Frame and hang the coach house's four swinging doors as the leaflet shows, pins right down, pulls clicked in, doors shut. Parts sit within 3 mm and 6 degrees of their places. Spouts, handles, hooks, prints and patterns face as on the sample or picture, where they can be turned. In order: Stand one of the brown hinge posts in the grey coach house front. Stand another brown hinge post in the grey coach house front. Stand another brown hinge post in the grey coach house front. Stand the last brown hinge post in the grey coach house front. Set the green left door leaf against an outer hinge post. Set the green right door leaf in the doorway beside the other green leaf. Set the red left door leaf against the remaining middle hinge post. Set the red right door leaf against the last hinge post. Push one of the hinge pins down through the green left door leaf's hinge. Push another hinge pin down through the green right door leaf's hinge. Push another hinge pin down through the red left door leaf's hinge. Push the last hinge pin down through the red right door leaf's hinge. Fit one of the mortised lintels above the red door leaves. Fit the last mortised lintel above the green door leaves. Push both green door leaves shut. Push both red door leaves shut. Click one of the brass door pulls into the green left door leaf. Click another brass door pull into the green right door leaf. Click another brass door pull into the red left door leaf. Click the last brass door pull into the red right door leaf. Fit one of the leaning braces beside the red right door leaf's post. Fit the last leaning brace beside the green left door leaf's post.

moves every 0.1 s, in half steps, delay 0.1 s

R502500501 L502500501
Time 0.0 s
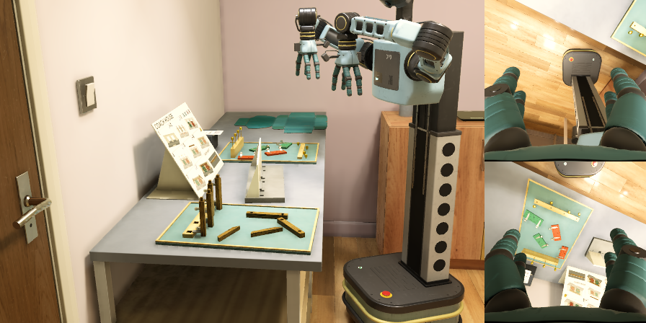C516 R562559766500600500523500403112t519434631i519566631m481566631r481434631e579517840 L587563691500600500477500597112t519566631i519434631m481434631r481566631e639522637

B501503500
B505509501
B510519503
B516528504
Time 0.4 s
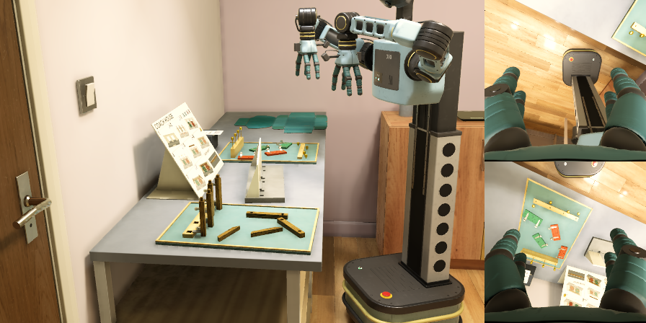C516 R562559763500600500523500403112t519434631i519566631m481566631r481434631e578517835 L586563689500600499477501597112t519566631i519434631m481434631r481566631e638522633

B520538505
B524545507
R503498497 B528552508
B531557508
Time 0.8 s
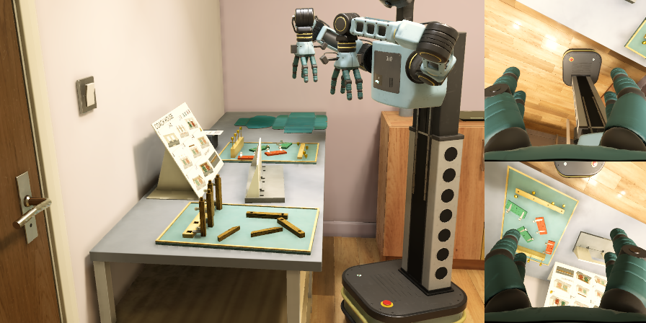C516 R556559740500600500525500403112t519434631i519566631m481566631r481434631e571517814 L582563666500600500475500597112t519566631i519434631m481434631r481566631e635522613

B532560508
B533562509
L504498500 B533563509
B533562509
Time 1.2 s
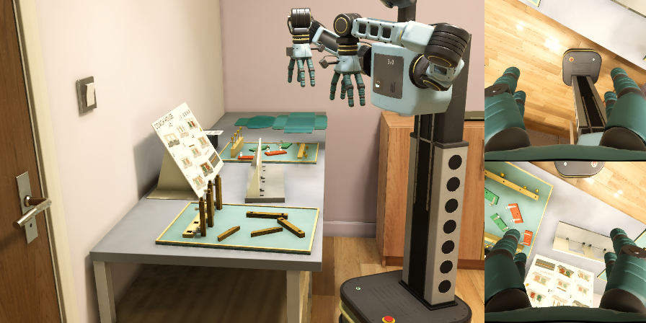C516 R549559710500600500527500404112t519434631i519566631m481566631r481434631e563517784 L577563636500600500473500596112t519566631i519434631m481434631r481566631e632522584

B531559509
B529555508
B526549507
B523542506
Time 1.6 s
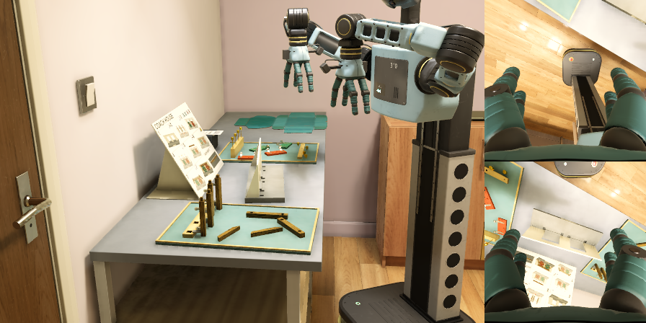C516 R544559681500600500529500404112t519434631i519566631m481566631r481434631e556517757 L574563608500600500470500596112t519566631i519434631m481434631r481566631e629522558

B519534505
B514525503
B508515502
B504507501
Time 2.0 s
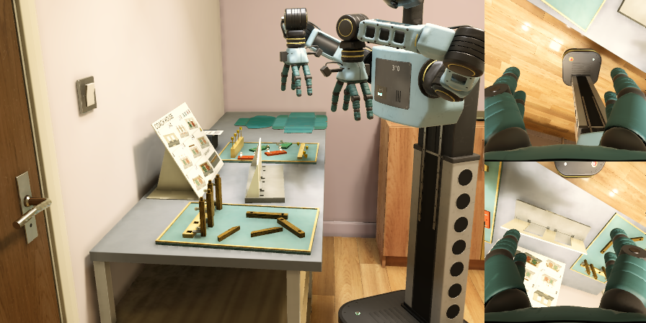C516 R541559667500600501531500405112t519434631i519566631m481566631r481434631e552517743 L572564595500600500469500595112t519566631i519434631m481434631r481566631e628522546

B504506501
B508513502
B514523503
B520532504
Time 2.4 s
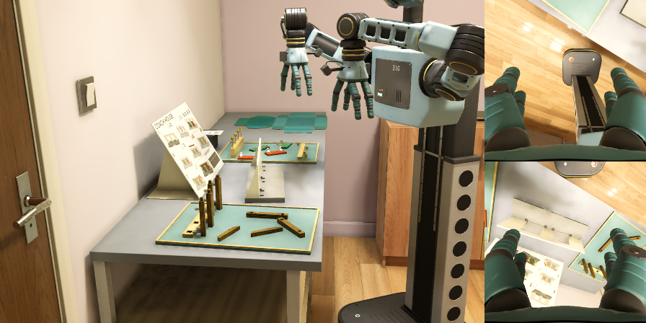C516 R540558664500600499531499405112t519434631i519566631m481566631r481434631e550517737 L571563592500600499469501595112t519566631i519434631m481434631r481566631e627522540

B526540506
B530547507
B533553507
B535557508
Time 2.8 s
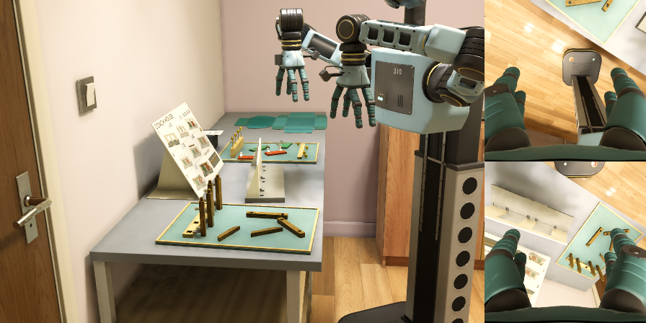C516 R534559639500600500533500406112t519434631i519566631m481566631r481434631e544517714 L567563567500600500467500594112t519566631i519434631m481434631r481566631e624522518

B537559508
B538560509
B538560508
B536558508
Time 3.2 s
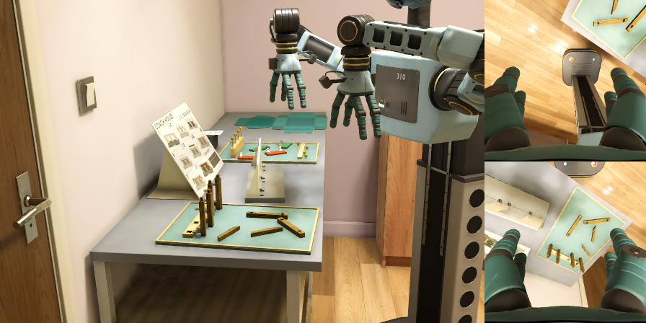C516 R528559608500600500535500406112t519434631i519566631m481566631r481434631e536517683 L562563537500600500465500594112t519566631i519434631m481434631r481566631e621522489

B534554507
B530549507
B527543506
B522535505
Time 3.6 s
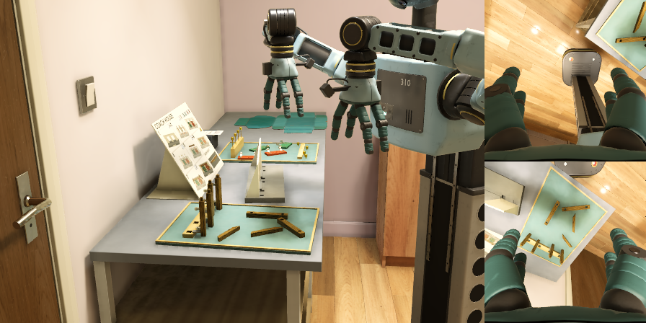C516 R524559581500600500537500407112t519434631i519566631m481566631r481434631e530517657 L559563511500600500463500593112t519566631i519434631m481434631r481566631e619522465

B517527504
B511518503
B506509501
hold
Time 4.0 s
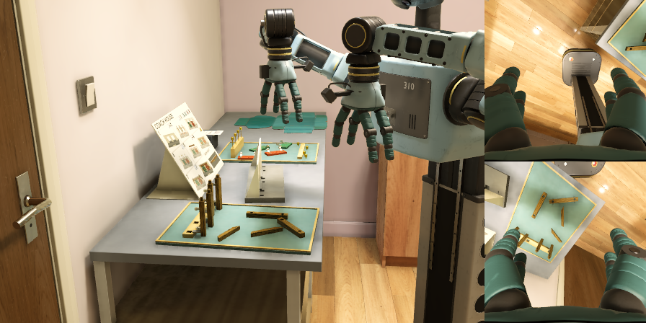C516 R522559571500600501538500407112t519434631i519566631m481566631r481434631e527517647 L558564501500600500462500593112t519566631i519434631m481434631r481566631e618522456

hold
hold
hold
hold
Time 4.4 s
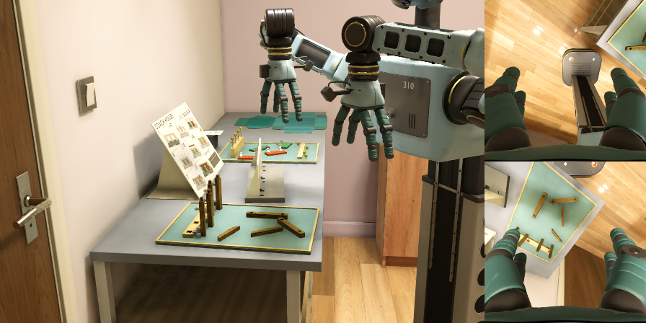C516 R522558572500600500538500407112t519434631i519566631m481566631r481434631e527517647 L558563502500600500462500593112t519566631i519434631m481434631r481566631e618522456

R497504503500512500500t500509500i500491500m500491500r500509500 L506514483500492500500
R493508512499526497500t500512500i500488500m500488500r500512500 L515530467500484500500
R485516522499548497500t500511500i500489500m500489500r500511500 L524556441500470500500
R479522528498566495500t500511499i500490499m500490499r500510499 L532578416500458500500
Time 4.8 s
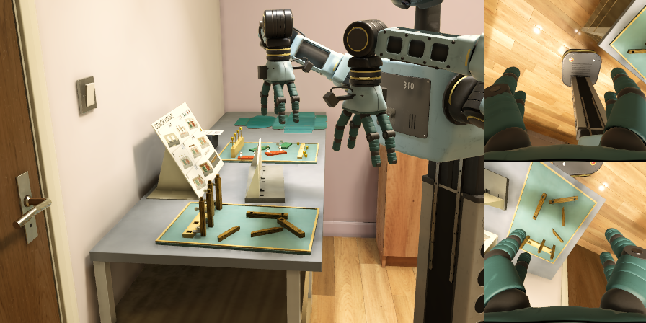C516 R521560573501600500527499404094t519445631i519556632m481556632r481444632e527517648 L559567497500600500456500590112t519566631i519434631m481434631r481566631e621525454

R471528532500582494500t500511500i500489500m500489500r500511500e507512533 L540596395500450500500
R468530535500592494500t500511500i500489500m500489500r500511500e509510533 L541606385500444500500
R466532539501596492500t500512500i500488500m500488500r500512500 L545610382498442499500
R465532540501598492500t500512500i500489500m500489500r500511500 L544608384497442501500
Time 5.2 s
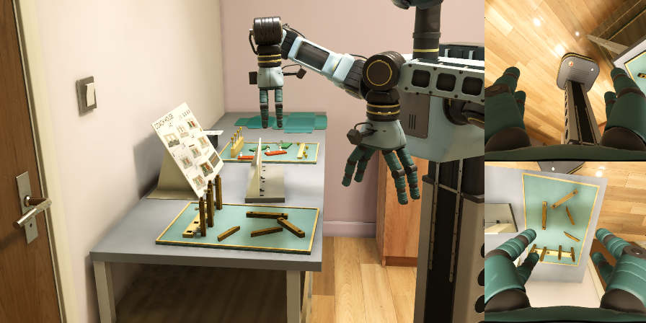C516 R516564578504600498480499402069t519459631i519544631m481544631r481456631e528519653 L565583480500600501432499573112t519566631i519434631m481434631r481566631e636537451

R465532542501598492500t500512500i500489500m500489500r500511500 L542600394496448499500
R465532542503598493500t500512500i500488500m500488500r500512500 L535588406498454499500
R465534540504598491500t500512500i500488500m500488500r500512500e509512527 L528568427498464499500
R465534540506598489500t500512500i500488500m500488500r500512500 L520548446497474501500
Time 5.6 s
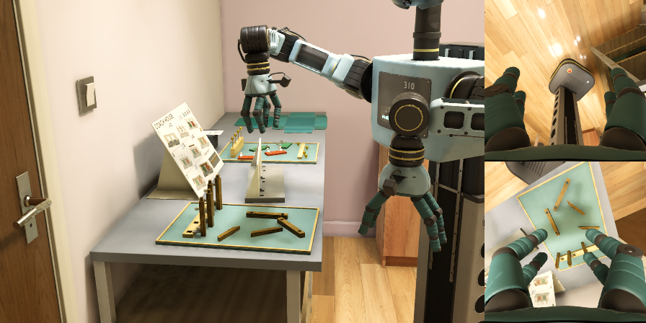C516 R510570584508600496432502426041t519473631i519530632m481530632r481470632e530523659 L571598464500600501415499553112t519566631i519434631m481434631r481566631e646545451

R465534540506598489500t500506500i500487500m500487500r500513500 L514528469497484501500
R464532540506598489500t500506500i500494500m500494500r500506500
R465532540508598490500i500494500m500494500r500506500
R465532540509598488500t500504499i500494498m500494498r500506498e507508515
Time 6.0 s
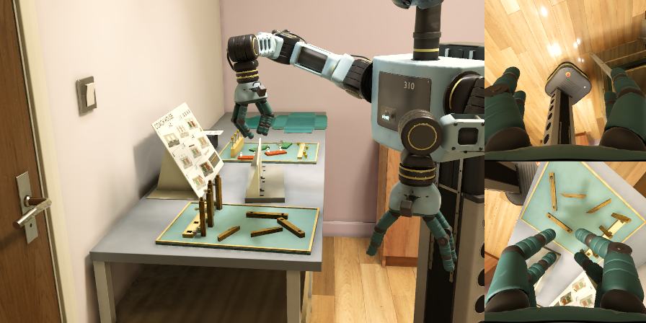C516 R504575590512599494404509472022t519482631i519520632m481520632r481480632e531525662 L572602460500600501412499547112t519566631i519434631m481434631r481566631e649546452

R465534540509598488500t500510497i500485495m500485495r500515495
R465534540509598488500t500501500i500498500m500498500r500502500
R465532540511598487500t500498501
R465532540511596487500
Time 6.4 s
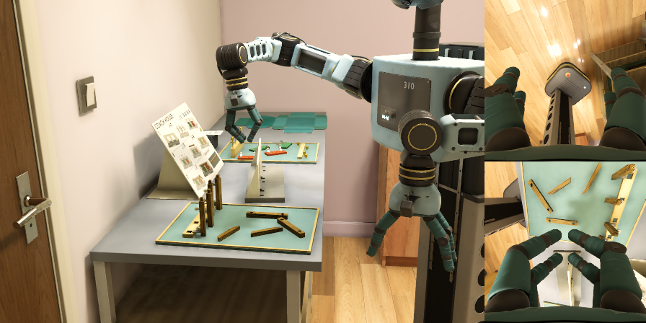C516 R499581596515599492405517526012t519486631i519514630m481514630r481486630e532527665 L572602460500600500412500547112t519566631i519434631m481434631r481566631e649546452

R464532540512596485500
R464534540514596486500e500508504
R466534539514596486500e499504502
R466532539516596487500e498504499
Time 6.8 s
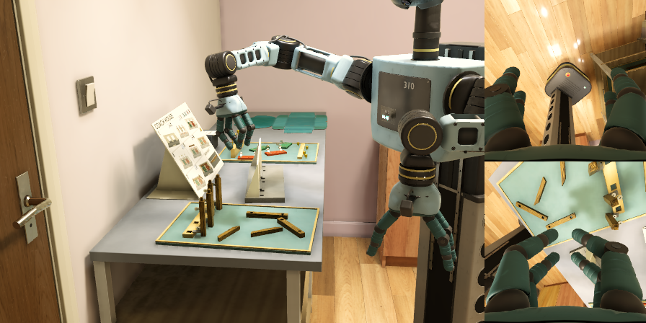C516 R493586602519598490433520571016t519484631i519516631m481516631r481484631e532529666 L572602460500600500412500547112t519566631i519434631m481434631r481566631e649546452

R466532539516596485500
R465532540516596485500
R465534540517596483500
R465534540519596484500
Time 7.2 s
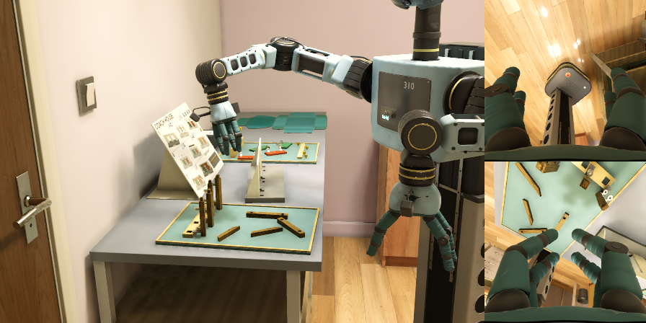C516 R487591608522597488480516597016t519484631i519516631m481516631r481484631e532530666 L572602460500600500412500547112t519566631i519434631m481434631r481566631e649546452

R466532539519594484500
R467532537519590484500
R473538531516578485500
R480546525513564488500
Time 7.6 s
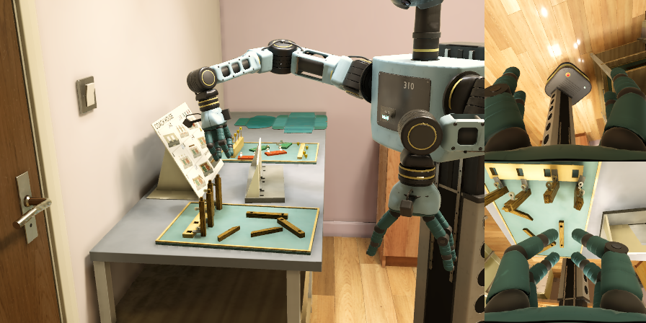C516 R481597614525596486531506595016t519484631i519516631m481516631r481484631e530532665 L572602460500600500412500547112t519566631i519434631m481434631r481566631e649546452

R492550514510542491500
R500548506506524496500
R504534501
hold
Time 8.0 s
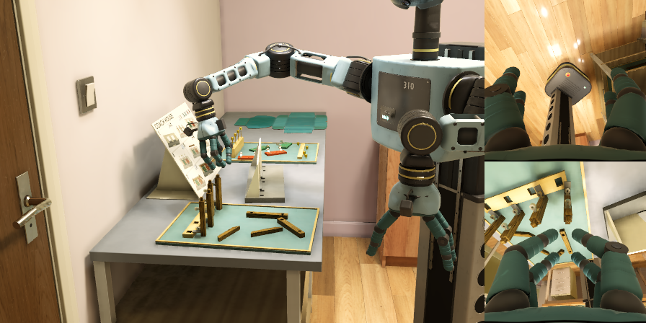C516 R480604615526596486548500588016t519484631i519516631m481516631r481484631e529535664 L572602460500600500412500547112t519566631i519434631m481434631r481566631e649546452

hold
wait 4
R503498503
hold
hold
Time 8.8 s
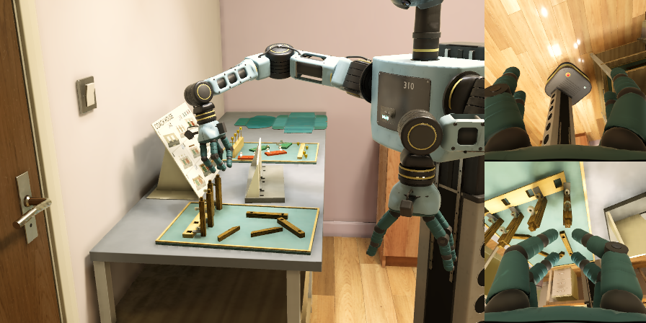C516 R480605615526596486548500588016t519484631i519516631m481516631r481484631e529535664 L572602460500600500412500547112t519566631i519434631m481434631r481566631e649546452

R504498501
hold
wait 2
R500512504
R500524506
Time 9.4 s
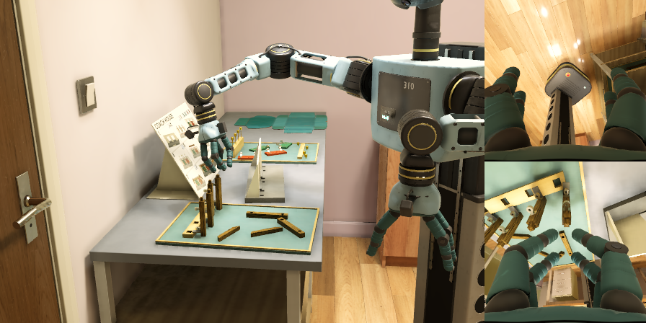C516 R481605615526596486548500588016t519484631i519516631m481516631r481484631e529535664 L572602460500600500412500547112t519566631i519434631m481434631r481566631e649546452

R500534504
R504532501
R504524500
hold
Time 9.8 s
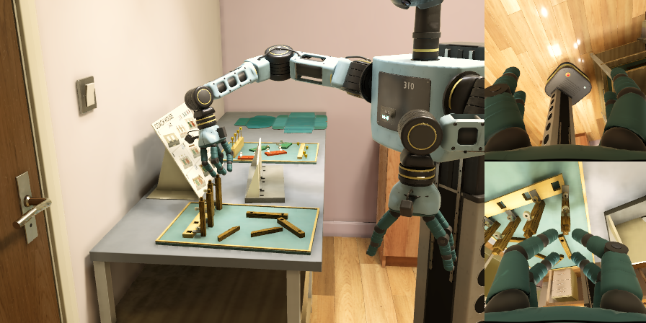C516 R481610616526596486548500588016t519484631i519516631m481516631r481484631e529537664 L572602460500600500412500547112t519566631i519434631m481434631r481566631e649546452

L504498501
Rt500505500i500495500m500495500r500505500
hold
Rt500506500i500495500m500495500r500505500
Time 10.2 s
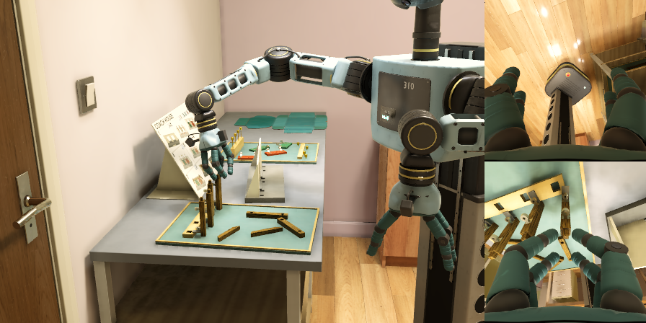C516 R481611616526596486548500588012t519486631i519514631m481514631r481486631e529537664 L572602460500600500412500547112t519566631i519434631m481434631r481566631e649546452

Rt500506500i500495500m500495500r500505500
Rt500506500i500495500m500495500r500505500
Rt500500499i500499500m500495500r500505500
Rt500502499i500497499
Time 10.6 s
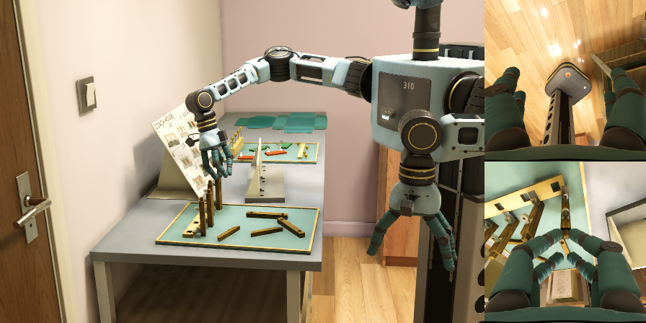C516 R481611616526596486548500588005t519491632i519512632m481509631r481491631e529537664 L573602460500600500412500547112t519566631i519434631m481434631r481566631e649546452

Rt500510495i500485493m500489494r500511494
Rt500518491i500475486m500479487r500521487
Rt500522488i500468480m500472481r500528481
hold
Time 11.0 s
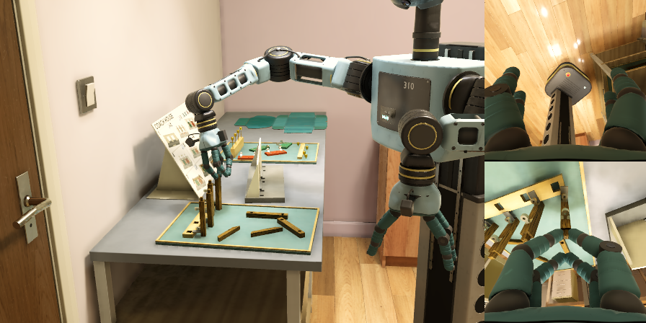C516 R481611616526596486548500588002t519492631i519510631m481505630r481495630e529537664 L572602460500600500412500547112t519566631i519434631m481434631r481566631e649546452

hold
R504478501i500468480
R505458504499496502500
R517436513494484504500
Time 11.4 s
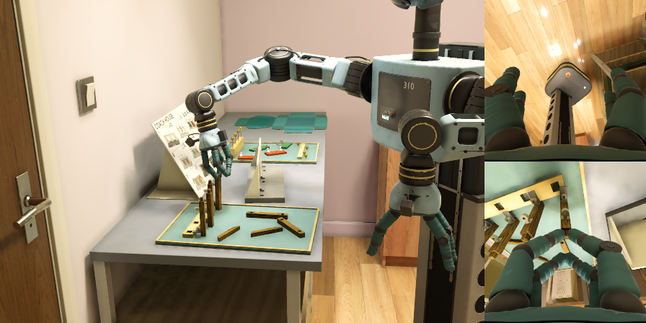C516 R481610616525596486548500588001t519493630i519510631m481505630r481495630e529536665 L572602460500600500412500547112t519566631i519434631m481434631r481566631e649546452

R531422525488468508500
R547412539482446514500
R559404552475430521500
R564406563473418526500
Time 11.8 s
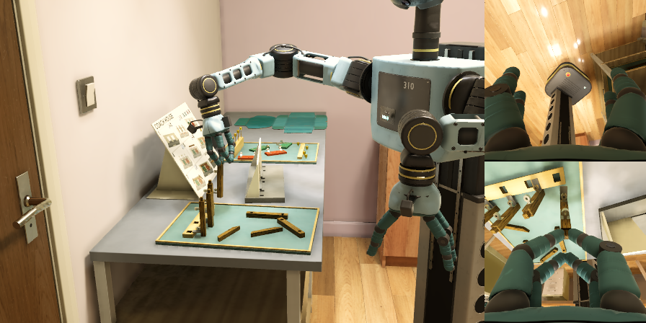C516 R485598620523596484531508595001t519493630i519510631m481505630r481495630e537536674 L572602460500600500412500547112t519566631i519434631m481434631r481566631e649546452

R562412568472412528500
R556426572473408531500
R550438572477408532500
R545448575481408533500
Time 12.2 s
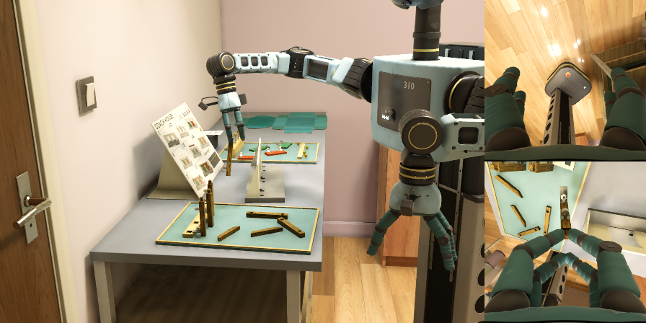C516 R494584630516596478482524595001t519493630i519510631m481505630r481495630e550542686 L573602460500600500412500547112t519566631i519434631m481434631r481566631e649546452

R541458578483408534500
R537468578487408536500
R534476579488408536500
R532482580492408538500e556558517
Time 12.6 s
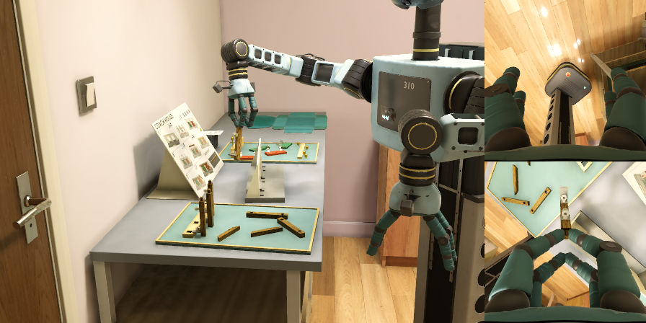C516 R500578642508597475435524572001t519493630i519510631m481505630r481495630e560550691 L573602460500600500412500547112t519566631i519434631m481434631r481566631e649546452

R531488582496408539500e556550515
R532492585500408540500e563544513
R532496585504408540500e570528514
R536496586508408541500e574512513
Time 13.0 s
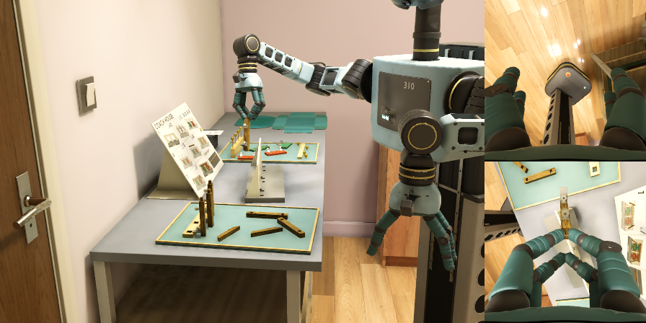C516 R504576655499597474405508530001t519493630i519510631m481505630r481495630e570557694 L572602460500600500412500547112t519566631i519434631m481434631r481566631e649546452

R535500588512408541500e579498513 L502500501
R537502589516410538500t500519490i500468479e586490511
R537506589520410538500e587482507
R536514591523410534500e588474503
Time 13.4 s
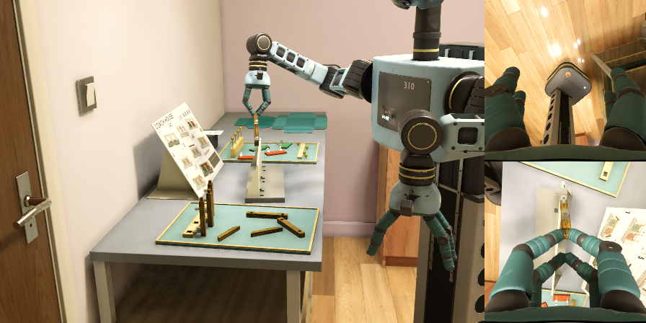C516 R509576669490597477403485481001t519493630i519510631m481505630r481495630e584557696 L572601460500600500412500547112t519566631i519434631m481434631r481566631e649546452

R534522590528410534500e586480498
R534532592531410531500e579490494
R530542590536410531500e573504489
R526558591540412526500e565516486
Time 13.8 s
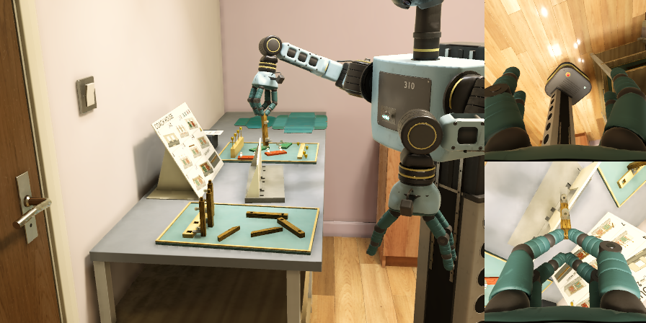C516 R514580683481597484428475435001t519493630i519510631m481505630r481495630e597555695 L572602460500600500412500547112t519566631i519434631m481434631r481566631e649546452

R521570587540412524500
R516580583542418518500
R510586576539424515500
R498586561535438509500
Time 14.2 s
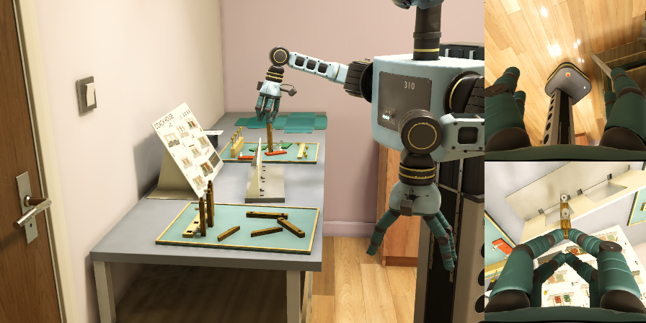C516 R517591697474596494469486406001t519493630i519510631m481505630r481495630e605558693 L572601460500600500412500547112t519566631i519434631m481434631r481566631e649546452

R487580546528454506500e506512496
R479568528518472504500
R473552515510486502500
R479532505
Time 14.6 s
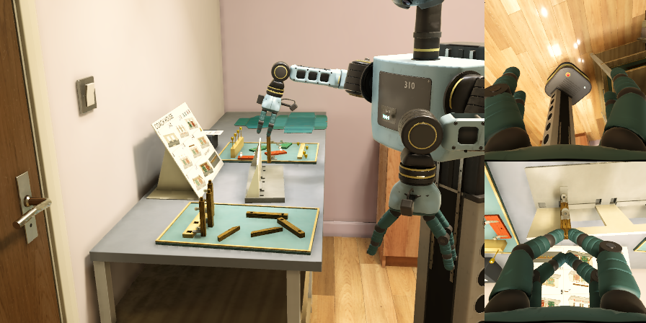C516 R515603705471596500493498400001t519493630i519510631m481505630r481495630e605559693 L572601460500600500412500547112t519566631i519434631m481434631r481566631e649546452

R489516500502498501500
R496504499
hold
hold
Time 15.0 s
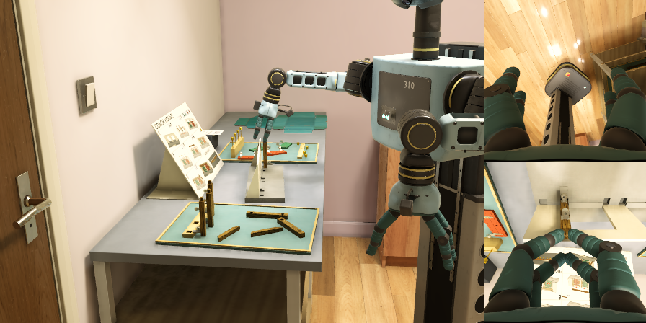C516 R513606706471596501495500400001t519493630i519510631m481505630r481495630e604559693 L572602460500600500412500547112t519566631i519434631m481434631r481566631e649546452

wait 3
R501500498
hold
hold
R495502502497500501500
R490504503493498502500
R490508503
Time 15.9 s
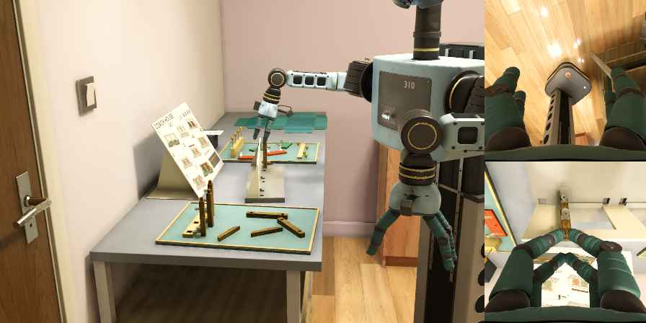C516 R512606705471596501495499400001t519493630i519510631m481505630r481495630e603559693 L572602460500600500412500547112t519566631i519434631m481434631r481566631e649546452

R495508502i500467478
R497508501
R500508500
hold
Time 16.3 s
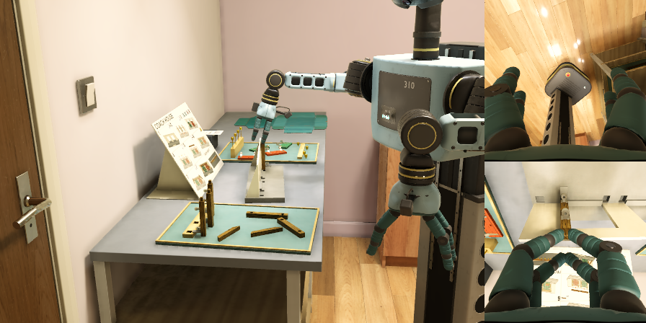C516 R511608706470596498496497400001t519493630i519510631m481505630r481495630e602560693 L572602460500600500412500547112t519566631i519434631m481434631r481566631e649546452

hold
hold
hold
R504500501
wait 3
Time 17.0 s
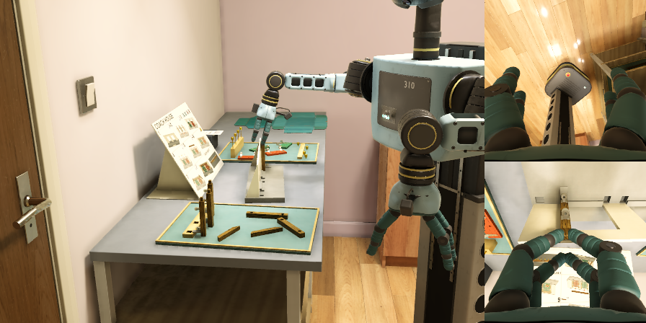C516 R511609706470596498496497400001t519493630i519510631m481505630r481495630e603560693 L572602460500600500412500547112t519566631i519434631m481434631r481566631e649546452

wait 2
R502500501
R500502500
R500506500
R500510500
R502508501
hold
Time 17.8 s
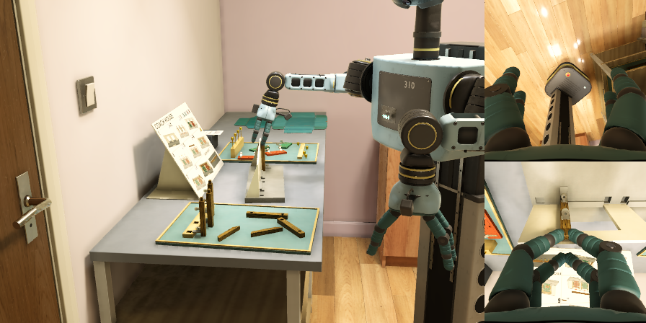C516 R511609706470595498496497400001t518493630i519510631m481505630r481495630e602560693 L573602460500600500412500547112t519566631i519434631m481434631r481566631e649546452

hold
hold
R502510501
R500514500
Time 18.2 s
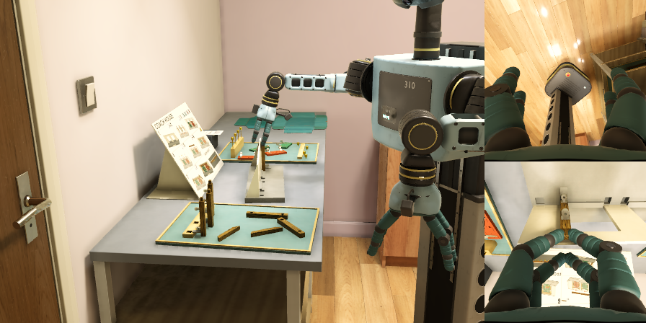C516 R511610706471596498496497400001t518493630i519510631m481505630r481495630e602560693 L573602460500600500412500547112t519566631i519434631m481434631r481566631e649546452

R500518500
R499522502t500518491
hold
hold
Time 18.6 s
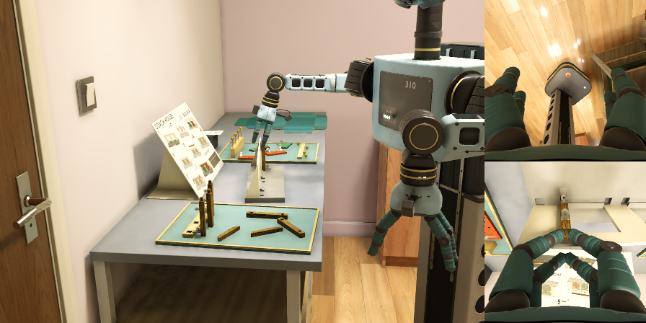C516 R511610706470596498496497400001t518493630i519510631m481505630r481495630e602560693 L573602460499600501412499547112t519566631i519434631m481434631r481566631e649546452

Rt501520489i500469481
hold
hold
hold
hold
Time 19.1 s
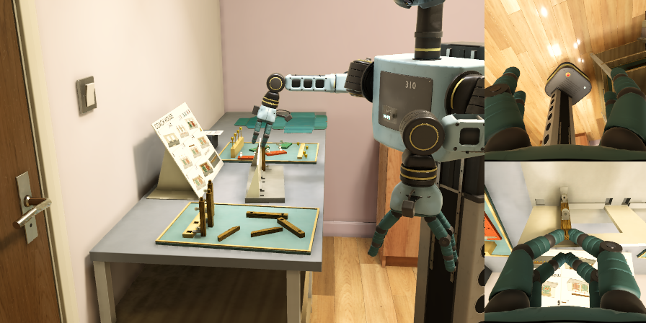C516 R511611706471596498496497400001t518493630i519510631m481505630r481495630e602560693 L573602460500600501412499547112t519566631i519434631m481434631r481566631e649546452

R499520502498500499500
R499524502
hold
R499524502
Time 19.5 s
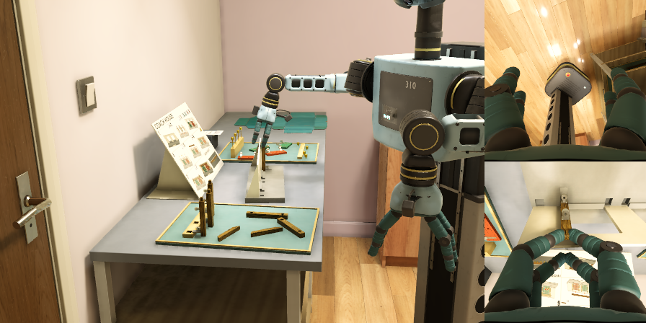C516 R511611705471596498496496400001t518493630i519510631m481505630r481495630e602559693 L573602460499600501412499547112t519566631i519434631m481434631r481566631e649546452

hold
hold
hold
R499528502
R499532502e501510498
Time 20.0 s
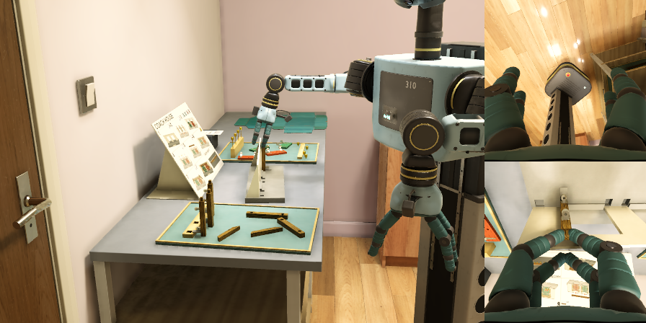C516 R511611705471596498496496400001t518493630i519510631m481505630r481495630e602559693 L573602460499600501412499547112t519566631i519434631m481434631r481566631e649546452

R499532502e501510498
Re503512497
R499526504
hold
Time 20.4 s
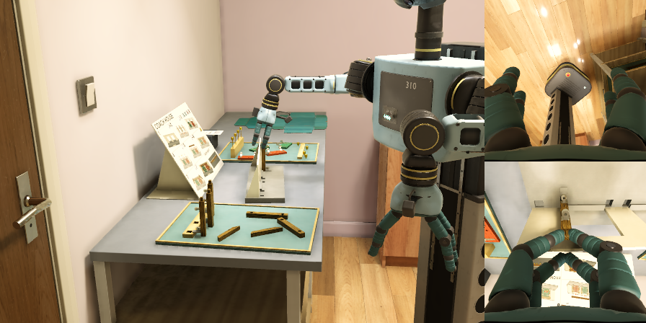C516 R511612705471596498496497400001t518493630i519510631m481505630r481495630e602560693 L573602460499600501412499547112t519566631i519434631m481434631r481566631e649546452

hold
hold
R499518502
R499512502
R499504502
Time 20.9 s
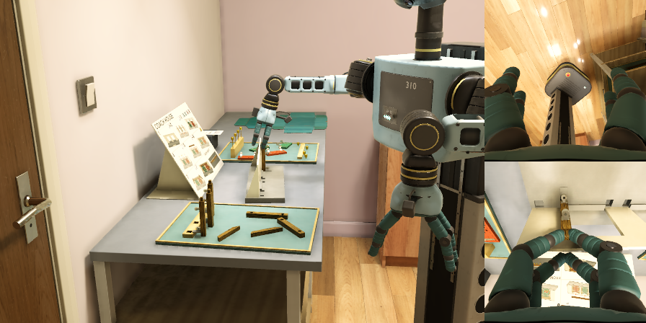C516 R511612705471596498496496400001t518493630i519510631m481505630r481495630e601560693 L573602460500600501412499547112t519566631i519434631m481434631r481566631e649546452

R499498502t500515493i500475487m500480488r500520488
Rt500505498i500491497m500493497r500507497
Rt500499500i500501500m500501500r500499500
Rt500497500i500503500m500503500r500497500
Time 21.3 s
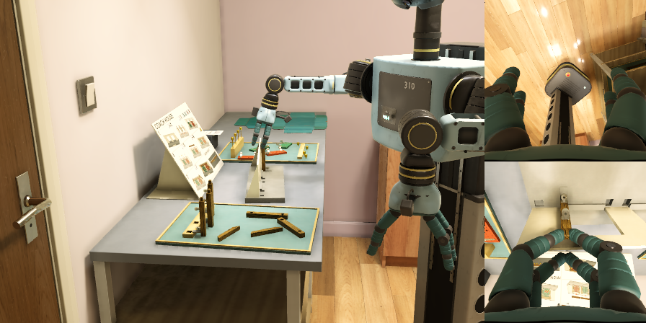C516 R511612706471596497496496400004t518492630i519512632m481506630r481494630e602560693 L572601460500600500412500547112t519566631i519434631m481434631r481566631e649546452

Rt500495500i500505500m500505500r500495500
R502500501t500493500i500505499m500507500r500493500
R502500501500502500500m500507500r500493500
Rt500497501i500501500m500505501r500495501
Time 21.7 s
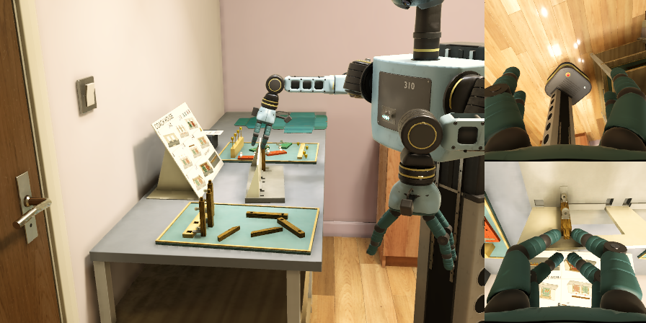C516 R511612706471596497496496400015t518485630i519517631m481513630r481487630e602560693 L572601460500600500412500547112t519566631i519434631m481434631r481566631e649546452

Rm500503501r500497501
R500500500500500500500i500499500
Rm500501500r500499500
hold
R503498499
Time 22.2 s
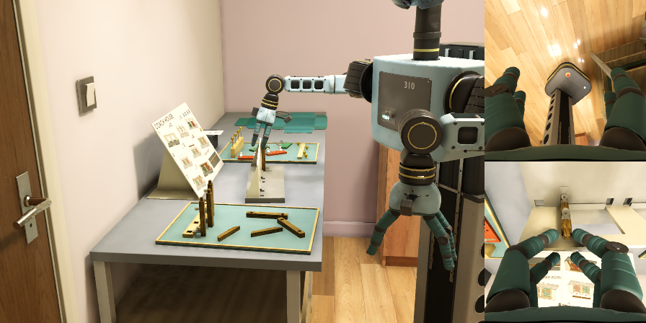C516 R511612706471596498495496400016t518484631i519516631m481515631r481485631e602560693 L572601460500600500412500547112t519566631i519434631m481434631r481566631e649546452

hold
hold
R505480498500502500500
R505462493498506499500t500499500m500501500r500499500
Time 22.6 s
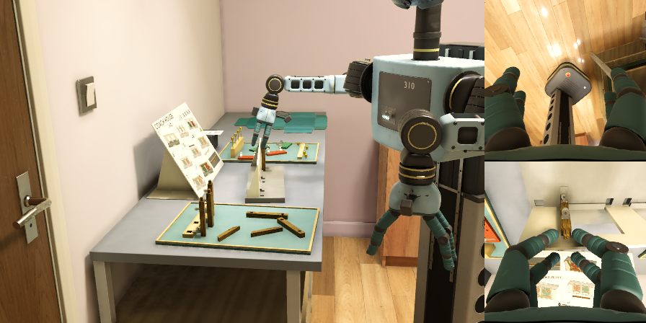C516 R511611706471596498495496400016t518484631i519516631m481516631r481484631e602560693 L572601460500600500412500547112t519566631i519434631m481434631r481566631e649546452

R498454471493524495500
R486456448488546493500e476496506
R473464424483568489500
R466470408479582488500
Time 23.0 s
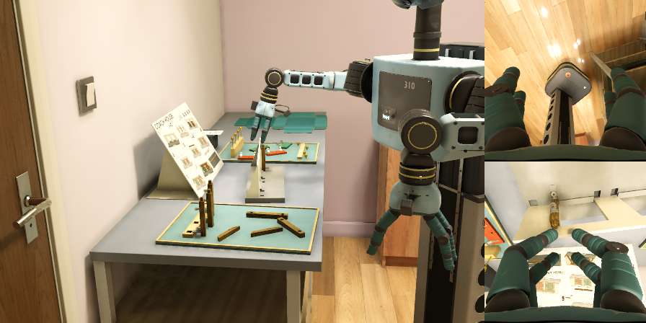C516 R510604699474596498475491404017t518483631i519516631m481516631r481484631e600559694 L573601460500600500412500547112t519566631i519434631m481434631r481566631e649546452

R465474401478588485500
R464476397478592485500e430486510
R464480397480594486500e421488506
R464482397482594487500
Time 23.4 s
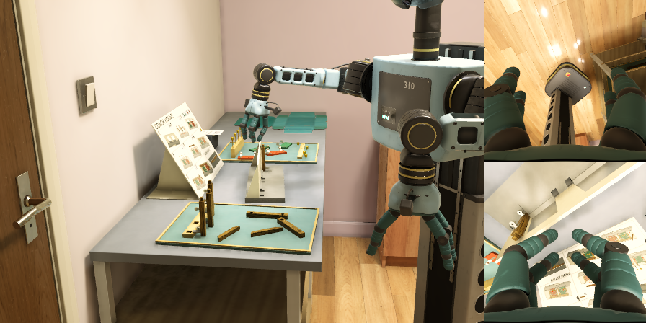C516 R504601683481598498432486428017t518483631i519516631m481516631r481484631e589557696 L572601460500600500412500547112t519566631i519434631m481434631r481566631e649546452

R464484397484594485500
R464486397484594485500
R464488397486596486500
R462488396488596487500
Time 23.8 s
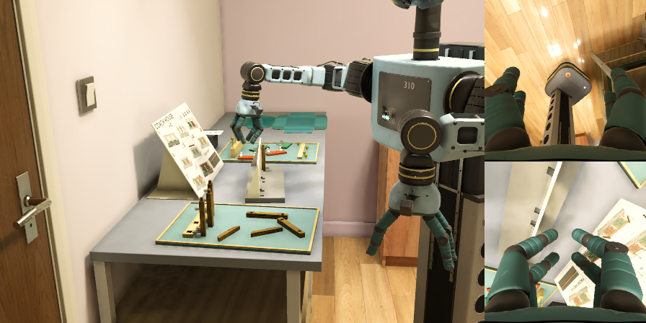C516 R498598667488599499405488473017t518483631i519516631m481516631r481484631e575553695 L572602460500600500412500547112t519566631i519434631m481434631r481566631e649546452

R464490397490596486500
R464490397492596486500
R464492397492596486500
R464492397494596487500
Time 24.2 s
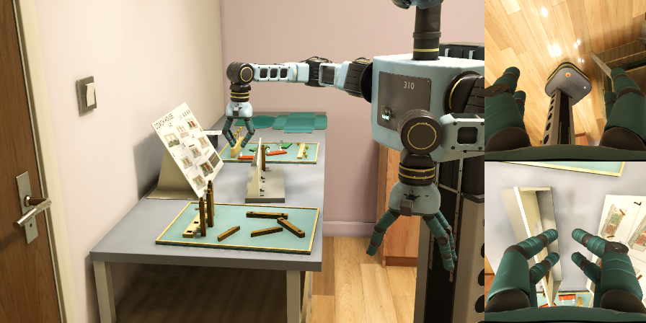C516 R492597650496600499403496525017t518483631i519516631m481516631r481484631e559548691 L572602460500600500412500547112t519566631i519434631m481434631r481566631e649546452

R463492399497596486500
R464494397499596487500
R464496397501596485500e411470434
R464498397503596486500e412470426
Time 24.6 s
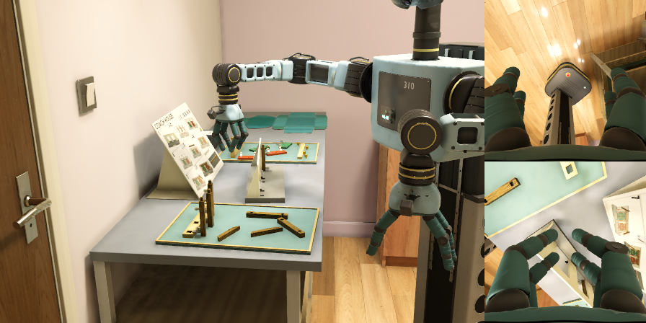C516 R486596634503600498429503570017t518483631i519516631m481516631r481483631e544544682 L572602460500600500412500547112t519566631i519434631m481434631r481566631e649546452

R463500399505596487500e420470423
R463502399507596488500
R465504399507594488500
R468510404509590488500
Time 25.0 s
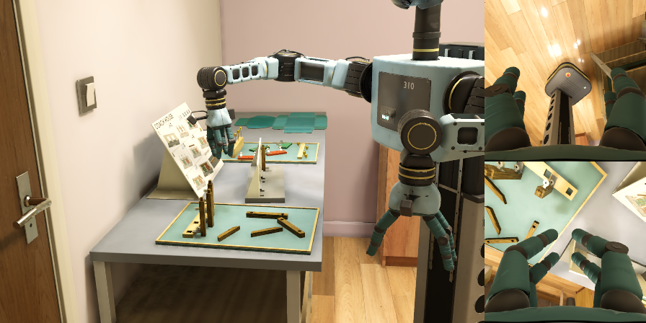C516 R480597617510599498474504596017t518483631i519516631m481516631r481483631e532539669 L572602460500600500412500547112t519566631i519434631m481434631r481566631e649546452

R474522417508578490500
R480534433507562492500
R488542457504540495500
R496542477503522499500
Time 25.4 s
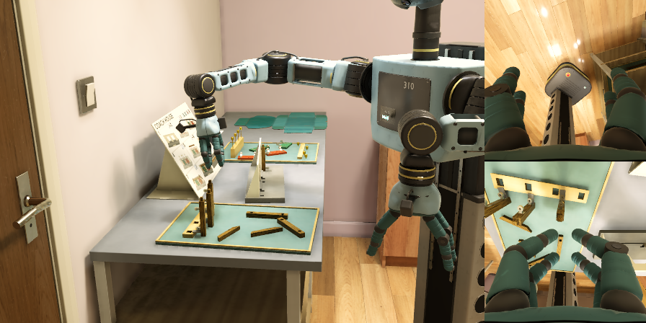C516 R476601605515599498511500599017t518483631i519516631m481516631r481483631e525540658 L572602460500600500412500547112t519566631i519434631m481434631r481566631e649546452

R501532492
hold
hold
hold
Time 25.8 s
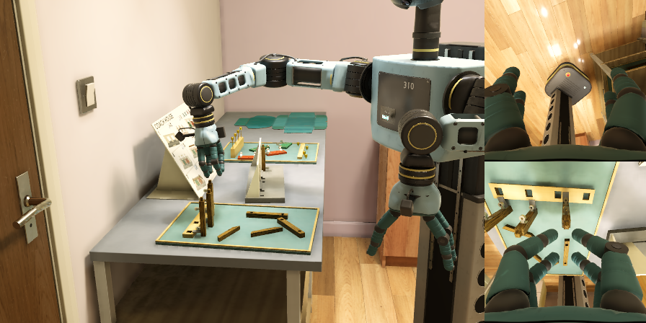C516 R476605604515599498515500599017t518483631i519516631m481516631r481483631e524542657 L572602460500600500412500547112t519566631i519434631m481434631r481566631e649546452

hold
hold
hold
R503498503
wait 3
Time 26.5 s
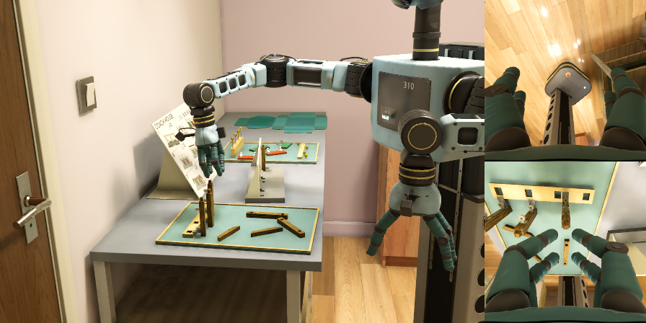C516 R476605604515599498515500599017t518483631i519516631m481516631r481483631e524542657 L572602460500600500412500547112t519566631i519434631m481434631r481566631e649546452

R501514503498500499500
R500526504
R503536503
R504536501
R506526502e496504494
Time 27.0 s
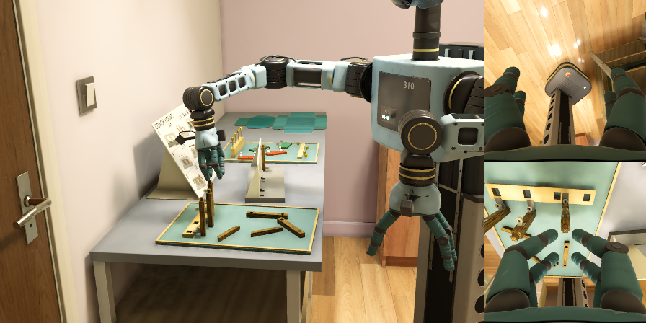C516 R476609605515599497515500599017t518483631i519516631m481516631r481483631e524543657 L572602460500600500412500547112t519566631i519434631m481434631r481566631e649546452

R504514501500500500500
hold
Rt500505500i500495500m500495500r500505500
hold
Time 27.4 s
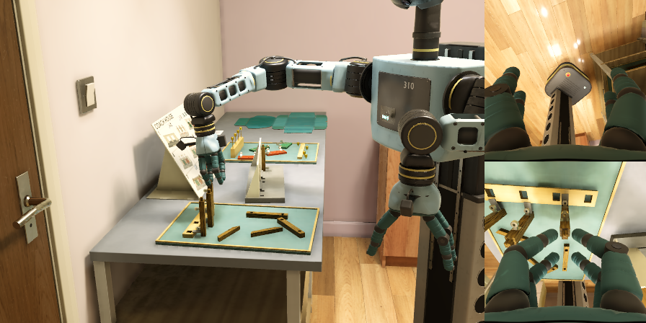C516 R477612605516599497515500599016t518483631i519516631m481516631r481484631e524543657 L572602460500600500412500547112t519566631i519434631m481434631r481566631e649546452

Rt500505500i500495500m500495500r500505500
Rt500506500i500495500m500495500r500505500
Rt500505500i500495500m500495500r500505500
Rt500501500i500499500m500495500r500505500
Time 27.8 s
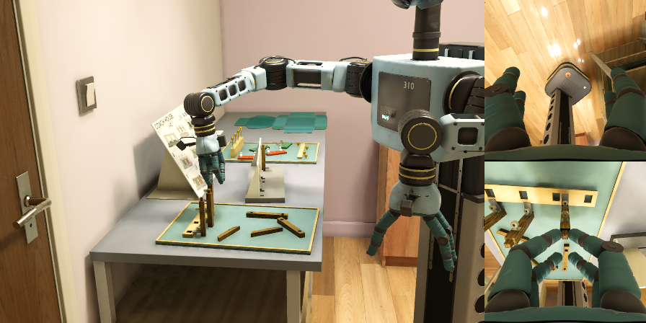C516 R477612605516599497515500599005t518490632i519511631m481510631r481490631e524543657 L572602460500600500412500547112t519566631i519434631m481434631r481566631e649546452

Ri500500499m500495500r500505500
Rt500506498i500492497m500495498r500505498
Rt500515493i500480490m500484491r500516491
Rt500521489i500470483m500474483r500526483
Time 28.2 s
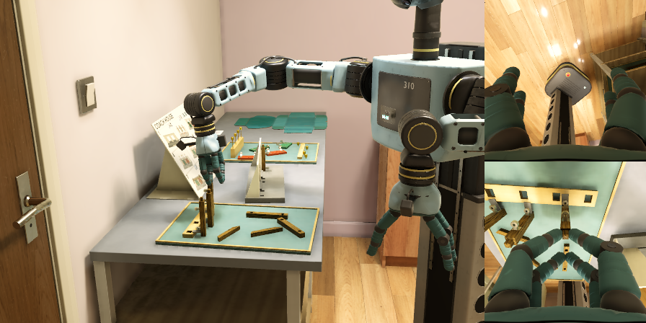C516 R477612605516599497515500599004t518491632i519511631m481506631r481494631e524543657 L572602460500600500412500547112t519566631i519434631m481434631r481566631e649546452

Rt500521488i500468480m500473481r500527481
hold
Rm500474482r500526482
hold
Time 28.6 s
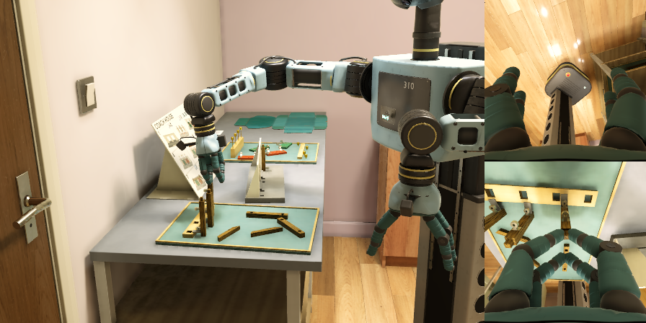C516 R477612605516599497515500599001t518493630i519510631m481505630r481495630e524543657 L572602460500600500412500547112t519566631i519434631m481434631r481566631e649546452

hold
R502480501
R507462503500498500500
R530450511497486501500
R560448523497472503500
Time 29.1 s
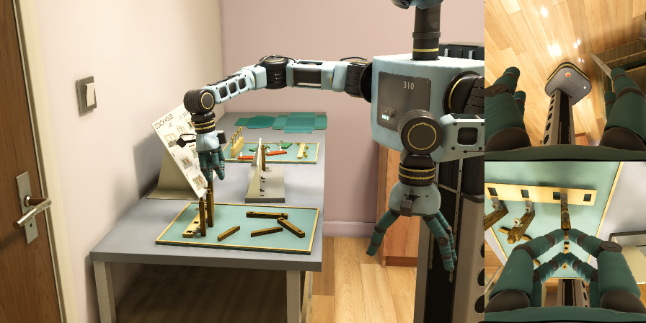C516 R477608605515599497514500599001t518493630i519510631m481505630r481495630e525542658 L572602460500600500412500547112t519566631i519434631m481434631r481566631e649546452

R597450537493452506500
R622452550493436508500
R637456562491422507500
R637460569491412507500
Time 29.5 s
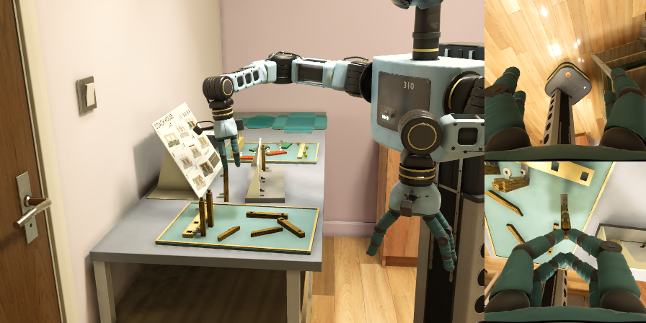C516 R494600612511599498484504599001t518493630i519510631m481505630r481495630e535541673 L572602460500600500412500547112t519566631i519434631m481434631r481566631e649546452

R624466573493408508500
R607470574493406508500
R584474577495404509500
R561478581496404509500
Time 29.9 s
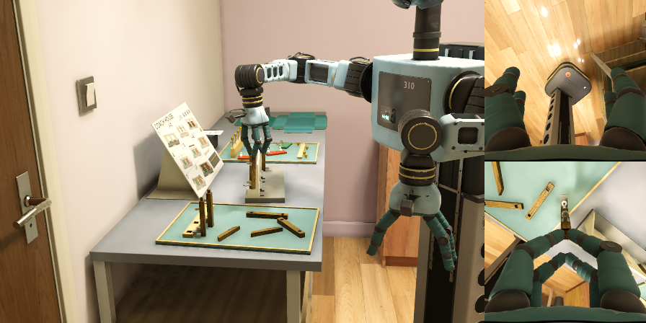C516 R511595623507600498438506578001t518493630i519510631m481505630r481495630e551545687 L572602460500600500412500547112t519566631i519434631m481434631r481566631e649546452

R539480583497404507500e590530538
R524484588499404508500e584536532
R515486591499404508500
R511488594501404509500
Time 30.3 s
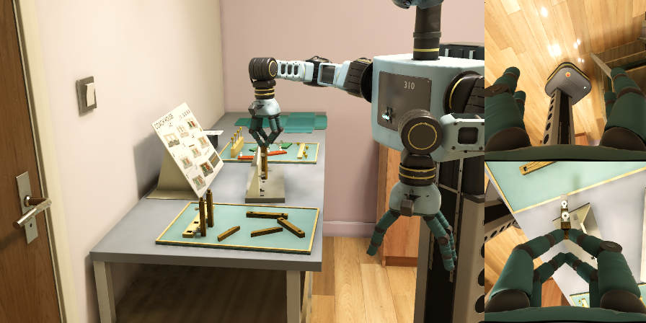C516 R516592637502600499407502537001t518493630i519510631m481505630r481495630e566550693 L572602460500600500412500547112t519566631i519434631m481434631r481566631e649546452

R512490599501404509500
R516492600503404508500
R521494602505404508500e591514509
R526498600505404508500e596498506
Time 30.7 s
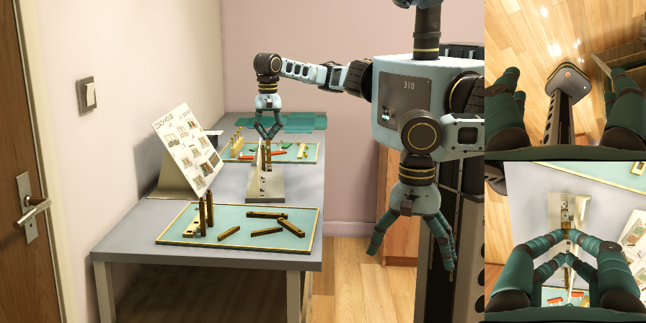C516 R518590652497600499401497485001t518493630i519510631m481505630r481495630e580555696 L572602460500600500412500547112t519566631i519434631m481434631r481566631e649546452

R528504596507404509500
R530508590509404510500
R527516581511404511500t500519490i500468479
R524522571512406509500e573514487
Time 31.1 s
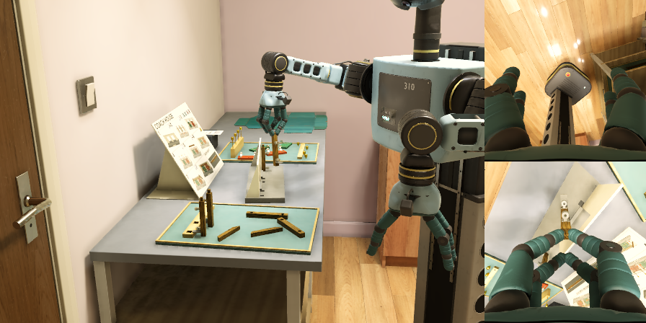C516 R522592667492600499422493437001t518493630i519510631m481505630r481495630e595555695 L572602460500600500412500547112t519566631i519434631m481434631r481566631e649547452

R515530561512406509500e554512486
R504536553512406507500e540510490
R483540549512412507500e519504496
R467540547512420507500e497498501
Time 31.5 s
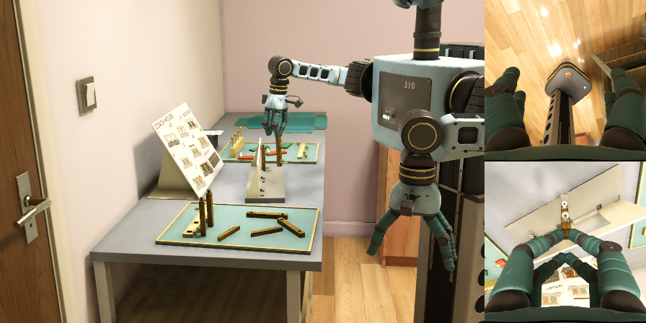C516 R523597676488599500463496407001t518493631i519510631m481505630r481495630e602557694 L573602460500600500412500547112t519566631i519434631m481434631r481566631e649546452

R451540544511436506500e476496506
R444542536509454505500
R448540523505472504500
R459536512
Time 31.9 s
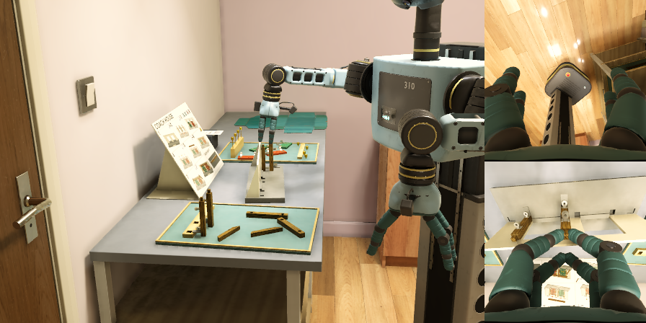C516 R514604682485599500492499400001t518493631i519510631m481505630r481495630e598556695 L572602460500600500412500547112t519566631i519434631m481434631r481566631e649546452

R474524505
hold
hold
hold
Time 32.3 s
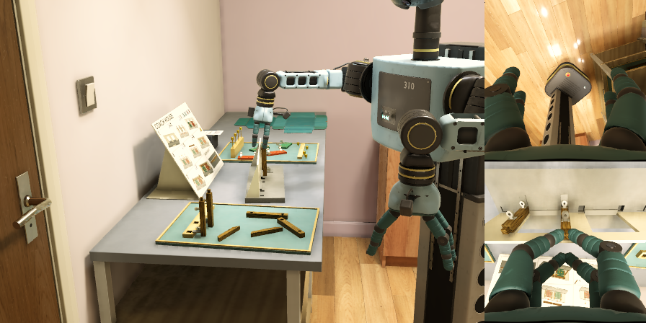C516 R511607683484599501495500400001t518493631i519510631m481505630r481495630e595556695 L572602460500600500412500547112t519566631i519434631m481434631r481566631e649546452

hold
hold
hold
R503500499
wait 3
R496502500497500501500
R493504502496502500500
R493506502
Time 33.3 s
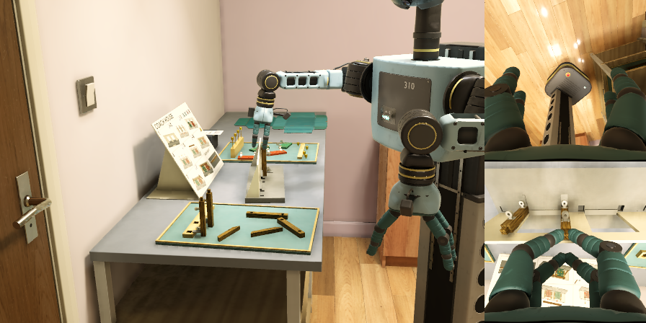C516 R511607682484599500494499400001t518493631i519510631m481505630r481495630e595556695 L572602460500600500412500547112t519566631i519434631m481434631r481566631e649546452

R496508500
R500508500499500502500
R500508500
hold
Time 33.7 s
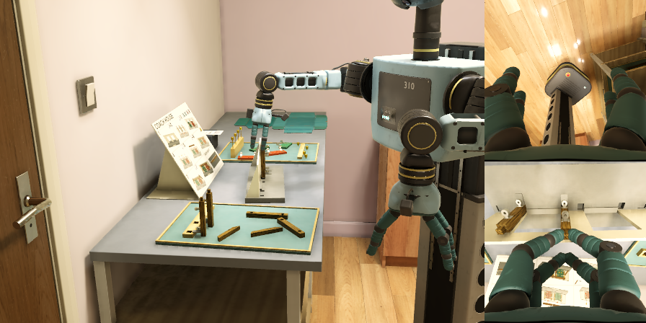C516 R510609682484599499494498400001t518493631i519510631m481505630r481495630e594556695 L572602460500600500412500547112t519566631i519434631m481434631r481566631e649546452

R502502501
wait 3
R502500501
R502502501
R502504501
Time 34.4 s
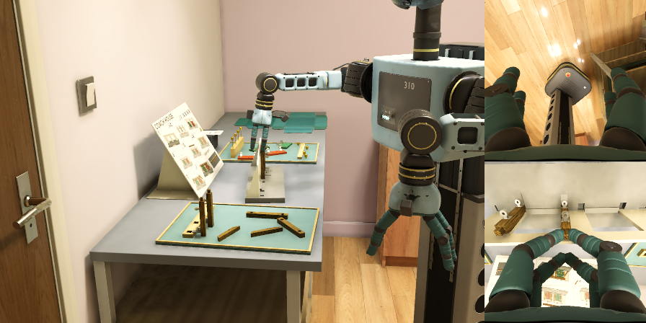C516 R510609683483599499494498400001t518493631i519510631m481505630r481495630e594556695 L572602460500600500412500547112t519566631i519434631m481434631r481566631e649546452

R503508499
R503510499
hold
hold
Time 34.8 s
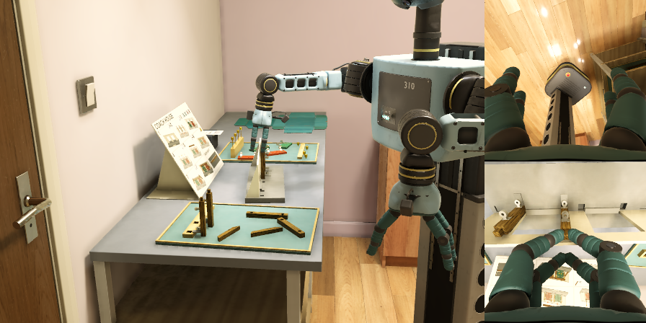C516 R510610683483599499494498400001t518492631i519510631m481505630r481495630e594556695 L573602460500600500412500547112t519566631i519434631m481434631r481566631e649546452

hold
R502512501
R502516501
R502520501
R502522501
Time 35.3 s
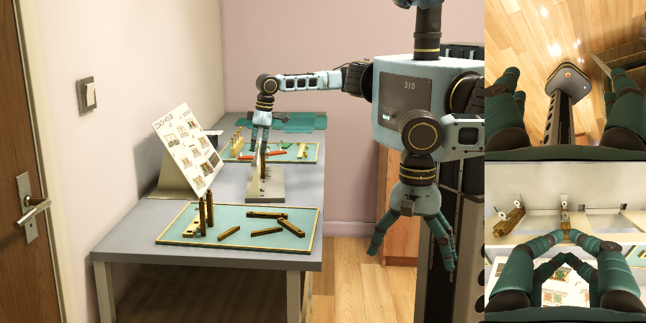C516 R510610682484599499494498400001t518493630i519510631m481505630r481495630e594555695 L573602460500600500412499547112t519566631i519434631m481434631r481566631e649546452

R501522503
Rt501520489i500469481
hold
hold
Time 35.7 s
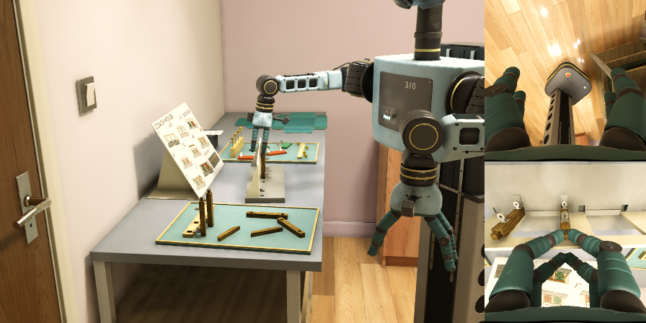C516 R510611682484599499494498400000t518494630i519509631m481505630r481495630e594555695 L573602460500600500412499547112t519566631i519434631m481434631r481566631e649546452

R499520502498500499500
R499526502e496508499
R499532502
R499536504498502499500
hold
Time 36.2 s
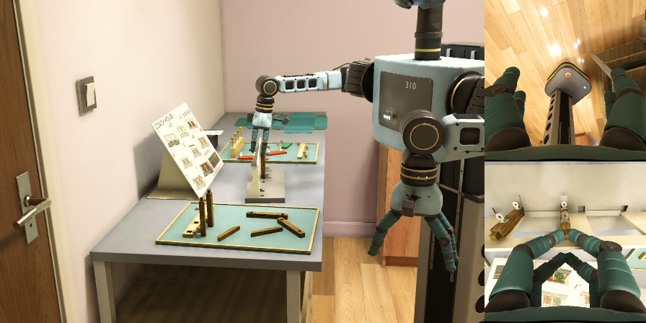C516 R510612682484599499494498400000t518494629i519509631m481505630r481495630e593556695 L573602460499600501412499547112t519566631i519434631m481434631r481566631e649546452

R499528504498502499500
hold
hold
hold
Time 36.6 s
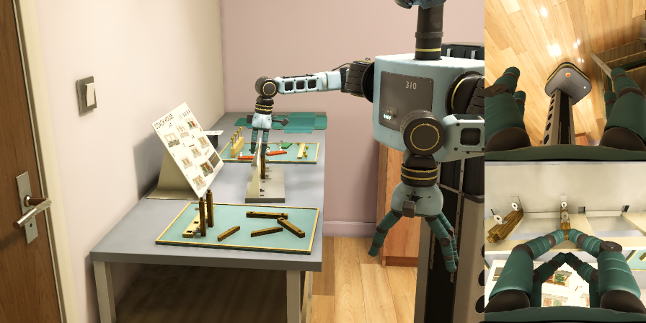C516 R510613682485599498494497400000t518494629i519510631m481505630r481495630e593556696 L573602460499600501412499547112t519566631i519434631m481434631r481566631e649546452

R500518504
R501512503
R501504503
R501500503t500514493i500476487m500480488r500520488
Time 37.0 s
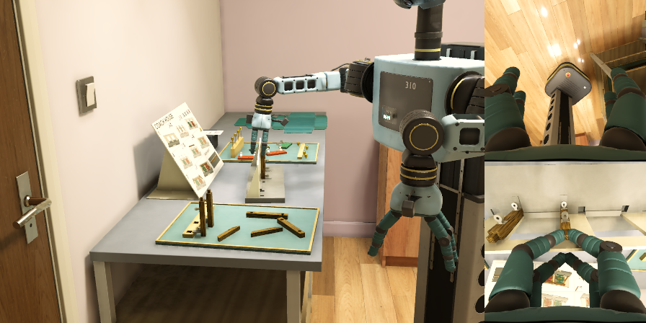C516 R510613682485599498494497400000t518494629i519510631m481505630r481495630e593556696 L573602460500600500412499547112t519566631i519434631m481434631r481566631e649546452

R501498503t500505498i500491497m500493497r500507497
Rt500499500i500501500m500501500r500499500
Rt500498500i500503500m500503500r500497500
Rt500496499i500504499m500505499r500495499
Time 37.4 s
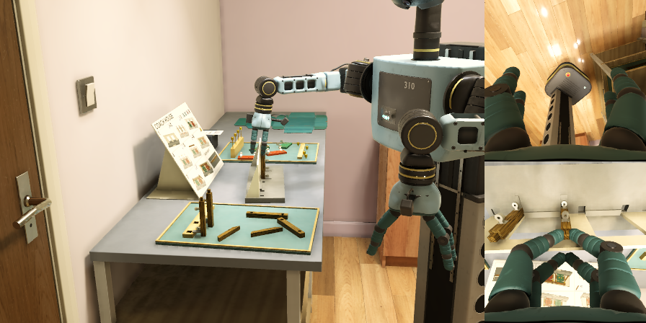C516 R510612683485599498493497400005t518491630i519513632m481507630r481493630e593556695 L572601460500600500412500547112t519566631i519434631m481434631r481566631e649546452

Rt500493500i500505499m500507500r500493500
Rt500493501m500507501r500493501
Rt500496501i500501500
Rt500499501m500503501r500497501
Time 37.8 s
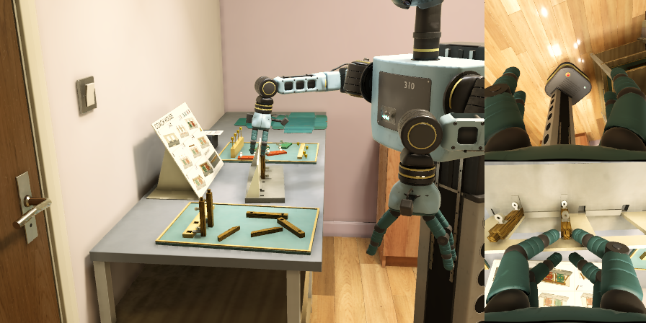C516 R509613683485599498493497400016t518484631i519517631m481514631r481486631e593556695 L572601460500600500412500547112t519566631i519434631m481434631r481566631e649546452

hold
R502500501
Rm500501500r500499500
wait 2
R505480498500502500500
R505460491498508499500t500499500i500501500m500501500r500499500
R498452471497526497500e487504501
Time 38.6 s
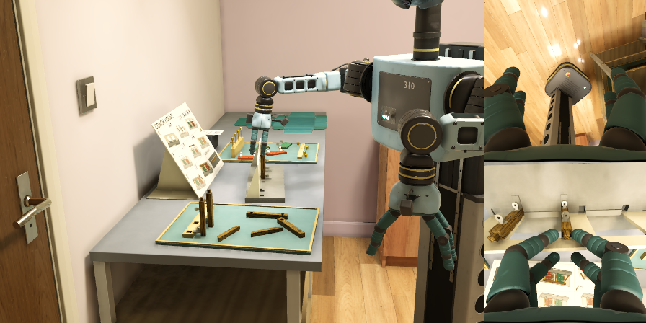C516 R510611683485599498493497400015t518484631i519516631m481516631r481484631e594556695 L572601460500600500412500547112t519566631i519434631m481434631r481566631e649546452

R487456448493548495500
R476464427490570492500
R469468411489584489500
R466474404489592489500
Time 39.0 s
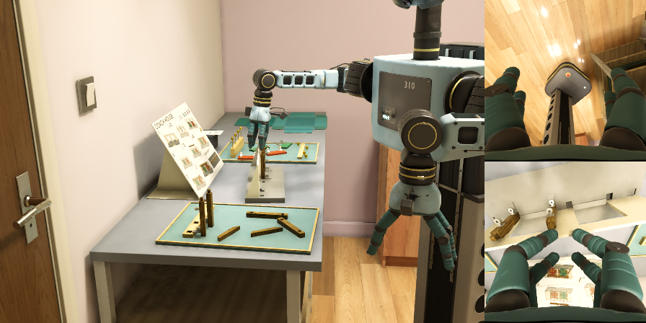C516 R508604675487599498467494406017t518483631i519517631m481517631r481483631e587555696 L573601460500600500412500547112t519566631i519434631m481434631r481566631e649546452

R465476399489596489500
R465480399489598489500
R467482400491598490500
R467484400491598490500
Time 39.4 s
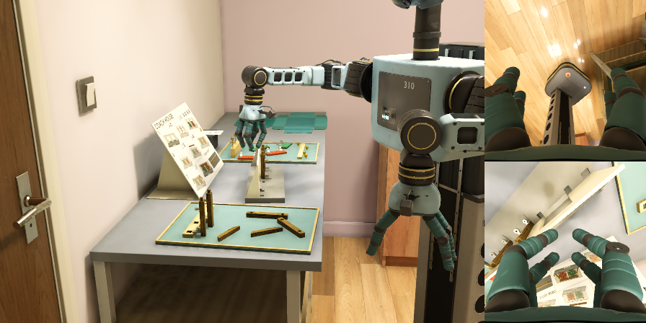C516 R502601659493600498424493435017t518483631i519517631m481517631r481483631e572551695 L572602460500600500412500547112t519566631i519434631m481434631r481566631e649546452

R467486400493598491500
R465486401493598489500
R465488401495598490500
R465488401497598490500
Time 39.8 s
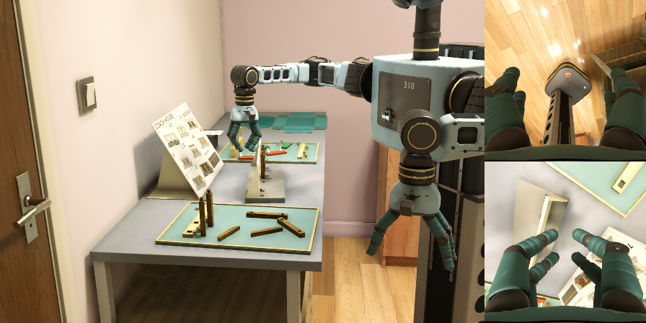C516 R496599643498600498401497483017t518483631i519517631m481517631r481483631e557547690 L572602460500600500412500547112t519566631i519434631m481434631r481566631e649546452

R467490400499598491500
R467490400500598489500e416472440
R467492400500600489500e418470435
R465492401502600490500
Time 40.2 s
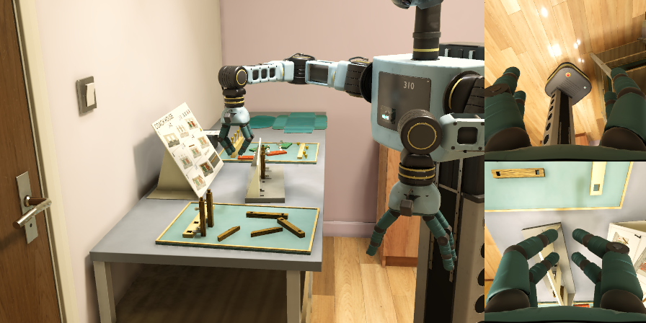C516 R491597627503600498407503536017t518483631i519517631m481517631r481483631e542543681 L572602460500600500412500547112t519566631i519434631m481434631r481566631e649546452

R465494401504598491500
R465494401504598491500
R467496400506598489500
R467500400506598489500
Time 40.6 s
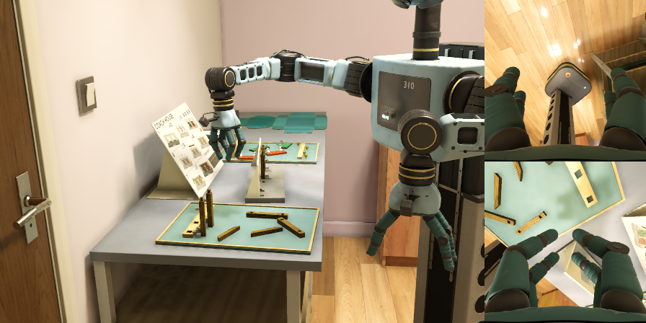C516 R485596611507600497439507579017t518483631i519517631m481517631r481483631e531540668 L572602460500600500412500547112t519566631i519434631m481434631r481566631e649546452

R467502400508598490500e446486405
R468506404508594490500e450488400
R468510409508590490500
R473520419507580492500
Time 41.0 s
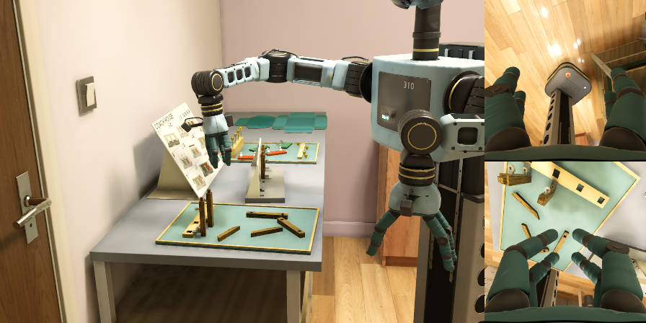C516 R480597595512599497488505599017t518483631i519517631m481517631r481483631e523538653 L572602460500600500412500547112t519566631i519434631m481434631r481566631e649546452

R480532435507566494500
R490542458506544496500
R497544480
R500534494
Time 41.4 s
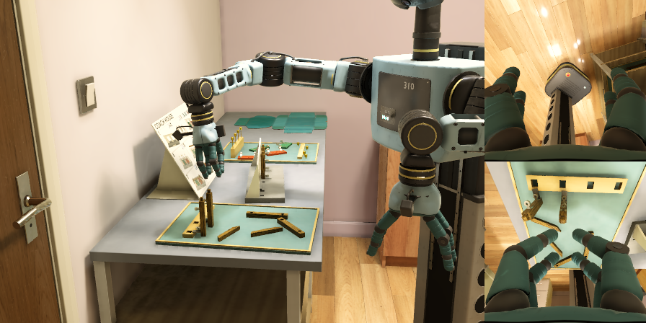C516 R476602585515599496523500597017t518483631i519517631m481517631r481483631e519540643 L572602460500600500412500547112t519566631i519434631m481434631r481566631e649546452

hold
hold
hold
hold
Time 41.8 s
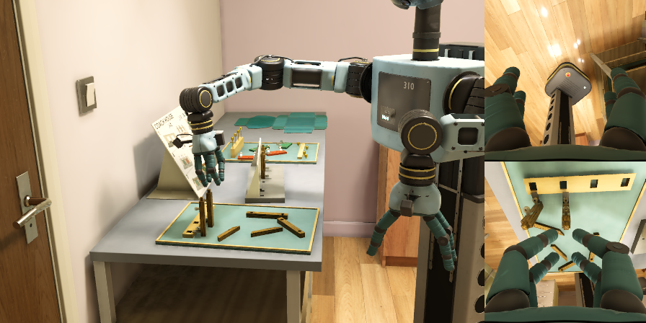C516 R476605584515599496524500597017t518483631i519517631m481517631r481483631e519541643 L572602460500600500412500547112t519566631i519434631m481434631r481566631e649546452

hold
hold
hold
R503498503
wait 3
R501514503
R501526503
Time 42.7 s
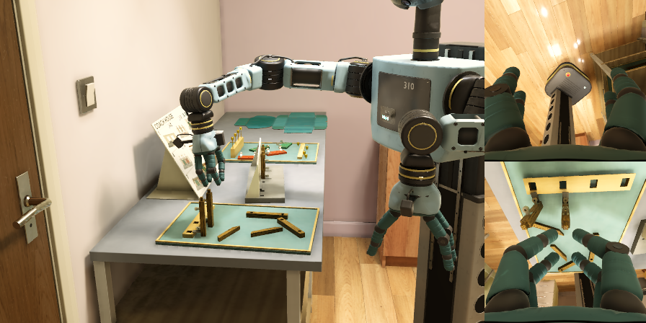C516 R477605584515599496524500597017t518483631i519517631m481517631r481483631e519541643 L572602460500600500412500547112t519566631i519434631m481434631r481566631e649546452

R503536503
R506536502
R506526502
hold
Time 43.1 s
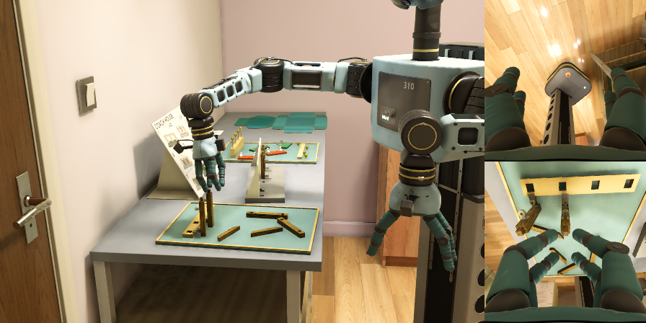C516 R477611584515599496524500597017t518483631i519517631m481517631r481483631e519544643 L572602460500600500412500547112t519566631i519434631m481434631r481566631e649546452

hold
Rt500505500i500496500m500495500r500505500
hold
Rt500505500i500496500m500495500r500505500
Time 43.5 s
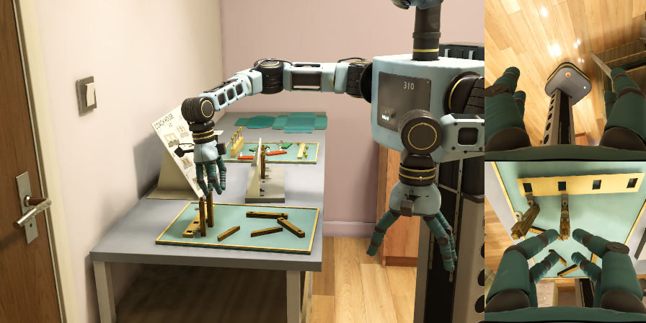C516 R477612584515599496524500597014t518486631i519515631m481515631r481485631e519544643 L572602460500600500412500547112t519566631i519434631m481434631r481566631e649546452

Rt500505500i500496500m500495500r500505500
Rt500505500i500496500m500495500r500505500
Rt500505500i500496500m500495500r500505500
Rt500500499i500501500m500495500r500505500
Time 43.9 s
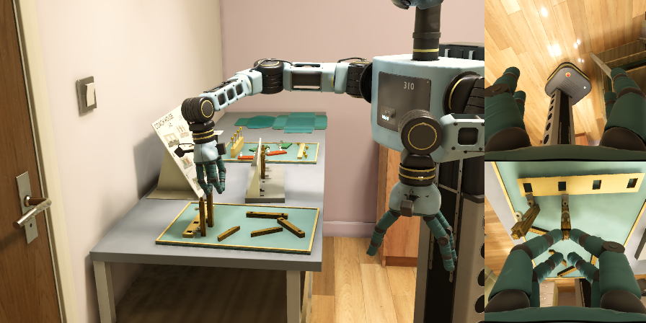C516 R477612584515599496524500597005t518491632i519512631m481509631r481491631e519544643 L572602460500600500412500547112t519566631i519434631m481434631r481566631e649546452

Rt500505498i500493497m500494497r500506497
Rt500512494i500480491m500484491r500516491
Rt500519490i500471483m500474483r500526483
Rt500520488i500469481m500473481r500527481
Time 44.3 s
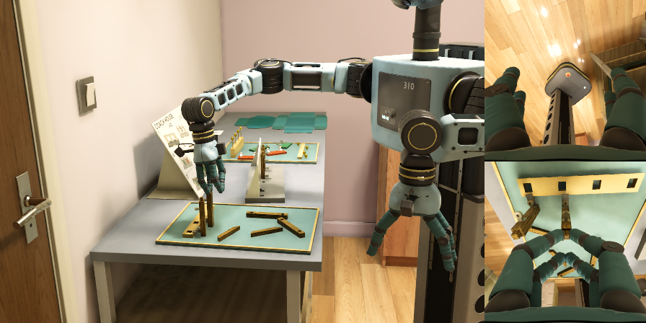C516 R477612584515599496524500597002t518492631i519511631m481505630r481495630e519544643 L572602460500600500412500547112t519566631i519434631m481434631r481566631e649546452

R502498501t500520489m500473482r500527482
hold
Rt500519490
hold
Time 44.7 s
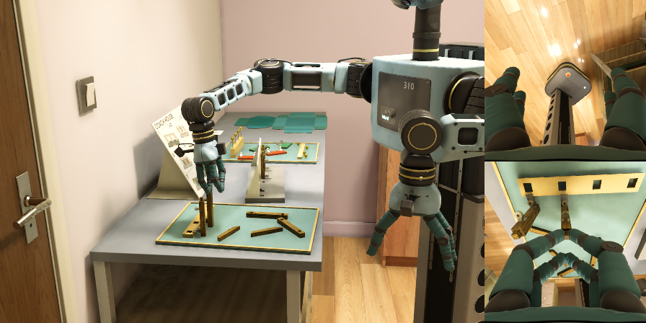C516 R477612584515599496524500597001t518493630i519511631m481505630r481495630e519544643 L572602460500600500412500547112t519566631i519434631m481434631r481566631e649546452

hold
R503480503
R507462505499498502500
R531450514497486503500e510472531
R561448525496470505500
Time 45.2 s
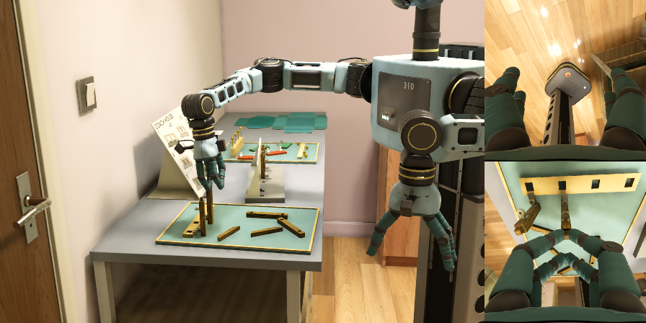C516 R478608585514599496523501597001t518493630i519511631m481505630r481495630e520542645 L572602460500600500412500547112t519566631i519434631m481434631r481566631e649546452

R596450545493450506500
R623452559493434508500
R635456572493420508500
R635460579493410508500
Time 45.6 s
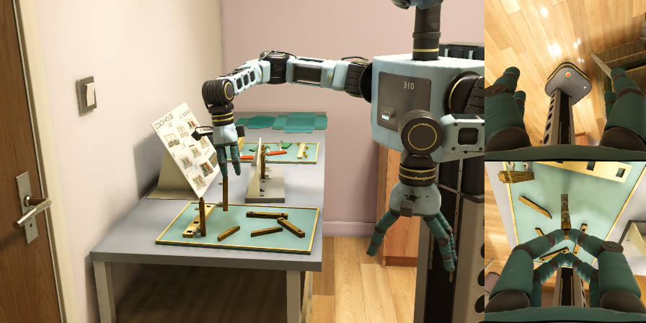C516 R494600593511599496492505600001t518493630i519511631m481505630r481495630e526539661 L573602460500600501412500547112t519566631i519434631m481434631r481566631e649546452

R622466585493406508500
R607470585493404508500
R583474587495402509500
R560478585496402509500
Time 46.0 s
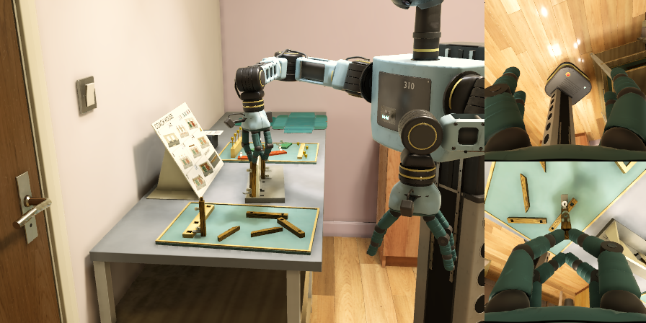C516 R512595606506600497443506582001t518493630i519511631m481505630r481495630e539541678 L572602460500600500412500547112t519566631i519434631m481434631r481566631e649546452

R536480586498402510500
R518484588499402508500
R503484593501402509500
R495486599501402509500
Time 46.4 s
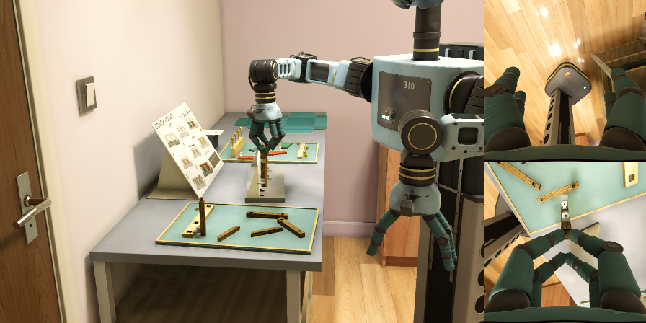C516 R515592619502600497409503542001t518493630i519511631m481505630r481495630e552545687 L572602460500600500412500547112t519566631i519434631m481434631r481566631e649546452

R493486604503402510500
R495488609503404508500e584534532
R499490615505404508500e587540529
R505496617507404509500e593544525
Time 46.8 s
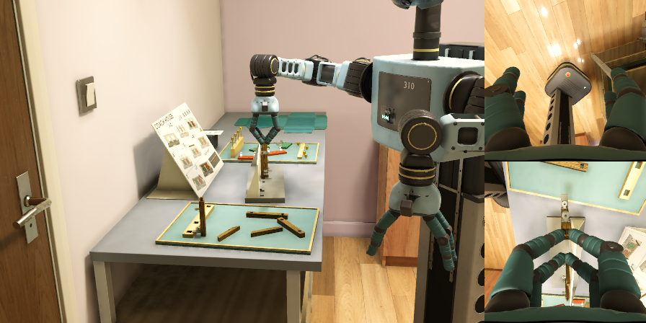C516 R514590636498600498401498490001t518493630i519511631m481505630r481495630e565550693 L572602460500600500412500547112t519566631i519434631m481434631r481566631e649546452

R511502618507402509500e594542516
R516508615509402510500e596540511
R521516608510402508500
R524524601512404509500e596516502
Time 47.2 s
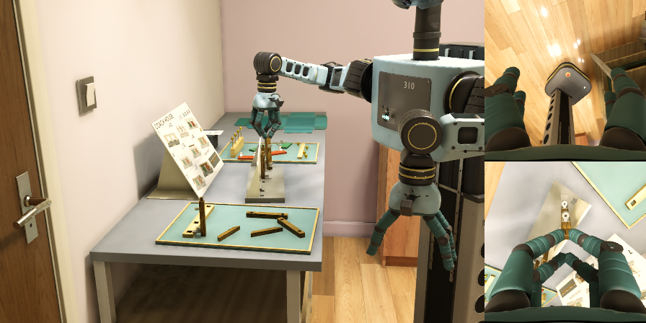C516 R516591654493600499420494441001t518493630i519511631m481505630r481495630e581556696 L572602460500600500412500547112t519566631i519434631m481434631r481566631e649546452

R523532588514404509500e589506497
R519538575514404509500e579500496
R508542563514410509500e556500493
R495542554514418508500t500518490i500469480e536498496
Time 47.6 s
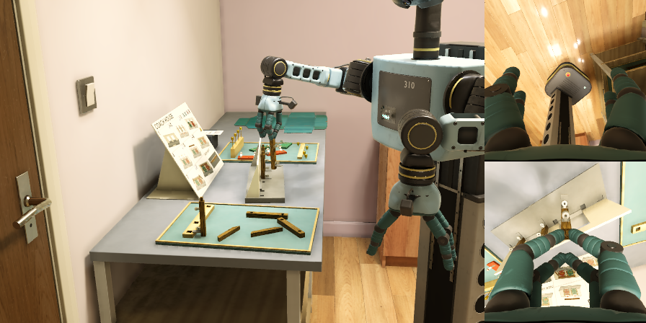C516 R518596667488599500460495408001t518493630i519511631m481505630r481495630e594557695 L573602460500600500412500547112t519566631i519434631m481434631r481566631e649546452

R477544543512432507500e513498499
R466546534509448504500e489494502
R462544522506468502500e475494503
R465540513504484501500e475498503
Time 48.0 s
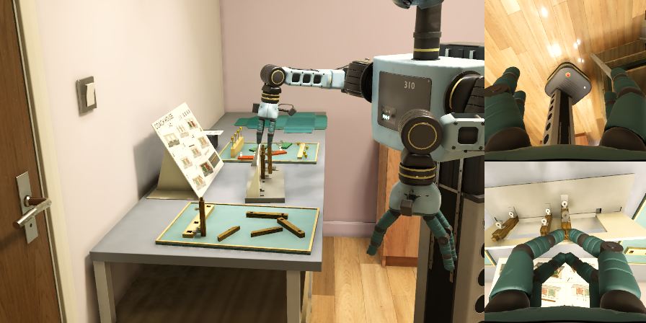C516 R514604673486599501492500400001t518493630i519510631m481505630r481495630e594557695 L572602460500600500412500547112t519566631i519434631m481434631r481566631e649546452

R476526506e482500502
Re491500501
hold
hold
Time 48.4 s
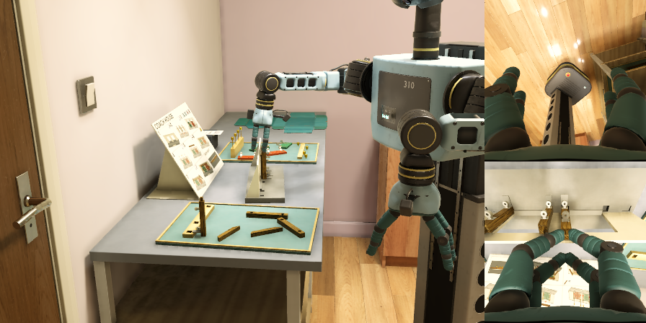C516 R510607673485599501494500400001t518493630i519510631m481505630r481495630e592557695 L572602460500600500412500547112t519566631i519434631m481434631r481566631e649546452

hold
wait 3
R501498498
hold
hold
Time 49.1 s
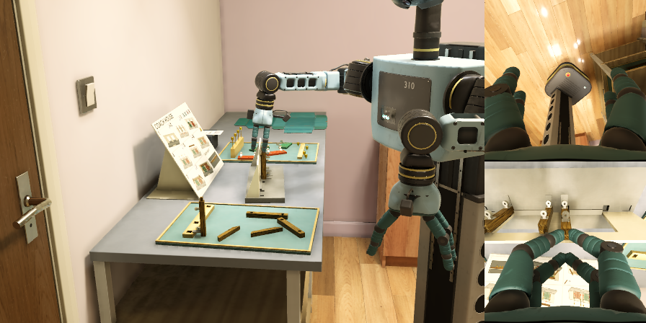C516 R510607673485599501494501400001t518493630i519510631m481505630r481495630e591557696 L572602460500600500412500547112t519566631i519434631m481434631r481566631e649546452

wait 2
R499502502497500503500
R497504503494502504500
R497508503
R497508501
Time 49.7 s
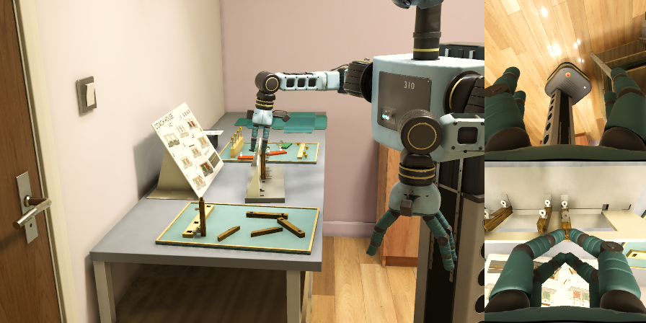C516 R510607673484599500494499400001t518493630i519510631m481505630r481495630e592557695 L572602460500600500412500547112t519566631i519434631m481434631r481566631e649546452

R500508500
R502508501498500499500
hold
hold
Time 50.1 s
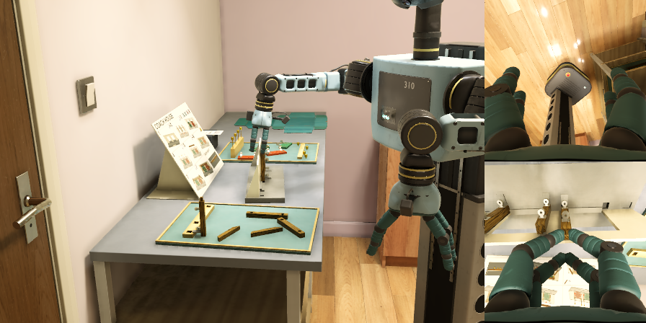C516 R509609673483599499493498400001t518493630i519510631m481505630r481495630e592557695 L572602460500600500412500547112t519566631i519434631m481434631r481566631e649546452

hold
hold
R500500500
hold
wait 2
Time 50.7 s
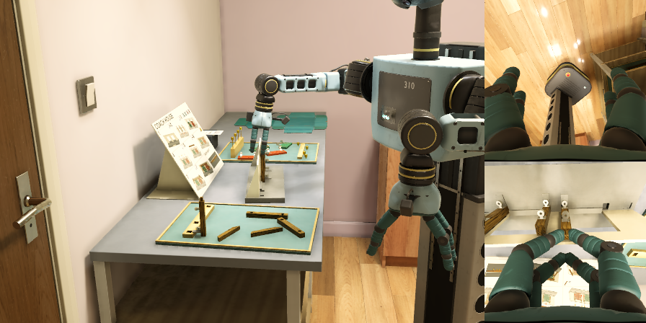C516 R509609673484599498493497400001t518493630i519510631m481505630r481495630e592557695 L572602460500600500412500547112t519566631i519434631m481434631r481566631e649546452

hold
R502500501
R502502501t501518491i499468479
R502504501
R502508501
R503510499
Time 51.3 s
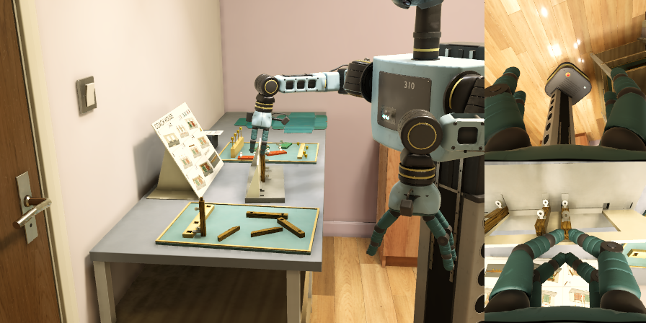C516 R509610673484599498493497400001t519493630i519510631m481505630r481495630e592557695 L572602460500600500412500547112t519566631i519434631m481434631r481566631e649546452

hold
hold
hold
R500512500
R500516500
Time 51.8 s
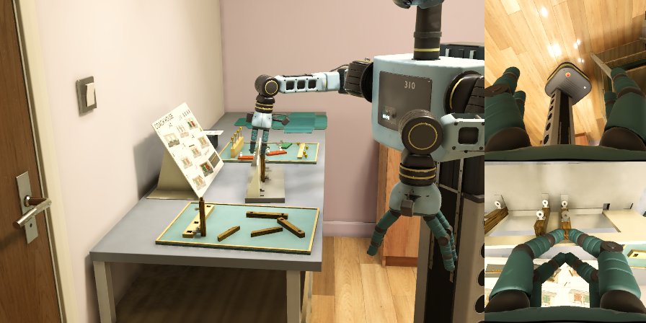C516 R509610673484599499493497400001t519493630i519510630m481505630r481495630e591557696 L573602460500600500412500547112t519566631i519434631m481434631r481566631e649546452

R502520501
R501524503
hold
Rt500518489i500471482
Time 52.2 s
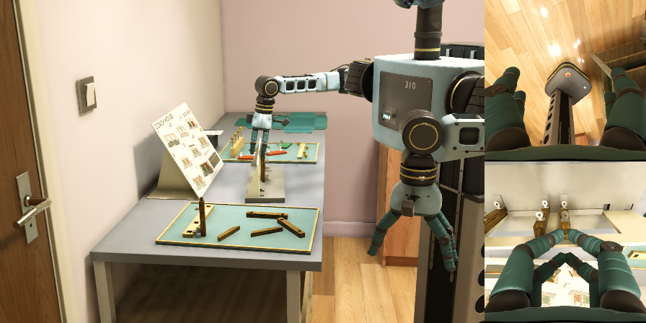C516 R509611673484599499493498400000t519494630i519509630m481505630r481495630e591556696 L573602460500600500412499547112t519566631i519434631m481434631r481566631e649546452

hold
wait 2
R499522502
R499528502500502500500
R499532502
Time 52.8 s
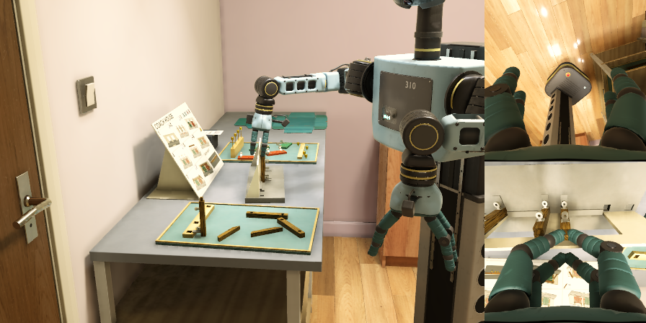C516 R509611673484599499493498400000t519494629i519509630m481505630r481495630e591556696 L573602460499600500412499547112t519566631i519434631m481434631r481566631e649546452

R499534502
R499534502
hold
hold
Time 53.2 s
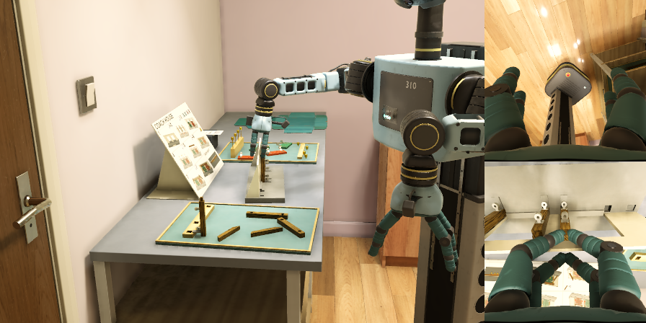C516 R509613673484599499493498400000t518493628i519509630m481505630r481495630e590556696 L573602460499600501412499547112t519566631i519434631m481434631r481566631e649546452

hold
R499518502
R499510502
R499504502
R501498503t500514494i500478489m500479488r500521488
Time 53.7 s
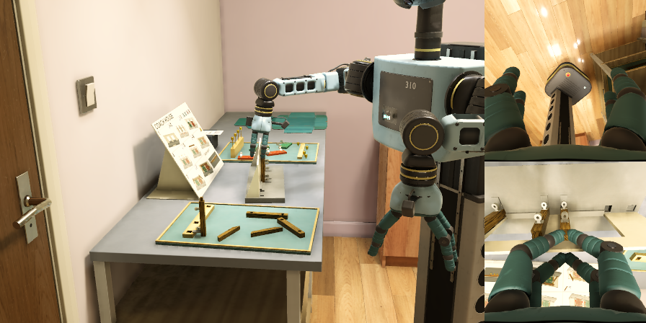C516 R509613673485599499493498400000t519493629i519509630m481505630r481495630e590556696 L573602460500600500412499547112t519566631i519434631m481434631r481566631e649546452

R501498503t500505498i500492497m500493497r500507497
R501498503t500499500i500501500m500501500r500499500e503504499
Rt500498499i500502499m500503500r500497500e501508498
Rt500497499i500503499m500504499r500496499
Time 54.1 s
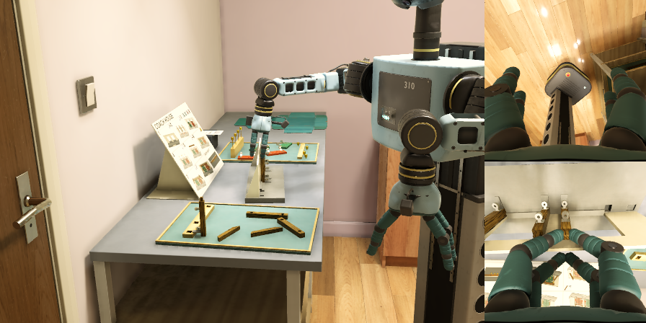C516 R509613673484599499493498400005t519491629i519512631m481507630r481493630e591557696 L572602460500600500412500547112t519566631i519434631m481434631r481566631e649546452

hold
Rt500498500m500502500r500498500
Rt500499501m500505501r500495501
Rt500498502i500501501m500505501r500495501
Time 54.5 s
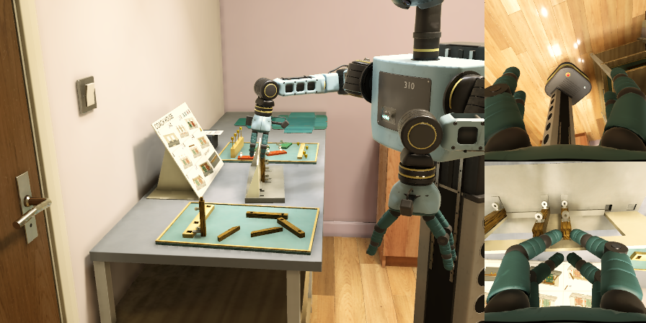C516 R509613673484599499492498400010t519488629i519514630m481510630r481490630e591557695 L572601460500600500412500547112t519566631i519434631m481434631r481566631e649546452

Rt500497502m500505501r500495501
Rt500497501i500501501
hold
Rt500498500i500501500
Rm500501500r500499500
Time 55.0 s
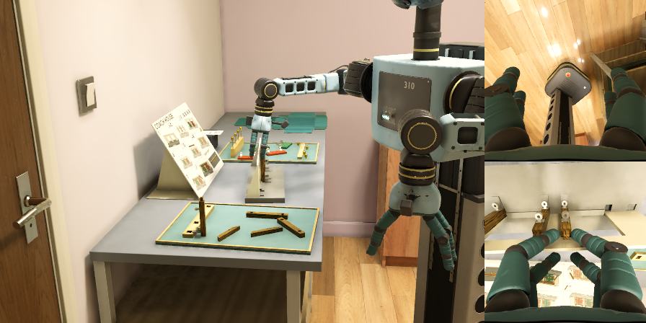C516 R509613673484599499492498400015t519484631i519516631m481515631r481485631e591557695 L572602460500600500412500547112t519566631i519434631m481434631r481566631e649546452

hold
R503488499500502500500
R506468496501504498500
R501456479499518497500m500501500r500499500
R492454454495538496500
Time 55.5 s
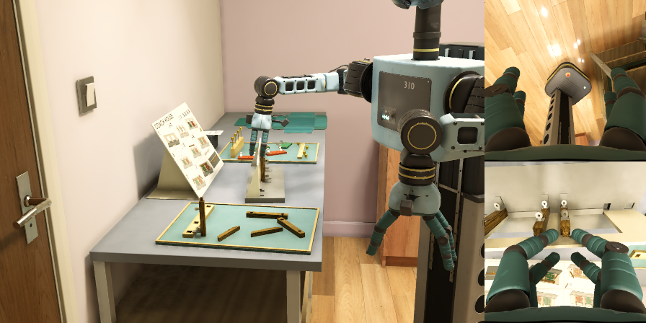C516 R509609673485599499490498401016t519484631i519516631m481516631r481484631e591557696 L572601460500600500412500547112t519566631i519434631m481434631r481566631e649546452

R476460427492562493500
R466466404488580491500
R459470393489590489500e390480492
R460474386489596489500
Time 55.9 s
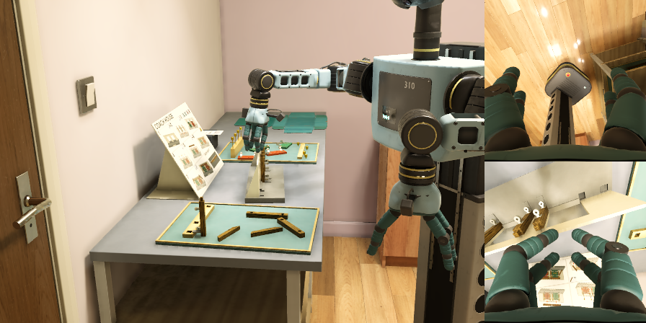C516 R505603659489599500453494412016t519484631i519516631m481516631r481484631e578554696 L572602460500600500412500547112t519566631i519434631m481434631r481566631e649546452

R460476386489598489500
R461480387491600490500
R460482386491600490500
R460484386493600491500
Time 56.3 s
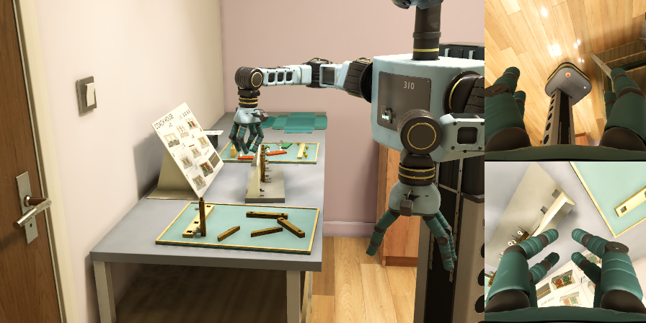C516 R498600641495600500414495449016t519484631i519516631m481516631r481484631e559548691 L572602460500600500412500547112t519566631i519434631m481434631r481566631e649546452

R458486384495600492500
R458488384497600492500
R460490385497600490500e403460423
R460490385499600491500e410464417
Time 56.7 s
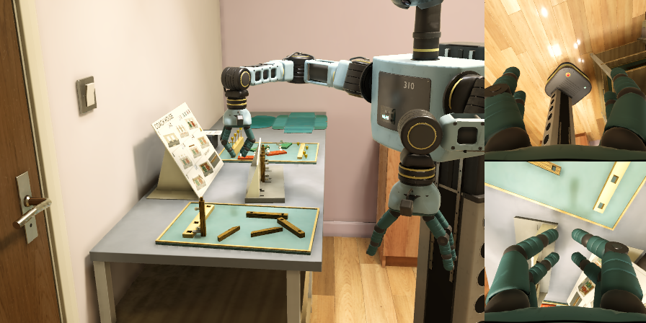C516 R492598623500600500400500501016t519484631i519516631m481516631r481484631e542543681 L572602460500600500412500547112t519566631i519434631m481434631r481566631e649546452

R460490386501600492500e415466408
R458490386501600492500
R458494386503600493500
R458496386504600491500
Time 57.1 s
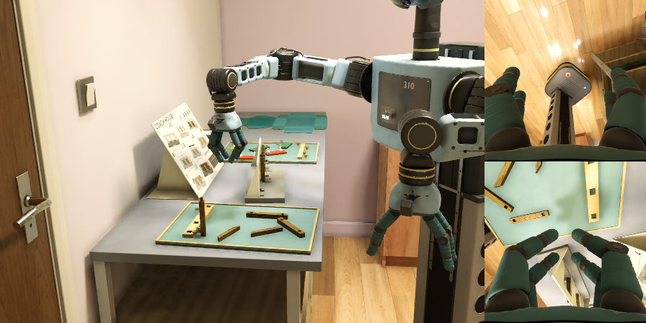C516 R485596605505600500415505553016t519484631i519516631m481516631r481484631e529538665 L572602460500600500412500547112t519566631i519434631m481434631r481566631e649546452

R460498386505600491500
R458500386507600492500e452488377
R460504386507598492500
R458508390509596493500
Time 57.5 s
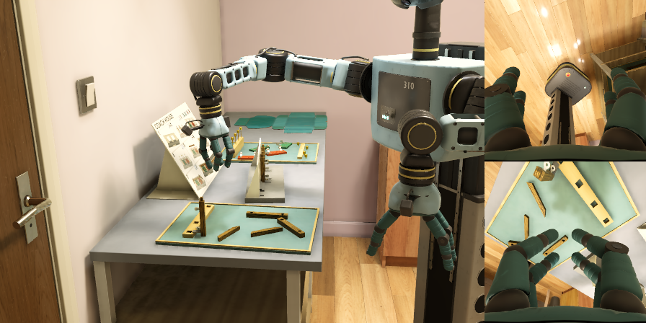C516 R478596586511599500455505589016t519484631i519516631m481516631r481483631e521536646 L572602460500600500412500547112t519566631i519434631m481434631r481566631e649546452

R463516400509588493500
R470528416508576495500
R480538439506556496500
R490546464504534500500
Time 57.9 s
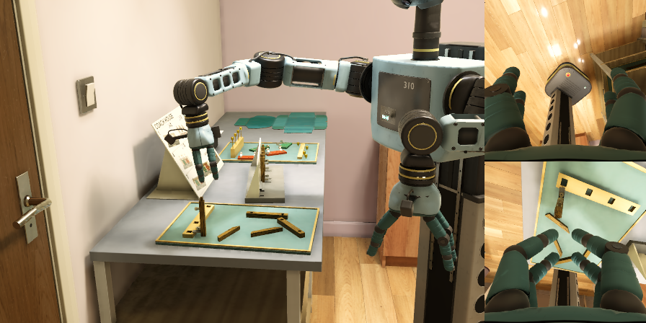C516 R473600571515599500497501600016t519484631i519516631m481516631r481483631e518539628 L572602460500600500412500547112t519566631i519434631m481434631r481566631e649546452

R497542486
hold
hold
hold
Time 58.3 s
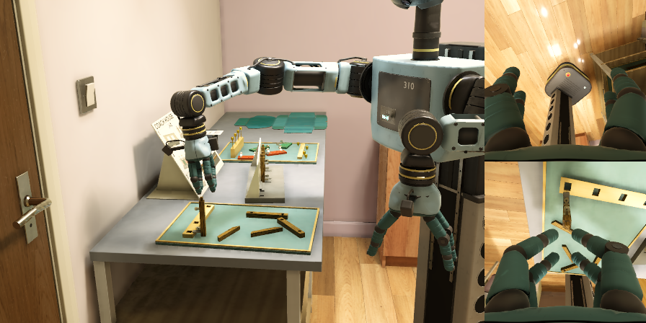C516 R473605569515599500504500600016t519484631i519516631m481516631r481483631e518541624 L572602460500600500412500547112t519566631i519434631m481434631r481566631e649546452

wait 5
R502500505
hold
hold
hold
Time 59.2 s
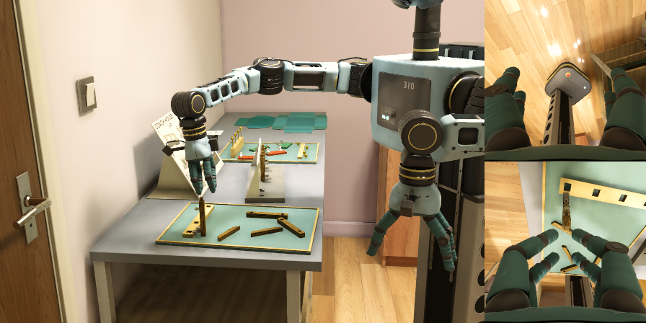C516 R473605570515599500504500600016t519484631i519516631m481516631r481483631e518541625 L572602460500600500412500547112t519566631i519434631m481434631r481566631e649546452

hold
R501512503499500497500
R503524503
R503534503
R505534504
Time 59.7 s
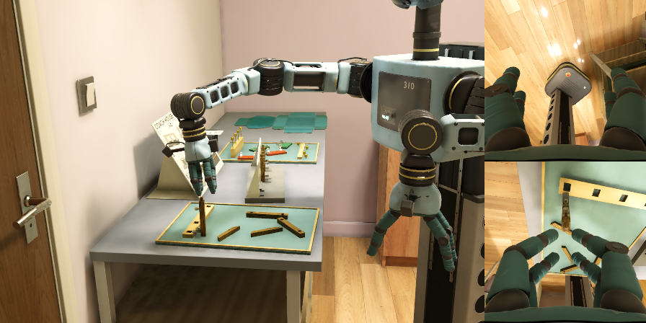C516 R473608570516599499504500600016t519484631i519516631m481516631r481483631e518543625 L573602460500600500412499547112t519566631i519434631m481434631r481566631e649546452

R505524504
hold
hold
Rt500504500i500496500m500496500r500504500
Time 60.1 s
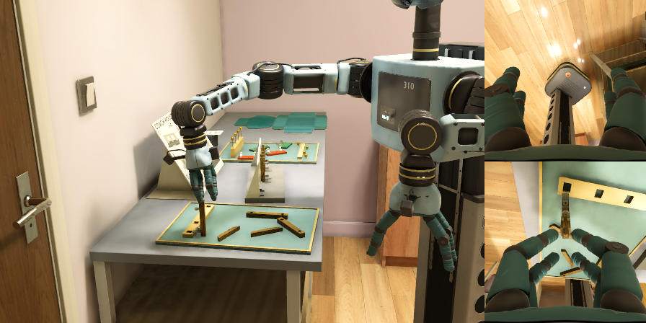C516 R473611570516599499504500600016t519484631i519516631m481516631r481483631e517545625 L572602460500600500412500547112t519566631i519434631m481434631r481566631e649546452

hold
Rt500504500i500496500m500496500r500504500
Rt500504500i500496500m500496500r500504500
Rt500504500i500496500m500496500r500504500
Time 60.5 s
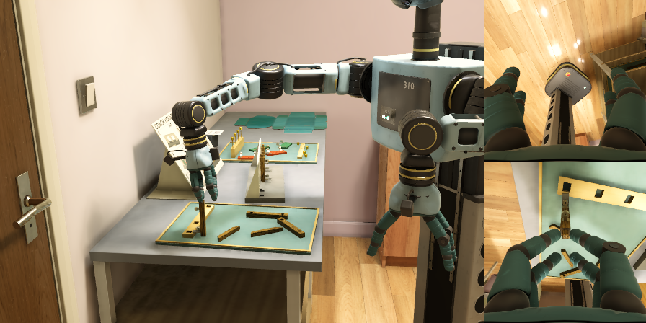C516 R473612570516599499504500600008t519488631i519512631m481513631r481487631e517545625 L572602460500600500412500547112t519566631i519434631m481434631r481566631e649546452

Rt500504500i500496500m500496500r500504500
Rt500499500i500501500m500496500r500504500
Rm500496500r500505500
Rm500496500
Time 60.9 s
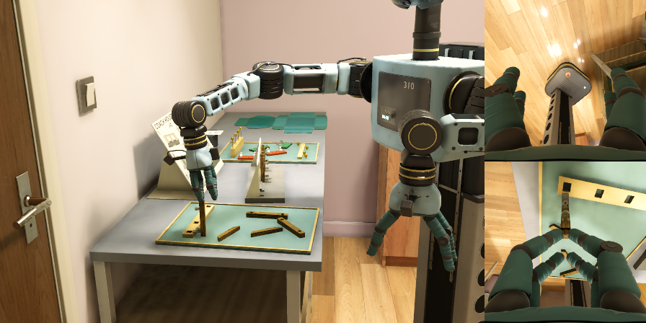C516 R473611570516599499504500600006t519489631i519512631m481508631r481492631e517545625 L573602460500600500412500547112t519566631i519434631m481434631r481566631e649546452

Rt500506498i500492497m500494497r500505497
Rt500514495i500480491m500483491r500516491
Rt500520490i500471483m500474483r500526483
Rt500520489i500470481m500473482r500527482
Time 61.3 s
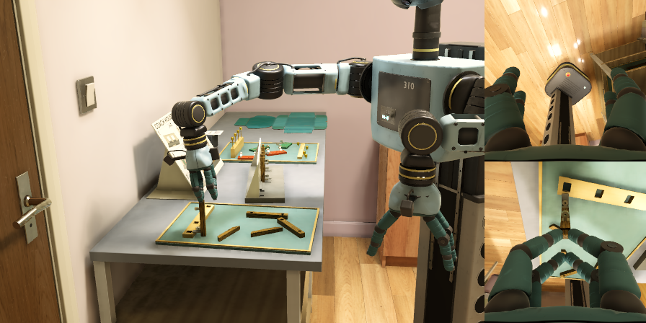C516 R473612570516599499504500600002t519491630i519510631m481505630r481494630e517545625 L572602460500600500412500547112t519566631i519434631m481434631r481566631e649546452

Ri500470481
hold
Rt500518490
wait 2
R501484503
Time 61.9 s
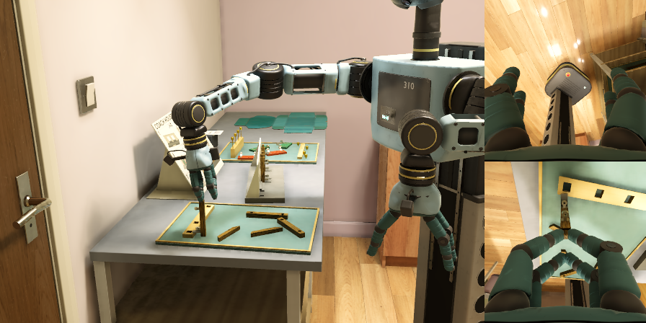C516 R473612570516599499504500600001t519492630i519510631m481505630r481495630e517545625 L572602460500600500412500547112t519566631i519434631m481434631r481566631e649546452

R501468503
R501448503e501470496
R502440501e503468497
R501442503
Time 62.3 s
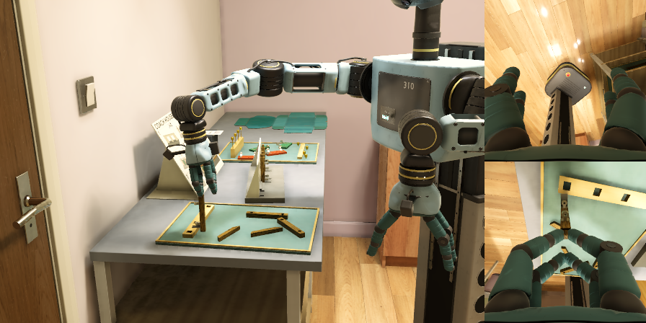C516 R473605570516599499504500600001t519492630i519510631m481505630r481495630e518541625 L572602460500600500412500547112t519566631i519434631m481434631r481566631e649546452

R502452501
R503468503
hold
hold
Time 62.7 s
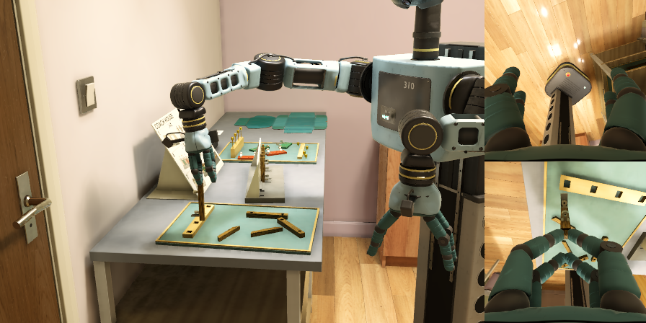C516 R473599570516599499504500600001t519492630i519510631m481505630r481495630e518538625 L572602460500600500412500547112t519566631i519434631m481434631r481566631e649546452

hold
hold
R501500503 B500499500
B498496500
B494490500
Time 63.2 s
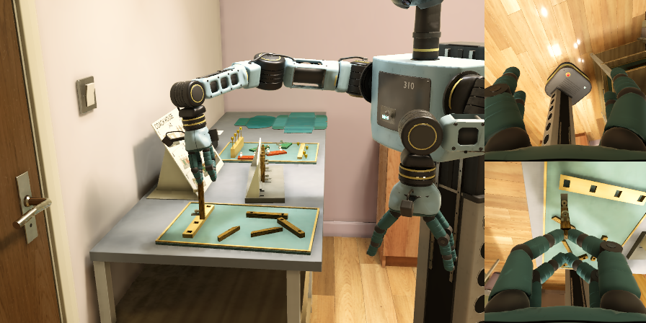C516 R473599570516599499504500600001t519492630i519510631m481505630r481495630e518538626 L572602460500600501412499547112t519566631i519434631m481434631r481566631e649546453

B489482499
B485474499
B481467499
B477460499
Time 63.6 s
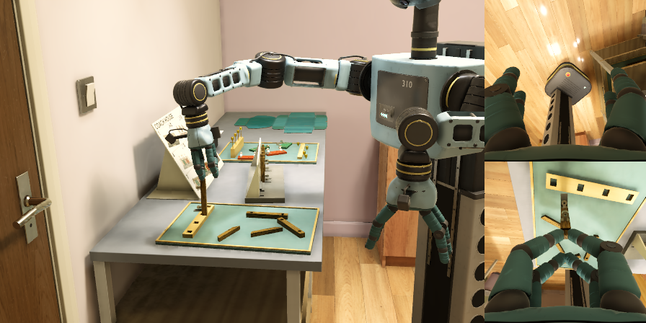C516 R475599582516599499504500600001t519492630i519510631m481505630r481495630e520538638 L574602472500600500412499547112t519566631i519434631m481434631r481566631e650546464

B473454499
B470449499
B468445499
B466441498
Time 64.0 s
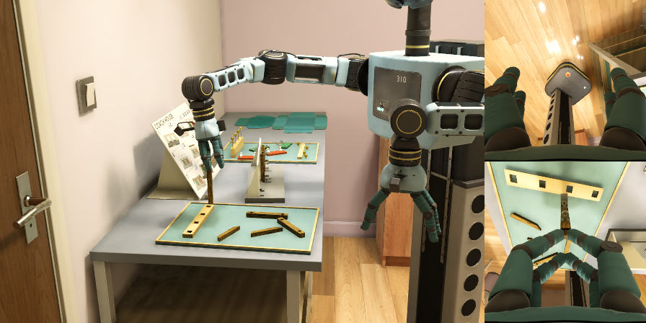C516 R478599606516599499505500600001t519492630i519510631m481505630r481495630e523538661 L577602495500600501412499547112t519566631i519434631m481434631r481566631e654546487

B464438498
B463436498
B463436499
B463436499
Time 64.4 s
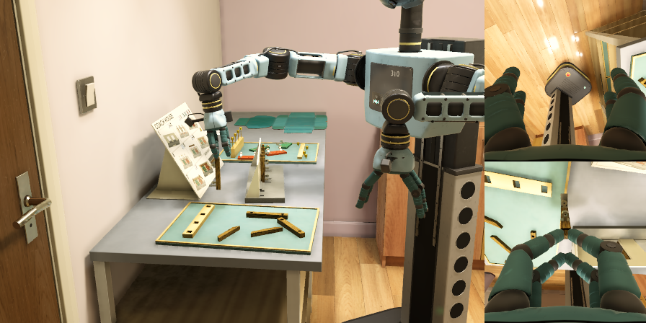C516 R482599637516599499505500600001t519492630i519510631m481505630r481495630e528538692 L581602526500600500412500548112t519566631i519434631m481434631r481566631e657546517

B464437498
B465439498
B467443498
B469447499
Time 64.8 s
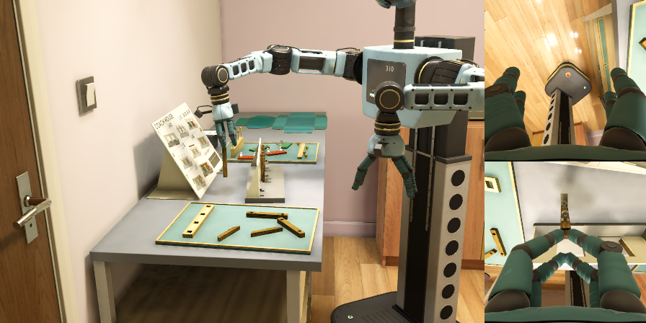C516 R487599666516599499506500600001t519492630i519510631m481505630r481495630e532538721 L584601555500600500412500548112t519566631i519434631m481434631r481566631e661546546

B471451499
B474456499
B478463499
B483470499
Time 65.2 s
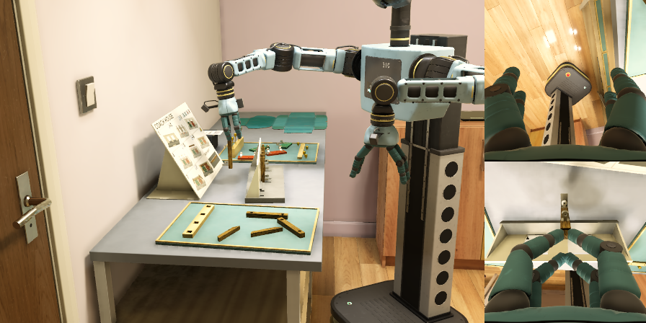C516 R490599688516599499506500600001t519492630i519510631m481505630r481495630e536538742 L587601577500600500413500548112t519566631i519434631m481434631r481566631e664546567

B487477499
B491485500
Ri500469480 B496492500
hold
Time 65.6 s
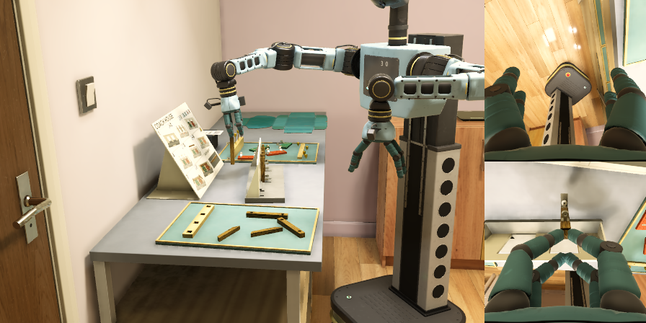C516 R491599696516599499506500600001t519492630i519510631m481505630r481495630e537538750 L588601585500600500413500549112t519566631i519434631m481434631r481566631e665546575

hold
hold
hold
hold
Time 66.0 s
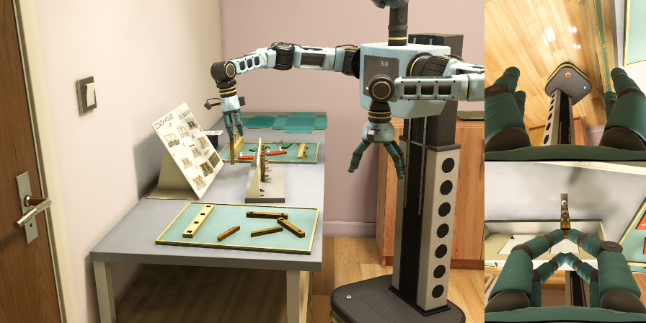C516 R491599695516599499506500600001t519492630i519510631m481505630r481495630e537538750 L588602584500600501413500549112t519566631i519434631m481434631r481566631e665546575

hold
hold
hold
R510480495497488501500
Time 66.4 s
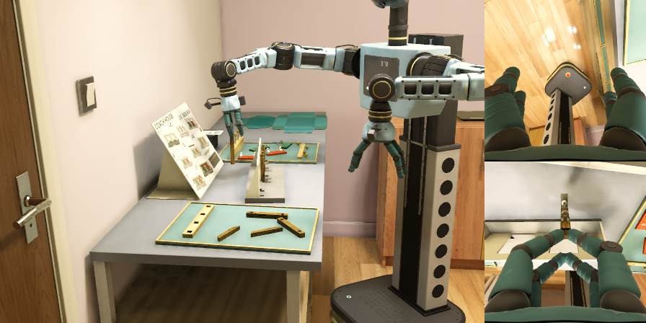C516 R491599696516599499506500600001t519492630i519510631m481505630r481495630e537538750 L588602584500600500413500549112t519566631i519434631m481434631r481566631e665546575

R519460488497474503500
R534430479493452506500
R544410468491434507500
R550404459490418509500
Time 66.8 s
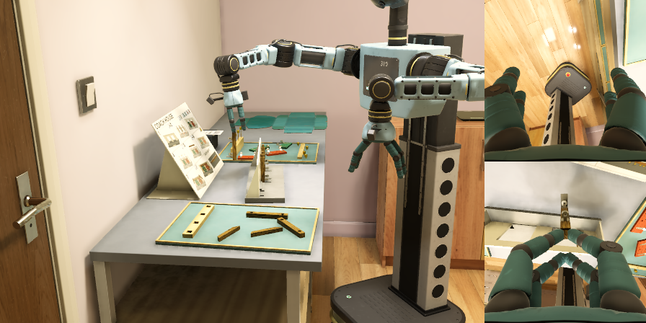C516 R495591693514599499485503599001t519492630i519510631m481505630r481495630e537534752 L588602584500600500413500549112t519566631i519434631m481434631r481566631e665546575

R550408453490408509500e511456487
R549422450490404509500
R544436450492402510500
R540454451492400510500
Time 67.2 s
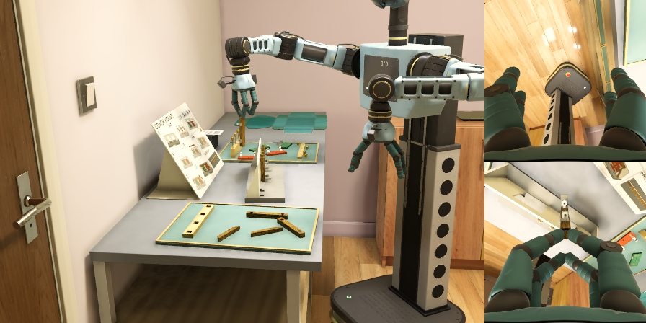C516 R502577685508600500438505579001t519492630i519510631m481505630r481495630e539528750 L588602584500600500413500549112t519566631i519434631m481434631r481566631e665546575

R535468451495400509500
R533480453495400509500
R531488452496400509500
R529496451498402510500e505498465
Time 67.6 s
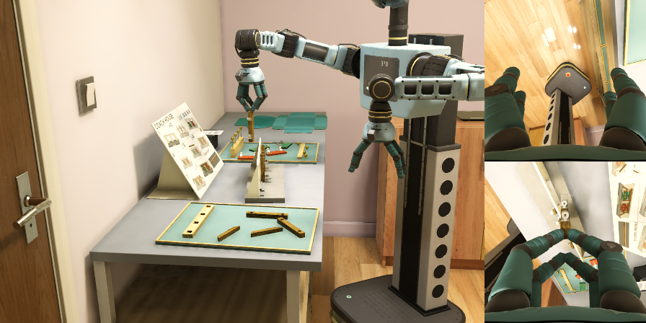C516 R507573677503600500406503534001t519492630i519510631m481505630r481495630e539527745 L588602584500600500413500549112t519566631i519434631m481434631r481566631e665546575

R527500452498402510500e505496463
R527504452501402509500
R524508453501400509500
R524514453503400510500
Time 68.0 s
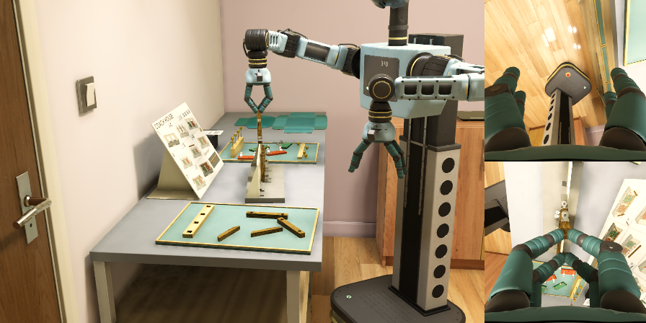C516 R511574669498600501402498481001t519492630i519510631m481505630r481495630e540527740 L588602584500600500413500549112t519566631i519434631m481434631r481566631e665546575

R522522453503400508500
R518534453505400508500e505514457
R516546453507400509500
R509562452509400510500
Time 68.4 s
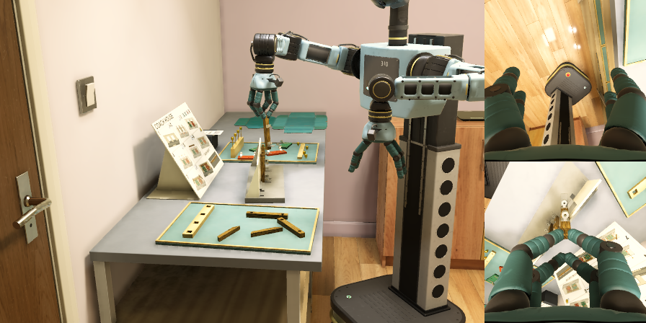C516 R514579661493600501427495432001t519492630i519510631m481505630r481495630e541529733 L588602584500600500413500549112t519566631i519434631m481434631r481566631e665546575

R507578453509402510500
R501592458510406508500
R495600462510414508500
R488598470508430507500t500517491e509546460
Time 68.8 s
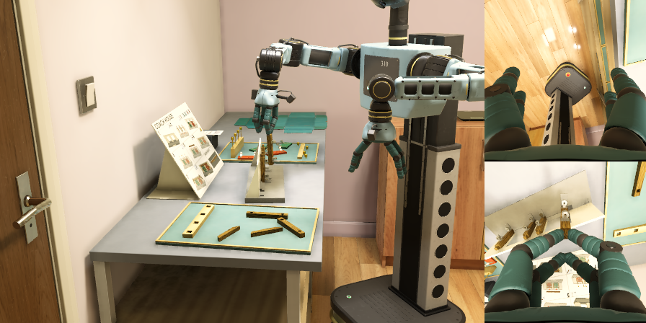C516 R514592653488599501471498404001t519492630i519510631m481505630r481495630e542536727 L588602584500600500413500549112t519566631i519434631m481434631r481566631e665546575

R481590478506448507500
R474572490503468503500
R473554498501484503500
R478532502
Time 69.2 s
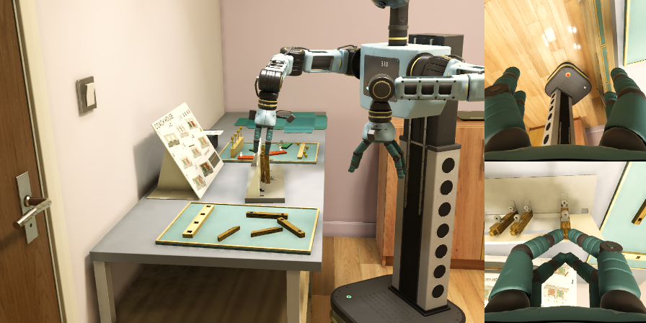C516 R511605650485599501494500400001t519492630i519510631m481505630r481495630e543542722 L588602584500600500413499549112t519566631i519434631m481434631r481566631e665546575

hold
hold
hold
hold
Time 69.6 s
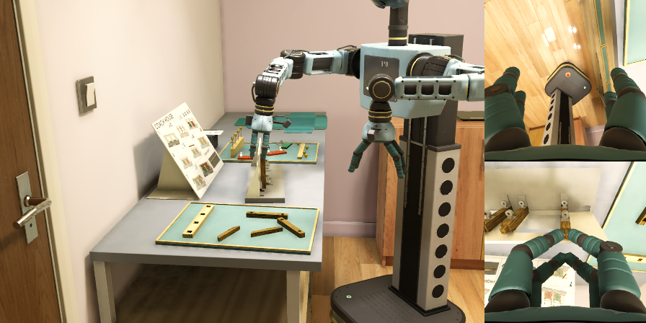C516 R509607650484599501494500400001t519492630i519510631m481505630r481495630e543544721 L588602584500600500413499549112t519566631i519434631m481434631r481566631e665546575

R496500505497500503500
R493502506
R493506506495500502500
R497508503
R499508502
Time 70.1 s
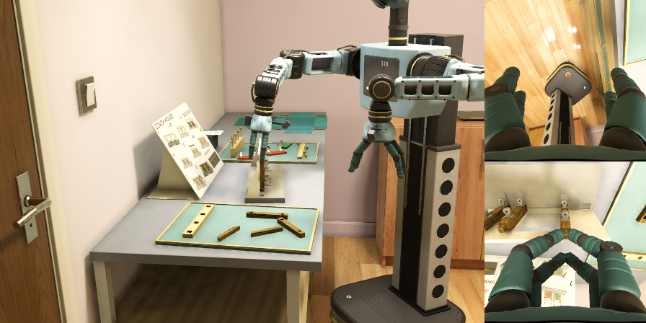C516 R508608650483599499494498400001t519492630i519510631m481505630r481495630e543544723 L588602584500600500413500549112t519566631i519434631m481434631r481566631e665546575

R501506503
hold
hold
hold
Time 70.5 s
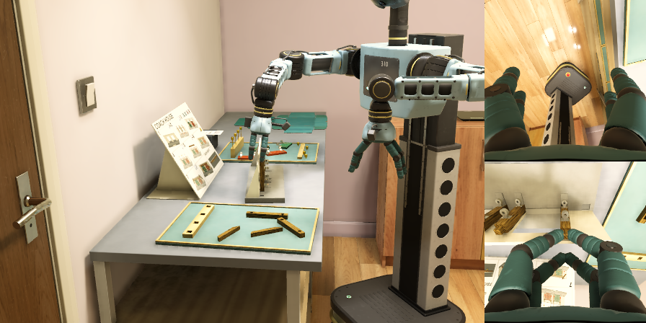C516 R508609650483599499494498400001t519492630i519510631m481505630r481495630e543544723 L588602584500600500413499549112t519566631i519434631m481434631r481566631e665546575

R500500504
R500502504
hold
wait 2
R501498503
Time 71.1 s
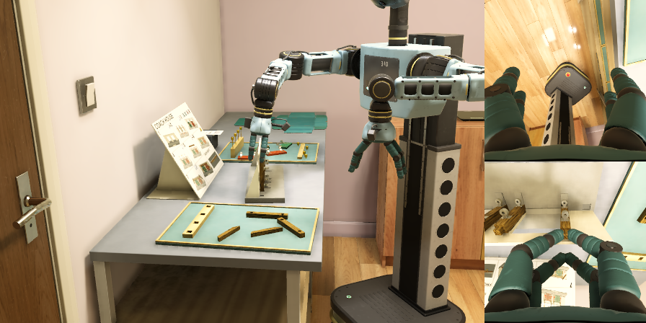C516 R507609650483599499494498400001t519492630i519510631m481505630r481495630e543545723 L588602584500600500413500549112t519566631i519434631m481434631r481566631e665546575

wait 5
R501500503
R501504503
R501508503
R501508503
hold
R501506503
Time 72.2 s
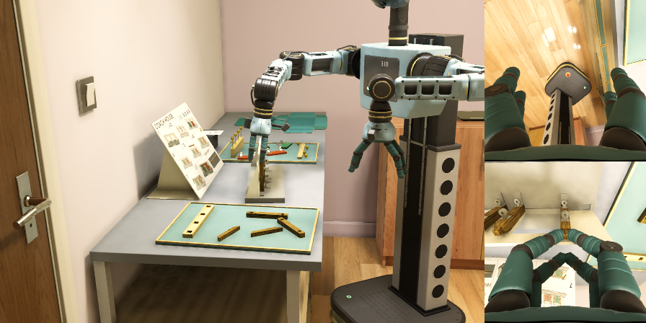C516 R508610650483599499494498400001t519492630i519509630m481505630r481495630e543545723 L588602584500600500413499549112t519566631i519434631m481434631r481566631e665546575

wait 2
R501510503
R501514503
R501520503
R501522503
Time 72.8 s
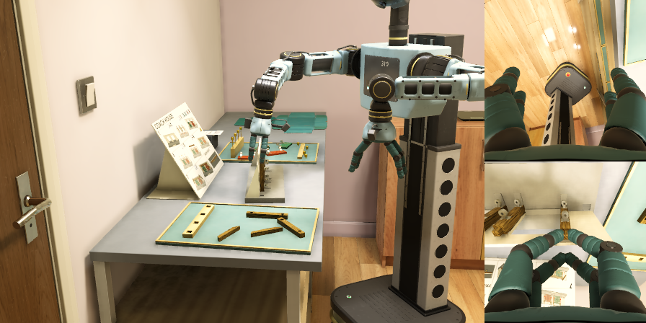C516 R508610650484599498494497400001t519492630i519509630m481505630r481495630e543545723 L589602584500600500413499549112t519566631i519434631m481434631r481566631e664546575

hold
R499522504t500519490i500470482
hold
hold
R497526503501500503500
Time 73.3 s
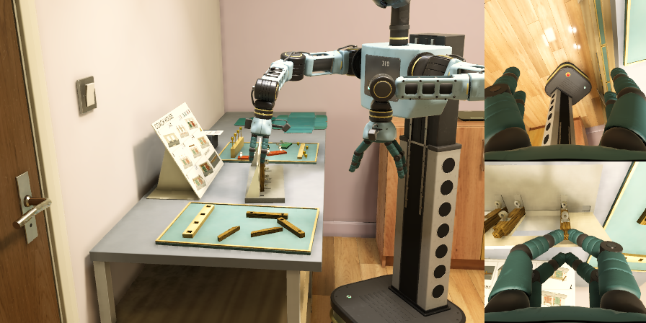C516 R508610650484599498494497400001t518492629i519509630m481505630r481495630e543546722 L589602584500600500413499549112t519566631i519434631m481434631r481566631e664546575

R497528503
hold
R499526502
hold
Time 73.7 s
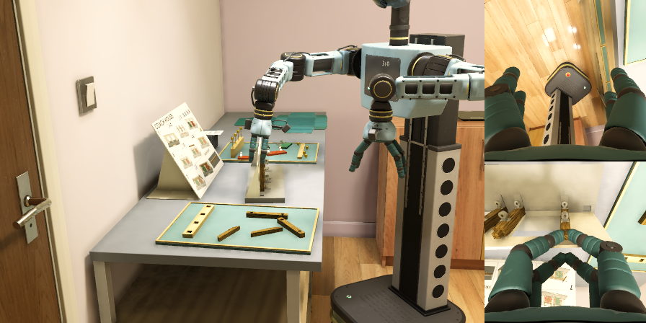C516 R508611650484599498494497400000t518493629i519509630m481505630r481495630e543546722 L589602584499600500413499549112t519566631i519434631m481434631r481566631e664546575

hold
hold
hold
R495530502502500501500
R495536502
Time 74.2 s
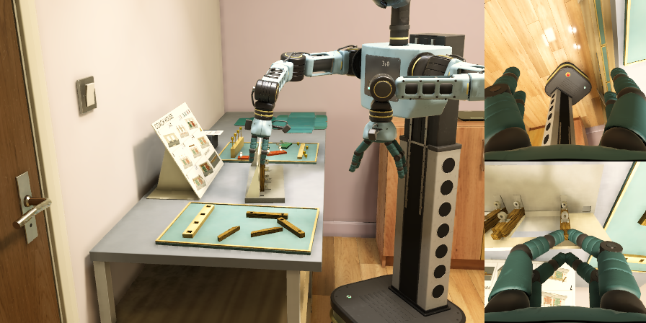C516 R508611650484599498494497400000t518493628i519509630m481505630r481495630e543546722 L589602584499600500413499549112t519566631i519434631m481434631r481566631e664546575

R496536500503500499500
R497532501
hold
hold
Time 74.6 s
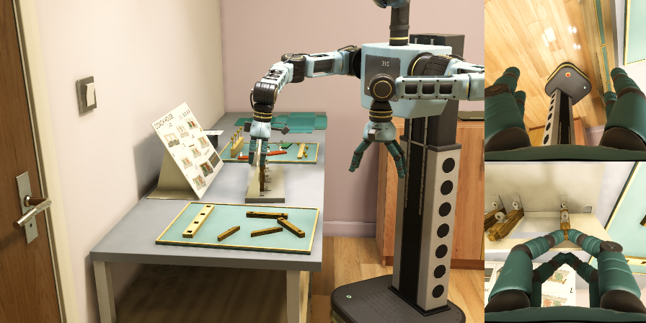C516 R508613650485599499494498400000t518493628i519509630m481505630r481495630e544548721 L589601584499600500413499549112t519566631i519434631m481434631r481566631e664546575

hold
R499528502
R499532502
hold
R499532502
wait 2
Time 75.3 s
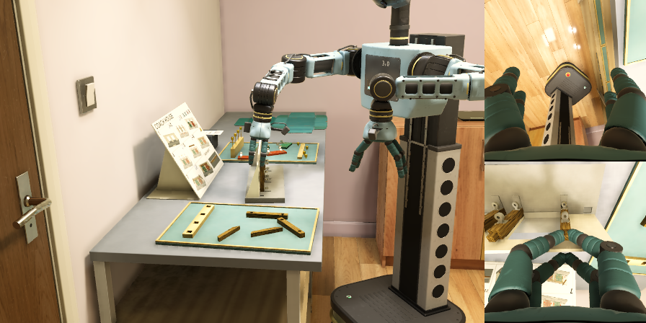C516 R508613650485599499494498400000t518494628i519509630m481505630r481495630e544548721 L589601584499600500413499549112t519566631i519434631m481434631r481566631e664546575

R499522502
R499514502
R499504502
R499496502t500513494i500477488m500480488r500521488
Rt500505498i500492497m500493497r500507497
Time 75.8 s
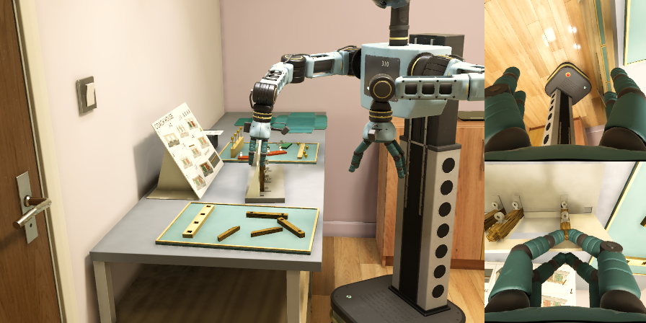C516 R507613650485599499494498400000t518493629i519509630m481505630r481495630e543548721 L588602584500600500413499549112t519566631i519434631m481434631r481566631e664546575

R501496503t500500499i500501500m500501500r500499500
R501498503499500502500t500498499i500503500m500503500r500497500
Rt500497499i500504499m500504499r500496499
hold
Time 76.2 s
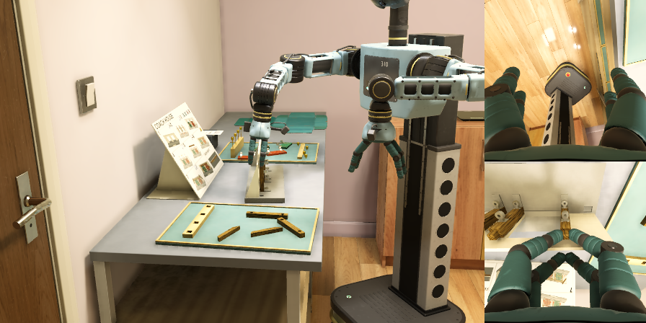C516 R507613650485599499495498400006t518490629i519512631m481508630r481492630e543547722 L588602584500600500413499549112t519566631i519434631m481434631r481566631e665546575

Rm500502500r500498500
Rt500499501m500505501r500495501
Rt500498502i500501501m500505501r500495501
Rt500497502i500501501m500505501r500495501
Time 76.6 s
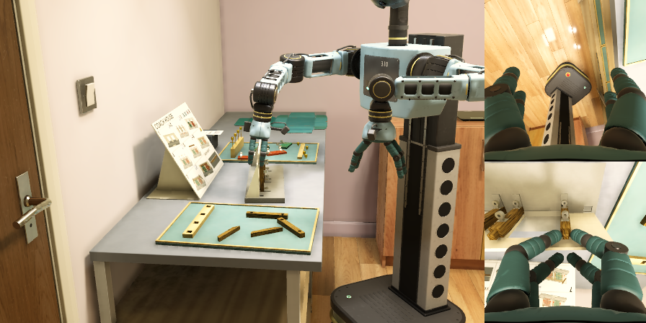C516 R507612650484599499495498400011t518488629i519514630m481511630r481489630e543547722 L588602584500600500413499549112t519566631i519434631m481434631r481566631e665546575

Ri500501501
Rt500498501
Rm500502500
Rr500499500
hold
R504488506e500488500 Le498498499
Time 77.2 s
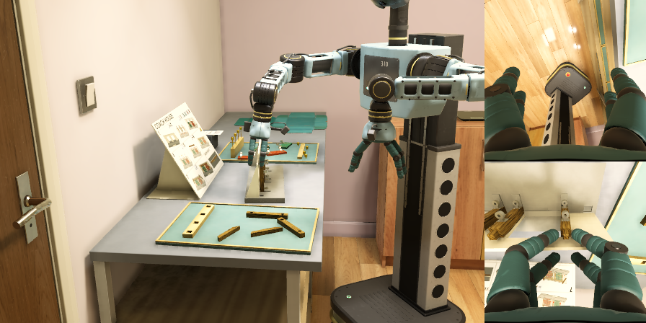C516 R507612650484599499494498400015t518484631i519516631m481516631r481485631e543547722 L588602584500600500413500549112t519566631i519434631m481434631r481566631e665546575

R508468507498504499500
R510452523496518499500t500499500i500501500r500499500
R513452550491540496500
R513458580488562493500
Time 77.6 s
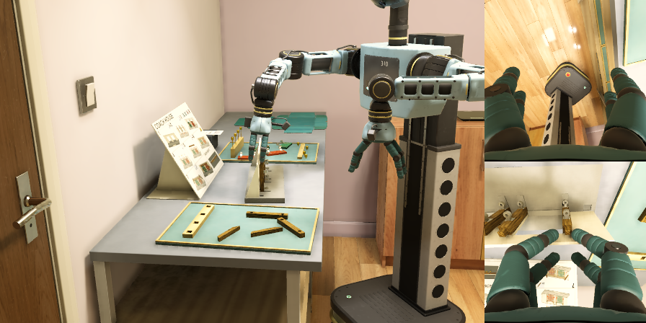C516 R508607653485599499487497401016t518484631i519516631m481516631r481484631e541543726 L588602584500600501413499549112t519566631i519434631m481434631r481566631e665546575

R512466605485580490500
R513472618483592487500e477478624
R514478623482598485500e485484629
R515484623485600484500e496486629
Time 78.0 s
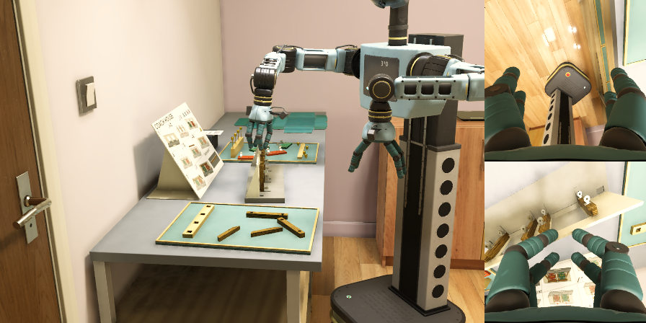C516 R510602669489599495444490418017t518484631i519517631m481516631r481483631e537539745 L588602584500600501413499549112t519566631i519434631m481434631r481566631e665546575

R515488623485600484500
R515494623487600482500
R515498623488600481500
R515502623490600481500
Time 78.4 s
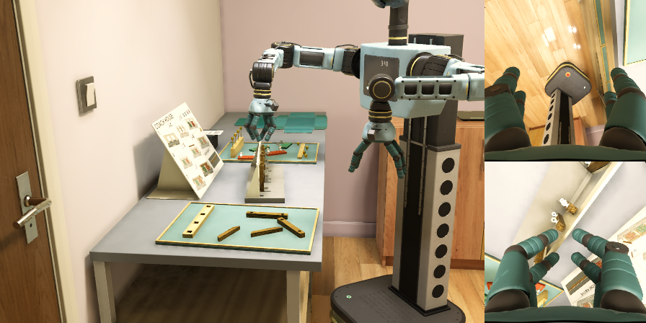C516 R512601688494599492409491460017t518484631i519517631m481516631r481483631e538539766 L588602584500600501413499549112t519566631i519434631m481434631r481566631e665546575

R515504623491600479500e537508612
R515506625493600478500e544508609
R513508625493600478500e551508603
R515512623496600477500
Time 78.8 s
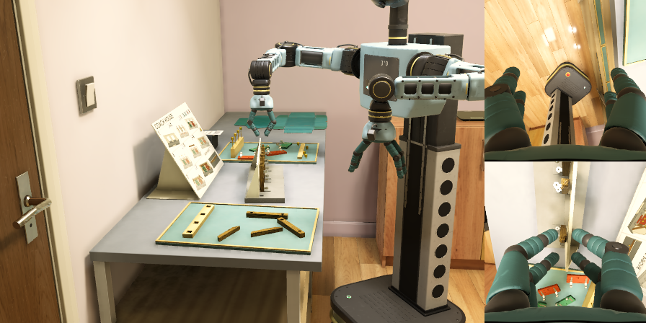C516 R514601707500599488401501513017t518484631i519517631m481516631r481483631e545540784 L588602584500600501413499549112t519566631i519434631m481434631r481566631e665546575

R515512623497600475500
R514512623498600476500
R514514623499600474500
R514516623501598475500
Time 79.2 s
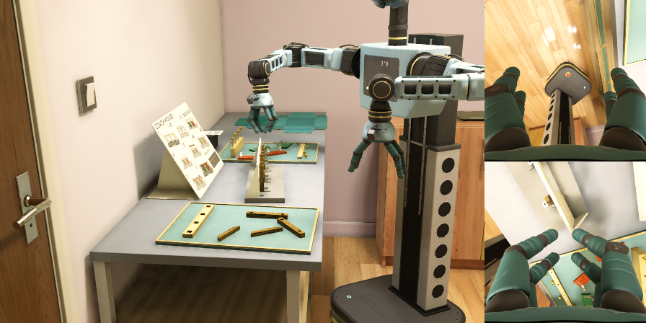C516 R516603726505599485423514563017t518484631i519517631m481516631r481483631e556543799 L588602584500600500413499549112t519566631i519434631m481434631r481566631e665546575

R516518622502598473500
R516518622504596474500
R514520621504596472500
R514524621507596471500
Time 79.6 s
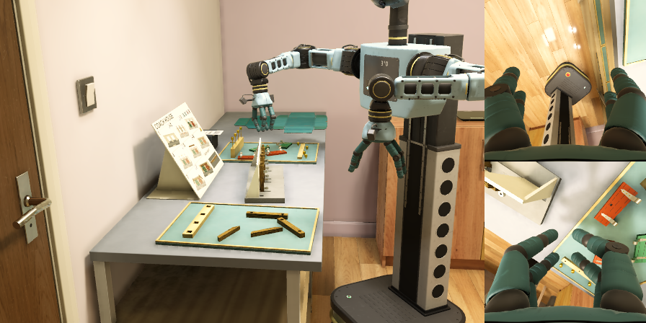C516 R518606746511598481469521593017t518484631i519517631m481516631r481483631e568546809 L588602584500600500413499549112t519566631i519434631m481434631r481566631e665546575

R514528621507596471500
R514532621509596469500
R514536621509596469500
R515540619512594468500
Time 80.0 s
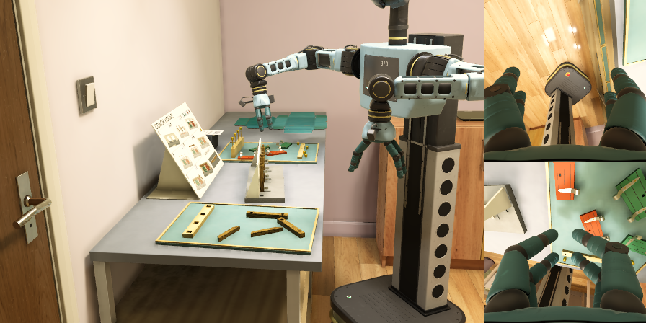C516 R520611765516596477524518595017t518484631i519517631m481516631r481483631e578548814 L588602584500600500413500549112t519566631i519434631m481434631r481566631e664546575

R516546617512590468500e536508512
R515550606511582470500e525508507
R515558589510572474500e514510503
R513560563510552480500
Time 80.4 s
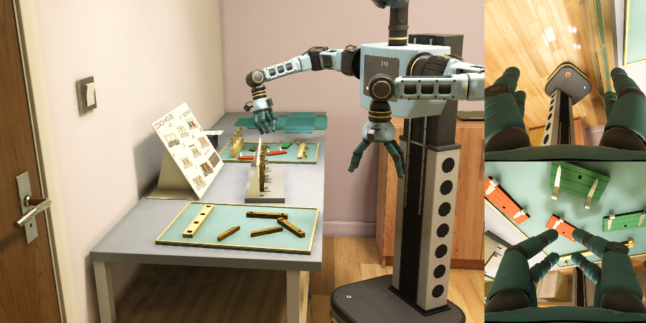C516 R522619782521594474567506574017t518484631i519517631m481516631r481483631e583549816 L588601584500600500413500549112t519566631i519434631m481434631r481566631e664546575

R511560534507532488500
R508546514
R506528502
hold
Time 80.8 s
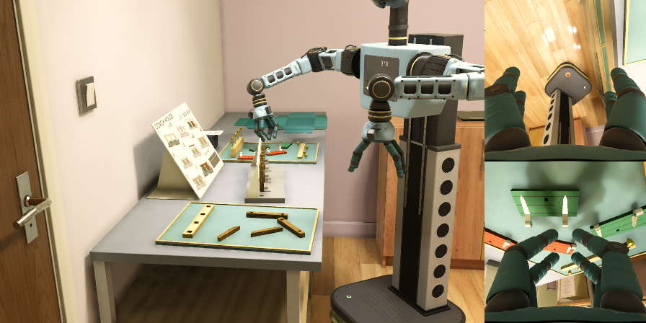C516 R524627786523594473577499564017t518484631i519517631m481516631r481483631e582549816 L588602584500600500413500549112t519566631i519434631m481434631r481566631e664546575

hold
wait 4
R501498498
R501498496
hold
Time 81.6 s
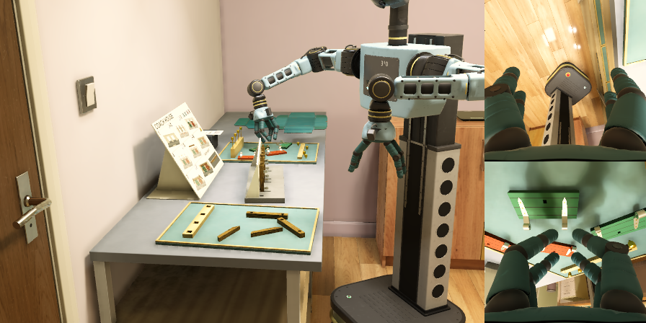C516 R524628786523594474577499564017t518484631i519517631m481516631r481483631e582549816 L588602584500600500413500549112t519566631i519434631m481434631r481566631e664546575

hold
hold
hold
R503512497499500502500
R506524496499502502500
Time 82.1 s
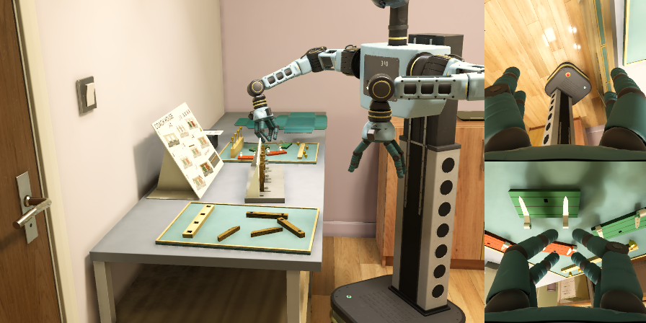C516 R524628786522594474577500564017t518484631i519517631m481516631r481483631e581549816 L588602584500600500413500549112t519566631i519434631m481434631r481566631e664546575

R509534493
R509534493
R507524494
hold
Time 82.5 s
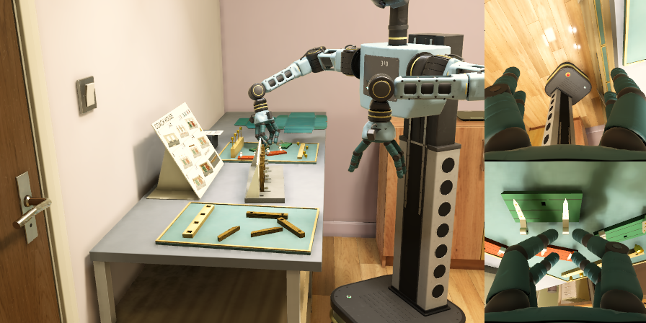C516 R525633785522594473577500563017t518484631i519517631m481516631r481483631e580549816 L588602584500600500413500549112t519566631i519434631m481434631r481566631e664546575

hold
Rt500506500i500495500m500496500r500504500
hold
Rt500506500i500495500r500504500
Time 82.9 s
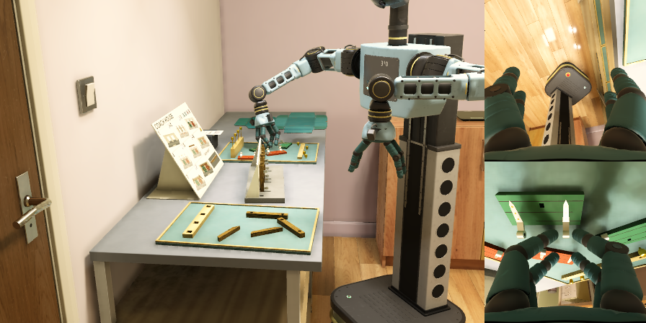C516 R525634784522594473578500563012t518486631i519515631m481515631r481485631e580549816 L588602584500600500413500549112t519566631i519434631m481434631r481566631e664546575

Rt500506500i500495500m500496500r500504500
Rt500506500i500495500m500496500r500504500
Rt500501500i500499500r500504501
Ri500500499m500496500r500504500
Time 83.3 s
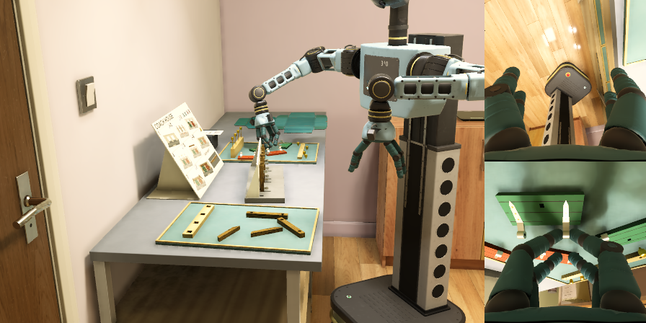C516 R525634784522594473578500563004t518491632i519512632m481510631r481489631e580549816 L588602584500600500413500549112t519566631i519434631m481434631r481566631e664546575

Rm500496500r500505500
Rm500496500r500505500
Rt500503499i500498499m500499500r500501500
Rt500510496i500486495m500489495r500511494
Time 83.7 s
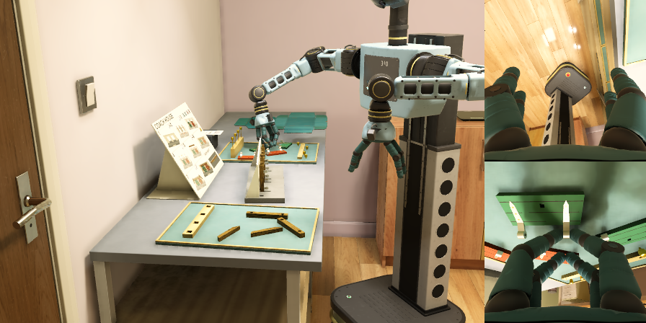C516 R525634784522594473578500563006t518491632i519513631m481507631r481493632e580549816 L588602584500600500413500549112t519566631i519434631m481434631r481566631e664546575

Rt500517491i500475487m500478487r500522486
Rt500521488i500468481m500472481r500529480
Rr500527481
hold
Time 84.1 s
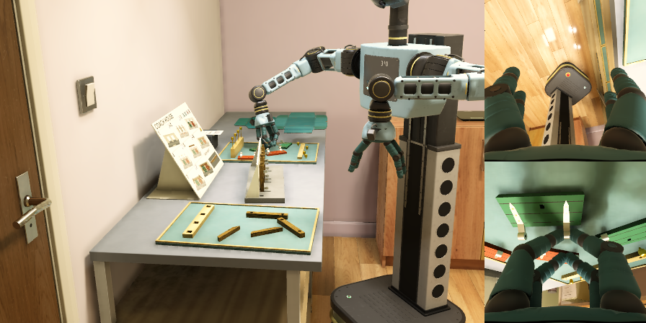C516 R525634784522594473578500563001t518494630i519511631m481505630r481495630e580549816 L588602584500600500413500549112t519566631i519434631m481434631r481566631e664546575

hold
R502480501 L494496511505490504500t500488500i500512500m500512500r500488500
R501460496499496504500 L484494524512480509500
R502440477494484511500 L470490544521462517500t500489500i500511500m500511500r500489500
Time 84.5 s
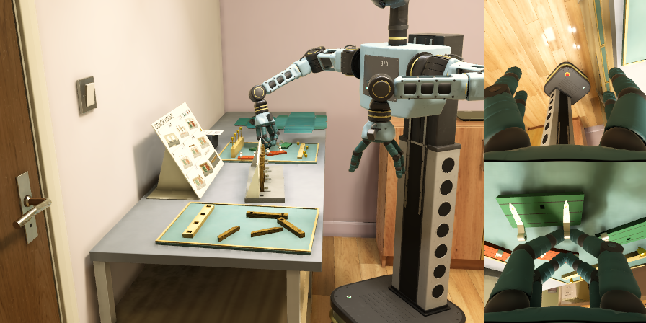C516 R525632784521594473577501563001t518494630i519511631m481505630r481496630e581549816 L587601586498600502411497545099t519557632i519442632m481442632r481558632e664546575

R502430456487470518500 L460488562533446521500t500489499i500510499m500510499r500490499
R500422425480452531500 L448484575544434525500t500489500i500511500m500511500r500489500
R500420404474438541500 L440482584553426524500t500489500i500511500m500511500r500489500
R499422389473430550500e526508505 L436480589558424522500t500488500i500512500m500512500r500488500
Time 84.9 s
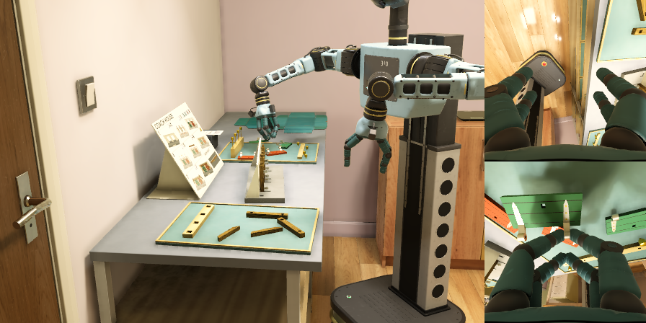C516 R524620775514594469561517578001t518494630i519511631m481505630r481496630e586549818 L579599597483597519403480512074t519544631i519454631m481454631r481546631e664546575

R500426380472424556500 L436480591564424518500t500488500i500511500m500511500r500489500
R499432378474424558500 L436482591568426513500t500488500i500511500m500511500r500489500
R499438378477422560500 L436482591573430510500t500488500i500512500m500512500r500488500
R499444378480424563500 L435482593577432506500t500488500i500512500m500512500r500488500
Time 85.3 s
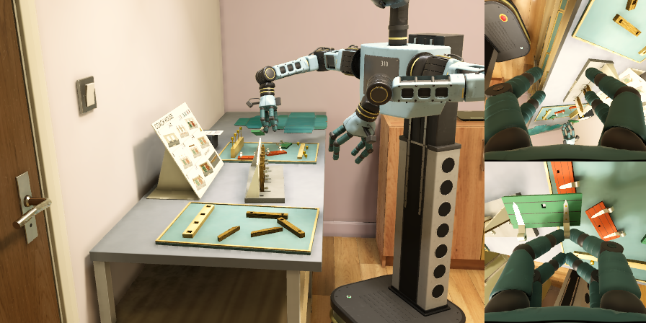C516 R524609756501591459516540590001t518494630i519511631m481505630r481496630e588550818 L568596612463584540409477465047t519530631i519467631m481467631r481534631e663546574

R499450378484424565500 L435482593580436503500t500488500i500512500m500512500r500488500
R498456375485426567500 L435482593582440499500t500495500i500513500m500513500r500487500
R495458376489428569500 L435482593585446496500t500494500i500506500m500506500r500494500
R489462376492430572500 L435482593588452493500i500506500m500506500r500494500e443500491
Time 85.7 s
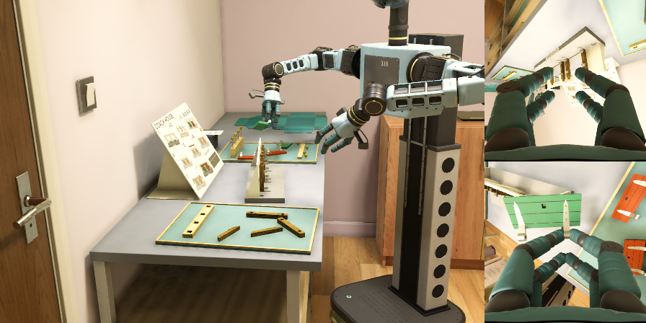C516 R523602736488586450464543583001t518494630i519511631m481505630r481496630e584549817 L557593627447563557427500432023t519519631i519480631m481480631r481520631e658546573

R483464376496432573500 L436484591589456491500t500496499i500505498m500505498r500495498e434506494
R477466374499432577500t501518490 L438486586586462488500t500491497i500514495m500514495r500486495
R475470373503434578500 L441492578577470488500t500500499i500502500m500502500r500498500
R477472369506436579500 L442500574559478490500t500502501
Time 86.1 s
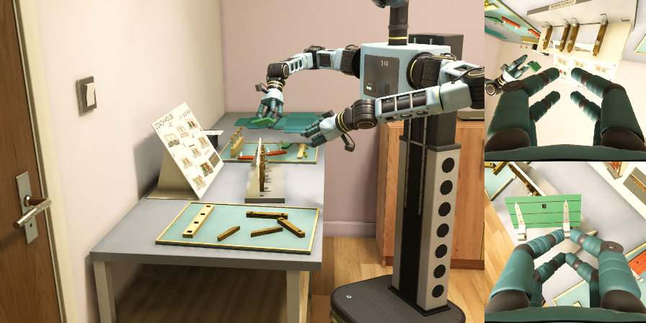C516 R519596716474578443423520561001t519494630i519511631m481505630r481496630e574547813 L546590641437537568443538427007t519512629i519489629m481489629r481512629e648548573

R482476367508440580500e411480441 L441508572538486495500i500495502m500495502
R489482365512442581500 L448512564r500503501
R498486369514444582500 L458514550
R509494373518446584500 L473510532
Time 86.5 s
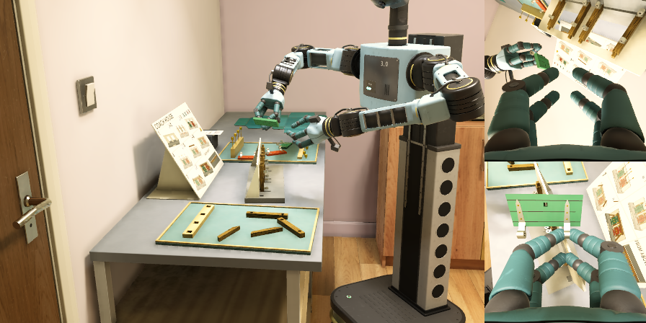C516 R516593695462568437408479533001t519494630i519511631m481505630r481496630e559544802 L537592652433527570448551431016t519517631i519484631m481484631r481516631e636555574

R519498381518452582500 L487504517502500501500
R524500396517458575500
R526504414516466566500
R524504436513474550500e461510445
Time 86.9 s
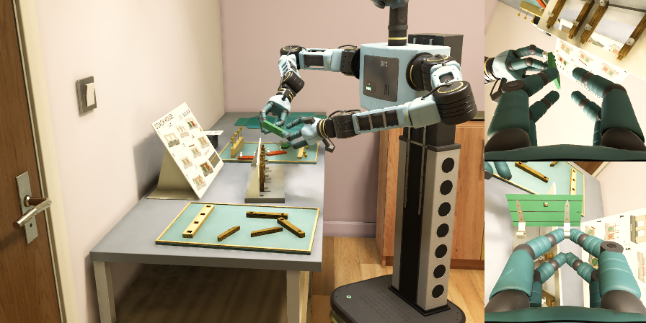C516 R519593678452556433420440507001t519494630i519511631m481505630r481496630e548545790 L535592653433526570448551432016t519517631i519484631m481484631r481516631e634556575

R520504458510482536500e473506458
R513502477505490521500e484502475
R508502490502494511500t499518490i501469480
hold
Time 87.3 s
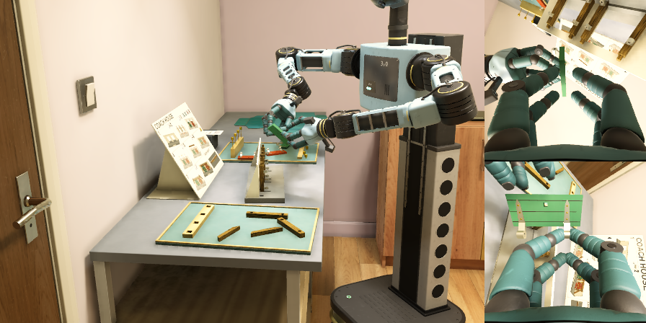C516 R521593672449551431430428498001t519494630i519511631m481505630r481496630e545546784 L535592653433526570448551432016t519517631i519484631m481484631r481516631e634556575

hold
hold
hold
hold
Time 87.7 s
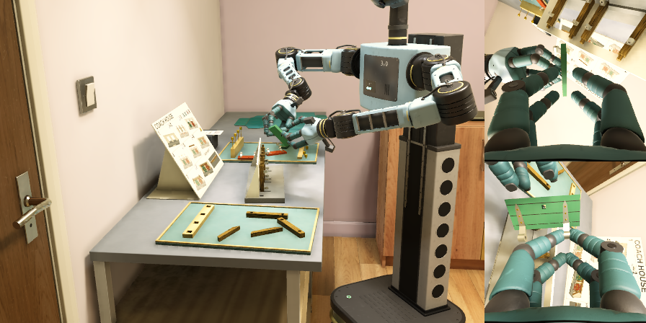C516 R521593672449551431431428498001t518494630i519511631m481505630r481496630e545546784 L535592653433526570448551432016t519517631i519484631m481484631r481516631e634556575

R501500503
hold
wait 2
L498504510506498502500
L494510517509496504500
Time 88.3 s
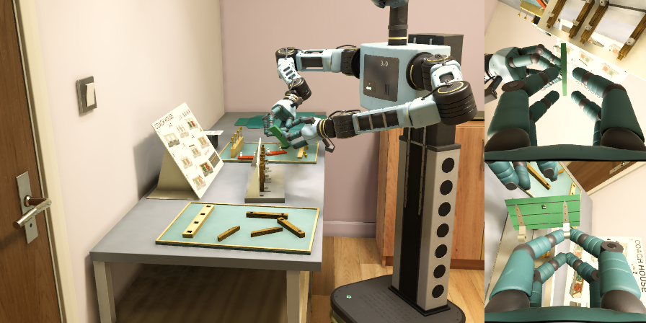C516 R521594673449551431431428498001t518494630i519511631m481505630r481496630e545546785 L535592654433526570448552432016t519517631i519484631m481484631r481516631e634557575

L488512525512496502500
L481510527507496503500
L479508526
L480506525502498501500
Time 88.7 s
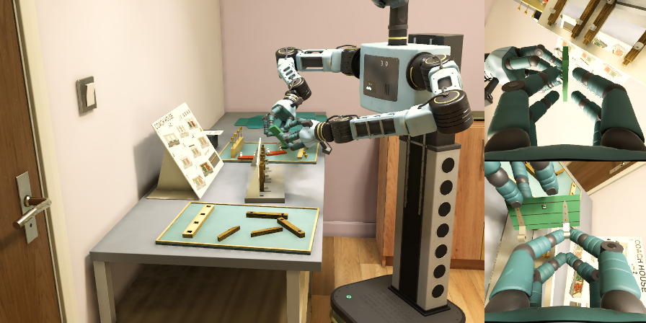C516 R521594673449551431431428498001t518494630i519511631m481505630r481496630e545546785 L533594658432521570449554433016t519517631i519484631m481484631r481516631e631563577

L487504517
hold
R504498501
Lt500495500i500505500m500505500r500495500
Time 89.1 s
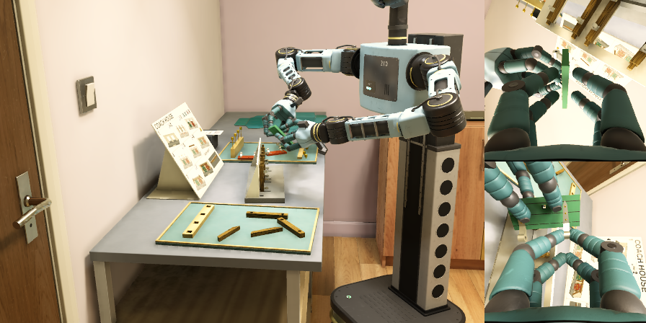C516 R521594673449551431431428498001t518494630i519511631m481505630r481496630e545546785 L531595659431521570449555433016t519517631i519484631m481484631r481516631e629564578

hold
Lt500495500r500495500
Lt500494500i500505500m500505500r500495500
Lt500495500i500505500m500505500r500495500
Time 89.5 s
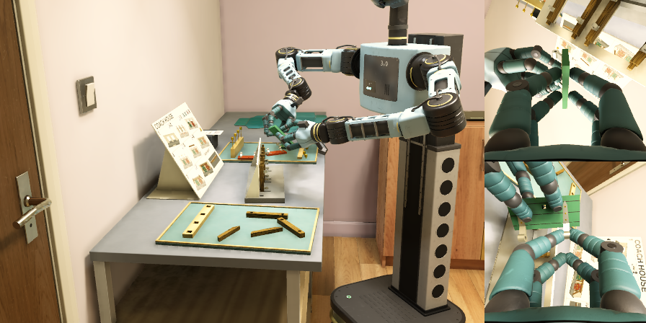C516 R521594673449551431431428498001t518494630i519511631m481505630r481496630e545546785 L531595659431521570449555433006t519511631i519488631m481488631r481511631e629564578

Lt500499500i500500501m500502500r500495500
Lt500496498i500506498m500505498r500494498
Lt500492496i500512494m500511494r500489494
Lt500489494i500517491m500517491r500484491
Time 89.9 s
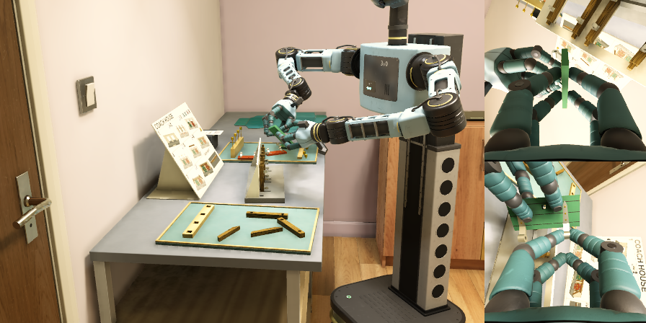C516 R521593673449551431431428498001t518494630i519511631m481505630r481496630e545546785 L531595659431521570449555433003t519509631i519489631m481489631r481509631e629564578

Lm500516492r500485492
Rt501518491i500468479
Lt500490496
hold
hold
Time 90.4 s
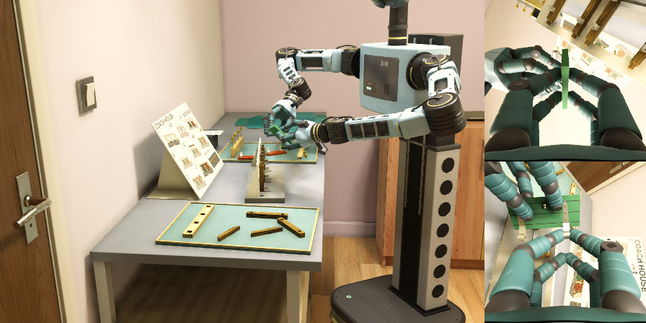C516 R521594673449551431431428498001t518493631i519510631m481505630r481496630e545546785 L531595659431521570449554433002t519509631i519490631m481490631r481509631e629564578

Rt500510495i500483491m500486492r500515492
Rt500501500i500501500m500501500r500501500
Rt500498500i500502500m500502500r500498500
Rt500496500i500504500m500503500r500496500
Rt500492500i500507500m500507500r500491500
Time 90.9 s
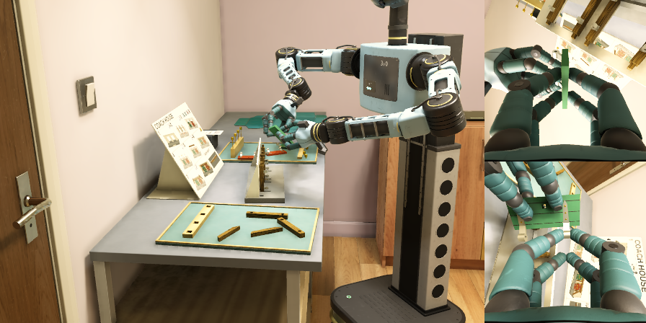C516 R521594673449551431431428498007t518491631i519513631m481508630r481493630e545546785 L531595659431521570449555433002t519509631i519490631m481490631r481509631e629564578

Rt500491500i500507500
Rt500494500i500502500m500506501r500493501
Rt500498500i500499500
Rm500502500r500497500
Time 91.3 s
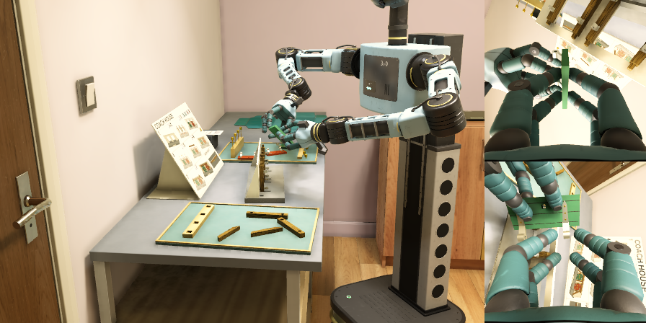C516 R521594673449551431431428498018t518483631i519517631m481515631r481484631e545546785 L531595659431521570449555433002t519509631i519490631m481490631r481509631e629564578

hold
Rm500501500r500499500
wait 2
R511488515 L495508492
R517480530502500501500 L488516481503498497500
R497480542509498499500 L487520478511492489500
R470490551520494497500 L492522482522484476500
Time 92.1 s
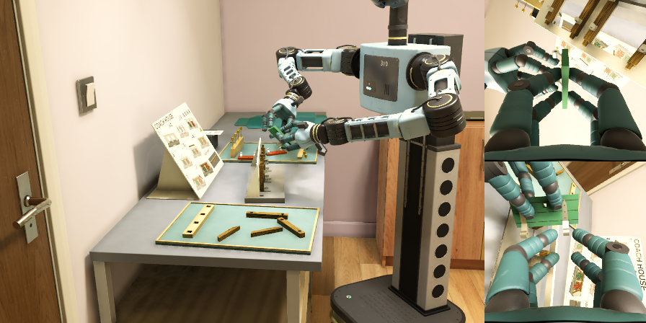C516 R522592675449551431431428497018t518483631i519517631m481516631r481484631e547545788 L529596658431521569450555434002t519509631i519490631m481490631r481509631e629566578

R453500579536488494500 L500522489537476465500
R456508612550482493500 L505524491550468453500
R476510638557478490500 L508524495558464447500
R496510652561474487500 L512524496562460444500
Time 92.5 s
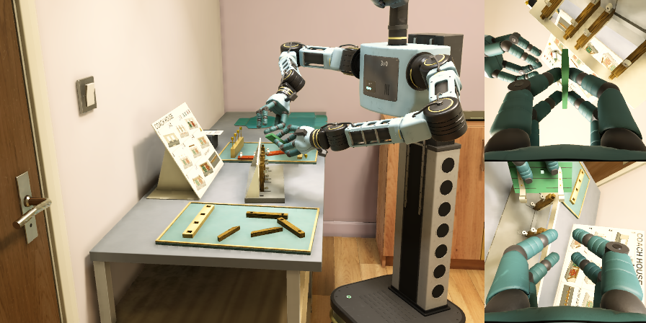C516 R516593688454565440430432479017t518483631i519517631m481516631r481484631e554539797 L529600655427521564471576442002t519509631i519490631m481490631r481509631e631569578

R514512655559470484500 L512526496564460445500
R527514655558468481500 L510528495567460446500
R538518653557466479500 L510528495568460449500
R543522651558464477500 L510526495570458451500
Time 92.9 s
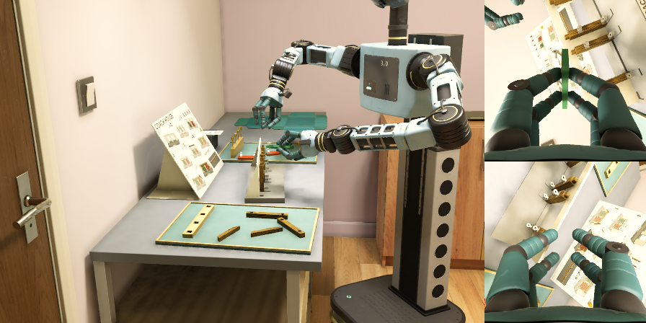C516 R517595713468585457431448449017t518483631i519517631m481516631r481484631e566542808 L530604655420523556507595471002t519509631i519490631m481490631r481509631e635576581

R539524652559462475500 L510526495571458454500
R529524650557462473500 L511526493572456457500
R516522639553464473500 L511526493575456460500
R507520622546468475500 L511526493576456462500
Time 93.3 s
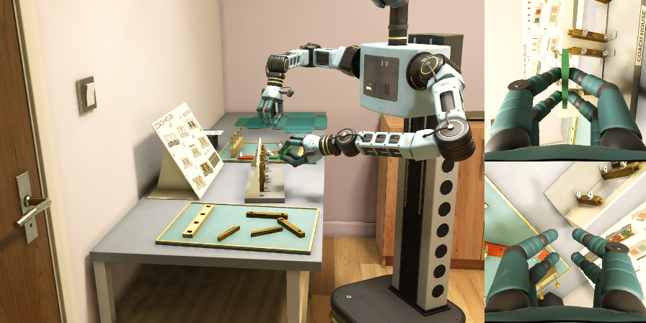C516 R523599737486597480440475424017t518483631i519517631m481516631r481484631e573546812 L531608654415525546534593514002t519509631i519490631m481490631r481509631e642587586

R503516595536474479500 L511528493576456462500
R500512568527482485500 L511528493577456465500
R502508541519488490500 L510526495578456468500e549570580
R500504522 L510526495579456472500
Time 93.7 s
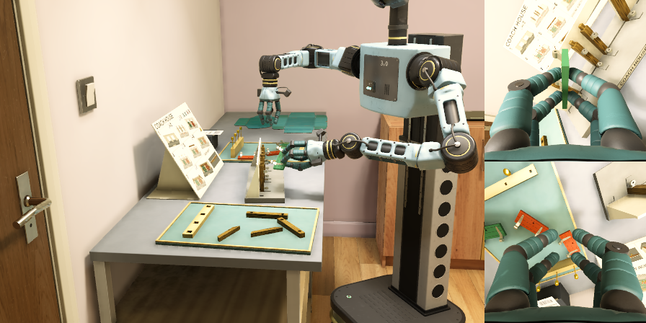C516 R523601753498600497450496414017t518483631i519517631m481516631r481484631e574546813 L532613653410525536543569558002t519509631i519490631m481490631r481509631e650599597

L510526495578456474500
L511526493578456476500
L510524495572460480500
L506522496564464484500
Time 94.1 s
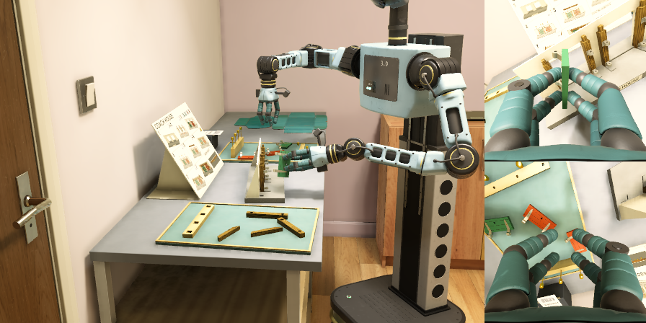C516 R523602754500600500451500413017t518483631i519517631m481516631r481484631e573546812 L534617652407526525532530590002t519509631i519490631m481490631r481509631e657608613

L490526498549472489500
L475532499535480492500
L464536499520488497500
L463532501
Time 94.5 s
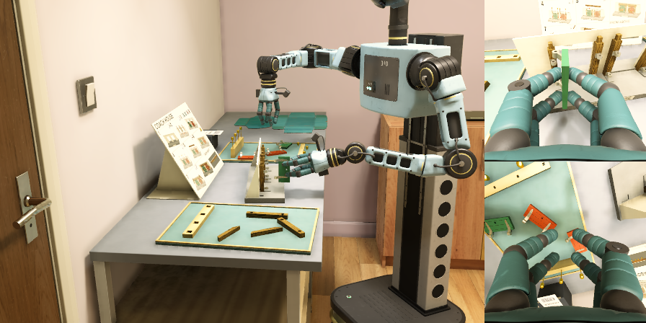C516 R523602755500600500451500413017t518483631i519517631m481516631r481484631e573546812 L532622651405526518519503598002t519509631i519490631m481490631r481509631e658612625

L474520501
hold
L498502499
hold
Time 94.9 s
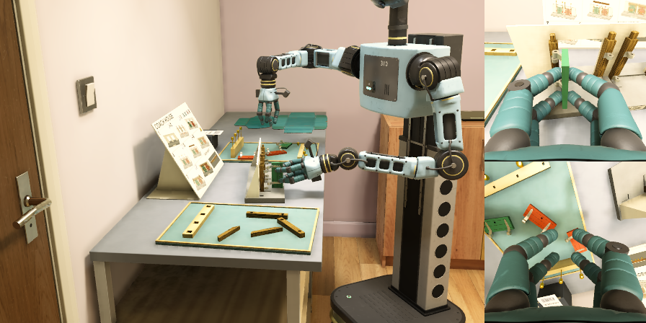C516 R523602755500600500451500413017t518483631i519517631m481516631r481484631e573546812 L527625652405526517517500598002t519509631i519490631m481490631r481509631e655613626

hold
R503498499
hold
R503498497 L503500497
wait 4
R503498499 L494502498501504498500
L489506496503506499500
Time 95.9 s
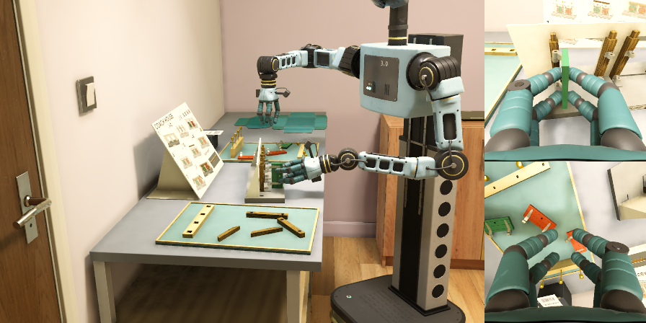C516 R523602754500600500451500413017t518483631i519517631m481516631r481484631e573546812 L527625651405526517518500598002t519509631i519490631m481490631r481509631e654613626

L489508494
L493508495
hold
hold
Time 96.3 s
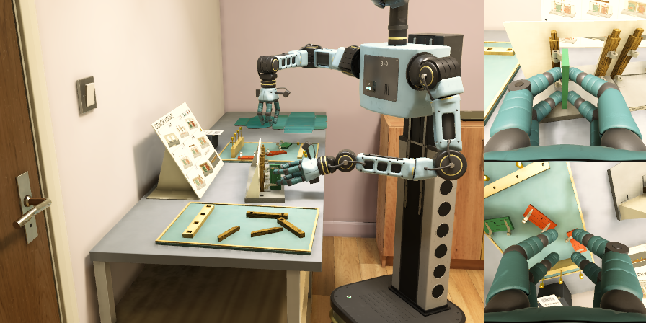C516 R523602754500600500451500413017t518483631i519517631m481516631r481484631e573546812 L525627651405526520520499598002t519509631i519490631m481490631r481509631e652612623

hold
hold
Lt500493498i500512495m500512495r500489495
Lt500498499i500504498m500504498r500496498
Lt500501500i500499500m500499500r500501500
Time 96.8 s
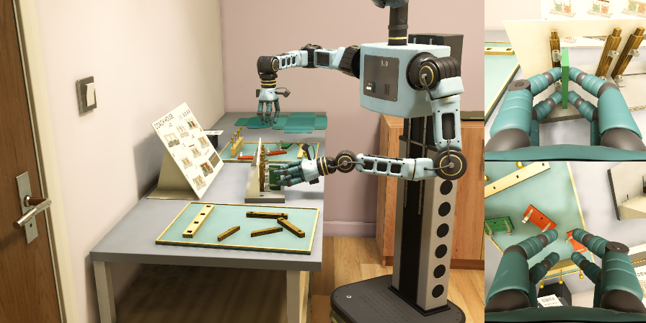C516 R523602754500600500451500413017t518483631i519517631m481516631r481484631e573546812 L525627651405526520520499598003t519509631i519490631m481490631r481509631e652612623

Lt500503500i500497500m500497500r500503500
Lt500505500i500495500m500495500r500505500
Lt500506500i500494500m500494500r500506500
Li500496500m500496500
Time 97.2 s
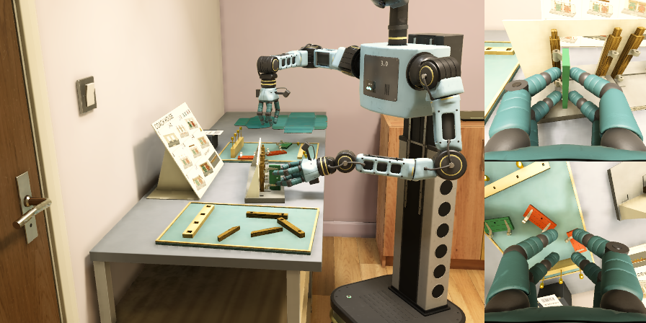C516 R523602754500600500451500413017t518483631i519517631m481516631r481484631e573546812 L525627651406526520520499598013t519514631i519485631m481485631r481514631e652612623

hold
Lr500501500
hold
hold
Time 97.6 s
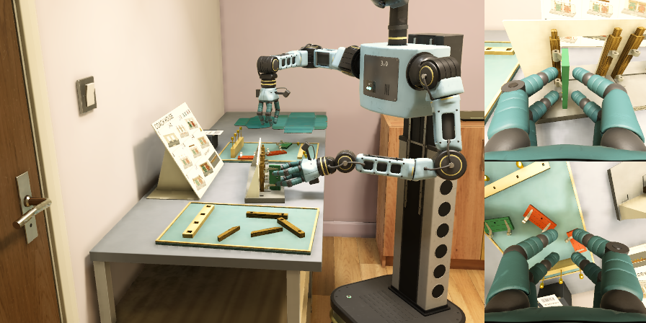C516 R523602754500600500451500413017t518483631i519517631m481516631r481484631e573546812 L525627651406526520520499598017t519517631i519483631m481483631r481517631e652612623

L519492496
L535482492
L552468492
L561458497
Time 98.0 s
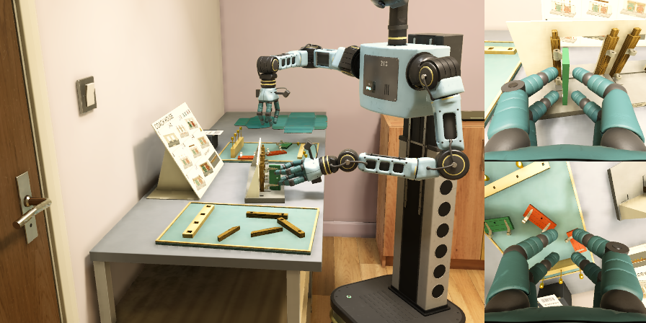C516 R523602754500600500451500413017t518483631i519517631m481516631r481484631e573546812 L529625650406526519520499598017t519517631i519483631m481483631r481517631e656612622

L566464506
L567480515
L558502517
L542516514
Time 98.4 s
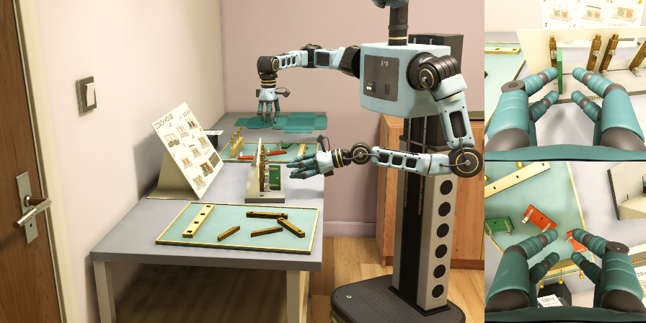C516 R523602754500600500451500413017t518483631i519517631m481516631r481484631e573546812 L540621652406527519520499598017t519517631i519483631m481483631r481517631e666610623

L525518507
L512512502
hold
hold
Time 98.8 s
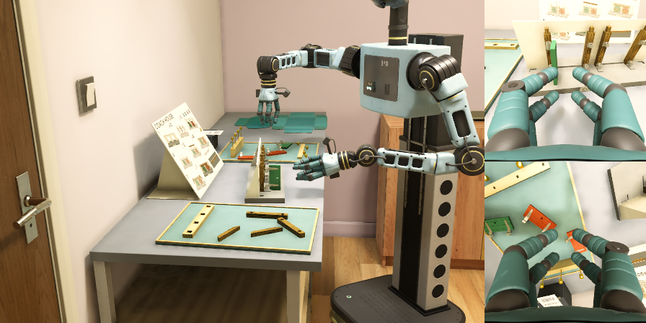C516 R523602754500600500451500413017t518483631i519517631m481516631r481484631e573546812 L542623653405526519520499598017t519517631i519483631m481483631r481517631e669610625

hold
hold
B498494496
B494483488
B489469479
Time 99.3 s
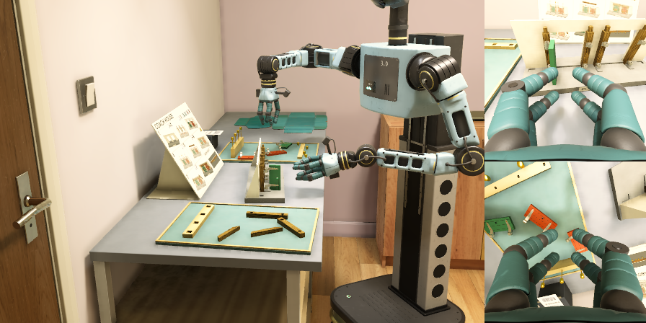C516 R523602757500600501450501413017t518483631i519517631m481516631r481484631e574546816 L542623656406526521521499598017t519517631i519483631m481483631r481517631e668609627

B484458472
B481449467
B478443462
B477440460
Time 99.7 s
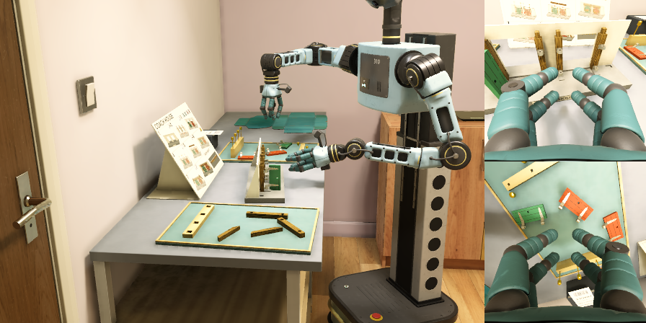C516 R529602791500600500442500418017t518483631i519517631m481516631r481484631e585546843 L538623688408526529530499595017t519517631i519483631m481483631r481517631e661609646

B477440460
B479443462
B481449465
B484457471
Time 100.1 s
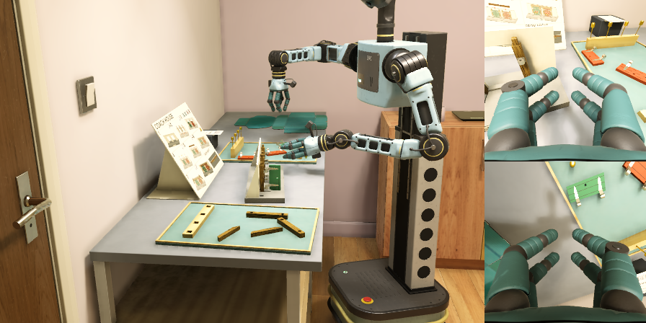C516 R540602828500600500434500425017t518483631i519517631m481516631r481484631e601546874 L537623725412526539540500591017t519517631i519483631m481483631r481517631e655609670

B488468479
B493480487
hold
hold
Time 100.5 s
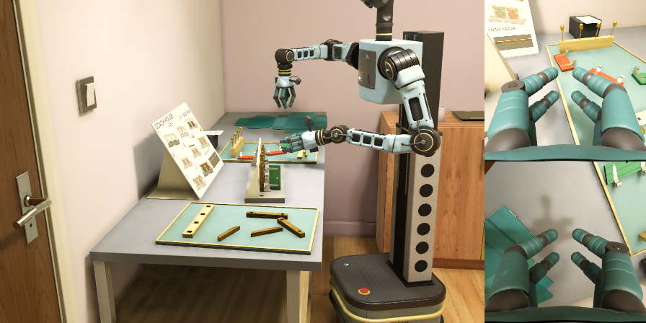C516 R546602843500600500431500428017t518483631i519517631m481516631r481484631e608546885 L539623740414526543544500590017t519517631i519483631m481483631r481517631e653609679

hold
hold
hold
hold
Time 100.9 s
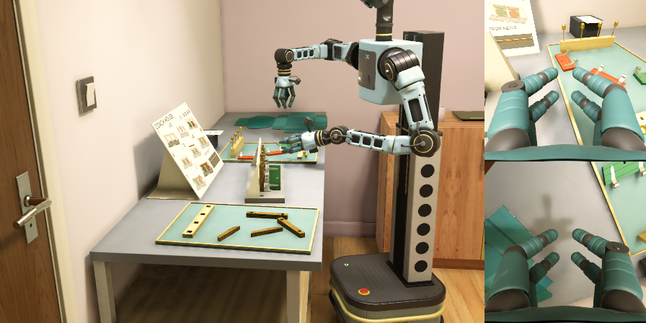C516 R545602842500600500431500428017t518483631i519517631m481516631r481484631e608546885 L538623738414526543544499590017t519517631i519483631m481483631r481517631e653610679

hold
hold
R496506477502496501500 L506494479493502495500
R489516455501490503500 L511490459483504487500
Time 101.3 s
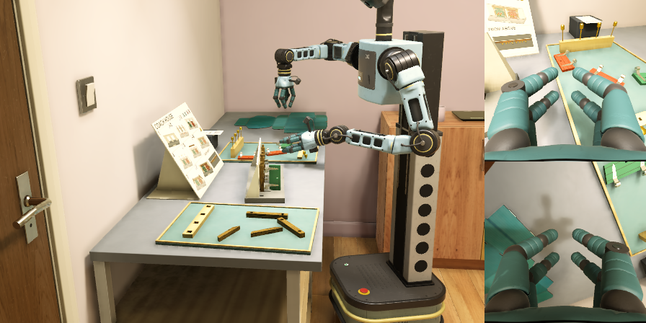C516 R545602841500600500431500428017t518483631i519517631m481516631r481484631e608546885 L538623738414527543545500590017t519517631i519483631m481483631r481517631e653609678

R477532421502480505500 L513486426468506477500
R464544390502474507500 L511486397457510467500
R457554366503468508500 L504486371449514459500
R453560352503464508500e363470421 L497486356444518455500
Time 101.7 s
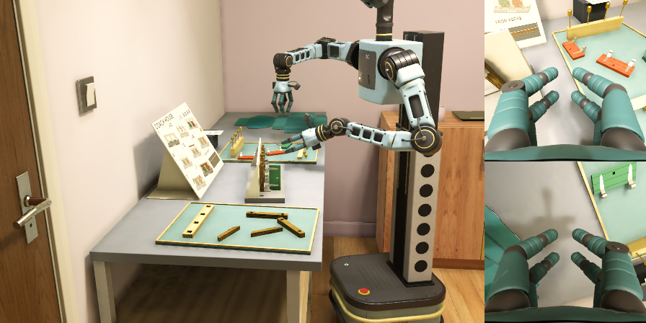C516 R540608827497600502440500420017t518483631i519517631m481516631r481484631e594542880 L540622725421548539549510586017t519517631i519483631m481483631r481517631e648602662

R453562348503464510500 L502474349445522454500
R454562350503464510500 L512460349447524454500
R461564370503468510500 L533446356449524453500
R471564397502474507500 L551438365452526452500
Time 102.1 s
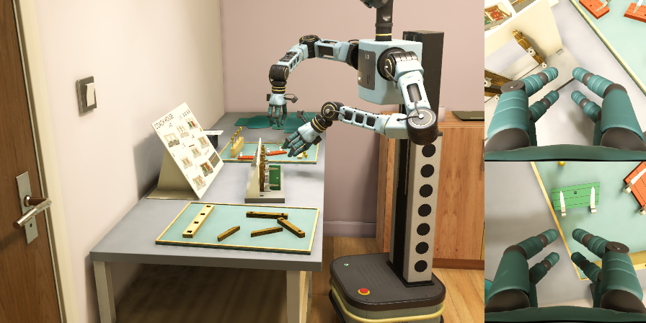C516 R532618804493600504456501410017t518483631i519517631m481516631r481484631e574539864 L541618701441575530563520575017t519517631i519483631m481483631r481517631e637582642

R482562435 L569434374456528451500
R489554468499492504500 L581436381459530450500e503338452
R495536490 L587440388460532448500
Re497510492 L586446391461532449500e504324484
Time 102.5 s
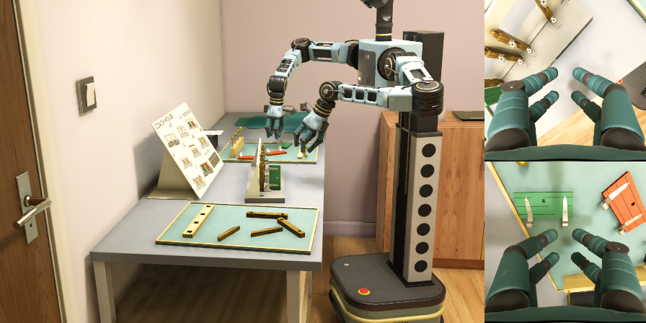C516 R530627796491599504463500407017t518483631i519517631m481516631r481484631e567543856 L553609681467593517579517559017t519517631i519483631m481483631r481517631e637556633

L574454395467530451500e501362498
Re499496497 L556460402472526455500e494402504
L539470421479520464500e492448505
L526478442485516473500e488468504
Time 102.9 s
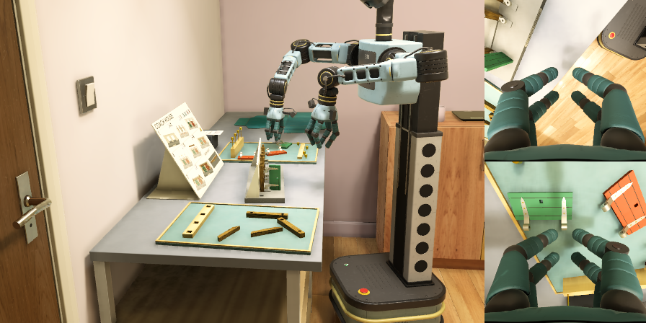C516 R529628796490599504463500407017t518483631i519517631m481516631r481484631e567543856 L563603666493600504589505545017t519517631i519483631m481483631r481517631e637538633

L516488463
hold
hold
hold
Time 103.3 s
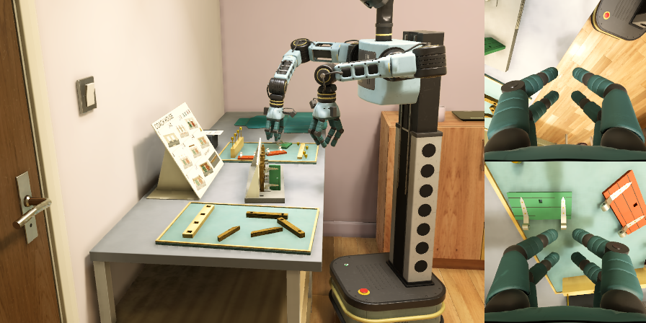C516 R529628796490599504463500407017t518483631i519517631m481516631r481484631e567542856 L565601661500600501591500541017t519517631i519483631m481483631r481517631e636536633

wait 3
R501500503 L506498502
R500500504
hold
hold
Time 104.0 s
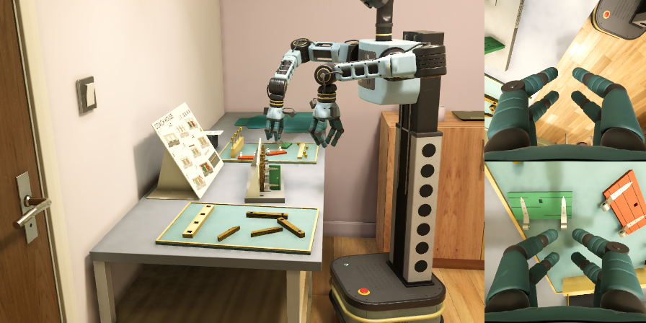C516 R529628796490599504463500407017t518483631i519517631m481516631r481484631e567543856 L565601661500600500591500541017t519517631i519483631m481483631r481517631e636536633

hold
R504514501
R505526504502498501500
R505536504
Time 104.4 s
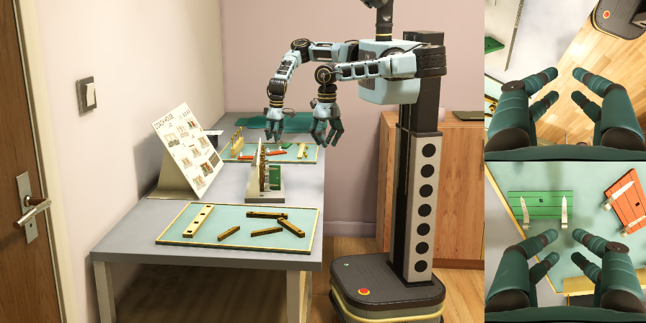C516 R529630796490599504463500407017t518483631i519517631m481516631r481484631e567543856 L565601661500600500591500541017t519517631i519483631m481483631r481517631e636536633

R503536503
R501526503
hold
hold
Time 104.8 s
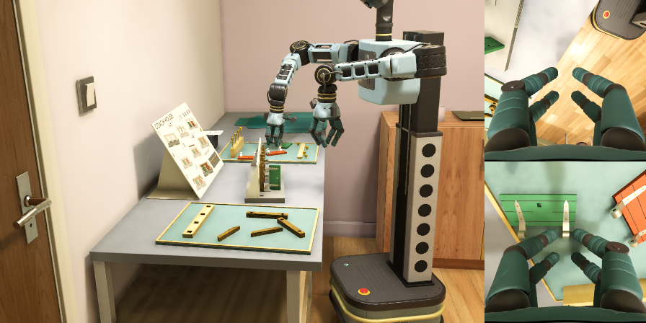C516 R530635796490599505464501407017t518483631i519517631m481516631r481484631e566545855 L565601661500600500591500541017t519517631i519483631m481483631r481517631e636536633

Rt500505500i500495500m500495500r500505500
hold
Rt500505500i500495500m500495500r500505500
Rt500505500i500495500m500495500r500505500
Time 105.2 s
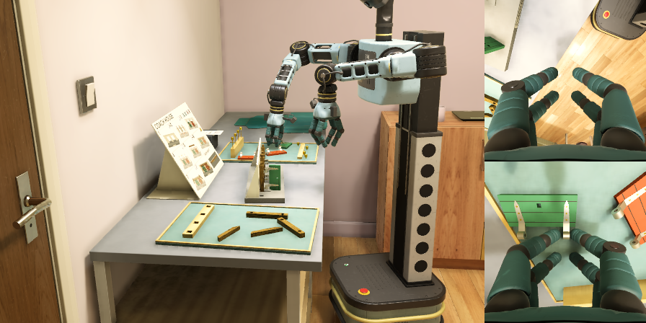C516 R530635796490599505464501407009t518488631i519513631m481512631r481488631e566546855 L565601661500600500591500541017t519517631i519483631m481483631r481517631e636536633

Rt500505500i500495500m500495500r500505500
Rt500503500i500495500m500495500r500505500
Rt500500499i500500499m500495500r500505500
Rt500506497i500492496m500494497r500506497
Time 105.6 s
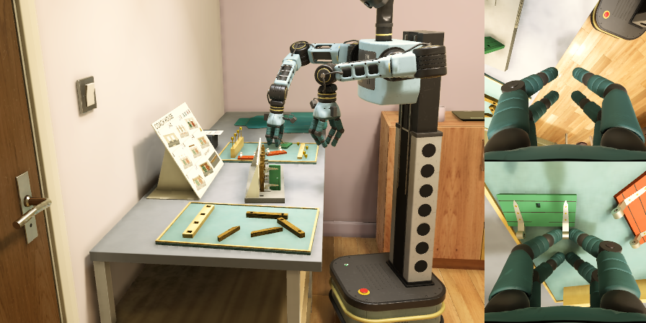C516 R530635796490599504464501407005t518490632i519511632m481507631r481493631e566546855 L565601661500600500591500541017t519517631i519483631m481483631r481517631e636536633

Rt500514494i500480490m500484491r500516491
Rt500520490i500471483m500474483r500526483
Rt500520489i500469481m500473482r500527482
hold
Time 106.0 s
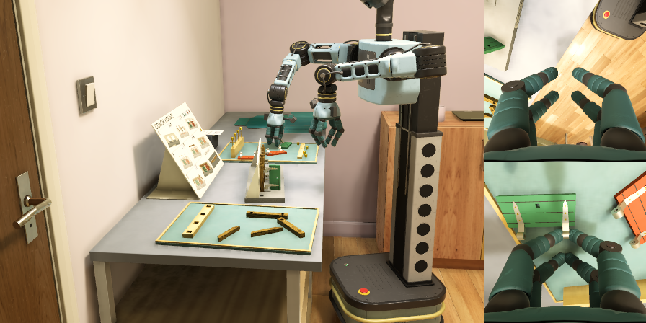C516 R530635796490599504464501407001t518492630i519510631m481505630r481495630e566546855 L565601661500600500591500541017t519517631i519483631m481483631r481517631e636536633

hold
R502480501m500474482 L506496517507496503500e506496500
R501458498497502503500 L507492537519492507500e515496501
R497436484488508510500 L504488570537486514500e525484503
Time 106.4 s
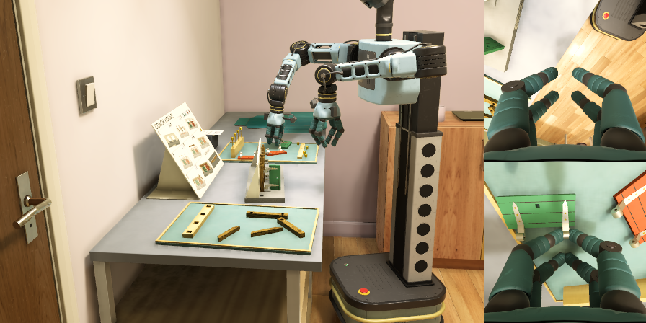C516 R529633796490599504464500407001t518493630i519510631m481505630r481495630e567545856 L565601663498600504591500542017t519517631i519483631m481483631r481517631e637536633

R494424466473514520500 L500484596555480519500
R488408440456522532500 L486480621571476521500
R485396420440528539500 L472478637580472521500
R481386407428532543500 L456476644587472520500
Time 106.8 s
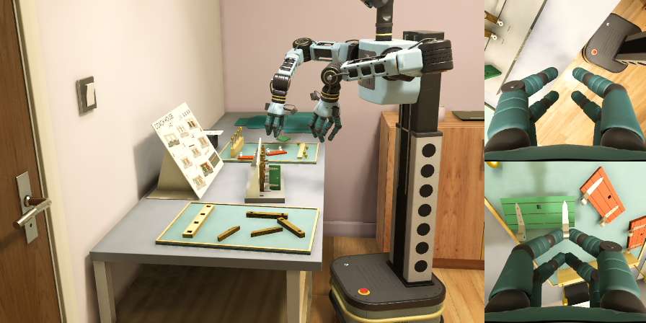C516 R527619788475596487456477413001t518493630i519510631m481505630r481495630e571542861 L564599681486593535585493552017t519517631i519483631m481483631r481517631e641534633

R482382401420532542500 L445476646587472518500
R482382401417530539500e527510530 L439478646588474516500
R483386404416526535500 L432480645588478512500
R484398413422520530500 L425482643586480511500e446670518
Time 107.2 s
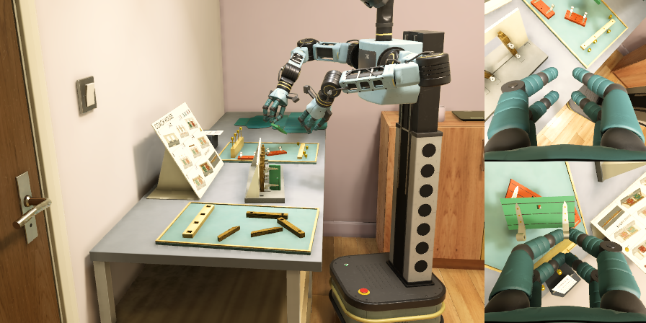C516 R523600772451575456453435441001t518493630i519510631m481505630r481495630e575543867 L554595704472566569579475556017t519517631i519483631m481483631r481517631e637547632

R488416425431516523500 L418482638584484508500
R491436443446510518500 L415486628574486507500
R494454459461506513500 L417488618564490505500
R498472478476504508500 L430496606545494504500
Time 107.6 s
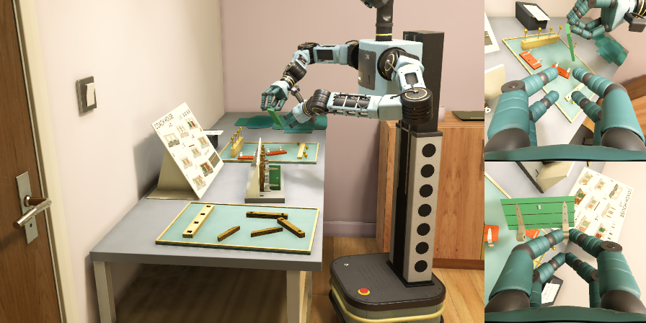C516 R521588761440552440458415469001t518493630i519510631m481505630r481495630e576548867 L540592725464532588576456547017t519517631i519483631m481483631r481517631e627575639

R500486489 L445504595
R501494496495500502500 L462508578512498502500
L475508561
L486506537502498501500
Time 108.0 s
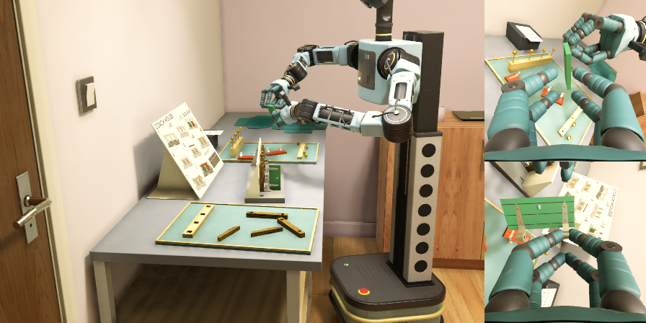C516 R521586759438548437459413474001t518493630i519510631m481505630r481495630e576549867 L532592738463521590576452542017t519517631i519483631m481483631r481517631e618586648

hold
hold
hold
L502500501
hold
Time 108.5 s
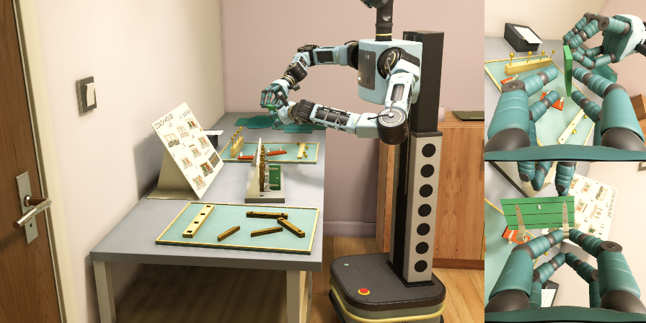C516 R521586759439548437459413473001t518493630i519510631m481505630r481495630e576550867 L531593741462520590576451543017t519517631i519483631m481483631r481517631e616587649

hold
hold
L500500500
Rt500518490i500469480
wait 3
L506498507500490496500
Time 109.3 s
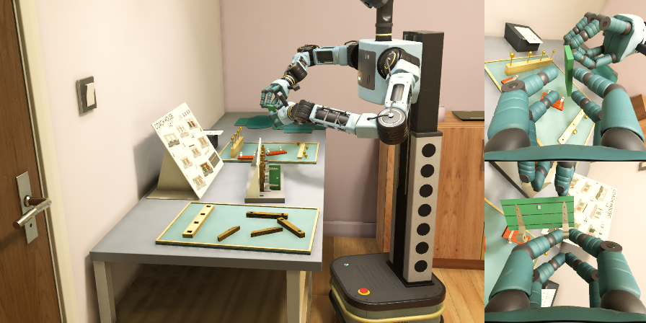C516 R521586759439548437459413473001t518493630i519510631m481505630r481495630e576550867 L531593741462520590576452543017t519517631i519483631m481483631r481517631e616587650

L510496514500482494500
L508498524500476494500
L503498531502480494500
L495500535501486496500
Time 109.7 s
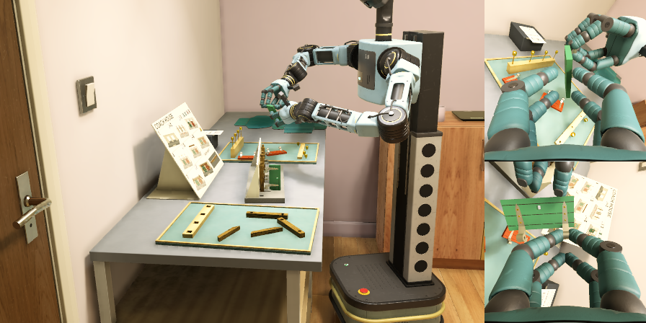C516 R521586759439548437459413473001t518493630i519510631m481505630r481495630e576550867 L531593743455522586571449550017t519517631i519483631m481483631r481517631e616585648

L490502533
L491504524
hold
hold
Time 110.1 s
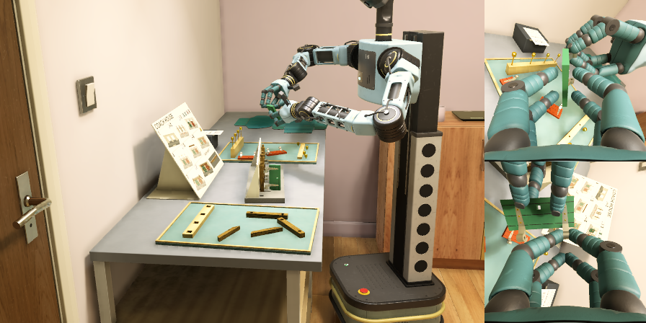C516 R521586759439548437459413473001t518493630i519510631m481505630r481495630e576550867 L530593748451522585568448552017t519517631i519483631m481483631r481517631e613586650

Lt500495500i500505500m500504500r500495500
hold
Lt500495500m500504500r500495500
Lt500495500i500505500m500504500r500495500
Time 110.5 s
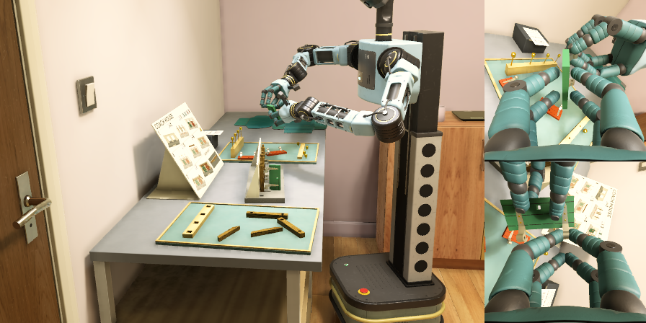C516 R521586759439548437459413473001t518493630i519510631m481505630r481495630e576550867 L530594748451522585568448552009t519513631i519487631m481486631r481513631e613586650

Lt500495500i500505500m500504500r500495500
Lt500497500i500505500m500504500r500495500
Lt500498499i500503499m500502499r500497499
Lt500494497i500509496m500509496r500492496
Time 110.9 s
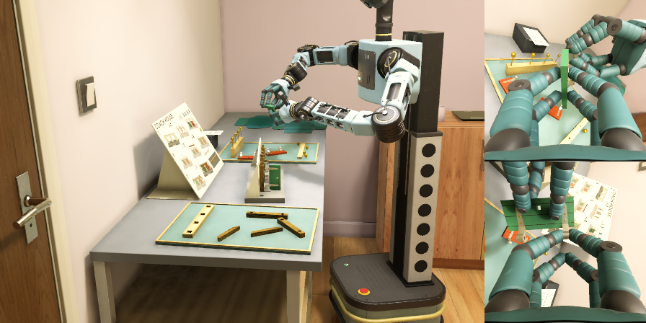C516 R521586759439548437459413473001t518493630i519510631m481505630r481495630e576550867 L530594748451522585568448552005t519510632i519489632m481488632r481510632e613586650

Lt500490495i500515493m500514493r500486493
Lt500489495i500517492m500516493r500485492
Ri499468479 Li500516492
Lm500515493
hold
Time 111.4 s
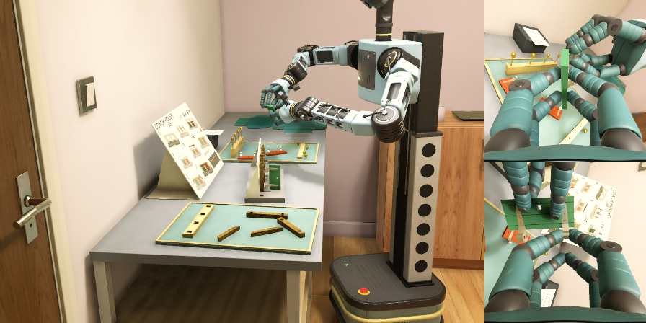C516 R521586759439548437459413473001t518492630i519510631m481505630r481495630e576550867 L530594748451522585568448552002t519509631i519490631m481490631r481508631e613586650

hold
Rt500509496i500483491m500486492r500514492
Rt500501500i500501500m500501500r500501500
Rt500498500i500502500m500502500r500498500
Rt500496500i500504500m500504500r500496500
Rt500493500i500506500m500507500r500492500
Rt500492500m500508500r500492500
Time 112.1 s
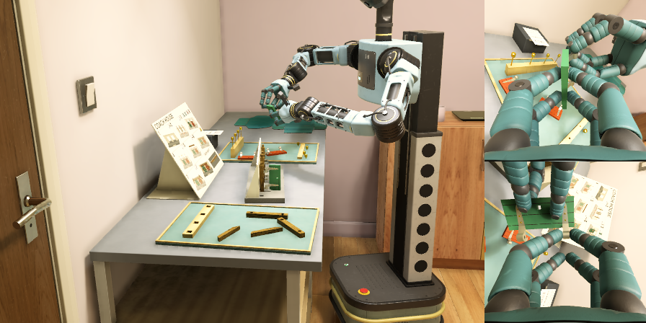C516 R521586759439548437459413473010t518488631i519514631m481509630r481491630e576550867 L530594748451522585568448552002t519509631i519490631m481490631r481508631e613586650

Rt500496500i500503500
Rm500504501r500496501
hold
hold
R515490512 L493506489499500502500
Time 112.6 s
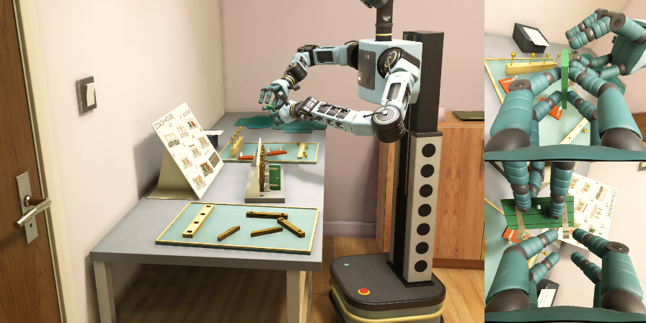C516 R521586759439548437459413473017t518484631i519517631m481516631r481484631e576550867 L530594748451522585568448552002t519509631i519490631m481490631r481508631e613586650

R523484524501502498500 L486512480496502505500
R521488536508504490500 L486514474486504514500
R510506540517506479500 L495508473473506526500e499482487
R508538541529512462500 L508502473457512541500e500468477
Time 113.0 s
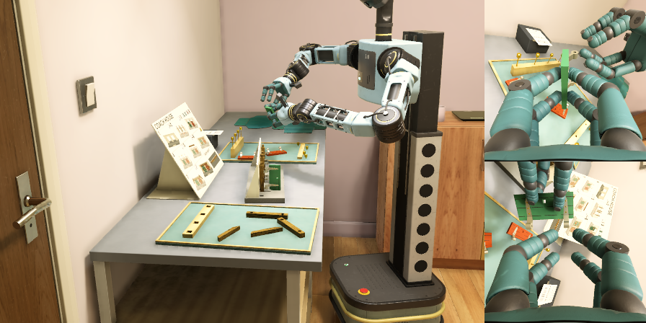C516 R523585764440552440455415471017t518484631i519517631m481516631r481484631e579547870 L528596745451524584571455554002t519509631i519490631m481490631r481508631e613585649

R509566540539516446500 L516500470443516553500
R506586536549522437500e449464449 L519498467436520561500
R497596531553524434500e434470426 L520498465433522564500
R489600528557526434500e426478408 L517498461431524564500
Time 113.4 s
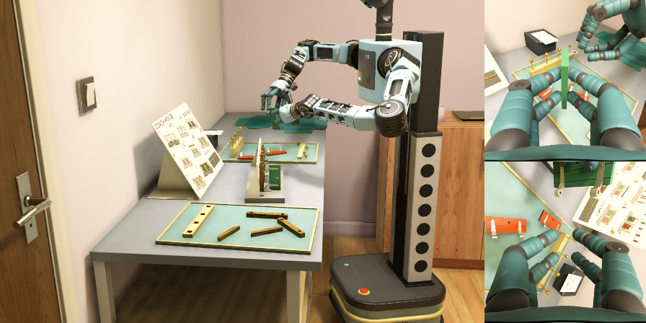C516 R524598771455580461430441461017t518484631i519517631m481516631r481484631e573542864 L530596739450535579584498554002t519509631i519490631m481490631r481508631e615579645

R486602527558526436500e425496393 L516500459429526563500
R484598526557526440500e431506384 L514500458428528560500
R487592523555526446500 L514502456428530560500
R488586519544522457500 L513502456429532559500
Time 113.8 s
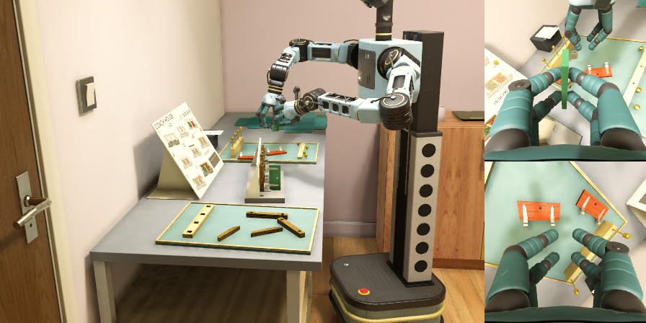C516 R521615775482598494410481460017t518484631i519517631m481516631r481484631e562542847 L532596732447547570583545533002t519509631i519490631m481490631r481508631e617572641

R492580514533516470500 L511502453428534556500
R496568511519508484500 L509504452426536555500
R499554508 L506504451426536553500
R502534507 L502506449427538552500
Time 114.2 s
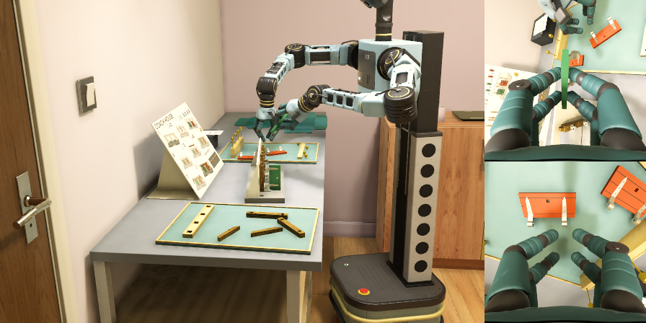C516 R520626778496599510406500465017t518484631i519517631m481516631r481484631e558547836 L533597724443556560567574494002t519509631i519490631m481490631r481508631e619567638

R501516503 L501508447425538551500
L497510445426540549500
L496510443424540548500
R502500501 L493512444423542546500
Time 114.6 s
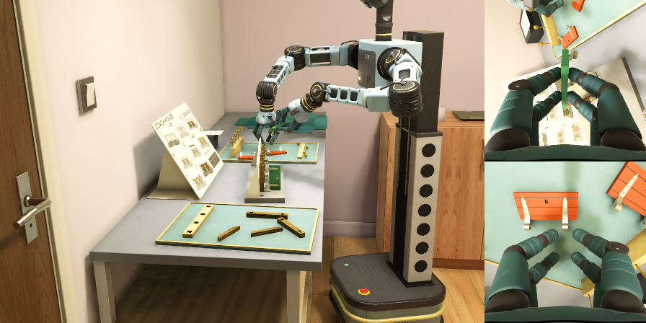C516 R520629778496599510407500465017t518484631i519517631m481516631r481484631e558549836 L533599715438562548539577450002t519509631i519490631m481490631r481508631e622563636

L493512444422542543500
L493512444422544541500
L496512443421544541500
L496512443421544539500
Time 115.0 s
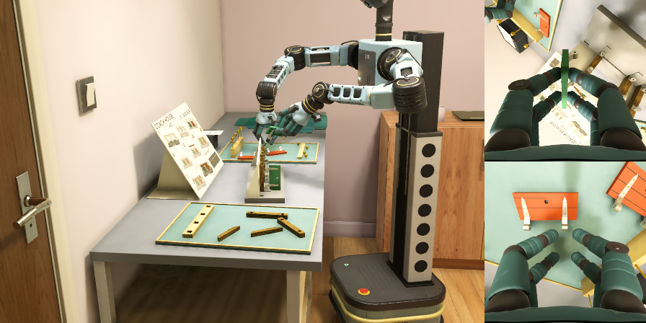C516 R520629778496599510407500464017t518484631i519517631m481516631r481484631e558549836 L531601706433565536506554416002t519509631i519490631m481490631r481508631e625559634

L496514443419544538500
L497512445420546536500
L499514446419546534500
L499512446419546534500
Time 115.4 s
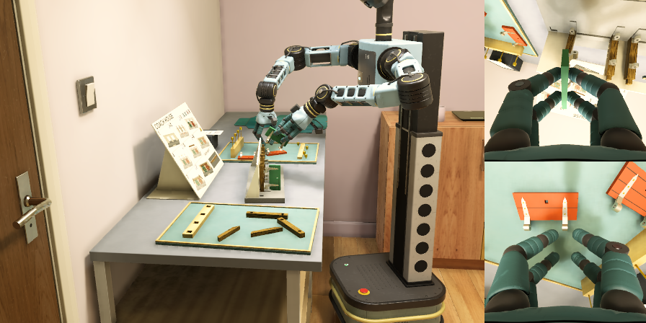C516 R520629778496599510407500464017t518484631i519517631m481516631r481484631e558549836 L530604696427564525476511404002t519509631i519490631m481490631r481508631e628557633

L501514447418544531500
L502514449418544531500
L505514453417544528500
L507514453417544528500i500517492r500486494
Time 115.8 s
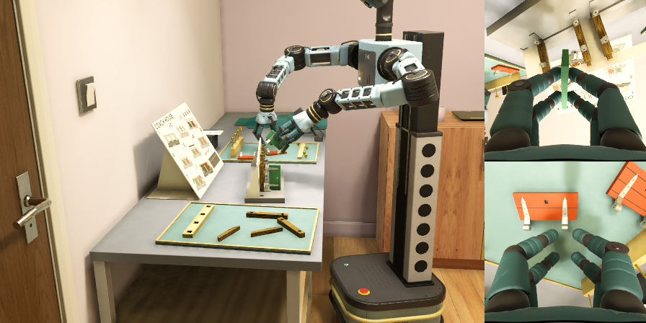C516 R520629778496599510407500465017t518484631i519517631m481516631r481484631e558549836 L530606688422560516456464418002t519509631i519490631m481490631r481508631e632555633

L508512456415544526500
L511512459415544526500
L512512462416544524500
L513512464414542523500
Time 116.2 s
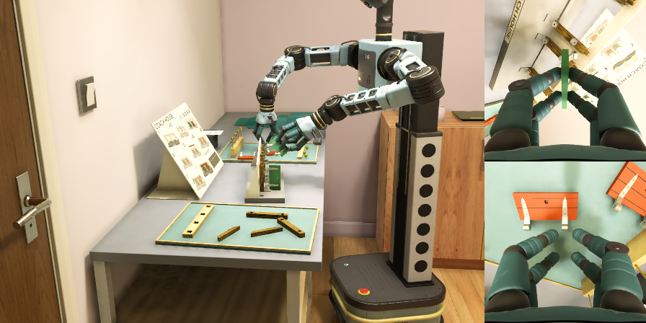C516 R520629778496599510407500465017t518484631i519517631m481516631r481484631e558549836 L531608680417554509448427457002t519509631i519490631m481490630r481509631e635553632

L515512467414542523500
L513512471413542521500
L512512473413542521500
L512512475413540521500
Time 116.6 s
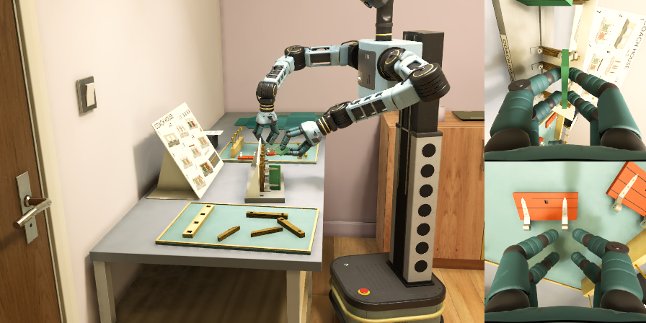C516 R520629778496599510407500465017t518484631i519517631m481516631r481484631e558549836 L533610675412547505453412508002t519509631i519490631m481490630r481509631e638551632

L511514476413540521500
L510516478413540521500
L509516482411538520500
L508518484411538520500
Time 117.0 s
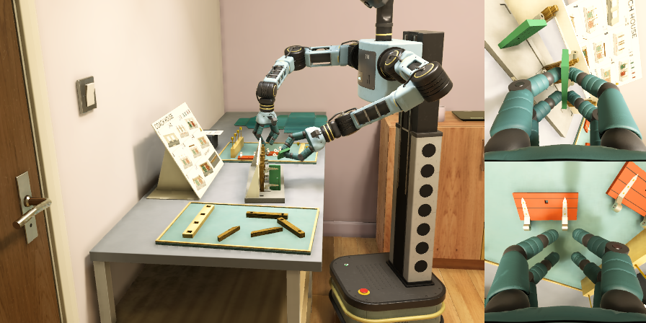C516 R520629778496599510407500464017t518484631i519517631m481516631r481484631e558549836 L534612671408539504470424557002t519509631i519490631m481490630r481509631e639551632

L508520486411538520500
L505522487411538520500
L504522489412536518500
L503522493418534518500
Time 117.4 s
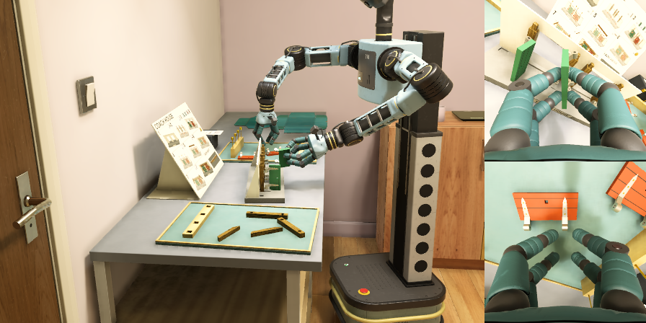C516 R520629778496599510407500464017t518484631i519517631m481516631r481484631e558549836 L535616669405532506492459591002t519509631i519490631m481490630r481509631e639552632

L500524496425530517500
L487530500441524514500
L474534501455516511500
L463534503474510505500
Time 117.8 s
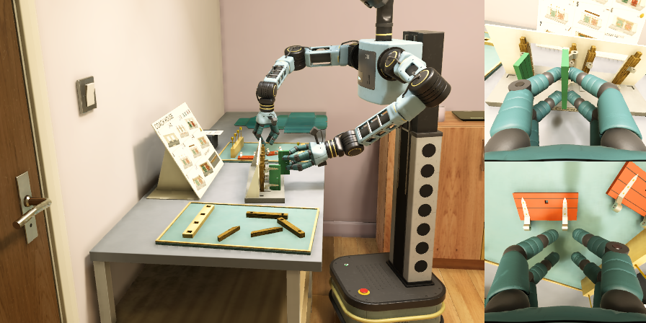C516 R520629778496599510407500464017t518484631i519517631m481516631r481484631e558549836 L533620668404526509508494600002t519509631i519490631m481490630r481509631e636557633

L463530503e465536508
L473520503496502500500
hold
hold
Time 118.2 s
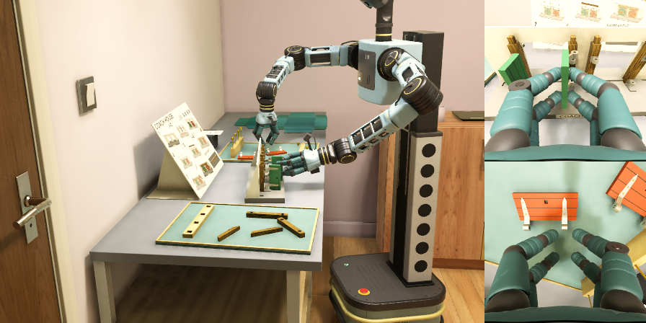C516 R520629778496599510407500464017t518484631i519517631m481516631r481484631e558549836 L528625668404526510510500599002t519509631i519490631m481490630r481509631e632561634

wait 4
L501498503
L501496503
hold
hold
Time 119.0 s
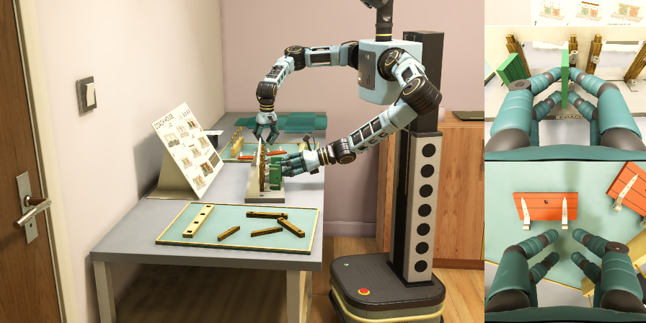C516 R520629778496599510407500465017t518484631i519517631m481516631r481484631e558549836 L528625668404526510510500599002t519509631i519490631m481490630r481509631e632561634

L501498503
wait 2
L497504503500498500500
L492510503
L490512503502496501500
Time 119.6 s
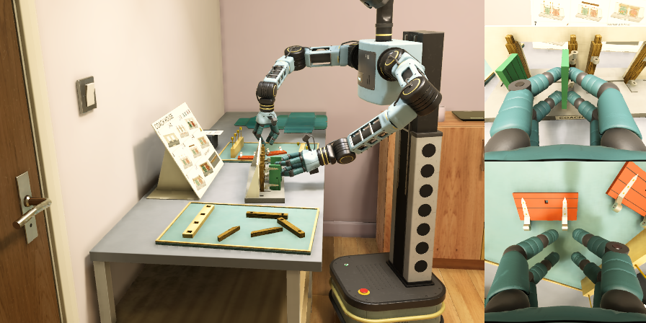C516 R520629778496599510407500464017t518484631i519517631m481516631r481484631e558549836 L527625668404526509509500600002t519509631i519490631m481490630r481509631e631562634

L493510502
L497506501
L501502503500500500500
hold
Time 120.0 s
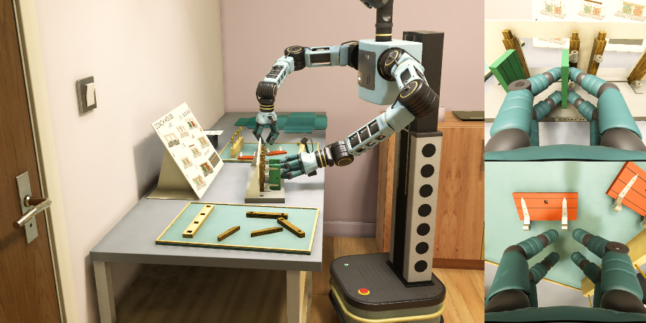C516 R520629778496599510407500464017t518484631i519517631m481516631r481484631e558549836 L526627668404526508508499600002t519509631i519490631m481490631r481508631e630563634

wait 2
Lt500495498i500509496m500508497r500493497
Lt499500500i500501500m500499500r500501500
Lt500502500i500498500m500498500r500502500
Lt500504500i500496500m500496500r500504500
Lt500506500i500494500m500494500r500507500
Lt500506500r500506500
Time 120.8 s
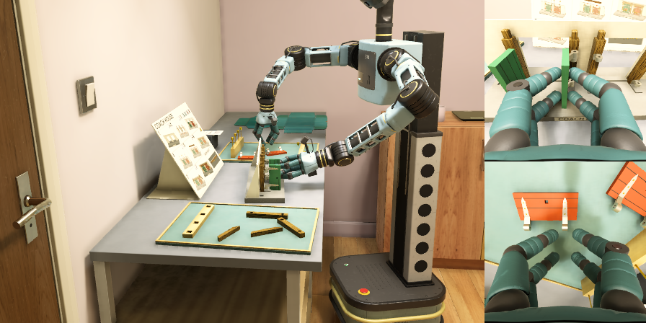C516 R520629778496599510407500464017t518484631i519517631m481516631r481484631e558549836 L526627668404526508508499600011t518513631i519486631m481486631r481513631e630563634

Lt500503500i500497500m500498500r500504500
hold
hold
hold
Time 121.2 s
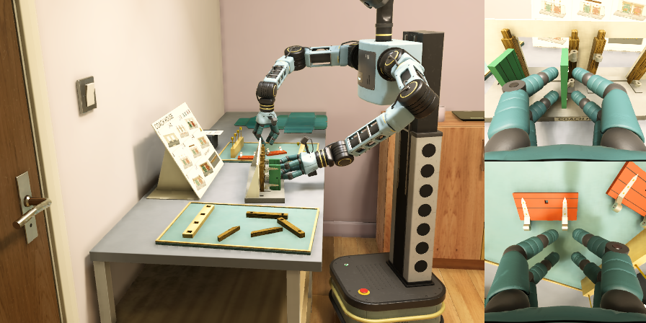C516 R520629778496599510407500464017t518484631i519517631m481516631r481484631e558549836 L526627668404526508508499600017t518516631i519483631m481483631r481516631e630563634

hold
R503512503502502501500
R502524505
R502532505
R502532505
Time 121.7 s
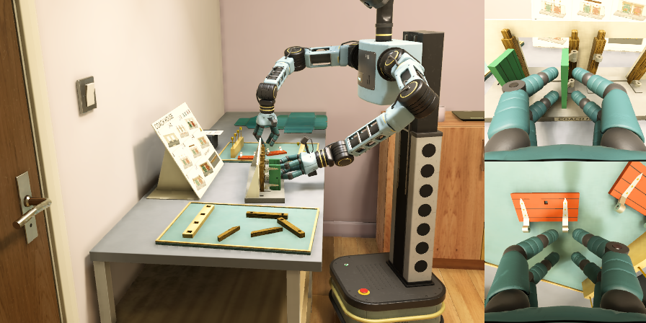C516 R520632778496599511406500465017t518484631i519517631m481516631r481484631e558550835 L526627668404526508508499600017t518516631i519483631m481483631r481516631e630563634

R502524505500500500500
hold
hold
R501500503t501504501i500495500m500495500r500506500
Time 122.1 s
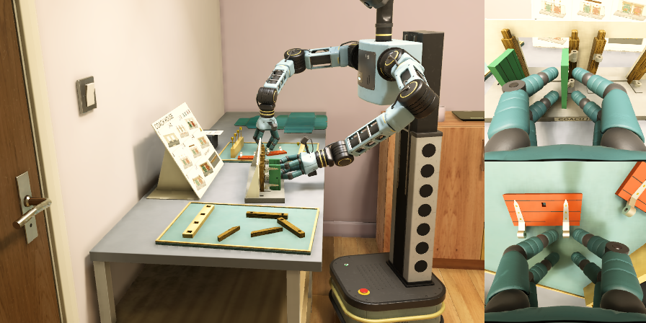C516 R520635778496599511406500465017t518484631i519517631m481516631r481484631e558552835 L526627668404526508508499600017t518516631i519483631m481483631r481516631e630563634

hold
Rt500504500i500495500m500495500r500506500
Rt500506500i500495500m500495500r500506500
Rt500506500i500495500m500495500r500506500
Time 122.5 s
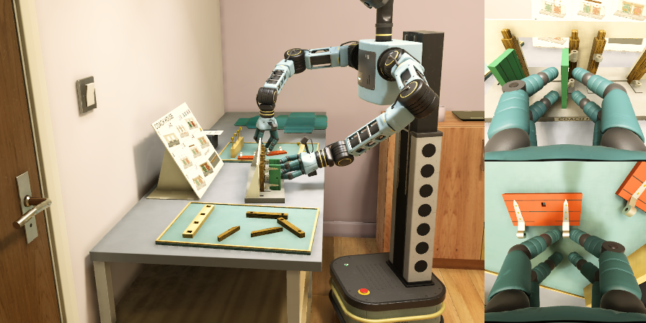C516 R520635778496599511406500465007t518489631i519512631m481511631r481490631e558552835 L526627668404526508508499600017t518516631i519483631m481483631r481516631e630563634

Rt500505500i500495500m500495500r500506500
Rt500502499i500498499r500502499
Rt500509495i500486493m500489494r500511494
Rt500516491i500475486m500478487r500522486
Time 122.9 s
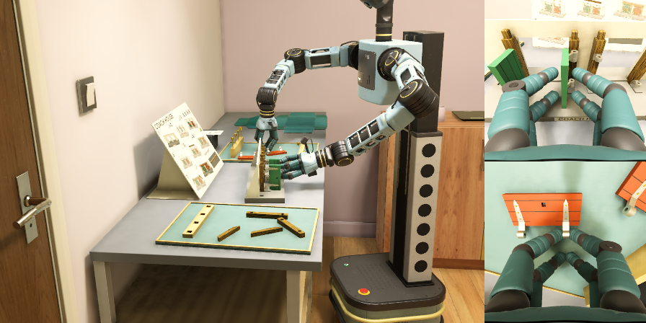C516 R520635778496599511406500465003t519491631i519511632m481507631r481494631e558552835 L526627668404526508508499600017t518516631i519483631m481483631r481516631e630563634

Rt500521488i500468480m500471480r500529480
Rm500473481
hold
Rt500519490m500473482
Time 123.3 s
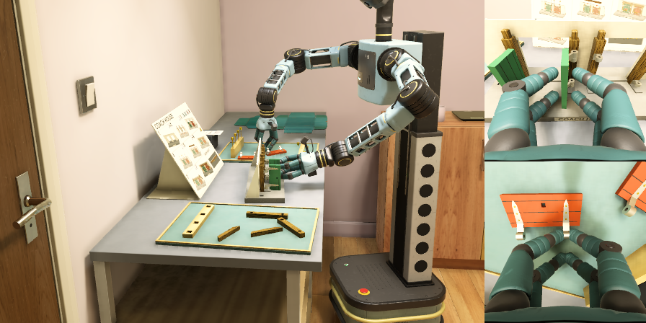C516 R520635778496599511406500465001t519493630i519510631m481505630r481495630e558552835 L526627668404526508508499600017t518516631i519483631m481483631r481516631e630563634

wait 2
R502480501e501486503 L522490500
R503462503496500500500e502476511 L539480500503500499500
R507444505484504503500 L550472508512500496500
R516438508468508505500 L548468520528498494500
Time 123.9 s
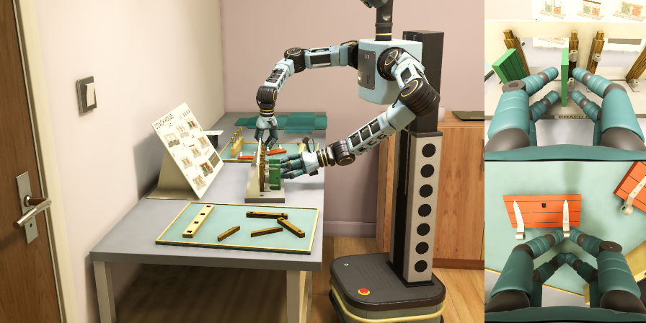C516 R520631778496599510406500465001t519493630i519510631m481505630r481495630e558549837 L529625668404526508508498600017t518516631i519483631m481483631r481516631e633560634

R525430514448514508500 L536466539550496487500
R532424518428518509500 L524464556569494481500
R537420520415520509500 L514464570582492475500
R540416519410522507500 L512462575588492471500
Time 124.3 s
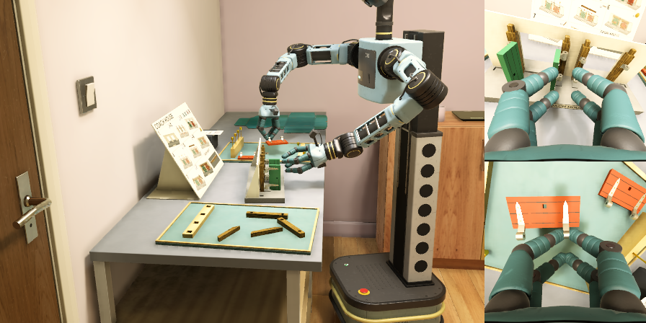C516 R524621780492598482404487474001t519493630i519510631m481505630r481495630e568548857 L535620674406530514505471596017t518516631i519483631m481483631r481517631e636555633

R540416519409520504500 L512462575589490467500
R539420517412518501500 L513464573590488466500
R532430516421514500500 L509466572589486463500
R527442514432512498500 L503470572588486460500
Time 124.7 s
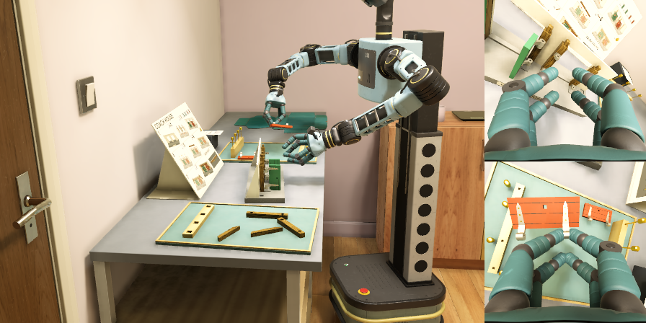C516 R530608781486578440403478493001t519493630i519510631m481505630r481495630e586550875 L537615686410537525491429570017t518516631i519483631m481483631r481517631e637553632

R519456512448508497500 L497472570586484458500
R512468507462506499500 L494476568585484455500
R507482505477504500500 L492476567582482452500
L491476569581480449500
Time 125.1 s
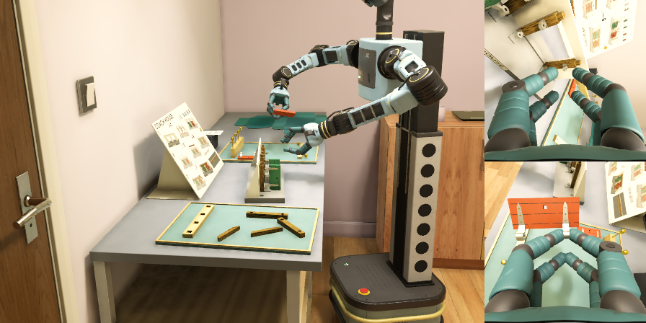C516 R533600782483559421402478504001t519493630i519510631m481505630r481495630e595551880 L536611697417542536467410529017t518516631i519483631m481483631r481517631e634555633

L490472571577478448500
R502498501498500499500 L491470574576478445500
L495468575575478443500
Rt500518490i500468479 L499466577574476440500
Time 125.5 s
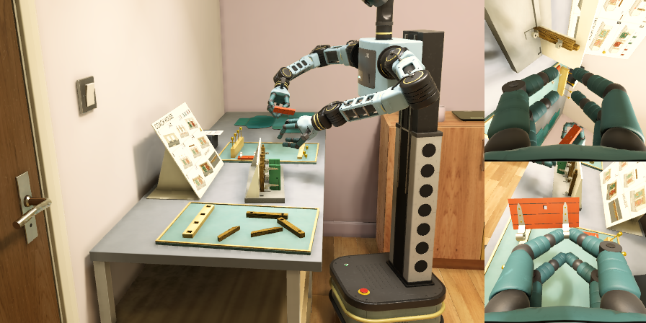C516 R533599783483556419403478506001t519493630i519510631m481505630r481495630e595552880 L534607709425547546441420486017t518516631i519483631m481483631r481517631e628557634

L503464578571474437500
L504462579569474436500
L508460580566474433500
L512458581564472432500
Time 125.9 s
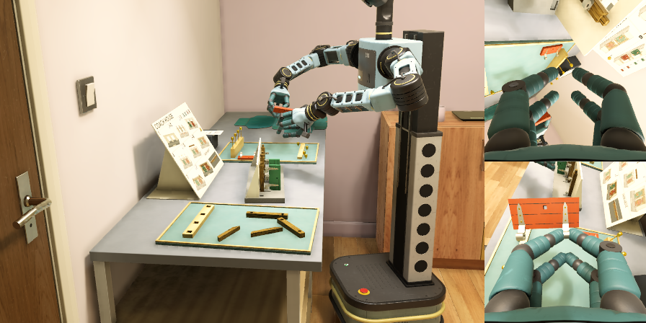C516 R533599783483556419402479506001t519493630i519510631m481505630r481495630e595552880 L534601721434551555425457450017t518516631i519483631m481483631r481517631e620560636

L516456581560472431500
L521456581557472428500
L525456580555472427500
L530454580554470424500
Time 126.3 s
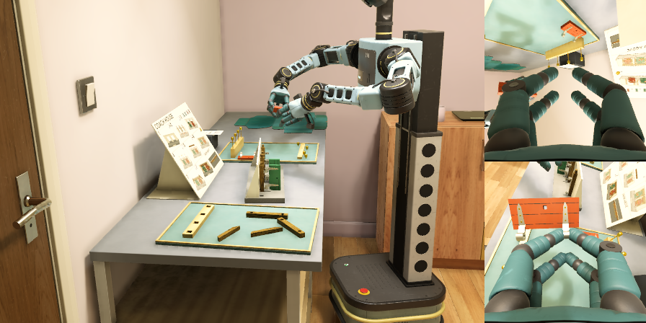C516 R533599783483556419402479506001t519493630i519510631m481505630r481495630e595552880 L537595734445554564427506432017t518516631i519483631m481483631r481517631e612562639

L534454579551470423500e444514528
L538456576546470423500
L540462571541470426500
R503498499 L537468565536474432500
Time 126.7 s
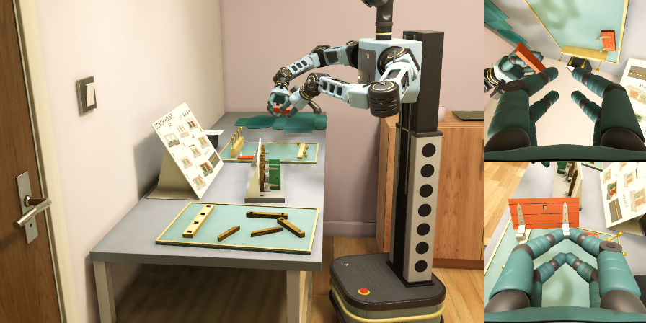C516 R533599783483556419402479506001t519493630i519510631m481505630r481495630e595552880 L542588747457556571452552429017t518516631i519483631m481483631r481517631e604565644

L524490567528480449500
L506510569520486465500
L493524564510492480500
L487528551
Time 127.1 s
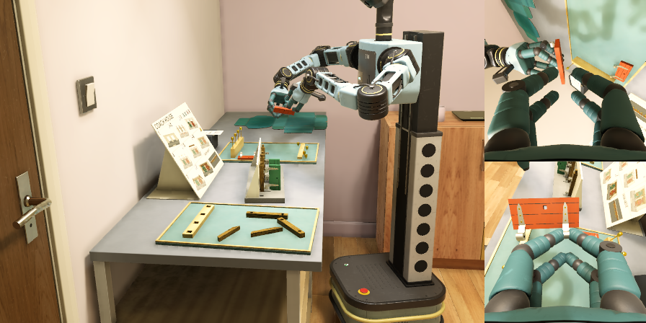C516 R533599783483556419402479506001t519493630i519510631m481505630r481495630e595552880 L545586758465556575477572435017t518516631i519483631m481483631r481517631e596569650

L491520531
hold
Rt500517491i500468478
hold
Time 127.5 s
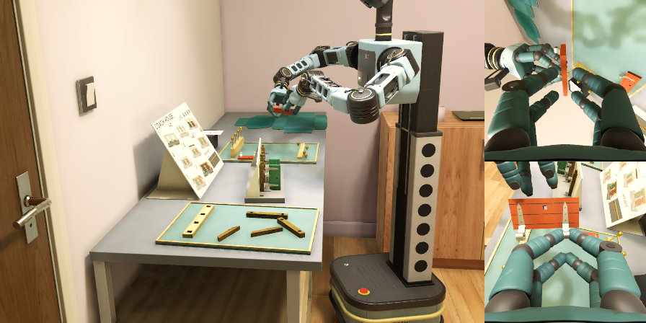C516 R533599783483556419402479506001t519493630i519510631m481505630r481495630e595552880 L543590763466557575480573435017t518516631i519483631m481483631r481517631e594571653

hold
L502500501
hold
hold
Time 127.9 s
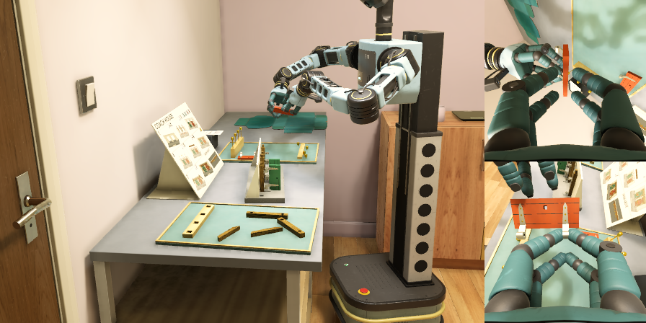C516 R533599783483556419402479506001t518492631i519509630m481505630r481495630e595552880 L543590763466557575480573435017t518516631i519483631m481483631r481517631e594571654

hold
R503498497 L503498497
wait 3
L500508504504500501500
L496514509506502502500
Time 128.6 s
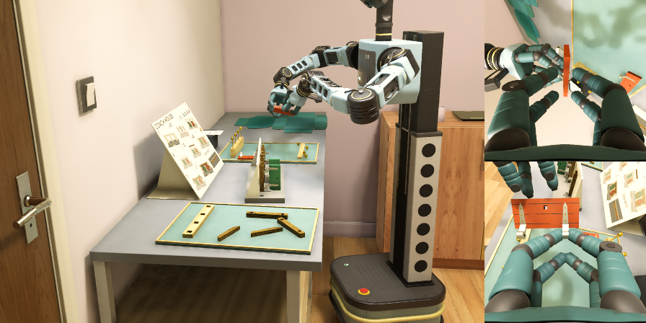C516 R533599782483556419402479506001t518492631i519509630m481505630r481495630e595552880 L543590763466557575480573435017t518516631i519483631m481483631r481517631e594571653

L494520517
L492518522
L492518522
L494516521
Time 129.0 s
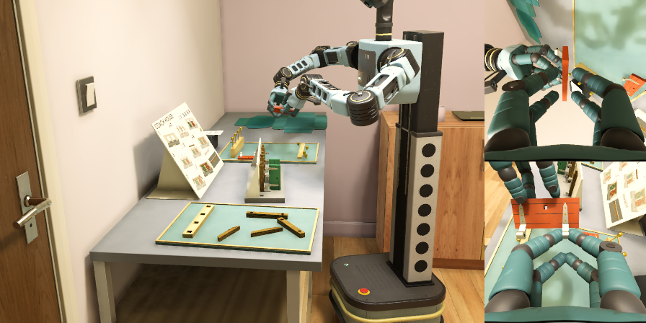C516 R533599782483556419402479506001t518492631i519509630m481505630r481495630e595552880 L542592766466555577479575437017t518516631i519483631m481483631r481517631e593574656

L497510514
hold
hold
Lt500495500i500506500m500504500r500495500
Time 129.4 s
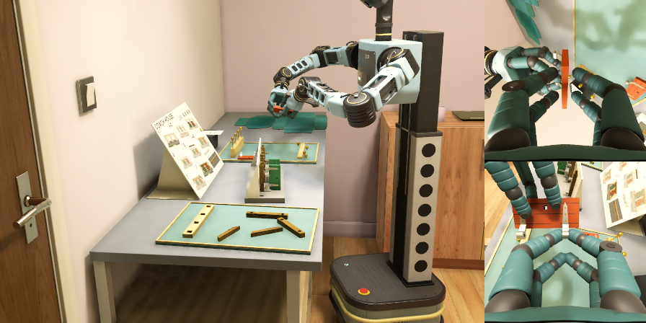C516 R533599782483556419402479506001t518492631i519509630m481505630r481495630e595552880 L541594768466555577478575437017t518516631i519483631m481483631r481517631e592575658

hold
Lt500495500m500504500r500495500
Lt500495500i500506500m500504500r500495500
Lt500495500i500506500m500504500r500495500
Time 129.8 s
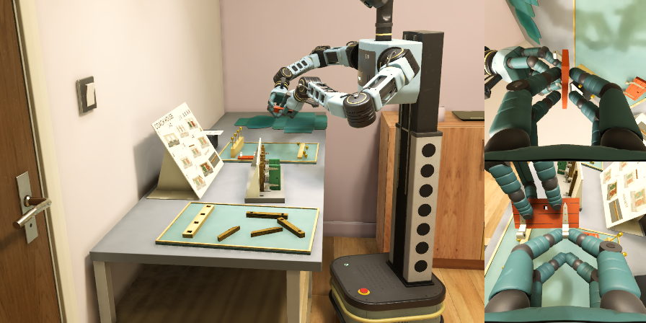C516 R533599782483556419402479506001t518492631i519509630m481505630r481495630e595552880 L541594768466554577478575437006t518511631i519488631m481487631r481512631e592575658

Lt500499500i500501500m500504500r500495500
Lt500497499i500505498m500503499r500497499
Lt500493496i500511494m500509496r500491495
Lt500489495i500517491m500514493r500485492
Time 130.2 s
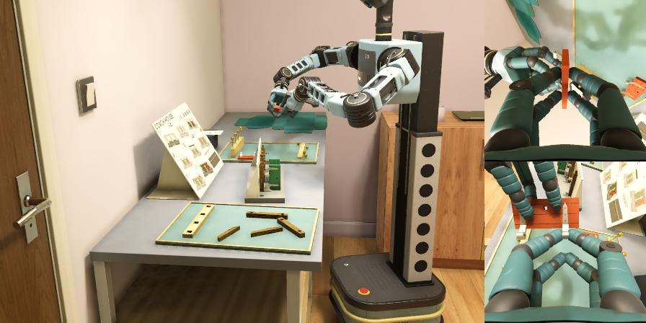C516 R533599782483556419402479506001t518492631i519509630m481505630r481495630e595552880 L541594768466554577478575437004t518510632i519489632m481489631r481510632e592575657

Lt500488495i500518491m500516493r500484492
Lt500489495m500515493
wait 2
Rt500510496i500483492m500486492r500515492
Rt499500500i500501500m500501500r500501500
Rt500498500i500502500m500502500r500498500
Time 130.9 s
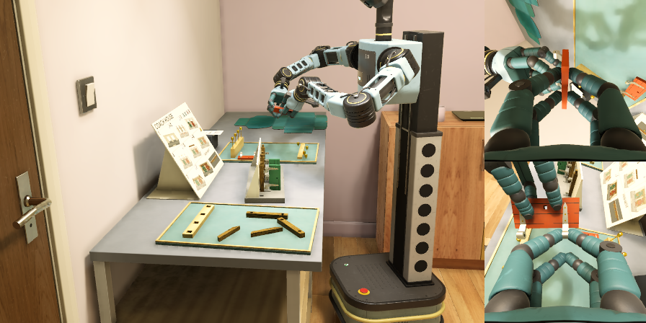C516 R533599782483556419402479506003t518491631i519510631m481507630r481495630e595552880 L541594768466555577478575437002t518509631i519490631m481490631r481509631e592575658

Rt500496500i500504500m500503500r500496500
Rt501493500i500506500m500507500r500491500
Rt500493500i500507500m500507500r500491500
Rt500496500i500503500
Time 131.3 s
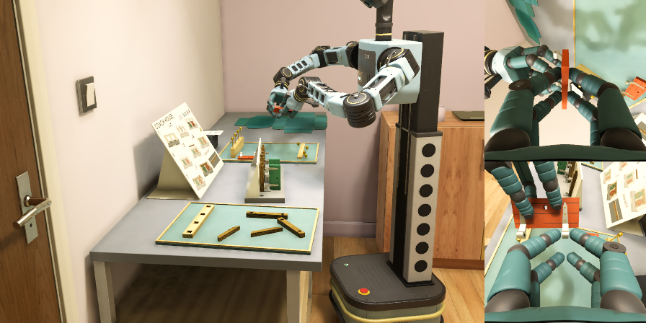C516 R533599782483556419402479506015t519484631i519516631m481513631r481488631e595552880 L541594768466554577478575437002t518509631i519490631m481490631r481509631e592575658

Rt500499500m500504500
hold
hold
R506486517 L499508487501500503500
R510476531503500499500 L495516473499500504500
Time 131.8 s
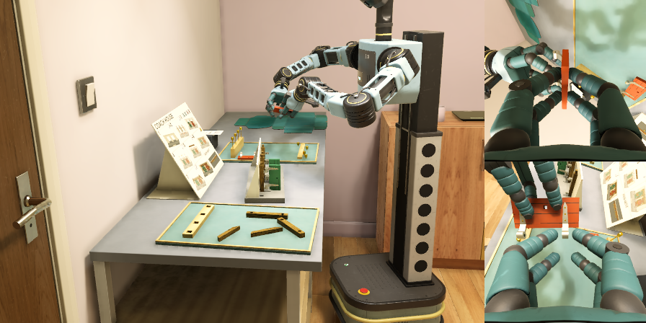C516 R533599782483556419402479506017t519483631i519517631m481516631r481484631e596552880 L541594768466554577478575437002t518509631i519490631m481490631r481509631e592575657

R498482529517502496500 L496516460494504515500
R481500510536502490500e460484483 L498512454487510529500
R454530474560504482500e395482445 L498506448475518548500
R433556445578508476500e345474401 L497504439466522562500
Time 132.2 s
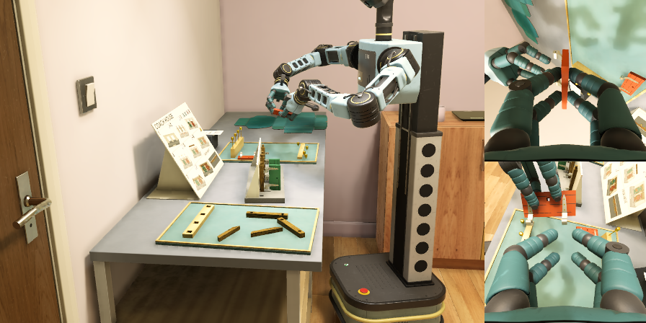C516 R532598786485565425402481504017t519483631i519517631m481516631r481484631e592550879 L540597763463554576470570435002t518509631i519490631m481490631r481509631e596573653

R419572425590512476500 L497504435460526572500
R414578416596514478500 L496504430455528575500
R417578415597514481500 L496508432449528577500
R422576417594514484500 L491510433448528576500
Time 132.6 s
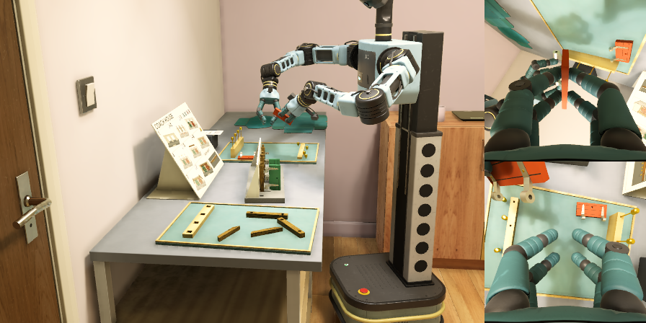C516 R520610776494593463400494503017t519483631i519517631m481516631r481484631e565546853 L539598752452554569439537430002t518509631i519490631m481490631r481509631e602569646

R438574427580512487500 L487516433444528575500
R454572442561508491500 L483520432443528572500
R475566465538506495500 L482522433440528569500
R489556483520502499500 L482524433436526568500
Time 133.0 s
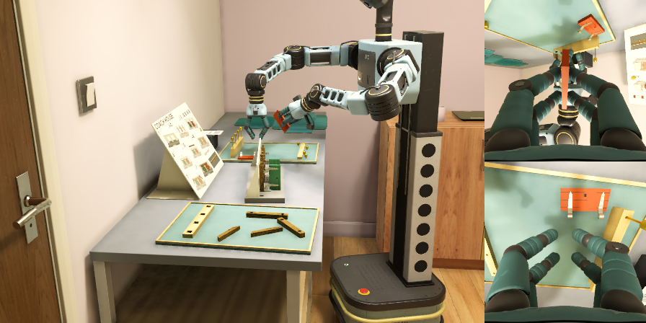C516 R509622766501600505400500507017t519483631i519517631m481516631r481484631e555550820 L536600741440552562423487437002t518509631i519490631m481490631r481509631e608566641

R499538497 L484526434433526564500
L486528435431524564500
L489528432428524560500
L492528431426522560500
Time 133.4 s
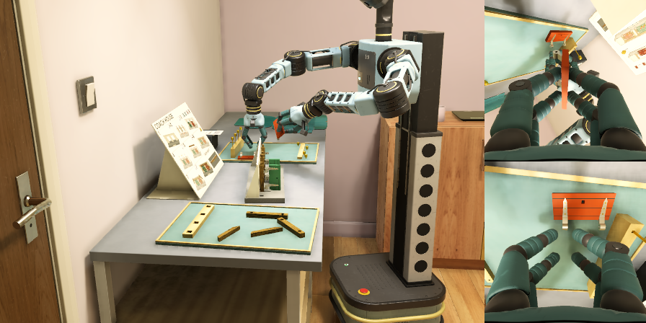C516 R508628765501599510400500508017t519483631i519517631m481516631r481484631e556552816 L533604730430549552429440462002t518509631i519490631m481490631r481509631e614563638

L495526430423522556500
R502500501 L498524431422520554500
L501522430421520551500
L505522431420518549500
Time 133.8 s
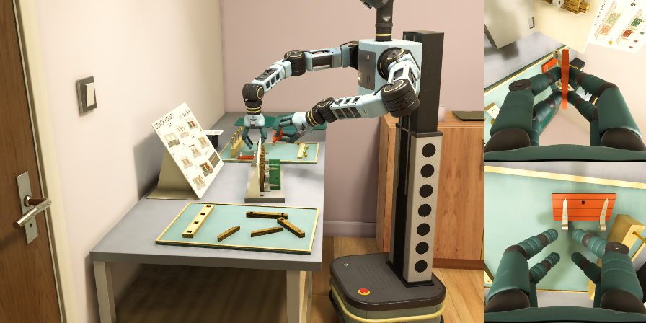C516 R508629765501599510400500508017t519483631i519517631m481516631r481484631e556552816 L532609718421546541450413501002t518509631i519490631m481490631r481509631e619562636

L508520433418518546500
L510520433415516543500
L514518435414516540500
L516516435412514540500
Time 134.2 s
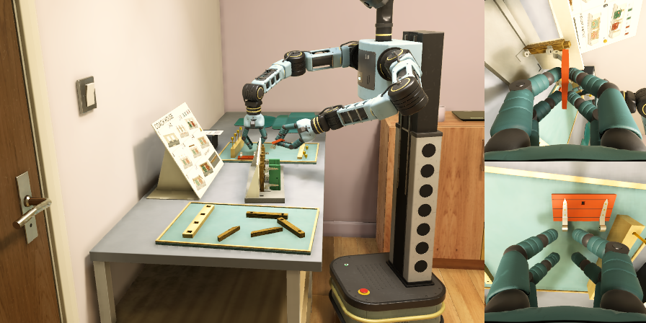C516 R508629765501599510400500508017t519483631i519517631m481516631r481484631e556552816 L533612707414541530475414545002t518509631i519490631m481490631r481509631e624561635

L518514436411512537500
L518516436409510532500
L515516437410510530500
L514520439409508526500i500517492m500516492
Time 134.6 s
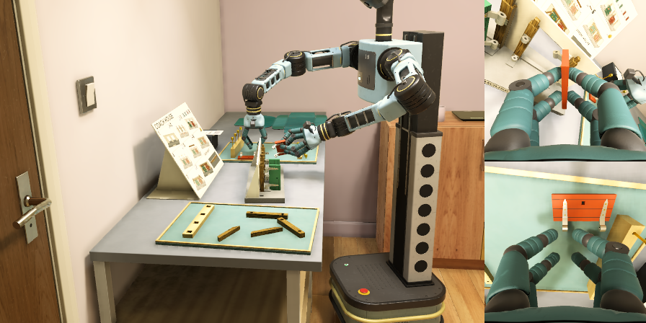C516 R508629765501599510400500508017t519483631i519517631m481516631r481484631e556553816 L535615696408535517494443582002t518509631i519490631m481490631r481509631e628560634

L510522444416506524500e498498499
L503526452425504519500e489504502
L486530463441504514500e476512506
L471538476458502510500e468528511
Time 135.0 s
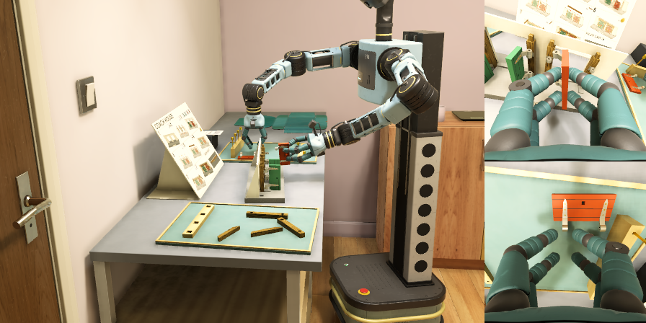C516 R508629765501599510400500508017t519483631i519517631m481516631r481484631e556552816 L536618687404529506502485599002t518509631i519490631m481490630r481509631e628560634

L462538488474500505500e461528513
L463532497e463526514
L474520501
hold
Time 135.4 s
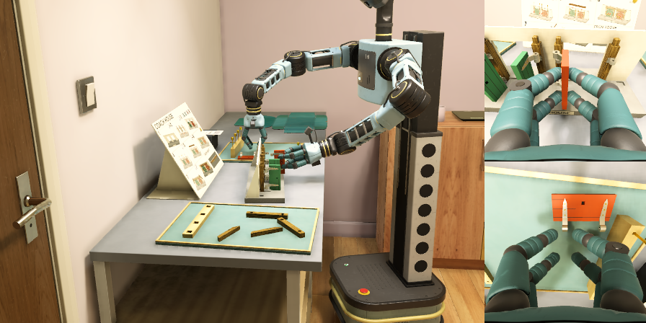C516 R508629765501599510400500508017t519483631i519517631m481516631r481484631e556552816 L530624684403526502503500600002t518509631i519490631m481490630r481509631e622564636

hold
hold
hold
hold
L501498503
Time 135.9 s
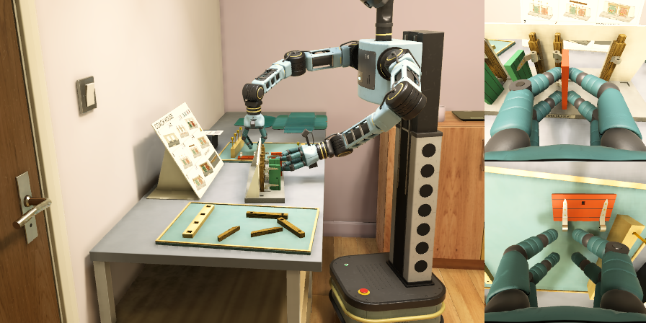C516 R508629765501599510400500508017t519483631i519517631m481516631r481484631e556552816 L529625684404526502502500600002t518509631i519490631m481490630r481509631e622565636

R502500505 L500498504
hold
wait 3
L497502503502500501500
L492504503
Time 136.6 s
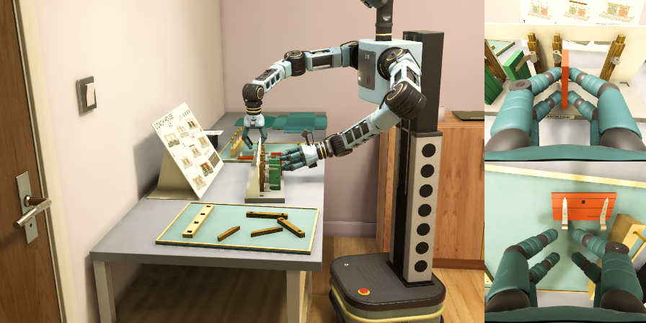C516 R508629765501599510400500508017t519483631i519517631m481516631r481484631e556552816 L529625684404526502502500600002t518509631i519490631m481490630r481509631e621565636

L492506503
R501498503 L495506502501500503500
hold
hold
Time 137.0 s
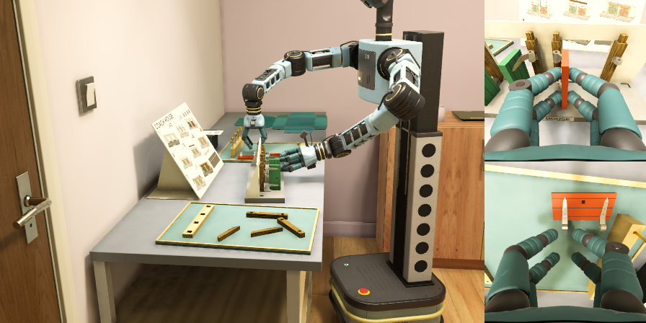C516 R508629765501599510400500508017t519483631i519517631m481516631r481484631e556552816 L527626685403526503502499600002t518509631i519490631m481490630r481509631e620566637

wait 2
Lt500495498i500509497m500508497r500492497
Lt500499500i500499500m500499500r500499500
Lt500502500i500498500m500498500r500502500
Lt500504500i500496500m500496500r500504500
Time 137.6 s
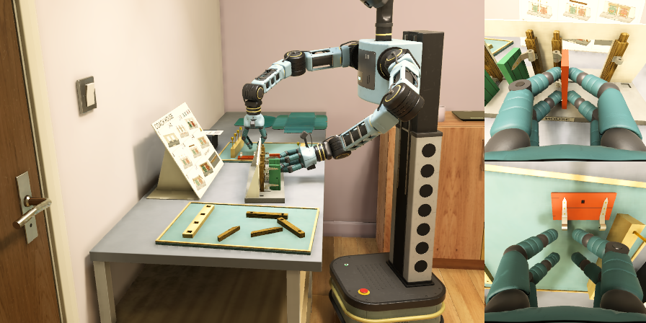C516 R508629765501599510400500508017t519483631i519517631m481516631r481484631e556552816 L527626685403525503502499600005t518510631i519488632m481488631r481510631e620566637

Lt500507499i500495499m500495499r500507499
Lt500506500m500495500r500506500
Lm500498500
Lt500501500i500499500
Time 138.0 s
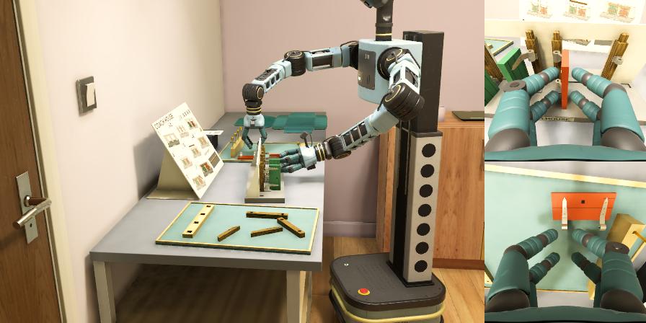C516 R508629765501599510400500508017t519483631i519517631m481516631r481484631e556552816 L527626685403525502502499600016t518516631i519484631m481483631r481516631e620566637

hold
hold
R503512503
R505524504
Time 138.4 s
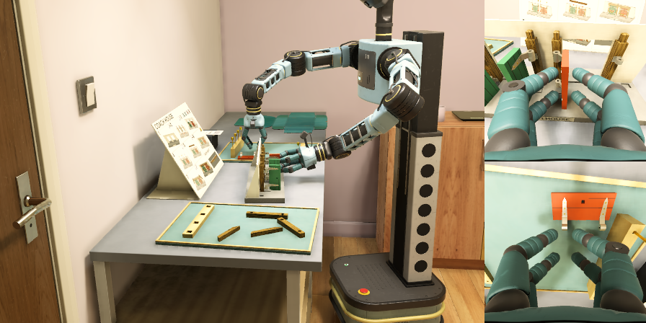C516 R508629765501599510400500508017t519483631i519517631m481516631r481484631e556553816 L527626685403525502502499600017t518516631i519483631m481484631r481516631e620566637

R505534504502502501500
R505534504
R503524503
hold
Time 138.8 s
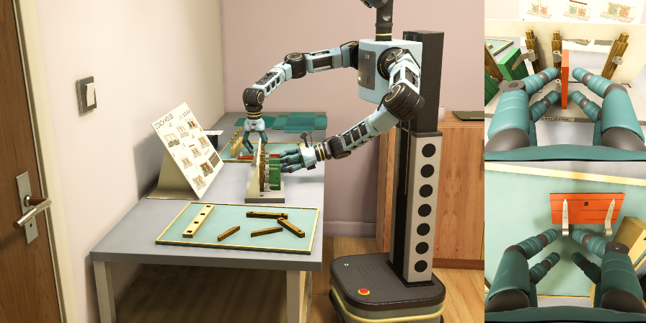C516 R509634766501599511400500509017t519483631i519517631m481516631r481484631e556555815 L527626685403525502502499600017t518516631i519483631m481484631r481516631e620566637

hold
Rt500505500i500496500m500496500r500504500
hold
Rt500505500i500496500
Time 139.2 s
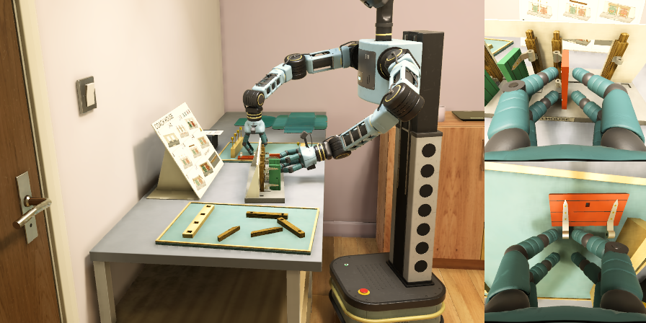C516 R509635766501599511400500509011t519487631i519514631m481514631r481487631e556556815 L527626685403525502502499600017t518516631i519483631m481484631r481516631e620566637

Rt500505500i500496500m500496500r500504500
Rt500505500i500496500m500496500
Rt500505500i500496500r500504500
Rt500500499i500501500m500496501r500504501
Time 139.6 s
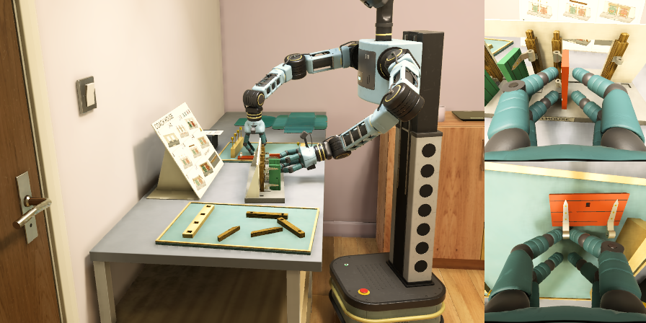C516 R509635766501599511400500509005t519491632i519512631m481510631r481490631e556556815 L527626685403525502502499600017t518516631i519483631m481484631r481516631e620566637

Rt500499499m500496500
Ri500500499m500496500r500504500
Rt500504499i500493498m500495498r500505498
Rt500513495i500481492m500485492r500516491
R503498503t500519490i500472484m500475484r500526483
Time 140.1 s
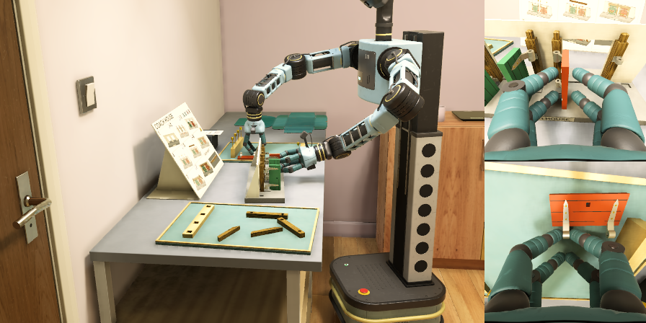C516 R509635766501599511400500509004t519491631i519511631m481507631r481494631e556556815 L527626685403525502502499600017t518516631i519483631m481484631r481516631e620566637

Rt500520489i500470482m500472482r500528481
Rm500473482
Ri500470481
hold
hold
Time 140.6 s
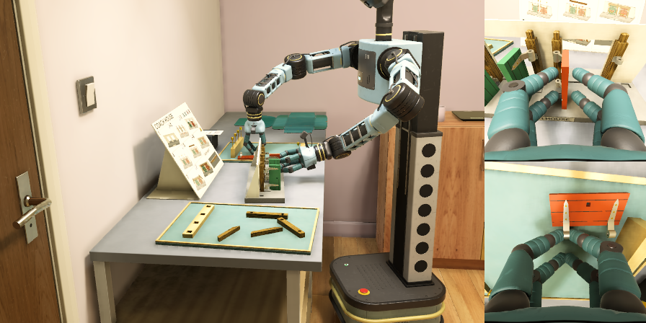C516 R509635766501599511400500509001t519493630i519510631m481505630r481495630e556556815 L527626685403525502502499600017t518516631i519483631m481484631r481516631e620566637

R501480503e498486499 L519490501
R504462501497498501500e498472512 L535480503
R510448502490490509500 L548462509503506499500
R518442503480480518500 L543442521505512498500
R529438502469466531500 L528414540512528496500
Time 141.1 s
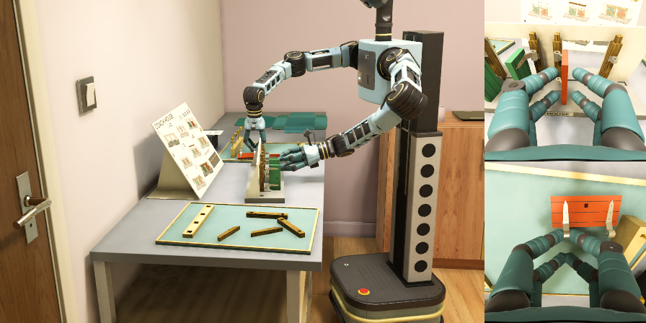C516 R509629766498600509400497506001t519493630i519510631m481505630r481495630e556550821 L532623685403526504504498600017t518516631i519483631m481484631r481516631e625562635

R538434501458456542500 L511392562519542494500
R545432500455450551500 L499384583527558491500
R548432499455448556500 L494386596532566489500
R544440497461456552500 L498406591530562488500
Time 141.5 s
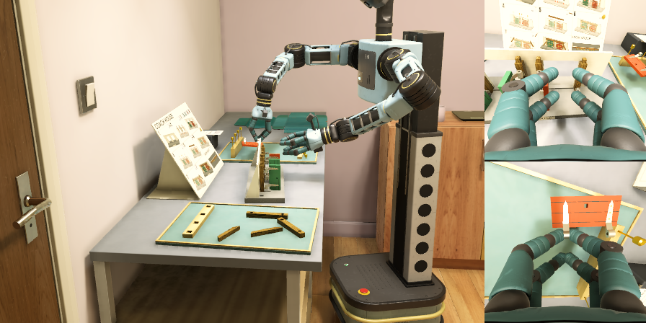C516 R514619765475596485405473486001t519493630i519510631m481505630r481495630e560544843 L534607695408527528525487596017t518516631i519483631m481484631r481517631e633554633

R537452497470464544500 L502426580523554490500
R531460497477472538500 L506442569521544491500
R527466497480476535500 L506448562516540491500
R522470498484478530500e529504543 L506464558512534490500e488528504
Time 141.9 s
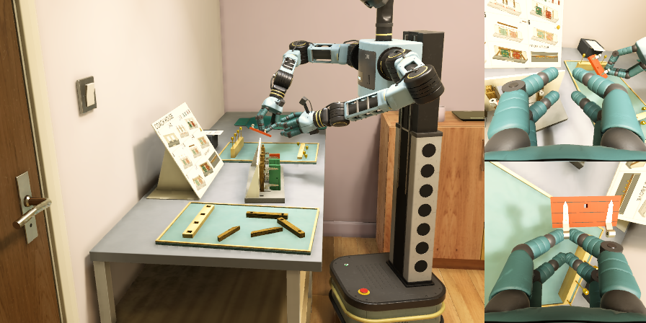C516 R519611764458583464419448475001t519493630i519510631m481505630r481495630e566545855 L534595708422526557550473582017t518516631i519484631m481484631r481517631e633553632

R519476501486482525500e523504534 L503472548512530492500e493552508
R515480499490486522500 L502482539511526493500
R513482500490488520500 L500482534513522494500
R513482499490490520500 L501480532512522496500
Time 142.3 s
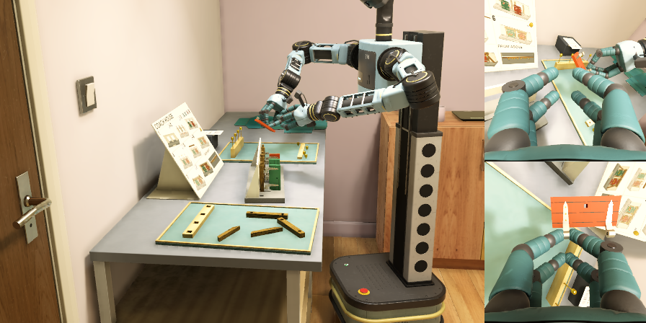C516 R521607764451573454430435472001t518493630i519510631m481505630r481495630e570545860 L535591716434526571562465571017t518516631i519484631m481484631r481517631e631560634

R515482501490490520500 L500482534510522495500
R515482501492490522500 L499484536510524495500
R517476500489486528500 L498496551512530492500
R522472500487484536500 L496508567515540489500
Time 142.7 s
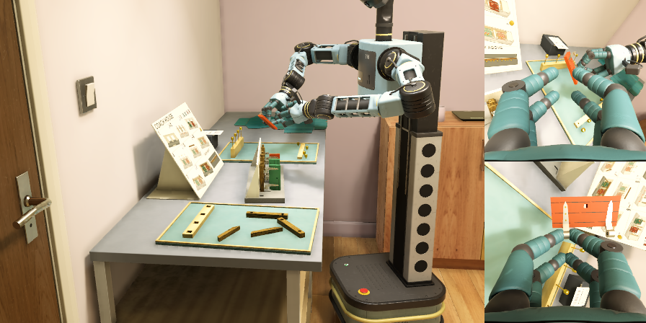C516 R523604764445565447439426471001t518493630i519510631m481505630r481495630e573548864 L535589722444524580569459560017t518516631i519484631m481484631r481517631e628567636

R522470500487484536500 L489516581515536489500
R520476499488486532500 L483518585509526493500
R513482499 L480516576
R508490501496496511500 L481512561
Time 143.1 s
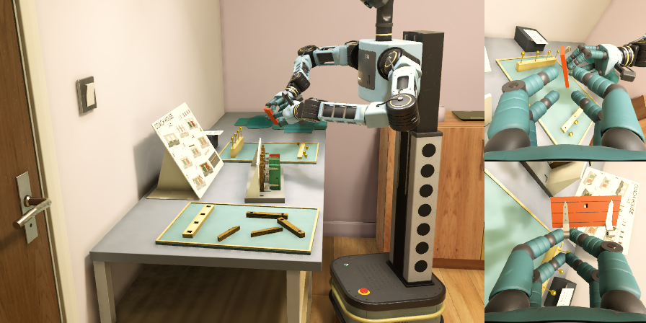C516 R526600763440551439456414472001t518493630i519510631m481505630r481495630e578552869 L533591734461520590576452544017t518516631i519484631m481484631r481517631e617577643

R504496500 L487508540
hold
hold
hold
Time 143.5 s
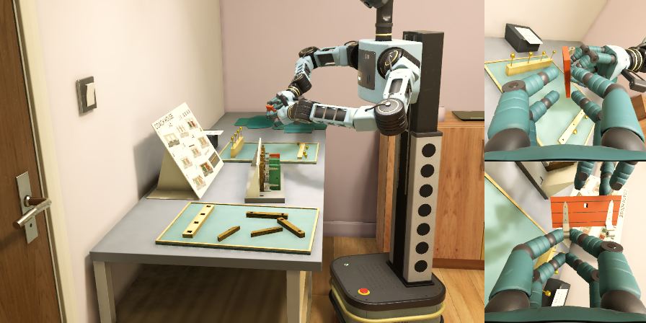C516 R526599763439548437459413473001t518493630i519510631m481505630r481495630e579553869 L531593741462520590576451543017t518516631i519484631m481484631r481517631e613579645

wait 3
L503500499
R503498499
hold
L503498499
hold
hold
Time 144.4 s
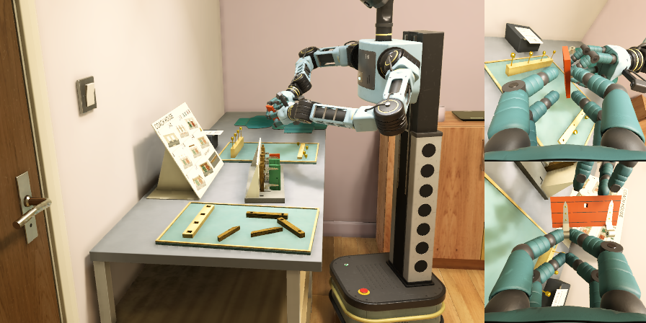C516 R526599763439548437459413473001t518493630i519510631m481505630r481495630e578553869 L531593740462520590576452543017t518516631i519484631m481484631r481517631e613579645

L505498504501494496500
L507500511502486490500
L503502520502484490500
L500502528502486490500
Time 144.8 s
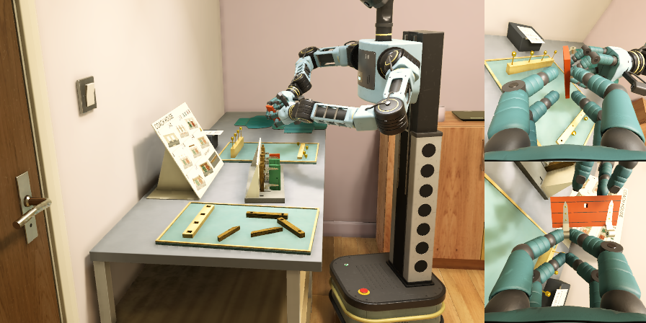C516 R526599763439548437459413473001t518493630i519510631m481505630r481495630e578553869 L531593742458521588572449547017t518516631i519484631m481484631r481517631e613577644

L492504531
L491504531
L493504523
hold
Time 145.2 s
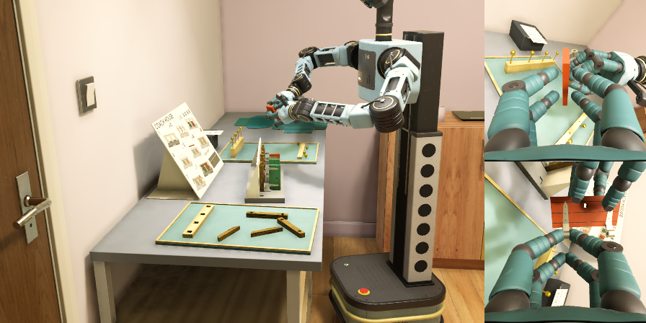C516 R526599763439548437459413473001t518493630i519510631m481505630r481495630e578553869 L529594746455522587569446549017t518516631i519484631m481484631r481517631e609577646

L500500504
Lt500496500i500505500m500504500r500495500
L502498501
Lt500496500i500505500m500504500r500495500
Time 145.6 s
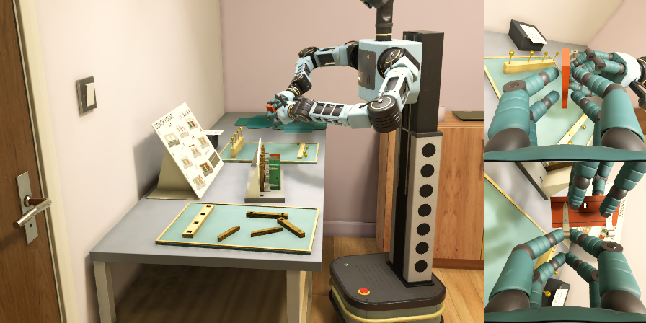C516 R526599763439548437459413473001t518493630i519510631m481505630r481495630e578553869 L529594747455522587569446549011t518514631i519486631m481486631r481514631e609577646

Lt500496500i500505500m500504500r500495500
Lt500496500i500505500m500504500r500495500
Lt500496500i500505500m500504500r500495500
Lt500499499i500504498m500503499r500496498
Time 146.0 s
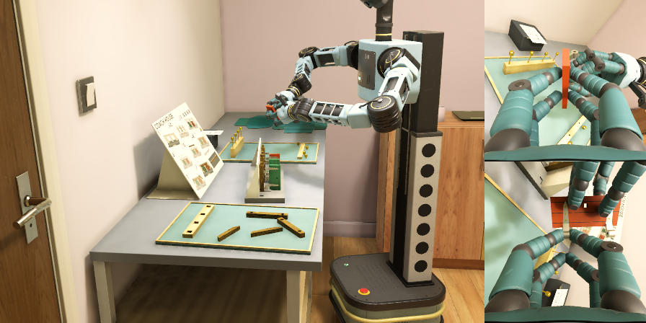C516 R526599763439548437459413473001t518493630i519510631m481505630r481495630e579553869 L529594747455522587569446549005t518511631i519489632m481489631r481510632e609577646

Lt500495497i500510495m500509496r500491495
Lt500491495i500516491m500515492r500485492
Lt500490496i500516492m500515492r500484492
hold
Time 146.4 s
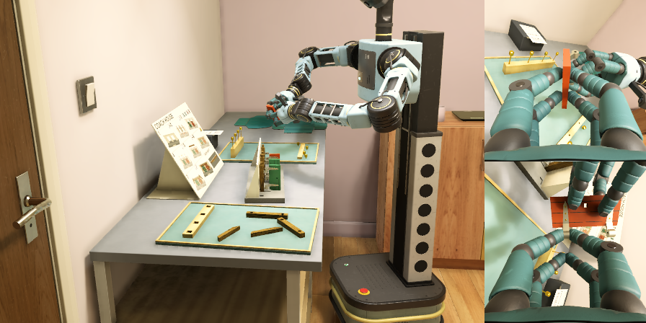C516 R526599763439548437459413473001t518493630i519510631m481505630r481495630e578553869 L529594747455522587569446549002t518510630i519491631m481490630r481509631e609577646

Lm500514494
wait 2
Rt500509496i500483492m500486492r500514492
Rt501500500i500500501m500501500r500501500
Rt500498500i500502500m500502500r500498500
Rt500496500i500504500m500504500r500496500
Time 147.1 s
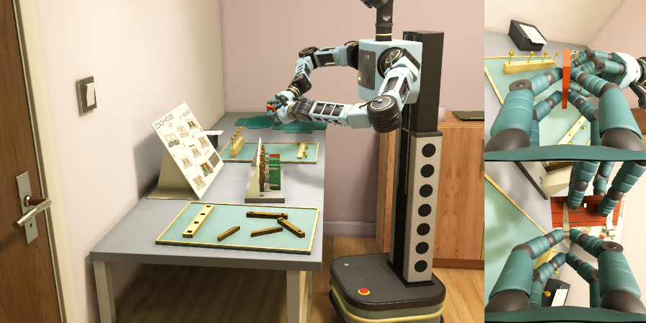C516 R526599763439548437459413473004t519492631i519512632m481507630r481494630e579553869 L529594747455522587569446549002t518510630i519491631m481490630r481509631e609577646

Rt500493500i500506499m500507500r500491500
Rt500493500i500507499m500507500
Ri500502500m500506501r500493501
hold
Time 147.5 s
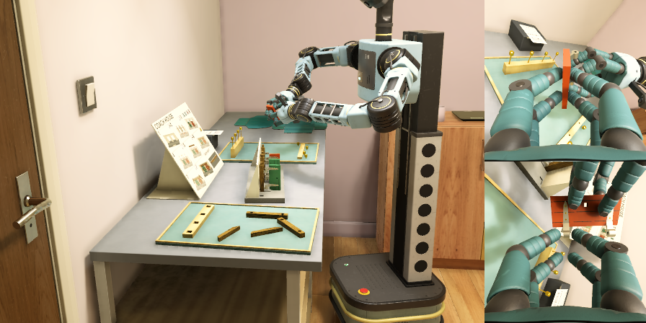C516 R526599763439548437459413473017t519485630i519518631m481513630r481487631e579553869 L529594747455522587569446549002t518510630i519491631m481490630r481509631e609577646

hold
Rt500500501m500502500
Rm500501500r500499500
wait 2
R515490512 L493506491
R522482527 L486514480499498502500
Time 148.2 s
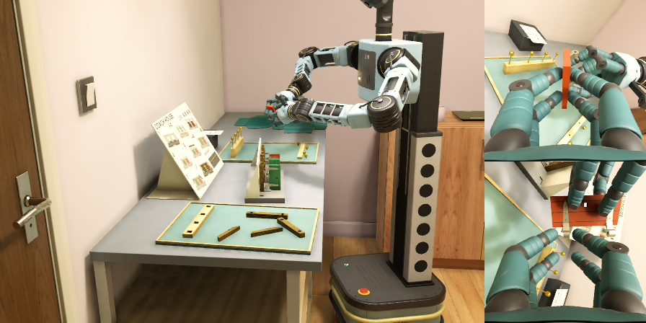C516 R526599763439548437459413473017t519483631i519517631m481516631r481484631e579553869 L529594747455522587569446549002t518510630i519491631m481490630r481509631e609577646

R508484546507498498500 L486524463496490505500
R487490557514494497500e531462527 L497530452490480509500
R480498559519492494500e525456520 L505530448488474510500e522480481
R483500556522492493500 L512526451488474510500e524460471
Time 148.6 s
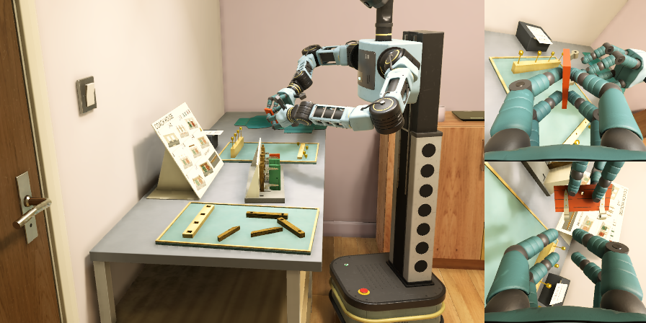C516 R527597770440551438459414469017t519483631i519517631m481516631r481484631e584548874 L527598741450523583567450555002t518510630i519491631m481490630r481509631e612576644

R491502552522492493500 L514522456488476510500e532480478
R496500550522494493500 L515518461489478511500
R499502549522492493500 L516518463489478511500
R501502554524492494500 L515520461488476510500
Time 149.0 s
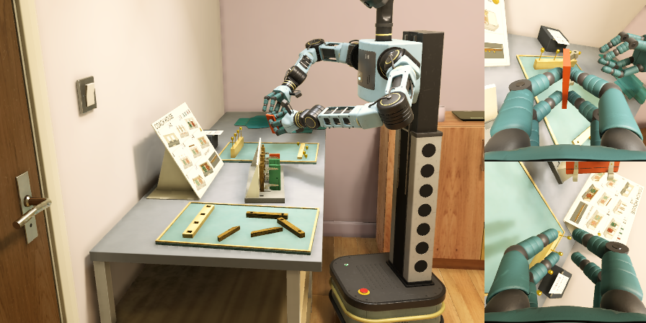C516 R525598778445560443458420457017t519483631i519517631m481516631r481484631e588543877 L529602734438525574562457566002t518510630i519491631m481490630r481509631e619576641

R508500569530488490500 L517528444482466514500
R518498588537486488500e550498525 L520538424476456519500
R531498606545480483500 L525548407469446520500e651606576
R547500620551474479500 L528556391464436523500e678622635
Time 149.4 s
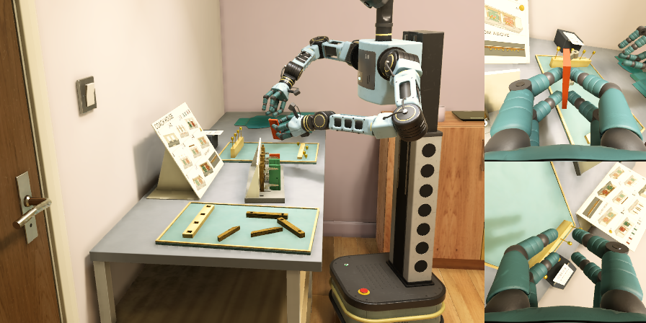C516 R526598790451572450457431442017t519484631i519517631m481516631r481484631e596542881 L531606726425526560552469579002t518510630i519491631m481490630r481509631e636589647

R560502630554470476500 L530562381461432519500e686626705
R571504634556466472500 L530564381459434517500e667606749
R572506636555464467500 L524564396462442509500e618572743
R565510638556462465500 L502560428473458505500e552544686
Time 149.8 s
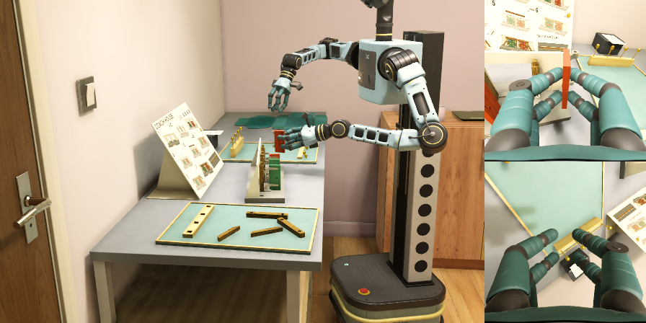C516 R535599811468589467461455419017t519484631i519516631m481516631r481483631e607545885 L535615708407525526525490596002t518510630i519491631m481490630r481509631e662606678

R552512635555462463500 L479554460484474503500e500530624
R537512623548464465500 L463544484e472524575
R526510606540470468500 L465530497497494501500e467518547
R518508584531478475500 L478516502e477512528
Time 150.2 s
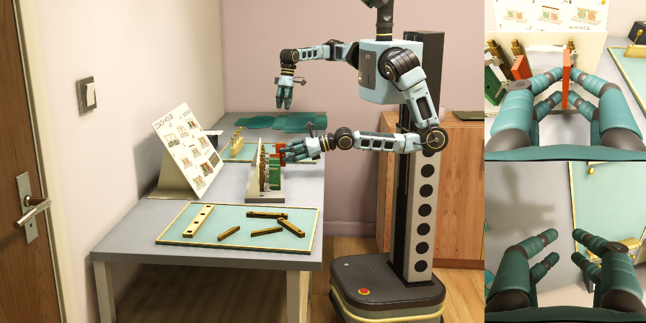C516 R543601832490599488474485404017t519484631i519516631m481516631r481483631e610546885 L532623700404525510510500599002t518510630i519491631m481490630r481509631e661610694

R512504558523484483500 Le488506515
R509502533
hold
Li500514493m500515493r500485493
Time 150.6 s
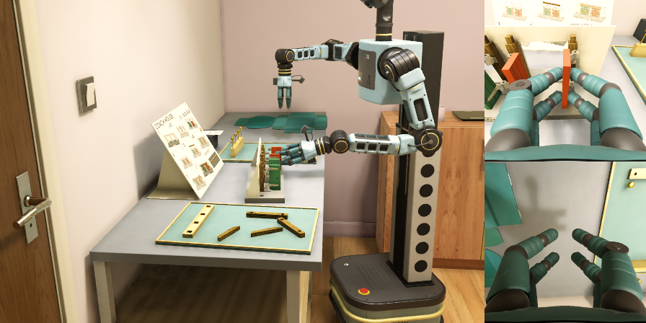C516 R545602842500600498482498402017t519484631i519516631m481516631r481483631e609546885 L530625701404526509510501600002t518510630i519491631m481490630r481509631e659611695

R502498501503500499500
hold
hold
hold
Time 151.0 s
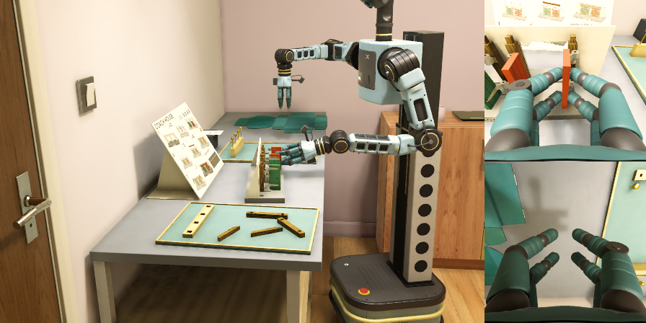C516 R545602842500600500483500402017t519484631i519516631m481516631r481483631e609546885 L530625701404526509510500600002t518510630i519491631m481490630r481509631e659611696

hold
hold
R501498496
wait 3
L497504497503500499500
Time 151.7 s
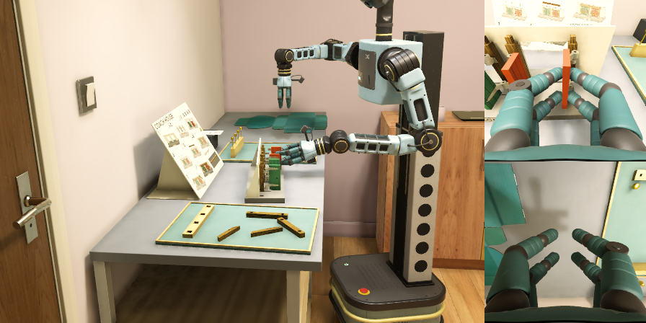C516 R545602842500600500482500402017t519484631i519516631m481516631r481483631e608546885 L530625701404526509510500600002t518510630i519491631m481490630r481509631e659611695

L491510496505502498500e487504500
L491512496e487504501
L493512497504500500500e491504507
Le495502507
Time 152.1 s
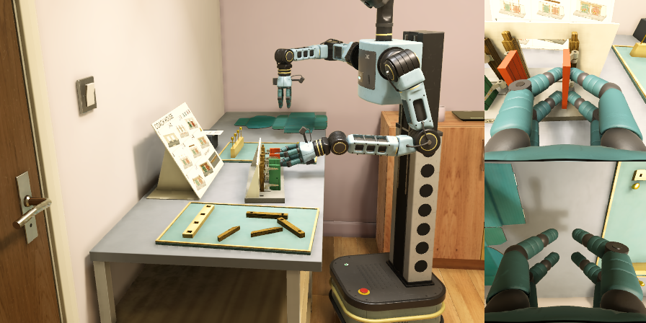C516 R545602842500600500482500402017t519484631i519516631m481516631r481483631e608546885 L528626700404526511510498599002t518510630i519491631m481490630r481509631e658612696

hold
hold
hold
hold
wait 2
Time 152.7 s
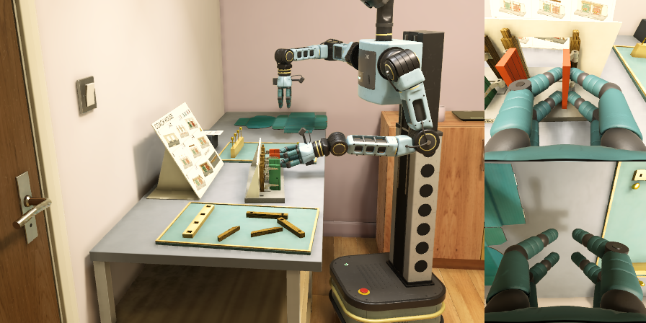C516 R545602842500600500482500402017t519484631i519516631m481516631r481483631e608546885 L528627700404526510510498599002t518510630i519491631m481490630r481509631e657612696

L503502497
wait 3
Lt500496498i500507497m500508497r500492497
Lt499500500i500499500m500501500r500501500
Lt500502500i500498500m500498500r500502500
Lt500504500i500496500m500496500r500504500
Lt500504500m500496500
Li500497500r500503500
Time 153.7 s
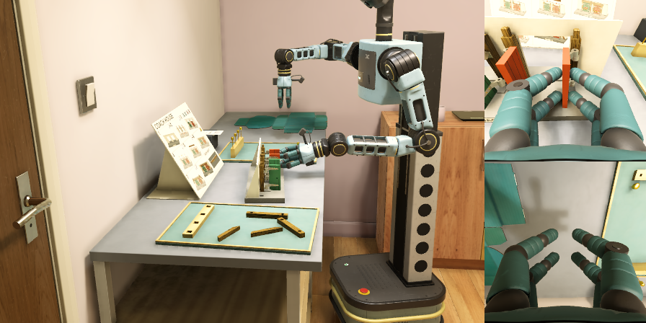C516 R545602842500600500482500402017t519484631i519516631m481516631r481483631e608546885 L528627700404526510510498599010t518514630i519487631m481487631r481513631e658612696

Li500497500m500498500r500503500
Lt500501500i500497500m500498500r500503500
hold
hold
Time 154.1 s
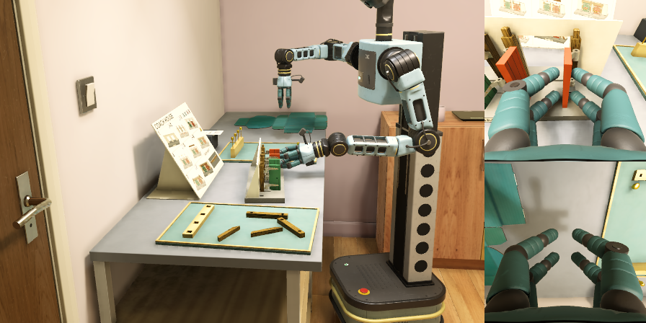C516 R545602842500600500482500402017t519484631i519516631m481516631r481483631e608546885 L528627700404526510510498599015t518515631i519484631m481484631r481516631e658612696

Lt500501500
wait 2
R489500479498498506500t500498500i500502500m500502500r500498500 L520490497e517494506
R473500458498494512500 L539480493501502498500e536488507
R450502423496488522500 L552472486495512490500e541482477
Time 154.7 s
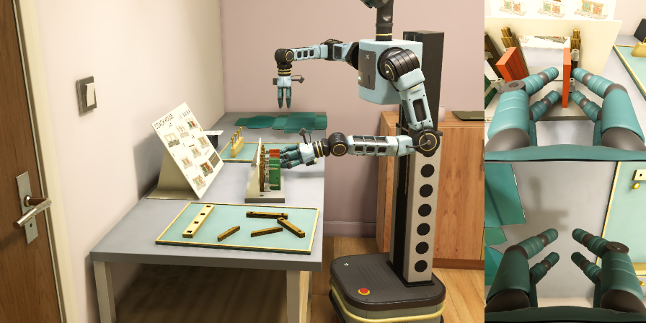C516 R544602841499600499483499402018t519483631i519517631m481517631r481483631e607545885 L529627700404526510510498599016t518516631i519484631m481484631r481516631e660611697

R430502397494482528500 L553470477490524481500
R415504374493478536500 L548470463482544470500
R407504362492476538500 L544466450474558462500e484440299
R402504356493476542500 L550460429461570468500e483402280
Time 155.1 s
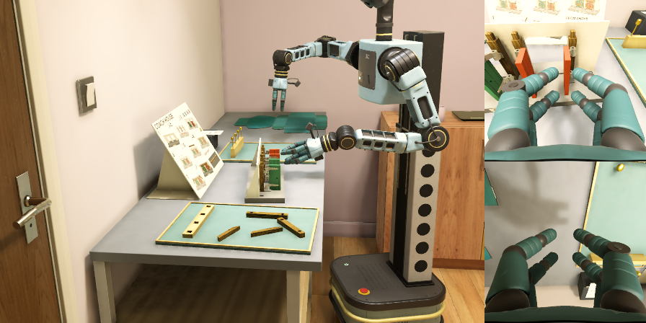C516 R533603825485599496492495400021t519482631i519518631m481518631r481482631e593539879 L538622697410537521524502597016t518516631i519484631m481484631r481516631e663606679

R401504354493476542500 L558450415449572481500e493374303
R403504354495476543500 L557448400434562492500
R405506355495476543500 L549448392422550496500
R402506356496478544500 L538452393416542490500
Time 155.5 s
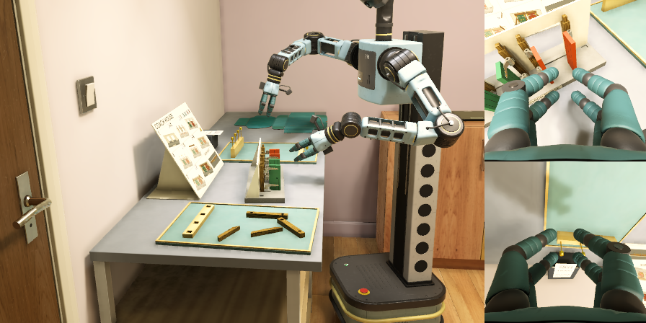C516 R517604802465593491507493401021t519482631i519518631m481518631r481482631e577534867 L547616683426556537557522579016t518516631i519484631m481484631r481516631e664588653

R402506356498478544500 L533454401416540475500
R402506358498478544500 L537450420422542458500
R403506361500478545500e431516384 L546448440429544445500
R411512374500482540500 L555448461439544434500
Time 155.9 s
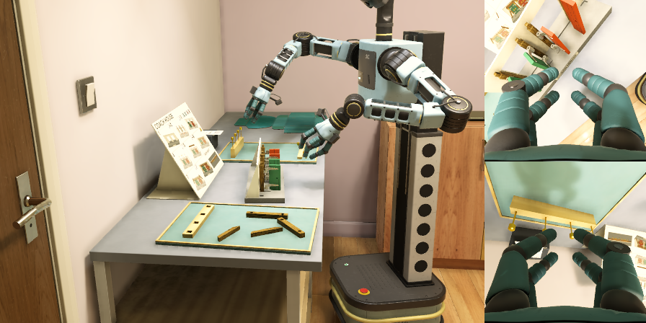C516 R500605780446583485520495402021t519482631i519518631m481518631r481482631e564536850 L553610668443579523577541549016t518516631i519484631m481484631r481516631e658573641

R423520394500486534500 L559452473450542430500
R443530429500490523500 L550462480460538431500
R462536460 L539470483468532437500
R478528485 L526478486477524448500
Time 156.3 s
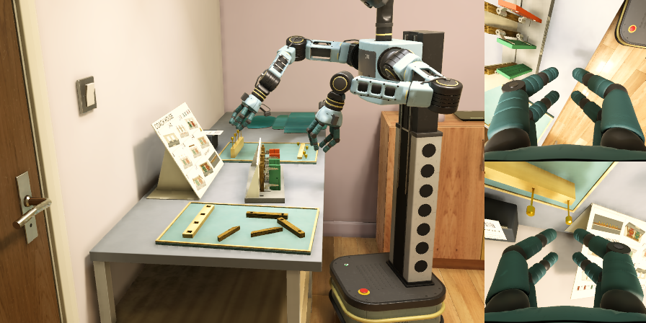C516 R488608763435573481528500404021t519482631i519518631m481518631r481482631e558540836 L562604663479597508596519520016t518516631i519484631m481484631r481516631e644555633

R491516496 L517484489484516462500
L511490493491510478500
hold
hold
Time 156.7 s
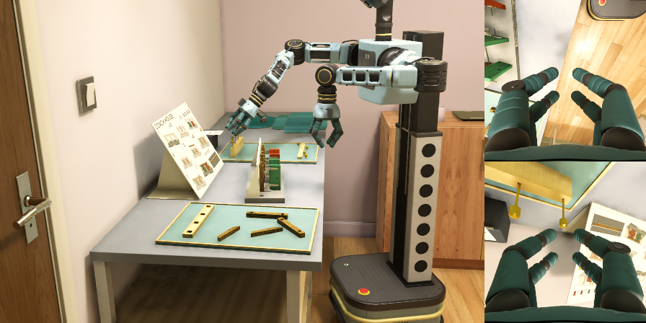C516 R486611762434572480528500404021t519482631i519518631m481518631r481482631e558542835 L565602661500600501600500510016t518516631i519484631m481484631r481516631e636545632

L502498501498500499500
hold
hold
hold
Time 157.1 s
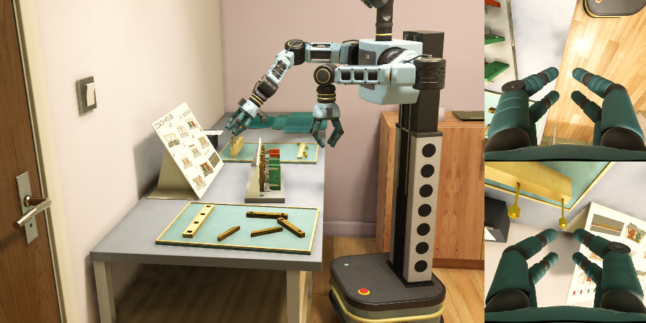C516 R486611762434572480528500404021t519482631i519518631m481518631r481482631e558542835 L565602661501600500600499510016t518516631i519484631m481484631r481516631e636545632

hold
hold
R502498505 L502496505
R502498507
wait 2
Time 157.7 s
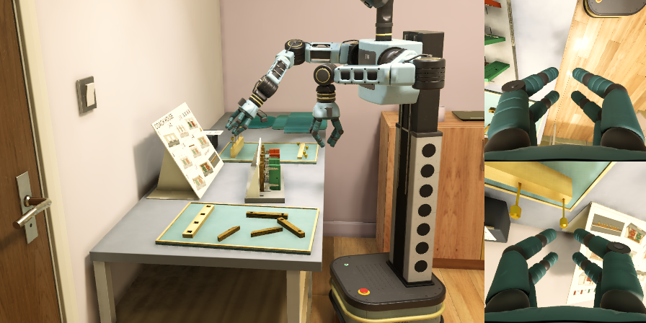C516 R486611762434572480528500404021t519482631i519518631m481518631r481482631e558542835 L565601661501600500600499510016t518516631i519484631m481484631r481516631e636544632

hold
hold
R497510501
R491522501
R487528500
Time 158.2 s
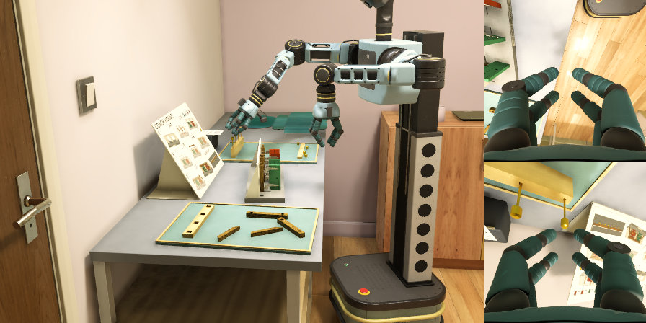C516 R485612762434572480528500404021t519482631i519518631m481518631r481482631e558543835 L565601661501600500600499510016t518516631i519484631m481484631r481516631e636544632

R485528499
R490518498
hold
hold
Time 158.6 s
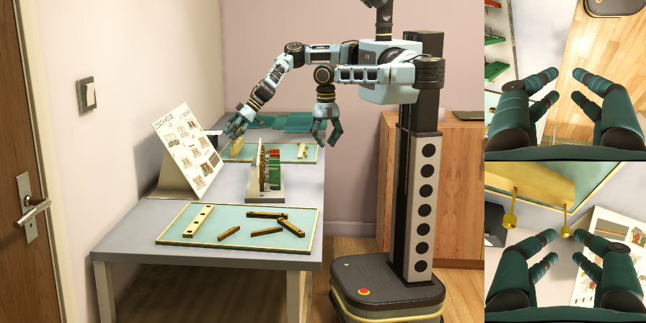C516 R483616762434572480528500404021t519482631i519518631m481518631r481482631e557545833 L565601661501600500600499510016t518516631i519484631m481484631r481516631e636544632

Rt500506500i500495500m500495500r500505500
hold
Rt500506500i500495500m500495500r500505500
Rt500506500i500495500m500495500r500505500
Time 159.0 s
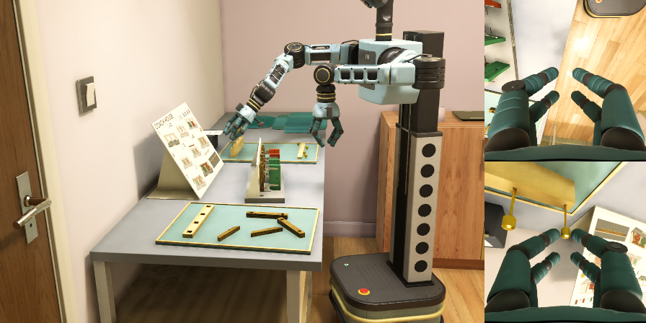C516 R483616762434572480528500404011t519487631i519514631m481514631r481486631e557545833 L565601661501600500600499510016t518516631i519484631m481484631r481516631e636544632

Rt500506500i500495500m500495500r500505500
Rt500501500i500499500m500495500r500505500
Rt500500499i500500499m500495500r500505500
Rm500495500r500505500
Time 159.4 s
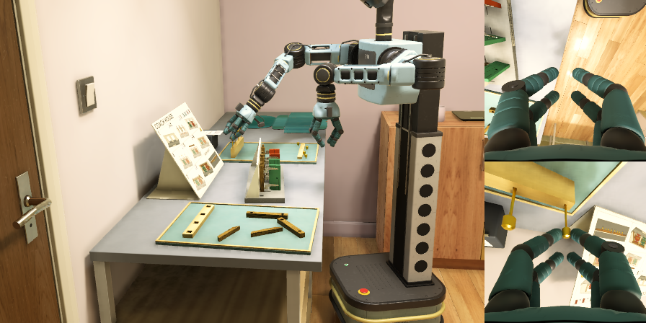C516 R483616762434572480528500404009t519489632i519514632m481508631r481491631e557545833 L565601661501600500600499510016t518516631i519484631m481484631r481516631e636544632

Rt500504498i500495498m500498499r500502499
Rt500508498i500489497m500494497r500506497
Rt500511496i500484494m500489494r500511494
Rt500511495i500483493m500487493r500513493
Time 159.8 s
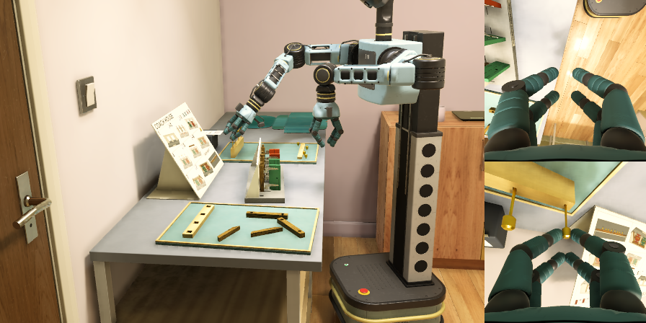C516 R483616762434572480528500404007t519490631i519513631m481506630r481494630e557545833 L565601661501600500600499510016t518516631i519484631m481484631r481516631e636544632

Rm500488494
Ri500483493
Rt500510496
hold
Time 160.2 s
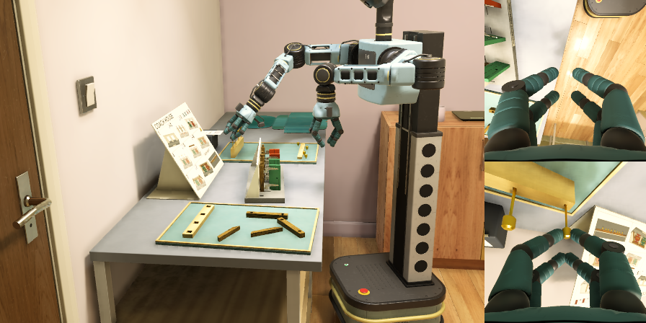C516 R483616762434572480528500404006t519491631i519513631m481506630r481494630e557545833 L565601661501600500600499510016t518516631i519484631m481484631r481516631e636544632

hold
R501482503
R501462503
R501444503e502468505
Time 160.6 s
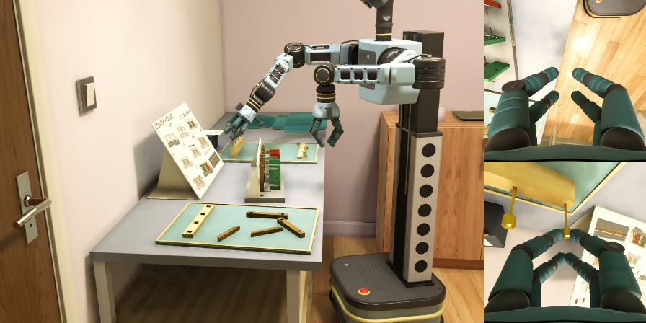C516 R483614762434572480528500404006t519491631i519513631m481506630r481494630e557544833 L565601661501600500600499510016t518516631i519484631m481484631r481516631e636544632

R501434503e504462506
R502428501
R502428501
R502436501
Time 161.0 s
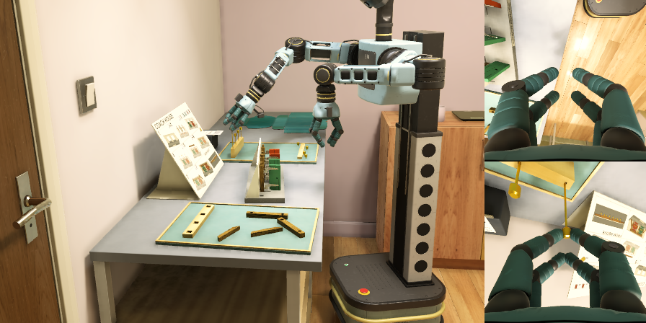C516 R483603762434572480528500404006t519491631i519513631m481506630r481494630e558538835 L565601661501600500600499510016t518516631i519484631m481484631r481516631e636545632

R501448503
R501466503
hold
hold
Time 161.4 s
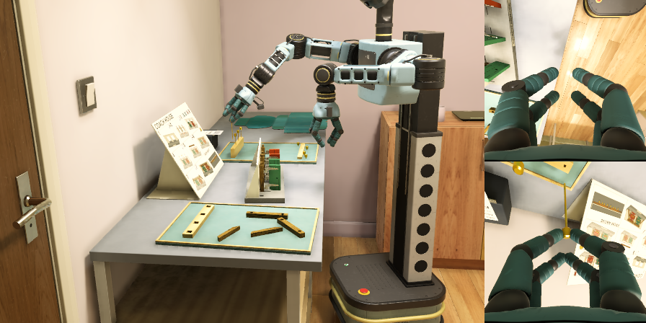C516 R483597762434572480528500404006t519491631i519513631m481506630r481494630e559536836 L565601661501600500600499510016t518516631i519484631m481484631r481516631e636545632

hold
hold
B500502500
B500507500
B500516500
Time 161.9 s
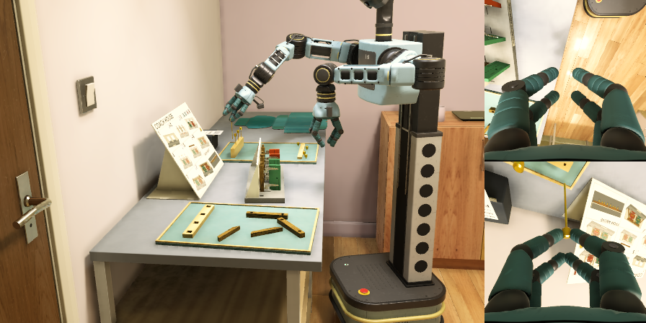C516 R483597761434572480528500404006t519491631i519513631m481506630r481494630e559536835 L565601661501600500600499510016t518516631i519484631m481484631r481516631e636545631

B501525500
B501533500
B501540500
B501547500
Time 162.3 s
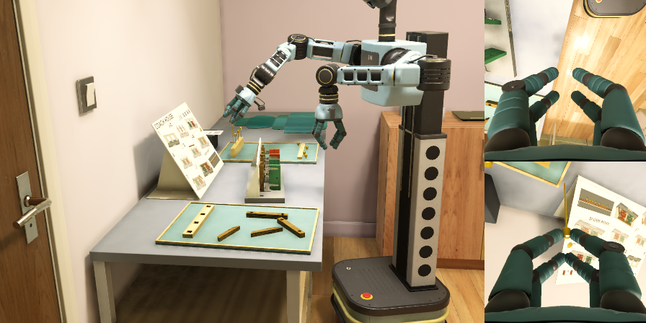C516 R484597749434572480528500404006t519491631i519513631m481506630r481494630e560536822 L566601648501600500600499510016t518516631i519484631m481484631r481516631e637545619

B502552500
B502557500
R503498499 B502561500
B502565500
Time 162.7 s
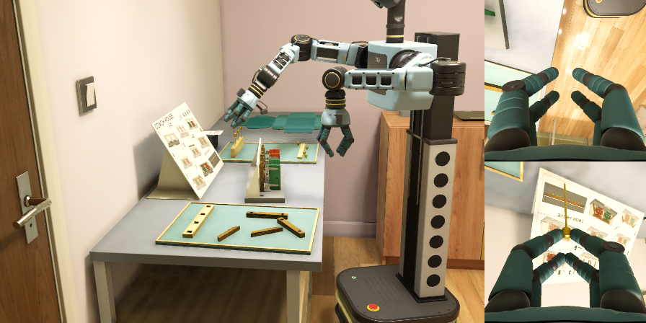C516 R486597726434572480528500404006t519491631i519513631m481506630r481494630e562536799 L568601625501600500600499510016t518516631i519484631m481484631r481516631e639545595

B502567500
B501568500
B501567500
B502565501
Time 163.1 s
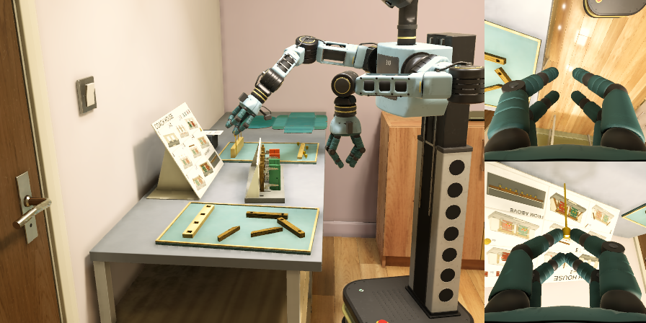C516 R489597697434572480528500404006t519491631i519513631m481506630r481494630e564535771 L570601597501600500600499510016t518516631i519484631m481484631r481516631e641545568

B502563501
B502560500
B501555499
B501549500
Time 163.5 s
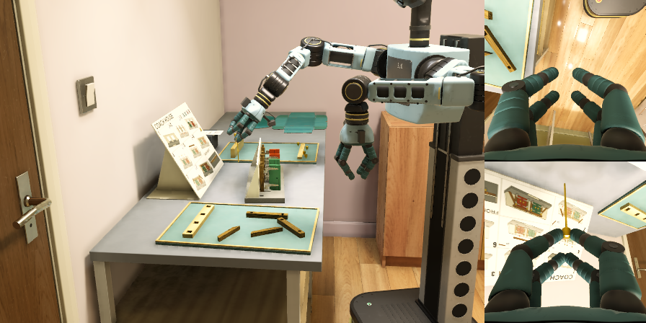C516 R490597672434572480528500404006t519491631i519513631m481506630r481494630e566535746 L572601571501600500600499510016t518516631i519484631m481484631r481516631e643545543

B501542500
B501535500
B501528500
B501520500
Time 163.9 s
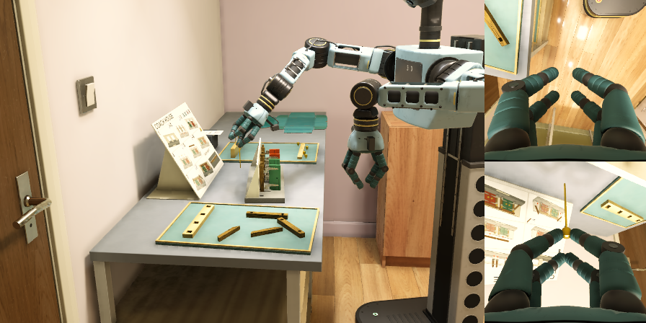C516 R492597657434572480528500404006t519491631i519513631m481506630r481494630e567535731 L574601556501600500600499510016t518516631i519484631m481484631r481516631e644544528

B501511500
hold
hold
hold
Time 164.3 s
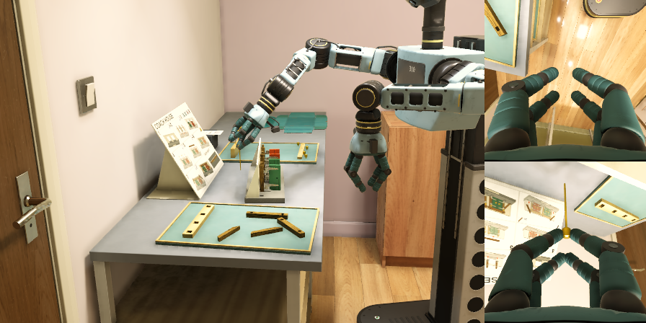C516 R492597655434572480528500404006t519491631i519513631m481506630r481494630e567535729 L574601554501600500600499510016t518516631i519484631m481484631r481516631e644544525

hold
hold
hold
hold
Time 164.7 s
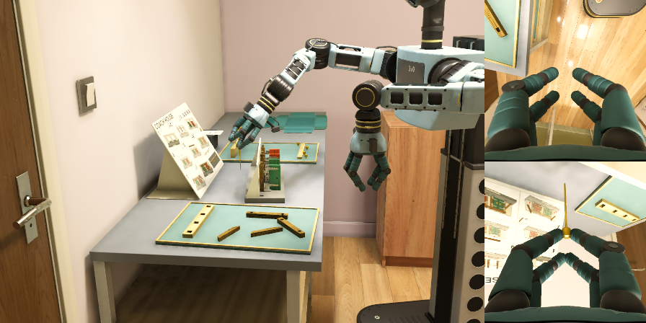C516 R492597654434572480528500404006t519491631i519513631m481506630r481494630e567535728 L574601554501600500600499510016t518516631i519484631m481484631r481516631e645545525

hold
R510482502500502500500
R518464498500506500500
R537434493500512500500t500510496i500482492
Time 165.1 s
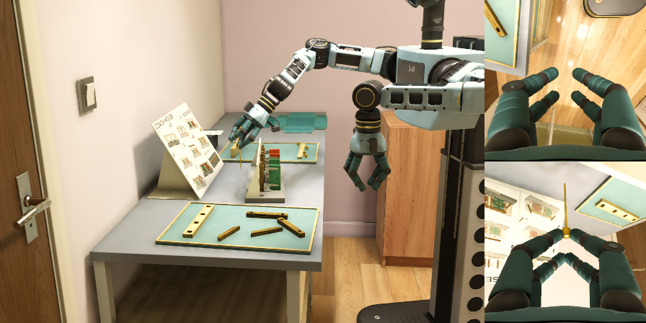C516 R493595654433572481528500404006t519491631i519513631m481506630r481494630e567534729 L574601554501600500600499510016t518516631i519484631m481484631r481516631e645545525

R557416490500520500500
R585414483500532500500e510444485
R608430479500540500500e508446469
R615470477500542500500e502460456
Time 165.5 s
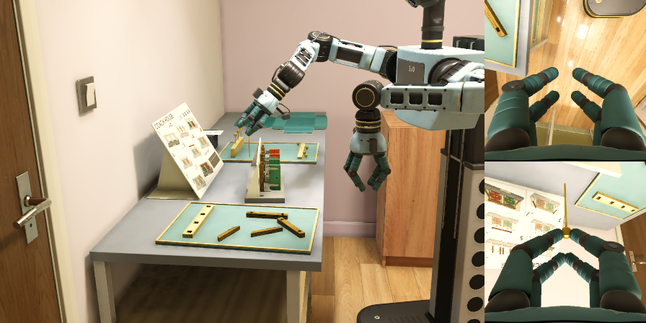C516 R504582652431572490514500401006t519490631i519513631m481506630r481494630e569527727 L574601554501600500600499510016t518516631i519484631m481484631r481516631e645545525

R606514480500540500500
R571546486500530500500
R537562493500520500500
R509558499
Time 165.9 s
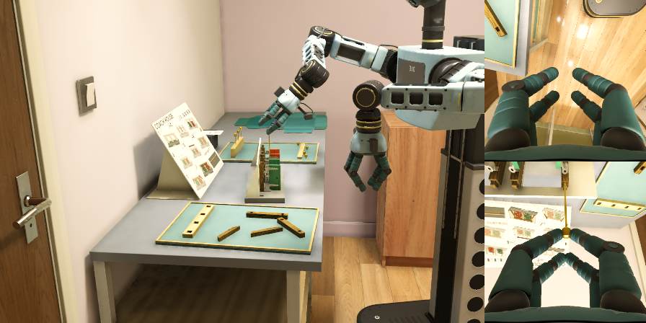C516 R517587649431572503496500400006t519490631i519513631m481506630r481494630e568526721 L574601554501600500600499510016t518516631i519484631m481484631r481516631e644544525

R495548502
R493528502
R497514503
hold
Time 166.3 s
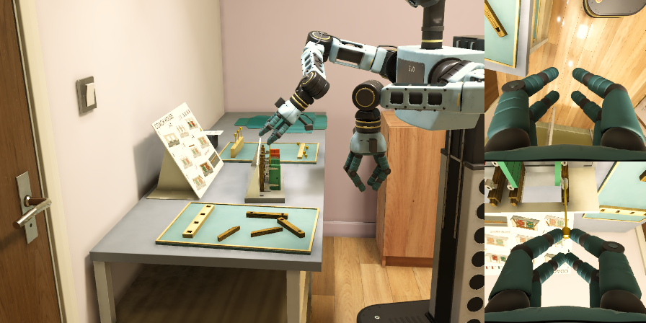C516 R516593649431572504494500400006t519490631i519513631m481506630r481494630e567529719 L574601554501600500600499510016t518516631i519484631m481484631r481516631e644545525

hold
hold
R497500503499500502500
R492502505
R487502506499500504500
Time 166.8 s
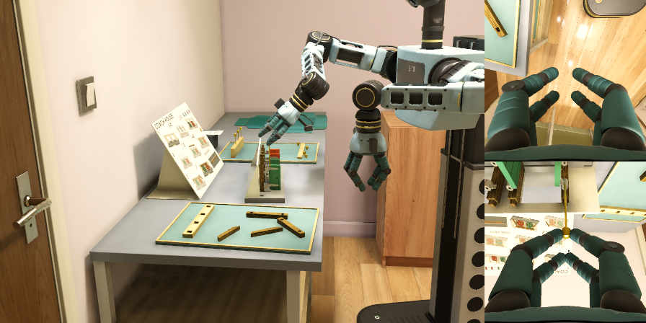C516 R515593649430572504494500400006t519490631i519513631m481506630r481494630e567529719 L574601554501600500600499510016t518516631i519484631m481484631r481516631e644544525

R487502506497498503500
R492502505
hold
R499500504499500502500
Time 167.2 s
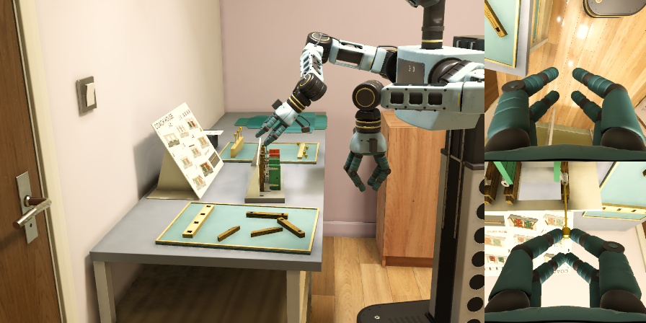C516 R513594650430571503495498400006t519490631i519513631m481506630r481494630e567530720 L574601554501600500600499510016t518516631i519484631m481484631r481516631e645544525

hold
hold
hold
R504502501
R504506501
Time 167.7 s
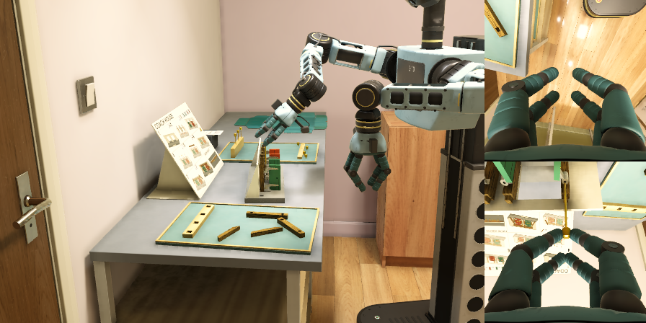C516 R513594650429570503494498400006t519490631i519513631m481506630r481494630e567530720 L574601554501600500600499510016t518516631i519484631m481484631r481516631e645545525

R504510501
R501512503
R501512503
R501512503
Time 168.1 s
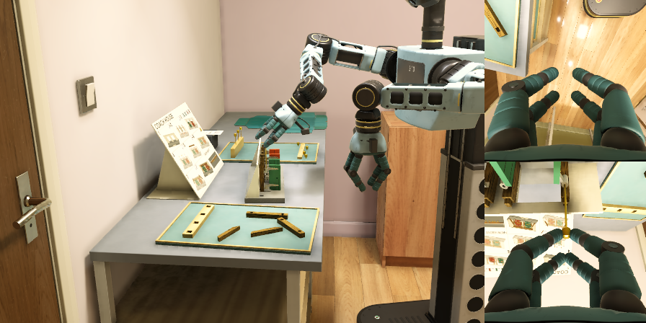C516 R513596650429570503494498400006t519490631i519513631m481506630r481494630e566531720 L574601554501600500600499510016t518516631i519484631m481484631r481516631e645544525

hold
hold
hold
hold
R503510503e500500496
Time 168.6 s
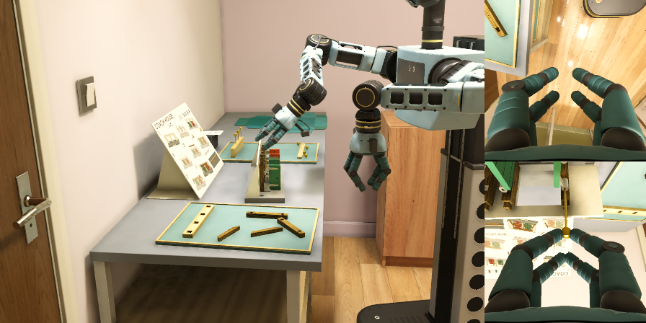C516 R513597650429570503494498400006t519490631i519513631m481506630r481494630e566532719 L574601554501600500600499510016t518516631i519484631m481484631r481516631e645545525

R503520503
R503530503
R502532501
R502534501
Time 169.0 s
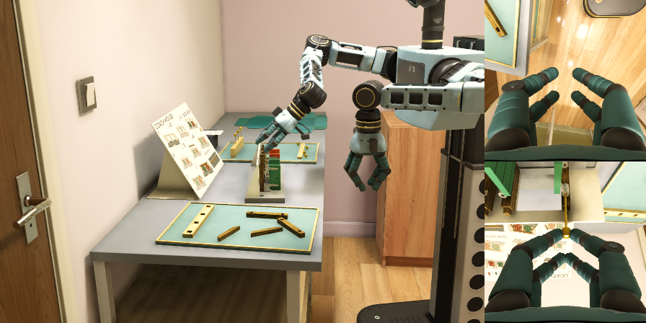C516 R513600650429570503494498400006t519490631i519513631m481506630r481494630e566533718 L574601554501600500600499510016t518516631i519484631m481484631r481516631e645545525

R502534501
R503534503
R503532503
R503522503
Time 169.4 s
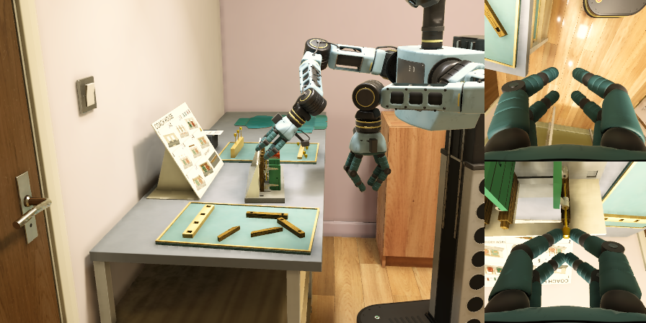C516 R513606650429570503494498400006t519490631i519513631m481506630r481494630e565536717 L574601554501600500600499510016t518516631i519484631m481484631r481516631e645545525

hold
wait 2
R501500503
hold
R501502503
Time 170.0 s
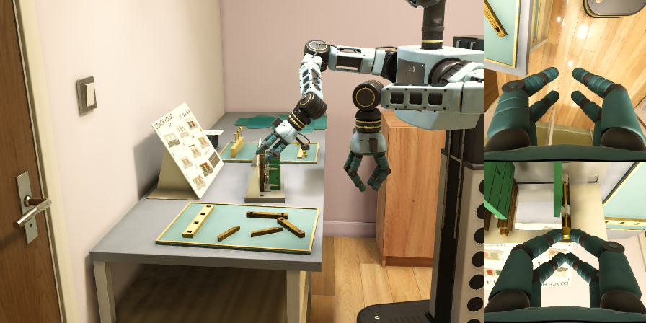C516 R513608650429570503494498400006t519490631i519513631m481506630r481494630e565537717 L574601554501600500600499510016t518516631i519484631m481484631r481516631e645545525

R501506503
R501510503
R501512503
R502512501
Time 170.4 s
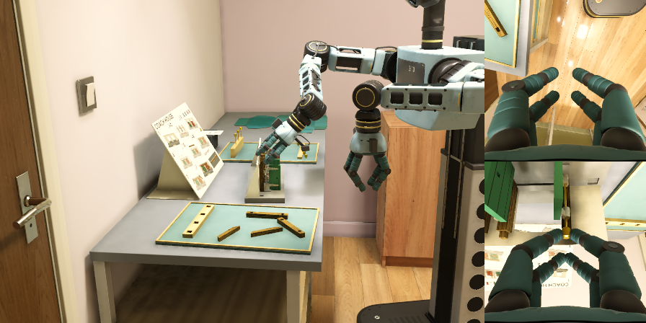C516 R513609650429570503494498400006t519490631i519513631m481506630r481494630e565538717 L574601554501600500600499510016t518516631i519484631m481484631r481516631e645545525

R504512501
R504510501
hold
hold
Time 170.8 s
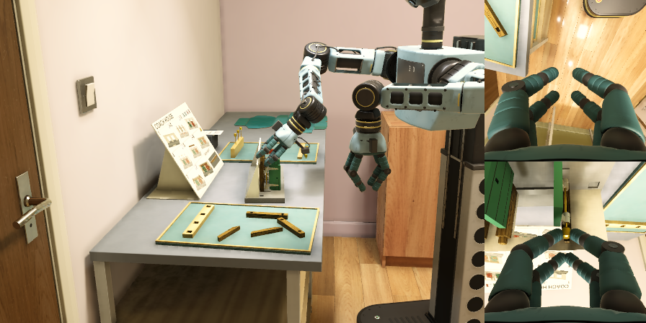C516 R513611650429570503494498400006t519490631i519513631m481506630r481494630e565539717 L574601554501600500600499510016t518516631i519484631m481484631r481516631e645545525

hold
R501500503
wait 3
Rt500505498i500491496m500494497r500506497
Rt500499500i500499500m500499500r500499500
Rt500498500i500502500m500502500r500498500
Rt500496500i500504500m500504500r500496500
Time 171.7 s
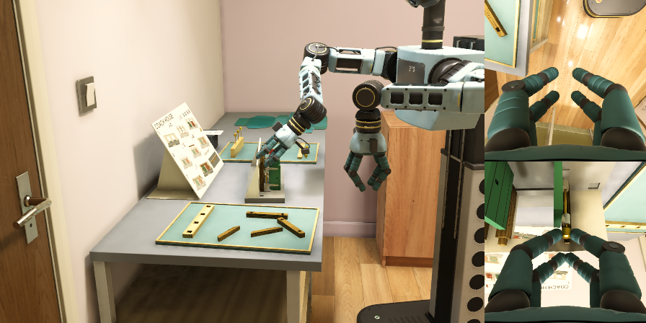C516 R513611650429570503494498400009t519488632i519514632m481507630r481493630e565539717 L574601554501600500600499510016t518516631i519484631m481484631r481516631e644545525

Rt500494499i500506499m500508500r500493500
Rm500508501r500491501
Rt500497500i500500499r500490501
Ri500498500m500505501r500491501
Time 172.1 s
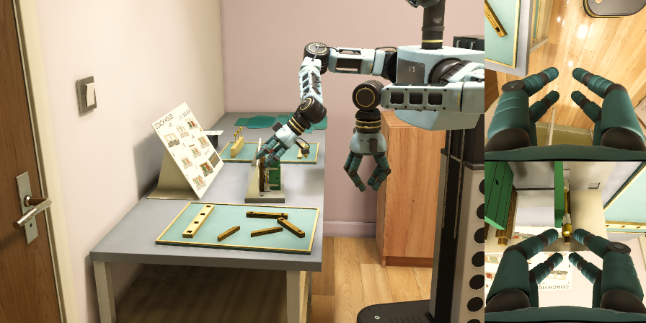C516 R513611650429570503494498400020t519483631i519519631m481514631r481486630e565539717 L574601554501600500600499510016t518516631i519484631m481484631r481516631e644545525

Rt500501500r500492501
Rt500501500m500504500
Rr500496501
Rm500501500
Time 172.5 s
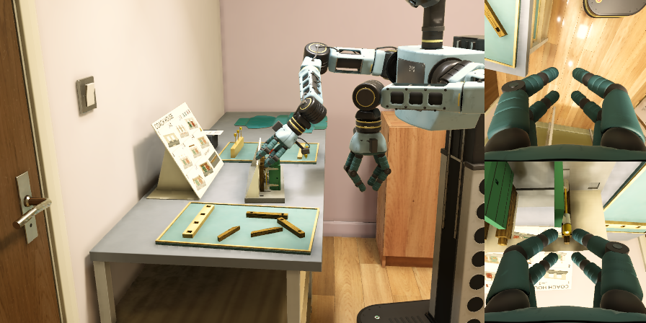C516 R513611650429570503494498400017t519484631i519517631m481518631r481482630e565539717 L574601554501600500600499510016t518516631i519484631m481484631r481516631e644544525

Rm500499500r500497502
Rr500498502
R503496503
R509480504
R514462509t500498500i500502500m500502500r500496501e505474515
R510450542498498499500r500499500e512462547
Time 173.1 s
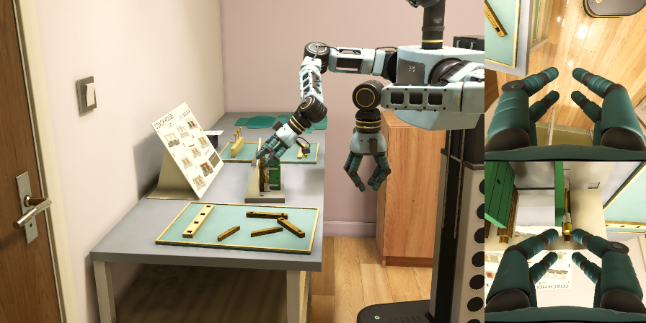C516 R514609650429570503495498400017t519483631i519517631m481517631r481480632e565538718 L574601554501600500600499510016t518516631i519484631m481484631r481516631e644544525

R499452583500494500500r500501499e523462588
R486462627501490498500r500502499e537468623
R476470655501488498500e553478642
R472478669501488498500e569488650
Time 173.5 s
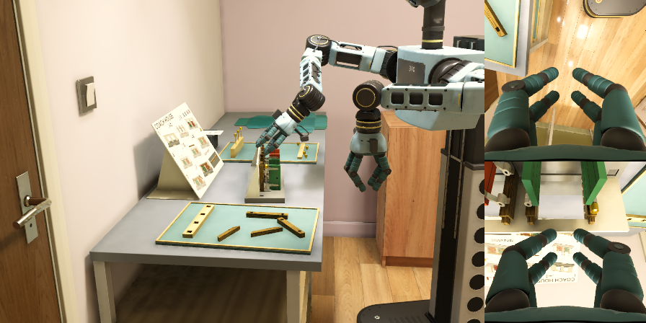C516 R513602666429571500499498400020t519482631i519518631m481519631r481481631e570532734 L574601554501600500600499510016t518516631i519484631m481484631r481516631e644545525

R472484671501488498500
R474490672501488498500e593526640
R471492673501488498500e602544631
R470496675500488500500e605550612
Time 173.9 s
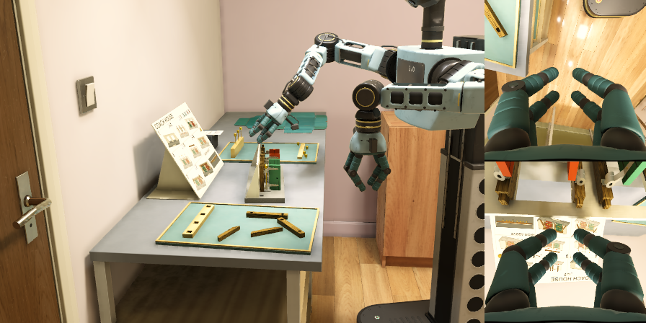C516 R508600693431572494506498400020t519482631i519518631m481519631r481481631e584534757 L574601554501600500600499510016t518516631i519484631m481484631r481516631e645545525

R469498679502488501500
R471500677502488501500
R471500677502486501500
R470502675502486501500
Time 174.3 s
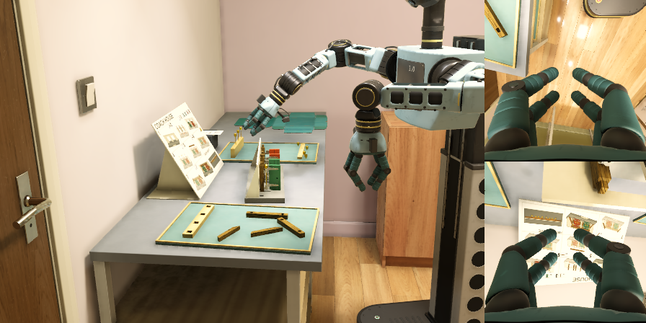C516 R502600721432572490514498401020t519482631i519518631m481519631r481481631e600541771 L574601554501600500600499510016t518516631i519484631m481484631r481516631e645545525

R470502675502486501500
R470506675502488501500
R470508675502488501500
R471512673502488501500
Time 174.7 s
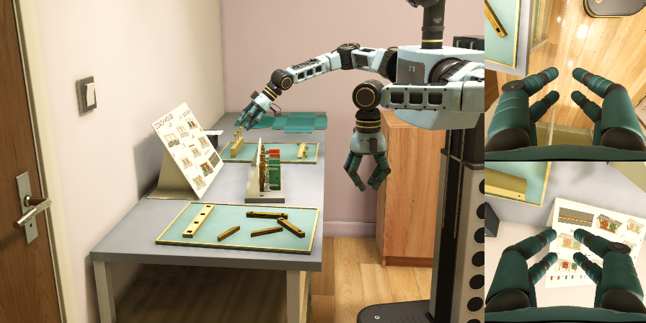C516 R497601748433572485521499402020t519482631i519518631m481519631r481481631e607544775 L574601554501600500600499510016t518516631i519484631m481484631r481516631e644544525

R471518668501488503500
R469526649501488503500
R471534622501490503500
R473542577
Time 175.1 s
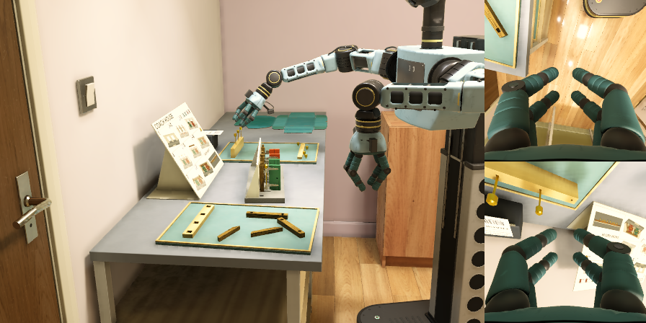C516 R492605773434572480527499404020t519482631i519518631m481519631r481481631e602546772 L574601554501600500600499510016t518516631i519484631m481484631r481516631e644544525

R478542536
R484532509
hold
hold
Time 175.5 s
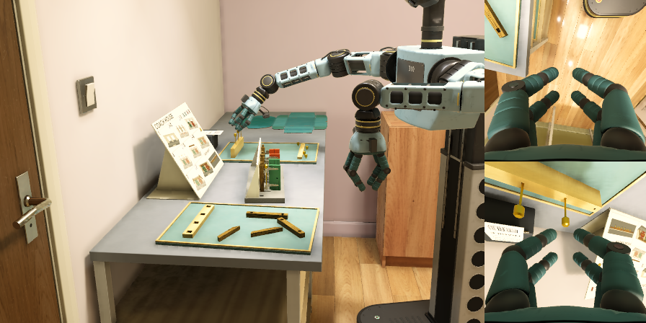C516 R489611778434572480529499404020t519482631i519518631m481519631r481481631e596550769 L574601554501600500600499510016t518516631i519484631m481484631r481516631e644544525

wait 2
R503500499
hold
R501504498
R495514496502498501500
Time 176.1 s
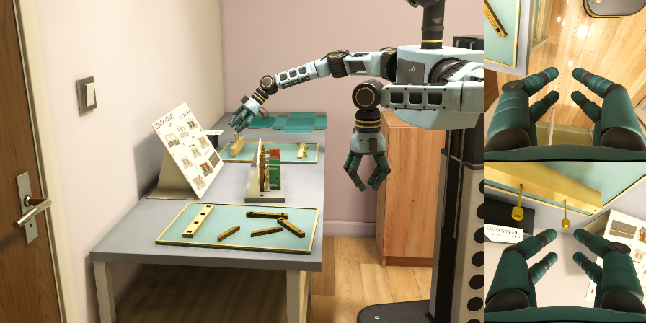C516 R489611778434572480528499404020t519482631i519518631m481519631r481481631e596550769 L574601554501600500600499510016t518516631i519484631m481484631r481516631e644544525

R489522494
R483526494
R485522494
hold
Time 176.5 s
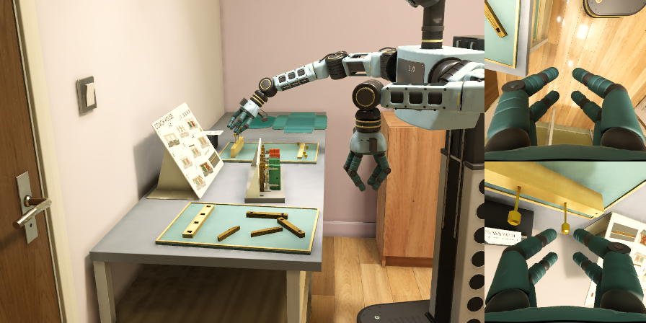C516 R487615777434572480529500404020t519482631i519518631m481519631r481481631e593552766 L574601554501600500600499510016t518516631i519484631m481484631r481516631e644544525

hold
hold
R503498499t500505500i500495500m500495500r500506500
hold
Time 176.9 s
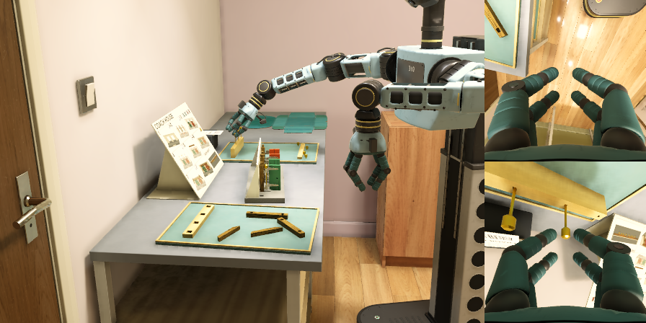C516 R486616777434572480529500404020t519482631i519518631m481519631r481481631e592553766 L574601554501600500600499510016t518516631i519484631m481484631r481516631e645545525

Rt500505500i500495500m500495500
Rt500505500i500495500m500495500r500506500
Rt500505500i500495500m500495500r500506500
Rt499500500i500499500m500495500
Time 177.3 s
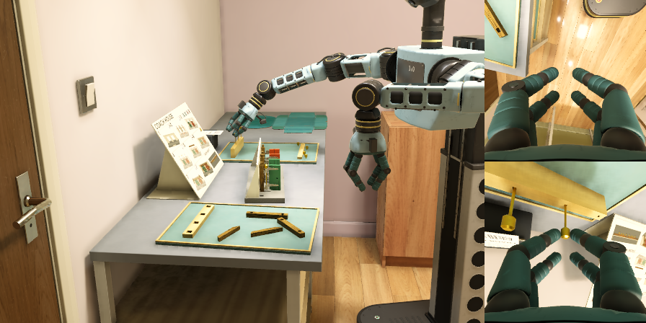C516 R486616777434572480529500404009t519488631i519513631m481513631r481488631e592553766 L574601554501600500600499510016t518516631i519484631m481484631r481516631e644544525

Rt500499500m500495500r500506500
Ri500500499m500495500r500505500
Rm500495500
Rt500504498i500494498m500497498r500504498
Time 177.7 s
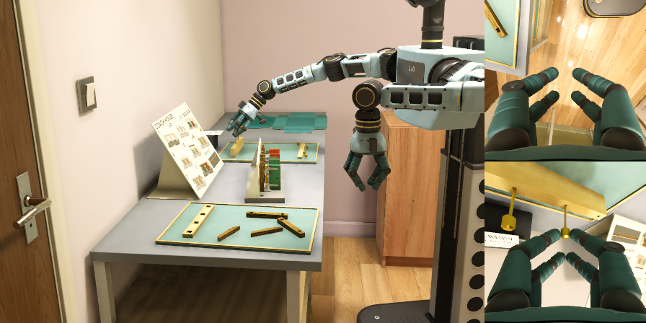C516 R486616777434572480529500404010t519487632i519514631m481508631r481494632e592553766 L574601554501600500600499510016t518516631i519484631m481484631r481516631e644544525

Rt500508497i500488496m500492496r500509495
Rt500511496i500484494m500487493r500514492
Rt500510496m500487493
Ri500485493
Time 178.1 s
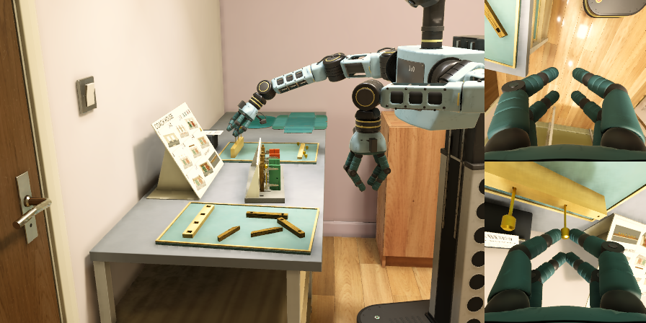C516 R486616777434572480529500404006t519489631i519512631m481507631r481495630e592553766 L574601554501600500600499510016t518516631i519484631m481484631r481516631e644544525

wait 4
R503498497
hold
hold
hold
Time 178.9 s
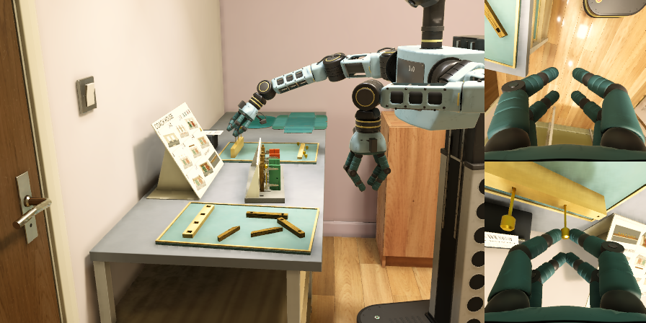C516 R486616777434572480529500404006t519489631i519512631m481506630r481495630e592553766 L574601554501600500600499510016t518516631i519484631m481484631r481516631e644544525

R503478499
R503458499
R503438499
R504428495
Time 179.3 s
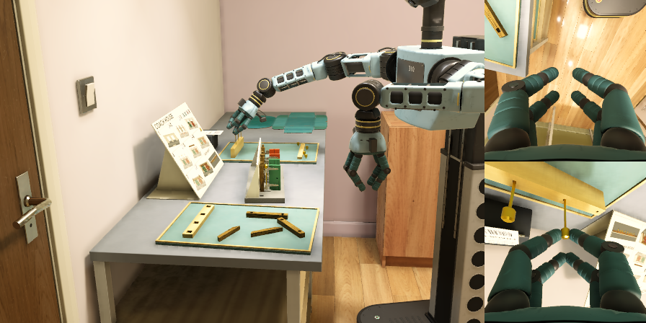C516 R486612777434572480529500404006t519489631i519512631m481506630r481495630e593550767 L574601554501600500600499510016t518516631i519484631m481484631r481516631e644544525

R508426478
R517426455500504500500
R528424421500506500500e548460527
R537424392500510500500
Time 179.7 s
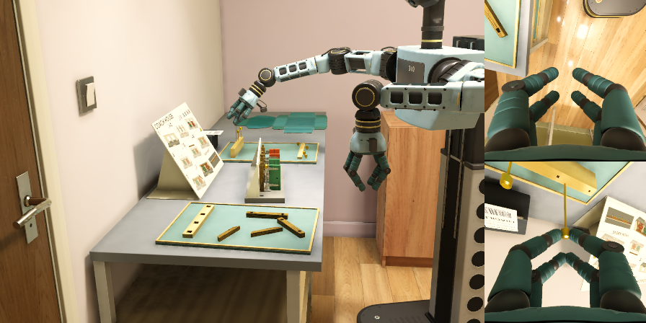C516 R488600772434572481528500404006t519489631i519512631m481506630r481495630e599545771 L574601554501600500600499510016t518516631i519484631m481484631r481516631e644544525

R543428369500512500500
R548436356500514500500
R550444350500514500500
R552452346498514499500
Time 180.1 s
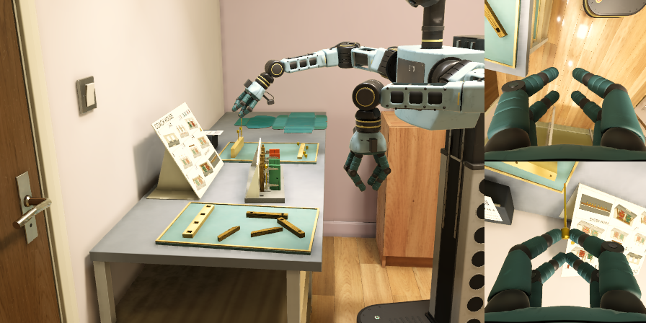C516 R495590750433573487520501402006t519489631i519512631m481506630r481495630e606542774 L574601554501600500600499510016t518516631i519484631m481484631r481516631e644544525

R552460344498514499500
R553466343498514499500e475474486
R551472342500514500500e461466479
R553476343500514500500e444458466
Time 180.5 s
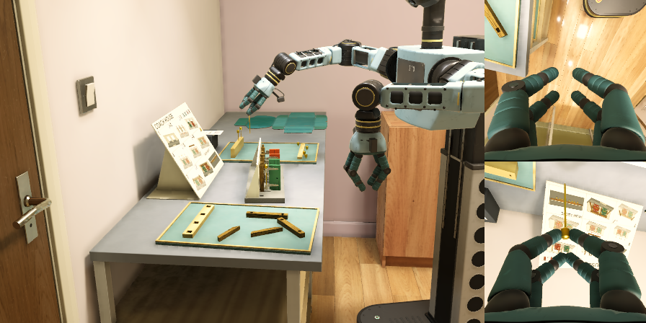C516 R503584726432573492512500401006t519489631i519512631m481506630r481495630e604539773 L574601554501600500600499510016t518516631i519484631m481484631r481516631e644544525

R553480343500514500500e432458455
R553486343498514499500e422452441
R553494343497514501500e413452424
R552504344497514501500e408454410
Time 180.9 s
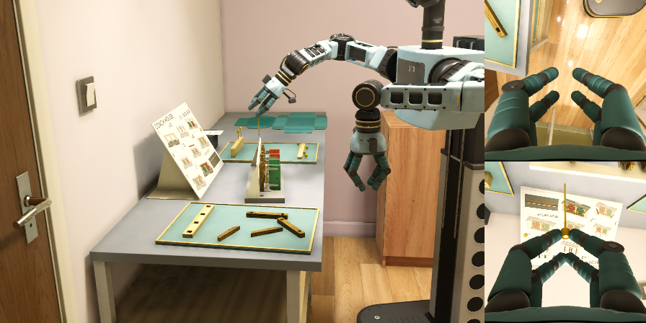C516 R511581701431572498504501400006t519489631i519512631m481506630r481495630e593531765 L574601554501600500600499510016t518516631i519484631m481484631r481516631e644544525

R552516351499514502500e407462396
R549526360500512500500e412472388
R534538387500510500500
R519546415497508501500
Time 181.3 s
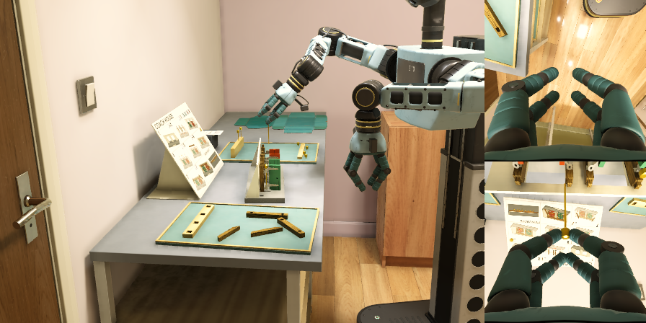C516 R518585678431572503497501400006t519489631i519512631m481506630r481495630e578526748 L574601554501600500600499510016t518516631i519484631m481484631r481516631e644544525

R501550451
R493544478
R491530496
hold
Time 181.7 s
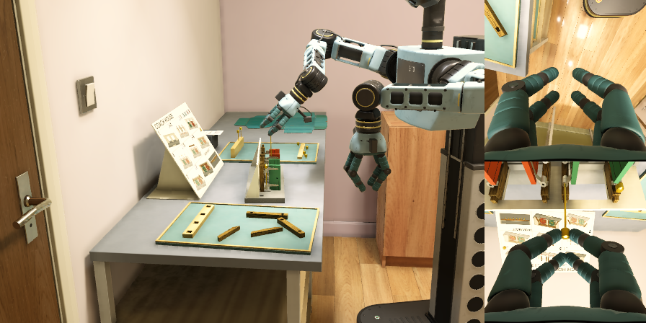C516 R518592672430572504494500400006t519489631i519512631m481506630r481495630e573529741 L574601554501600500600499510016t518516631i519484631m481484631r481516631e644545525

hold
hold
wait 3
R500500504
hold
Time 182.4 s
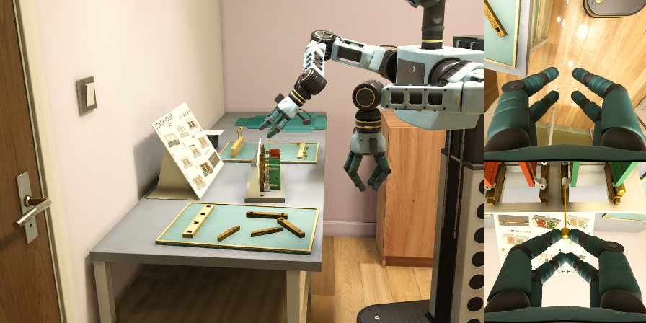C516 R517593672430572504495500400006t519489631i519512631m481506630r481495630e573529741 L574601554501600500600499510016t518516631i519484631m481484631r481516631e645545525

hold
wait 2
R497502501i500484493
R493502502
R489504502
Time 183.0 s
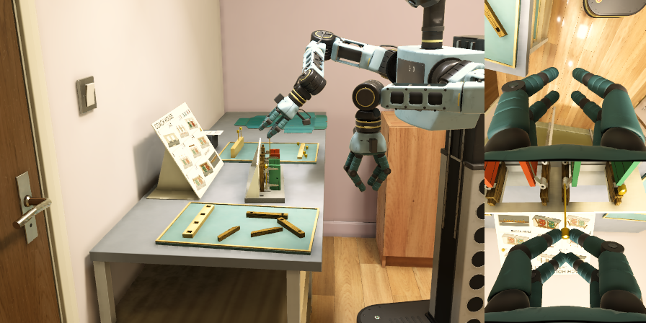C516 R517593672430572504495500400006t519489631i519512631m481506630r481495630e573529741 L574601554501600500600499510016t518516631i519484631m481484631r481516631e645545525

R489504502499500502500
hold
R495502502
hold
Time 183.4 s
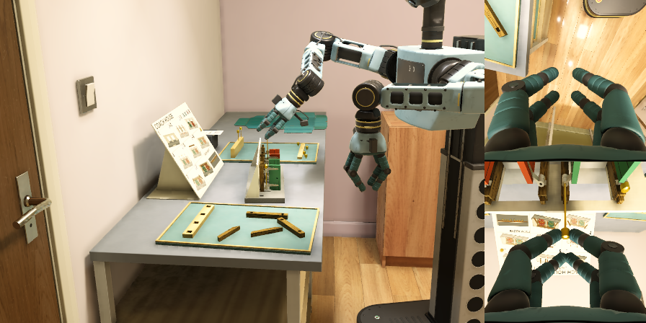C516 R515594672430571503495500400006t519489631i519512631m481506630r481495630e573530741 L574601554501600500600499510016t518516631i519484631m481484631r481516631e645545525

hold
hold
hold
R504502501
R504506501
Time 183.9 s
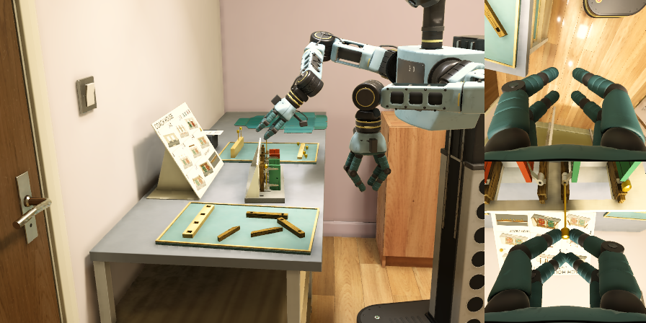C516 R514594672430571503495500400006t519489631i519512631m481506630r481495630e573530741 L574601554501600500600499510016t518516631i519484631m481484631r481516631e645545525

R504510501
R501512503
R501512503
R501510503
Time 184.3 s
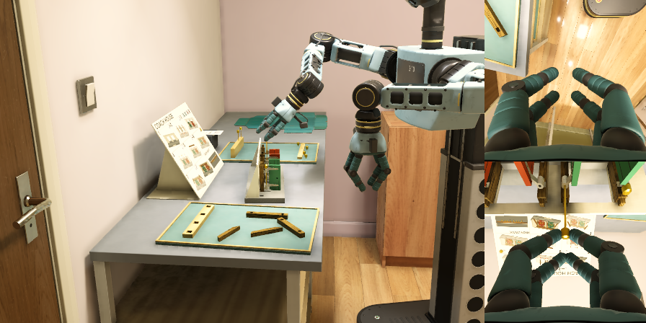C516 R514596672430571504495500400006t519489631i519512631m481506630r481495630e573531740 L574601554501600500600499510016t518516631i519484631m481484631r481516631e645545525

hold
hold
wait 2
R502498501500502500500
R502496501
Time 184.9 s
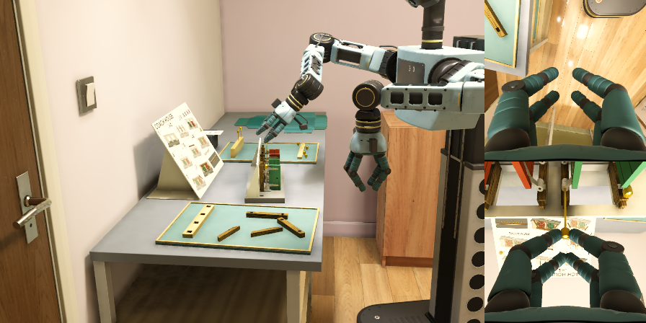C516 R514597672430571503495500400006t519489631i519512631m481506630r481495630e572531740 L574601554501600500600499510016t518516631i519484631m481484631r481516631e645545525

R502494501499502502500
Rt500508497i500483492
hold
hold
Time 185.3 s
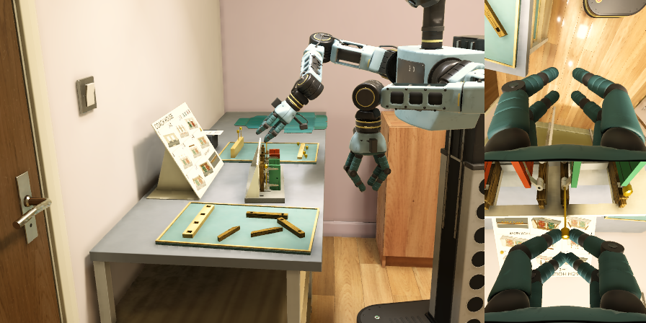C516 R514596672430571504494499400006t519489631i519511631m481506630r481495630e572531740 L574601554501600500600499510016t518516631i519484631m481484631r481516631e645545525

hold
R501504503
R501506503
hold
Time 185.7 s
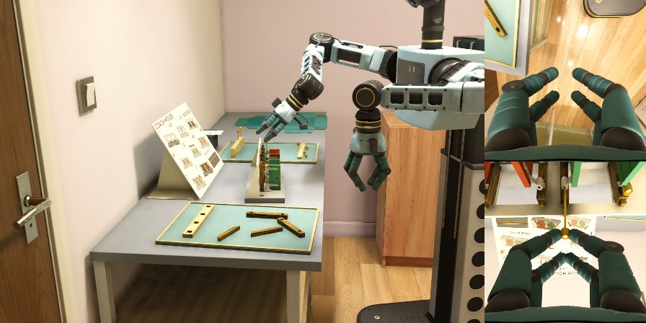C516 R514596672429571504494499400006t519489631i519511631m481506630r481495630e572532740 L574601554501600500600499510016t518516631i519484631m481484631r481516631e645545525

hold
hold
hold
R504510501502500501500
R504522501
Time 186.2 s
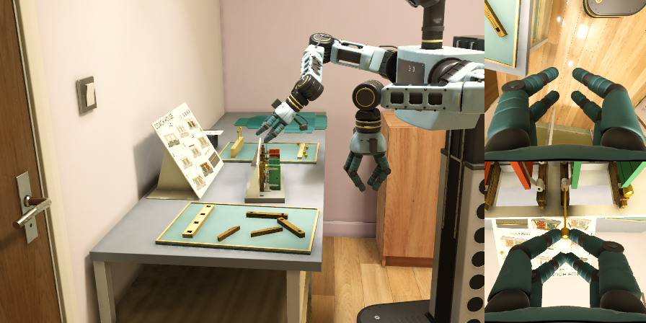C516 R514597672429571504494499400006t519489631i519511631m481506630r481495630e572532740 L574601554501600500600499510016t518516631i519484631m481484631r481516631e645545525

R504530501
R502534501502500501500
R502534501e491510484
R502534501502500501500
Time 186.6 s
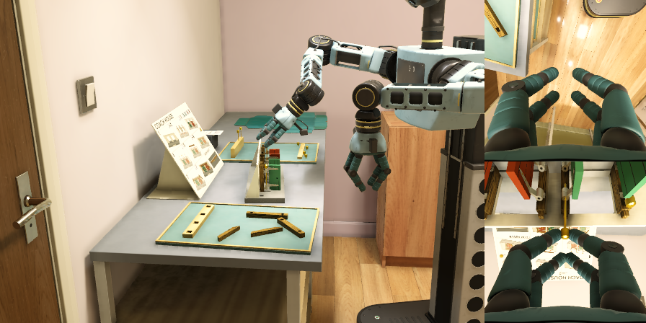C516 R515602672429571505494501400006t519489631i519511631m481506630r481495630e571534738 L574601554501600500600499510016t518516631i519484631m481484631r481516631e645545525

R504532501502500501500
R504532501
R504522501502498501500
hold
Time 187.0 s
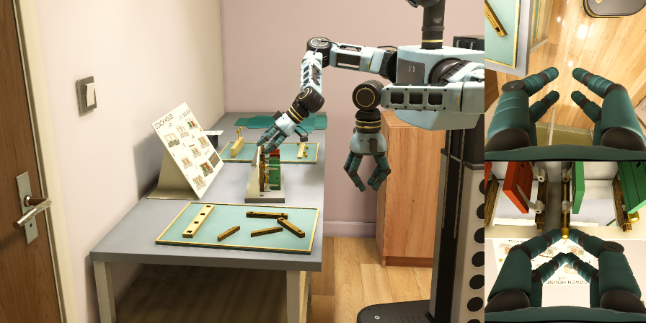C516 R515607672429570506494502400006t519489631i519511631m481506630r481495630e570536736 L574601554501600500600499510016t518516631i519484631m481484631r481516631e645545525

hold
hold
hold
R501504503
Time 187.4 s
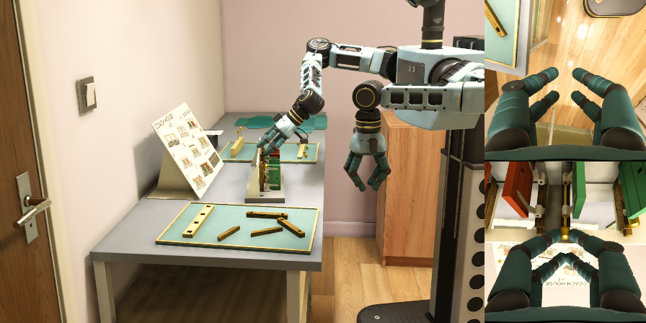C516 R515608672429570506494502400006t519489631i519511631m481506630r481495630e570536736 L574601554501600500600499510016t518516631i519484631m481484631r481516631e645545525

R501506503
R501506503
R501504503
hold
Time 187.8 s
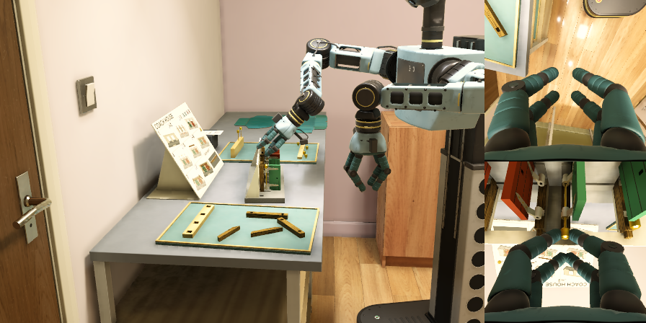C516 R515609672429570506494502400006t519489631i519511631m481506630r481495630e570537736 L574601554501600500600499510016t518516631i519484631m481484631r481516631e645545525

hold
hold
R499502502499502497500
R497506501500502496500
hold
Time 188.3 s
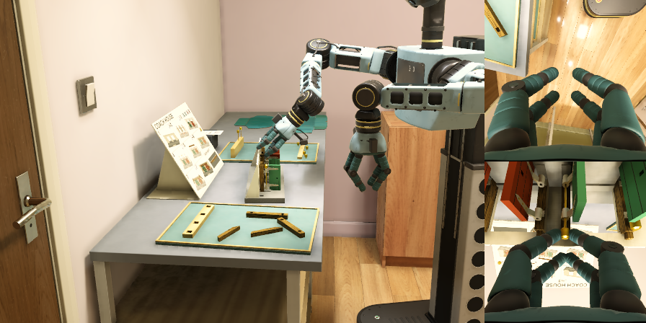C516 R514609672430571506494502400006t519489631i519511631m481506630r481495630e570537736 L574601554501600500600499510016t518516631i519484631m481484631r481516631e645545525

hold
hold
hold
R504500501499498504500
R504500501499498508500
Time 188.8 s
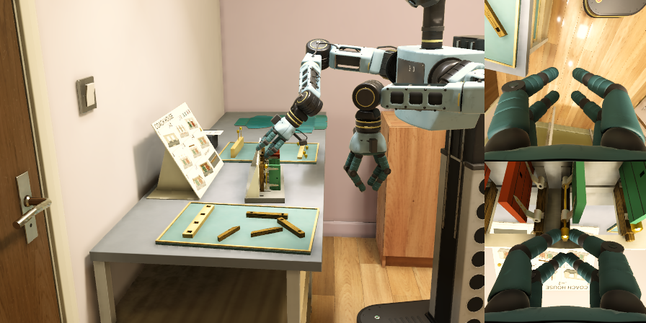C516 R514610672430572506494502400006t519489631i519511631m481506630r481495630e569537736 L574601554501600500600499510016t518516631i519484631m481484631r481516631e645545525

hold
hold
hold
hold
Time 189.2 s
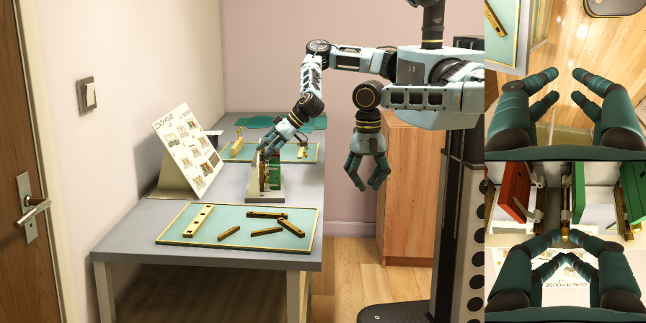C516 R514610672428569505494502400006t519489631i519511631m481506630r481495630e569538736 L574601554501600500600499510016t518516631i519484631m481484631r481516631e645545525

R501504503
R501508503
hold
hold
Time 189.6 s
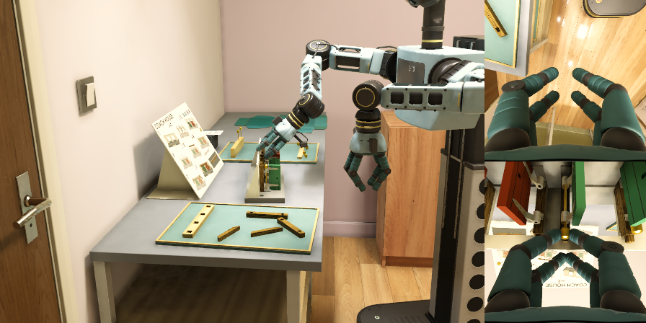C516 R514611672428569505494502400006t519489631i519511631m481506630r481495630e569538736 L574601554501600500600499510016t518516631i519484631m481484631r481516631e645545525

hold
hold
Rt500506498i500488495m500491496r500510496
Rt500502499i500496498m500497498r500503498
Rt500499500i500501500m500501500r500499500
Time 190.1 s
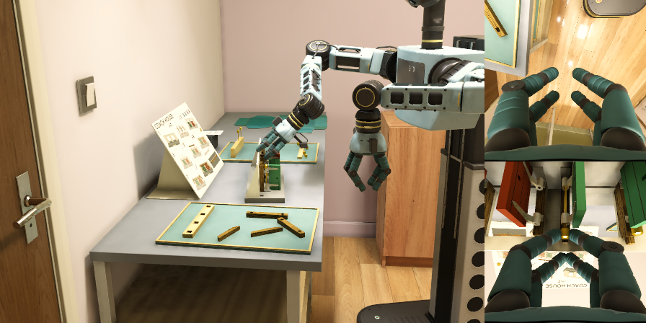C516 R514611672428569505494502400007t519488631i519511631m481507630r481495631e569538736 L574601554501600500600499510016t518516631i519484631m481484631r481516631e645545525

Rt500497500i500503500m500503500r500497500
Rt500495500i500505500m500505500r500495500
Rt500495500i500506500m500507500r500491500
Rt500498500i500503500
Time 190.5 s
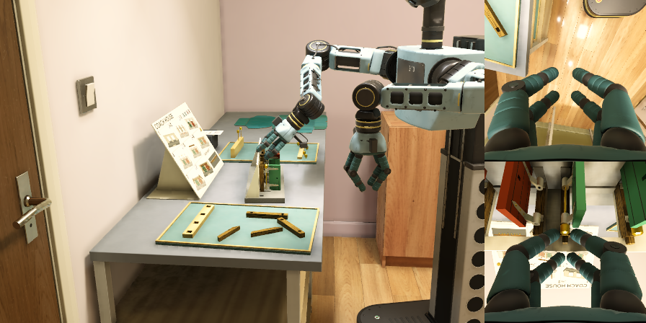C516 R514611672428569505494502400016t519484631i519516631m481511630r481490631e569538736 L574601554501600500600499510016t518516631i519484631m481484631r481516631e645545525

Ri500501500m500505500r500494500
Ri500499500
hold
hold
R510480502
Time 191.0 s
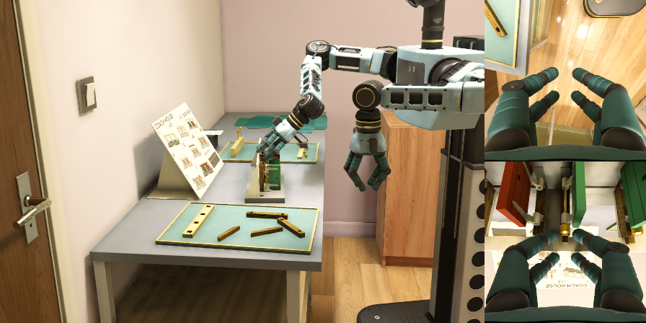C516 R514611672428569505494502400017t519483631i519517631m481516630r481484631e569538736 L574601554501600500600499510016t518516631i519484631m481484631r481516631e645545525

R514462508t500498500i500502500m500502500r500497500
R512450537
R501452575e540470569
R488462615
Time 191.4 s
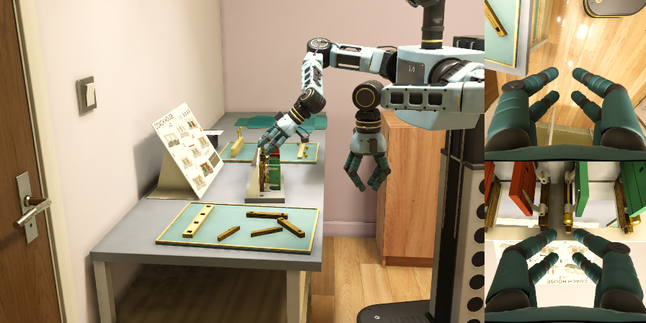C516 R515605676428569505494502400021t519482631i519518631m481518631r481482631e572535741 L574601554501600500600499510016t518516631i519484631m481484631r481516631e645545525

R480470642499500497500
R475478657e593520621
R475484664
R474490665
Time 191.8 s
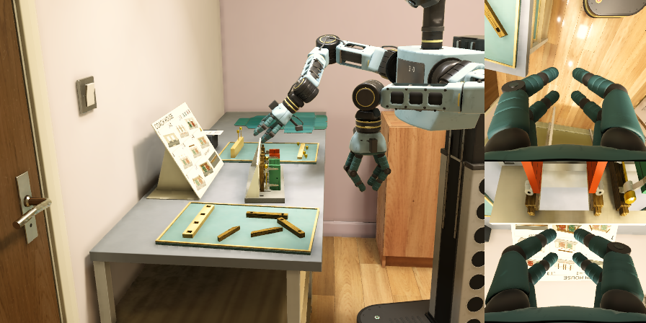C516 R511601699429570504495501400021t519481631i519519631m481518631r481481631e586536760 L574601554501600500600499510016t518516631i519484631m481484631r481516631e645545525

R473492667500502500500e600544581
R473496667e597540566
R473498667500502500500e589536553
R473498667e576526537
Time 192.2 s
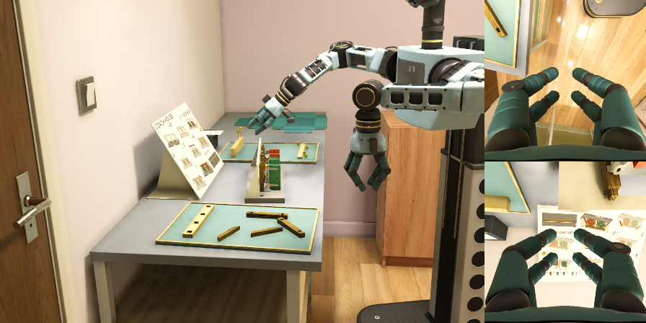C516 R507600726429571504494501400021t519481631i519519631m481518631r481481631e602542772 L574601554501600500600499510016t518516631i519484631m481484631r481516631e644544525

R471498667500500500500e565518527
R473500667501500498500
R472502665
R474506665
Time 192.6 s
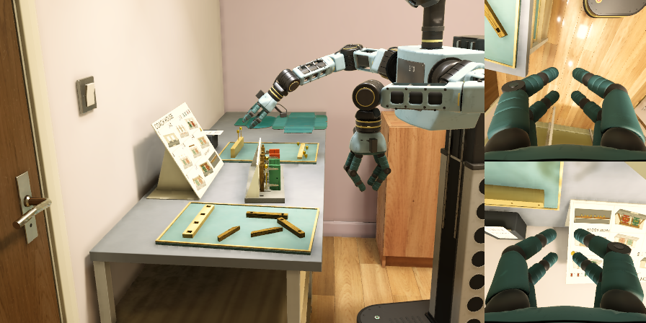C516 R502601752430571504495500400021t519481631i519519631m481518631r481481631e611545776 L574601554501600500600499510016t518516631i519484631m481484631r481516631e644544525

R472510665500502500500
R472514665500502500500
R474518659
R473526639500500500500
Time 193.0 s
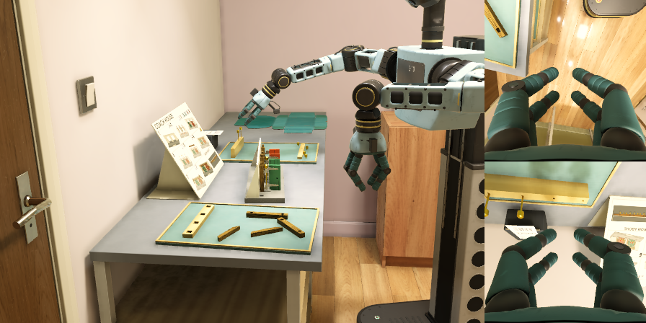C516 R497603778431572503494499400021t519481631i519519631m481518631r481481631e610546776 L574601554501600500600499510016t518516631i519484631m481484631r481516631e644544525

R473534612
R473540571
R477542538
R484530513
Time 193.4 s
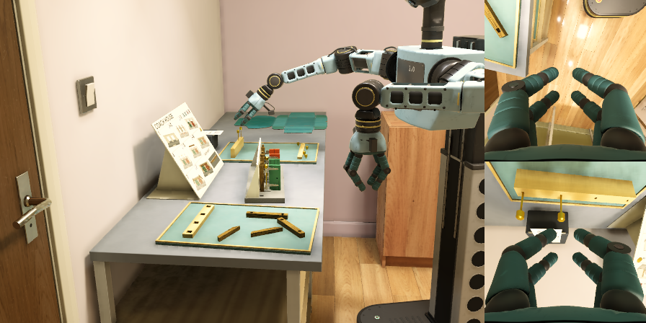C516 R493609793430572503495499400021t519481631i519519631m481518631r481481631e602547773 L574601554501600500600499510016t518516631i519484631m481484631r481516631e644544525

hold
hold
hold
hold
hold
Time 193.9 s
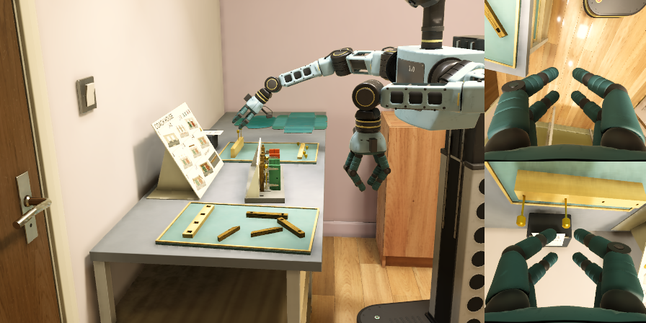C516 R491611793430572503495500400021t519481631i519519631m481518631r481481631e600548771 L574601554501600500600499510016t518516631i519484631m481484631r481516631e644545525

hold
hold
R502498494
hold
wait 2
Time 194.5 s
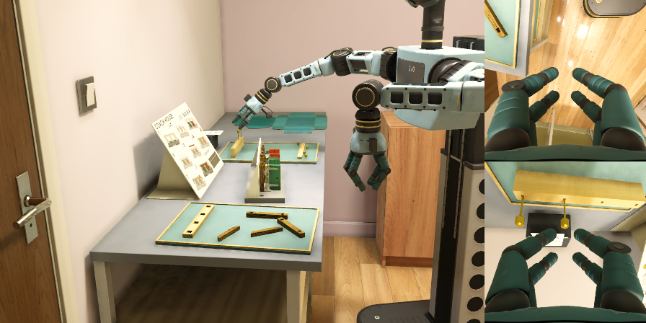C516 R491611793431572504495500400021t519481631i519519631m481518631r481481631e600548772 L574601554501600500600499510016t518516631i519484631m481484631r481516631e644544525

hold
R498508499501500498500e488496493
R496518500
R490524503
R488524504503502499500
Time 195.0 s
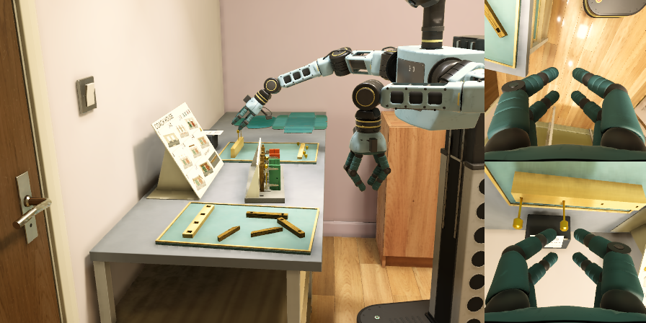C516 R491613793431572504495500400021t519481631i519519631m481518631r481481631e598548770 L574601554501600500600499510016t518516631i519484631m481484631r481516631e644545525

R491518501
hold
R498502499500500500500
Rt500505500i500495500m500496500r500504500
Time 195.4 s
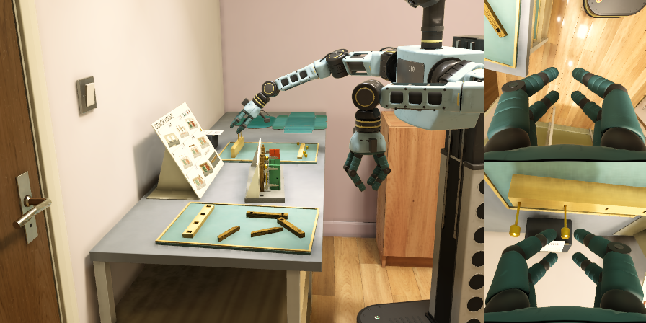C516 R489616793431573505494501400021t519481631i519519631m481518631r481481631e596549769 L574601554501600500600499510016t518516631i519484631m481484631r481516631e644545525

hold
R503498499t500505500i500495500r500504500
Rt500505500i500495500m500496500r500504500
Rt500505500i500495500r500504500
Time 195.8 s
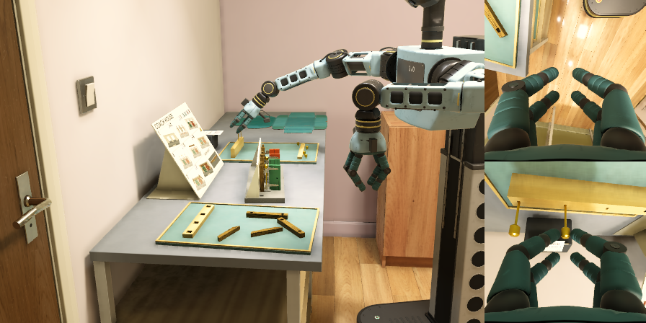C516 R489616793431573504494500400010t519487631i519514631m481514631r481485631e595550769 L574601554501600500600499510016t518516631i519484631m481484631r481516631e644545525

Rt500503500i500498500m500496501r500504500
Rt500500499i500500499m500496500r500504500
Ri500500499m500496500r500504500
Rm500495500r500504500
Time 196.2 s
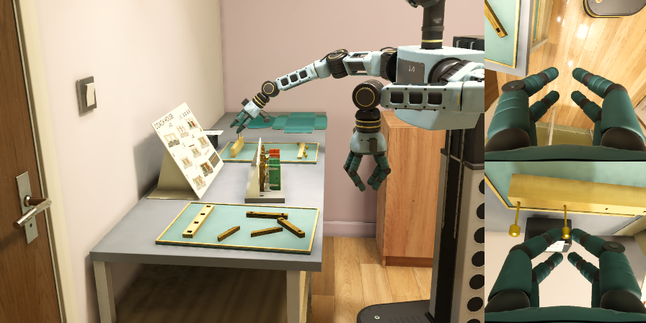C516 R489616793431573504494500400010t519488631i519514631m481510631r481490631e596550769 L574601554501600500600499510016t518516631i519484631m481484631r481516631e644545525

Rm500496500r500504500
Rm500496500r500504500
Rt500502500i500497499m500498499r500502499
Rt500505498i500491497m500493496r500507496
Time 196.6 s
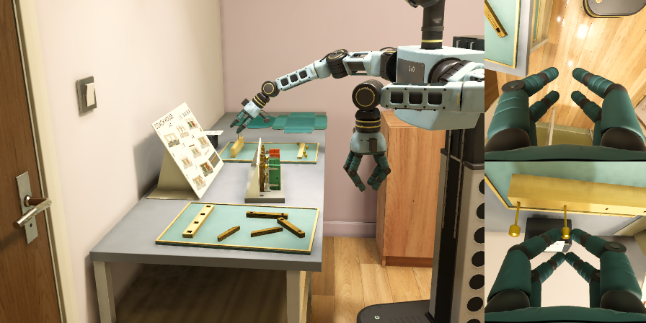C516 R489616793431573504494500400010t519488631i519514631m481507631r481493631e596550769 L574601554501600500600499510016t518516631i519484631m481484631r481516631e644545525

Rt500509496i500486494m500488493r500512493
Ri500486494m500487493r500513493
Rt500508497i500486494
hold
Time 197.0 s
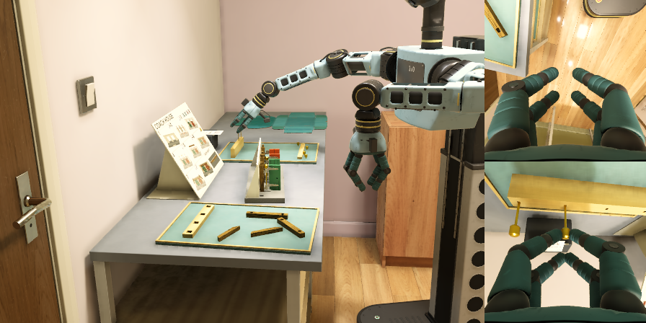C516 R489616793431573504494500400006t519489630i519512630m481505630r481494630e596550769 L574601554501600500600499510016t518516631i519484631m481484631r481516631e644545525

hold
R503478499
R503456499
R503436499
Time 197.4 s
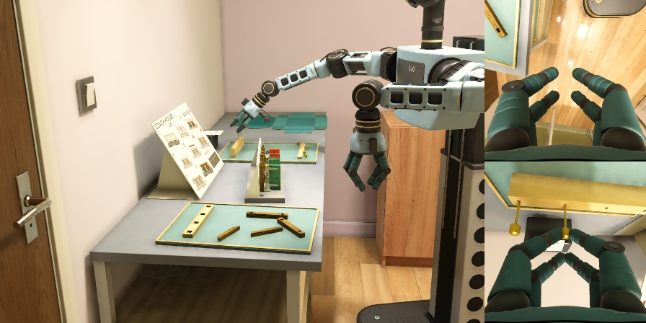C516 R489614793431573504494501400006t519489630i519512630m481505630r481494630e596549769 L574601554501600500600499510016t518516631i519484631m481484631r481516631e644545525

R507428494
R519432473
R532438448
R550446412
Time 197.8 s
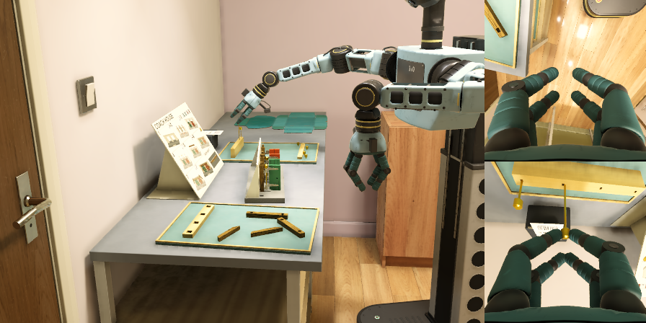C516 R491603790432573505494501400006t519489630i519512630m481505630r481494630e602545772 L574601554501600500600499510016t518516631i519484631m481484631r481516631e644545525

R563450383
R569454362
R567456350
R563462344
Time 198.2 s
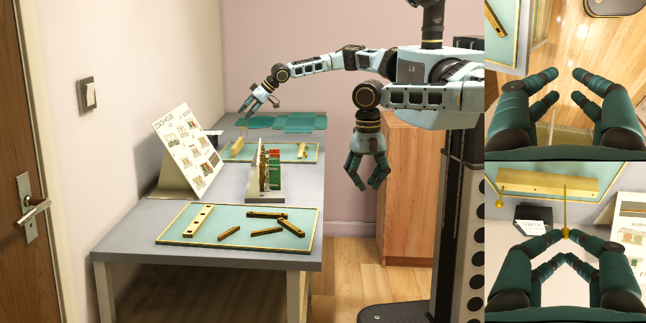C516 R501596771431573505494501400006t519489630i519512630m481505630r481494630e614546777 L574601554501600500600499510016t518516631i519484631m481484631r481516631e644544525

R559466343
R556470341
R553472338
R551476337497498501500
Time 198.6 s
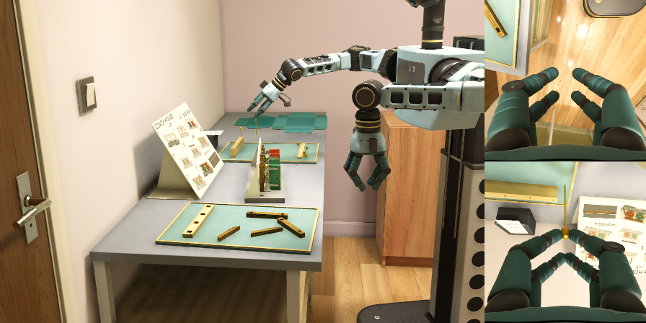C516 R510591746431572505494501400006t519489630i519512630m481505630r481494630e616546778 L574601554501600500600499510016t518516631i519484631m481484631r481516631e644544525

R547478336
R545480335e431460474
R543482335e410452460
R539484335
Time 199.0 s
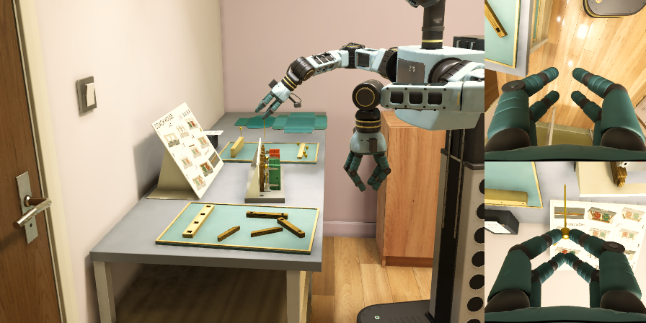C516 R517587720430572504494500400006t519489630i519512630m481505630r481494630e606541774 L574601554501600500600499510016t518516631i519484631m481484631r481516631e644544525

R535488334
R525494336
R516500346e386458399
R504514371e404470402
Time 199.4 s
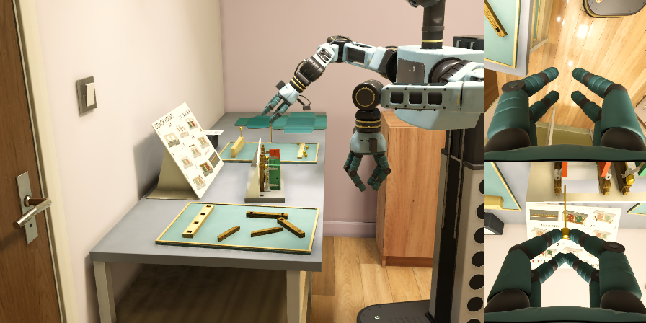C516 R521586694431572505494500400006t519489630i519512630m481505630r481494630e588534762 L574601554501600500600499510016t518516631i519484631m481484631r481516631e644544525

R493526401
R486534441
R483536472
R488528493
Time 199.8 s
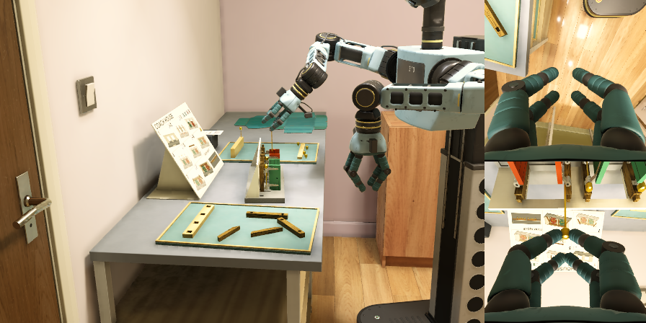C516 R519591682431572504494500400006t519489630i519512630m481505630r481494630e579532751 L574601554501600500600499510016t518516631i519484631m481484631r481516631e644545525

hold
hold
hold
hold
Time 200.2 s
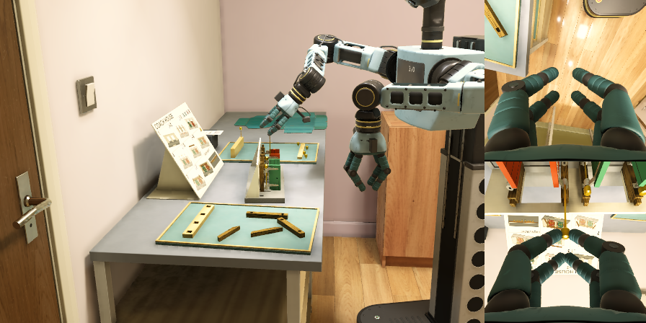C516 R518593681431572504494500400006t519489630i519512630m481505630r481494630e578533750 L574601554501600500600499510016t518516631i519484631m481484631r481516631e645545525

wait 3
R502500505
hold
hold
R501498503
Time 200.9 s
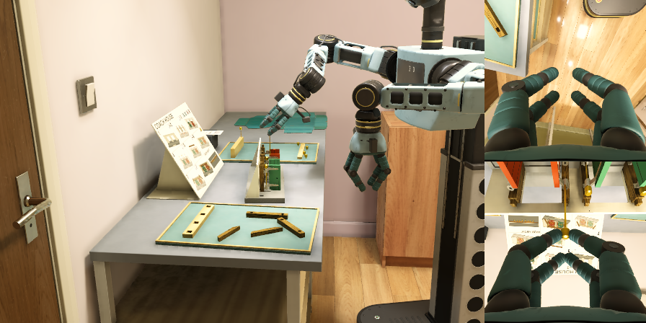C516 R518593682431572504495500400006t519489630i519512630m481505630r481494630e578533750 L574601554501600500600499510016t518516631i519484631m481484631r481516631e644545525

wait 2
R497500501
R491502501499500502500
R487504501
R487504501499502502500
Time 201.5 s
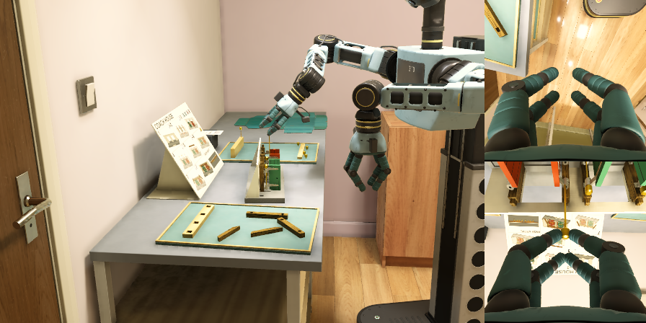C516 R517593682431572504494500400006t519489630i519512630m481505630r481494630e578534750 L574601554501600500600499510016t518516631i519484631m481484631r481516631e644545525

hold
R497500501
hold
hold
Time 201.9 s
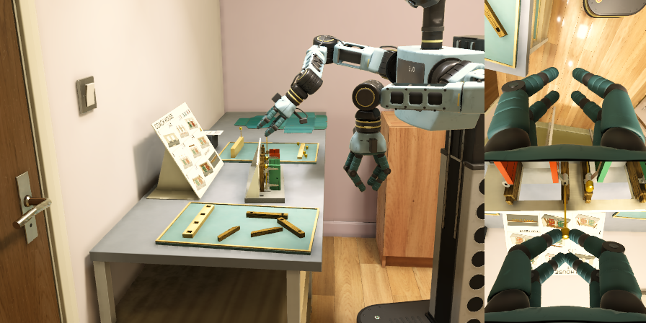C516 R515594682430571504494500400006t519489630i519512630m481505630r481494630e577534750 L574601554501600500600499510016t518516631i519484631m481484631r481516631e644545525

R501502503
R501506503
R502510501
R502512501
R502512501
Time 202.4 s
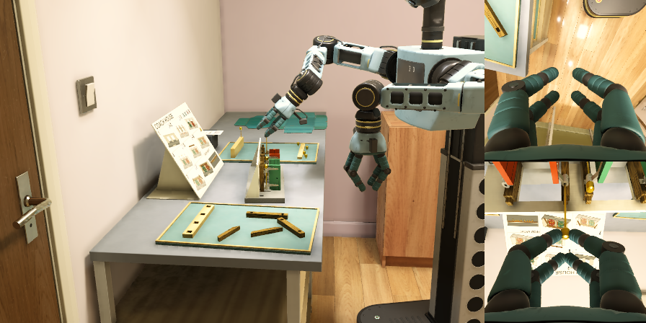C516 R515595682430572504494500400006t519489630i519512630m481505630r481494630e577534749 L574601554501600500600499510016t518516631i519484631m481484631r481516631e644545525

R502512501
hold
hold
R501502503
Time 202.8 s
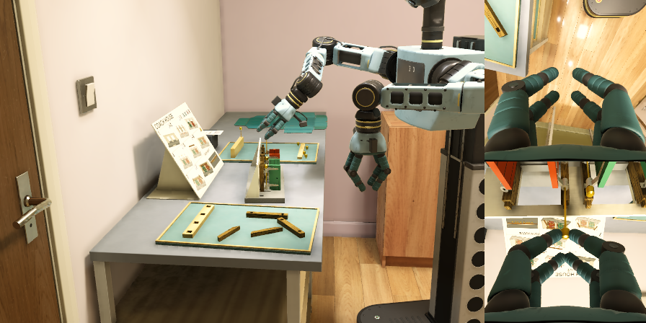C516 R515596682430571504494500400006t519489630i519512630m481505630r481494630e577535749 L574601554501600500600499510016t518516631i519484631m481484631r481516631e644545525

Rt500509496i500488495
hold
hold
R504510501
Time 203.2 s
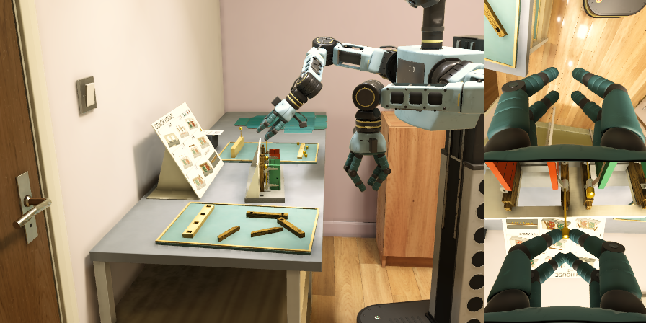C516 R515597682430571504494500400006t519489630i519512630m481505630r481494630e577535749 L574601554501600500600499510016t518516631i519484631m481484631r481516631e644545525

R504520501
R504530501
R502532501501498503500
R504534501
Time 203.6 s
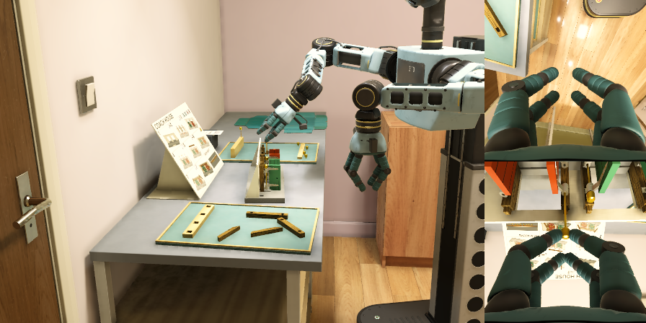C516 R515600682430571504494500400006t519489630i519512630m481505630r481494630e576537749 L574601554501600500600499510016t518516631i519484631m481484631r481516631e644545525

R502534501
R504534501e493510491
R502532501
R502522501
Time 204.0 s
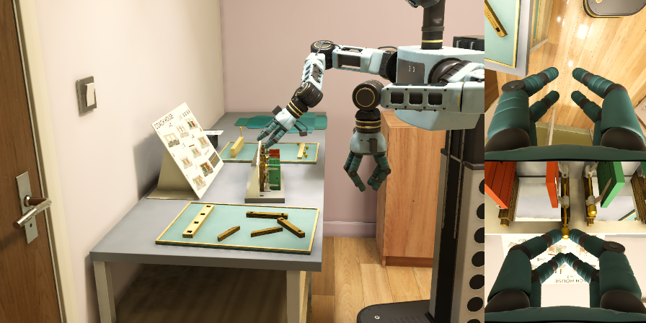C516 R515605682429571504494500400006t519489630i519512630m481505630r481494630e575539748 L574601554501600500600499510016t518516631i519484631m481484631r481516631e645545525

hold
hold
hold
hold
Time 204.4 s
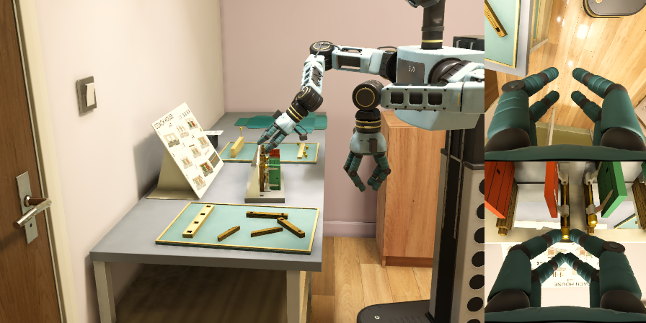C516 R515608682429571504494500400006t519489630i519512630m481505630r481494630e575540747 L574601554501600500600499510016t518516631i519484631m481484631r481516631e645545525

R502502501
R501508503
R501512503
R501514503
R502514501
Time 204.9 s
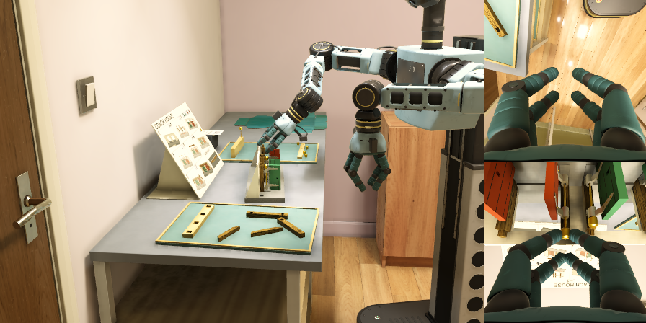C516 R515609682429571504494500400006t519489630i519512630m481505630r481494630e575540747 L574601554501600500600499510016t518516631i519484631m481484631r481516631e644545525

R502512501
R504508501
hold
hold
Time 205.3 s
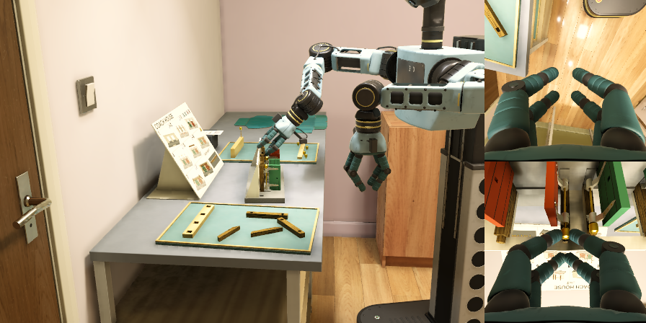C516 R515611682429571504494500400006t519489630i519512630m481505630r481494630e574541747 L574601554501600500600499510016t518516631i519484631m481484631r481516631e644545525

R501500503
hold
hold
Rt500504498i500493497m500494497r500506497
Rt500501500i500501500m500501500r500501500
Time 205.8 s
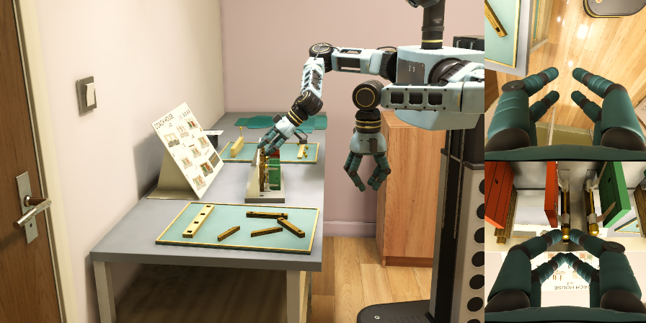C516 R515611682429571504495500400007t519489630i519512630m481506630r481494630e574541747 L574601554501600500600499510016t518516631i519484631m481484631r481516631e645545525

Rt500498500i500502500m500502500r500498500
Rt500496500i500504500m500504500r500496500
R502500501t500496500
Rr500497500
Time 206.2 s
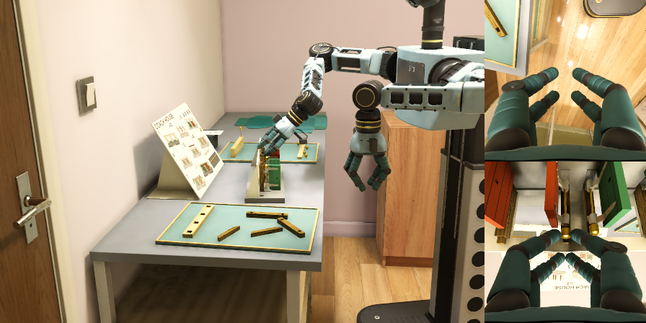C516 R515611682429571504494500400014t519486630i519516631m481509630r481491630e574541747 L574601554501600500600499510016t518516631i519484631m481484631r481516631e644545525

Rt500501500i500499500
Rt500501500m500502500
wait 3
Rr500499500
Rm500500501
Rm500499500
hold
hold
R510480502
R516460508t500498500i500502500m500506500r500495500
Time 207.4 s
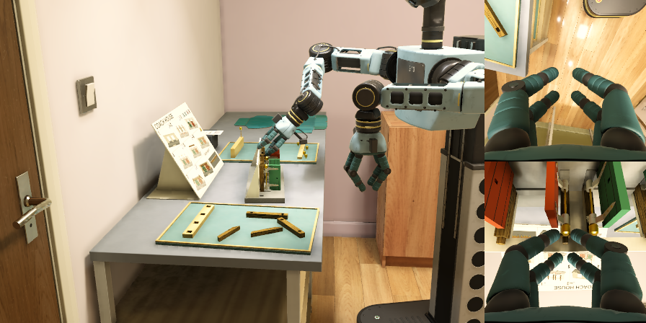C516 R515611682429571504495500400013t519486630i519515631m481510630r481489630e574541747 L574601554501600500600499510016t518516631i519484631m481484631r481516631e644545525

R510448540500504500500t500497501i500503501m500508501r500494501
R500450579500506500500t500497500i500503500r500494501
R488462622500510500500t500497500e568488579
R480470649501512498500t500498500e583498587
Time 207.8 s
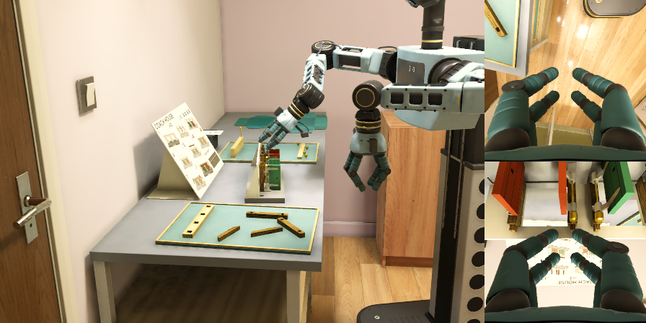C516 R516604688430571505493500400018t519483631i519517631m481517631r481484631e581539755 L574601554501600500600499510016t518516631i519484631m481484631r481516631e645545525

R476478664501514498500i500501500r500498500e593504587
R477484669501514498500e595512577
R476490671500514500500
R476494671500514500500
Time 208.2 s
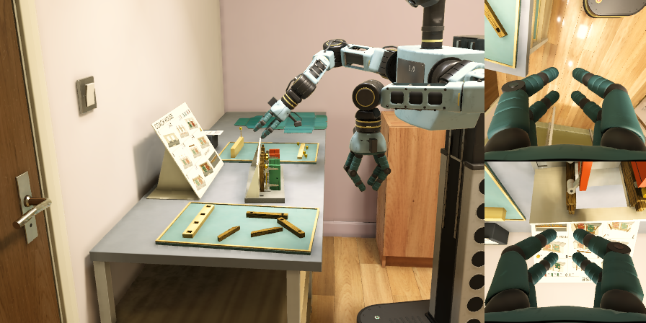C516 R512601714431572510486500401020t519482631i519518631m481518631r481482631e596540769 L574601554501600500600499510016t518516631i519484631m481484631r481516631e645545525

R474496670500516500500
R474498670500516500500
R474498670500516500500
R476500671500514500500
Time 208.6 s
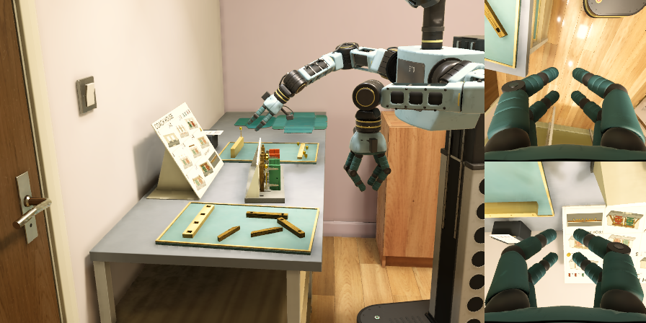C516 R508600741432572515478500402020t519482631i519518631m481518631r481481631e608544775 L574601554501600500600499510016t518516631i519484631m481484631r481516631e644545525

R476502671502514501500
R476504671502514501500
R474506670502514501500
R474508670502516501500
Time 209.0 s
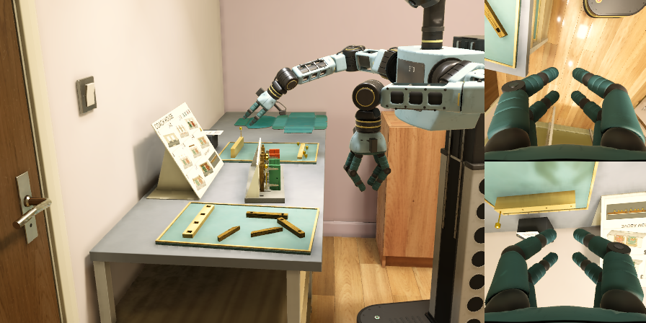C516 R503601768434572520471500404020t519482631i519518631m481518631r481481631e613546777 L574601554501600500600499510016t518516631i519484631m481484631r481516631e644545525

R475514668502516501500
R475518662502514501500
R475528645502512501500
R474534619502510501500e437500474
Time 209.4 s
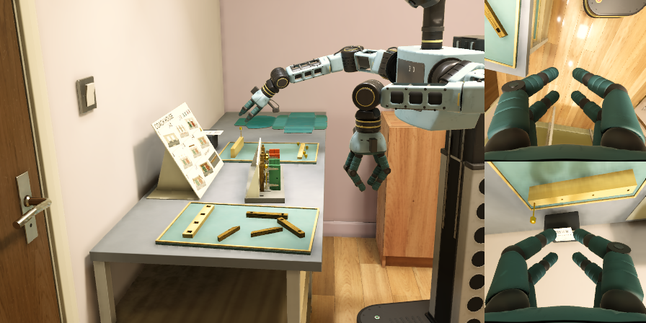C516 R499604795436572525464500407020t519482631i519518631m481518631r481481631e608546775 L574601554501600500600499510016t518516631i519484631m481484631r481516631e644545525

R476540581501508503500e437506474
R479538545e445508475
R485528518
hold
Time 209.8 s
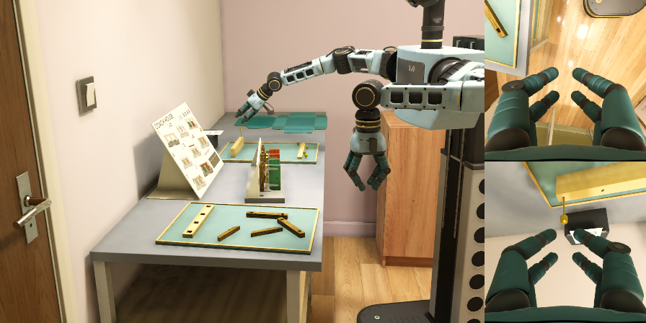C516 R495610808436572527461500408020t519482631i519518631m481518631r481481631e600547771 L574601554501600500600499510016t518516631i519484631m481484631r481516631e644544525

hold
R501500498
hold
hold
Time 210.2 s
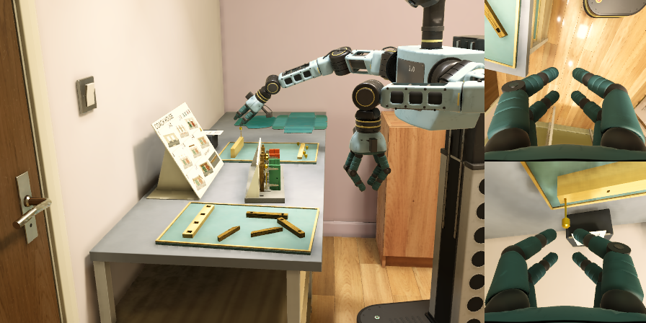C516 R494611809436572528460500408020t519482631i519518631m481518631r481481631e599547771 L574601554501600500600499510016t518516631i519484631m481484631r481516631e644545525

R497510501501500498500
R494520504
R489528507
R488526508
R490518505
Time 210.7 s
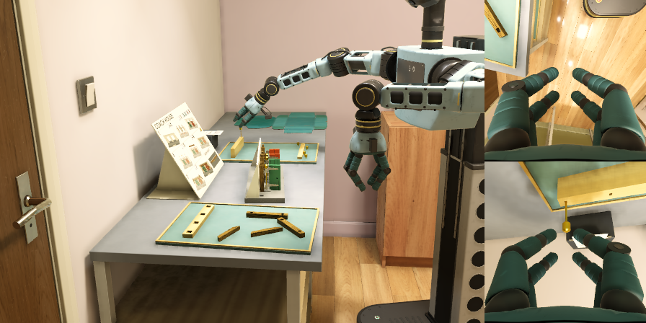C516 R493614809437572528460501408020t519482631i519518631m481518631r481481631e595549768 L574601554501600500600499510016t518516631i519484631m481484631r481516631e644544525

hold
hold
Rt500504500i500496500m500496500r500504500
hold
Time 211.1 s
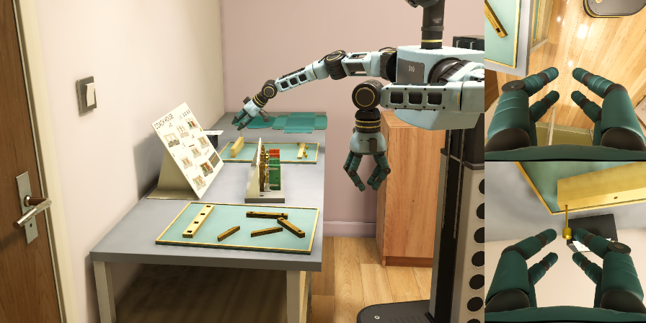C516 R492616810437572528460501408020t519482631i519518631m481518631r481481631e594551767 L574601554501600500600499510016t518516631i519484631m481484631r481516631e644545525

Rt500504500i500496500m500495500r500504500
Rt500504500i500496500m500495500r500504500
Rt500504500i500496500m500495500r500504500
Rt500504500i500496500m500495500r500504500
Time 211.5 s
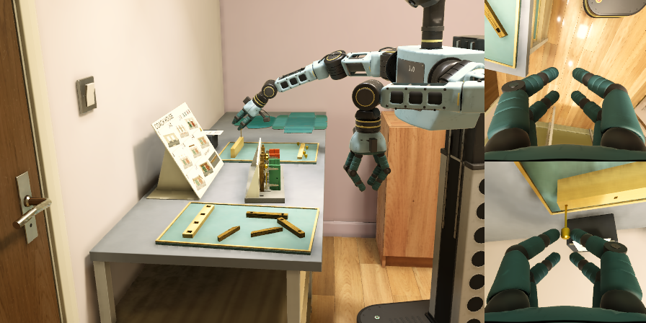C516 R492616810437572528460501408010t519487631i519514631m481512631r481486631e594551767 L574601554501600500600499510016t518516631i519484631m481484631r481516631e644544525

Rt500499500i500501500m500495500r500504500
Rt500499500m500495500r500504500
Rm500495500r500504500
Rr500504500
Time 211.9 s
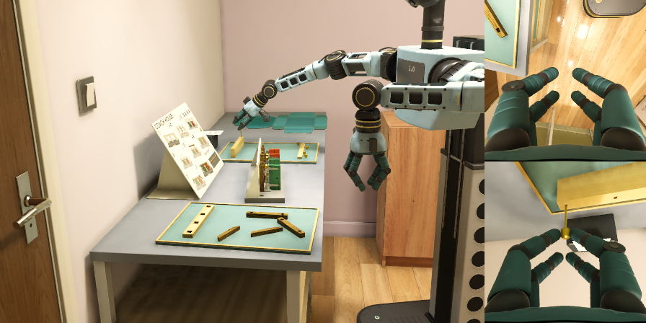C516 R492616810437572528460501408011t519487631i519514631m481507631r481491631e594551767 L574601554501600500600499510016t518516631i519484631m481484631r481516631e644544525

Rr500504500
Rt500502499i500496499m500497498r500503499
Rt500506498i500491497m500491496r500508496
Rt500505500i500495500m500498500r500504500
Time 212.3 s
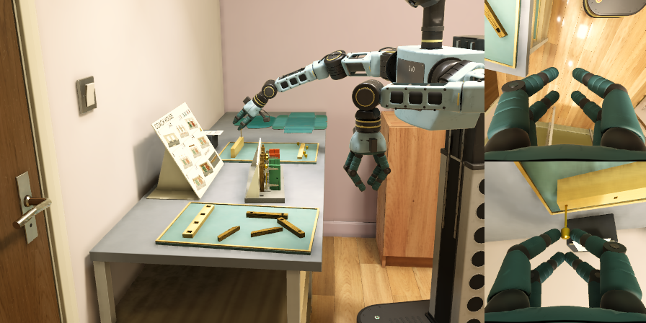C516 R492616810437572528460501408009t519488631i519513631m481505631r481493631e594551767 L574601554501600500600499510016t518516631i519484631m481484631r481516631e644544525

Rt500502499i500497499m500495498r500505498
Rt500505497i500491496m500490495r500510495
Rt500508496i500485493m500484492r500515492
hold
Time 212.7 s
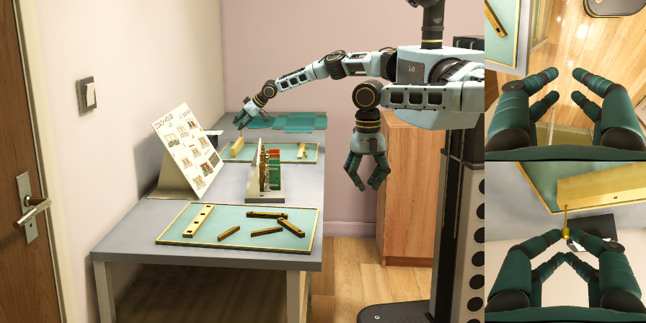C516 R492616810437572528460501408007t519489630i519512631m481505631r481494631e594551767 L574601554501600500600499510016t518516631i519484631m481484631r481516631e644544525

Ri500487494
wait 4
R503496497
R504496495
hold
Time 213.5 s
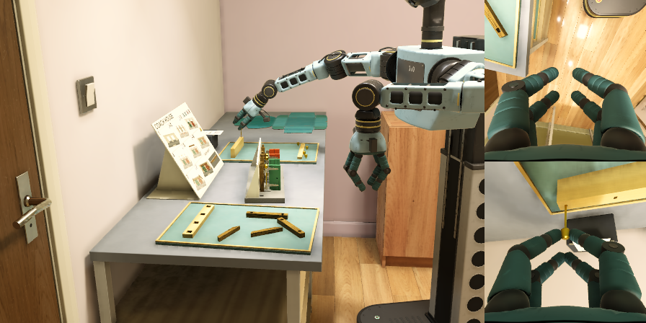C516 R492616810437572528460501408007t519489630i519512630m481505631r481494631e594550767 L574601554501600500600499510016t518516631i519484631m481484631r481516631e644544525

hold
R503498499
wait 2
R503478499
R503456499
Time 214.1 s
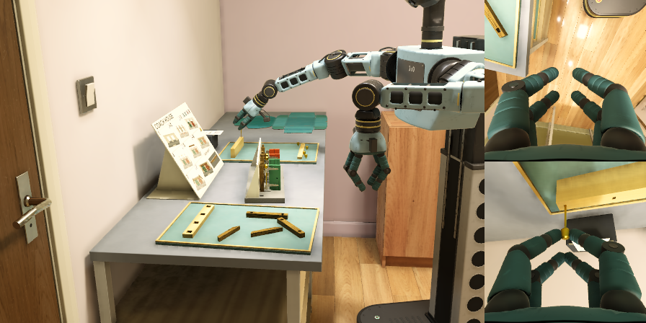C516 R492616809437572528460501408007t519489630i519512630m481505631r481494631e594550768 L574601554501600500600499510016t518516631i519484631m481484631r481516631e644544525

R503434499
R505426491
R513434464500496500500
R521446433500494500500
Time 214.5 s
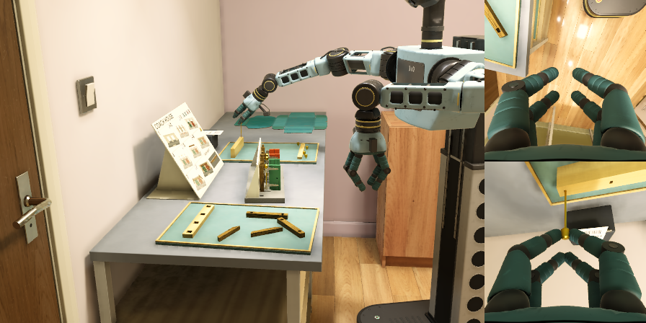C516 R492607809437572528460501408007t519489630i519512630m481505631r481494631e598546770 L574601554501600500600499510016t518516631i519484631m481484631r481516631e644544525

R534460393500490500500
R541468364500486500500
R546470344500484500500
R549470337498484499500
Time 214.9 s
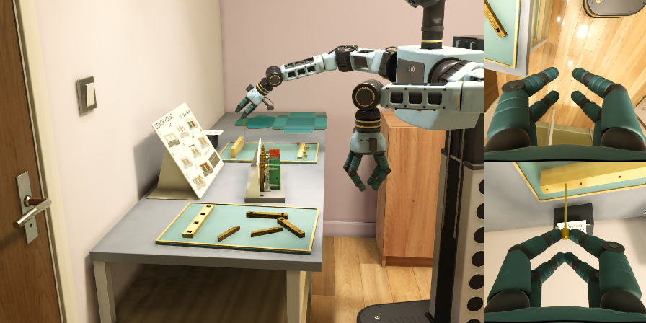C516 R497601793436572525465501406007t519489630i519512630m481505631r481494631e609545775 L574601554501600500600499510016t518516631i519484631m481484631r481516631e644544525

R550472335498484499500
R550474335498484499500
R550476335498482499500
R550474335498482499500
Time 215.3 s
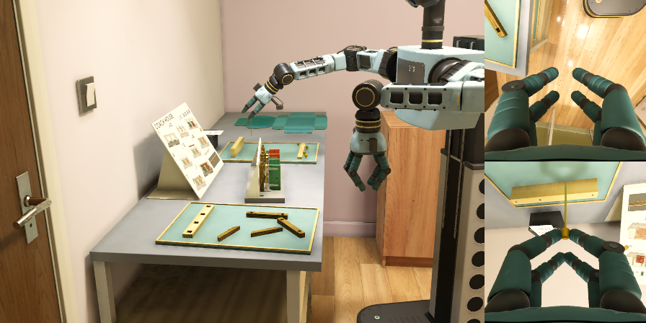C516 R504596767434572519473501404007t519489630i519512630m481505631r481494631e614546777 L574601554501600500600499510016t518516631i519484631m481484631r481516631e644544525

R550476333498482499500e485486494 Le500500500
R550476333498484499500
R550476333500484500500
R550476335500484500500
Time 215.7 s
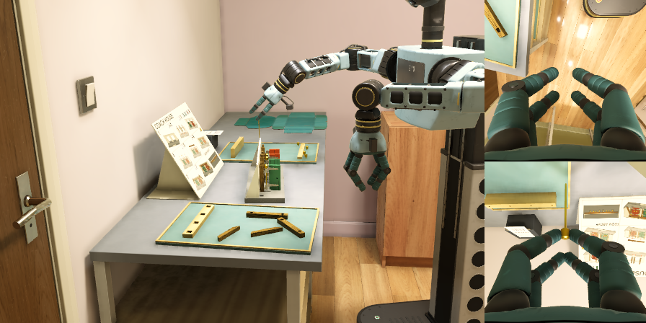C516 R512592741432572513482501402007t519489630i519512630m481505631r481494631e611544776 L574601554501600500600499510016t518516631i519484631m481484631r481516631e644544525

R548476339498482499500
R545480346498484499500e430462465
R535492368498486499500
R523506393500488500500
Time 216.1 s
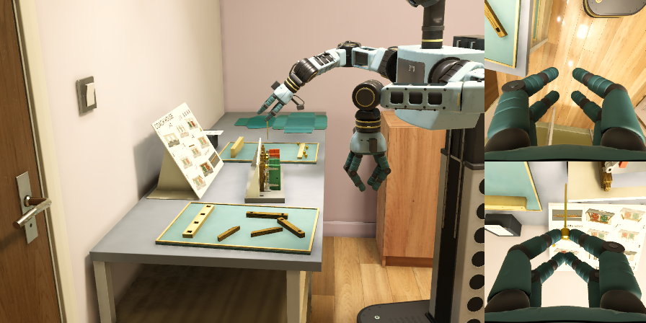C516 R519588716431572507490501401007t519489630i519512630m481505631r481494631e601539772 L574601554501600500600499510016t518516631i519484631m481484631r481516631e644545525

R506522434
R496532466
R493528489
R496516499
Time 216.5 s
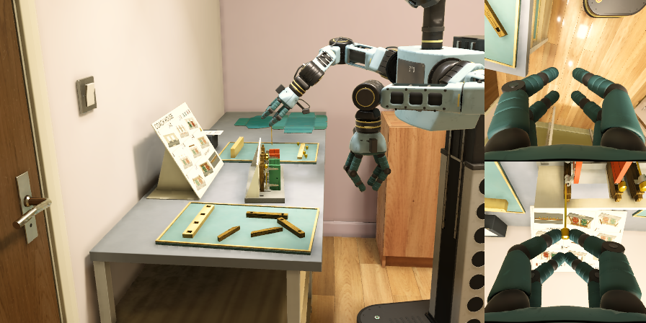C516 R520591705431572505494501400007t519489630i519512630m481505631r481494631e595537767 L574601554501600500600499510016t518516631i519484631m481484631r481516631e644545525

hold
hold
hold
hold
hold
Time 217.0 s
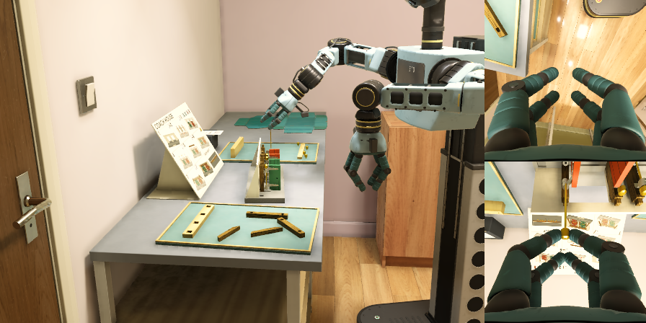C516 R519593705431572504494501400007t519489630i519512630m481505631r481494631e594538767 L574601554501600500600499510016t518516631i519484631m481484631r481516631e644545525

R501500503
hold
R501500503
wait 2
R496502500
R491502501
R487504501501500503500
R485504501
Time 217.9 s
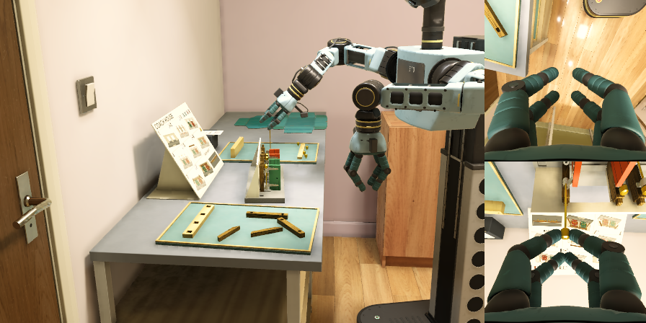C516 R518593705431572505494501400007t519489630i519512630m481505631r481494631e594538767 L574601554501600500600499510016t518516631i519484631m481484631r481516631e644545525

hold
hold
hold
hold
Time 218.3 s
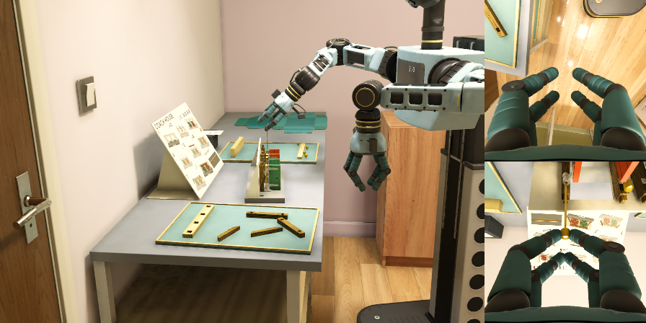C516 R516594705430571505494501400007t519489630i519512630m481505631r481494631e593538766 L574601554501600500600499510016t518516631i519484631m481484631r481516631e644545525

R502504501
R502508501
R502510501
R502512501
R502512501
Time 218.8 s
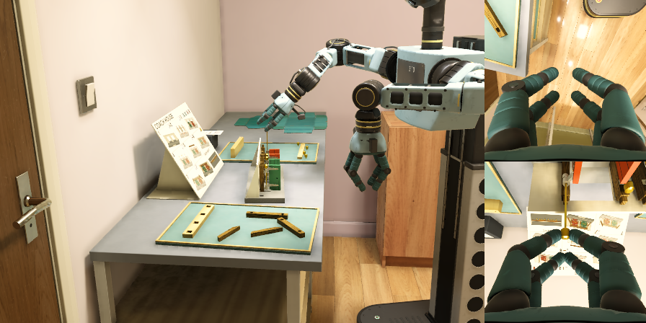C516 R516595705430571505494501400007t519489630i519512630m481505631r481494631e593538766 L574601554501600500600499510016t518516631i519484631m481484631r481516631e644545525

R502512501
hold
hold
hold
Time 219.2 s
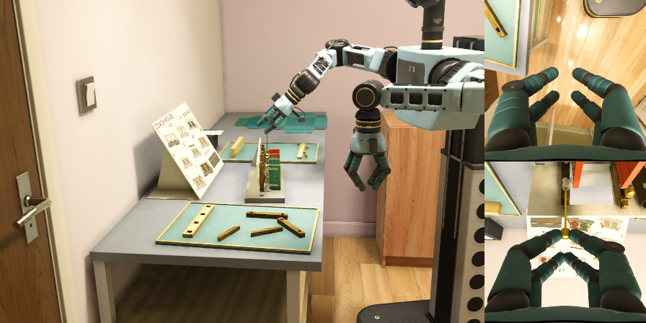C516 R516597705430571505494501400007t519489630i519512630m481505631r481494631e592539766 L574601554501600500600499510016t518516631i519484631m481484631r481516631e644545525

hold
R504510501
R504522501499498502500
R504530501
R502534501
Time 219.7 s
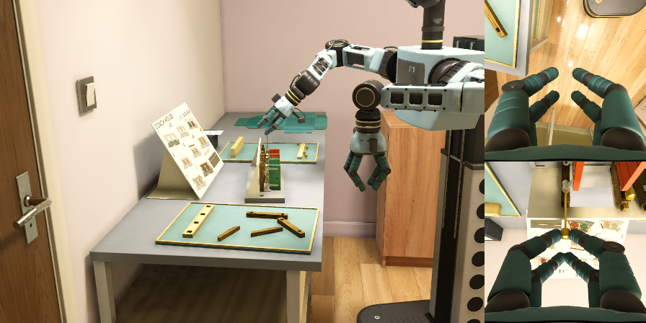C516 R516599705430571505495501400007t519489630i519512630m481505631r481494631e592540766 L574601554501600500600499510016t518516631i519484631m481484631r481516631e644545525

R502532501
R502534501
R502532501502500501500
R504532501e488504491
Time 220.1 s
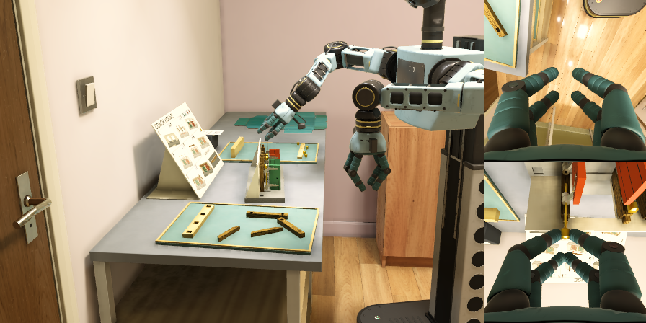C516 R516604705429571504495501400007t519489630i519512630m481505631r481494631e591542765 L574601554501600500600499510016t518516631i519484631m481484631r481516631e644545525

R504522501
hold
R502504501
hold
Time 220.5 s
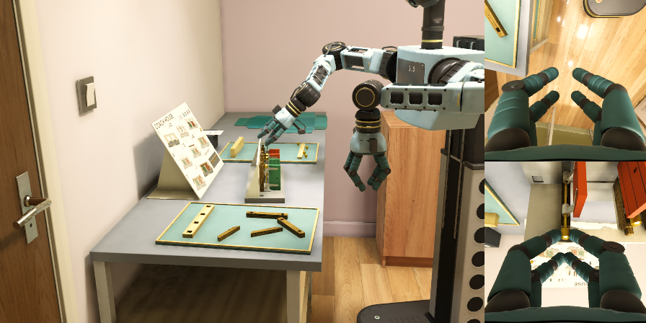C516 R516608705429570505495502400007t519489630i519512630m481505631r481494631e590542765 L574601554501600500600499510016t518516631i519484631m481484631r481516631e644545525

hold
hold
R502504501
R502508501
R502512501
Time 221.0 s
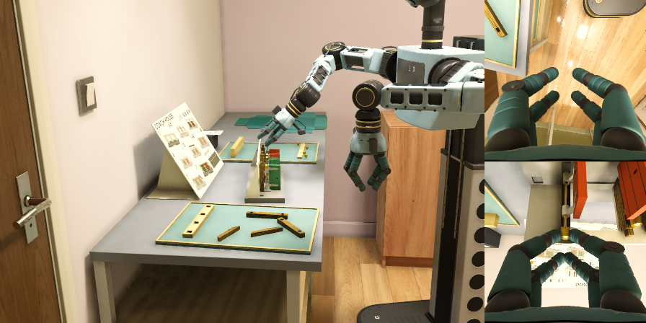C516 R516608705429570505495502400007t519489630i519512630m481505631r481494631e590542764 L574601554501600500600499510016t518516631i519484631m481484631r481516631e644545525

R502512501
R502512501
R502512501
hold
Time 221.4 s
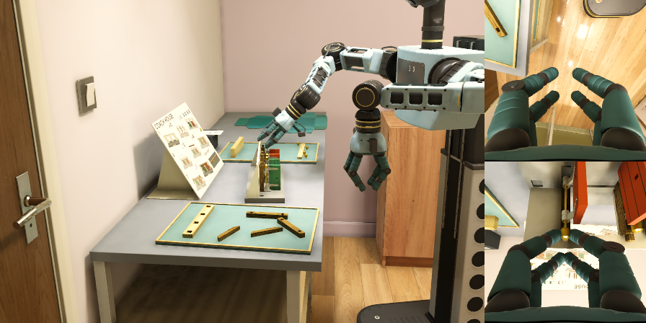C516 R516610705429570505495502400007t519489630i519512630m481505631r481494631e589543764 L574601554501600500600499510016t518516631i519484631m481484631r481516631e644545525

hold
R502502501
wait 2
Rt500504499i500493498m500493497r500507497
Rt500500501i500501500m500501500r500501500
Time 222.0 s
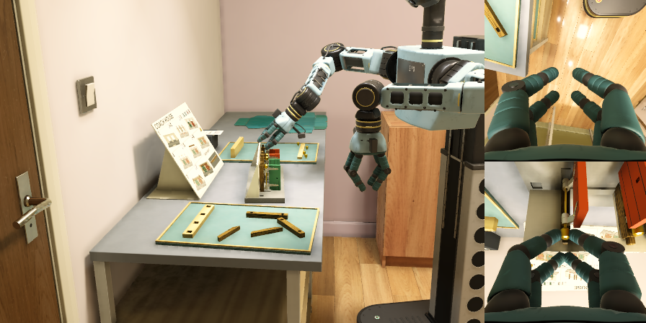C516 R516611705429570505495502400007t519489630i519512630m481504631r481494631e589543764 L574601554501600500600499510016t518516631i519484631m481484631r481516631e644545525

Rt500498500i500502500m500502500r500498500
Rt500496500i500504500m500504500r500496500
Rt500496499i500504499m500505500r500496499
hold
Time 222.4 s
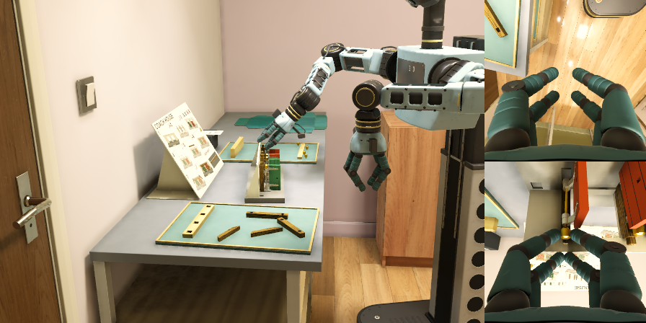C516 R516611705429570505495502400013t519486631i519515631m481506631r481490631e589543764 L574601554501600500600499510016t518516631i519484631m481484631r481516631e644545525

Rt500501500i500499500m500505501
Rm500505501r500499500
Ri500498500m500505501
Rm500506501
hold
Rm500505502
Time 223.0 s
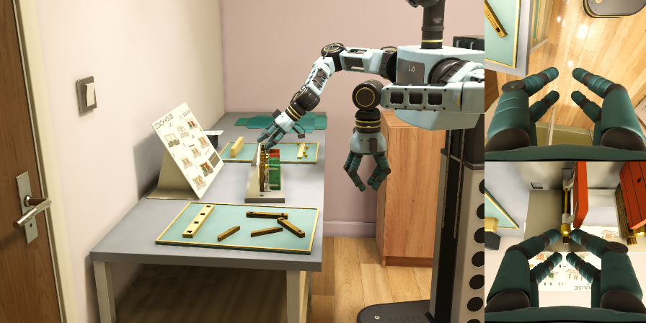C516 R516611705429570505495502400013t519486631i519515630m481510631r481488631e589543764 L574601554501600500600499510016t518516631i519484631m481484631r481516631e644545525

Rm500505502
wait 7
Lt500504501i500496501m500495501r500504501
Lt500524504i500476504m500476504r500524504
Rm500503501 Lt500551499i500447498m500447498r500553498
Rm500503502 Lt500562488i500436487m500436487r500564487
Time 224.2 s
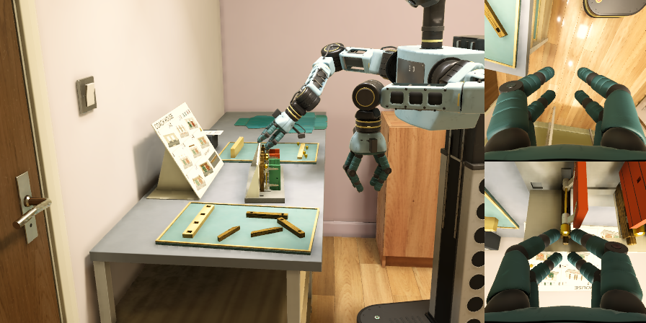C516 R516611705429570505495502400013t519486631i519515630m481511631r481488631e589543764 L574601554501600500600499510060t518540635i519463635m481463635r481537635e644545525

Lt500551481i500444480m500445480r500556479
Lt501532481i500464480m500464480r500536480
Li500482487m500482487
hold
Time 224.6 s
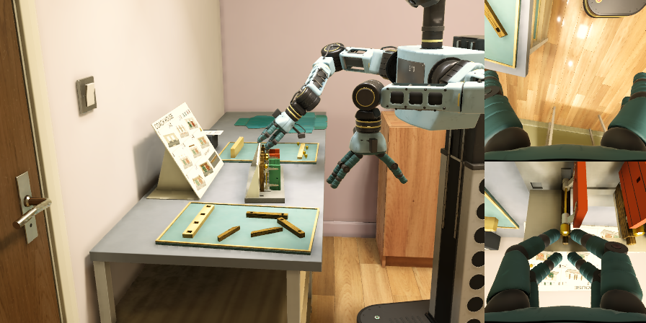C516 R516611705429570505495502400013t519486631i519515630m481511632r481488631e589543764 L574601554501600500600499510112t519593614i519408615m481408615r481592615e644545525

Lt500502498
R506492500m500502500
R511478500
R515458499
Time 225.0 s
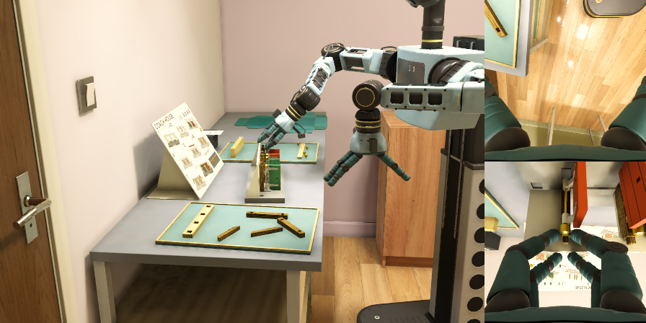C516 R517611705429571505495502400013t519486631i519515630m481512632r481488631e590543764 L574601554501600500600499510112t519595613i519406613m481406613r481595613e644545525

R517442500i500501500m500504499r500496500
R513438500t500499500m500504499
R508444501t500498500
R504460501i500501501
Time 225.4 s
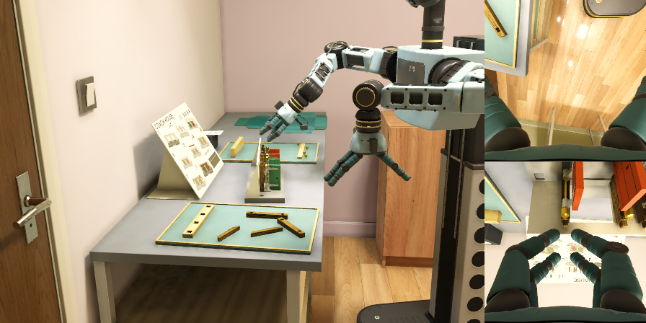C516 R519602705429570505495502400014t519485631i519515630m481516631r481485631e593541766 L574601554501600500600499510112t519594613i519405613m481406613r481595613e644545525

hold
hold
hold
hold
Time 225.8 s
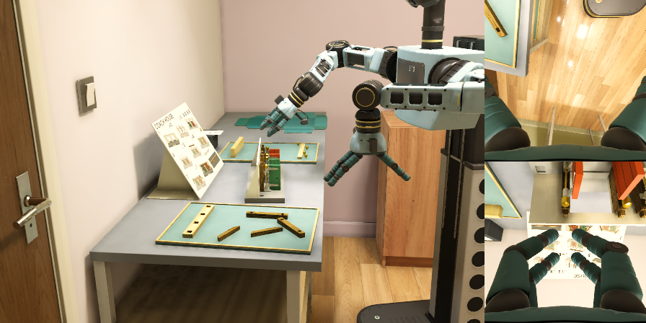C516 R519599705429571505495502400016t519484631i519516631m481516631r481484631e593540767 L574601554501600500600499510112t519594613i519405613m481406613r481595613e644545525

B500500499
B501501492
B503504480
B506508464
B509510450
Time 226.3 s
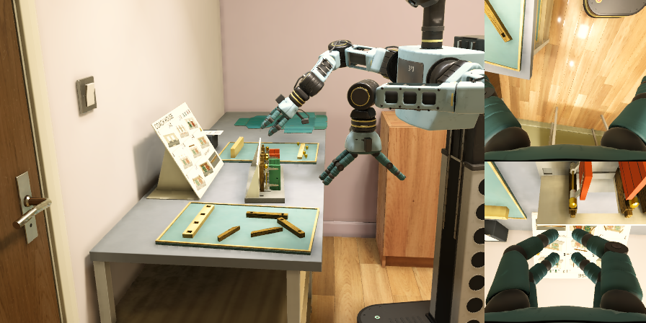C516 R521599710430570508490502401016t519484631i519516631m481516631r481484631e598540768 L568601557500600500600500505112t519594613i519405613m481406613r481595613e637545524

B511512438
B513514430
B513515425
B514515424
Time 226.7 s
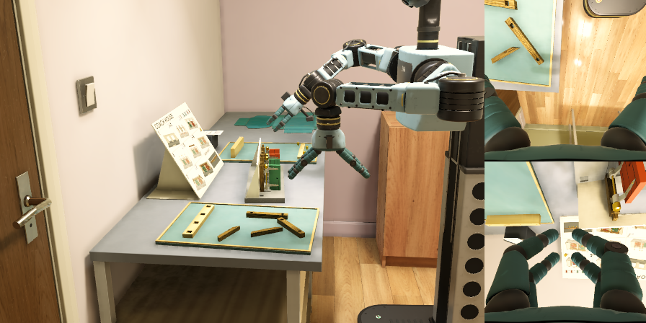C516 R529599729433571522471502404016t519484631i519516631m481516631r481484631e617540772 L546601570501600500599499485112t519594613i519405613m481406613r481595613e607545525

B513514425
B513514430
B511512438
B509510450
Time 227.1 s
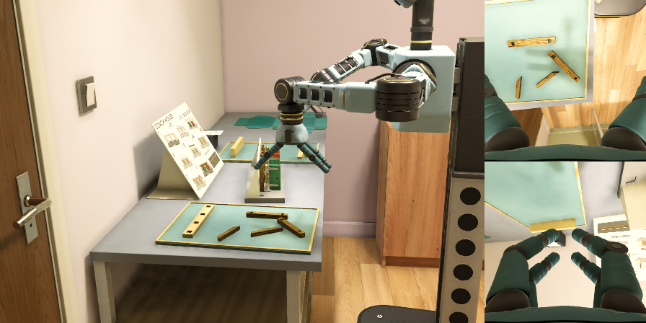C516 R542599748438571535452502412016t519484631i519516631m481516631r481484631e636540771 L526601588501600500594499466112t519594613i519405613m481406613r481595613e577545531

B506507463
B503504478
hold
hold
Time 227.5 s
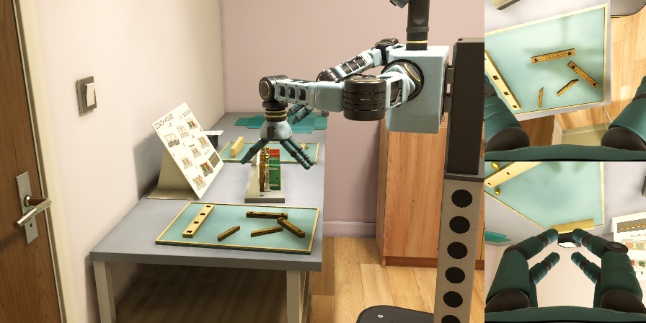C516 R548599754441570540446502416016t519484631i519516631m481516631r481484631e644540770 L521601595501600500591499459112t519594613i519405613m481406613r481595613e567545535

hold
hold
hold
R516500502499494491500 L517502500500490500500t500489507i500511507m500511507r500489507
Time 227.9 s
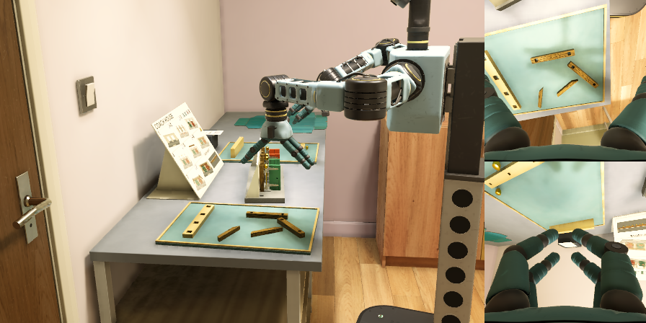C516 R548599753441571539446502416016t519484631i519516631m481516631r481484631e644540770 L521601595501600500591499459112t519594613i519405613m481406613r481595613e567545535

R538500506499488480500 L537504499500476500500t500487509i500514509m500513509r500486509
R570500514497478463500 L554510499502454501500t500487508i500512507m500513508
R595502519496468447500 L558514498503436499500t500489508i500512508m500512508r500489507
R617504525490458436500 L548520499503420499500t500499500i500501500m500501500r500499500
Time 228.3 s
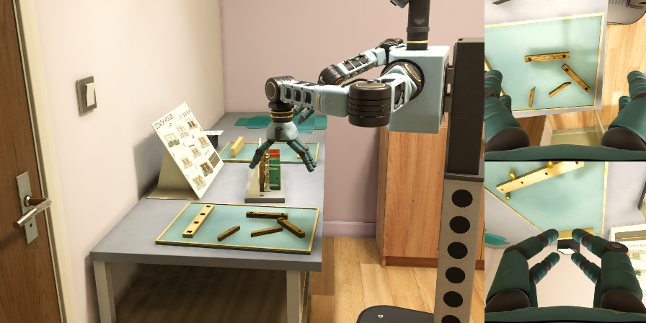C516 R556599755450580534455509411016t519484631i519516631m481516631r481484631e651540771 L527603595500600500597500478112t519579623i519419622m481420623r481581622e572550533

R631506526486448430500 L530524499503412497500t500494503i500509505m500508504r500492504
R636508526480444428500 L516528502503408497500t500496502i500504502m500504502r500496502
R633508522477442431500 L508530501503406497500t500491505i500510505m500510505r500490505
R619506519475446441500 L506530502503404497500t500489505i500514506m500514506r500486506
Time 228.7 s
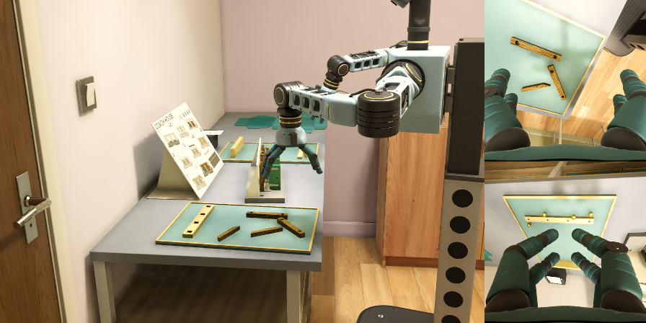C516 R577601759476596516486513402016t519484631i519516631m481516631r481484631e665544769 L531607595501600503596498527112t519573626i519426626m481426626r481575625e574554532

R602504517478454451500 L506532502503404497500t500501500i500500501m500500501r500499501
R579502513482464463500 L507530503503404497500t500501500i500501501m500500501r500500501
R556502510486474474500 L507530503502404494500t500505498i500494498m500494498r500505499e506502496
R534502506491486484500 L507528503502404494500t500503499i500496498m500496498r500504499e503498499
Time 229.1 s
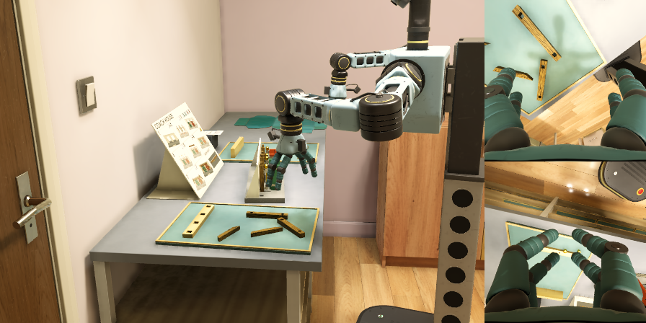C516 R592602761496600502510502401016t519484631i519516631m481516631r481484631e670546768 L532612596501600505570496572112t519572628i519429628m481429628r481572628e576555531

L507526503502404494500
R508500501 L509526505502404494500
L509524505503404493500
L509522505503404493500
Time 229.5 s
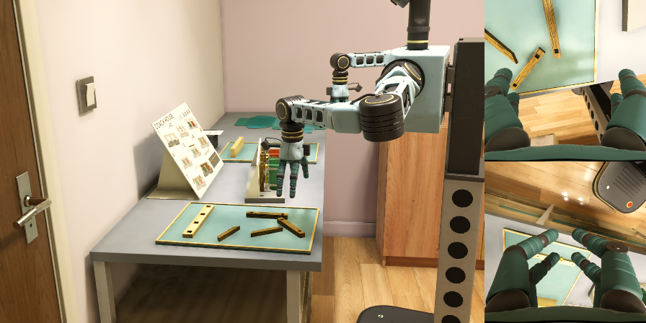C516 R594602762500600500513500401016t519484631i519516631m481516631r481484631e670546768 L533616597502600507524493597112t519574627i519426626m481426626r481574627e576555531

L509520505503404493500
L509518505503404493500
L508516507501404492500
L506512507502404490500e495494502
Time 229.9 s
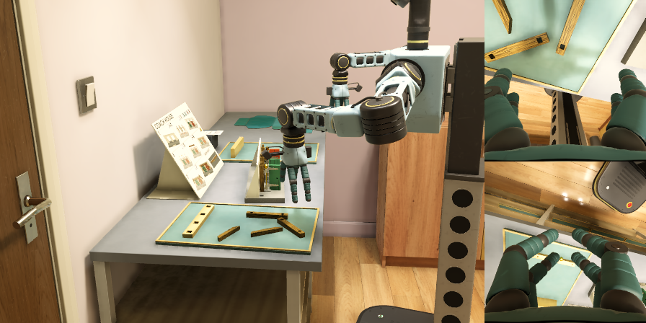C516 R594602762500600500513500401016t519484631i519516631m481516631r481484631e670546768 L534619598502600509471492595112t519574627i519426626m481426626r481574627e577557531

L501508509502404490500
L486508510502406490500
L464510510502406490500
L438512511502408488500
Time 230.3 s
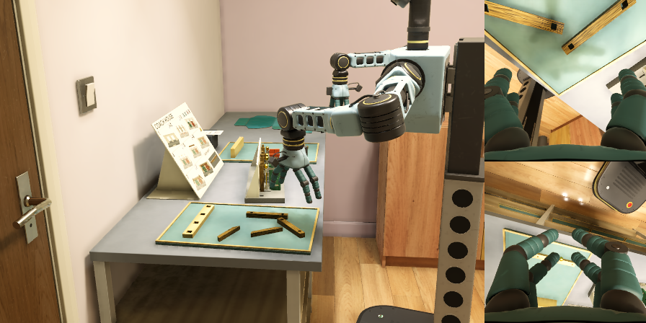C516 R594602762500600500513500401016t519484631i519516631m481516631r481484631e670546768 L532621600502599511427494568112t519574627i519426626m481426626r481574627e574554532

L417516509502412488500
L410526511502424490500e415416556
L417536509500438494500e421424562
L441542508501460496500e435444559
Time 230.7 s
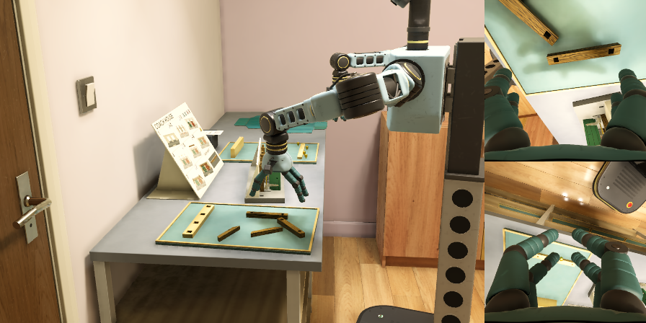C516 R594602762500600500513500401016t519484631i519516631m481516631r481484631e670546768 L519625601504599513405500530112t519574627i519426626m481426626r481574627e561541539

L468542505e452464548
L489530502
hold
hold
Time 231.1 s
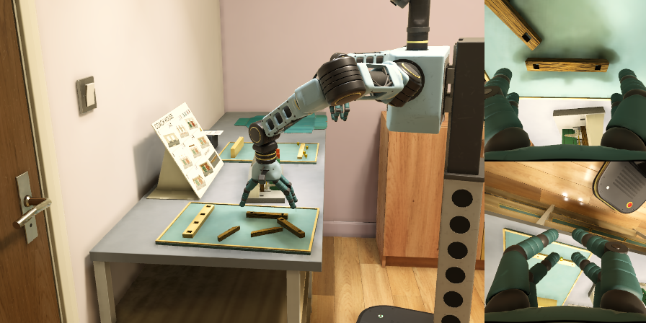C516 R594602762500600500513500401016t519484631i519516631m481516631r481484631e670546768 L515631602503599514402500521112t519574627i519426626m481426626r481574627e556536545

hold
hold
L499514502497500501500
L498528506e474492529
L498538506e469488536
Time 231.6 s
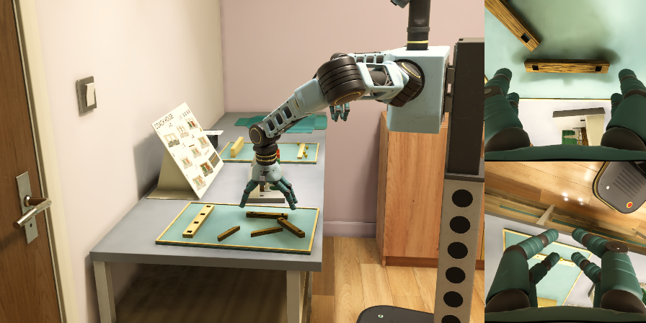C516 R594602762500600500513500401016t519484631i519516631m481516631r481484631e670546768 L514632602503599514402500521112t519574627i519426626m481426626r481574627e554536547

L500536506e472488534
L501526503
hold
hold
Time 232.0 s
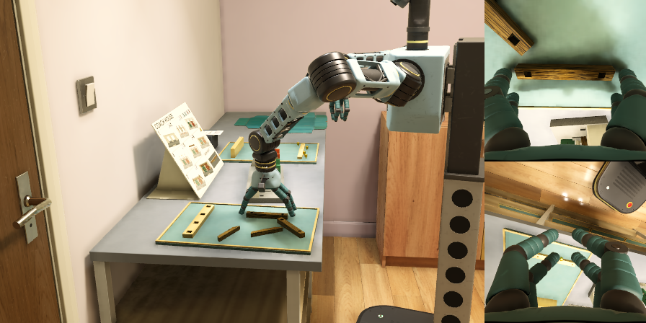C516 R594602762500600500513500401016t519484631i519516631m481516631r481484631e670546768 L514637603503599513402500521112t519574627i519426626m481426626r481574627e551534551

Lt500492504i500505503m500506503r500491504
Lt500487505i500511505m500512505r500487505
Lt500493503i500511504r500493503
Lt500501500i500499500r500497502
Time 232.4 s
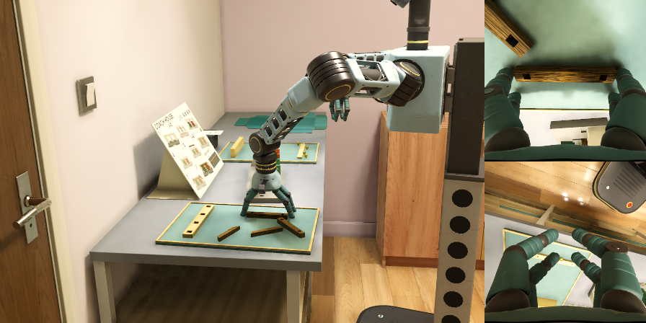C516 R594602762500600500513500401016t519484631i519516631m481516631r481484631e670546768 L514638603503599513402500521112t519568630i519430629m481433629r481566630e551534551

Lt500499500i500502501m500506502r500495502
Lt500492503i500509504m500513504r500486504
Lt500487504i500519506m500520504r500478504
Lt500486504i500522506m500521503r500478503
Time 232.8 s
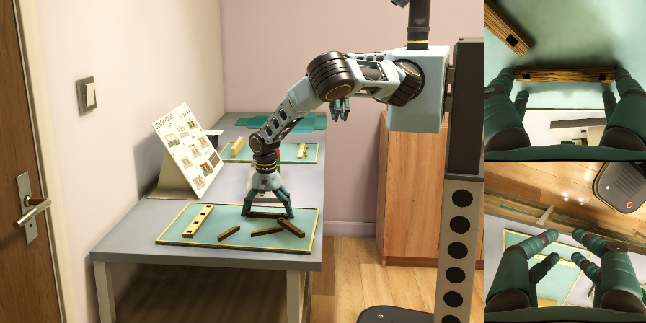C516 R594602762500600500513500401016t519484631i519516631m481516631r481484631e670546768 L514638603503599513402500521112t519568630i519430629m481443633r481558633e551534551

Lt500484505i500525507m500518500r500481500
Lt500483506i500525507m500512500r500489500
Lt500483505i500526507m500506499r500495499
Lt500486504i500521506m500497499r500504499
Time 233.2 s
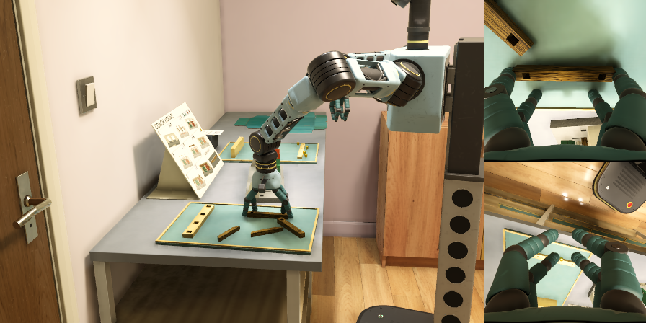C516 R594602762500600500513500401016t519484631i519516631m481516631r481484631e670546768 L514637603503599513402500521112t519566631i519431629m481459634r481541634e551534551

Lt500489503i500518505m500492499r500509499
Lt500492503i500514505m500487499r500506500
Lt500495502i500511504m500493499r500507499
Lt500497502i500506503m500492499r500509499e494492511
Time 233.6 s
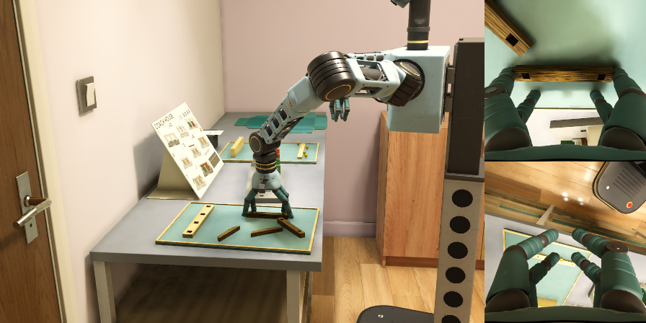C516 R594602762500600500513500401016t519484631i519516631m481516631r481484631e670546768 L514637603502599513402500521112t519566631i519430629m481451633r481547634e551534551

Lt500493503i500512505m500501500r500503500e490474522
Lt500488504i500519506m500509501r500493501e481462540
L501500498t500484504i500526507m500516501r500484501e480454546
L500484500m500514501e493456529
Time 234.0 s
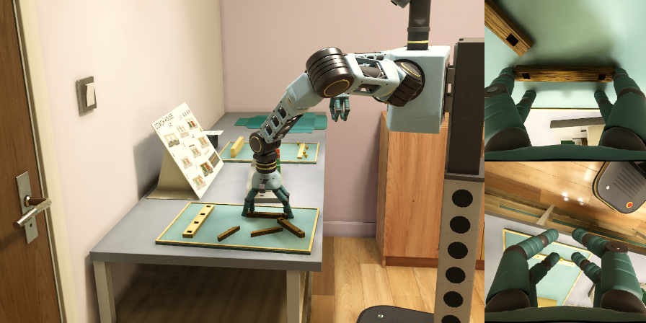C516 R594602762500600500513500401016t519484631i519516631m481516631r481484631e670546768 L514637603502599513402500521112t519567631i519431630m481453633r481548634e549529555

L498466499503498499500i500523506m500508500r500492500e508466507
L489446500513490500500t500493503i500514505m500493500r500507500
L478436502525478503500t500498501i500506502m500482498r500518498
L457428505540462507500t500498501i500505502m500482498r500518498
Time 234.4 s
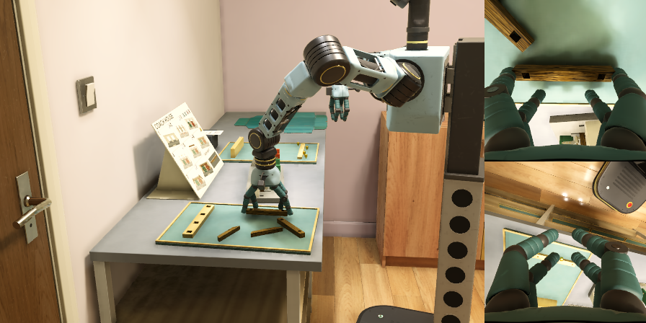C516 R594602762500600500513500401016t519484631i519516631m481516631r481484631e671547768 L513632604502599516402499518112t519567631i519431630m481459634r481541634e552525553

L440424507554450510500t500496501i500506502m500489498r500511498
L425420506564442511500t500492502i500513504m500502500r500498500
L418418503568438513500t500487504i500521506m500513501r500487501
L414420502570434514500t500484505i500525507m500518502r500482502
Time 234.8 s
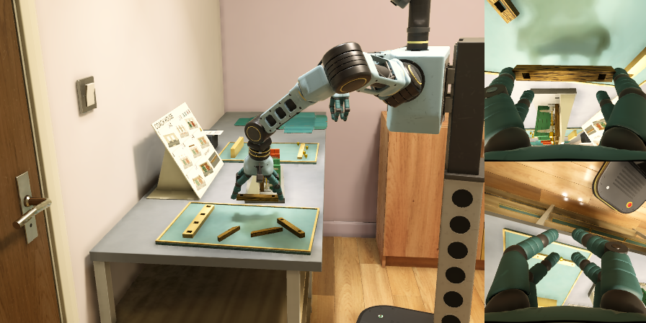C516 R594602762500600500513500401016t519484631i519516631m481516631r481484631e670546768 L503620605489590542401493490112t519567630i519431629m481448633r481552633e563534539

L412424501570434514500i500523506m500513501r500487501
L411430498570432514500t500488504i500519506m500503501r500497501
L407434493568432513500t500492503i500514505m500494500r500506500
L405444485565428510500t500494502i500511504m500489499r500511499
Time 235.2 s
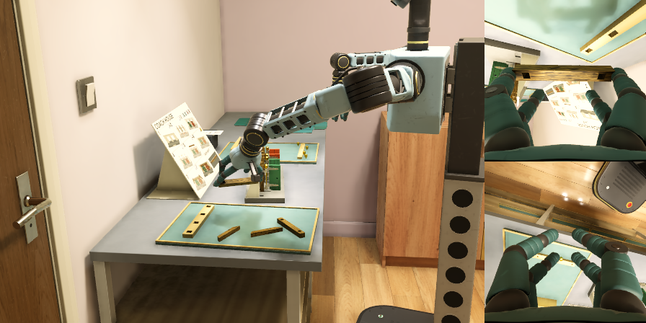C516 R594602762500600500513500401016t519484631i519516631m481516631r481484631e670546768 L488607606464567564412497453112t519566631i519431629m481461634r481540635e569541534

L406454482564426507500t500495502i500510504m500489499r500511499
L410470483564426501500t500493502i500513504m500496499r500504499
L414482489562426495500t500489503i500519506m500506500r500495500
L425498500555432491500t500485505i500525507m500513501r500487501
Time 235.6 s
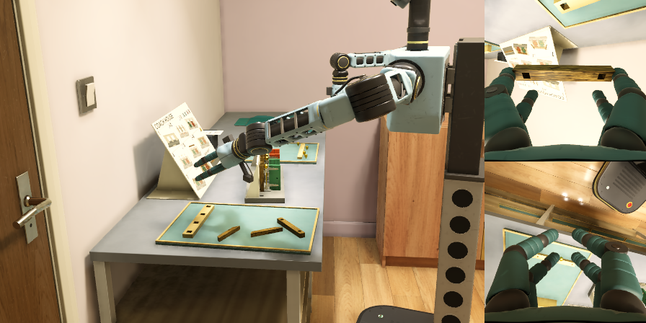C516 R594602762500600500513500401016t519484631i519516631m481516631r481484631e670546768 L473600603436543564436517425112t519566631i519431629m481452633r481549634e569548534

L439510513548440486500i500523507m500511501r500489501
L450516526543448482500t500489503i500518505m500501500r500499500
L457524552543450471500t500492502i500514504m500493499r500507499
L463530582545448461500t500495502i500511504m500489499r500511499
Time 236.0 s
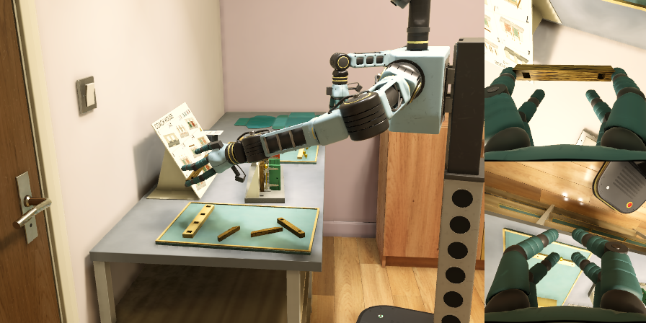C516 R594602762500600500513500401016t519484631i519516631m481516631r481484631e670546768 L462601605420533550465543417112t519566631i519431630m481461634r481540634e565558538

L478524620540454451500t500496502i500508503m500488499r500511499
L496512646531464446500r500509499
L518496663521478444500t500492503i500511504m500499500r500501500
L533486667514490445500t500487504i500519506m500510501r500490501
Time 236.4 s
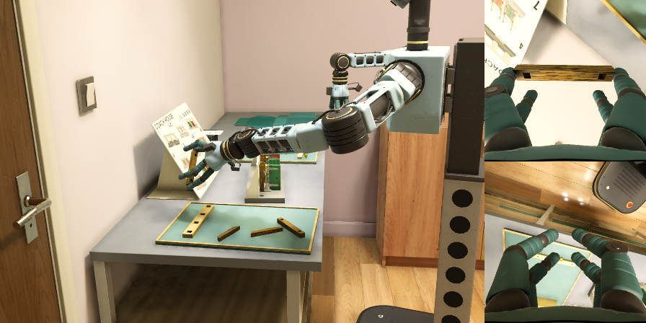C516 R594602762500600500513500401016t519484631i519516631m481516631r481484631e670546768 L457605623419544538499565424112t519567631i519431629m481449633r481552633e554567550

L547480663506500449500t500484505i500525507m500516501r500484501
L557480660501508453500
L568482654495514457500t500485504
L576484650492518459500t500488503i499520506m500499500r500501500
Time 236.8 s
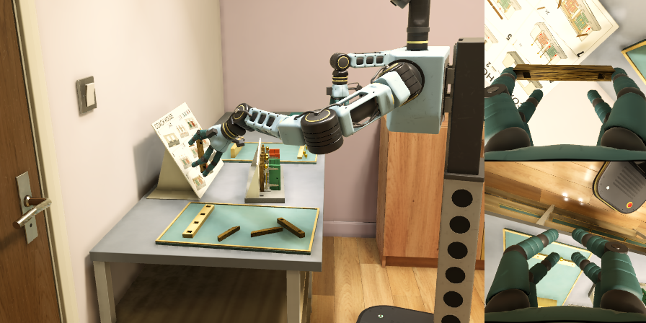C516 R594602762500600500513500401016t519484631i519516631m481516631r481484631e671546768 L464603649433563540518566427112t519566631i519431630m481463634r481538634e544569566

L585486643487522461500t500491502i499514504m500491499r500509499
L594488636480524462500t500494502i499511504m500487499r500512499
L606490628473528464500t500495502i499509504m500487499r500512499
L617492621468532466500t500496502i499508503m500490499r500510499
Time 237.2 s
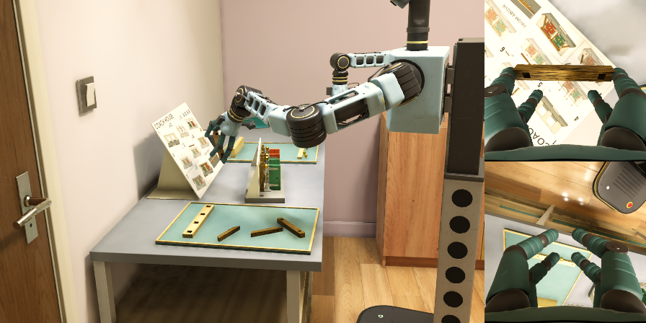C516 R594602762500600500513500401016t519484631i519516631m481516631r481484631e671547768 L478601672453578540523555420112t519566631i519431629m481455634r481545634e538568585

L629496606458538469500t500495502m500495499r500506499
L636500592451542471500t500491503i499514505m500503500r500498500
L637506569445542475500t500486504i499521506m500512501r500488501
L628510546443540481500t500483504i499525506m500516501r500483501e513456614
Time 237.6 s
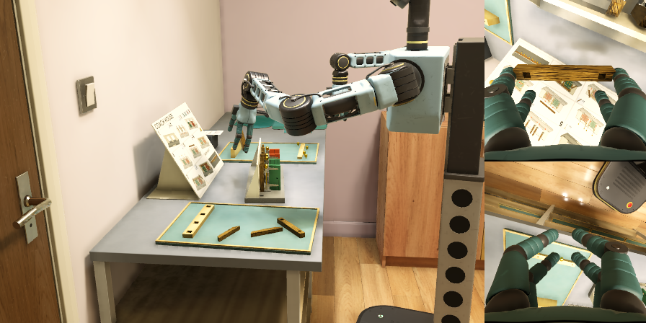C516 R594602762500600500513500401016t519484631i519516631m481516631r481484631e671547768 L498601689475593528512532406112t519567631i519431630m481450633r481551633e537563605

L598518524447532487500t500485504i499524506m500512501r500488501
L560528510459524491500t500489503i499519506m500501500r500499500
L521534501472514494500t500493503i499514505m500492500r500508500
L494534500486508497500t500495502i499511504m500488499r500512499
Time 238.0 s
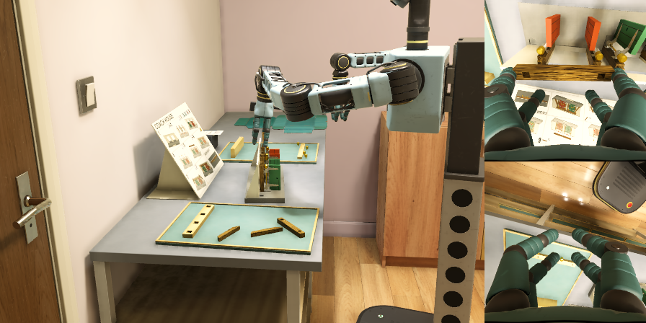C516 R594602762500600500513500401016t519484631i519516631m481516631r481484631e671546768 L513605694485599505497504400112t519565631i519431630m481461634r481539634e539559618

L484526496t500496502i499509504m500489499r500512499
Lt500495502i499509503r500508499
Lt500492503i499513505m500501500r500500499
Lt500487504i499520506m500510501r500490501
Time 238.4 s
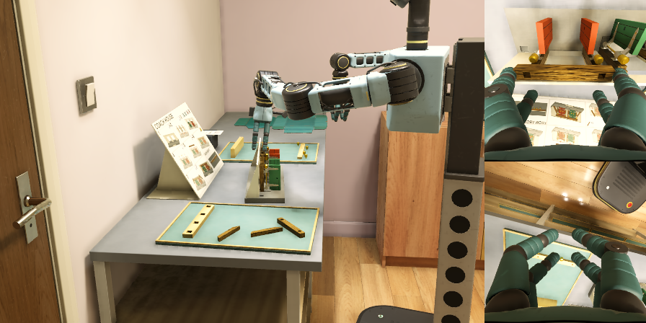C516 R594602762500600500513500401016t519484631i519516631m481516631r481484631e671546768 L511609694487599501494500400112t519567631i519431630m481450633r481551633e540560619

Lt500483505i499525507m500515501r500484501
Lt500485504i499523506m500511500r500489501
Lt500489503i499519505m500502500r500498500
L501498498t500492502i499514504m500493499r500507499
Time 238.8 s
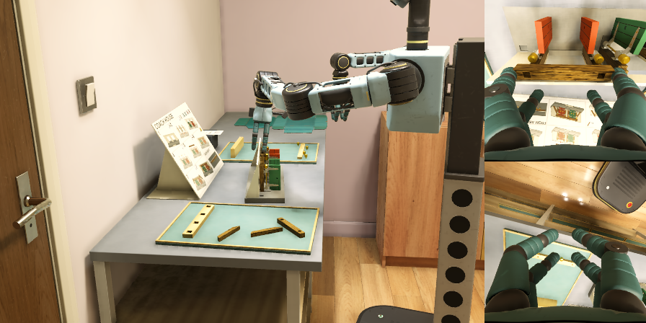C516 R594602762500600500513500401016t519484631i519516631m481516631r481484631e671546768 L511609694486599501494500400112t519565631i519431630m481462634r481538634e540560619

L500498496t500494502i499511504m500488499r500511499
Lt500495502i499509503m500488499r500512499
Lt500496502i499507503m500490499r500510499
Li499508503r500506499
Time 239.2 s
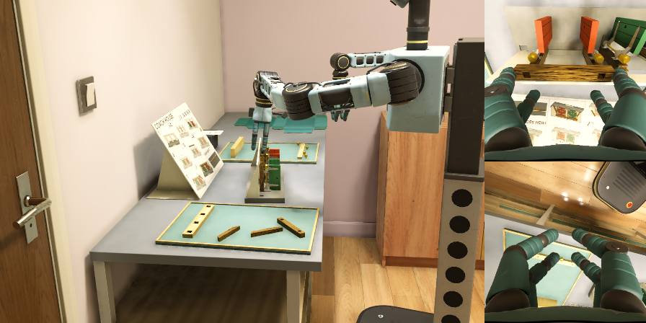C516 R594602762500600500513500401016t519484631i519516631m481516631r481484631e671546768 L511609693486599501494500400112t519567631i519431630m481451633r481549633e540560619

Lt500492502i499512504m500501500r500499500
Lt500488503i499519506m500511501r500489501
Lt500484504i499526507m500517501r500483501
L499498497t500486504i499522506m500512501r500488501
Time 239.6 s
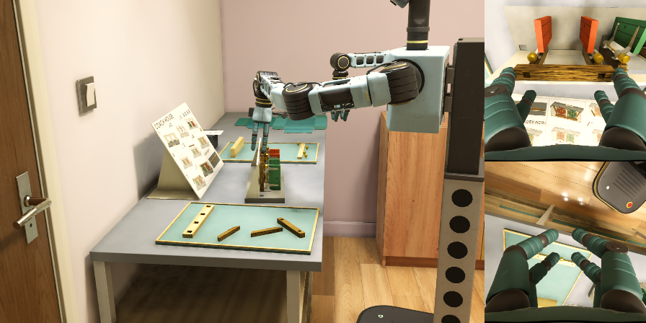C516 R594602762500600500513500401016t519484631i519516631m481516631r481484631e671546768 L511609693486599501494500400112t519565631i519431630m481453633r481547634e540560619

L495498496497498501500t500490503i499517505m500501500r500499500
L491496495t500493502i499513504m500492499r500508499
Lt500495502i499510504m500488499r500512499
Lt500496502i499508503m500489499r500511499
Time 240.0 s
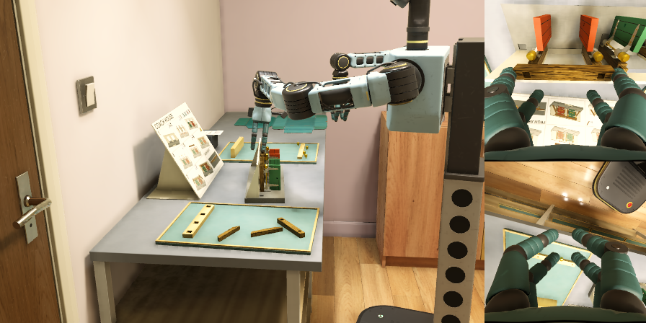C516 R594602762500600500513500401016t519484631i519516631m481516631r481484631e671546768 L510609693486599500495499400112t519566631i519431630m481457633r481544634e540559620

L499498497t500497502i499507503m500491499r500509499
Lt500496502i499507503m500495499r500505499
Lt500492502i499512504m500503500r500497500
Lt500487503i499519505m500512501r500488501
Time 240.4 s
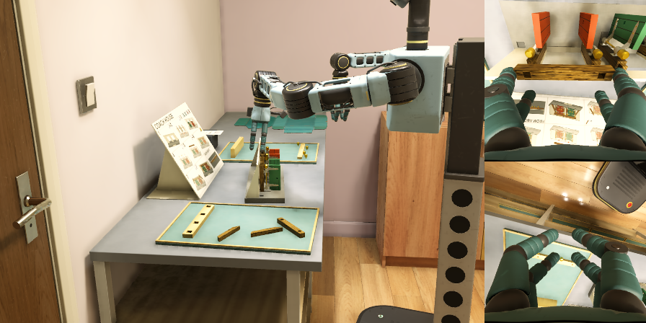C516 R594602762500600500513500401016t519484631i519516631m481516631r481484631e671546768 L510609693486599500495499400112t519567631i519431630m481447632r481553633e540559620

L501502496t500485504i499524506m500516501r500484501
L501506496t500488504i499520506m500509501r500491501
L501508496t500491503i499515505m500499500r500501500
L501508496502502501500t500494502i499511504m500491500r500509500
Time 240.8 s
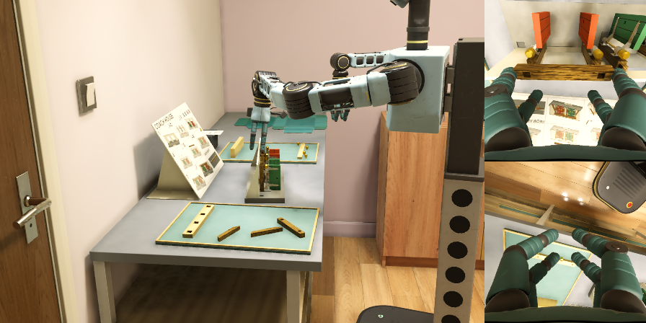C516 R594602762500600500513500401016t519484631i519516631m481516631r481484631e671546768 L510609693486599500495499400112t519566631i519431630m481460634r481540634e541559620

L501506496t500495501i499509503m500489499r500511499
Lt500496502i499507503m500490499r500510499
L501502498i499508503m500495499r500505499
Lt500494502i499511504m500499500r500501500
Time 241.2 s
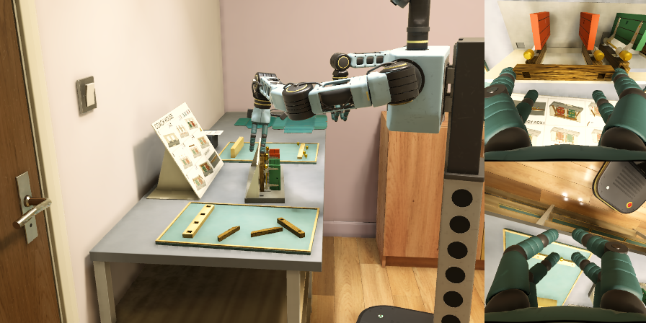C516 R594602762500600500513500401016t519484631i519516631m481516631r481484631e671546768 L510610693486599501494500400112t519566631i519430629m481449633r481551633e540560619

Lt500491503i499516506m500506501r500494501
Lt500486504i499523507m500514501r500486501
Lt500491503i499514505m500508501r500492501
Lt500499500i500502500m500497499r500503499
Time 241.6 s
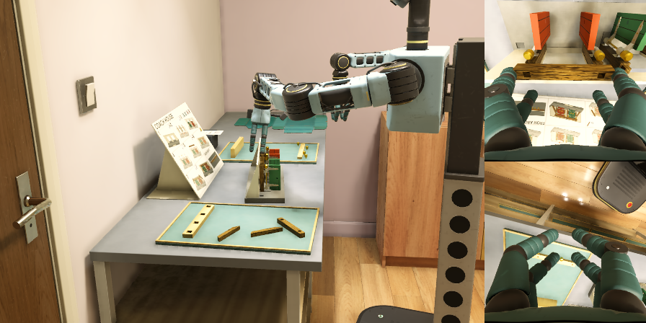C516 R594602762500600500513500401016t519484631i519516631m481516631r481484631e671546768 L510610693486599501494500400112t519566631i519432630m481456634r481544634e540560619

Lt500502499i500497498m500489499r500511499
Lt500504498i500496497m500487499r500513499
Lt500508496i500492495m500483498r500518498
Lt500507496i500494496m500482496r500518496
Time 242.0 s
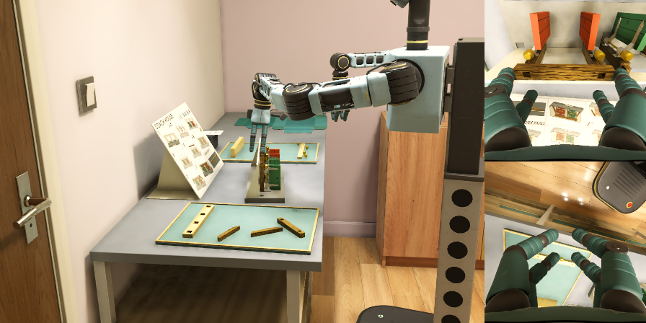C516 R594602762500600500513500401016t519484631i519516631m481516631r481484631e671546768 L510610693486599500494500400112t519569629i519428628m481447633r481553633e540560620

Lt500502499i500499500m500485496r500515496
Li500504502m500490496r500509496
hold
hold
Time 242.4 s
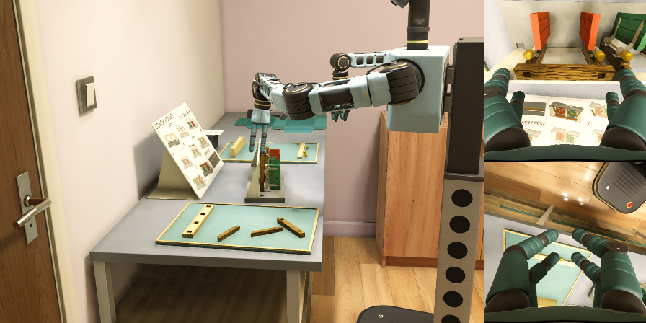C516 R594602762500600500513500401016t519484631i519516631m481516631r481484631e671546768 L510610693486599500494500400112t519573627i519426627m481431629r481570629e540560620

L501490498500500494500m500498499r500502499
L501482498499500485500
L501476498499500480500
L499476497499498480500
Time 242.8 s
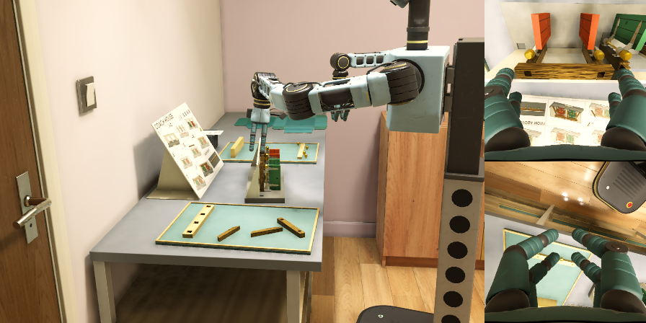C516 R594602762500600500513500401016t519484631i519516631m481516631r481484631e671546768 L510609693490599500494500400112t519572628i519428627m481429628r481571628e541559621

L501482498499498485500
L501490498501500492500
hold
Lt500494503i500504503m500505503r500494503
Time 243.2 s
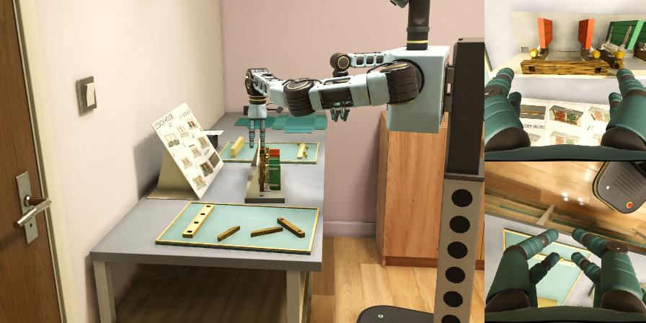C516 R594602762500600500513500401016t519484631i519516631m481516631r481484631e671546768 L510606693498600500495500400112t519572628i519428627m481429628r481572628e542557623

Lt500487503i500510504m500511503r500487503
Lt500488503i500510503m500511503
Lt500489501i500511501m500511501r500489501
Lt500489500i500513500m500513500r500488500
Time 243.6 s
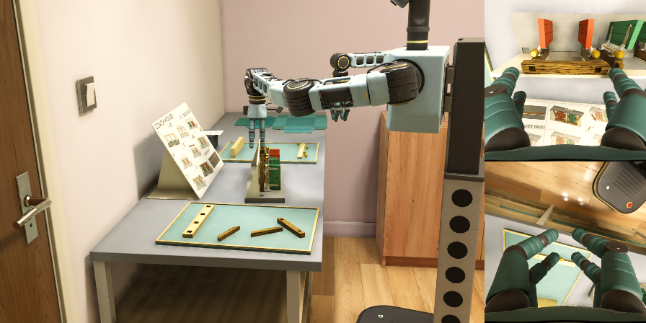C516 R594602762500600500513500401016t519484631i519516631m481516631r481484631e671546768 L510606693498600500495500400107t519560631i519437631m481438631r481561631e541557623

Lt500495500i500511500m500507500r500495500
Lt500495500i500506500m500505500r500495500
Lm500502500
Lt500493500i500508501m500510501r500490501
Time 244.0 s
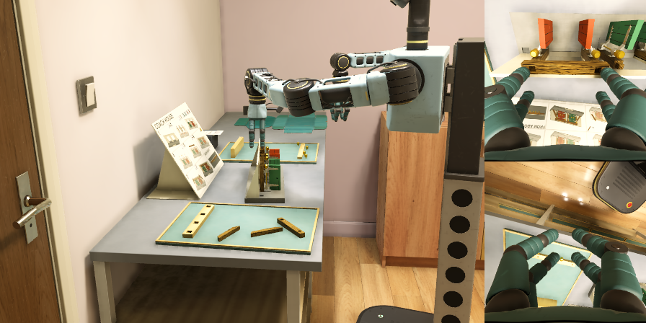C516 R594602762500600500513500401016t519484631i519516631m481516631r481484631e671546768 L510606693498600500495500400088t519552631i519448631m481447631r481553631e541557623

Lt500497501i500505501m500505501r500496501
Lt500501500i500501500m500501500r500499500
L501504496r500503500
L501510496m500497499r500503499
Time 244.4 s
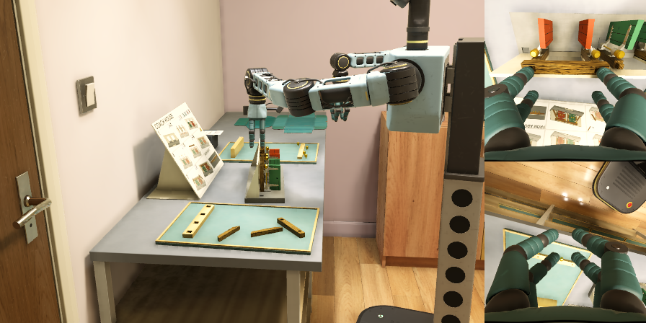C516 R594602762500600500513500401016t519484631i519516631m481516631r481484631e671546768 L510606693498600500495500400082t519549631i519452631m481452632r481548632e541558623

L501514496
L501516496m500499500
L501518498
L501520498
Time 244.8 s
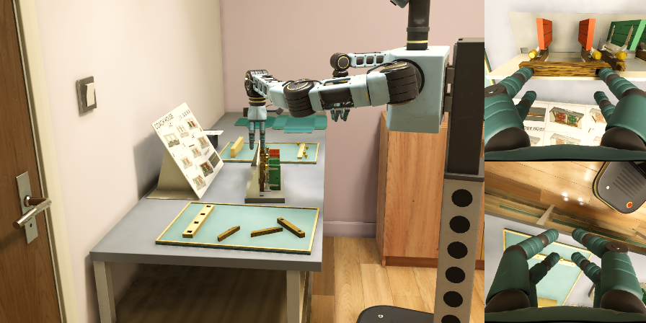C516 R594602762500600500513500401016t519484631i519516631m481516631r481484631e671546768 L510608693498600500495500400085t519551631i519450631m481450631r481551631e542559623

L501520498t500499500
L501520496
L501522496
hold
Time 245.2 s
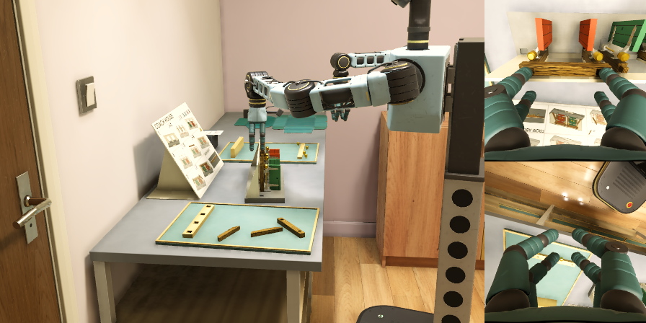C516 R594602762500600500513500401016t519484631i519516631m481516631r481484631e670546768 L510609693498600500494500400085t518551631i519450631m481449631r481551631e542559624

hold
L501502498i500500501
L501482496
L502462484501498503500
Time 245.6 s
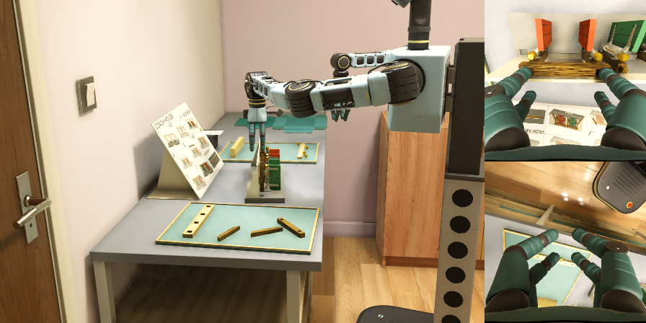C516 R594602762500600500513500401016t519484631i519516631m481516631r481484631e670546768 L510609693499600500495500400085t518551631i519449631m481449631r481551631e542559624

L505444465501496503500t500505501i500495501m500495500r500505500
L513442426499490504500t500515500i500483499m500483499r500517499
L519452387499486504500t500523495i500477495m500477495r500523495e464500386
L521468358499482504500
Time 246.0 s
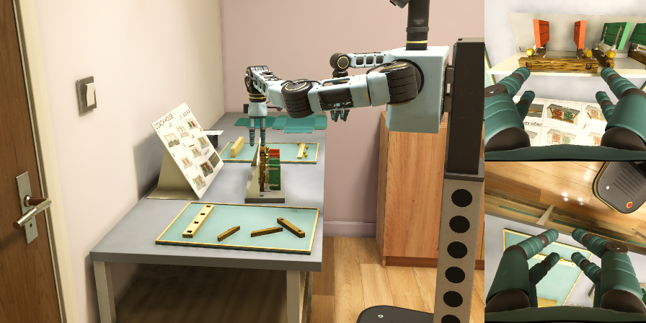C516 R594602762500600500513500401016t519484631i519516631m481516631r481484631e671546768 L511602687497600500497500400104t519560631i519440631m481440631r481560631e538558613

L521482341497480503500
L524494336497480501500
L524502334497480503500
L524512334497480503500
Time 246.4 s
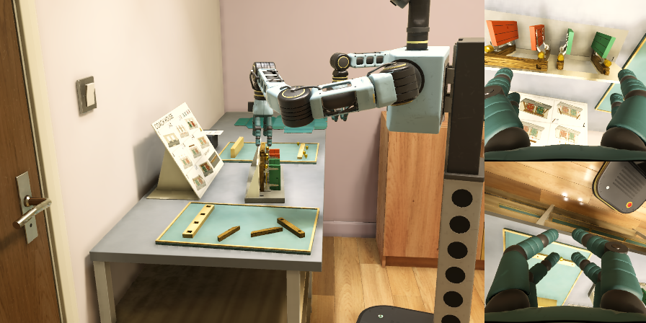C516 R594602762500600500513500401016t519484631i519516631m481516631r481484631e671546768 L514599664494600500508500400112t519574626i519426627m481426627r481574626e536561588

L525518332497480503500
L524524334497478501500
L524526334497478501500
L525530336497478503500
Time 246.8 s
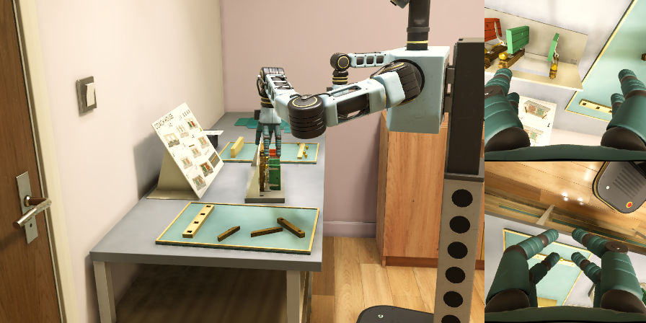C516 R594602762500600500513500401016t519484631i519516631m481516631r481484631e671546768 L517602638492600498519500402112t519574626i519426627m481426626r481574626e543561563

L525532336497480503500
L525536338497480503500
L524540340497480503500
L523546342497480503500
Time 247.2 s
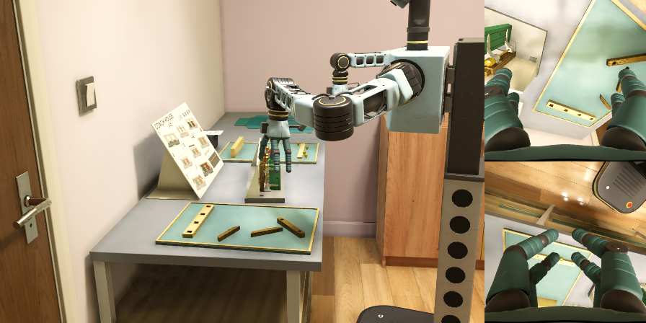C516 R594602762500600500513500401016t519484631i519516631m481516631r481484631e671546768 L521607612490599497530500405112t519574626i519426627m481426626r481574626e559554541

L524554346497482503500
L524562353499482504500
L523568361499484504500e595434459
L517572382499486504500
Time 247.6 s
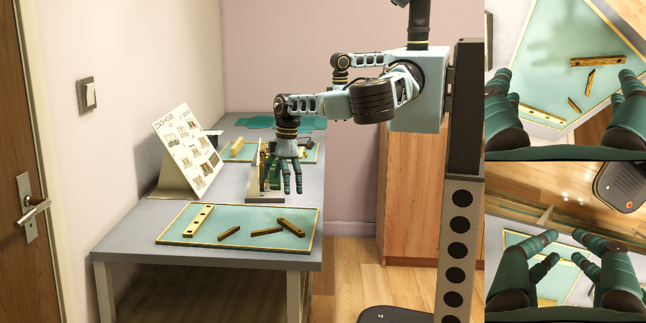C516 R594602762500600500513500401016t519484631i519516631m481516631r481484631e670546768 L524616588488599495539500408112t519574626i519426627m481426626r481574626e577542531

L512574411499488502500
L506568445
L502556471
L500534487
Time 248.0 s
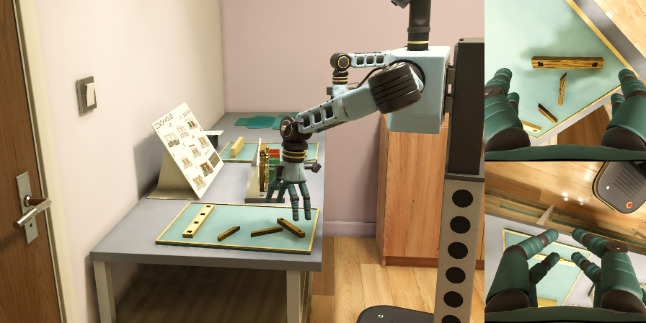C516 R594602762500600500513500401016t519484631i519516631m481516631r481484631e670546768 L526628574488599494545500411112t519574626i519426627m481426626r481574626e581539529

L503518497
hold
hold
hold
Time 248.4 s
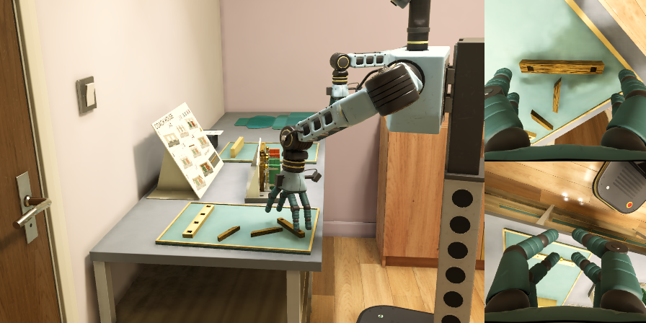C516 R594602762500600500513500401016t519484631i519516631m481516631r481484631e670546768 L526631574488599494545500411112t519574626i519426627m481426626r481574626e580540529

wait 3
L502498501
hold
hold
L495512502
L490526505
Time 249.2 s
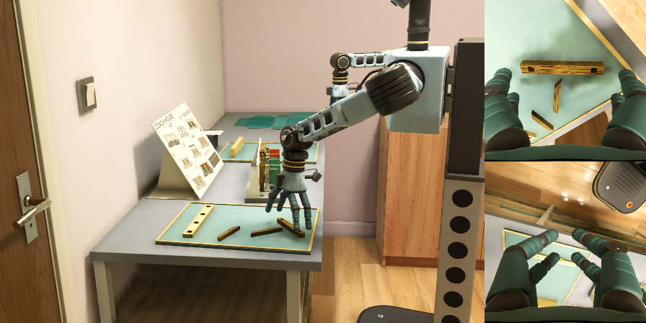C516 R594602762500600500513500401016t519484631i519516631m481516631r481484631e670546768 L526631574488599494545500411112t519574626i519426627m481426626r481574626e580540529

L490536503500502500500
L494536500
L498526499
hold
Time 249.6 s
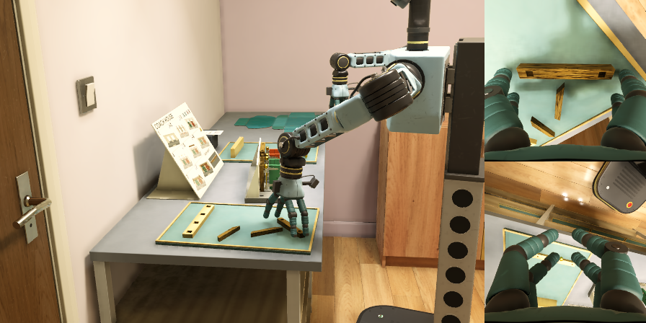C516 R594602762500600500513500401016t519484631i519516631m481516631r481484631e670546768 L524637574488599494544500410112t519574626i519426627m481426626r481574626e577543530

hold
Lt500495503i500507504m500505503r500495503
Lt500489505i500512505m500511505r500489505
Lt500489504m500511504
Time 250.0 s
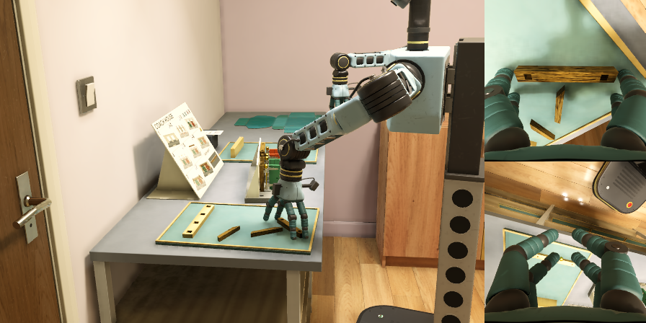C516 R594602762500600500513500401016t519484631i519516631m481516631r481484631e670546768 L524637574488599494544500410112t519570629i519430629m481430629r481570628e577543530

Lt500501500i500501500m500504501r500496501
Lt500498501i500508503m500503501r500498501
Lt500492503i500517506m500510503r500490503
Lt500486505i500523507m500517505r500484505
Lt500487504i500521506r500485504
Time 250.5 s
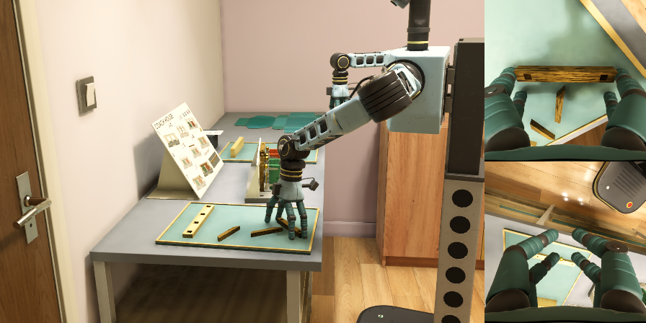C516 R594602762500600500513500401016t519484631i519516631m481516631r481484631e670546768 L524637574488599494544500410112t519569629i519433630m481440632r481561632e577543530

Lt500483505i500525506m500515503r500485503
Lm500510502r500490502
hold
Lt500484505m500503501r500497501
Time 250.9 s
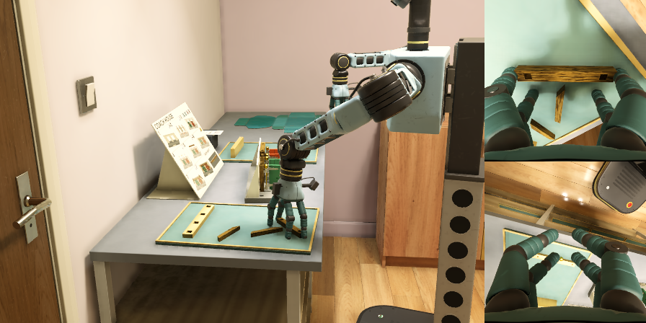C516 R594602762500600500513500401016t519484631i519516631m481516631r481484631e670546768 L524637574488599494544500410112t518567630i519433630m481454636r481546636e577543530

hold
L501492498
L501476498
L505458510500502500500m500504500r500497500
L511444532500506500500
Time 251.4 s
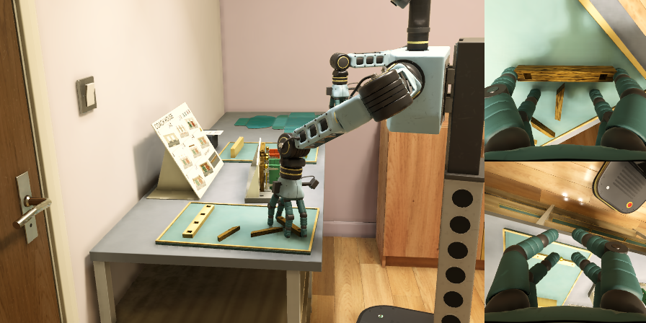C516 R594602762500600500513500401016t519484631i519516631m481516631r481484631e670546768 L524634575488599494544500410112t518567630i519433630m481456636r481544636e578542530

L516436564500510500500
L517432596500516500500
L511434624500522500500
L505436639501524498500
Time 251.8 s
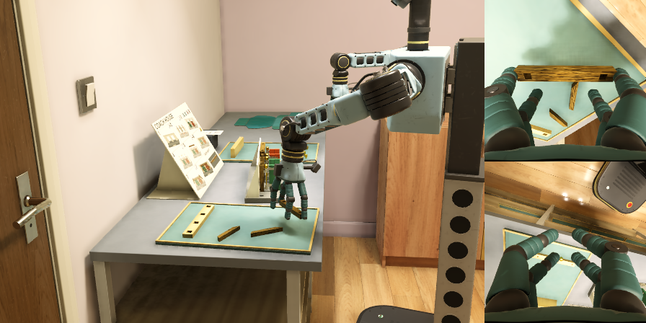C516 R594602762500600500513500401016t519484631i519516631m481516631r481484631e670546768 L527624587487599494537500407112t518567630i519433630m481458636r481543636e575544531

L501440646501526498500
L504442647502526501500e403566570
L504444649502526501500
L499444649502526501500
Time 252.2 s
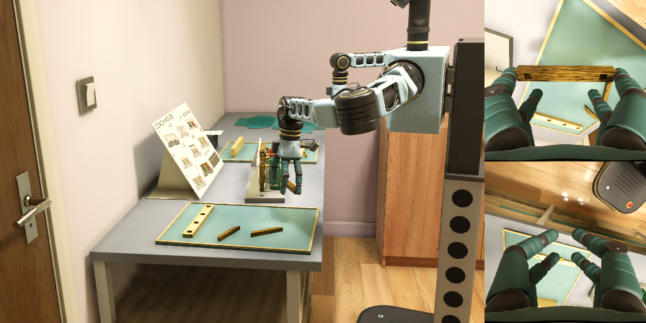C516 R594602762500600500513500401016t519484631i519516631m481516631r481484631e670546768 L526615611487599497524500403112t518567630i519433630m481458636r481543636e560555541

L492448651502526501500
L483452652502526501500
L477458652502526501500
L469464651501526503500
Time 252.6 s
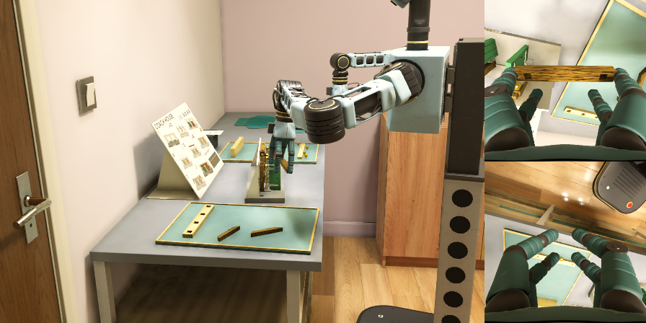C516 R594602762500600500513500401016t519484631i519516631m481516631r481484631e670546768 L524607635487599499510500401112t518567630i519433630m481458636r481543636e545562561

L462472640501524503500
L456482627501522503500
L454496600501518503500
L453512568
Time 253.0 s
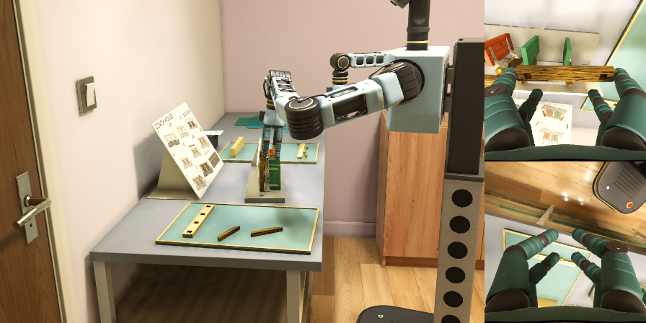C516 R594602762500600500513500401016t519484631i519516631m481516631r481484631e671546768 L517604656487599500498500400112t518567630i519433630m481458636r481543636e537564582

L455524539501508503500
L461530517
L470526506
L482518497
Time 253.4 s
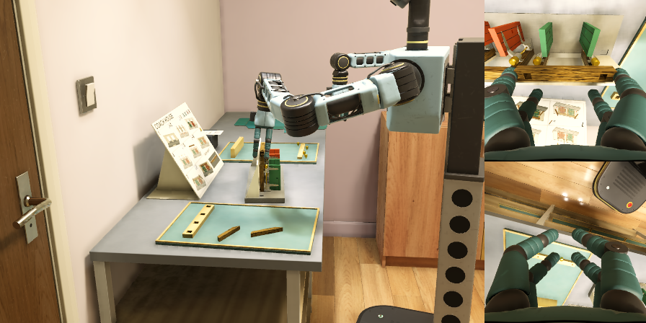C516 R594602762500600500513500401016t519484631i519516631m481516631r481484631e671546768 L511607662486599500494499400112t518567630i519433630m481458636r481543636e537564588

L493508497502500501500
hold
hold
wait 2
L500500496
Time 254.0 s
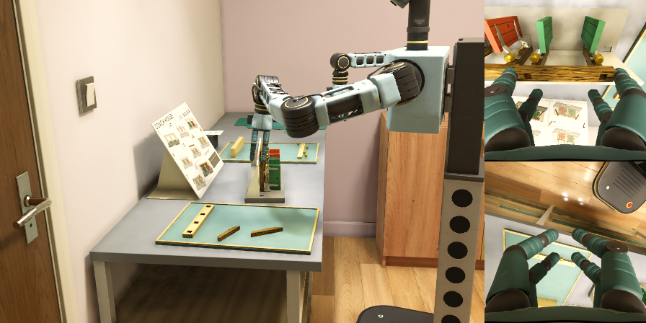C516 R594602762500600500513500401016t519484631i519516631m481516631r481484631e671546768 L510609662486599501494500400112t518567630i519433630m481458636r481543636e537565588

L500500494
hold
hold
hold
hold
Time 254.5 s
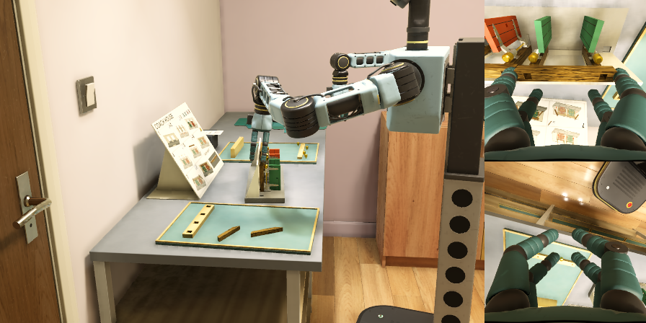C516 R594602762500600500513500401016t519484631i519516631m481516631r481484631e671546768 L509609661486599501494500400112t518567630i519433630m481458636r481543636e537565587

L496500499502500501500
L490500498e498492499
L490500498502502501500
hold
hold
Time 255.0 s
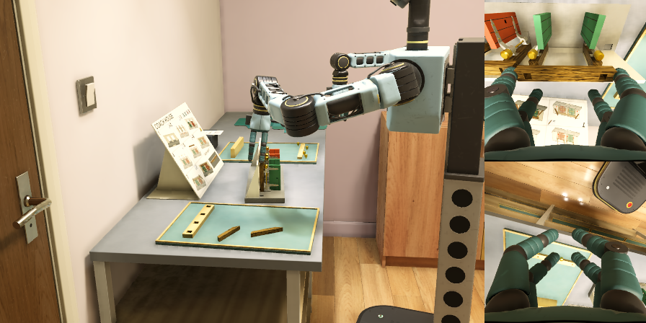C516 R594602762500600500513500401016t519484631i519516631m481516631r481484631e671546768 L508609661486599502493501400112t518567630i519433630m481458636r481543636e537564587

L501498498502500501500
hold
hold
L501502496503500499500
L501504496504500500500
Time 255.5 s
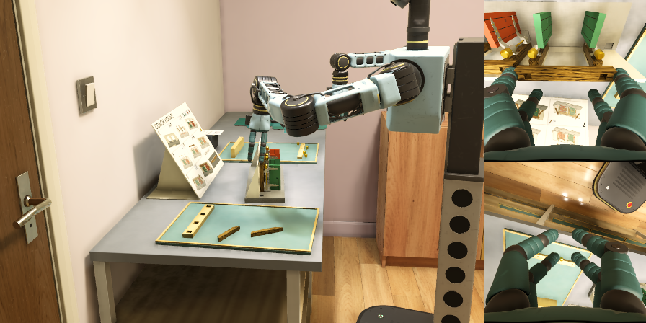C516 R594602762500600500513500401016t519484631i519516631m481516631r481484631e671546768 L508609661485599502493502400112t518567630i519433630m481458636r481543636e537564587

L501508496506500500500
L501508496506500500500
hold
hold
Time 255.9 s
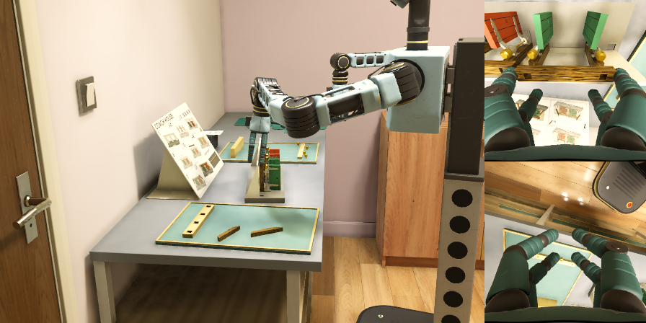C516 R594602762500600500513500401016t519484631i519516631m481516631r481484631e671546768 L508610661486599505494505400112t518567630i519433630m481458636r481543636e537565585

hold
Lt500488504i500519505
Lt500496501i500506502
Lt500501500i500499499m500499500r500501500
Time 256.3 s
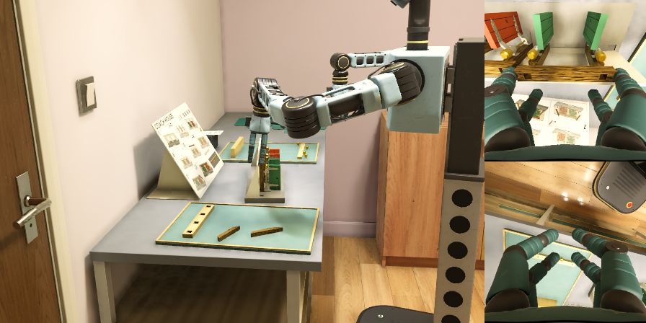C516 R594602762500600500513500401016t519484631i519516631m481516631r481484631e671546768 L508610661486599506494505400112t518568629i519431629m481458636r481543636e537565585

Lt500503499i500497498m500497501r500503501
Lt500505498i500496497m500494501r500506501
Lt500505497i500493496m500481496r500519496
Lt500502499i500493496m500478494r500521494
Li500497499m500480493r500520493
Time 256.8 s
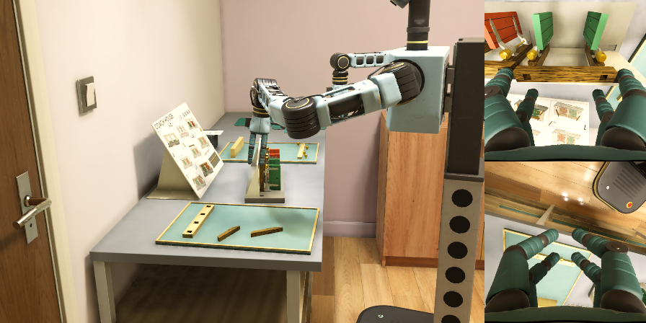C516 R594602762500600500513500401016t519484631i519516631m481516631r481484631e671546768 L508610661486599506493505400112t518574627i519425626m481443634r481557634e537565585

Lt500499501i500503502m500486494r500513494
Lt500499501r500508496
hold
Lt500499500m500497499
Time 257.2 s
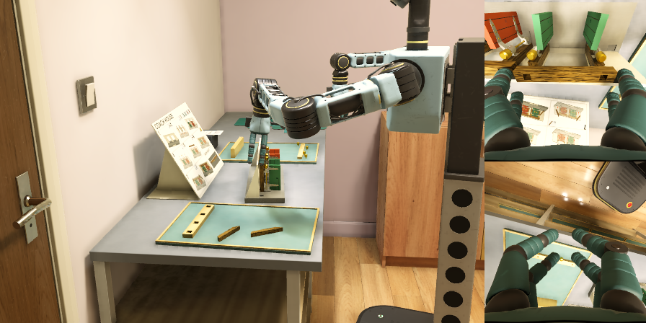C516 R594602762500600500513500401016t519484631i519516631m481516631r481484631e671546768 L508610661486599506493505400112t518572628i519428627m481429628r481570628e537565585

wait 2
Lr500501500
L501494498500500496500
L501482498496500488500
L498474499492500482500
L496468499491500479500
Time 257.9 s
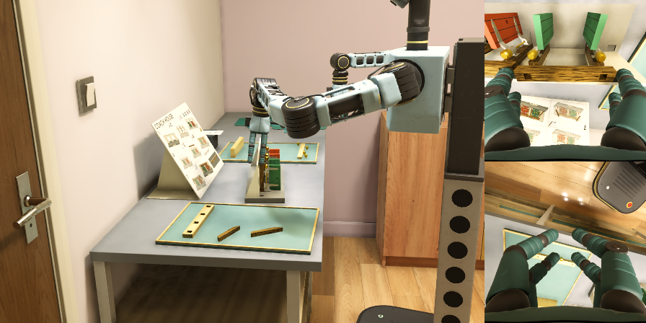C516 R594602762500600500513500401016t519484631i519516631m481516631r481484631e671546768 L508609661489599505494504400112t518572628i519428627m481428628r481572628e537564587

L498474499492500482500
hold
hold
L501496496
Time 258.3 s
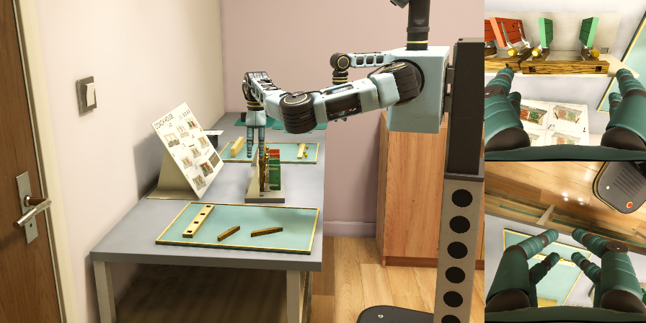C516 R594602762500600500513500401016t519484631i519516631m481516631r481484631e671546768 L508605661498600501494500400112t518572628i519428627m481428628r481572628e536562590

Lt500489503i500511504m500514503r500486503
Lt500488503
Lt500491502i500510503r500489502
Lt500487501i500514501m500513501r500487501
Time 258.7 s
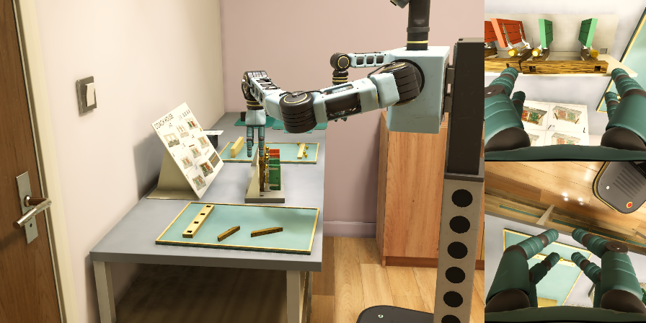C516 R594602762500600500513500401016t519484631i519516631m481516631r481484631e671546768 L508605661498600500494500400109t519562630i519436631m481439631r481561631e536562590

Lt500494500i500512500m500506500r500494500
Lt500494500i500506500m500505500r500495500
Lt500496500i500504500m500504500r500496500
Lt500495501i500504501m500506501r500494501
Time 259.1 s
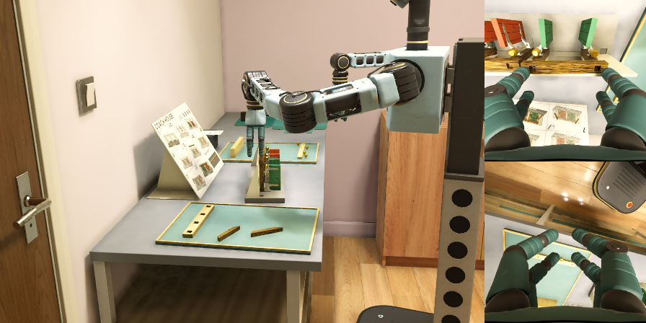C516 R594602762500600500513500401016t519484631i519516631m481516631r481484631e671546768 L508605661498600500494500400090t519553631i519447631m481447631r481553631e536562590

Lt500498500i500502500m500502500r500498500
Lt500495501i500508501m500508501r500493501
L501502498t500501500i500499500m500499500r500501500
L501508498t500501500i500499500
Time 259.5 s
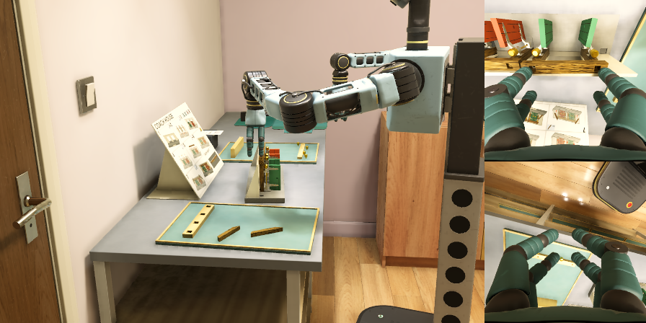C516 R594602762500600500513500401016t519484631i519516631m481516631r481484631e671546768 L508605661498600500494500400080t519549632i519452632m481452632r481548632e536562590

L501514498i500497499m500497499r500503499
L501518496
L501516496
hold
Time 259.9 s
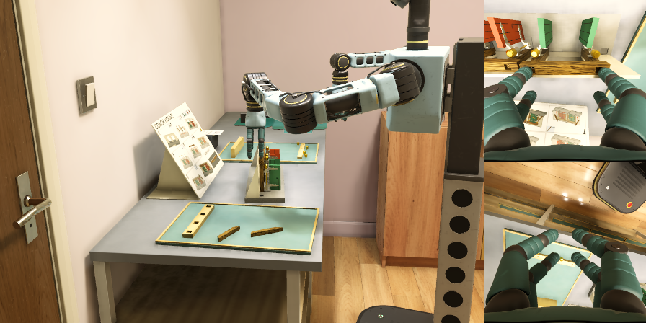C516 R594602762500600500513500401016t519484631i519516631m481516631r481484631e671546768 L508607661498600500494500400084t519550631i519450631m481450631r481550631e536563590

L501506498
hold
hold
hold
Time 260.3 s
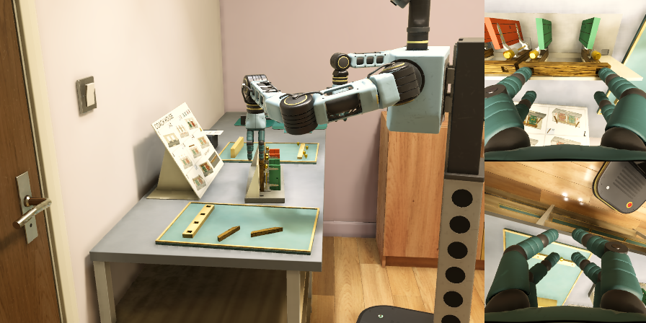C516 R594602762500600500513500401016t519484631i519516631m481516631r481484631e671546768 L508608661499600500494500400085t519551631i519450631m481450631r481551631e536563590

L501506498
L501510498
L501514496
L501518496
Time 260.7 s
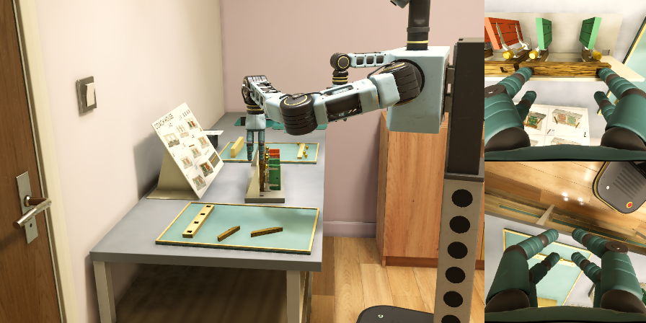C516 R594602762500600500513500401016t519484631i519516631m481516631r481484631e671546768 L508609661499600500494500400085t519551631i519449631m481450631r481551631e536564590

L501518496
L499522497
L499522497t500499500
hold
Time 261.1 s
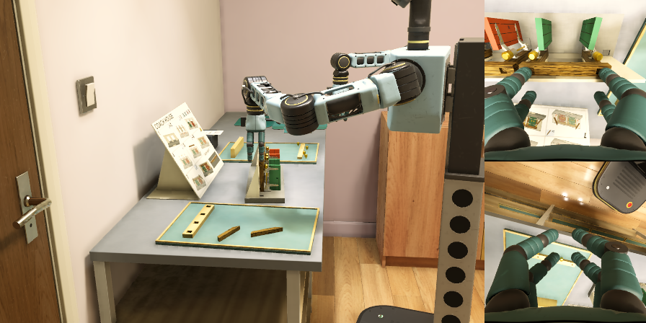C516 R594602762500600500513500401016t519484631i519516631m481516631r481484631e670546768 L508609661499600500494500400085t518551631i519449630m481450631r481551631e536564591

hold
hold
L500502496i500501501
L500484496
L501466498t500498501
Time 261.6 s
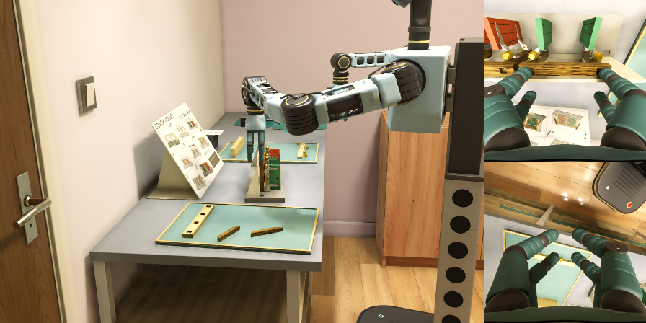C516 R594602762500600500513500401016t519484631i519516631m481516631r481484631e670546768 L508609661499600500494500400085t518551631i519449630m481450631r481551631e536564591

L501454498i500501501
L505460498t500500501
Lt500501500
hold
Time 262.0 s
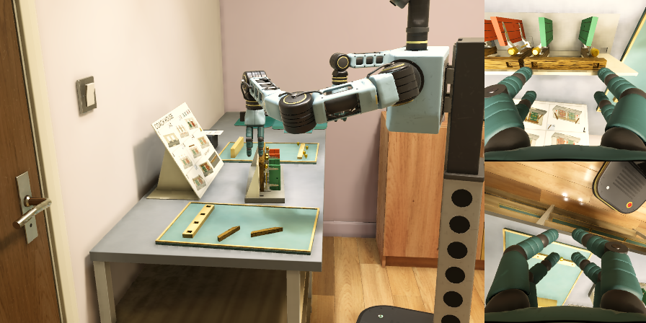C516 R594602762500600500513500401016t519484631i519516631m481516631r481484631e671546768 L508604661498600500494500400083t518550632i519450632m481450631r481551631e536562590

hold
hold
L501498498
Lt500501500i500499500m500499500r500501500
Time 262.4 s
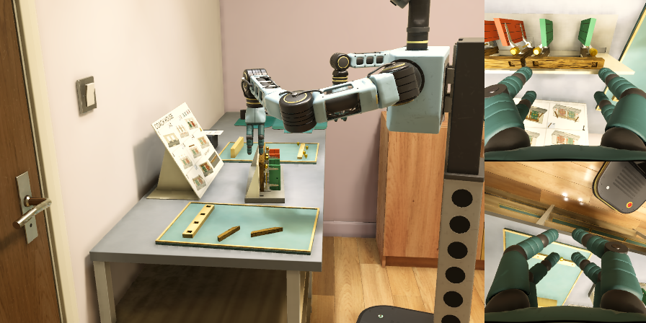C516 R594602762500600500513500401016t519484631i519516631m481516631r481484631e671546768 L507603661498600500494500400084t518550631i519450632m481450631r481551631e536562590

Lt500505500i500495500m500495501r500505501
Lt500508501i500490500m500490501r500510501
Lt500513500i500489500m500490501r500513500
Lt500509500i500489500m500489500r500511500
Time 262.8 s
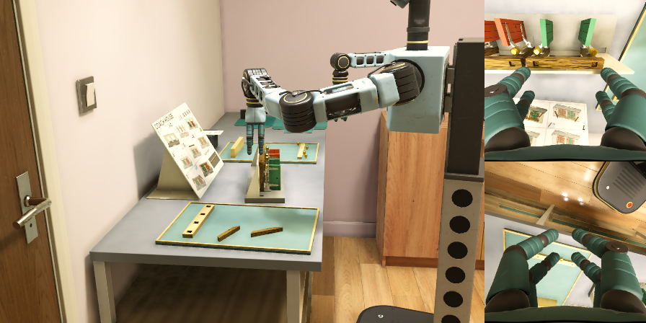C516 R594602762500600500513500401016t519484631i519516631m481516631r481484631e671546768 L508603661498600500494500400097t518557632i519444632m481443632r481557632e536562591

Lt500507499i500492499m500492499r500507499
hold
hold
hold
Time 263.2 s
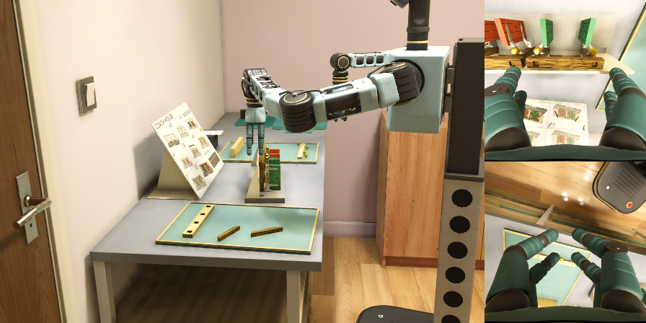C516 R594602762500600500513500401016t519484631i519516631m481516631r481484631e671546768 L508603661498600500494500400112t518566631i519434631m481434631r481566631e536562591

L519494494500500511500t500488500i500512500m500512500r500488500
L543490493502500524500
L578502491502500546500t500489500i500512500m500511500r500488500
L605522488503498559500t500499500i500503500m500503500r500497500
L616546488504498563500t500493501i500511501m500510501r500489501
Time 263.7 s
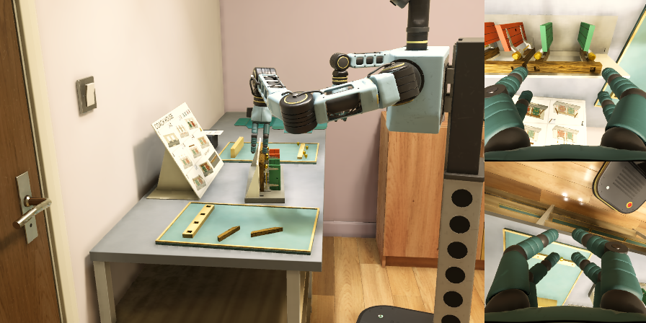C516 R594602762500600500513500401016t519484631i519516631m481516631r481484631e671546768 L514603661483599500494499400091t518553631i519446631m481446632r481554631e537563585

L607558489504500557500t500498500i500503500m500502500r500497500e509528486
L585558491505502543500t500493500i500510501m500510501r500490501e509528499
L558550494504502529500t500502499i500498499m500498499r500502499
L534532496i500496499r500503499
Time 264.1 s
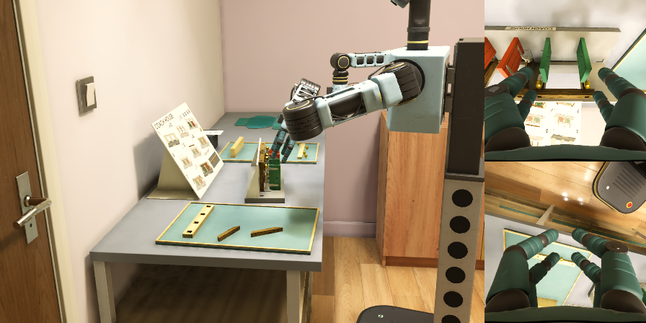C516 R594602762500600500513500401016t519484631i519516631m481516631r481484631e670546768 L529611659454589502494500400079t518549632i519453632m481452632r481547632e538568583

Li500495499r500505499
hold
hold
hold
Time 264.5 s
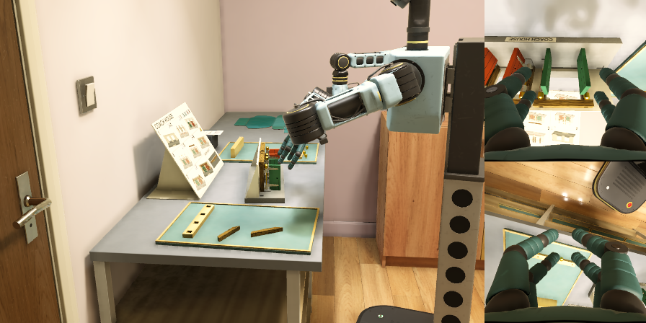C516 R594602762500600500513500401016t519484631i519516631m481516631r481484631e670546768 L532614659450587503494500400087t518552631i519449631m481449631r481551631e539569584

L496516499
L490530498500498500500
L488542498
L488540498
L493528497
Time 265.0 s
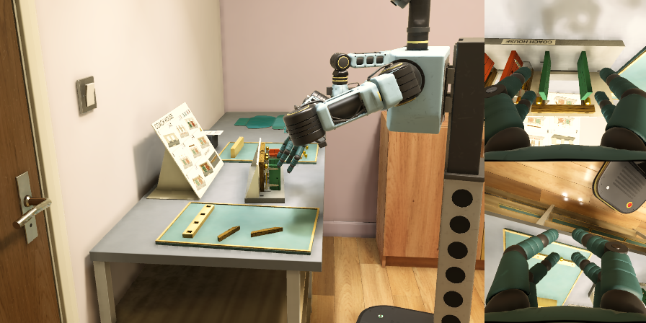C516 R594602762500600500513500401016t519484631i519516631m481516631r481484631e670546768 L531619659450587502495500400087t518552631i519449631m481448631r481551631e539571584

hold
hold
Lt500499500i500501500r500499500
L501500498t500496501i500506501m500506501r500494501
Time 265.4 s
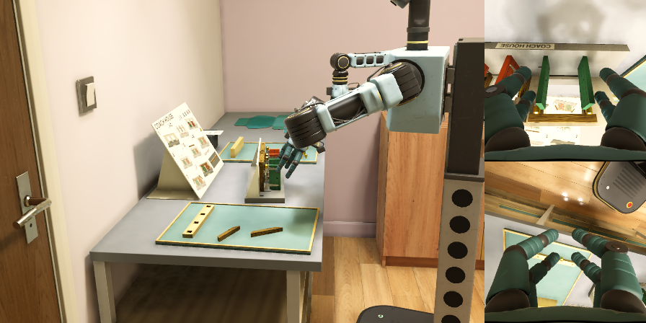C516 R594602762500600500513500401016t519484631i519516631m481516631r481484631e671546768 L530621659450587502495500400087t518552631i519449631m481448631r481551631e540571583

L500500500t500497500i500502500m500502500r500498500
Lt500496500i500506500m500506500r500494500
Lt500501500i500499500m500499500r500501500
Lt500501500m500499500
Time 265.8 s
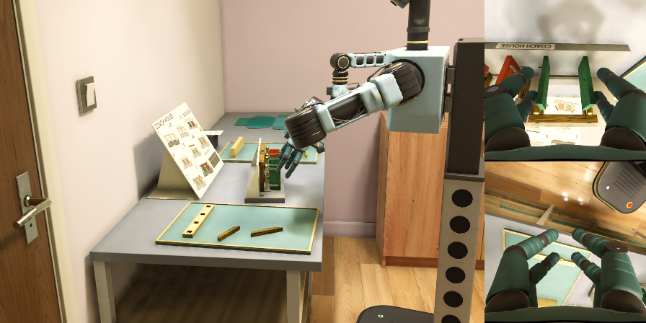C516 R594602762500600500513500401016t519484631i519516631m481516631r481484631e670546768 L530622659450587502495500400079t518548631i519453631m481453631r481547631e540572584

Lt500498500i500503500m500502500r500498500
Lt500493500i500509500m500509500r500491500
L503498499t500499500i500502500m500502500r500498500
Lt500494500i500508500m500508500r500492500
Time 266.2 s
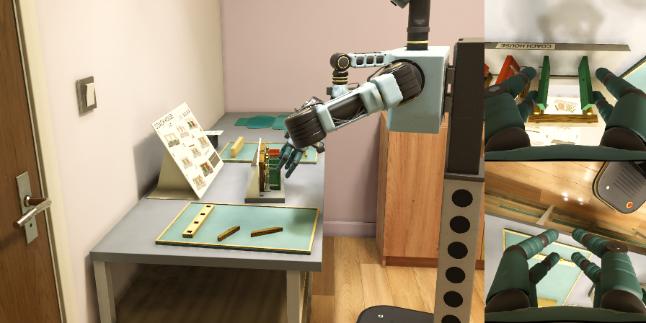C516 R594602762500600500513500401016t519484631i519516631m481516631r481484631e670546768 L530622659450587502495500400071t518545631i519457632m481456632r481543632e540572584

Lt500499500i500499500m500500499r500501500
hold
L500500500t500499500i500502500m500502500r500498500
Lt500495500i500509499m500508500r500491499
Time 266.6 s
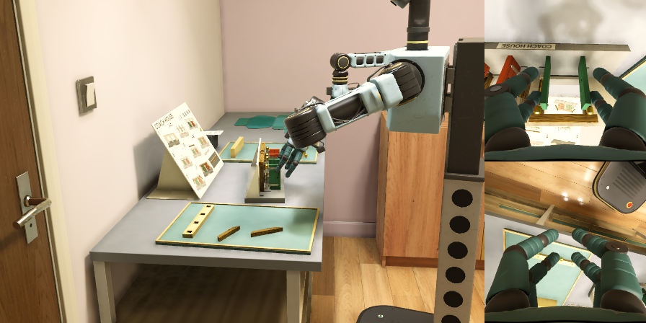C516 R594602762500600500513500401016t519484631i519516631m481516631r481484631e670546768 L530621660450587502495500400069t518543631i519458632m481457631r481543632e540572584

Lt500499500i500502500m500503500r500498500
Lt500494499i500508499m500508499r500493499
Lt500499500i500499500m500501500r500499500
L499498497t500499500m500499500r500501500
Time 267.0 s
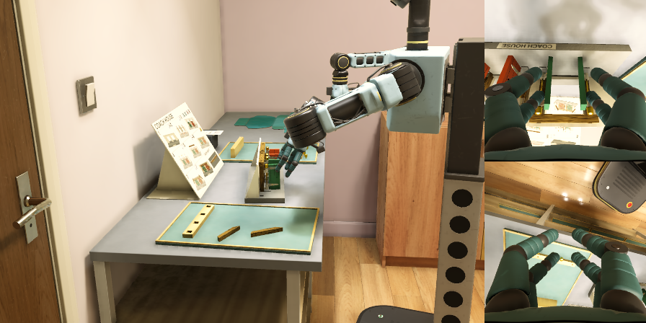C516 R594602762500600500513500401016t519484631i519516631m481516631r481484631e670546768 L530622660450587502495500400058t518538631i519464631m481464631r481537631e540572584

L498498499t500499500i500501500m500501500r500499500
Lt500497500i500501500m500501500r500499500
L498500499t500495500i500503500m500503500r500496500
Lt500497500i500505500m500505500r500495500
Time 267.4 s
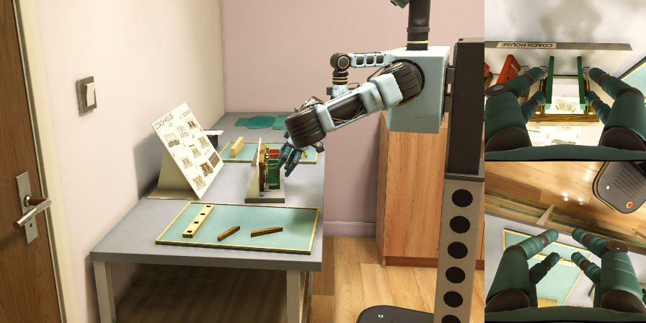C516 R594602762500600500513500401016t519484631i519516631m481516631r481484631e670546768 L529621660450587502495500400056t518536631i519464631m481464631r481536631e539572584

L499500497t500496500
L497500497i500504500m500504500r500496500
Lt500493499i500509499m500509499r500491499
L496498499t500499500i500502500m500502500r500498500
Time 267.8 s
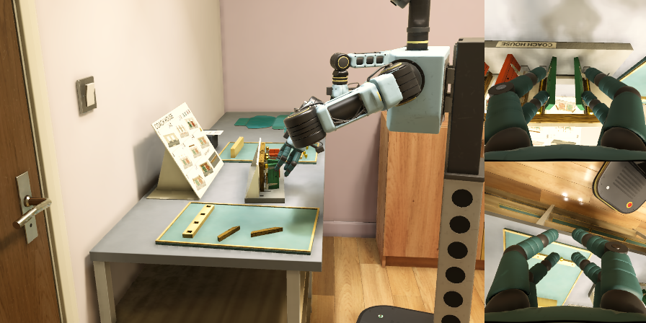C516 R594602762500600500513500401016t519484631i519516631m481516631r481484631e670546768 L529622660450587502495500400046t518532631i519470631m481469631r481531631e539571584

L496498499t500495499i500507499m500507499r500493499
L494498498t500496500i500502500m500502500r500497500
L494500498t500497500i500504500m500504500r500495500
L494500498t500497501m500503501
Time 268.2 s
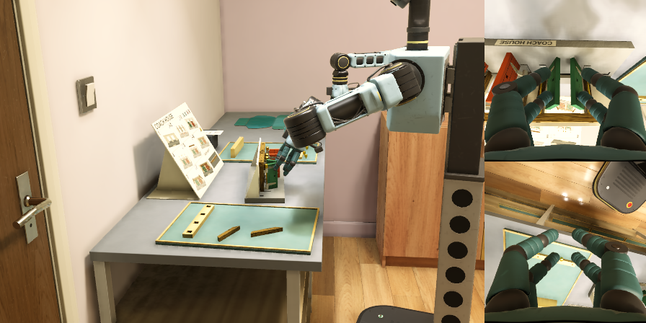C516 R594602762500600500513500401016t519484631i519516631m481516631r481484631e670546768 L528621660450587502495500400036t518527631i519474631m481474630r481526631e539571584

L494500498t500499500i500502500m500502500
L492498499t500495499i500508498m500507498r500493498
L490498498t500495500i500504500m500505500r500496500
L488498498i500504501r500496501
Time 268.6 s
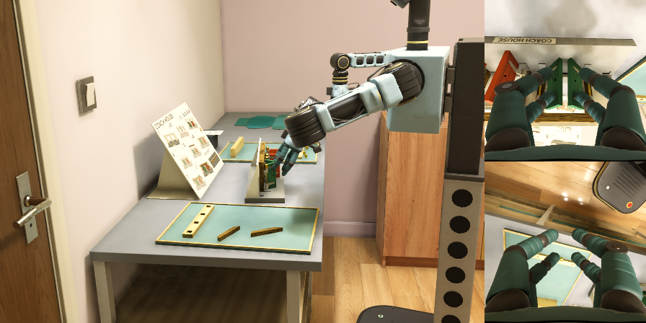C516 R594602762500600500513500401016t519484631i519516631m481516631r481484631e671546768 L527621660450587502495500400027t518523630i519480630m481479630r481521630e539571584

L488500498t500497501i500502501m500502501r500497501
L484500498t500496501i500503501m500503501r500496501
L479500499t500495500i500504500m500504500r500496500
L479498499t500497499i500504499m500504499r500496499
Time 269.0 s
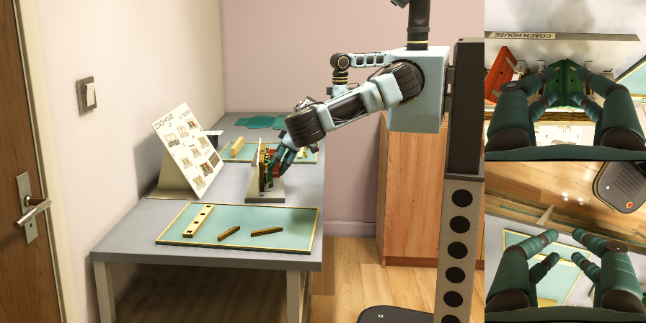C516 R594602762500600500513500401016t519484631i519516631m481516631r481484631e671546768 L524622660450587502495500400019t518518631i519483631m481482631r481518631e539571583

L481498499t500495498i500508497m500508497r500491497
L485498501t500494498i500510497m500510497r500489497
L487500500t500494498i500510497m500509497r500490497
Lt500502501i500496502m500496502r500505502
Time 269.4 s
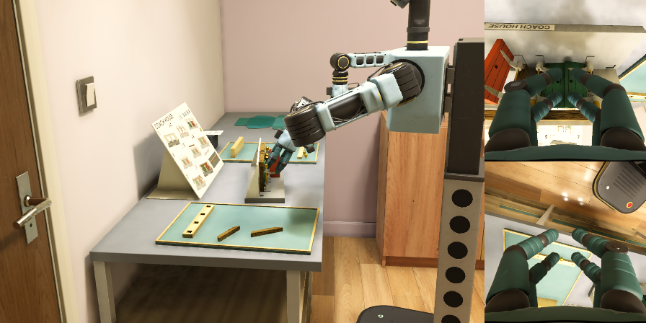C516 R594602762500600500513500401016t519484631i519516631m481516631r481484631e670546768 L521622661450587502495500400004t518512629i519492628m481491628r481508629e539570583

L494500498t500504502
hold
L499498497
hold
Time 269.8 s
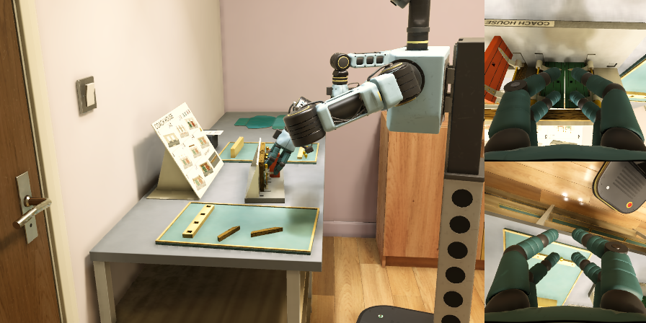C516 R594602762500600500513500401016t519484631i519516631m481516631r481484631e671546768 L520622661450587502495500400014t518515631i519485631m481485631r481515631e539570583

hold
hold
L514492497
L529482496
L539456500
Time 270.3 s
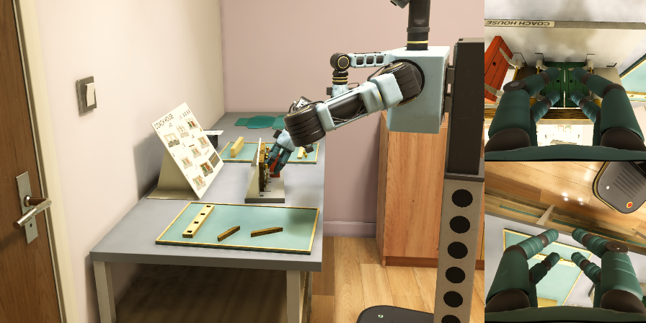C516 R594602762500600500513500401016t519484631i519516631m481516631r481484631e670546768 L522621660450587503495500400014t518516631i519485631m481485631r481516631e539570583

L541436511t500506500i500494500m500494500r500506500
L538432546t500518500i500482500m500482500r500518500
L535442584t500528500i500471500m500471500r500528500e490484599
L533466615t500527500i500471500m500472500r500528500e497488627
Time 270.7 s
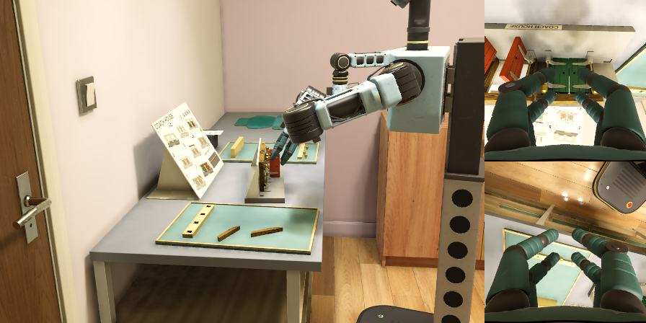C516 R594602762500600500513500401016t519484631i519516631m481516631r481484631e670546768 L528611666450587503495500400044t518532632i519471632m481470632r481530632e538568590

L530486629500502500500r500519499
L530508618i500490499
L525522599
L520528572
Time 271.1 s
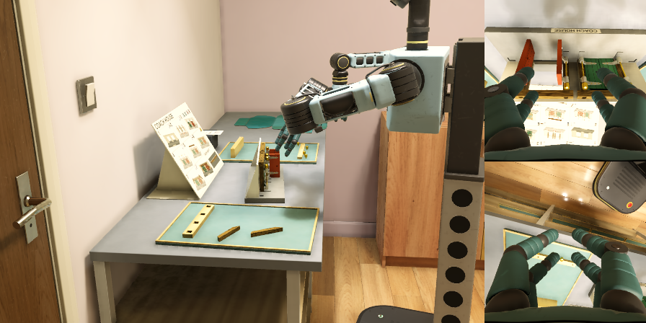C516 R594602762500600500513500401016t519484631i519516631m481516631r481484631e670546768 L532611685450587502495499400081t518549631i519452631m481452631r481548631e539568610

L514526548
L507518526
L504510512
hold
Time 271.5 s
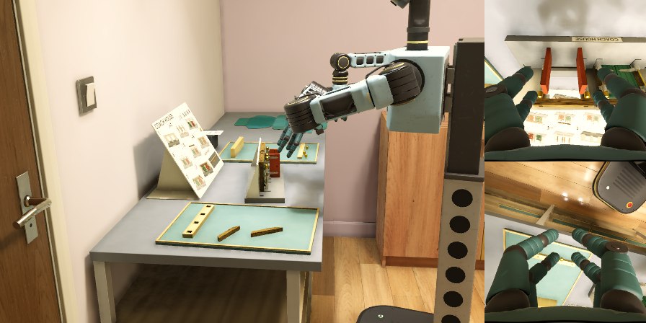C516 R594602762500600500513500401016t519484631i519516631m481516631r481484631e670546768 L534614692450587502494500400081t518549631i519451631m481452631r481549631e542569616

hold
hold
L497514497
L493528495
L491540496
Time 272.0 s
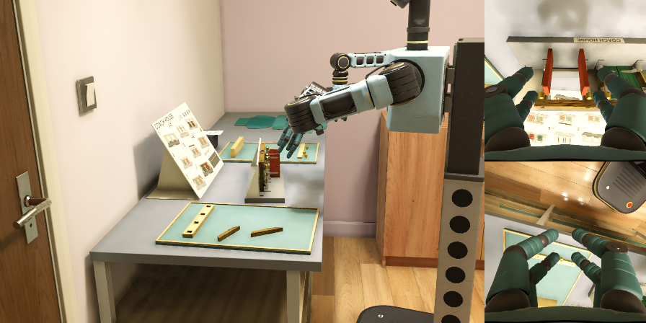C516 R594602762500600500513500401016t519484631i519516631m481516631r481484631e670546768 L533615692450587503494500400081t518549631i519451631m481451631r481549631e542570616

L491538496503500499500
L494526498
L497514497
hold
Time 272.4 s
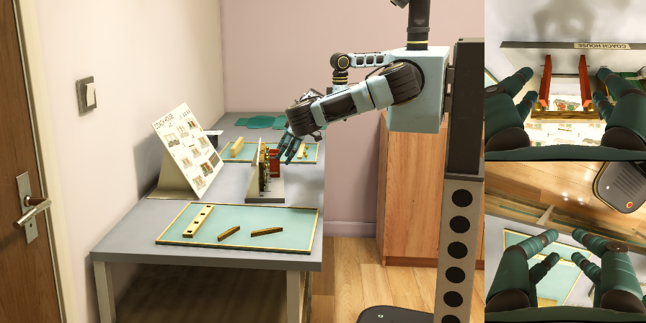C516 R594602762500600500513500401016t519484631i519516631m481516631r481484631e670546768 L532621692451587503494501400081t518549631i519451631m481451631r481549631e543572615

Li500501500r500499500
Lt500497500i500507500m500506500r500493500
Lt500498500i500502500m500502500r500498500
Lt500496500i500506500m500506500r500494500
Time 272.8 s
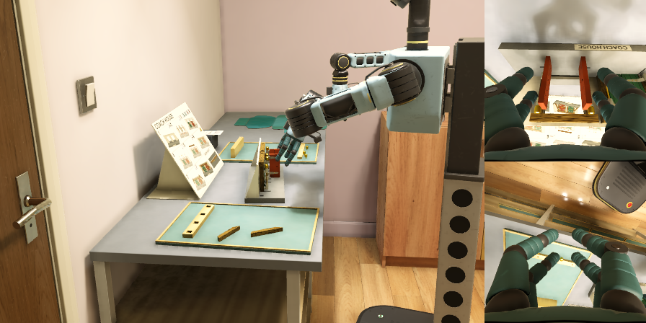C516 R594602762500600500513500401016t519484631i519516631m481516631r481484631e670546768 L532621692451587504494501400077t518548631i519454631m481454631r481546631e543572615

Lt500497500i500501500m500502500r500499500
Li500506500m500505500r500494500
Lt500496500i500502500m500503500r500498500
Lt500498500i500505500m500504500r500495500
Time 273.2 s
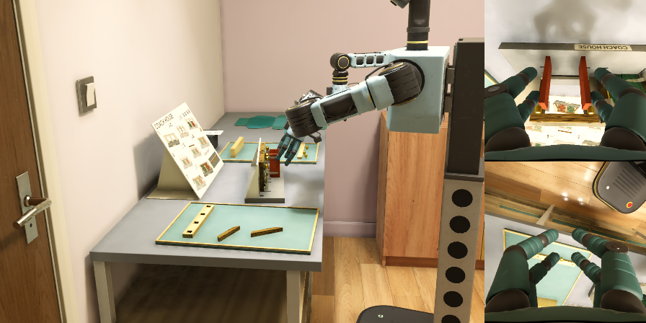C516 R594602762500600500513500401016t519484631i519516631m481516631r481484631e670546768 L532621692451587504494501400070t518544631i519458631m481457631r481542631e543572615

Lt500494500i500510500m500510500r500490500
L499500497t500499500i500503500m500503500r500497500
Lt500497500
Li500497500r500503500
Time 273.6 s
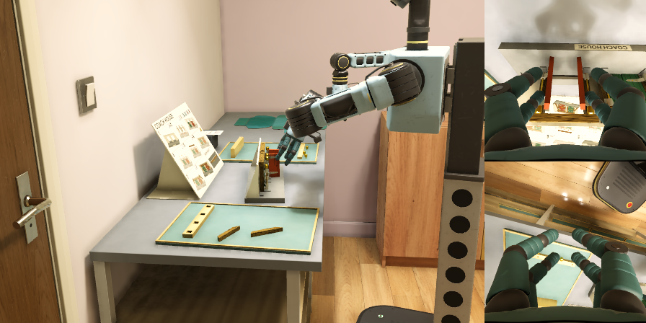C516 R594602762500600500513500401016t519484631i519516631m481516631r481484631e670546768 L532621692451587504494501400060t518540631i519464631m481463631r481536631e542572615

hold
L501498498i500503500m500503500r500497500
L498498499t500496499i500510499m500509499r500490499
Lt500498500i500503500m500503500r500497500
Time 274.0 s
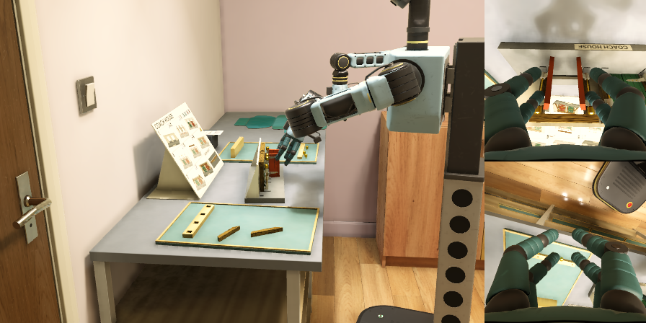C516 R594602762500600500513500401016t519484631i519516631m481516631r481484631e670546768 L532621692451587504494501400059t518539631i519463631m481463631r481537631e542572615

Lt500493499i500508499m500508499r500492499
Lt500498500i500501500m500501500r500499500
L499498497t500495499i500506499m500507499r500494499
Lt500499500i500501500m500502500r500499500
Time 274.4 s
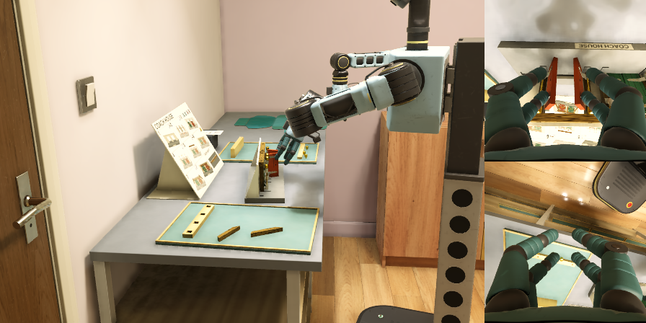C516 R594602762500600500513500401016t519484631i519516631m481516631r481484631e670546768 L531621692451587504494501400048t518534631i519470630m481469631r481531631e542572615

L497498497t500495499i500507499m500507499r500493499
L497500497t500500501i500500501m500500501r500499501
L496500499t500496500i500506500m500506500r500494500
L496500499t500497501i500501501m500501501r500499501
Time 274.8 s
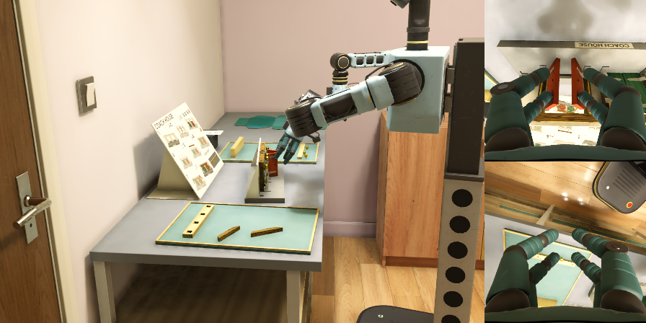C516 R594602762500600500513500401016t519484631i519516631m481516631r481484631e670546768 L531621692451587504494501400041t518531631i519473630m481473631r481527630e542572615

L494498498t500495500
L494498498t500496500i500502500m500502500r500498500
L493498497t500499500i500501500m500502500r500499500
L493500497t500497499i500507498m500508498r500493498
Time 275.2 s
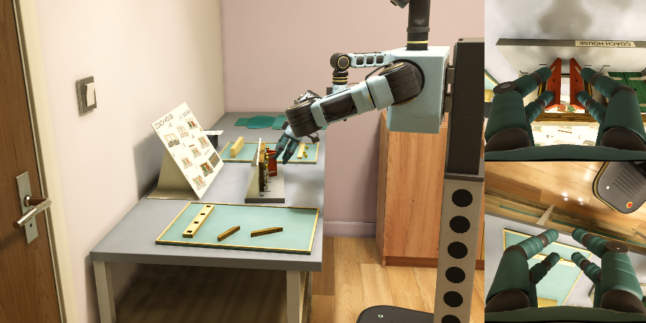C516 R594602762500600500513500401016t519484631i519516631m481516631r481484631e670546768 L530621692451587504494501400034t518526631i519475631m481475631r481525631e542572615

L491500496t500496500i500504500m500504500r500496500
L490498498i500504500m500504500r500496500
L488498498t500497501i500503501m500502501r500497501
L485498499t500496501i500503501m500504501r500496501
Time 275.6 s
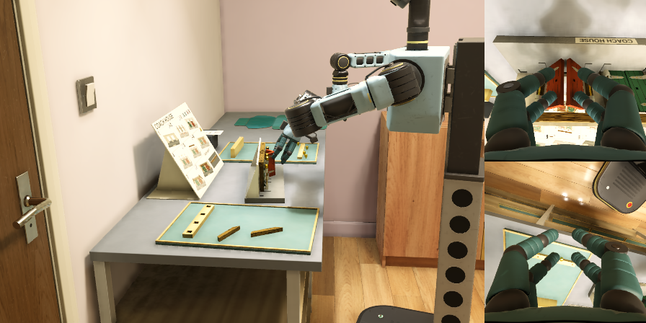C516 R594602762500600500513500401016t519484631i519516631m481516631r481484631e670546768 L528621692451587503494501400026t518522631i519480630m481480631r481520631e542571615

L481500499t500495500i500504500m500504500r500496500
L479498499t500495500i500503500
L479498499t500496498i500505498m500506498r500494498
L484498498t500494498i500510497m500510497r500490497
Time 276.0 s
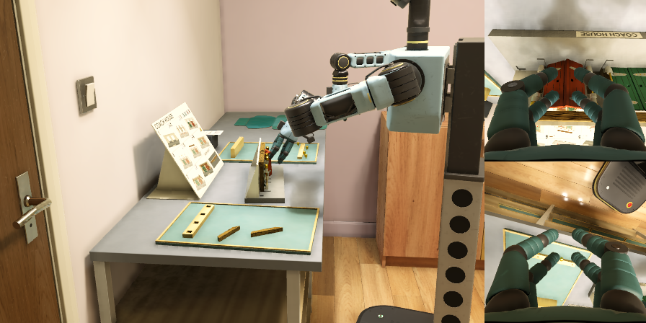C516 R594602762500600500513500401016t519484631i519516631m481516631r481484631e670546768 L525621692451587503494501400017t518517631i519484631m481484631r481517631e542571614

L488500498t500494498i500510497m500511497r500489497
L492500499t500502501i500497501m500497501r500502501
L494500498t500503501i500494502r500506502
L496498499
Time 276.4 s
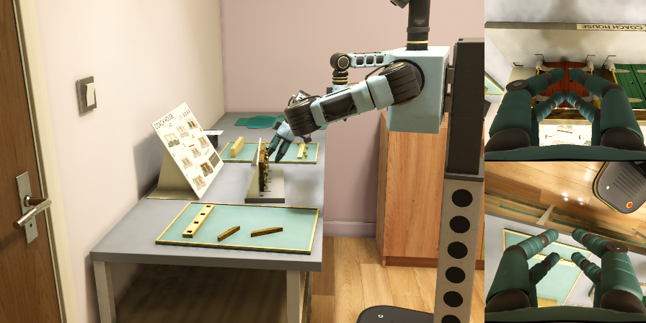C516 R594602762500600500513500401016t519484631i519516631m481516631r481484631e671546768 L523621693451587503494501400008t518514630i519489629m481490629r481510629e542571614

Lt500501501
hold
hold
hold
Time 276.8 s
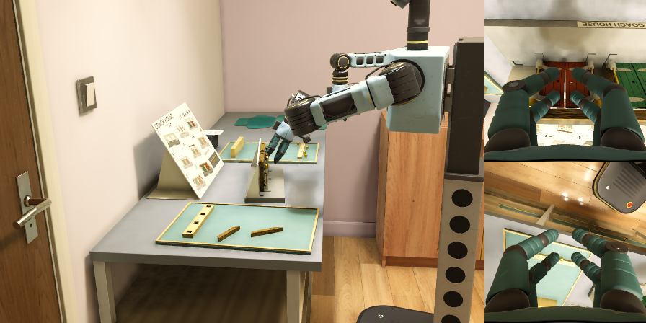C516 R594602762500600500513500401016t519484631i519516631m481516631r481484631e671546768 L522621693451587504494501400015t518516631i519485631m481485631r481515631e542571614

hold
R484510492500496500500t500499500i500501500m500501500r500498500 L517490496
R463524484500492500500 L532476495
R431546472500486500500e415468517 L537450488494508498500
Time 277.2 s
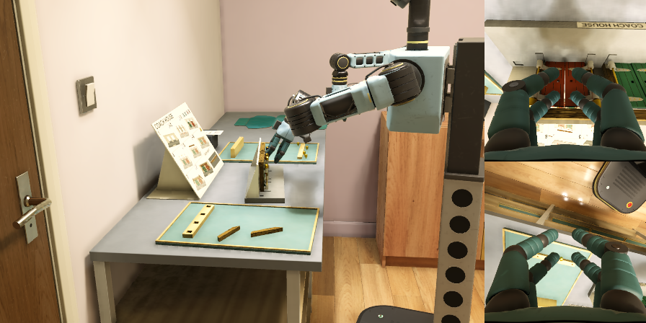C516 R592604761500600500514500401017t519483631i519517631m481517631r481483631e668545768 L524620693451587504494501400015t518516631i519485631m481485631r481515631e542571614

R403564461500480500500e382458518 L527428480489518494500t500495499i500504500m500504500r500496500
R383576454502476501500 L503424465479540488500t500495499
R375584451502474501500 L482430451469558480500t500495500m500504500r500496500
R388584456501476503500 L465444440464574476500t500496500i500504500m500504500r500496500
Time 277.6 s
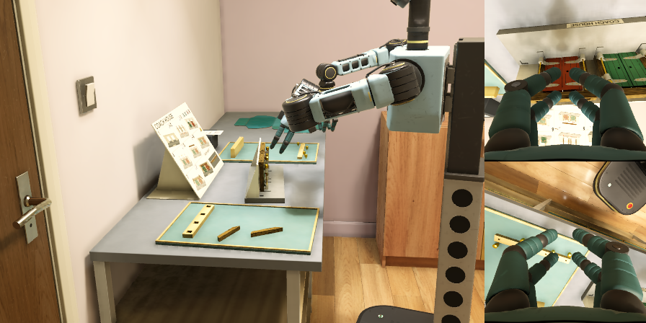C516 R576615756501600500526500403018t519483631i519517631m481517631r481482631e647539770 L526610689456590504477493403007t518511631i519488631m481488631r481512631e539565611

R412582462501482503500 L460452436463584473500t500496500i500504500m500504500r500496500
R445572475500488504500 L459462433466588472500t500496500i500504500m500504500r500496500
R473560486 L461466434468590473500t500496500i500504500m500504500r500496500
R491538495 L459474433472590472500t500496500i500504500m500504500r500496500
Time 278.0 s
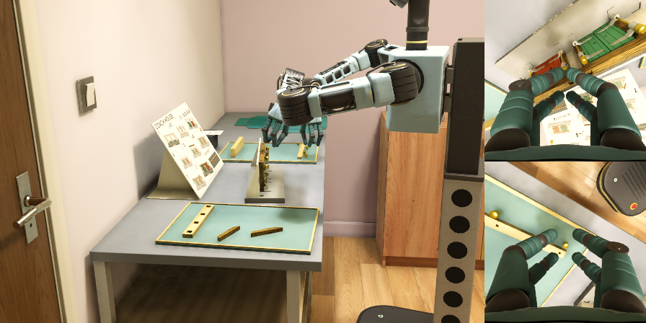C516 R564627751501600500534500406018t519483631i519517631m481517631r481482631e632542768 L520603678471596503435482426000t518507631i519492631m481492631r481508631e536559601

L459478433476590472500t500499500i500502500m500502500r500498500e492470448
R501506498 L458484435481590471500t500497499i500505498m500506498r500495498
R501500498500500500500 L459490438485588473500t500496499i500506498r500494498
L465498444490578475500
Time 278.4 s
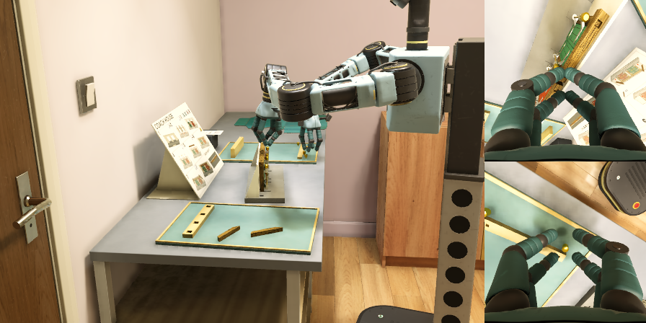C516 R564630751500600500534500406018t519483631i519517631m481517631r481482631e632543768 L514601668488599501406489468000t518506631i519493631m481494631r481507631e535555593

R501498498 L471504453493568478500
L478506462496552483500t500496498
L485506473498538489500i500506498m500506498
L491504484
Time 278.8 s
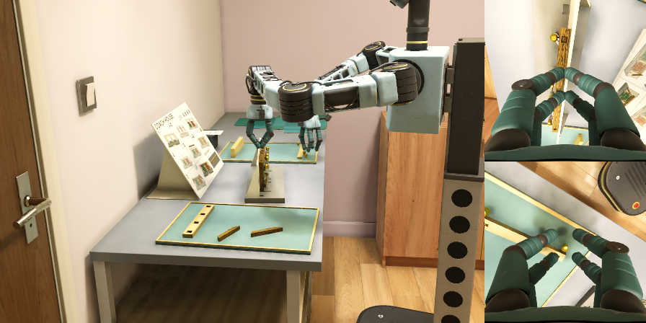C516 R564630751500600500534500406018t519483631i519517631m481517631r481482631e632543768 L510601662499600500400499501000t518505631i519493631m481494631r481506631e535555589

L497502490499512497500m500505498
Lt500497498
Li500505497
hold
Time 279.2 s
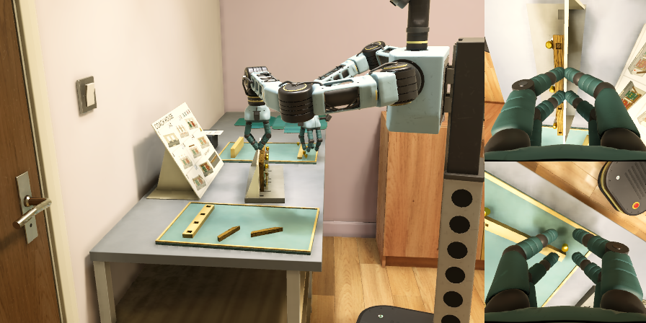C516 R564630751500600500534500406018t519483631i519517631m481517631r481482631e632543768 L509602661500600500400500506000t518505631i519493631m481494631r481506631e535555589

Lt500497499
hold
Lr500495497
hold
R501498496 Li500504498
Lt500498499m500504498r500496498
hold
R501498498
Lm500504498
hold
R502506501
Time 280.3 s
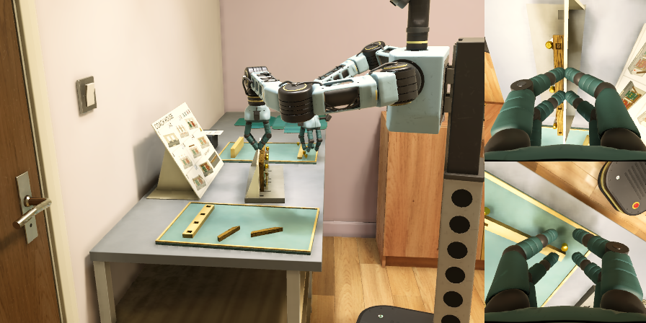C516 R564629751500600500534500406018t519483631i519517631m481517631r481482631e631543768 L509602661500600500400500506000t518506631i519493631m481494631r481507631e535555589

R502518501e488504498
R501528503e487506495
R502534501e482510496 Lm500503498r500496498
R503530499e491508496
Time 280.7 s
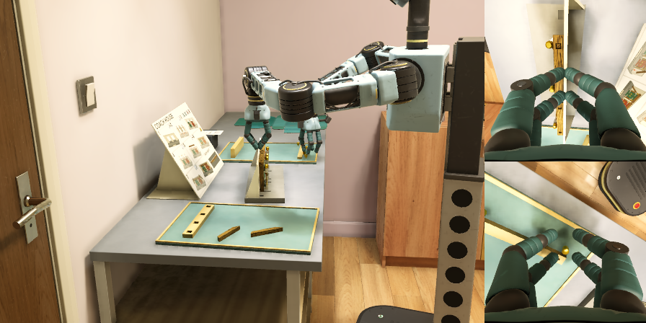C516 R564633751500600500534500406018t519483631i519517631m481517631r481482631e630544768 L509602661500600500400500506000t518506631i519493631m481494631r481507631e535555589

Le500496500
hold
hold
Rt500504500i500494500m500495500r500504500
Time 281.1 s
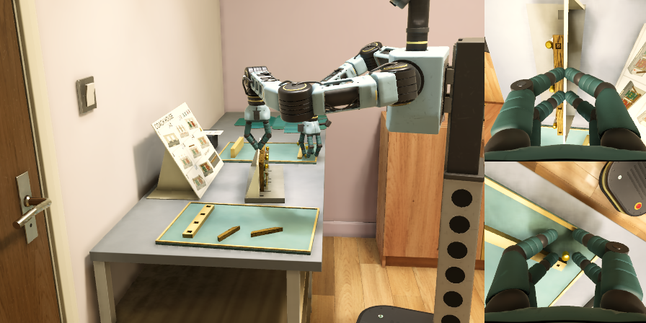C516 R564635751500600500534500406018t519483631i519517631m481517631r481482631e629543767 L509602661500600500400500506000t518506631i519493631m481493631r481506630e535555589

Li500503498
Rt500504500r500504500
Rt500504500i500494499m500495500r500504500
Rt500504500i500494499m500495500r500504500
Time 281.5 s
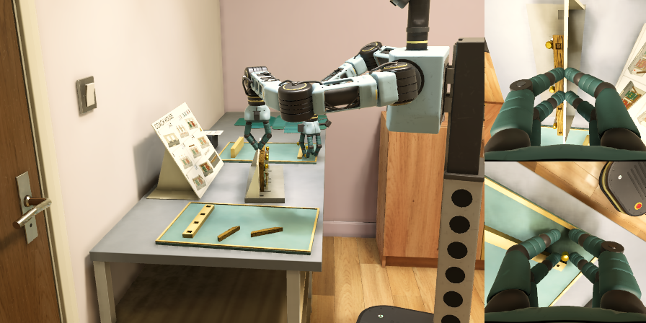C516 R564636751500600500534500406007t519488631i519511631m481512631r481486631e629543767 L509602661500600500400500506000t518505631i519492630m481493631r481506630e535555589

Rt500504500i500495500m500499500r500499500
Rt500504501i500496501m500501500r500499500
Rt500504501i500497501
Rt500505500i500497500 Li500504499
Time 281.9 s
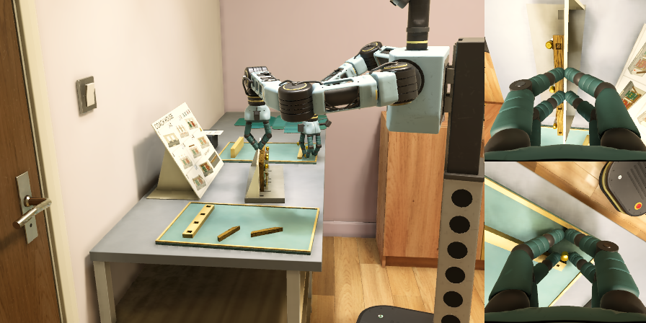C516 R564635751500600500534500406000t519492632i519506632m481512631r481485631e629543767 L509602661500600500400500506000t518505631i519492630m481493631r481506630e535555589

Rt500502498i500495497m500494498r500505498
Rt500504498i500492497m500491498r500508498
Lr500497499
Rm500493498 Lr500497498
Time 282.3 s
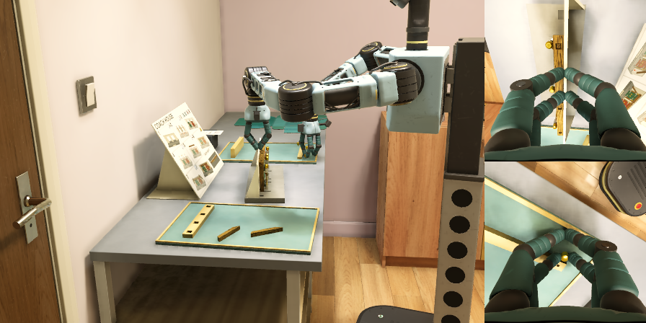C516 R564635751500600500534500406000t519493631i519505632m481511632r481487631e629543767 L509602661500600500400500506000t518505631i519492631m481493631r481506630e535555589

Ri500494497
hold
Rt500503498
R501498498 L503500499r500497499
R502484494500498504500i500495497 L502508501500498500500
R501468485502492507500 L502516501
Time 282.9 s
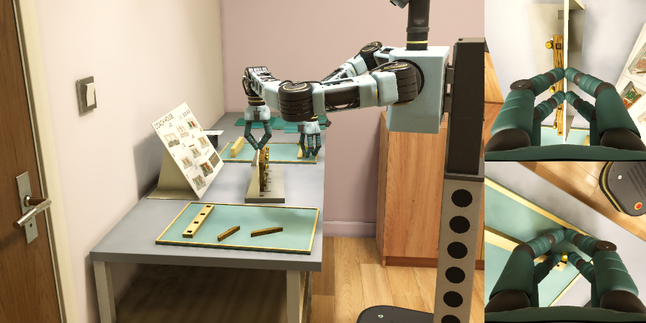C516 R564635751500600500534500406000t519493631i519505631m481511632r481487631e629543767 L509602661500600500400500506000t518505631i519492631m481494630r481507630e535555589

R503466463504478519500 L502520501
R504472438506460528500t500503499i500495498 L503518499
R501484413510444540500e539512510 L503512499
R496488396516432549500e533526508
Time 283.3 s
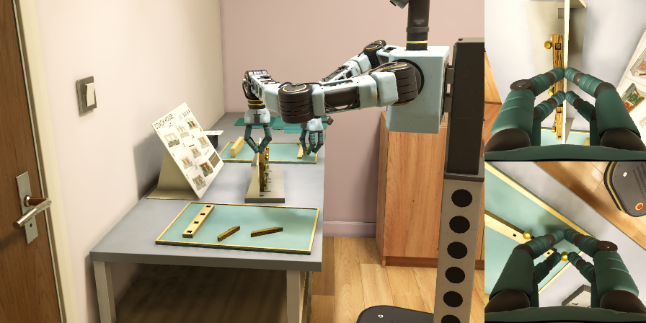C516 R564631743487599502549508413000t519493631i519505631m481511632r481487631e634542769 L509605661500600500400500505000t518505631i519492631m481494630r481507630e535556589

R488490384521428553500t500502499i500495498 Lt500499499
R482492382526426555500
R475492379533428555500 L501500498
R469494379537430555500i500496498 Lt500498499
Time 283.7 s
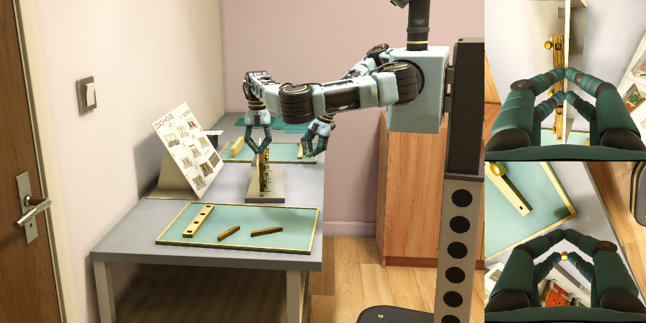C516 R560629726458591504573536442000t519492631i519505631m481511632r481487631e635547769 L510605661500600500400500505000t518506631i519493631m481494630r481507630e535556589

R462496379543432555500
R458496379548436554500
R460494378554440555500
R462490379558444556500
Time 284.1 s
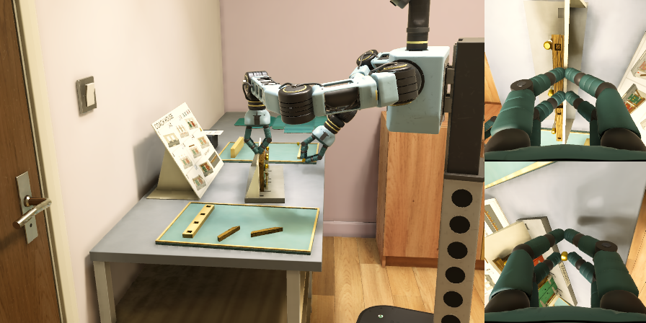C516 R554629707432573505572567482000t519492631i519505631m481511632r481487631e622553765 L509606661500600500400500505000t518506630i519493631m481494630r481507630e535556589

R462490379562448556500e382550421
R460490380565454554500
R455492381569460554500
R449492380574464554500
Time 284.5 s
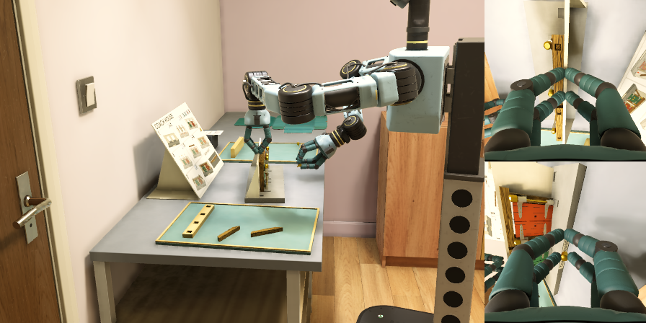C516 R547627688413548506548584526000t519492631i519505631m481511632r481487631e604562750 L509606661500600500400500505000t518506630i519493631m481494630r481507630e535556589

R444494383576470554500t500502499e421566370
R439494385576476552500e446572373
R438494393572484548500e470578386
R437494406565488544500e487572399
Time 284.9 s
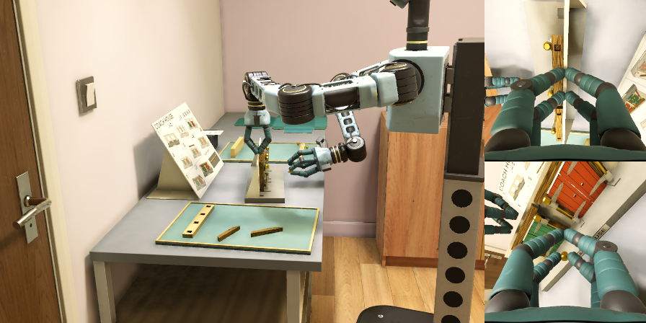C516 R537625670402519505518575564000t519492631i519505631m481511632r481487631e593572730 L509606661500600500400500505000t518506630i519493631m481494630r481507630e535556589

R434496430551494534500e492552418
R432496453538496525500
R436498476522498515500
R445500492t500502499 Lr500496498
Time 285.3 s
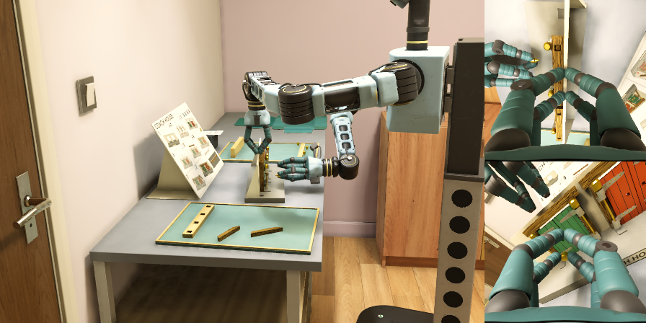C516 R526624660400501505504559580000t519492631i519505631m481511632r481487631e592579718 L509606661500600500400500505000t518506630i519493631m481494630r481507630e535556589

R463500501i500497498
hold
Lr500496499
hold
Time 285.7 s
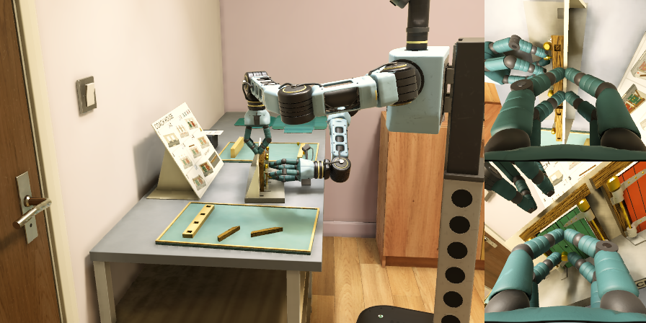C516 R521624660400500505504558581000t519492630i519505630m481511632r481487631e591579717 L509606661500600500400500505000t518506630i519493631m481494630r481507630e535556589

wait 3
R501498503 L504498501
R502500505 L505498504
hold
hold
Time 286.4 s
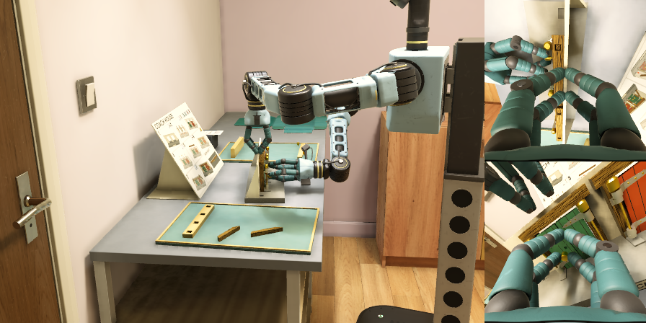C516 R521624660400500505504558581000t519492630i519506630m481511632r481487631e591579717 L510606661500600500400500505000t518506630i519493631m481494630r481507631e535556589

R502498501
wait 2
L503506499r500497498
L503516499500502500500
L501520498
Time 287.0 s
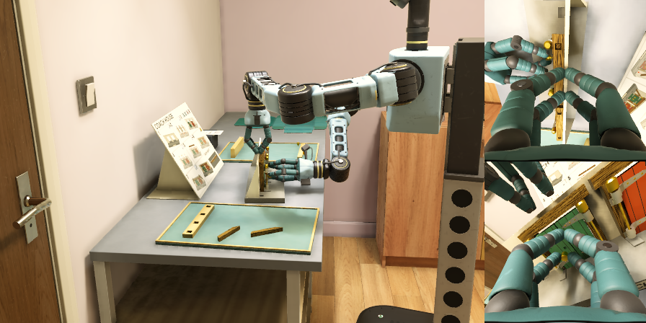C516 R521624660400500505504558581000t519492630i519506630m481511632r481487631e591579717 L510606661500600500400500505000t518506630i519493631m481494630r481507630e535557589

L500520500
L502518501
L504516501
L504514501t500496498i500507497m500507497r500493497
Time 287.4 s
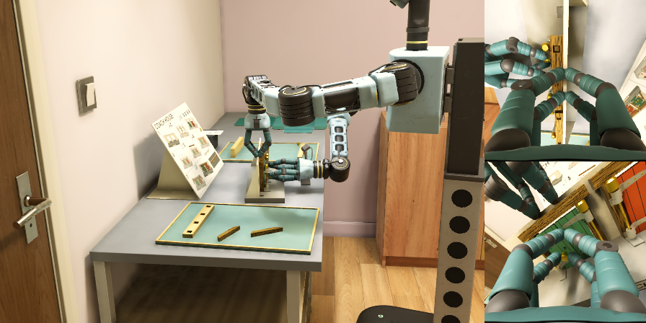C516 R521624660400500505504558581000t519492630i519506630m481511632r481487631e591579717 L509609661500600500400500506000t518505630i519494630m481494630r481506630e535558589

hold
L502514501500500500500t500495499r500493498
Lm500507498
Li500507498r500492498
Lt500496499i500506498m500507498r500493498
R499498504 Lt500495498i500508497m500507497r500493497
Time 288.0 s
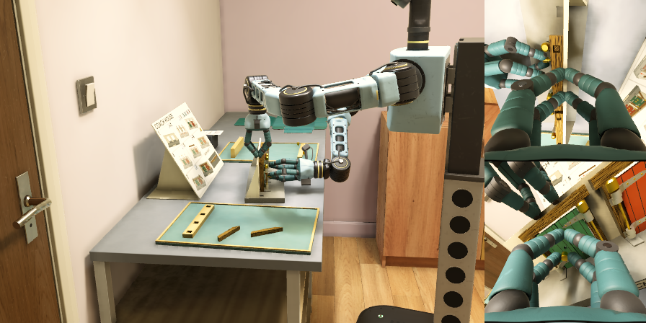C516 R521624660400500505504558581000t519492630i519506630m481511632r481487631e591579717 L509609661499600500400499506000t518505630i519494630m481494630r481506630e535558589

R493498506
R491496507
hold
hold
hold
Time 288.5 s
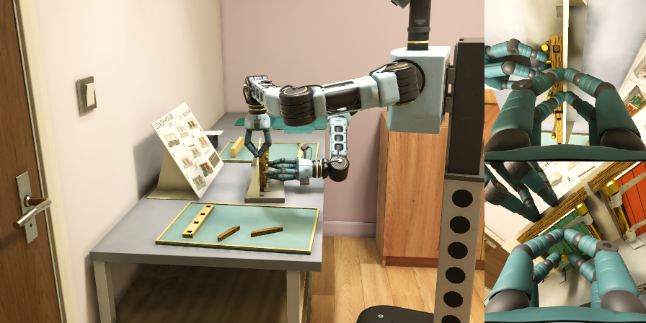C516 R520624661400500505504558581000t519492630i519506630m481511632r481487631e591578718 L509609661499600500400499506000t518505630i519494630m481494630r481506630e535558589

R500500500
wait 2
R496500500
R491500501
R489500500
R487500500
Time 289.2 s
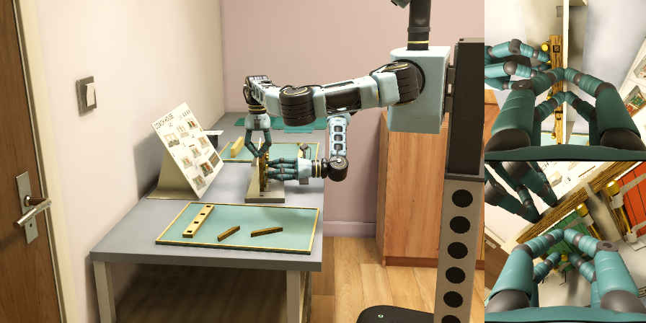C516 R519624661400500505504558581000t519492630i519506630m481511632r481487631e591578717 L509609661499600500400499506000t518505630i519493631m481495630r481505630e535558589

hold
hold
hold
hold
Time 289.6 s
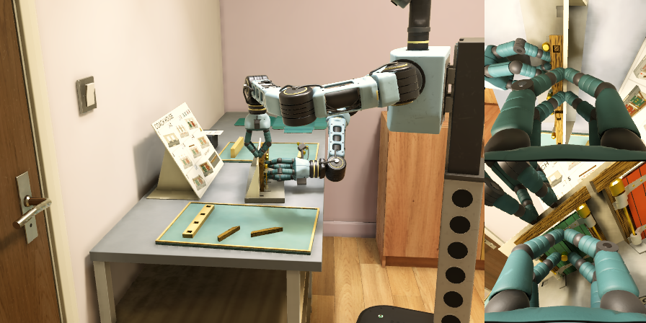C516 R518624661400500505504558581000t519492630i519506630m481511632r481487631e591578717 L509609661499600500400499506000t518505630i519493631m481495630r481505630e535558589

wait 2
R497500501 Lm500508498r500492498
hold
Lr500492497
hold
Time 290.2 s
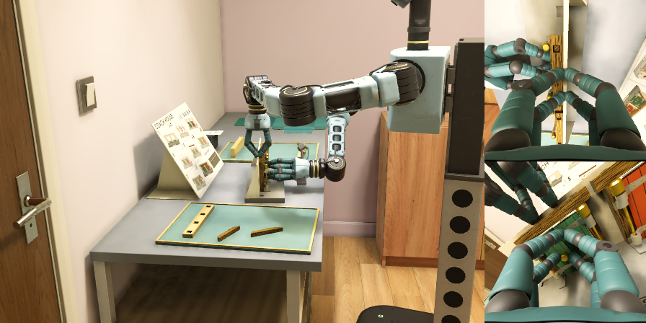C516 R518624661400500505504558581000t519492630i519506630m481511632r481487631e591578717 L509609661499600500400499506000t518505630i519493631m481495630r481505631e535558589

hold
Rt500500499i500498499m500494498r500506498
Rt500496500i500504500m500499499r500502499
Rt500491501i500511501m500504500r500498500
Rt500490501i500513501m500505499r500497500
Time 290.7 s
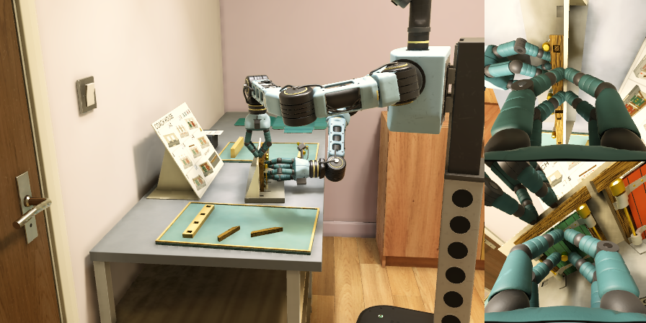C516 R518624661400500505504558581004t519488631i519509630m481512632r481486631e591578717 L509609661499600501400499506000t518505630i519493631m481495630r481506631e535558589

Ri500510501m500505500r500497500
Rt500497500i500505500m500503500
Ri500501500
Rt500501500
hold
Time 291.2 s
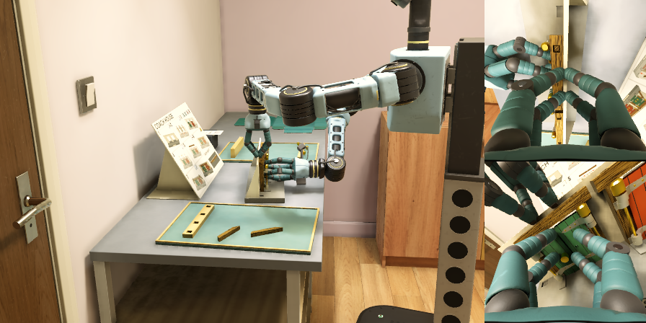C516 R518624661400500505504558581019t519482631i519518631m481516631r481483631e591578717 L509609661499600501400499506000t518505630i519493631m481495631r481506631e535558589

Rt500501500i500499500
hold
Rt500501500i500499500
R502500501
R515500499
R527500497t500505500i500495500m500494500r500506500
R529500498
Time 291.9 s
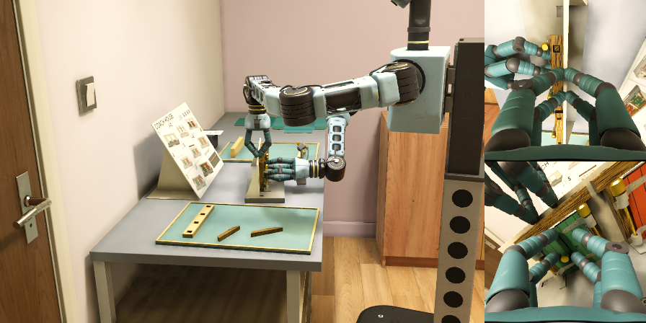C516 R519624661400500505504558581017t519484631i519517631m481516631r481483631e591578717 L509609661499600501400499506000t518505630i519493631m481495631r481506631e535558589

R520498499t500505500i500495500m500494500
Rt500505500i500495500m500494500r500506500
R504500501t500505500i500495500m500494500r500506500
Rt500505500i500495500m500494500r500506500
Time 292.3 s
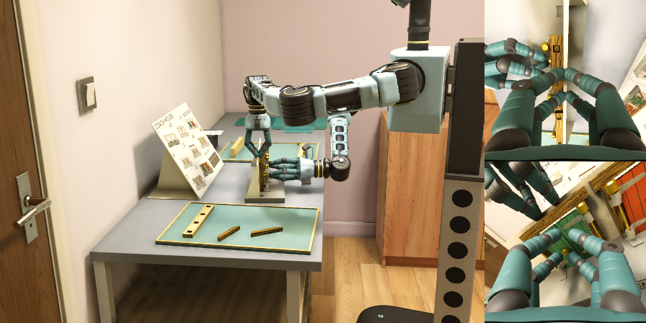C516 R522624660400500505504558581004t519490631i519511631m481509632r481490631e591578718 L509609661499600501400499506000t518505630i519493631m481495631r481506631e535558589

Rt500505500i500495500
R497500501t500503498i500495498m500494497r500506497
R496500500t500512494i500481490m500480489r500520489
R493500502t500515491i500476486m500475485r500525485
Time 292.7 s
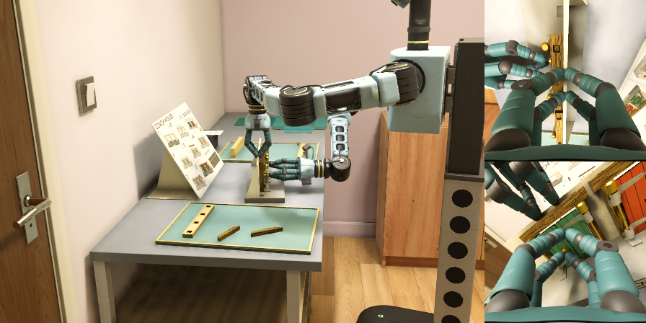C516 R522624660400500505504558581000t519494631i519507631m481506632r481493632e591579718 L509609661499600501400499506000t518505630i519493631m481495631r481506631e535558589

R491500501t500508497i500487494m500485493r500515493
R489500502t500502500i500496499m500495498r500506498
R487500501r500505498
R487500500t500502499i500496498m500495497
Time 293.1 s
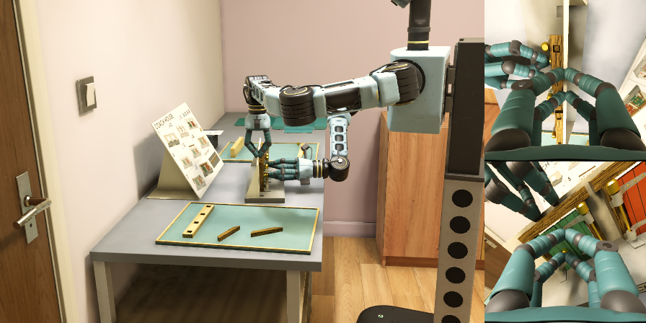C516 R520624661400500505504558581000t519494631i519507631m481505632r481494632e591578717 L509609661499600501400499506000t518505630i519493631m481495631r481506631e535558589

R487500501m500495497r500505497
R485500501 L504518500
R482500502t500502499i500496498m500496498 L506520500
Rr500504498 L509520499
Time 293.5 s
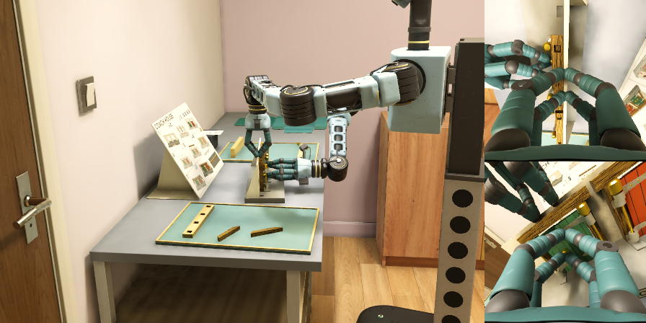C516 R519624661400500504504558581000t519494631i519507631m481506631r481494631e591578717 L510609661499600501400499506000t519505630i519493631m481496630r481506631e535558589

hold
hold
hold
R482500502m500497499r500504499 L509524499
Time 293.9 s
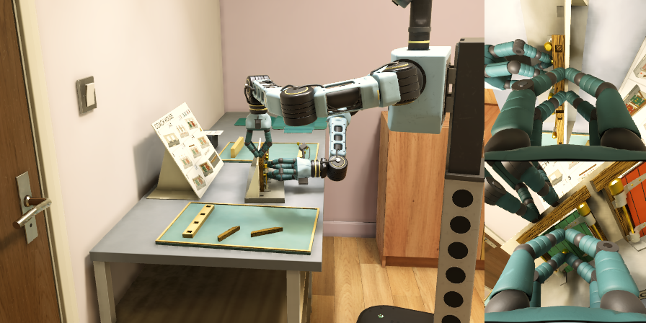C516 R519624661400501504504558581000t519494631i519507631m481506630r481494630e591578717 L510609661498600500400498506000t519506630i519494630m481496631r481507631e535558589

R478500502 L511526500
Ri500497498r500503499
hold
hold
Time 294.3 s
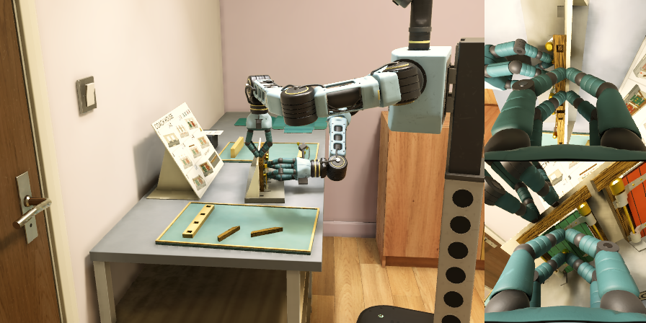C516 R519624660400501504504558581000t519494631i519507631m481506629r481494629e591578717 L510609661498600500400498506000t519507630i519495630m481496631r481508631e535558589

R476500502m500497500 L511526500
R473500503m500498500 L513526499
Rr500502500
R473500503 Lt500491498i500508497m500508496r500487495
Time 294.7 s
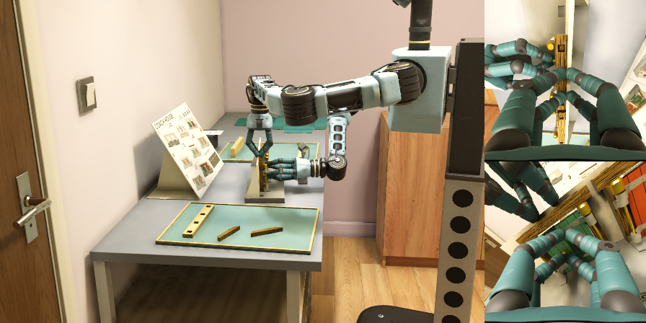C516 R518624660400501504504558581000t519494631i519507631m481506629r481494629e591578717 L511608661497600500400497506000t519508631i519495630m481497630r481509631e535558589

Lt500490497i500509496m500509496r500486495
Lt500489496i500510495m500510495r500485494
Rm500498500 Lt500487495i500511494m500511494r500484493
Li500512494m500512493r500483492
R480500503r500501500 L504528500t500486494i500513493m500513492r500482491
R489500502 L498524499t500485494i500514492m500514492r500481491
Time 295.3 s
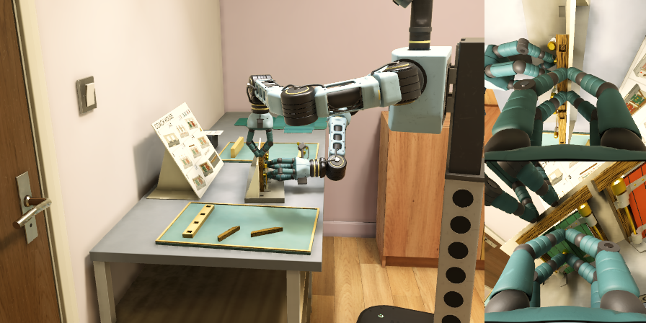C516 R518624660400501504504558581000t519494631i519507631m481506628r481494629e591578717 L511608661497600500400497506000t519508631i519497630m481497630r481508631e535558589

R495500502m500498501 L494522500t500484494i500515492m500516491r500479490
R504500501 L494518500t500484494i500516491r500479490
R511502500 L494516500t500485493i500518489m500519489r500479489
R515502499m500499500 Lt500485493i500520488m500521488r500479488
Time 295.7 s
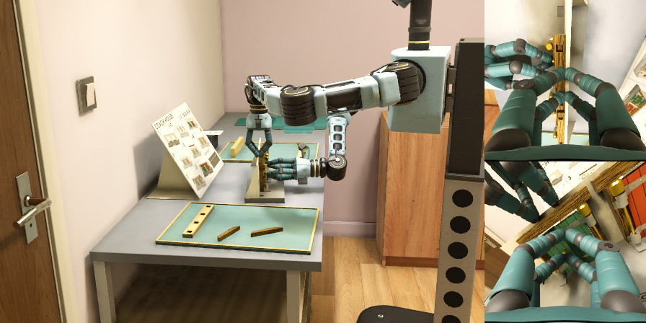C516 R519624661400501504504558581000t519494631i519507631m481506630r481493629e591578717 L510608661499600500400499506000t519504630i519494631m481495631r481505630e535558589

R517502500 Li500522487m500523487r500479488
R513500500m500498499 Lt500485492i500524486m500524486r500478487
Lm500525485
Lt500484492i500525485r500477486
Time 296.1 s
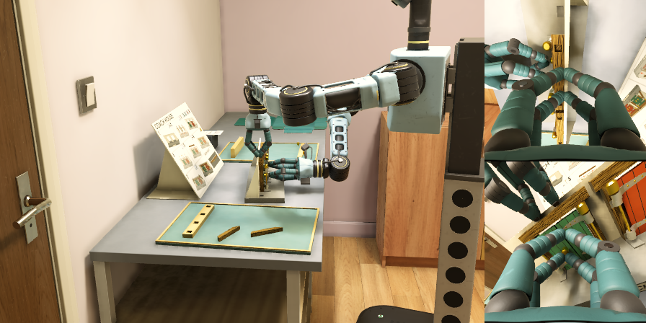C516 R521624661400500505504558581000t519494631i519507631m481507630r481493629e591579718 L510609661499600500400499506000t519504630i519494631m481494631r481504630e535558589

Rr500503499 Lt500484491i500526484m500527483r500476485
Lt500483491i500527483r500475484
R502500501m500497499 Lt500482490i500528482m500529481r500474483
R518500504496500499500 Li500529481r500473482
R532500512489502494500t500501499 Lt500481489i500530480m500530479r500472481
R541500533471502485500t500498499i500500499m500502500r500498500e511488549 Lm500531479
R540500558453504476500t500491500i500507500m500510501r500491501
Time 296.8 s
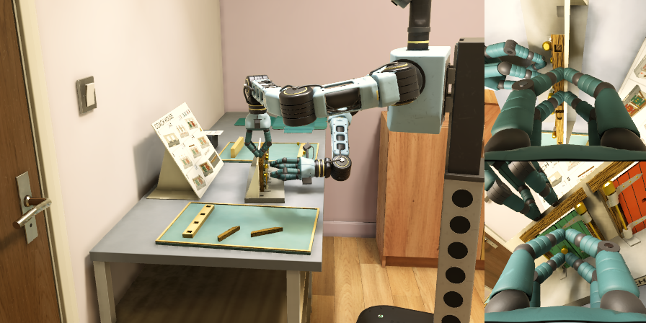C516 R524624662400502505505560580000t519494630i519507630m481507630r481493630e592578721 L510609661499600500400499506000t519503630i519494631m481494631r481504630e535558589

R539498583437508468500t500488501i500512501m500514502r500486502 Li500531479
R540496598425514461500m500512501 Lr500471480
R540494605420520457500r500493501
R541492607416524456500i500502500m500502500r500498500
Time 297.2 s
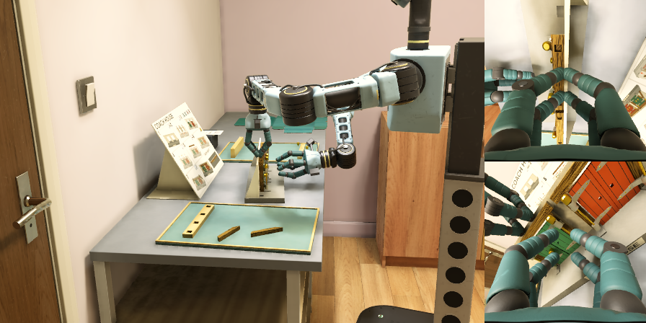C516 R530624674403522506521581555019t519482631i519517631m481519631r481481631e599574739 L510609661499600500400499506000t519503630i519494631m481494631r481504630e535558589

R540492609418530456500
R540492609420536457500m500499500r500501500
R540494609424542457500r500501500e595456589 Lt500482490i500529482m500529481r500473483
R540494609427546455500t500501500m500499500e593452576
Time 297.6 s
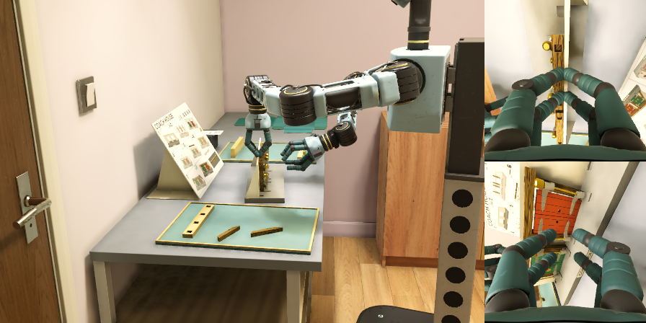C516 R537624692412548505548587511021t519481631i519518631m481520631r481480631e614568756 L510609661499600500400499506000t519503630i519494631m481494631r481504630e535558589

R540494609429550456500m500499500r500501500e591448564 Li500529481
R540494609432554455500m500499500r500501500
R540494609436560454500i500499500m500498500r500502500
R539496611440564454500r500501500
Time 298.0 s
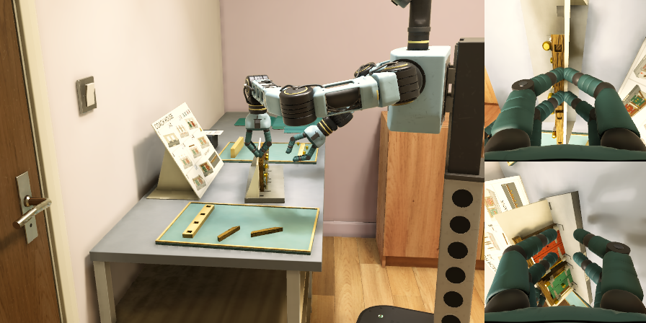C516 R544623709428570504564568464020t519482631i519518631m481519631r481481631e628560766 L510609661499600500400499506000t519503630i519494631m481494631r481504630e535558589

R537496610447566454500m500499500 Lr500473482
R537496610451570454500 Lm500530480
R537496610456572453500 Lt500481489i500530480
R537496610458576452500 Lm500531479r500472481
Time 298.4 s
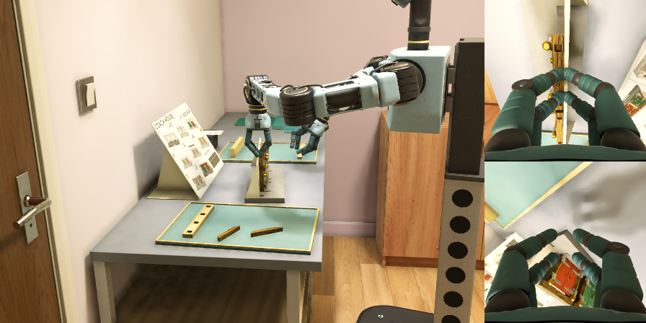C516 R551623727449586503556536426019t519482631i519517631m481517631r481482631e638555769 L510609661499600500400499506000t519503630i519494631m481494631r481504630e535558589

R537498610465578451500 Lt500480488i500531479r500471480
R538498608470580450500
R537498606476580450500
R537500601482578452500
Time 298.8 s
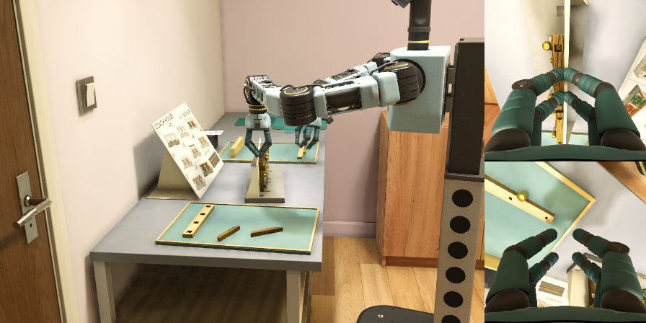C516 R557623744474597501524508403019t519482631i519517631m481517631r481482631e641553770 L510609661499600500400499506000t519503630i519494631m481494631r481504630e535558589

R530510590488568457500e475492497 Lt500481489r500472481
R526524574494556466500
R516536549498536476500
R510542525500520487500
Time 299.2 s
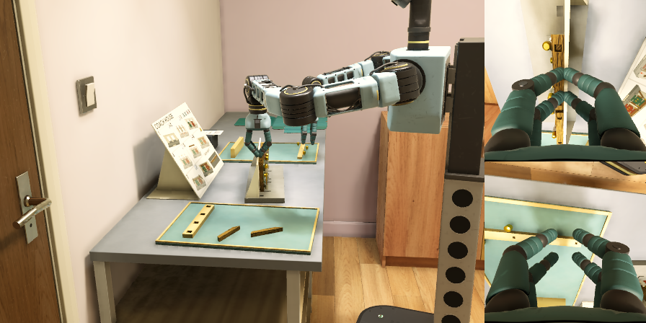C516 R563625758496600499489499401019t519482631i519517631m481517631r481482631e638552769 L510609661499600500400499506000t519503630i519494631m481494631r481504630e535558589

R505532510 Lt500483491i500528483m500528482r500475484
R501520503 Lt500486493i500523487m500524486r500479488
Lt500488494i500521489m500521488r500482490
Lt500487494i500521488r500481489
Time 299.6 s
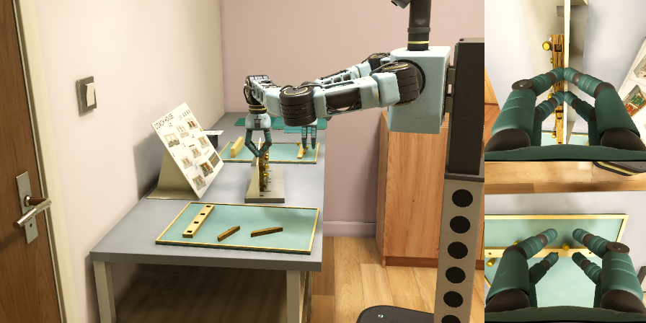C516 R564629760500600500483499401019t519482631i519517631m481517631r481482631e637553769 L510609661499600500400499506000t519504630i519494631m481494631r481504630e535558589

Li500522487m500523487r500480488
Lt500486493i500524486m500524486r500479488
Lt500485492m500525485r500478487
Lt500484492i500526485m500526484r500477486
R497500497 Lt500484491i500527483m500527483r500476485
Lt500483490i500528482m500528482r500475484
Lt500482490i500529481m500529481r500474483
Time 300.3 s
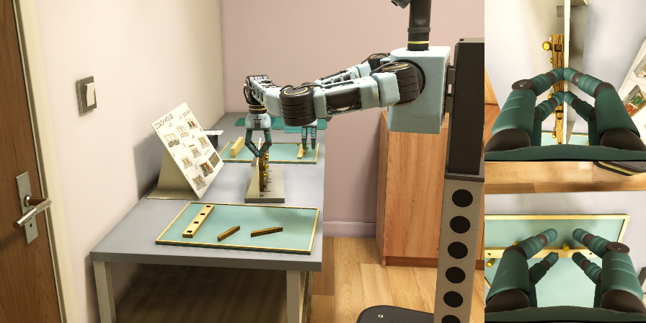C516 R563630760500600500483500401019t519482631i519517631m481517631r481482631e636553769 L510609662499600500400499506000t519503630i519494631m481494631r481504630e535558589

hold
hold
R501512498
R503524499
R503532499
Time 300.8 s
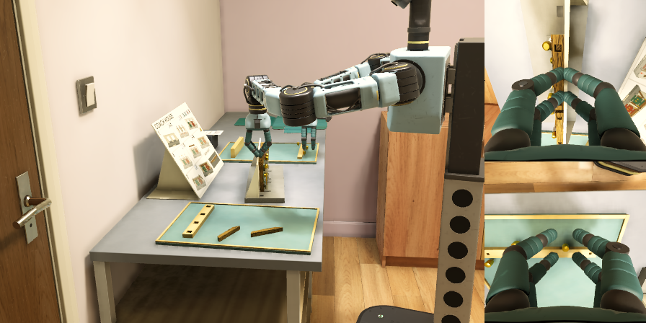C516 R563631760500600500483500401019t519482631i519517631m481517631r481482631e636554769 L510609661499600500400499506000t519503630i519494631m481494631r481504630e535558589

R501534498
R501524498
hold
hold
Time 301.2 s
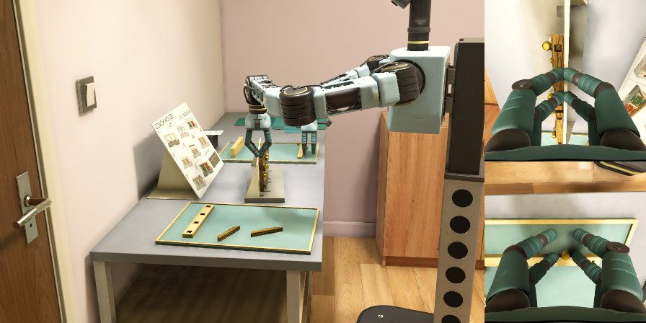C516 R564635760500600500483500401019t519482631i519517631m481517631r481482631e635555769 L510609662499600500400499506000t519503630i519494631m481494631r481504630e535558589

Rt500505500i500495500m500495500r500505500
hold
Rt500506500i500495500m500495500r500505500
Rt500506500i500495500m500495500r500505500
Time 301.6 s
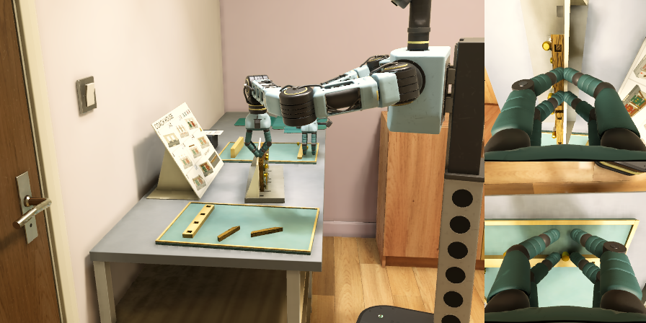C516 R564635760500600500483500401010t519487631i519513631m481513631r481486631e636556769 L510609662499600500400499506000t519503630i519494631m481494631r481504630e535558589

Rt500505500i500495500m500495500r500505500
Rt500506500i500495500m500500499r500501500
Rt500505500i500495500m500500499
Rt500501500i500499500m500496499r500504499
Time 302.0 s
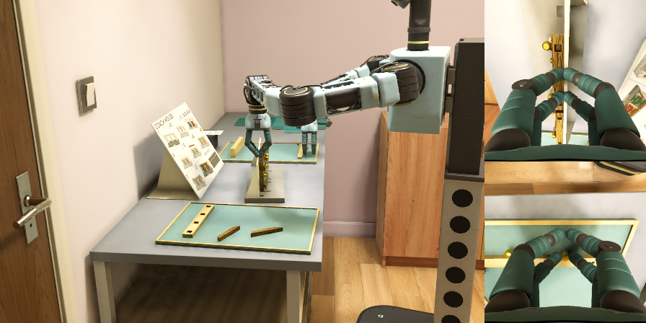C516 R564635760500600500483500401000t519494632i519508631m481513631r481487632e636556769 L510609662499600500400499506000t519503630i519494631m481494631r481504630e535558589

Rt500503498i500494497m500491497r500509497
R498500499t500506496i500490494m500486495r500514494
Rt500507496i500488494m500485494r500515493
Rt500501499i500497499m500493498r500507498
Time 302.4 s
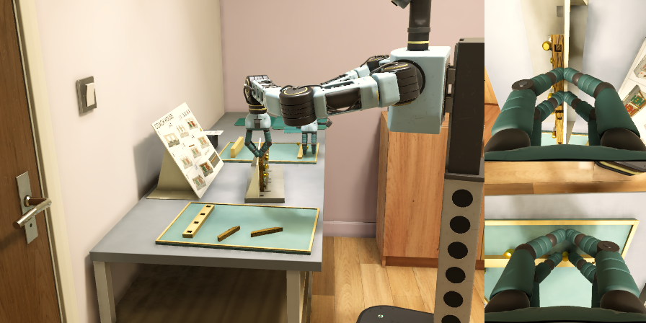C516 R564635760500600500483500401000t519495630i519506630m481511631r481489631e635556769 L510609662499600500400499506000t519503630i519494631m481494631r481504630e535558589

Rm500494498r500506498
Ri500498499 Lt500481489i500530480m500530480r500473482
Li500531479m500531479r500472481
Ri500497498
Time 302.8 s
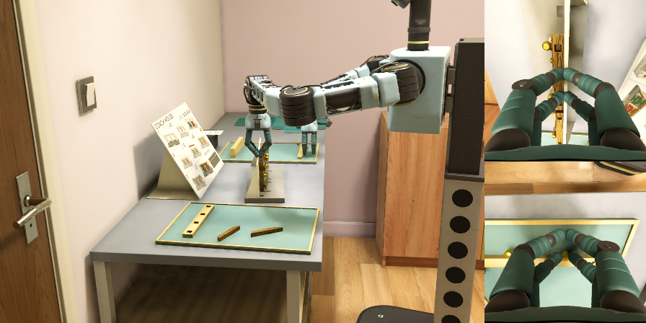C516 R564635760500600500483500401000t519494630i519507630m481512631r481488632e635556769 L510609662499600500400499506000t519503630i519494631m481494631r481504630e535558589

hold
hold
Ri500497499
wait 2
R498484493499504502500
R496468483500510506500
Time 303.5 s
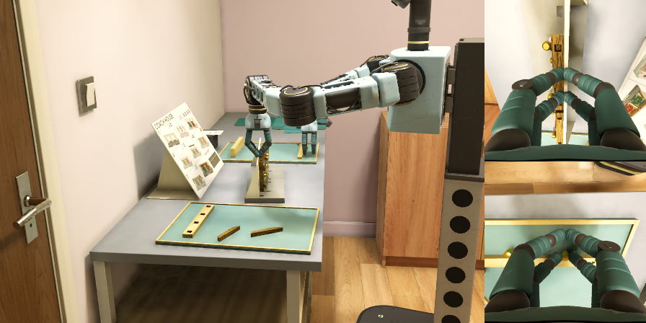C516 R564635760500600500483500401000t519494630i519507630m481512631r481488632e636555769 L510609662499600500400499506000t519503630i519494631m481494631r481504630e535558589

R486466458500528517500 Li500530480
R478474434498544529500 Lt500485492i500525485m500525485r500478487
R469484407493562540500 Lt500488494i500521488m500522488r500481490
R465490388488572549500
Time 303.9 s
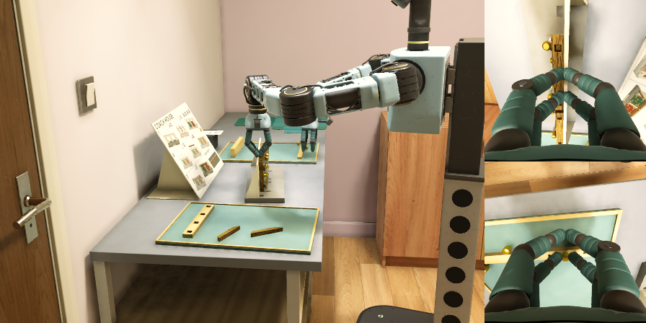C516 R561631753490599500468497405000t519494630i519507630m481512631r481488632e639555769 L510609662499600500400499506000t519503630i519494631m481494631r481504630e535558589

R462492379481578555500
R461494372476578557500e500524496 Lt500487494i500522488m500523487r500480489
R459492371467576558500e490532492 Lt500486493i500523487m500524486r500479488
R460494369463574559500 Li500524486m500525485r500478487
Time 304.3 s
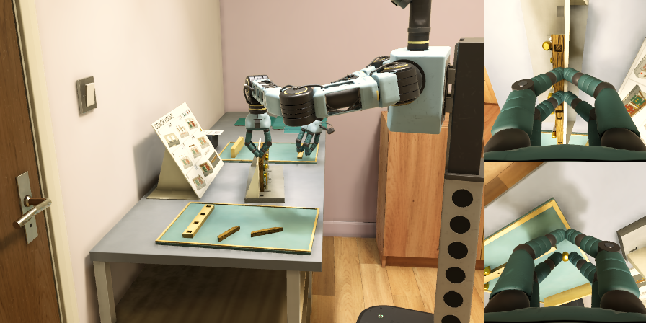C516 R555630735462593503436476427000t519494630i519507630m481512631r481488632e639558769 L510609662499600500400499506000t519503630i519493631m481494631r481504630e535558589

R460494369456570560500 Lt500485492i500525485m500526484r500477486
R460494369451568561500
R460494369445564560500
R459494371441560561500e467608445
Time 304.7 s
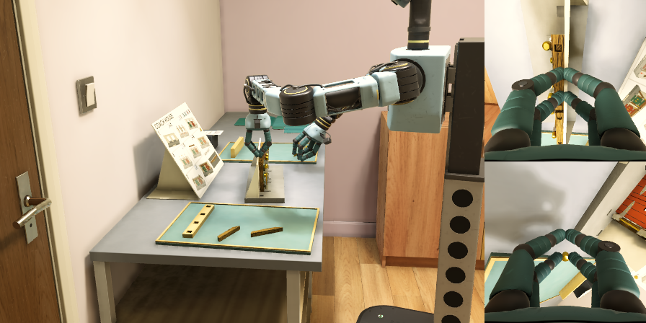C516 R548628715436577503428441464000t519494630i519507630m481512631r481488632e635570765 L510609662499600500400499506000t519503630i519493631m481494631r481504630e535558589

R459494371438554562500e470616431
R459494371434550563500e474620415
R459494371431544564500e482622401
R459494371427538562500e487616388
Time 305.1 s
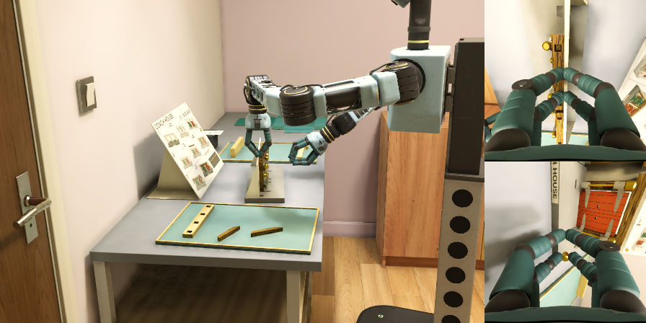C516 R541627695415553503447416509000t519494630i519507630m481512631r481488632e630588753 L510609662499600500400499506000t519503630i519493631m481494631r481504630e535558589

R458496373425532563500e490606379
R460498374424526561500e491592371
R462498379427520558500e489574372
R464498390433514554500e482554378
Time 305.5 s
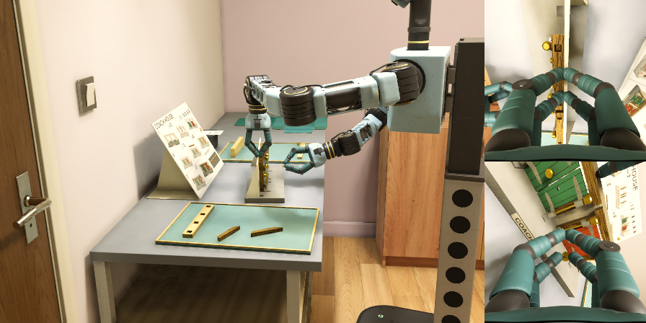C516 R534625675403524504482416551000t519494630i519507630m481512631r481488632e628604734 L510609661499600500400499506000t519503630i519493631m481494631r481504630e535558589

R459500412445508543500
R450500434460504532500
R444502462476500519500
R447502482
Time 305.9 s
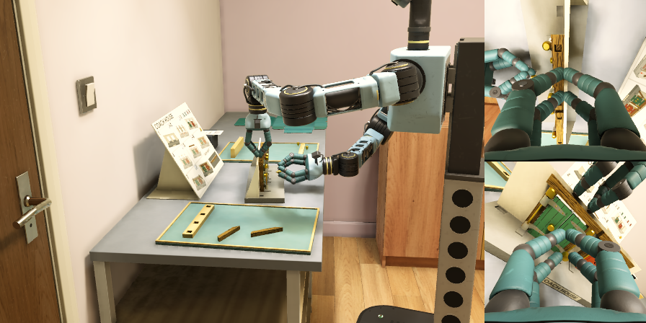C516 R527624661400502506503433575000t519494630i519507630m481512631r481488632e624608719 L510609661499600500400499506000t519503630i519493631m481494631r481504630e535558589

R463502497
hold
R493502502500500500500 Lt500487494i500522488m500522488r500481490
Lt500491496i500516492m500516492r500487493
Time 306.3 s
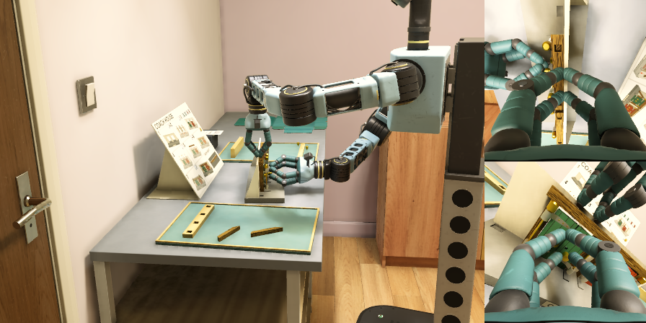C516 R521624660400500505504436577000t519494630i519507630m481512631r481488632e621607716 L510609661499600500400499506000t519503630i519493631m481494631r481504630e535558589

hold
Lr500486493
R496500500 Lt500490496i500518491m500518491r500485493
R491498501 Lt500489495i500519490m500520490r500484492
R489498502 Li500520489m500521489r500483491
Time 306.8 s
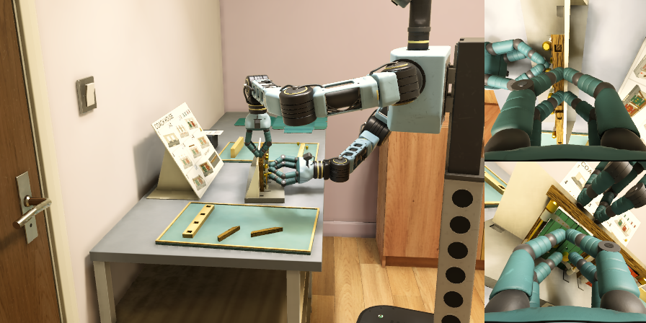C516 R521624660400500505504436577000t519494630i519507630m481512631r481488632e621607716 L510609661499600500400499506000t519503630i519493631m481493631r481504630e535558589

R491498501 Lt500488494i500521488m500522488r500482490
Lt500487493i500523487m500523487r500481489
Lt500486493i500524486m500524486r500479488
hold
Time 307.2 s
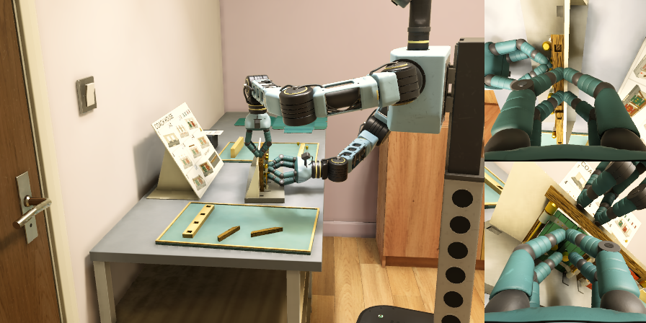C516 R519624660400500505504436577000t519494630i519507630m481512631r481488632e620607716 L509609661499600500400499506000t519503630i519493631m481493631r481503630e535558589

hold
hold
hold
R501500503
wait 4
R496502500
R491502501
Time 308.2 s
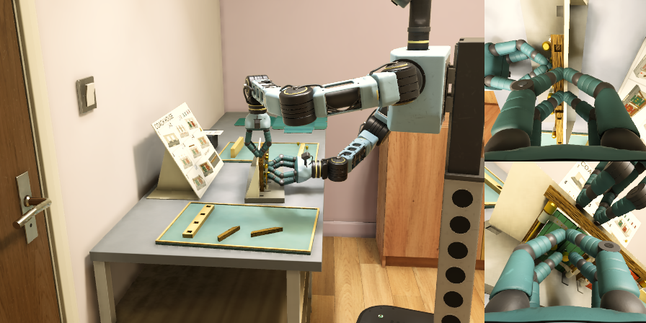C516 R520624660400500505504436577000t519494630i519507630m481512631r481488632e620607716 L509609661499600500400499506000t519503630i519493631m481493631r481503630e535558589

R489500500
R487500500
hold
hold
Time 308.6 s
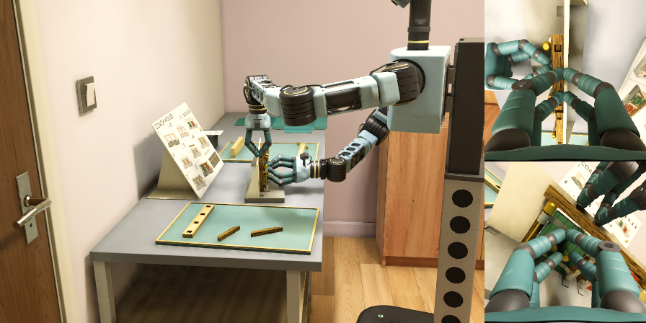C516 R518624660400500505504436577000t519494630i519507630m481512632r481488632e619606715 L509609661499600500400499506000t519503630i519493631m481493631r481503630e535558589

hold
Lt500485492i500525485m500526484r500478486
Li500527484m500527484r500477486
Lt500484491i500528483m500528483r500476485
Rt500501500i500498499m500494498r500505498 Lt500483491i500528482m500529482r500475484
Rt500496500i500502500m500498499r500501499
Rt500492500i500507500m500503499r500497499
Rt500491501i500509501m500504500r500495500
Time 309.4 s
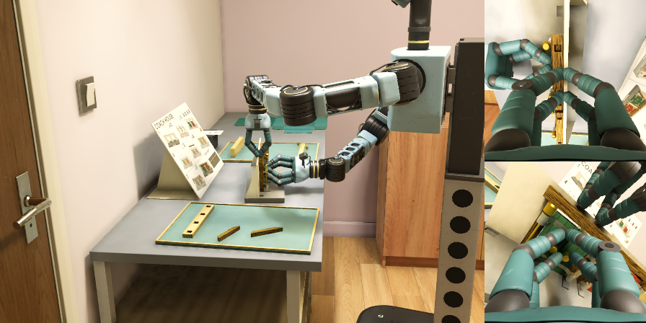C516 R518624660400500505504436577002t519490630i519509630m481513631r481488631e619606715 L509609661499600500400499506000t519503630i519493631m481494631r481503630e535558589

Rt500493501m500504500r500495500
Rr500497500
Rm500501500 Lt500485492i500525485m500526485r500478487
Lt500487494i500523487m500523487r500481489
hold
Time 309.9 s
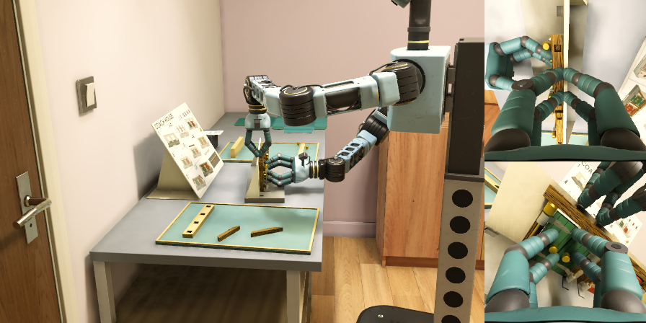C516 R518624660400500505504436577016t519483631i519516631m481517631r481483631e619606715 L509609661499600500400499506000t519503630i519493631m481493631r481503630e535558589

hold
R515500501
R525500501t500506500i500495500m500494500r500505500
R528500500
R520500499t500506500i500495500r500505500
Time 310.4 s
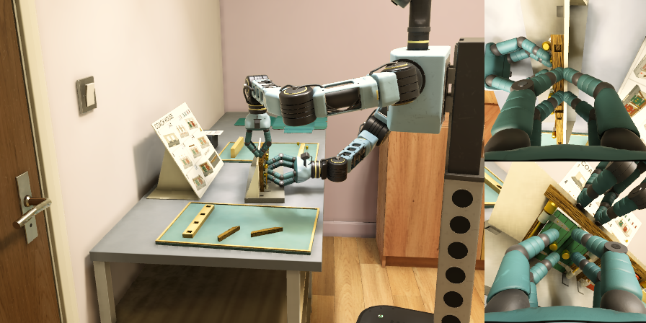C516 R520624660400500505504436577009t519488632i519513631m481513631r481486631e621607716 L509609661499600500400499506000t519503630i519493631m481493631r481504630e535558589

R509500499t500506500i500495500m500494500r500505500 Lt500487493
Rt500506500i500495500m500494500r500505500 Lt500486493i500524486m500525486r500479488
Rt500505500i500495500m500494500r500505500
Ri500495500r500505500
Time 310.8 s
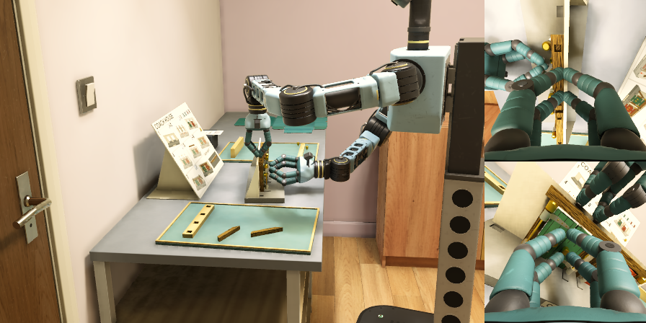C516 R522624660400500505504436577000t519494632i519508632m481506632r481492631e622607717 L509609661499600500400499506000t519503630i519493631m481493631r481503630e535558589

R497500501t500504498i500495498m500495498r500504498
R496500500t500507497i500491496m500491496r500508497
R493500502t500505498i500494497m500494497r500505498
R491500501m500494497r500505498
R489500500
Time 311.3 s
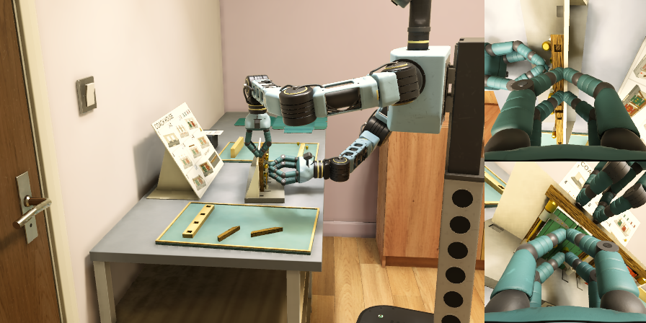C516 R521624660400500505504436577000t519495631i519507631m481505631r481493631e621607716 L509609661499600500400499506000t519503630i519493631m481493631r481503630e535558589

R487500500
R487500501m500495498
R487500501
R484502503i500495497 L505518498t500485492i500525485m500526484r500478486
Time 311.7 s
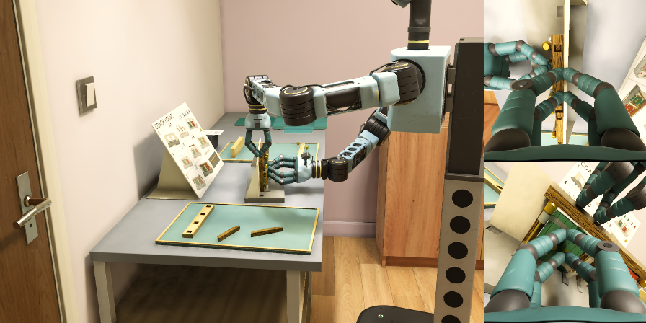C516 R520624660400500505504436577000t519495631i519507631m481505631r481493631e620607716 L509609661499600500400499506000t519503630i519493631m481494631r481504630e535558590

R480502501r500504498e484492498 L507520498t500484491i500526484m500527483r500477485
R478502502t500503498 L510524497i500527483m500528483r500476485
R476502502i500495498m500496499 L511526498t500482490i500528482m500529481r500474483
R471502502m500496499 L513528499t500481489i500529481r500473482
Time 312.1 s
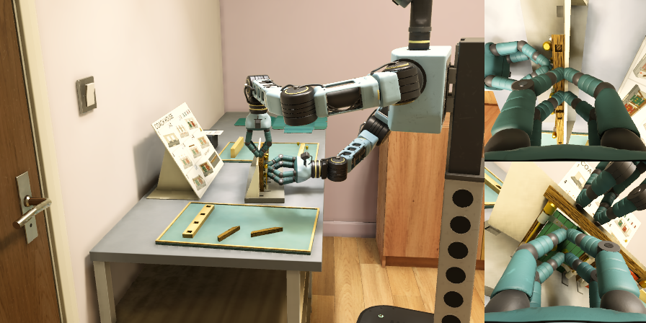C516 R519624660400500506504436577000t519495631i519508631m481505630r481493631e619606715 L510608661498600500400498506000t519504630i519494631m481494631r481504630e535558589

R469502503 L516528497m500530480r500472481
Lt500479488i500529480m500530479r500470480
Rm500496500 Lt500477487i500530479m500530478r500469479
Rr500503499 Lt500476486i500530478m500531477r500467477
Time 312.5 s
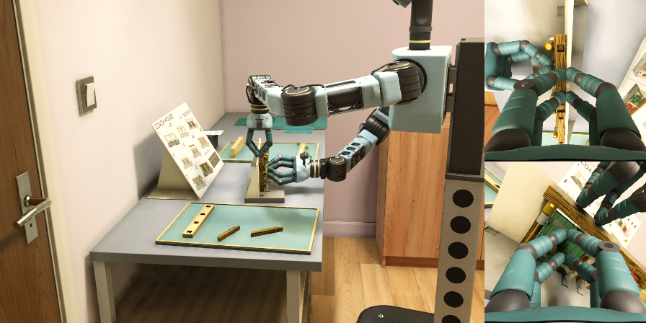C516 R519624660400501506505436576000t519495631i519508631m481505629r481493630e619606715 L510608661497600501400497506000t519506631i519496630m481496630r481506631e535558589

Rt500502499m500497500 Lt500475485i500530477m500531476r500466476
Ri500496498 Li500531476m500532475r500465475
Lt500474484i500532475m500533474r500464474
R478502502 L509526499t500473484i500533474m500534473r500464473
R486502503 L503524499t500473483i500534473m500535472r500463472
R493502502 L498520499t500472482i500534471m500535470r500462470
R502502501 L496518499i500535470m500536469r500462469
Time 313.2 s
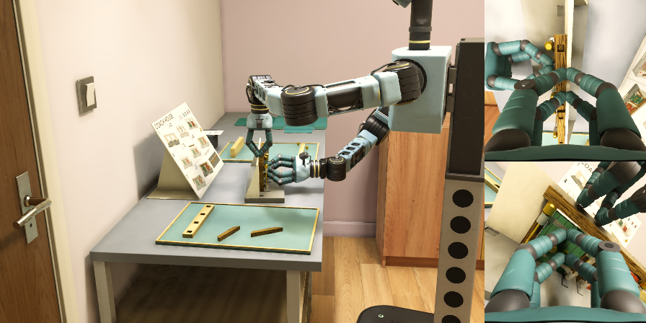C516 R518624660400501506504436576000t519495631i519508631m481506628r481493630e619606715 L510608661497600501400497506000t519506630i519497630m481496630r481506630e535558589

R508502501 L496516499t500472482
R513502500
R515502501 Lr500463471
Rt500501499 Lt500475485i500535473m500536472r500465474
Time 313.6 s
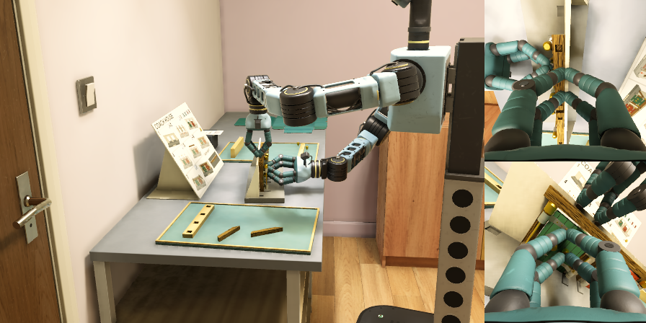C516 R520624660400500505504436577000t519495631i519508631m481506630r481492630e620607716 L510609661499600500400499506000t519504629i519495630m481495631r481504629e535558589

R506500500 Lt500479488i500531478m500532477r500470479
R503500499 Lt500482491i500526483m500527482r500475484
Rt500502499 Lt500486494i500521488m500522487r500480489
Li500521488m500521488
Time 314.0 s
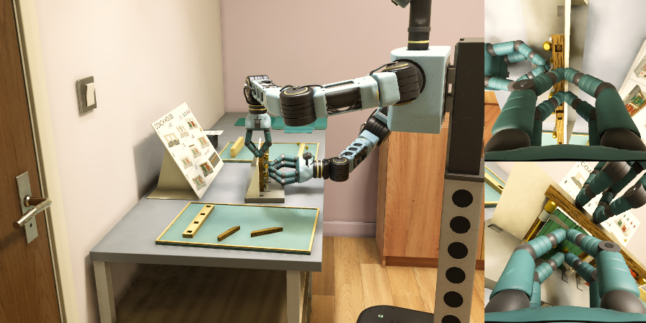C516 R521624660400500505504436577000t519494631i519507630m481505630r481492630e621607717 L510609661499600500400499506000t519504630i519494631m481494631r481504630e535558589

R503500499 L501512498
R518500504503500497500 L501496498t500486493i500522487m500523487
R534500513509500493500 L500478500500496500500i500524486m500524486r500478488
R544498542523498483500t500498500i500501500m500501500r500500499e531496561 L500466504500484500500i500523487m500523487r500479489
R549496574541496471500t500491500i500508500m500508500r500493500e534482590 L504462512500466500500t500489495i500518490m500518490r500483491
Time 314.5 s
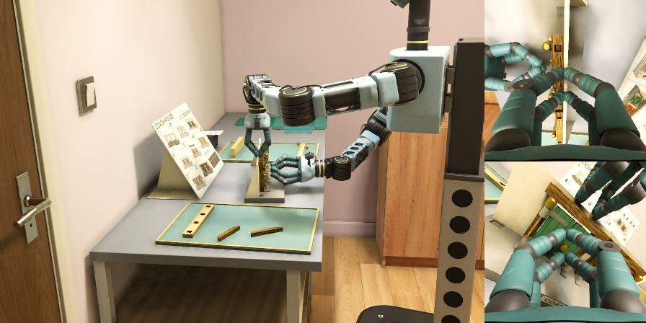C516 R524624662400503505501433574000t519494631i519508630m481506630r481492630e624607720 L509607661500600500400500504000t519504630i519494631m481494631r481505630e535557589

R551494609556492459500t500486501i500512501m500513501r500489501e536460620 L507472522500442500500t500488494i500519489m500520489r500482490
R553492631568486449500m500512501r500490501e534438637 L506484530500422500500t500487493i500521488m500521488r500481489
R553492644572480444500t500494501e532416642 L504494534500408500500t500486493i500522488m500522487r500479488
R554492646575474443500t500499500i500502500m500503500e531396640 L504498536500402500500t500485492i500523486m500523486r500478487
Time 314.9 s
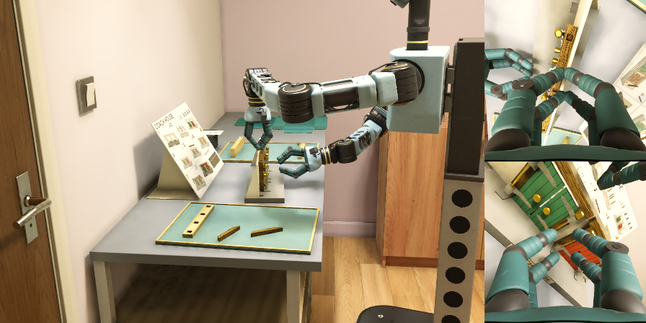C516 R532624681404526504479414547021t519481632i519518631m481518631r481482631e629600740 L510603665500600500405500468000t519504630i519494631m481494631r481505630e535556593

R554492646573468442500e532380630 L504498534500400500500i500524486m500524486r500477487
R554492645571464441500r500501500e537370617 L504498534500400500500t500484491i500524485m500525484r500477485
R554492646569458441500t500501500i500499500r500501500e545364601 L504498534500400500500t500490495i500516491m500516491r500485492
R554492646565454441500e552364582 L504498534500400500500t500497498i500506496m500506496r500495497
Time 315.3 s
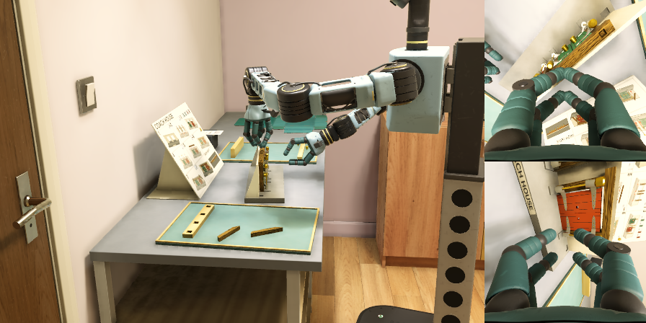C516 R541624704416554503447416505021t519481631i519519631m481518631r481482631e635580760 L510603671500600499436500423000t519504630i519494631m481494631r481505630e535557599

R553492648561450442500t500501500i500499500m500499500r500501500e557368564 L504498534502400501500t500500499i500503498m500503498r500498498
R553492648556446442500e560384546 L504498534502400501500i500503498m500503498r500498498
R553490648552440443500 L504498534502400501500r500498498
R551490648545436442500 L504496534500400500500
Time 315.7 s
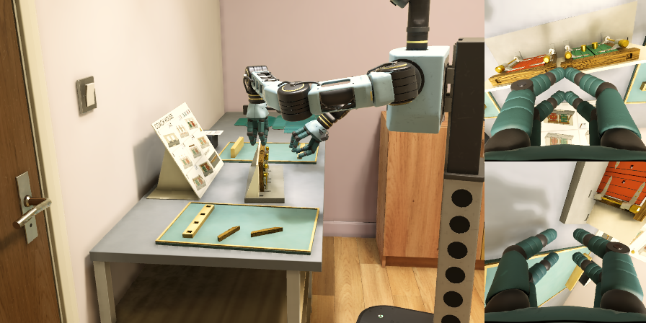C516 R549624727436576503429441462020t519482631i519518631m481518631r481483631e645561769 L510603677500600500486500401000t519506630i519493631m481493631r481506630e536557605

R549490647541432443500 L502496533500400500500
R549492647535430442500 L502498533500400500500r500497499
R549492647530426443500 L503498531501400503500e507494537
R550492645526424443500 L503498531501400503500
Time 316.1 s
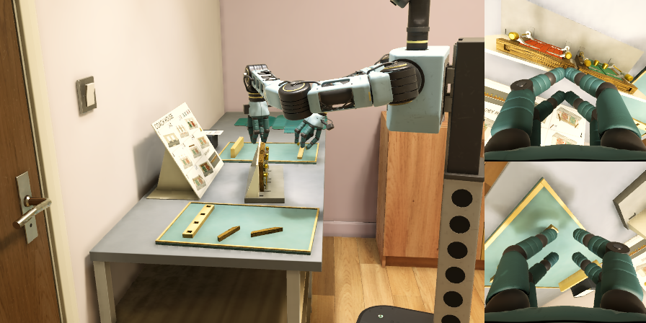C516 R558624751461592501437475427020t519482631i519518631m481518631r481483631e650553770 L510602682500600499540499408000t519506630i519493630m481493631r481507630e537557611

R547492642519422445500 L503496531501400503500
R545494635513424447500 L503496531502400501500
R540504615507434453500 L503498531500400500500
R533518594503446463500 L503498531500404500500
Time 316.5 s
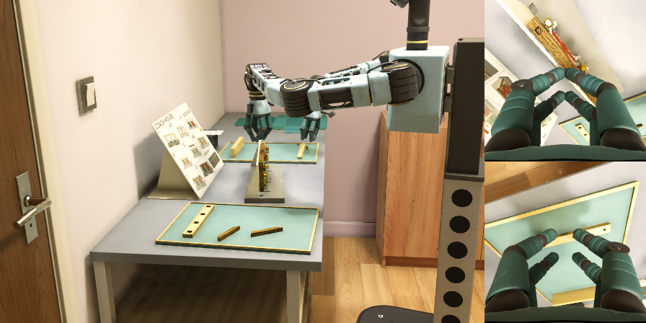C516 R566623773489599499468496405019t519482631i519518631m481518631r481483631e647552771 L511602688500600500582500443000t519506630i519493630m481493631r481507630e539557617

R522532562503466475500e461506496 L505498527500412500500
R513538533e469506497 L504498523502426501500
R506528513 L504498517502442501500
R504516501503498499500 L502498511502458501500
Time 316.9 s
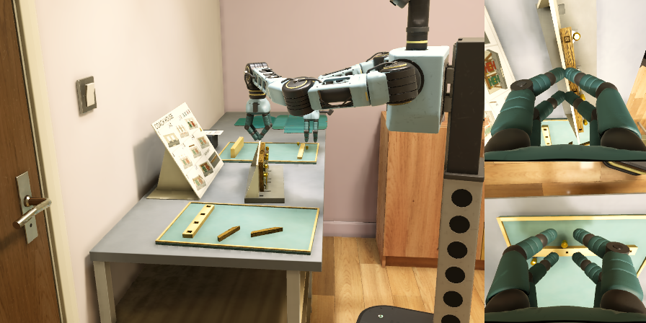C516 R568629781500600499483499402019t519482631i519518631m481518631r481483631e642553770 L511602693500600500599500483000t519506630i519493630m481493631r481507630e541557622

hold
L502498501500488500500
hold
R501498498
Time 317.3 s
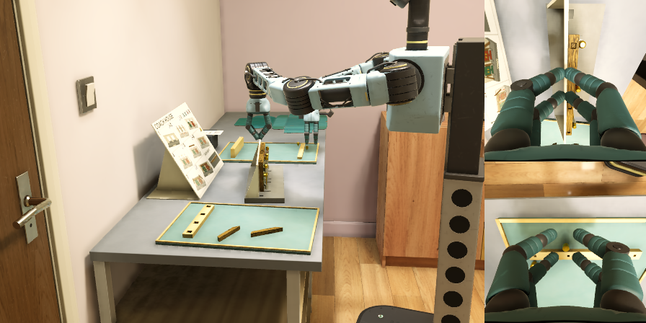C516 R569630781500600500483500401019t519482631i519518631m481518631r481483631e642553770 L511602694500600500600500494000t519506630i519493630m481493631r481507630e542556624

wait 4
R501496496 L500500494
Li500503499
hold
R501496496
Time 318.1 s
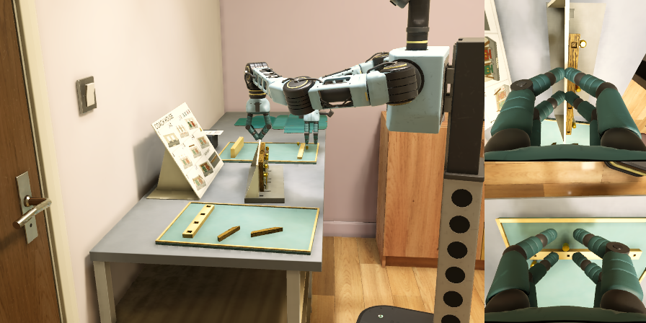C516 R569629781500600500483500401019t519482631i519518631m481518631r481483631e642553770 L511602693500600500600500494000t519506630i519493631m481493631r481507630e541557623

hold
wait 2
R503512497
R503524497
R503534497
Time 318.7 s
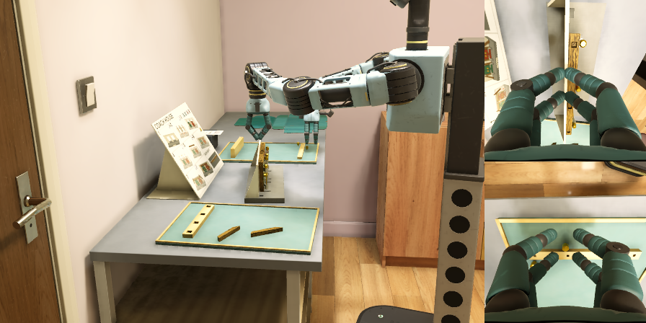C516 R569631781500600500483500401019t519482631i519518631m481518631r481483631e642553770 L511602693500600500600500494000t519506630i519493631m481493631r481507630e541557623

R503534497501498498500
R501524496
hold
hold
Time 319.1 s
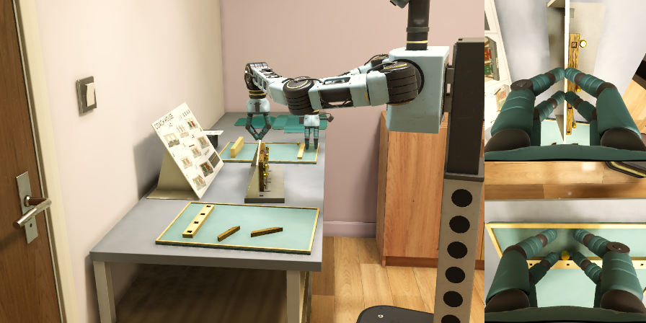C516 R569635780500600500484500401019t519482631i519518631m481518631r481483631e641555770 L511602693500600500600500494000t519506630i519493631m481493631r481507630e542557623

Rt500506500i500495500m500496501r500505500
hold
Rt500506500i500495500m500495500r500505500
Rt500506500i500495500m500494500r500505500
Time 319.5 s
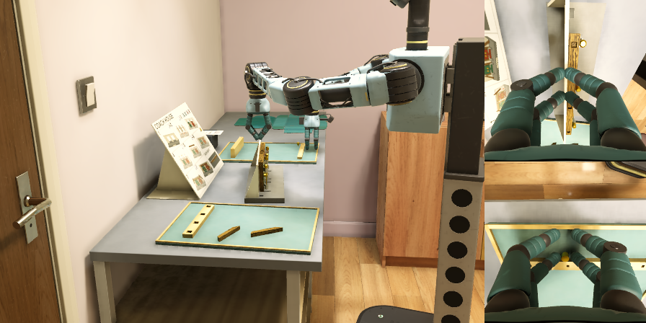C516 R569636780500600500484500401010t519488631i519514631m481514632r481487631e641555770 L511602693500600500600500494000t519506630i519493631m481493631r481507630e541557623

Rt500506500i500495500m500494500r500505500
Rt500506500i500495500m500499500r500501500
R501498498t500505500i500494500m500500499r500500499
Rt500501500i500496500m500497499r500503499
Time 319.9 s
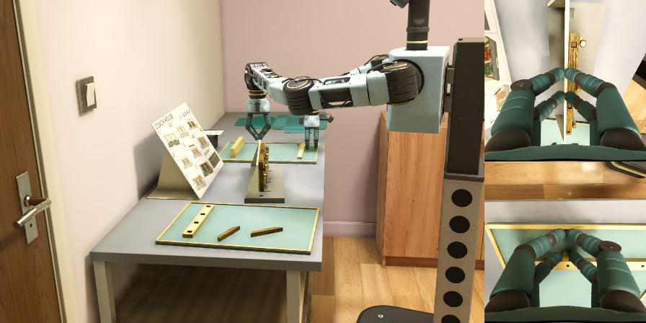C516 R569635780500600500484500401000t519494632i519509632m481513632r481487632e641555770 L511602693500600500600500494000t519506630i519493631m481493631r481507630e542557623

Rt500503498i500495497m500491497r500508497
Ri500496497
hold
hold
R498480493501496503500 L502506494
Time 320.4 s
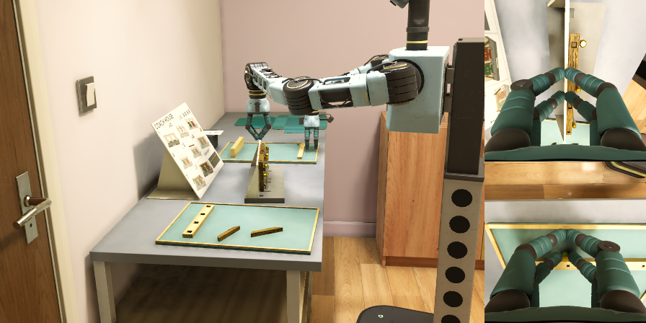C516 R569636780500600500484500401000t519495631i519508631m481511632r481488631e640555770 L511602693500600500600500494000t519506630i519493631m481493631r481507630e542557623

R497466486502490507500 L504514495502500501500
R488464463504472519500 L504520495
R481474442506454528500 L501520496
R472482421511436538500
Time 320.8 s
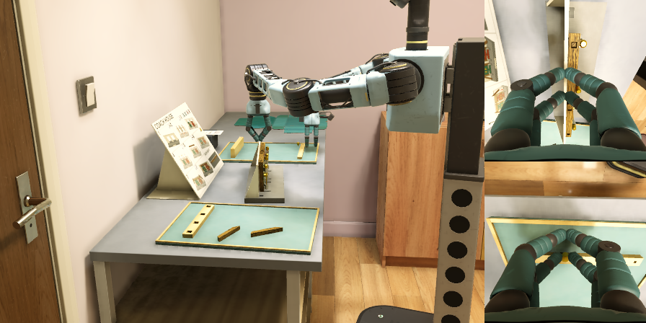C516 R568632778495600501492501400000t519495631i519508631m481511632r481488631e644553770 L511604693500600500600500494000t519506630i519493631m481493631r481507630e541558622

R466488408516426542500
R463490400521420546500
R462492396527418549500
R462492396533418549500
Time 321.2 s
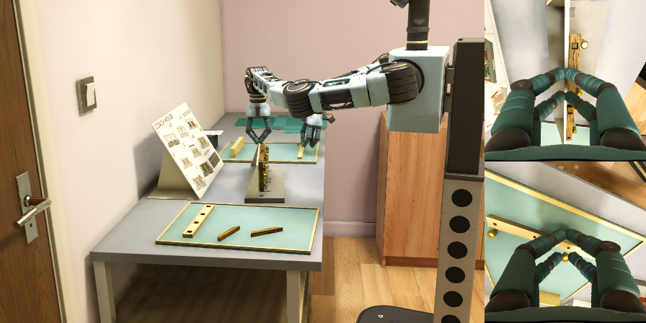C516 R562630764472596503530512405000t519495631i519508631m481511632r481488631e651554770 L511605693500600500600500494000t519506630i519493631m481493631r481507630e541559623

R463492394537420548500
R460492395544424547500e498512499
R460492395549426546500e485514499
R461492393555430546500
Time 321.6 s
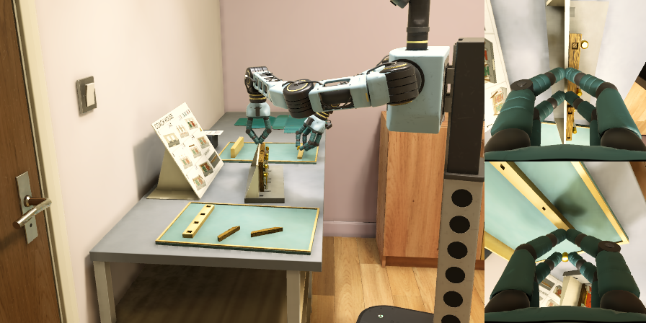C516 R555628748446584505559542431000t519495631i519508631m481511632r481488631e651555770 L511605693500600500600500494000t519506630i519493631m481493631r481507630e542559623

R461494393559434548500t500502499 Li500504499
R461494393563438547500
R460494395568442547500 Li500504498
R459492395572448547500
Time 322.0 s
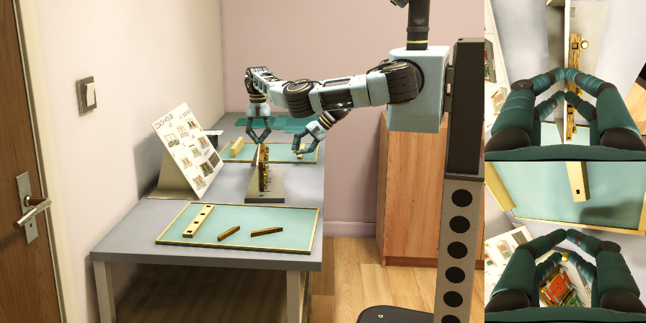C516 R548627732425566506563573473000t519495631i519508631m481511632r481488631e646561769 L511605693500600500600500494000t519506630i519493631m481493631r481507630e542558623

R459492395574452547500
R458492396579458547500
R458492396580462547500
R460494395583470546500i500497499
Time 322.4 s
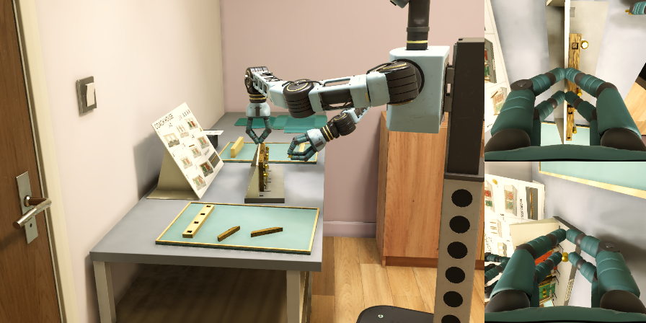C516 R541626716410543506543588522000t519495631i519508630m481511632r481488631e634572764 L511605693500600500600500494000t519506630i519493630m481493631r481507630e542558623

R460494395583474546500e409562436
R463494400580482543500
R463494411574486541500
R458494429560492533500
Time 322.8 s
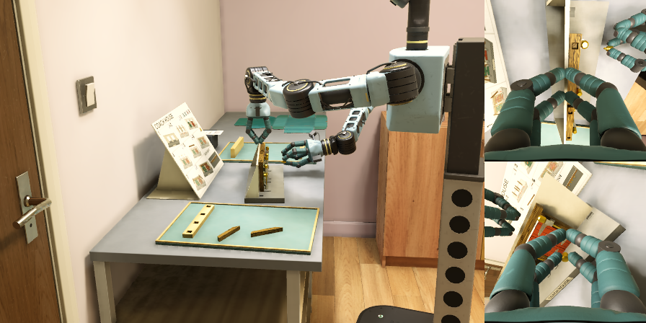C516 R534625700402516507517575564000t519495631i519508631m481511632r481488631e621581754 L511605693500600500600500494000t519506630i519493630m481493631r481507630e542558623

R451494447547496524500
R447496469527498514500
R449498487
R463498497
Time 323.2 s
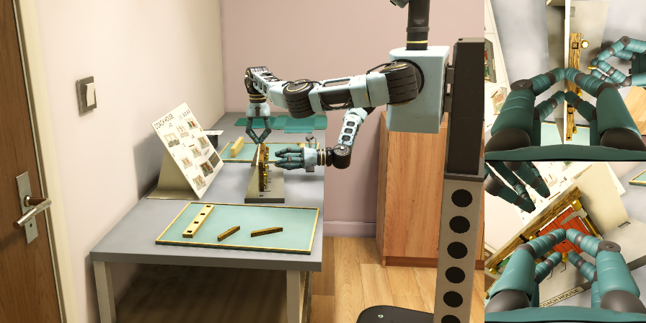C516 R526624692400501506505559581000t519495631i519508631m481511632r481488631e613585746 L511605693500600500600500494000t519506630i519493630m481493631r481507630e542558623

hold
hold
hold
hold
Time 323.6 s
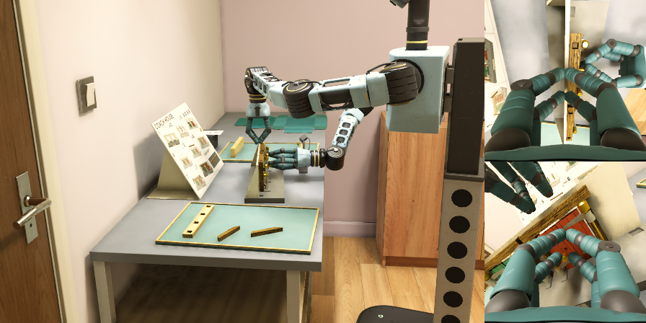C516 R523624692400500506505558581000t519495631i519508631m481511632r481488631e612585745 L511605693500600500600500494000t519506630i519493630m481493631r481507630e542559623

hold
hold
R503500499502500501500
Li500503499
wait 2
L504508500m500504498
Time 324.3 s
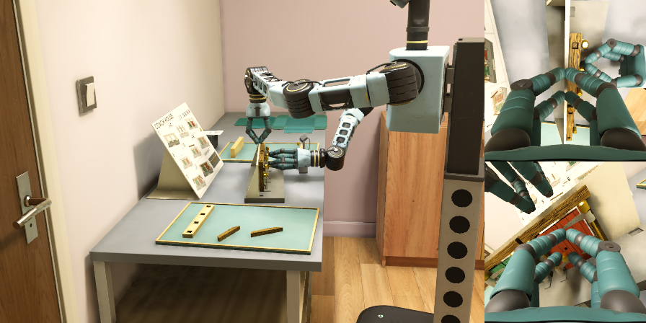C516 R523624692400500506505558582000t519495631i519508631m481511632r481488631e612585745 L511605693500600500600500494000t519506630i519493631m481493631r481507630e542559623

L506516502
L506522502
L504522500
L504520500
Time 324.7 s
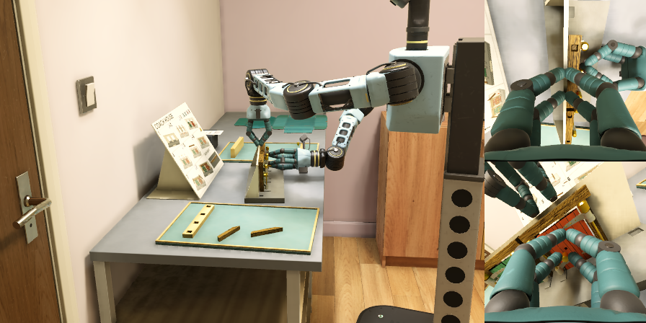C516 R523624692400500506505558582000t519495631i519508631m481511632r481488631e612585745 L511608693500600500600500494000t519506630i519493631m481494630r481507630e542560623

L503516499
L503514499t500496499i500506497m500507497r500493497
L503514499i500507497
Lt500496499m500507498r500493498
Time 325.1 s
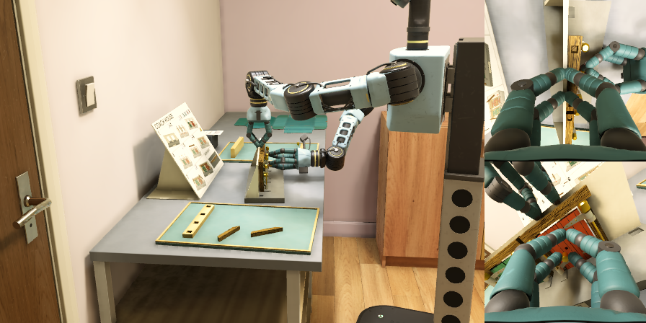C516 R523624692400500506505558582000t519495631i519508631m481511632r481488631e612585745 L511609693500600501600500494000t519505630i519494630m481494630r481506630e542560623

R499500502 Lt500496499
Lt500495499m500508498
hold
R497500503 Li500508497r500493497
R493498506
R491496507
hold
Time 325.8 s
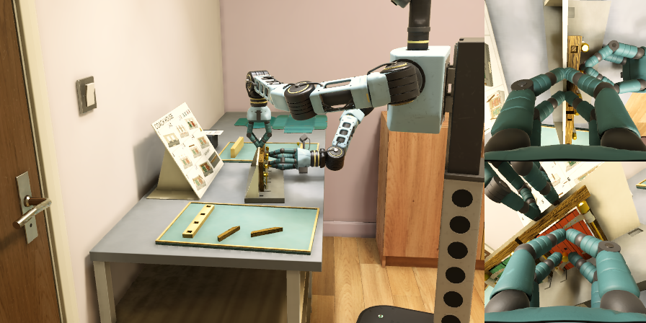C516 R522624693400500506505558582000t519495631i519508631m481511632r481488631e612584745 L511609693500600501600500494000t519504630i519494630m481494631r481506630e542560623

hold
hold
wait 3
R497500501
hold
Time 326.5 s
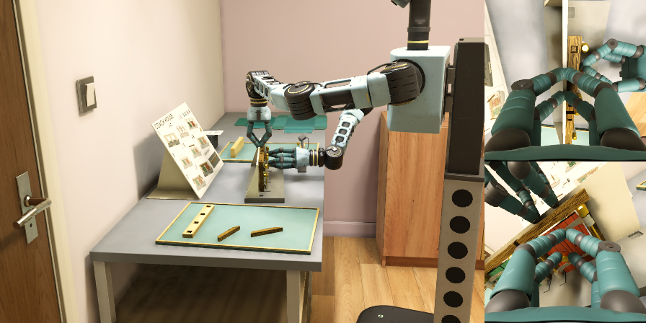C516 R522624693400500506505558582000t519495631i519508631m481511632r481488631e612584745 L511609693500600501600500494000t519504630i519494630m481494631r481506630e542560623

hold
R500500500
hold
hold
R501502498
R501502496
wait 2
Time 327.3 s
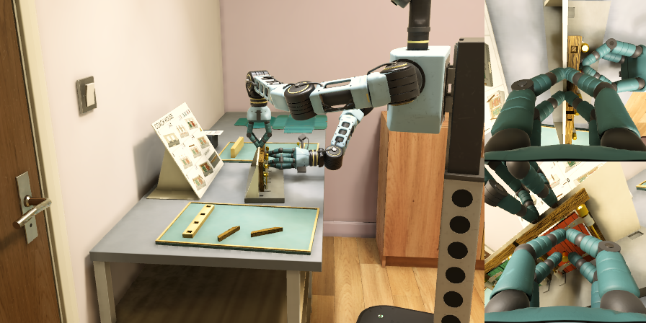C516 R522624693400500506505558582000t519495631i519508631m481511632r481488631e612584745 L511609693500600501600500494000t519504630i519494630m481494631r481506630e542560623

hold
hold
R496500500
R491498501
R487498501
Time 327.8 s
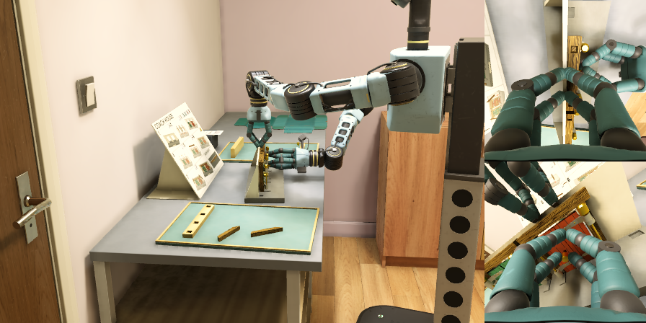C516 R521624693400500506505558582000t519495631i519508631m481511632r481488631e612584745 L511609693500600501600500494000t519504631i519494630m481494631r481506630e542560623

R487498500
hold
R496500500
hold
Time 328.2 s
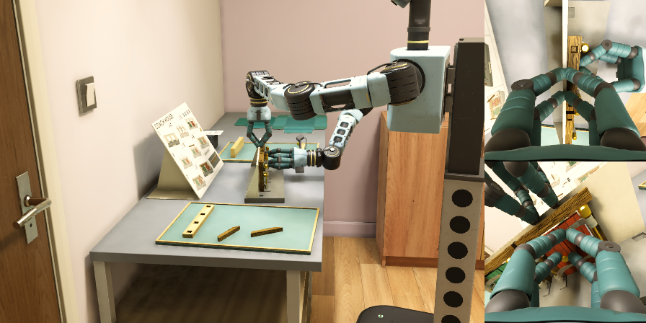C516 R520624693400500506505558582000t519495631i519508631m481511632r481488631e611584744 L511609693500600501600500494000t519505631i519494630m481494631r481506630e542560623

hold
Lt500495498m500509497r500492497
hold
Rt500499499i500500499m500496498r500505498
Rt500493500i500505500m500501499r500499499
Rt500489500i500509500m500505499r500496499
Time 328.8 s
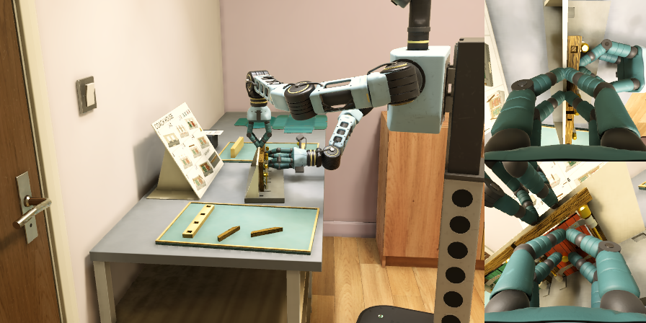C516 R520624693400500506505558582000t519493630i519509630m481512631r481487631e611584744 L511609693500600501600500494000t519504630i519494630m481494631r481506631e542560623

Rt500491501i500508501r500496500 Li500508497
Rm500504500r500496500
Rr500498500
hold
hold
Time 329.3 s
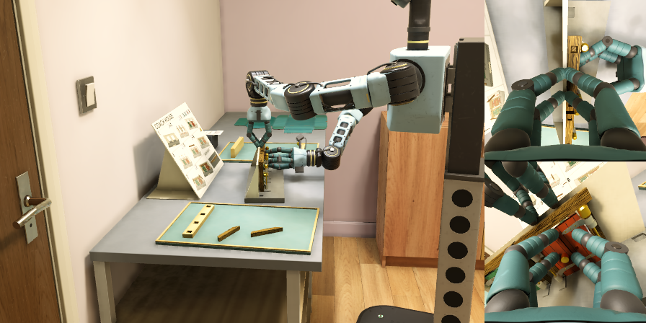C516 R520624693400500506505558582016t519484631i519516631m481516631r481483631e611584744 L511609693500600501600500494000t519505631i519494631m481494631r481506631e542560623

R514500497
R526500495t500505500i500495500m500495500r500505500
R527502495
R520502497t500505500i500495500
Rt500505500i500495500m500495500r500505500
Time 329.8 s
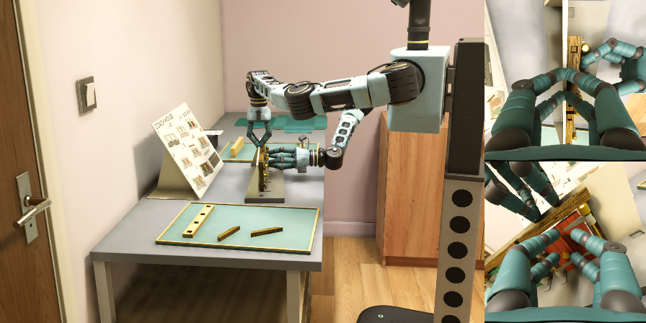C516 R523624692400500506505558582009t519488631i519513631m481513631r481487631e612585745 L511609693500600501600500494000t519505631i519494631m481494631r481506631e542560623

Rt500505500i500495500m500495500r500505500
Rt500505500i500495500m500495500r500505500
R498500499t500504500i500495500m500495500r500505500
Rt500501500i500498500m500498500r500503500
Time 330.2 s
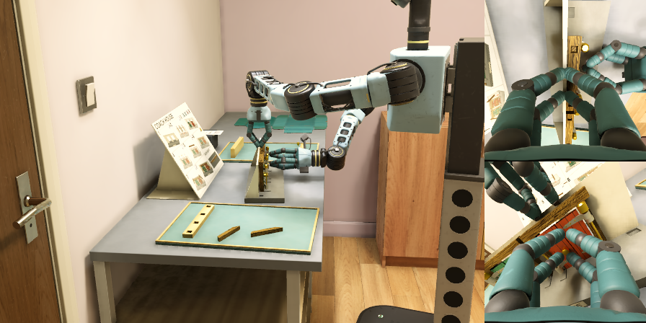C516 R524624692400500506505558582000t519493631i519508631m481508631r481492631e613585745 L511609693500600501600500494000t519505631i519494631m481494631r481506631e542560623

R494500500t500508496i500488494m500489495r500511495
R494500500t500505498i500493497m500494498r500505498
R491500501m500495498
R489500500r500504498
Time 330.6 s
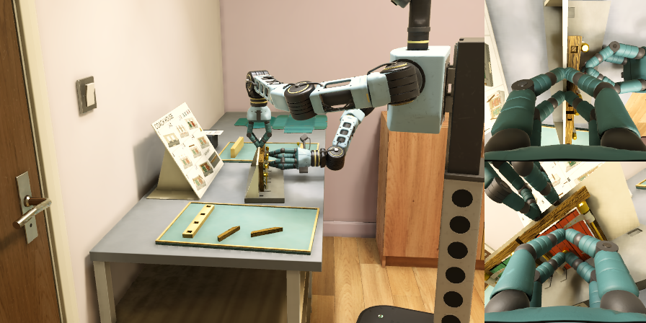C516 R523624692400500506505558582000t519495631i519507631m481506631r481494631e612585745 L511609693500600501600500494000t519505631i519494631m481494631r481506631e542560623

R487500501
R487500501e489492496
R487500501t500503498i500495497
R485500501m500496498 L503518497
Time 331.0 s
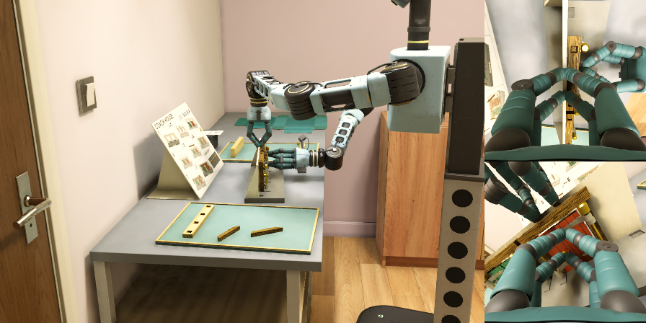C516 R521624693400500506505558582000t519495631i519507631m481506631r481493631e611584744 L512609693499600501600501494000t519504630i519494630m481494631r481506631e542560623

R481500499 L508522497
R478498500500500500500i500495498m500497499 L510524497
R477498500r500504498 L511526498
R474498501 L514528497499500497500
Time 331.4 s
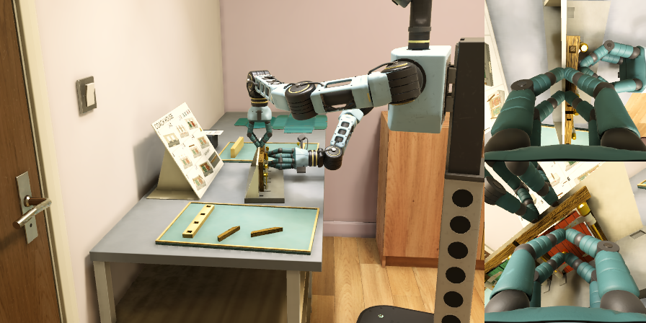C516 R521624693400501505505558582000t519495631i519507631m481506630r481493630e611584744 L512609693499600501600501494000t519504631i519492631m481493631r481505631e542560623

R470500501r500504499 L514528497
Ri500495498m500498500r500504499 Lt500495498i500512496m500512496r500492497
Rt500502499 Lt500494498i500514495m500514495r500491496
Rr500504499 Lt500494497i500515494m500516494r500491495
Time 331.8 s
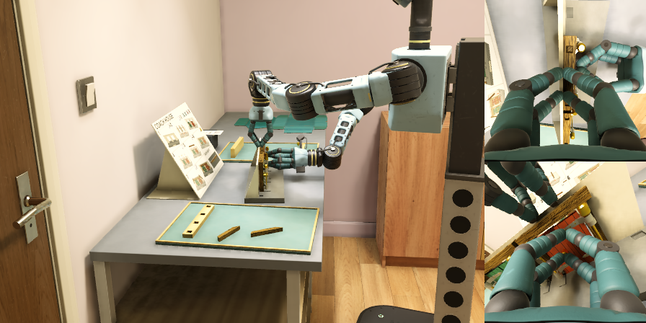C516 R520624693400501505505558582000t519495631i519507631m481505629r481493630e610583744 L513608693497600501600503494000t519503630i519491631m481491631r481503630e542561622

Lt500493497i500517493m500517493r500490495
Ri500496498 Lt500493496i500518492m500519492r500489494
Lt500492495i500519491m500520491r500488493
R478500500r500503500 L503528497t500494496i500516493m500517493r500491495
R485500499 L499526497t500500499i500507498m500508498r500499500
R494500500 L494522498r500500499
R501500498 L490520498t500499500m500507498r500499499
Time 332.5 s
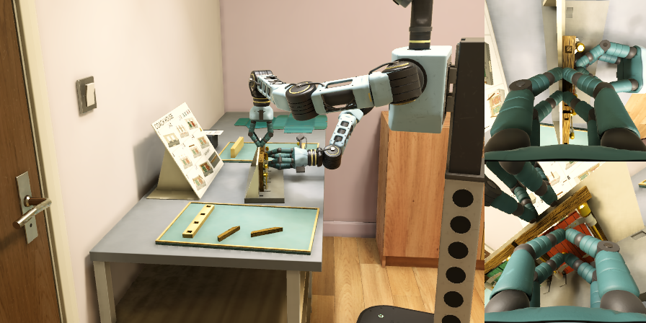C516 R520624693400501505505558582000t519494631i519507631m481505629r481493630e610583744 L513608693497600501600503494000t519504630i519491631m481491631r481504630e542561623

R507500498m500498500 L490518498
R514500497t500502499r500503499 L494516498t500498499i500504499
R514500497 Lm500503499
R511500498 Lt500487493i500516491m500517491r500480489
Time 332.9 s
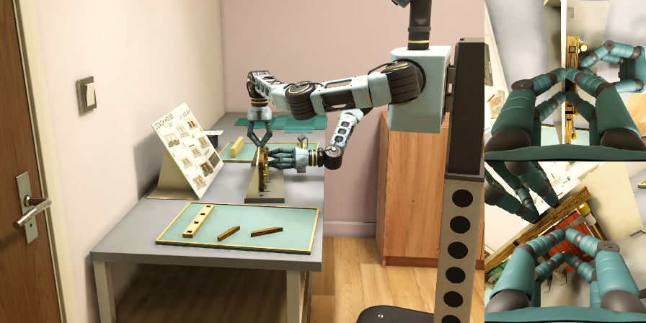C516 R522624692400501506505558582000t519494631i519507631m481506630r481493630e611584745 L512609693499600501600501494000t519507631i519495629m481496629r481508631e542560623

Lt500481490i500522486m500523486r500473483
Lt500481489i500523485m500524485r500472482
Lt500480489i500524485m500525484r500472482
Lt500480489i500525484m500526484r500471481
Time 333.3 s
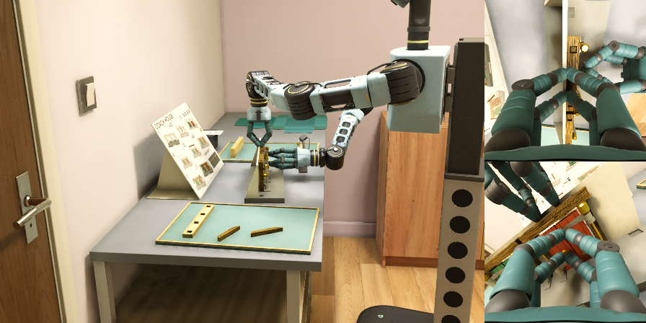C516 R523624692400500506505558582000t519494631i519507631m481506630r481493630e612584745 L512609693499600501600501494000t519506630i519496629m481496629r481506631e542560623

R504500500t500502499 Lt500479488i500526483m500527482r500470480
R516500502494500500500 Lt500478488i500528482m500528482r500469479
R532500506486500497500i500497498 Lt500477487i500529481m500529480r500468478
R533500519466502494500t500498500i500501499m500501500r500500499 Li500530480m500530480r500467477
R528500532446504490500t500491500i500508500m500508501r500493500 Lt500476486i500531479m500531479r500466476
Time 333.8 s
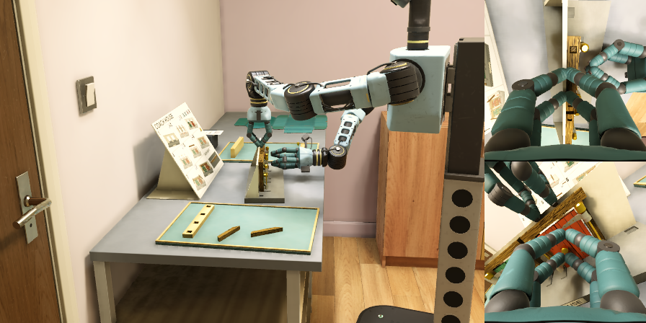C516 R526624693400502506506563578000t519494631i519507630m481506630r481493630e614584747 L512609693499600501600501494000t519506630i519496629m481496629r481506630e542560623

R518498548426506487500t500487501i500512501m500512501r500489501 Lt500475485i500531477m500532477r500465475
R515498557414510485500m500511501 Li500532476m500533476r500465473
R513496561406512482500 Lt500474484i500533475m500534475r500464472
R515496561405516481500i500502500m500503500e552476543 Lt500473483i500534474m500534474r500463471
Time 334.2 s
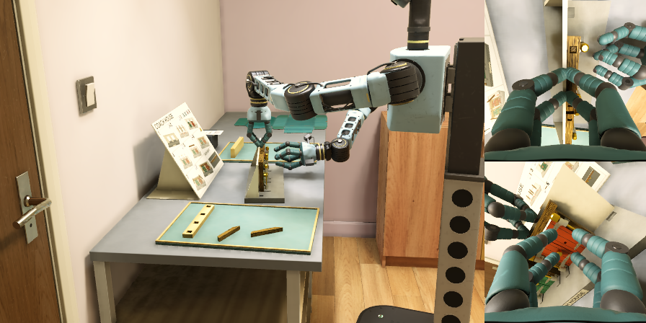C516 R529624702401513507515589543021t519481631i519518631m481518631r481483631e622582754 L512609693499600501600501494000t519506630i519496629m481496629r481506631e542560623

R515496561405518481500r500499500e551472541 Li500535473m500535473r500462470
R513496561405522481500t500501500 Lt500472482i500535472m500536472r500462469
R513498563405526481500
R513498563406530482500m500499500
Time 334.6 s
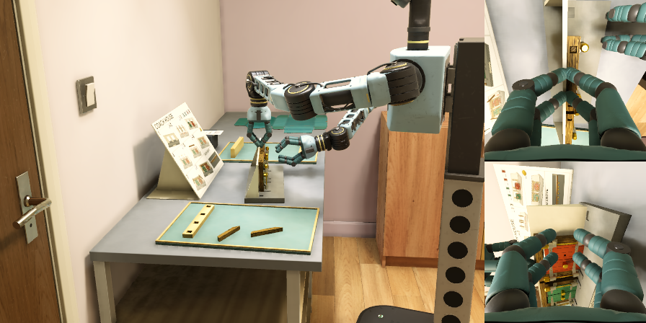C516 R531624712404528507527596491021t519482631i519519631m481518631r481482631e631578760 L512609693499600501600501494000t519505630i519496629m481496629r481506631e542560623

R515498563406532482500t500501500i500499500r500501500
R515496561408536482500 Lm500536471
R515496561409540481500
R513496561411542481500
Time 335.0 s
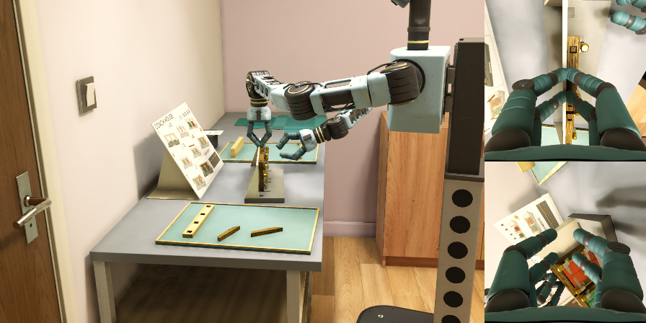C516 R534624722409541507530574440019t519482631i519518631m481518631r481483631e639574764 L512609694499600501600501494000t519505630i519496629m481496629r481506631e542560623

R513496563413546482500
R513496563415548481500
R513496563417552482500
R513496561420554480500
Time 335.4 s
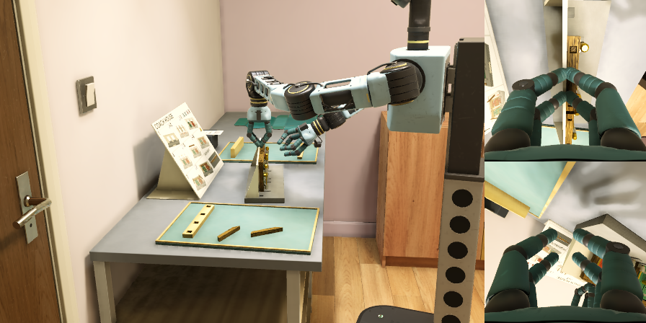C516 R536623732416554506515535407019t519483631i519518631m481518631r481483631e644570766 L512609694499600501600501494000t519505630i519496629m481496629r481506631e542560623

R513498561422558481500
R513498563422560481500
R513498561424562480500
R513496561426564481500e508476507
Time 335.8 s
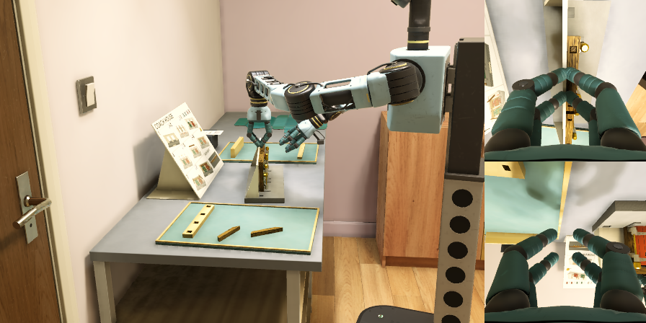C516 R539623742425566506485492401019t519483631i519518631m481518631r481483631e647567768 L512609694499600501600501494000t519505630i519496629m481496629r481506631e542560623

R513496561429568479500e504480506
R513498561432570481500e500482504
R513498561435572480500
R512498560438574479500
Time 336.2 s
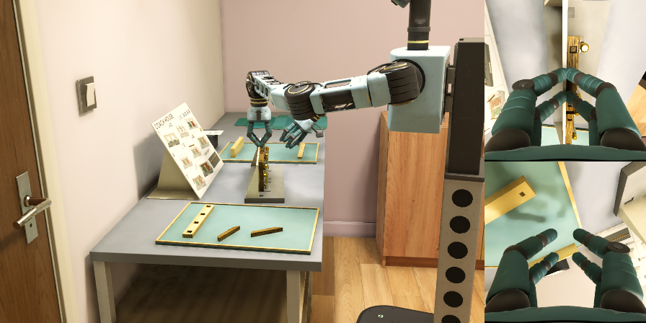C516 R541623752435576506448461424019t519482631i519518631m481517631r481483631e648564769 L512609694499600501600501494000t519505630i519496629m481496629r481506631e542560623

R512498560439576479500
R512498560442580478500
R513498561446582480500
R513496563448584478500
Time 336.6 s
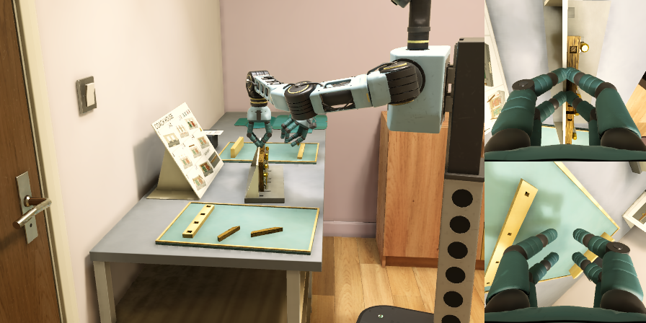C516 R543623762447585505419451468019t519482631i519518631m481517631r481483631e647563769 L512609694499600501600501494000t519505630i519496629m481496629r481506631e542560623

R513496563453584478500
R513498563455586479500
R512498560459588478500
R512498560462590477500
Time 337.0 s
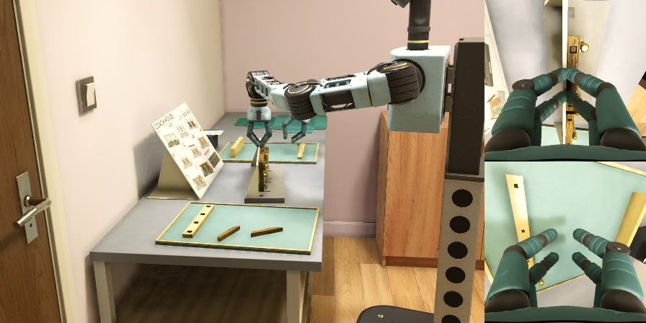C516 R545623772459591504411460522019t519482631i519518631m481517631r481483631e644563768 L512609694499600501600501494000t519505630i519496629m481496629r481506631e542560623

R512498560466590477500e461496496
R512498560468592477500
R513498561472592477500
R513498563474594477500
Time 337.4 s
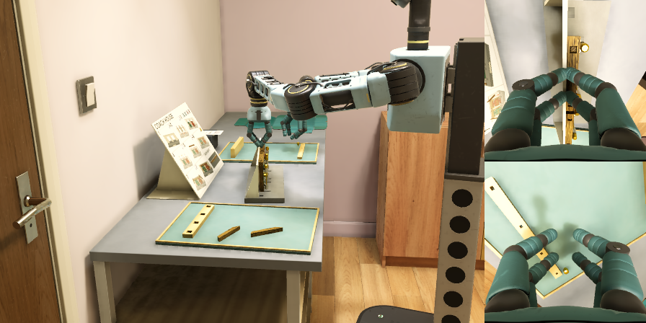C516 R548623782474596503430479569019t519482631i519518631m481517631r481483631e637563768 L512609694499600501600501494000t519505630i519496629m481496629r481506631e542560623

R512498560479596477500
R512498560481596476500
R512498560486594475500
R512500558490592477500
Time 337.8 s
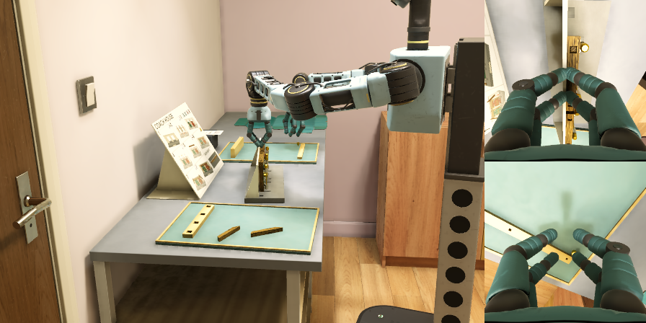C516 R550623792488599501473496596019t519483631i519518631m481517631r481483631e629563765 L512609694499600501600501494000t519505630i519496629m481496629r481506631e542560623

R511510551493582478500
R510522542496568481500
R506536528499546487500
R503540514
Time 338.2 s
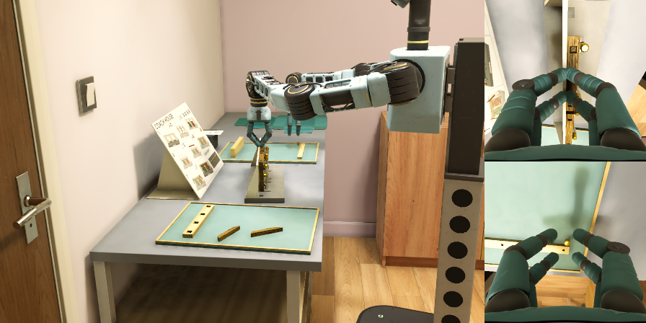C516 R552625799499600499513501599019t519483631i519518631m481517631r481483631e618563761 L512609694499600501600501494000t519505630i519496629m481496629r481506631e542560623

R500532504501510496500
hold
hold
R501502498
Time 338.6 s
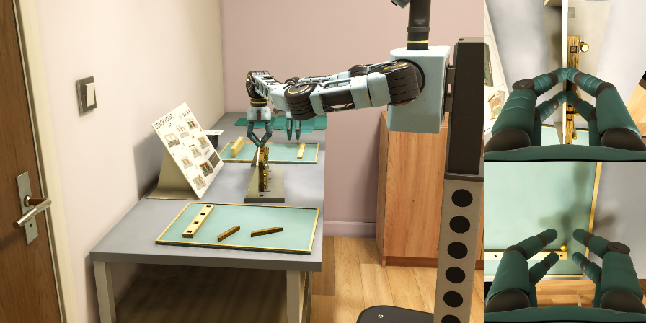C516 R552629800500600500518500598019t519483631i519518631m481517631r481483631e615564759 L512609694499600501600501494000t519505630i519496629m481496629r481506631e542560623

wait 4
R500498496
hold
hold
hold
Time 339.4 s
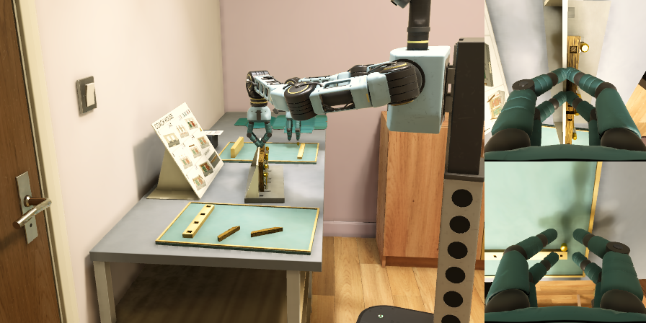C516 R552629800500600500518500598019t519483631i519518631m481517631r481483631e616564759 L512609694499600501600501494000t519505630i519496629m481496629r481506631e542560623

R500512496
R498524493
R498534493
R498534495
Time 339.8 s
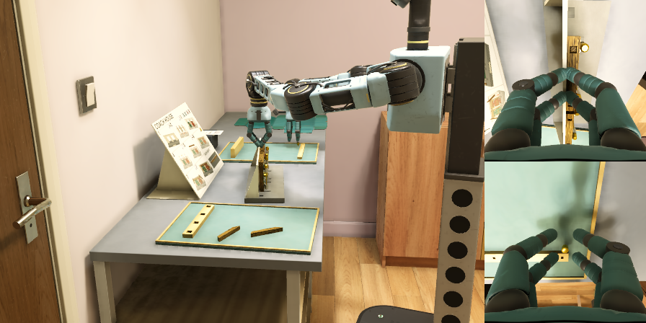C516 R552632799500600500518500598019t519483631i519518631m481517631r481483631e615565758 L512609694499600501600501494000t519505630i519496629m481496629r481506631e542560623

R499524497
hold
R501504498
Rt500506500i500495500m500496500r500505500
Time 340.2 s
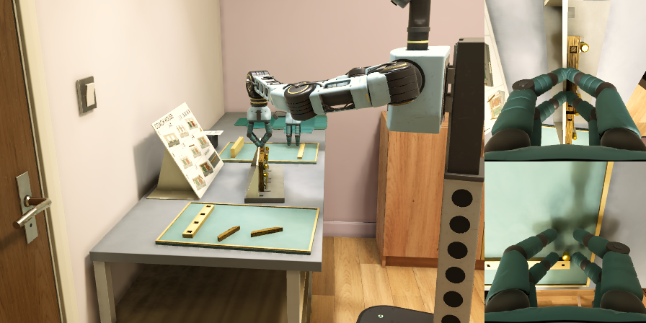C516 R551635799500600500518500598019t519483631i519518631m481517631r481483631e614566757 L512609694499600501600501494000t519505630i519496629m481496629r481506631e542560623

hold
Rt500506500i500495500m500495500r500505500
Rt500506500i500495500m500495500r500505500
Rt500506500i500495500m500495500r500505500
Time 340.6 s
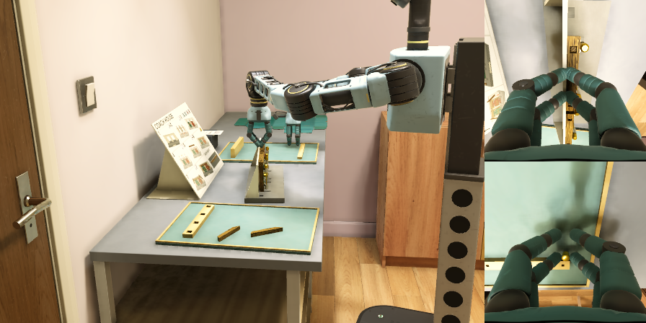C516 R552636799500600500518500598007t519490632i519512631m481513631r481487631e614566757 L512609694499600501600501494000t519505630i519496629m481496629r481506631e542560623

Rt500506500i500495500m500501500r500500499
Ri500495500m500501500r500500499
Ri500495500
Rt500503498i500496498m500493498r500506498
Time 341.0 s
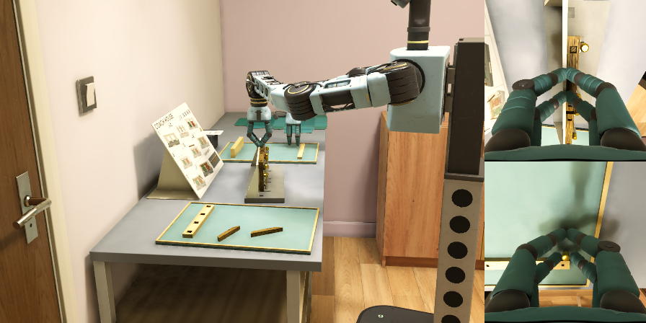C516 R552636799500600500518500598000t519494632i519508632m481514632r481487631e614566757 L512609694499600501600501494000t519505630i519496629m481496629r481506631e542560623

Rt500504497i500496497r500507498
Rt500504498m500493498
Ri500496498
hold
R500490496501500503500
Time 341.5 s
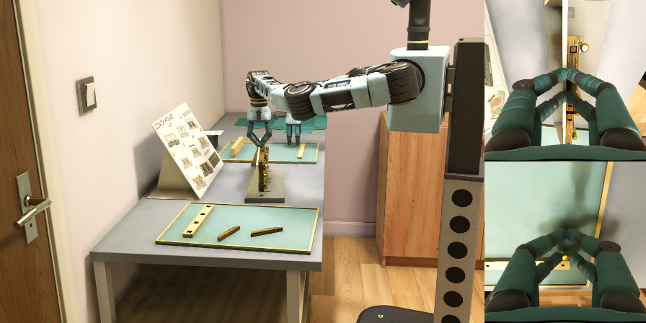C516 R552636799500600500518500598000t519495631i519508631m481513631r481489631e614566757 L512609694499600501600501494000t519505630i519496629m481496629r481506631e542560623

R497474490500498504500
R493466467501494513500e562494534
R489470434503486527500
R486480396505478543500
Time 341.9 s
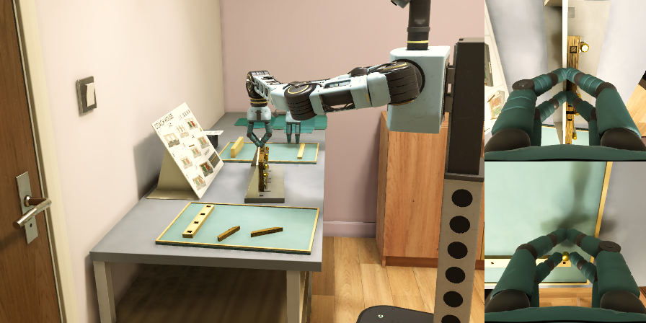C516 R550632797496600501516500599000t519496631i519508631m481513631r481489631e622566762 L511609694499600501600501494000t519505630i519496629m481496629r481506631e542560623

R483488363509470555500
R478490342510466564500
R474490330513464567500t500502499i500496498
R474492326517466568500
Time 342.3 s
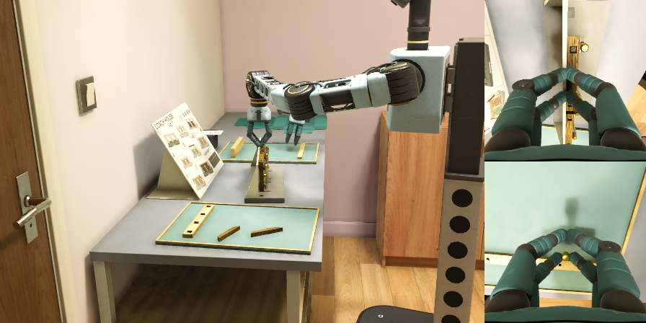C516 R547630777468594505501496600000t519496631i519508631m481513631r481489631e642567767 L512609694499600501600501494000t519505630i519496629m481496629r481506631e542560623

R472492325519466569500
R473492323523468571500
R471492322525468569500e522550481
R471492322527470570500e508574467
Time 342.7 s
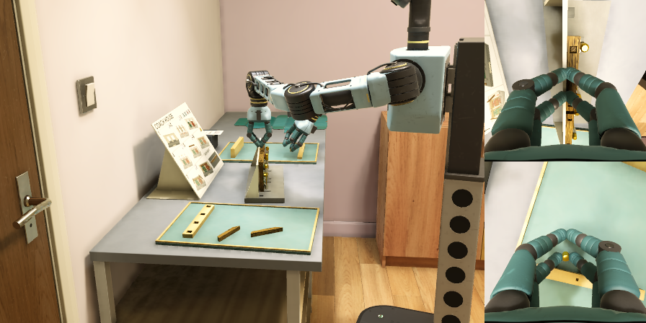C516 R542629751435576507488481598000t519495631i519508631m481513631r481489631e650571766 L512609694499600501600501494000t519505630i519496629m481496629r481506631e542560623

R468490323530474569500e498600448
R470492324533478570500e495622428
R470492326535482571500e491634405
R469492332538486570500e487630386
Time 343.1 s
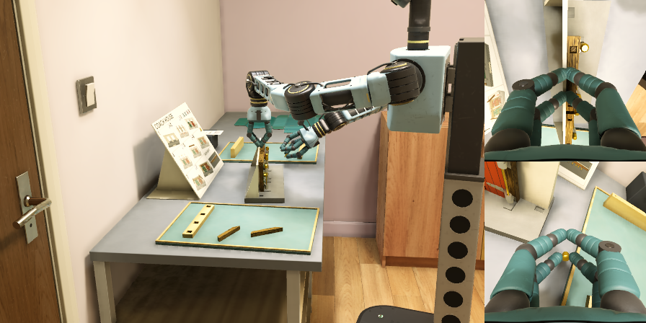C516 R537627724411546506486460591000t519495631i519508630m481513631r481489631e649588757 L512609694499600501600501494000t519505630i519496629m481496629r481506631e542560623

R471492339537490567500i500497499e480618377
R469494356533492560500t500502499e470594382
R460496385527494547500
R451498420520496533500
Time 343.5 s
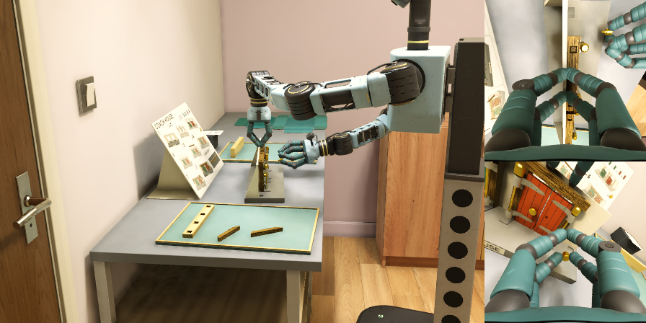C516 R531625700401511507499441581000t519495631i519508631m481513631r481489631e645604739 L512609694499600501600501494000t519505630i519496629m481496629r481506631e542560623

R449500455
R454500480
R470500495
hold
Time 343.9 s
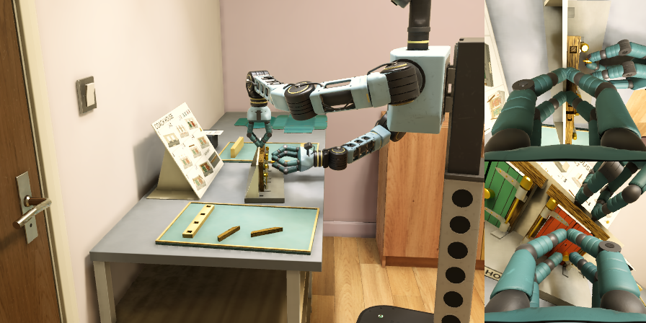C516 R524624692400500506505436577000t519495631i519508631m481513631r481489631e639607732 L512609694499600501600501494000t519505630i519496629m481496629r481506631e542560623

hold
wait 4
R500502500
hold
hold
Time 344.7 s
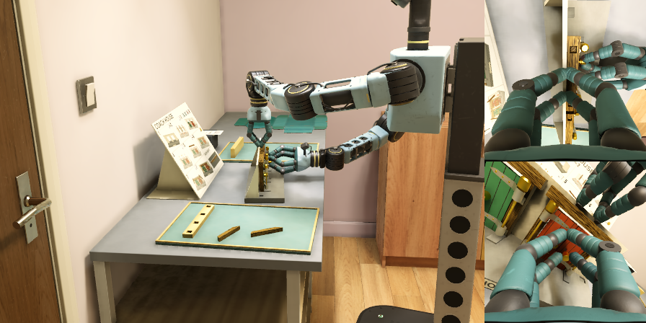C516 R523624692400500506504436577000t519495631i519508631m481513631r481489631e638607732 L512609694499600501600501494000t519505630i519496629m481496629r481506631e542560623

R500500500
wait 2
R496500500
R491498501
R491498501
hold
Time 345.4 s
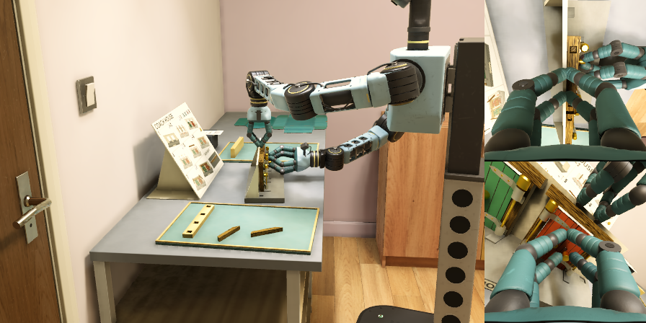C516 R522624692400500506504436577000t519495631i519508631m481513631r481489631e638607732 L512609694499600501600501494000t519505630i519496629m481496629r481506631e542560623

hold
hold
R496500500
R491500501
R487500501
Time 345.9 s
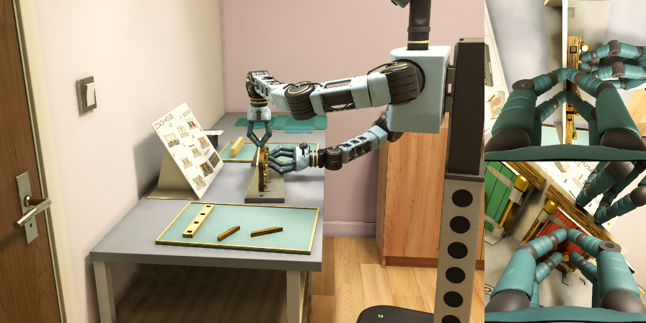C516 R521624693400500506504436577000t519495631i519508631m481513631r481489631e637607732 L512609694499600501600501494000t519505630i519496629m481496629r481506631e542560623

R487500501
hold
hold
hold
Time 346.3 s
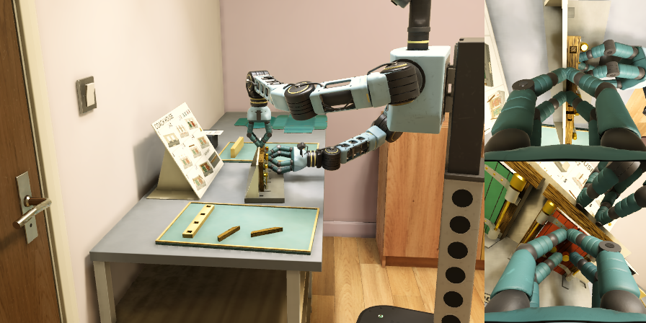C516 R520624693400500506504436577000t519495631i519508631m481513631r481489631e636607731 L512609694499600501600501494000t519505630i519496629m481496629r481506631e542560623

Rt500501499
Rt500498499i500500499m500496498r500503499
Rt500492500i500505500m500501499r500499500
Rt500489501i500509501m500504500r500495500
Rt500490501i500508501
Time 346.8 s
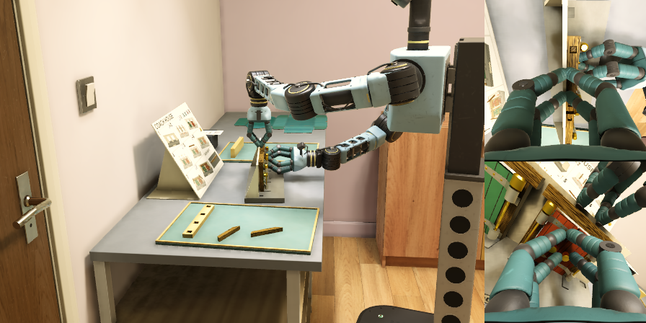C516 R519624693400500506504436577004t519491630i519510630m481513631r481488631e636607731 L512609694499600501600501494000t519505630i519496629m481496629r481506631e542560623

R498500499m500503500r500496500
Rt500498500r500498500
hold
Rt500501500
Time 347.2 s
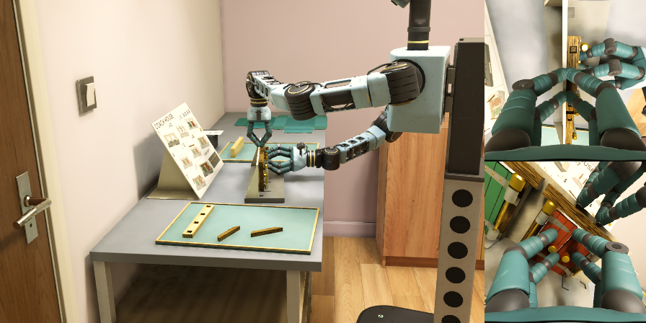C516 R519624693400500506504436577017t519484631i519517631m481516631r481483631e636607731 L512609694499600501600501494000t519505630i519496629m481496629r481506631e542560623

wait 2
R514500497i500499500
R527498497t500505500i500495500m500496501r500505500
R529498496m500496500
R522500500t500506500i500495500m500495500r500505500
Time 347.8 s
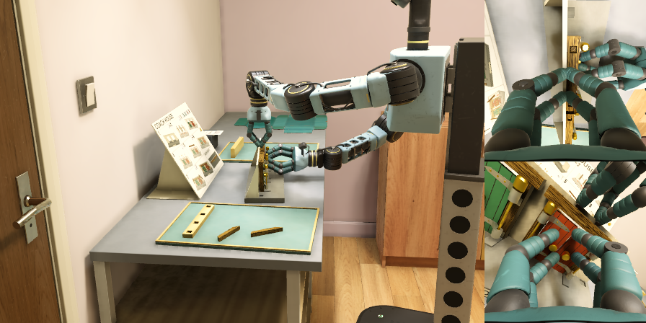C516 R522624692400500506504436577010t519487631i519514631m481514631r481486631e638607732 L512609694499600501600501494000t519505630i519496629m481496629r481506631e542560623

Rt500506500i500494500m500494500r500505500
Rt500506500i500495500r500505500
R501500498t500506500i500494500m500495500r500505500
Ri500495500m500495500r500505500
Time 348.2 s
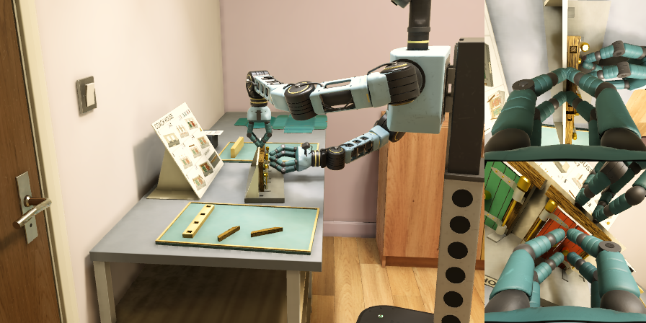C516 R523624692400500506504436577000t519494631i519508631m481509631r481492631e639607732 L512609694499600501600501494000t519505630i519496629m481496629r481506631e542560623

R498500499t500506497i500491496m500491496r500508496
R496500500t500511495i500484492m500485493r500514493
R492500499t500504498i500493497m500495498r500505498
R489500500m500495498
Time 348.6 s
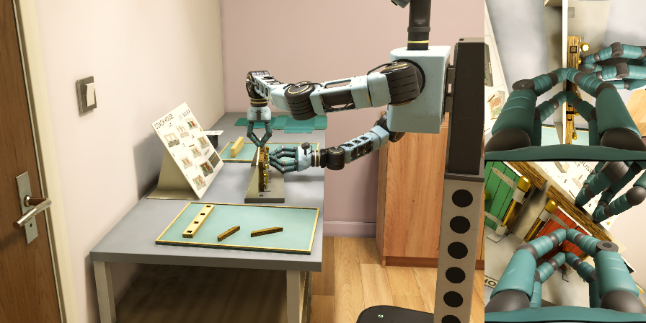C516 R523624692400500506504436577000t519495631i519507631m481506631r481494630e639607732 L512609694499600501600501494000t519505630i519496629m481496629r481506631e542560623

R489500500m500496498
R489500502i500494497
R487500501
R487500501i500495497
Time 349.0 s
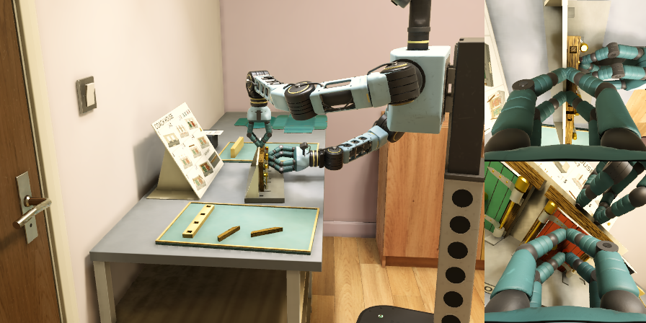C516 R522624692400500506504436577000t519495631i519507631m481506630r481493631e638607731 L512609694499600501600501494000t519505630i519496629m481496629r481506631e542560623

R484500503 L503518497
R482502502t500503498r500504498 L508520497
R478502502 L510524497r500462469
R476502502m500497499 L512526496
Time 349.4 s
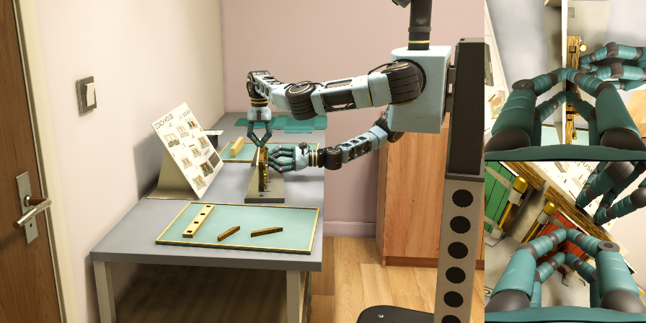C516 R521624692400500506505436577000t519495631i519507631m481506629r481493630e637607731 L512609693498600501600502494000t519505630i519496629m481496629r481505631e542560623

R473502503i500495498 L514526497
R471502504 L516528497
Li500537471
R473502503t500502499r500503499 L514528497
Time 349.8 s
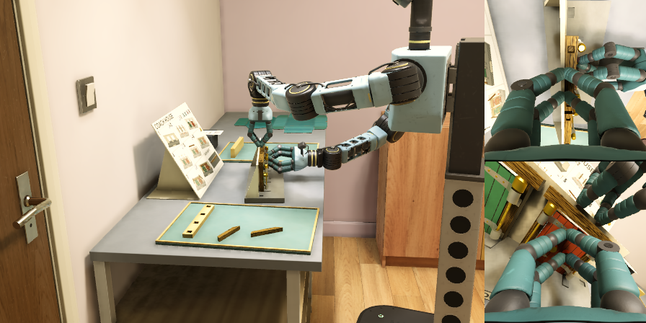C516 R520624692400501506505436576000t519495631i519507631m481507628r481494630e636608730 L512609693497600501600503494000t519503630i519494630m481494630r481503630e542561623

Ri500496498
Lr500465470
Li500539470
hold
R480502503 L508526497
R486502503e489494507 L501524496
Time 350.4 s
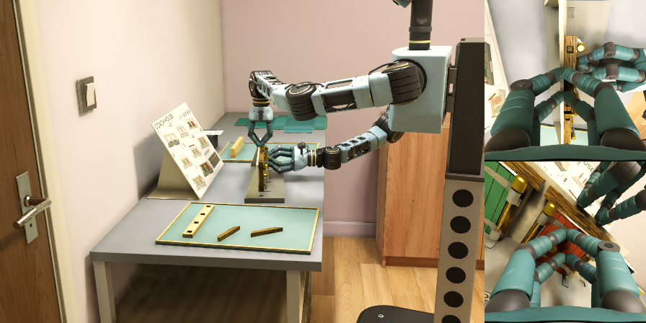C516 R520624692400501507505436576000t519495631i519507631m481507628r481494629e636608730 L512609693497600501600503494000t519502630i519493630m481493630r481503630e542561622

R493502502 L499520497
R501502503 L494518498t499478485i500536474m500536473r500468474
R508502501 L494516498t499476483i500538470m500538470r500465470
R513502500t500502499m500497500 Lt500475483m500538470
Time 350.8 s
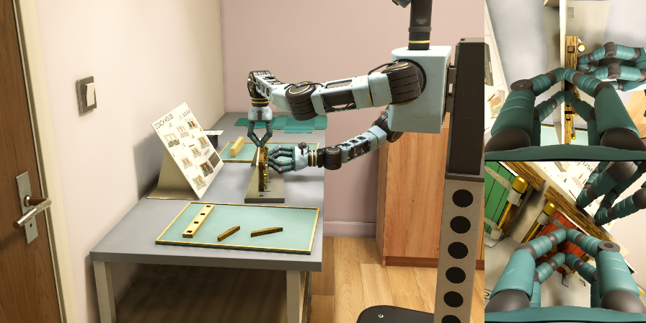C516 R521624692400500506505436577000t519495631i519507631m481506629r481493630e637607731 L512609693499600501600501494000t519504630i519495629m481495629r481504630e542561623

R515502499 Li500537471
Rt500501499 Lt500475483i500535473m500536473r500464471
Lt500478487i500531479m500532479r500468477
Lt500481489i500527483m500528483r500473481
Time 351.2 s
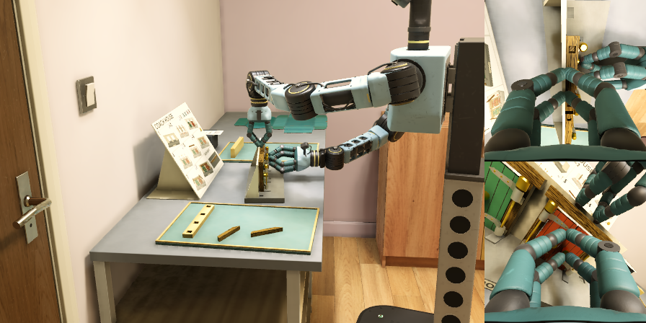C516 R523624692400500506504436577000t519494630i519507631m481506630r481493630e638607732 L512609693499600501600501494000t519504630i519495629m481495629r481505631e542560623

Rt500502499 Lr500472481
hold
R503500499 L499512497
R516498497 L499498497
R534494494 L499480497e496484499
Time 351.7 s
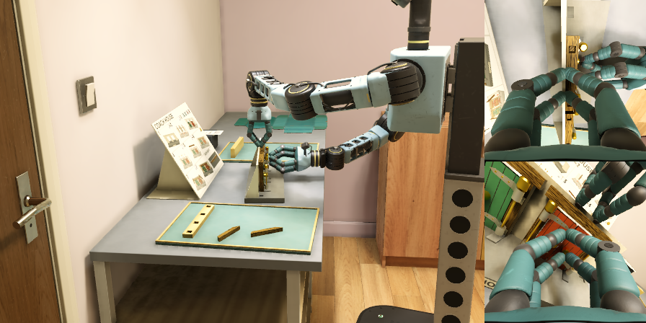C516 R523624692400500506504436577000t519494630i519507630m481506630r481493630e639607732 L512609693500600500600500494000t519505630i519495629m481495630r481505631e542560624

R552482486 L499458497t500482490i500525485m500526484r500474483
R564468477 L501438496t500486493i500520489m500520489r500479488
R563464475 L505436498i500521489m500521489
R551468479 L505446498t499485492i500522488m500522487r500477486
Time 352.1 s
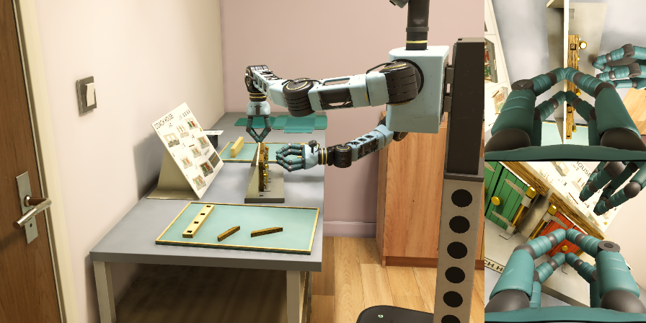C516 R532620690400500506504436577000t519494630i519507630m481506630r481493630e646607734 L511601693500600500600500494000t519505631i519494630m481495630r481505631e541556623

R531480486 L503468499t499484491i500523486m500523486r500476485
L501484498t500483491i500524486m500524485r500475484
Lt500482490i500525484m500525484r500474483
Li500526483m500526483r500473482
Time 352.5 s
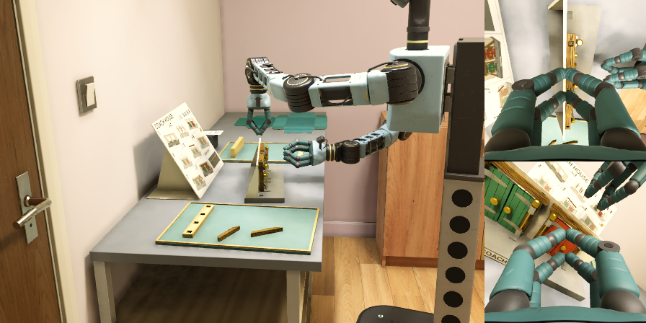C516 R536618688400500506504436577000t519494630i519507630m481506630r481493630e648607735 L511597693500600500600500494000t519504630i519495630m481495630r481505631e541554624

Lt500484491i500523486m500523486r500476485
Rm500496499 Lt500491495i500514492m500514492r500485491
Lt500498499i500504498m500504498r500495497
Lt500499499i500502499m500502499r500497498
R501498498 L502500501i500502499r500497498
Lt500498499
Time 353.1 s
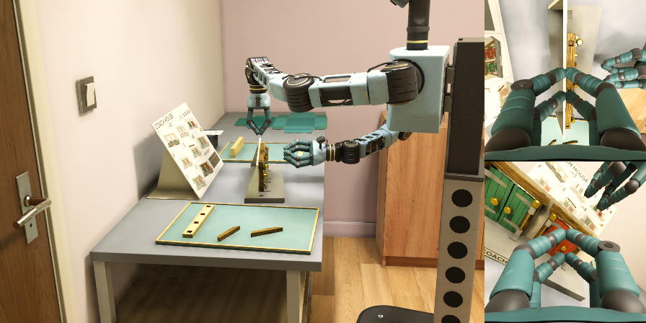C516 R536618688400500506504436577000t519494630i519507630m481506630r481493630e648607735 L511597693500600500600500494000t519506631i519493630m481494630r481507631e541554624

Lt500498499m500502499
hold
Lm500502498
L501500496
hold
B499503502
Lm500503499 B497512508
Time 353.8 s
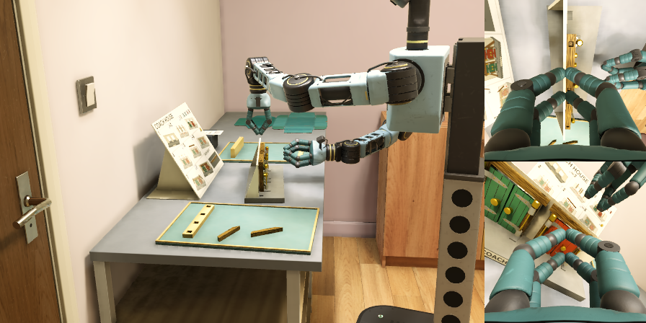C516 R536618688400500506504436577000t519494630i519507630m481506630r481493630e648607734 L511597693500600500600500494000t519506631i519493630m481494630r481507631e541554623

B494525516
R502498490m500497498 B491538524
B487549532
B484558537
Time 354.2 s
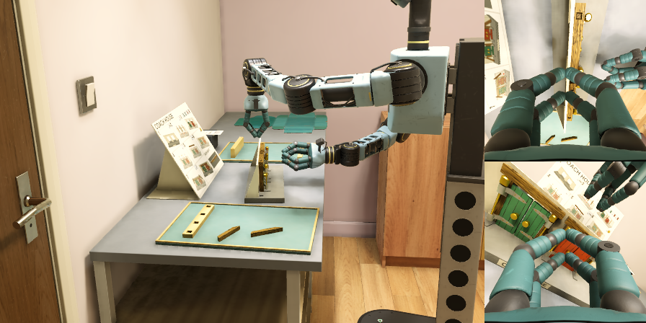C516 R532618672400500500500436577000t519494630i519507630m481506630r481493630e640607720 L507597676500600500600500499000t519506631i519493630m481494630r481507631e540555602

Rm500497499 B483562540
B483564541
B483562541
B484557538
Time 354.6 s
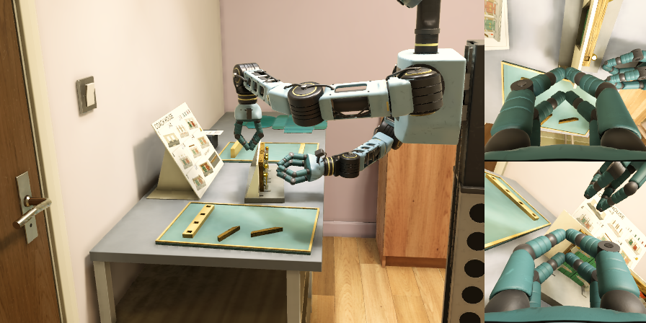C516 R526618632401500489492436576000t519494630i519507630m481506630r481493630e627607693 L501597633500600500599500511000t519506631i519493630m481494630r481507631e542554564

B487549532
B490539526
B493528518
B496514509
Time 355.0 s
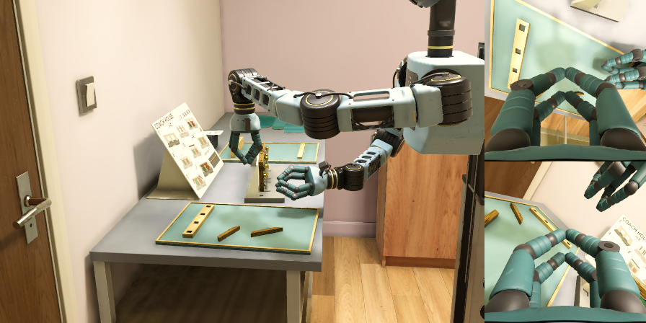C516 R524618601402500480485436575000t519494630i519507630m481506630r481493630e621607674 L499597600500600501598500519000t519506631i519493630m481494630r481507631e546554539

hold
hold
hold
hold
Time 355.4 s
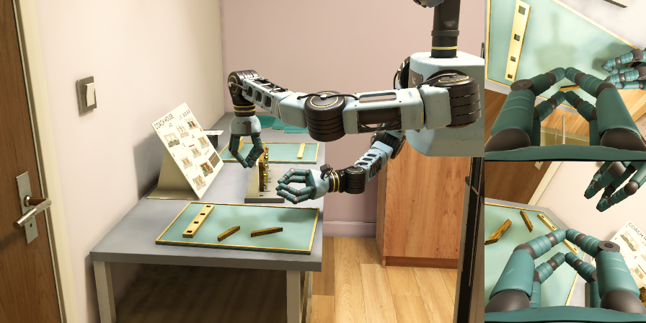C516 R524618599402500479484436575000t519494630i519507630m481506630r481493630e621607673 L499597598500600500598500520000t519506631i519493630m481494630r481507631e546554538

Li500502499
hold
hold
hold
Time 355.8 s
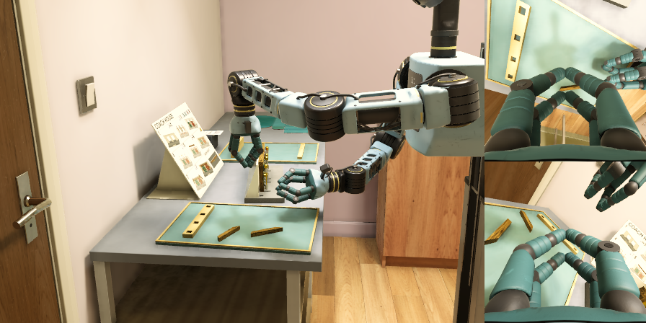C516 R524618599402500479484436575000t519494630i519507630m481506630r481493630e621607673 L499597597500600500598500520000t519506631i519493630m481494630r481507631e546554538

R501500496510500497500t500501500i500497499m500498499r500503499 L508500484500510500500
R499500491524498494500t500496500i500503500m500503500r500498500 L517500461500524500500
R496500481545496489500t500489501i500510501m500510501r500491501 L527502429500544500500
R492500476561492485500t500486501i500514501m500513501r500488501 L536502400500562500500
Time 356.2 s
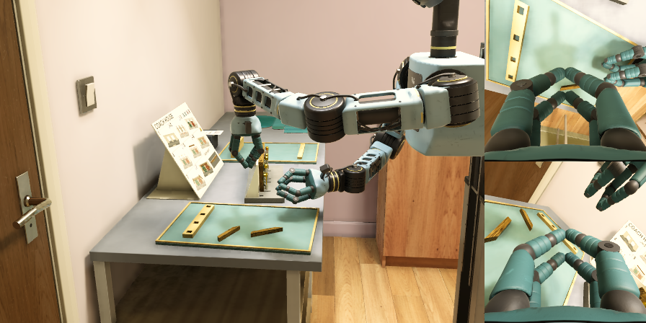C516 R524618598402503479483431571000t519492631i519508631m481508630r481492631e620607673 L500597595500600500599500513000t519506631i519493630m481494630r481507631e546556532

R492500471575488481500t500489500e445484503 L545506376500578500500i500503499
R490500469584484481500t500495500i500506500r500494500e428478503 L552506362500588500500
R491500467589478480500m500502500e418472501 L555506354498592499500
R489502466591472479500t500501500i500499500e412468497 L558506353498594499500
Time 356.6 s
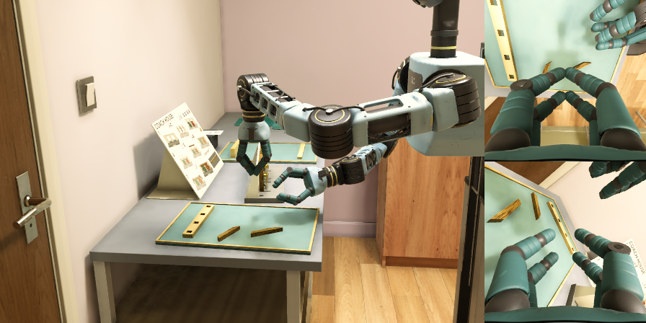C516 R522619594405521478472411537024t519480631i519520631m481519631r481481631e610604673 L507598576499600501596502472000t519506631i519493630m481494630r481507631e548560509

R489502466589468478500e409462491 L557506350497596497500
R489502468588464477500i500499500e407456486 L558508351497596497500
R490502469586460477500r500501500e408450484 L557506350497596497500
R490502469584456476500 L556506352498596499500
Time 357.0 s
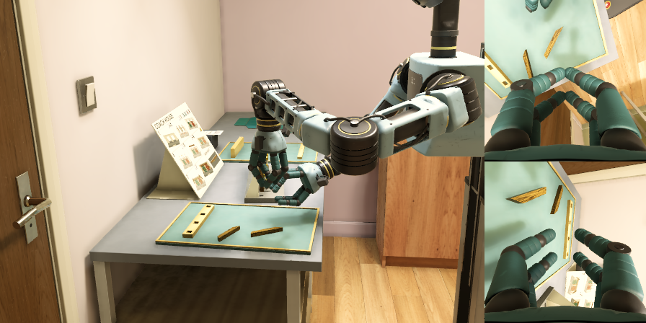C516 R520620589412542478460409486023t519481631i519519631m481519631r481481631e596598671 L516600553499600501570501428000t519506631i519493630m481494630r481507631e558560487

R490500469580450475500t500501500i500499500m500499500 L558506353498596499500
R489500468578446476500 L558506353498596499500
R489500468573442476500 L556504357499594497500
R488502470571440476500 L553504364499590497500
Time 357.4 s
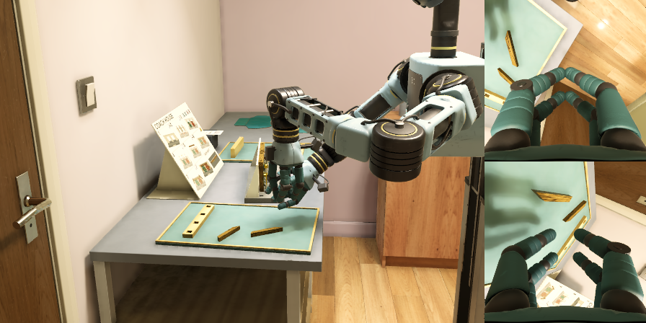C516 R519621583424562479461431439021t519481631i519519631m481518631r481482631e583589667 L524601529499600501525501403000t519506631i519493630m481494630r481507631e576556469

R488502470567436474500 L546502378498580499500m500504499
R488500470565432475500 L541504396498568499500
R489500468559428473500 L532502420498552499500
R489500468555426474500 L523500445498538499500
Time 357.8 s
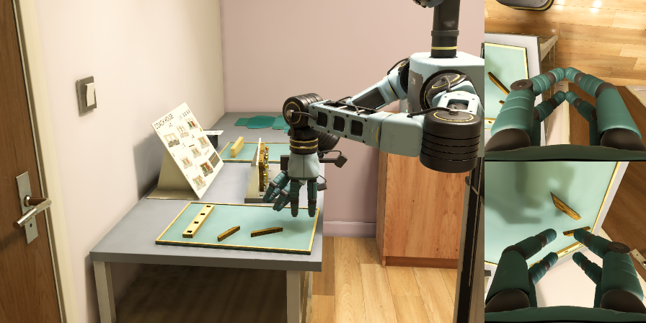C516 R517622578440578482481465408021t519481631i519518631m481518631r481482631e573578660 L531602510500600501482501402000t519506631i519493630m481494630r481507631e592549460

R490502470550426474500 L514500469498522499500
R489504472544428474500 L508500486498512499500
R488514474536436477500
R489524479529446481500
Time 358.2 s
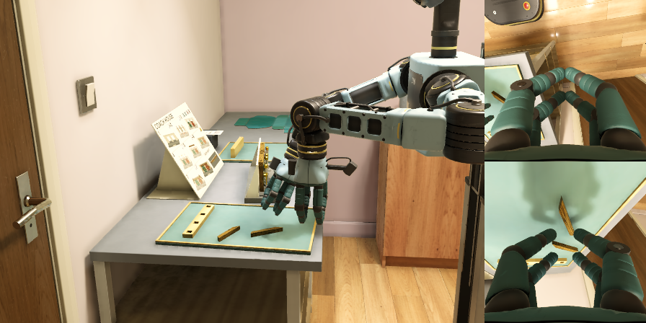C516 R515623573459590486517492402021t519481631i519518631m481518631r481482631e567570651 L534602505500600501469501405000t519506631i519493630m481494630r481507631e595547459

R491534484518464487500 Lm500503499
R493538491
R497530497
hold
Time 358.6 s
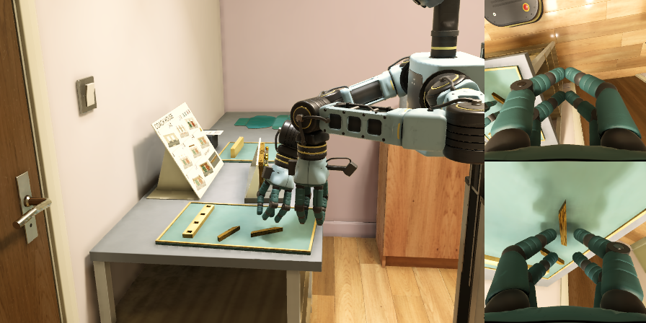C516 R513628570468594488535500407021t519481631i519518631m481518631r481482631e567570645 L534602504500600500468500405000t519506631i519493630m481494630r481507631e595547459

hold
R501500503
L502498501
hold
hold
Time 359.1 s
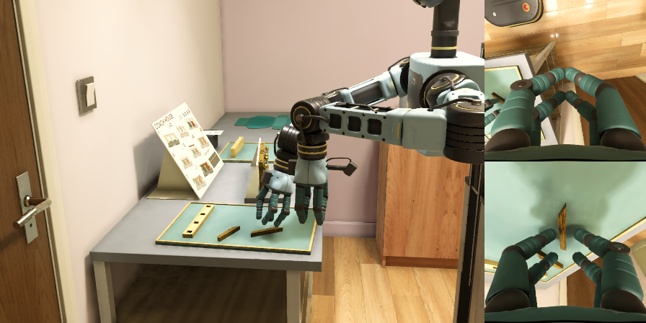C516 R513630570468594488536500407021t519481631i519518631m481518631r481482631e567571645 L533602504500600500468500405000t519506631i519493630m481494630r481507631e595547459

hold
R503498503 L503496503
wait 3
Lt500497499
hold
hold
R497510503500498500500
R490522505 Lt500498499
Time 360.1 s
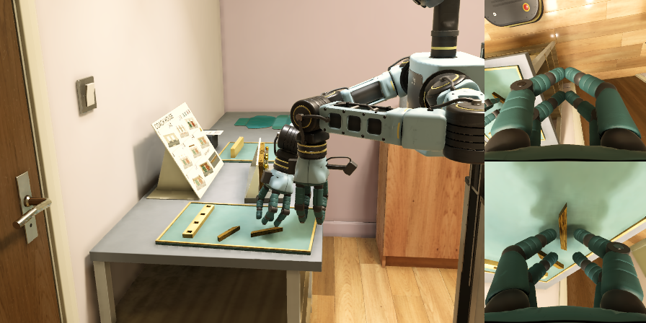C516 R513629571468594488536500407021t519481631i519518631m481518631r481482631e567571645 L534602505500600500468500405000t519506631i519493630m481494630r481507631e595547459

R488532504
R489534502500498500500
R494524500
hold
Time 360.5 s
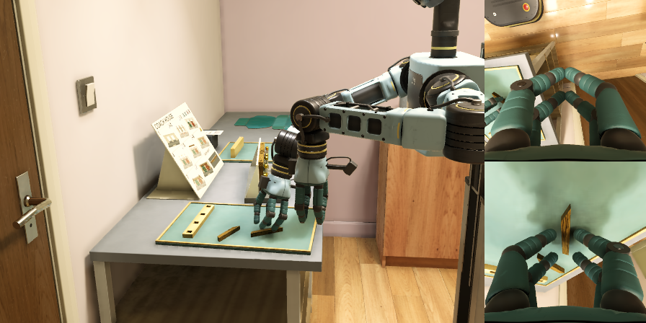C516 R511634571469594487537500407021t519481631i519518631m481518631r481482631e567573643 L534602505500600500468500405000t519506631i519493630m481494630r481507631e595547459

hold
Rt500505500i500494500m500495500r500505500
hold
Rt500505500i500494500m500495500r500505500
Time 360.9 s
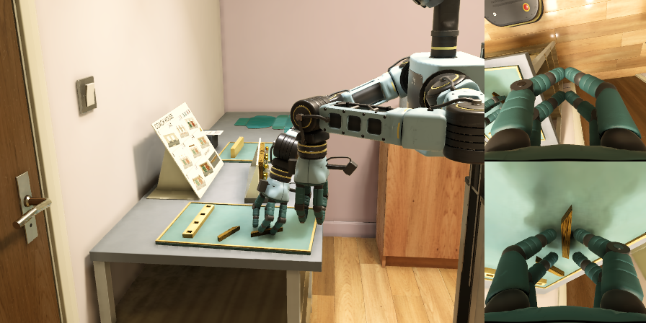C516 R511635571469594487537500407016t519484631i519516631m481516631r481483631e567573643 L534602505500600500468500405000t519506631i519493630m481494630r481507631e595547459

Rt500505500i500494500m500495500r500505500
Rt500505500i500494500m500495500r500505500
Rt500501500i500499500m500495500r500505500
Rt500499500i500499499m500495500r500505500
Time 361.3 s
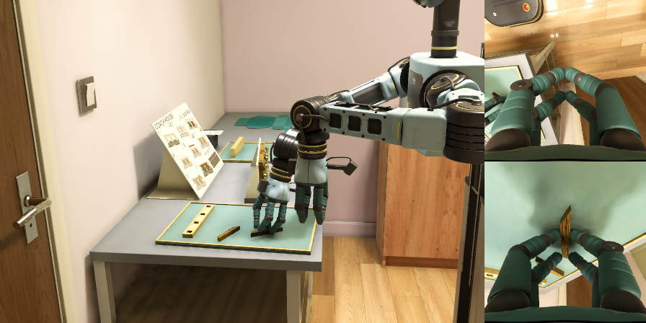C516 R511635571469594487537500407008t519488632i519513632m481511631r481489631e567573643 L534602505500600500468500405000t519506631i519493630m481494630r481507631e595547459

Rm500495500r500505500
Rt500504499i500494498m500497499r500503499
Rt500508497i500488496m500493496r500508496
Rt500512495i500483493m500487493r500513493
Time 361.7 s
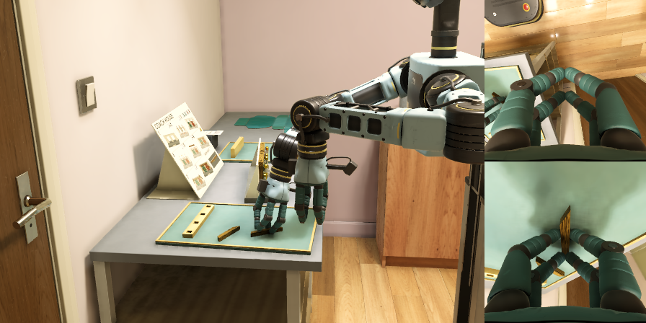C516 R511635571469594487537500407008t519488632i519512632m481507631r481493631e567573643 L534602505500600500468500405000t519506631i519493630m481494630r481507631e595547459

Rt500512495i500482492m500486492r500514492
Rt500510496i500484493m500489494r500511494
Rt500506498i500489496m500494497r500506497
Rt500505498i500491497m500496498r500504498
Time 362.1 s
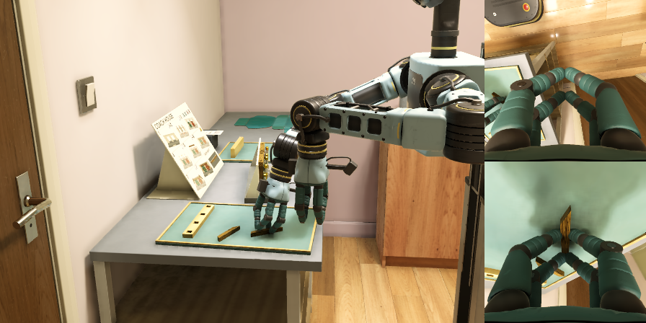C516 R511635571469594487537500407006t519489631i519511631m481506630r481494630e567573643 L534602505500600500468500405000t519506631i519493630m481494630r481507631e595547459

hold
Rt500506498
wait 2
R503480503e495486502
R505464508501496503500e491478512
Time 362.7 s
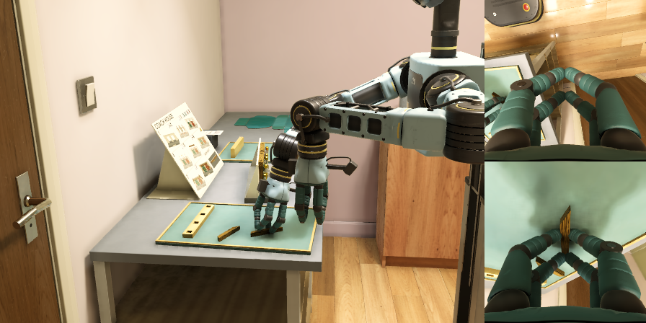C516 R511635571469594487537500407007t519488631i519511632m481506630r481494630e567573643 L534602505500600500468500405000t519506631i519493630m481494630r481507631e595547459

R514458531507486509500
R527464559513470516500
R538476598525452524500i500490496m500494498r500506498
R548484627534438530500t500507497i500488495m500493497r500507497
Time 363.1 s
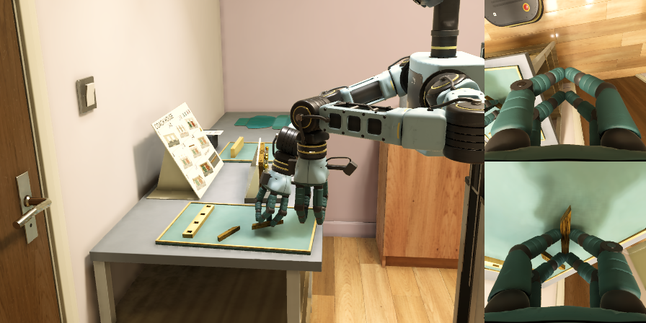C516 R513630576465593488545506411007t519489631i519512632m481506630r481494630e567569653 L534602504500600500468501405000t519506631i519493630m481494630r481507631e595547459

R551490648541430533500t500509497i500486494m500491496r500509496
R550492656545426534500t500510496i500485493m500490495r500510495
R546492661549424534500i500483493m500488494r500512494
R542492661554426533500t500511495i500482491m500487493r500513493e573448630
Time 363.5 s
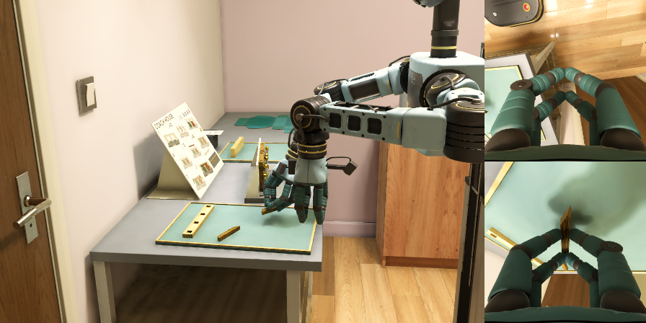C516 R519628599451587492571533437006t519489631i519511632m481506630r481494630e574563676 L534602505500600500468500405000t519506631i519493630m481494630r481507631e595547459

R537492662558428533500e581444618
R534492660561430532500
R531492661563432530500
R529494661566436529500
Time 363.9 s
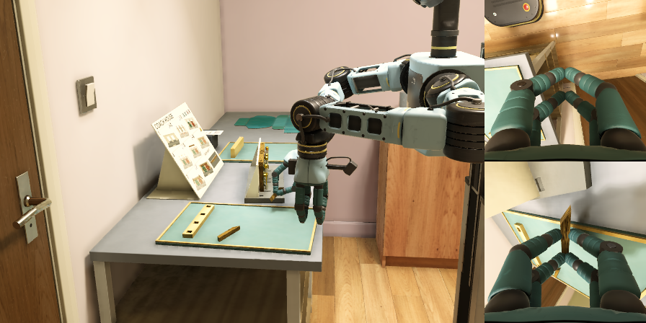C516 R524626624438579495578560483006t519489631i519511631m481506630r481494630e588555695 L534602505500600500468501405000t519506631i519493630m481494630r481507631e595547459

R527494660569438528500
R527494660570440529500e637484567
R525492659573444528500e650496557
R523492660576446526500e653502543
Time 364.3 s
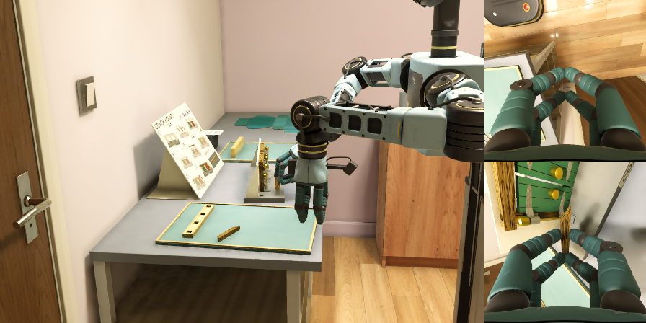C516 R528625650427568499565569533006t519489631i519511631m481506630r481494630e609551707 L534602505500600500468500405000t519506631i519493630m481494630r481507631e595547459

R520494662578450525500
R518494663580452526500
R514494661583454525500
R512494661583456523500
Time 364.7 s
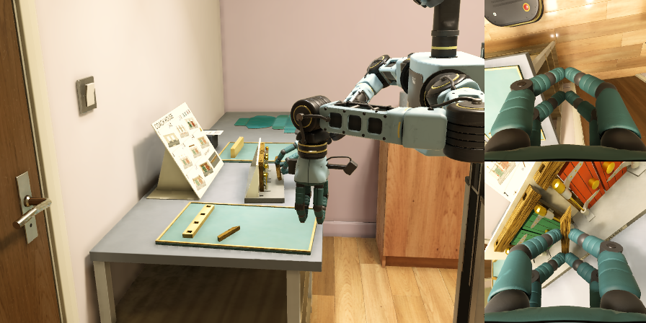C516 R530624675417556504540554574006t519489631i519511631m481506630r481494630e630551710 L534601505500600500468500405000t519506631i519493630m481494630r481507631e595547459

R506494660584462521500
R502494654584466521500
R495496639577470518500t500508497i500487494m500492496r500508496
R490498618567476515500t500507497i500488495m500493497r500507497
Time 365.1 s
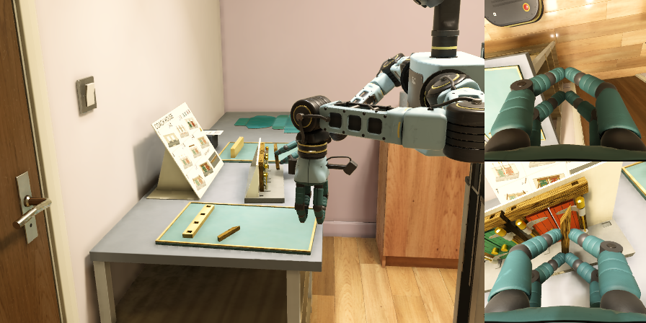C516 R530623701410543508517517597006t519489631i519511631m481506630r481494630e638551710 L534601505500600500468500405000t519506631i519493630m481494630r481507631e595547459

R476506587550482510500t500508497i500486494m500492496r500508496
R463514559534490506500t500509496i500485493m500490495r500510495
R456520532t500510496i500483492m500488494r500512494
R456520515t500511495i500481491m500487493r500513493 Lr500497498
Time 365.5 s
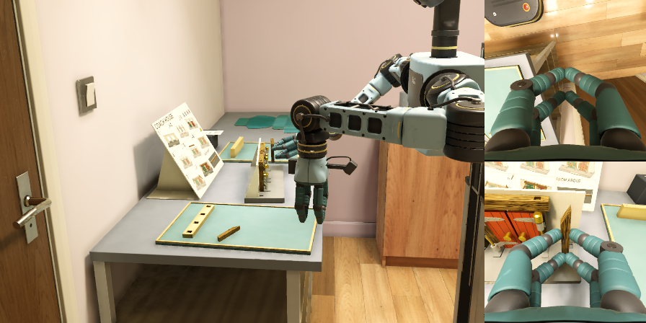C516 R526624715407535509506491599006t519489631i519512631m481506630r481494630e632552710 L534601505500600500468500405000t519506631i519493630m481494630r481507631e595547459

R471514504
R485506501502500501500
Rt500507497i500487494m500492496r500508496
Rt500505498i500491496m500496498r500504498
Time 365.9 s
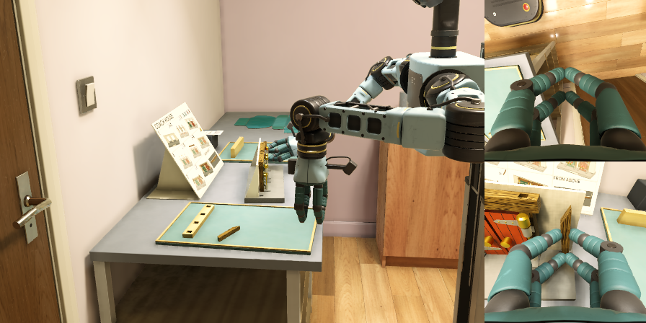C516 R521626716407535510506489599006t519489631i519511631m481506630r481494630e627553710 L534601505500600500468500405000t519506631i519493630m481494630r481507630e595547459

hold
hold
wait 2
R501498496
hold
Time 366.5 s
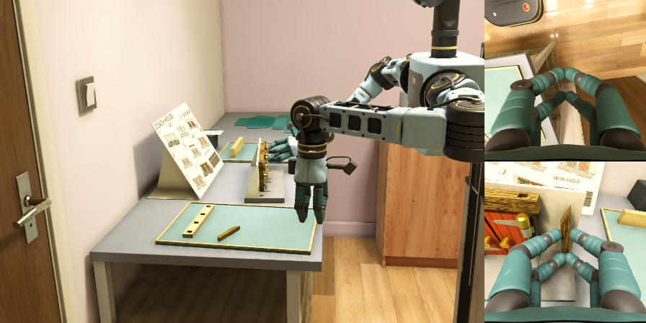C516 R521626716407535510506489599007t519489631i519512631m481506630r481494630e627553710 L534601505500600500468500405000t519506631i519493630m481494630r481507630e595547459

hold
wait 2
R496504499500502500500
R492506499502504501500
R492506499
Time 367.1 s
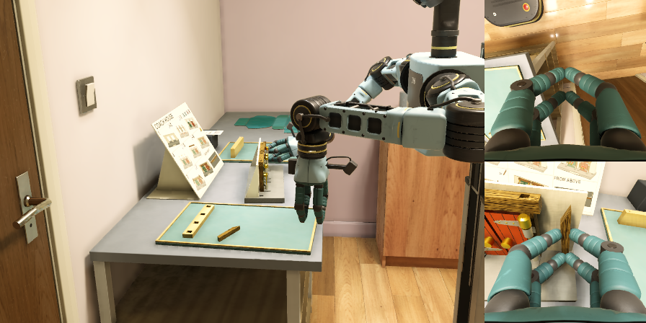C516 R520626716407535510507489599007t519489631i519512631m481506630r481494630e626553710 L534601505500600500468500405000t519506631i519493630m481494630r481507630e595547459

hold
hold
Lr500496499
hold
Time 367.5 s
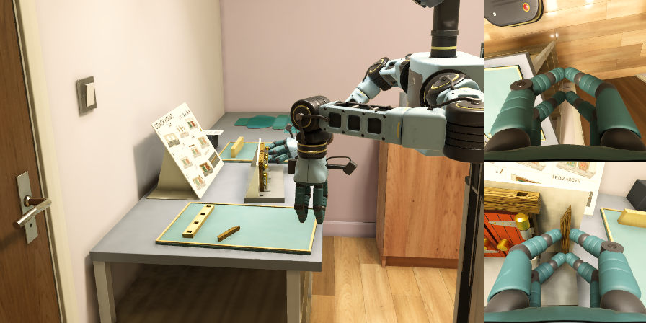C516 R519627716407534512508488599007t519489631i519512631m481506630r481494630e625554710 L534601505500600500468500405000t519506631i519493630m481494630r481507631e595547459

hold
R500502500
R501504498
R501506498
R503506499
R502504501
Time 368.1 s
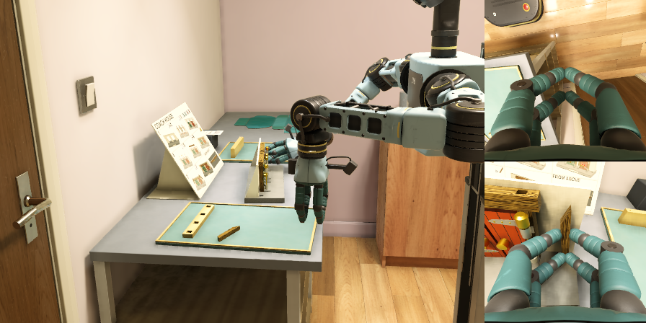C516 R519628716407534511508488599007t519489631i519512631m481506630r481494630e624554710 L534601505500600500468500405000t519506631i519493630m481494630r481507631e595547459

hold
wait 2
Rt500504499i500493498m500496499r500504499
Rt500501499i500497499m500499499r500501499
Rt500499500i500501500m500501500r500499500
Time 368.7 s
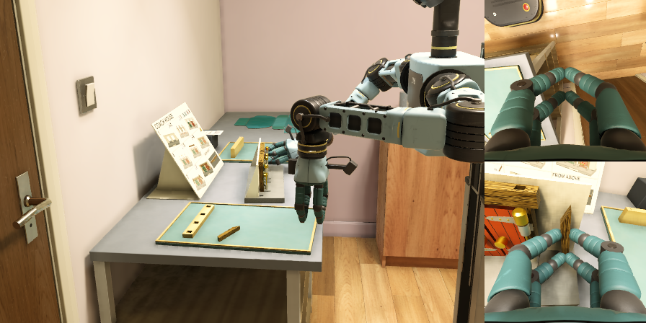C516 R519629716407534512508488599007t519489631i519512632m481506630r481493630e624554710 L534601505500600500468500405000t519506631i519493630m481494630r481507631e595547459

Rt500497500i500503500m500503500r500497500
Rt500496500i500504500m500504500r500496500
hold
Rt500499500m500505500r500495500
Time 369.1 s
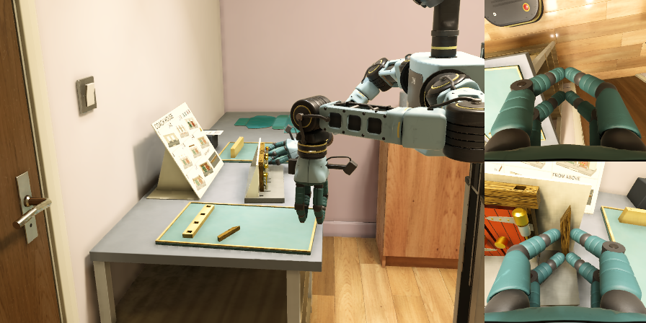C516 R519629716407534512508488599014t519485631i519515632m481509630r481490630e624554710 L534601505500600500468500405000t519506631i519493630m481494630r481507631e595547459

Rm500505501r500495501
Ri500500499
Rm500503501
Rr500498500
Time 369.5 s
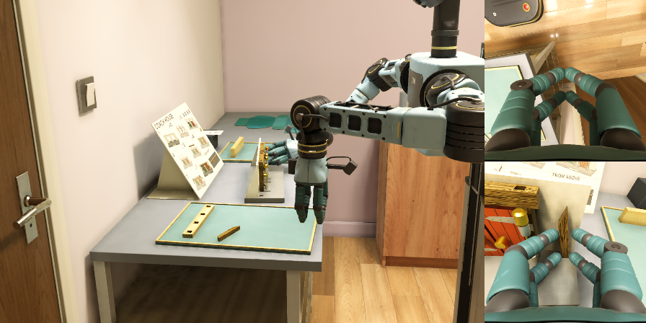C516 R519629716407534512508488599015t519485631i519516631m481514631r481486631e624554710 L534601505500600500468500405000t519506631i519493630m481494630r481507631e595547459

hold
Rr500499500
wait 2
R504506500
R509512499
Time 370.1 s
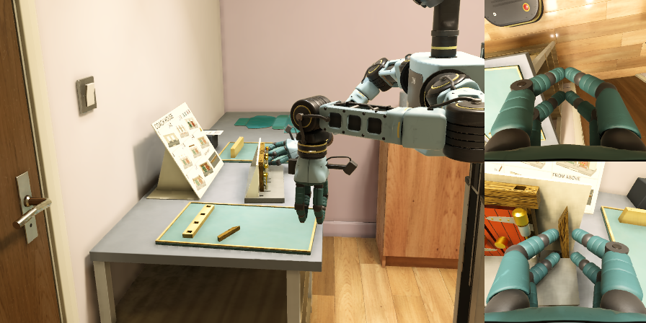C516 R519629716407534512508488599015t519485631i519516631m481515631r481484631e624554710 L534601505500600500468500405000t519506631i519493630m481494630r481507631e595547459

R511514493
R511510489
R509506482
R508502479
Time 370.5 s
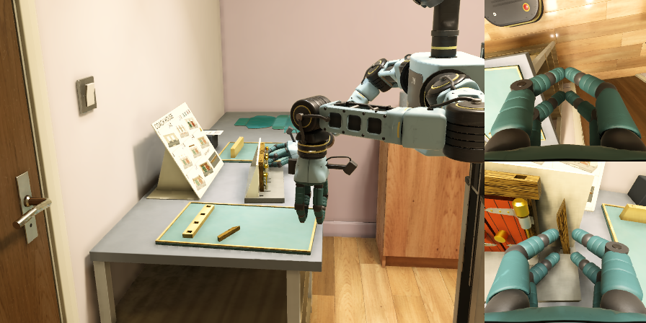C516 R521631715407534512508488599015t519485631i519516631m481515631r481484631e623555710 L534601505500600500468500405000t519506631i519493630m481494630r481507631e595547459

R512500481
R514496486
R518494492
R520492497
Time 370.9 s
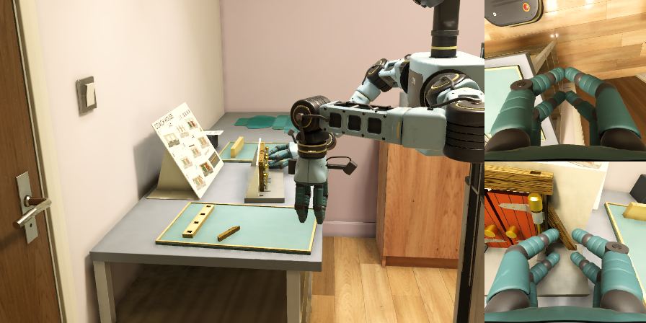C516 R522631712407534512508488599015t519485631i519516631m481515631r481484631e625555710 L534601505500600500468500405000t519506631i519493630m481494630r481507631e595547459

hold
hold
R504498500
hold
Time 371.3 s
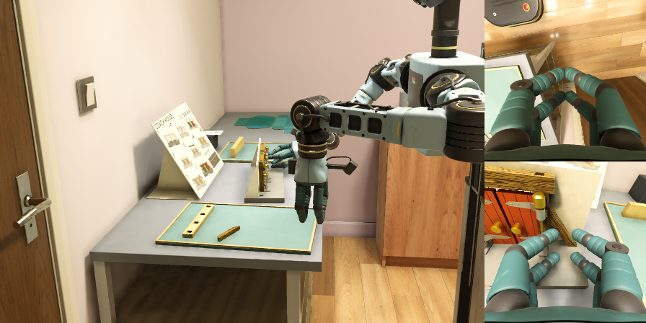C516 R524630712407534512508488599015t519485631i519516631m481515631r481484631e627554710 L534601505500600500468500405000t519506631i519493630m481494630r481507631e595547459

hold
R520486499 L487506517497490501500t500499499i500502499m500501499r500498499
R537474497496502500500 L471512536497476503500t500505500i500496500m500495500r500504500
R548468492480508497500 L445524567493458506500t500512501i500489501m500488501r500511501
R544468487460516493500 L425532591492442510500t500513501i500487501m500486501r500513501e386556559
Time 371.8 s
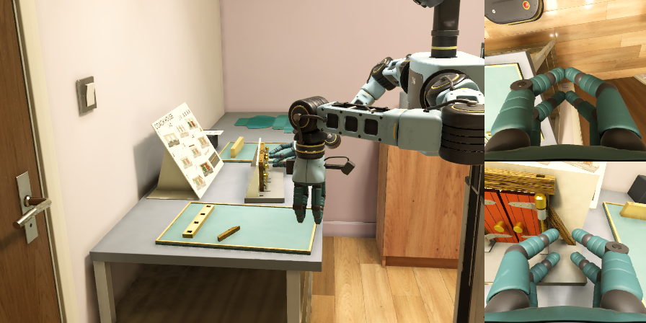C516 R528628712407535512509489599015t519485631i519516631m481515631r481484631e632553710 L531603508500600499475499403001t519509631i519492630m481492630r481509631e589550461

R536472484438526489500 L406538612491432512500m500490500e368560583
R529474481423536488500 L398542624491426514500t500504500i500495500m500495500r500505500
R526476478416542485500 L394544629492422516500m500499500
R526476476412546484500 L396544629491420518500t500499500
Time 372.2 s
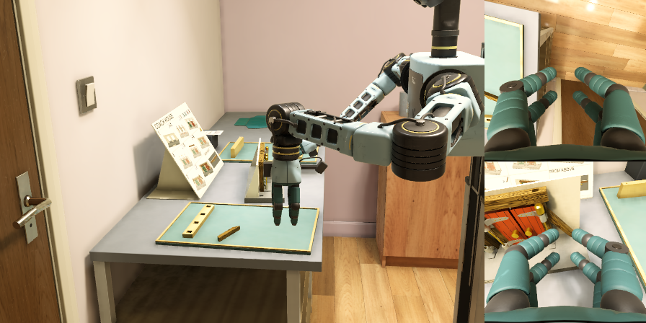C516 R533624710411544513524520595015t519485631i519516631m481515631r481484631e641550710 L516609525496600493511494401023t519520631i519480631m481480631r481520632e568560475

R526476476414548485500 L396544629492420521500i500501500r500499500
R524476475414552485500 L396544629493422523500
R524478475416556485500 L396544629495422526500m500501500
R524478475418558484500 L398546624495424526500i500501500r500499500
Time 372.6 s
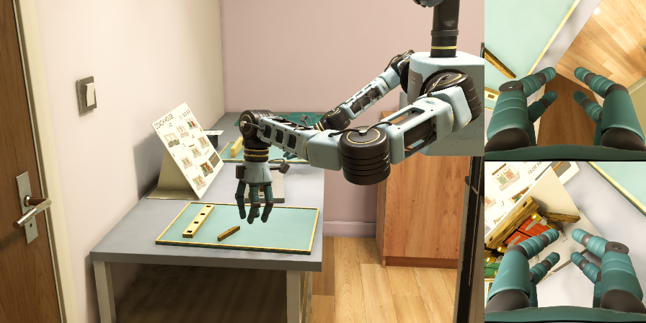C516 R537621706419557512550556566015t519485631i519516631m481515631r481484631e646547709 L499616545492599486553492415022t519519631i519481631m481481631r481519631e553566499

R524478475421562483500 L408548607497434525500
R526478476423564482500 L426552583499448521500
R527478474428568481500 L453552551499466515500
R525478473430570482500 L474548522
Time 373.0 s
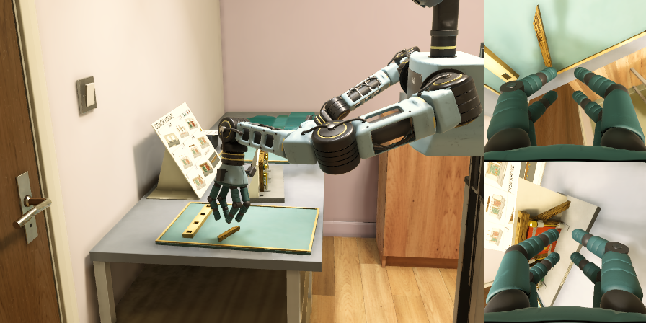C516 R541618703429569510570569517015t519485631i519516631m481515631r481484631e648544708 L484624561487597479579497439021t519519631i519482631m481481631r481519631e548567523

R525478473432572481500 L490534505
R525478473434574482500 L497520497500498504500
R524478475439576481500
R524478475441580480500e492508503
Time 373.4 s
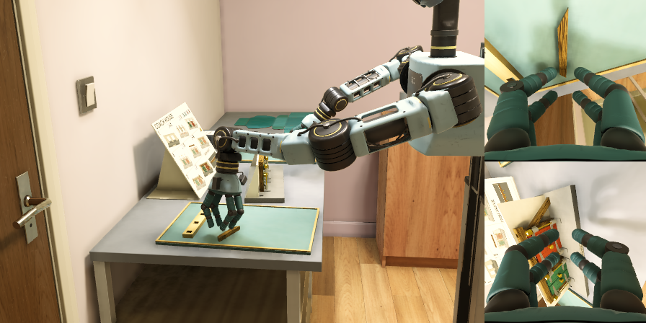C516 R545614699441580509573558463015t519485631i519516631m481515631r481484631e649543708 L482629563486597478582499443021t519519631i519482631m481481631r481518631e549569526

R524478477446582480500e488512504
R524478477448584478500
R524478477452584480500
R522478476455586479500
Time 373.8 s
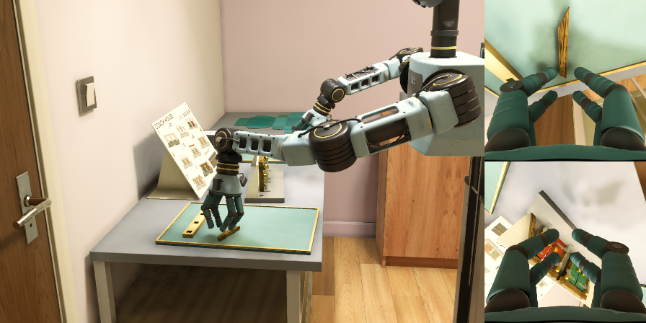C516 R549611696454588507551533420015t519485631i519516631m481515631r481484631e647545709 L482630563485597478582500443021t519519631i519482631m481481631r481518631e549569526

R522478476459588478500
R524478475462590477500
R524478477466592477500
R524478477468594477500
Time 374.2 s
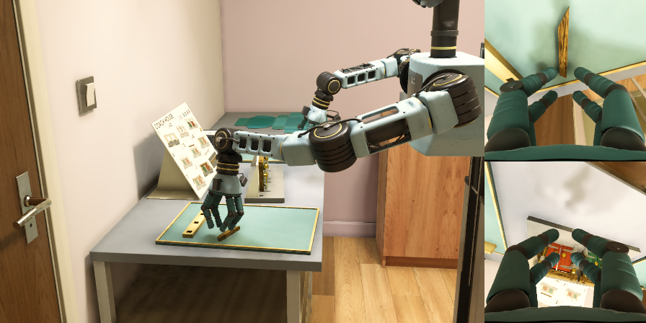C516 R553608692468595505508508401015t519485631i519516631m481515631r481484631e644545709 L482630563485597478582500443021t519519631i519482631m481481631r481518631e549569526

R524480477472594477500
R524480477475594476500
R524480477479594475500
R521478478483592477500
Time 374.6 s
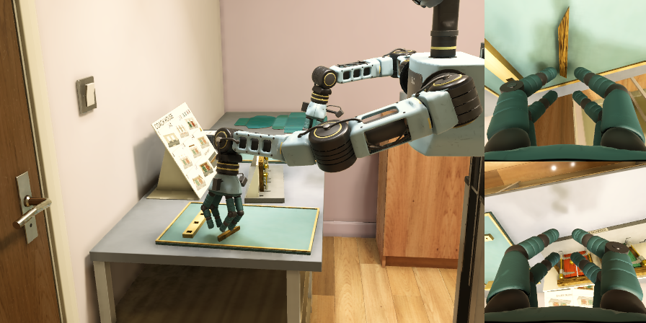C516 R557605689483598503458495409015t519485631i519516631m481515631r481484631e639546710 L482630563485597478582500443021t519519631i519482631m481481631r481518631e549569526

R520480480488586476500
R518484481491574479500
R515488484494558483500
R511490489496540488500
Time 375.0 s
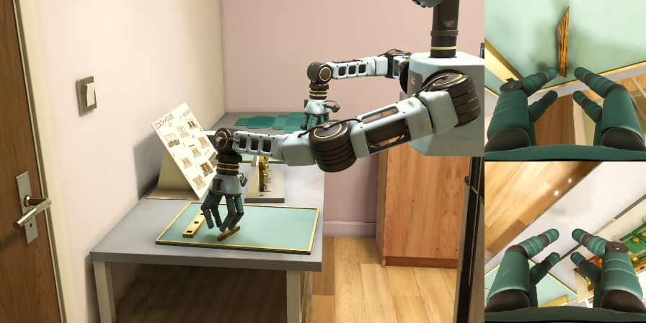C516 R560602686496600501422497438015t519485631i519516631m481515631r481484631e635546711 L482630563485597478582500443021t519519631i519482631m481481631r481518631e549569526

R507494494498524493500
hold
hold
hold
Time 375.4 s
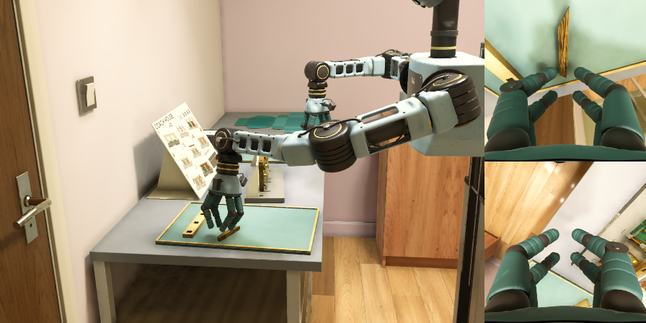C516 R561602685500600500414500450015t519485631i519516631m481515631r481484631e633546711 L482630563485597478582500443021t519519631i519482631m481481631r481518631e549569526

hold
hold
hold
R501498496 L501500496
hold
L502500494
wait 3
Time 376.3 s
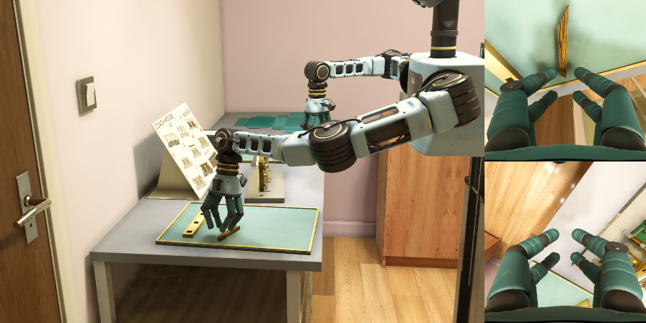C516 R561602685500600500414500450015t519485631i519516631m481515631r481484631e633546711 L482630563485597478582500443021t519519631i519482631m481481631r481518631e549569525

L499510502
L499524504
L497534501502502501500
L496534499
L498522495
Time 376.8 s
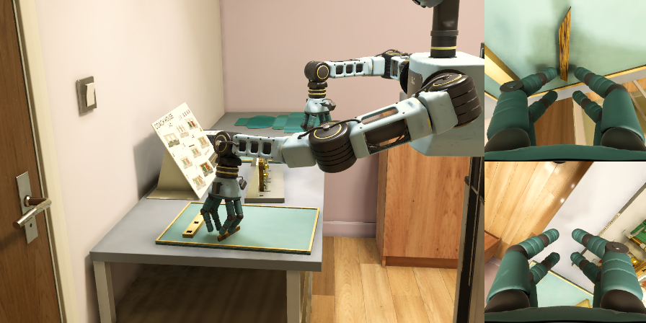C516 R561602685500600500414500450015t519485631i519516631m481515631r481484631e633546711 L481634563485597479582500443021t519519631i519482631m481481631r481518631e549570527

L500512496
R503498497 L503504497500500500500
Lt500494500i500505500m500505500r500494500
hold
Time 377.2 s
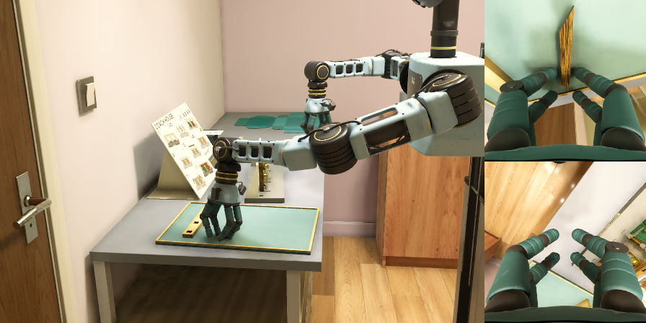C516 R561602685500600500414500450015t519485631i519516631m481515631r481484631e633546711 L481636563485597479582500443020t519518631i519482631m481481631r481518631e549571528

Lt500494500i500505500m500505500r500494500
L501500498t500494500i500505500m500505500r500494500
Lt500494500i500505500m500505500r500494500
Lt500499500i500501500m500505500r500494500
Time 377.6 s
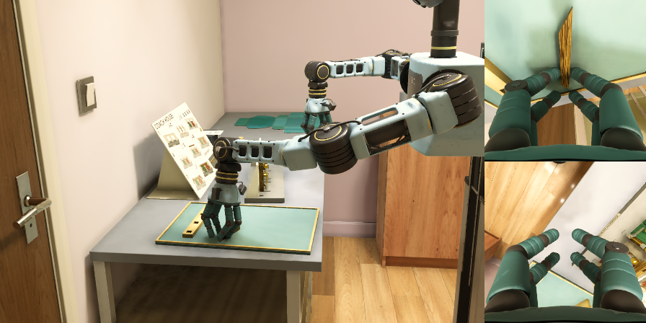C516 R561602685500600500414500450015t519485631i519516631m481515631r481484631e633546711 L481636563485597479582500443009t519512632i519487631m481487631r481511631e549571528

Lt500500499i500500499m500505500r500494499
Lm500505500r500496500
Lt500498499i500502499m500503500r500499500
Lt500494498i500508497m500506497r500494497
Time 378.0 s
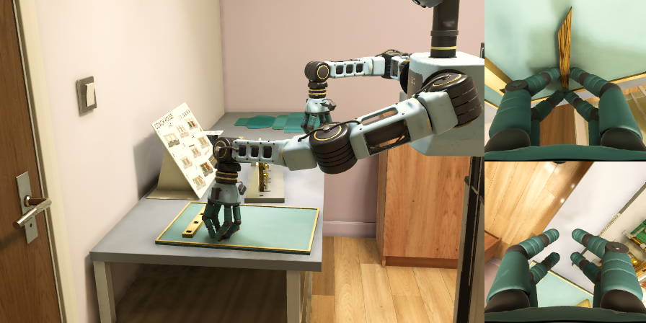C516 R561602685500600500414500450015t519485631i519516631m481515631r481484631e633546711 L481636563485597479582500443010t519512631i519486631m481492631r481506632e549571528

Lt500490497i500514495m500511494r500488494
Lt500488495i500518492m500515491r500484491
Lm500514492
hold
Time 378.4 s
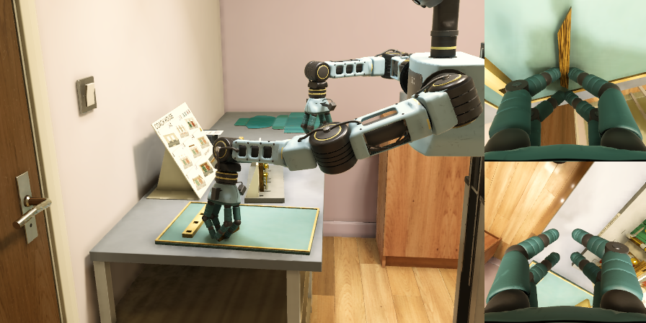C516 R561602685500600500414500450015t519485631i519516631m481515631r481484631e633546711 L481636563485597479582500443006t519510631i519488631m481494630r481505631e549571528

hold
R496494477492504503500t500497500i500502500m500503500r500497500 L503482499
R488488453482510508500 L504464500504500500500
R477480414466516515500r500498500 L515452506516500497500e496486460
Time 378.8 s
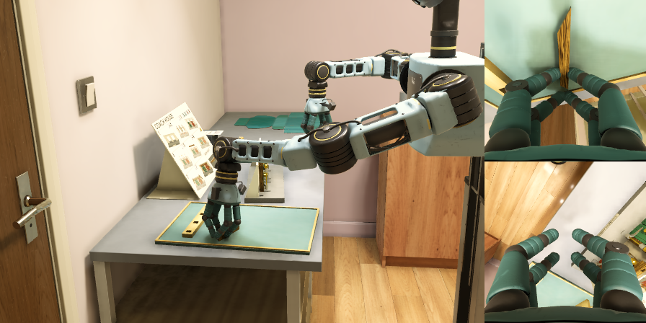C516 R560601682499600496413497451018t519483631i519517631m481517631r481483631e633546711 L481634563485597479582500443006t519510631i519487631m481494630r481505630e549570527

R468474381454522519500 L531452514532500495500e499494434
R462470357443526521500 L550456525552502492500
R459468343437528521500 L568458536568502489500
R456468340433528520500 L578458542580502485500
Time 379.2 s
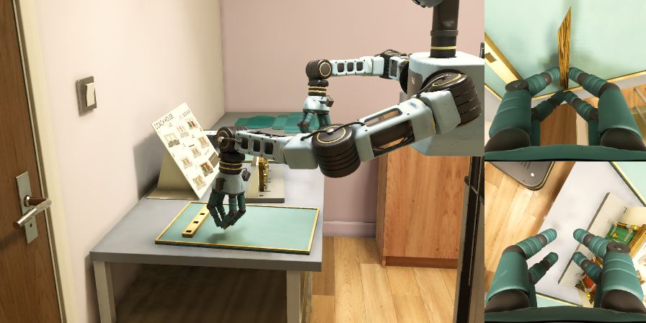C516 R554597662487595471409477466020t519482631i519518631m481518631r481482631e631547711 L487627567488599502582511443006t519510631i519487631m481494630r481505630e550571514

R454468337431528519500 L583456546587502484500
R454468337428526516500 L585458547590504483500
R456468338427526513500e452512497 L584458549593504481500
R458470341427522511500e443516493 L584460549593504481500
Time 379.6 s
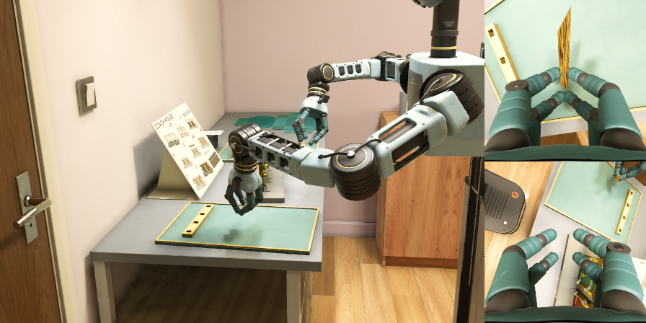C516 R547592636473577442408461492020t519482631i519518631m481518631r481482631e625549710 L500621576497588547582529451006t519510631i519487631m481494630r481505630e559579499

R460474352434520509500e437518491 L584460549593504480500
R461492370450514507500 L585462551591504479500
R466512393468508505500 L583462551591506479500
R471526418 L581466552589506478500
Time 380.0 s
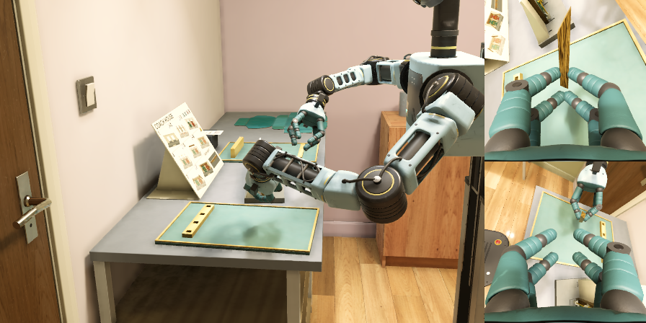C516 R540590614465556425410459512020t519482631i519518631m481518631r481482631e614552708 L514614586506556583585540466006t519510631i519487631m481494630r481505630e571589493

R478528440 L577468551585506479500
R486520463 L569472543575506481500
L559474537564504484500
L545480528549504489500
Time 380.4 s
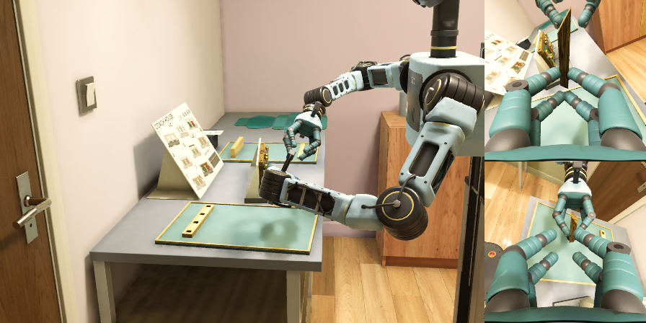C516 R537593607464553423410458513020t519482631i519518631m481518631r481482631e607555706 L525608593514516598588543481006t519510631i519487631m481494630r481505630e581600496

L533488521535502492500
R503500499 L520492514521502495500
hold
hold
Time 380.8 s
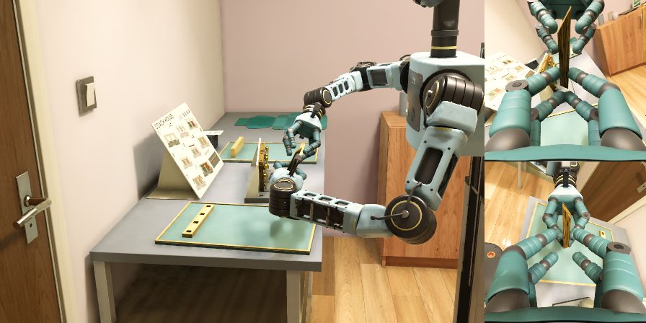C516 R537594606464553423410458513020t519482631i519518631m481518631r481482631e607555706 L529606596515500599590542486006t519510631i519487631m481494630r481505630e585604500

L503500499
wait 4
R502500501
hold
hold
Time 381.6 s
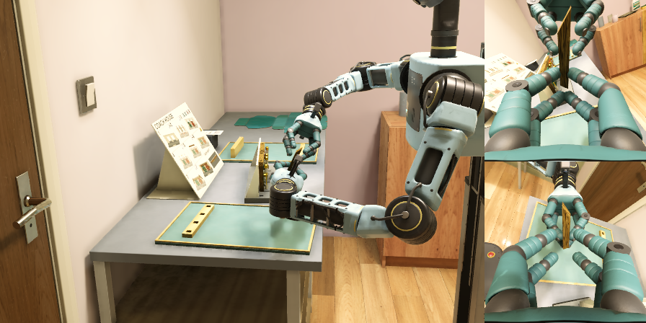C516 R537594606464553423410458513020t519482631i519518631m481518631r481482631e607555706 L529606596515500599590542486006t519510631i519487631m481494630r481505630e586604500

hold
R499504491497504501500
R496510483495506502500
R492514476
R491516473496504500500
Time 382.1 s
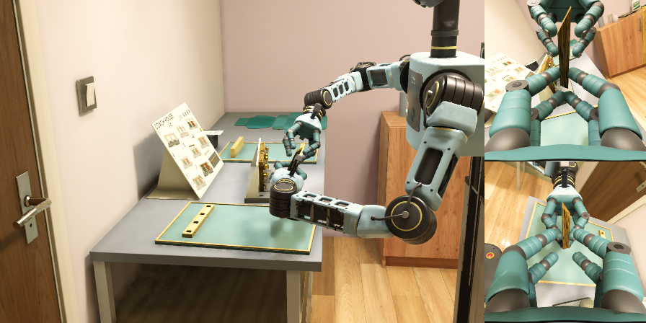C516 R536595605462552423411458516020t519482631i519518631m481518631r481482631e606556705 L529606596515500599590542486006t519510631i519487631m481494630r481505630e585604500

R491514473
R491514478
R493510485
hold
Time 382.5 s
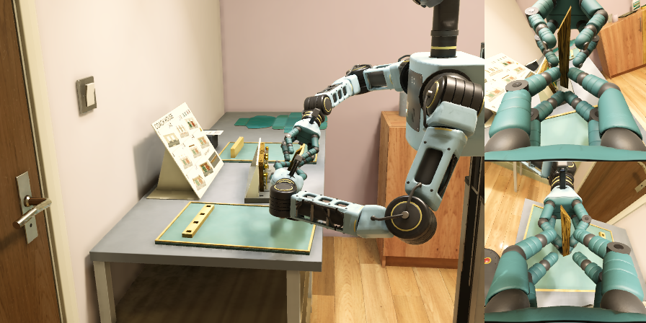C516 R534597601461551423411458517020t519482631i519518631m481518631r481482631e602558703 L529606596515500599590542486006t519510631i519487631m481494630r481505630e585604500

hold
Rt500505500i500496500m500495500r500505500
R503498499
Rt500505500i500496500m500495500r500505500
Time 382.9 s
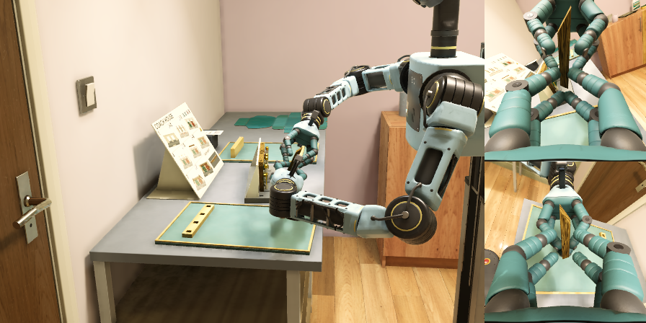C516 R534598601461551423411458517016t519484631i519517631m481516631r481484631e602558703 L529606596515500599590542486006t519510631i519487631m481494630r481505630e586604500

Rt500505500i500496500m500495500r500505500
Rt500505500i500496500m500495500r500505500
Rt500503500i500496500m500495500r500505500
Rt500499500i500501500m500495500r500505500
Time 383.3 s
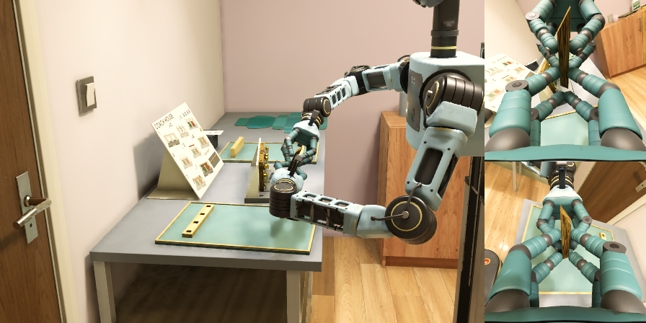C516 R534598601461551423411458517009t519489632i519514631m481511631r481490631e602558703 L529606596515500599590542486006t519510631i519487631m481494630r481505630e586604500

Rm500495500r500505500
Rt500504499i500496499m500498499r500502499
Rt500508497i500489496m500493496r500507496
Rt500512495i500484493m500487493r500512493
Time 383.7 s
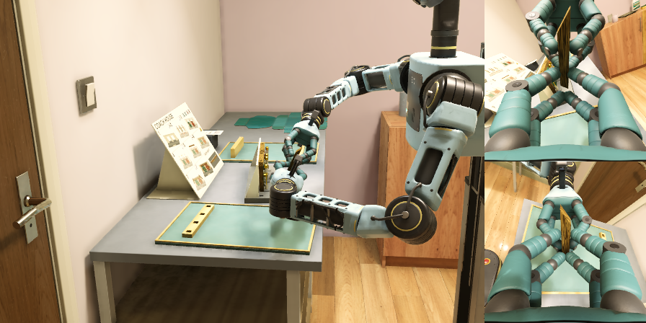C516 R534597601461551423411458517009t519489631i519513631m481507631r481493631e602558703 L529606596515500599590542486006t519510631i519487631m481494630r481505630e585604500

Rt500512494i500482492m500485492r500514492
Rt500511495m500486493r500513493
hold
hold
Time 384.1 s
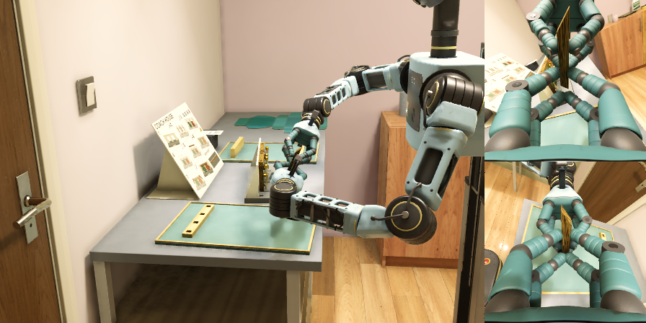C516 R534598601461551423411458517006t519490631i519512631m481506630r481495630e602558703 L529606596515500599590542486006t519510631i519487631m481494630r481505630e585604500

Lt500495498i500509497m500507497r500493497
Lt499500500i500501500m500501500r500501500
Lt500502500i500498500m500498500r500502500
Lt500504500i500496500m500496500r500504500
Lt500508500i500492500m500491500r500511500
Lt500507500m500491500
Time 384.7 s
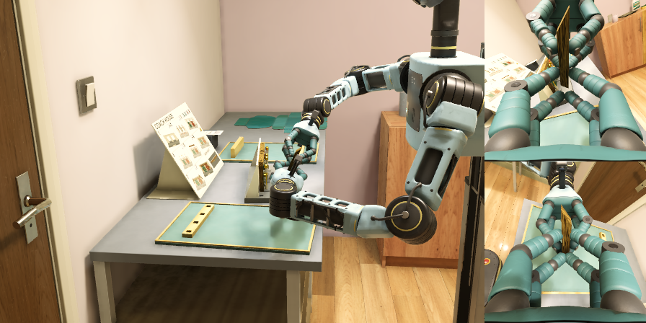C516 R534597601461551423411458517006t519490631i519512631m481506630r481495630e602558703 L529606596515500599590542486012t519513631i519484631m481491630r481508631e586604500

Lt500504500i500498500
Lr500504500
Lr500502500
Lm500499501
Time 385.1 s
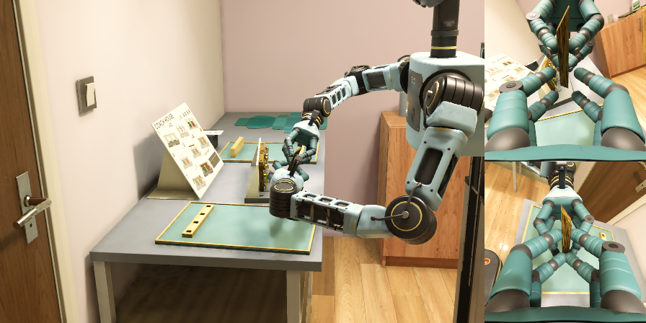C516 R534597601461551423411458517006t519490631i519512631m481506630r481495630e602558703 L529606596515500599590542486021t518518631i519481631m481482631r481518631e586604500

Li500501500
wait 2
R505500515501500503500 L498498478
R506500528502498505500 L496498454
R506502534509494516500 L494496421489500502500e503474446
R504504529518488530500 L497494394474500505500e503456418
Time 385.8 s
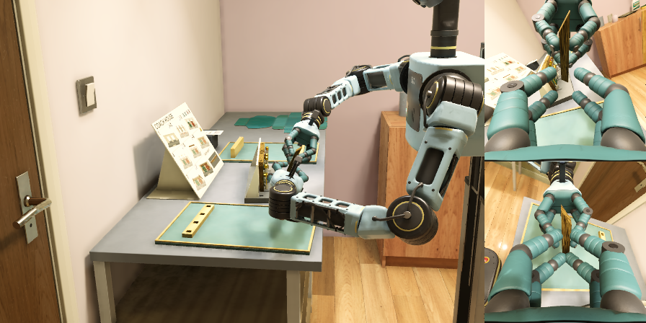C516 R534598604460551423412455516006t519490631i519512631m481506630r481495630e604557704 L529606591515501599590542486021t518518631i519481631m481482631r481518631e586603497

R502508524529480547500 L502488370452500508500
R499512521539474560500e512492507 L506486353432500511500
R497514518547470569500e509490505 L512484344419502512500
R497514518550468572500e506492502 L514482339411502514500
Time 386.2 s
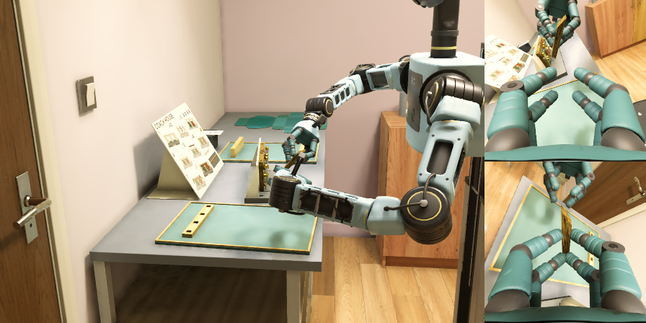C516 R534599608455552427428431495006t519490631i519512631m481506630r481495630e607556706 L529605569514532594588540474021t518518631i519482631m481482631r481518631e587589478

R497514518553466574500e507498503 L514482339410502513500
R497514520554466572500 L514482339409500515500
R497514520557466571500 L513484340407500514500
R495516519559466569500 L513484340407500514500
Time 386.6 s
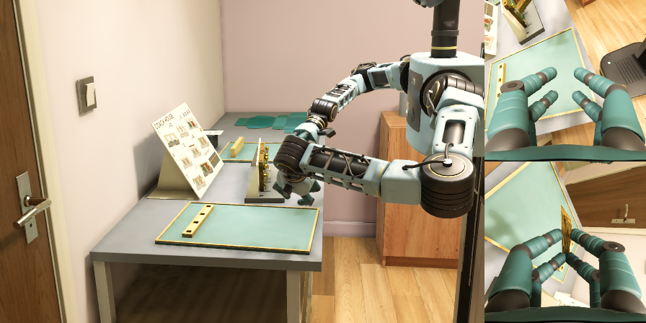C516 R533602611447552433464415462006t519490631i519512631m481506630r481495630e609556706 L531604543510573568585529457021t518518631i519482631m481482631r481518631e590568464

R495516519562466568500 L513484342410500513500
R492516521563466566500 L513486347412500512500
R492516521563466565500 L513488364421500511500
R490518520564468563500 L512490383432500511500
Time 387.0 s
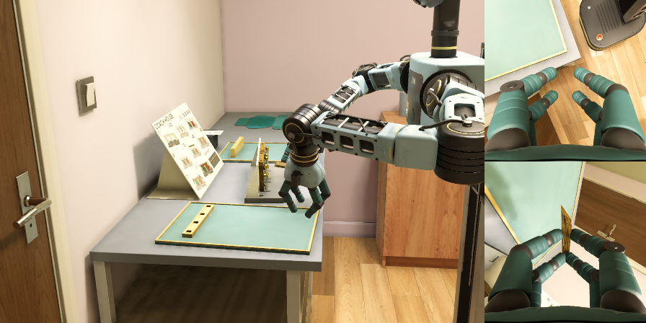C516 R531605614439552440505427431006t519490631i519512631m481506630r481495630e610557706 L533602518504596527584511447021t518518631i519482631m481482631r481518631e593553460

R490518520567468561500 L511492410448500508500
R491518518569468560500 L508494434462500505500
R492518521572468559500 L504496461475500503500
R493518519573468555500 L503498480487500501500
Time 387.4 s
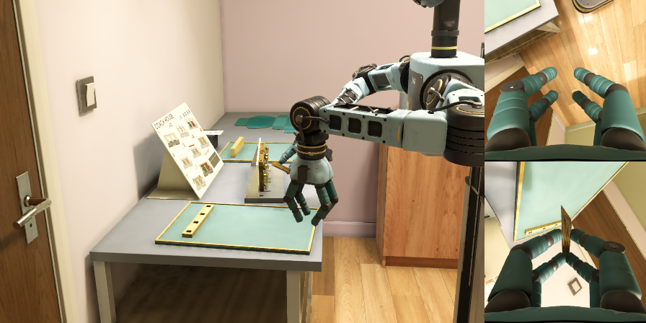C516 R529608617432551448538464415006t519490631i519512631m481506630r481495630e610558706 L534601505500600503584501445021t518518631i519482631m481482631r481518631e595548459

R493518519574468554500
R495516519575468552500
R495516519575468550500e487496495
R497516520578470549500e485496494
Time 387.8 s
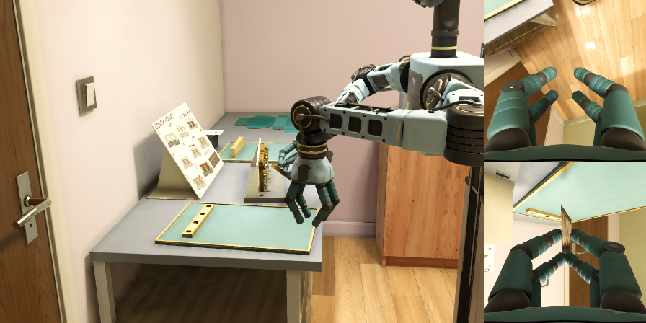C516 R528611621425550456557513419006t519490631i519512631m481506630r481495630e609559706 L534601504500600500584500445021t518518631i519482631m481482631r481518631e595548459

R497514518579470547500e481494493
R499516519582472544500
R499514519583472542500
R499514519583472540500
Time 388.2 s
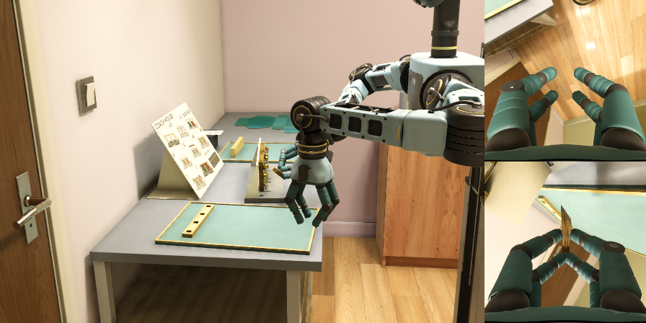C516 R527613624420548465559559445006t519490631i519512631m481506630r481495630e606558705 L534602504500600500584500445021t518518631i519482631m481482631r481518631e595548459

R501512520584472538500
R501512520585472536500
R502510518588472533500
R502512518589474531500
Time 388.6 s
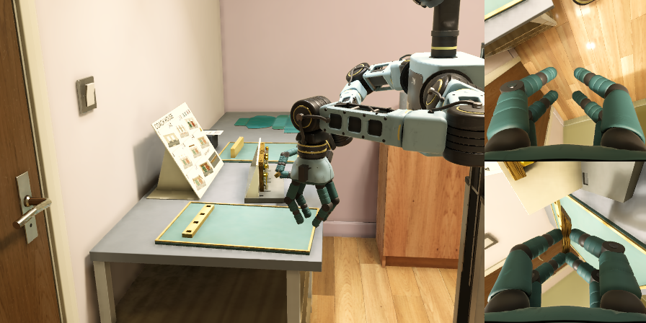C516 R527615627415545473549586489006t519490631i519512631m481506630r481495630e603557704 L534601504500600500584500445021t518518631i519482631m481482631r481518631e595548459

R502512518589474529500e467488485
R502512518590476528500e471496487
R501512520591476524500e475502486
R499514519590478521500e483514489
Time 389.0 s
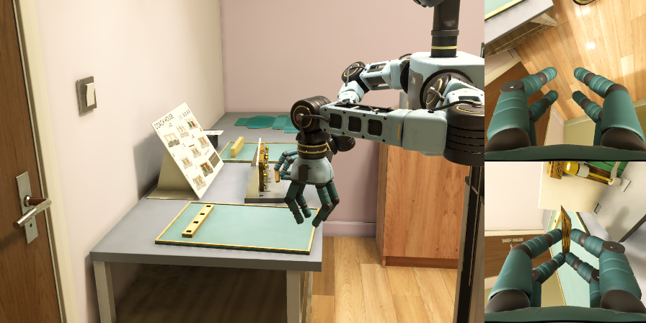C516 R526617630411542482533586539006t519490631i519512631m481506630r481495630e599556702 L534602504500600500584500445021t518518631i519482631m481482631r481518631e595548459

R499514521591478519500e483516487
R497514520592478518500e485518488
R497514520592480516500e484520485
R496514518591480513500e479514483
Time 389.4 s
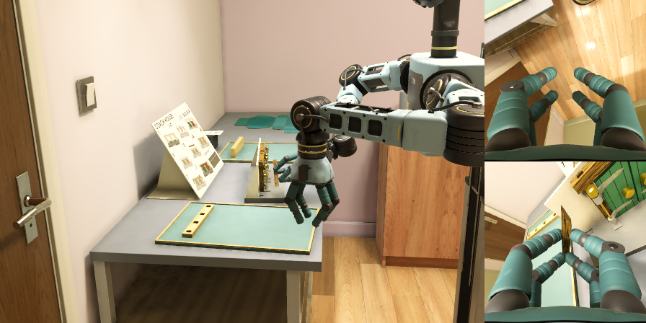C516 R526619633408539492518558579006t519490631i519512631m481506630r481495630e597559700 L534601504500600500584500445021t518518631i519482631m481482631r481518631e595548459

R496514518585482513500e473506481
R492516516576484509500
R481518512557488507500
R466522511539494504500
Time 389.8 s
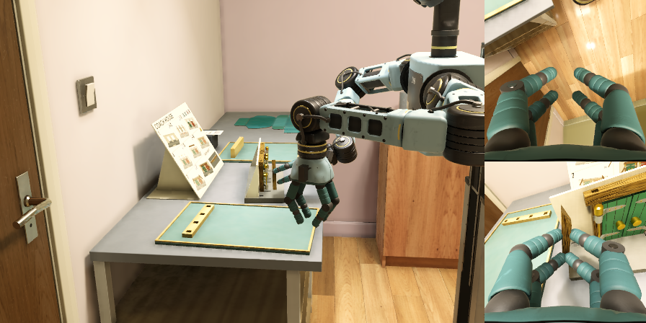C516 R524622636406535499507520598006t519490631i519512631m481506630r481495630e593560697 L534602504500600500584500445021t518518631i519482631m481482631r481518631e595548459

R459524508523496502500
R459524506
R471516504t500510496i500482491
hold
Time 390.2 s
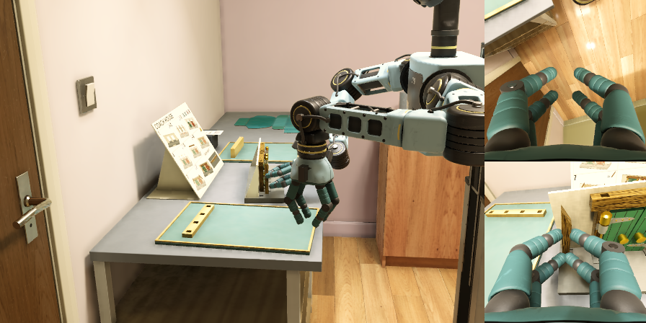C516 R517626637406534501505510599006t519490631i519512631m481506630r481495630e589561694 L533602504500600500584500445021t518518631i519482631m481482631r481518631e595548459

hold
R502500501
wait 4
L503498503
hold
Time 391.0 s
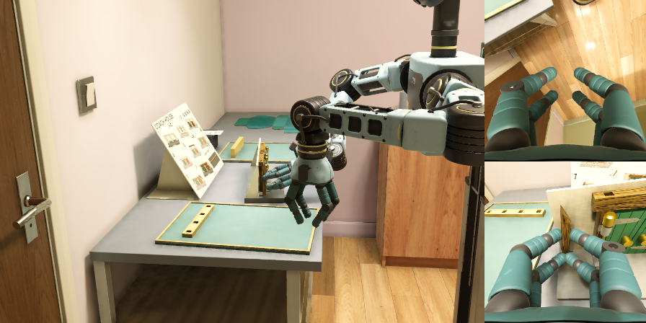C516 R517626637406534501505510599006t519490631i519512631m481506630r481495630e588561694 L534602504500600500584500445021t518518631i519482631m481482631r481518631e595548459

hold
hold
hold
R497500503500502500500
R494502504
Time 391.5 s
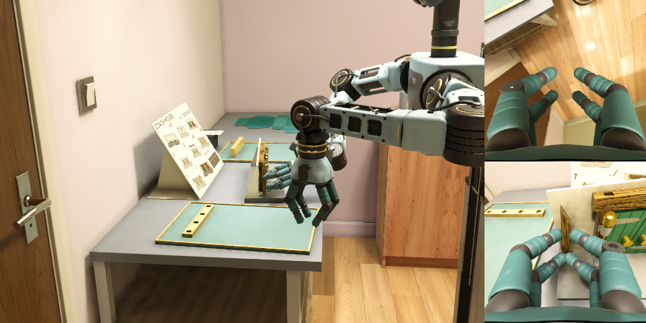C516 R516626637406534501505510599006t519490631i519512631m481506630r481495630e588561694 L534601505500600500584500445021t518518631i519482631m481482631r481518631e595548459

R489504507502502501500
R490504505502502501500
R492504503
hold
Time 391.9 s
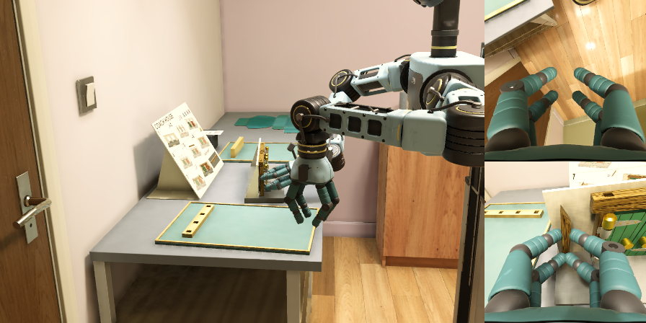C516 R515627638406534503506510599006t519490631i519512631m481506630r481495630e588561693 L534601505500600500584500445021t518518631i519482631m481482631r481518631e595548459

hold
hold
R501502503
R501504503
R501508503
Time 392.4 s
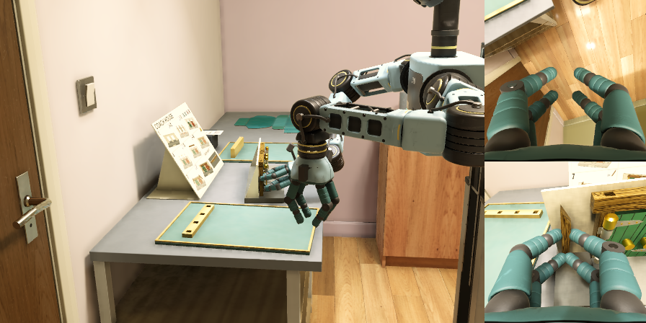C516 R514628638406534503506510599006t519490631i519512631m481506630r481495630e587562693 L534601505500600500584500445021t518518631i519482631m481482631r481518631e595548459

R504508501
R504506501
hold
hold
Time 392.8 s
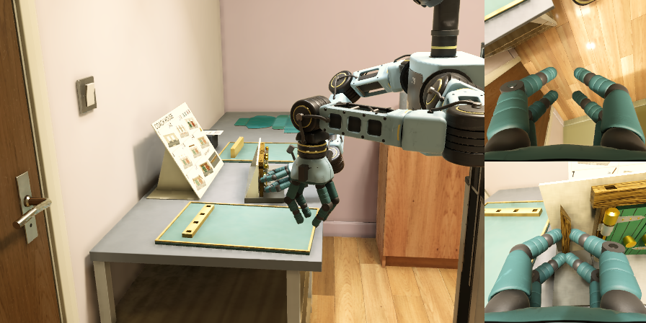C516 R515629638406534503506510599006t519490631i519512631m481506630r481495630e587562692 L534601505500600500584500445021t518518631i519482631m481482631r481518631e595548459

hold
hold
hold
R501498503
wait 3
R502500501t500508497i500487494m500490495r500510495
Rt500503499i500495498m500497498r500503498
Rt500499500i500501500m500501500r500499500
Rt500497500i500503500m500503500r500497500
Rt500495500i500504500m500505500r500496500
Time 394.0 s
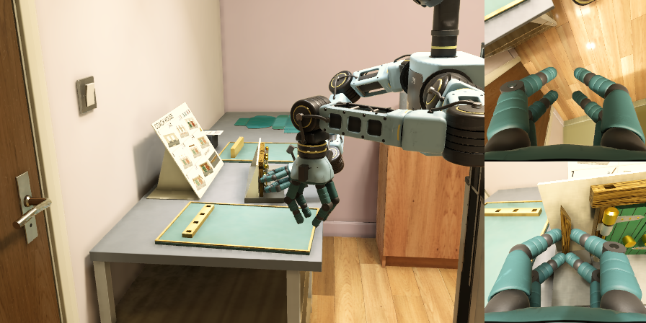C516 R514629638406534503506510599010t519488631i519514631m481508630r481493630e587562693 L534601505500600500584500445021t518518631i519482631m481482631r481518631e595548459

Rm500504500
Rt500498500i500501500m500505500r500495500
Ri500499500m500505501r500495501
Ri500499500r500495501
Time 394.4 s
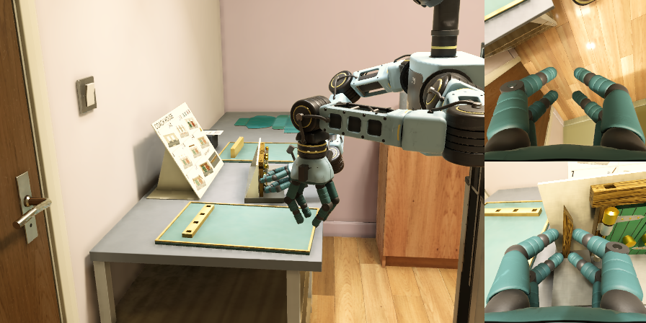C516 R514629638406534503506510599016t519485631i519516631m481513630r481488630e587562693 L534601505500600500584500445021t518518631i519482631m481482631r481518631e595548459

hold
hold
R506504500m500501500
R508510501
R511512504
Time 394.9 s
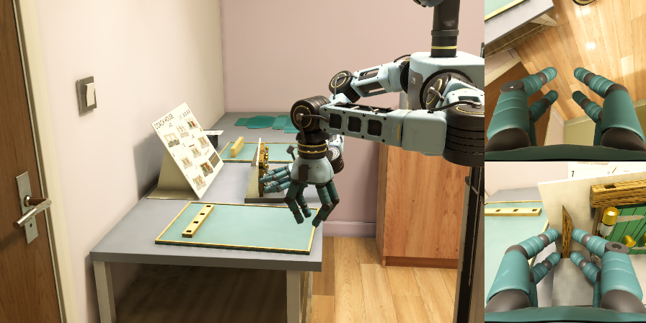C516 R515629638406534503506510599015t519485631i519516631m481515631r481485631e587563692 L534601505500600500584500445021t518518631i519482631m481482631r481518631e595548459

R511510511
R511504515
R510502519
R513500516
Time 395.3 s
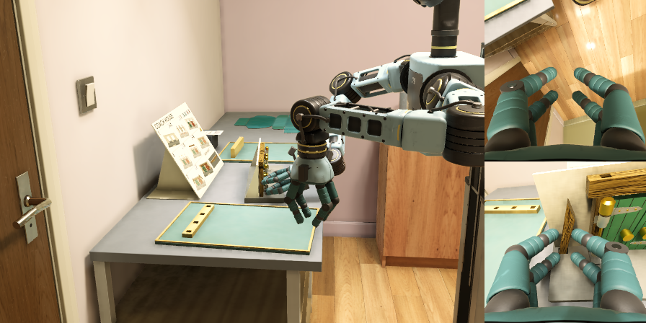C516 R516631640406534503506510599015t519485631i519516631m481515631r481485631e589563693 L534601505500600500584500445021t518518631i519482631m481482631r481518631e595548459

R517498511
R520496503
R520494499
R516496497
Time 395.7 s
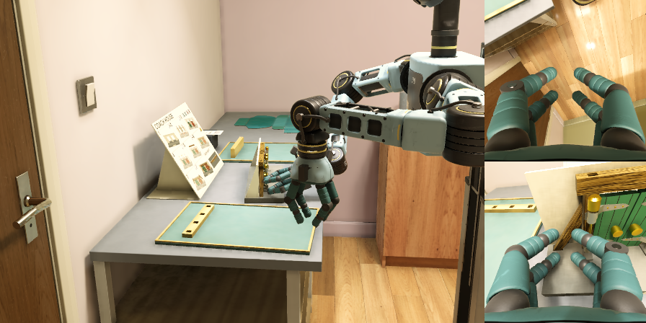C516 R518630641406534503506510599015t519485631i519516631m481515631r481485631e590563695 L534601505500600500584500445021t518518631i519482631m481482631r481518631e595548459

L502500501
hold
R502498501
hold
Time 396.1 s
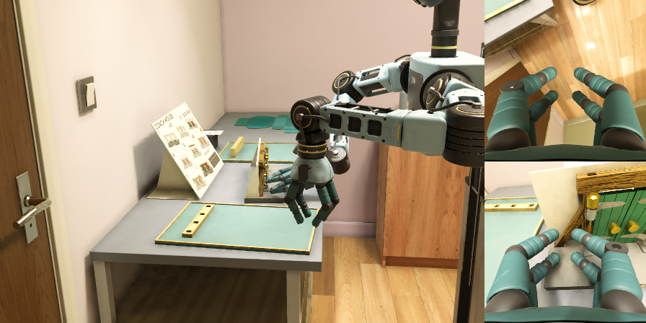C516 R520630641406534503506510599015t519485631i519516631m481515631r481485631e591563695 L533602505500600500584500445021t518518631i519482631m481482631r481518631e595548459

hold
R497498501
R496500500
R492500499
R492500499
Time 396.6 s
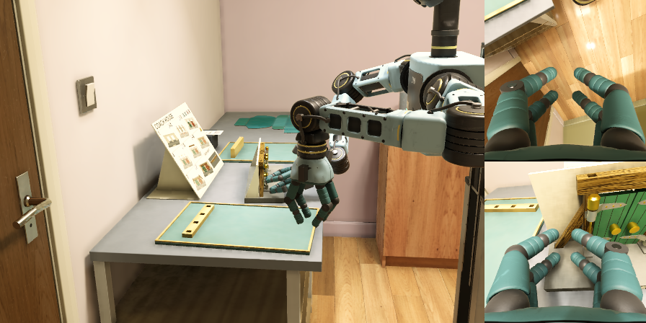C516 R519630641406534503506510599015t519485631i519516631m481515631r481485631e590563695 L534602505500600500584500445021t518518631i519482631m481482631r481518631e595548459

R492500499
R492498499
R494498498
hold
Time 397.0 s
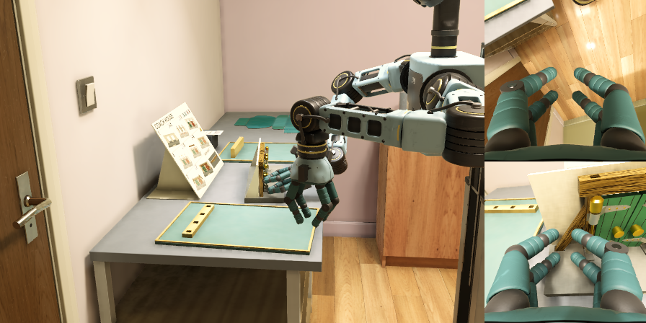C516 R517630640406534503507510599015t519485631i519516631m481515631r481485631e590563694 L534602505500600500584500445021t518518631i519482631m481482631r481518631e595548459

hold
hold
R515498499 Lt500506500i500494500m500494500r500506500
R530494499 Lt500518500i500482500m500482500r500518500
R548484499 Lt500518500i500481500m500481500r500519500
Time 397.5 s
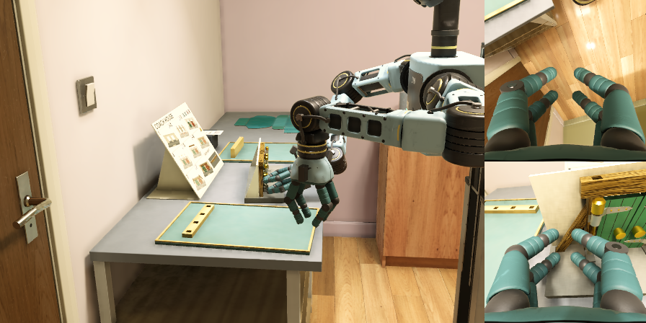C516 R518630640406534503506510599015t519485631i519516631m481515631r481485631e590563695 L533602505500600500584500445026t518522631i519479631m481479632r481521631e595548459

R560472499t500494500i500506500m500506500r500494500 L504498501t500513500
R569458498t500482500i500518500m500518500r500482500
R576448497500502500500t500478500i500521500m500522500r500478500
R579444496i500517500
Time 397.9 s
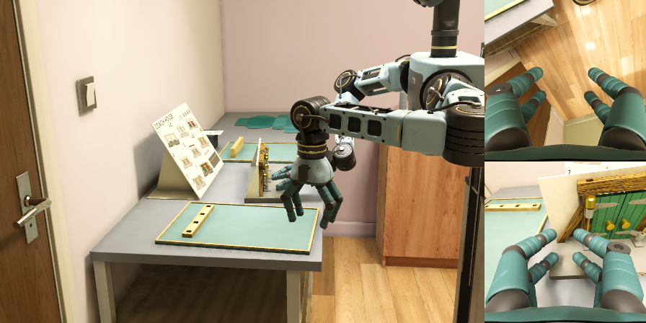C516 R527625640406534503506510599035t519474632i519525631m481525631r481476631e595561699 L534602505500600500584500445058t518537631i519463631m481463632r481537631e595548459

R577444495
R566450495500500500500
R553460496e537496520
R532474499
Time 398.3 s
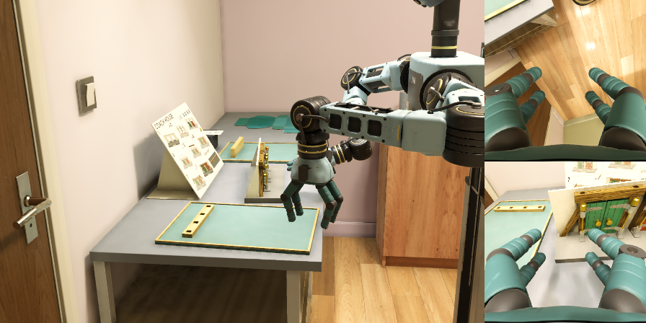C516 R539617639406535503507509599059t519462631i519537631m481538631r481463631e601559703 L534602505500600500584500445059t518538631i519462631m481463632r481538631e595549459

hold
hold
hold
hold
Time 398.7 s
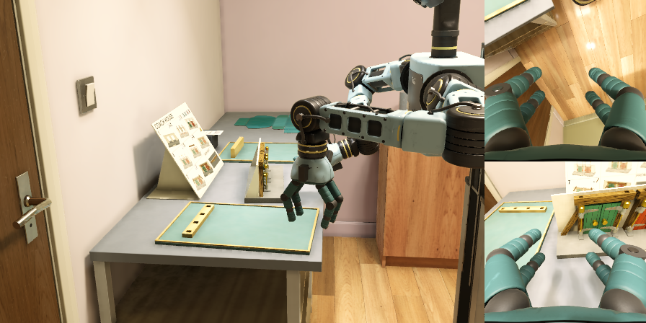C516 R541615639406535503507509599060t519462631i519538631m481538631r481462631e603559704 L534602505500600500584500445059t518538631i519462631m481463631r481538631e595549459

hold
hold
hold
hold
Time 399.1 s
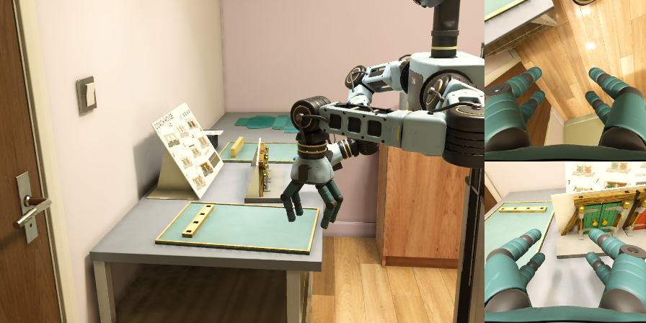C516 R541615639406535503507509599060t519462631i519538631m481538631r481462631e603559704 L534602505500600500584500445059t518538631i519462631m481463631r481538631e595549459

hold
hold
hold
hold
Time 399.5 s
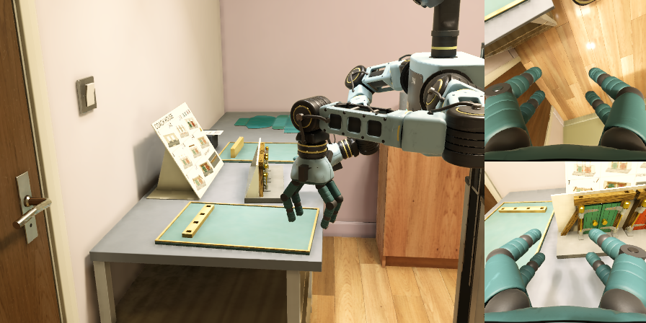C516 R541615639406535503507509599060t519462631i519538631m481538631r481462631e603559704 L534602505500600500584500445059t518538631i519462631m481463631r481538631e595549459

done
